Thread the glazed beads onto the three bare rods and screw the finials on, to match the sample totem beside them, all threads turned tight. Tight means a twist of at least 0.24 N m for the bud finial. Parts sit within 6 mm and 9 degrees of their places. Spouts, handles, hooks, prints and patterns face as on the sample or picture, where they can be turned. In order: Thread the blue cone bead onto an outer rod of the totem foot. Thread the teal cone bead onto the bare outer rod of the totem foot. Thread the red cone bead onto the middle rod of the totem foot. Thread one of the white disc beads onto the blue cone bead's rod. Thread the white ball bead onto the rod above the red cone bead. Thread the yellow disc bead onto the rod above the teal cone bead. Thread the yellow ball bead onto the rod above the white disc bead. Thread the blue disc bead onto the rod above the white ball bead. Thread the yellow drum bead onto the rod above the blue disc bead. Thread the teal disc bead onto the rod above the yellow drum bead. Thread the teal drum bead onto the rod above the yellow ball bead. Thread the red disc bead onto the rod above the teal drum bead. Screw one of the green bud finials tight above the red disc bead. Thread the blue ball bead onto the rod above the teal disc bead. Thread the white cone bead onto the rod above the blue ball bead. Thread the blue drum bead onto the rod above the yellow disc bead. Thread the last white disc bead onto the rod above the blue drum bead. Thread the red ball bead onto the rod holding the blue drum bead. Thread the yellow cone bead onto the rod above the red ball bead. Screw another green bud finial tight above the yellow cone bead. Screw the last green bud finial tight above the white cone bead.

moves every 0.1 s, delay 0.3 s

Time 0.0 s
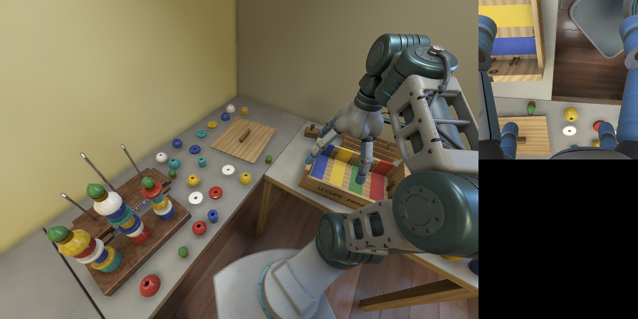C547 R576595347500600500403500476160t500407658i593500658m500593658r407500658e569550278 E486547

hold
Rt500508504i496500502m500496502r504500502
Rt500540511i480500508m500480508r520500508
Rt500574508i455500511m500455511r545500511
Rt500597489i444500509m500444509r556500509
Rt500584474i449500503m500449503r551500503
Rt500549477i468500499m500468499r532500499
Ri489500499m500489499r511500499
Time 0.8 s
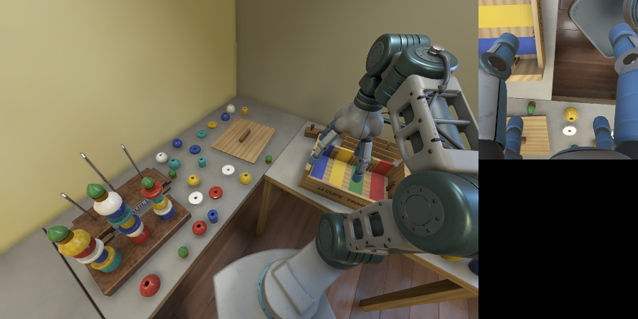C547 R576595347500600500403500476113t500444669i576500665m500576665r424500665e569550278 E486547

Rt500506495
Rt500498501i496500493m500491493r504500493
Rt500488507i492500477m500487476r508500477
Rt500480510i491500462m500487461r509500462
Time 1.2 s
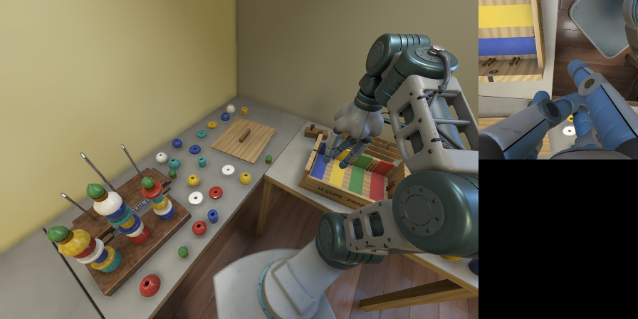C547 R576595347500600500403500476000t500521648i528500668m500533669r472500668e569550278 E486547

Rt500482508i497500465m500492463r503500465
Ri502500475m500491472r498500475
Rt500495501i502500491m500502490r498500491
Ri503500496m500503496r497500496
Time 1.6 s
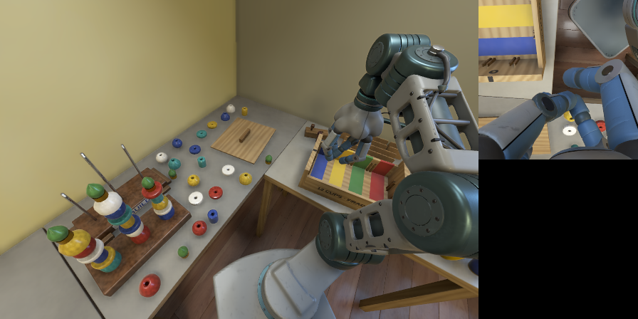C547 R576595347500600500403500476000t500513653i519500650m500528654r481500650e569550278 E486547

Rt500497501i501500497m500502496r501500499
Rt500489501m500499496r506500502
Rr495500506
Rt500489500r491500507
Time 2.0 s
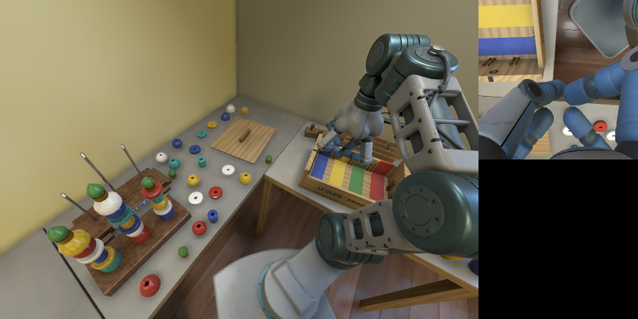C547 R576595347500600500403500476002t500500657i520500627m500521628r480500627e569550278 E486547

Rt500489499r488500508
Rt500489498r491500506
Rt500487499r494500505
Rt500483501r495500505
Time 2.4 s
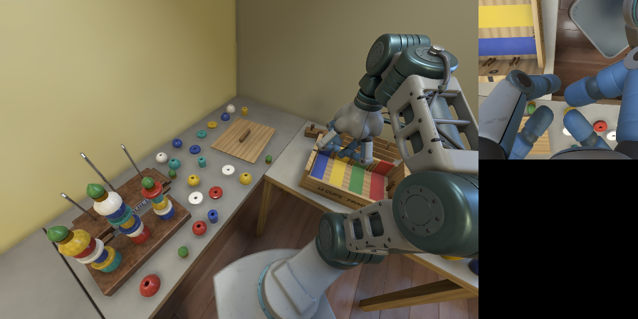C547 R576595347500600500403500476012t500489658i521500624m500521624r477500631e569550278 E486547

Rt500480502r496500505
Rt500479502r496500505
Rt500479500r496500504
Rt500479499r495500504
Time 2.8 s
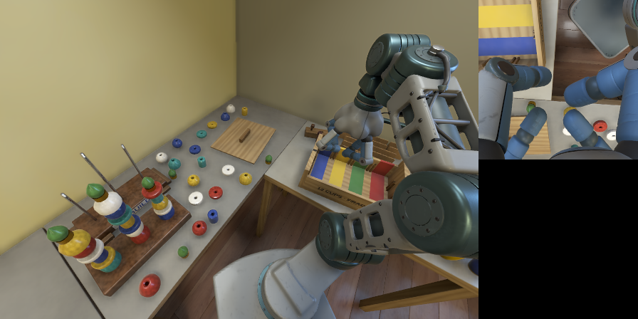C547 R576595347500600500403500476028t500474657i521500624m500521624r468500638e569550278 E486547

Rt500484499r495500504
Rt500491499r495500504
R500499500r495500504
R500496500r495500504e500496500
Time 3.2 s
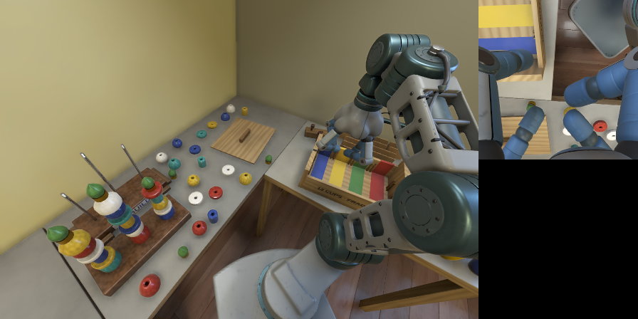C547 R576595347500600500403500476055t500447658i521500624m500521624r463500644e569550278 E486547

R500490500r495500504e500489500
R500483500r495500503e500482500
R500476500r494500503e500479501
R500473500r494500503e500478502
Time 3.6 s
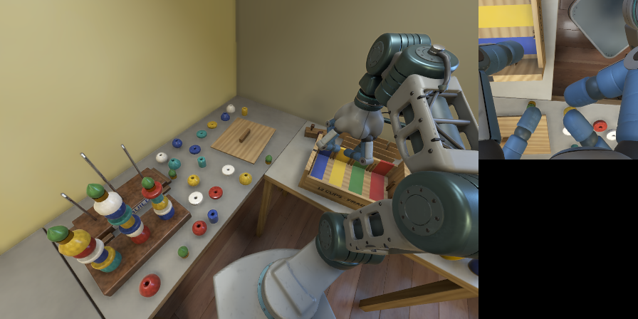C547 R576594347500600500403500476063t500438657i521500624m500521624r457500649e569550278 E486547

R500475500r494500503e500478501
R500477500r494500503e500478500
R500478500r494500502e500478500
R500479500r494500502e500478500
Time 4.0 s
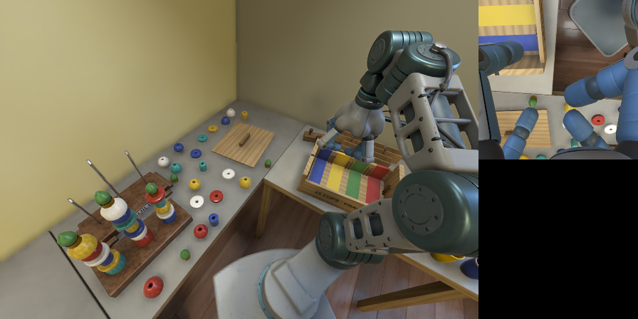C547 R576593347500600500403500476064t500438657i521500624m500521624r451500653e569550279 E486547

R500479500r494500502e500478500
R500478500r494500502e500478500
R500478500r496500501e500478500
R500479500e500478500
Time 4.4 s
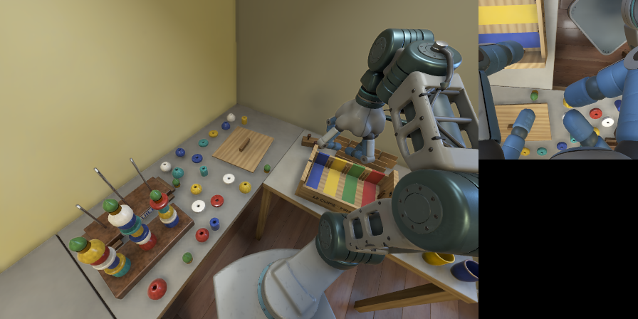C547 R576593347500600500403500476064t500438657i521500624m500521624r444500656e569550279 E486547

R500479500e500478500
R499481500e500478499
R499486500e500480498
R500493500
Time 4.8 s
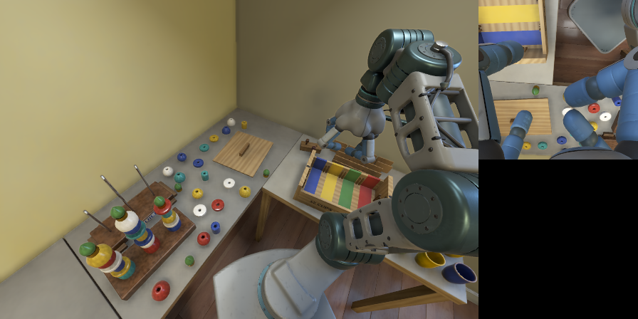C547 R576593347500600500403500476064t500438657i521500624m500521624r438500657e569550279 E486547

hold
hold
hold
hold
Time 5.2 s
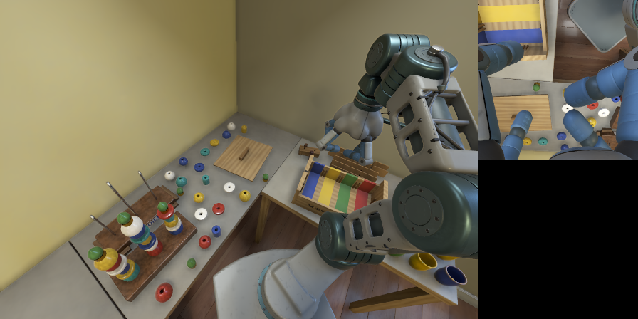C547 R576595347500600500403500476064t500438657i521500624m500521624r438500657e569550278 E486547

B503500500
B513500500
B529500500
R499501503 B543500500
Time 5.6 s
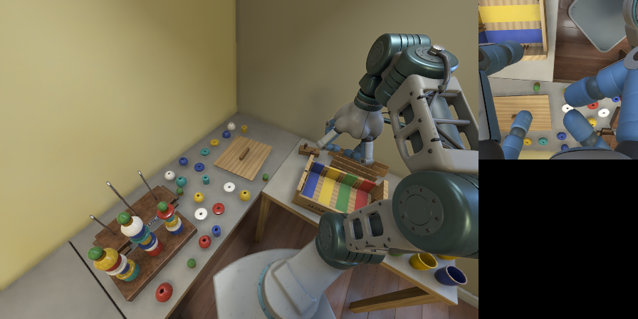C547 R576595347500600500403500476064t500438657i521500624m500521624r438500657e569550278 E486547

B552500500
B555500499
B554500499
B548500499
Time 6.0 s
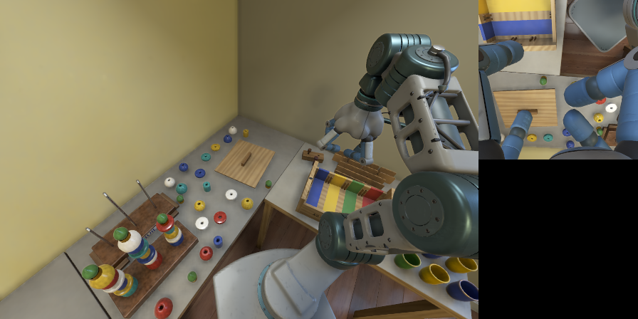C547 R576595347500600500403500476064t500438657i521500624m500521624r438500657e570550275 E486547

B537500500
B522500500
hold
hold
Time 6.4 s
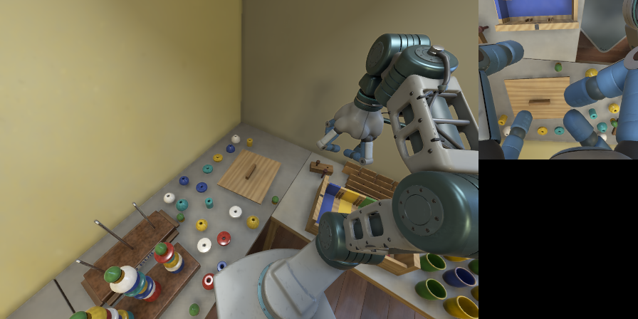C547 R576595347500600500403500476064t500438657i521500624m500521624r438500657e570550276 E486547

hold
hold
E501500
E514504
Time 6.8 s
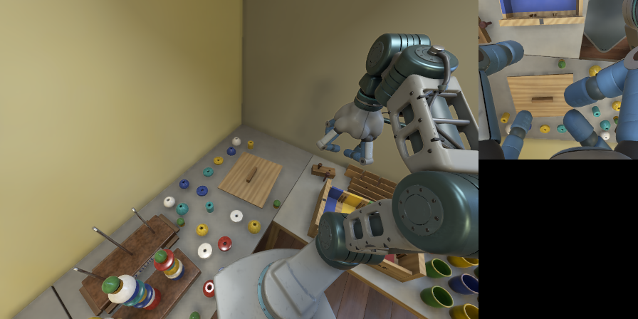C547 R576594347500600500403500476064t500438657i521500624m500521624r438500657e569550279 E486547

E542512
E575522
E600529
E607531
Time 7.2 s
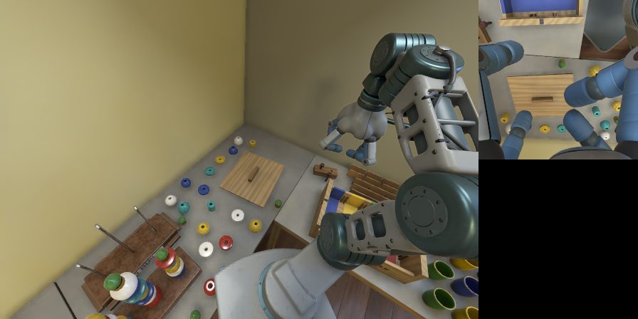C548 R580594345500600500402500479064t500438657i521500624m500521624r438500657e570550276 E488548

E592526
E561517
hold
hold
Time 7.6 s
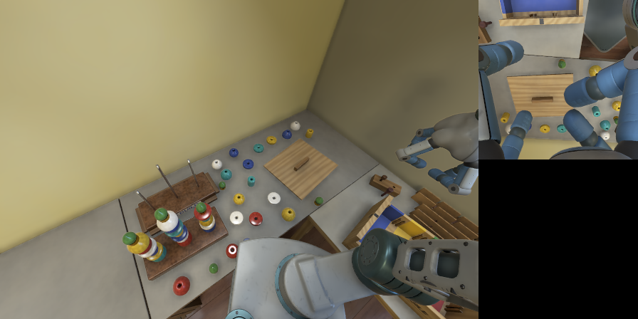C554 R618593307500600500402500519064t500438657i521500624m500521624r438500657e582548248 E511554

hold
hold
hold
hold
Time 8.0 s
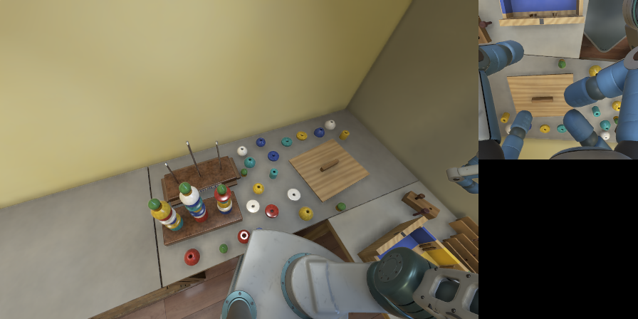C557 R628592289500600500406500534064t500438657i521500624m500521624r438500657e583548236 E520557

R498506509
R497514520
R495523534
R494529543500499500500
R492533549500497500500
R492535551500496500500
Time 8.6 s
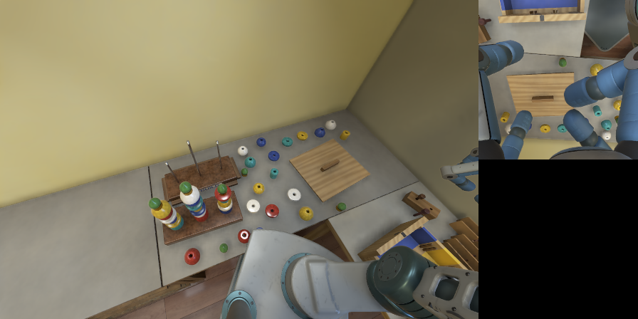C557 R627595293500600500406500534064t500438657i521500624m500521624r438500657e584547238 E520557

R492536552501495500500
R492536552501495500500
R492535552501494499500
R492535552501493499500
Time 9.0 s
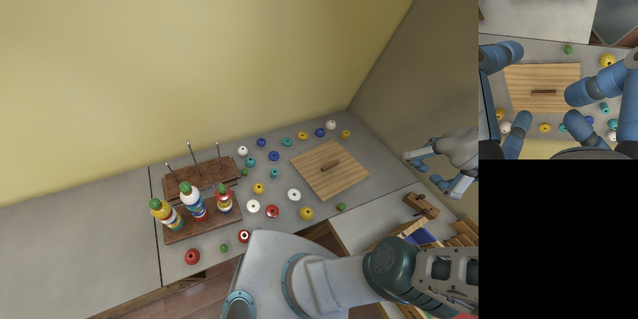C557 R624608312500600499405500531064t500438657i521500624m500521624r438500657e590546249 E520557

R492535552501492500500
R492535552501492500500
R492535552502492500500
R492535551502492499500
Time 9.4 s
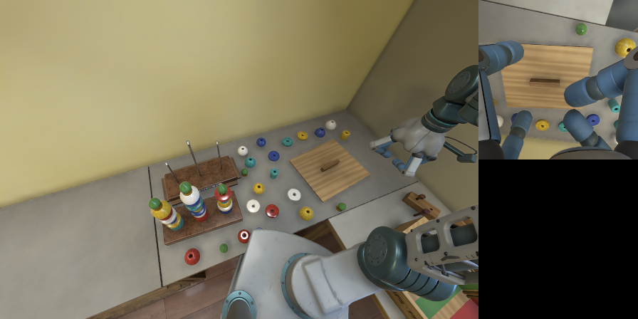C557 R621623333500600499403500523064t500438657i521500624m500521624r438500657e594546268 E520557

R493535551501492499500
R493535552501492500500
R493535552501493500500
R493535551501493499500
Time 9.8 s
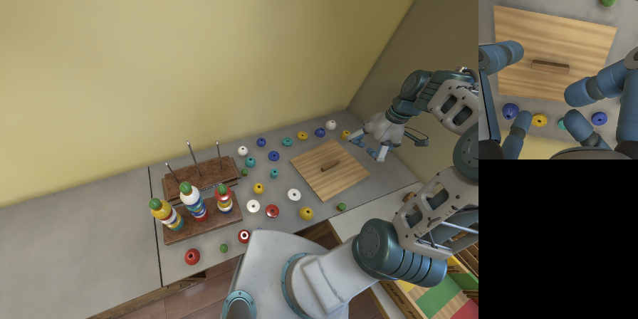C557 R618635352499600499401499513064t500438657i521500624m500521624r438500657e597550289 E520557

R493535552501493499500
R492536553501493500500
R493536553501495500500
R493536553502496499500
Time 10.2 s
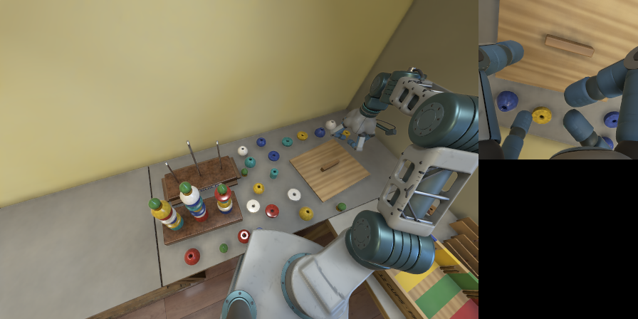C557 R614652375500600499400500501064t500438657i521500624m500521624r438500657e597560312 E520557

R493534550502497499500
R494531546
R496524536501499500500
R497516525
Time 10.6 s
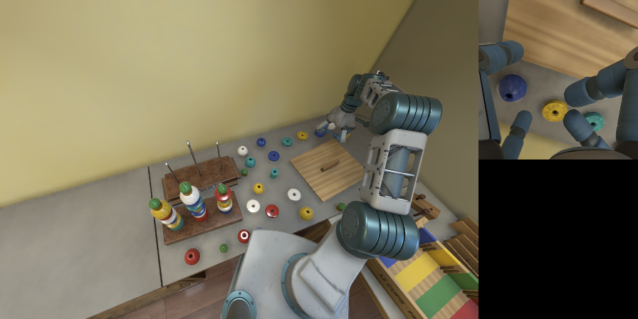C557 R611667397499600499400499493064t500438657i521500624m500521624r438500657e595576332 E520557

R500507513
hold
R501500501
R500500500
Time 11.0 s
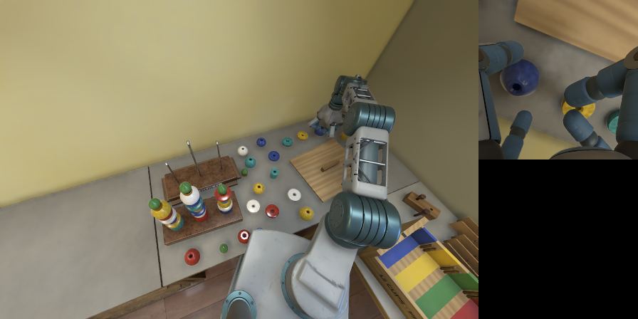C557 R608677412499600499400499491064t500438657i521500624m500521624r438500657e592593345 E520557

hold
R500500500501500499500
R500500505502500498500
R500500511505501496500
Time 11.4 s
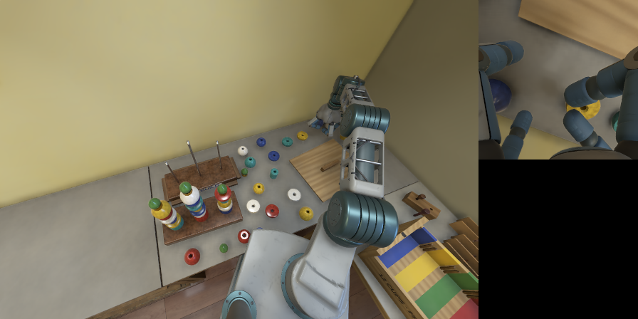C557 R609678413500600500400499491064t500438657i521500624m500521624r438500657e592595346 E520557

R500502519508503493500
R500504524512504489500
R500506527513504488500
R501506526512504488500e484507502
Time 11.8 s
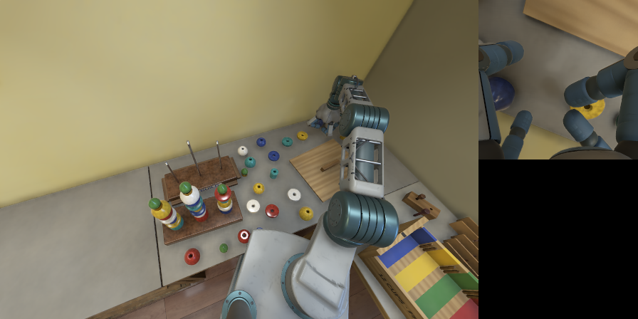C557 R609678416502600503400503492064t500438657i521500624m500521624r438500657e590594346 E520557

R501505521510503490500
R501504514507502493500
R501502508504501496500
hold
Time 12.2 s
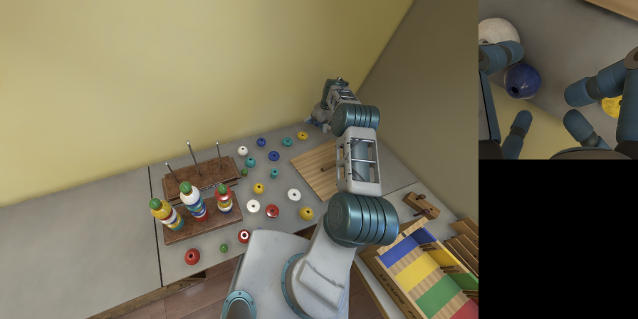C557 R609680426518597519402518499064t500438657i521500624m500521624r438500657e584595347 E520557

hold
hold
R502499499500495500500
R505499499500488500500
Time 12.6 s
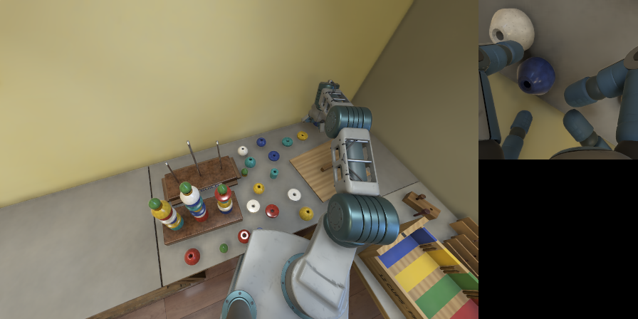C557 R610681430525594524403525503064t500438657i521500624m500521624r438500657e582597348 E520557

R508499498500480500500
R509499499500474501500
R511499500500471501500
R512500500500470501500
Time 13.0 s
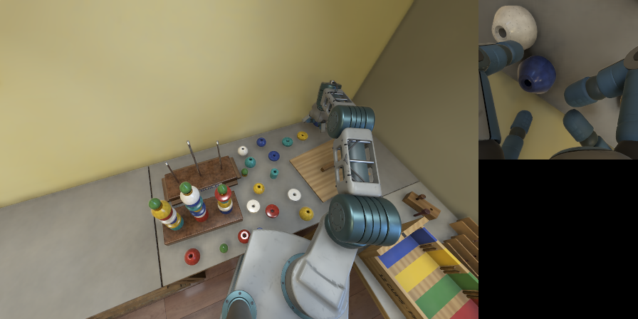C557 R611681430523594526403525495064t500438657i521500624m500521624r438500657e584596347 E520557

R512500500500469500500
R511500501500469500500
R511500502500470501500
R510501502500473501500
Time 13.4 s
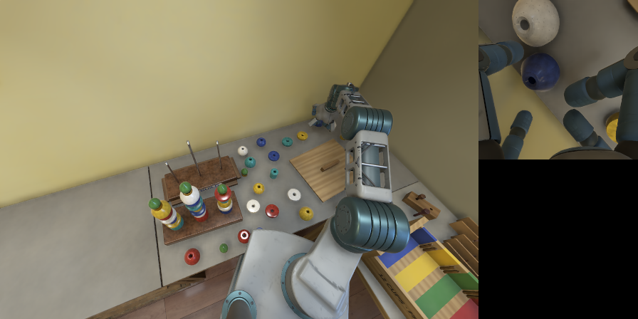C557 R614681430510594533413524458064t500438657i521500624m500521624r438500657e593595343 E520557

R508501502500479500500
R505501502501486500500
R503501501501493501500
R502501500500498501500
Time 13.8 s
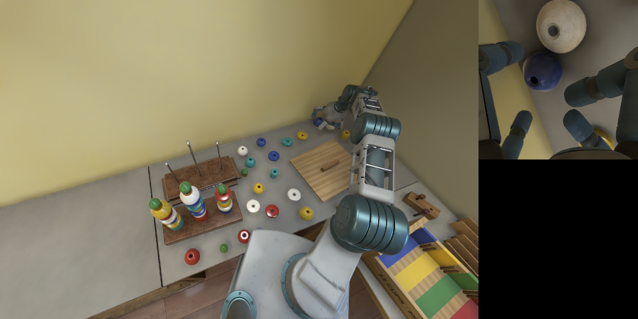C557 R618681431496594534438524425064t500438657i521500624m500521624r438500657e602601342 E520557

hold
R499500501500500500500
hold
hold
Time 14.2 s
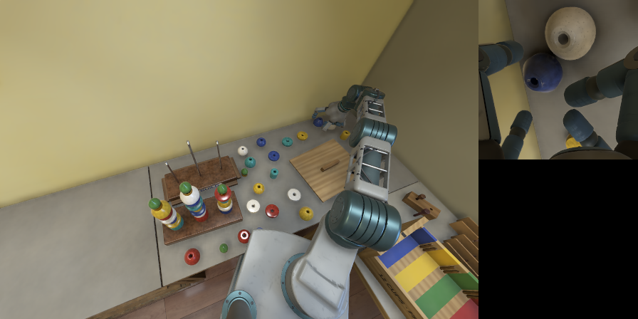C557 R620681431491594533449524418064t500438657i521500624m500521624r438500657e604607343 E520557

R499511500
R499522500
R500527500
R500523501
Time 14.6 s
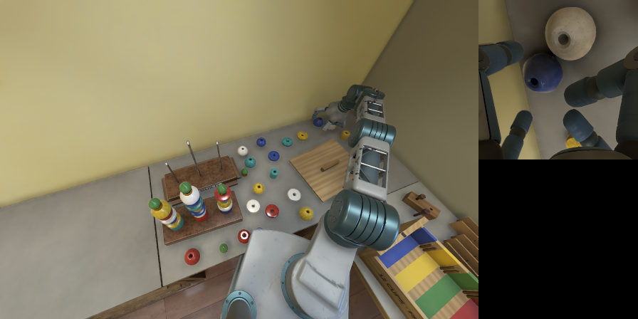C557 R620681432491594533449524418064t500438657i521500624m500521624r438500657e603607344 E520557

R500514500
R500506500
hold
R500500500
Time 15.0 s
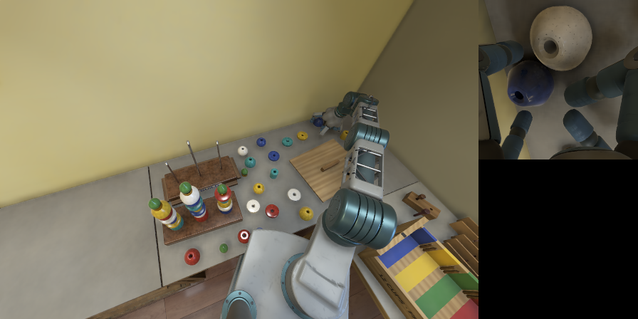C557 R620690432491594533449524417064t500438657i521500624m500521624r438500657e603614344 E520557

hold
hold
Rt500513500r515500500
hold
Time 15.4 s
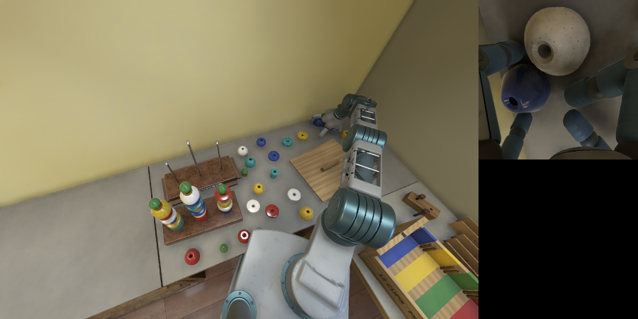C557 R620692432491594533449524418064t500438657i521500624m500521624r438500657e603615344 E520557

Rt500510500r515500500
Rr510500500
Rt500503500r513500500
Rt500505500r514500499
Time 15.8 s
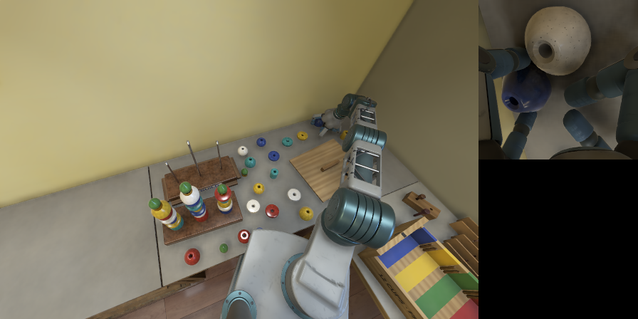C557 R620692432491594533449524418053t500449658i521500624m500521624r449500657e602615344 E520557

Rt500507499r515500498
Rt500509499r517500496
Rt500511498r518500496
Rt500513498
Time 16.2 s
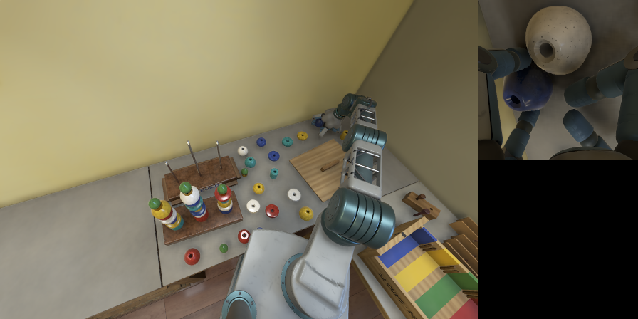C557 R620692432491594533449524418053t500448658i521500624m500521624r453500659e603615344 E520557

hold
hold
R498493499499503500500t500502500r504500499
R495483498499508499500t500503499r507500498
R487469495500512499500t500504499r509500497e496456490
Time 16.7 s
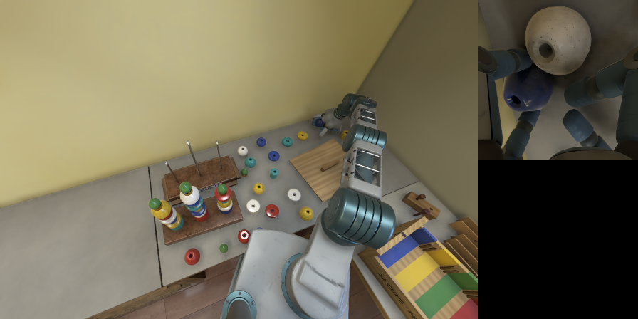C557 R620692432491594533449524418052t500449658i521500624m500521624r454500658e603615344 E520557

R477461490500514499500t500507498r512500497
R468458485500514500500t500509498r514500496
R460459482500512500500t500512498r516500496
R456460480500511500500
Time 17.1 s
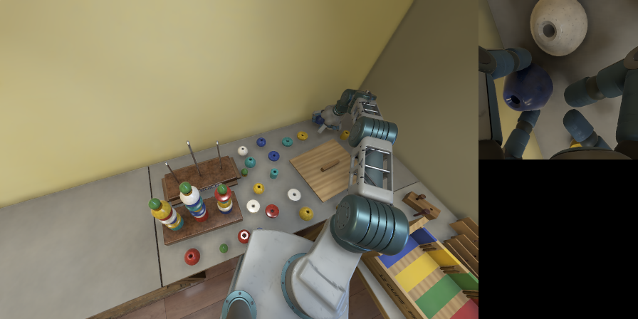C557 R616684430496594534439524425054t500448658i521500624m500521624r454500658e602604342 E520557

R453462479500510500500
R451464479499509500500
R450466478499509500500
R449467478499508500500
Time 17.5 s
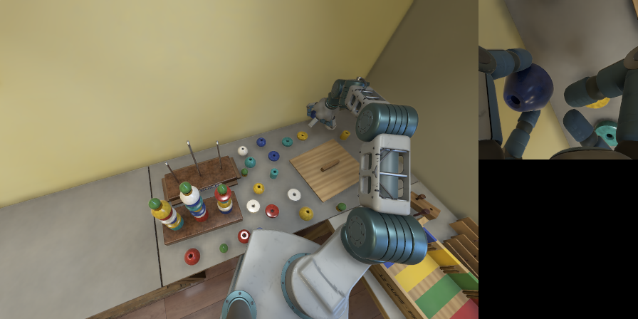C557 R601667422502594535426525437053t500449657i521500624m500521624r454500658e594583334 E520557

R448467477499507500500
R446468477499506500500
R446470476499506500500
R446471476499506500500
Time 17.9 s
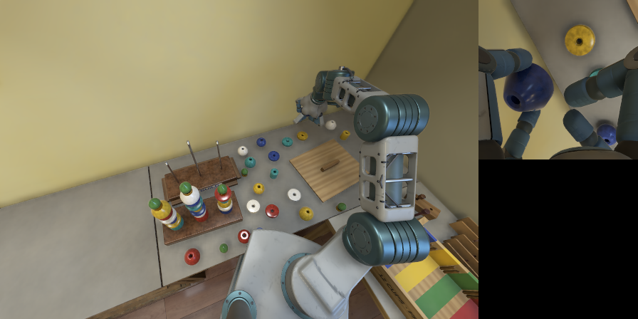C557 R581653413506594534419525447053t500449657i521500624m500521624r454500658e582569324 E520557

R445472476499506500500
R444472476500506500500
R444473475500505500500
R444474474499505500500e474494489
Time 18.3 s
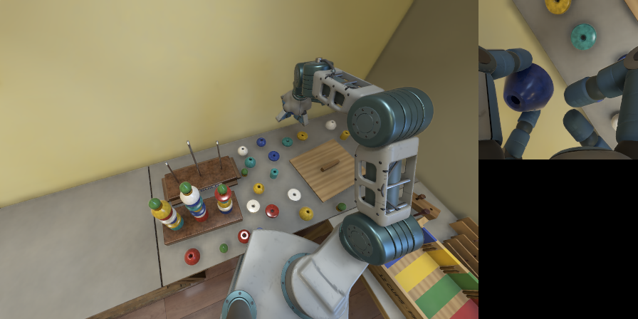C557 R559641403510594533414525454052t500449657i521500624m500521624r454500658e572561316 E520557

R443475474499505500500e471498493
R442476475499504500500t500503501r505500500
R442477474500504500500t500504501r507500499
R441479473500504500500t500506501r510500499
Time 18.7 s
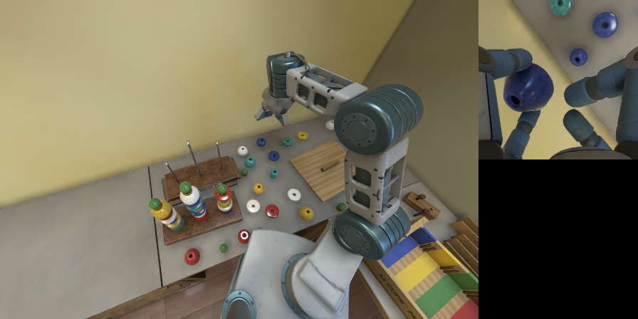C557 R537630392512594532411525462052t500449657i521500624m500521624r454500658e562556310 E520557

R441480472500504500500t500509500r514500498
R441481472499503500500t500511498r517500497
R441483472499503500500t500513496r518500496
R440486471499503499500
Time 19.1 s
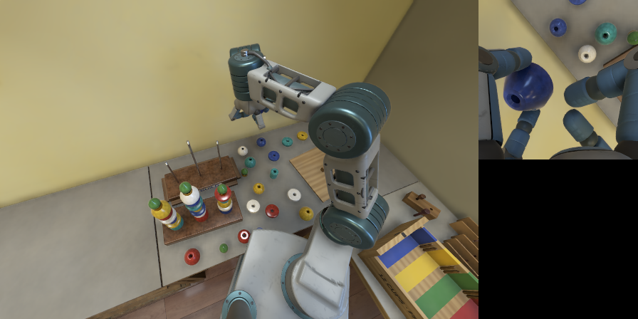C557 R514620381514594532409524467053t500448659i521500624m500521624r454500658e548555308 E520557

R439488471500503499500t500502499r504500498e438497491
R439491470500503499500t500502499r506500497e437496484
R440494469500503500500t500504499r508500497e436497478
R441499467500503499500t500506499r512500497e435503472
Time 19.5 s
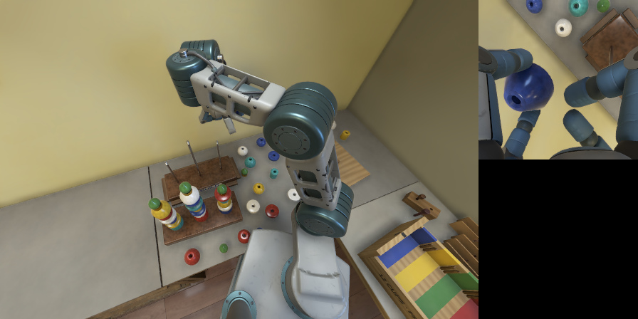C557 R490614369515594530407524471052t500450657i521500624m500521624r454500659e528554306 E520557

R441503467t500509500r515500497e434507470
R442509467501501499500t500511500r517500497e439511469
R445516468501502500500e447514469
R450526469e463511472
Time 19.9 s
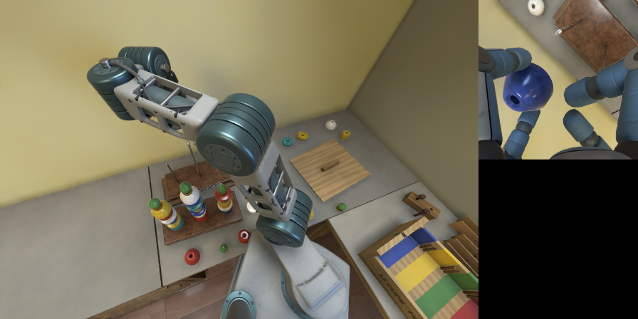C557 R466612356517594529406524476053t500448657i521500624m500521624r454500657e503553298 E520557

R454533471t500503499r503500500e478507480
R463539475t500504498r505500499e491503489
R471542479t500506497r508500498e496501494
R480536484t500509497r512500497
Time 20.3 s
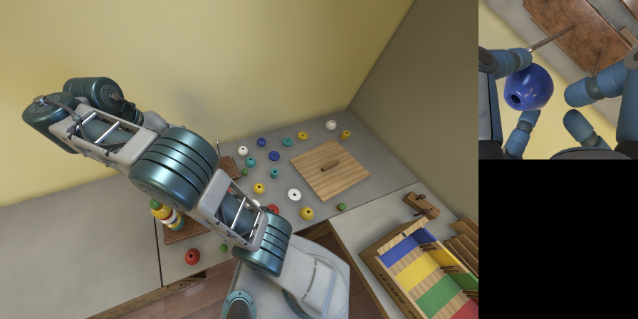C557 R444620344518594529406525478053t500449658i521500624m500521624r454500658e481558287 E520557

R488525490t500510497r515500496
R495513496t500511498r517500496
hold
hold
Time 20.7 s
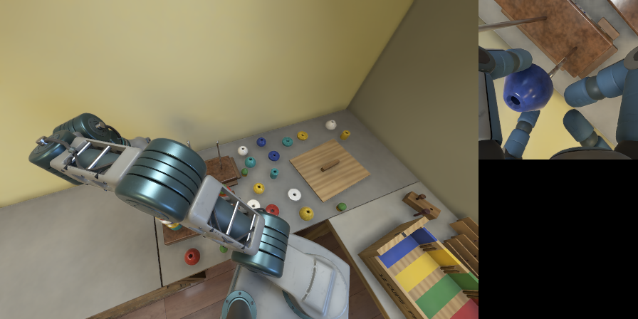C557 R433636336518594530406525478052t500449656i521500624m500521624r453500658e477560283 E520557

hold
R500499500
hold
R500499500
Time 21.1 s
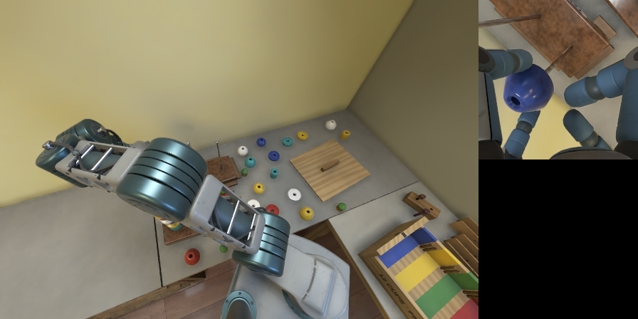C557 R432638335517594529406524478052t500450656i521500624m500521624r454500658e477560283 E520557

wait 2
R500505502
R499513502
R499521502
R500526500
R501535500
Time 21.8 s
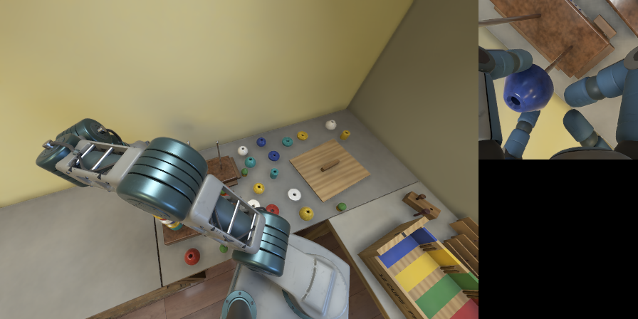C557 R432639335517594529406524478052t500450656i521500624m500521624r454500658e477560283 E520557

R501543500
R500548500
R500548500
R500548500
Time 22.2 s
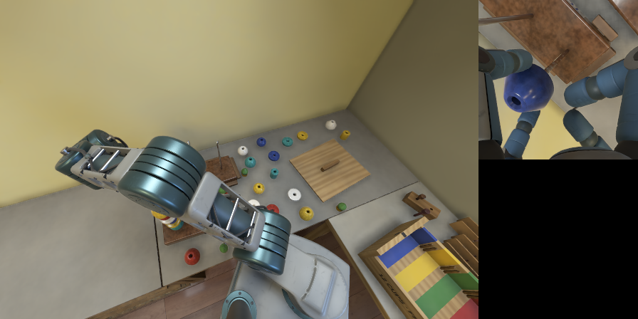C557 R432648336517594530406525478052t500450656i521500624m500521624r454500658e476562285 E520557

R500546500
R501538500
R501528500
R501515500
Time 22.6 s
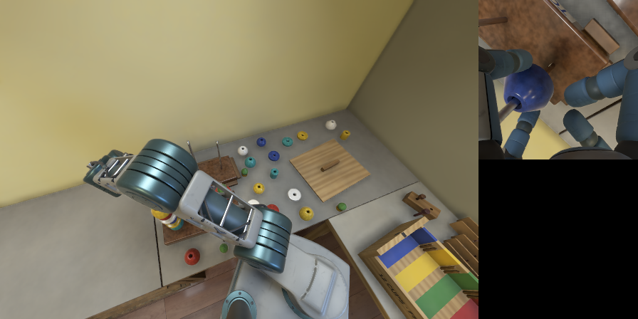C557 R432670336518594530406525478052t500450656i521500624m500521624r454500658e471568289 E520557

hold
hold
Rt500490500r487500500
Rt500483500r482500501
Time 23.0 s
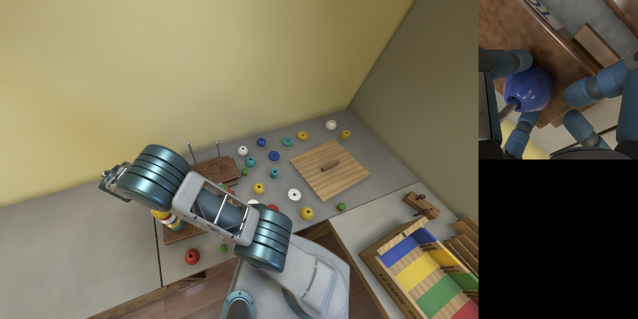C557 R432683336517594530406524478052t500450656i521500624m500521624r454500658e467574291 E520557

Rt500476499r481500500
R500500500t500490500r483500499
Rt500502501r496500499
Rt500508501r502500499
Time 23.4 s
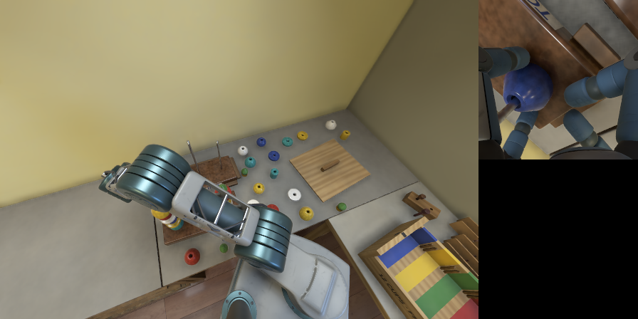C557 R432683336517594530406524478059t500442656i521500624m500521624r446500658e467574291 E520557

Rt500507501r505500500
hold
Rr502500500
hold
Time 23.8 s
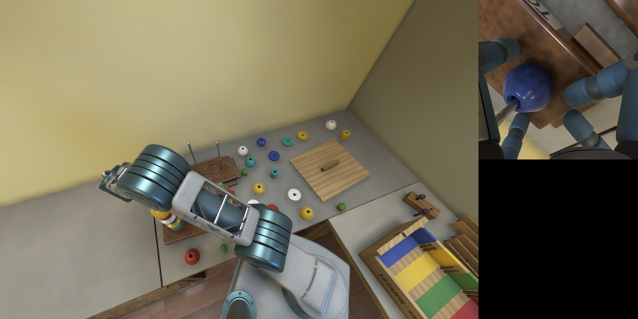C557 R432683336517594530406524477067t500435657i521500624m500521624r434500658e467574291 E520557

hold
R500488498
R500475497500499500500
R503459498499496501500
R508449502498494501500
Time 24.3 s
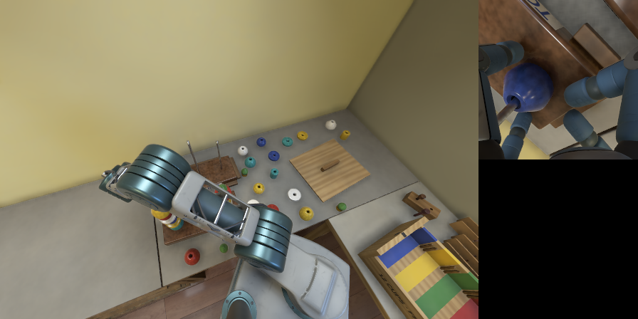C557 R432683336517594530406524477063t500438657i521500624m500521624r438500658e467574291 E520557

R513442504497492501500
R517441503497491501500
R521442502496490501500e540471492
R524444502496489501500
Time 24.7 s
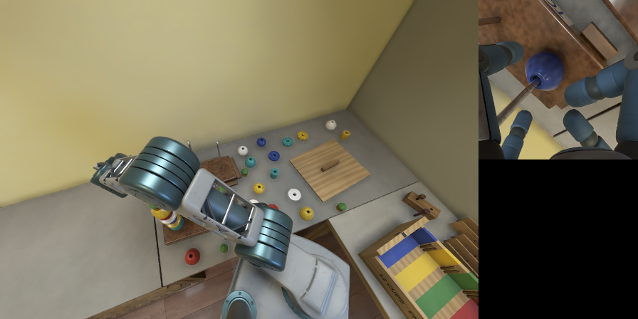C557 R433668335514595529407523473063t500438657i521500624m500521624r438500658e474565289 E520557

R527446501495487501500
R530450501495486501500
R535454500495486500500
R538459499494485500500
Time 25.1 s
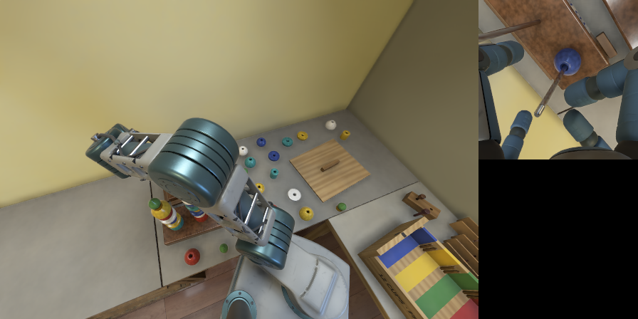C557 R441644336508596526411519458063t500438657i521500624m500521624r438500658e491553286 E520557

R543466499493484500500
R548474501493483500500
R551486502493482499500
R553497504493483498500
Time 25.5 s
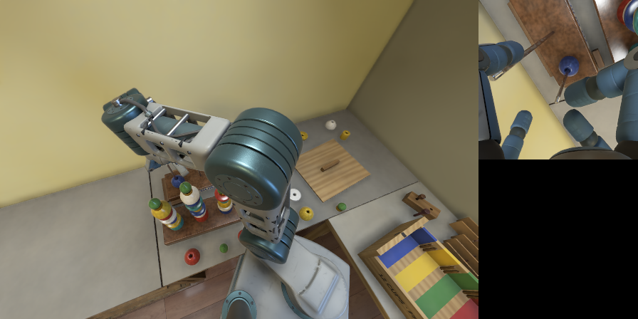C557 R455624336502598521422514440063t500438657i521500624m500521624r438500658e511547284 E520557

R553510506494484498500
R551520509494486499500
R548530512495487499500
R545537516496489499500
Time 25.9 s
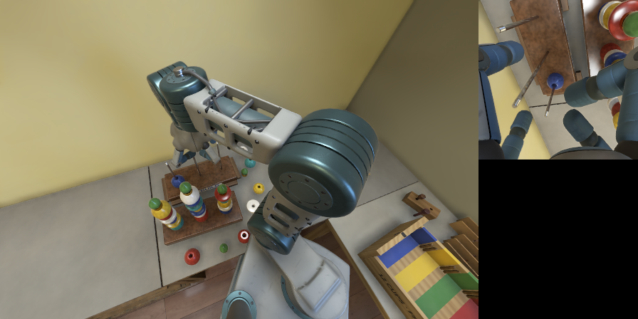C557 R472618336498599513437509423063t500438657i521500624m500521624r438500658e530546282 E520557

R541543518497491498500e505499515
R538547520497493499500e499499522
R533550522498494499500
R531551524499496499500
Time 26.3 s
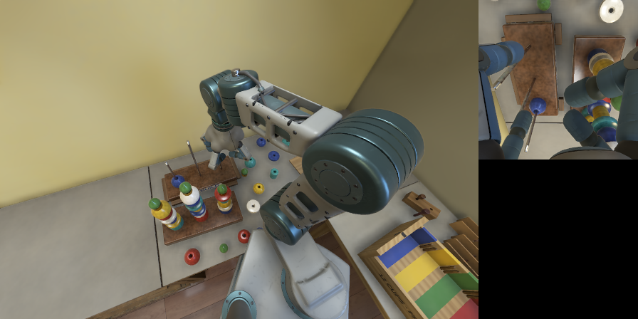C557 R495629341498600504456503410063t500438657i521500624m500521624r438500658e539546283 E520557

R528553526500497499500
R525553527
R522552528501499500500
R518547526
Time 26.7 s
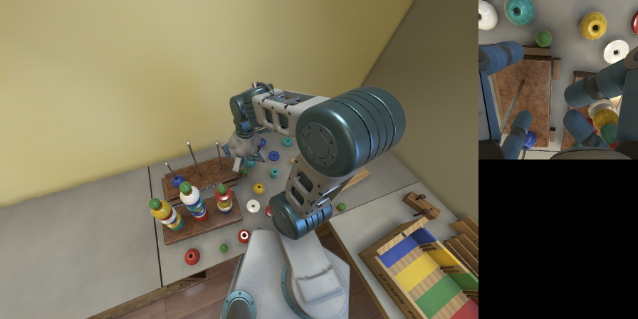C557 R510650350499600500464500407063t500438657i521500624m500521624r438500658e538546296 E520557

R513537521
R508525515
R504512508
R501504504
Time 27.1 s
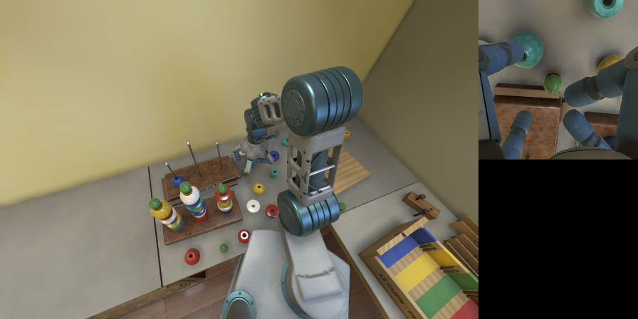C557 R519671360499600499466499406063t500438657i521500624m500521624r438500658e536552317 E520557

R500500501
hold
hold
R500511500500500499500
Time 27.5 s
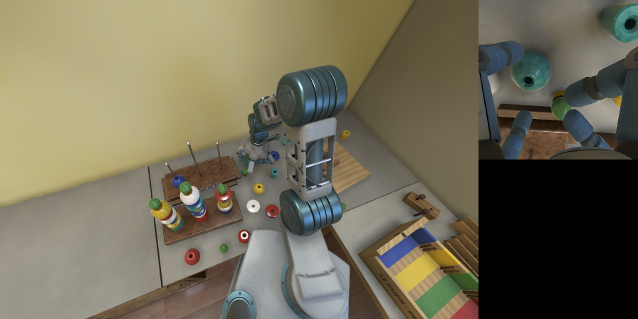C557 R521678364499600500466500406063t500438657i521500624m500521624r438500658e536555323 E520557

R500522501
R499527501
R500523500
R500514500
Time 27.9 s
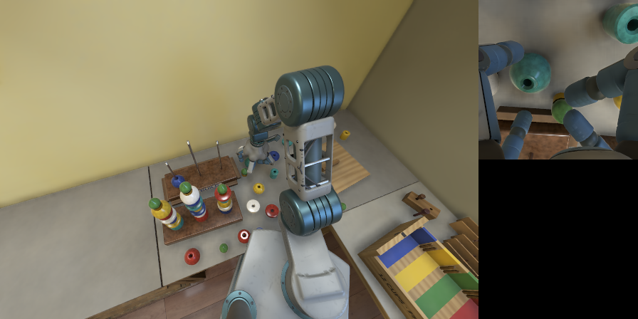C557 R521681365500600500466500406063t500438657i521500624m500521624r438500658e535556325 E520557

hold
hold
hold
hold
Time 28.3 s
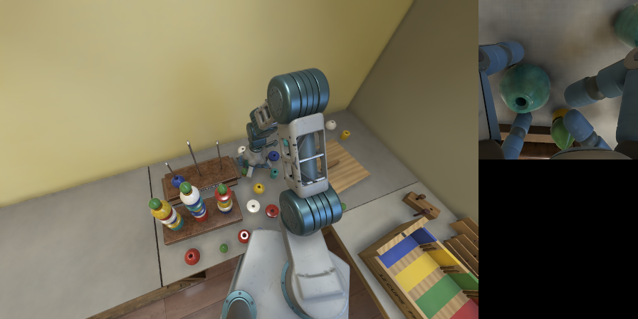C557 R521689365500600500466500406063t500438657i521500624m500521624r438500658e533561331 E520557

Rt500512500r516500500
hold
Rr515500500
Rt500504500r509500500
Rt500505500r513500499
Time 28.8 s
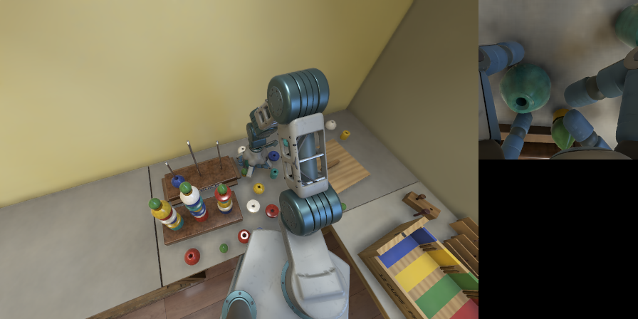C557 R521689365500600500466500406063t500439657i521500624m500521624r438500658e533561331 E520557

Rt500507500r516500498
Rt500510499r517500496
Rt500512498r518500496
Rt500515497r518500496
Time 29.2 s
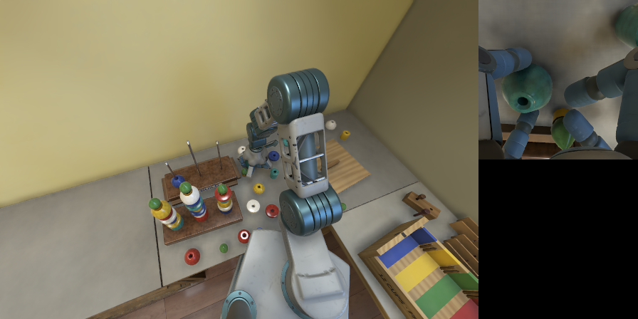C557 R521689365500600500466500406053t500448658i521500624m500521624r452500658e533561331 E520557

Rt500517497
hold
hold
R499490500
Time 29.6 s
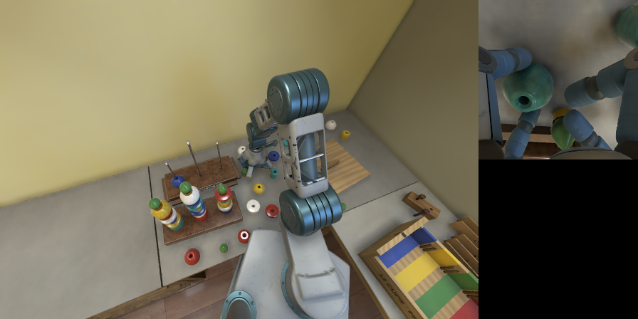C557 R521689365500600500466500406053t500448658i521500624m500521624r454500658e533561331 E520557

R496478500499501500500
R490464499499504500500
R485456499500508500500
R481452499500511500500
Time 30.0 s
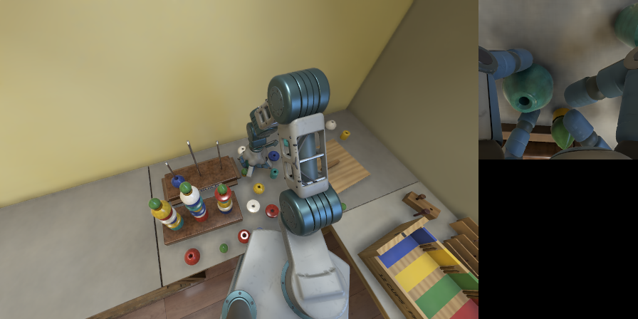C557 R521688365500600500466500406052t500450658i521500624m500521624r453500659e533560330 E520557

R478451499500513500500
R477452499500515500500e494488472
R477453498500516500500e492491474
R476455497499517500500
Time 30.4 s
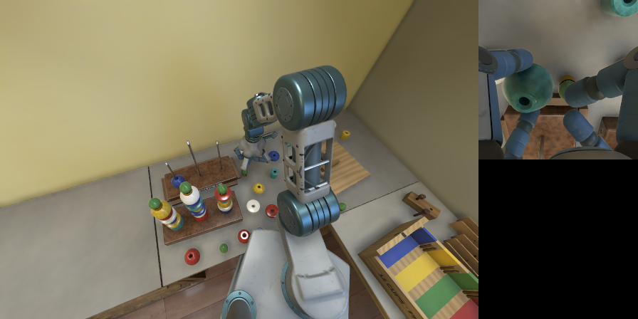C557 R516671365500600500457500410052t500450658i521500624m500521624r453500659e534553319 E520557

R476456497499517500500
R475457497500517500500
R474458495500518500500
R472461492500518500500
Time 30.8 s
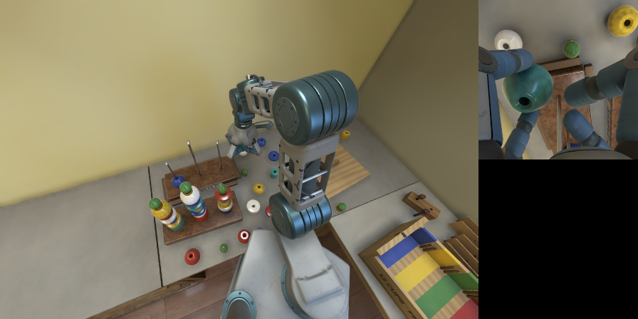C557 R506651364500600500437500422052t500450658i521500624m500521624r453500659e532549307 E520557

R470464490499517500500
R468471485499515500500
R469480481500513500500
R475491481500508500500
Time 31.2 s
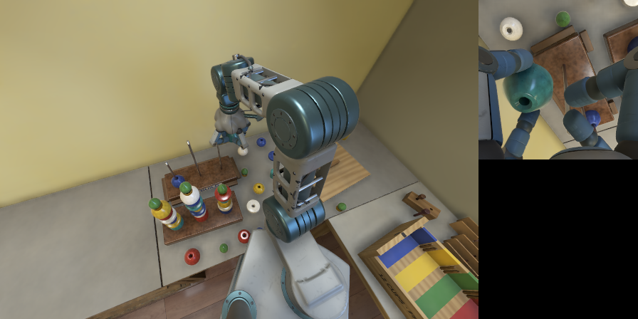C557 R495634361500600500419500441052t500450658i521500624m500521624r453500659e528547301 E520557

R482499484
R491502491
hold
R500500500500500501500
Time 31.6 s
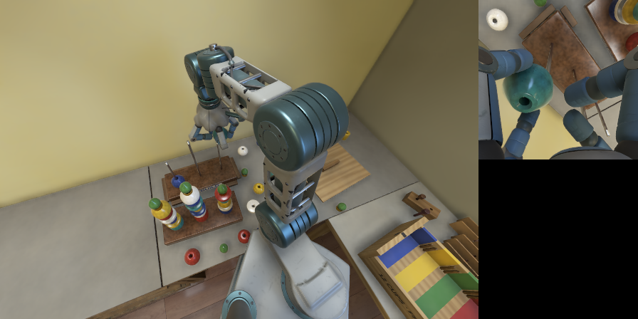C557 R483625355500600500410500457052t500450658i521500624m500521624r453500659e524547297 E520557

hold
hold
hold
R500506500
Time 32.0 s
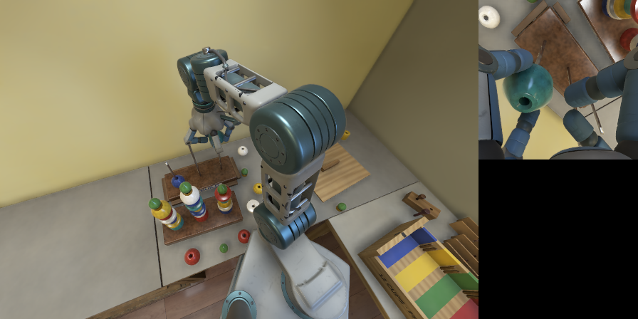C557 R480625352500600499410500457052t500450658i521500624m500521624r453500659e523547296 E520557

R500512500
R500519499
R500523500501500499500
R500527499503500499500
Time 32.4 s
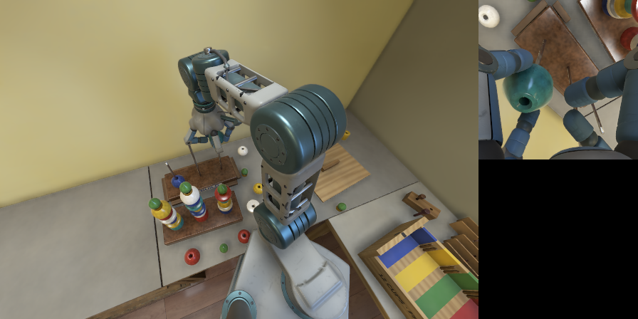C557 R480626352499600499410499457052t500450658i521500624m500521624r453500659e523547296 E520557

R500529499506500498500
R500529498510500497500
R499528498513500496500
R499527498514500495500
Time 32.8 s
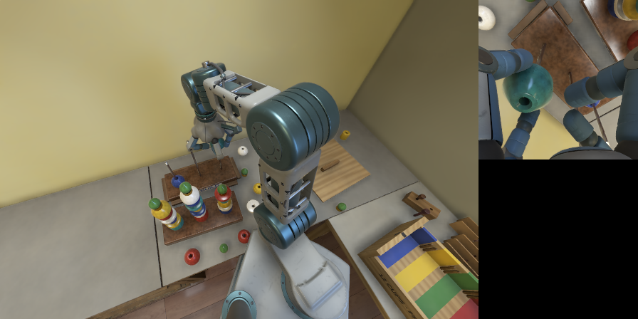C557 R480636352500600501410501457052t500450658i521500624m500521624r453500659e521547297 E520557

R500527498513500495500
R500529499511500496500
R500532499508500497500
R500537500
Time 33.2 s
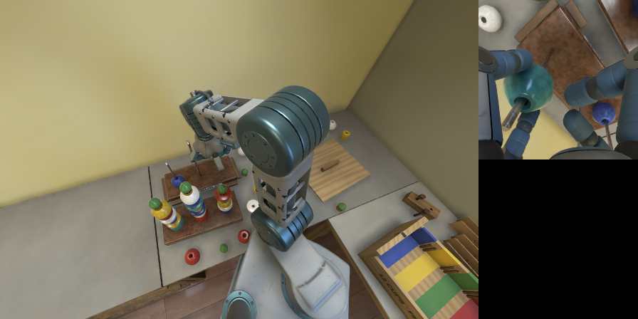C557 R480648352506599516410512458052t500450658i521500624m500521624r453500659e517547295 E520557

R500542500
R500544500
R500542500
R500534500
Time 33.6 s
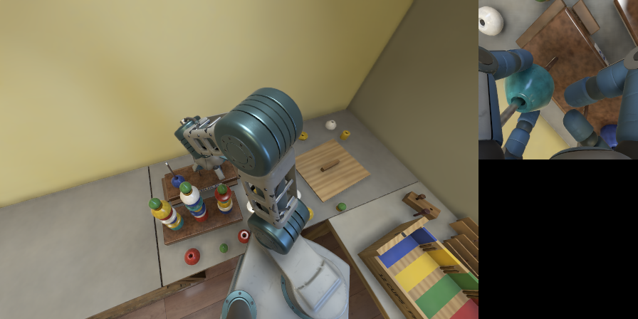C557 R480662352510596527411521460051t500450658i521500624m500521624r453500659e509550297 E520557

R500525500
R500513500
hold
hold
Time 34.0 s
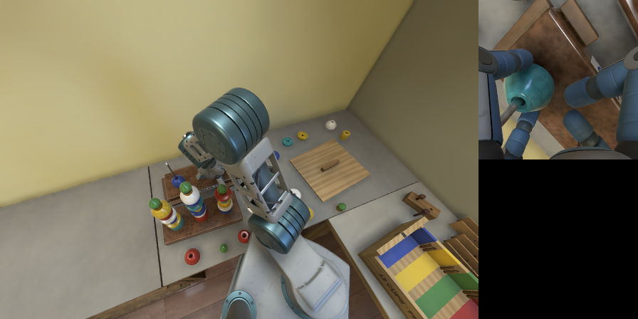C557 R480679352510596527411521460051t500450658i521500624m500521624r453500659e500556306 E520557

Rt500486500r487500500
Rt500475498r482500500
Rt500471498r481500500
R501500500t500486498r486500499
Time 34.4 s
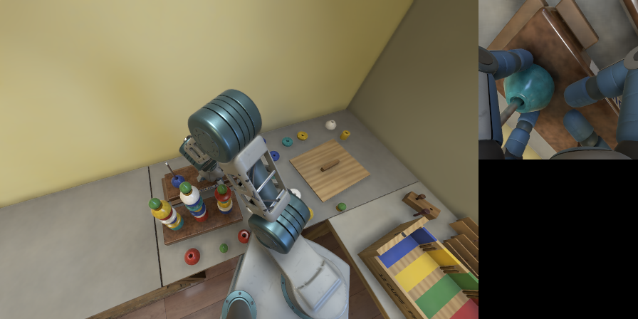C557 R480682352510596527411521460051t500450658i521500624m500521624r453500659e498558307 E520557

Rt500505500r497500499
Rt500513501r502500499
Rt500511501r504500499
Rt500506501
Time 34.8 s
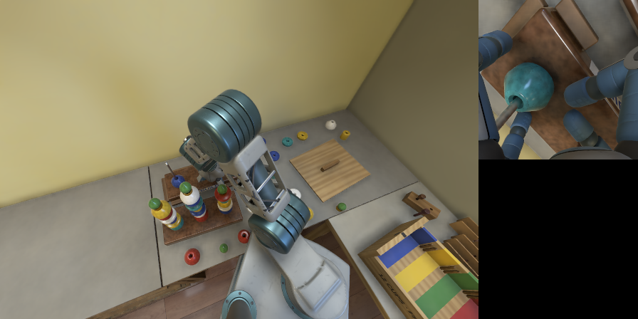C557 R480682352510596527411521460078t500423656i521500624m500521624r435500659e498558307 E520557

hold
hold
Rt500501500
hold
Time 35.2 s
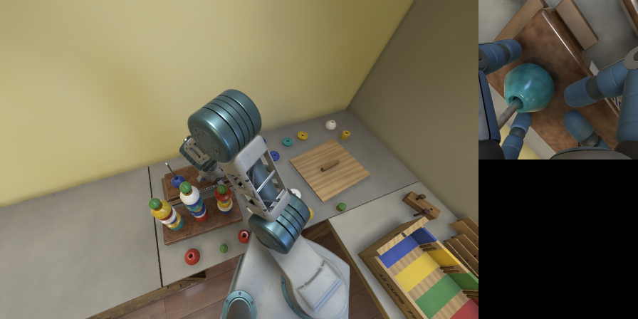C557 R480682352510596527411521460065t500437657i521500624m500521624r437500658e498558308 E520557

Re506501503
hold
Re511502505
Re512503505
Re513504504
hold
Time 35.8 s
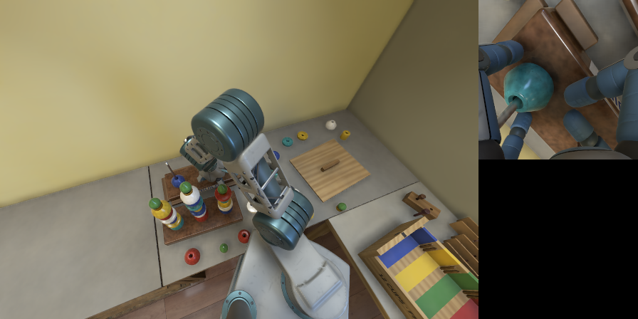C557 R480682352510596527411521460064t500438658i521500624m500521624r438500658e499558308 E520557

Re511504502
Re514506502
Re514507502
Re512506501
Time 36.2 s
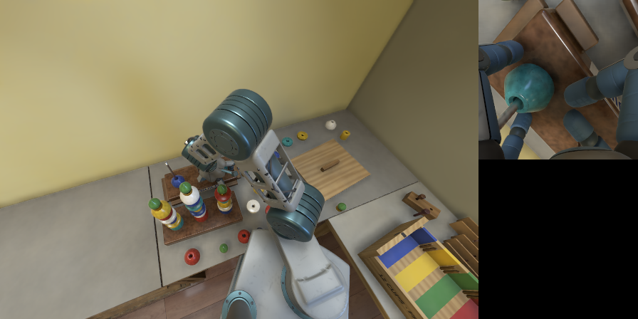C557 R480682352510596527411521460064t500438658i521500624m500521624r438500658e503560310 E520557

Re512506500
R499491498
R497480494499499501500
R497464493498496501500
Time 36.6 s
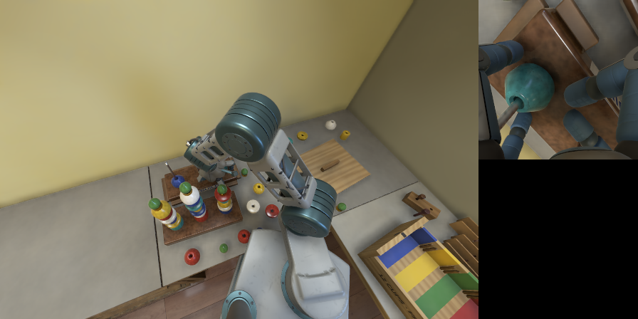C557 R480682352510596527411521460064t500438658i521500624m500521624r438500658e509562310 E520557

R503450494497493501500
R509442494497491501500
R513440491496489501500
R516442487495487500500
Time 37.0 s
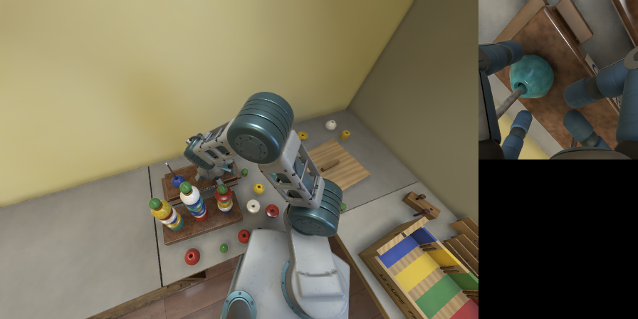C557 R480674350509596526412520458064t500438658i521500624m500521624r438500658e515559308 E520557

R519444482495486500500
R520448476494486500500
R520452471494486500500
R520459465494486499500
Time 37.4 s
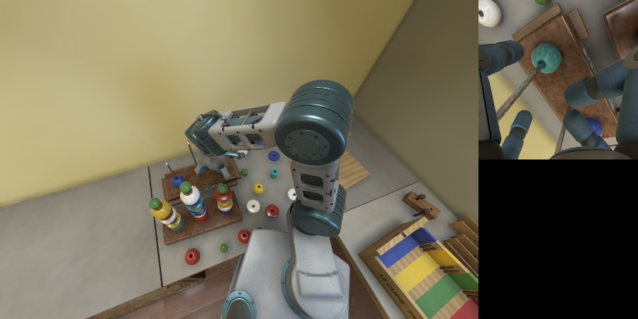C557 R484650346503597522419516444064t500438658i521500624m500521624r438500658e534549300 E520557

R520465458494485499500
R517475450494485498500
R513484445494485498500
R506498442494486498500
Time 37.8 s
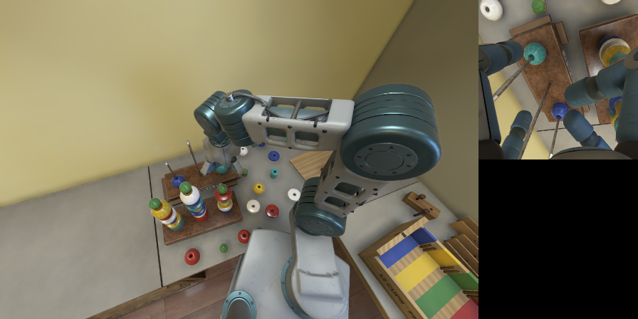C557 R492630334498599516432510428064t500438658i521500624m500521624r438500658e553546292 E520557

R499509440494488498500
R492521441495490498500
R486530444495491498500
R480538449496492499500
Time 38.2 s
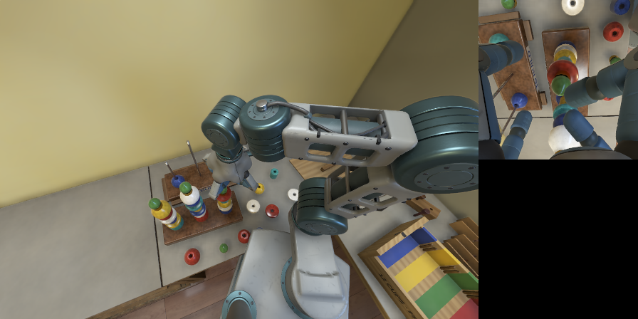C557 R497623313497600508449506414064t500438658i521500624m500521624r438500658e567547288 E520557

R476542453497494499500
R473546457497496499500
R470549461497497500500
R468551466498498500500
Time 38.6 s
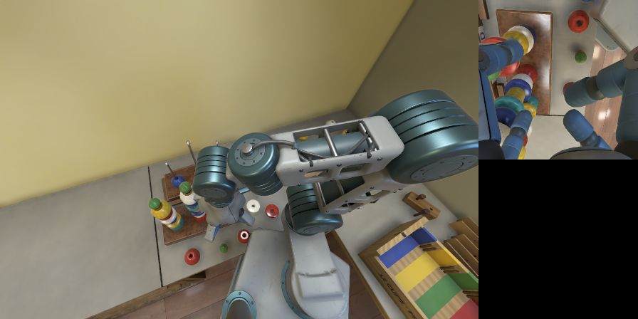C557 R492634290499600503460502408064t500438658i521500624m500521624r438500658e561547292 E520557

R466552469499498501500
R466551472499499501500
R467549475e437519477
R473540482
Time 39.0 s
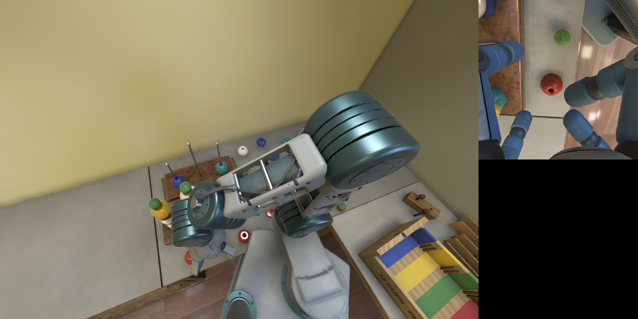C557 R480654274501600501465501406064t500438658i521500624m500521624r438500658e536546288 E520557

R480530488
R488517493
R495507497
hold
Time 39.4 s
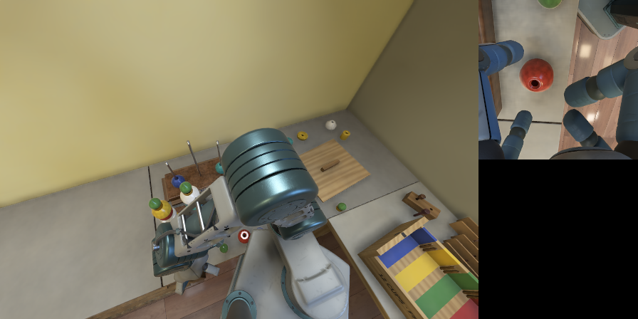C557 R468673264501600500466500406064t500438658i521500624m500521624r438500658e510552279 E520557

hold
hold
R500512500
R500523500
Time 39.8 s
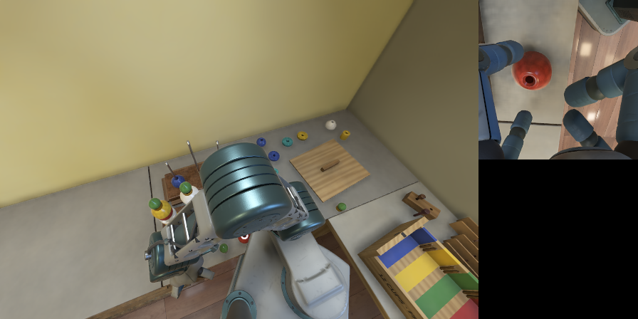C557 R464678262500600500466500406064t500438658i521500624m500521624r438500658e505555277 E520557

R500528500
R500524500
R501515500
hold
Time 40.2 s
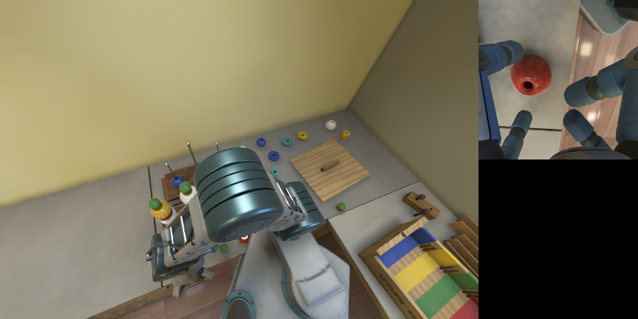C557 R464682262500600500466500406064t500438658i521500624m500521624r438500658e502557275 E520557

hold
hold
Rt500513500r516500500
hold
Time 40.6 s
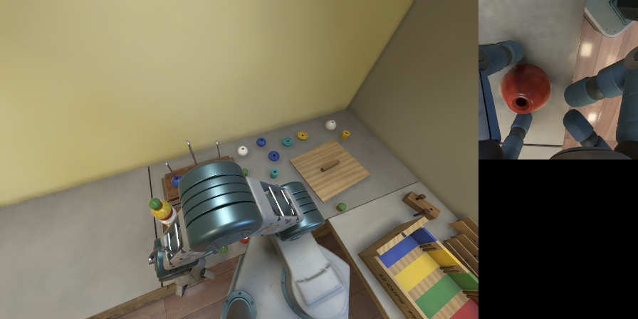C557 R464689262500600500466500406064t500438658i521500624m500521624r438500658e497561274 E520557

Rt500510500r515500500
hold
Rt500503500r508500499
Rt500505499r511500498
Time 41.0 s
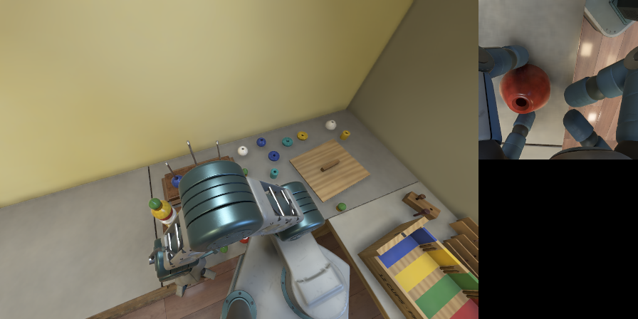C557 R464689262500600500466500406054t500447658i521500624m500521624r448500658e497560274 E520557

Rt500507499r514500498
Rt500508499r516500497
Rt500509498r517500496
Rt500510498
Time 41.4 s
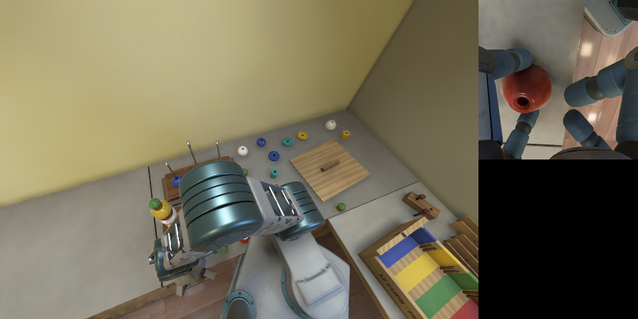C557 R464689262500600500466500406053t500449658i521500624m500521624r452500658e497560274 E520557

hold
hold
R501488501
R503475502501499499500
R508460506
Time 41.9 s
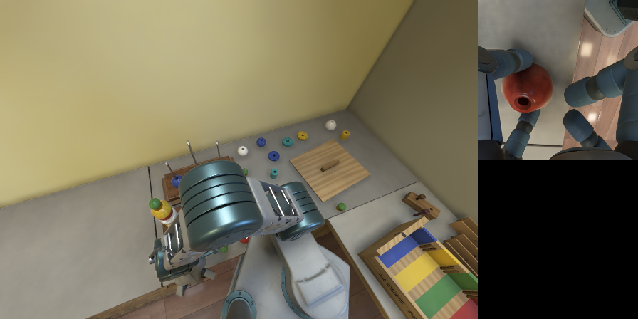C557 R464689262500600500466500406052t500449657i521500624m500521624r454500658e497560274 E520557

R514450510500499500500
R521445516500498500500
R527445519500497500500
R529446522500497499500
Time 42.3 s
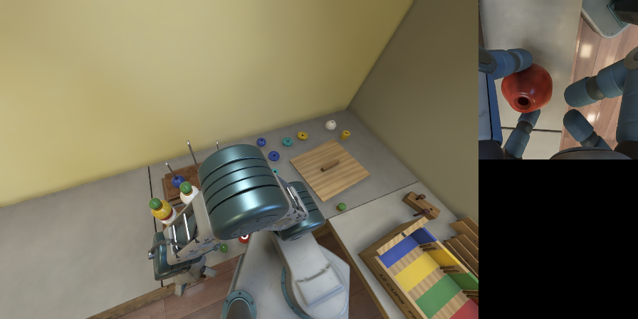C557 R467677264500600500467500406052t500449657i521500624m500521624r454500658e505555277 E520557

R530447525500496499500
R530449529500495499500
R529451531501495499500
R527452534501495499500
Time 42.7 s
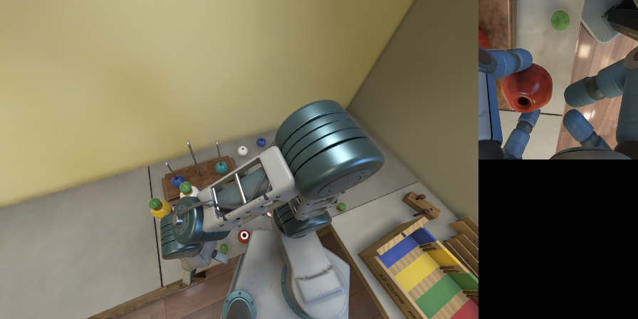C557 R477654272500600500470500405052t500449657i521500624m500521624r454500658e530547286 E520557

R524454537500495499500
R519456543500494499500
R513459547501494499500
R503464551501494499500
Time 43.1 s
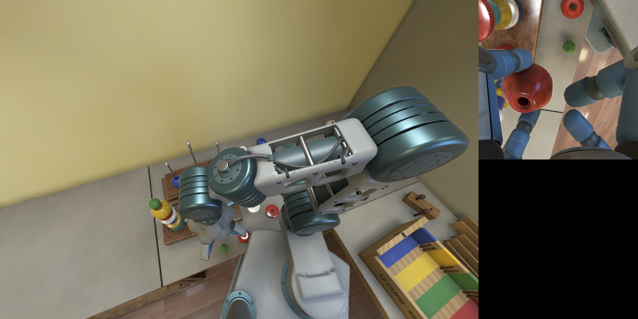C557 R489634285499600500477500403052t500449657i521500624m500521624r454500658e555546292 E520557

R493470555501494500500
R481478557501495500500
R472486557501496500500
R464493555501497499500
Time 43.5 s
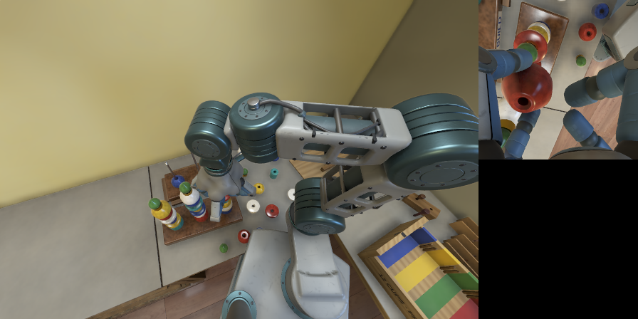C557 R493618305500600500486500401052t500449657i521500624m500521624r454500658e563546289 E520557

R460498552501498500500
R458503548
R460505542
R467505532
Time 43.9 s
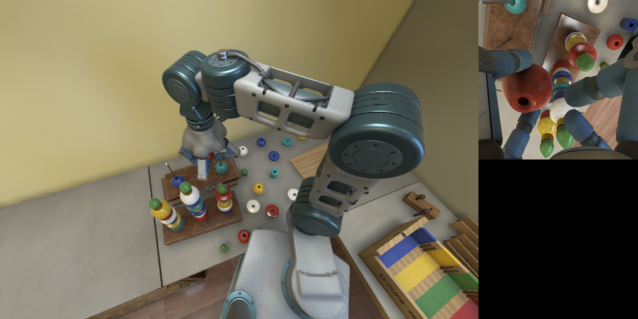C557 R481612327501600500491500400052t500449657i521500624m500521624r454500658e548546294 E520557

R477504522
R488503511
hold
hold
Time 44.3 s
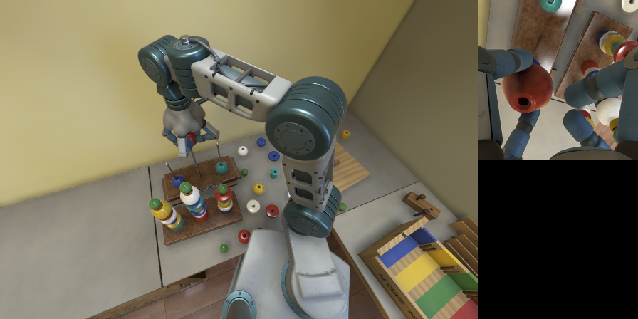C557 R467614343501600500492500400052t500449657i521500624m500521624r454500658e529550303 E520557

hold
hold
R500506500
R501512500
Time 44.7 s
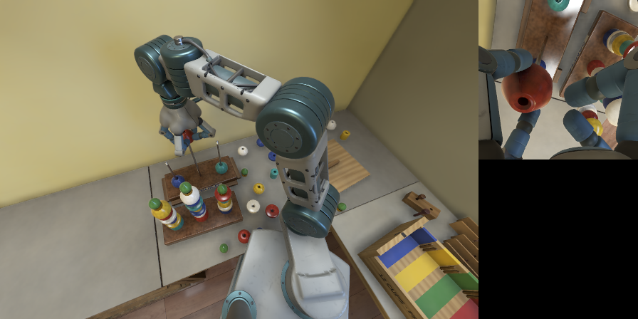C557 R465615345500600500492500400052t500449657i521500624m500521624r454500658e525551305 E520557

R501517500
R500520500
R500525500502499502500
R500530500503499503500
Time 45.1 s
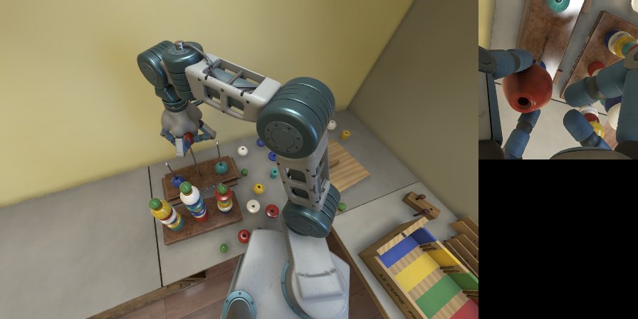C557 R465618345500600500491500400052t500449657i521500624m500521624r454500658e526551305 E520557

R501530499507500506500
R501530499509500508500
R501528499511500510500
R501528499511500510500
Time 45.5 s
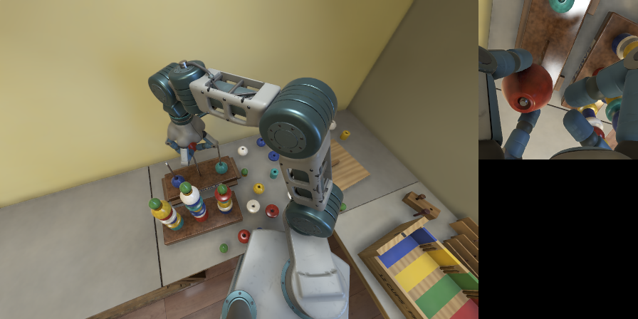C557 R465629345497600503492503400052t500449657i521500624m500521624r454500658e527552305 E520557

R500531499509500508500
R500535500506500505500
R500540500
R500543500502500501500
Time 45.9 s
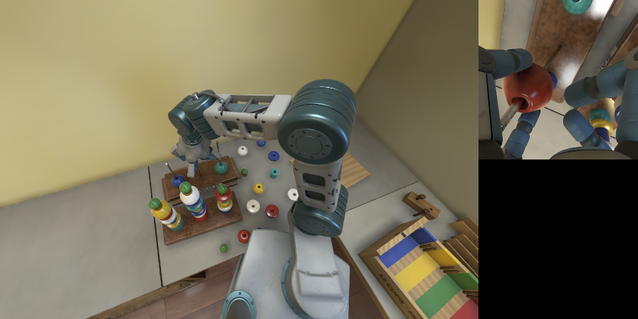C557 R465642345485597518491517402052t500449657i521500624m500521624r454500658e533550302 E520557

R500545500501500501500
R500545500
R500545501
R500543500
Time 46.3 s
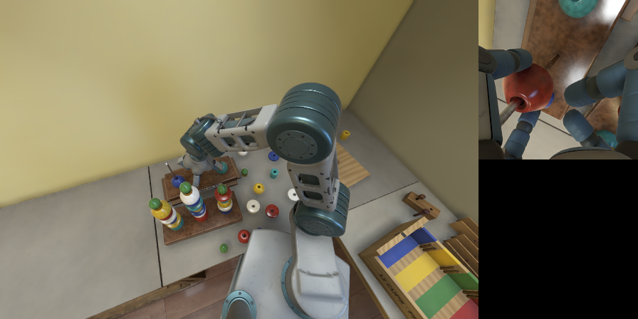C557 R465659345482596522490520403052t500449657i521500624m500521624r454500658e529552303 E520557

R500536500
R500526500t500502500r501500500
R500513500t500504500
Rt500505500r502500499
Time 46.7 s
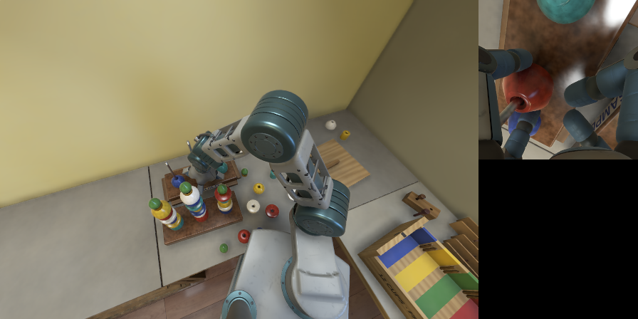C557 R465677345482596522490520403052t500449657i521500624m500521624r454500658e519559308 E520557

R500500500t500507500r505500499
Rt500508500r507500498
Rt500508499r511500498
Rt500482500r484500500
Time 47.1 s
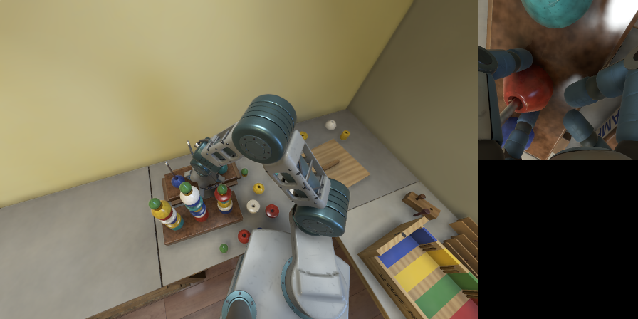C557 R465682345481596522490520403052t500450658i521500624m500521624r452500658e515562310 E520557

Rt500472498r481500500
Rt500470497r481500500
Rt500489498r487500499
Rt500506500r498500499
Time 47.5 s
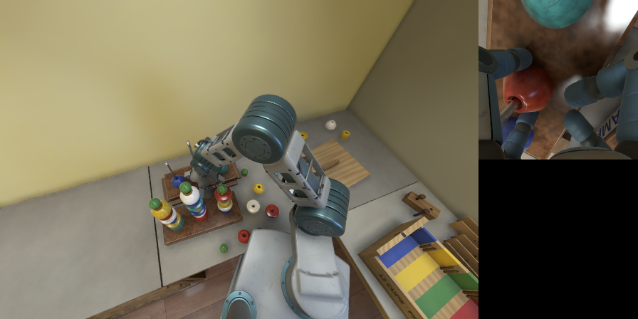C557 R465683345481596522490521403058t500443659i521500624m500521624r447500658e515562310 E520557

Rt500512501r502500500
Rt500510501r504500500
hold
hold
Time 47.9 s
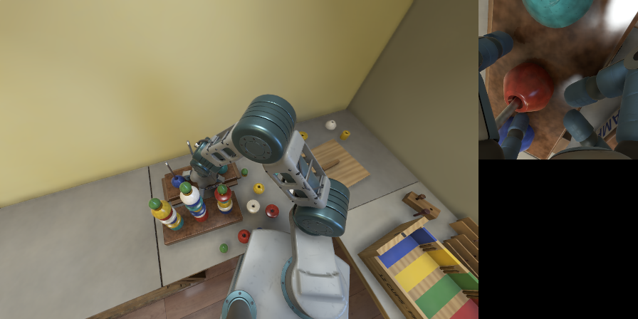C557 R465683345481596522490521403073t500428657i521500624m500521624r432500657e515563310 E520557

hold
R503488499
R506474497
R507457498
R507445500
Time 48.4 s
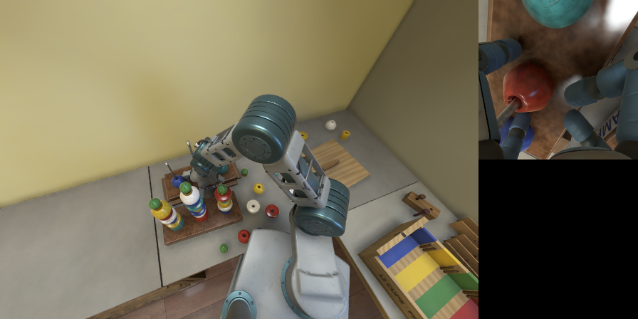C557 R465683345481596522490520403066t500435657i521500624m500521624r435500657e515563310 E520557

R507436501
R508433500499500499500
R511433496499501499500
R514435493499504499500
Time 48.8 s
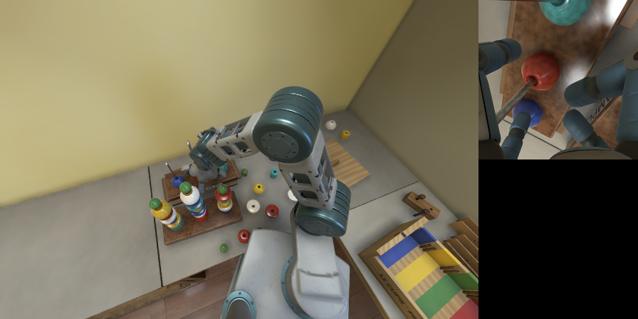C557 R468667344481596522490521403066t500435657i521500624m500521624r435500657e526555305 E520557

R518443490497510498500
R522454487496517497500
R526467486495523496500
R529478484494525496500
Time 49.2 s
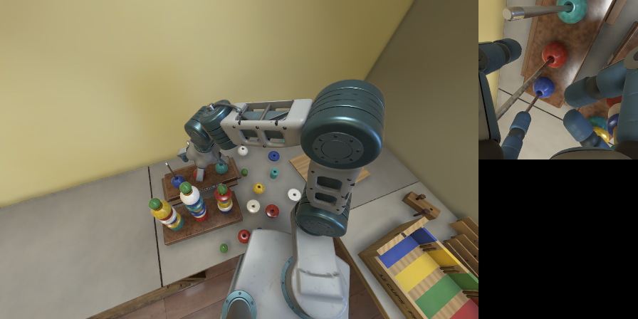C557 R472639343482596522488520403066t500435657i521500624m500521624r435500657e542547297 E520557

R532490485494526497500
R534499485494526498500
R537508485493526498500
R539514486493525498500
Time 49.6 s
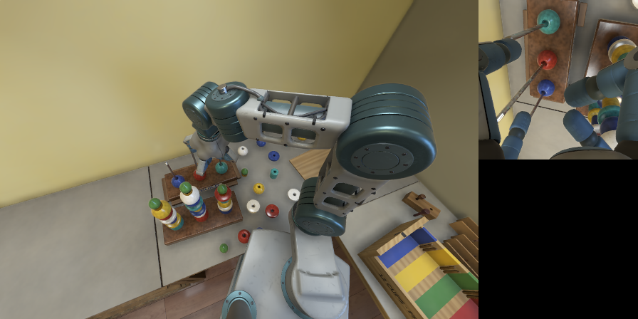C557 R483624337492598520461515409066t500435657i521500624m500521624r435500657e551546293 E520557

R541521488494523499500
R542525489495521500500
R544529490495519500500
R544533491495517501500
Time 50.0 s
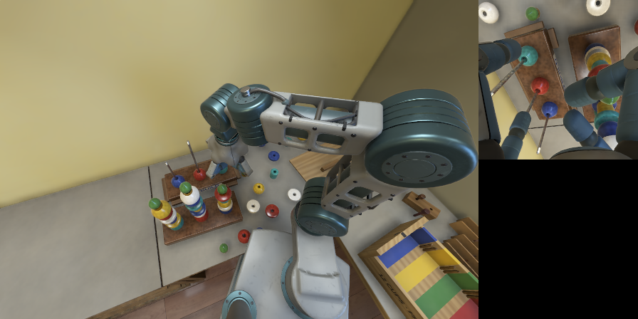C557 R498627331500599513431509428066t500435657i521500624m500521624r435500657e560546290 E520557

R545537492496515501500e521500493
R546539493497514501500e518498496
R547541494497512501500e513499498
R546543495497510501500e508500500
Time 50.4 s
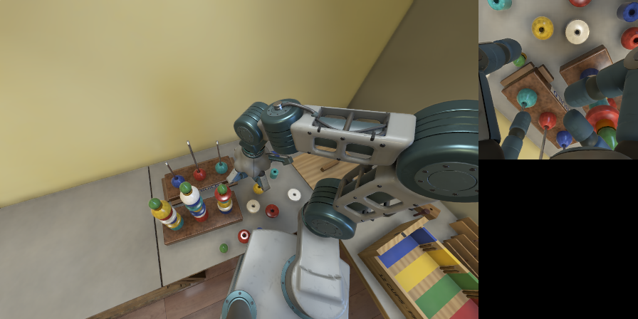C557 R516639326502600506413505450066t500435657i521500624m500521624r435500657e570546285 E520557

R547545496498508501500e504503504
R547546497499506501500e503507507
R545545498499504501500
R542542499500503500500
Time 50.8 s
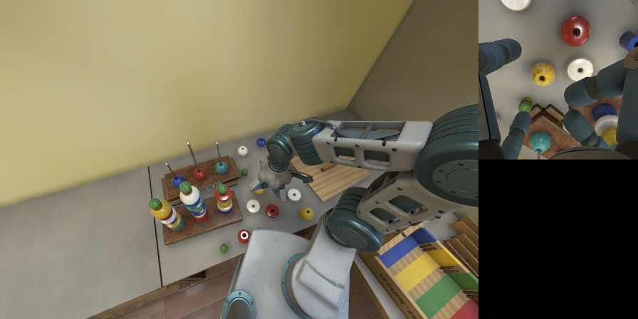C557 R535656324501600501406502466066t500435657i521500624m500521624r435500657e575546284 E520557

R532533501
R522523500
R511511500
R504503500
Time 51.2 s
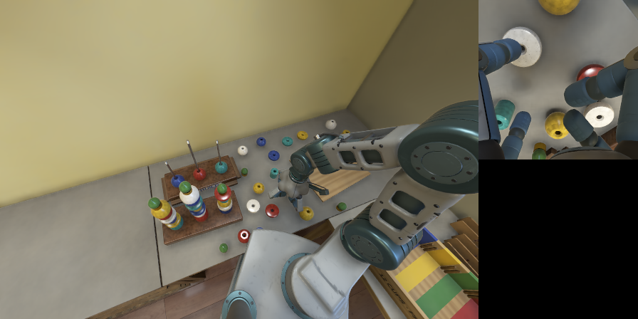C557 R554674323500600499404500473066t500435657i521500624m500521624r435500657e575548290 E520557

hold
hold
hold
R499508500500501500500
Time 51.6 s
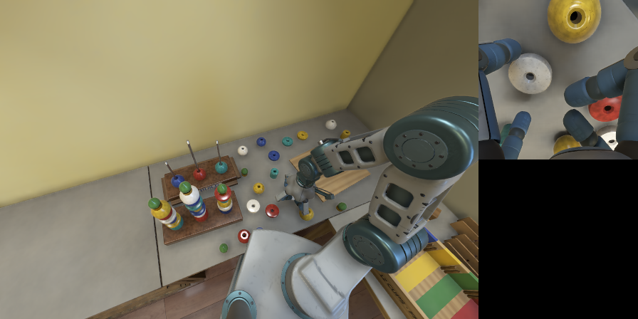C557 R560680323500600500404500473066t500435657i521500624m500521624r435500657e575550295 E520557

R500517499e494510512
R500520500e495514512
R500517499500500501500e497513510
R500510499e498506506
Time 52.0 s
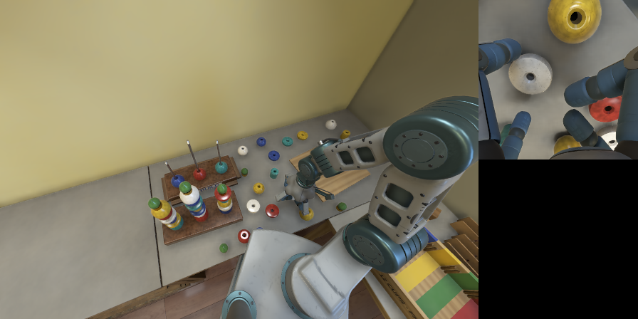C557 R560681323500600500404500473066t500435657i521500624m500521624r435500657e574551296 E520557

Re500502502
hold
hold
hold
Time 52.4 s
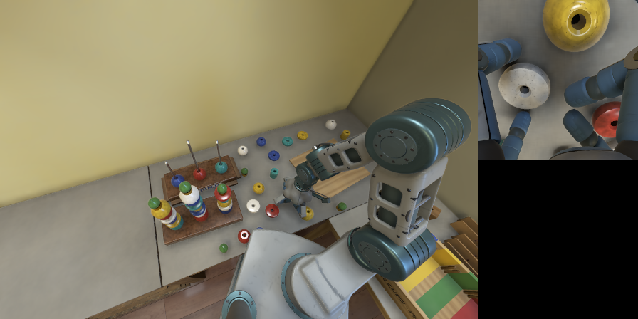C557 R559688322500600500403500474066t500435657i521500624m500521624r435500657e572555300 E520557

Rt500511500r517500500
hold
hold
hold
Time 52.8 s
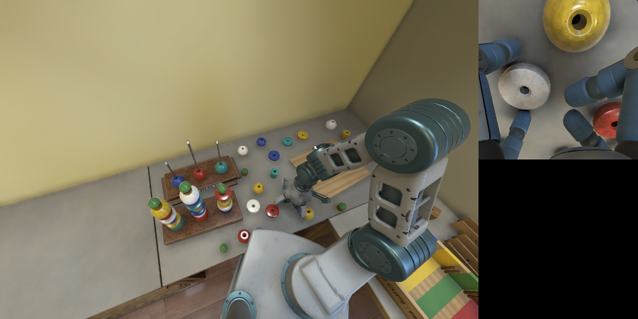C557 R560688322500600500403500474066t500436657i521500624m500521624r436500657e572555300 E520557

Rt500502500r506500500
Rt500504500r508500499
Rt500505500r509500499
Rt500506500r510500498
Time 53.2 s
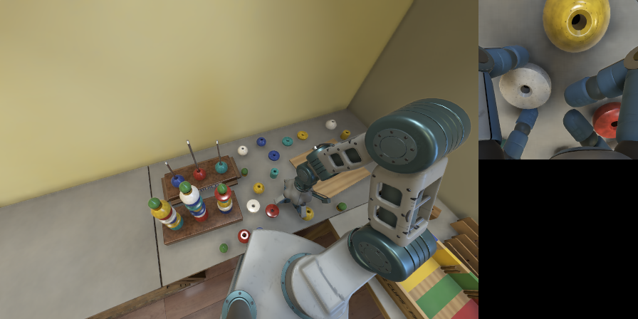C557 R559688322500600500403500474057t500445657i521500624m500521624r450500658e572555300 E520557

Rt500507500r510500498
Rt500508500
hold
hold
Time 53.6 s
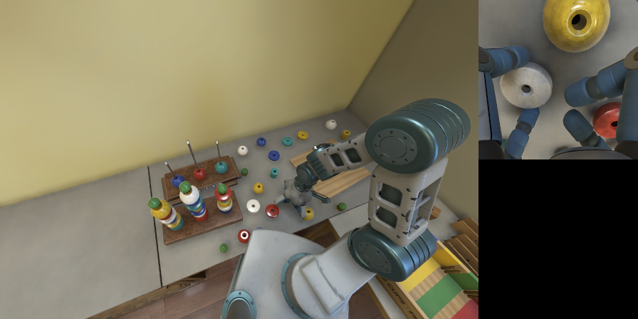C557 R559688322500600500403500474056t500445658i521500624m500521624r452500658e572555300 E520557

hold
hold
R500501500
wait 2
R497489500e506497485
R493475500e512492472
R484460501500499500500e513487464
R474451502500497500500
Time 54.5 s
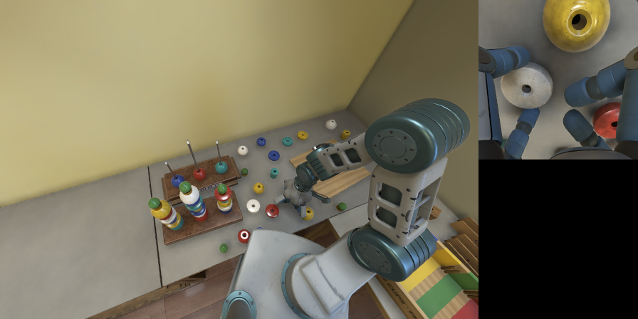C557 R560688322500600500403500474055t500446658i521500624m500521624r453500658e572555300 E520557

R464447504500495500500
R459448504500494500500
R456450503499493500500
R453452503499493500500
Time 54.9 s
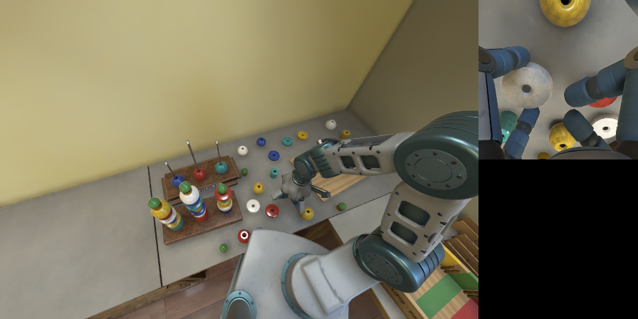C557 R555677323500600500404500473055t500446658i521500624m500521624r453500658e577551287 E520557

R451454504499493500500
R449457504500492500500
R448459504500491500500
R447460503500491500500
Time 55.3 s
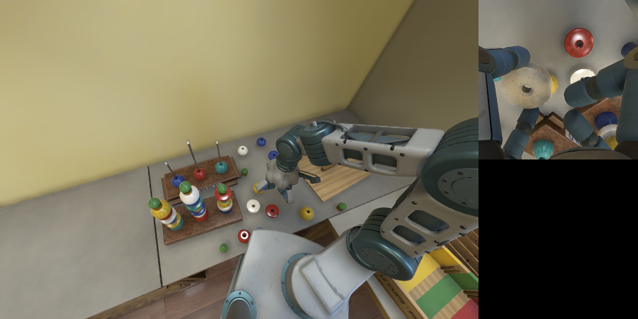C557 R536653324500600500407500464055t500446658i521500624m500521624r453500658e578547282 E520557

R445462504500492500500
R443465504500492500500
R442469505500491501500
R440472505500491501500
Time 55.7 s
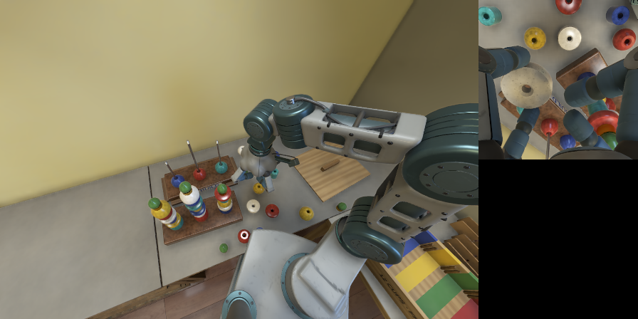C557 R515635325500600500412500453055t500446658i521500624m500521624r453500658e571547286 E520557

R438477505500491500500
R436483505500491500500
R434491506500491500500
R434499507500492501500
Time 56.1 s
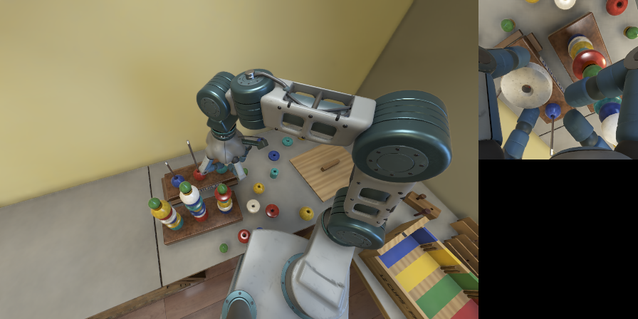C557 R491622327500600500418500443055t500446658i521500624m500521624r453500658e555549295 E520557

R435511507501494501500
R438522508501495501500
R445531508
R453536508500498501500
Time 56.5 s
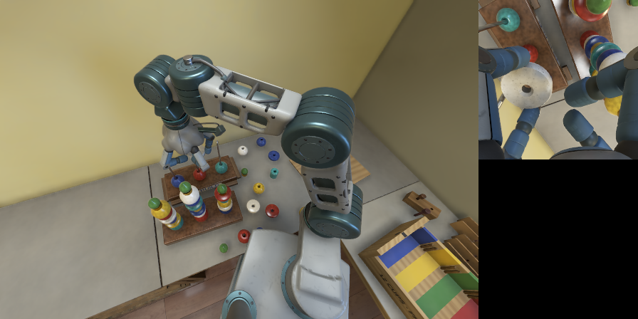C557 R465617330501600499425500433055t500446658i521500624m500521624r453500658e531554303 E520557

R466532507
R478524504
R489513502501500501500
hold
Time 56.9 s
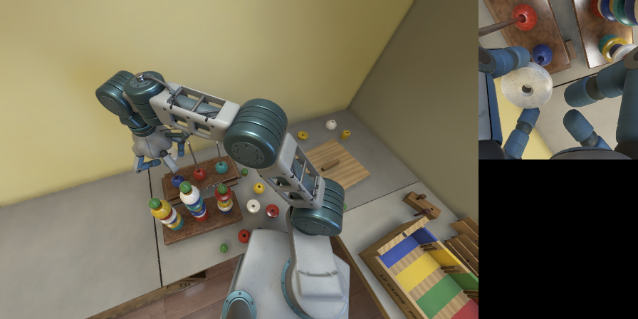C557 R442628333501600499429500430055t500446658i521500624m500521624r453500658e509564308 E520557

hold
hold
hold
hold
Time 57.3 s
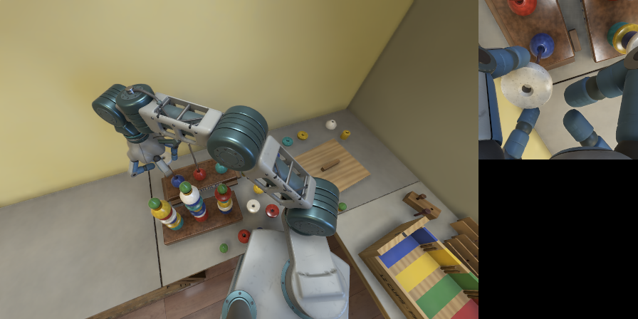C557 R436635334500600500429500429055t500446658i521500624m500521624r453500658e503568309 E520557

R500506500e500506501
R499514501
R498521500502500500500
R499526499504500500500
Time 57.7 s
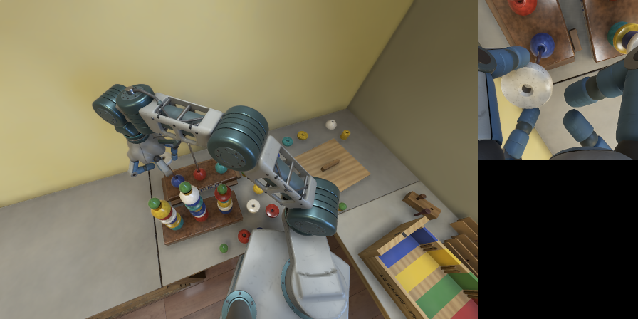C557 R436635334500600500429500429055t500446658i521500624m500521624r453500658e504568309 E520557

R500530498508500501500
R501534498512500500500
R500535498514500500500
R500535498514500500500
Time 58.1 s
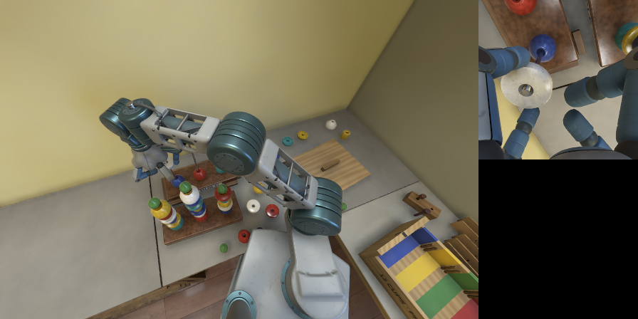C557 R436643334500600502429502429055t500446658i521500624m500521624r453500658e503571308 E520557

R501537499512500500500
R501538499510500500500
R500534500
R500527500
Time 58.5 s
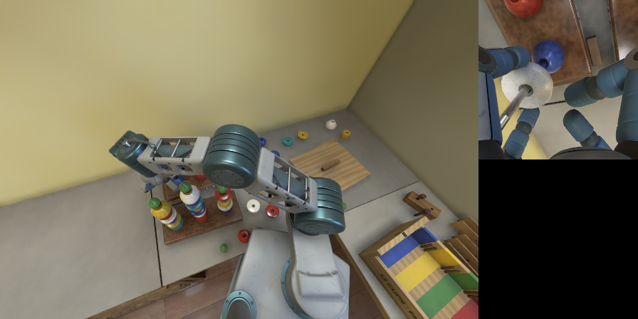C557 R436659334500598521429515431055t500446658i521500624m500521624r453500658e501572301 E520557

R500516500
hold
hold
hold
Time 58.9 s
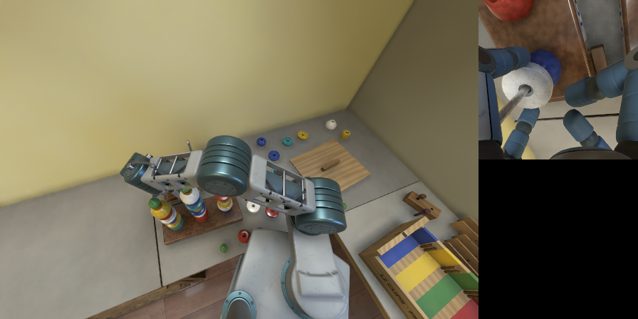C557 R436672334500596528429520432055t500446658i521500624m500521624r453500658e497577299 E520557

Rt500480499r482500500
Rt500470497r481500501
Rt500468496r481500500
Rt500494498r487500499
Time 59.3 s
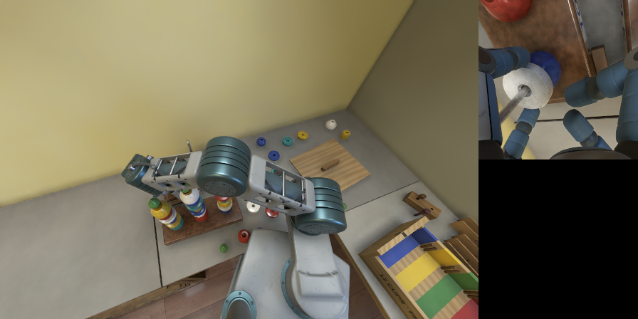C557 R436672334500596528429520432056t500446658i521500624m500521624r453500658e497578299 E520557

Rt500512501r497500499
Rt500518502r501500500
Rt500512501r504500500
hold
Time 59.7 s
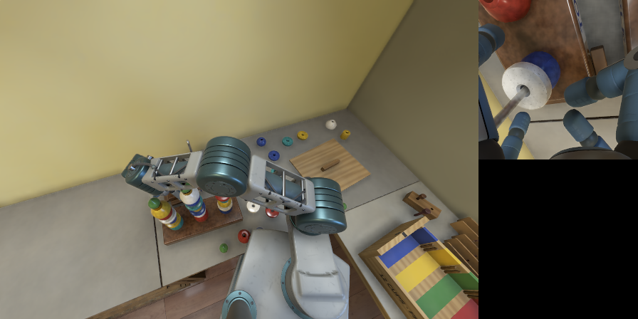C557 R436673334500596528429520432082t500419656i521500624m500521624r433500658e497578299 E520557

Rt500503500
hold
hold
R498489500
R497477501
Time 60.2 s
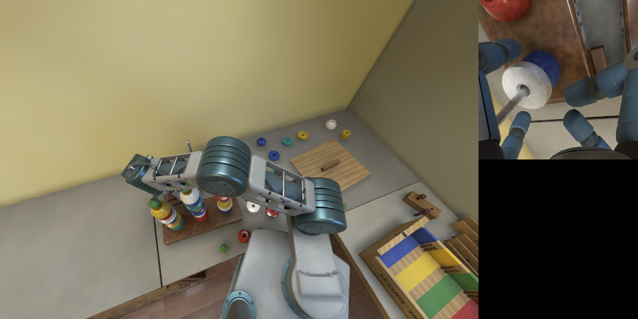C557 R436672334500596528429519432066t500435657i521500624m500521624r436500657e497578299 E520557

R496462506499499500500e506488501
R498451513498498500500e506486505
R503443519496498500500
R509441520496498499500
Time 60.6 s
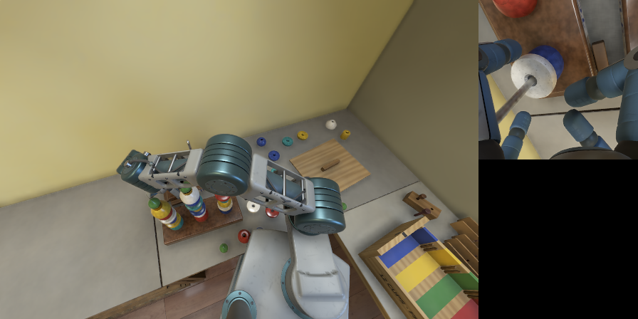C557 R435666334500596527429519432066t500436657i521500624m500521624r436500657e497576299 E520557

R516443521495497499500
R523446522495496499500
R533452523494496499500
R541458521494497499500
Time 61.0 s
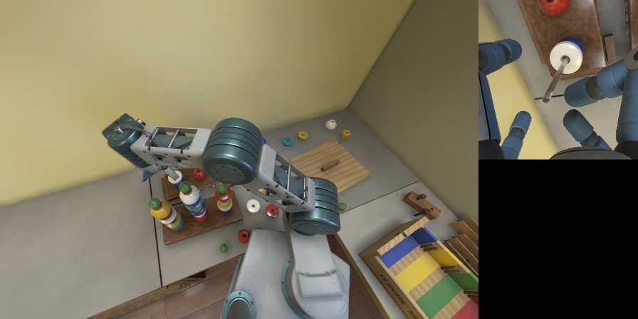C557 R437643341499597522432516429066t500436657i521500624m500521624r436500657e501569301 E520557

R549469520494497499500
R555480519494496499500
R560494519494497499500e547496512
R560506519495497499500
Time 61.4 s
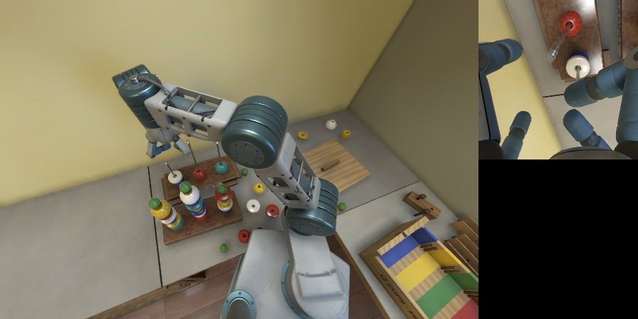C557 R451624350499599514436510424066t500436657i521500624m500521624r436500657e511560305 E520557

R558518518496497499500
R554527518496498500500
R548536518496498500500
R544542519497499500500
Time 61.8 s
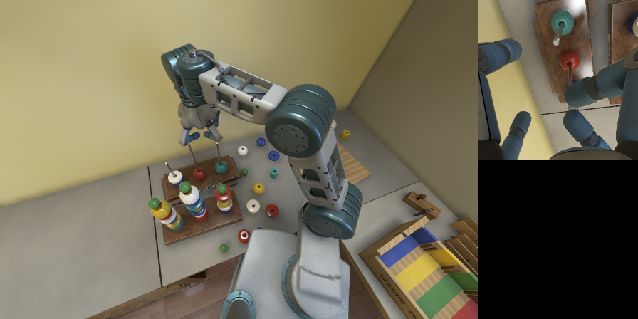C557 R475623358499600507440505420066t500436657i521500624m500521624r436500657e530557309 E520557

R538548519497499500500
R533551520498499500500
R529554521
R524555522e502524521
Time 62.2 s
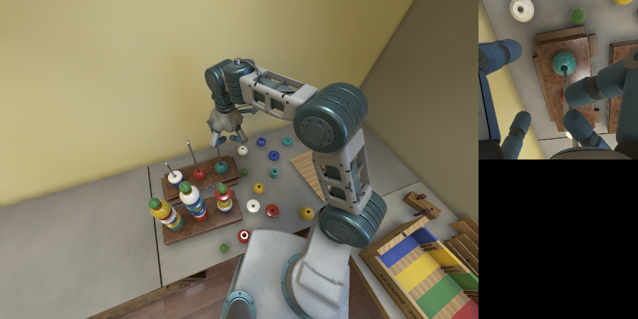C557 R495638365500600502442502419066t500436657i521500624m500521624r436500657e544558313 E520557

R518554521500500500500
R514550520
R508539516
R504527511
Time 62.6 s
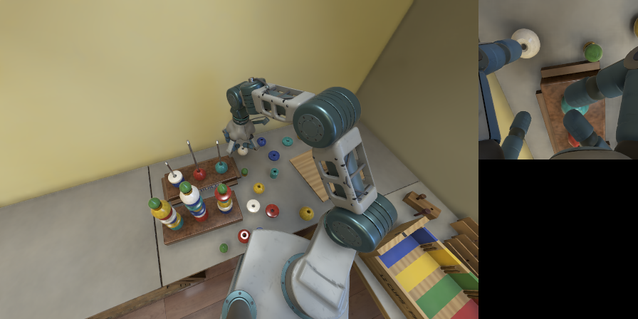C557 R506661374500600500443500418066t500436657i521500624m500521624r436500657e547566321 E520557

R502513505
R501504502
hold
hold
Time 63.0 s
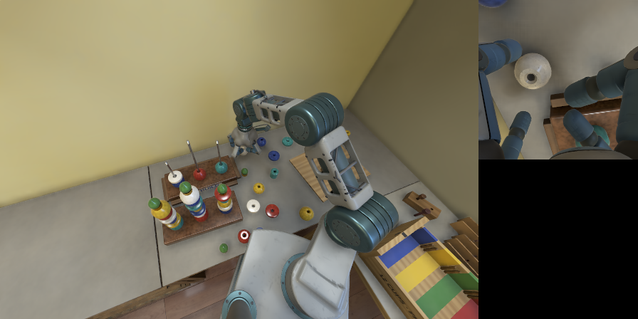C557 R510676380500600500443500418066t500436657i521500624m500521624r436500657e545574328 E520557

hold
R500510499
R500521498
R500526499
R500522500
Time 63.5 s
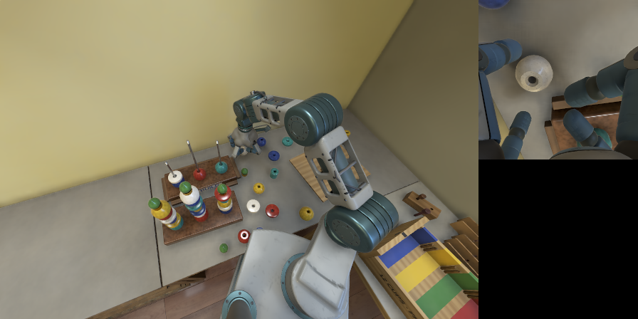C557 R510676380500600500443500418066t500436657i521500624m500521624r436500657e545575329 E520557

R500513500
hold
hold
R500500500
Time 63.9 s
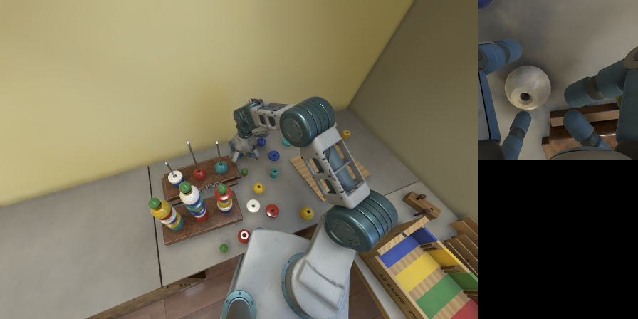C557 R510686380500600500443500418066t500436657i521500624m500521624r436500657e544579331 E520557

hold
Rt500517500r517500500
hold
Rr516500500
Rr510500500
hold
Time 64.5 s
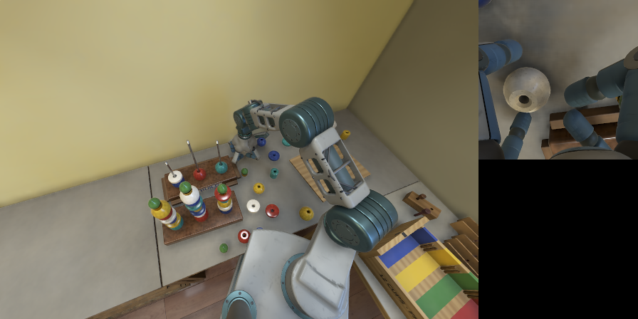C557 R510687380500600500443500418062t500439658i521500624m500521624r439500658e543580331 E520557

Rr508500499
Rt500502500r510500499
Rt500503500r512500498
Rt500505500r512500498
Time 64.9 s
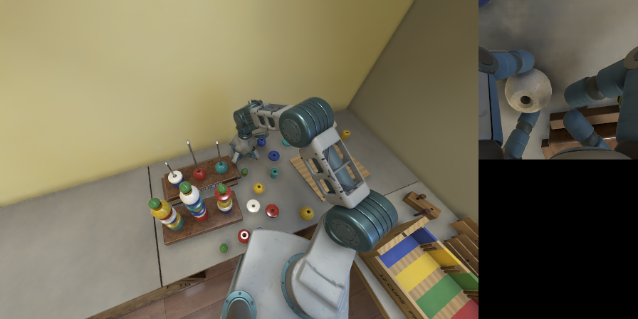C557 R510687380500600500443500418050t500452657i521500624m500521624r454500658e543580331 E520557

Rt500507500r511500497
Rt500509499r509500497
hold
hold
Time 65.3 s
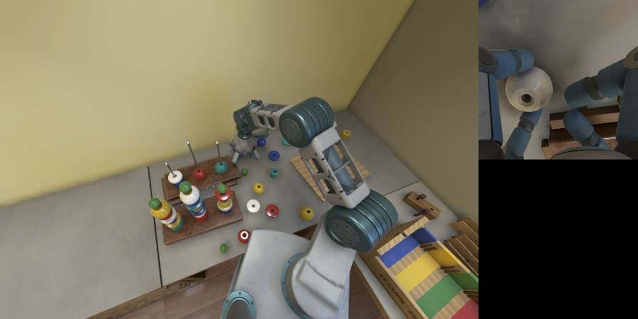C557 R510686380500600500443500418051t500451658i521500624m500521624r458500658e543580331 E520557

R499488499
R498473498
R494457496500498500500
R490446493500495500500
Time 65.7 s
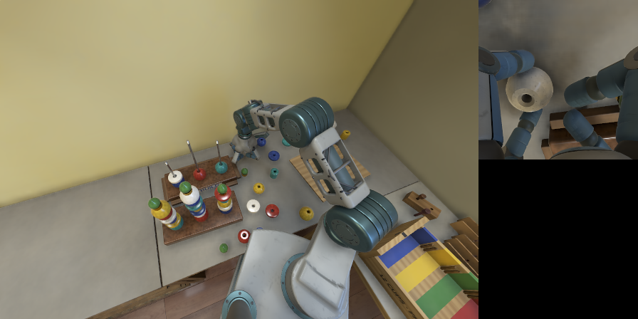C557 R510686380500600500443500418050t500452658i521500624m500521624r458500657e543580331 E520557

R485440490500493499500
R482440488499491499500
R478442486499489500500
R476444485500488500500e497488485
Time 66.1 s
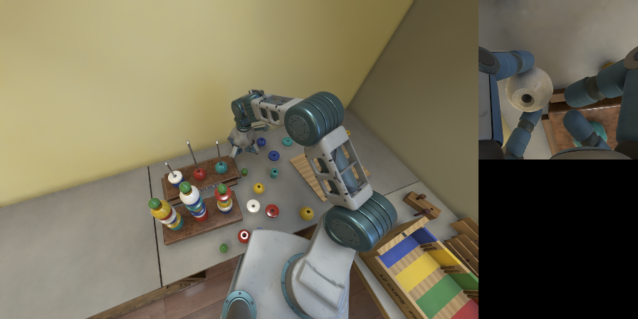C557 R507671378500600500445500416050t500452658i521500624m500521624r458500657e545572326 E520557

R475445483500488500500e494489487
R473447481499487500500
R470451479499487500500
R468453477500487499500
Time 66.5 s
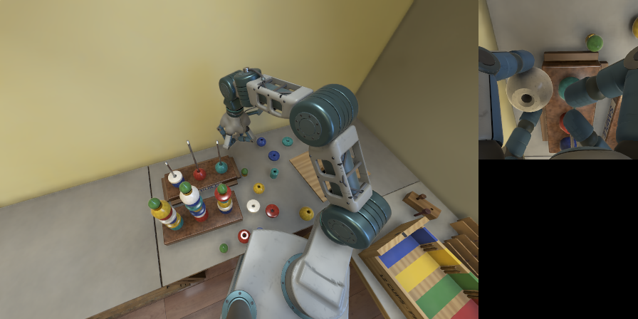C557 R499647373500600500458500409050t500452658i521500624m500521624r458500657e544563319 E520557

R466457473500487499500
R462462470499488500500e479502495
R459472467500490500500e478510497
R461481466500493500500e477509495
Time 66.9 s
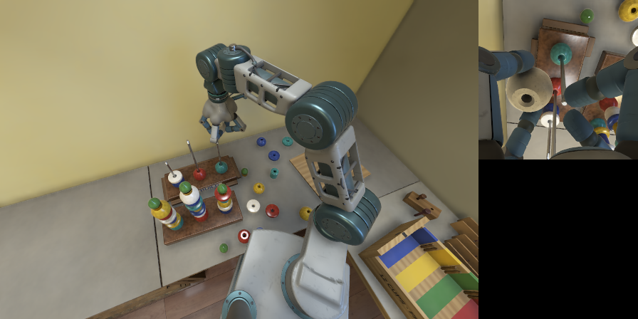C557 R487625364500600500475500403050t500452658i521500624m500521624r458500657e540559314 E520557

R468492472500496500500e479504493
R477499479
R489502490
hold
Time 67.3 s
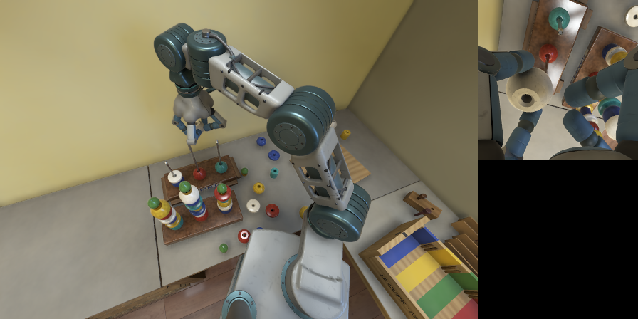C557 R471612351500600500490500401050t500452658i521500624m500521624r458500657e530561312 E520557

R500500499
hold
hold
R500506500
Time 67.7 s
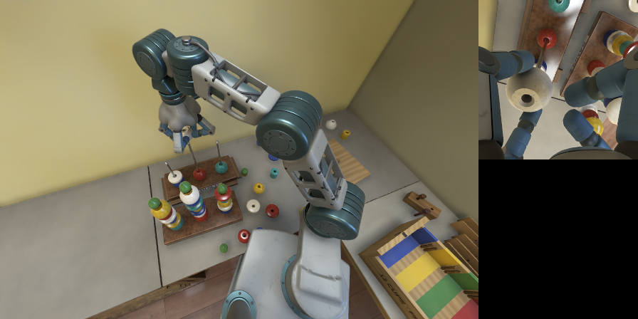C557 R465613345500600500491500400050t500452658i521500624m500521624r458500657e526561311 E520557

R499512500e501497497
R500519500
R500523500e502494497
R501528499502500502500
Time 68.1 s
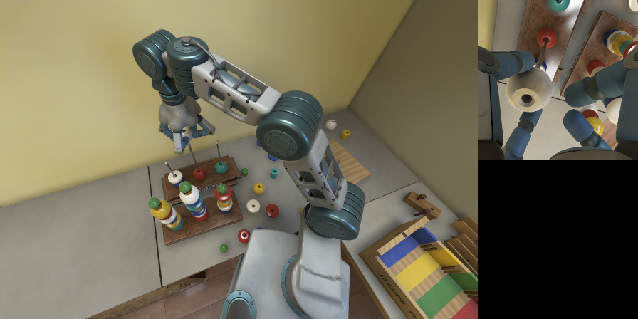C557 R465613345500600500491500400050t500452658i521500624m500521624r458500657e527561310 E520557

R500529499504500504500
R501530498507500506500
R501528499509500508500
R501527499511500510500
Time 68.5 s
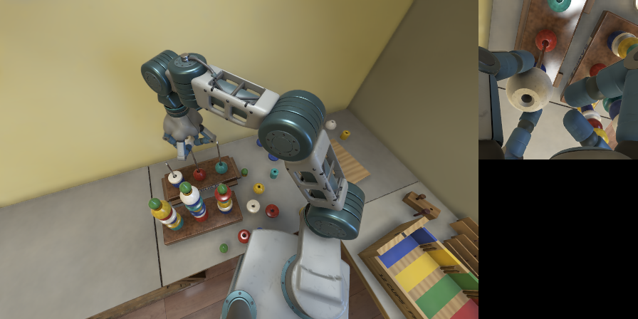C557 R464624345499600501491501400050t500452658i521500624m500521624r458500657e528560309 E520557

R501527499511500510500
R501529499510500508500
R500532499508500506500
R500538500
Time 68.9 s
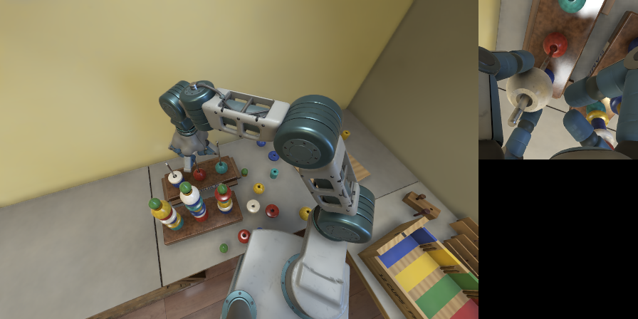C557 R464636345489599512490511401050t500452658i521500624m500521624r458500657e534559304 E520557

R500543500
R500545500500500501500
R500543500
R500535500
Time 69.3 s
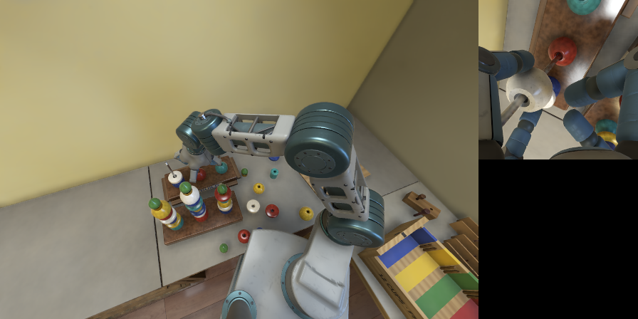C557 R464650345481596523489521403050t500452658i521500624m500521624r458500657e536560301 E520557

R500526500
R500513500
R500504500
hold
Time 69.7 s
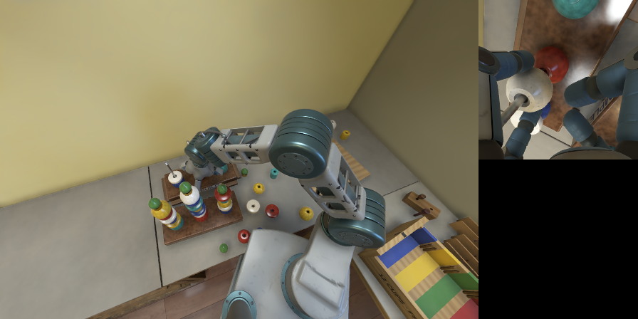C557 R464666345481595523489521403050t500452658i521500624m500521624r458500657e531566304 E520557

hold
Rt500487500r487500500
Rt500472498r481500502
Rt500468498r481500501
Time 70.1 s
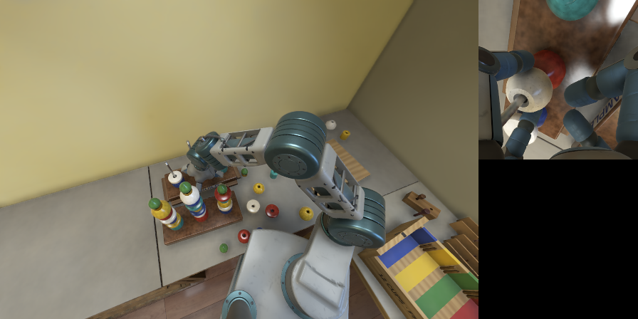C557 R464671345480595523489521403050t500452658i521500624m500521624r458500657e530567304 E520557

Rt500483498r482500500
Rt500504500r490500499
Rt500512501r496500499
Rt500511501r501500499
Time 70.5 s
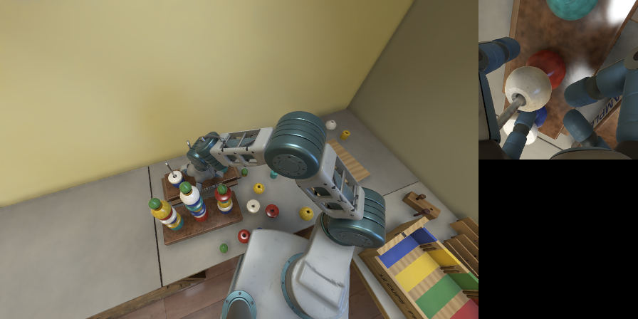C557 R464671345480595523489521403074t500428657i521500624m500521624r443500659e530567304 E520557

Rr502500500
Rt500503500
hold
hold
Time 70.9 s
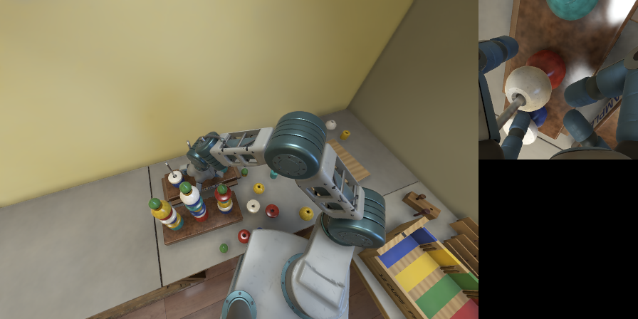C557 R464671345480595523489521403069t500433657i521500624m500521624r435500658e530567304 E520557

R504489499e508497496
R507475497500501499500e514492492
R509458497499503498500
R508447497498504498500
R508439497497505497500
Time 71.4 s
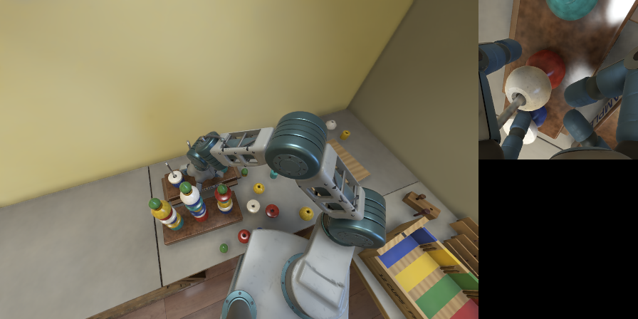C557 R465671345480595523489521403066t500436657i521500624m500521624r436500658e531567303 E520557

R511437494496507496500
R516439492495508496500
R522444490494510496500
R534454490493511496500
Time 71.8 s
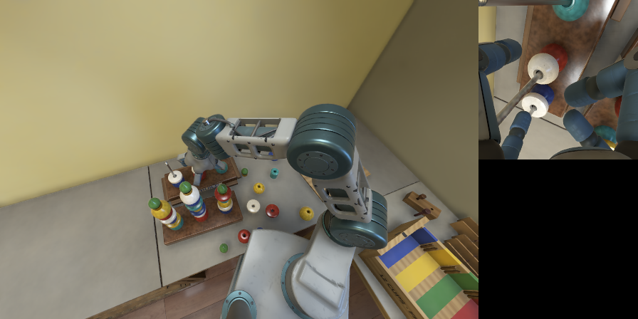C557 R468649343484596522484519403066t500436657i521500624m500521624r436500658e539559300 E520557

R544467493492511495500
R554486500492511495500
R559503507493509496500
R560515515495508497500
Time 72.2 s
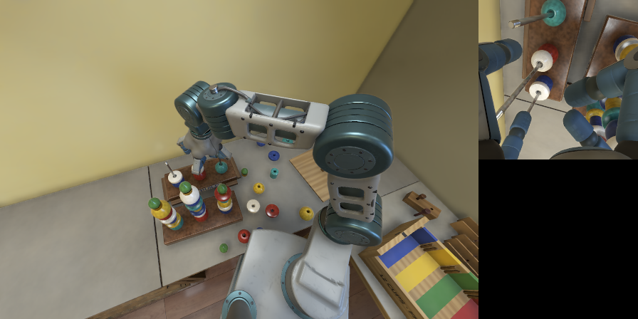C557 R478626340491598516472513405066t500436657i521500624m500521624r436500658e547552297 E520557

R558521520496506498500
R556526524496505499500
R555529527497504499500
R553529529498504499500
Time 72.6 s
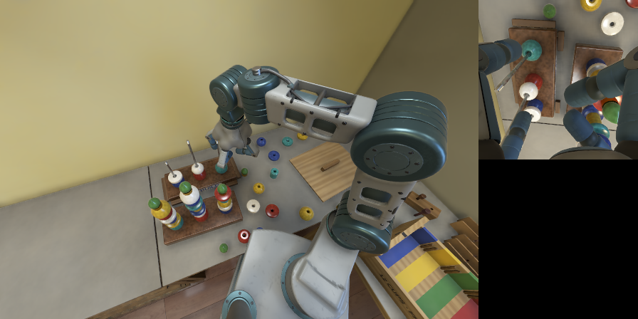C557 R501625342497600508460506408066t500436657i521500624m500521624r436500658e560549294 E520557

R551529530498503499500e512510513
R550530532499502499500
R550531534499502499500
R548531535
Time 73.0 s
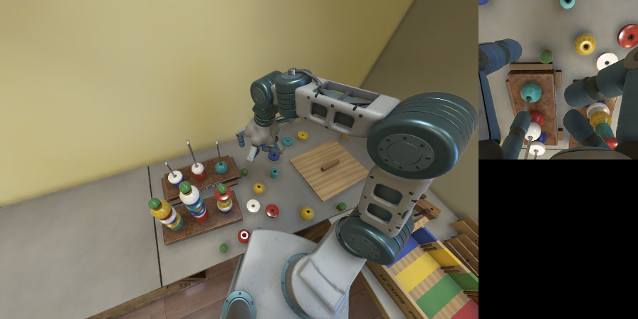C557 R524636352499600503455503411066t500436657i521500624m500521624r436500658e568550296 E520557

R547531536500502500500
R548530537
R547530538500501499500
R545530539
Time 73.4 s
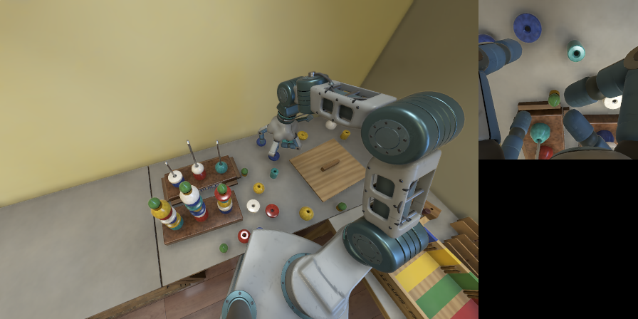C557 R545649366500600501452501412066t500436657i521500624m500521624r436500658e572556305 E520557

R544530540
R545529540501501500500
R545529541e517536533
R542528540
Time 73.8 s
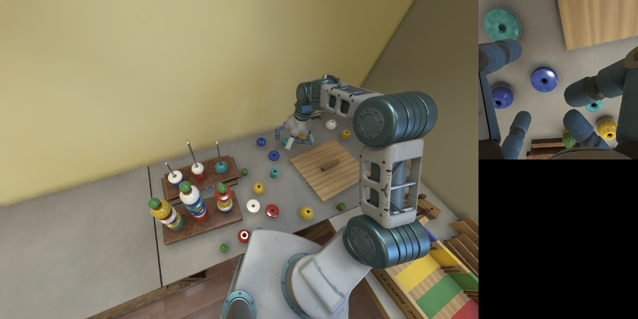C557 R564662381500600499451499413066t500436657i521500624m500521624r436500658e577564319 E520557

R537525536
R528519529
R519513521
R509506511
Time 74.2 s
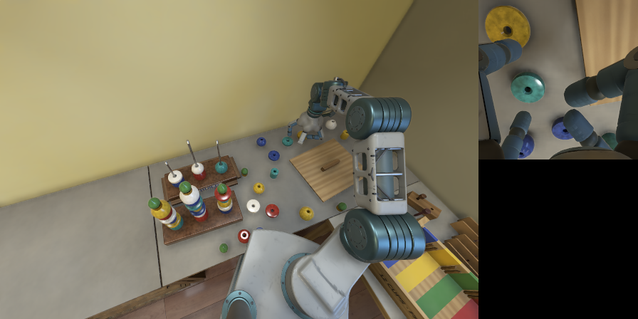C557 R583674398500600499450499413066t500436657i521500624m500521624r436500658e584579333 E520557

R502502504
hold
hold
hold
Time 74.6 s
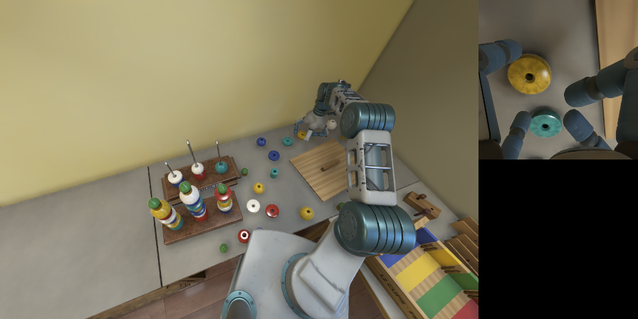C557 R592680406500600499450499413066t500436657i521500624m500521624r436500658e587588340 E520557

hold
R500499500
R500499501
hold
hold
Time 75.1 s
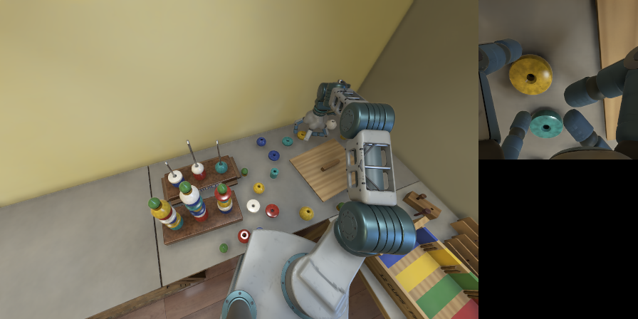C557 R592680407500600500450500413066t500436657i521500624m500521624r436500658e587588340 E520557

hold
R499508498
R499516497
R500520498
R500517500
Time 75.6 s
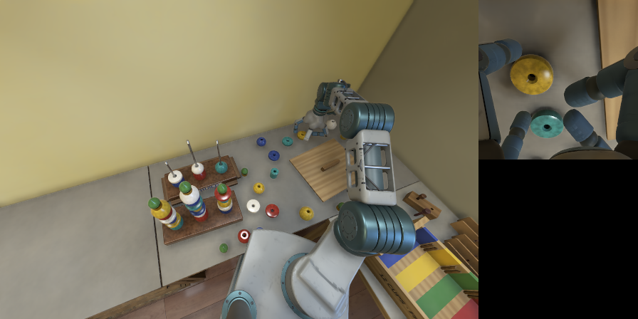C557 R592680407500600500450500413066t500436657i521500624m500521624r436500658e587588340 E520557

R500510501
R500504500
hold
hold
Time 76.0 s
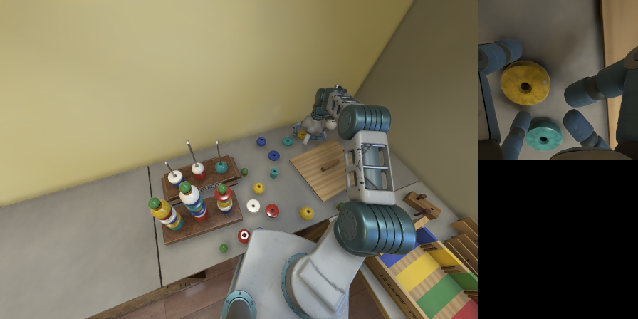C557 R592687406500600500450500413066t500436657i521500624m500521624r436500658e587591341 E520557

hold
Rt500511500r517500500
hold
hold
hold
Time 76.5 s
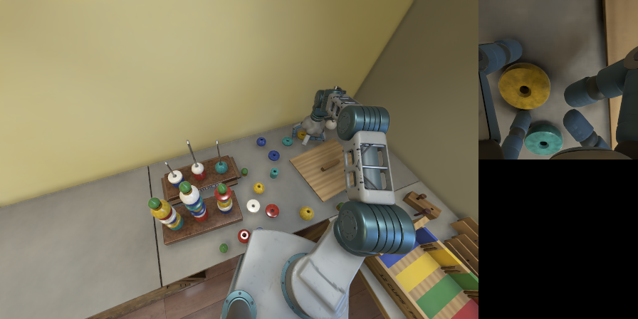C557 R592688406500600500450500413066t500436657i521500624m500521624r436500658e587591341 E520557

Rr505500499
Rt500503500r507500498
Rr509500498
Rt500504500r509500498
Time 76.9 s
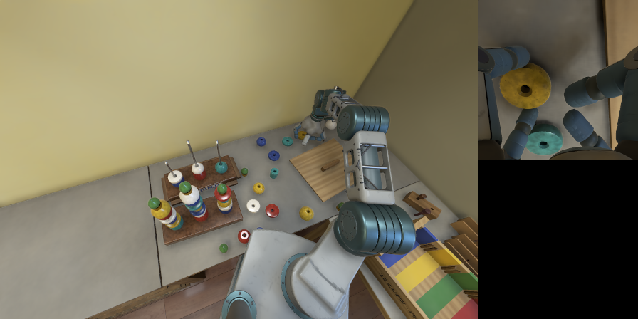C557 R592688406500600500450500413056t500445658i521500624m500521624r450500658e587591341 E520557

Rt500506499
Rt500507499
hold
hold
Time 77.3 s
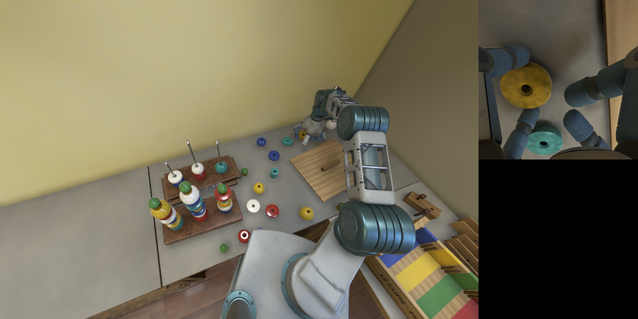C557 R592688406500600500450500413057t500445658i521500624m500521624r453500657e587591341 E520557

R495490497
R488480494
R476470489
R467466484
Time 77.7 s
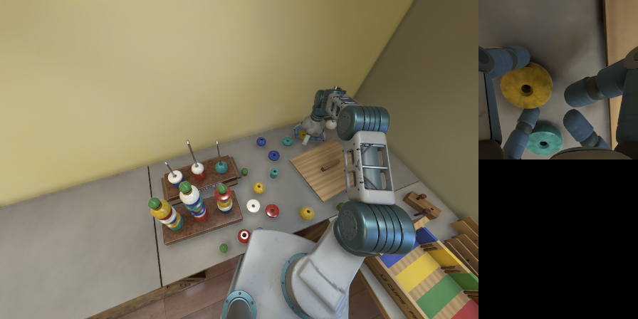C557 R592688406500600500450500413056t500446657i521500624m500521624r453500657e587591341 E520557

R459462480500499500500
R456461478499498500500
R454462478499498501500
R453464478e484477478
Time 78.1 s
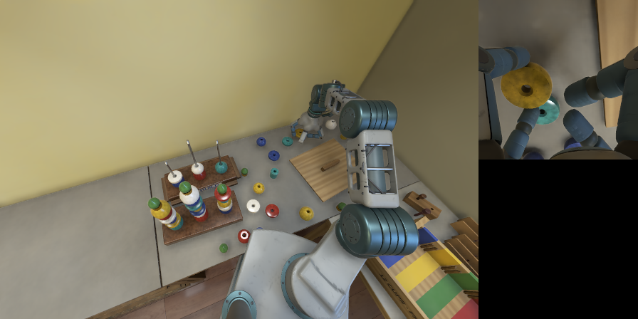C557 R583677402500600501450501413056t500446657i521500624m500521624r453500657e583582336 E520557

R453464477499499500500e483480478
R452464477499498500500
R451465477
R451466477499498500500
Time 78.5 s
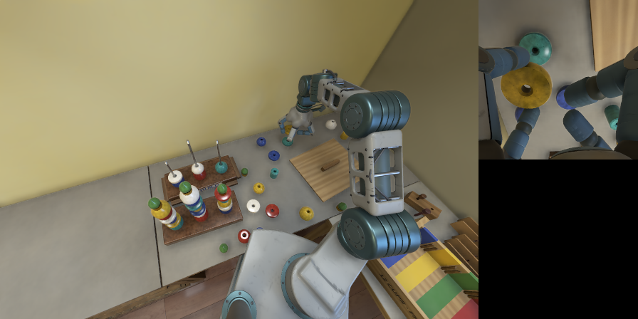C557 R564662393500600501452501412056t500446657i521500624m500521624r453500657e575570327 E520557

R452467476
R451468476
R450470475500498501500
R450471474
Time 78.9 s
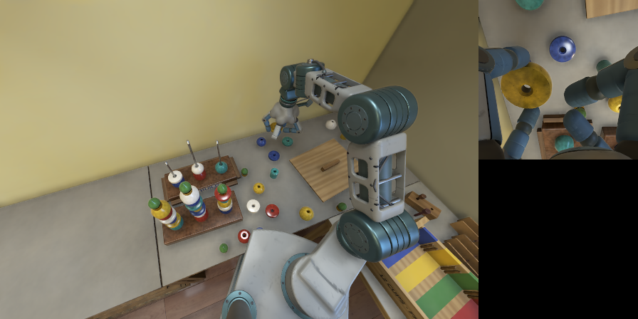C557 R544647384500600500454500411056t500446657i521500624m500521624r453500657e568562318 E520557

R450473474
R449475474499499500500
R447479472
R447483471
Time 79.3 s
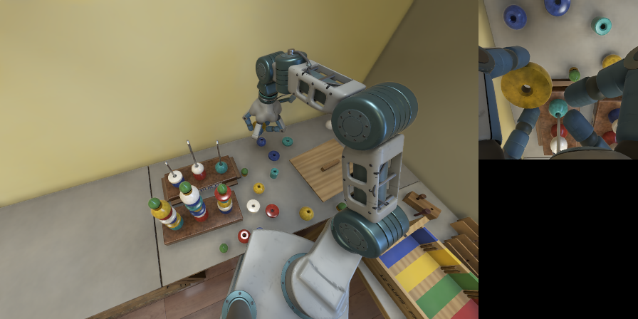C557 R524635373500600501456501410056t500446657i521500624m500521624r453500657e561557312 E520557

R450489471500499500500
R455494473
R465499479
R477501486
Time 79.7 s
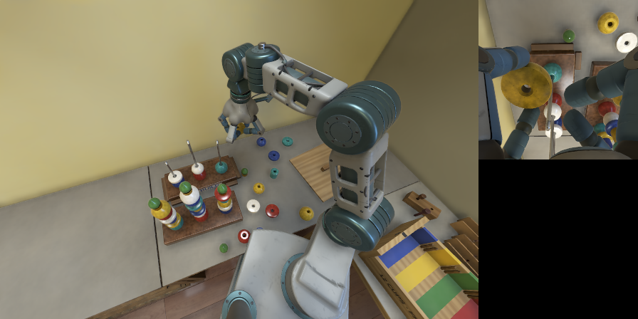C557 R502626362500600500457500410056t500446657i521500624m500521624r453500657e551555309 E520557

R489501493
hold
R500500500
hold
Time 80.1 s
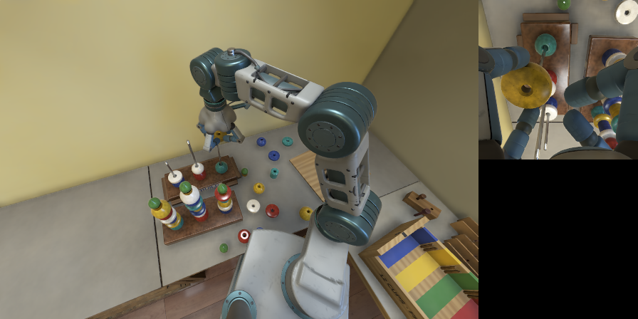C557 R487625353500600500457500410056t500446657i521500624m500521624r453500657e544555308 E520557

hold
hold
hold
hold
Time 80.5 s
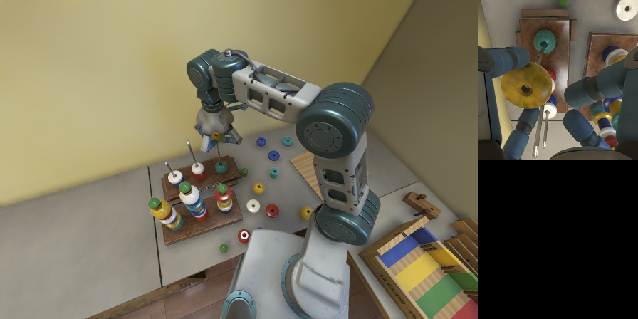C557 R486625352500600500457500410056t500446657i521500624m500521624r453500657e543555308 E520557

R501500499
hold
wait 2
R499506499
R498513498e499507501
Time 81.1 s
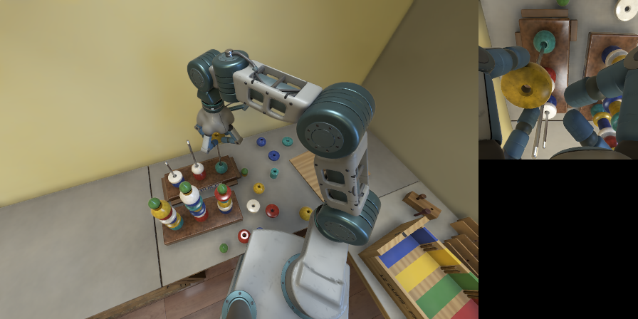C557 R486625352500600500457500410056t500446657i521500624m500521624r453500657e543555308 E520557

R498519498501500501500e500506500
R500523499503500501500
R500529499506500503500
R500533498510500504500
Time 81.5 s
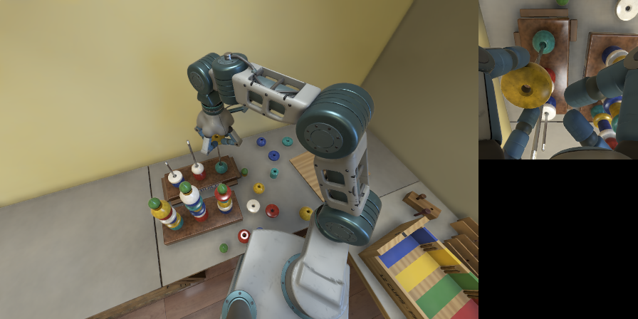C557 R486627351500600500457500410056t500446657i521500624m500521624r453500657e543556308 E520557

R502534498513500505500
R502535498513500505500
R501538498512500504500
R500540499510500503500
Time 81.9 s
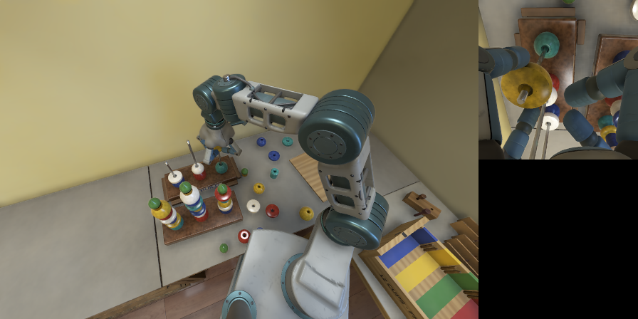C557 R486639351497600508457506410056t500446657i521500624m500521624r453500657e544557305 E520557

R500543499
R500545500502500501500
R500540500
R500529500
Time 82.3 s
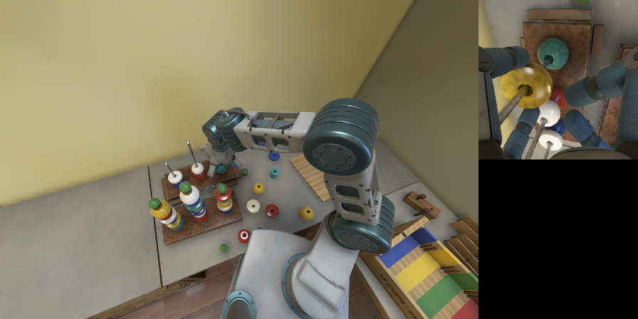C557 R486655351491597524457518412056t500446657i521500624m500521624r453500657e544558301 E520557

R500515499
hold
hold
hold
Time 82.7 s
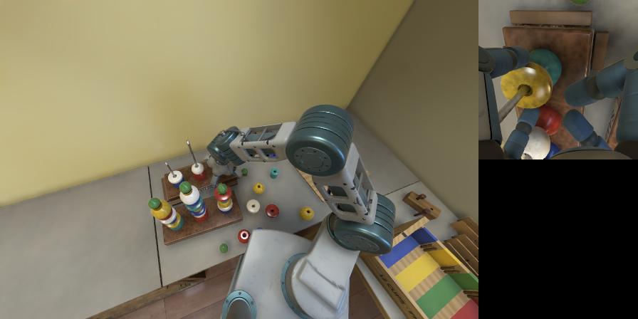C557 R486671351491596526457519412056t500446657i521500624m500521624r453500657e539563304 E520557

hold
hold
hold
hold
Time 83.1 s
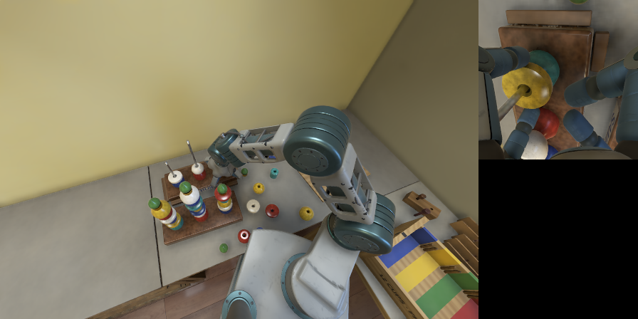C557 R486672351491596526457520412056t500446657i521500624m500521624r453500657e538564304 E520557

hold
Rt500494500r494500500
Rt500481499r481500501
Rt500473497
R500500501t500485499r481500500
Rt500503500r493500499
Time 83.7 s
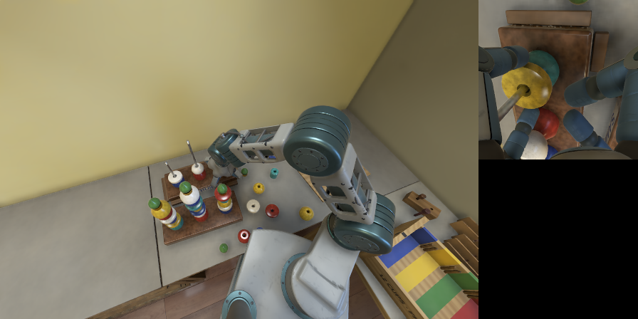C557 R486672351491596526457520412056t500445657i521500624m500521624r452500657e538564304 E520557

R500500500t500512502r499500499
Rt500510501r503500500
Rt500505501r503500500
hold
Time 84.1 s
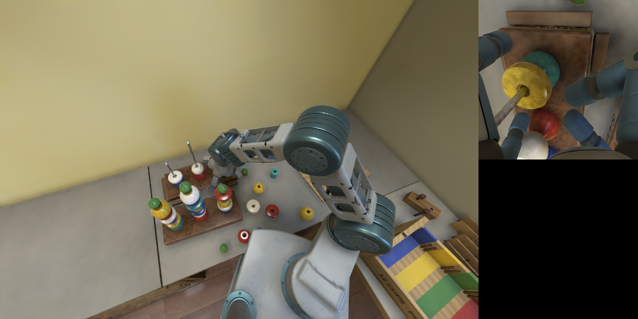C557 R486673351491596526457519412074t500428656i521500624m500521624r432500657e538564304 E520557

Rt500501500
Rt500501500
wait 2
R501489494
R502476489499501500500e512490489
R504458488497502499500e519485487
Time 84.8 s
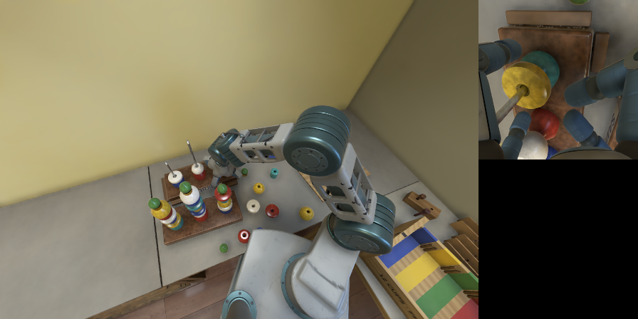C557 R486673351491596526457519412066t500436658i521500624m500521624r435500657e538564304 E520557

R507447491495503498500
R514443492492505497500
R524447493490506497500
R536463492489506497500
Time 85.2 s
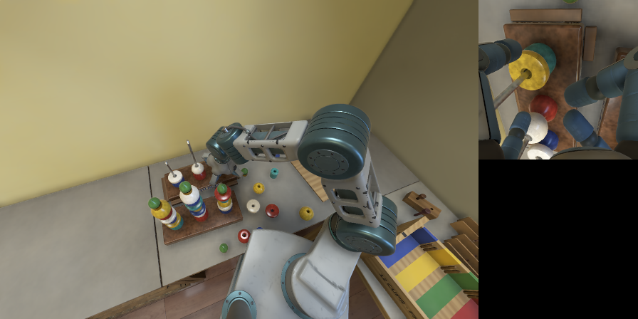C557 R487660347492597524455517412066t500436658i521500624m500521624r436500657e543560300 E520557

R544483491489506497500
R548509487491505497500
R549529484492505497500
R544544482494503498500
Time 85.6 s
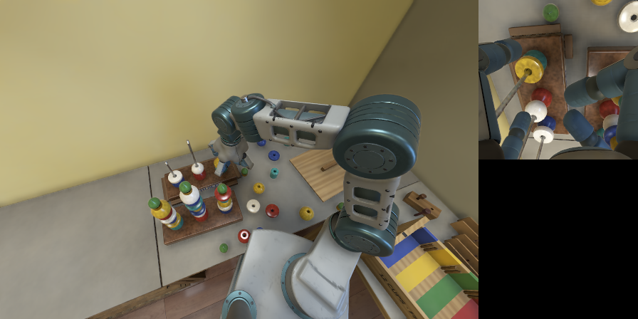C557 R498642343496599511449508415066t500436658i521500624m500521624r436500657e554553297 E520557

R537551481496502499500
R530553481
R524550481499501500500e497511502
R517540485
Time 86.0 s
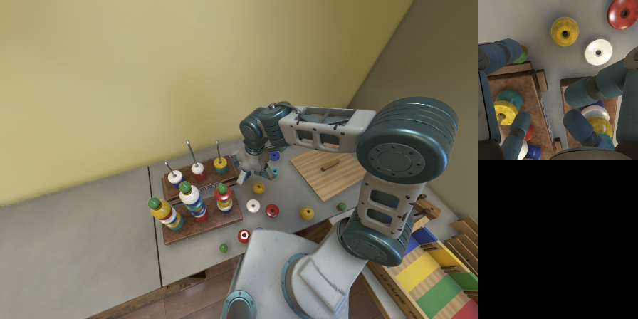C557 R517655336500600502444501417066t500436658i521500624m500521624r436500657e563551295 E520557

R511528489
R505514494
hold
hold
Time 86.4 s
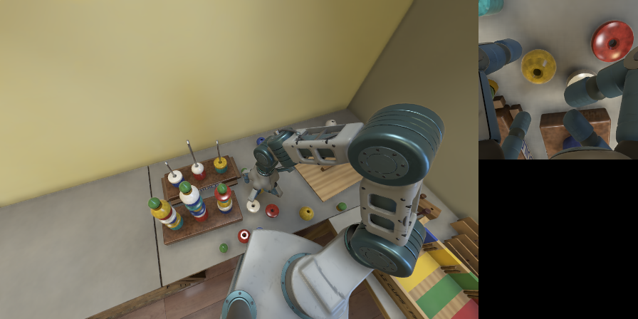C557 R526674329500600500443500418066t500436658i521500624m500521624r436500657e562555296 E520557

hold
hold
hold
R500510501
R500521501499500500500
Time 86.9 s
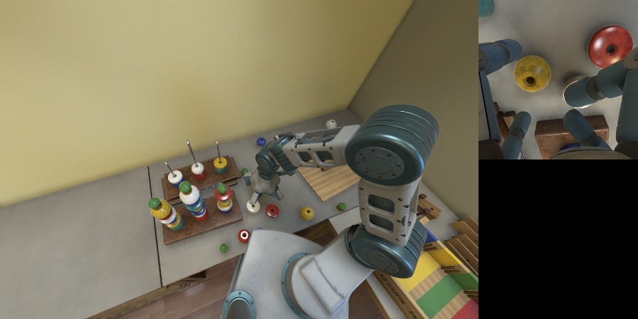C557 R527676328500600500443500418066t500436658i521500624m500521624r436500657e561556296 E520557

R500526500
R500522500
R501513500
hold
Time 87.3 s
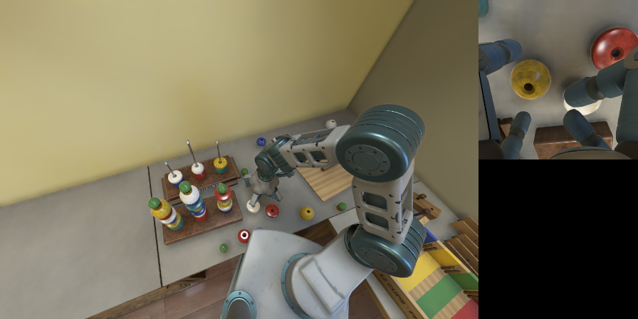C557 R527682329500600499443500418066t500436658i521500624m500521624r436500657e559558298 E520557

R500500500
hold
hold
Rt500517500r516500500
hold
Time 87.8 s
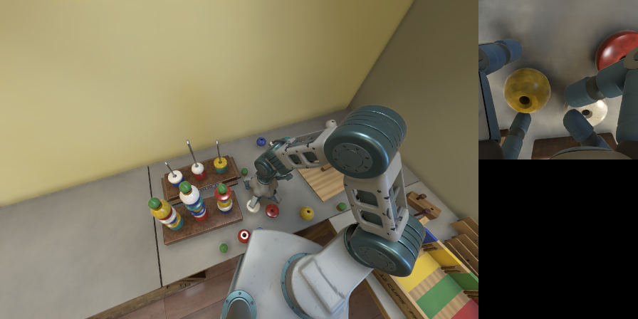C557 R527686329500600499443499418066t500436658i521500624m500521624r436500657e556561302 E520557

Rr515500500
Rr511500500
hold
Rr508500500
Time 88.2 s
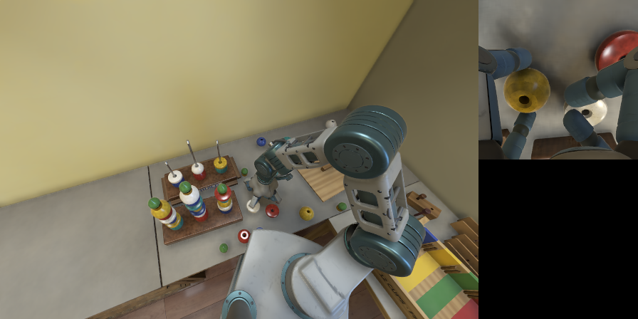C557 R527686329500600499443500418051t500450658i521500624m500521624r448500657e556561301 E520557

Rt500502499r510500499
Rt500503499r512500499
Rt500504499r512500498
Rt500506499
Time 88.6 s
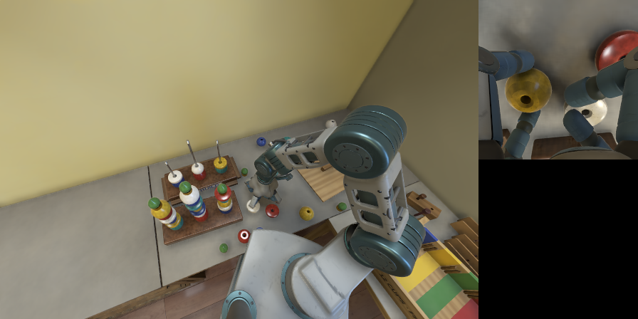C557 R527686329500600499443500418050t500452658i521500624m500521624r455500658e556561301 E520557

Rt500509499r509500497
hold
hold
R499487500
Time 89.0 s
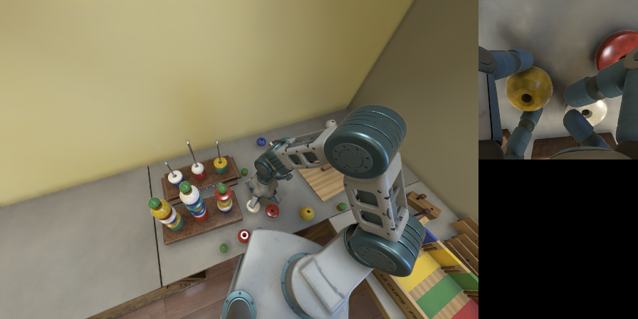C557 R527686329500600499443499418051t500450657i521500624m500521624r459500658e556561301 E520557

R498473501
R495457502
R491445503
R484438504
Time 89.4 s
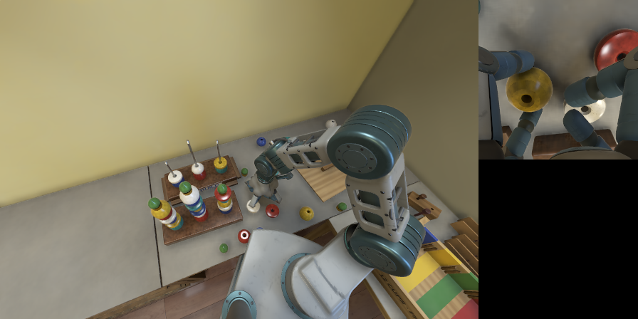C557 R527683328500600499443499418050t500452658i521500624m500521624r458500658e557560300 E520557

R478437505500499500500
R471439506
R467441506500499499500
R461444504500498499500
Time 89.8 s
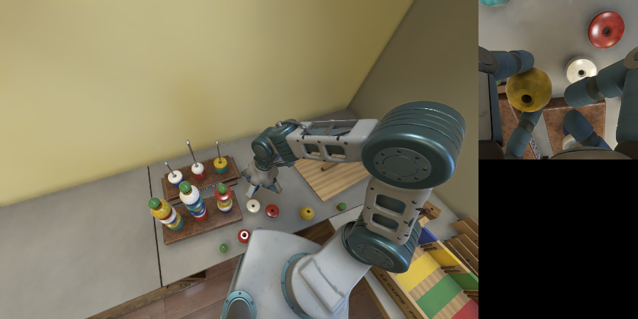C557 R522660330500600500443500418050t500452658i521500624m500521624r458500658e565552293 E520557

R456448504
R451453502500498500500
R446458501500498500500
R441465499500498500500e458510516
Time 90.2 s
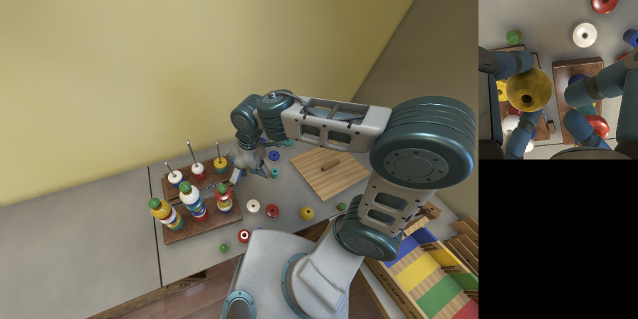C557 R508636332500600500445500417050t500452658i521500624m500521624r458500658e565549291 E520557

R438473497500498500500
R435484496500498500500
R433494497500498500500
R433507498501498501500
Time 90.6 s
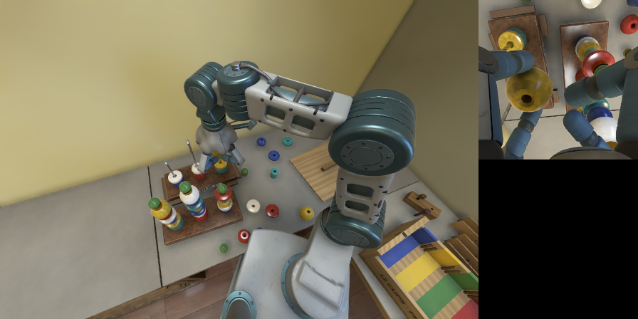C557 R486620332500600500447500415050t500452658i521500624m500521624r458500658e552551297 E520557

R436517500501498501500
R443526504
R450532509
R464529510
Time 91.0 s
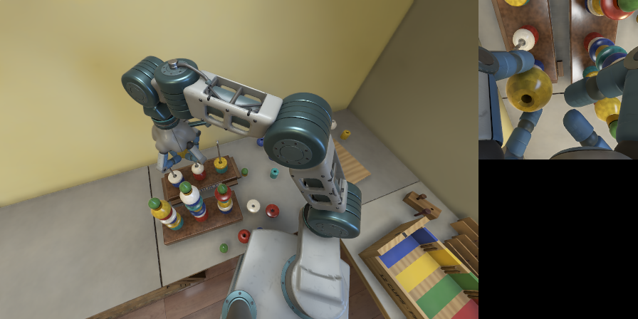C557 R459619331500600500449500414050t500452658i521500624m500521624r458500658e528557304 E520557

R478521508
R490511505
hold
hold
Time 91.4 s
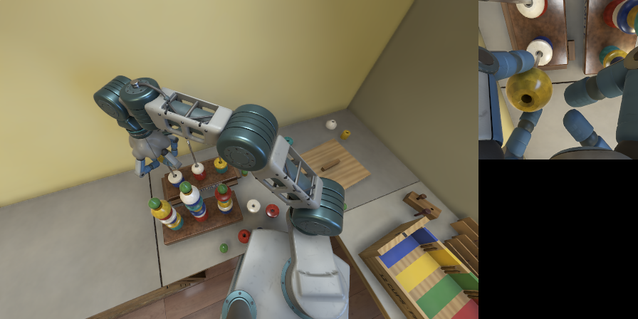C557 R440630334501600500450500413050t500452658i521500624m500521624r458500658e508566308 E520557

hold
R499505500e501505500
R498511500500500501500
R499516500
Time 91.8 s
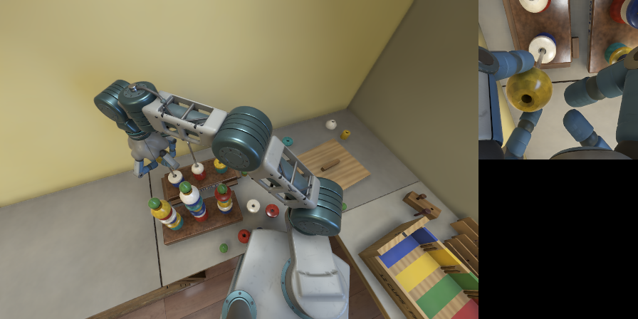C557 R438632335500600500450500413050t500452658i521500624m500521624r458500658e506568309 E520557

R500519500
R501523500
R500526500502500501500
R500527499505500502500
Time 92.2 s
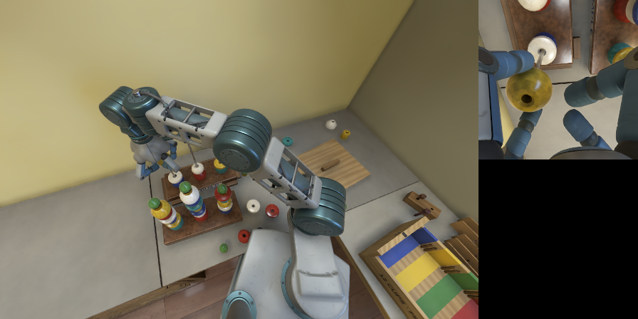C557 R438637335499600500450500413050t500452658i521500624m500521624r458500658e506570309 E520557

R500526498509500502500
R501526498512500503500
R501525498514500504500
R501526499514500504500
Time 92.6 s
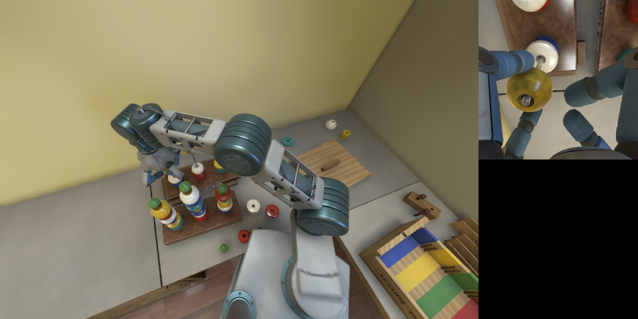C557 R438648335498600504450503414050t500452658i521500624m500521624r458500658e506572308 E520557

R500526499513500503500
R500524500509500502500e498510489
R500518500506500502500
R500510500
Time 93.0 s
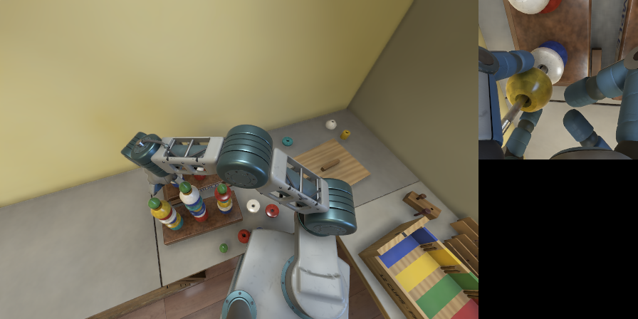C557 R438660335493597523449516415050t500452658i521500624m500521624r458500658e507573302 E520557

Rt500502500r498500500
Rr497500500
Rt500503499r497500500
Rt500505499
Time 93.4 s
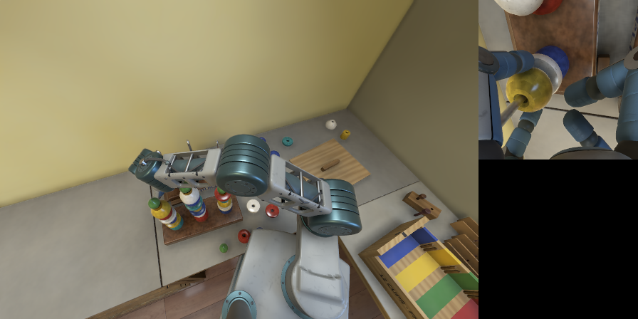C557 R438666335491595529449521417050t500452658i521500624m500521624r458500657e506576298 E520557

Rt500478499r482500501
Rt500469499r481500501
Rt500468498r481500500
R501501500500500499500t500492499r489500499
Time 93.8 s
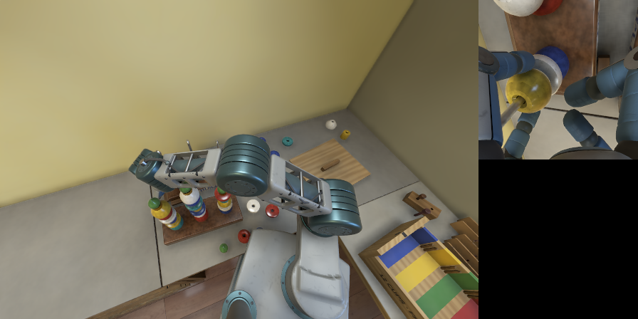C557 R438666335491595529449521417049t500452657i521500624m500521624r454500658e506576298 E520557

Rt500508501r497500499
Rt500513501r501500499
Rt500510501
hold
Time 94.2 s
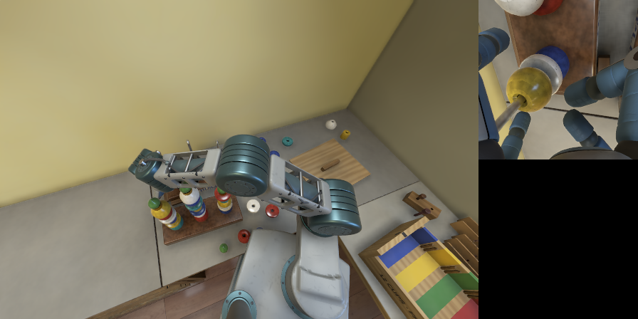C557 R438666335492595530449521417080t500421656i521500624m500521624r434500658e506576298 E520557

Rr501500500
hold
hold
R500489498
R500477498
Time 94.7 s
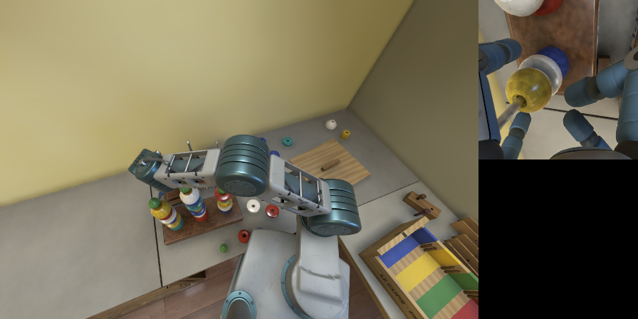C557 R438666335492595530449522417066t500436658i521500624m500521624r436500657e506576298 E520557

R500461503
R501450510
R505442516
R511442518
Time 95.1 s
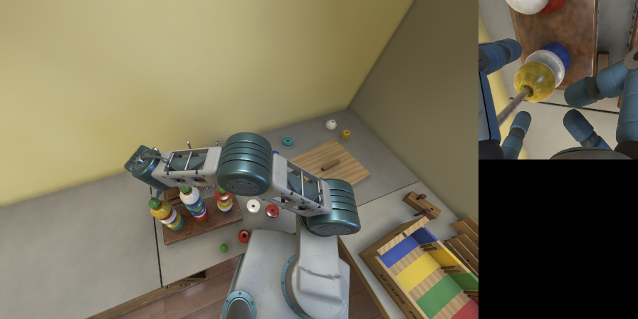C557 R438660335492595530449522417066t500436658i521500624m500521624r436500657e507574298 E520557

R522446520
R533454521
R546470521
R555486519500501500500e546487503
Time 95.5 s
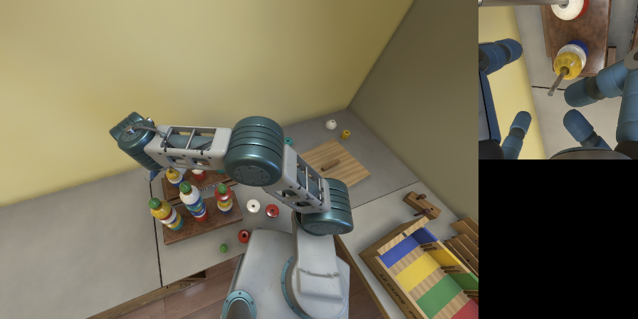C557 R441637341491595529449521416066t500436658i521500624m500521624r436500657e511565299 E520557

R559501517497503499500e547492503
R559511516495504498500e543495503
R555519515493506498500
R553523514492507498500
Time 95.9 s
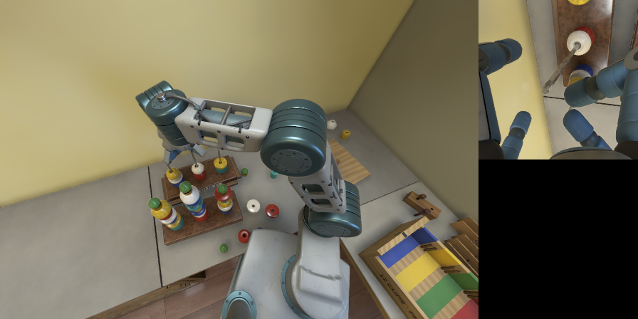C557 R460626349492595529449521417066t500436658i521500624m500521624r436500657e526557300 E520557

R553526514492507499500
R552529514492506499500
R551531514492506499500
R550532514492506499500
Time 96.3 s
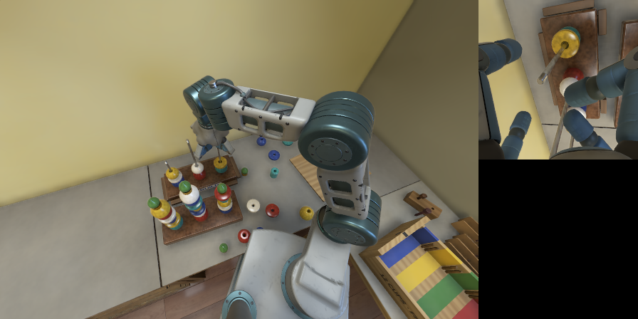C557 R484633355496598520442515420066t500436658i521500624m500521624r436500657e542555302 E520557

R549534514493506499500
R549535514494505500500
R549536513495504500500e519513513
R549537514496503500500
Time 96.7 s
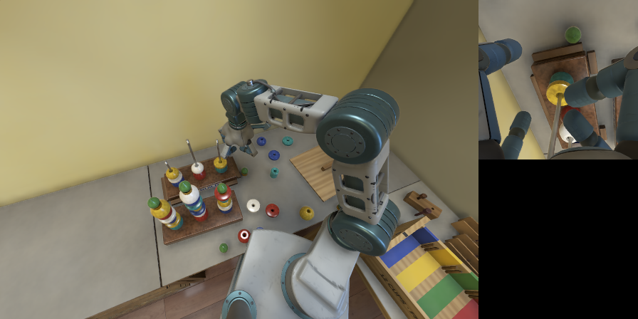C557 R502645360499599511436508423066t500436658i521500624m500521624r436500657e552556306 E520557

R549538514497503500500
R548539514497503500500
R545537514498502500500
R542533512499501500500
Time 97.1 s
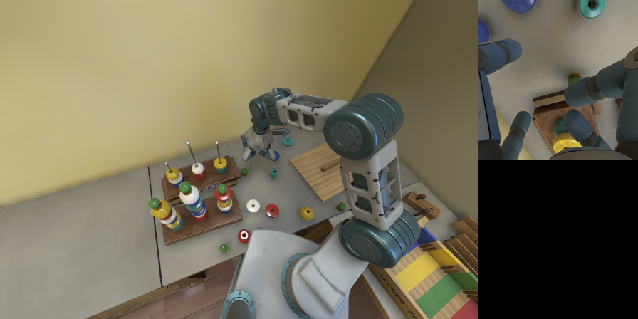C557 R525663367500600503431502427066t500436658i521500624m500521624r436500657e559562312 E520557

R532526509
R521518506
R510509504
hold
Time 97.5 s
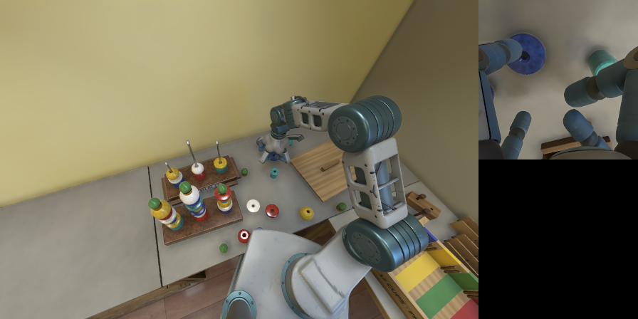C557 R543678372500600499429499429066t500436658i521500624m500521624r436500657e566568319 E520557

R500500500
hold
hold
R499507500
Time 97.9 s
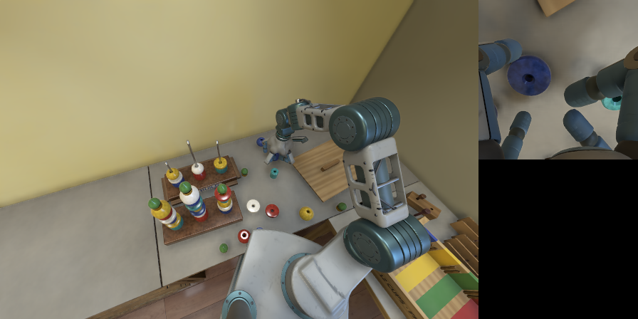C557 R547681373500600500429500429066t500436658i521500624m500521624r436500657e568571321 E520557

R499515500
R499517500
R500514500
R500509500
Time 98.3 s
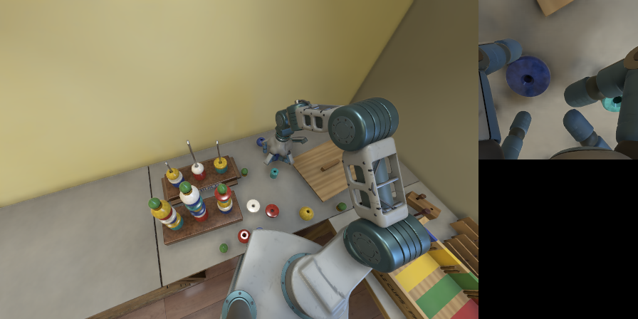C557 R547683373500600500429500429066t500436658i521500624m500521624r436500657e568571321 E520557

hold
hold
hold
Rt500511500r513500500
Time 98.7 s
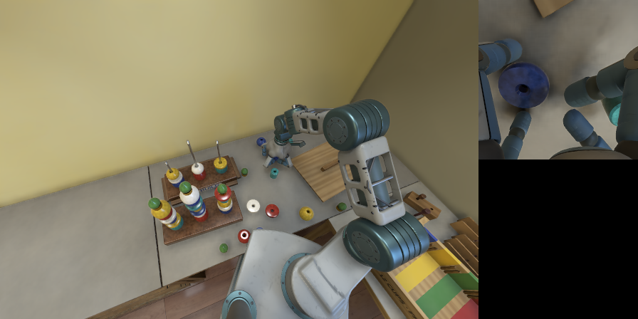C557 R547688373500600500429500429066t500436658i521500624m500521624r436500657e567574324 E520557

Rr516500500
Rr515500500
hold
Rr505500500
Rt500501499r506500499
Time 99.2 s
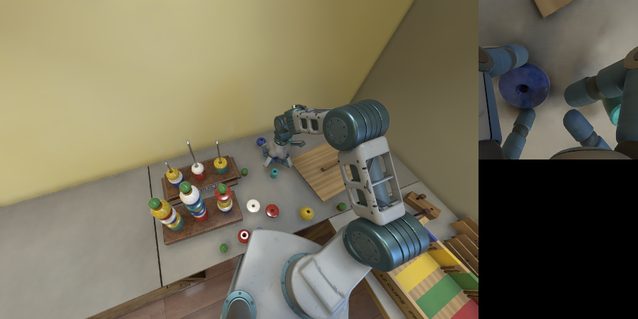C557 R547688373500600500429500429056t500445658i521500624m500521624r447500658e567574324 E520557

Rt500502499r507500499
Rt500503499r508500499
Rt500504499
Rt500505500
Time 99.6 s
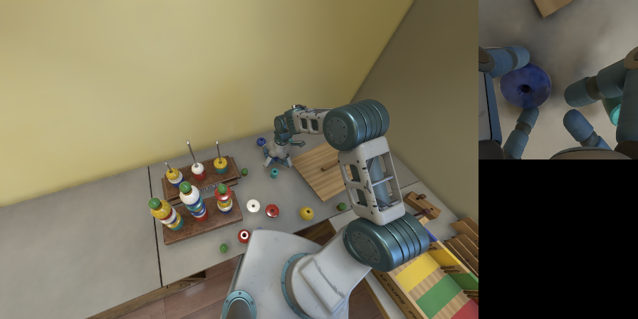C557 R547688373500600500429500429056t500445657i521500624m500521624r452500658e567574324 E520557

Rt500506500
hold
hold
R498489499500500499500
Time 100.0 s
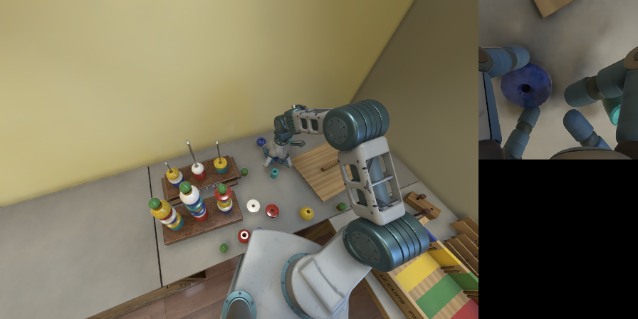C557 R547688373500600500429500429056t500446657i521500624m500521624r454500658e567574324 E520557

R494477499
R485464497500498500500
R476456495500497500500
R468452493500496500500
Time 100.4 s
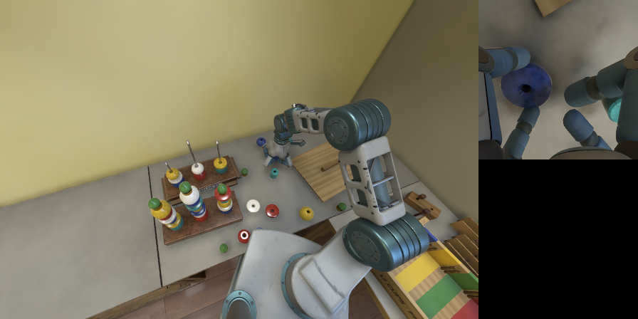C557 R546686373500600500429500429055t500446657i521500624m500521624r453500658e566573323 E520557

R464452492500495500500
R462453492500494500500e489487486
R460454492499494500500e488490489
R459455490499494500500e486493493
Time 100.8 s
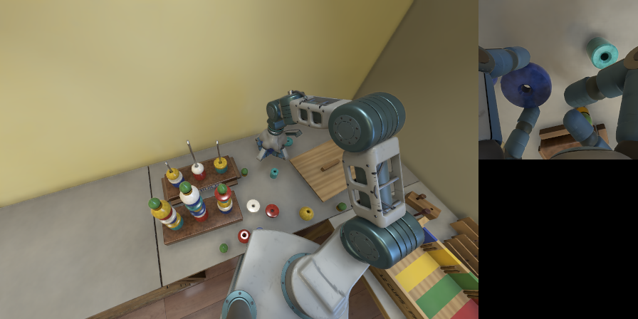C557 R536667371500600500433500426055t500446657i521500624m500521624r453500658e564565317 E520557

R457456490500494500500
R457458489500493500500
R456459488499493500500
R456460487499493500500
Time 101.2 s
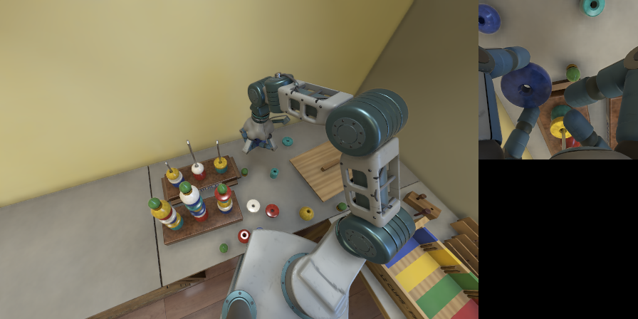C557 R519648367500600500439500421055t500446657i521500624m500521624r453500658e560560311 E520557

R455461486500494500500
R454464484500494500500
R452466482500494500500
R451470479500494500500
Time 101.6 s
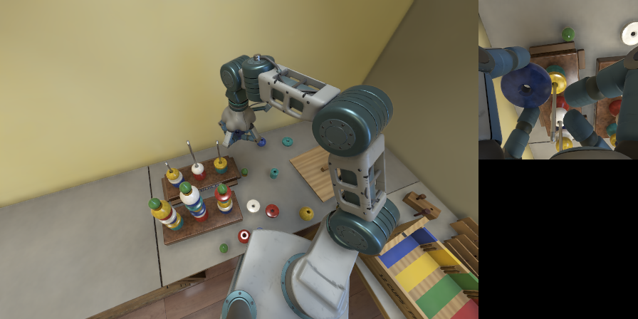C557 R501631362500600500447500415055t500446657i521500624m500521624r453500658e552557310 E520557

R450475477500494500500
R451484475500496500500e461499495
R455491475500497500500e463497492
R465498478
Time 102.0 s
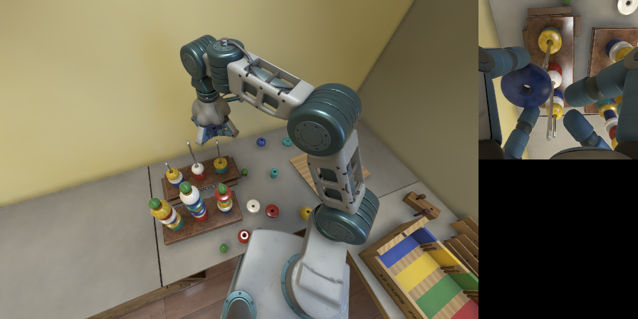C557 R481618354500600500455500411055t500446657i521500624m500521624r453500658e540557310 E520557

R478502484
R491502492
R497500497
hold
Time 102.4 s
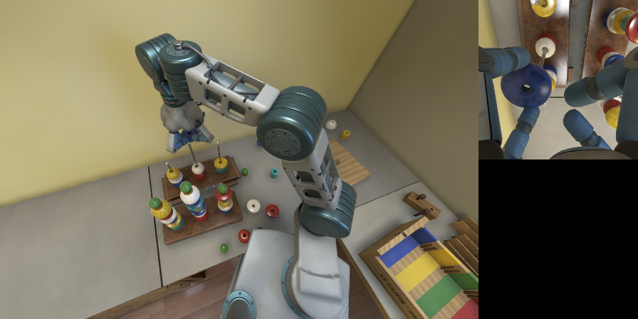C557 R464614344501600500458500409055t500446657i521500624m500521624r453500658e526557308 E520557

hold
R500507501
R499514500
R500520500501500501500e507507502
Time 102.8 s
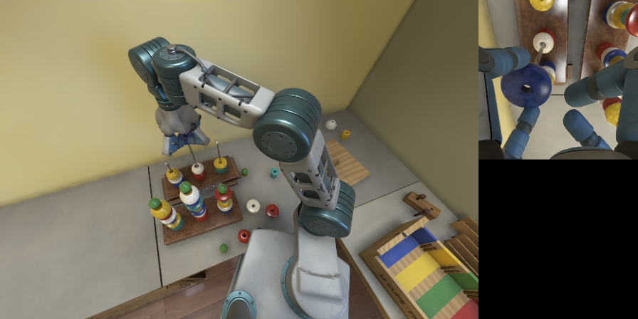C557 R463615343500600500458500409055t500446657i521500624m500521624r453500658e524558307 E520557

R500524499504500502500
R500529498507500503500
R501533498511500504500
R502534498513500505500
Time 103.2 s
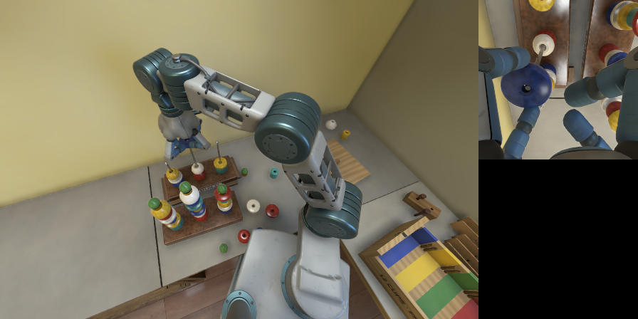C557 R462621343500600501458501409055t500446657i521500624m500521624r453500658e525560308 E520557

R502534499513500505500
R501536499511500504500
R501539499508500503500
R500542500505500502500
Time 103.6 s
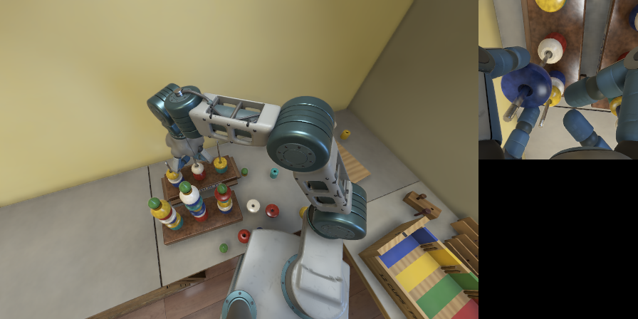C557 R462635343494599516458512410055t500446657i521500624m500521624r453500658e529558303 E520557

R500544500e492515501
R500538500
R501529500
R500515500
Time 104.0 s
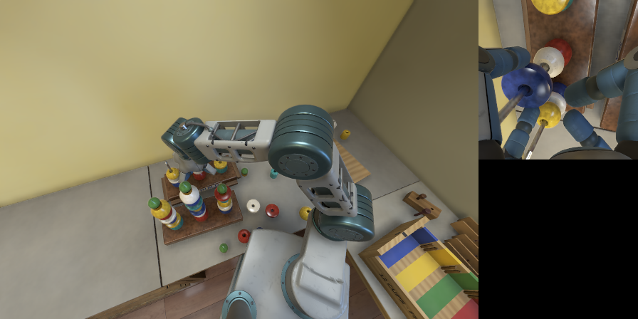C557 R463649343491596526457520412055t500446657i521500624m500521624r453500658e529560300 E520557

hold
hold
Rt500488500r487500500
R500501500t500478499r481500501
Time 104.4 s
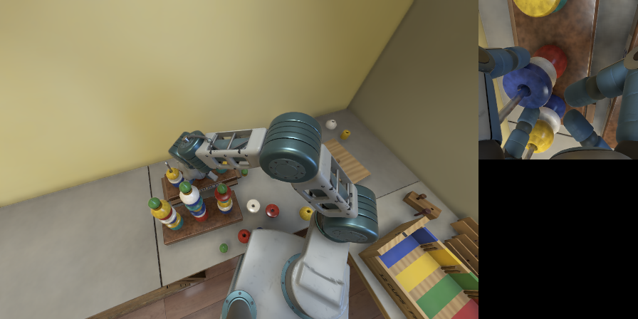C557 R463661343491596526457520412055t500446657i521500624m500521624r453500658e527565301 E520557

Rt500471497r481500500
Rt500491499r485500499
Rt500507501r496500499
Rt500514502r501500499
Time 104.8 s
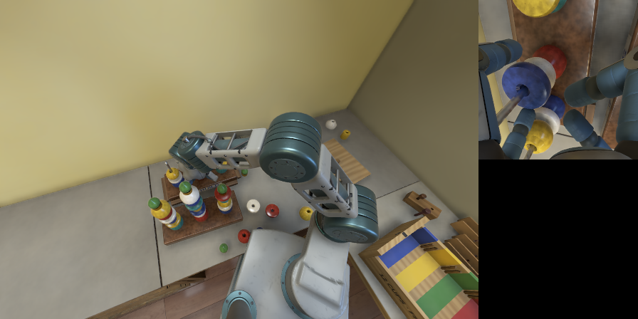C557 R463662343491596526457520412070t500431657i521500624m500521624r441500659e527565301 E520557

hold
hold
Rt500502500
Rr501500500
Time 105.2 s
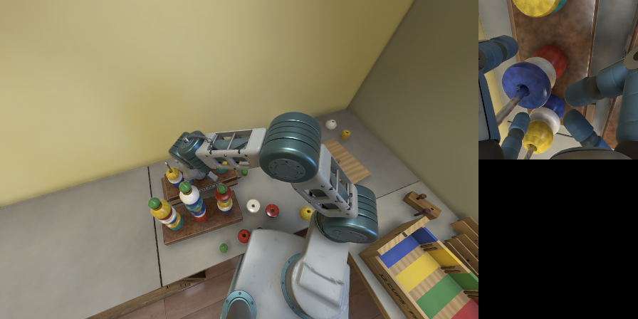C557 R463662343491596526457520412069t500433658i521500624m500521624r434500657e526565301 E520557

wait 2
R500489496499501500500
R499477493499503500500
R496462495498506500500
R495452500496509499500
R499445507495511498500
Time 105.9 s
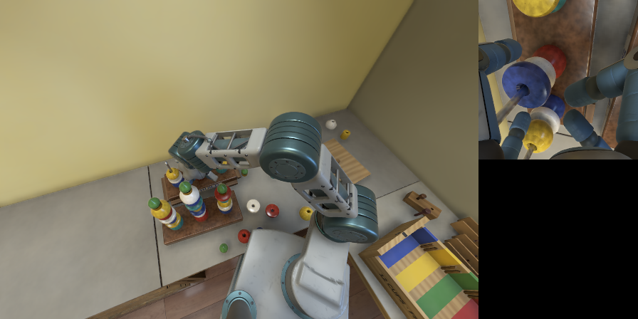C557 R463661342491596526457520412066t500436658i521500624m500521624r435500657e527564301 E520557

R507445513494513498500
R519451519494513498500
R530459525494512499500
R542471528495510499500
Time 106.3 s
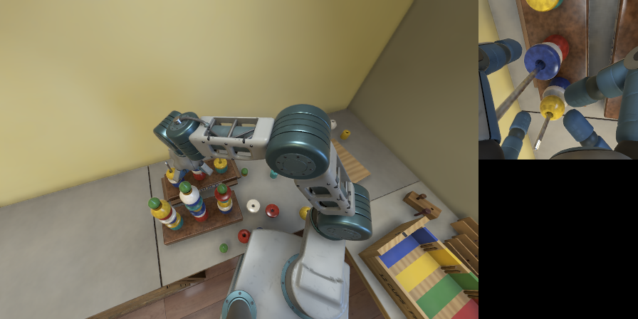C557 R462642342494597522447516417066t500436658i521500624m500521624r436500657e529559300 E520557

R551481530496509499500
R557492530497506499500
R559499529
R560505527500501500500e537500501
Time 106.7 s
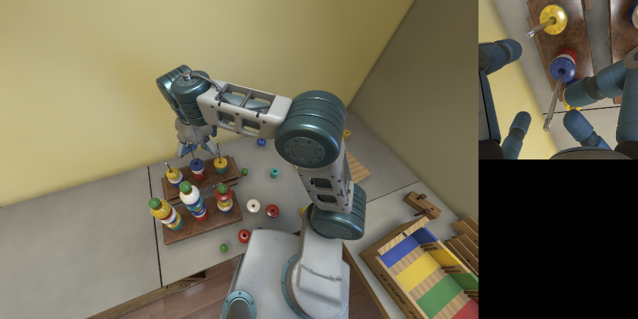C557 R473625351499599515434510426066t500436658i521500624m500521624r436500657e534555304 E520557

R560509526500501500500
R560512524
R560514523
R560515522
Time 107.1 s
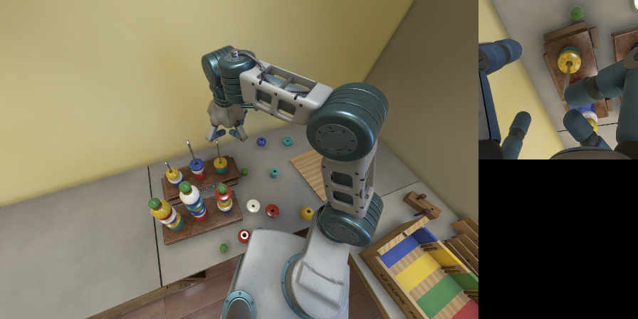C557 R497623363500599512430509429066t500436658i521500624m500521624r436500657e549554305 E520557

R560516521
R559518521
R559519520
R560520520
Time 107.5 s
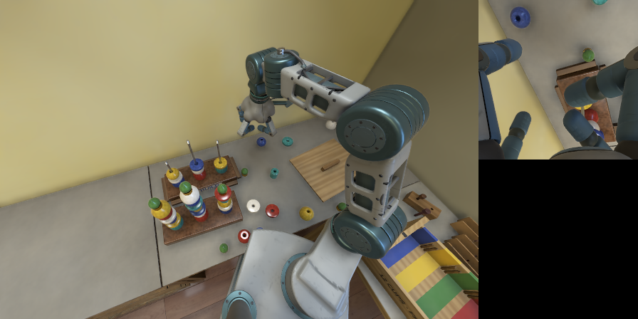C557 R519628371500599512430508430066t500436658i521500624m500521624r436500657e562554305 E520557

R560521519
R559521518
R559521518
R560522518
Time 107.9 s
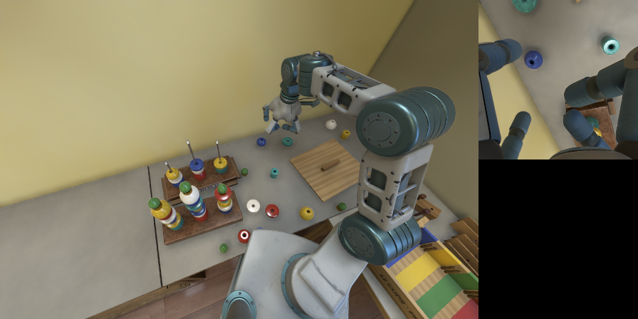C557 R547637381500599512430508429066t500436658i521500624m500521624r436500657e571555308 E520557

R559523517e525517513
R559523516
R559523516
R559523516
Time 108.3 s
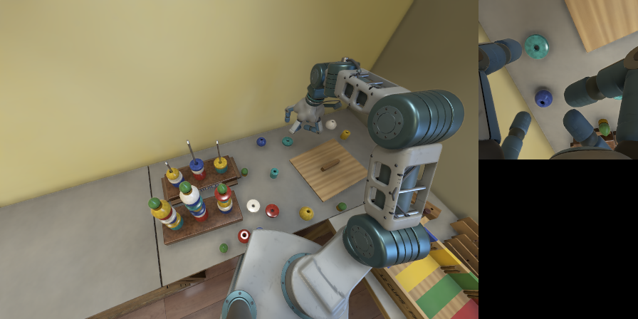C557 R571646389500599511430508429066t500436658i521500624m500521624r436500657e581559313 E520557

R559524516
R559524515
R559525515
R559525514
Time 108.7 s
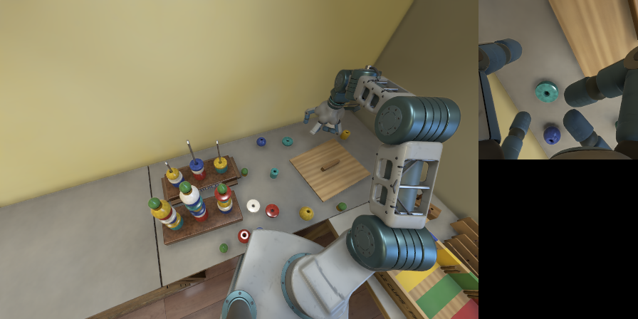C557 R596656395500599511430508429066t500436658i521500624m500521624r436500657e592567320 E520557

R558524514
R555523513
R550522512
R539517510
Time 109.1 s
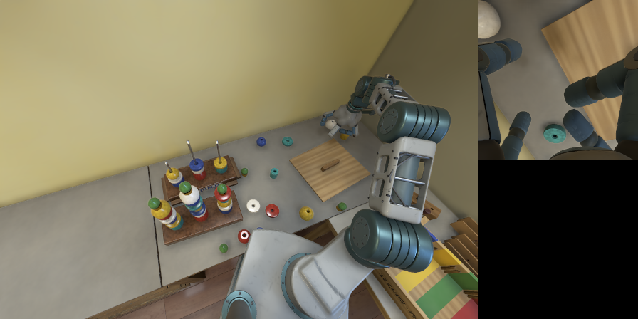C557 R621666401499599511430508429066t500436658i521500624m500521624r436500657e603579328 E520557

R527512507
R513505504
hold
R500499501
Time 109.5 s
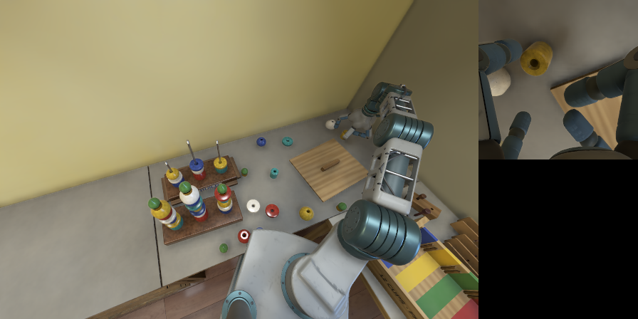C557 R640674405499599511429508429066t500436658i521500624m500521624r436500657e612595334 E520557

hold
hold
hold
R500509500
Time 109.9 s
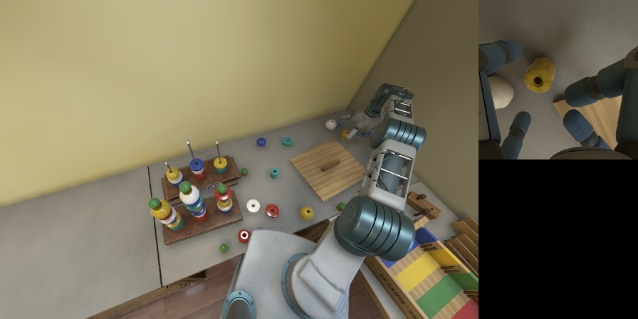C557 R645677407500599512429508430066t500436658i521500624m500521624r436500657e613600336 E520557

R500517500
R500520500
R500517501
R500510500
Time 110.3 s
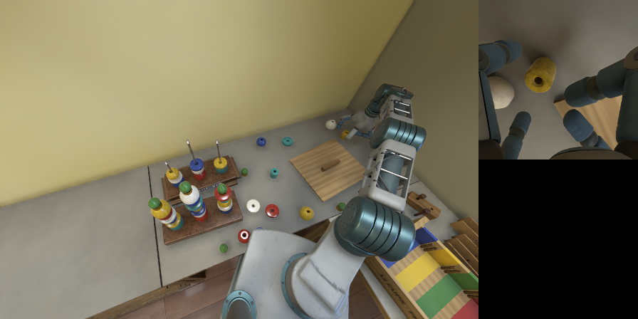C557 R645678407500599512429509430066t500436658i521500624m500521624r436500657e613600336 E520557

hold
R500500500
hold
hold
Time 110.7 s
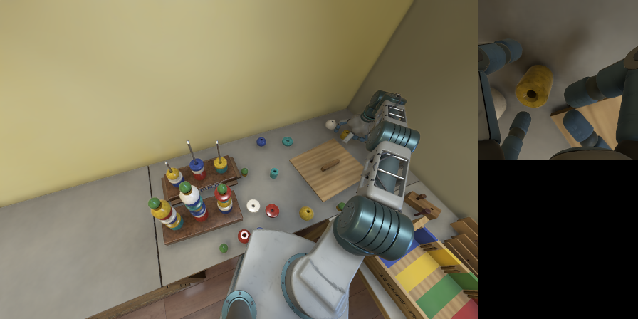C557 R645685407500599512430508430066t500436658i521500624m500521624r436500657e613604336 E520557

hold
Rt500513500r511500500
Rt500525500r514500501
Rt500524500r513500501
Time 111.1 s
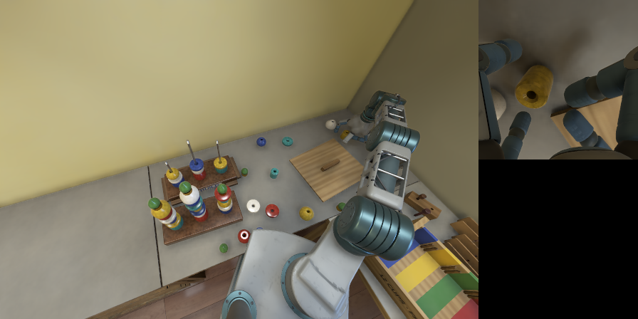C557 R645685407500599512430508430066t500436658i521500624m500521624r436500657e613604336 E520557

Rt500516499r512500501
Rr512500501
Rr512500500
Rr513500499
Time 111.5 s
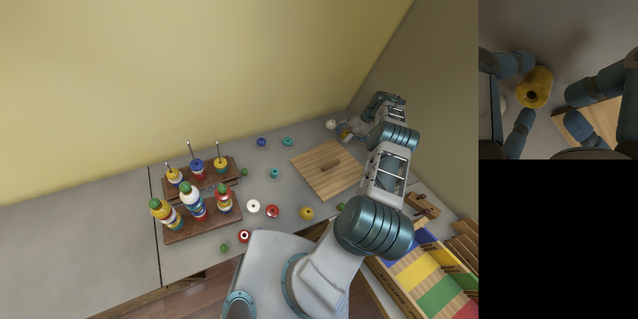C557 R645685407500599512429509430049t500453658i521500624m500521624r445500658e613604336 E520557

Rr512500499
Rr511500499
Rt500500501r513500498
Rt500501501r514500497
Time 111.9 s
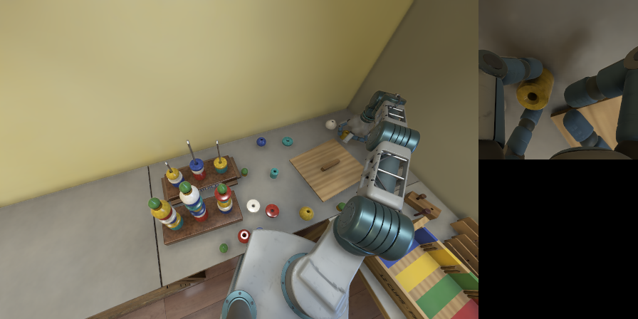C557 R645685407500599512429509430038t500463657i521500624m500521624r460500658e613604336 E520557

Rt500503500r515500496
Rt500507499r514500495
R496496499t500511497r511500495
R490489496t500515495r508500495
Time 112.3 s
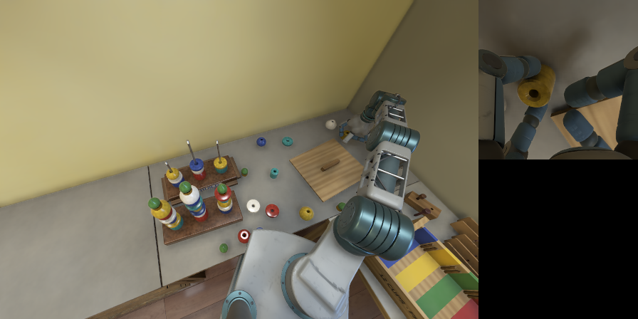C557 R645685407500599512429509430042t500460659i521500624m500521624r469500658e613604336 E520557

R478481493500498500500e494470488
R464475488500496500500
R453473484500495500500
R447473482500494500500
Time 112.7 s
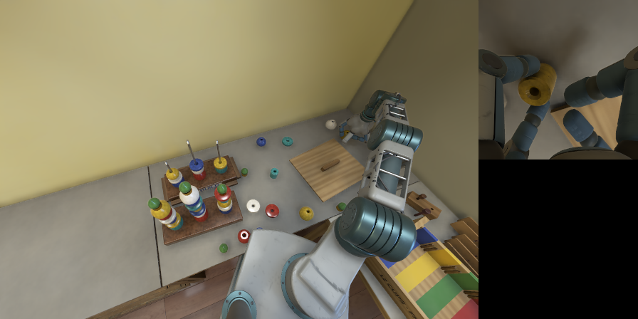C557 R643683406500599512429509430042t500460659i521500624m500521624r471500657e613600335 E520557

R444475481499494501500
R444476481499494501500
R444476481499495501500
R443476481500495501500
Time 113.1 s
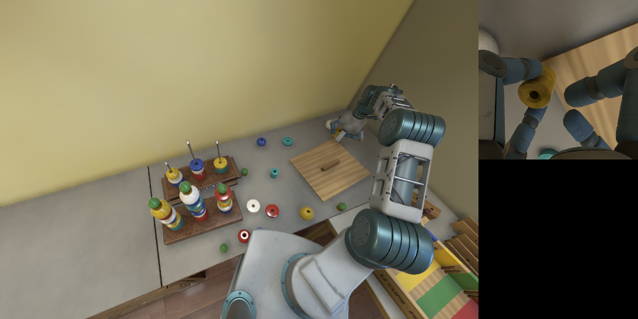C557 R626672401500599513434510425038t500463657i521500624m500521624r467500657e606582328 E520557

R443477482500495501500
R443477482499495500500
R443477482499495500500
R442477481499495500500
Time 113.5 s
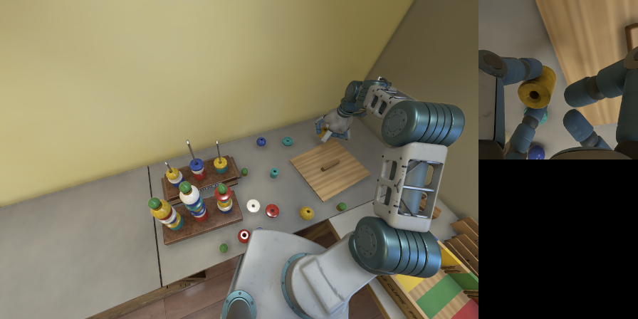C557 R602662393499599513440509420038t500463657i521500624m500521624r467500657e596569319 E520557

R443477481499496501500e480486482
R442477481499496501500e481490484
R443478481499496501500
R443478481500496500500
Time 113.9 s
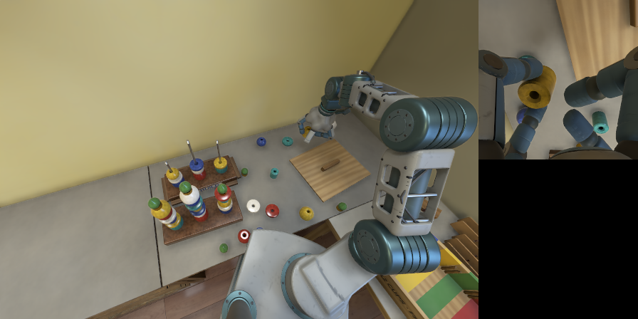C557 R579653385498599513446510417038t500463657i521500624m500521624r467500657e586560310 E520557

R443478481500497500500
R442478481500497500500
R443478481499497500500
R442479481
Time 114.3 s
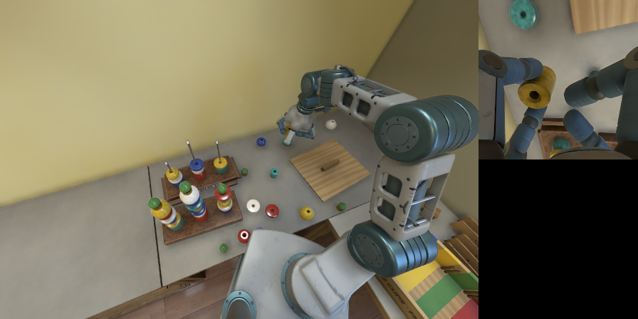C557 R555644377497599512450509414038t500463657i521500624m500521624r467500657e577556304 E520557

R442479481500498501500
R442479481500497501500
R443479481
R443479480
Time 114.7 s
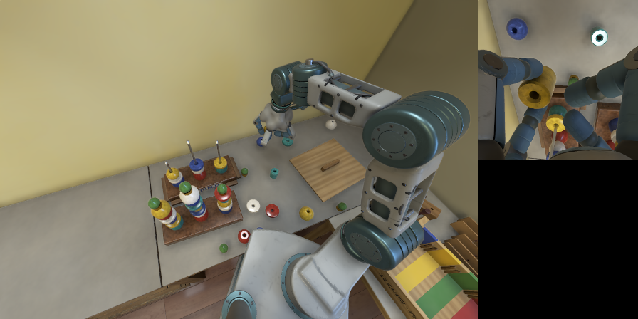C557 R531635369497599512453509412038t500464657i521500624m500521624r467500657e569553301 E520557

R442479480500499500500
R442479480500498500500
R442480481
R442481481
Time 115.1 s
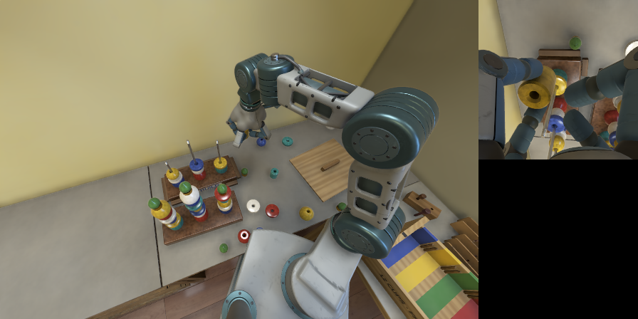C557 R507626361496599512456509411038t500464657i521500624m500521624r467500657e559552301 E520557

R444481481
R447482482500499500500
R455486484
R467490488
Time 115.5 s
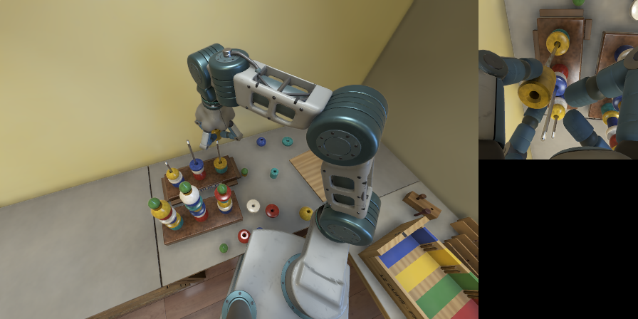C557 R483618353496599511457509410038t500464657i521500624m500521624r467500657e543553303 E520557

R481494492
R492497497
hold
hold
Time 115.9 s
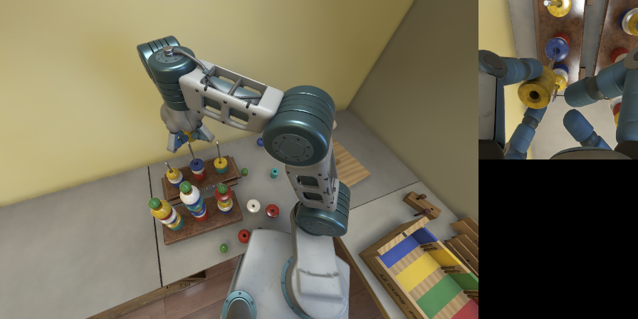C557 R464611346496599511458508410038t500464657i521500624m500521624r467500658e526553303 E520557

R501500500
R501501500
R500506501
R499511502
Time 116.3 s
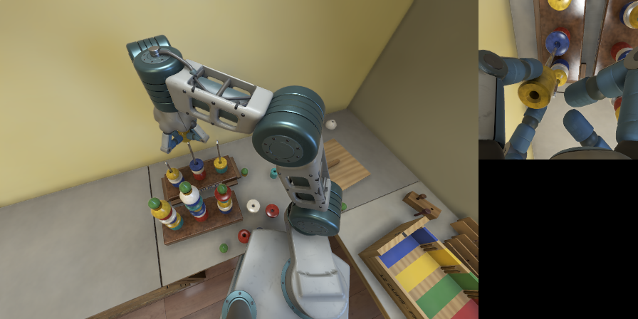C557 R462611345496599511458508410038t500464657i521500624m500521624r467500658e523553302 E520557

R500517502e505513505
R500520501
R501528500502500501500
R501534499504500502500
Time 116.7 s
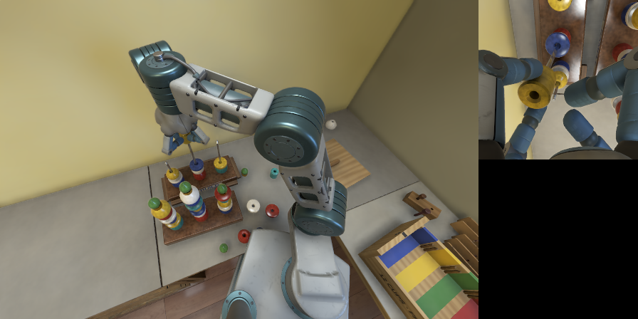C557 R462614346496599512458509410038t500464657i521500624m500521624r467500658e524554303 E520557

R501536499507500503500t500499501r504500500
R501533499509500504500r506500500
R500532499511500505500t500499501r509500499
R501532500511500505500t500501500r512500498
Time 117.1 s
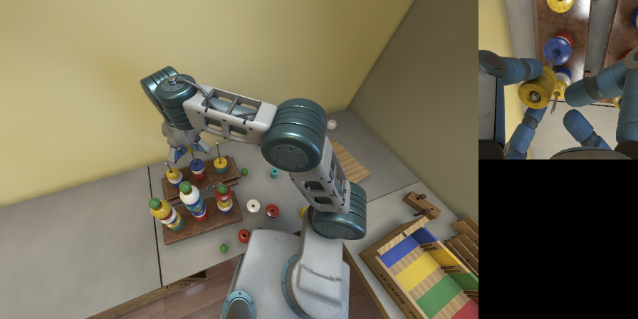C557 R462625346495599514458511410038t500464657i521500624m500521624r467500658e527560304 E520557

R501535500509500504500t500504499r512500497
R501537501507500502500t500507497r512500496
R501533501e496512497
R502525501
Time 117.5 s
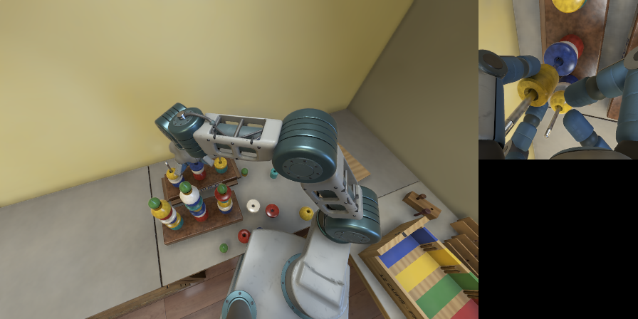C557 R461641346489595530457522413042t500460659i521500624m500521624r470500659e531561299 E520557

R502513501500501501500t500504499r498500499
Rt500507499r497500498
Rt500510499r497500498
Rt500511498r501500497
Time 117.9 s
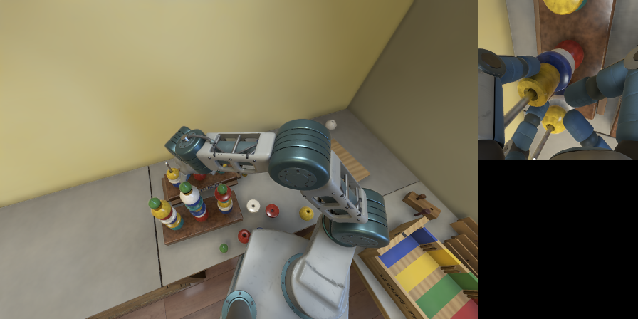C557 R461653346488593534457526414041t500460658i521500624m500521624r470500658e530565298 E520557

Rt500510498r506500497
Rt500477501r486500501
Rt500473502r481500502
Rt500470502
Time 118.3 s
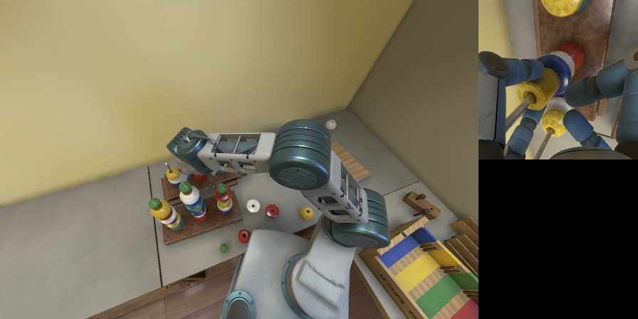C557 R462653346488593534456525414036t500466658i521500624m500521624r463500657e530566298 E520557

Rt500479498r483500500
Rt500493498r486500499
R500501500t500501498r491500499
hold
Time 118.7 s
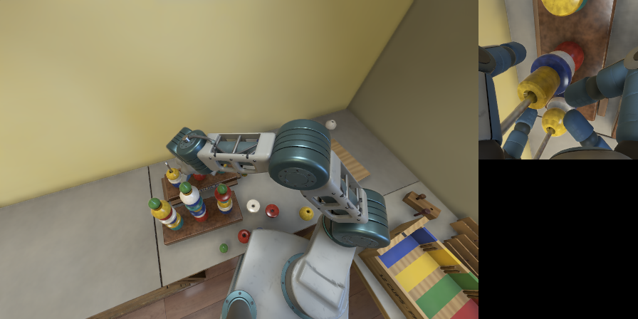C557 R462653346488593534456525414064t500437660i521500624m500521624r446500659e530566298 E520557

hold
hold
hold
R502488498499500499500
R503475497498501499500
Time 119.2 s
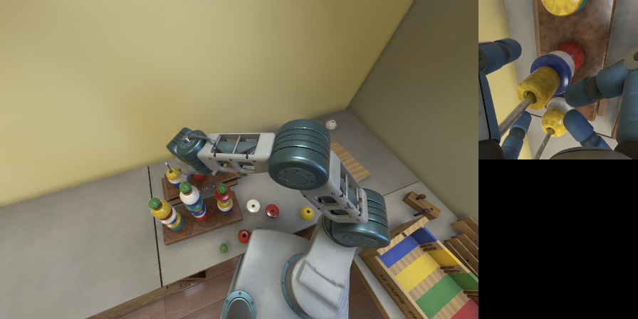C557 R462654346488593534456525414066t500435657i521500624m500521624r436500658e530566298 E520557

R507460505496504498500
R513454515493506497500
R525458525490507497500
R538469530489508497500
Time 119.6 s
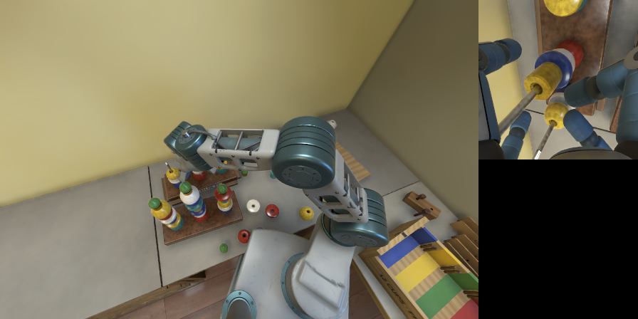C557 R463647345489594532455524414066t500435657i521500624m500521624r436500658e531564298 E520557

R549483532490507497500
R554496531491506498500
R557508530492506498500e529506515
R559515528493505499500
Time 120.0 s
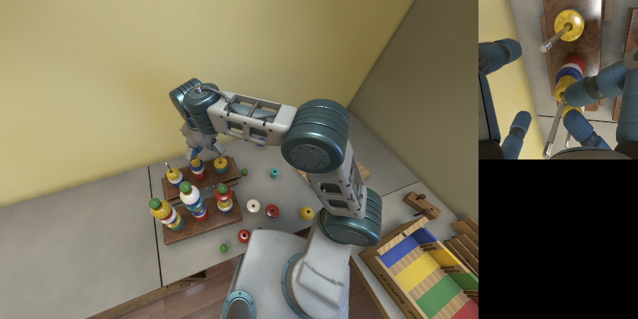C557 R475632355495598520447515416066t500435657i521500624m500521624r436500658e536560303 E520557

R558521526494504499500
R558524525495504499500
R557527524496503499500
R556530524496502500500
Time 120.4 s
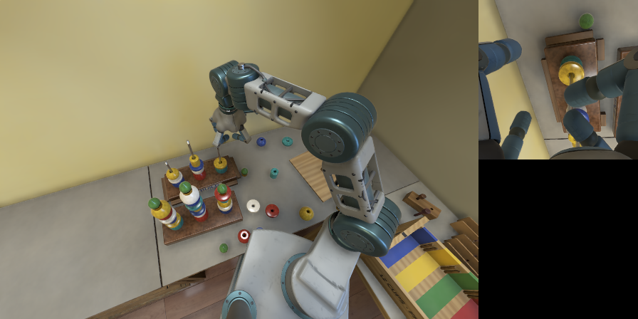C557 R499635367499600509441507419066t500435657i521500624m500521624r436500658e547561309 E520557

R555532523497502500500
R554534523498502500500
R554535522499502500500
R553536522499501500500
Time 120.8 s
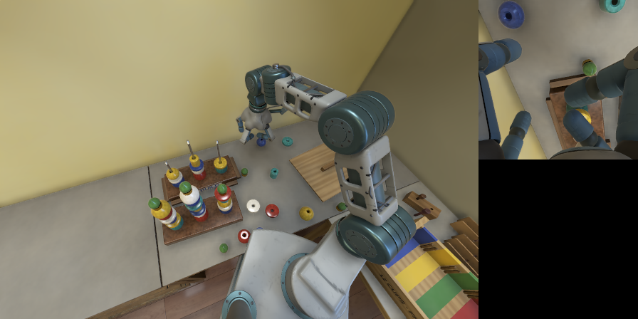C557 R522647377500600503438502421066t500435657i521500624m500521624r436500658e558563315 E520557

R553537522499501499500
R552537522e520523518
R549537521e520527518
R545534519
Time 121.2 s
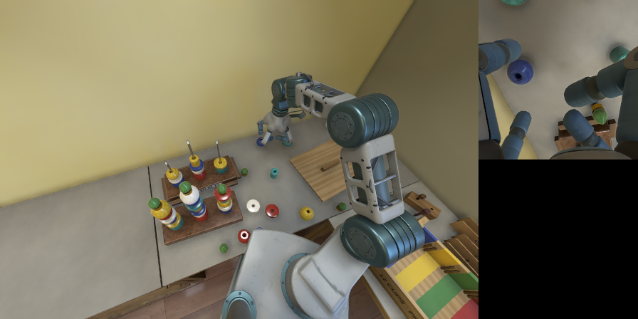C557 R544662386500600500437500422066t500435657i521500624m500521624r436500658e567569322 E520557

R534527515
R523518510
R511509505
R504503502
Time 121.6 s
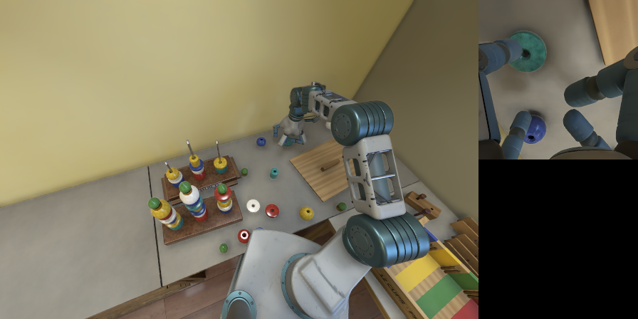C557 R564677394500600500436500423066t500435657i521500624m500521624r436500658e575579330 E520557

hold
R499499499500500500500
hold
R500500500
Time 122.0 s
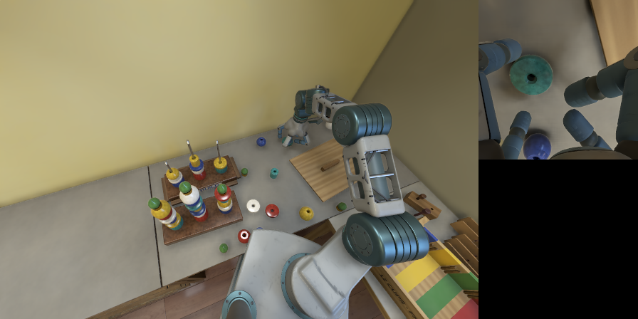C557 R569680396500600500436500423066t500435657i521500624m500521624r436500658e578583332 E520557

R500505500
R499513499500501501500
R499518498
R500518499
R500513500
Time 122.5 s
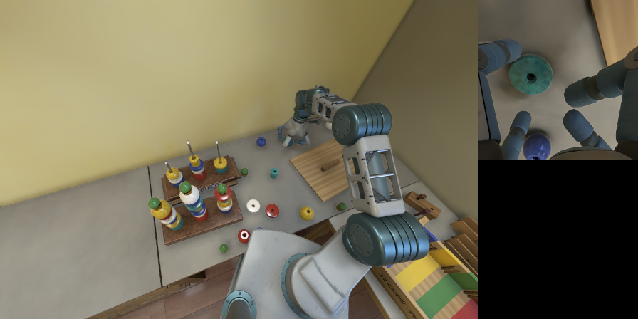C557 R569681396500600500436500423066t500435657i521500624m500521624r436500658e578583333 E520557

R500507500
hold
hold
Rt500513500r511500500
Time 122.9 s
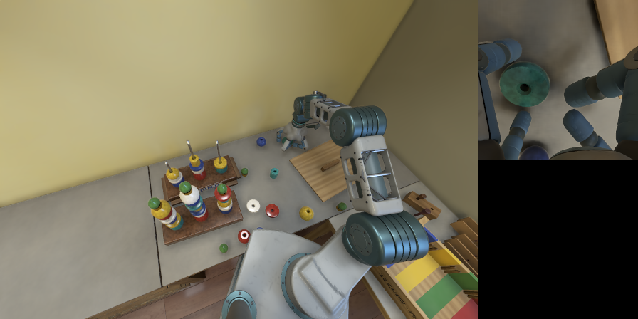C557 R568688396500600500436500423066t500435657i521500624m500521624r436500658e577586334 E520557

Rr517500500
hold
hold
Rt500502500r507500499
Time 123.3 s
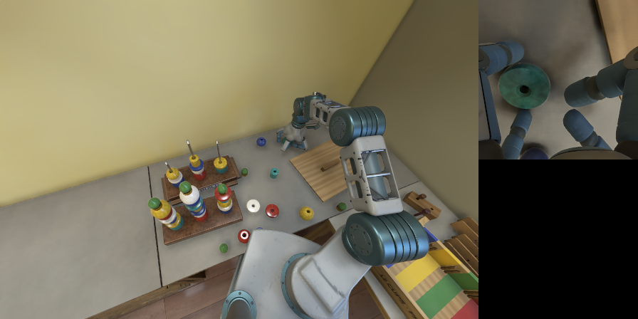C557 R568688396500600500436500423064t500438657i521500624m500521624r437500658e577586334 E520557

Rt500504500r509500498
Rt500505500r511500497
Rt500507500r512500497
Rt500508500r513500497
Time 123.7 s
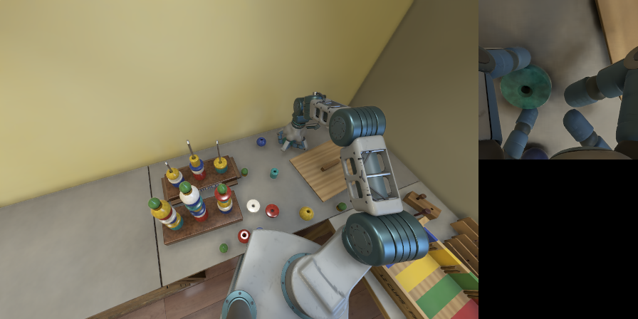C557 R568688396500600500436500423055t500447657i521500624m500521624r450500658e577586334 E520557

Rt500509499
hold
hold
R495490498
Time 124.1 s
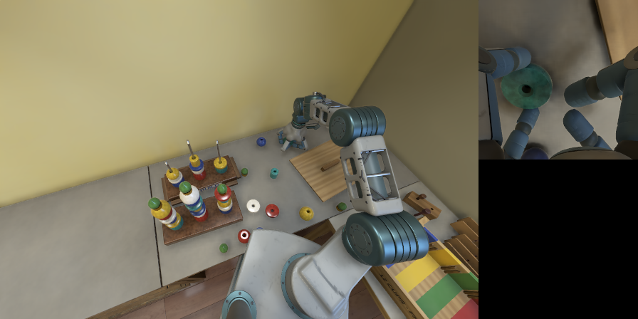C557 R568688396500600500436500423054t500447658i521500624m500521624r452500657e577586334 E520557

R489479495
R477466490500498499500
R467460486499497499500
R459457483499496500500
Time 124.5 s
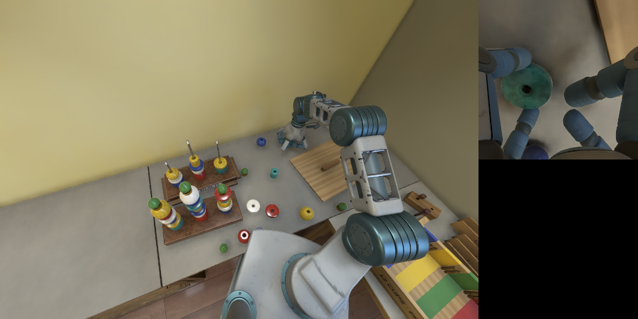C557 R567686395499600500436500424054t500448658i521500624m500521624r452500657e577585333 E520557

R457457480500496500500
R456457479500496500500
R454458479499496500500
R453459479499496500500e483486484
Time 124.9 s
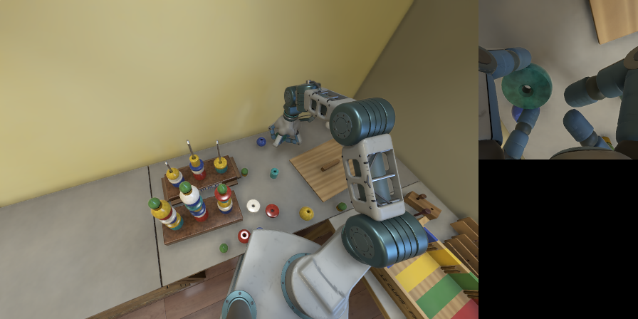C557 R553669389500600500439500421054t500448658i521500624m500521624r452500657e572575327 E520557

R453460479499495500500
R453460478500495500500
R452462479499496500500
R451463478499496500500
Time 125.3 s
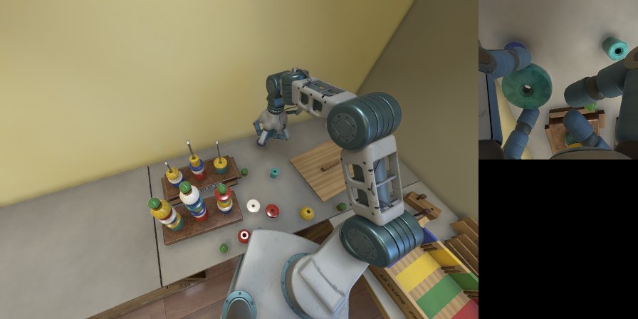C557 R537654381500600500443500418054t500448658i521500624m500521624r452500657e565566319 E520557

R452463477499496500500
R451464476500495500500
R450466476500496501500
R449469475500496501500
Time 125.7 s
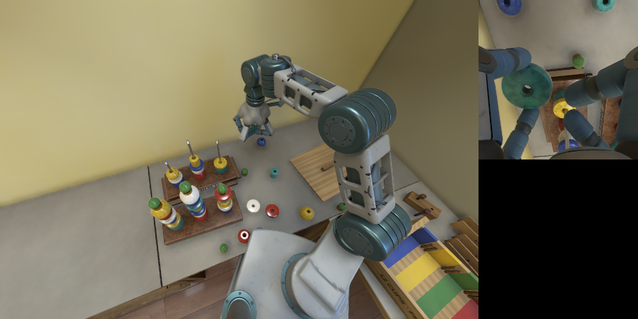C557 R514636371501600500449500414054t500448658i521500624m500521624r452500657e557561314 E520557

R449471474499496500500
R448474473499496500500
R447479471500497500500
R449486470500498500500
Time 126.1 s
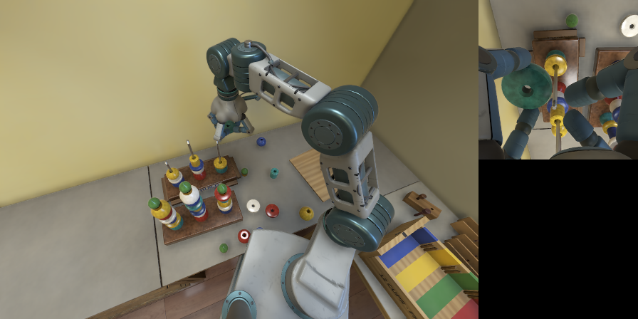C557 R496623362500600500453500412054t500448658i521500624m500521624r452500657e547559311 E520557

R452492471e465519499
R462498477
R476502484
R488502492
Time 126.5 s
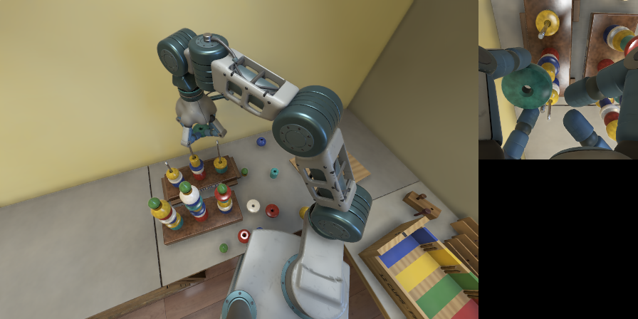C557 R472614349500600500457500410054t500448658i521500624m500521624r452500657e534559311 E520557

hold
hold
hold
hold
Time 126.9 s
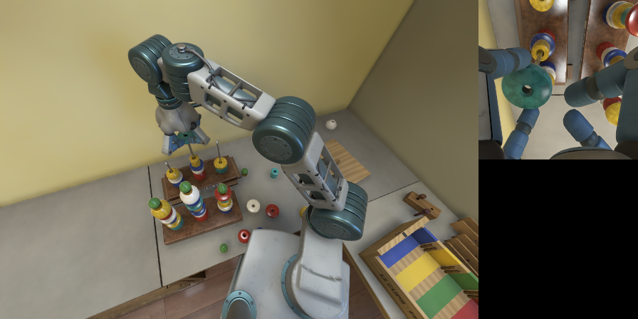C557 R463614343501600500458500409054t500448658i521500624m500521624r452500657e525564310 E520557

R500506499
R500512499
R499517499501500501500
R499520499502500501500
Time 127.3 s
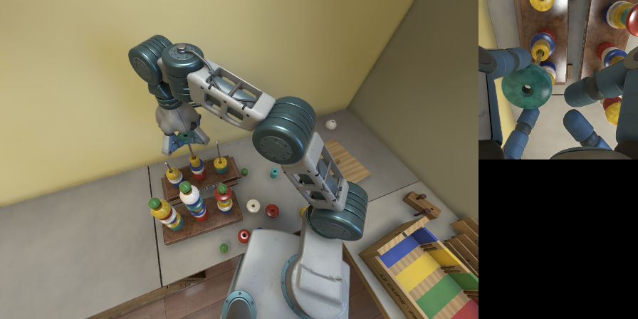C557 R463615343500600500458500409054t500448658i521500624m500521624r452500657e525564310 E520557

R500525498505500502500e507481486
R501530498509500503500
R502531498512499504500
R502531499513499505500
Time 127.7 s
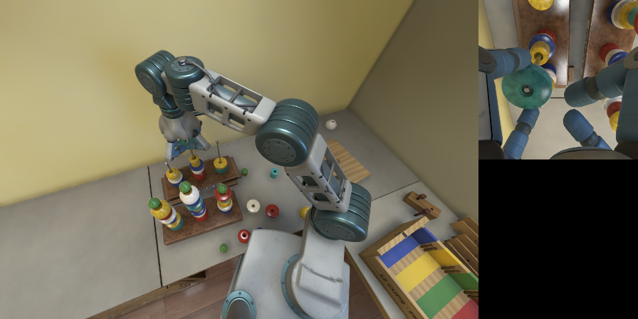C557 R462622343499600501457500410054t500448658i521500624m500521624r452500657e526564309 E520557

R501531499512500504500
R500532498511500504500
R500528499508500503500
R500522500
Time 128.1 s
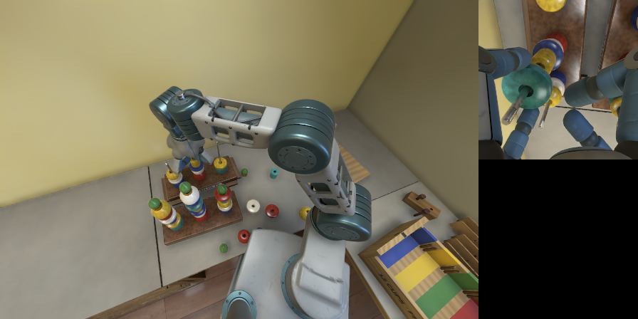C557 R463636343494598517458512410054t500448658i521500624m500521624r452500657e530560303 E520557

R500512500
hold
R501501499500500500500
hold
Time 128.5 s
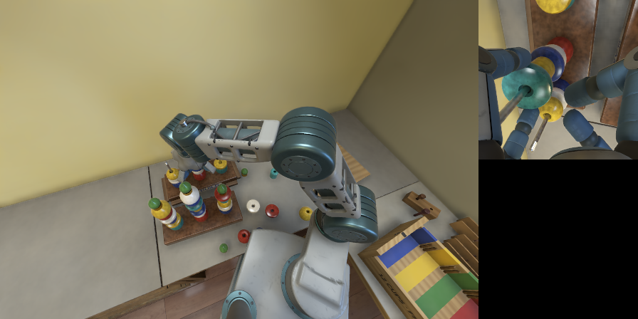C557 R462647343490596526457519412054t500448658i521500624m500521624r452500657e531561300 E520557

R500501500500500500500
hold
Rt500480499r482500500
Rt500470497
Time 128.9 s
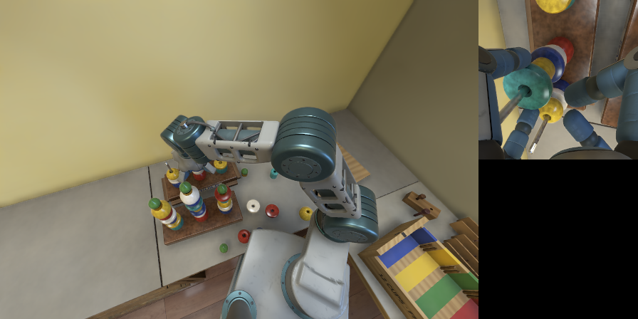C557 R462647343490596526457520412054t500448658i521500624m500521624r452500657e531561299 E520557

Rt500467496r481500500
Rt500492499r488500499
Rt500511501r497500500
Rt500517502r502500500
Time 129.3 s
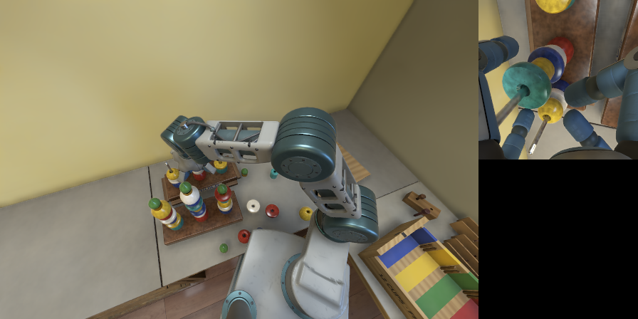C557 R462647343490596526457520412076t500426657i521500624m500521624r439500657e531561299 E520557

Rt500512501
Rt500506501
hold
hold
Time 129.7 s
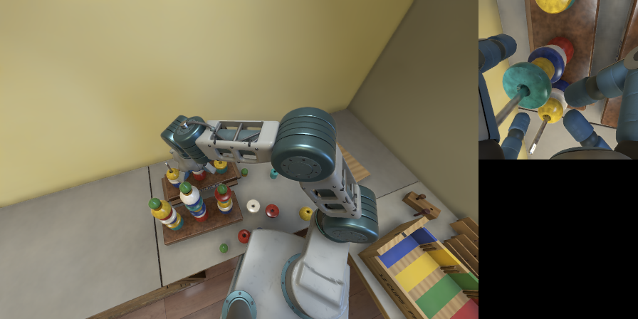C557 R462647343490596526457519412070t500431657i521500624m500521624r434500657e531561299 E520557

R501491493500501500500t500501500
R502480485499504499500
R503469480497510499500
R504463481495515498500
R511465484492520498500
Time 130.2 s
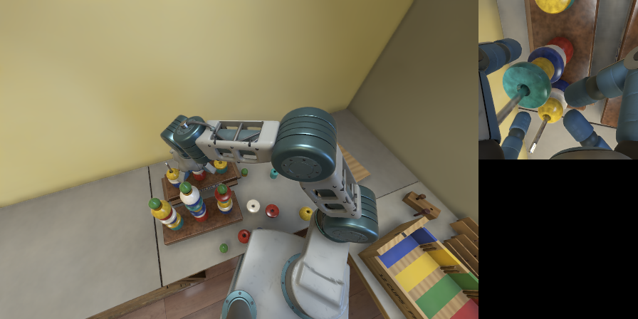C557 R463646342490596526456519412066t500435658i521500624m500521624r435500657e531560299 E520557

R519473486491524499500
R531487492491525499500
R540500498491523499500e528501500
R547513504492520500500
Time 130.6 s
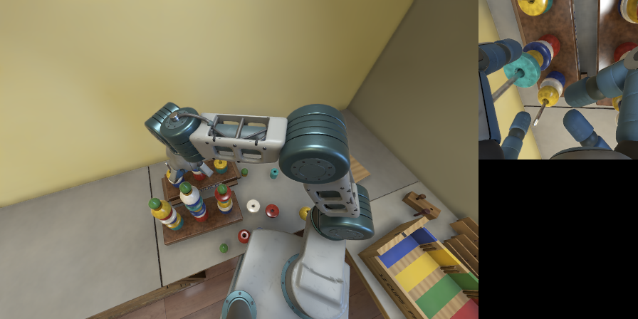C557 R465632334496598521440515421066t500436658i521500624m500521624r435500657e533556296 E520557

R551521508494517501500
R550526511495513501500
R546527512495510501500
R536523511497507501500
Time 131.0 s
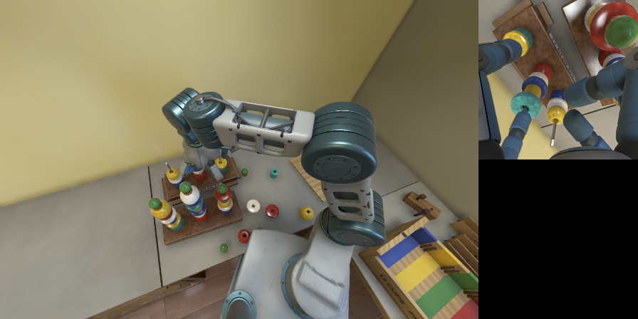C557 R480631332502600510418507443066t500436658i521500624m500521624r435500657e543555296 E520557

R525516508498505501500
R512508504
hold
R500500501
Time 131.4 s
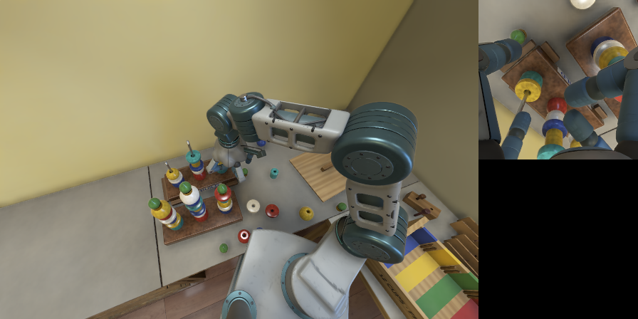C557 R499642336501600503410503456066t500436658i521500624m500521624r435500657e555555295 E520557

hold
hold
Rt500498500i502500504m500502504r499500501
Rt500491502i515500521m500515521r492500502
Rt500481502i542500534m500542534r481500502
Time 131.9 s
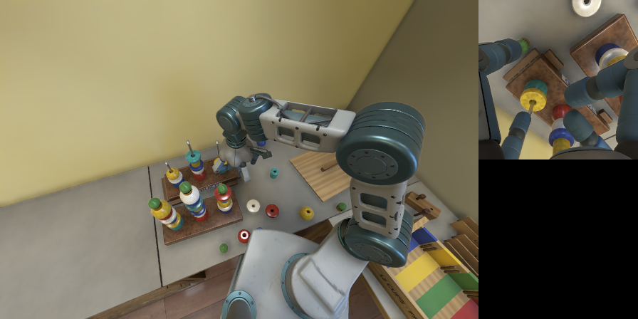C557 R502644338501600503409502458066t500436658i521500624m500521624r435500657e556555296 E520557

Rt500479500i560500529m500560529r475500500
Rt500481498i554500515m500554515r479500499
Rt500488498
Ri519500498m500520498r495500499
Ri509500498
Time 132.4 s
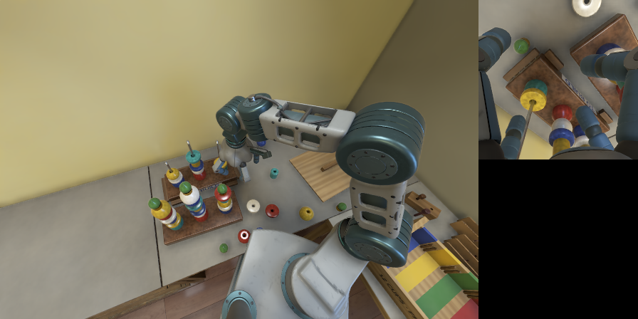C557 R502644338501600503409502458117t500418660i555500657m500554656r419500659e556555296 E520557

hold
R505503502t500512500i490500499m500490499r512500500
R512509505
R522517509500501500500t500511499i490500499m500490499
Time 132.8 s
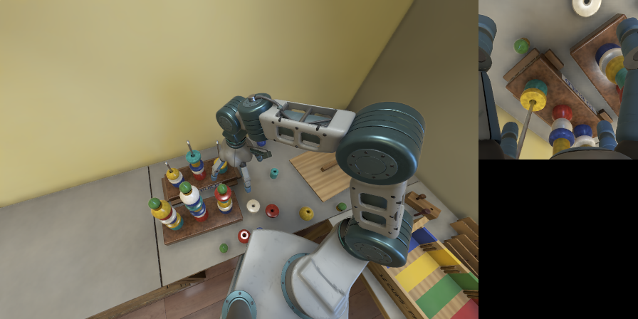C557 R502644338501600503409502458160t500406657i591500658m500592658r407500658e556555296 E520557

R532524513499502500500t500510499i490500499m500490499r509500499
R540529517499503500500t500512500i489500500m500489500r510500499
R544533519499504501500t500513500i488500500m500488500r510500499
R545534519499504501500t500513500i488500500m500488500r511500500
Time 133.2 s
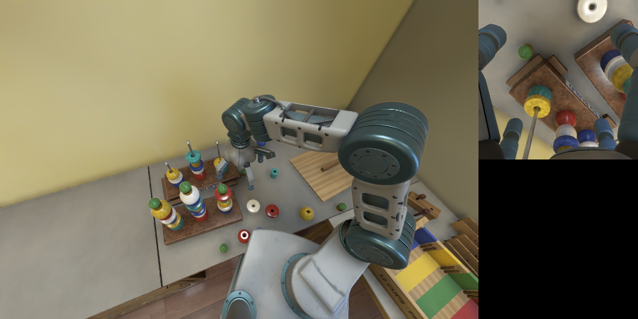C557 R506647340501600503409502459145t500418658i582500658m500582658r418500658e558555296 E520557

R546534519499503500500t500512500i488500500m500488500r512500500
R544532519500502500500t500512500i488500500m500488500r512500500e513514511
R541530518500502500500t500512500i488500500m500488500r512500500e513513512
R534525514t500512500i488500500m500488500r512500500e510512512
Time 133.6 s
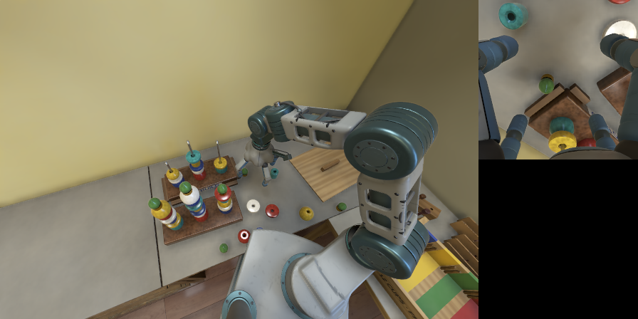C557 R524660347500600501407500463117t500433657i569500658m500570658r429500657e563558300 E520557

R524518511t500512500i488500500m500488500r512500500
R514510507t500512500i488500500m500488500r512500500
Rt500512500i488500500m500488500r512500500
Rt500505500i488500500m500488500r512500500
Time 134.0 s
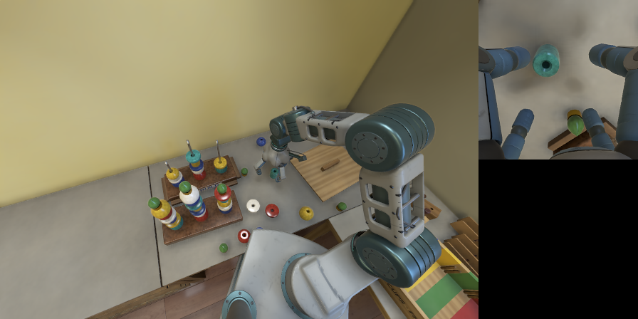C557 R541673354500600499406500465088t500448657i555500658m500556658r443500658e568563305 E520557

Rt500505500i495500500m500493500r511500500
R500500499i495500500m500494500r505500500
Rt500501500i498500500m500498500
R500506500t500507498i488500497m500489497r510500497
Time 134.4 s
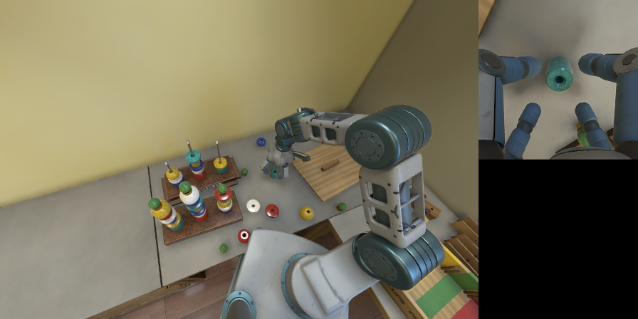C557 R544675356500600500406500465061t500462657i542500658m500542658r457500658e570564307 E520557

R499515499t500501499i498500499m500498499r502500499
R499520499t500506498i491500497m500490497r510500497
R500519500t500497501i503500501m500503501r497500501
R500513500
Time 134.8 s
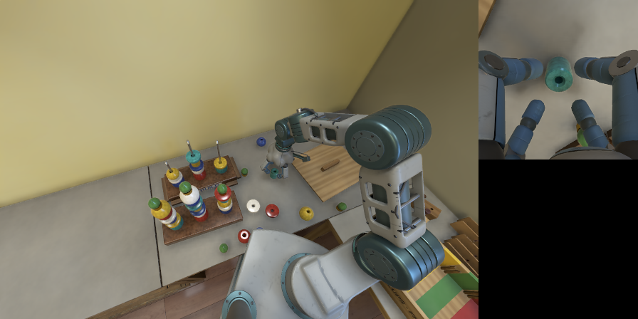C557 R544676356500600500406500466052t500465657i536500657m500536657r464500657e569564307 E520557

hold
Rr498500501
hold
hold
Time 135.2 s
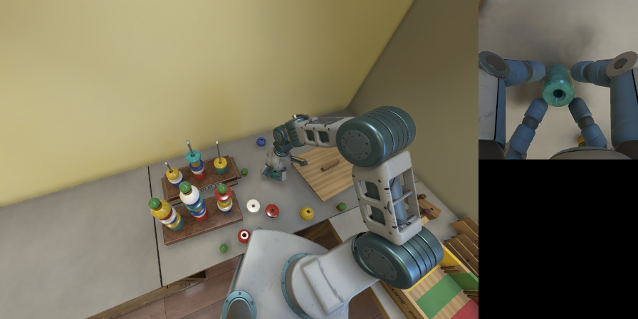C557 R544684356500600500406500466048t500466657i533500656m500533657r467500656e567568310 E520557

Rt500508500i493500500m500493500r508500500
Rt500501500i498500500m500498500r503500500
Rt500501500r501500500
Rt500505500i496500500m500496500r505500500
Rt500504500r505500500
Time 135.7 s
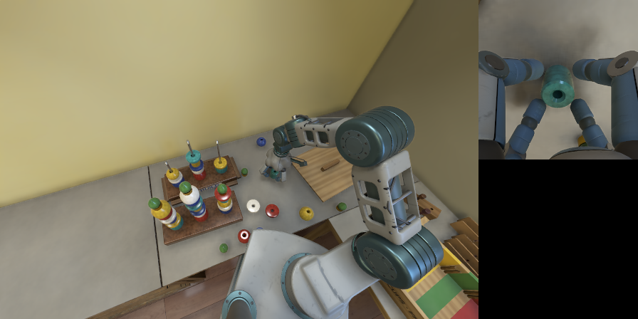C557 R544684356500600500406500466049t500466657i534500657m500534657r466500657e567568310 E520557

Rt500505500
Rt500504500i496500500m500496500r504500500
Rt500501500i499500500m500499500r501500500
Rt500505498i492500497m500492497r508500497
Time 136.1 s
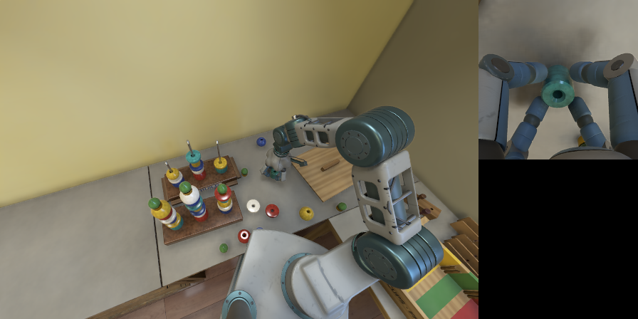C557 R544684356500600500406500466039t500472657i529500657m500529657r472500657e567568310 E520557

Rt500509496i486500494m500486494r515500493
R499497500t500511495i482500492m500483492r518500491
R496487498501501501500r517500492
R489476496
R477465492500504500500m500485493
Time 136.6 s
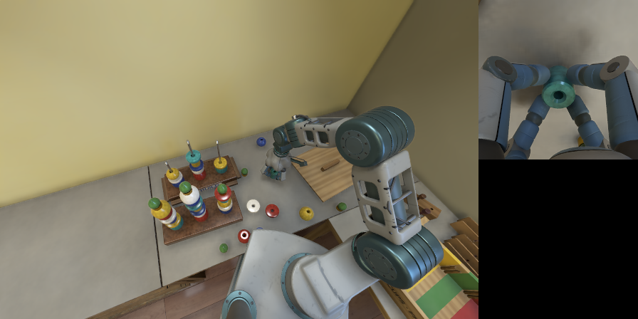C557 R544684356500600500406500466032t500475657i526500657m500525657r475500657e567568310 E520557

R467459488499507500500
R460457486499509500500
R457458485500510500500
R455460485500511500500
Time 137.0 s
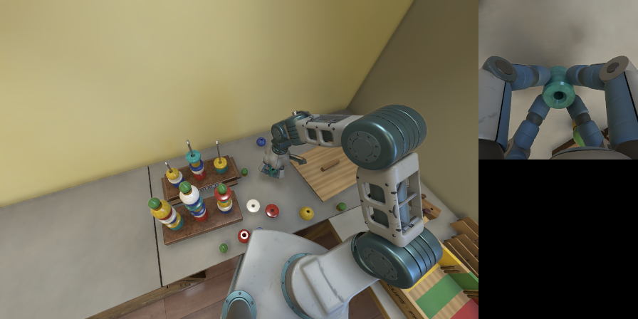C557 R539675354500600501405500468031t500475656i525500657m500525656r476500656e567563306 E520557

R454462484499511500500
R454463484499511500500
R453465485499512500500
R452466486500512500500e480502500
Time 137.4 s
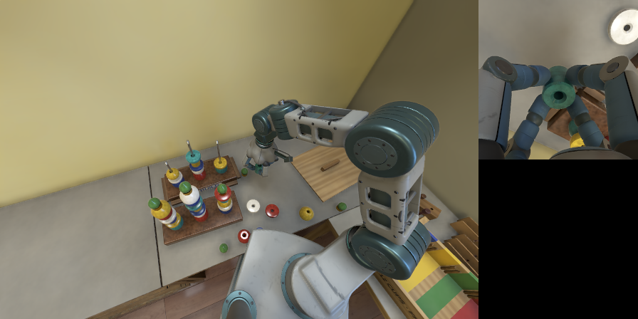C557 R522658348500600501402500482031t500475656i525500657m500525656r476500656e563557300 E520557

R452467486500512500500
R451469486500512500500
R449470488500513501500
R448473489499513501500
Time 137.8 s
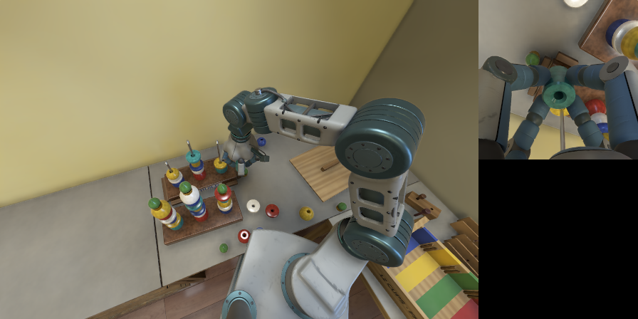C557 R502642342500600501400500499031t500475656i525500657m500525656r476500656e556555298 E520557

R448475490499513500500
R445479493500513500500
R442484497500513500500
R441491502500512501500
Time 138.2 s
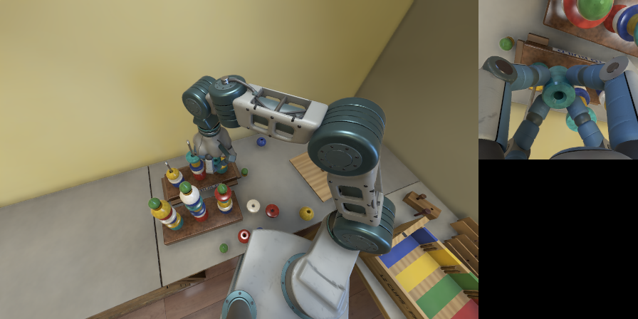C557 R484631337500600501401500515031t500475656i525500657m500525656r476500656e545557301 E520557

R442499508500510501500e443522513
R446509515500507500500e444525512
R454516518500504500500e449523511
R467517517501502501500e466516507
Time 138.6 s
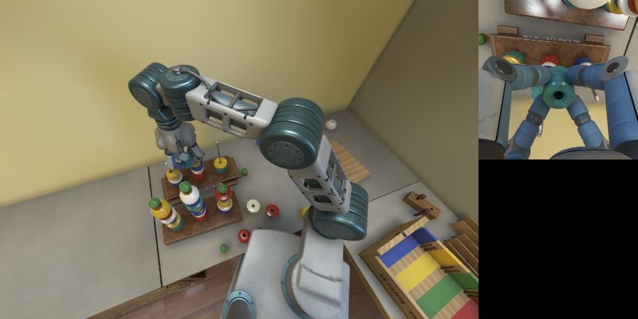C557 R458623335500600500406500535031t500475656i525500657m500525656r476500656e524562307 E520557

R481514513
R493508507501500501500
hold
hold
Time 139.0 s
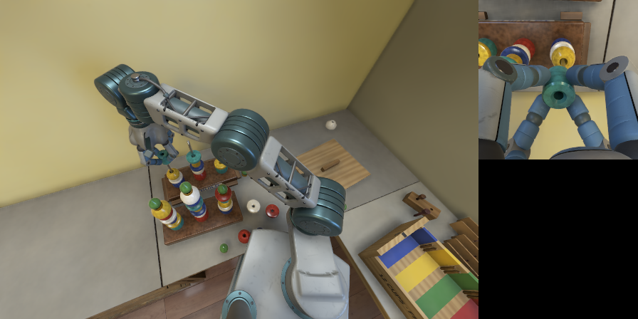C557 R439628341500600500409501542031t500475656i525500657m500525656r476500656e504572311 E520557

hold
R500507501
R500513501
R500517501
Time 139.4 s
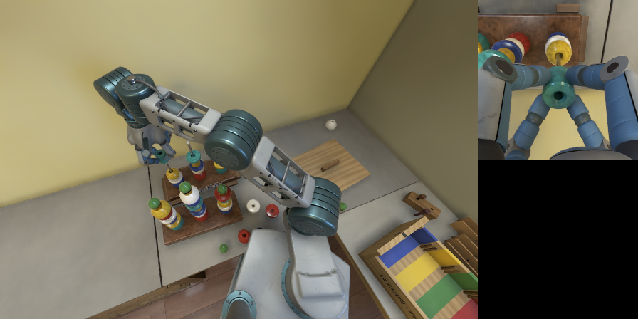C557 R437630343500600500409500542031t500475656i525500657m500525656r476500656e501573312 E520557

R500520500e503497503
R500529500
R500536500
R501535500
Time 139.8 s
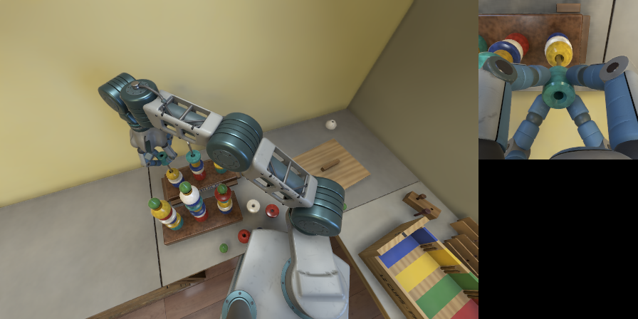C557 R436634343500600501409499542031t500475656i525500657m500525656r476500656e502576313 E520557

R501526500
R500514500
hold
hold
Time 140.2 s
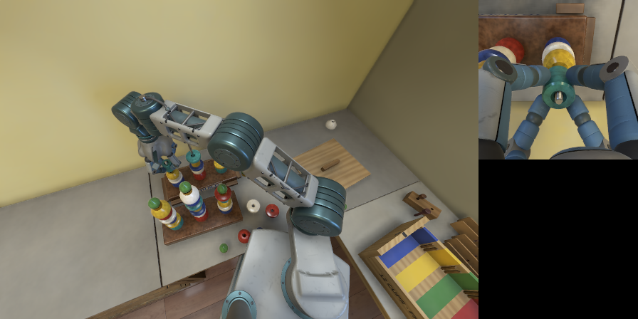C557 R436647343500600500409500542031t500475656i525500657m500525656r476500656e502577313 E520557

R500501500499499500500t500507497i487499494m500489495r512499495
R501501500500498500500t500502499i496500498m500496498r504500498
R501501500500500500500t500499500i501500500m500501500r499500500
R500499499t500497500i503500500m500503500r497500500
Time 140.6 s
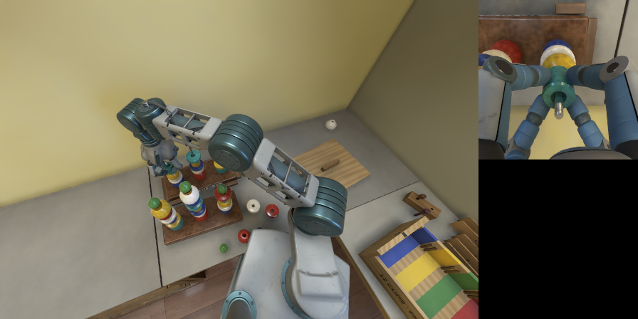C557 R436651343499600500409499542030t500475656i525500656m500525656r476500656e502578314 E520557

R501489501t500495500i505500500m500505500r495500500
R502476501t500482500i518500500m500518500r481500500
R506459502t500482501i518500501m500518501r481500501
R511448503500498500500t500487501i513500501r486500501
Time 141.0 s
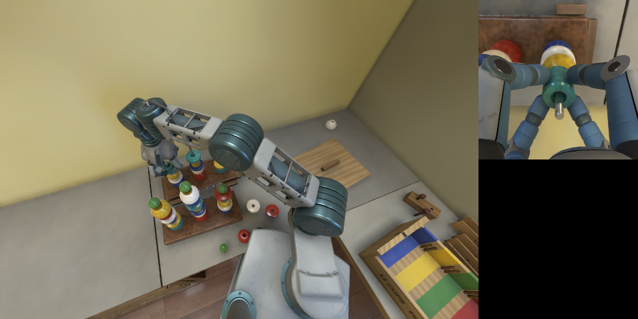C557 R436651343499600500409499542034t500473657i527500657m500527656r474500657e502578314 E520557

R520444506499494499500r494500500
R528447506499490499500m500502500
R537457506500487499500
R544467504500484500500e536468491
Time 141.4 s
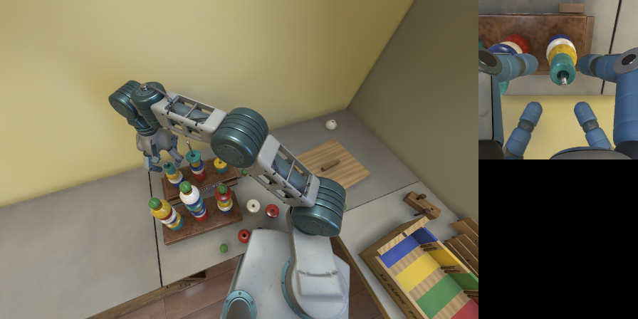C557 R439636344499600500409499541069t500456657i544500657m500543657r456500658e505572314 E520557

R551479502500483500500e543475490
R552490498500482499500e546485489
R554501495500482499500e548495490
R554509493499483499500e550496487
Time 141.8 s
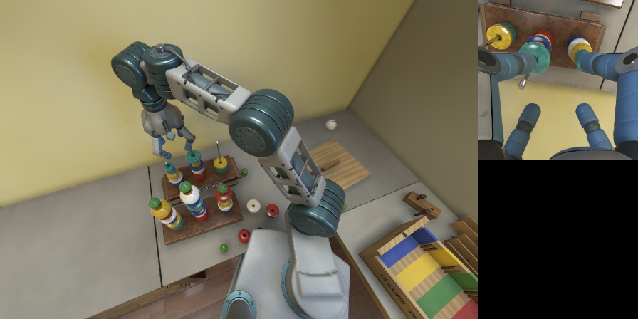C557 R453617346499600500403499524072t500455658i545500658m500545657r455500657e516560312 E520557

R552517490499484499500e548492483
R550522488500485500500e545489480
R549528486500486500500
R549532484500487500500
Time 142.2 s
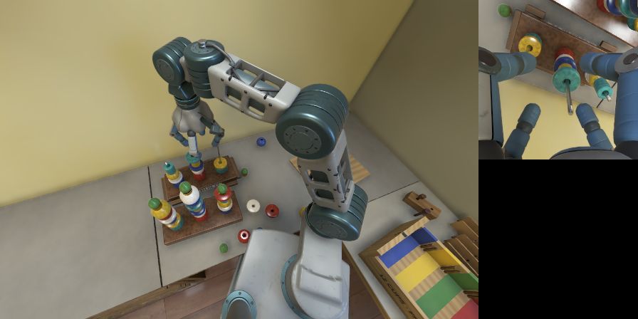C557 R475617345500600500400500498072t500455658i545500658m500545657r455500657e537556307 E520557

R547535483500488499500
R545538481500490499500
R543541480499492500500
R541543479499492500500
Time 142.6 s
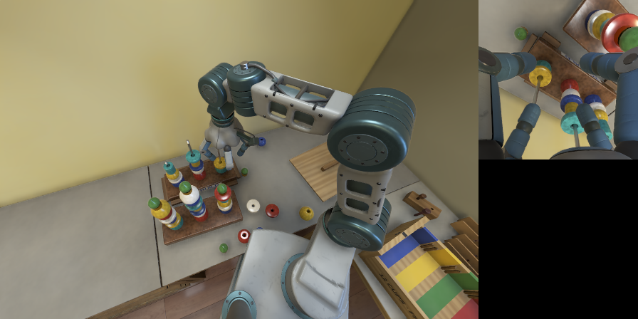C557 R496628339499600500403499478072t500455658i545500658m500545657r455500657e555551298 E520557

R539545478500493500500
R537546476500495500500
R536548475500496500500
R535548475500497499500
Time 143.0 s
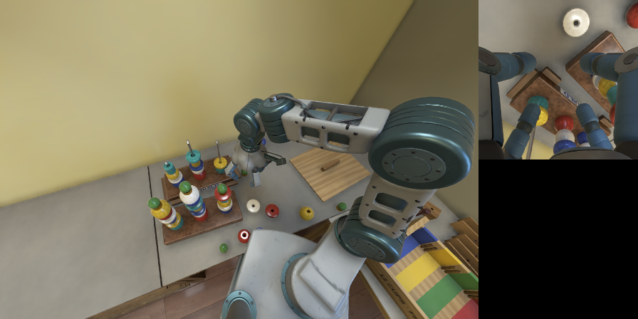C557 R514645331500600500406500465072t500455658i545500658m500545657r455500657e566549291 E520557

R532547476500498499500e497507498
R528543478500499500500e494509500
R521534482e494509501
R514523487e495507502
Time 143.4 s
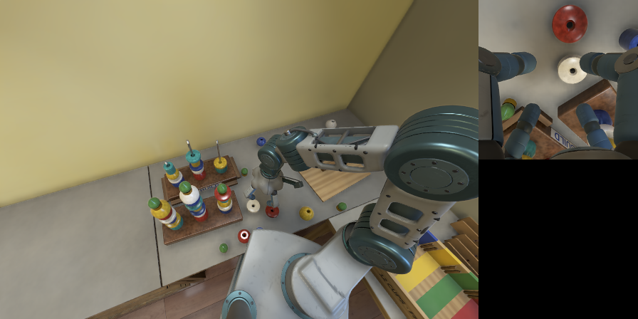C557 R529665321500600500409500458072t500455658i545500658m500545657r455500657e569550288 E520557

R506512494e497504501
R502503498
R500500500
hold
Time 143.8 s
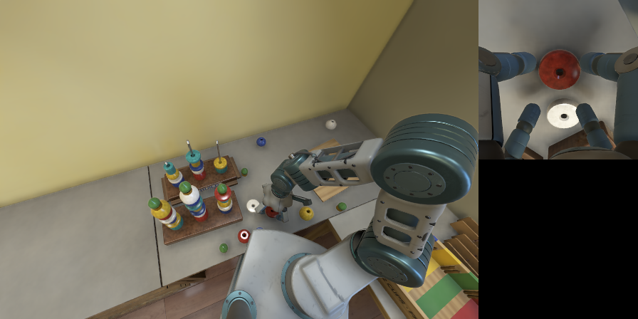C557 R538680313500600500409500458072t500455658i545500658m500545657r455500657e567553288 E520557

hold
hold
R499508501
R499516501
R500518501
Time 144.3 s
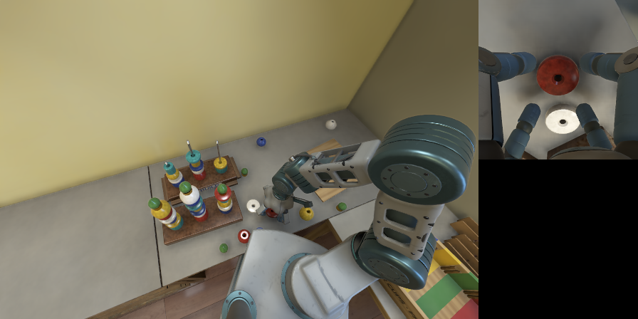C557 R538681313500600500409500458072t500455658i545500658m500545657r455500657e566554288 E520557

R500515500
R500509500
hold
hold
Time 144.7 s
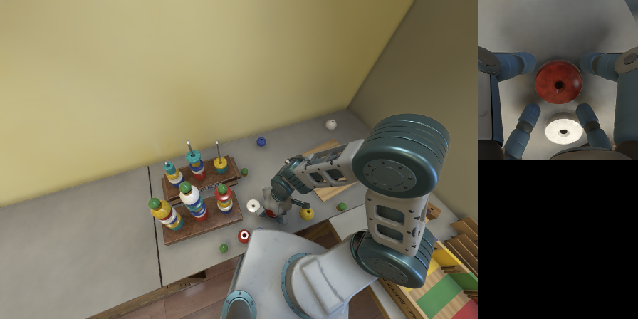C557 R538687313500600500409500458072t500455658i545500658m500545657r455500657e563556291 E520557

hold
Rt500511500i495500500m500489500r511500500
hold
Rt500506500i495500500m500495500r506500500
Rt500503500i494500500m500496500r504500500
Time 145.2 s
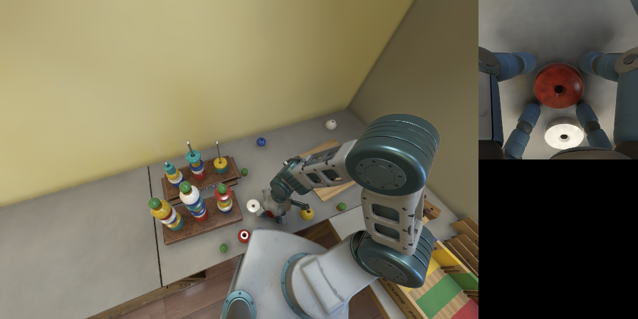C557 R538688313500600500409500458072t500455658i545500658m500545657r455500657e561558293 E520557

Rt500501500i495500500m500501500
Rt500503499i497500499m500496499r503500499
Rt500508498i491500497m500489497r510500497
Rt500512496i484500494m500482494r517500494
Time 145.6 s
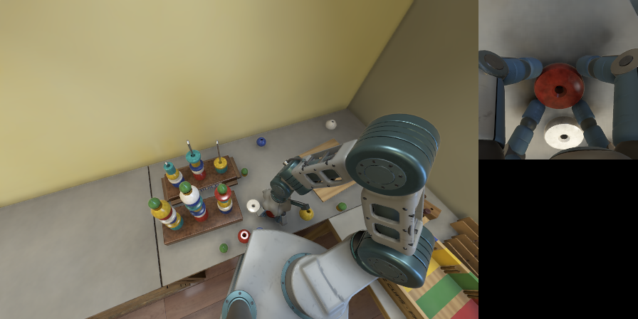C557 R538688313500600500409500458056t500463658i539500658m500538658r463500657e561558293 E520557

R500494500t500513495i482500493m500481493r518500493
R499482501t500511496i484500495r516500494
R496466502i485500495m500483494
R491452505500501500500t500511496i484500495m500482494r516500494
R485443508500504500500i483500494m500482493r517500494
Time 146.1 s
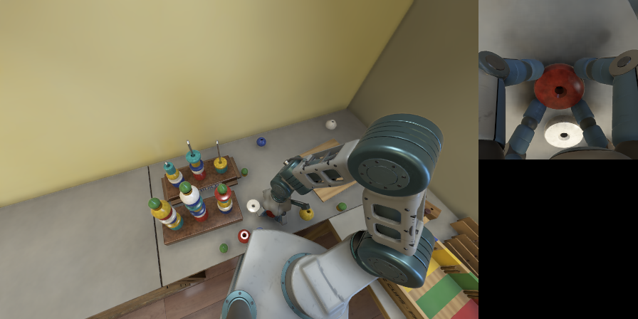C557 R538686313500600500409500458052t500465657i537500657m500536657r466500657e562557292 E520557

R479441510499506500500
R474442512499508500500
R469445513499509500500
R464449513500511499500
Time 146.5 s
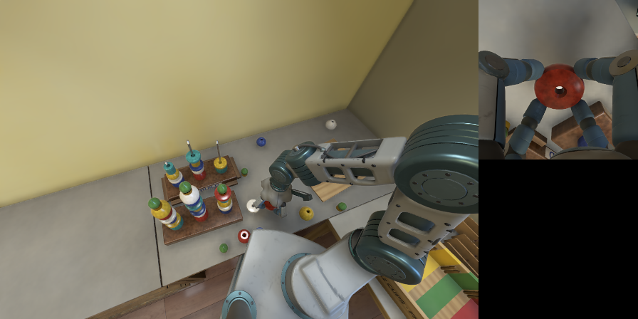C557 R534666315500600500408500461052t500465657i537500657m500536657r466500657e571550284 E520557

R461452513500512499500
R458456513500513500500
R455459513500513500500
R453463512500514500500
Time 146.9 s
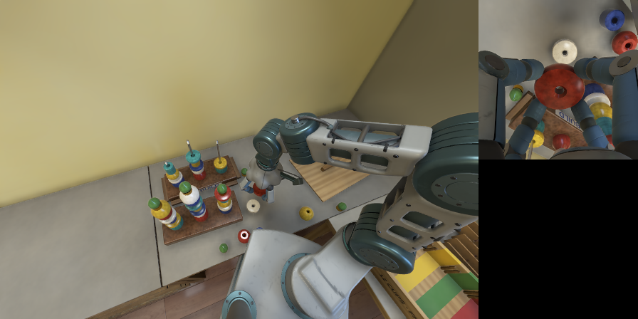C557 R521644320500600500403500474052t500465657i537500657m500536657r466500657e574547282 E520557

R450467512500515500500e465509520
R448472511500515500500
R446476510500515500500
R444480511500516500500
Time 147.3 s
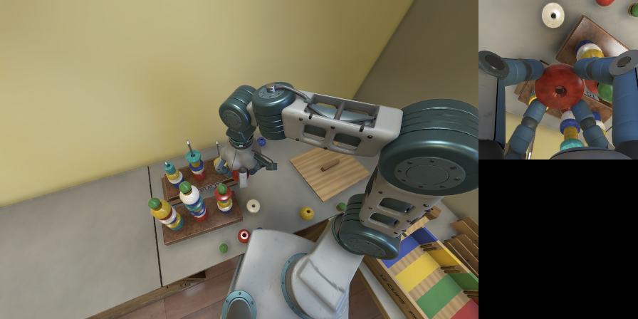C557 R503627326500600500400500493052t500465657i537500657m500536657r466500657e566548289 E520557

R442486511500516500500
R441492510500515501500
R440500510501514501500
R440508512501513501500
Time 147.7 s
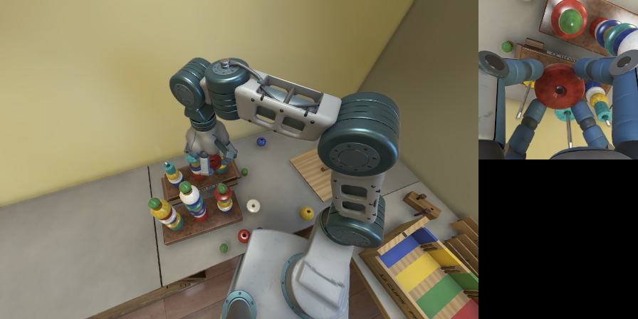C557 R481617330501600499401501516052t500465657i537500657m500536657r466500657e548552298 E520557

R441517513500511500500
R446527515500509501500
R453535517500506501500
R465534517500504501500
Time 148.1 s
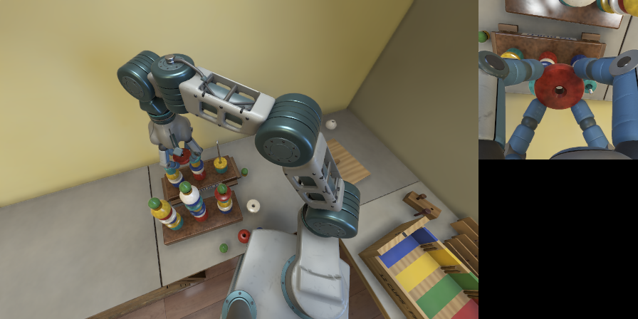C557 R456618335500600500406501535052t500465657i537500657m500536657r466500657e525559306 E520557

R476528514
R487518508
R495508504
hold
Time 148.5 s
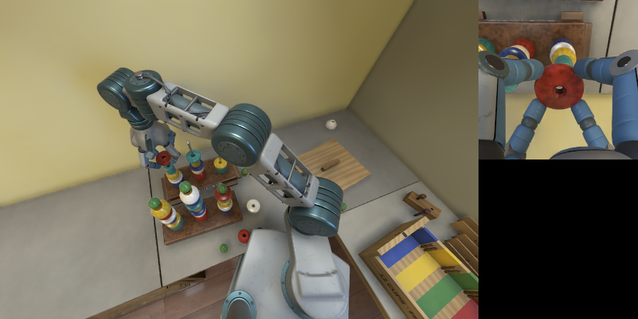C557 R439631341501600499409501542052t500465657i537500657m500536657r466500657e505569312 E520557

hold
hold
R501505500
R501511500501500500500
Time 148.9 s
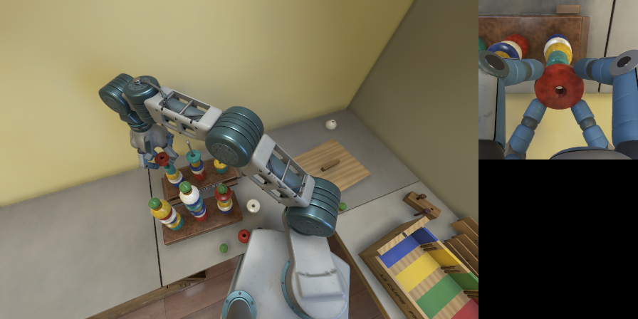C557 R436634343500600499409500542052t500465657i537500657m500536657r466500657e502572314 E520557

R501514500
R500514500
R500516500
R500516500
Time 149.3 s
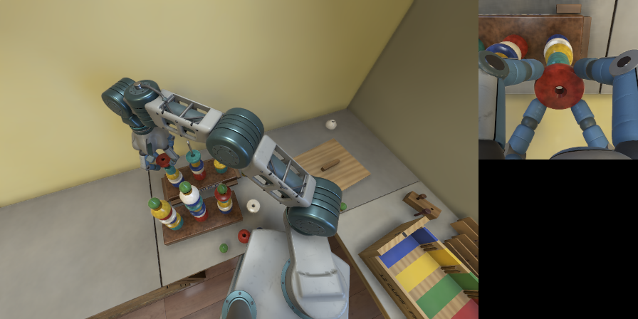C557 R436637343500600500409500542052t500465657i537500657m500536657r466500657e502573313 E520557

R501510500
R501503500
hold
hold
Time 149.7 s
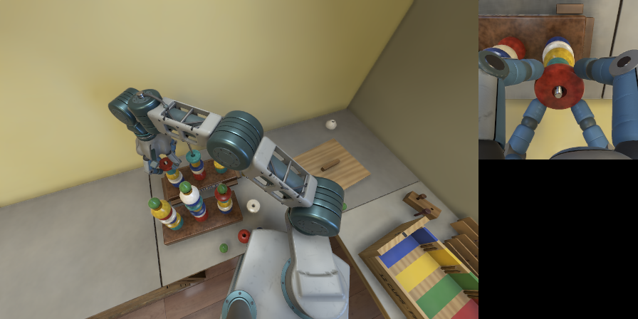C557 R436644343500600500409500542052t500465657i537500657m500536657r466500657e502575313 E520557

hold
R500500500500499500500t500509497i488501496m500486495r513501495
R500500500500498500500t500503499i496500499m500495499r504500499
Rt500499500i501500500m500501500r499500500
R500498500500501500500t500497500i503500500m500503500r497500500
R501489500t500495500i505500500m500505500r495500500
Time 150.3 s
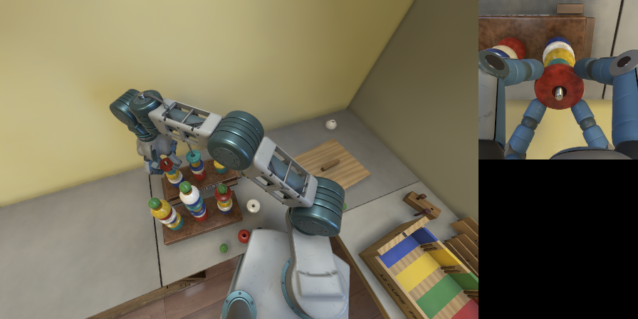C557 R437644343500600500409500542052t500465657i537500657m500536657r466500657e502575313 E520557

R504476500t500490500i509500500m500509500r490500500
R513462502501497499500t500492500i506500500m500507500r492500500
R521454505502493499500m500504500
R529455506501487499500t500499500
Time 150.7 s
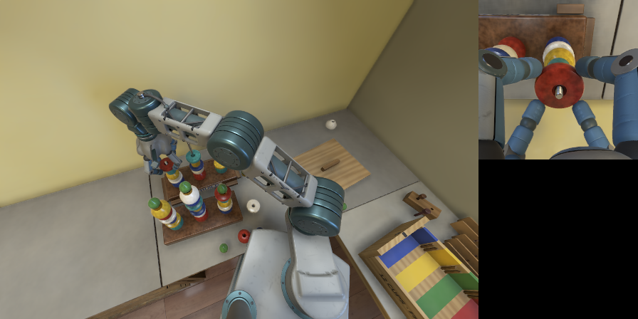C557 R437642343500600500409500542058t500462657i540500657m500539657r463500657e502574313 E520557

R535461507501483499500
R539469509501481499500
R541475509501479498500
R541483510500477498500
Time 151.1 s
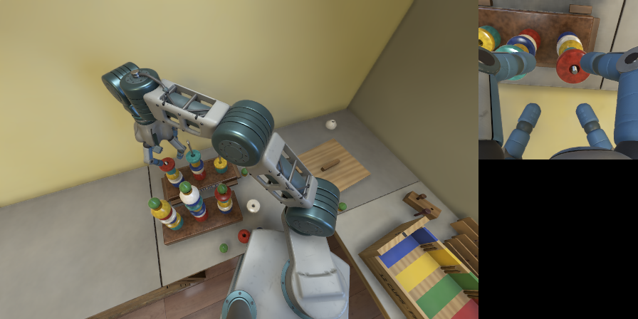C557 R444625345500600502405500533072t500454657i546500657m500546657r455500657e507564310 E520557

R541491510500476498500
R542498512500475498500
R540502511500475499500
R538509511499476499500
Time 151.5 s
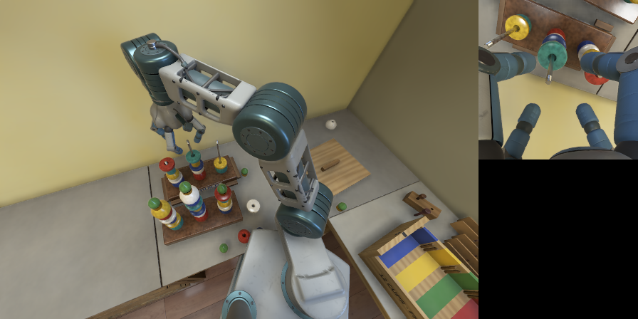C557 R460614349500600503400500503072t500454657i546500657m500546657r455500657e518553306 E520557

R538514511499476499500
R537520510499476499500
R534525510499477500500
R533532509499479500500
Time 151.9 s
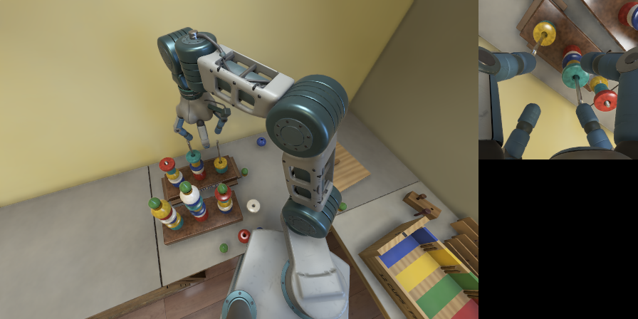C557 R477614354501600503405502468072t500454657i546500657m500546657r455500657e531550305 E520557

R531538508499480500500
R529544506499482500500
R527549504499484500500
R525553502500488500500
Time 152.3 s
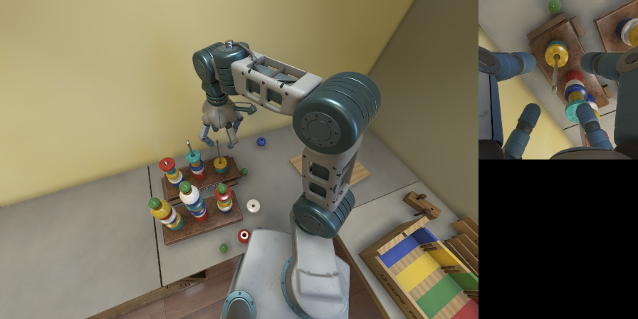C557 R491625358501600502421502439072t500454657i546500657m500546657r455500657e541549306 E520557

R522556500500490501500
R518556498500493501500
R515553497500496500500
R511542496500499500500
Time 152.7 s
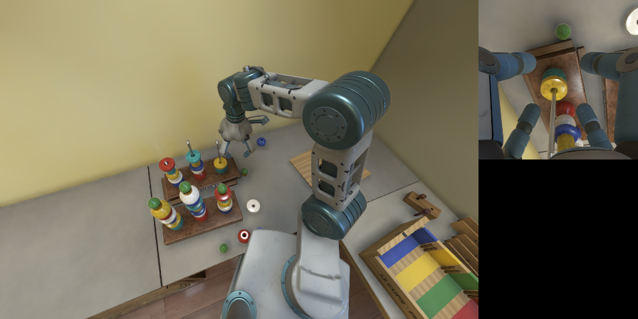C557 R502645359500600501437501422072t500454657i546500657m500546657r455500657e545551309 E520557

R507528497
R504514498
R502505499500500500500
R500500500
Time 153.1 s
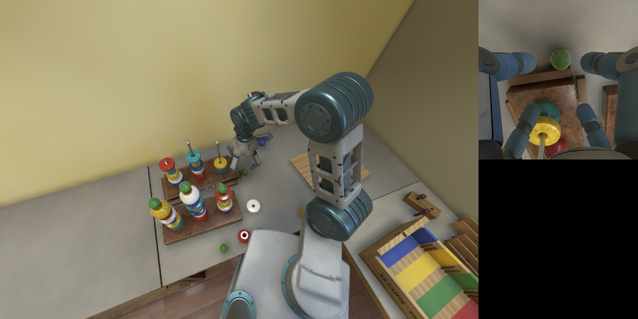C557 R509667358500600500443500418072t500454657i546500657m500546657r455500657e544555315 E520557

hold
hold
hold
Rt500505500i495500500m500494500r505500500
Rt500511500i489500500m500488500r511500500
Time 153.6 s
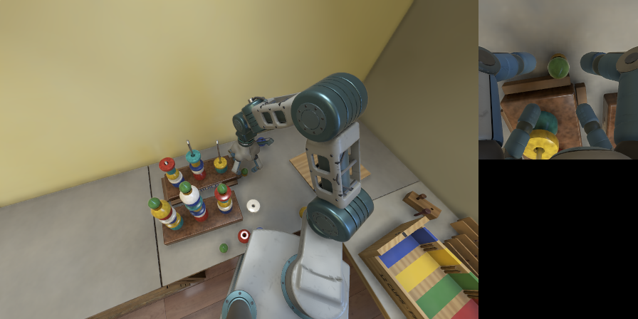C557 R510670358500600500443500418072t500454657i546500657m500546657r455500657e543556317 E520557

Rt500511500i489500500m500488500r511500500
Rt500504500i496500500m500497500r504500500
Rt500504499i494500498m500494498r506500498
Rt500504500i496500500m500497500r504500500
hold
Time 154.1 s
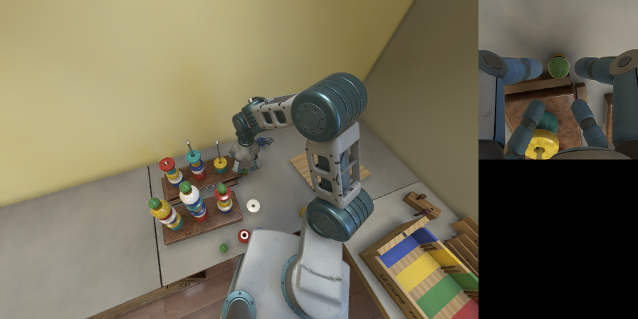C557 R510670358500600500443500418052t500465657i536500657m500535657r464500657e543556317 E520557

Ri498500501
Rt500503499i495500499m500494498r505500499
Rt500499500i501500500m500499500r499500500
R500501500t500499500i500500501r500500501
R500508500t500499501i501500501m500502501
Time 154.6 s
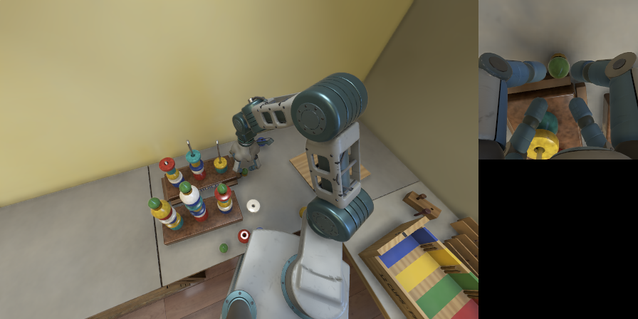C557 R510670358500600500443500418044t500469657i532500657m500532657r468500657e543556317 E520557

R500517500
R501524500
R500527500
R500524499
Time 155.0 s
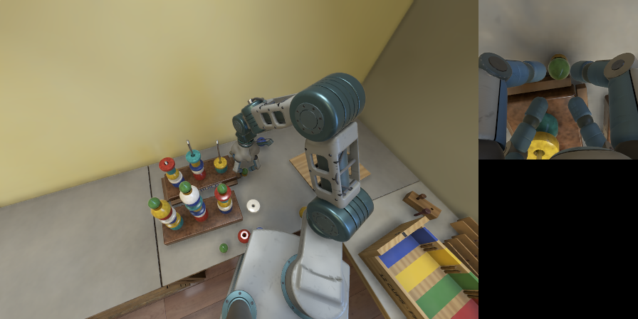C557 R510672358500600500443500418043t500468657i532500658m500531657r469500658e542556317 E520557

R500518499
R501510500
hold
hold
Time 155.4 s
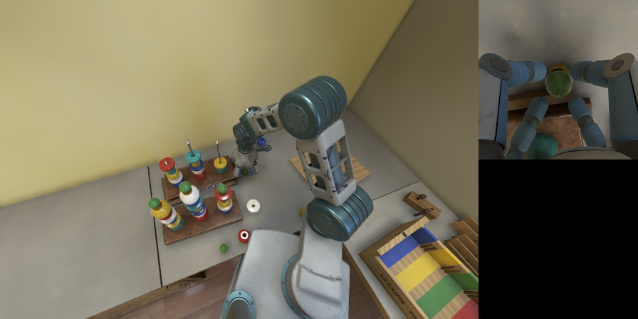C557 R510683358500600499443500418043t500469658i531500658m500531657r469500658e539561322 E520557

R500500500r499500500
hold
Rt500511500i489500500m500490500r506500500
Rr511500500
Rt500503498i495500498m500495498r507500498
Rt500505497i491500495m500491496r512500495
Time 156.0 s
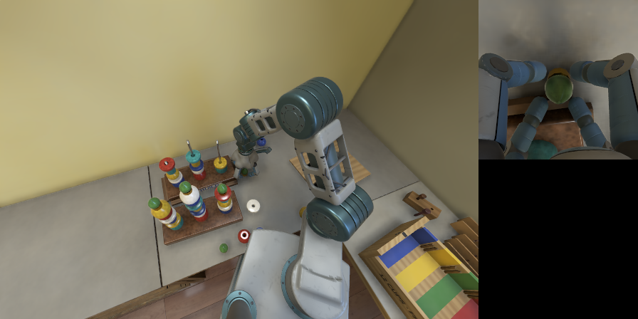C557 R510684358500600500443500418043t500469658i531500658m500531657r469500658e538562323 E520557

Rt500509494i484500491m500485492r515500492
Rt500506497i489500495m500490495r511500495
Rt500505498m500491496
hold
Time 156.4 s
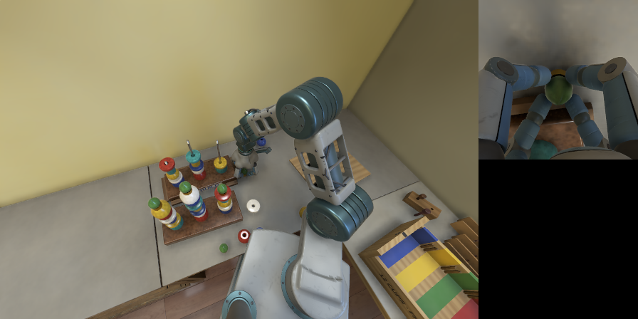C557 R510684358500600500443500418029t500476656i524500657m500524656r476500657e538562323 E520557

hold
hold
R500493499
R499483498
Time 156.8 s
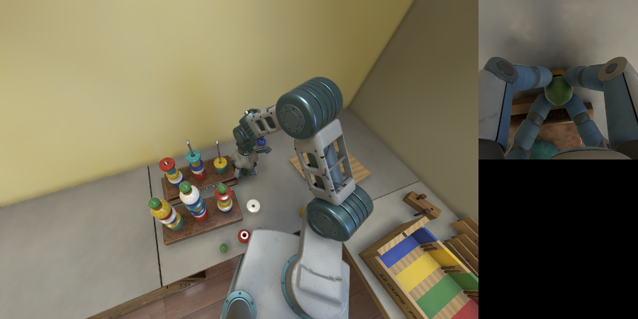C557 R510684358500600500443500418027t500477656i524500656m500523656r477500656e538562323 E520557

R497470494500498500500
R493457489500494500500
R489451484500490500500t500506497i488500495m500489495r512500495
R485451481500487499500t500507497i486500494m500487494r513500494
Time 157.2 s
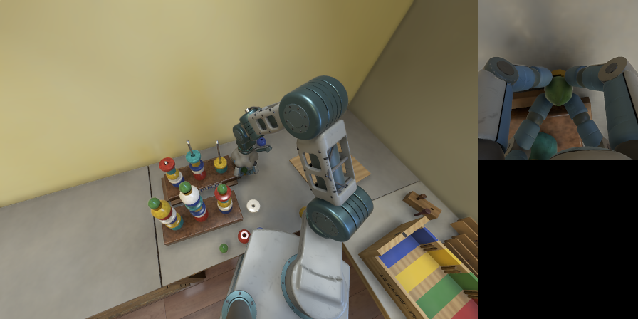C557 R510680357500600500443500418027t500477656i524500656m500523656r477500656e539560322 E520557

R482454480500484499500t500508496i485500493m500486493r515500493
R478456479500482500500
R477459479499481500500
R475462480499480500500t500508497
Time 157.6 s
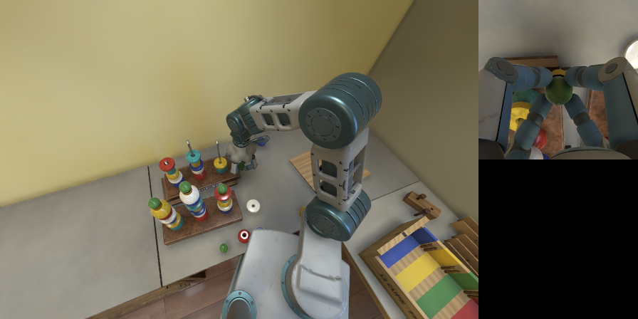C557 R505660351500600501456501410026t500477656i523500656m500523656r477500656e544552310 E520557

R472466482500479500500
R470468482500479500500
R468470484500479499500
R466473486499479499500
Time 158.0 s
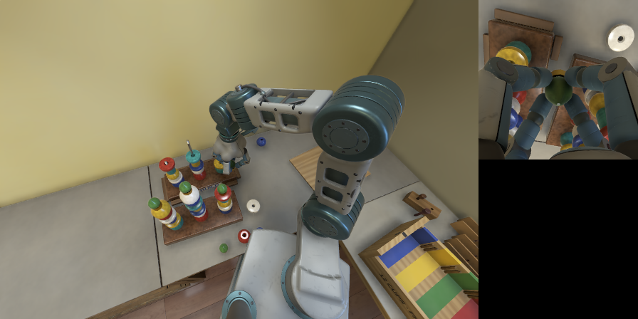C557 R496645343500600500479500402026t500478655i523500656m500523656r478500656e547548302 E520557

R463476488499479500500
R461479490500479500500
R458482493500479500500
R454487496500480500500
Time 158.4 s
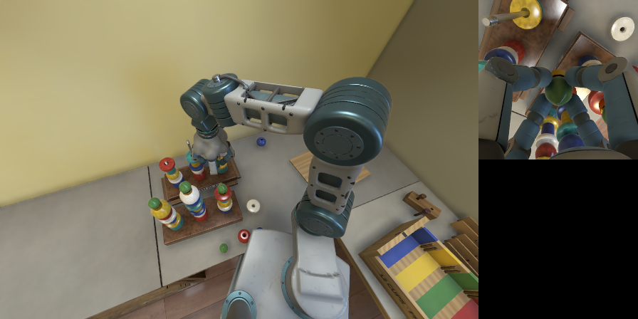C557 R481631336500600500513500401026t500477656i523500656m500523656r478500656e542548300 E520557

R451493502500482500500
R448499507500484501500
R448505513500487501500
R451511518501491501500
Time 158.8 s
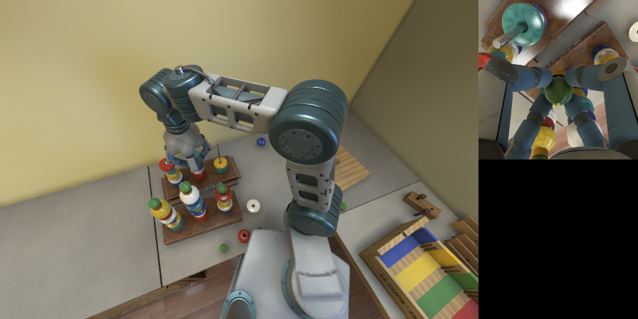C557 R463625333501600500542500409026t500477656i523500656m500523656r478500656e529550302 E520557

R459513519501495500500
R471512516
R484508511500500501500
R494504505
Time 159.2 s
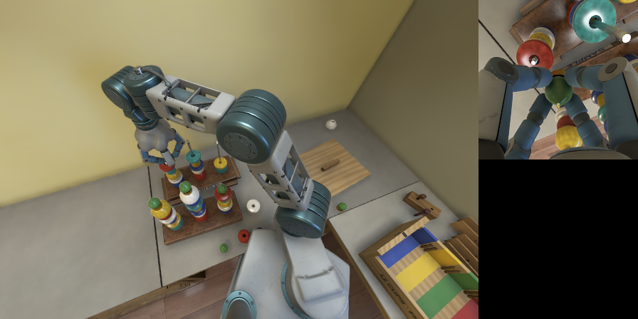C557 R442627339500600500556500417026t500477656i523500656m500523656r478500656e509558307 E520557

hold
hold
R501499500
hold
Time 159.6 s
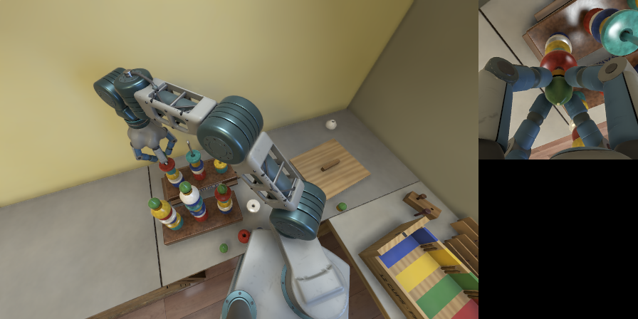C557 R436631343500600500557500418026t500477656i523500656m500523656r478500656e500563310 E520557

hold
R500501500
R500503500
R501505500
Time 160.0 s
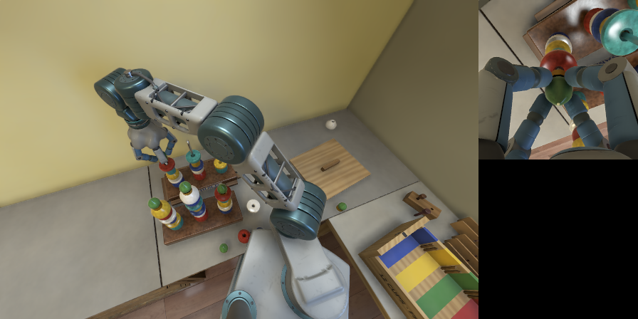C557 R436630343500600500557500418026t500477656i523500656m500523656r478500656e500563310 E520557

R501505500
R501505500
R501505500
R500506500
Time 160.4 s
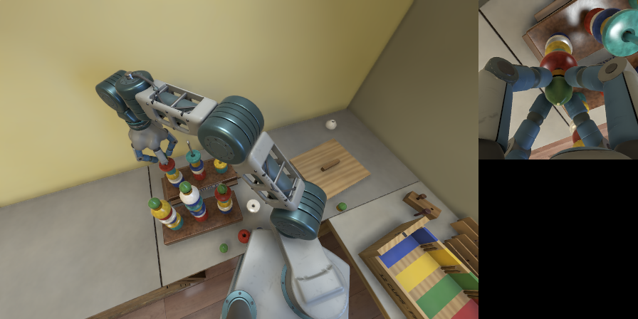C557 R436632343500600500557500418026t500477656i523500656m500523656r478500656e500563310 E520557

R500506500
R500505500
R500499500
hold
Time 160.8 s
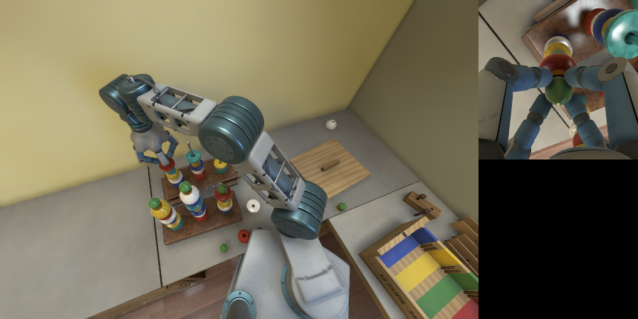C557 R436635343500600500557500418026t500477656i523500656m500523656r478500656e500563310 E520557

hold
hold
hold
hold
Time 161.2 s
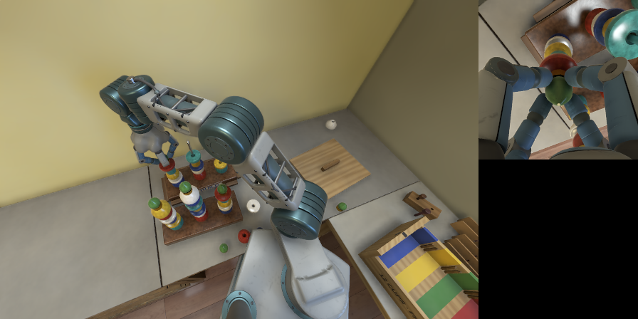C557 R436635343500600500557500418026t500478656i523500656m500523656r478500656e500564310 E520557

Rm500487494
R501500501t500504498i493500497m500493497r507500497
Rt500499500i501500500m500501500r499500500
Rt500497500i503500500m500502500r498500500
Rt500498500i502500500m500502500r498500500
hold
R500500500
R500504500
R500509500
R501510500
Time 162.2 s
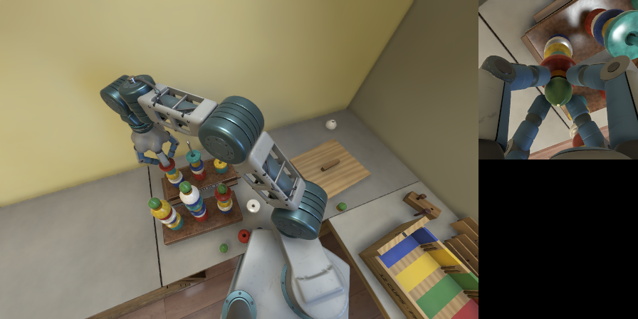C557 R436635343500600500557500418031t500475656i526500656m500526656r475500656e501564310 E520557

Rt500499500i501500500r499500500
Rt500498501i502500501m500502501r498500501
Rt500497501i502500501r497500501
Rt500497501i502500501m500503501
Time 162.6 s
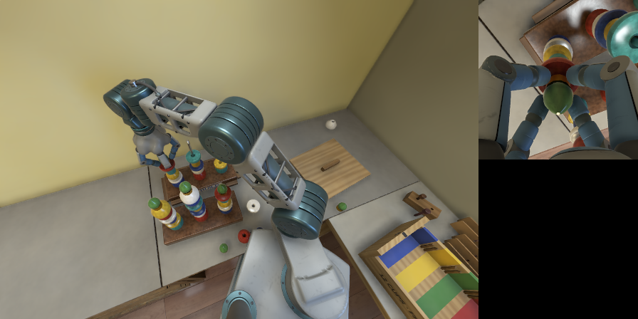C557 R437638343500600500557500418031t500475656i526500656m500526656r475500656e500564310 E520557

R500500500500505500500t500503501i496500501m500497501r504500501
R500500500500526500500r504500500
R500500500500547500500i495500500m500496500r505500500
R500500499500558500500t500505500i495500500m500495500r505500500
R500500500500560500500t500502499i496500498m500496498r505500498
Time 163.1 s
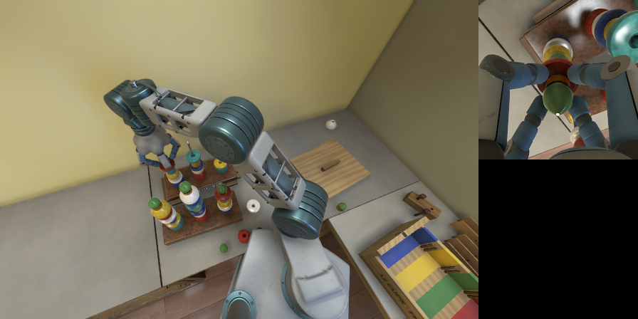C557 R437638343500600500555500416036t500473657i527500657m500527657r473500657e500564310 E520557

R500499500500560500500t500505498i491500496m500491496r509500496
R500500500500560500500t500507496i486500493m500487493r513500493
R500499500500561500500i487500494
R500499500500561500500
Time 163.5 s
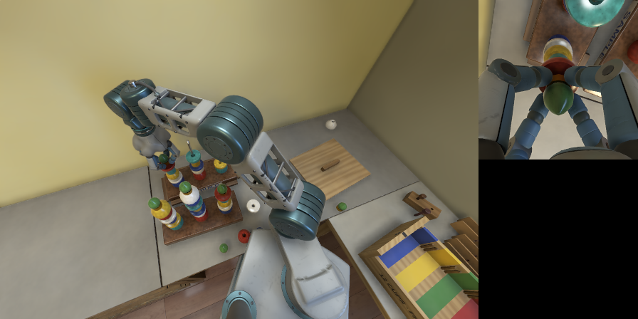C557 R436638343500600500483500401027t500478658i523500658m500524658r477500658e500563310 E520557

R500499500500560500500
R500499500500560500500m500489495
R500499501500560500500
R500499501500560500500
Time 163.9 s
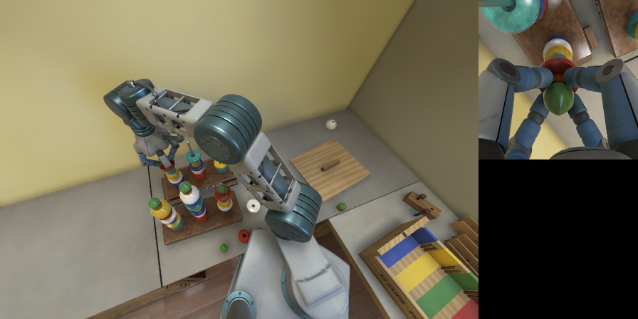C557 R437638343500600500414500449025t500479656i522500657m500522657r478500657e499561308 E520557

R500499501500561500500
R500499501500561501500
R500499501501560501500
R500499501501560500500
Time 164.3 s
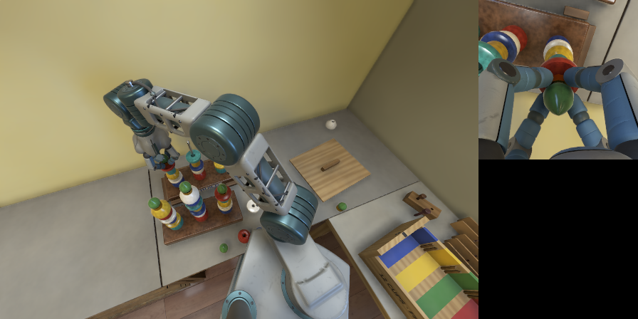C557 R437638343500600500405500532025t500478656i522500657m500522657r478500657e498560307 E520557

R500499501500561500500
R500499501500561500500
R501499501500560500500
R501499501500560500500
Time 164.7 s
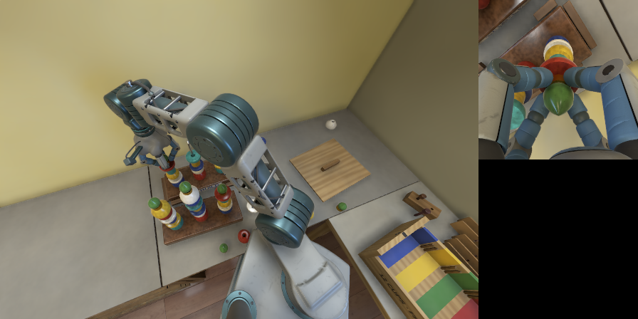C557 R436638343500600500463500593025t500478656i522500657m500522657r478500657e497559306 E520557

R501499501500560500500
R501499501501561500500
R501499501501561500500
R501499501500560500500
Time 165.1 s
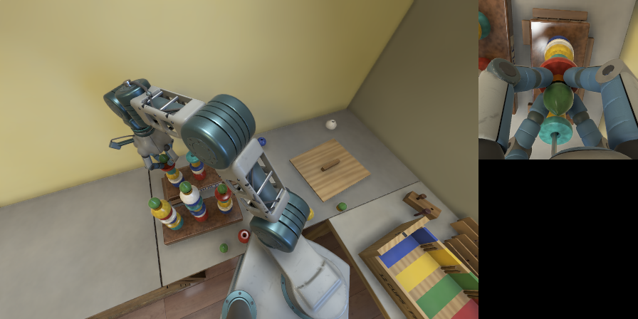C557 R436638343500600500546500589025t500478656i522500657m500522657r478500657e495558304 E520557

R501499500500560500500
R501499500500555500500
R501499500500534500500
R501499500500513500500
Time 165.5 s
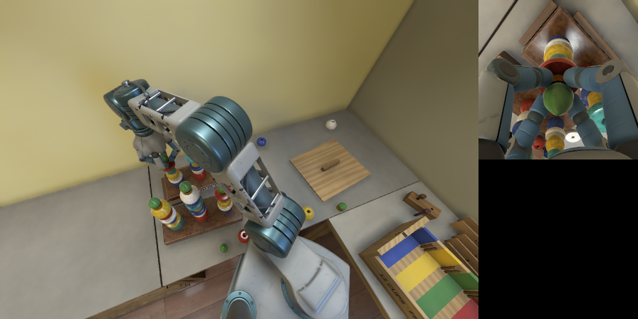C557 R436638343500600500598500522025t500478656i522500657m500522657r478500657e494557302 E520557

hold
hold
R501499500500498500500t500504498i491500496m500492497r508500496
R501499500500494500500t500501499i497500499m500498499r502500499
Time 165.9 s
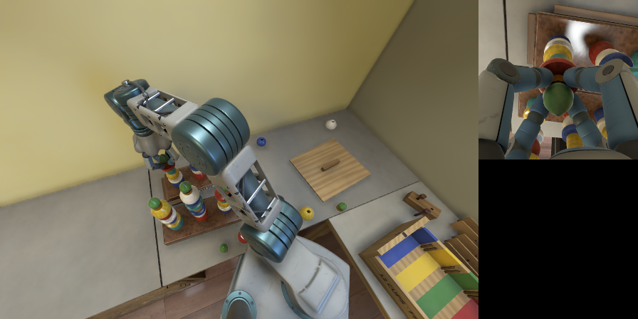C557 R436639343500600500596500471025t500478656i522500657m500522657r478500657e493557301 E520557

R501498500500485500500t500499500i501500500m500501500r499500500
R501498500500474500500t500497500i504500500m500503500r497500500
R501499500500459500500t500497500m500503500r497500500
R500500500500447500500
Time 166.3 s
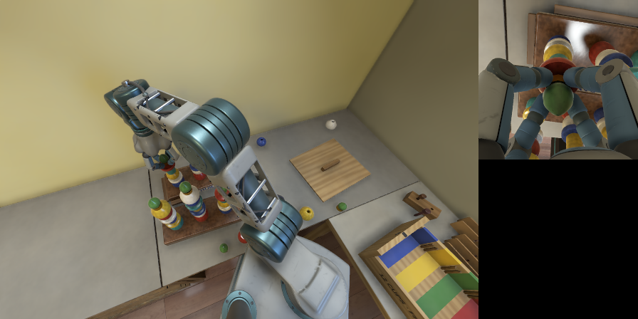C557 R436639343500600500596500471025t500478656i522500657m500522657r478500657e493557301 E520557

R500500500500441500500m500501500
R500500500500439500500t500499500i502500500m500501500r499500500
R500500500500439500500t500498500i502500500m500501500r499500500
R500500500500439500500t500498501m500502500r499500500
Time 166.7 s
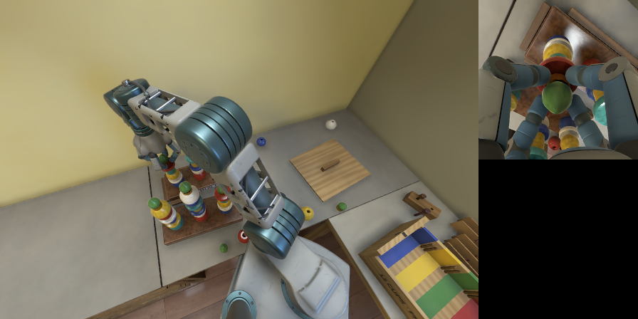C557 R436638343500600500596500526032t500475656i525500657m500526657r474500657e494557302 E520557

R500500500500439500500r499500500
R500500500500439500500
R500499500500439500500
R500499500500439500500
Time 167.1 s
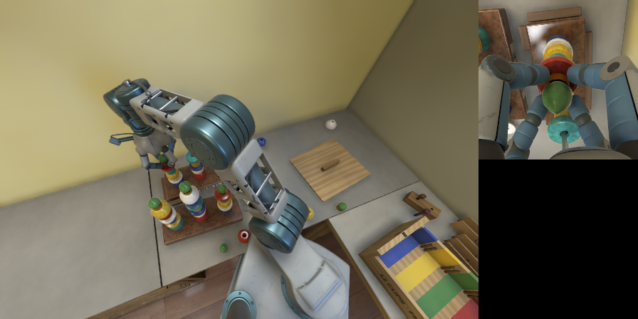C557 R436638343500600500542500591035t500473657i527500657m500527657r473500657e495558304 E520557

R501500500500439500500
R500500499500439499500
R500500499500439499500
R500500500500440500500
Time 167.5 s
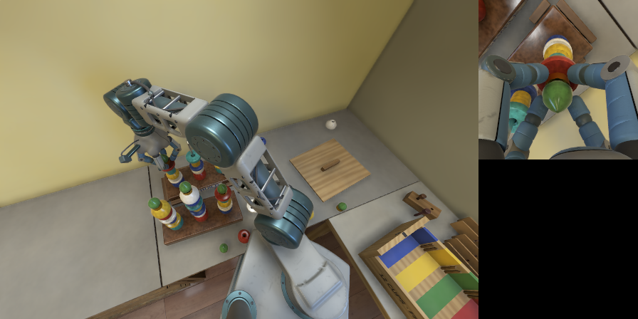C557 R436638343500600500467499594037t500472657i527500657m500528657r473500657e497559306 E520557

R500500501500440500500
R500500500500439500500
R500500499500439500500
R500499500500439500500
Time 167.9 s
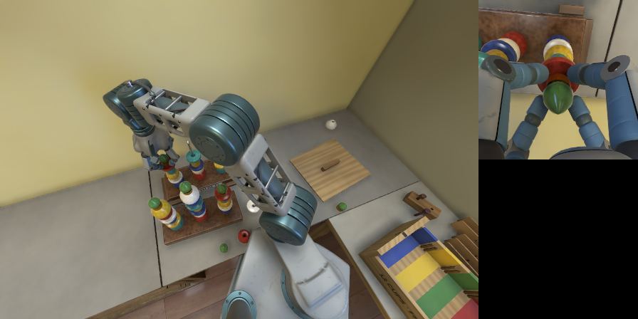C557 R436638343500600500403500525037t500472657i527500657m500528657r473500657e498560307 E520557

R501500501500439500500
R500500500500439499500
R500500499500440500500
R500500499500440500500
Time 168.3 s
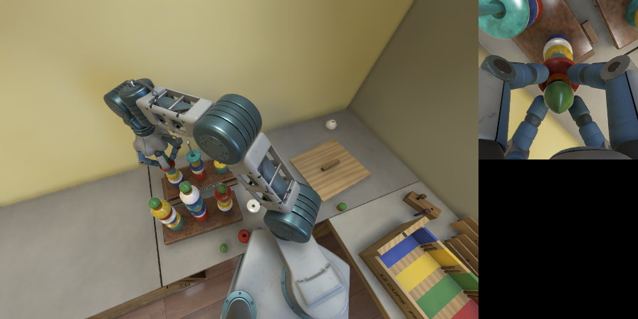C557 R436638343500600500419500442037t500472657i527500657m500528657r473500657e499561309 E520557

R501500500500439500500
R500500500500439500500
R500500500500439500500
R500499500500443500500
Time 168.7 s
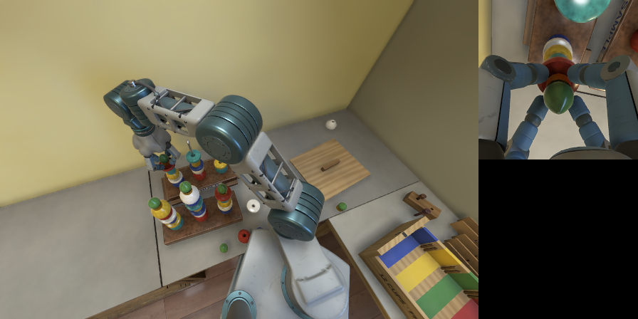C557 R436638343500600500492500400037t500472657i527500657m500528657r473500657e500563310 E520557

R501499500500463500500
R500500500
hold
hold
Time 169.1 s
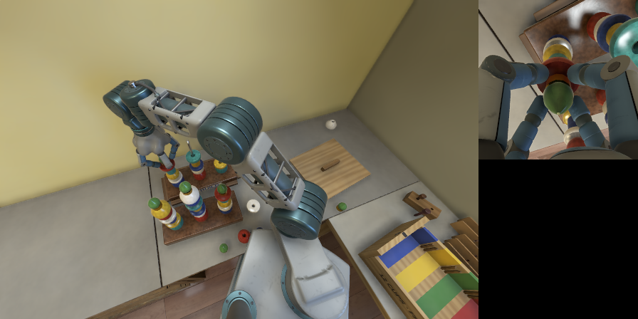C557 R436638343500600500570500429037t500472657i527500657m500528657r473500657e500564310 E520557

hold
R501500500500502500500t500505500i496500500m500496500r504500500
R501500500500505500500
R500500500500510500500t500505500i496500500r504500500
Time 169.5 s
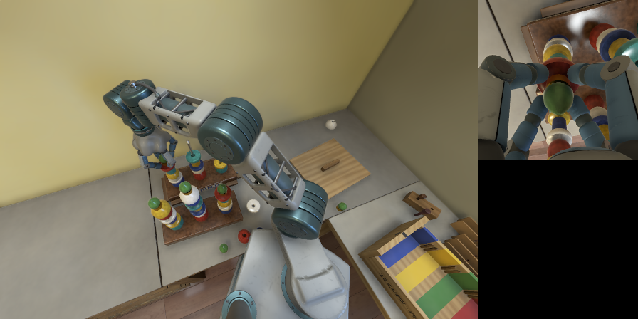C557 R436638343500600500579500438037t500472657i527500657m500528657r473500657e500564310 E520557

R500499500500517500500t500504500i496500500m500496500r504500500
R500499500500534500500t500501500m500496500r499500500
R500500500501551500500t500502499i497500499m500498499r503500499
R500500500501561500500t500506497i493500496m500493496r508500496
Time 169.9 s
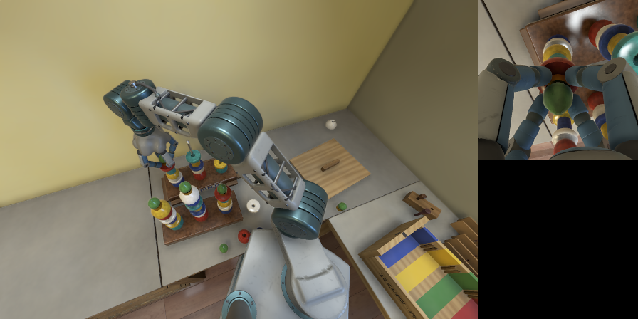C557 R436638343500600500572500431028t500477658i524500657m500524657r476500657e500564310 E520557

R500500500500563500500t500509496i488500494m500488494r514500494
R500500500500562501500t500509496i488500494m500487494
R500499500500562501500
R500499500500563500500
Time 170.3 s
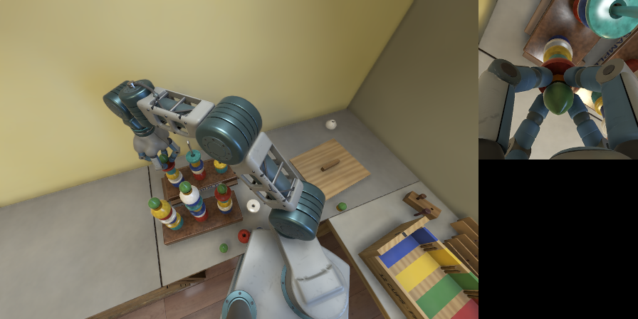C557 R436638343500600500507500400026t500478657i522500657m500523657r477500657e499563310 E520557

R500499500500563500500
R500499500500563500500
R500499500500562500500
R499499501500562500500
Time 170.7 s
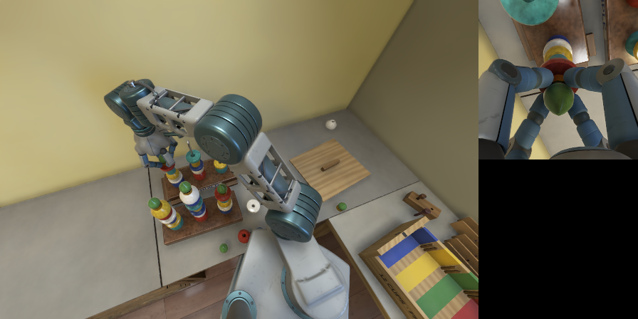C557 R436638343500600500435500424025t500479657i522500657m500523657r478500657e499562309 E520557

R499499501500563500500
R500499501500563500500e499499500
R500499501500563501500
R500499501500562501500
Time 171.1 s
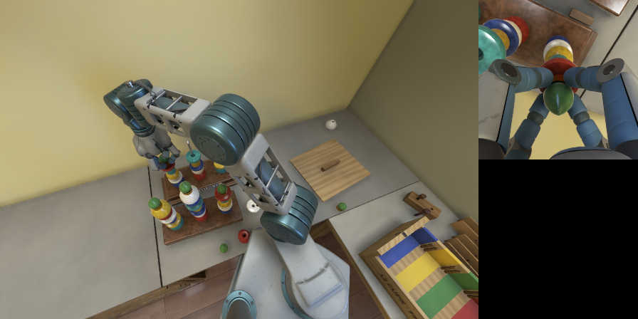C557 R436638343500600500401500514025t500479657i522500657m500523657r478500657e498560308 E520557

R500499501500563500500
R500499501500563500500
R500499501500563500500
R501499501500562500500
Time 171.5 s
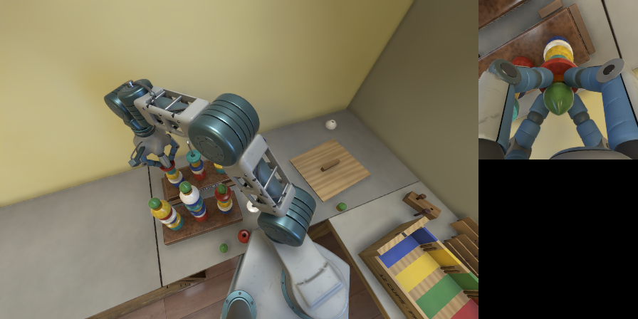C557 R436639343500600500449500586025t500479657i522500657m500523657r478500657e497560307 E520557

R501499501500562500500
R501499501501563500500
R501499501501563500500
R501499501500563500500
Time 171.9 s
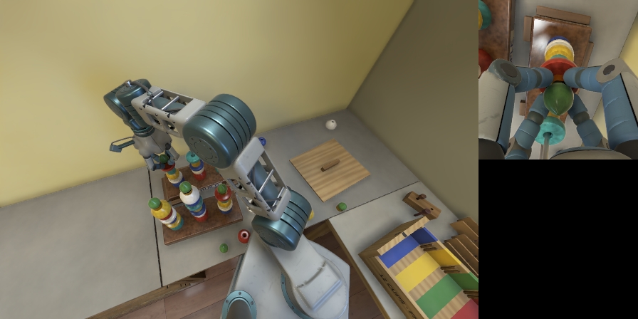C557 R436639343500600500536500593025t500479657i522500656m500523657r478500657e496559305 E520557

R501499500500563500500
R501499500500563500500
R501499500500558500500
R501499500500537500500
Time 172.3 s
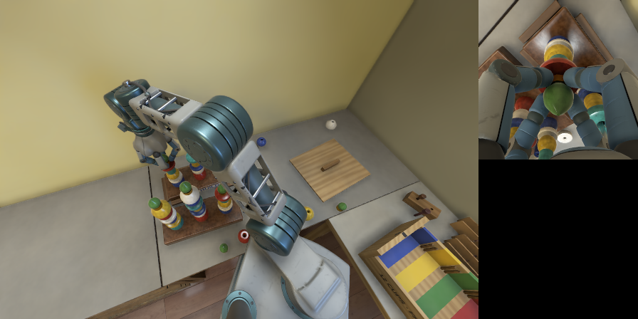C557 R436639343500600500595500530025t500479657i522500656m500523657r478500657e494558303 E520557

R501499500501515500500
Rt500506497i491501496m500490495r510501495
Rt500505498i493501497m500492496r508501496
Ri492501497m500491496r510501496
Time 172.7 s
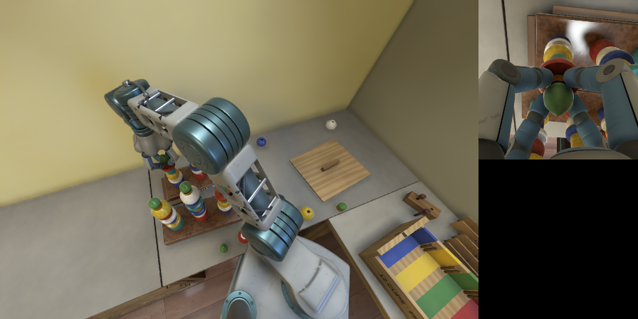C557 R436639343500600500594500465025t500479657i522500656m500523657r478500657e493557301 E520557

R501499500500499500500t500503499i496500498m500495498r505500498
R501499500500498500500t500501500i499500500m500499500r501500500
R501499500500491500500t500498500i502500500m500502500r498500500
R501499500500481500500t500496500i504500500m500504500r496500500
R501500499500467500500
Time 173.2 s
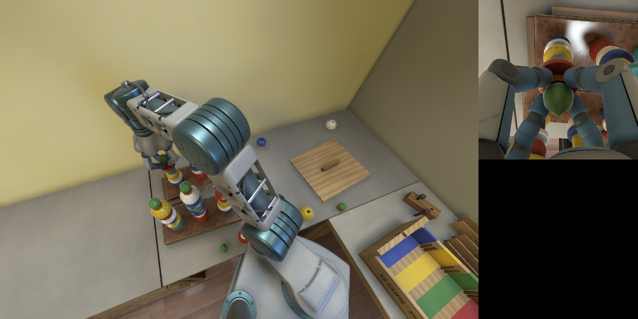C557 R436639343500600500594500465026t500478657i522500657m500523657r477500657e493557301 E520557

R501500499500452500500i502500500m500501500
R500500500500443500500t500498500i502500500m500501500
R500500500500439500500t500498500
R500500500500439499500
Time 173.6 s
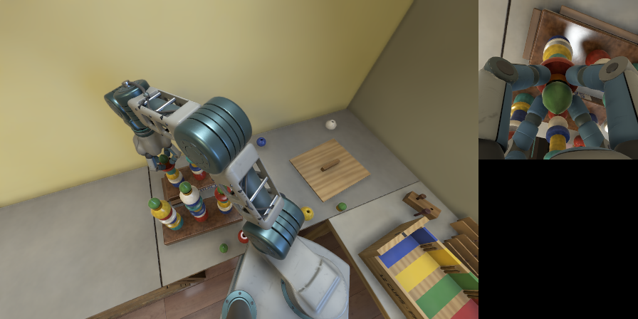C557 R437639343500600500600500499033t500474657i525500657m500527657r473500657e494557302 E520557

R500500500500439499500i501500500r499500500
R500500500500439500500i501500501m500501501
R500500500499439500500
R500499500500439500500
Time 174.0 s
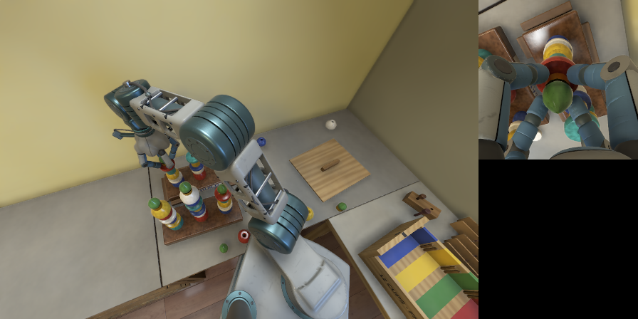C557 R436639343500600501566499575035t500472657i527500657m500527657r473500657e495558304 E520557

R500500500500439500500
R501500500500439500500
R501500500500440500500
R500500500500440500500
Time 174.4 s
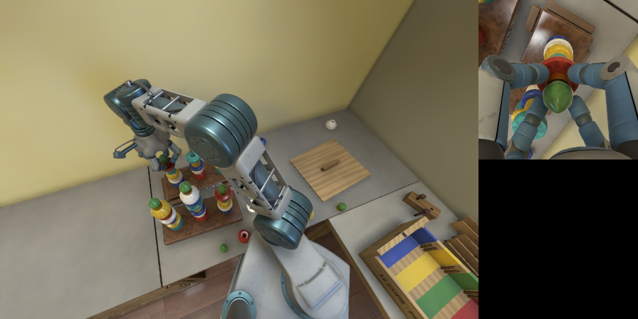C557 R436639343500600501484499599037t500472657i528500658m500528658r472500657e496559305 E520557

R500500499500439499500
R500500500500439499500
R500500500500439500500
R500500500500439500500
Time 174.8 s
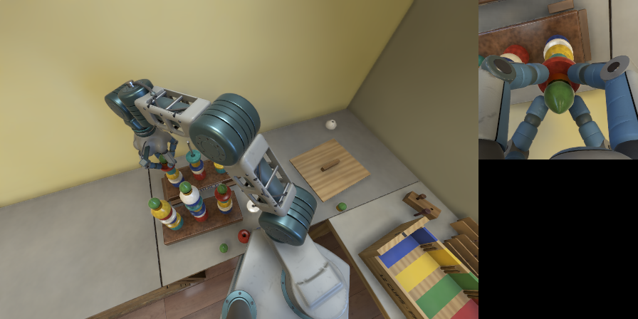C557 R436639343500600500414500552037t500472657i528500658m500528658r472500657e498560307 E520557

R500499500500439500500
R500499500500440500500
R501500500500439500500
R501500500500439500500
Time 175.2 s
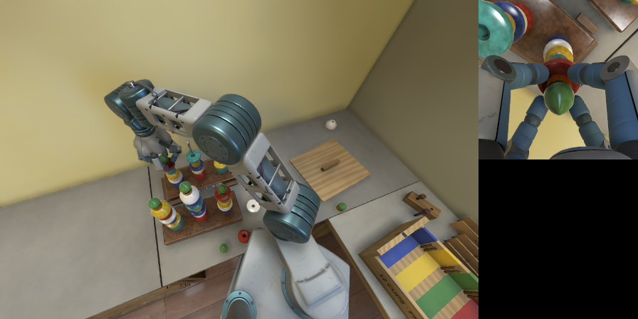C557 R436639343500600500406500467037t500472657i528500658m500528658r472500657e499561308 E520557

R500500500500439500500
R500500500500440500500
R500500499500439500500
R500500500500439500500
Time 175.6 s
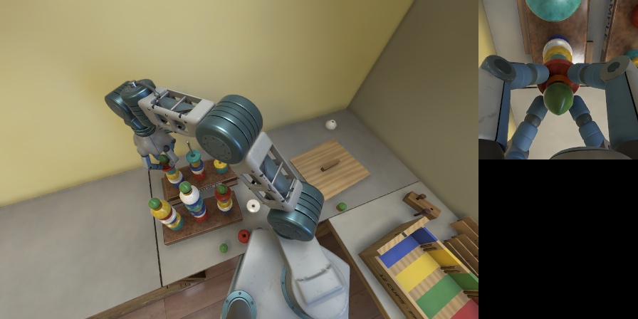C557 R437639343500600500465500406037t500472657i528500658m500528658r472500657e500562309 E520557

R500500500501439500500
R500500500501453500500
R500499499500476500500
R500499500500493500500
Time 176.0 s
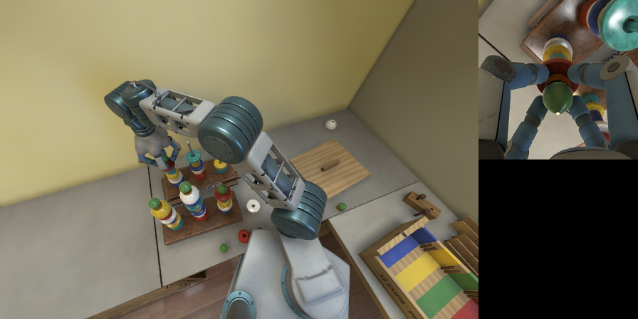C557 R436639343500600500549500413037t500472657i528500658m500528658r472500657e500564310 E520557

hold
hold
R500500500500502500500t500505500i494500500m500495500r504500500
R500500500500505500500
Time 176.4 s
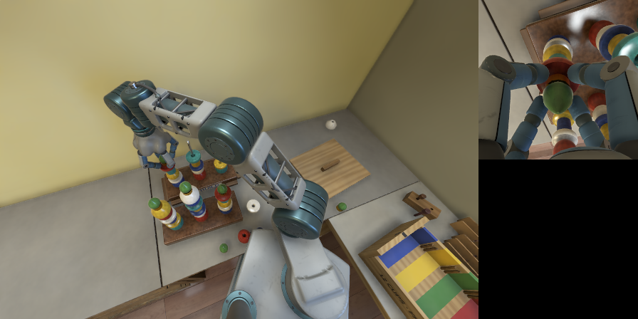C557 R436639343500600500574500433037t500472657i528500658m500528658r472500657e500564310 E520557

R501500500500510500500t500505500i494500500m500494500r504500500
R501500500500517500500t500504500m500495500r504500500
R500500500500534500500t500501499m500499499r502500500
R500500500500552500500t500504498i494500497m500494497r505500498
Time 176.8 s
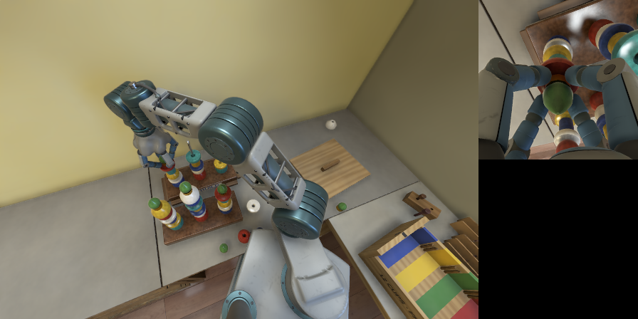C557 R436639343500600500571500430029t500476657i523500658m500524658r475500657e500564310 E520557

R500500500500561500500t500507496i489500494m500489494r510500495
R500500500500562500500t500509496i485500493m500485493r513500494
R500500500500562501500i487500494
R500499500500563501500t500507497
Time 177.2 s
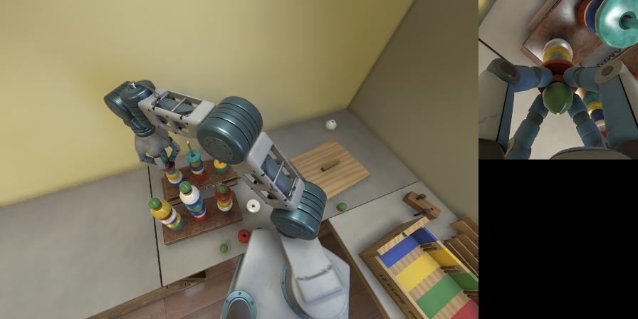C557 R437639343500600500523500403026t500478657i522500658m500523657r476500657e500564310 E520557

R500499500500563500500
R500499500500563500500
R500499501500563500500
R500499501500562500500
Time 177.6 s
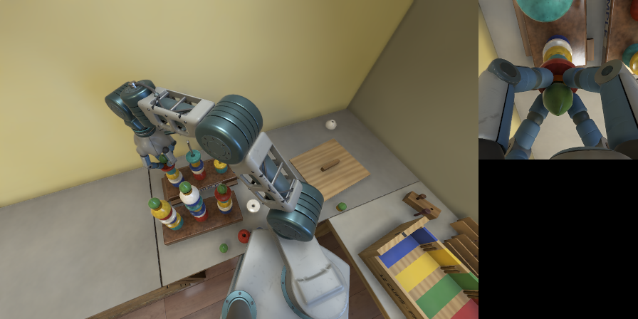C557 R437639343500600500438500421024t500479656i521500657m500522657r477500657e500562309 E520557

R500499501500562500500
R500499501500563500500
R500499501500563500500
R501499501500563500500
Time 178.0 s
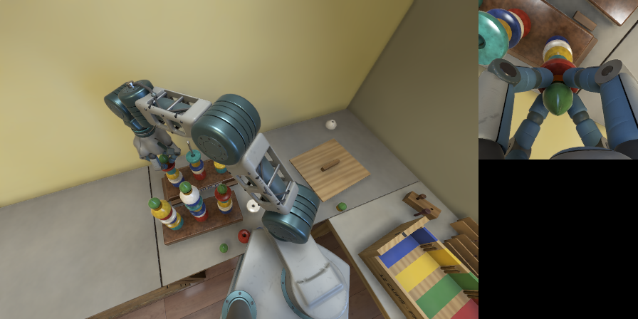C557 R437639343500600500400500499024t500479656i521500657m500522657r477500657e498561308 E520557

R501499501500563500500
R501499501500563500500
R501499501501563500500e500499498
R502499501501562500500
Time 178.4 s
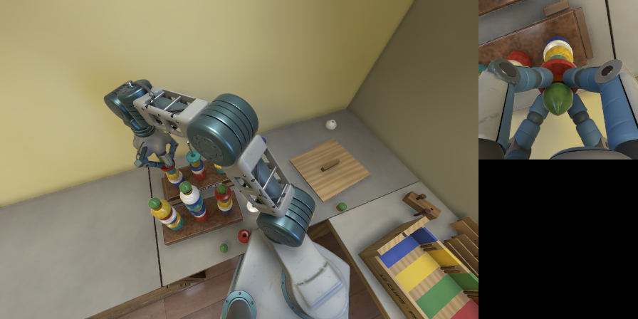C557 R436639343500600500437500577024t500479656i521500657m500522657r477500657e497560307 E520557

R502499501500562500500
R502499500500563500500
R501499500500563500500
R501499500500563500500
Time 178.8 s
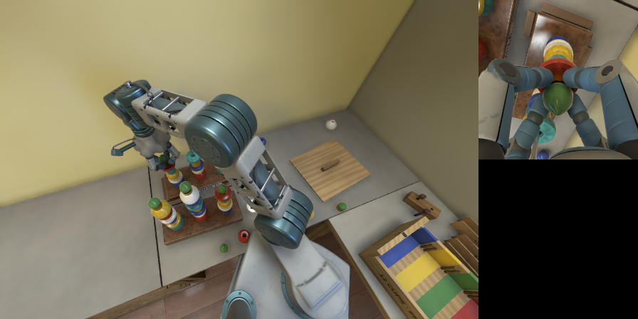C557 R436639343500600500521500598024t500479657i521500657m500522657r477500657e496559306 E520557

R501499500500563500500
R501499500500562500500
R501499499500562500500
R501499499501558500500
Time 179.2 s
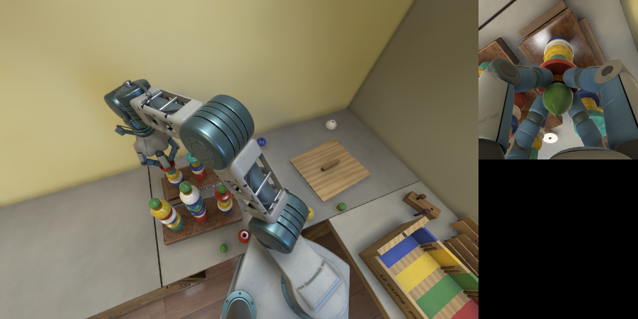C557 R436639343500600500590500544024t500479656i521500657m500522657r477500657e495558304 E520557

R501499499501538500500
R501499499500515500500
hold
hold
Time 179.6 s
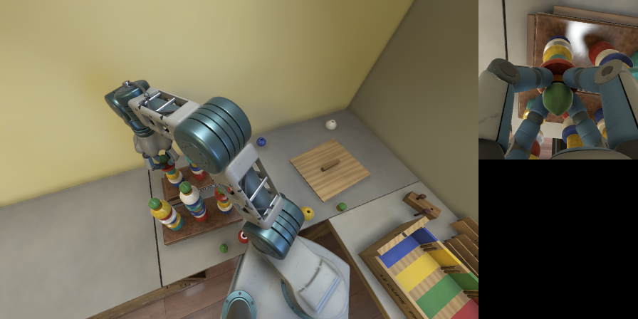C557 R436639343500600500593500463024t500479656i521500657m500522657r477500657e494557302 E520557

R501499499500498500500t500505498i490500496m500490496r509500496
R501499499500495500500t500502500i497500499m500497499r503500499
R501499499500486500500t500499500i501500500m500501500r499500500
R501499499500474500500t500497500i503500500m500503500r497500500
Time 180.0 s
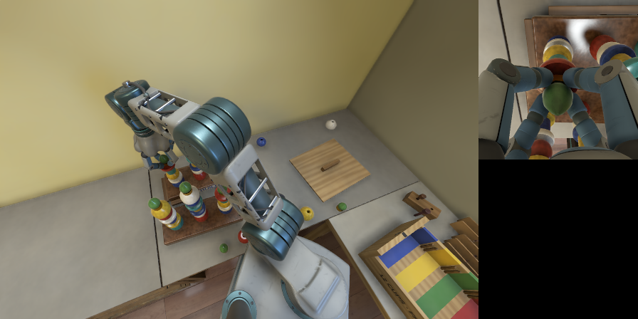C557 R437639343500600500591500457024t500479657i521500657m500522657r477500657e493557301 E520557

R501500499500458500500t500496500i503500500m500504500r496500500
R500500499500445500500
R500500500500439500500r499500500
R500500500500438500500
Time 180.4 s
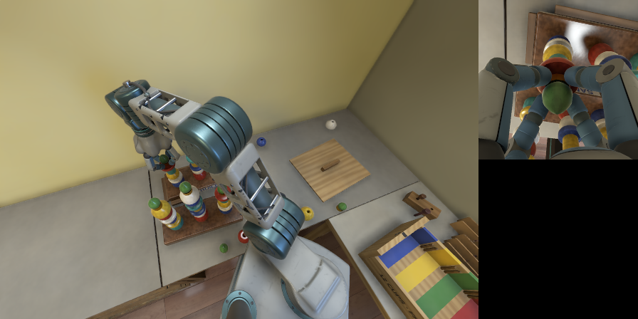C557 R437639343500600500598500482029t500475657i523500658m500524657r475500657e494557302 E520557

R500500500500438500500i502500500
R500500500500438500500i503500500
R500500500500439499500t500499500m500501500r499500500
R501500500500439500500
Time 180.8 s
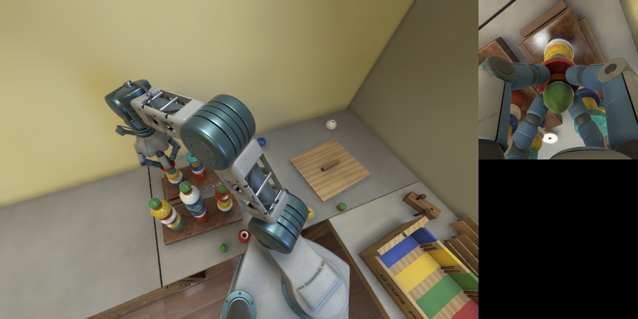C557 R437639343500600500577500563034t500474657i525500658m500527657r473500657e495558304 E520557

R500499500500438500500
R500499500500438500500
R500500500500438500500
R500500500500439500500
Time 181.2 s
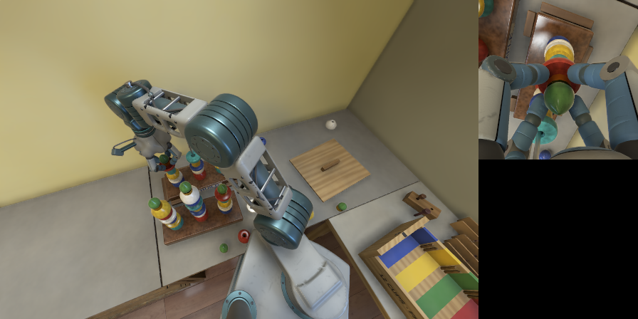C557 R437639343500600500500500600036t500473657i528500658m500527657r473500657e497559306 E520557

R501500500500439500500
R500500500500438499500
R500500500500438499500
R500500500500439500500
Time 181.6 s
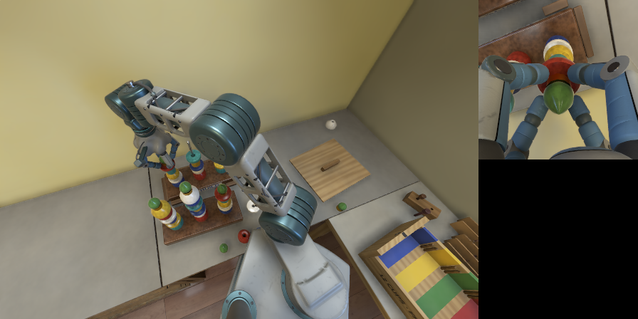C557 R436639343500600500423500564036t500473657i528500658m500528657r472500657e498560307 E520557

R500500499500439500500
R500499500500438500500
R500500500500438500500
R501500500500439500500
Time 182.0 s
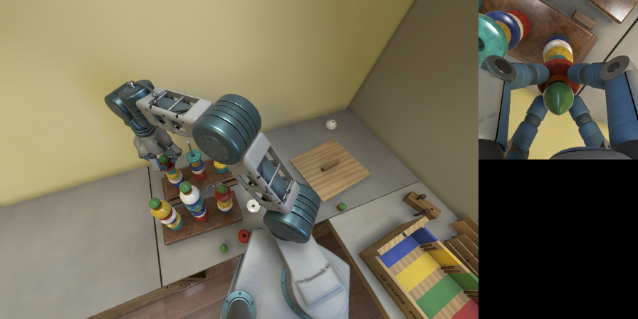C557 R437639343500600500402500481036t500473657i528500658m500528657r472500657e499561308 E520557

R501500500500439500500
R500500500500438500500
R500500500500438500500
R500500500500439500500
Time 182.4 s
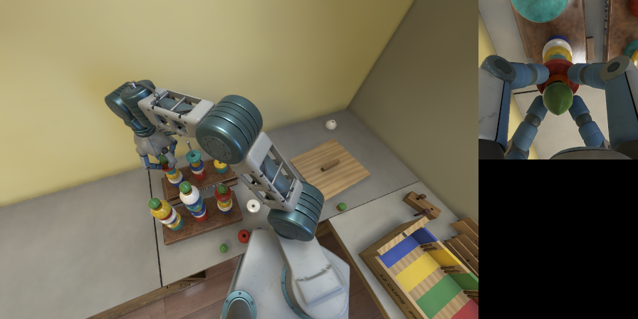C557 R437639343500600500453500412036t500473657i528500658m500528657r472500657e500562309 E520557

R500499500500439500500
R500499500500442500500
R500500499500462500500
R500500500
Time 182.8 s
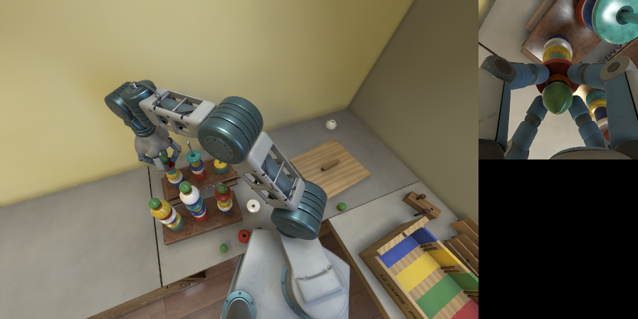C557 R436639343500600500538500408036t500473657i528500658m500528657r472500657e500564310 E520557

hold
hold
R501500500500502500500t500505500i494500500m500495500r504500500
R501500500500505500500
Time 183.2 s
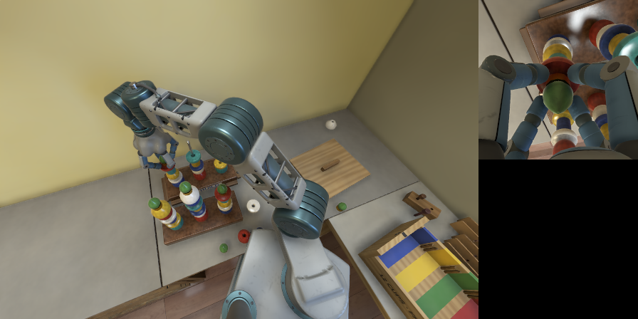C557 R436639343500600500575500433036t500473657i528500658m500528657r472500657e500565311 E520557

R500500500500510500500i494500500m500495500
R500500500500517500500t500499500m500496500r504500500
R500500500500534500500t500501499i497500498m500498499r501500499
R500500499500552500500t500505498i492500496m500493497r506500497
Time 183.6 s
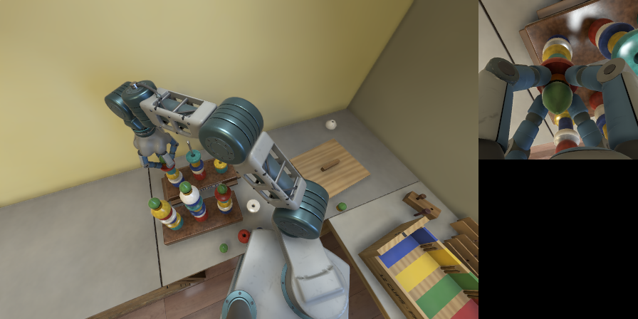C557 R437639343500600500571500430029t500476658i523500658m500524657r475500657e500565311 E520557

R500500500500561500500t500509496i487500494m500488494r511500495
R500499500501562500500t500509497i486500494m500487494r513500495
R500499500501562500500t500508497r512500495
R500499500500563500500i487500494
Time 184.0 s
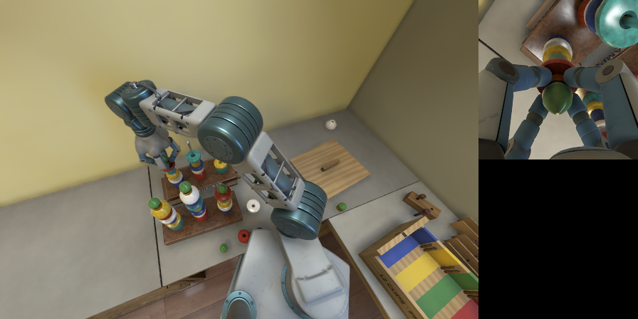C557 R437639343500600500523500403026t500477657i522500657m500522657r477500657e500564310 E520557

R500499500500563500500
R500499500500562500500
R500499500500562500500
R501499500500563501500
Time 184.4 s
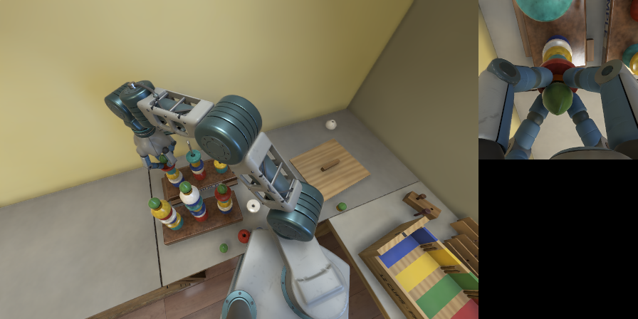C557 R437639343500600500438500421025t500478657i521500657m500522657r477500657e499562309 E520557

R501499500500563500500
R501499501500563500500
R501499500500562500500
R501499500500562500500
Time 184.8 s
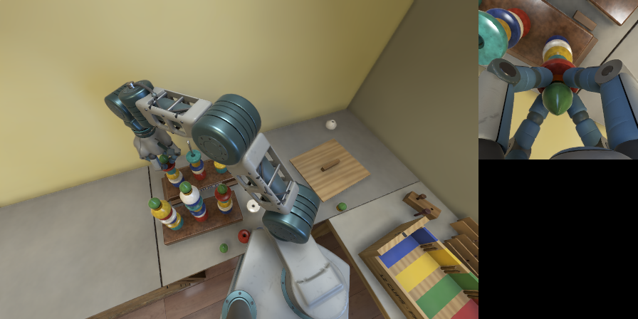C557 R437639343500600500400500499025t500478657i521500657m500522657r477500657e499561308 E520557

R501499500500563500500
R501499500500563500500
R502499500500563500500
R502499500500562500500
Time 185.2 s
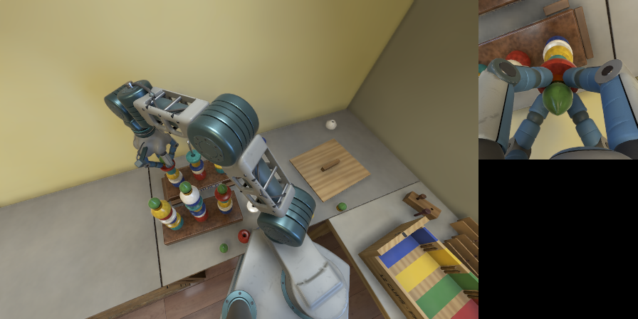C557 R436639343500600500436500577025t500478657i521500657m500522657r477500657e497560307 E520557

R502499500500562500500
R501499499500563500500e499499498
R501499499500563500500
R501499499500562500500
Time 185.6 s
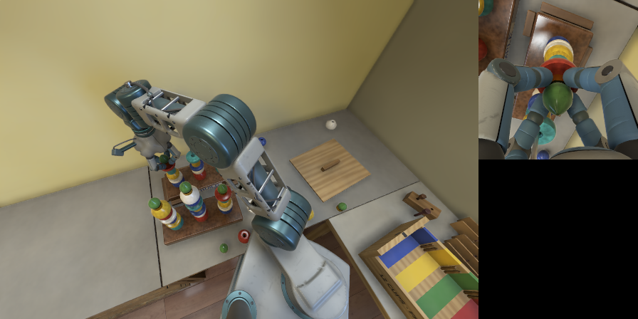C557 R436639343500600500521500598025t500478657i521500657m500522657r477500657e496559305 E520557

R501499499500562500500
R501499499500563500500
R501499499500563500500
R501499499500558500500
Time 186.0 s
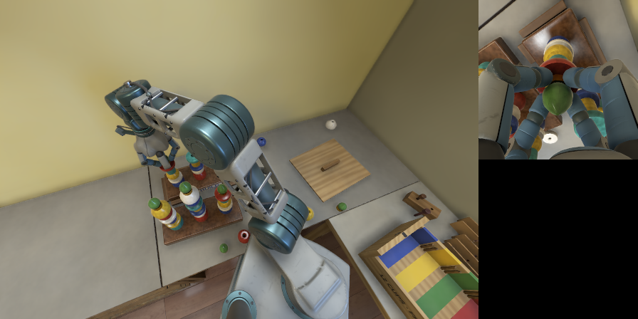C557 R436639343500600500589500545025t500478657i521500657m500522657r477500657e495558304 E520557

R501499499500537500500
R500499499500515500500
hold
hold
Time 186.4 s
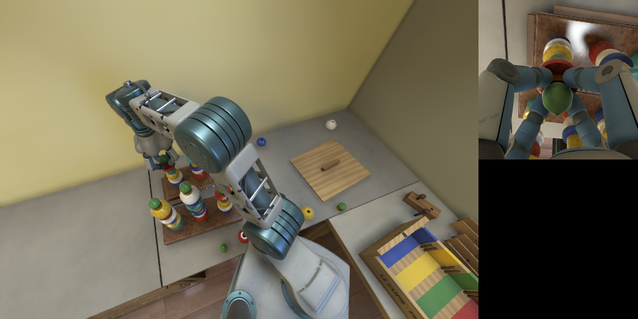C557 R437639343500600500593500463025t500478657i521500657m500522657r477500657e494557302 E520557

R500499499500498500500t500505498i492501496m500493497r507501497
R500499499500495500500t500502499i497500499m500497499r502500499
R500499499500486500500t500499500i501500500m500501500r499500500
R500499499500474500500t500497500i503500500m500503500r497500500
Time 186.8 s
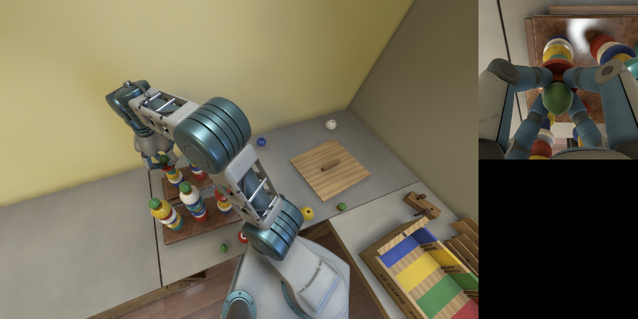C557 R437639343500600500591500458025t500478657i521500657m500522657r477500657e493557301 E520557

R500500499500459500500t500496500i503500500m500504500r496500500
R501500500500448500500r497500500
R501500500500442500500r499500500
R501500500500441500500i502500500
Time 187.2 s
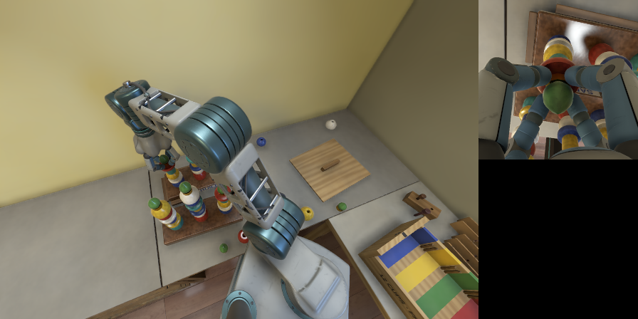C557 R436639343500600500597500476028t500476657i524500658m500523657r476500657e494557302 E520557

R500500500500441500500m500501500
R500500500500441500500i502500500m500501500r499500500
R500500500500441500500t500499500m500501500
R501500500500440500500m500501500r499500501
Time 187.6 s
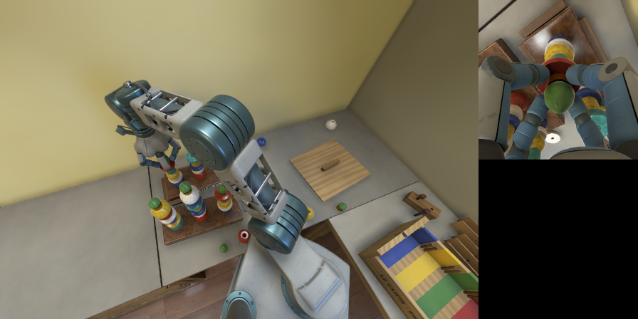C557 R437639343500600500579500561034t500473657i526500658m500526657r473500657e495558304 E520557

R501500500500440500500i501500500
R500499500500441500500
R500499500500441500500
R500500500500441500500
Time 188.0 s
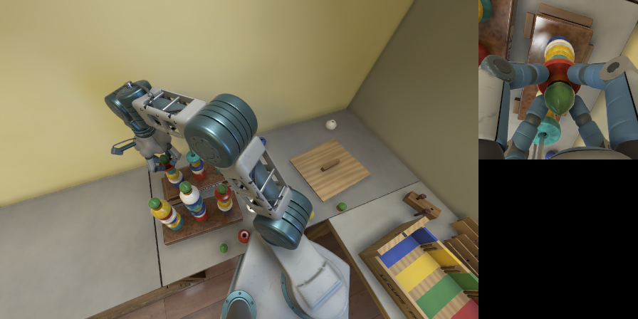C557 R437639343500600500506500600036t500472657i527500658m500527657r472500657e496559305 E520557

R500500500500441500500
R500500500500441500500
R500500500500440499500
R500500500500440499500
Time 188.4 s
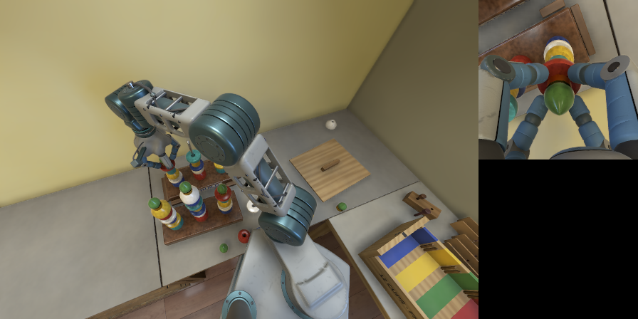C557 R437639343500600500437500578037t500472657i528500658m500528657r472500658e498560307 E520557

R500500500500441500500
R501500500500441500500
R501500500500441500500
R500500500500441500500
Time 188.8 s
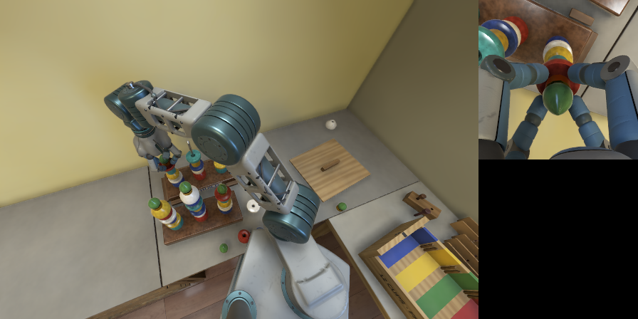C557 R437639343500600500400500492037t500472657i528500658m500528657r472500658e498561308 E520557

R500500500500441500500
R500499500500440500500
R500500500500440500500
R500500500500441500500
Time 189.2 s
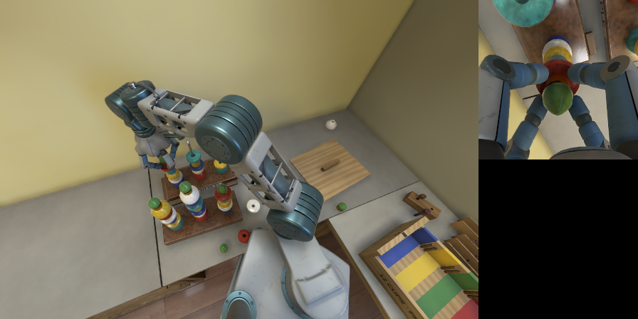C557 R437639343500600500440500420037t500472657i528500658m500528657r472500658e499562309 E520557

R500500500500441500500
R500499499500444500500
R500500500500464500500
R501500500
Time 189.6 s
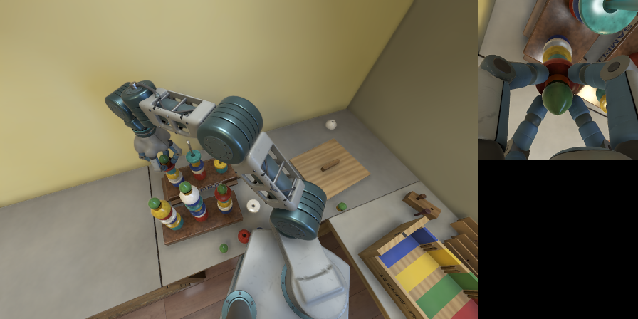C557 R437639343500600500521500402037t500472657i528500658m500528657r472500658e500564310 E520557

hold
hold
hold
R500500500500502500500t500504500i494500500m500495500r506500500
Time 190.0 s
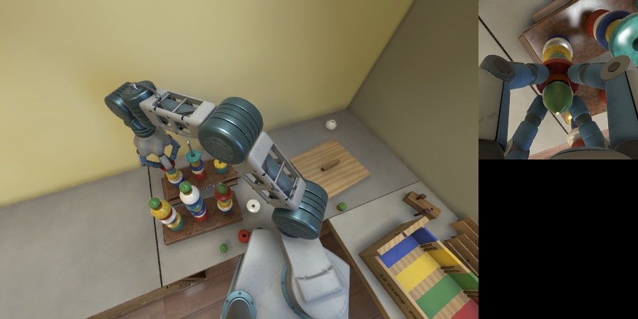C557 R437639343500600500559500420037t500472657i528500658m500528657r472500658e500564310 E520557

R500500500500504500500
R500500500500509500500t500504500m500495500r506500500
R500500500500517500500t500504500i495500500m500495500r505500500
R500500500500533500500t500504500i499500499r501500499
R500500500500549500500t500505497i490500495m500491496r511500495
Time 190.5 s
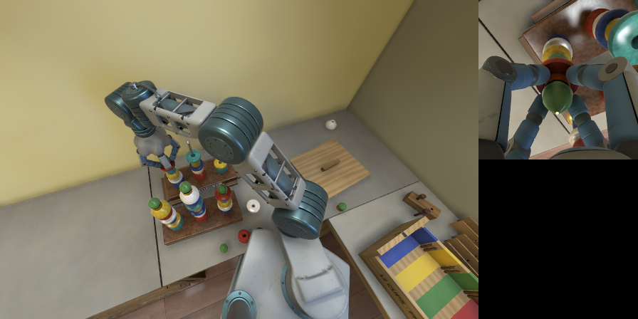C557 R437639343500600500557500418031t500475657i524500658m500525657r476500658e500564310 E520557

R500500500500556500500t500515492i474500485m500476486r527500485
R501500500500558500500t500523486i464500476m500465476r537500475
R501499500501558500500i465500477m500466477r536500476
R501499500500558500500t500523487i464500476m500465476r537500475
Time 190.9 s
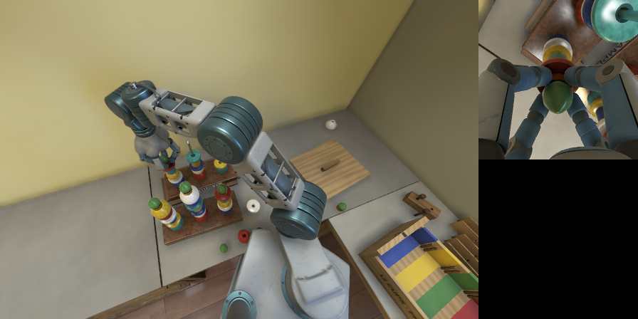C557 R436639343500600500516500401026t500477658i523500658m500522658r477500658e500564310 E520557

R501499500500558500500t500524486i462500474m500464474r539500473
R501499500500559500500i462500473m500463473r540500472
R501499500500559500500
R501499500500558500500
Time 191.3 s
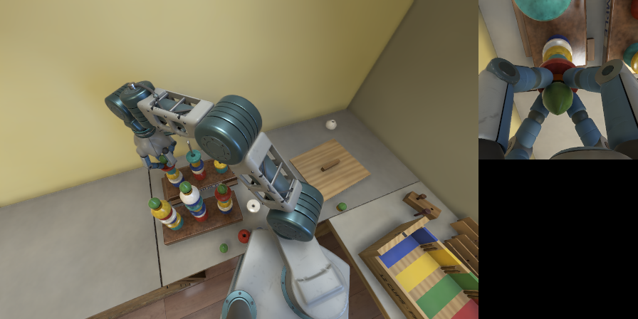C557 R437640343500600500438500421023t500479656i521500657m500520657r479500657e499562309 E520557

R501499499500558500500
R501499499500558500500
R501499499500558500500
R501499499499558500500
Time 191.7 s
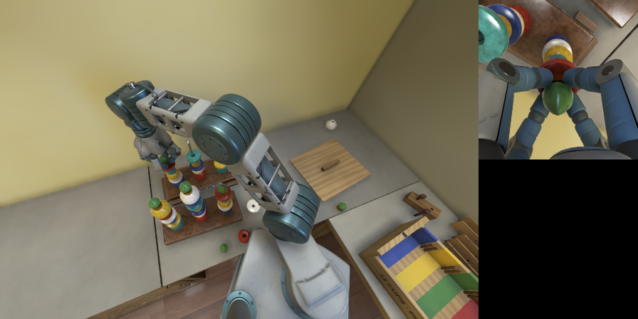C557 R436640343500600500401500483022t500479656i521500657m500520657r479500657e499561308 E520557

R501499499499558500500e499500500
R501499499500556500500
R501499499500546500500
R501499499500536500500
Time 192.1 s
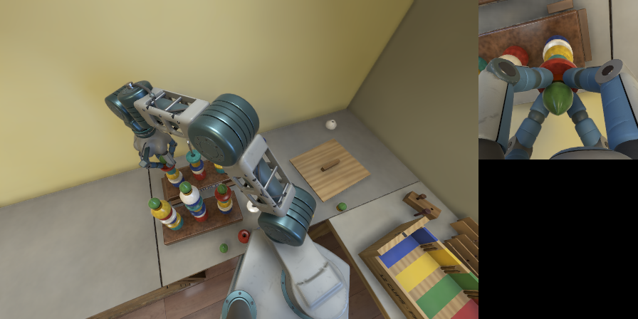C557 R436640343500600500428500570022t500479656i521500657m500520657r479500657e498560307 E520557

R501499499500530500500
R501499499500529500500
R501499499500529500500
R501499499500529500500
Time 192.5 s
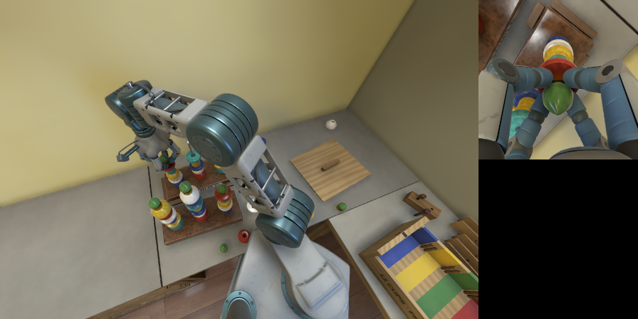C557 R437640343500600500488500599022t500479656i521500657m500520657r479500657e497559306 E520557

R501499499500529500500
R501499499500529500500
R501499499500529500500
R500499499500529501500
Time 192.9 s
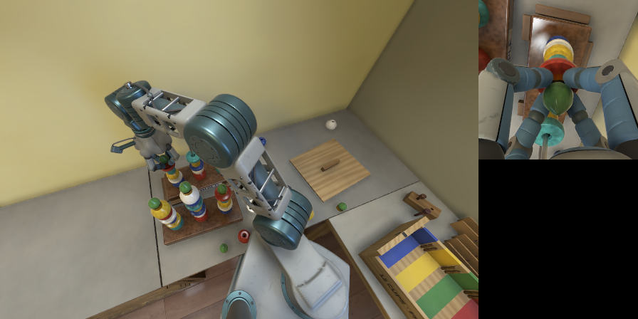C557 R437640343500600501529499596022t500479656i521500657m500520657r479500657e496559305 E520557

R500499499500530501500
R500499499500530500500
R500499499500529500500
R500499499500529500500
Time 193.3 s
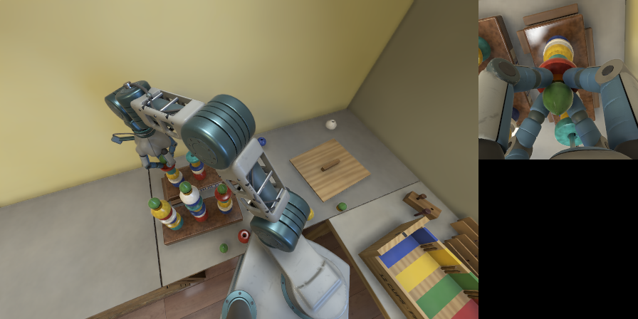C557 R437640343500600500565500576022t500479656i521500657m500520657r479500657e496558304 E520557

R500499499500530500500
R500499499500529500500
R500498499500519501500
hold
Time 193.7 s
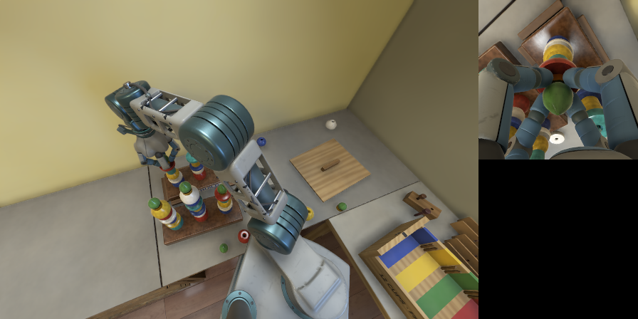C557 R437640343500600500590500543022t500479656i521500657m500520657r479500657e495558303 E520557

hold
hold
R500499499500511500500t500526484i459500470m500460469r542500468
R500499499500521500500
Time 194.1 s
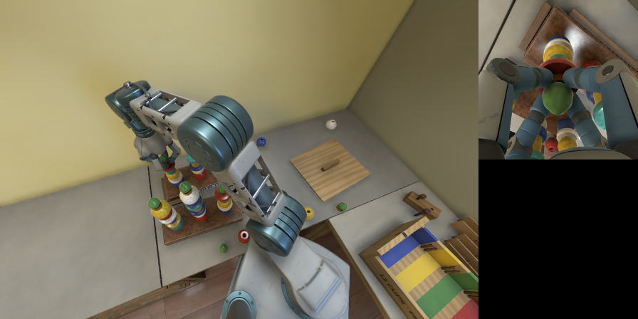C557 R437640343500600500598500519022t500479656i521500657m500520657r479500657e494557303 E520557

R500498499500525500500i458500469
R500498499500525500500r542500467
R500498499500526500500
R500498499500525500500
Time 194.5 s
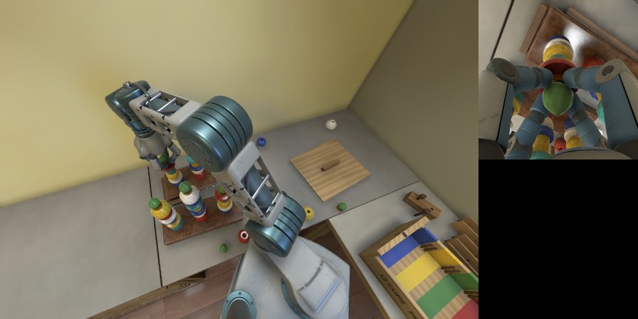C557 R437640343500600500600500506022t500479656i521500657m500520657r479500657e494557302 E520557

R500498500500517500500
hold
R500498500501504501500
hold
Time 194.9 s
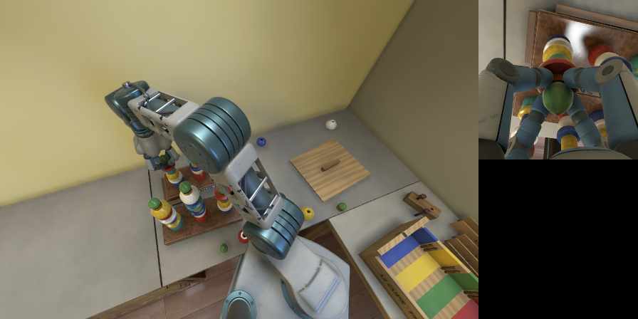C557 R437640343500600500596499473022t500479656i521500657m500520657r479500657e493557302 E520557

hold
hold
R500498500500502500500t500514493i477500487m500477487r524500486
Rt500499500i501500500m500499500r501500500
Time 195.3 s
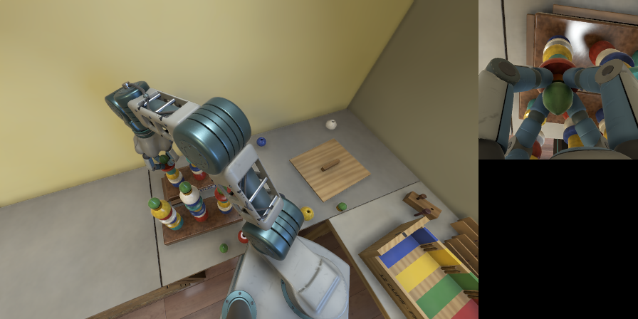C557 R437640343500600500595500469022t500479656i521500657m500520657r479500657e493557301 E520557

Rt500498500i502500500m500502500r498500500
R500497500500504500500t500496500i504500500m500504500r496500500
R500490500t500493500i508500499m500509499r491500499
R501481500t500492501i508500500m500510500r491500499
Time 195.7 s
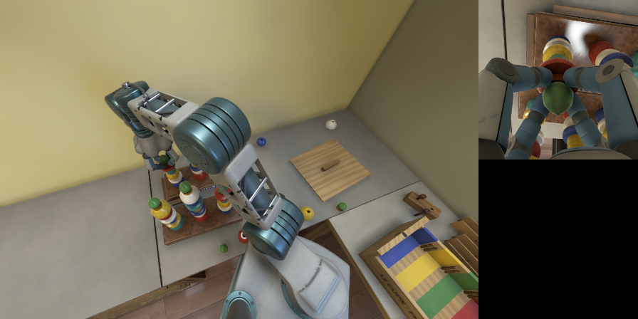C557 R437639343500600500595500469025t500477656i522500657m500522657r478500658e493557301 E520557

R503470501t500495501m500507500r494500500
R504465502m500503501
R504469503
R503478503
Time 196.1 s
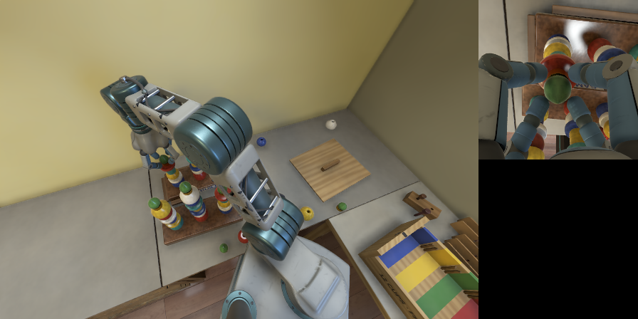C557 R437634343500600500594500467042t500469657i530500657m500530657r469500657e494557301 E520557

R502489502
hold
hold
hold
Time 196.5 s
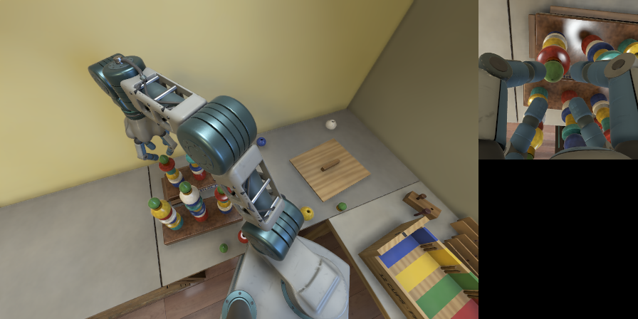C557 R438622344500600500594500466044t500469657i531500657m500532658r468500657e495556300 E520557

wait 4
Rt500503501i500500501m500499501r501500501
Rt500517501i497500504m500498504r505500503
Rt500539496i496500508m500495508r504500508
Rt500551487i500500510m500497509r500500510
Rt500545482i495500506m500495505r504500506
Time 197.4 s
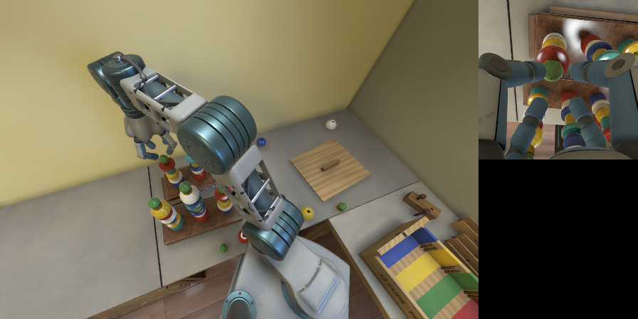C557 R438622344500600500594500466044t500469657i532500657m500532658r468500658e495556300 E520557

Rm500495502
Rm500497500r505500500
Rt500504497i497500499m500495499r504500499
Rt500500499i488500491m500484491r511500492
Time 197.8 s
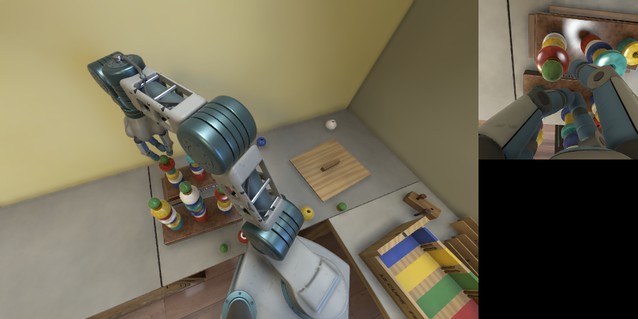C557 R438622344500600500594500466000t500518649i530500667m500530667r470500667e495556300 E520557

Rt500489506i494500479m500488478r506500479
Rt500481509i494500464m500487462r505500464
Rt500480509i502500468m500492464r498500468
Rt500482508i505500479m500492470r495500479
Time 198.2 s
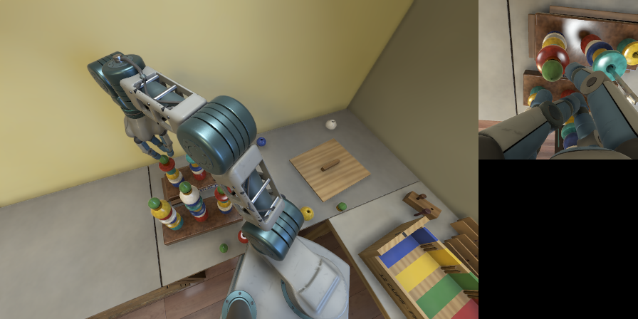C557 R438622344500600500594500466000t500521648i522500666m500531668r478500666e495556300 E520557

Rt500493502i503500491m500500488r497500491
Rt500497501i505500497m500503496r496500497
Ri502500496m500501497r498500496
Rt500488500r506500502
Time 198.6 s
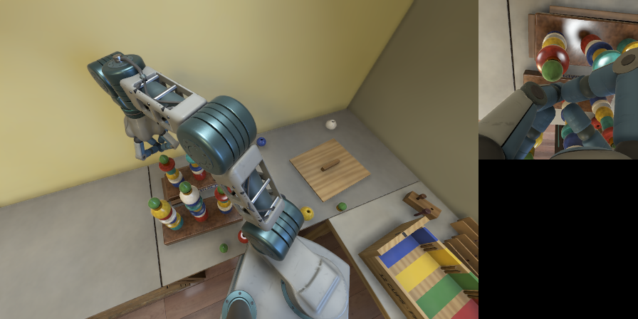C557 R438622344500600500594500466000t500502657i518500631m500520631r482500631e495556300 E520557

Rt500489500m500499497r496500506
Rt500489500r493500507
Rt500489499m500499499r489500507
Rt500489499r491500506
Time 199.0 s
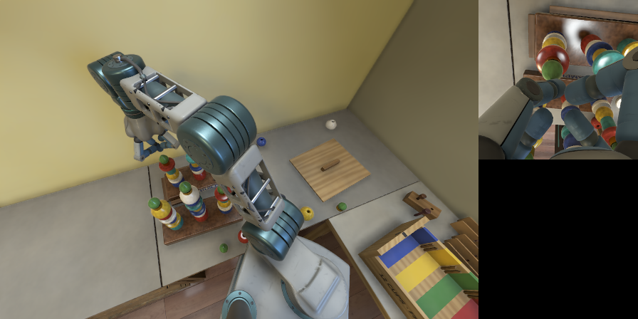C557 R438622344500600500594500466006t500497657i521500626m500522626r480500628e495556300 E520557

Rt500486500r494500505
Rt500482502r495500505
Rt500480502r496500505
Rt500479501r496500505
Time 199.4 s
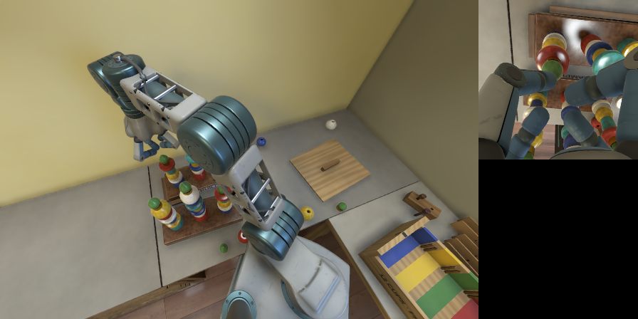C557 R438622344500600500594500466018t500484657i521500625m500521624r473500635e495556300 E520557

Rt500479500r495500504
Rt500481499r495500504
Rr495500504
Rr495500504
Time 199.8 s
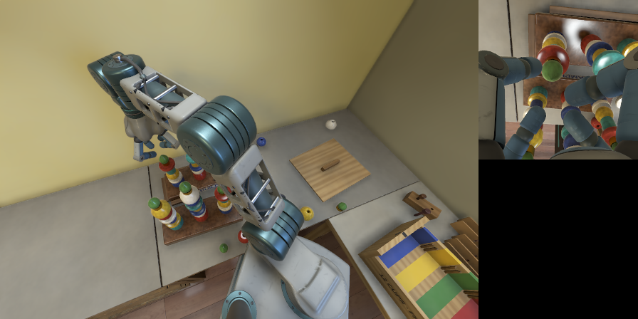C557 R438622344500600500594500466039t500462658i521500625m500521624r467500642e495556300 E520557

R501499500r495500504
R507499502500496500500r495500504
R514498505500491500500r495500503
R520497507500483500500r495500503
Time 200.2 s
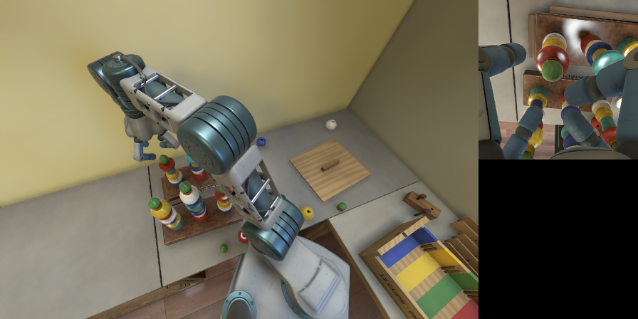C557 R438622344500600500594500466061t500441658i521500625m500521624r460500647e495556300 E520557

R522497508500476500500r494500503
R523498508500472500500r494500503
R523499508499471500500r494500503
R522499508499470500500r494500503
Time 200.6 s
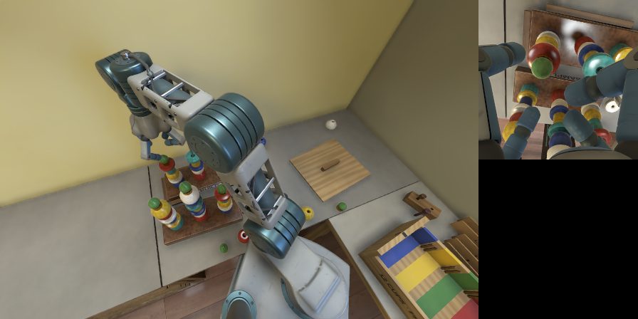C557 R443622346500600500598500479061t500440658i521500625m500521624r454500651e499554301 E520557

R521500508500470500500r494500502
R521501508500470500500r494500502
R522502508500470500500r495500502
R521502509500470500500
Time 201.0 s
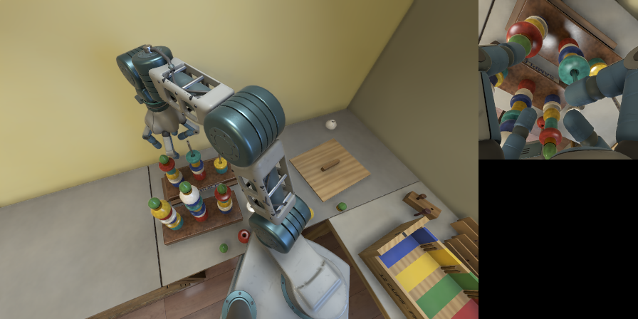C557 R452621349500600500598500520061t500440658i521500625m500521624r447500655e507552302 E520557

R520502509500470500500r498500501
R520504509500470500500
R521504509500470500500
R521504508500470500500
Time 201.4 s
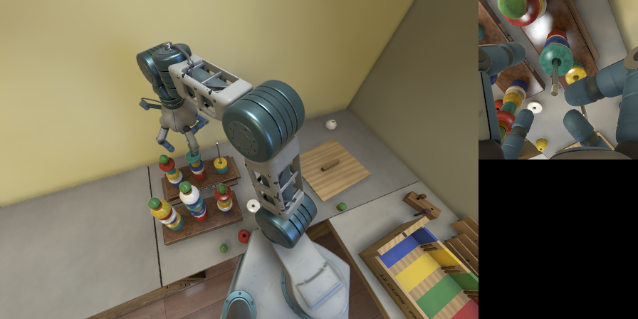C557 R460622352500600500583500555061t500440658i521500625m500521624r441500657e514551303 E520557

R520505508500470500500
R519506509500470500500
R520506510500470500500
R520507509500470500500
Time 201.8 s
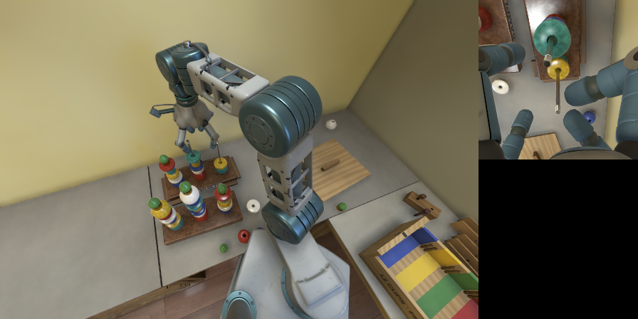C557 R469623356500600500547500588061t500440658i521500625m500521624r440500658e520550305 E520557

R520508509500470500500
R519508509500470500500
R520508510500470500500
R520509510500470500500
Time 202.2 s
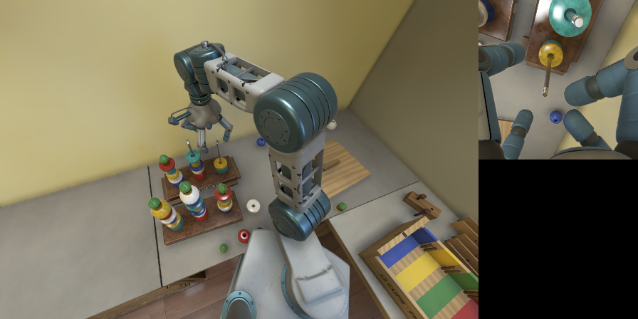C557 R478626360499600500506500600062t500440658i521500625m500521624r440500658e525550307 E520557

R520510510500470500500
R519511510500470500500
R519511510500470500500
R520511510500470500500
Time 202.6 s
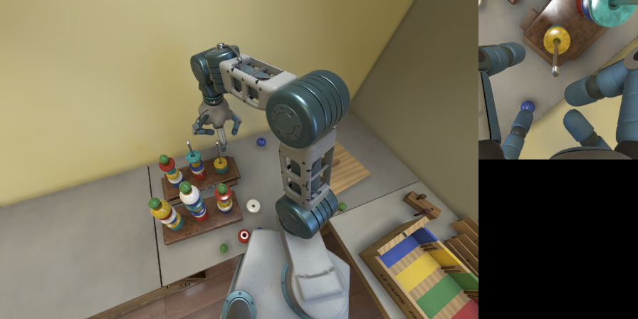C557 R485629364499600500468500595062t500440658i521500625m500521624r440500658e531550309 E520557

R520512511500470500500
R520513511500471500500
R520514511501471500500
R520515511501471500500
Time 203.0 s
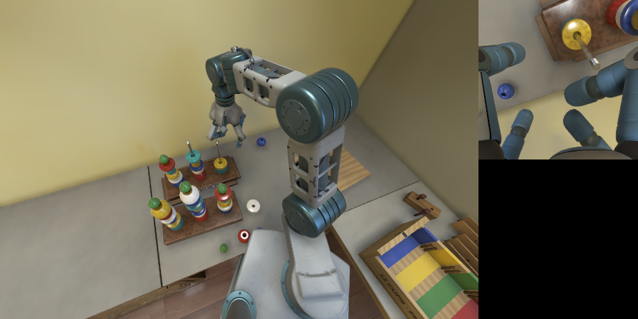C557 R493634368499600499431500572062t500440658i521500625m500521624r440500658e535551312 E520557

R520516511500471500500
R521517512500471500500
R521518513500471500500
R521520513500472500500
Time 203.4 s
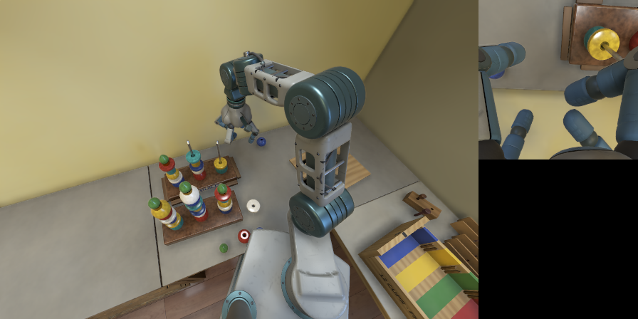C557 R502640373499600500405500532062t500440658i521500625m500521624r440500658e539552315 E520557

R521521514501473500500
R522523514501473500500
R523525515501473500500
R524529516500474500500
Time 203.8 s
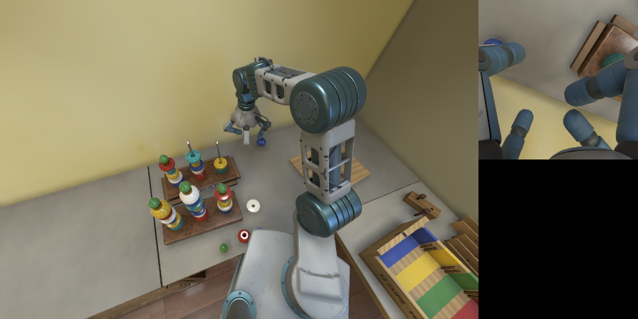C557 R511648378500600499400499491062t500440658i521500625m500521624r440500658e543555321 E520557

R525532517500477500500
R525535518501481500500
R524536519501485500500
R520532515501491500500
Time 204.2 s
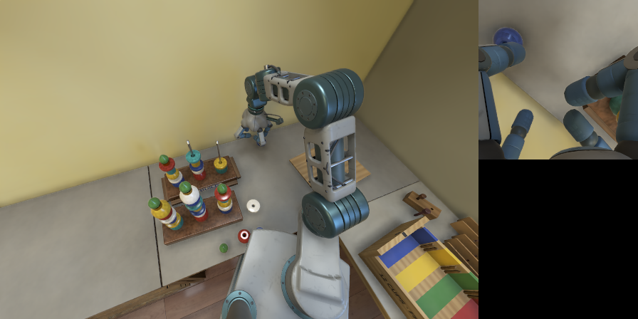C557 R519657384500600499409499458062t500440658i521500625m500521624r440500658e546559327 E520557

R514524511
R507512505
hold
R500500500
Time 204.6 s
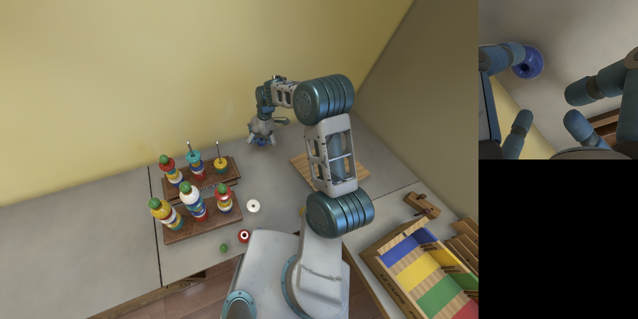C557 R530673392500600499423499436061t500440658i521500625m500521624r440500658e549567336 E520557

hold
hold
R500510501
R500520501
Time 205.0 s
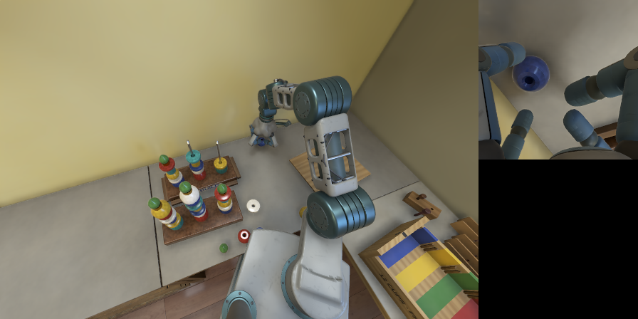C557 R532676393500600500424500436061t500440658i521500625m500521624r440500658e550569337 E520557

R500524501
R500521500
R500513500
hold
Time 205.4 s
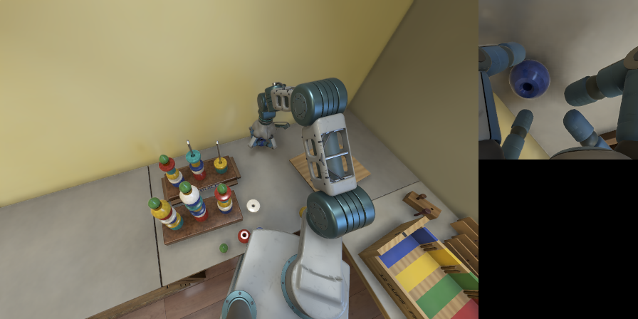C557 R532682393500600500423500436061t500440658i521500625m500521624r440500658e549571339 E520557

R500500500
hold
hold
Rt500512500r515500500
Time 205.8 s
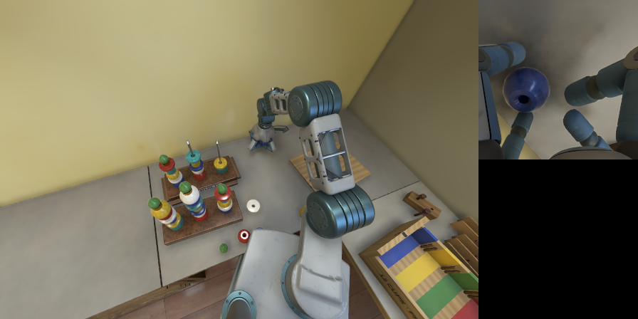C557 R532686394500600500423500436061t500440658i521500625m500521624r440500658e548574341 E520557

hold
Rt500510500r515500500
hold
Rt500502500r505500500
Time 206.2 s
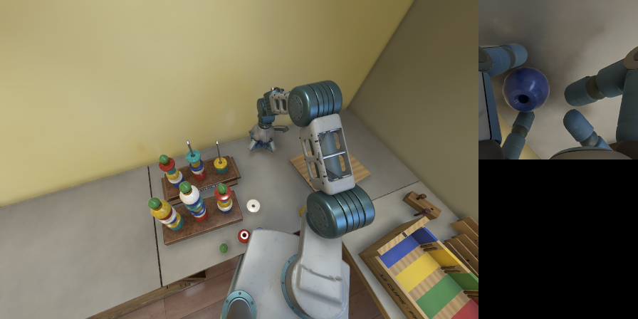C557 R532686394500600500423500436056t500446658i521500625m500521624r446500658e548574341 E520557

Rt500504500r507500499
Rt500505499r508500498
Rt500506499r510500498
Rt500506498r510500497
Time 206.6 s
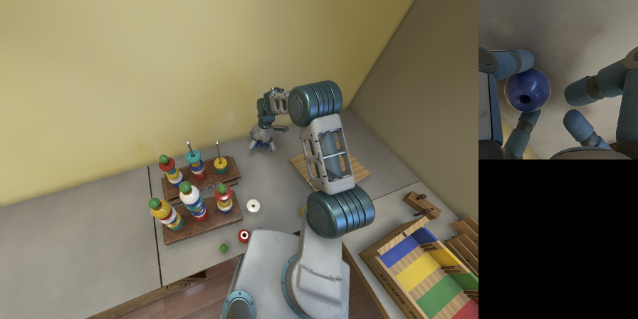C557 R532686394500600500423500436051t500451658i521500625m500521624r455500658e548574341 E520557

Rt500507498r511500497
hold
hold
R497488498
R493475495500499499500
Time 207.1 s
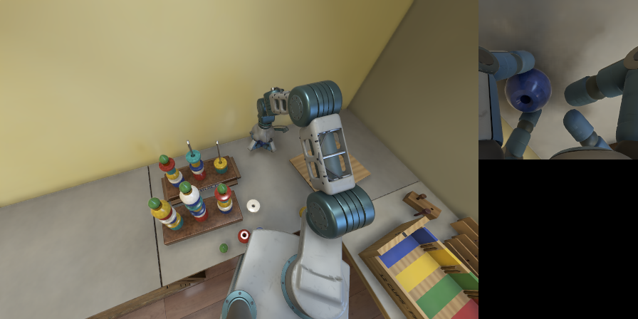C557 R532686394500600500423500436049t500452657i521500625m500521624r457500657e548574341 E520557

R484461489500497499500
R476453484500496500500
R470448480500494500500
R467448477500493500500
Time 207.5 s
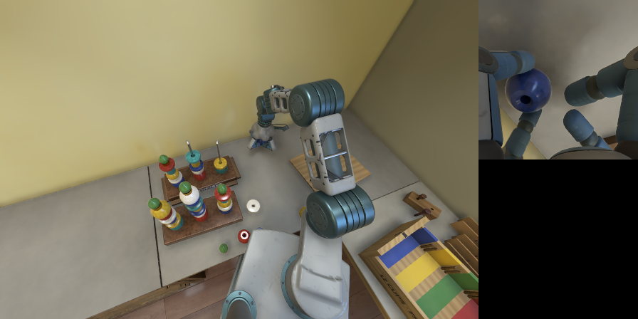C557 R530681393500600500424500435049t500453657i521500625m500521624r457500657e548572339 E520557

R465450474499492500500
R464451474499491500500
R464452473499491500500
R463453472500491500500
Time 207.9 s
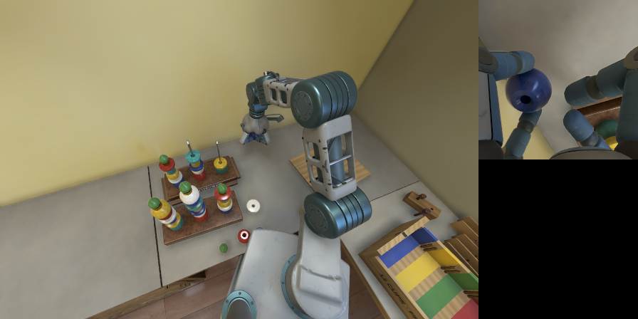C557 R521664386500600501428501431049t500453657i521500625m500521624r457500657e545561328 E520557

R463455471500491500500
R461456471499491500500
R460457470499491500500
R459459469499492500500
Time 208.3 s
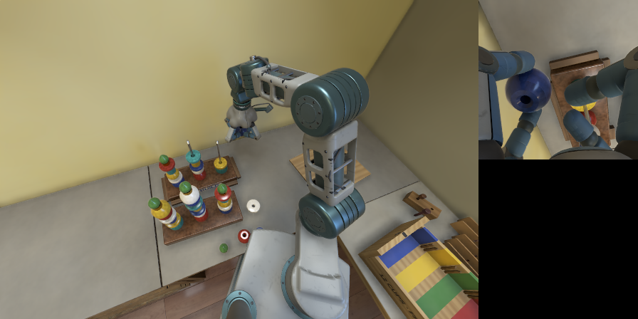C557 R504641374500600501438501421049t500453657i521500625m500521624r457500657e542554316 E520557

R457462467500492500500
R455467467500492500500
R453475467500494500500
R455483469499496500500
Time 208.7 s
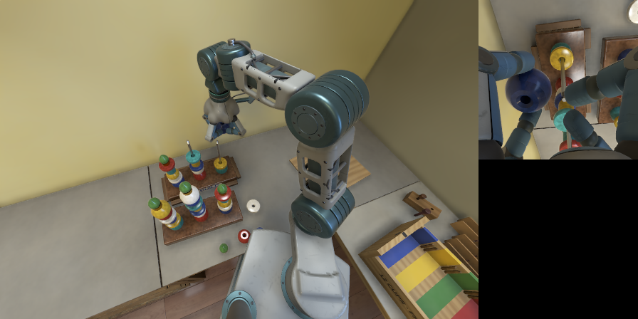C557 R488623362500600500448500415049t500453657i521500625m500521624r457500657e537550309 E520557

R464493476
R475499485500499500500
R487501492
hold
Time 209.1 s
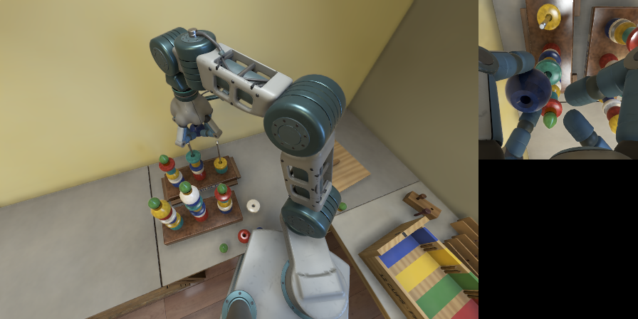C557 R469612348500600500456500410049t500453657i521500625m500521624r457500657e527550305 E520557

hold
R501500501
hold
hold
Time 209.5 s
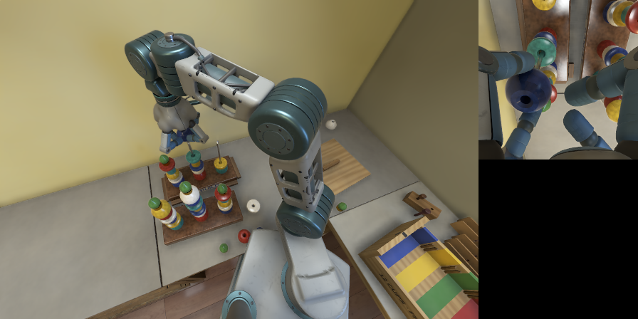C557 R462612344500600500457500410049t500453657i521500625m500521624r457500657e522551304 E520557

R501506499
R501514499
R500521499
R500527500
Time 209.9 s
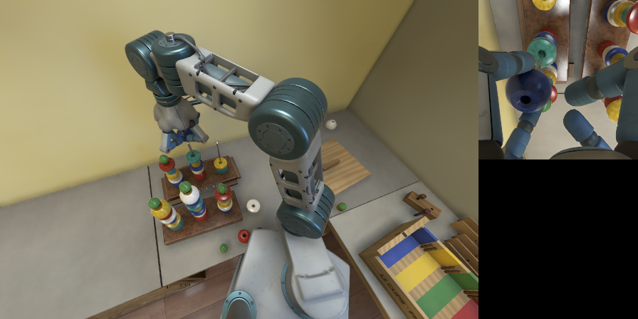C557 R462612344500600500457500410049t500453657i521500625m500521624r457500657e523551305 E520557

R501537500
R501544500
R500540500
R500530500
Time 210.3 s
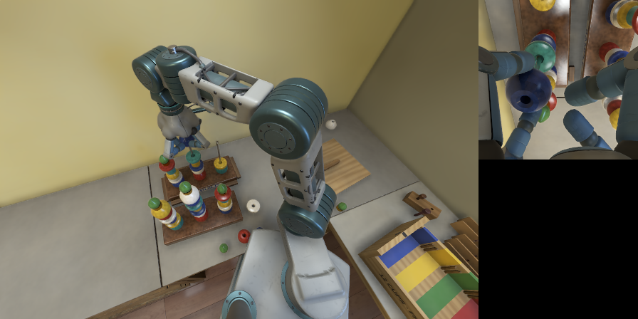C557 R462621343500600500457500410049t500453657i521500625m500521624r457500657e523551305 E520557

R500516500
hold
hold
hold
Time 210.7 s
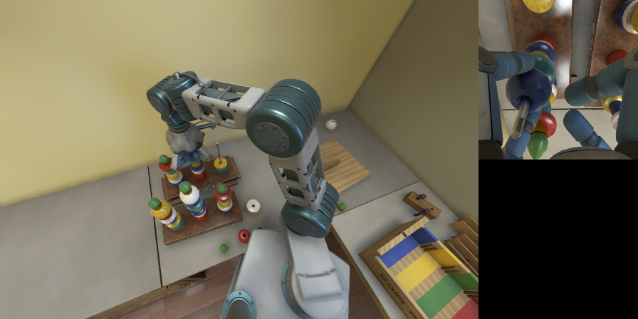C557 R462637344500600500457500410049t500453657i521500625m500521624r457500657e521553307 E520557

Rt500486500r487500500
Rt500475499r482500501
Rt500471498r481500501
Rt500489499r483500500
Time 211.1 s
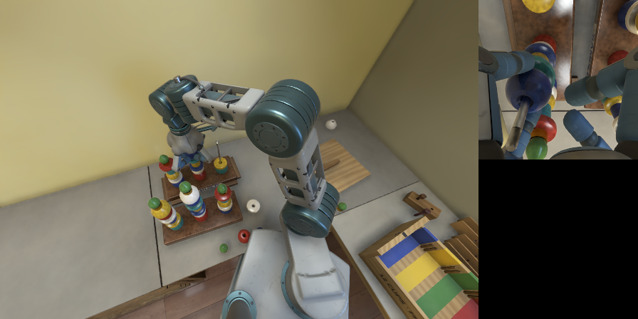C557 R462638344500600500457500410050t500452657i521500625m500521624r457500657e521553307 E520557

Rt500505501r493500499
Rt500511502r499500499
Rt500509501
Rr502500500
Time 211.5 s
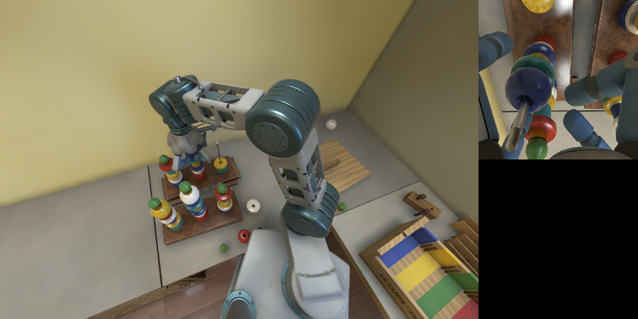C557 R462638344500600500457500410075t500427656i521500625m500521624r436500658e521553307 E520557

hold
hold
R501490499500501501500
R502480500501502501500
R508471510503505501500
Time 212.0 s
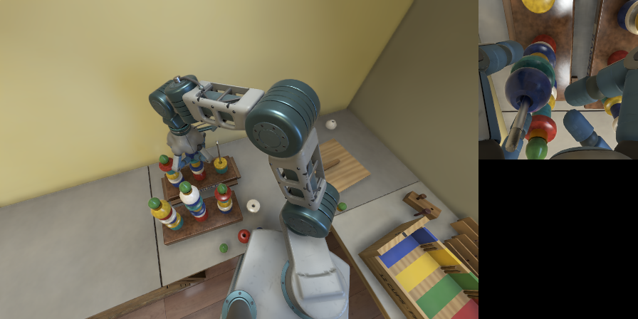C557 R462638344500600500457500410064t500438657i521500625m500521624r437500657e521553307 E520557

R516470522504508501500
R530477531505511501500
R543487533506511501500
R551497532506509501500
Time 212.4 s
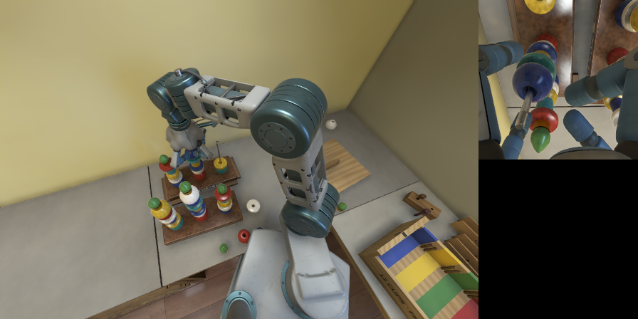C557 R463631345499600502454501411064t500438657i521500625m500521624r438500657e524552306 E520557

R554504531505508500500
R555510529504507500500
R556513527503507500500
R557515526503506500500
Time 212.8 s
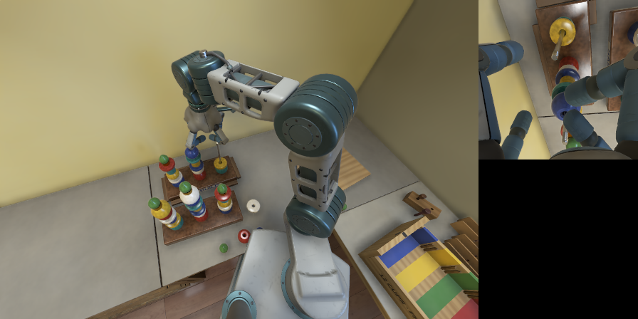C557 R479625358498599510441507419064t500438657i521500625m500521624r438500657e534549305 E520557

R557516526503505500500e528501503
R556518525503505500500e527502505
R557519524503504500500
R557520524503504500500
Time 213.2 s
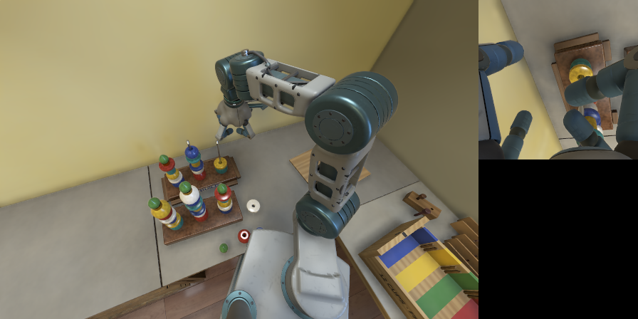C557 R499629369499599514434510425064t500438657i521500625m500521624r438500657e546548305 E520557

R557520524502504500500
R557521523502503500500
R557521524502503500500
R556521524502503500500
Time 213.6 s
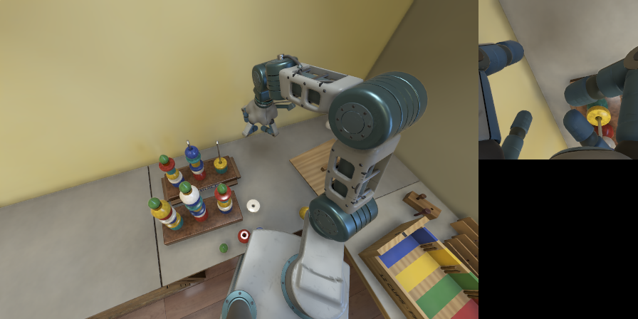C557 R526638381500598519429513431064t500438657i521500625m500521624r438500657e557549308 E520557

R556521524
R557522523502502499500
R557522523502502499500
R556522524502502500500
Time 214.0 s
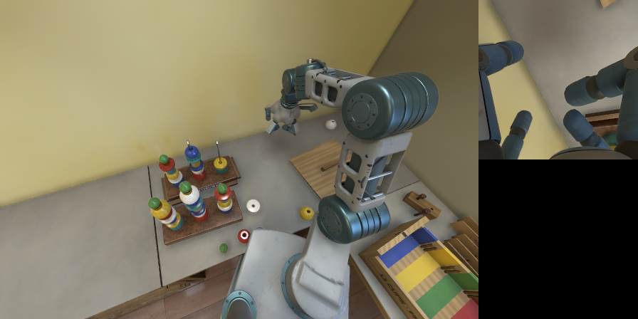C557 R550647391500598521426514434064t500438657i521500625m500521624r438500657e565552314 E520557

R556523524
R557523524501502500500
R556523524
R557523524502501499500
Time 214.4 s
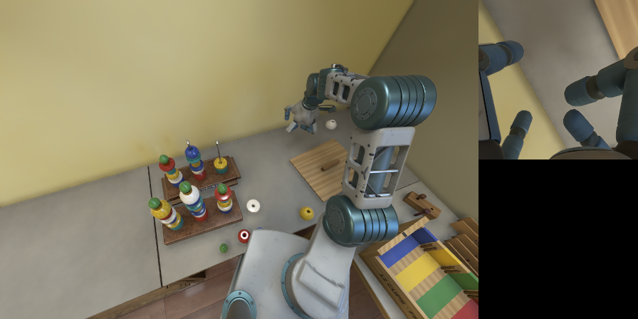C557 R573656400501598522425515436064t500438657i521500625m500521624r438500657e574558323 E520557

R556523524
R556522524501501500500
R556522525501501500500
R553522524
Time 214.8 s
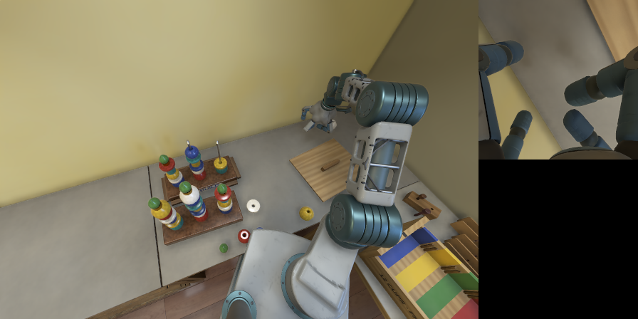C557 R597666410502597523424516437064t500438657i521500625m500521624r438500657e586569332 E520557

R548520522
R537515518
R525511513
R512505507
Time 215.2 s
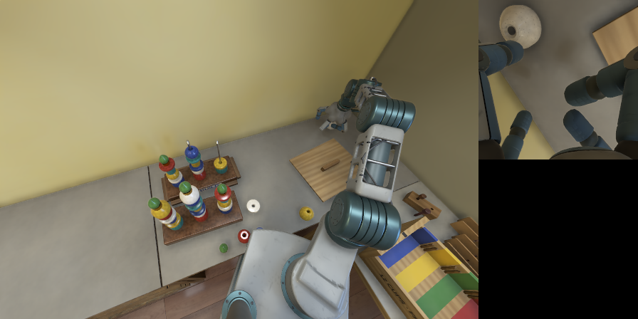C557 R620675420502597523423516438064t500438657i521500625m500521624r438500657e597587341 E520557

hold
hold
hold
hold
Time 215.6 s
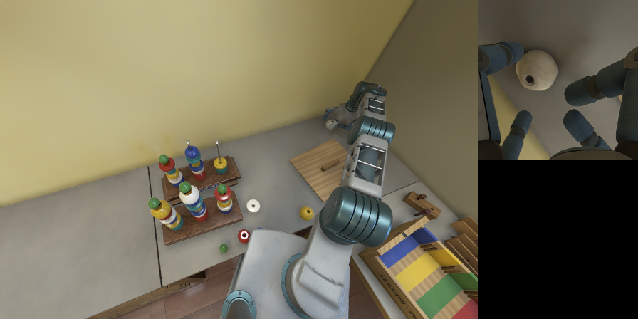C557 R632680425502597523423516438064t500438657i521500625m500521624r438500657e602606344 E520557

hold
R501510500
R502521500
R502526500
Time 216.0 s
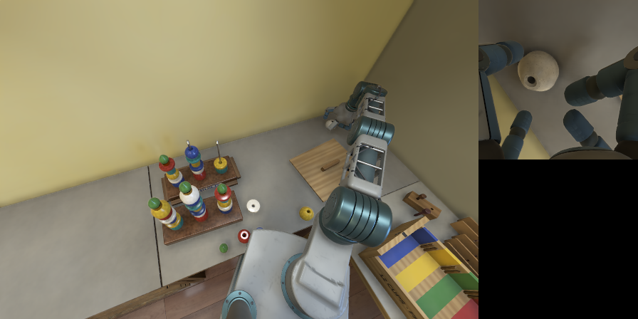C557 R632680425502597524423517438064t500438657i521500625m500521624r438500657e602606345 E520557

R500522501
R500513500
hold
hold
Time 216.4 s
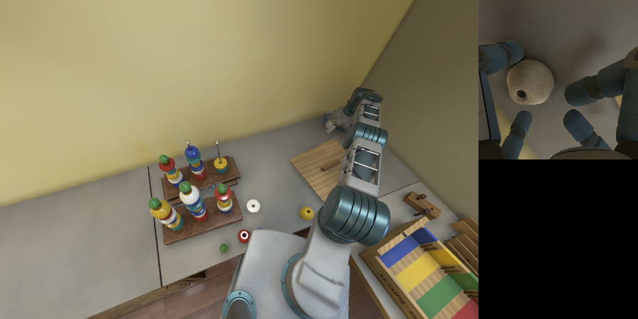C557 R632687425502597524423517438064t500438657i521500625m500521624r438500657e602613345 E520557

hold
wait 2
Rt500512500r511500500
Rr516500500
Rt500510500r515500500
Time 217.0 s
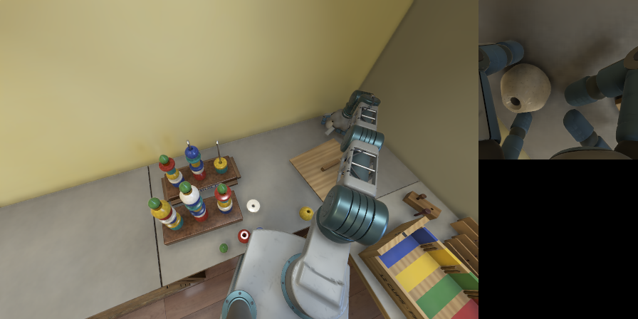C557 R632690425502597524423517438064t500438657i521500625m500521624r438500657e602616345 E520557

hold
Rt500503500r509500500
Rt500504500r512500499
Rt500506500r514500498
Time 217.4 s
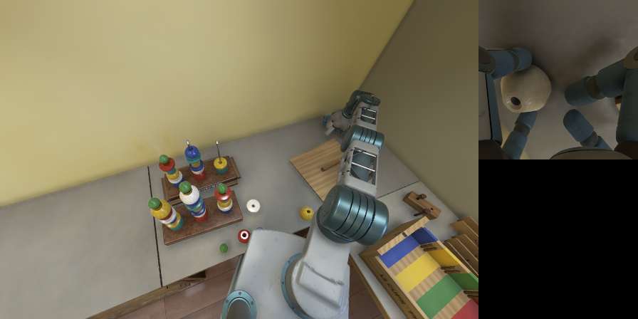C557 R632690425502597524423517438053t500449657i521500625m500521624r450500658e602616345 E520557

Rt500508500r515500497
Rt500511499r515500497
Rt500513498r514500496
hold
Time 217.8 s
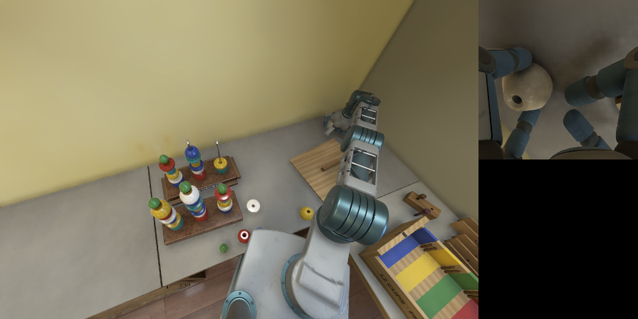C557 R632690425502597524423517438054t500448658i521500625m500521624r454500658e602616345 E520557

hold
R494492498
R486483494500499500500
R474472487500497499500
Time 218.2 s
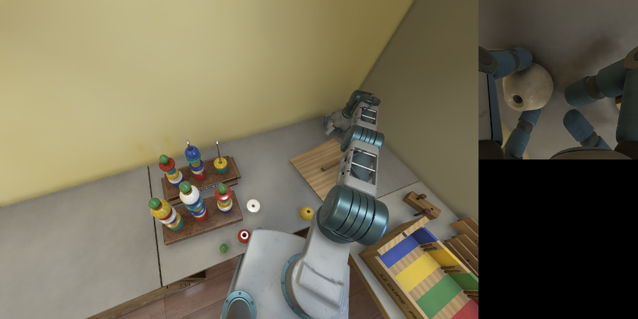C557 R633690426502597524423517438053t500449658i521500625m500521624r455500658e602616345 E520557

R464467481500496499500e489435484
R455465477500495500500
R453467474499494501500
R451468474499494501500
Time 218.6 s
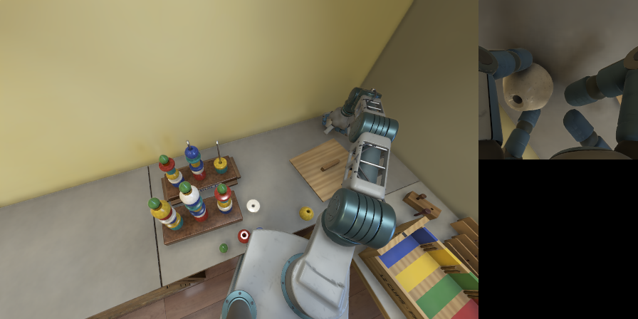C557 R627684423502597524424517437053t500449658i521500625m500521624r454500658e601598343 E520557

R450469475499494501500
R450469475499494501500
R450470475499494500500
R449471475498494500500
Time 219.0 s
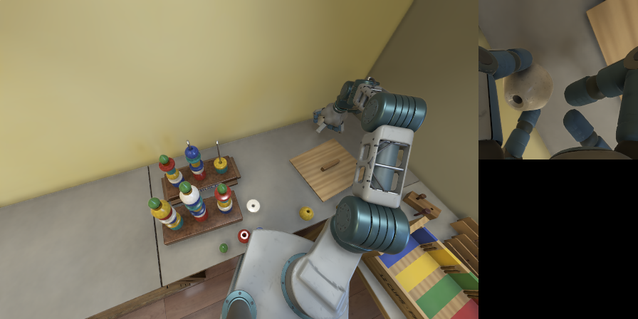C557 R608670414501597525429518432053t500449658i521500625m500521624r454500658e593575334 E520557

R448471474498494501500
R448472474499494501500
R448473475499495500500
R448473475499495500500
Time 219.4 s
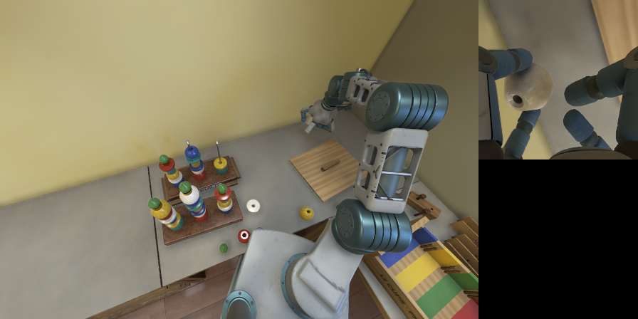C557 R587657403499597525436518426053t500449658i521500625m500521624r454500658e584561323 E520557

R447474475499495501500
R448475474499495501500
R447475474499495500500
R445476474499495500500
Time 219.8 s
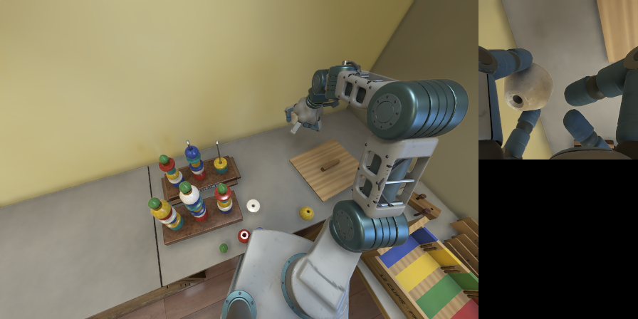C557 R566646393497597525441518421053t500449658i521500625m500521624r454500658e576553311 E520557

R445477474499496500500
R446479474499496500500
R446480474499496500500
R445481474500496500500
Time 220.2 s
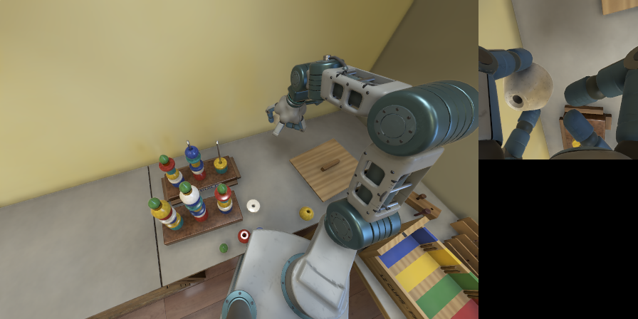C557 R544635382495597524447518417053t500449658i521500625m500521624r454500658e569548302 E520557

R444482474500497500500
R444483473500497500500
R444485473499497500500
R443486473
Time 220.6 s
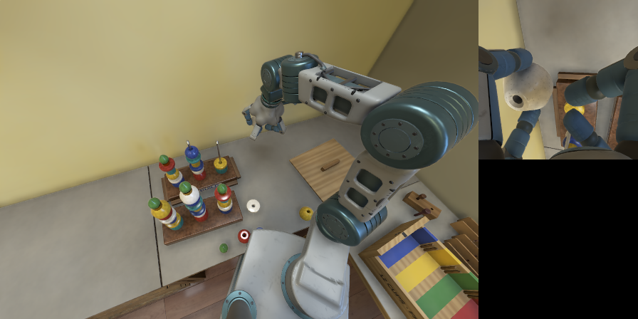C557 R521627371494597524451518414053t500449658i521500625m500521624r454500658e563547297 E520557

R442488474500498501500
R442490474
R444492473500498500500
R446495474
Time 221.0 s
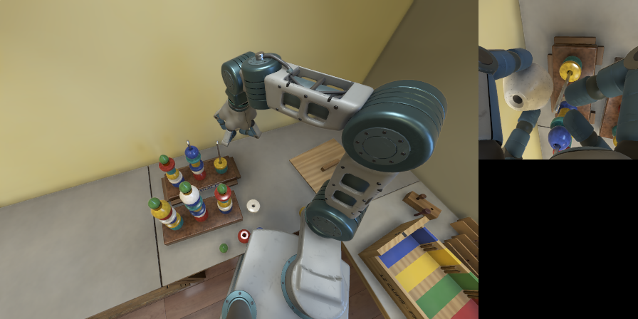C557 R498621360493597523454517413053t500449658i521500625m500521624r454500658e554546297 E520557

R450497477
R461498483
R474499488
R488499494
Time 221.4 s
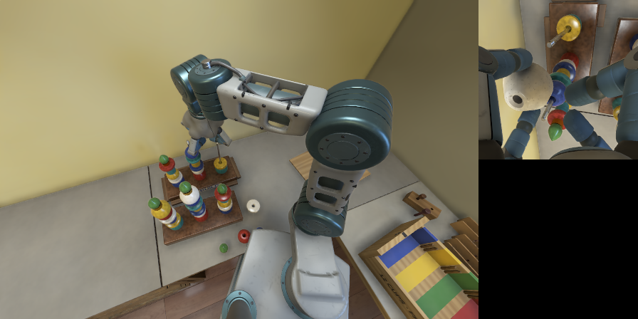C557 R474617349493597523456517412053t500449658i521500625m500521624r454500658e540547297 E520557

hold
R500500500
R500500500
hold
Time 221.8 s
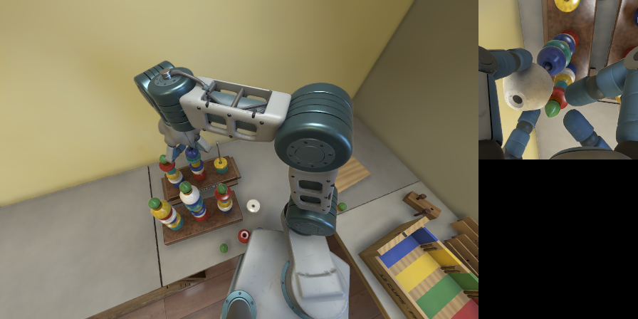C557 R462617343493597523456517412053t500449658i521500625m500521624r454500658e530549297 E520557

R500502499
R500508498500500501500
R500516498
R501523499
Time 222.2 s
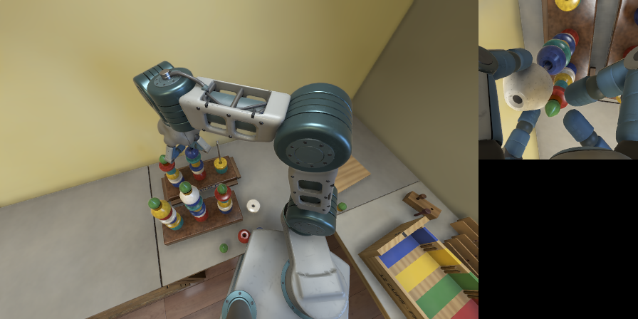C557 R462617343492597523456517412053t500449658i521500625m500521624r454500658e530549297 E520557

R500526500
R500526500
R500519500
hold
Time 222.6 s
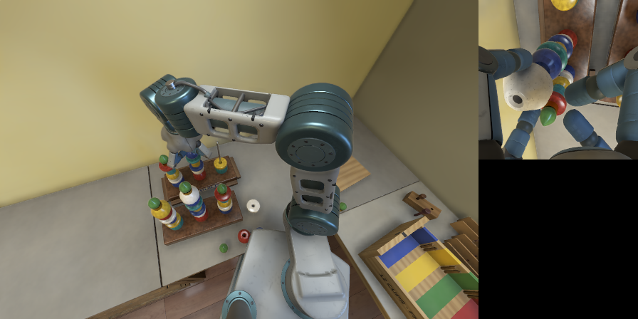C557 R462625343492597523456517412053t500449658i521500625m500521624r454500658e531549298 E520557

R500501500
Rt500502499r501500500
Rt500503499
Rt500488499r488500500
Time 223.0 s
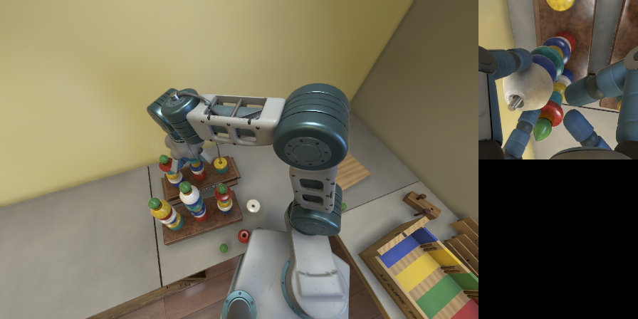C557 R462631343492597523456517412053t500449658i521500625m500521624r455500658e530550299 E520557

Rt500478498r483500500
Rt500471497r481500500
Rt500490500r488500499
Rt500506501r497500499
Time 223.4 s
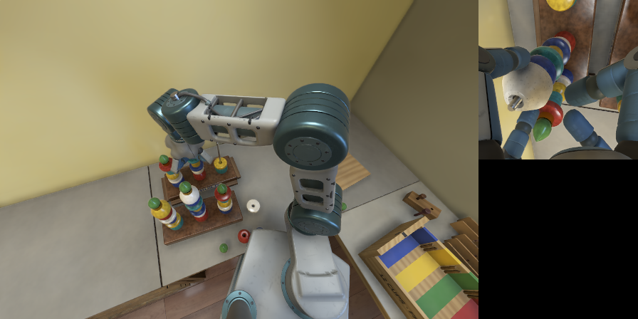C557 R462631343492597523456517412059t500443657i521500625m500521624r449500658e530550299 E520557

Rt500514502r502500500
Rt500510501r503500500
Rt500505500
hold
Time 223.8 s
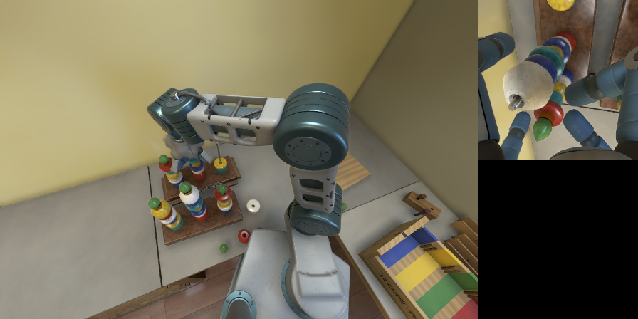C557 R462631343492597523456517412072t500430657i521500625m500521624r435500657e530550299 E520557

Rt500501500
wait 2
R500497500499500499500
R500493501496500498500
R497484505492500497500
R496475509489500496500
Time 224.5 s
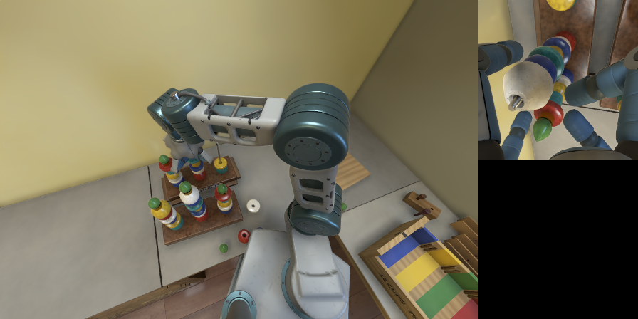C557 R462631343492597523456517412064t500438658i521500625m500521624r437500657e530550299 E520557

R498464505487500495500
R501458498488500496500
R502462495492500497500
R503472496496500498500
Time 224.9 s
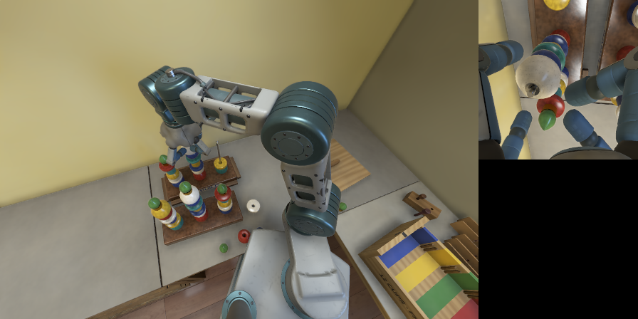C557 R461623345497599511457508410064t500438658i521500625m500521624r438500657e527551302 E520557

R501486498498500499500
R500495499
hold
hold
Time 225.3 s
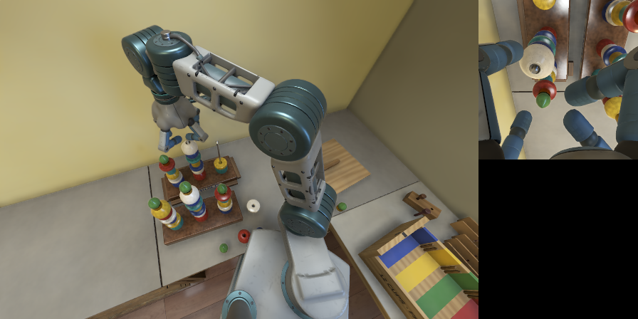C557 R462609343500600501457500410064t500438658i521500625m500521624r438500657e523552304 E520557

hold
B498500504
B492500515
B485500532
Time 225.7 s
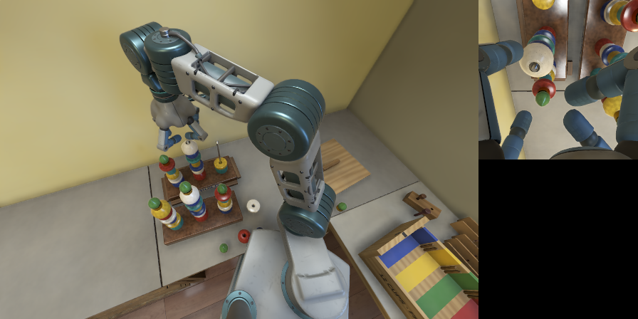C557 R462609343500600500457500410064t500438658i521500625m500521624r438500657e522552304 E520557

B477499549
R498500497 B472498561
B468498567
B467498567
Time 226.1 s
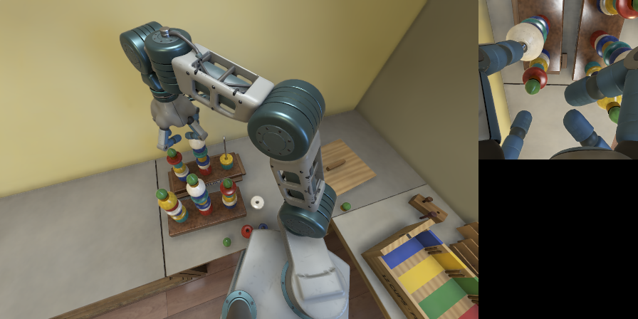C557 R462608343500600500457500410064t500438658i521500625m500521624r438500657e524552306 E520557

B467498566
B470498561
B475499550
B482499535
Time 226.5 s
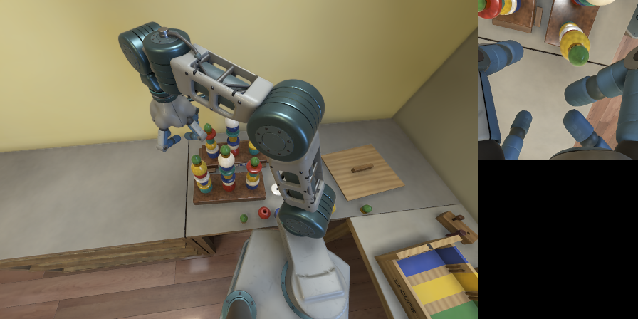C557 R462608342500600500457500410064t500438658i521500625m500521624r438500657e524552306 E520557

R503500503 B490499519
hold
hold
R501499501
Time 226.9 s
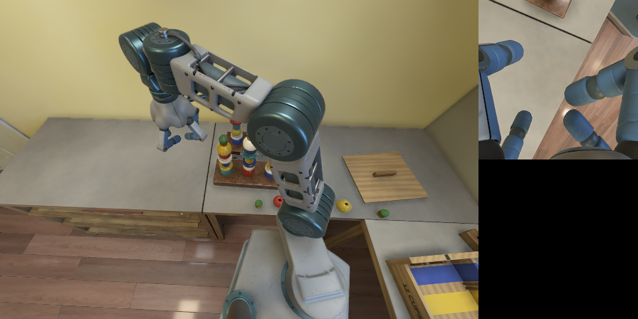C557 R462609343500600500457500410064t500438658i521500625m500521624r438500657e523551305 E520557

hold
hold
hold
R509506497e514505505 B500500500
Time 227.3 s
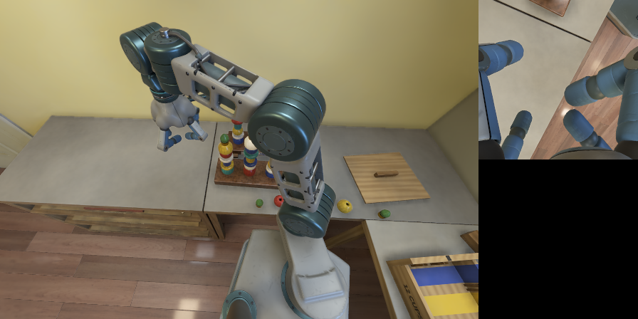C557 R462609343500600500457500410064t500438658i521500625m500521624r438500657e522551304 E520557

R520514492500502500500e530507506
R533520488500507501500e541501498
R539523483500511501500e544494490
R540527481500515500500
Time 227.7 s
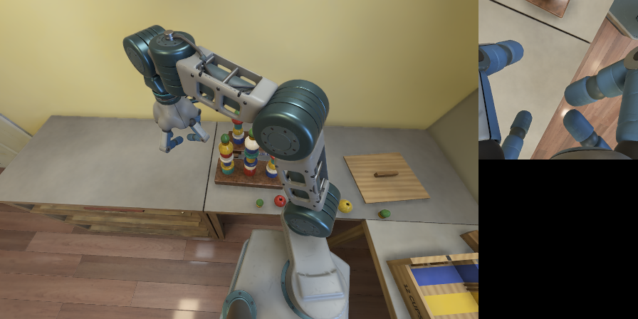C557 R465611342501600500457500410064t500438658i521500625m500521624r438500657e525552305 E520557

R541527483499519500500
R541527484499521500500
R539526485499521500500
R539526486500521500500
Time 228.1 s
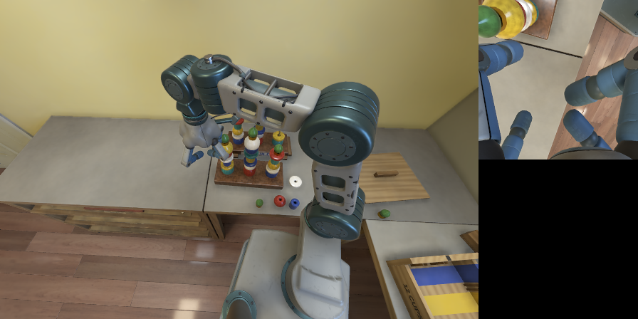C557 R480621335500600501441501419064t500438658i521500625m500521624r438500657e541551301 E520557

R539526487500521500500
R538526488500522500500
R538526488499522500500
R538527488499521500500
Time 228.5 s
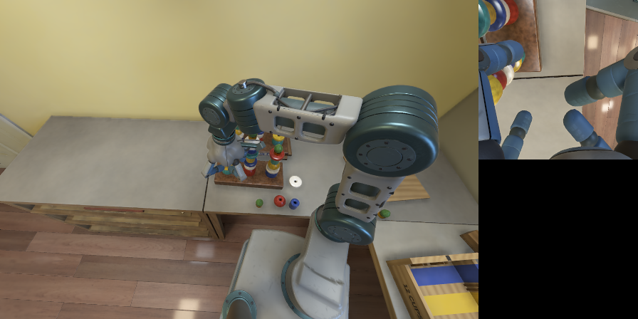C557 R494631330500600500422500438064t500438658i521500625m500521624r438500657e555548295 E520557

R539527489499521500500
R539527490500521500500
R540528490500521500500
R541529491500520500500
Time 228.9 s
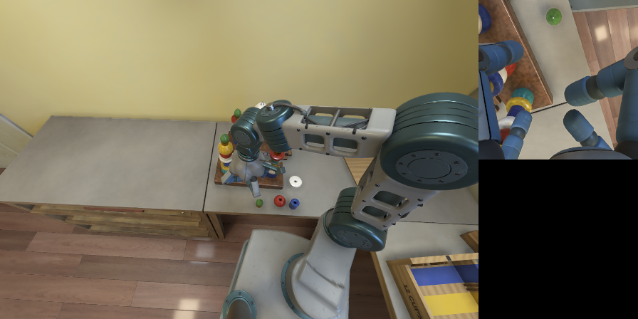C557 R512644324500600500405500468064t500438658i521500625m500521624r438500657e566547290 E520557

R542530491500519500500
R543531492500518500500e511504490
R544532492500517499500e508507489
R545532492500514500500e506509491
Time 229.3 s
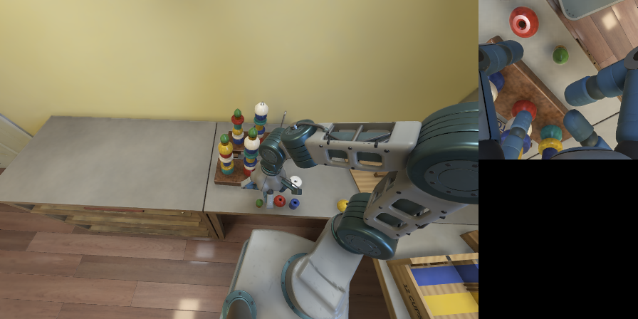C557 R529656320500600500400500498064t500438658i521500625m500521624r438500657e573546285 E520557

R542531493500510500500e506508495
R533525495500505500500e504507498
R524517496500502500500e503506499
R512508498e502503499
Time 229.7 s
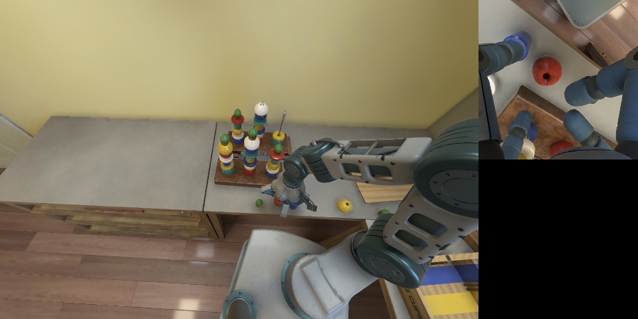C557 R547669317500600500402500520064t500438658i521500625m500521624r438500657e577549282 E520557

R504503499
hold
hold
hold
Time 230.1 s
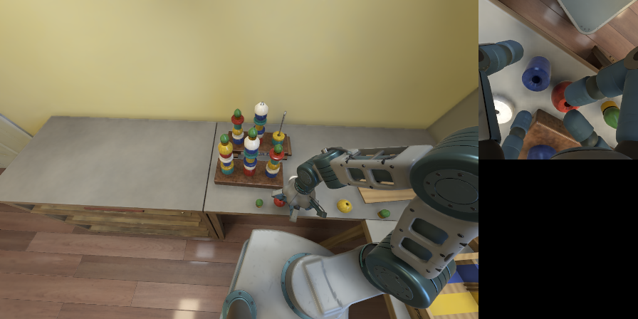C557 R555676315499600500403499523064t500438658i521500625m500521624r438500657e578551281 E520557

Rt500513500r513500500
hold
hold
hold
hold
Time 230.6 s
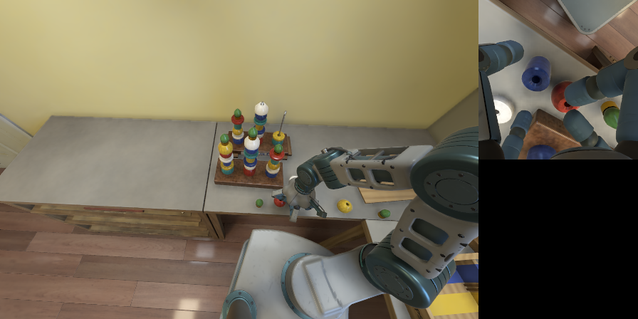C557 R555676315500600500403500523062t500440658i521500625m500521624r440500658e578551281 E520557

hold
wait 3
R501509500
R501517500
R500520500500500499500
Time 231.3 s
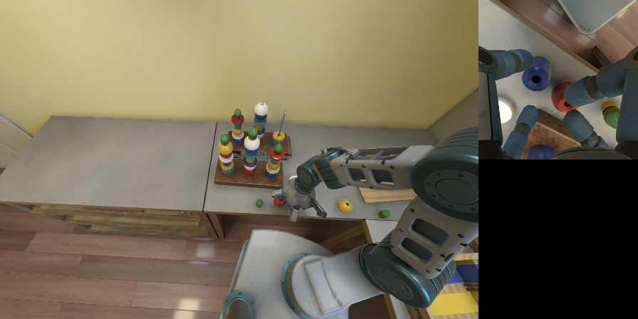C557 R555676315500600500403500523051t500450658i521500625m500521624r450500657e578551281 E520557

R500517500
R500510500
hold
hold
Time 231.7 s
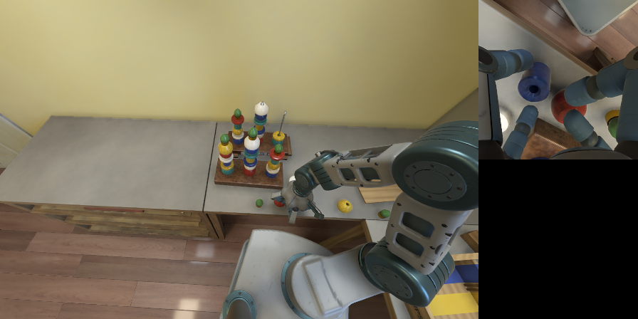C557 R555682315501600500403501523051t500450658i521500625m500521624r450500657e575553286 E520557

R500500500
hold
Rt500513500r511500501
hold
Rr511500501
Rr512500499
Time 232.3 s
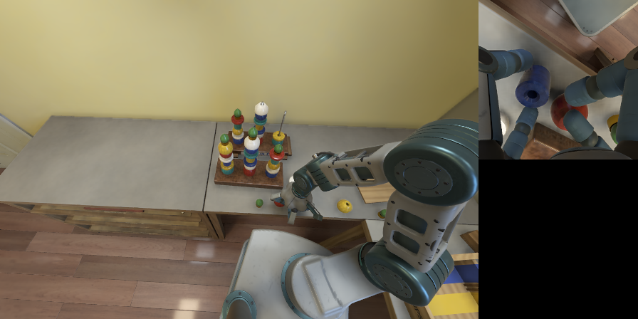C557 R555684315501600500403501523051t500450658i521500625m500521624r450500657e574554288 E520557

hold
Rr512500498
Rr514500497
Rt500503499r514500497
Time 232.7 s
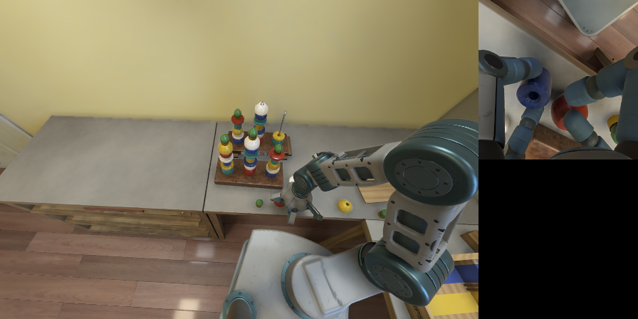C557 R555684315501600500403500523039t500463658i521500625m500521624r462500658e574554288 E520557

Rt500505498r515500496
Rt500508497r514500495
Rt500512496
hold
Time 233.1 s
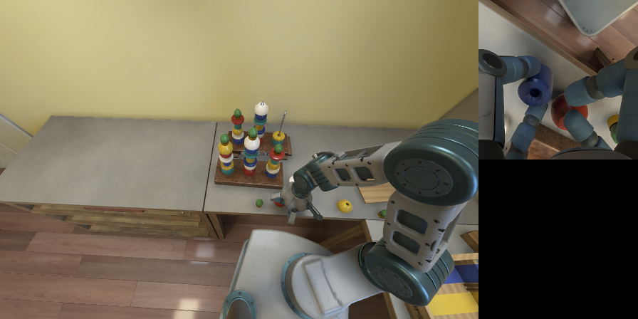C557 R555684315501600500403500523042t500460658i521500625m500521624r469500658e574554288 E520557

hold
R501488502
R502476506500498500500
R503463514500494500500
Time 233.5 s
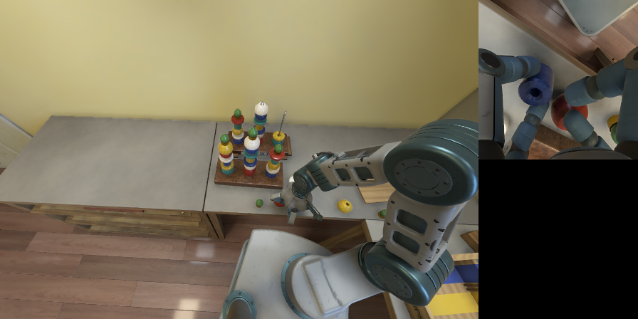C557 R555684315501600500403500523041t500460657i521500625m500521624r470500658e574554288 E520557

R504456523500490500500
R504453529500487500500
R504453532500485500500
R502455535500484500500
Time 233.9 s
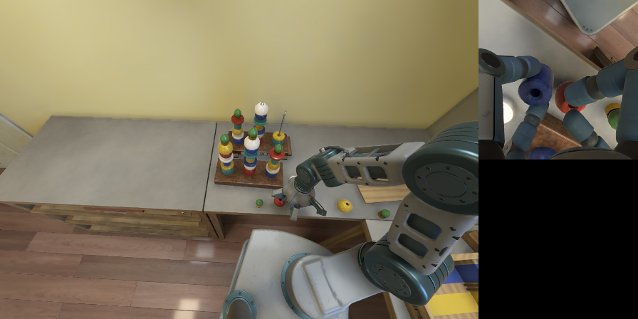C557 R556675318500600500402500520041t500460657i521500625m500521624r470500658e578551283 E520557

R501457537500484500500
R501459539500483500500
R500460541500483499500
R498462543500484499500
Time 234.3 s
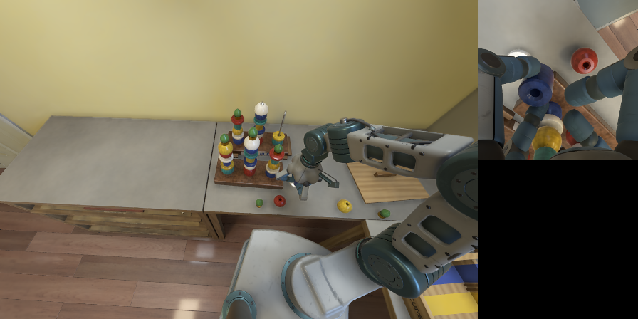C557 R558656331500600501400500500041t500461657i521500625m500521624r470500658e584548278 E520557

R497464545500484500500
R496466548500485500500
R495469550500486500500
R492473554500487500500
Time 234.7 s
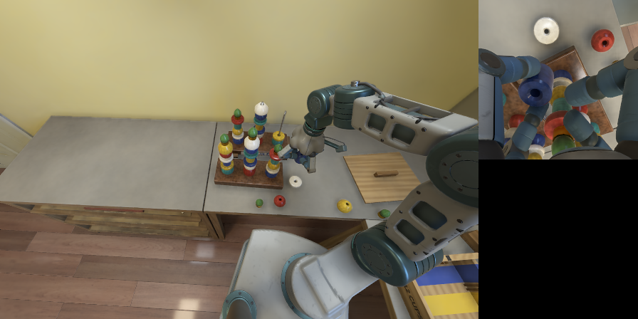C557 R558639347500600500403500476041t500461657i521500625m500521624r470500658e583548285 E520557

R490477556500488500500e484518548
R489483556501491499500
R489490554501494499500
R490495543
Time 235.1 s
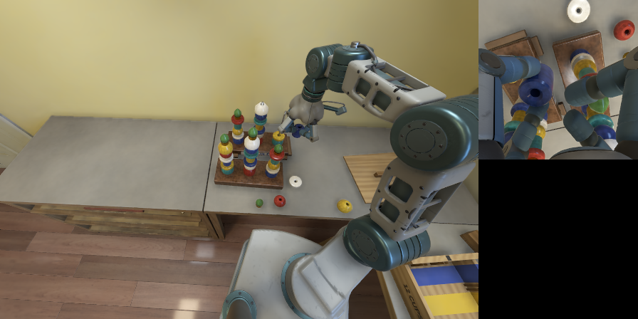C557 R556626368499600499410499457041t500461657i521500625m500521624r470500658e578551300 E520557

R493500530501499500500
R496500515
R498500505
hold
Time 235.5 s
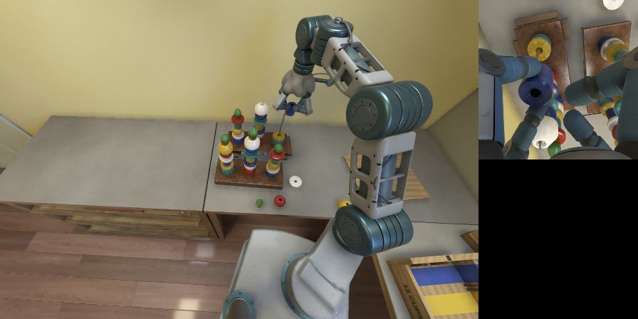C557 R552620389500600499414500448041t500461657i521500625m500521624r470500658e571560319 E520557

hold
hold
R498506501
R496511501
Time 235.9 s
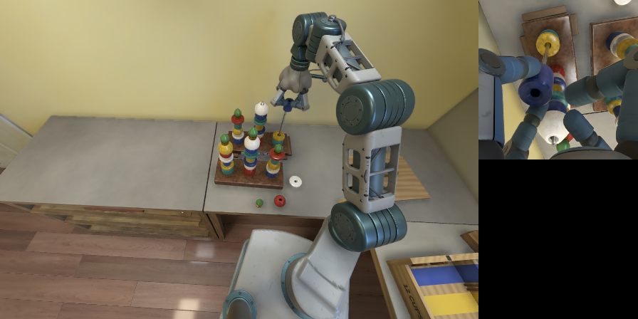C557 R551620393500600500415500448041t500461657i521500625m500521624r470500658e569561323 E520557

R497517501
R499520500e499499500
R500525500501500500500
R499528500503500500500
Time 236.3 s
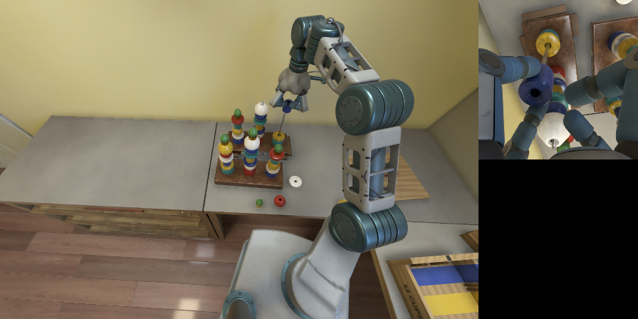C557 R550623393500600500415500448041t500461657i521500625m500521624r470500658e568562323 E520557

R499529499507500498500
R500527498511500497500
R500526497514500497500
R500526498515500497500
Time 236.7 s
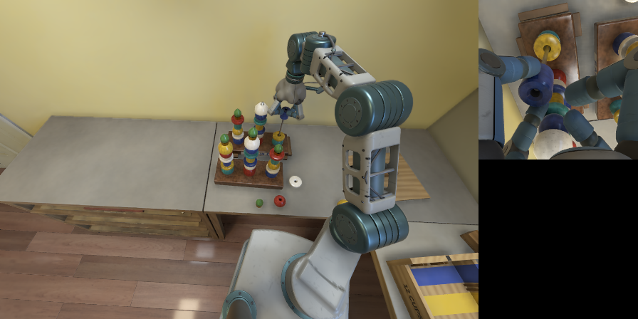C557 R550633393500600501415501448041t500461657i521500625m500521624r470500658e568562323 E520557

R500525498515500496500
R499526499514500496500
R500529500511500497500t500505500r499500499
R500532500508500499500t500507501r498500498
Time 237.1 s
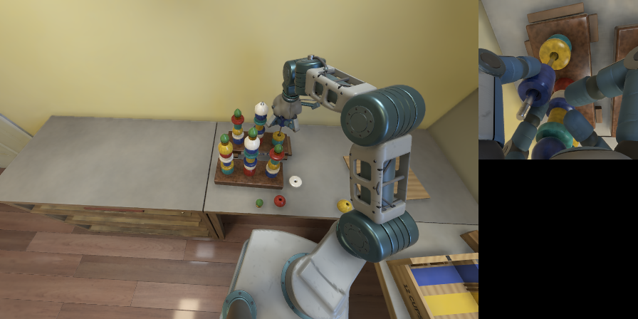C557 R550645393504598519415513449041t500461657i521500625m500521624r470500658e569560315 E520557

R500530500t500509501
R499524500t500510499r503500497
R499514500r508500497
R498505500t500508496r512500497
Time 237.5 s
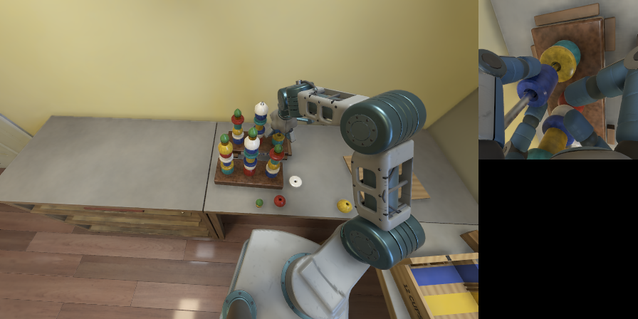C557 R550657393508594534416525452040t500462658i521500625m500521624r467500658e567561313 E520557

hold
hold
Rt500498499r507500500
Rt500477500r486500501
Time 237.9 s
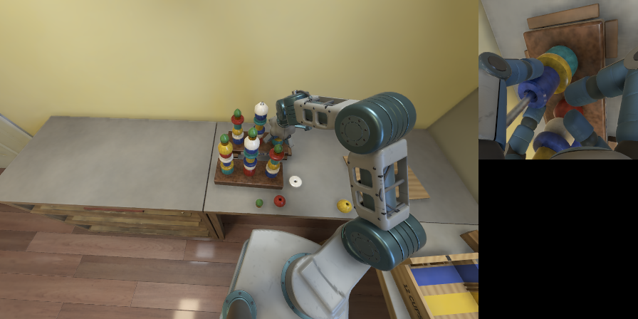C557 R550663393508593535415525453037t500464659i521500625m500521624r465500657e566563314 E520557

Rt500473501r483500502
Rt500469500
Rt500482498r485500500
Rt500496499r487500499
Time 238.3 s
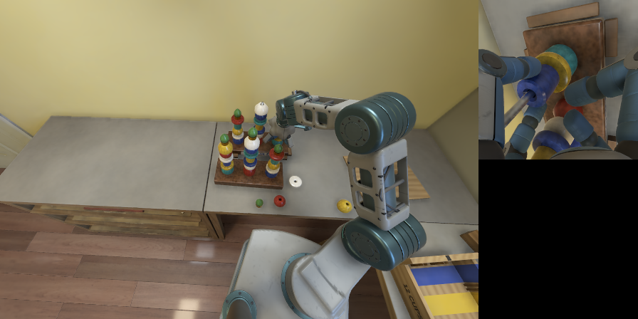C557 R550663393508593535416525453044t500458658i521500625m500521624r466500658e566563314 E520557

Rt500505499r488500498
Rt500506500r491500498
Rt500504500
hold
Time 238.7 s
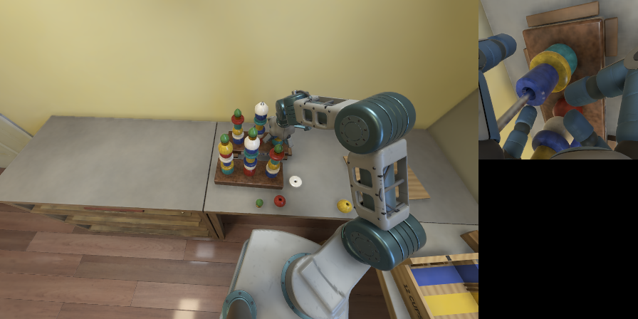C557 R550663393508593535416525453072t500429657i521500625m500521624r445500659e566563314 E520557

hold
R501489500499501499500
R504477500498502499500
R511464504496505501500
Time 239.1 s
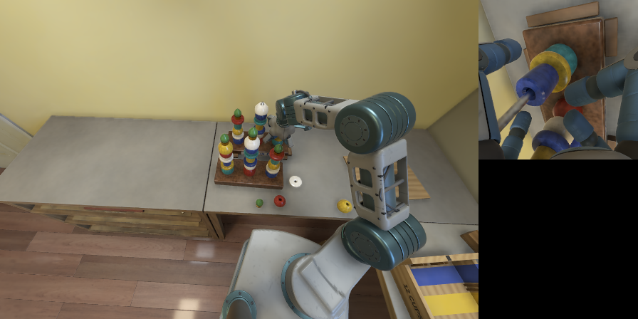C557 R550663393508593535416525453066t500436657i521500625m500521624r436500657e566563314 E520557

R520458507493507502500
R530462501490510503500
R536474489488511504500
R538492473489511505500
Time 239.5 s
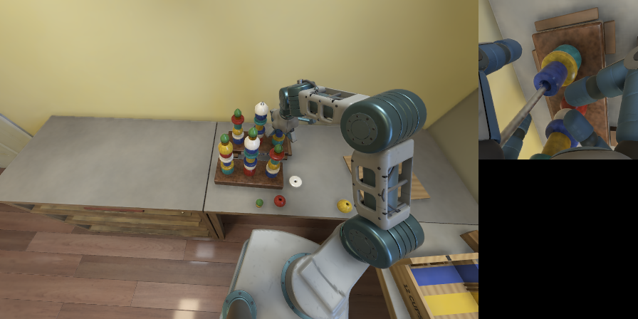C557 R553653394509595531413523456066t500436657i521500625m500521624r436500657e568560313 E520557

R537507462490511505500e526497483
R531520453491509504500
R522528450492507504500
R512534448493506503500
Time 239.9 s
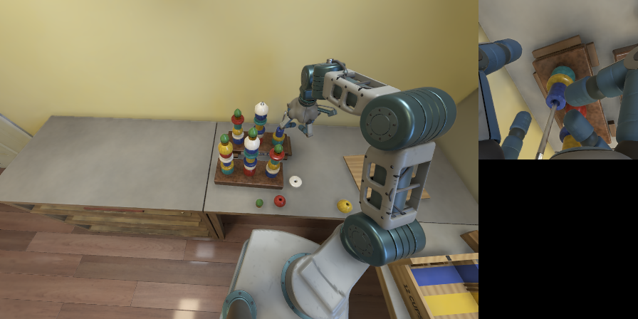C557 R567645386507599515406511467066t500436657i521500625m500521624r436500657e575557311 E520557

R505537448495505503500
R496540448496504502500
R488541450497503502500
R479539455498502501500
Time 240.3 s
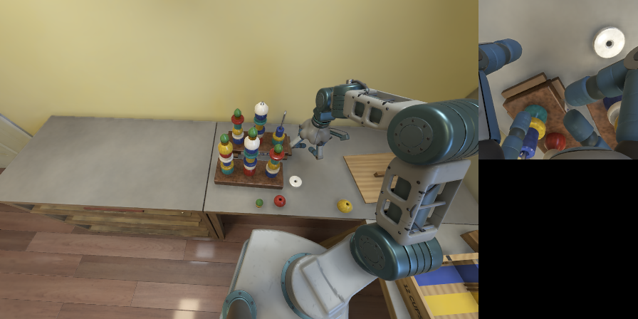C557 R575657365503600504403504476066t500436657i521500625m500521624r436500657e583556302 E520557

R475536461
R477527471499500501500
R483518481
R491509491
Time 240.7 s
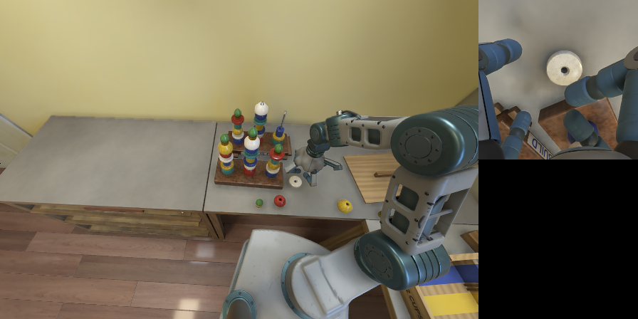C557 R569673345501600501402501480066t500436657i521500625m500521624r436500657e582555298 E520557

hold
hold
hold
R500499500
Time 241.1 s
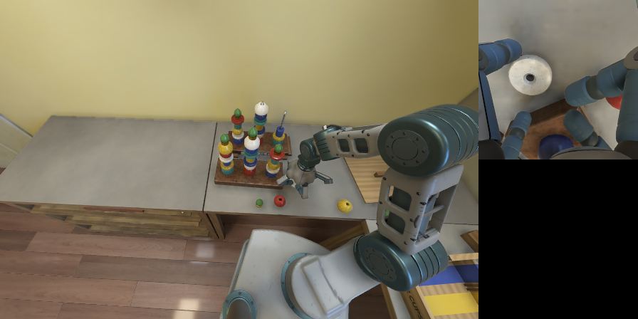C557 R563680338500600500402500480066t500436657i521500625m500521624r436500657e578557299 E520557

R500501500
R499508500
R499515501
R499518501500501500500
R500516500
R500510500
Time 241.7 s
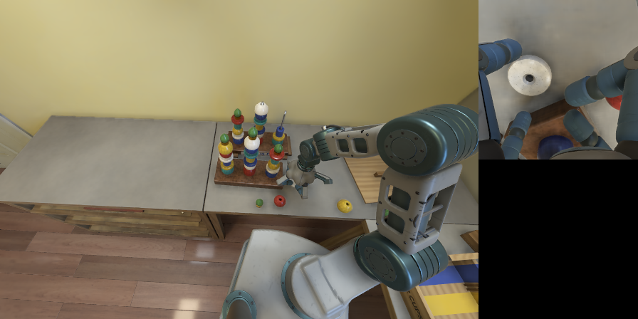C557 R563681338500600500402500480066t500436657i521500625m500521624r436500657e577557300 E520557

hold
hold
hold
Rt500511500r516500500
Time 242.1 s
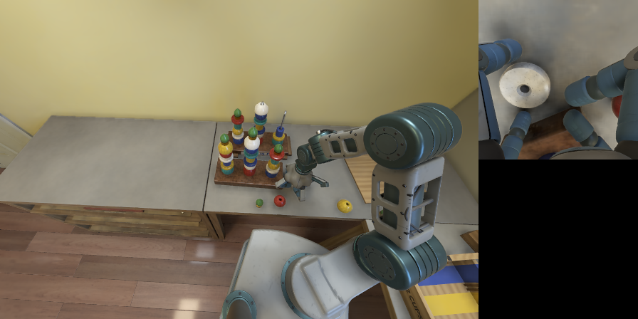C557 R563688339500600500402500481066t500436657i521500625m500521624r436500657e576560304 E520557

hold
Rr514500500
hold
Rr505500500
Rt500502500r506500500
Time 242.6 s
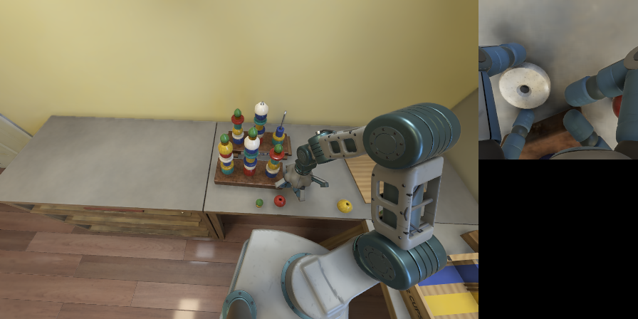C557 R563688339500600500402500481058t500444657i521500625m500521624r446500657e576560304 E520557

Rt500503500r508500500
Rr509500500
Rt500504500r508500499
Rt500505500
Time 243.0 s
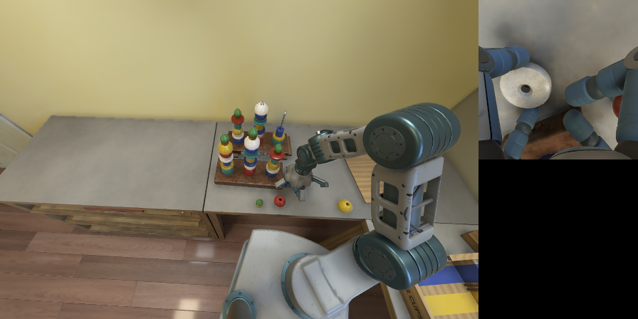C557 R563688339500600500402500481056t500446657i521500625m500521624r451500658e576560304 E520557

hold
hold
R501490501500499500500
R503478504500497500500
R505465509500492500500e513487479
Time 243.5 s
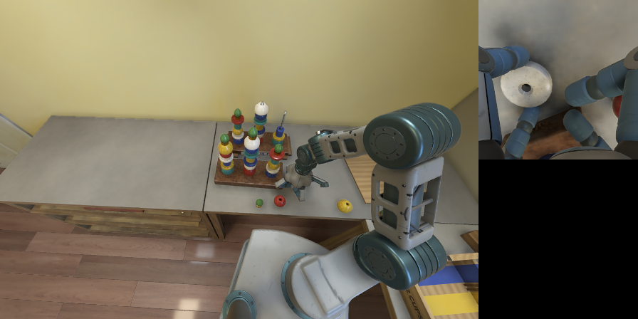C557 R563688339500600500402500481056t500445658i521500625m500521624r454500658e576560304 E520557

R505458514500488500500e513488477
R504455517500483500500
R503456520500481500500
R501457522500479500500
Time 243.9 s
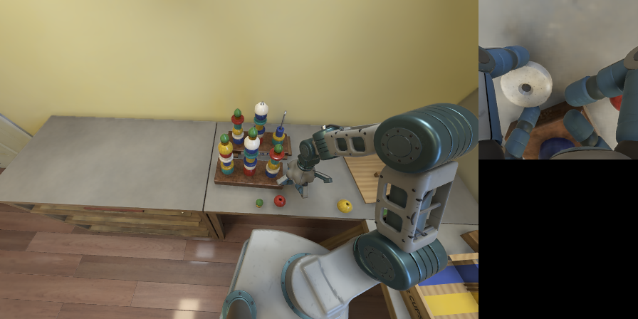C557 R564680340500600500403500476056t500445658i521500625m500521624r454500658e578557299 E520557

R500459523500479500500
R498460524500479500500
R497462525500479499500
R495463527500479499500
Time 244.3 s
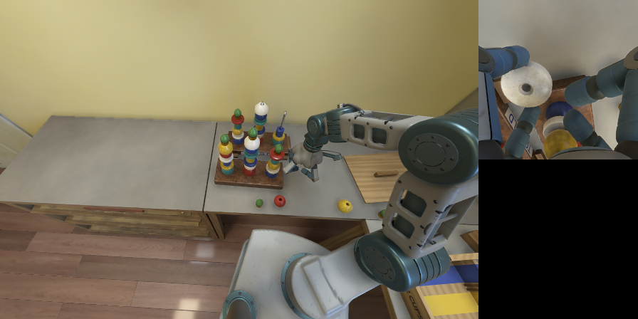C557 R565661348500600500413500451056t500445658i521500625m500521624r454500658e582553293 E520557

R494464528500479500500
R493465529500479500500
R492466531500479500500
R490469534500479500500
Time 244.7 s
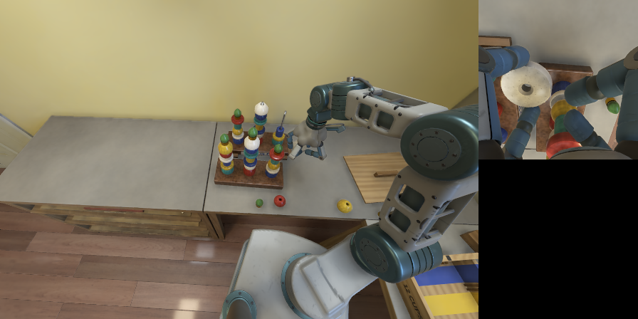C557 R564645359500600500432500427056t500445658i521500625m500521624r454500658e582552295 E520557

R490472537500480500500
R490478540501483500500
R490484541501486499500
R492494535500492499500
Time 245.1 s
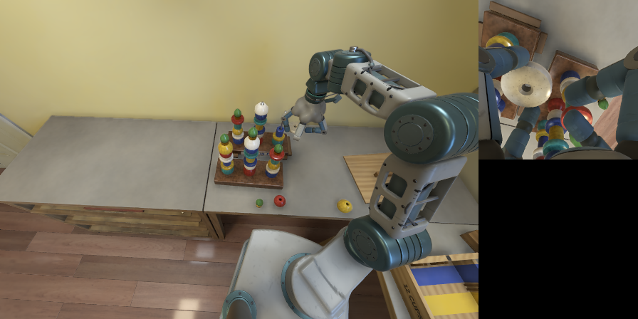C557 R561631372500600500457499410056t500445658i521500625m500521624r454500658e579553303 E520557

R495501526500497500500
R499502514
R500500505501500500500
hold
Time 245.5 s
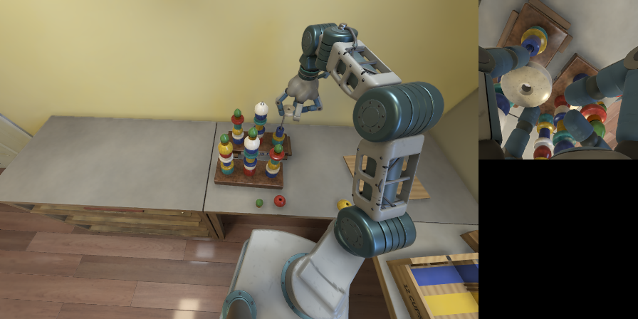C557 R557624387500600499476499403056t500445658i521500625m500521624r454500658e573559317 E520557

hold
R501500499501500500500
hold
hold
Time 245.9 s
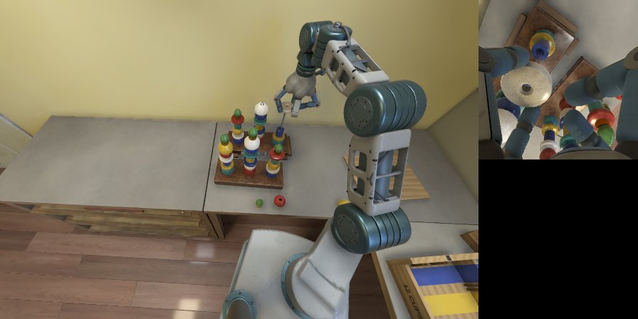C557 R556625391500600500477500403056t500445658i521500625m500521624r454500658e572560321 E520557

R499505500
R498512499
R499517499
R500520499502500501500
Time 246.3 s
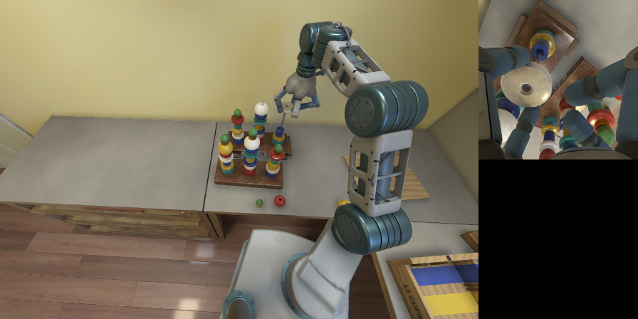C557 R557625391500600500477500403056t500445658i521500625m500521624r454500658e572560320 E520557

R501525499505500503500
R501529498508500505500
R501531498510500507500
R501531498511500507500e516502483
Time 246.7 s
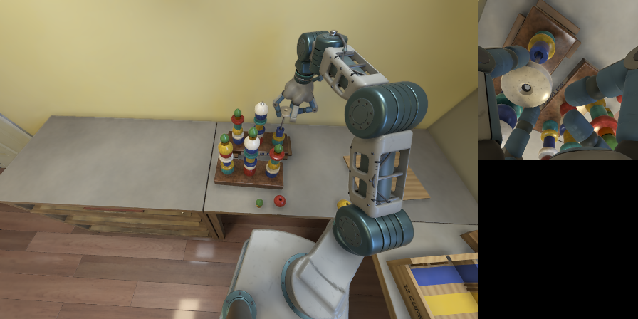C557 R556631391500600501477501403056t500445658i521500625m500521624r454500658e572561320 E520557

R501532498511500507500
R501532498510500507500
R500528499507500505500
R500522500504500503500
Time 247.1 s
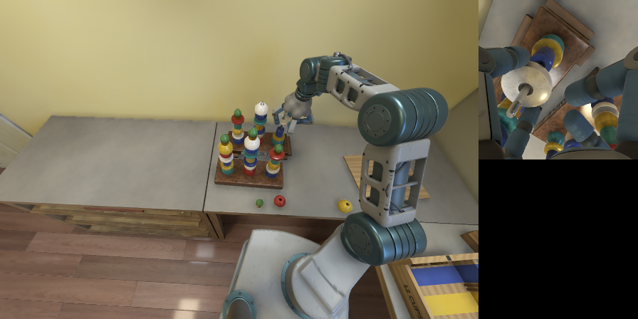C557 R556644390492599513477511403056t500445658i521500625m500521624r454500658e578560314 E520557

R500512500
hold
hold
hold
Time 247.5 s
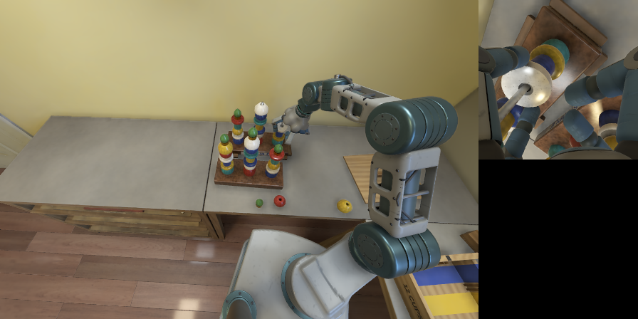C557 R556656390486596523475519405056t500445658i521500625m500521624r454500658e581562312 E520557

hold
Rt500483499r482500501
Rt500473497r481500501
Rt500469496r481500500
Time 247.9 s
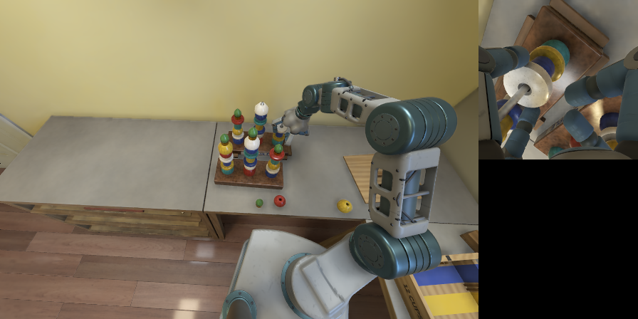C557 R556657390485596524475520405056t500445658i521500625m500521624r454500658e581563312 E520557

Rt500495499r487500498
R500500500t500512502r496500499
Rt500517502r501500499
Rt500511501
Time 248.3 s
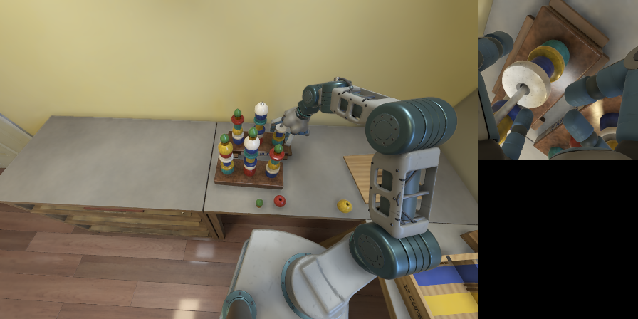C557 R556657390485596524475520405081t500421656i521500625m500521624r438500659e581563312 E520557

hold
hold
R505497492r501500500
R510495484
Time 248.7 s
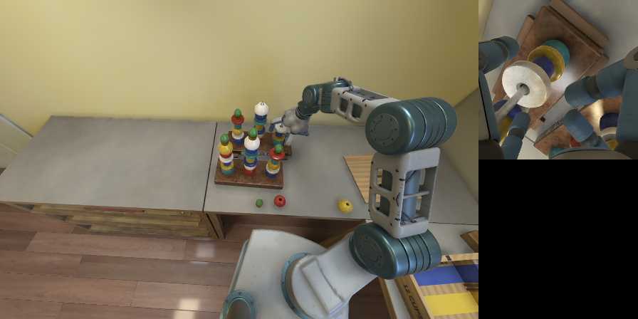C557 R556657390485596524475520405068t500434657i521500625m500521624r434500658e581563312 E520557

R515494474500501499500
R517497469499503499500
R515499473499503499500
R511500481499503500500
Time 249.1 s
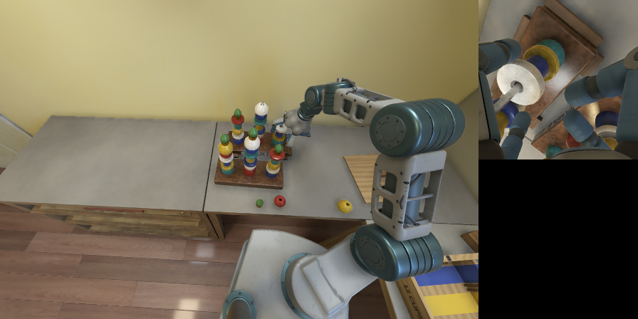C557 R558656387485596524475520405066t500435657i521500625m500521624r435500658e582561309 E520557

R505501490
hold
hold
hold
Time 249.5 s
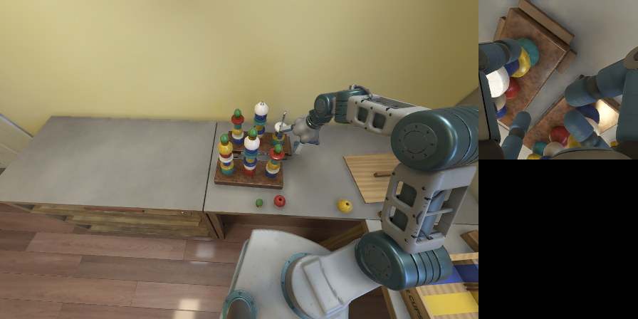C557 R564655377487596524472519406066t500435657i521500625m500521624r435500658e585557300 E520557

Rt500499500i502500504m500502504r499500500
Rt500492502i515500521m500515521r492500502
Rt500481502i542500533m500542534r481500502
Rt500479501i559500528m500560529r475500500
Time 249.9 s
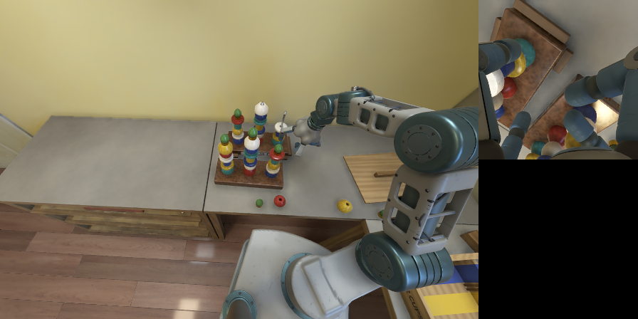C557 R565655376487596524471519406066t500435657i521500625m500521624r435500658e585557299 E520557

Rt500481499i553500514m500554515r479500498
Rt500488498
Ri520500498m500520498
Rt500498499i510500498m500510498
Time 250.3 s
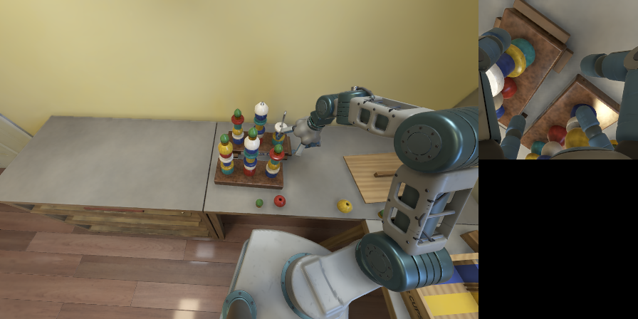C557 R565655376487596523471519406118t500418659i555500657m500555656r419500660e585557299 E520557

hold
R502501495500501500500t500512500i490500499m500490499r512500500
R506503486500502500500
R511505475499505499500t500511500i489500500m500489500r512500500
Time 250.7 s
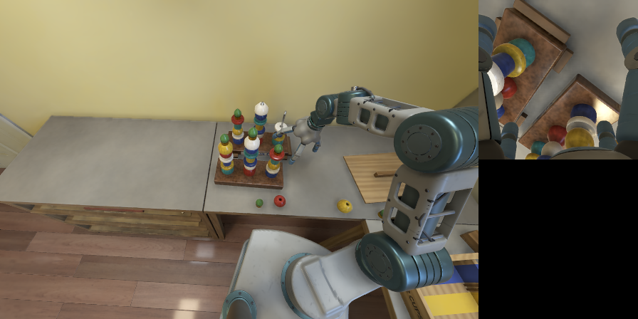C557 R565655376487596523471519406160t500406658i592500658m500592658r407500657e585557299 E520557

R515507465497509499500t500511499i489500499m500490499r511500499
R516509457496512499500t500511500i489500500m500489500r511500500
R514509453496514498500t500511500i489500500m500489500r511500500
R510509451495516498500t500512500i488500500m500489500r512500500
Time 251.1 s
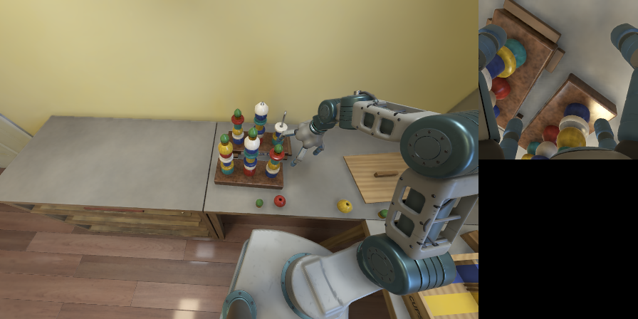C557 R567657370488597523468519407145t500418658i582500658m500582658r419500658e586555295 E520557

R504510451495516499500t500511500i488500500m500489500r512500500
R497512452495516499500t500511500i488500500m500489500r512500500
R488513453495516499500t500512500i488500500m500489500r512500500
R478515457494514499500t500512500i488500500m500489500r512500500
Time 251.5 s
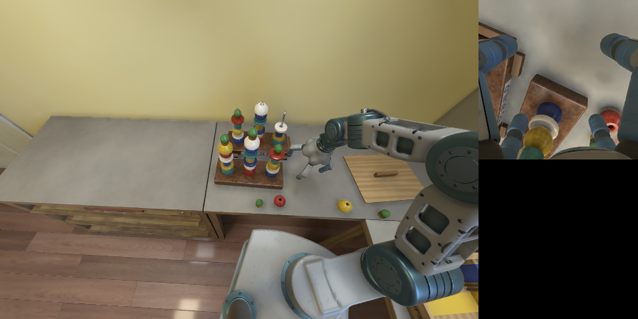C557 R573660352495598520450515414119t500432658i570500658m500570658r431500658e588551284 E520557

R468517463495512500500t500512500i488500500m500488500r512500500e486502496
R460520471496510500500t500510500i488500500m500488500r512500500
R456521479498507500500t500505500i495500500m500489500r505500500
R459518489498503500500t500504500i495500500m500494500r505500500
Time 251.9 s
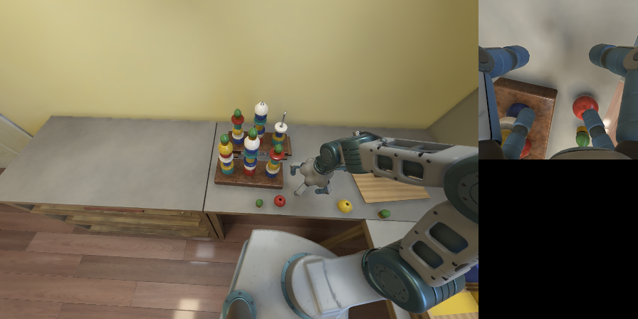C557 R568666332500599514433510427091t500447658i555500658m500557658r445500658e586549276 E520557

R469514495499501501500m500498499
R482508498t500506498i491500498m500493498r509500498
R493503500t500501500i498500500m500498500r501500500
Rt500499500
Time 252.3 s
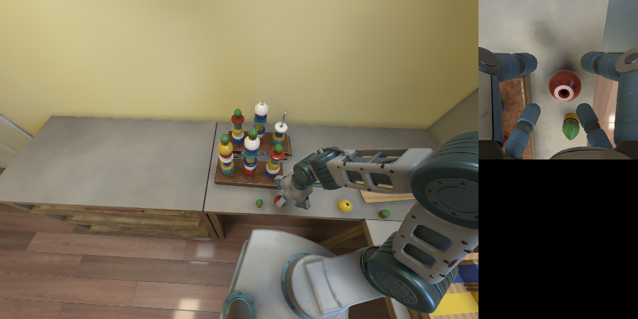C557 R552674322502599511425508434070t500456658i546500658m500545658r455500658e576551280 E520557

hold
R500500500i501500500r499500500
R500502500
R500511500
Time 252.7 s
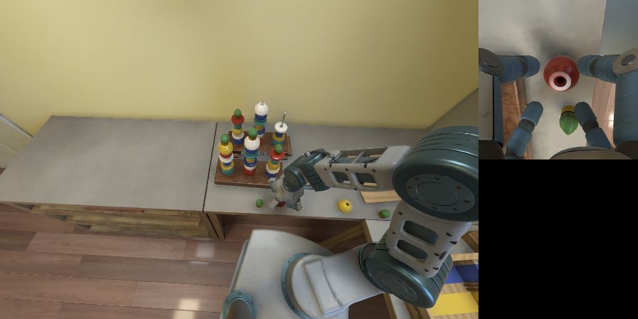C557 R547676322501599511425508434063t500459657i541500657m500542657r459500657e573553282 E520557

R500520500
R501524500
R501522500
R500513500
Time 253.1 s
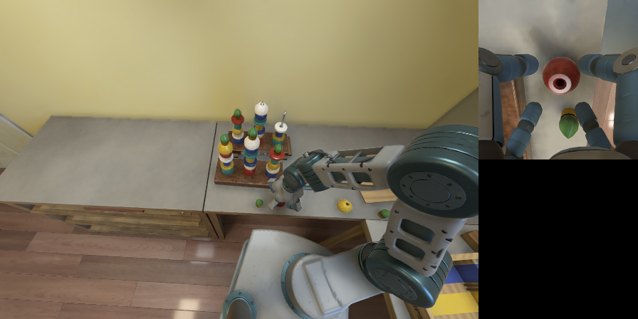C557 R547679322501599511425507434066t500458657i542500657m500543658r458500657e572553284 E520557

R500505500
R500500500500500500500
hold
hold
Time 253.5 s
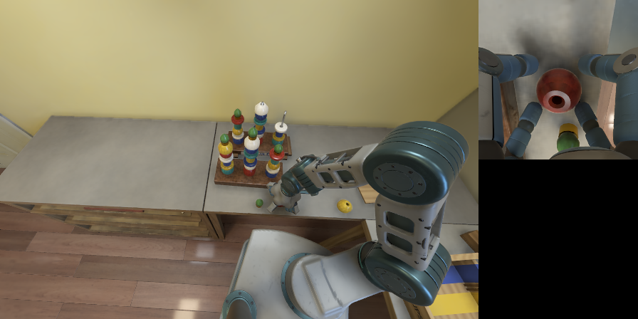C557 R547686322501599510425507434066t500458657i543500657m500543658r458500657e568557289 E520557

Rt500511500i489500500m500489500r511500500
Rt500503499i495500499m500494499r505500499
Rt500503500i497500500m500496500r503500500
Rt500505500i495500500m500495500r505500500
Rt500504500i496500500r504500500
Rt500504500i496500500r504500500
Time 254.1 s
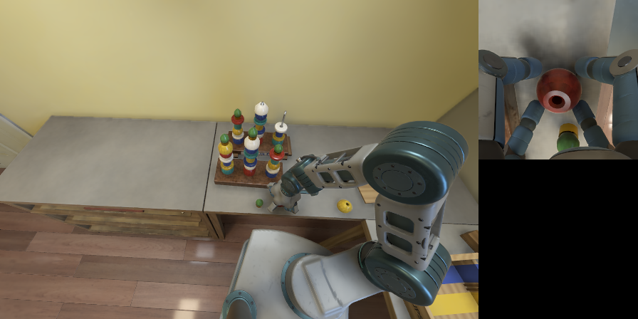C557 R547686322501599510425507434054t500464657i537500657m500537658r464500657e567558289 E520557

Rt500502499i496500499m500495498r504500499
Rt500507497i489500496m500488495r511500496
Rt500511495i483500493m500482492r517500493
Rt500511496i483500493m500482493r517500493
R501493500
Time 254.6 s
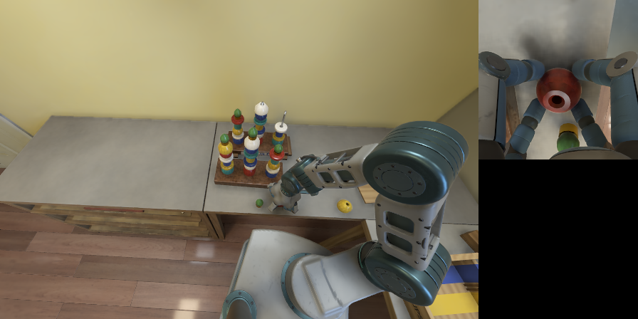C557 R547686322501599510425507434049t500466657i534500657m500534658r466500657e567558289 E520557

R502482500
R507468502500501500500
R514455504500502500500
R519447509500503500500
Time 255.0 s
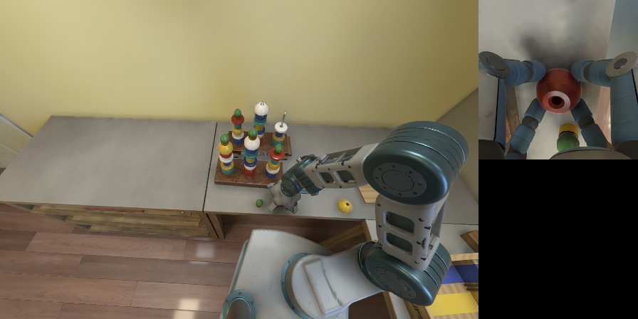C557 R547685322501599510425507434046t500468656i533500657m500532657r468500657e568557289 E520557

R523444515500505499500
R522445523499506499500
R520448530499507500500
R516451538500507500500
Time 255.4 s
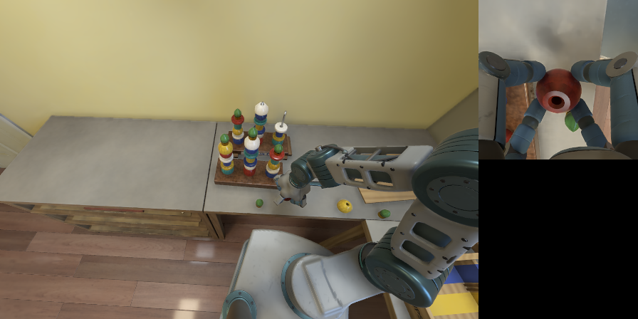C557 R552668324501599511423507436046t500468656i533500657m500532657r468500657e579550278 E520557

R511455544500507499500
R504460550500507499500
R499465554500506499500
R495469557500505500500
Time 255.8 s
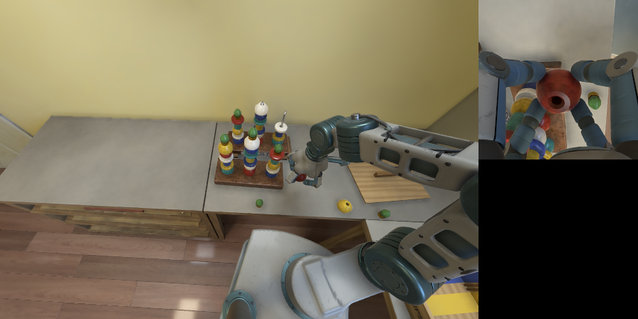C557 R560647336501599510418507443046t500468656i533500657m500532657r468500657e586547272 E520557

R492474559500505500500e484513545
R489479561501504500500e481518551
R487483562501503499500e477519553
R486488561501503499500e473517555
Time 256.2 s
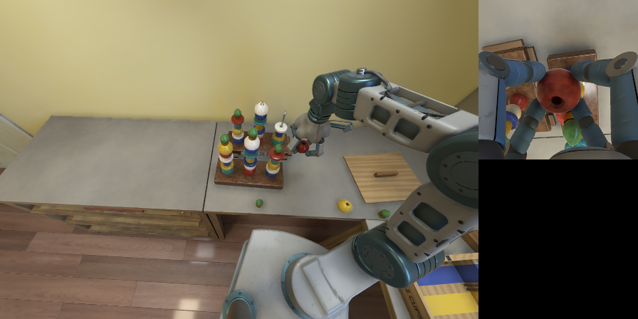C557 R561631357503600509413507451046t500468656i533500657m500532657r468500657e583548285 E520557

R485493559
R487496549
R490499536
R494500521
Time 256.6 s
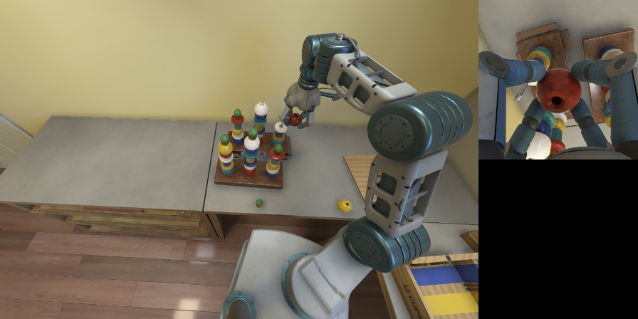C557 R556624382504600509411507455046t500468656i533500657m500532657r468500657e573556308 E520557

R497500509
R499499502501500500500
hold
hold
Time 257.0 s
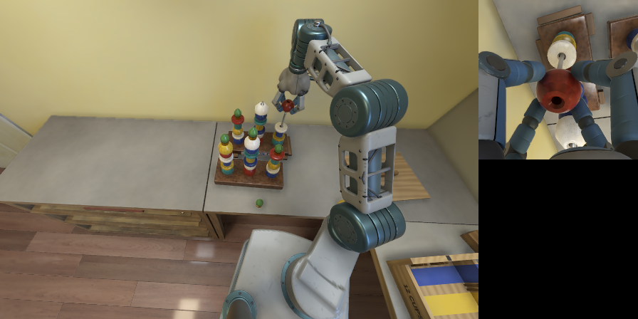C557 R552623398504600509411507456046t500468656i533500657m500532657r468500657e565561323 E520557

R501507500
R502514500501500501500
R502522500
R501526500
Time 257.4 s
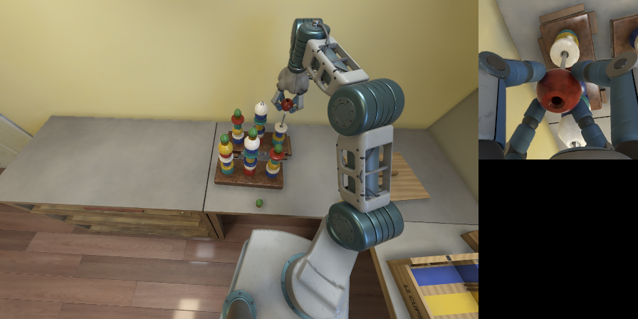C557 R552623399504599509411507456046t500468656i533500657m500532657r468500657e564561323 E520557

R499536500
R500543500500500500500e505514503
R501540500
R501531500
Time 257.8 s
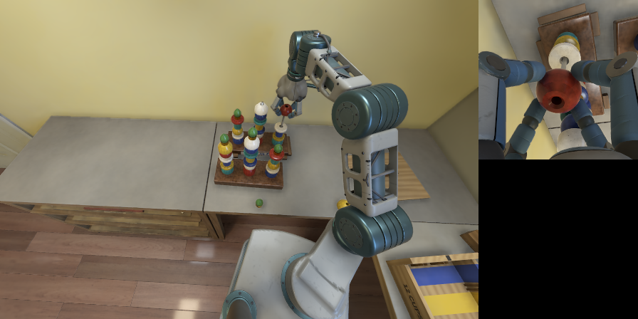C557 R552631399503599510411507456046t500468656i533500657m500532657r468500657e567564323 E520557

R499516500
R500505500
hold
hold
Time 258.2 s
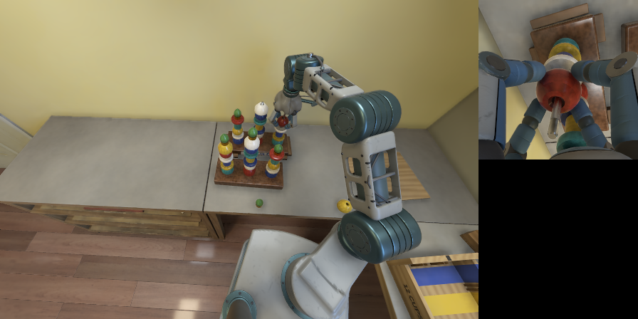C557 R552647399503599510411507456046t500468656i533500657m500532657r468500657e569569324 E520557

R500501500500499500500t500505499i492500497m500491497r508500497
R500501500500498500500t500499500i500500501m500501500r499500500
R500501500500499500500t500498500i502500500m500502500r498500500
R501499500499501500500t500496500i504500500m500504500r496500500
R501488500t500490500i510500500m500510500r490500500
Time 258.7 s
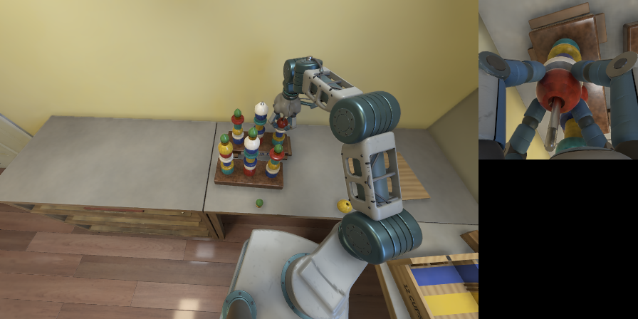C557 R552649399503599510411507456046t500468656i533500657m500533657r468500657e569569324 E520557

R503476499500502500500i510500500m500510500r490500500
R509468496500505500500t500493500i507500500
R517469491499509500500t500498501i503500500m500503500r497500501
R527484483498514501500t500499501
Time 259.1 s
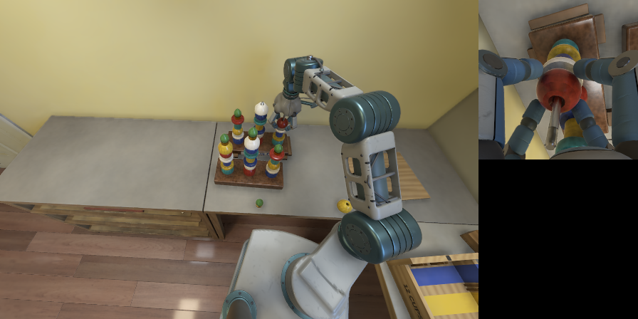C557 R552647399503600509411507455056t500462657i537500657m500537657r463500657e569569324 E520557

R536500475497518501500
R540513469497519502500
R539520465497518502500
R538524462497516502500e526495473
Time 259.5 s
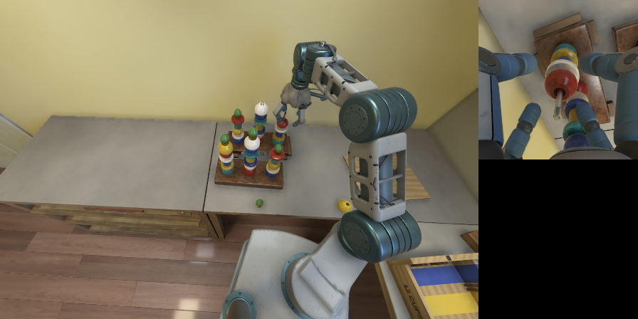C557 R559636395504600508406506467069t500456657i544500657m500544657r456500657e572564320 E520557

R538525459498515502500e525496471
R537526457498513501500e522495468
R535527455498512501500
R534527453498511501500
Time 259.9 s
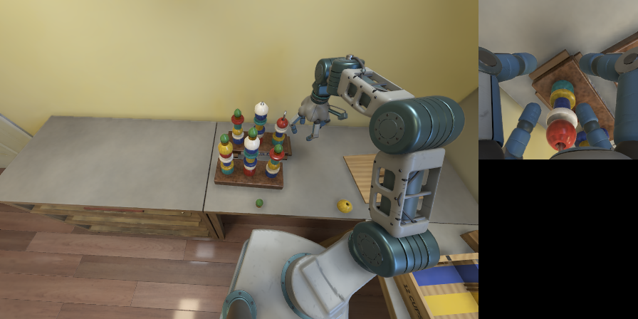C557 R575644381503600503400503492070t500456658i544500657m500544657r456500658e583561309 E520557

R534527452499510502500
R533527449499508501500
R532527448499506501500
R531526447499505501500
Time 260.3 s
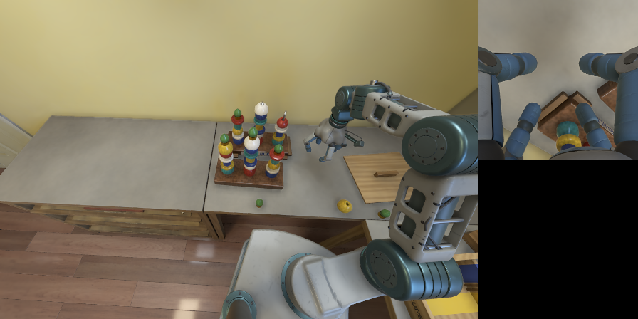C557 R590655362502600501401502510070t500456658i544500657m500544657r456500658e591559297 E520557

R531526446499505501500
R529525447
R526523451500502500500
R519517462
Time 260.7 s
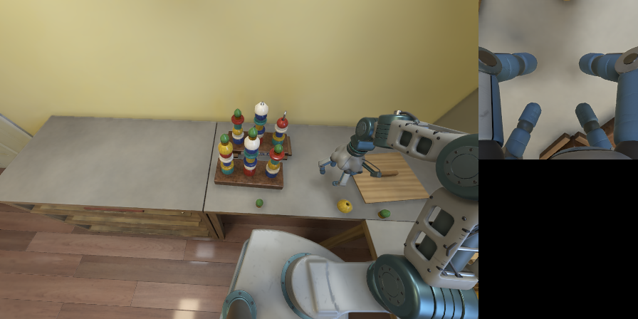C557 R603666341500600500402500520070t500456658i544500657m500544657r456500658e597556284 E520557

R513511474
R506506487e503504492
R502502495e499503496
hold
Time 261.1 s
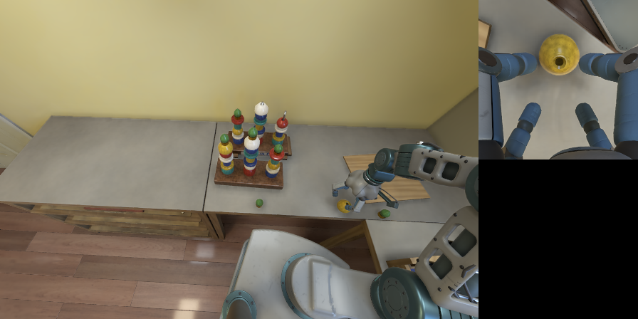C557 R614676321499600500403499524070t500455658i544500657m500544657r456500658e602556276 E520557

hold
hold
hold
R501511500
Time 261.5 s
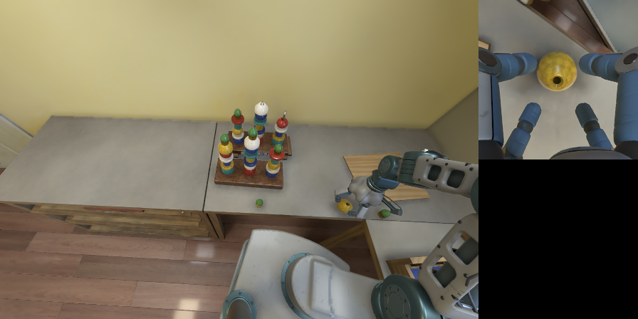C557 R615677318500600500403500523070t500455658i544500657m500544657r456500658e603556273 E520557

R502522501
R501527500
R500523500
R500514500
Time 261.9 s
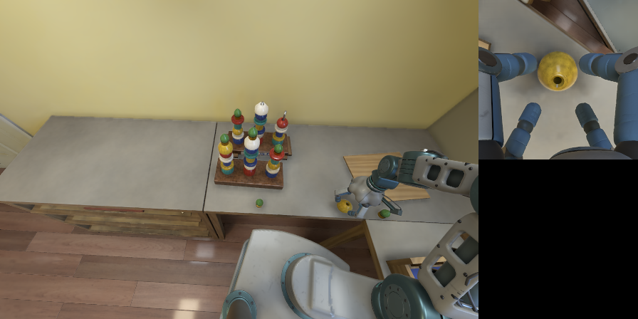C557 R615677318500600500403500524070t500455658i544500657m500544657r456500658e603557274 E520557

R500505500
R500500500500500499500
hold
R500500500
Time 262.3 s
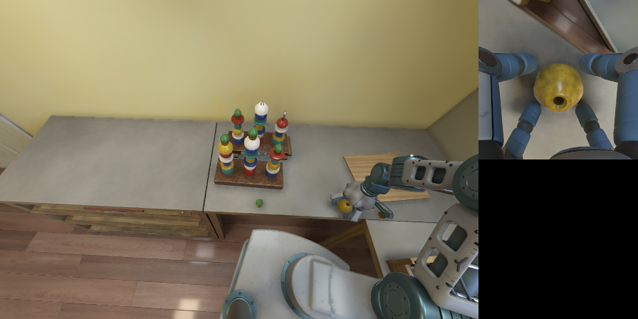C557 R616688318499600500403500523070t500455658i544500657m500544657r456500658e605562281 E520557

Rt500511500i490500500m500489500r506500500
hold
Rt500505500i495500500m500495500r506500500
Rt500503500i496500500r506500500
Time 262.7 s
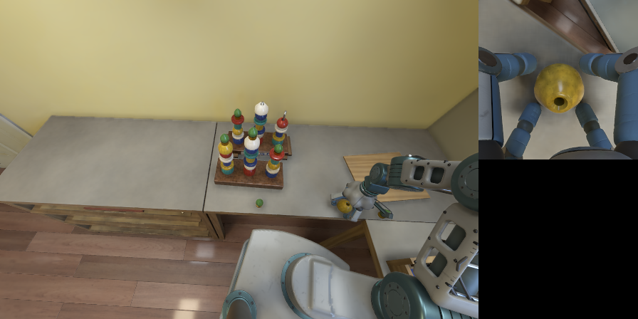C557 R616688318500600500403500523070t500455658i544500657m500544657r456500658e605562281 E520557

Ri499500500m500498500r502500500
Rt500507498i492500498m500490498r508500498
Rt500511496i485500495m500483495r514500495
Rt500513495i481500493m500480493r518500493
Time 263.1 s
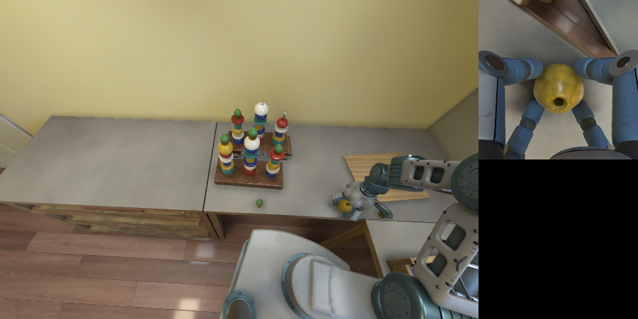C557 R616688318500600500403500523055t500464658i537500657m500538658r462500658e605562281 E520557

R498494502t500512496r516500494
R494485506501501500500
R488474514501503500500
R481465523500506500500r516500494
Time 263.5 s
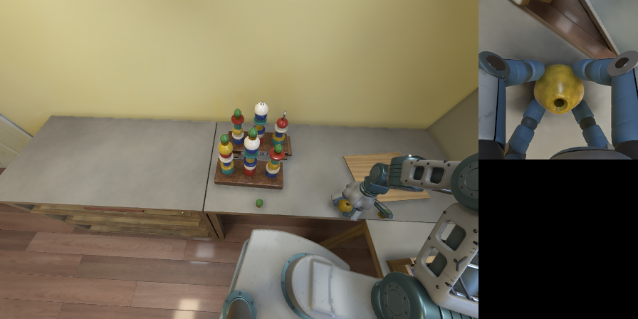C557 R616688318500600500403500524050t500466657i535500657m500536658r465500657e605562281 E520557

R475460531500508500500
R471459535500510500500
R470459536500511501500
R470460536499511501500
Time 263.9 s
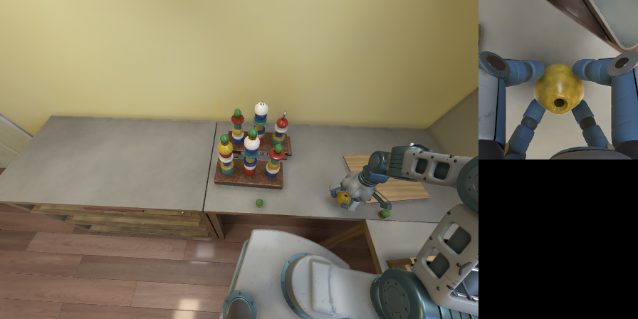C557 R610676325500600500404500529050t500466657i535500657m500536658r465500657e601557278 E520557

R470461536500511500500
R469462537500511500500
R469463538500511500500
R469464539500511500500m500480492e489505522
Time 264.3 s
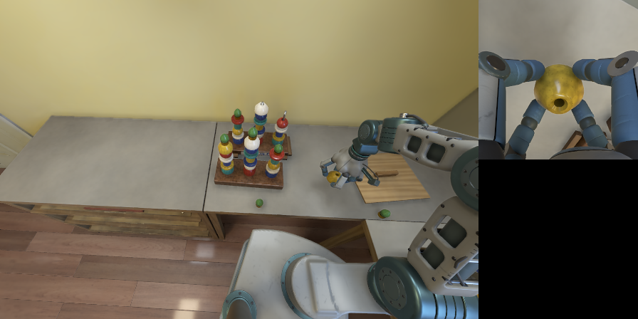C557 R597659339500600500410500544050t500466657i535500657m500536658r465500657e596553279 E520557

R468465539500511500500
R467465539500510500500
R467467542500509500500
R466470544500509500500
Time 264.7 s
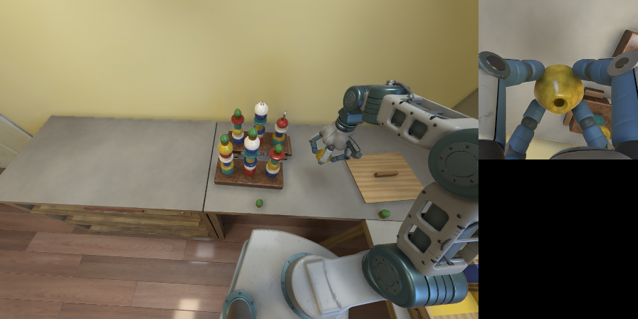C557 R585644355501600500419500558050t500466657i535500657m500536657r465500657e591553286 E520557

R465473545501509501500
R464477547501508500500
R465483547500506500500
R465490547500504500500
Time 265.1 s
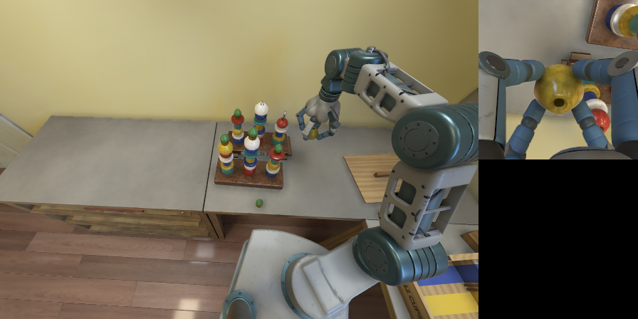C557 R571630373501600500427501569050t500466657i535500657m500536657r465500657e584556300 E520557

R471497541501502500500
R478501530
R487502517
R495501507
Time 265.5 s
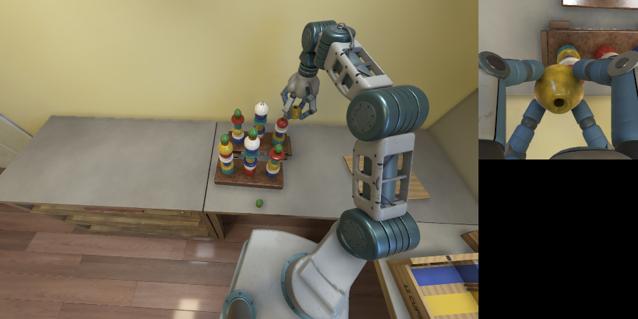C557 R556624392500600499433501574050t500466657i535500657m500536657r465500657e574562320 E520557

hold
hold
hold
R502506500e503508500
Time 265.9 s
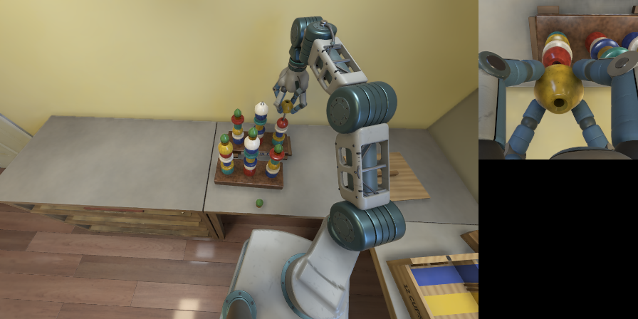C557 R551624399500600500433500575050t500466657i535500657m500536657r465500657e567566328 E520557

R503514500e506511501
R503521500e506507501
R501525500e504501500
R499528500i482501493m501480492r515501494e503502499
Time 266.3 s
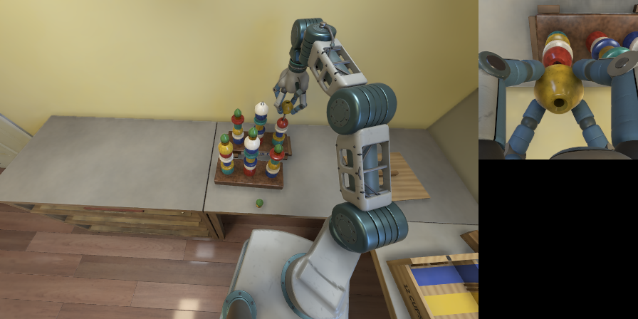C557 R552626399500600500433500574050t500466657i535500657m500536657r465500657e567567328 E520557

R500526500e502503501
R501516500
hold
hold
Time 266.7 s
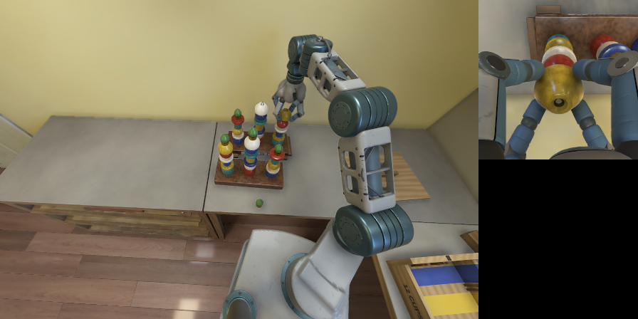C557 R552637399501600500433500574050t500466657i535500657m500536657r465500657e569569328 E520557

R500500500500499500500t500508497i487501495m501485494r512501496
Rt500503499i495500499m500495499r504500499
Rt500499500i501500500m500501500r499500500
R500498500500501500500t500497500i503500500m500503500r497500500
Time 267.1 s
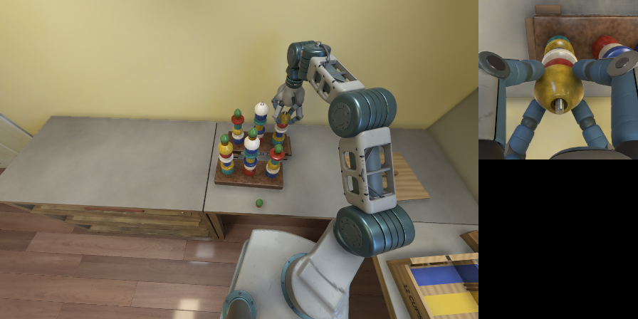C557 R552640399500600500433500574050t500466657i535500657m500535657r465500657e569570329 E520557

R500489499t500495500i505500500m500505500r495500500
R500477496t500490500i509500500m500508500r491500500
R501464488500498500500t500492500i507500500m500506500r493500500
R502458478499495500500r496500500
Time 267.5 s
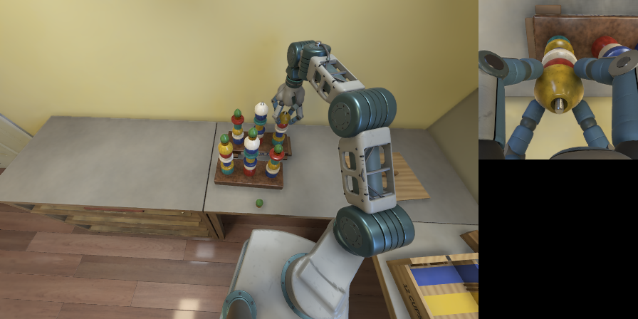C557 R552639399500600500433500574055t500464657i537500657m500538658r463500657e569570329 E520557

R502461466499490500500t500499500
R502470457500486500500
R502481451500483500500
R501490449499482500500
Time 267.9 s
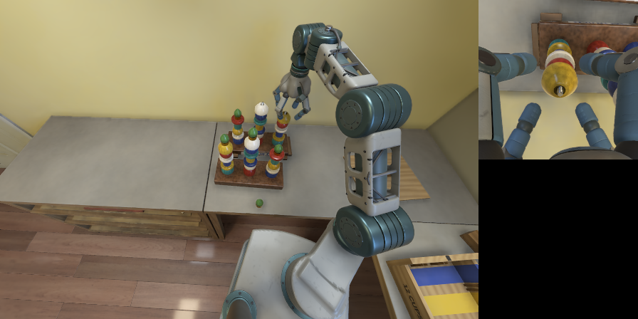C557 R553624392500600500430500571070t500455657i544500657m500545658r456500657e570564324 E520557

R499498449499481500500
R498503450499481500500
R497507450499481500500
R496511452499481500500
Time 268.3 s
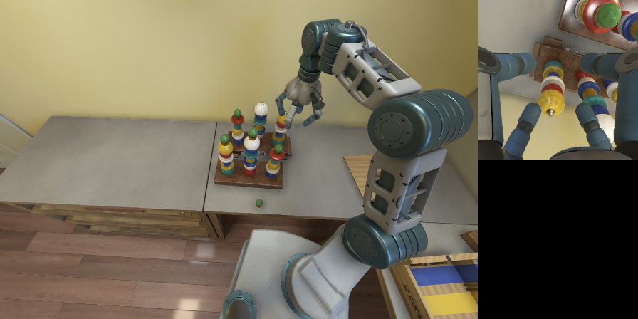C557 R553617373500600501415500552070t500455657i545500657m500545658r456500657e575555306 E520557

R494516453499481500500
R492519455499481500500
R490523457499481500500
R488527459499482500500
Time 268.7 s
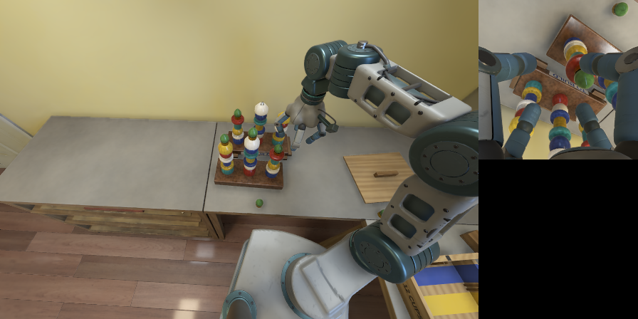C557 R552621352500600501404500527070t500455657i545500657m500545658r456500657e581549288 E520557

R486532461499483501500
R483536465499483501500e498502488
R480540470499485500500
R477544474500487500500
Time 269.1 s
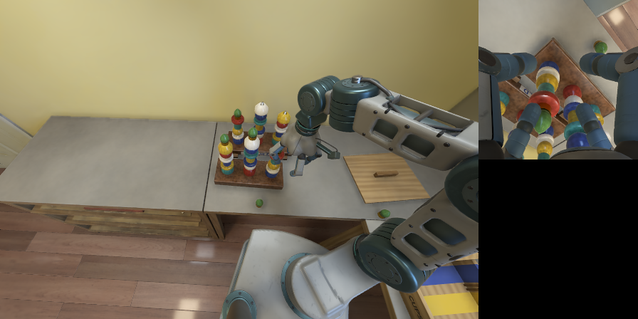C557 R547632334501600500400501501070t500455657i545500657m500545658r456500657e584547276 E520557

R474548481500489501500
R472550487500491501500
R472550493500494500500
R473546498500497500500
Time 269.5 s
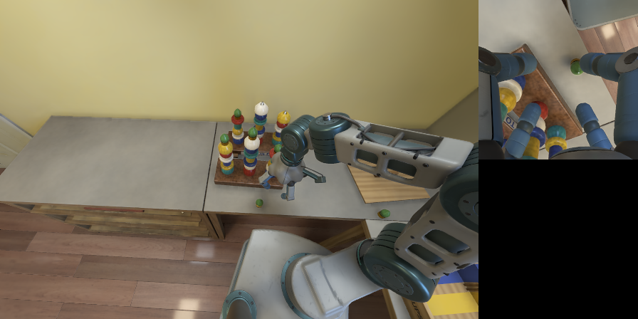C557 R539649322500600500402500480070t500455657i545500657m500545658r456500657e581548275 E520557

R479536502
R486524503
R493512503
hold
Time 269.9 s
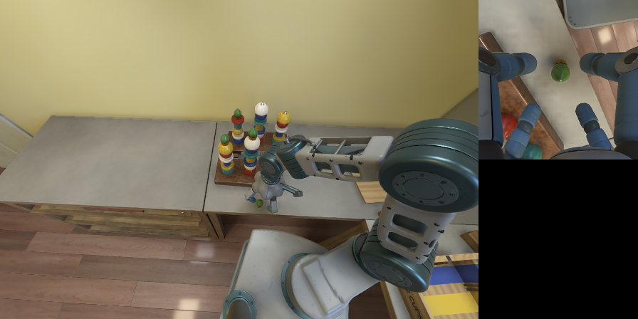C557 R527669319501600500404501472070t500455657i545500657m500545658r456500657e568552285 E520557

hold
hold
hold
R500508500t500505500i495500500m500494500r505500500
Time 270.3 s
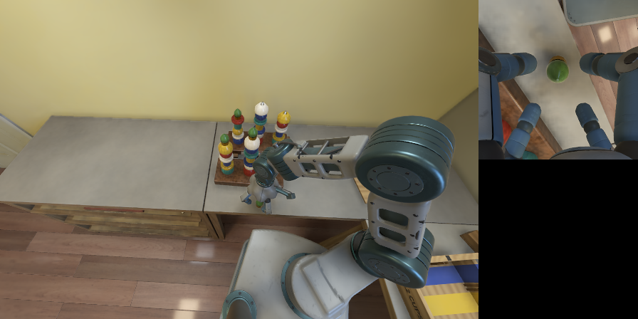C557 R525673320500600500404500472070t500455657i545500657m500545658r456500657e563556289 E520557

R501518500500499500500t500511500i489500500m500488500r511500500
R501526500t500511500i489500500m500488500r511500500
R501528500t500501500i498500500m500497500r502500500
R501525500t500505499i492500498m500491498r508500498e489514508
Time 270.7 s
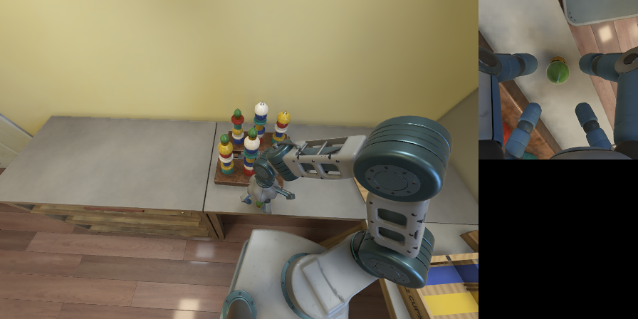C557 R525676320500600500404500472065t500458657i543500657m500542658r458500657e562556290 E520557

R500519500t500501500i499500500m500498500r502500500
R500510499t500507499i491500498m500491498r509500498
Rt500502501i499500501m500501501r501500501
Rt500503499i496500499m500495498r504500499
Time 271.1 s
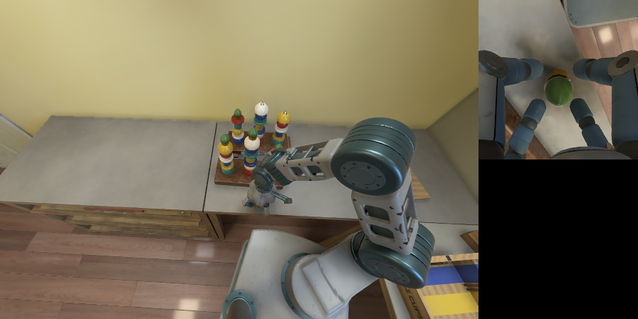C557 R525686320500600500404500472047t500466657i534500657m500532657r467500657e557561294 E520557

Rt500499501i503500501m500502501r498500501
Ri501500501m500502501r498500501
Rt500510501i491500501m500492501r509500501
hold
Rt500502499i498500499m500497499r503500499
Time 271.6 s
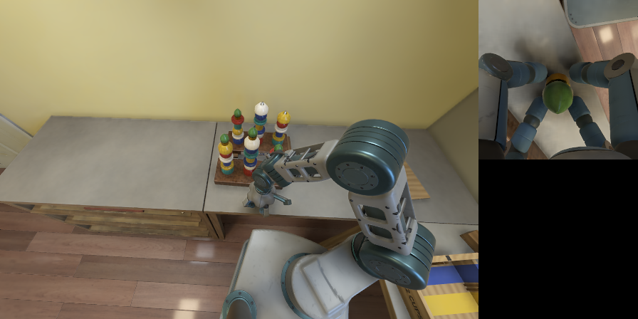C557 R525688320500600500404500471040t500469657i531500656m500529657r470500657e556563295 E520557

Rt500504497i493500496m500492496r508500496
Rt500509495i487500493m500485493r513500493
Rt500513495i482500492m500481492r518500492
R500494501i484500493r516500493
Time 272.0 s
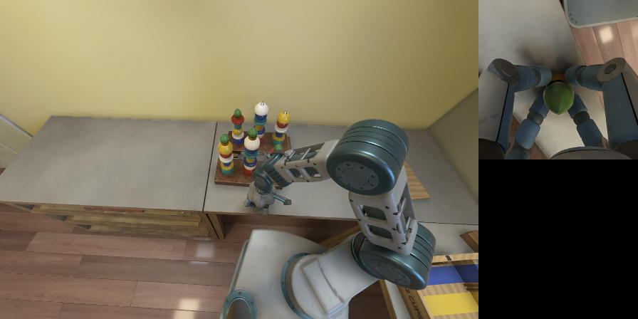C557 R525688320500600500404500472029t500476657i525500657m500524657r476500657e556563295 E520557

R501482501
R502465501500499501500
R504450503500498501500
R507441506500496500500
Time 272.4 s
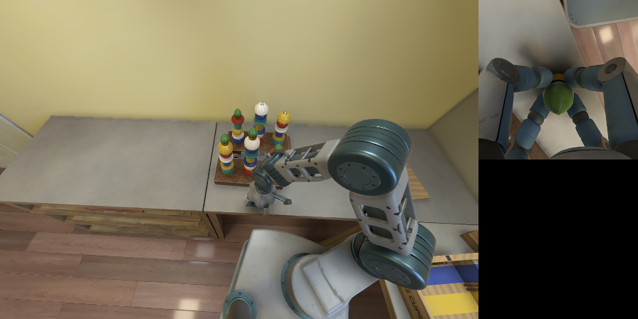C557 R525686320500600500404500471024t500478656i522500656m500521657r479500656e556562295 E520557

R510439509500492499500
R513440512500489499500
R514442516500486500500
R516446519499484500500
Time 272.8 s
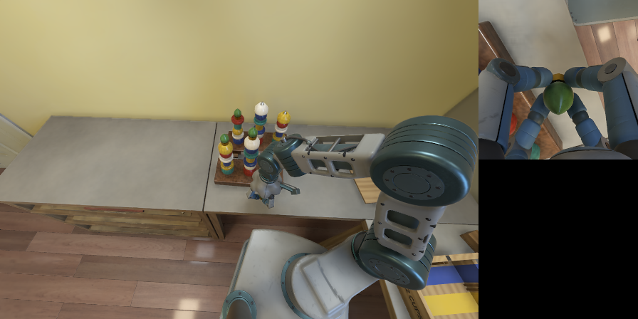C557 R527665322499600500405499467024t500478656i522500656m500521657r479500656e566553287 E520557

R517450523500483499500
R517455526500481499500
R516459529500479499500
R517465534500479500500
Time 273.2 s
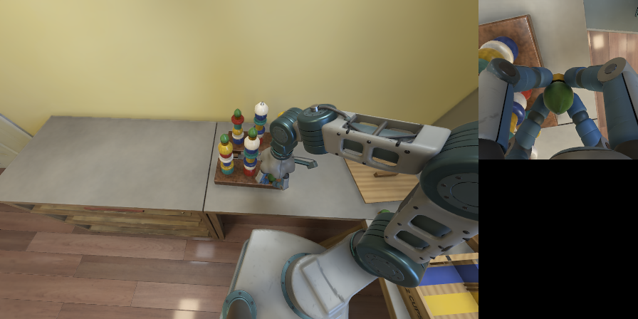C557 R533642329499600500414499449024t500478656i522500656m500521657r479500656e578548280 E520557

R516470537500479500500
R516476541500479499500
R515481545501479499500
R514488549501480500500e491512535
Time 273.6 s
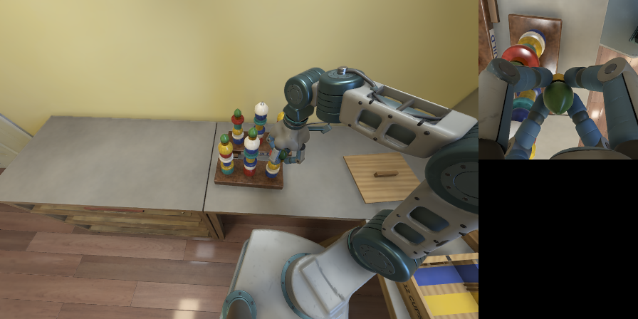C557 R541626341499600500432499426024t500478656i522500656m500521657r479500656e580547282 E520557

R513493552500481500500
R513499556500484500500
R510505560501486500500
R508510561501490500500
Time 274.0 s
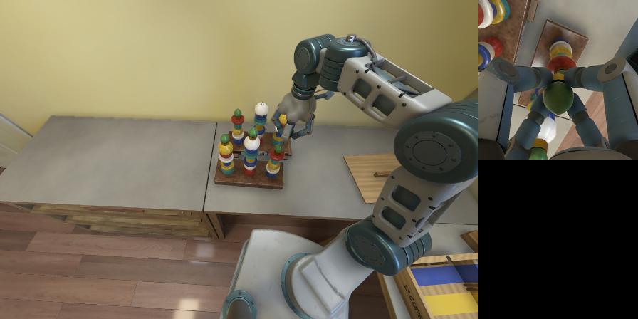C557 R547619361499600500457499410024t500478656i522500656m500521657r479500656e578550293 E520557

R507512559501493500500
R504512551501496500500
R502510537
R501505522
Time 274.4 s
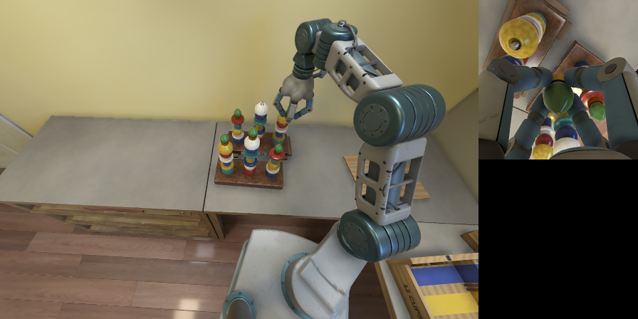C557 R551621385499600499474499403024t500478656i522500656m500521657r479500656e573558314 E520557

R500501510
hold
hold
R500499500501500500500
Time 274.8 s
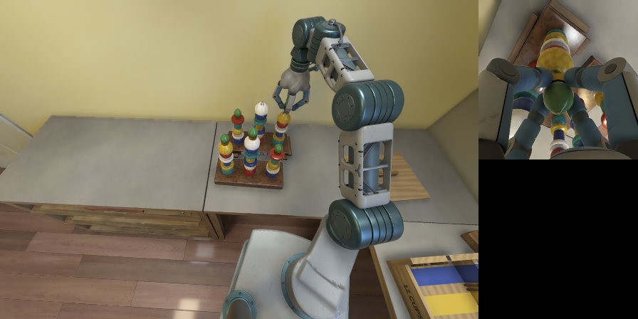C557 R553625398499600499477499403024t500478656i522500656m500521657r479500656e569565328 E520557

hold
hold
hold
R499502500e502508500
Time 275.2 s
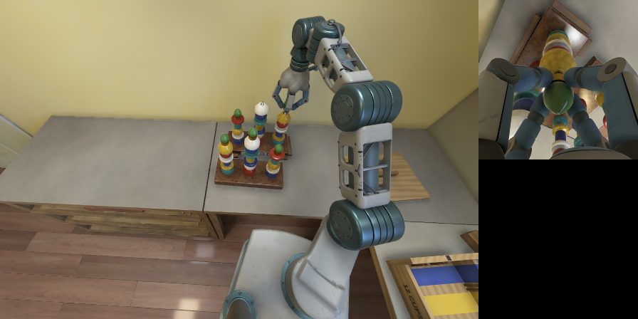C557 R553625399499600500477500403024t500478656i522500656m500521657r479500656e569566329 E520557

R499504500e503512501
R499505499e503512500
R498505499500500500500t500510496i485500494m500482491e502510500
R498505499e501508500
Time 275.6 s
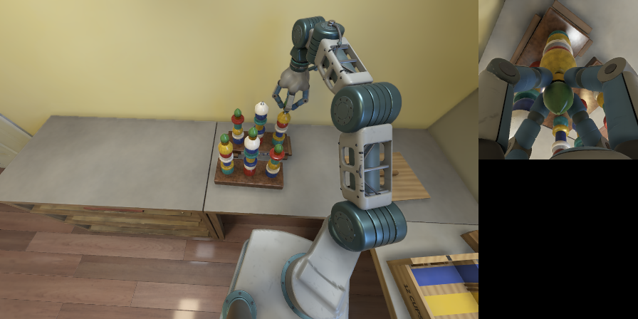C557 R552625399500600500477500403024t500478656i522500656m500521657r479500656e569566329 E520557

R500506499e502508501
R500507500
R500506500
R499504500
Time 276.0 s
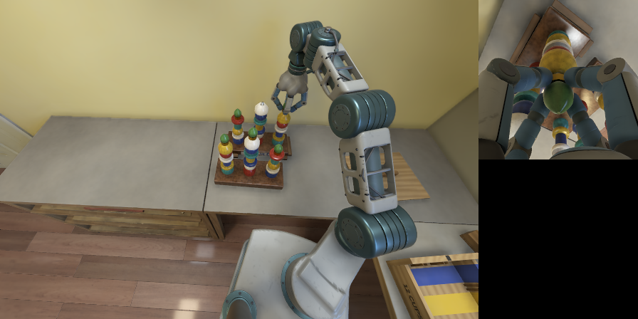C557 R552628399500600500477500403024t500478657i522500656m500521657r479500656e570572329 E520557

hold
R500500500
hold
hold
hold
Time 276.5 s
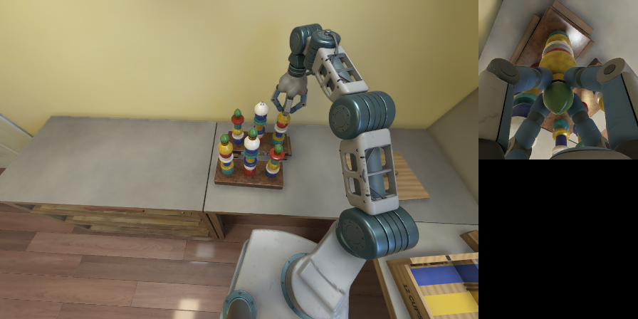C557 R552629399500600501476501403024t500478657i522500656m500521656r479500656e571572330 E520557

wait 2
R499501500
R499504499
R499505499
R500500500
hold
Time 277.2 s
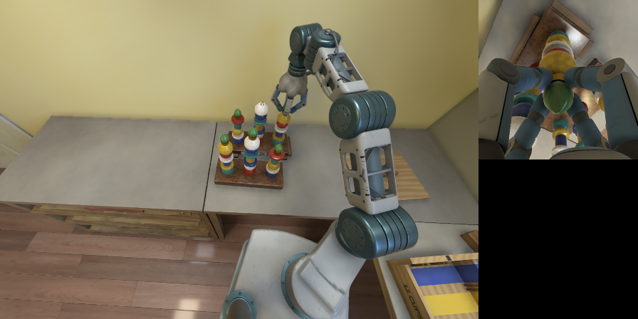C557 R552629399500600500476500403024t500478657i522500656m500521657r479500656e571572329 E520557

hold
hold
hold
hold
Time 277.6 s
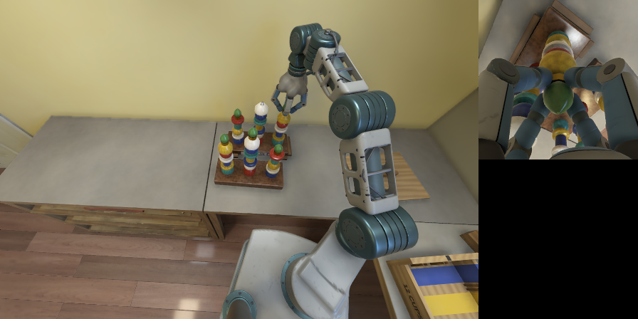C557 R552629399500600500477500403024t500478657i522500656m500521656r479500656e571572329 E520557

hold
R499502500
R500504500
R500505500
R500500500
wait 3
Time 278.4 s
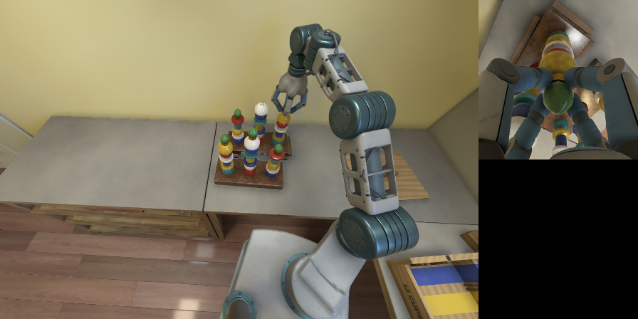C557 R552629399500600501476501403024t500478657i522500656m500521656r479500656e571572330 E520557

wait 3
R499502500
R500504500
R500505499
R500500500
hold
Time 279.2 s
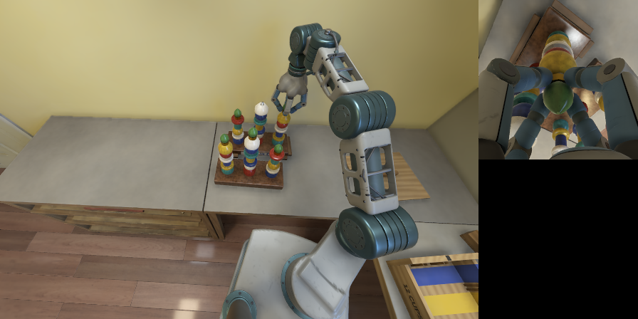C557 R552629399500600500476500403024t500478657i522500656m500521656r479500656e571572329 E520557

hold
hold
hold
hold
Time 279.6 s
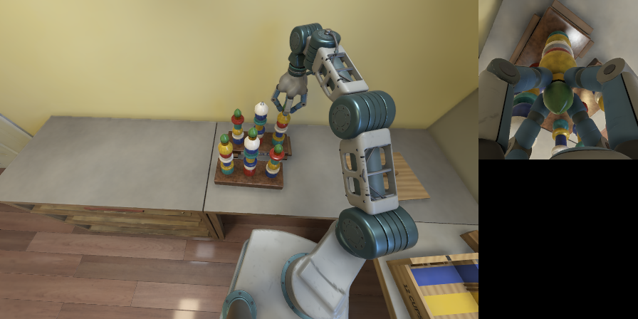C557 R552629399500600500476500403024t500478657i522500656m500521656r479500656e571572329 E520557

R499500500500524500500e495494498
R499500500500547500500t500509496i486500493m500484492r513500494e492486495
R499500500500558500500i487500494m500485493
R499500499500559500500m500486493r512500495e496492499
R500500499500559500500t500508496i488500494r511500495
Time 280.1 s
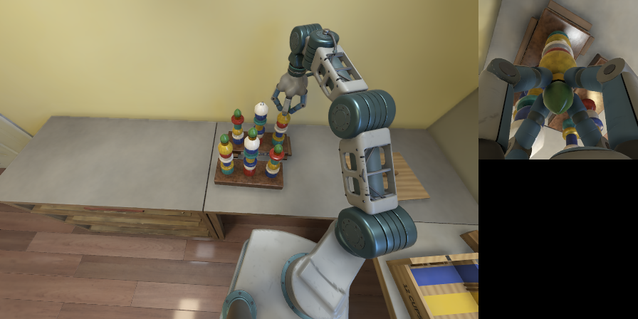C557 R552629399500600500456500410024t500478657i522500656m500521656r479500656e570572329 E520557

R500500499500559500500
R500500499500559501500i489500495m500487494e501497500
R500500499500559501500t500508497
R499500499499559500500
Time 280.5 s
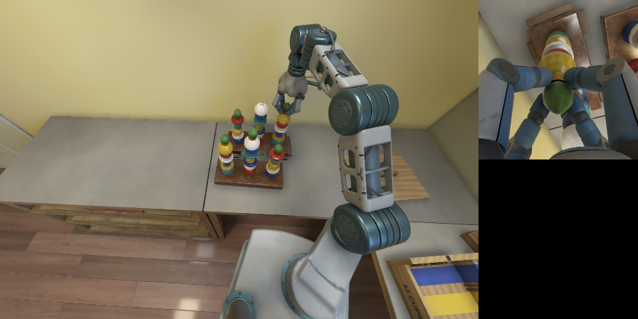C557 R552629399500600501404500473024t500478657i522500656m500521656r478500656e568568328 E520557

R499500499499559500500
R499500499500559500500e500500500
R499500499500559500500
R499501499500559501500
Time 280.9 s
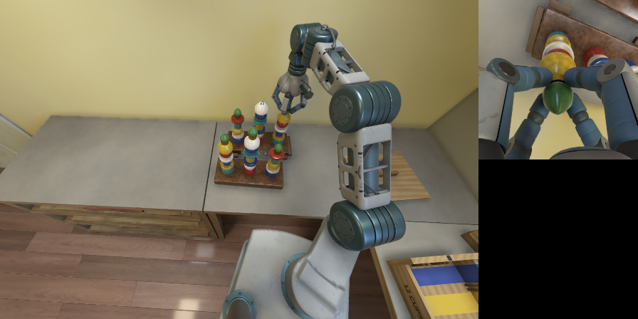C557 R552628399500600500416500554024t500478657i522500656m500521657r478500656e568565328 E520557

R499501499500559501500
R499500499500559500500
R499500499499559500500
R499501499500559501500
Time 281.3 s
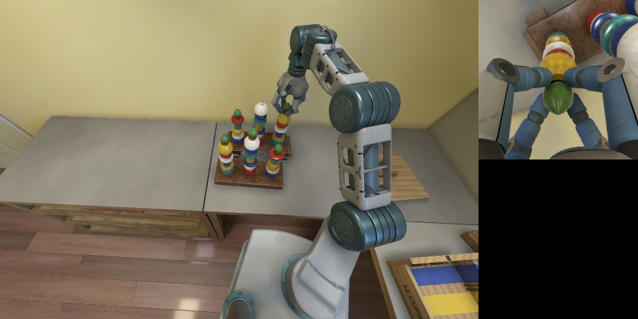C557 R552629399500600501486499599024t500478657i522500656m500521657r478500656e568566328 E520557

R499501499500559501500
R498500499500559500500
R498501500500559500500
R499501499500559500500e499499500
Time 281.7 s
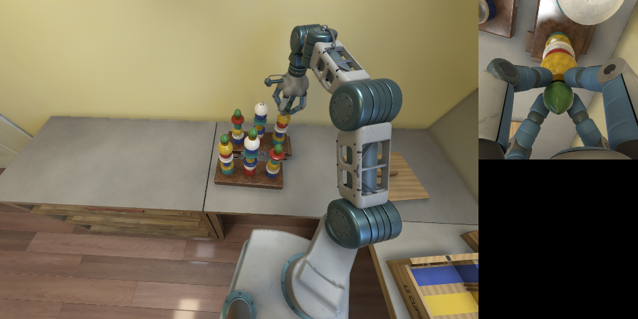C557 R552629399500600501565500576024t500478657i522500656m500521657r479500656e567564328 E520557

R499500500500559500500
R499500500500559501500
R499501500500559501500
R499501500500558500500
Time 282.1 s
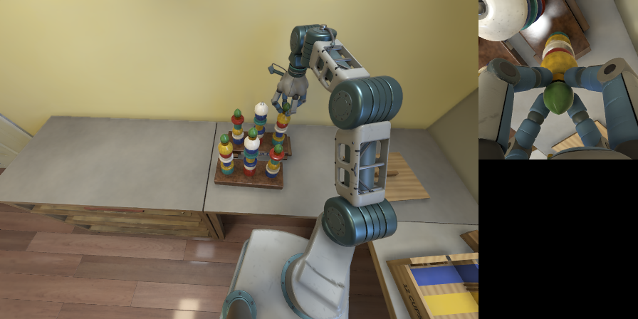C557 R552629399500600500600500501024t500478657i522500656m500521657r479500656e566562328 E520557

R499501500500555500500
R499500500500536500500
hold
hold
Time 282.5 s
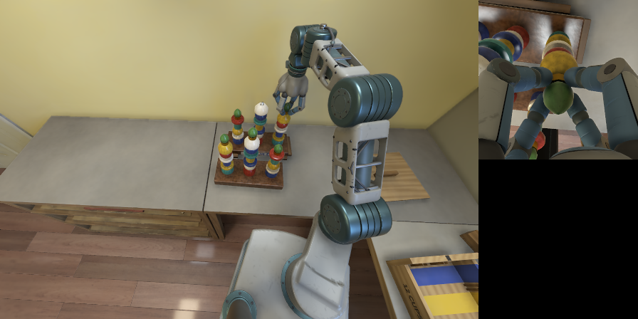C557 R552629399500600500568500427024t500478657i522500656m500521657r479500656e565561328 E520557

hold
R499501500500498500500t500504499i494500498m500493497r505500498
R499501500500495500500t500501500i499500500m500500499r499500500
R499501500500486500500t500498500i502500500m500502500r498500500
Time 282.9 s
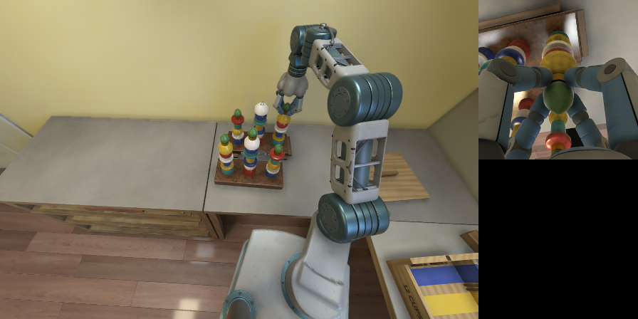C557 R552629399500600500551500414024t500478657i522500656m500521657r479500656e564560327 E520557

R499501500500475500500t500497500i503500500m500503500r497500500e503504500
R500501500500459500500
R501500500500447500500t500498500r498500500
R501500500500441500500
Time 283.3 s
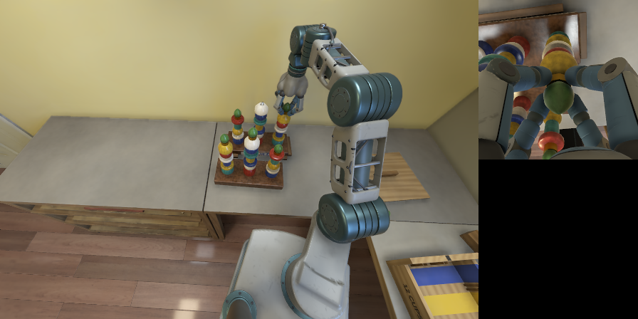C557 R552629399500600500558500418027t500477657i524500657m500523657r477500657e564560327 E520557

R500500500500439500500i499500500
R500500500500439500500
R500500500500439500500
R500500500500439500500e504506501
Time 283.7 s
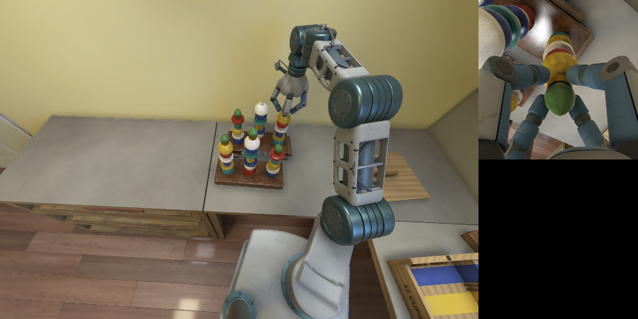C557 R552629399500600500599500485032t500474657i526500657m500525657r475500656e566562328 E520557

R500499500500439500500
R501500500500439500500
R500500500500439500500
R500500500500439500500t500499500i501500500m500501500r499500500
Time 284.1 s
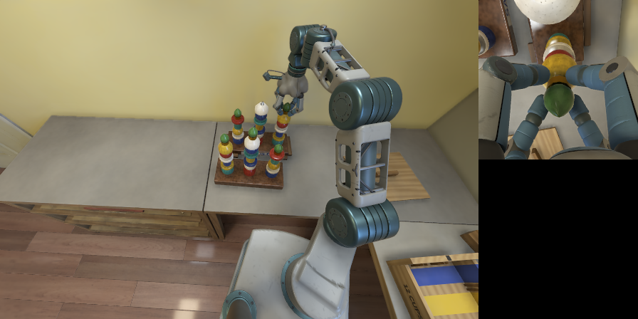C557 R552629399500600500575500566033t500474657i525500657m500526657r475500656e567563328 E520557

R500500500500439500500i502500500m500502500r498500500
R500500500500440500500t500499500
R500500500500440500500
R500500500500439499500t500499500i501500500r499500500
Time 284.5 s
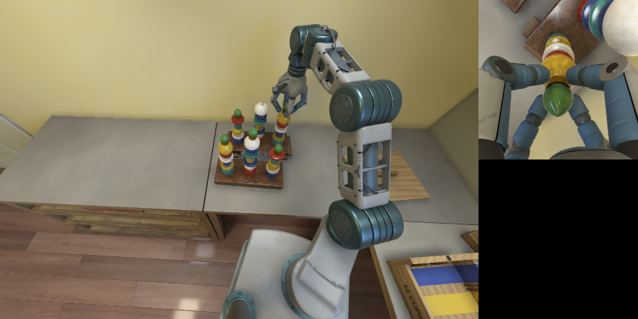C557 R552629399500600500497500600033t500474657i525500657m500526657r474500657e568565328 E520557

R500500500500439499500r499500501
R500500500500439500500i501500501
R500500500500439500500
R500500500500439500500
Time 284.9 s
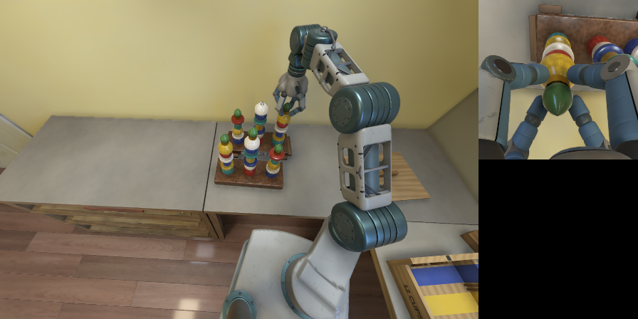C557 R552629399500600500421500562036t500473657i527500657m500527657r473500657e568566328 E520557

R499500500500439500500
R500500500500439500500
R501500500500439500500
R501500500501440500500e502503499
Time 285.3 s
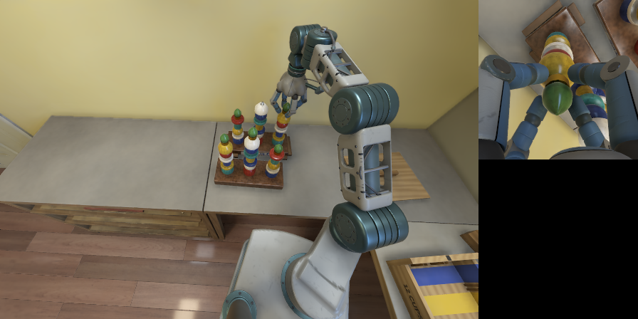C557 R552629399500600500402500479036t500472657i528500658m500527657r472500657e568567328 E520557

R499500500501440500500e504510501
R499500500500439500500
R501500500500443500500e511512509
R501500500500464500500
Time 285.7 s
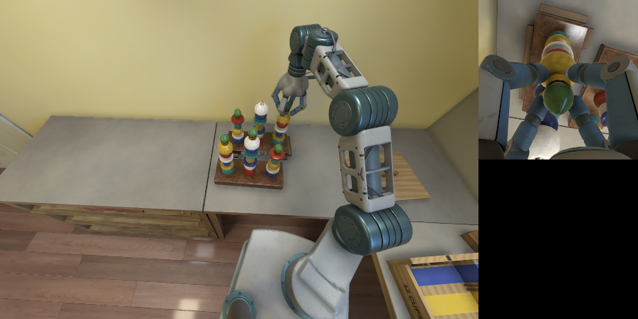C557 R552629399500600500453500412036t500472657i528500658m500527657r472500657e569569329 E520557

R501501499500486500500
hold
hold
hold
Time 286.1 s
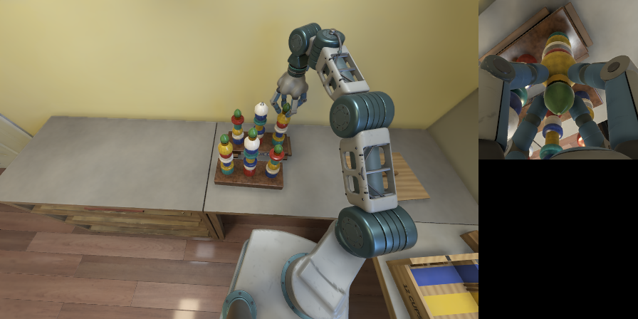C557 R552629399500600500516500401036t500472657i528500658m500527657r472500657e572574331 E520557

R500500500500502500500t500504501i494500500m500496501r505500500
R500500500500505500500
R500500500500510500500t500505500i494500500m500496500r505500500
R500500500500517500500t500502499i498500499r502500499
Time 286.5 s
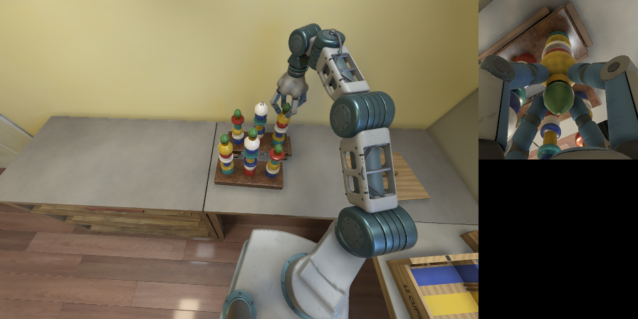C557 R552630399500600500516500401036t500472657i528500658m500527657r472500657e572574331 E520557

R499500500500534500500t500504498i494500497m500494497r505500498
R499500499500550500500t500506497i490500495m500491496r509500496
R499499499500556500500i489500495m500490496r509500496
R499499500500556500500t500507497i488500494m500490495r510500495e491496496
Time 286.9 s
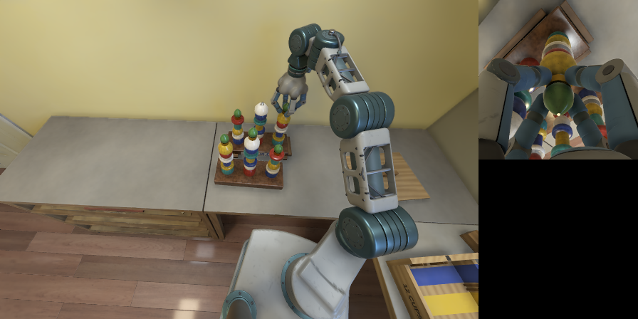C557 R552630399500600500496500400028t500477657i524500658m500524658r477500657e572574331 E520557

R499499499500557500500i487500494m500489495r511500495
R499499499500559500500t500507497
R500499499500560500500e498498499
R499499499500561500500
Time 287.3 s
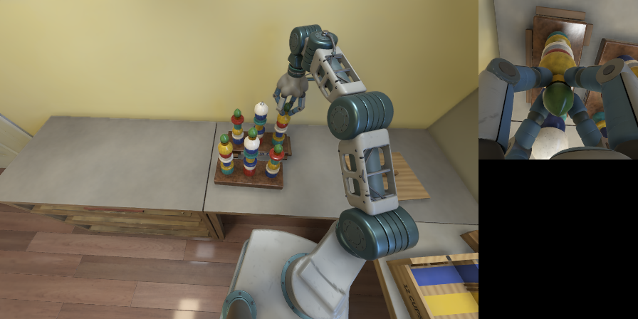C557 R552629399500600500426500432025t500478657i522500657m500522657r478500656e570572329 E520557

R499499499500562500500
R499499499500562500500
R499499499500562500500
R499499499500561500500
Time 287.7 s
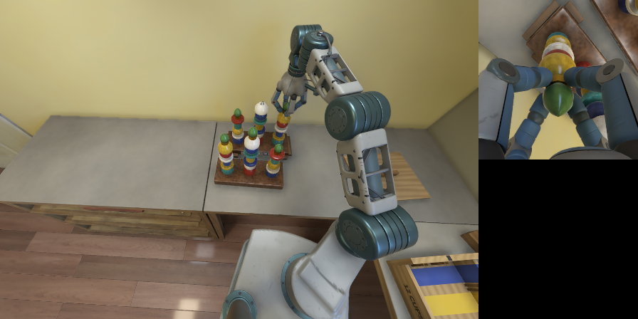C557 R552629399500600500401500513025t500478657i522500657m500522657r478500656e568573329 E520557

R499499499500561500500
R499499499500561500500
R499499500500562500500
R499499500500562500500
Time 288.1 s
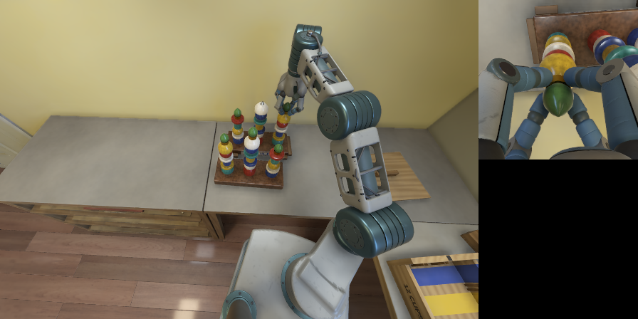C557 R552629399500600500447500585025t500478657i522500657m500522657r478500657e564573330 E520557

R499499500500562500500
R499499500500561500500
R499499500500561500500
R499499499500562500500e493499505
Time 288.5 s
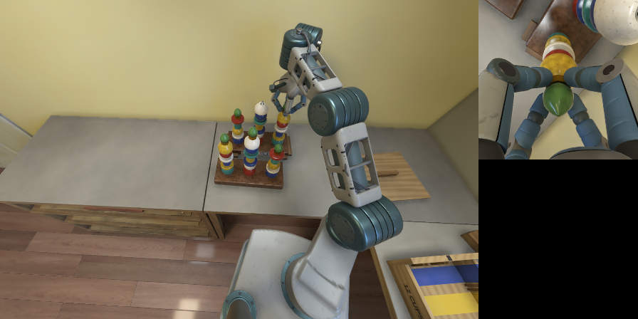C557 R552629399500600500533500595025t500478657i522500657m500522657r478500657e559573333 E520557

R499499500500562500500e500499500
R499499500500561500500e499499500
R499499500500561500500e498500501
R499499500500562500500e501500499
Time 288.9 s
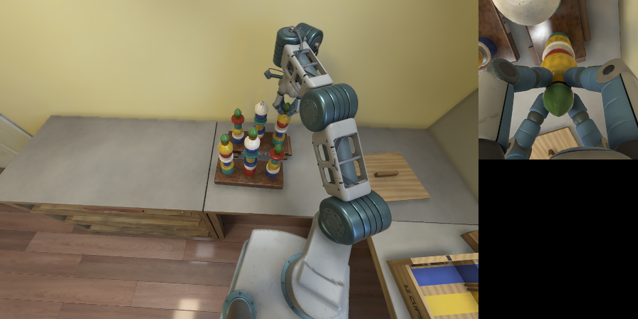C557 R552630398500600500594500534025t500478656i522500657m500522657r478500656e555574336 E520557

R499499500500562501500e501500500
R499499500501561501500e500501500
R499499500501544500500
R499499499500520500500
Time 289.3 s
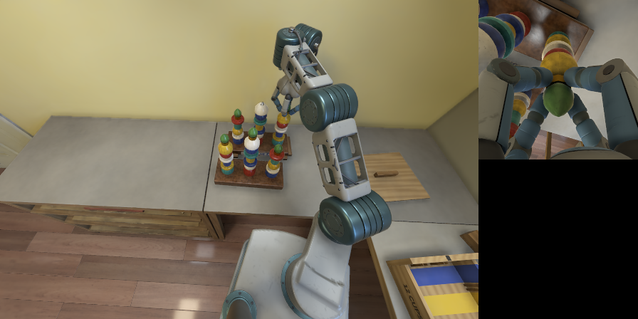C557 R552630399500600500586500449025t500478656i522500657m500522657r478500656e555573337 E520557

hold
R499499500500500500500
hold
R499499500500507500500e502499498
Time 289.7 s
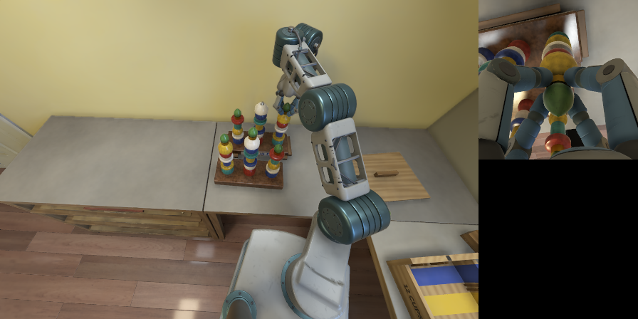C557 R552630398500600500550500414025t500478656i522500657m500522657r478500656e554574337 E520557

R499499500500528500500e502499498
R499499499500548500500e500499499
R499499500500558500500e500501500
R499499500500560500500
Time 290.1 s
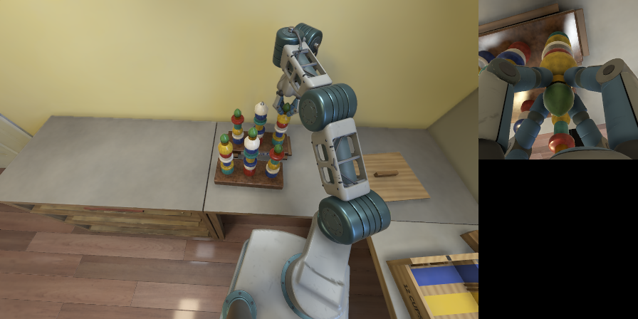C557 R552630399500600500543500410025t500478656i522500657m500522657r478500656e554574337 E520557

R499499499500560500500e493500505
R499499499500553500500
R499499499500531500500
R499499499500511500500
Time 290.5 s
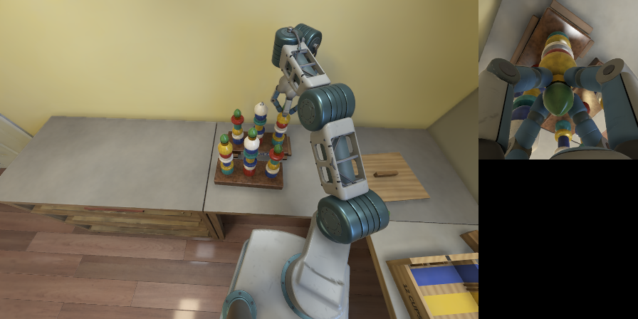C557 R552630399500600500463500407025t500478656i522500657m500522657r479500656e554574337 E520557

hold
hold
R499499499500497500500t500504499i492499497m500493497r507499497
R499499499500494500500t500501499i498500499m500498499r502500499e504499496
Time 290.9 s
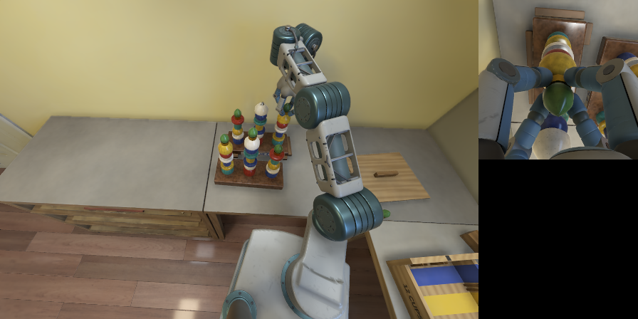C557 R552630399500600500431500428025t500478657i522500657m500522657r478500656e552574339 E520557

R499498499500485500500t500499500i502500500m500502500r498500500
R499497500500474500500t500497500i503500500m500504500r496500500
R499498500500459500500i503500500
R501499500500446500500
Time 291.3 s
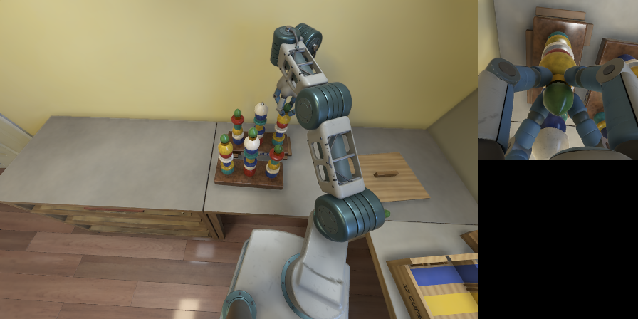C557 R552630399500600500434500425026t500477657i523500657m500522657r478500657e552574339 E520557

R502499500500440500500i500500499
R501499500500439500500i500500499
R500500500500439501500t500499500i501500500m500501500r499500500
R500500500500439501500t500498500r498500500
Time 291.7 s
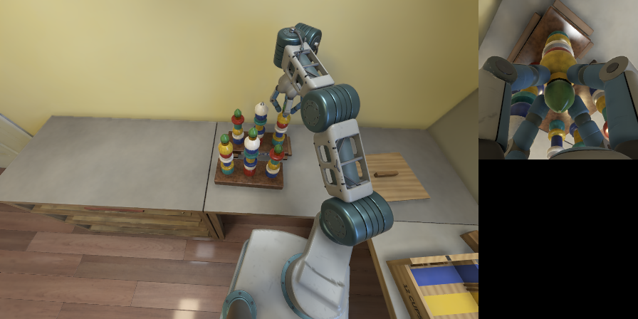C557 R552629399500600500492500400032t500474657i526500658m500526657r474500657e555573336 E520557

R501499500500440501500m500502501r498500501
R500499500501440500500
R500499500501439500500i501500500
R500499500500439501500
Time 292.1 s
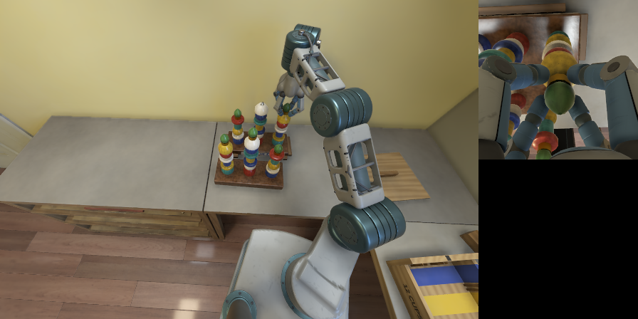C557 R552630399500600500572500431034t500473657i527500657m500526657r473500657e560573332 E520557

R500499501500439501500
R501500501500440500500e515504498
R501499500500440500500
R501498500500440500500
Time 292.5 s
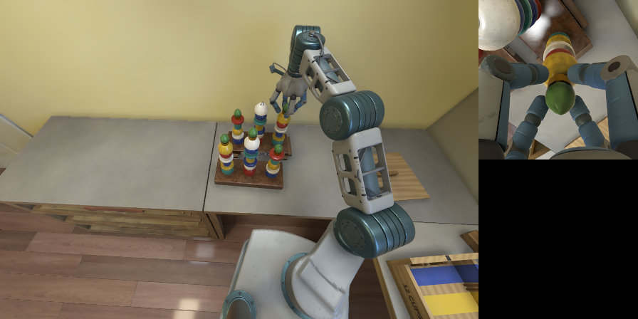C557 R552629398500600500599500511036t500472657i528500657m500528658r472500658e565572329 E520557

R500499501500439500500
R501501501500439500500
R499500500500439500500
R499500500500440500500
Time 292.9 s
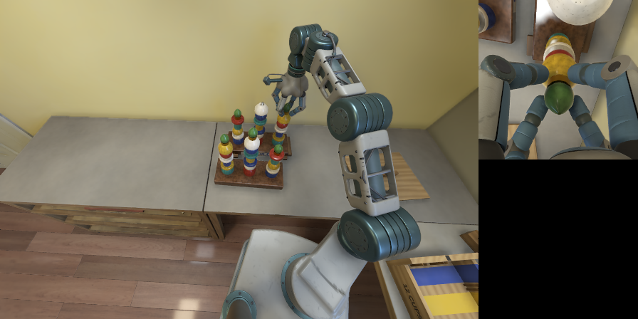C557 R552629398500600500555500583036t500472657i528500657m500528658r472500658e570574329 E520557

R500500500500440500500
R500500500500439500500
R499500500499439500500
R500500500499439500500
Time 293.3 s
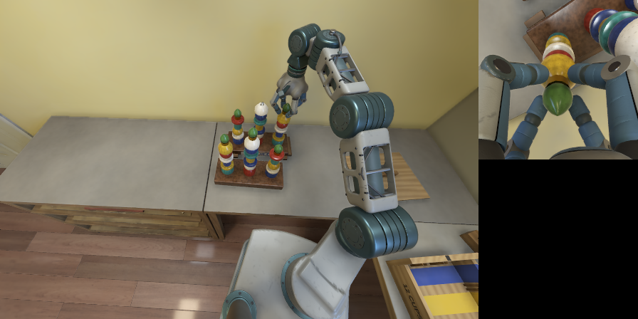C557 R552629399501600501471500596036t500472657i528500657m500528658r472500658e572574332 E520557

R500500500499440500500
R500500500500440500500
R500500500500439500500
R500500500500443500500
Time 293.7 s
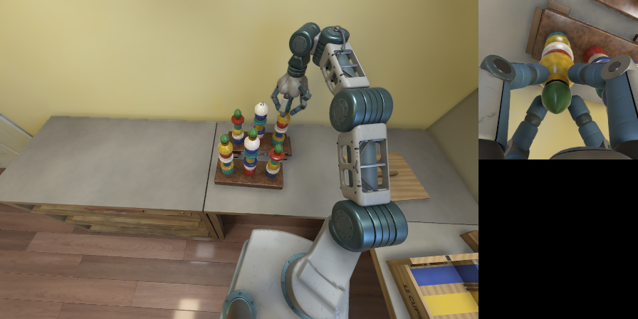C557 R552629399500600500412500548036t500472657i528500657m500528658r472500658e573573335 E520557

R500500500500464500500
R500500499500486500500
hold
hold
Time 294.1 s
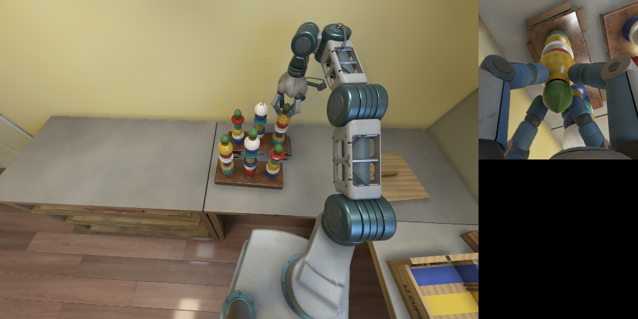C557 R552629399500600500406500465036t500472657i528500657m500528658r472500658e572573338 E520557

hold
R500500500500502500500t500504500i496500500m500495500r505500500
R500500500500505500500
R500500500500510500500i496500500m500495500r505500500
R500500500500517500500t500499500i496500500m500496500r504500500
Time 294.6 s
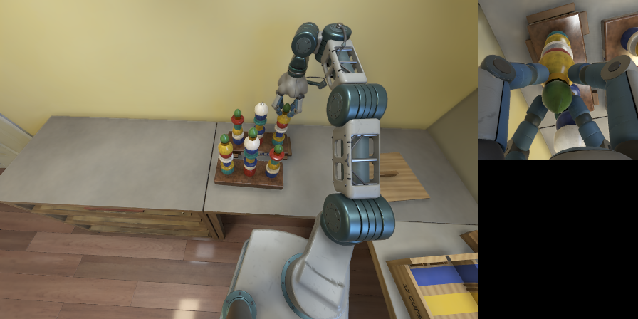C557 R552629398500600500411500454036t500472657i528500657m500528658r472500658e572573339 E520557

R500500500500534500500t500501499i498500499m500497498r503500498
R500500500500551500500t500505498i494500497m500493497r507500497
R501499500500561500500t500509496i490500495m500489494r511500494
R501499500500562500500t500509497i488500495m500488495r513500494
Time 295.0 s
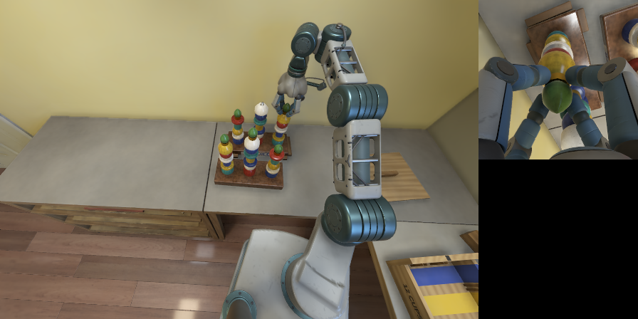C557 R552630399500600500406500467029t500475657i524500657m500523658r477500658e572573338 E520557

R500499499500562500500i489500495
R500499499500562500500m500489495
R500499499500562500500
R500499498500562500500
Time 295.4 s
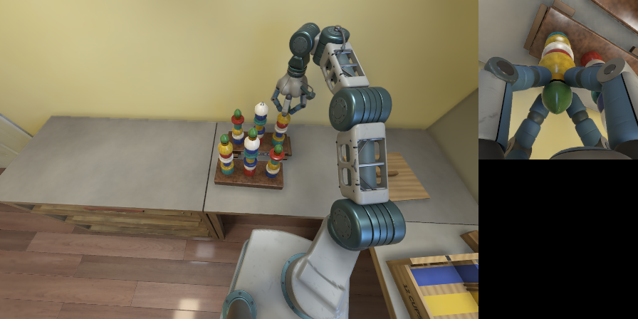C557 R552630399500600500410500544025t500476656i522500656m500520656r478500657e573574335 E520557

R500499498501562500500
R499499498501561500500
R499499498500561500500
R499499499500562500500e489490494
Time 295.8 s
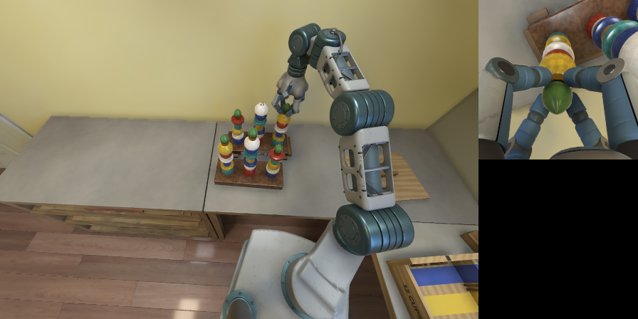C557 R552630399500600500479500598024t500477657i522500656m500520657r478500657e572573332 E520557

R498499499500562500500
R498499498500561500500
R498499499501561500500e493503499
R498499499501562500500
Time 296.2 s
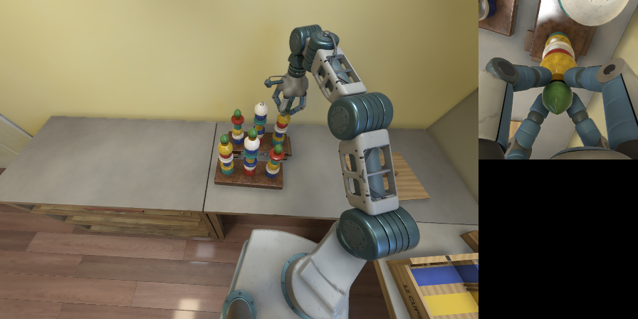C557 R552630399500600500563500578024t500477657i522500656m500520657r478500657e570572329 E520557

R498499499500562500500
R498499500500561500500
R498499500500561500500
R498499500500562499500e486497506
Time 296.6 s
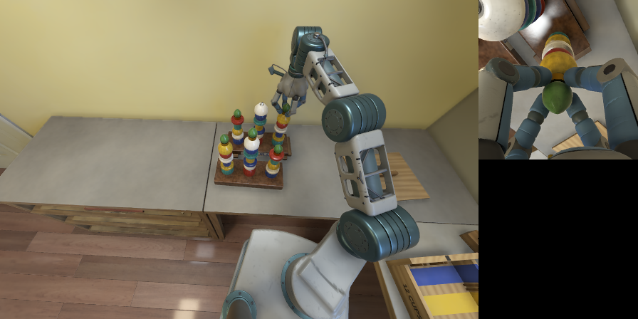C557 R552630399500600500600500500024t500477657i522500656m500520657r478500657e567574329 E520557

R498499500500562499500
R498499501500562499500
R498499501500562500500
R498499501500561500500e487499509
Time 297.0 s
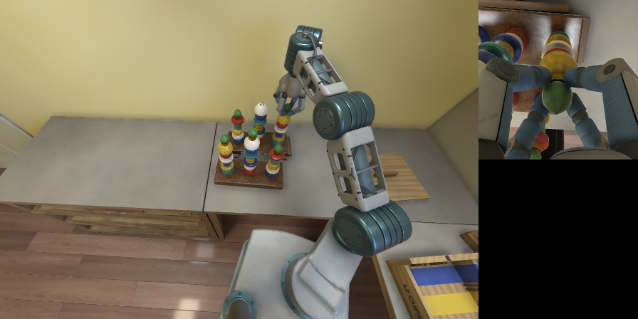C557 R552630398499600500563501422024t500477657i522500656m500520657r478500657e562574332 E520557

R499499501500561499500
R499499501500558499500
R499499501500537500500
R500499500500514500500
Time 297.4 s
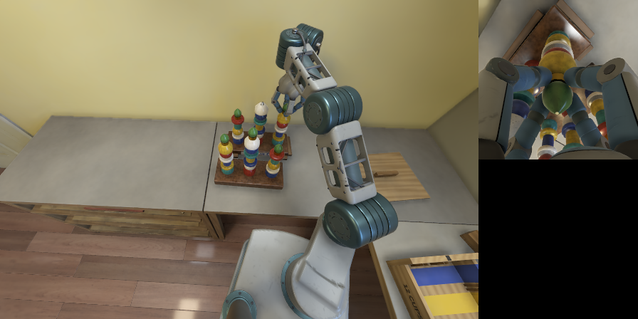C557 R552630398499600500479500402024t500477657i522500656m500520657r478500657e557574335 E520557

hold
Rt500506497i492501496m499491495r510501495
Rt500505498i494501498m499493497r507501497
R500499500500500500500m499493497
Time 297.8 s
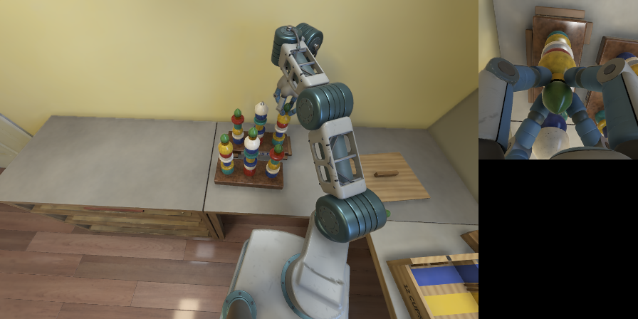C557 R552630398500600501431500428024t500477657i522500656m500520656r478500657e553574338 E520557

Rt500504498i495500498m499495497r506500497
R500499500500499500500t500501499i498500499m500498499r502500499
R500499501500495500500t500499500i501500500m500501500r499500500
R500499501500486500500t500497500i503500500m500503500r497500500
R500499500500475500500
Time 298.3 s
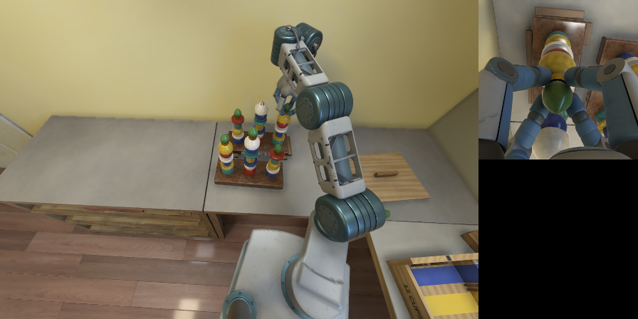C557 R552630398500600500431500428025t500476657i523500657m500521656r478500657e553573338 E520557

R501500500500459500500
R501500500500446500500t500501500
R500500500500440500500t500501500m500501500r498500500e516501488
R500499500500439500500m500501500
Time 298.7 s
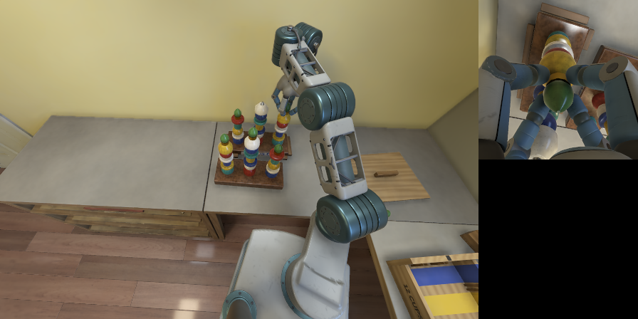C557 R552629399500600500452500412031t500473657i526500657m500524657r475500657e554573337 E520557

R501499499500439501500r499500500
R500499500500439501500t500499500i501500500m500502500r499500500
R500500500501439501500
R500499500501439501500t500498501i502500501m500502501
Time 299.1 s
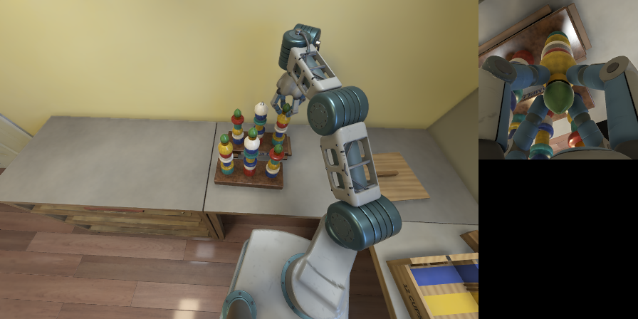C557 R552630399501600500536499407031t500474657i526500657m500525657r474500657e559573333 E520557

R501499500500439500500m500502501r499500501
R500499501500439500500
R499499501500439501500r499500500
R501500500500439501500
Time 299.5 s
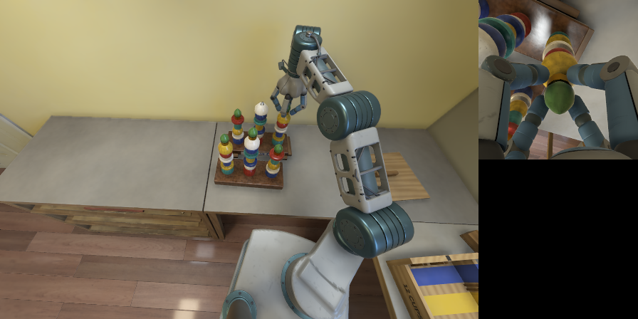C557 R552630399500600500595500468035t500473657i527500657m500527657r473500657e564573330 E520557

R501499500500439500500
R500499501500439500500e512501506
R500499501500439500500
R501503500500439500500
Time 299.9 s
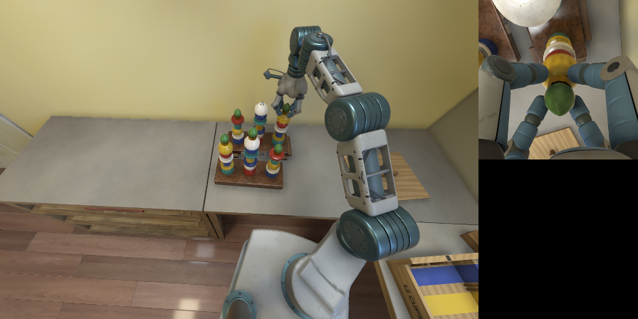C557 R552630398500600500584500554036t500472658i528500658m500527657r472500657e568573329 E520557

R499501499500439500500
R500500500500439500500
R500500500499439500500
R500500500499439500500
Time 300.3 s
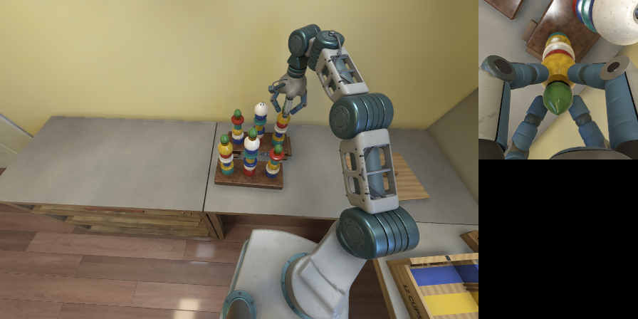C557 R552630399501600501512499599036t500472658i528500658m500527657r472500657e573575331 E520557

R500500500499439500500
R500501500500439500500
R500500500500439500500
R500500499500439500500
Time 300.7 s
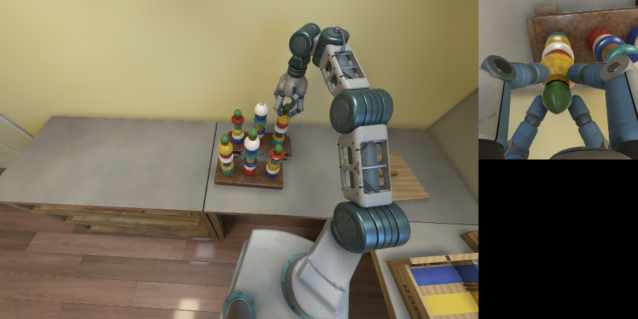C557 R552630399500600501431500572036t500472658i528500658m500527657r472500657e573574334 E520557

R500500499500439499500
R500500500500443499500
R500500500499463499500
R500500500499486500500
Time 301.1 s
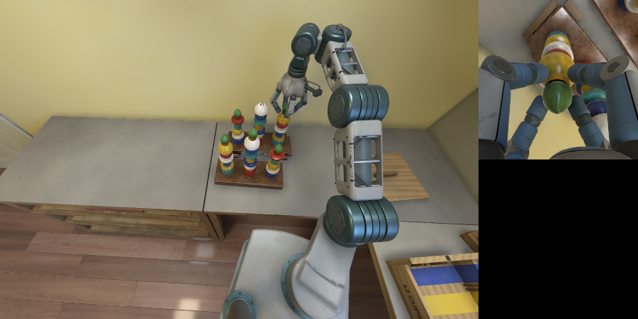C557 R552630399499600501400499492036t500472658i528500658m500527657r472500657e572574338 E520557

R500500500500498500500
hold
hold
hold
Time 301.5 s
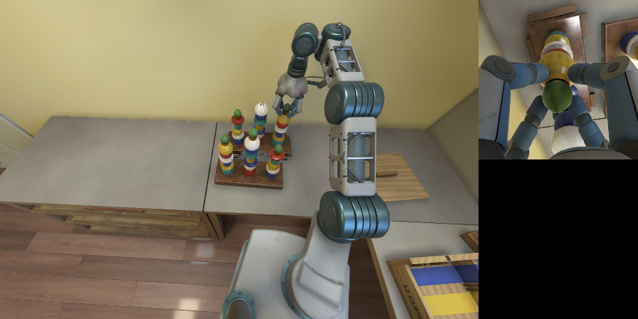C557 R552630399500600500413500450036t500472658i528500658m500527657r472500657e571574340 E520557

R501500500500503500500t500505500i494500500m500495500r504500500
R501500500500505500500
R500500500500510500500t500506500i494500500m500495500r504500500
R500500500500517500500t500504500m500496500r504500500
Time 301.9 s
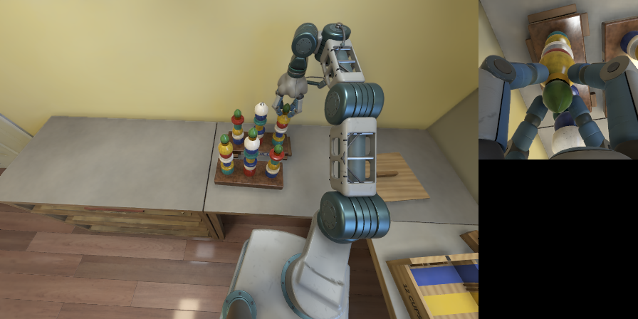C557 R552630399500600500413500451036t500472658i528500658m500527657r472500657e571574340 E520557

R499500500500534500500t500502499i497500498m500498499r501500499
R499500500500551500500t500504497i492500496m500493496r506500497
R499500500500560500500t500507496i488500494m500489494r509500495
R500500500500562501500t500508496i487500494m500488494r511500495
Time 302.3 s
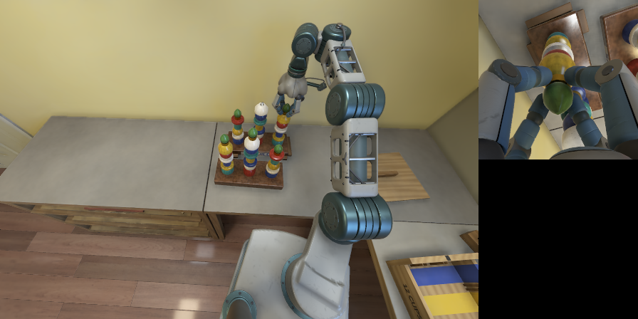C557 R552630399500600500405500469027t500477658i523500658m500523658r476500657e571574340 E520557

R500499500501563501500t500509497i486500494m500488495
R500499500501563500500r511500496
R500499500500562500500
R500499500500562500500t500508496
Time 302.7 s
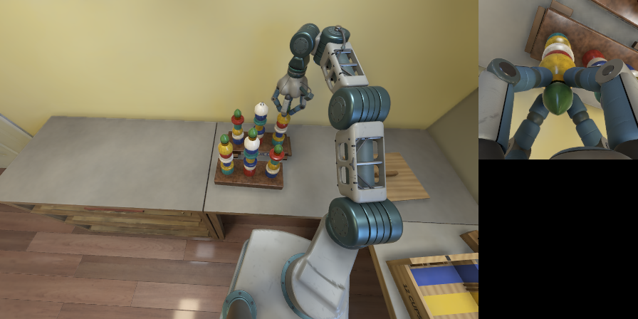C557 R552630399500600500414500551025t500478657i521500657m500522656r478500656e573574337 E520557

R499499500500562500500
R499499500501562500500
R500499500501560500500
R499499500500558501500e493494490
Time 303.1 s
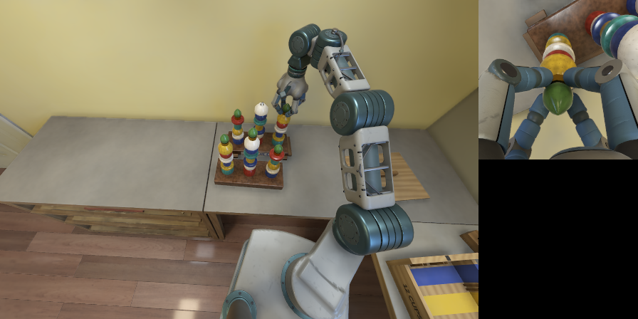C557 R552630399500600500487500599024t500478657i521500657m500522657r478500657e573574333 E520557

R500499500500558500500
R499499499500560500500e493491495
R500499499500561500500
R500499499501562500500
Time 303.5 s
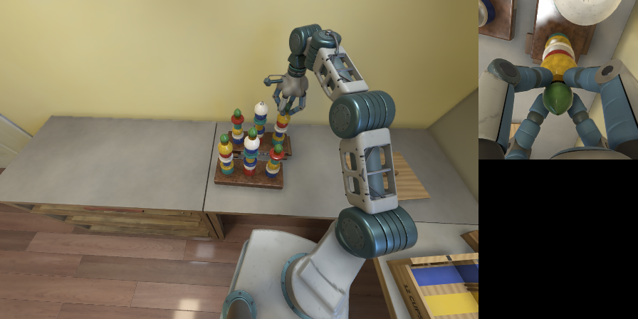C557 R552629399500600500567500574024t500478657i521500657m500522657r478500657e571572330 E520557

R499499499500562500500
R499499499500562500500
R499499499500562500500
R499499500500562500500
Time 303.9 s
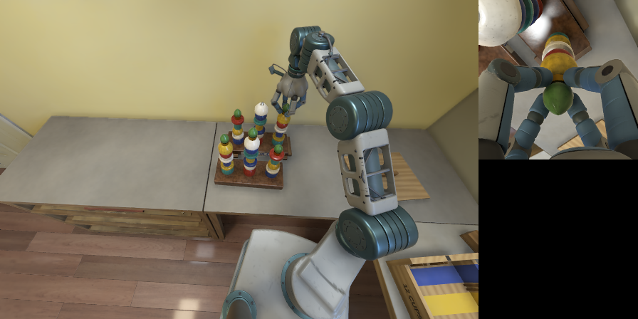C557 R552630399500600500600500495024t500478657i521500657m500522657r478500657e569572329 E520557

R499499500500562500500
R499499499500562500500
R499499500500562500500
R499499500500562499500
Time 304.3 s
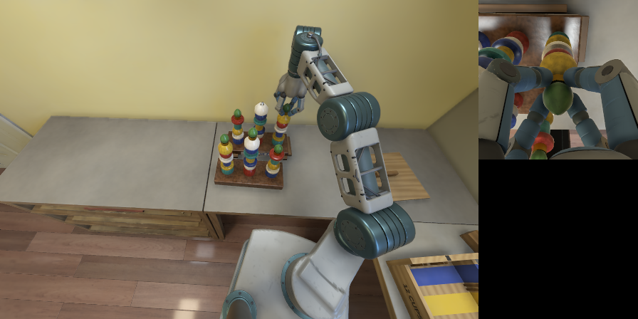C557 R552630399500600500558500419024t500478657i521500657m500522657r478500657e565574330 E520557

R499499500500562499500e480497513
R499500500500560500500
R499499500500542500500m501487494r511500495
R499499500499518499500
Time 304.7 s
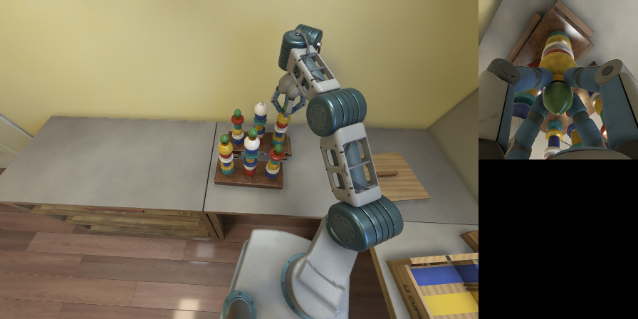C557 R552630399499600500484500401024t500478657i521500657m500522657r478500657e559574334 E520557

hold
hold
R499499500500498500500t500505498i490500496m501491496r507500497
R499499500500495500500t500502499i496500498m500496498r503500498
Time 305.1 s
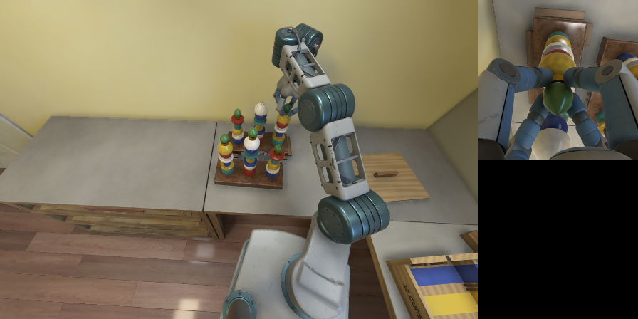C557 R552630399500600500431500428024t500478657i521500657m500522657r478500657e554574338 E520557

R499499500500486500500t500499500i501500500m500501500r499500500
R499499500500474500500t500497500i503500500m500503500r497500500
R500500500500460500500t500496500i504500500m500504500r496500500
R501500500500449500500r497500500
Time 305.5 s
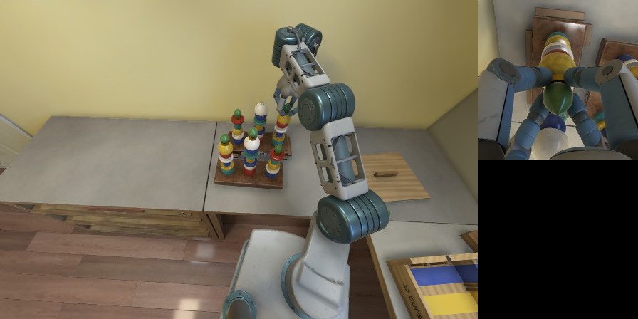C557 R552630399500600500434500425026t500477657i522500658m500522657r477500657e554574338 E520557

R501500500500443501500t500499500
R500499500500442501500t500499500i502500499m500502500
R500499500501442500500r499500500
R500500500501443500500i501500500r499500501
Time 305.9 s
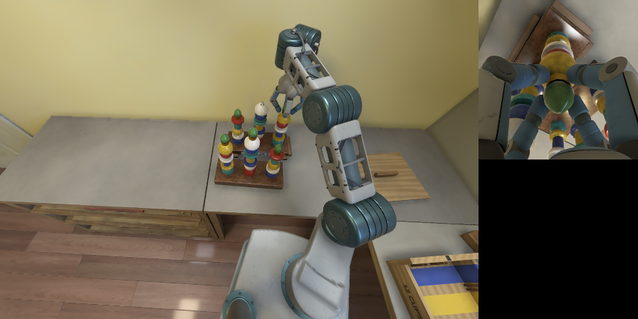C557 R552630399501600500490500401033t500473657i526500658m500526657r474500657e557573335 E520557

R501500500500443501500t500499500
R501499500500443501500
R500499500500442500500r499500500
R500499500500442500500
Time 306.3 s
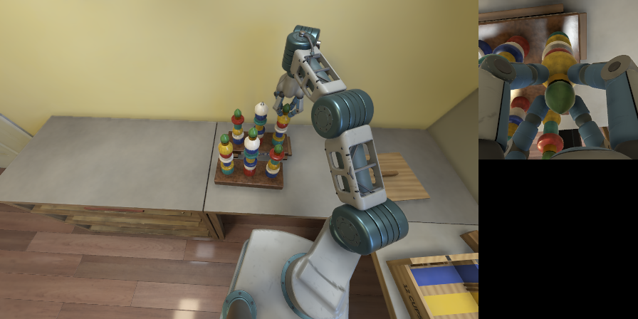C557 R552630399501600500567500426036t500473657i528500657m500527657r473500657e561573332 E520557

R500499501500443501500
R501499501500443501500
R501499500500443500500
R500499500500442500500
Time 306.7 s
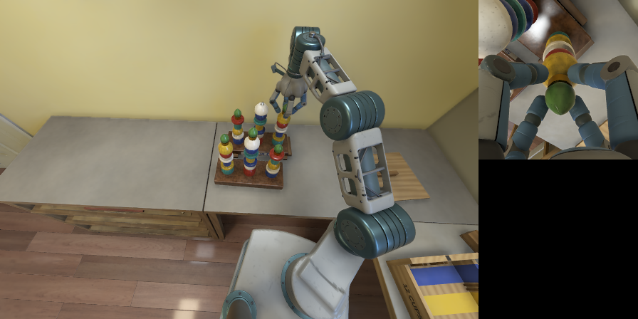C557 R552630399501600500599499490036t500472657i528500658m500527657r472500657e566573329 E520557

R500499501500442500500
R501500501500443500500
R501501500500443500500e502500500
R499500500500442500500
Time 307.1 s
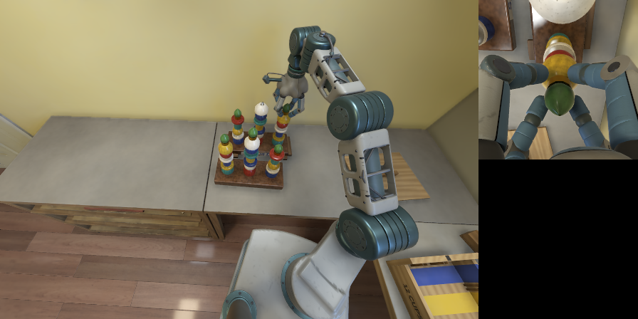C557 R552630398500600500567500574036t500472657i528500658m500527657r472500657e570572329 E520557

R498499499500442500500e498497498
R501500500500443500500
R500500500500442500500e498499498
R500500500500446500500
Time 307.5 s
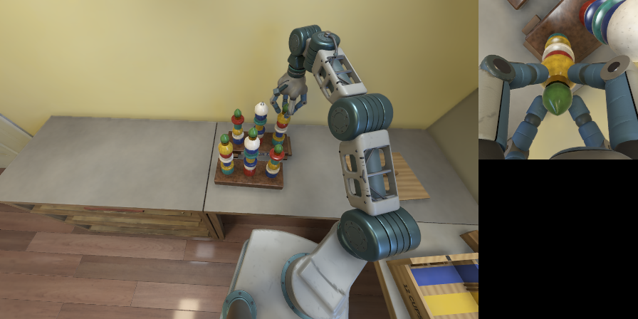C557 R552630399500600500501500600036t500472657i528500658m500527657r472500657e571574330 E520557

R499500499500465500500
R500499500500486500500
Re495503498
Re493502498
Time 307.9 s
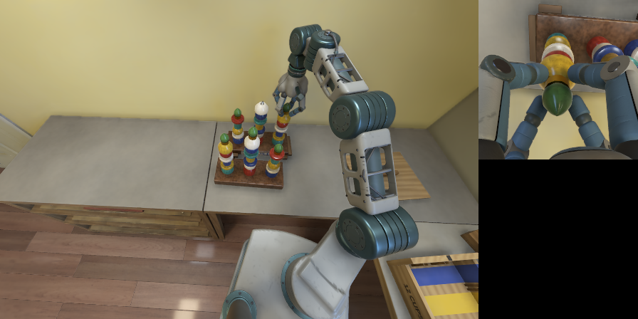C557 R552629399500600500423500564036t500472657i528500658m500527657r472500657e571572329 E520557

Re494502498
Re494502498
hold
hold
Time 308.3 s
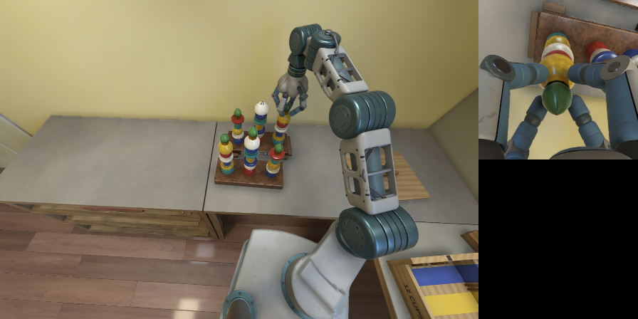C557 R552629399500600500420500560036t500472657i528500658m500527657r472500657e571572330 E520557

R500500500500502500500t500504500i495500500m500496500r505500500
R500500500500505500500
R500500500500510500500t500504500i495500500m500496500r505500500
R500500500500517500500t500504500i495500500m500496500r505500500e495493498
R500500500500531500500t500504500m500496500r500500499e492488497
R500499500500546500500t500504498i492500496m500493497r508500496
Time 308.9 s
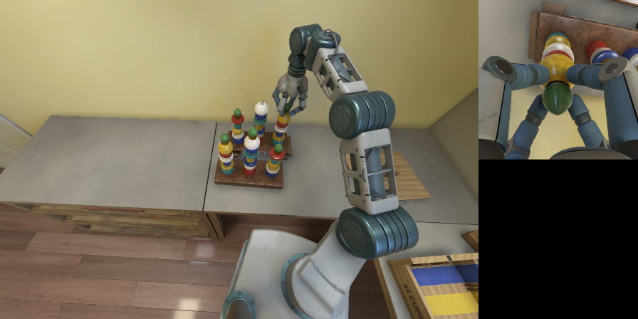C557 R552629399500600500422500563031t500475657i525500658m500525657r475500657e571572329 E520557

R500500500500554500500t500515492i476500486m500477487r526500486e500506500
R500500500500555500500t500524485i464500475m500464476r538500475
R500499500500555500500i464500475m500465476
R500499500500555500500t500524486i463500474m500464475r538500474
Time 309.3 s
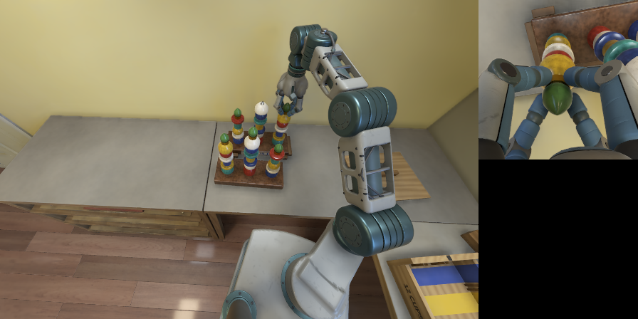C557 R552629399500600500455500589026t500477658i522500658m500523658r476500657e569569329 E520557

R500499499501555500500t500525485i461500472m500462473r540500472
R500499499500555500500t500526484i460500471m500461472r541500471
R500499499500555500500
R500499499500555500500r540500471
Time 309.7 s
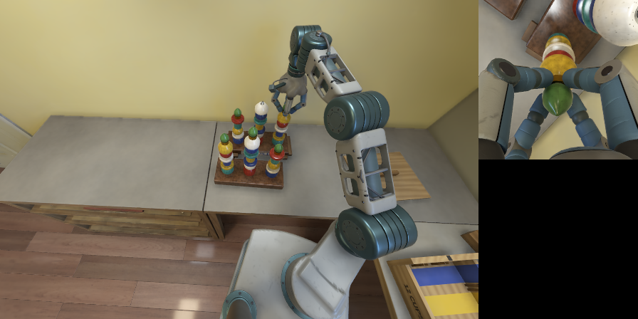C557 R552629399500600500532500595023t500479656i520500657m500521656r478500657e567573329 E520557

R500499499500555500500
R499499499500553500500
R499499499500545500500
R499499499500535500500
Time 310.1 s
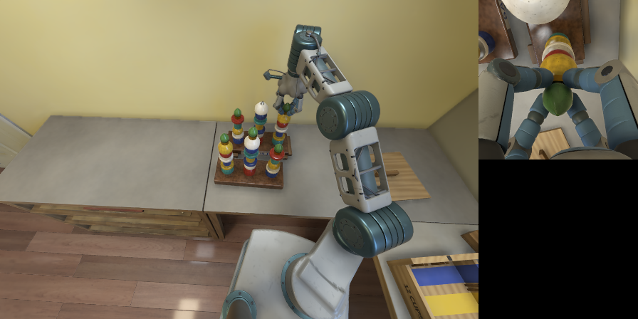C557 R552630399500600500590500543023t500479656i520500657m500521656r478500657e563573330 E520557

R499499499500530500500
R499499499500529500500
R499499499500529500500
R499499499500529500500
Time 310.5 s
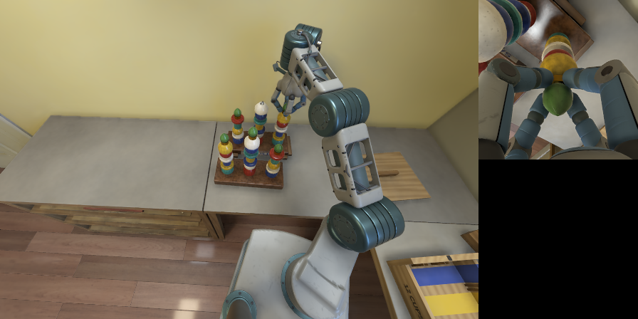C557 R552630399500600500598500480023t500479656i520500657m500521656r478500657e559574333 E520557

R499499499500529500500
R499498499500529500500
R499498499500529500500
R499499499500530500500e495498503
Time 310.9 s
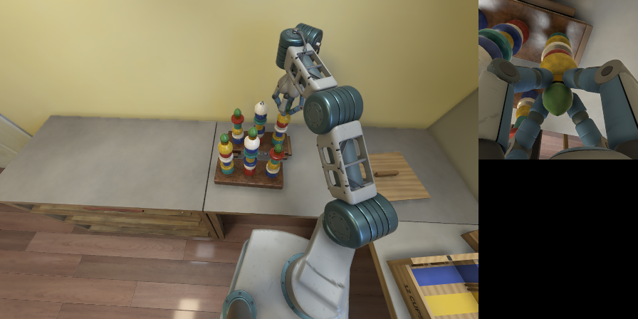C557 R552630399500600500581500442023t500479656i520500657m500521656r478500657e557574335 E520557

R498499499500530500500e500499499
R498498499500530500500
R498498499500530500500e499498499
R498499500500530500500
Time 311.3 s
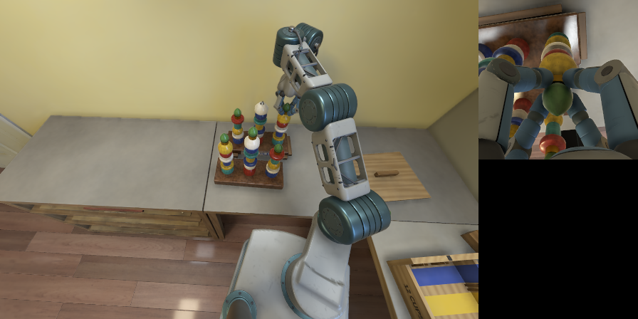C557 R552630399500600500551500414023t500479656i520500657m500521656r478500657e554573337 E520557

R499498500500530500500e499499500
R499498500500529500500
R499498499500519500500e501500498
Rt500525485i460500470m499461471
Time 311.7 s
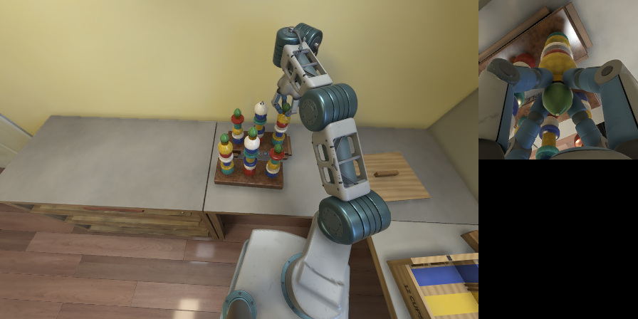C557 R552630399500600500512500401023t500479656i520500657m500521656r478500657e554573337 E520557

hold
hold
R499498500501500500500t500513494i477500488m500478488r522500488
Rt500499500i499500500m500499500r499500500
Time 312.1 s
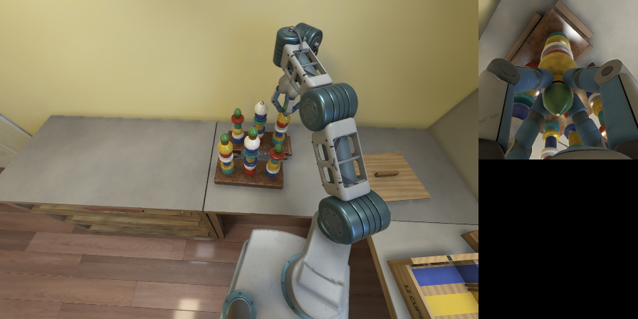C557 R552630398500600500487500401022t500479656i520500657m500521656r479500656e555573337 E520557

R499499500500501500500t500498500i502500500m500502500r498500500
R499497500500502500500t500496500i504500500m500504500r496500500
R500488500500502500500t500493500i509500499m500507500r493500500
R501477499t500492501i509500499m500509500r493500500
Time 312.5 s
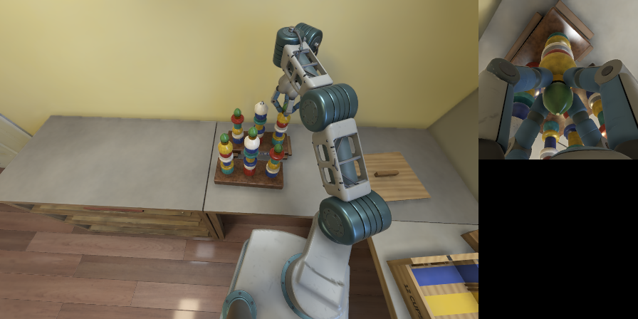C557 R552629399500600501487501401026t500478656i522500658m500522657r477500657e555573337 E520557

R501475498500499500500t500495501i507500500m500506501
R502478498500498500500i503500500m500503500
R503481498500497500500
R503481497500497500500t500499500e500481486
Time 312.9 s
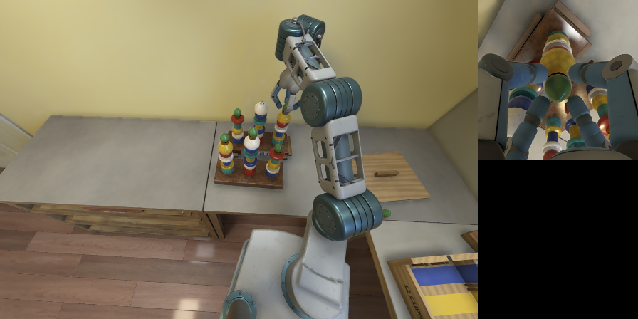C557 R552623399500600500485500401041t500470657i530500657m500530657r471500657e554568335 E520557

R503480499500497500500e499481484
R505479497500495500500e496482481
R507477492500487500500e494486481
R511474487501479500500e500491485
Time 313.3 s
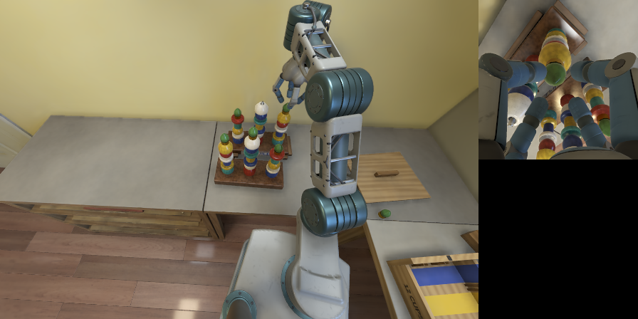C557 R553615398500600500489500401043t500469657i532500657m500531657r469500657e553560331 E520557

R517477486501473500500
R520487485500469500500
R519495484500466500500
R518499483500466500500
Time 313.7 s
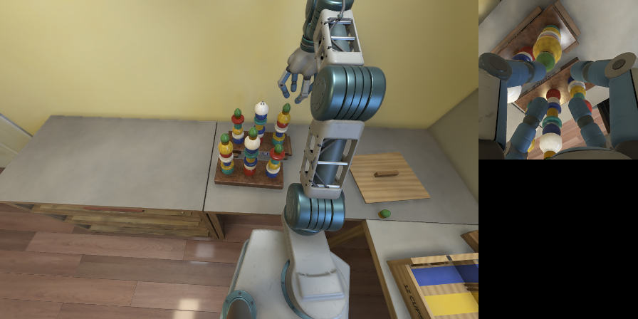C557 R556606394500600501511501401044t500468657i532500657m500531657r469500657e552554323 E520557

R518502482500466500500
R519505483500466500500
R519508482500466500500
R519510482500467500500
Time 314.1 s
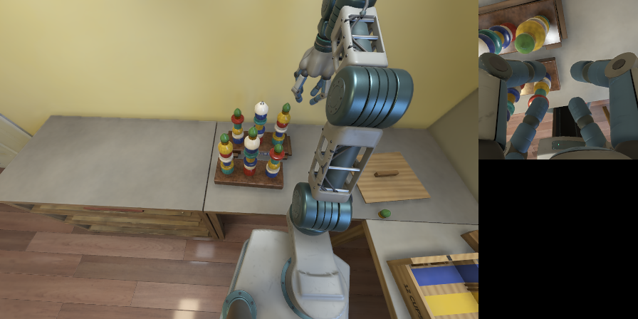C557 R564604387500600501556501417044t500468657i532500657m500531657r469500657e556551317 E520557

R519512482499467500500
R520513482499467499500
R520513482500467499500
R520513482500467500500
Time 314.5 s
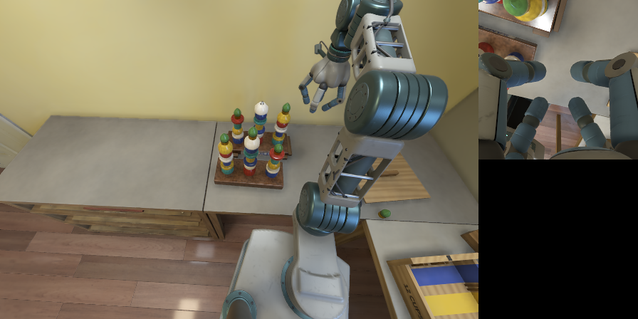C557 R572607380499600501588501453044t500468657i532500657m500531657r469500657e561548309 E520557

R521514481500467500500
R521515482500467500500
R521516481500467500500
R520517481500467500500
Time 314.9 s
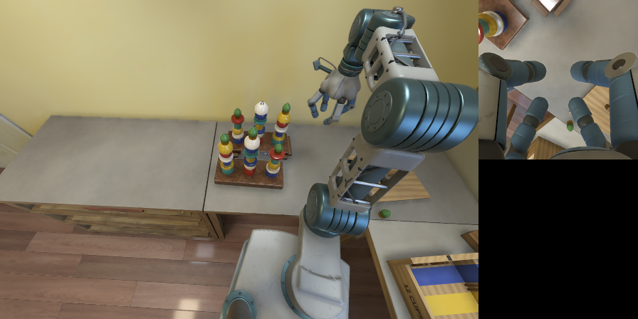C557 R580613372500600500600500498044t500468657i532500657m500531657r469500657e565547302 E520557

R521517481500468500500
R521517480500468500500
R522518480500468500500
R522519479500468499500
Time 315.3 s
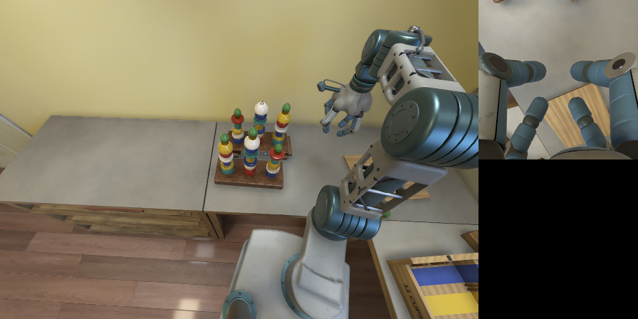C557 R589620364500600501590500544044t500468657i532500657m500531657r469500657e570546295 E520557

R523520479500468499500
R523520479500468500500
R524520479500469500500
R524520478500469500500
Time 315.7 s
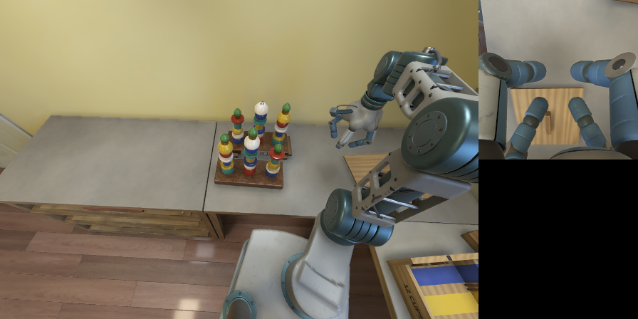C557 R598628356500600501560499580044t500468657i532500657m500531657r469500657e575546289 E520557

R524521477500470499500
R525522477500470499500
R526523476500470500500
R527523475500470500500
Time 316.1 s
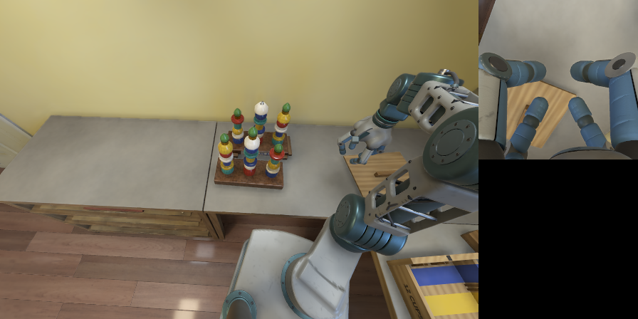C557 R608636347499600501520499598044t500468657i532500657m500531657r469500657e581546285 E520557

R527524475500471500500
R528525474500472499500
R530526473500472499500
R532526471500473499500
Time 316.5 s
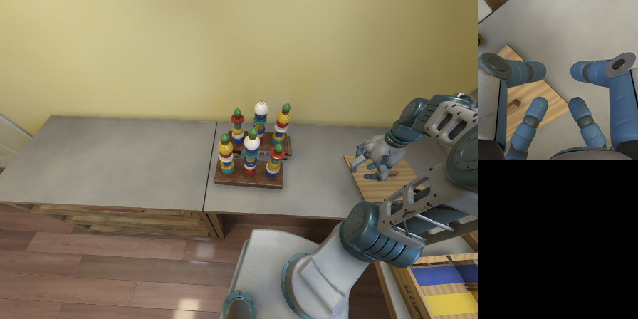C557 R619646337499600501477499597044t500468657i532500657m500531657r469500657e588546281 E520557

R534528469500475500500
R536530467500477499500
R537531466500482499500
R535529467500487499500
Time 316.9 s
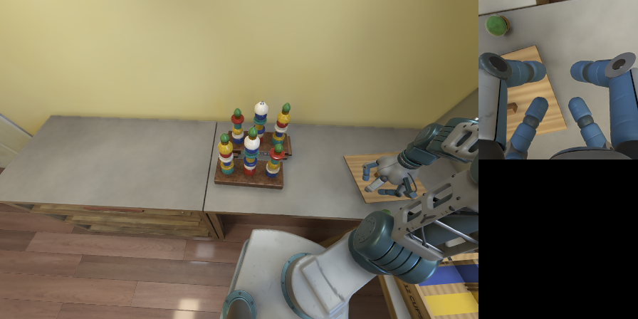C557 R631657325499600501441499581044t500468657i532500657m500531657r469500657e597547280 E520557

R529523473500493499500
R522517480
R512509489
R505503496500500500500
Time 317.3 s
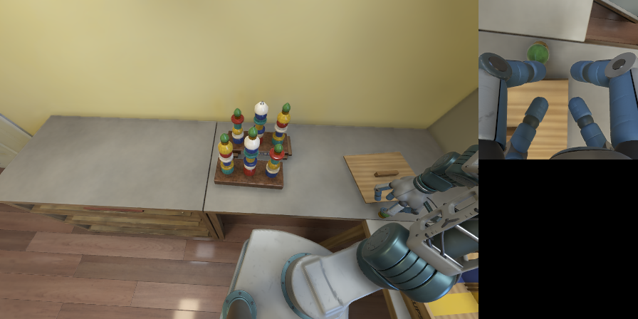C557 R646670312499600500424499565044t500468657i532500657m500531657r469500657e610550279 E520557

hold
hold
hold
hold
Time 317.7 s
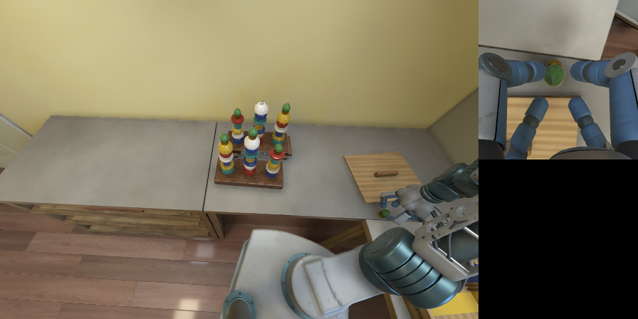C557 R651673307499600500423499564044t500468657i532500657m500531657r469500657e615552278 E520557

hold
R499500501
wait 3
R503508502
R505517503500499499500
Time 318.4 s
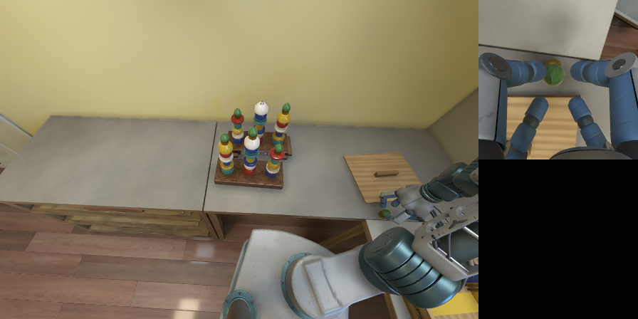C557 R651673308500600500423499564044t500468657i532500657m500531657r469500657e615552278 E520557

R505525503
R503527502
R501525501500500500500
R500519500
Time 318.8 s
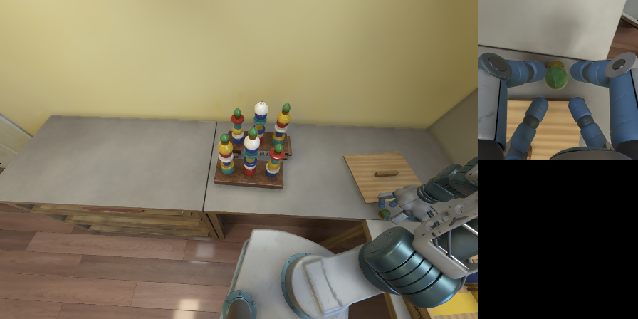C557 R652678309500600500423500563044t500468657i532500657m500531657r469500657e618554280 E520557

R500510500
R500503500
hold
hold
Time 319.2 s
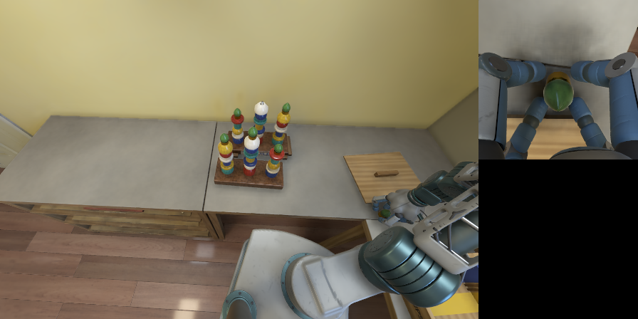C557 R652687309500600500422500563044t500468657i532500657m500531657r469500657e624559286 E520557

Rt500511500i489500500m500489500r510500500
hold
Rt500503500i498500500m500498500r501500500
Rt500502499i495500498m500495498r505500498
Rt500506497i490500495m500490495r510500496
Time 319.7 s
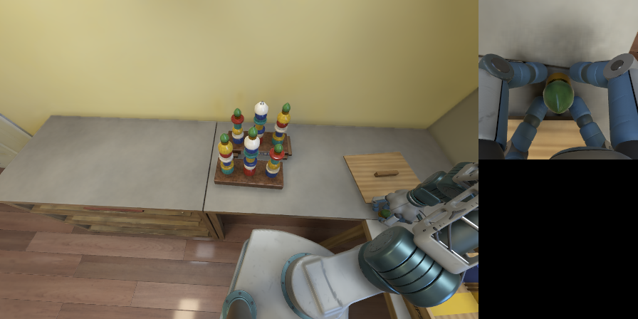C557 R652687309500600500422500563034t500473657i528500657m500527657r473500657e624560286 E520557

Rt500512495i482500493m500482493r518500493
Rt500508497i488500495m500488495r511500496
hold
R497495501500499500500
R492487505500497500500
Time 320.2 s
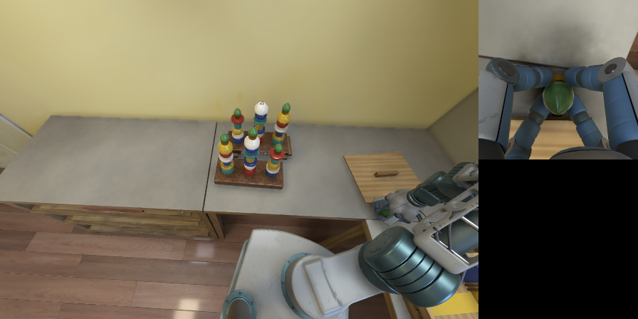C557 R652687309500600500422500563025t500478656i522500656m500522656r479500656e624560286 E520557

R484478511500493500500
R475473517500487500500
R469471520499482500500i488500495m500488495r511500495
R467471522499480500500t500509496i486500494m500486494r513500494
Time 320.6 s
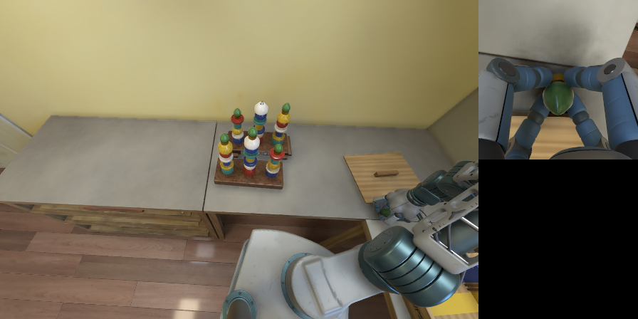C557 R651685310500600500421500562025t500478657i522500656m500521656r479500656e622558285 E520557

R466472522500479500500t500510496i484500493m500485493r515500493
R466474522500478501500t500510495i484500492m500484492r516500492
R466474523500478501500
R466475523500478500500
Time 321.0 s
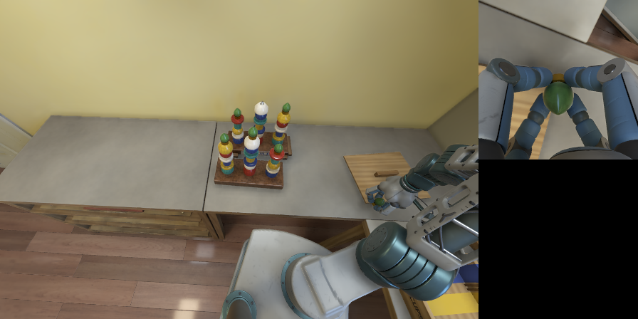C557 R639674318501600500409501542024t500478657i522500656m500521657r479500656e610552284 E520557

R466475523500478500500
R465476523499478501500
R465476524499478501500
R465476524500478500500
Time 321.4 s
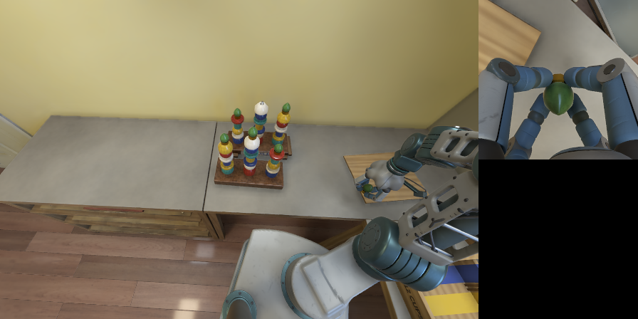C557 R625663327501600500401501512024t500478656i522500656m500521657r479500656e599548281 E520557

R465476524500479500500
R465476524500479501500
R464477525500479501500
R464477525500479500500
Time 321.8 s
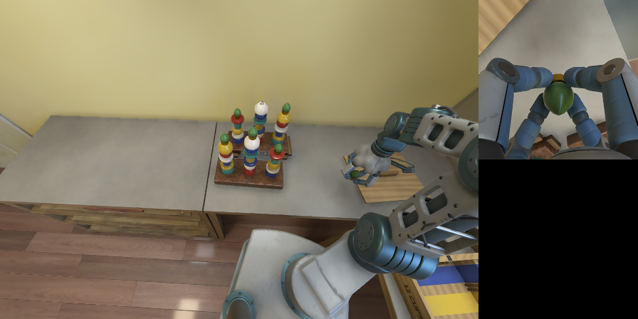C557 R611653337501600500402501480024t500478656i522500656m500521657r479500656e592546280 E520557

R463477526500479500500
R463477526500479501500
R463477526500480501500
R462478527500480500500
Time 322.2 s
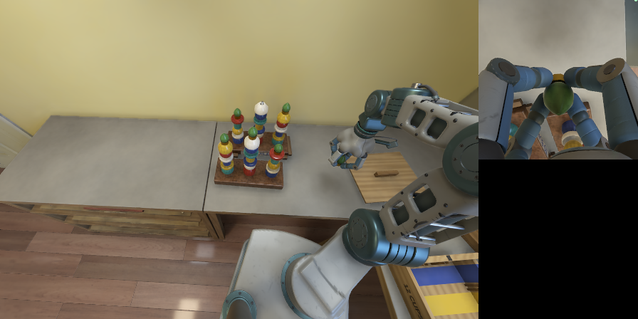C557 R596643347501600500413501451024t500478656i522500656m500521657r479500656e587546283 E520557

R461479529500481500500
R460479529500481500500
R459479530500482500500
R458479531500483500500
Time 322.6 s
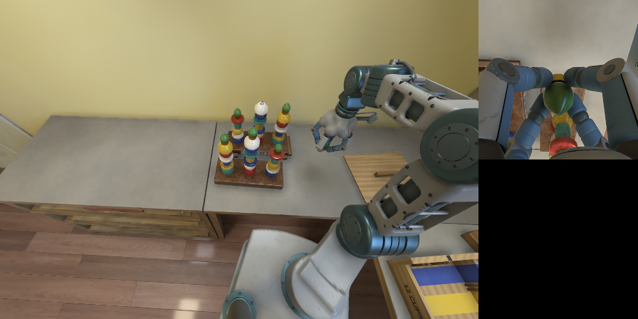C557 R580633358500600500431500428024t500478656i522500656m500521657r479500656e582546289 E520557

R457481533500484501500
R457482534500485501500
R455483535500487500500
R453484537501489500500
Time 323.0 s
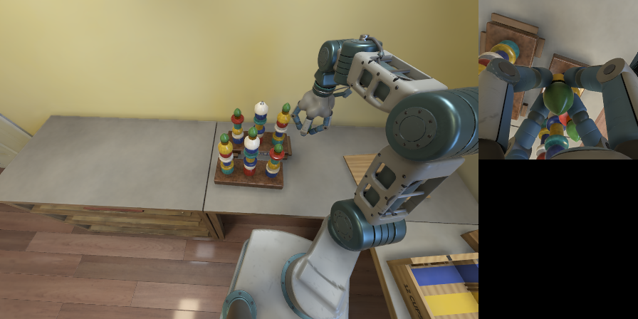C557 R563624370501600500452500412024t500478656i522500656m500521657r479500656e575548300 E520557

R453487538501491500500
R455489538501494500500e468526543
R461493533501496500500e472527539
R471496524t500509496i484500492m501483491
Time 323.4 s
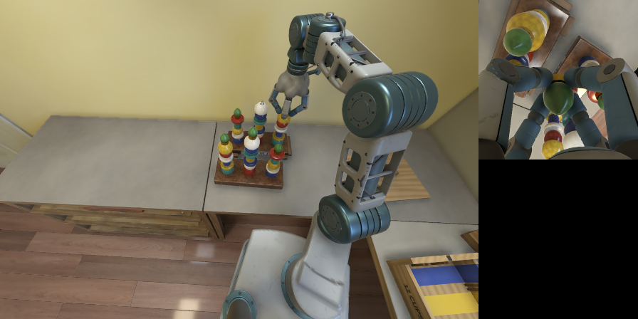C557 R544617385500600499470499405024t500478656i522500656m500521657r479500656e563553316 E520557

R483498514501500500500
R493498506
R500499502
hold
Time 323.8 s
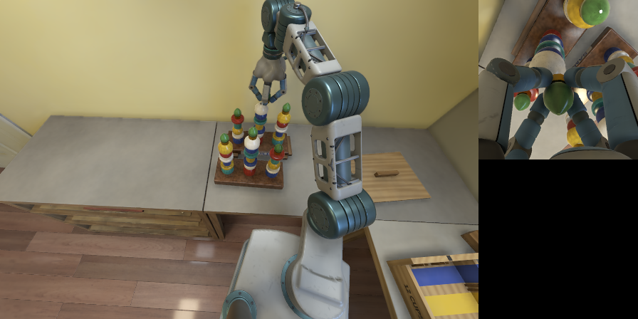C557 R528614398501600499477500403024t500478656i522500656m500521657r479500656e551563331 E520557

hold
hold
R500502500
R501504500
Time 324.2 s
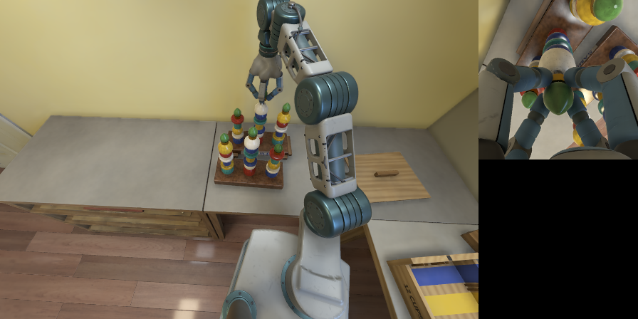C557 R527614400500600500476500403024t500478656i522500656m500521656r479500656e549564333 E520557

R501505500
R501505500
R500505500
R500506500
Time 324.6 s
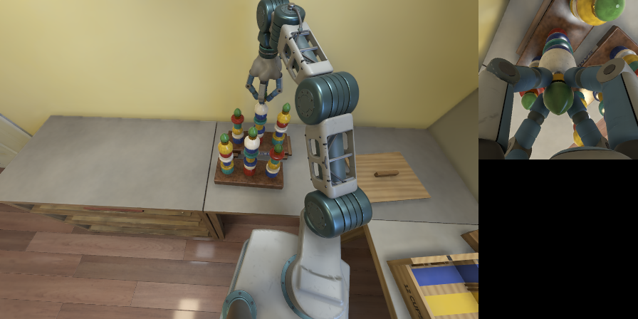C557 R527615400500600500476500403024t500478656i522500656m500521656r479500656e549564333 E520557

R500506500
R500505500
hold
R500500500
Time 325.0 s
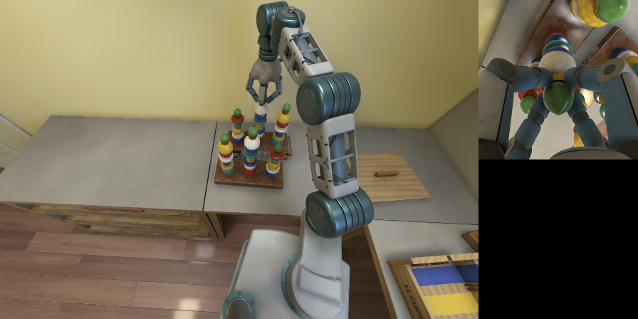C557 R527618400500600500476500403024t500478656i522500656m500521656r479500656e550564333 E520557

hold
hold
hold
hold
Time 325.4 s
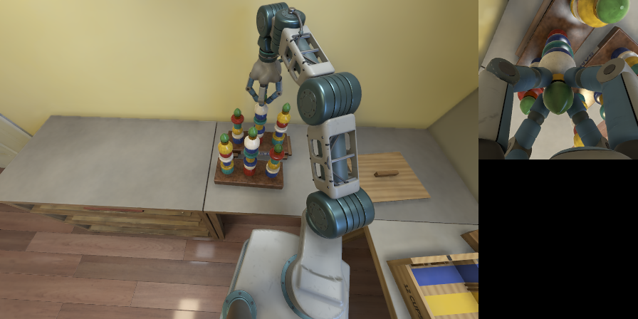C557 R527618400500600500476500403024t500478656i522500656m500521656r479500656e550564333 E520557

hold
R500500501500523500500e493495499
R499500501500547500500t500508497i485500493m501485493r515500493
R499500500500558500500
R500500500500559500500t500507498i486500494m501486494r513500494
R500500500500559500500m501487494e483497499
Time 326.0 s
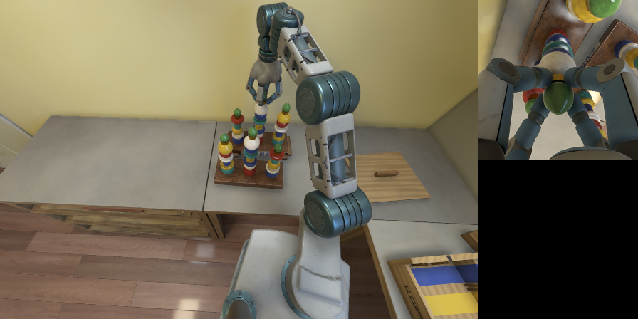C557 R527618400500600500456500410024t500478656i522500656m500521656r479500656e549564333 E520557

R500501500500559500500i487500494m501487494
R499501500500558499500t500506497m501487493r512500494
R499501499500558499500m501487494
R499501499500559499500m501487494
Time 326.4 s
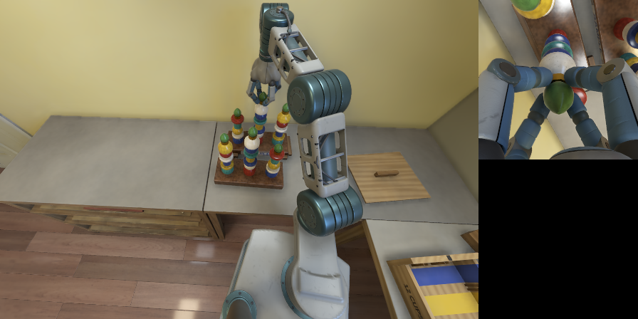C557 R527618400499600499404499473024t500478657i523500657m500521657r479500656e544562332 E520557

R500501499500558500500m501488494
R499501499500558500500m501488494
R499501499500558500500m501488494
R499500499499559499500m501488494
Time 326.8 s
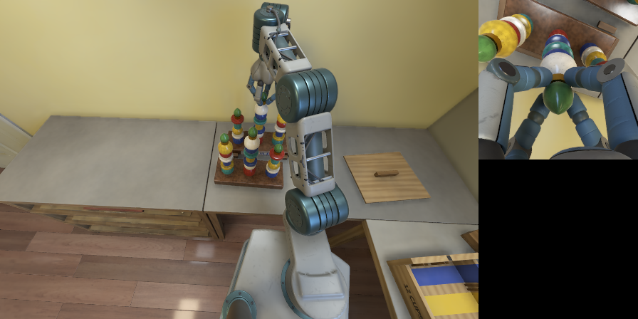C557 R527618400500600500416500554024t500478657i522500657m500521656r479500656e537562332 E520557

R499500500499558500500m501488494
R499500500500558500500m501488494
R499500500500558500500t500506498m501488494
R499500500500558500500m501488495
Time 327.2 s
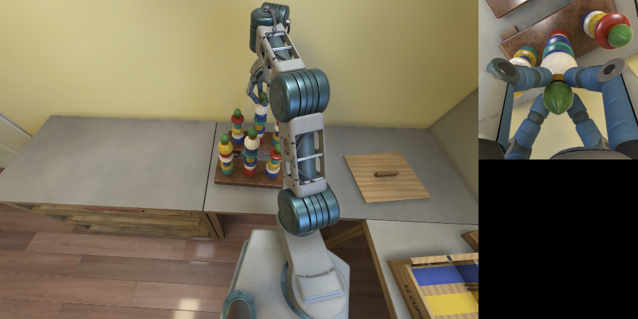C557 R527618400500600500485500599024t500478657i522500656m500521656r479500656e534562332 E520557

R498500500500558500500m501488495
R498500500500559500500m501488494
R499500500500559500500m501487494
R499501500500558500500m501487494
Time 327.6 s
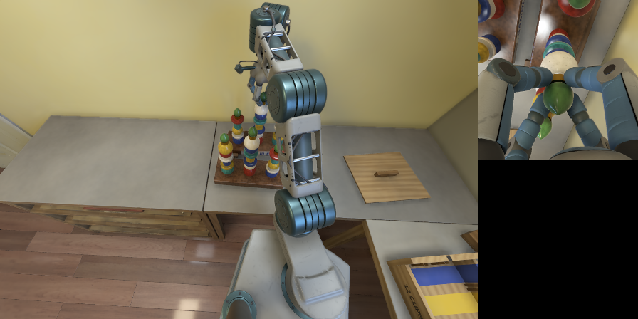C557 R527618400500600500563500578024t500478657i522500656m500521656r479500656e532562332 E520557

R499500501500558500500m501487494
R499500501500559500500m501487494
R499500501500559500500m502487494
R499500501500559500500m502487494
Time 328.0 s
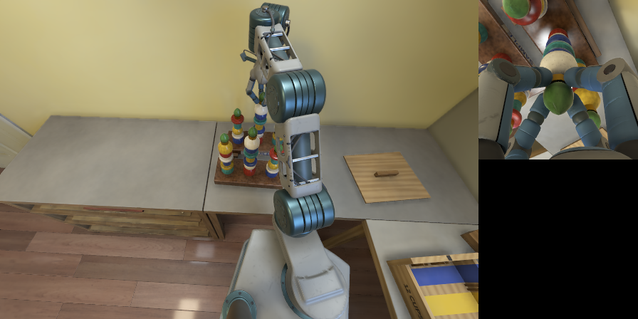C557 R527618400500600500600500504024t500478657i522500656m500521656r479500656e532562332 E520557

R499501501500554500500m502487494
R499501501500535500500m502487494
R499500501500514500500m502487494
Rm502487494
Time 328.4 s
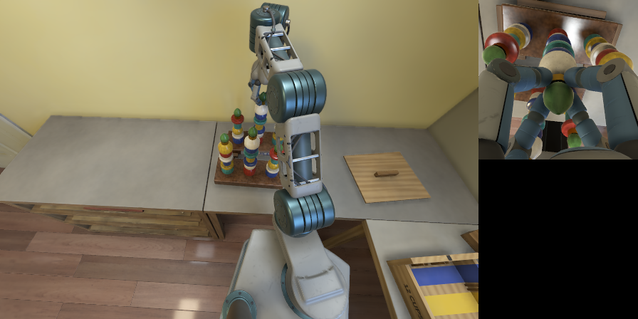C557 R527618400500600500570500428024t500478657i522500656m500521656r479500656e532562332 E520557

Rm502487494
Rm502487494
R500500500500500500500m502487494
Rm502487494
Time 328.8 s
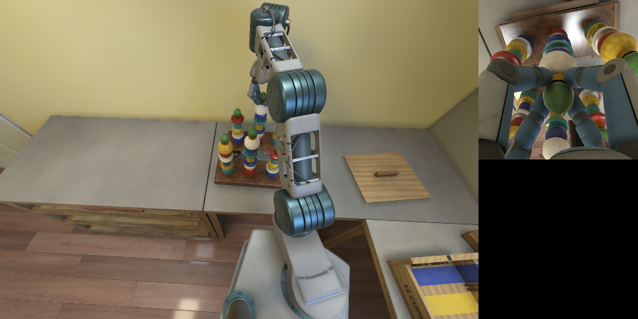C557 R527618400500600500552500415024t500478657i522500656m500521656r479500656e532562332 E520557

Rm502488494
Rm502488494
R500500500500500500500m502488494
Rm502488494
Rm502488494
Rm502488494
Rt500504498i491500496m501491496r508500496
R500500501500498500500t500501500i497500499m500497499r502500499
R499501501500494500500t500499500i501500500m500501500r499500500
R499501501500484500500t500496500i503500500m500503500r497500500
R499501501500473500500i503500500m500503500r497500500
R500500501500458500500
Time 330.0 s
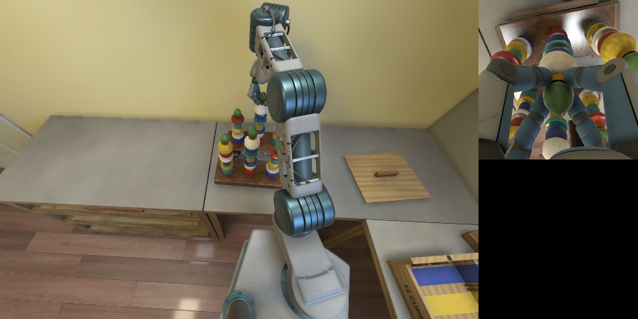C557 R527618400500600500553500415025t500478657i523500657m500522657r478500656e532562332 E520557

R501499500500447500500r499500500e501500500
R501499500500442501500
R499500500500441501500t500499500r499500500
R500501500500441500500i501500500m500501500r498500500
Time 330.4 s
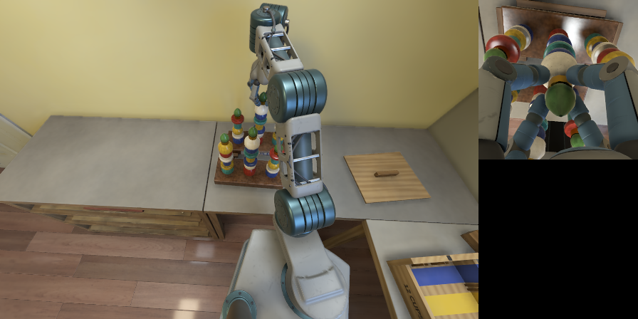C557 R526618400500600500575500434032t500474657i526500657m500526657r476500656e533561332 E520557

R501500500500441500500m500501500e502500500
R501500499500440500500r499500500
R500500500500440500500i501500500m500501500r499500501e504501501
R500500500500441501500r499500501
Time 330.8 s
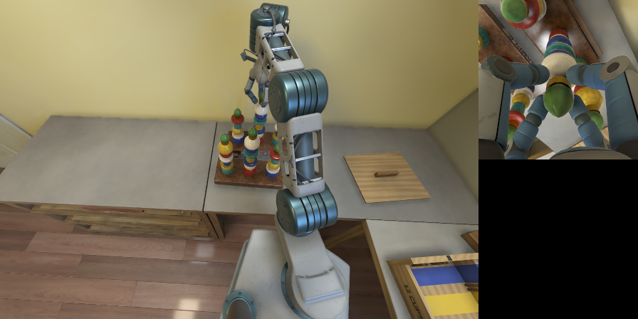C557 R527618400500600500598500520034t500473657i526500657m500526657r474500656e533562332 E520557

R500500500500441501500
R501500499500441500500t500499501m500501501
R501500499500441500500
R500499500500441500500
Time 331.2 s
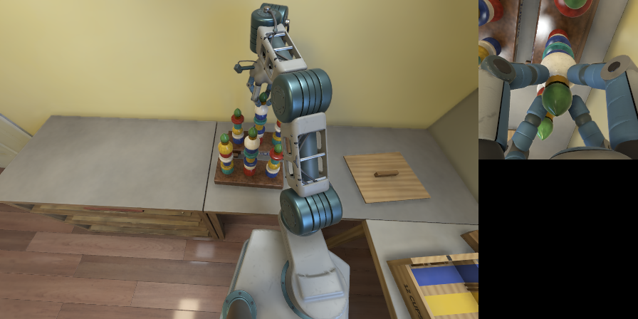C557 R527618401500600500549500587035t500473657i527500657m500527657r473500657e535562332 E520557

R500499501499441500500
R500499500499441500500
R499499500500441501500e517504503
R500498501500441501500
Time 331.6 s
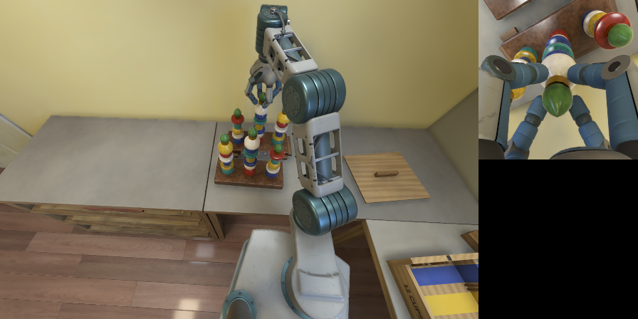C557 R527619400500600500466500594037t500472658i527500657m500528658r472500657e542562332 E520557

R503498501500442501500e509503504
R500499501500442500500
R498502499500441500500
R500501499500441501500
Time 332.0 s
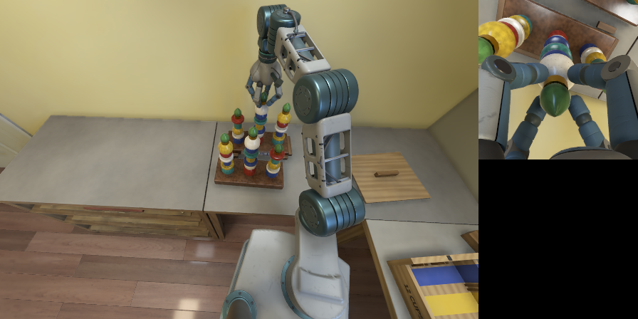C557 R526618400500600500407500536037t500472658i527500657m500528658r472500657e547562332 E520557

R502501500500441501500
R498500499500441500500
R500500500500441500500
R502500500500441500500
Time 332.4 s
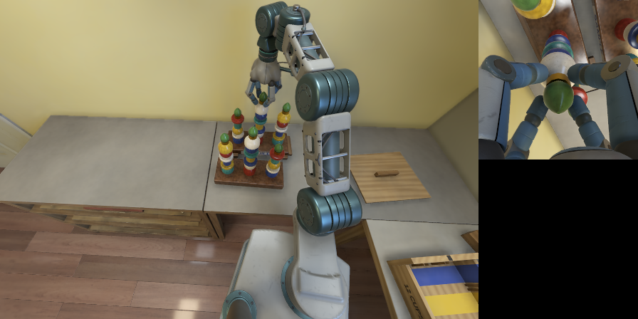C557 R527618401500600500411500454037t500472658i527500657m500528658r472500657e548562334 E520557

R500500500500447500500
R500499500500467500500
R500500500
hold
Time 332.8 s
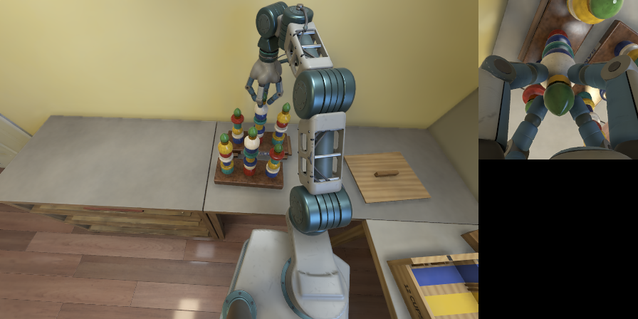C557 R527618400500600500476500403037t500472658i527500657m500528658r472500657e547562334 E520557

hold
Rt500502499m500498499r501500500
R500499500500502500500t500506499i496500500m500494499r505500500
R500499500500504500500t500506500m500494500
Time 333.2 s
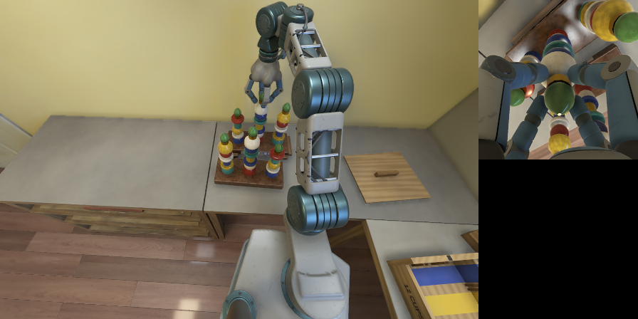C557 R527618400500600500505500400037t500472658i527500657m500528658r472500657e546562334 E520557

R500500500500509500500m500495500r505500500
R500500500500517500500t500503500i499500500m500501500r504500500
R500500500500534500500t500502499i496500499m500496498r503500499e503499500
R500500500500550500500t500505497i492500496m500491495r507500496
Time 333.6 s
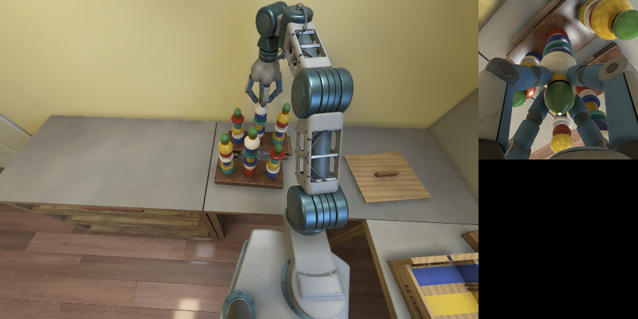C557 R527618400500600500501500400028t500477657i525500657m500524658r476500657e546562334 E520557

R501500500500558500500t500506496i489500495m500489495r509500495e505500499
R500500499500560500500t500506497i489500495m500488495r509500495
R500499499500561500500t500507497i488500495m500488495r510500495e504500497
R500499499500560500500
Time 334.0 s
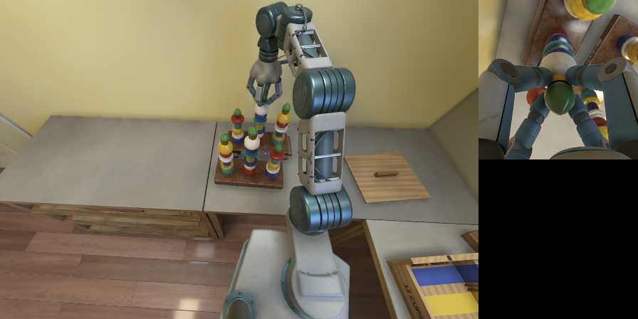C557 R527618400500600500449500414025t500478657i524500657m500523657r479500656e546562334 E520557

R500499499500560500500
R499499499500560500500
R499499499500560499500
R499499499500560499500e492500498
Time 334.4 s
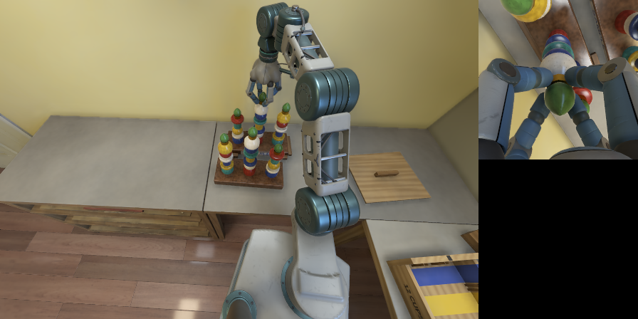C557 R527618400500600500401500483024t500479656i523500656m500522657r480500656e547561332 E520557

R498499499500560500500e495499499
R499499500500559500500
R498499500500559500500
R498500500500560500500e493497498
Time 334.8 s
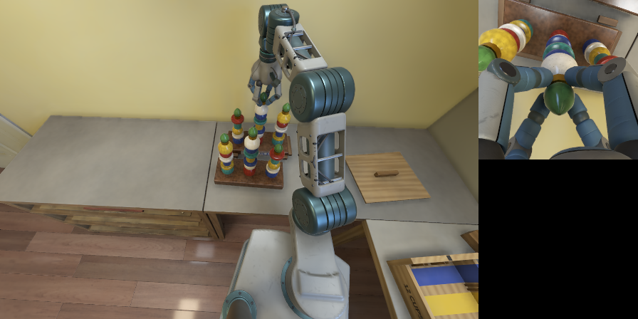C557 R527618400500600500424500565025t500478657i523500656m500522657r479500656e544560331 E520557

R498500500501560500500
R498499500501560500500
R498499501500560500500
R499500501500560500500e496500499
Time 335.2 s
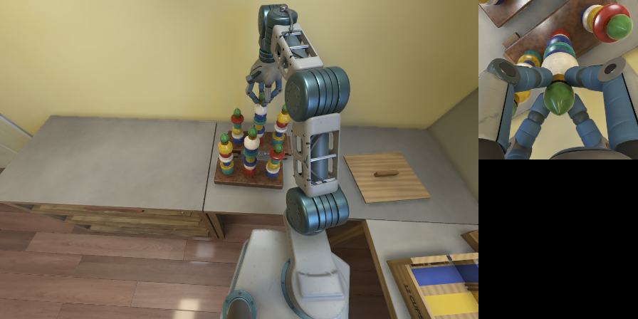C557 R527618400500600500499500600024t500478657i523500656m500522657r479500656e541560331 E520557

R499500501501560501500
R499499501501560500500
R499499501500560500500e495501500
R499500501500560500500
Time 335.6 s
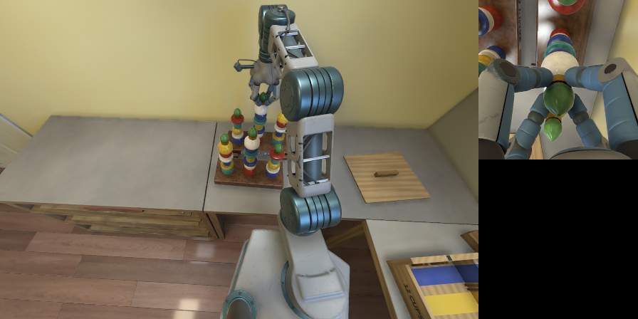C557 R527619400501600499568500573024t500478657i523500656m500522657r479500656e539559330 E520557

R500500501501560500500e494501499
R500500501501560500500
R500499501501560500500e494502499
R500499501500556500500i488499495r510499496
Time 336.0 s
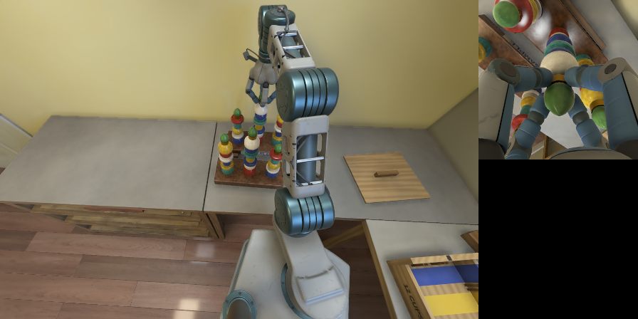C557 R527619400500600499600500496024t500479657i523500656m500522657r479500656e536559330 E520557

R501499500500536500500
hold
R501500500501502500500
Rt500504498i492499496m500493497r505499498
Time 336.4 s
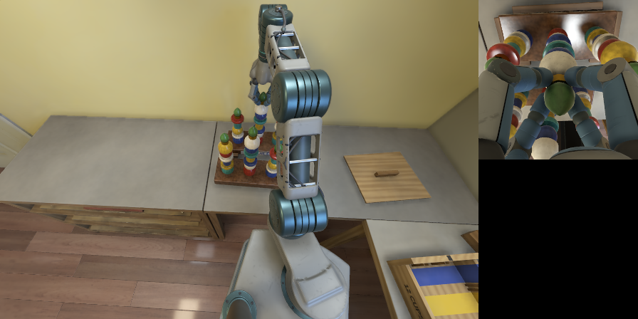C557 R527618400500600499558499418025t500479657i523500657m500522657r479500656e533560329 E520557

Ri491499496m500492496r506499497
Rt500502499i496499498m500496498r503499499
R501500500500498501500t500501500i499500500m500499500r501500500
R501499500500491501500t500498500i502500500m500502500r498500500
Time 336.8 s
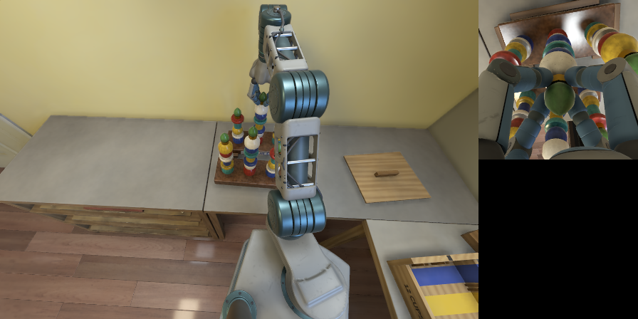C557 R527618400501600500553500415025t500478657i523500657m500522657r479500656e532560329 E520557

R501499500500481501500t500496500i504500500m500503500r497500500e499502500
R501499500500467500500e497503501
R500499500500452500500i501500500m500502500e500505502
R500500500500443500500
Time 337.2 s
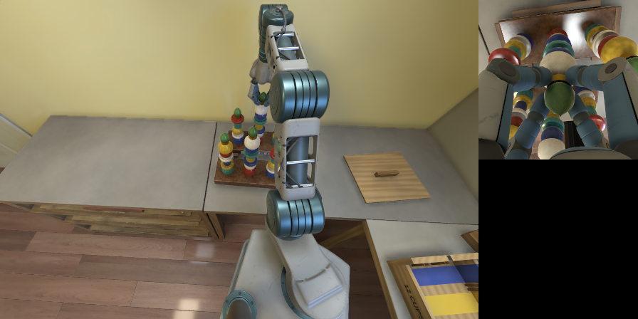C557 R527618400500600500560500420028t500477657i525500657m500524657r477500657e532560329 E520557

R501500500500440500500t500499500m500501500r498500500
R501501499500440500500i501500500m500501500r498500500
R500502499500440500500i501500500r498500500
R500502499499440501500
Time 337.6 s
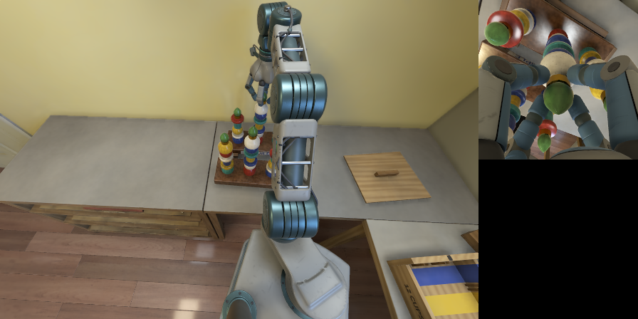C557 R527617401500600500598500478033t500474657i527500657m500526657r475500657e533562330 E520557

R501501499499439501500m500501500
R502501499499439501500t500499500r499500500
R500501499500440501500t500499501i501500501
R499501499500440500500
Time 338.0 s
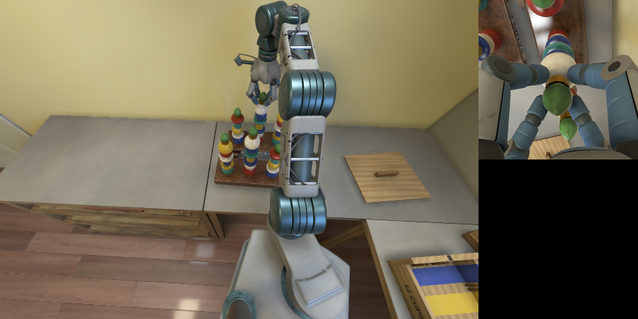C557 R527617401501600500580500560035t500473657i527500657m500527657r473500657e538562332 E520557

R501501499500439500500
R501501499499439500500
R499501499499440500500
R499500500500440500500
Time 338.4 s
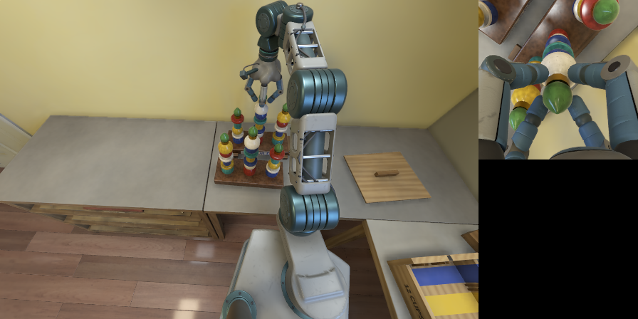C557 R527617401500600500516500599036t500472658i528500657m500528657r473500657e543562334 E520557

R500500500500439501500
R501500500500439500500
R500499500500439500500
R500499501500439500500
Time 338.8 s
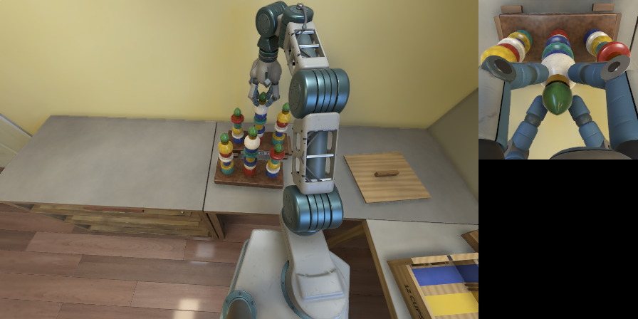C557 R527618400500600500427500568036t500472658i528500658m500528657r472500657e544562334 E520557

R500500500500439500500
R500499500500439500500
R501499500500439500500
R499499500500439500500
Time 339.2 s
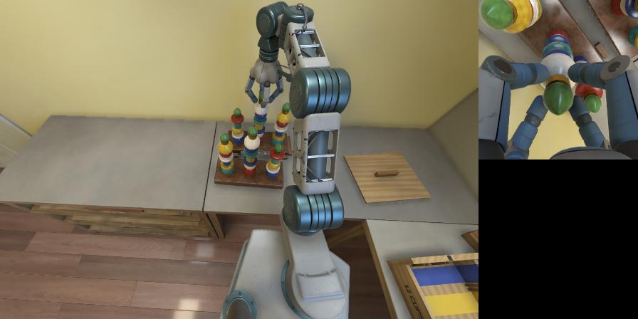C557 R527618400500600500401500487036t500472658i528500658m500528657r472500657e544561334 E520557

R500499500500439500500
R500499501500440500500
R500499500500440500500
R500499500500452500500
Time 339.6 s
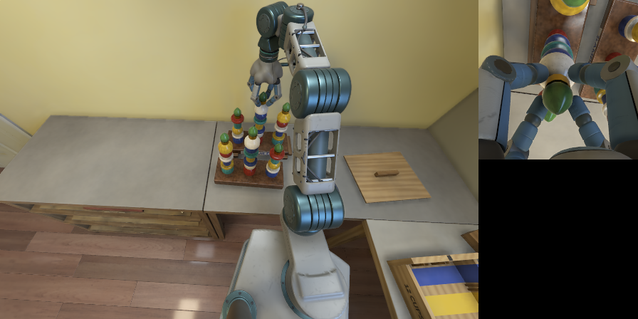C557 R527618400500600500437500422036t500472658i528500658m500528657r472500657e544561334 E520557

R500500500500475500500
hold
hold
hold
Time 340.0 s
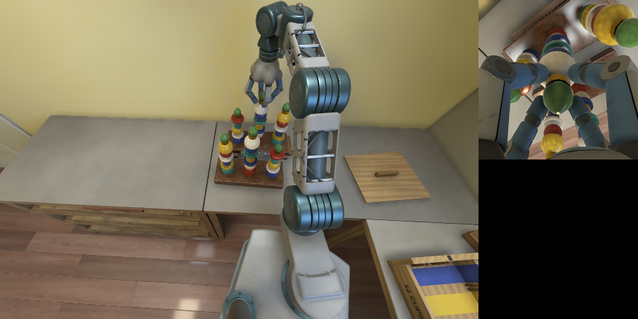C557 R527618400500600500517500402036t500472658i528500658m500528657r472500657e544561334 E520557

R501499500500502500500t500506500i494500500m500496501r504500501
R501500500500505500500
R500500500500510500500t500506499i494500499m500495500r504500500
R500500500500517500500t500501499i498500499m500498499r501500499
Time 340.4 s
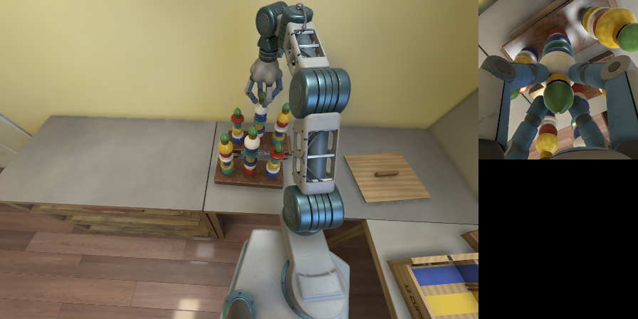C557 R527618400500600500519500402036t500472658i528500658m500528657r472500657e544561334 E520557

R500500500500534500500t500504498i494500497m500494497r505500497
R500499500500551500500t500507497i489500495m500490495r510500495e500500501
R500499500500560500500t500509496i486500494m500487494r513500494
R500499500500561500500e500501501
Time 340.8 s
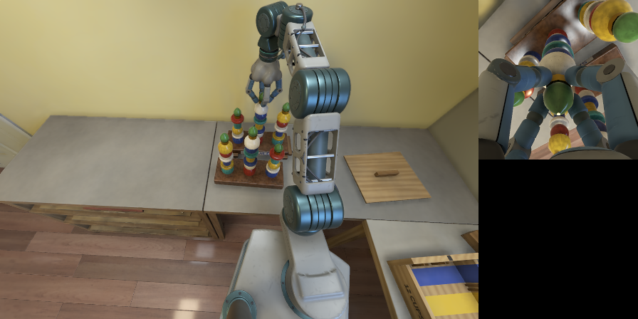C557 R527618400500600500499500400028t500477657i524500658m500524658r476500657e544561333 E520557

R500499499500562499500r511500495
R500499499500562499500e500501501
R500499499501562500500
R500499499501562500500
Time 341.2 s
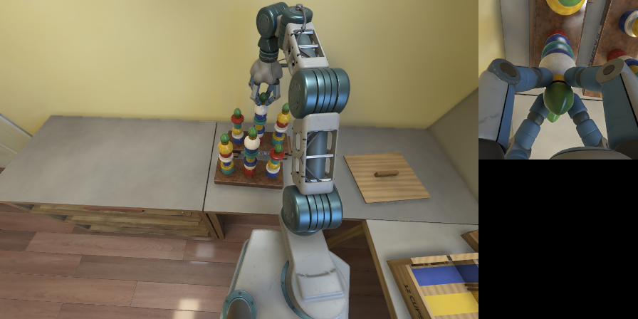C557 R527618401500600500425500434025t500479657i522500657m500522657r478500656e544561333 E520557

R500499499500562500500
R500499500500562500500e496501499
R500499499500562499500
R500499500500562499500e491501499
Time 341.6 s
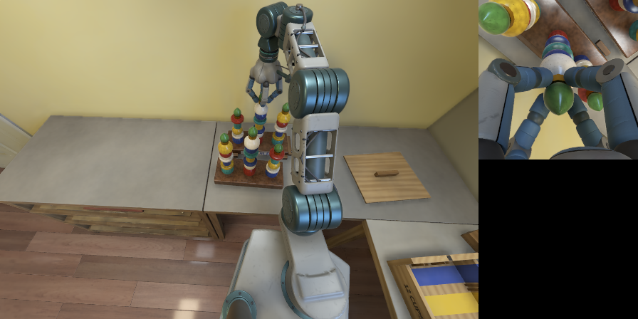C557 R527618400500600499401500516025t500478657i522500657m500522657r478500656e544561334 E520557

R500499500501562500500
R500499500501562500500
R500499500500562500500
R499499500500562499500e485502495
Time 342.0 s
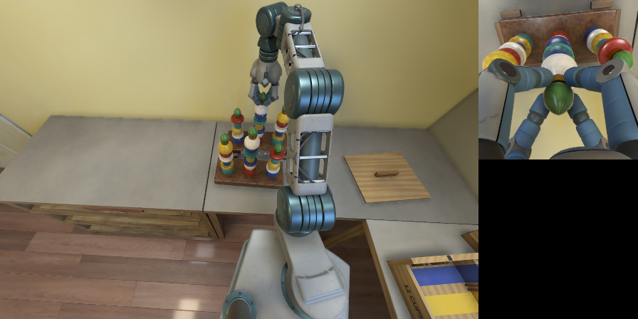C557 R527618400500600499450501586025t500478657i522500657m500522657r478500656e541561333 E520557

R500499500500562499500
R500499500500562499500
R500499500500562500500
R500499500500562500500
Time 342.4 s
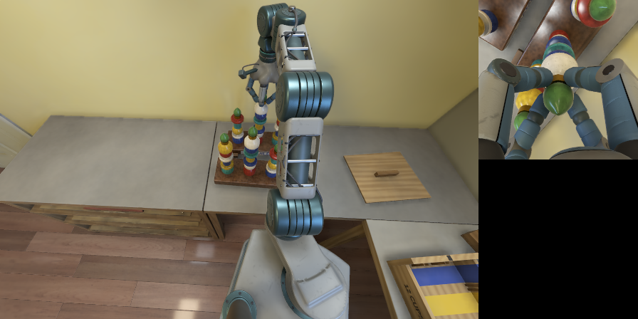C557 R527618400500600500535501594025t500478657i522500657m500522657r478500656e535561330 E520557

R500499500500562500500
R500499500500561500500
R500499500501561499500
R500499500500561499500
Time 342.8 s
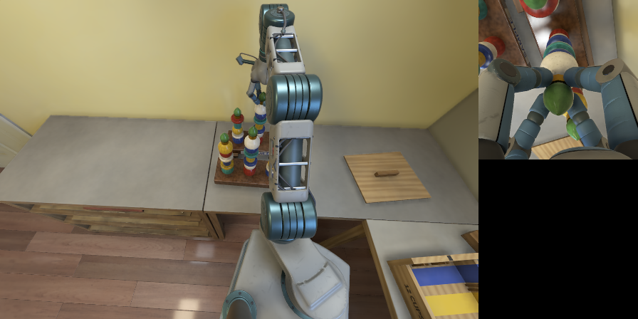C557 R527618400500600499595500531025t500478657i522500657m500522657r478500656e530562329 E520557

R500499500500561499500
R500499500500557500500
R500499499501537500500
hold
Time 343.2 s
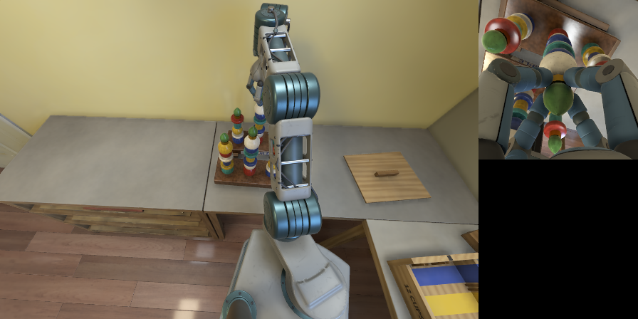C557 R527618400500600499584500446025t500478657i522500657m500522657r478500656e529562330 E520557

R500499499500502499500
Re502498498
Rt500506498i489499495m501490496r510499496e498500499
Ri490499495m501492496r508499496e495501500
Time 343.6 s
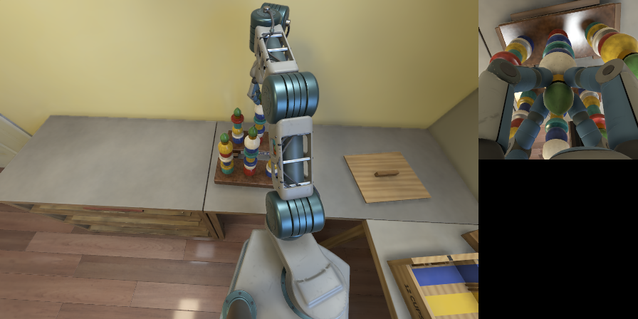C557 R527618400500600500553500415025t500479657i522500657m500522657r478500656e529562331 E520557

Rt500505498i491499496m501493497r507499497e495501500
Rm501493497e495501500
R500500500500499500500t500502499i495500498m500496499r504500499
R500500500500498500500t500501500i499500500m500499500r501500500
R500499499500491500500t500498500i502500500m500502500r498500500
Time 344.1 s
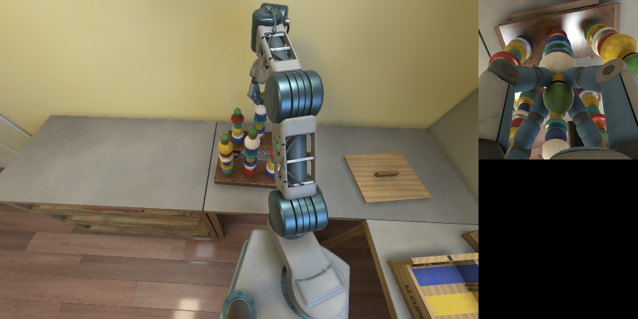C557 R527618400500600500553500415025t500478657i522500657m500523657r478500656e530561331 E520557

R500499500500481500500t500496500i504500500m500504500r496500500
R500500500500467500500e496502499
R501500500500452501500m500502500r499500500
R500499500500442500500t500498500i502500500m500501500r499500500
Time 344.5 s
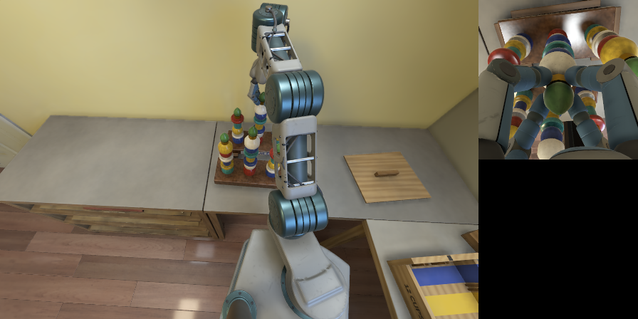C557 R527618400500600500560500420028t500477657i524500658m500524657r477500657e531561331 E520557

R501500500500439500500m500501500r499500500e499500496
R502500500500439501500r498500501e497503497
R499499500500439500500t500499500
R499499500500438500500e506499500
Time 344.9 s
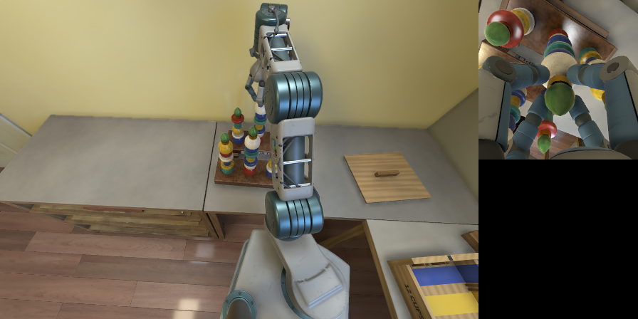C557 R527618400500600500598500479034t500473657i527500657m500527657r474500657e530561330 E520557

R502499500500439500500
R500499500500439500500
R499501499500439500500e515501506
R502501500500439500500
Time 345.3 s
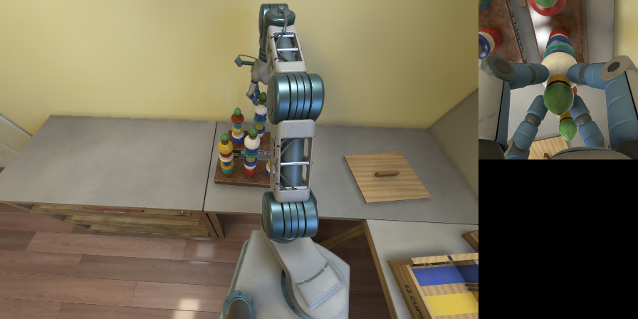C557 R527618400500600500578500562036t500472657i528500657m500527657r472500658e530561329 E520557

R502502499499439501500
R500502499499439501500
R500502498500439501500
R500502499500439501500
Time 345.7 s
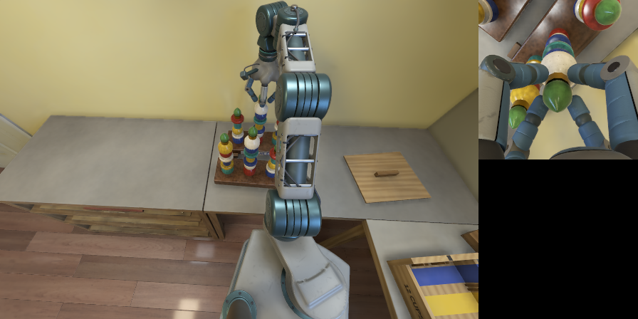C557 R527618401501600500502500600036t500472657i528500657m500527657r472500658e535562331 E520557

R500501499500439500500
R501501499499439500500
R501500500499439500500
R499500500500438500500
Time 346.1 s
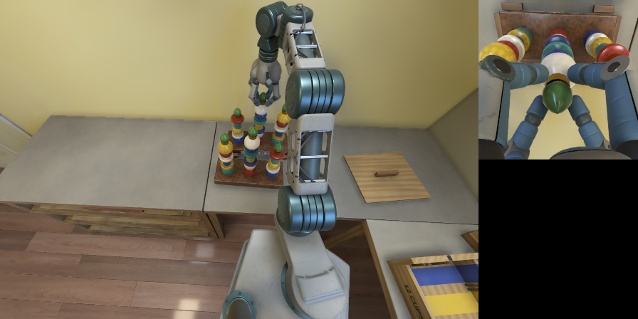C557 R527618400500600500424500565036t500472657i528500657m500527657r472500658e542562334 E520557

R500499500500438501500
R501500500500439501500
R499499500500439500500
R500499501500438500500
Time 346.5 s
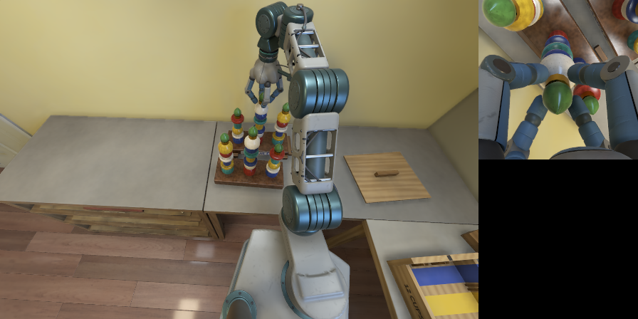C557 R527618400500600500402500482036t500472657i528500657m500527657r472500658e544562334 E520557

R500500501500438500500
R500499500500438500500
R500499500500439500500
R500499500500452500500
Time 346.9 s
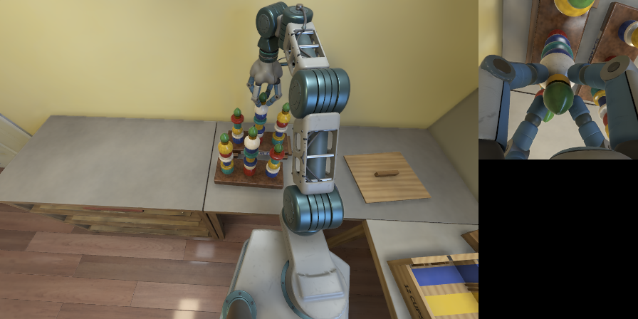C557 R527618400500600499451500413036t500472657i528500657m500527657r472500658e544562334 E520557

R500499500500475500500
hold
R500500500
hold
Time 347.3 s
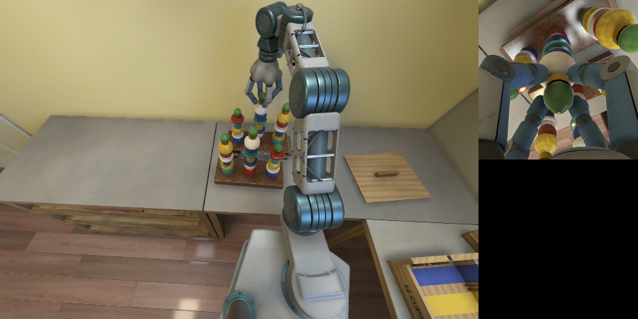C557 R527618400500600500524500403036t500472657i528500657m500527657r472500658e544562334 E520557

Rt500504500i495500500m500495500r505500500
R500500500500502500500
R500500500500505500500t500504500i495500500r505500500
R500500500500510500500t500504500i496500500m500496500r504500500
R500500500500517500500t500501499i496500498m500497498r504500498
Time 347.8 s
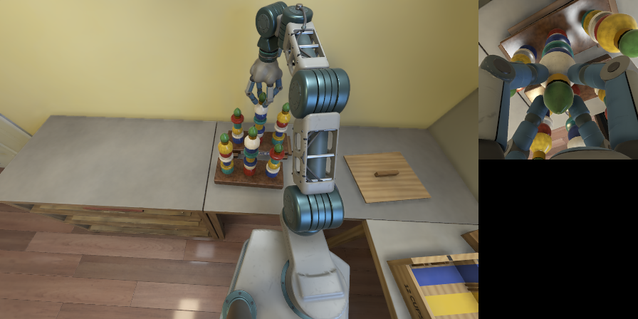C557 R527618400500600500526499403035t500473657i527500657m500527657r473500658e544562334 E520557

R500500500500534500500t500504498i492500496m500492496r508500496
R500500500500551500500t500506496i488500494m500488494r512500494e500500499
R500499500501560500500
R500499500501562500500t500506497i487500494m500488495r512500494e500501501
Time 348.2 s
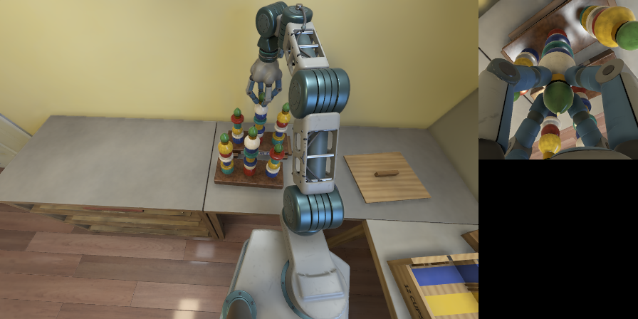C557 R527618400500600499512499401027t500477657i523500658m500523658r477500658e544562334 E520557

R500499500500563500500
R500499500500563500500e500500500
R500499499500563500500
R500499500500562499500e500501501
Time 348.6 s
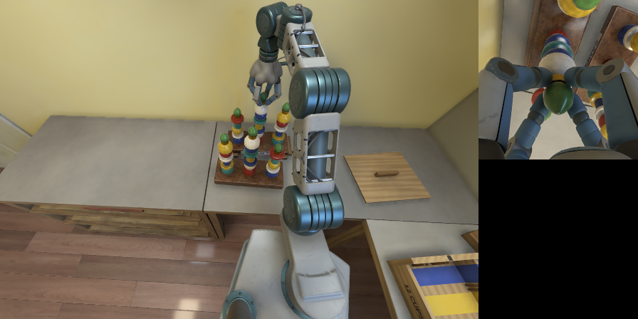C557 R527618400500600499447499415025t500478656i522500657m500522657r478500657e544561334 E520557

R500499499500563499500
R500499499500563500500e498502500
R500499499501563500500
R500499499500562500500
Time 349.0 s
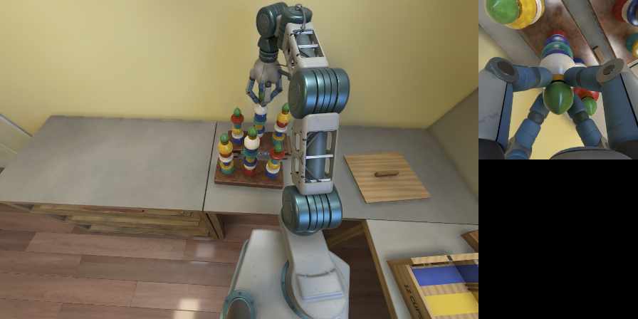C557 R527618400500600499400500500025t500478656i522500657m500522657r478500657e544561333 E520557

R500499499500563500500e492500498
R500499499500563499500
R500499499500563499500
R500499499500563500500
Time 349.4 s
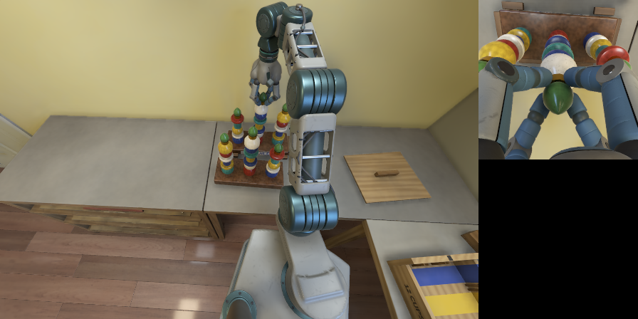C557 R527618400500600500437500578025t500478656i522500657m500521657r478500657e542561333 E520557

R500499499500562500500
R500499500500562499500e486501495
R499499500500563499500
R499499500500563499500
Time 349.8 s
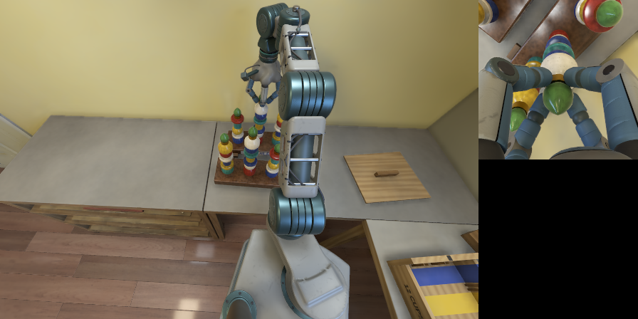C557 R527618400500600500523500597025t500478656i522500657m500522657r478500657e537562331 E520557

R500499500500562500500
R499499500500562500500
R499499500500562500500e495500501
R500499500500562500500
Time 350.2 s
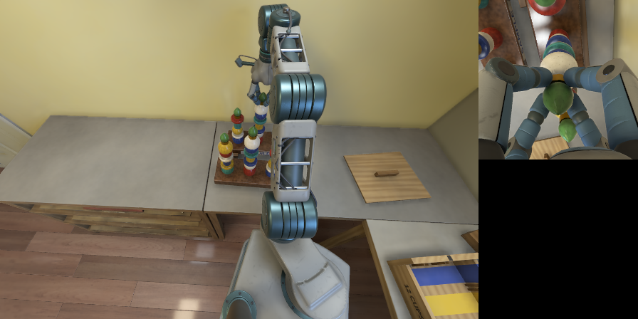C557 R527618400500600500590500543025t500478656i522500657m500521657r478500657e531562329 E520557

R500499500500562500500
R499499500500559499500
R500499500500537499500
R500499500501514500500t500505498m500488494
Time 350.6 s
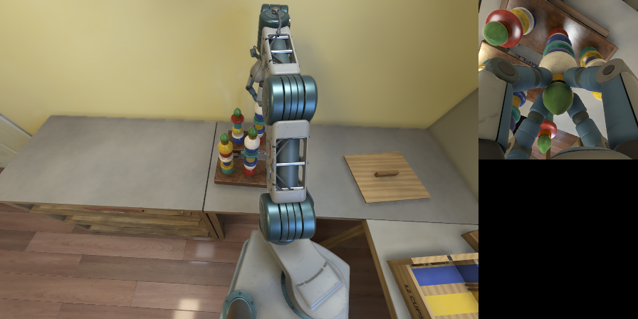C557 R527618400500600499590500457025t500478656i522500657m500522657r478500657e528563330 E520557

hold
hold
R500499500500499500500
hold
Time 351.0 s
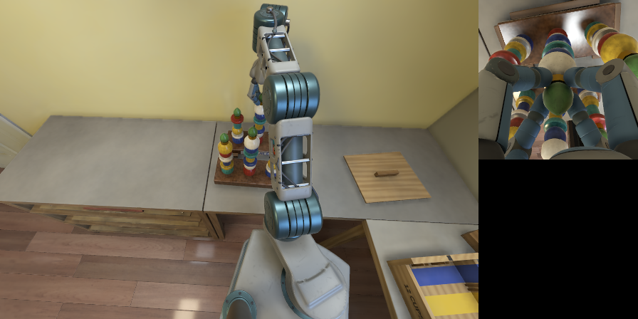C557 R527618400500600499553500415025t500478656i522500657m500522657r478500657e528562330 E520557

hold
R500499500500498500500t500503499i494500497m500494497r506500497
R500499500500495500500t500501500i501500500m500501500r501500500
R500499500500486500500t500498500i502500500m500502500r498500500
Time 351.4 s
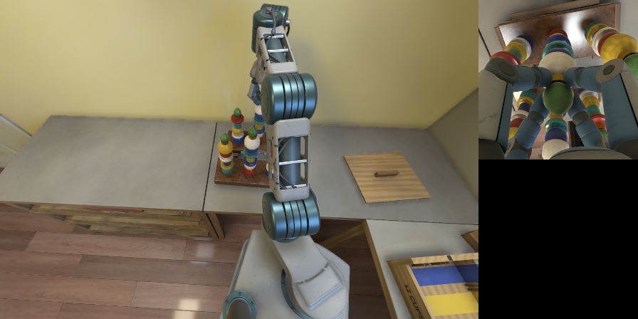C557 R527618400500600500553500415025t500478656i522500657m500522657r478500657e528562330 E520557

R500499500500475500500t500497500i503500500m500502500r497500500
R500499500500459500500
R501500500500446500500t500499500i501500500m500501500e500501498
R501500500500440501500
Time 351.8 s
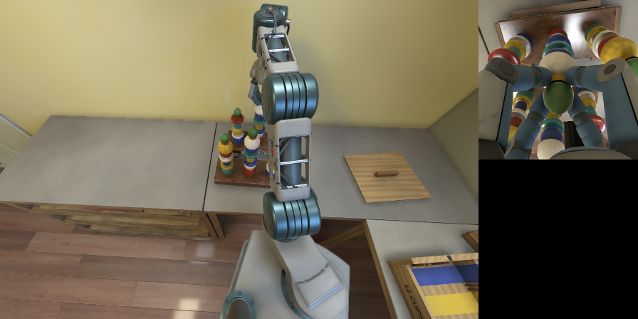C557 R527618400500600500561500421028t500477656i524500657m500524657r477500657e529562330 E520557

R499499500500439500500t500499500i502500500m500502500r498500500
R500499500500439500500t500499501m500502500e507499500
R502499501500439500500m500502500
R500500501500438500500t500499500r499500500
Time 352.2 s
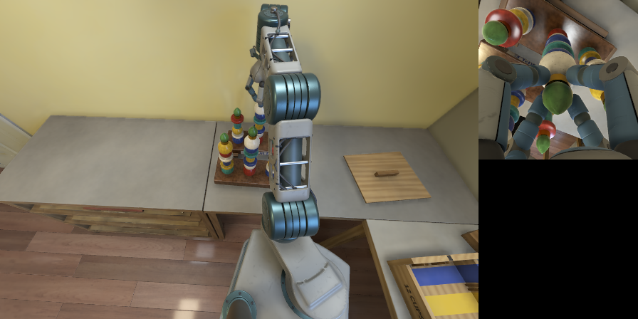C557 R527618400500600500595500468031t500475656i525500657m500525657r475500657e529561329 E520557

R500500500500438500500t500499500e513503507
R501500499500439500500i501500500
R501502498499439500500
R500502499499439501500r499500500
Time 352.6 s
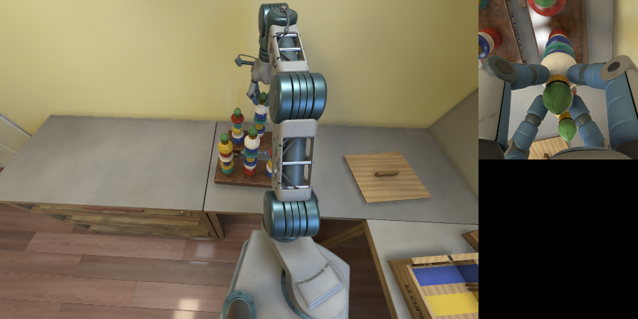C557 R527618401500600500578500562034t500474657i527500657m500527657r473500657e532561329 E520557

R501502499499439501500
R501502499500439501500
R500501499500439501500
R500501499500439500500
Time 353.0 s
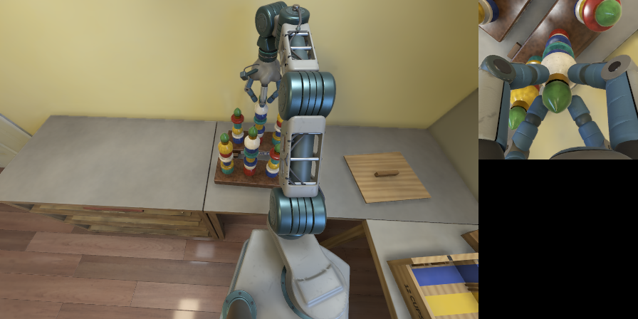C557 R527618401501600500501500600035t500473657i528500657m500527657r473500657e539562333 E520557

R500500499500439500500
R500500500499439500500
R500500499499439500500
R500500499500439500500
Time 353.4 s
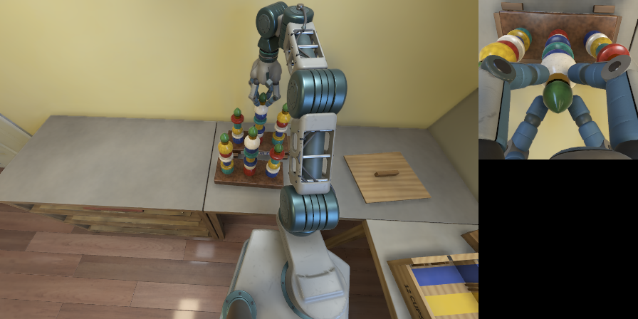C557 R527618401500600500431500572036t500473657i528500657m500527657r472500657e543562334 E520557

R500500501500438500500
R500499501500438500500
R500499500500438501500
R500499500500439501500
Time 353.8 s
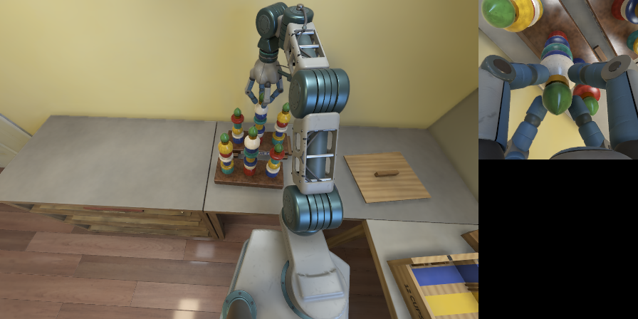C557 R527618400500600500402500482036t500473657i528500657m500527657r472500657e544562334 E520557

R501499500500439500500
R500499500500438500500
R500500500500442500500
R500500500500463500500
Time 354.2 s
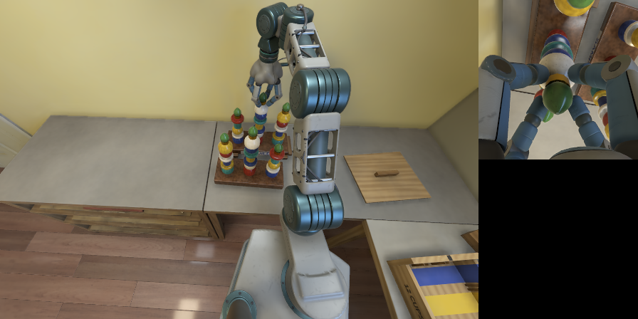C557 R527618400500600500442500418036t500473657i528500657m500527657r472500657e544562334 E520557

R500500501500485500500
hold
hold
R500499500
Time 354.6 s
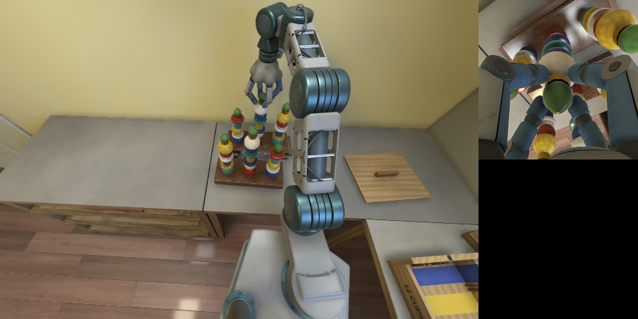C557 R527618400500600499524499403036t500473657i528500657m500527657r472500657e545562334 E520557

hold
hold
hold
R501500500500502500500t500504500i496500500m500496500r504500500
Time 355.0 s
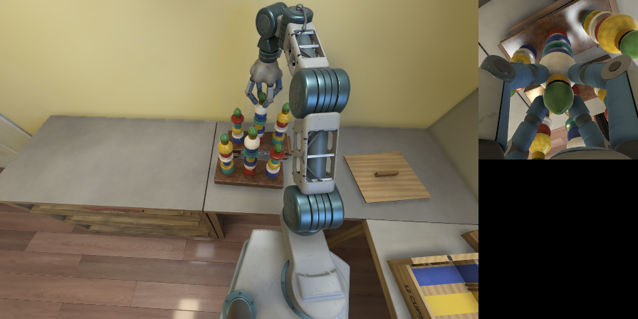C557 R527618400500600499527499404036t500473657i528500657m500527657r472500657e544562334 E520557

R500500500500505500500
R500500500500510500500i496500500m500496500
R500500500500517500500t500504500i496500500m500496500r504500500
R500500500500532500500i496500500m500496500r504500500
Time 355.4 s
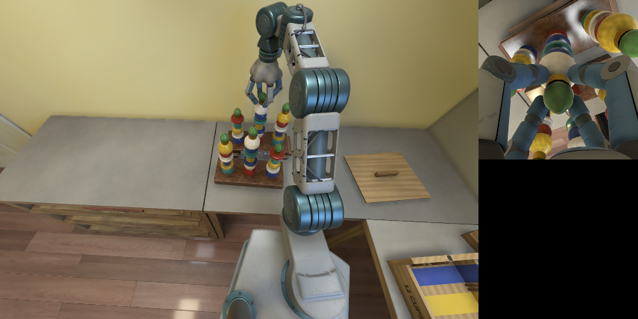C557 R527618400500600500525499403032t500475657i527500657m500526657r474500657e544562334 E520557

R500500500500547500500t500499500i501500500m500501500e501501500
R500500499500555500500t500505498i492500497m500491497r507500497
R501500500500556500500t500516492i475500487m500475487r523500488e501501501
R500500499500556499500t500525485i462500475m500463475r535500476
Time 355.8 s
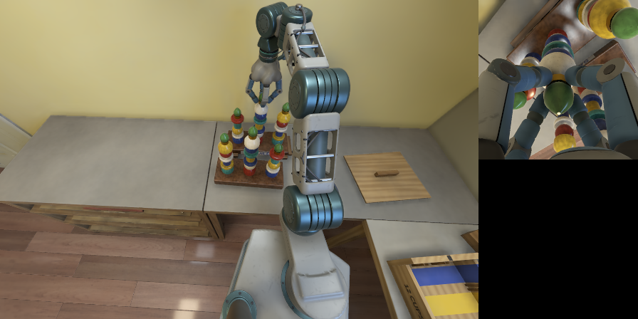C557 R527618400500600499499499400027t500477657i524500658m500523658r477500657e544561334 E520557

R500500500500556499500t500526484i462500473m500462473r537500474
R500499499500557500500t500525485i463500474m500463474r535500475
R500499499501557500500i462500473r535500475e500500500
R500499499500556500500t500525485i461500473m500462473r536500475
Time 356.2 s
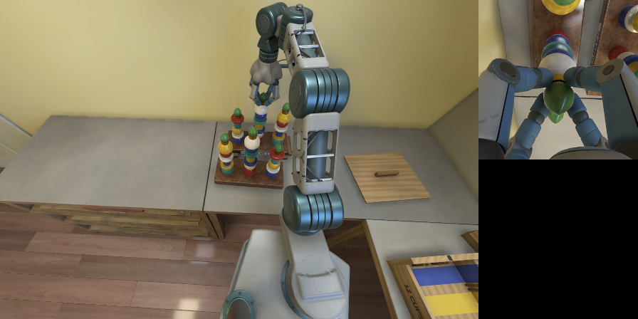C557 R527619400500600499422500438023t500479656i522500657m500521657r479500656e544562334 E520557

R500499499500556500500i461500472r536500474e499501500
R500499499500557499500
R500499499500557499500
R500499499500557500500e498500499
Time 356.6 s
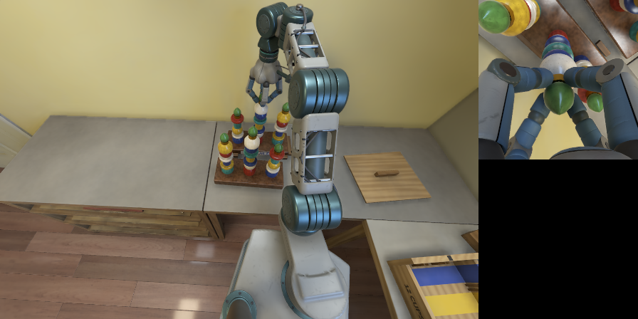C557 R527618400499600500401500514023t500479656i522500657m500521657r480500656e544562334 E520557

R500499499500556500500
R500499499500556500500e495501498
R499499499500556499500
R499499500500557499500
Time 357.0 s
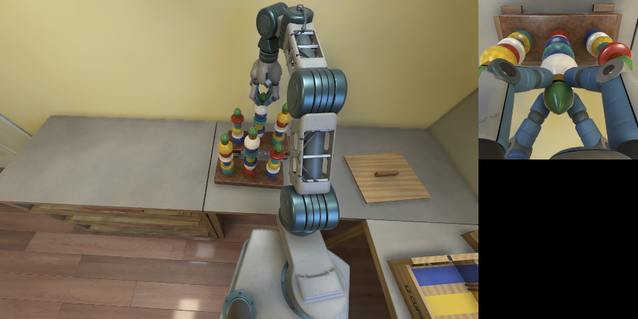C557 R527619400500600500442500581023t500479656i522500657m500521657r480500656e543562334 E520557

R499499500500557500500
R499499500501557500500e488501495
R499499500500555499500
R500499500500546499500
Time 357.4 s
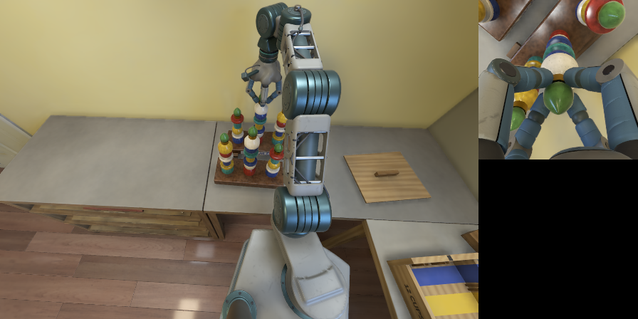C557 R527619400500600499519501598023t500479656i522500657m500521657r480500656e540562333 E520557

R500499500500536500500
R500499500500531500500
R500499500500529500500m501461472r537500474
R500499500500529500500
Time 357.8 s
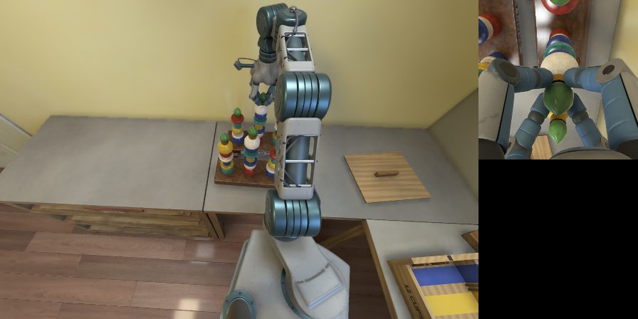C557 R527618400500600500578500562023t500479656i521500657m500521657r479500656e535562331 E520557

R500499500500530500500
R500499500500530500500e492503499
R500499500500530500500
R500499500500530500500
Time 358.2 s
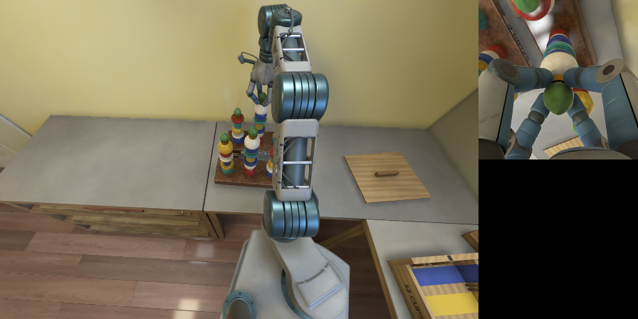C557 R527619400500600499597500525023t500479656i521500657m500521657r480500656e533561329 E520557

R500499500500530500500
R500499500500530500500
R500499500500530500500
R500499500500530500500
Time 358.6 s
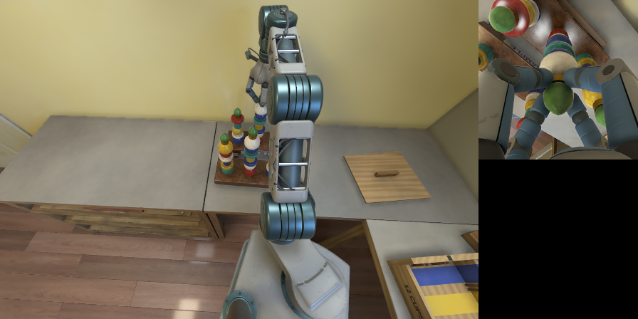C557 R527619400500600500599500484023t500479656i521500657m500521657r480500656e531562329 E520557

R500499500500530500500
R500499500500530500500
R500499500500529500500
R500499500500520500500
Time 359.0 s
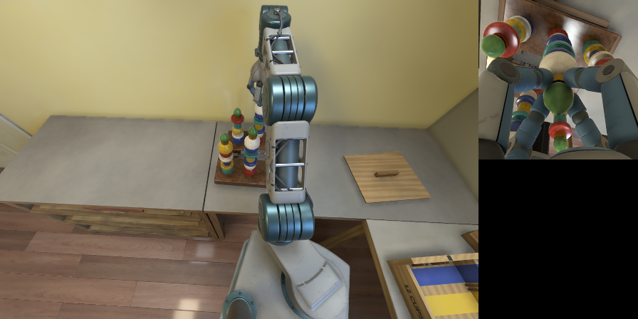C557 R527619400500600499587500450023t500479656i521500657m500521657r480500656e528563329 E520557

hold
hold
Ri461499472m501461471r537499473
hold
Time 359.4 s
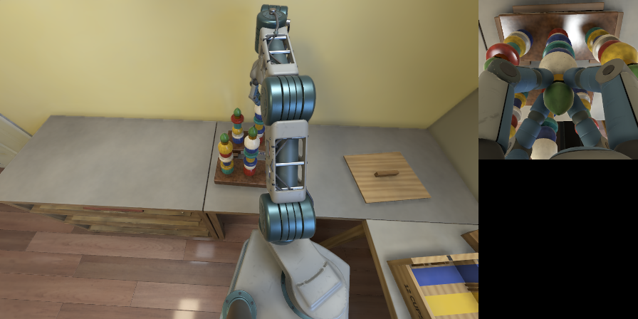C557 R527619400500600499564500423022t500480656i521500656m500521657r480500656e528563330 E520557

hold
R500499500500502500500t500519489i469499480m501469480r530499481
Rt500507497i489500495m500488495r511500495
Rt500499500i501500500m500501500r499500500
R500498500500504500500t500497500i503500500m500503500r497500500
R500491501501504500500t500495500i505500500m500505500r495500500e519491500
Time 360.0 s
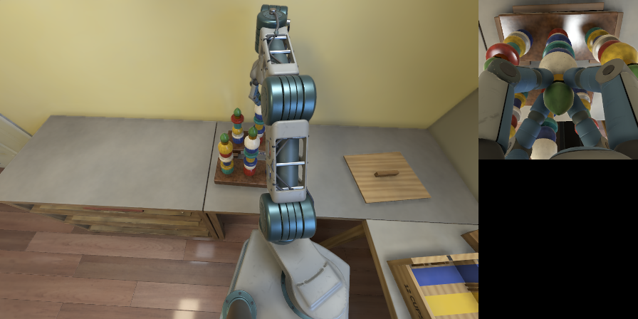C557 R527619400500600499565500424023t500479656i521500656m500521657r480500656e528563330 E520557

R500484500t500486501i513500500m500513500r487500500e533489500
R504475498500500500500t500488501i513500500m500513499e532494502
R505460498500496500500i509500501m500510500e516503508
R506455497500490500500i503500500m500503499
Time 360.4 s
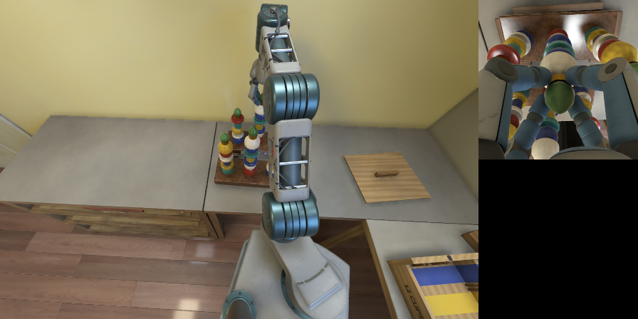C557 R527617401500600500563500422031t500476656i525500657m500526658r476500657e531561330 E520557

R513464492499482501500m500499500
R523474488499477500500
R529485485500475500500
R531492482500476500500
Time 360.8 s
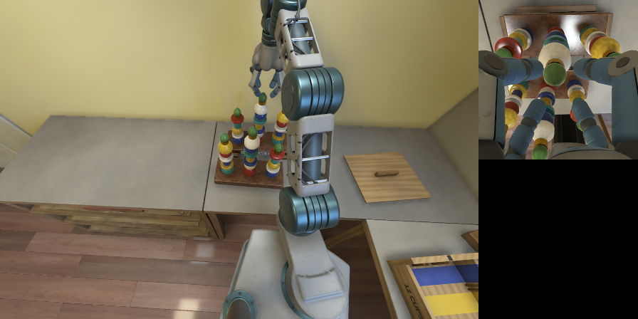C557 R528603400500600501567500426054t500464657i536500658m500537657r465500657e540560331 E520557

R534497481500476500500
R537500481499477500500
R538502480499478500500
R539503478500479500500
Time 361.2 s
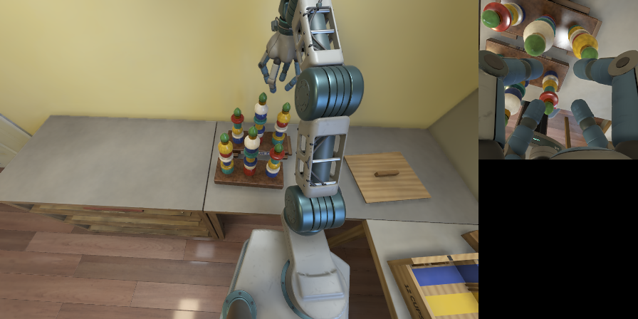C557 R539596394500600501588500452053t500464657i536500657m500536657r464500657e546556326 E520557

R542503477500480500500
R544503476500482500500
R546503476499483499500
R546502475499485499500
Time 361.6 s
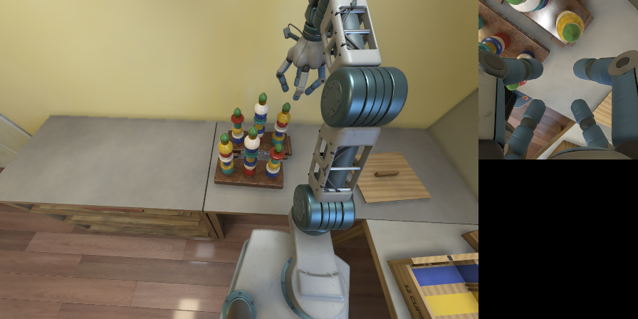C557 R555597385500600501598500483053t500464657i536500657m500536657r464500657e555550315 E520557

R546501475500489500500
R541500477500493500500
R531499482500496500500e516498487
R520499489
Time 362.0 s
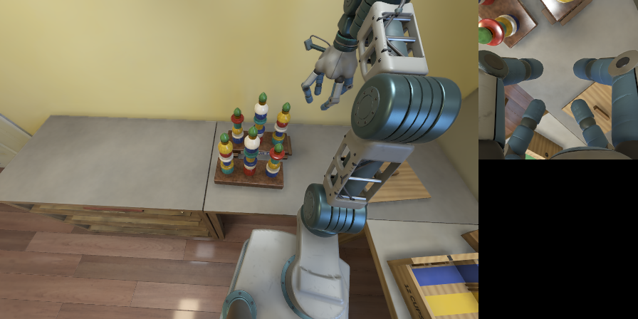C557 R573598375501600500600499507053t500464657i536500657m500536657r464500657e564547305 E520557

R510499495
R502499499499500500500
hold
R500500500
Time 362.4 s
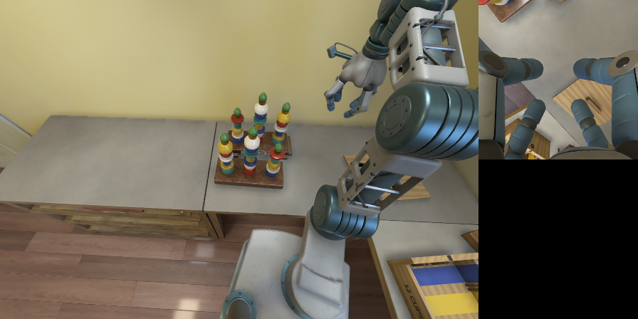C557 R587598368500600501599500514053t500464657i536500657m500536657r464500657e570546298 E520557

hold
R500500500
hold
hold
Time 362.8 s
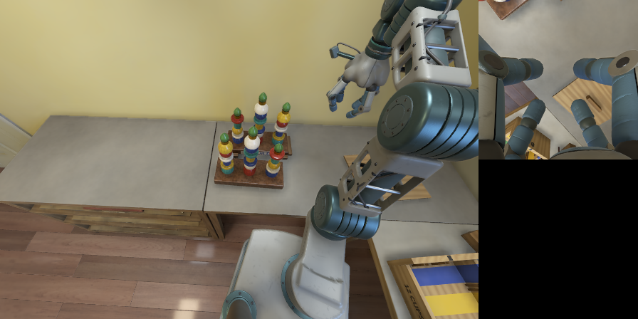C557 R587598367500600500599500514053t500464657i536500657m500536657r464500657e571546299 E520557

hold
hold
hold
hold
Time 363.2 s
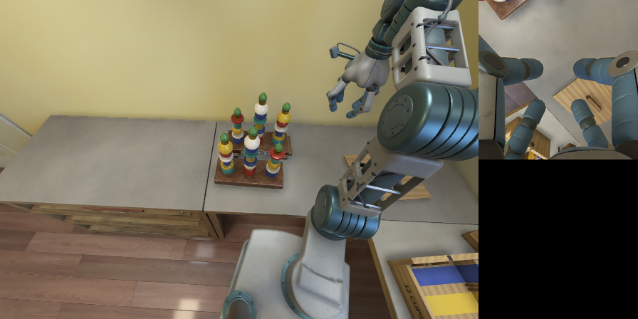C557 R588598367500600500599500514053t500464657i536500657m500536657r464500657e571546299 E520557

hold
hold
hold
hold
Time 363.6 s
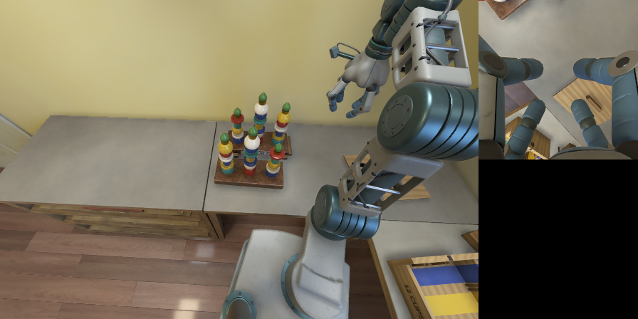C557 R588598367500600500599500514053t500464657i536500657m500536657r464500657e571546299 E520557

done
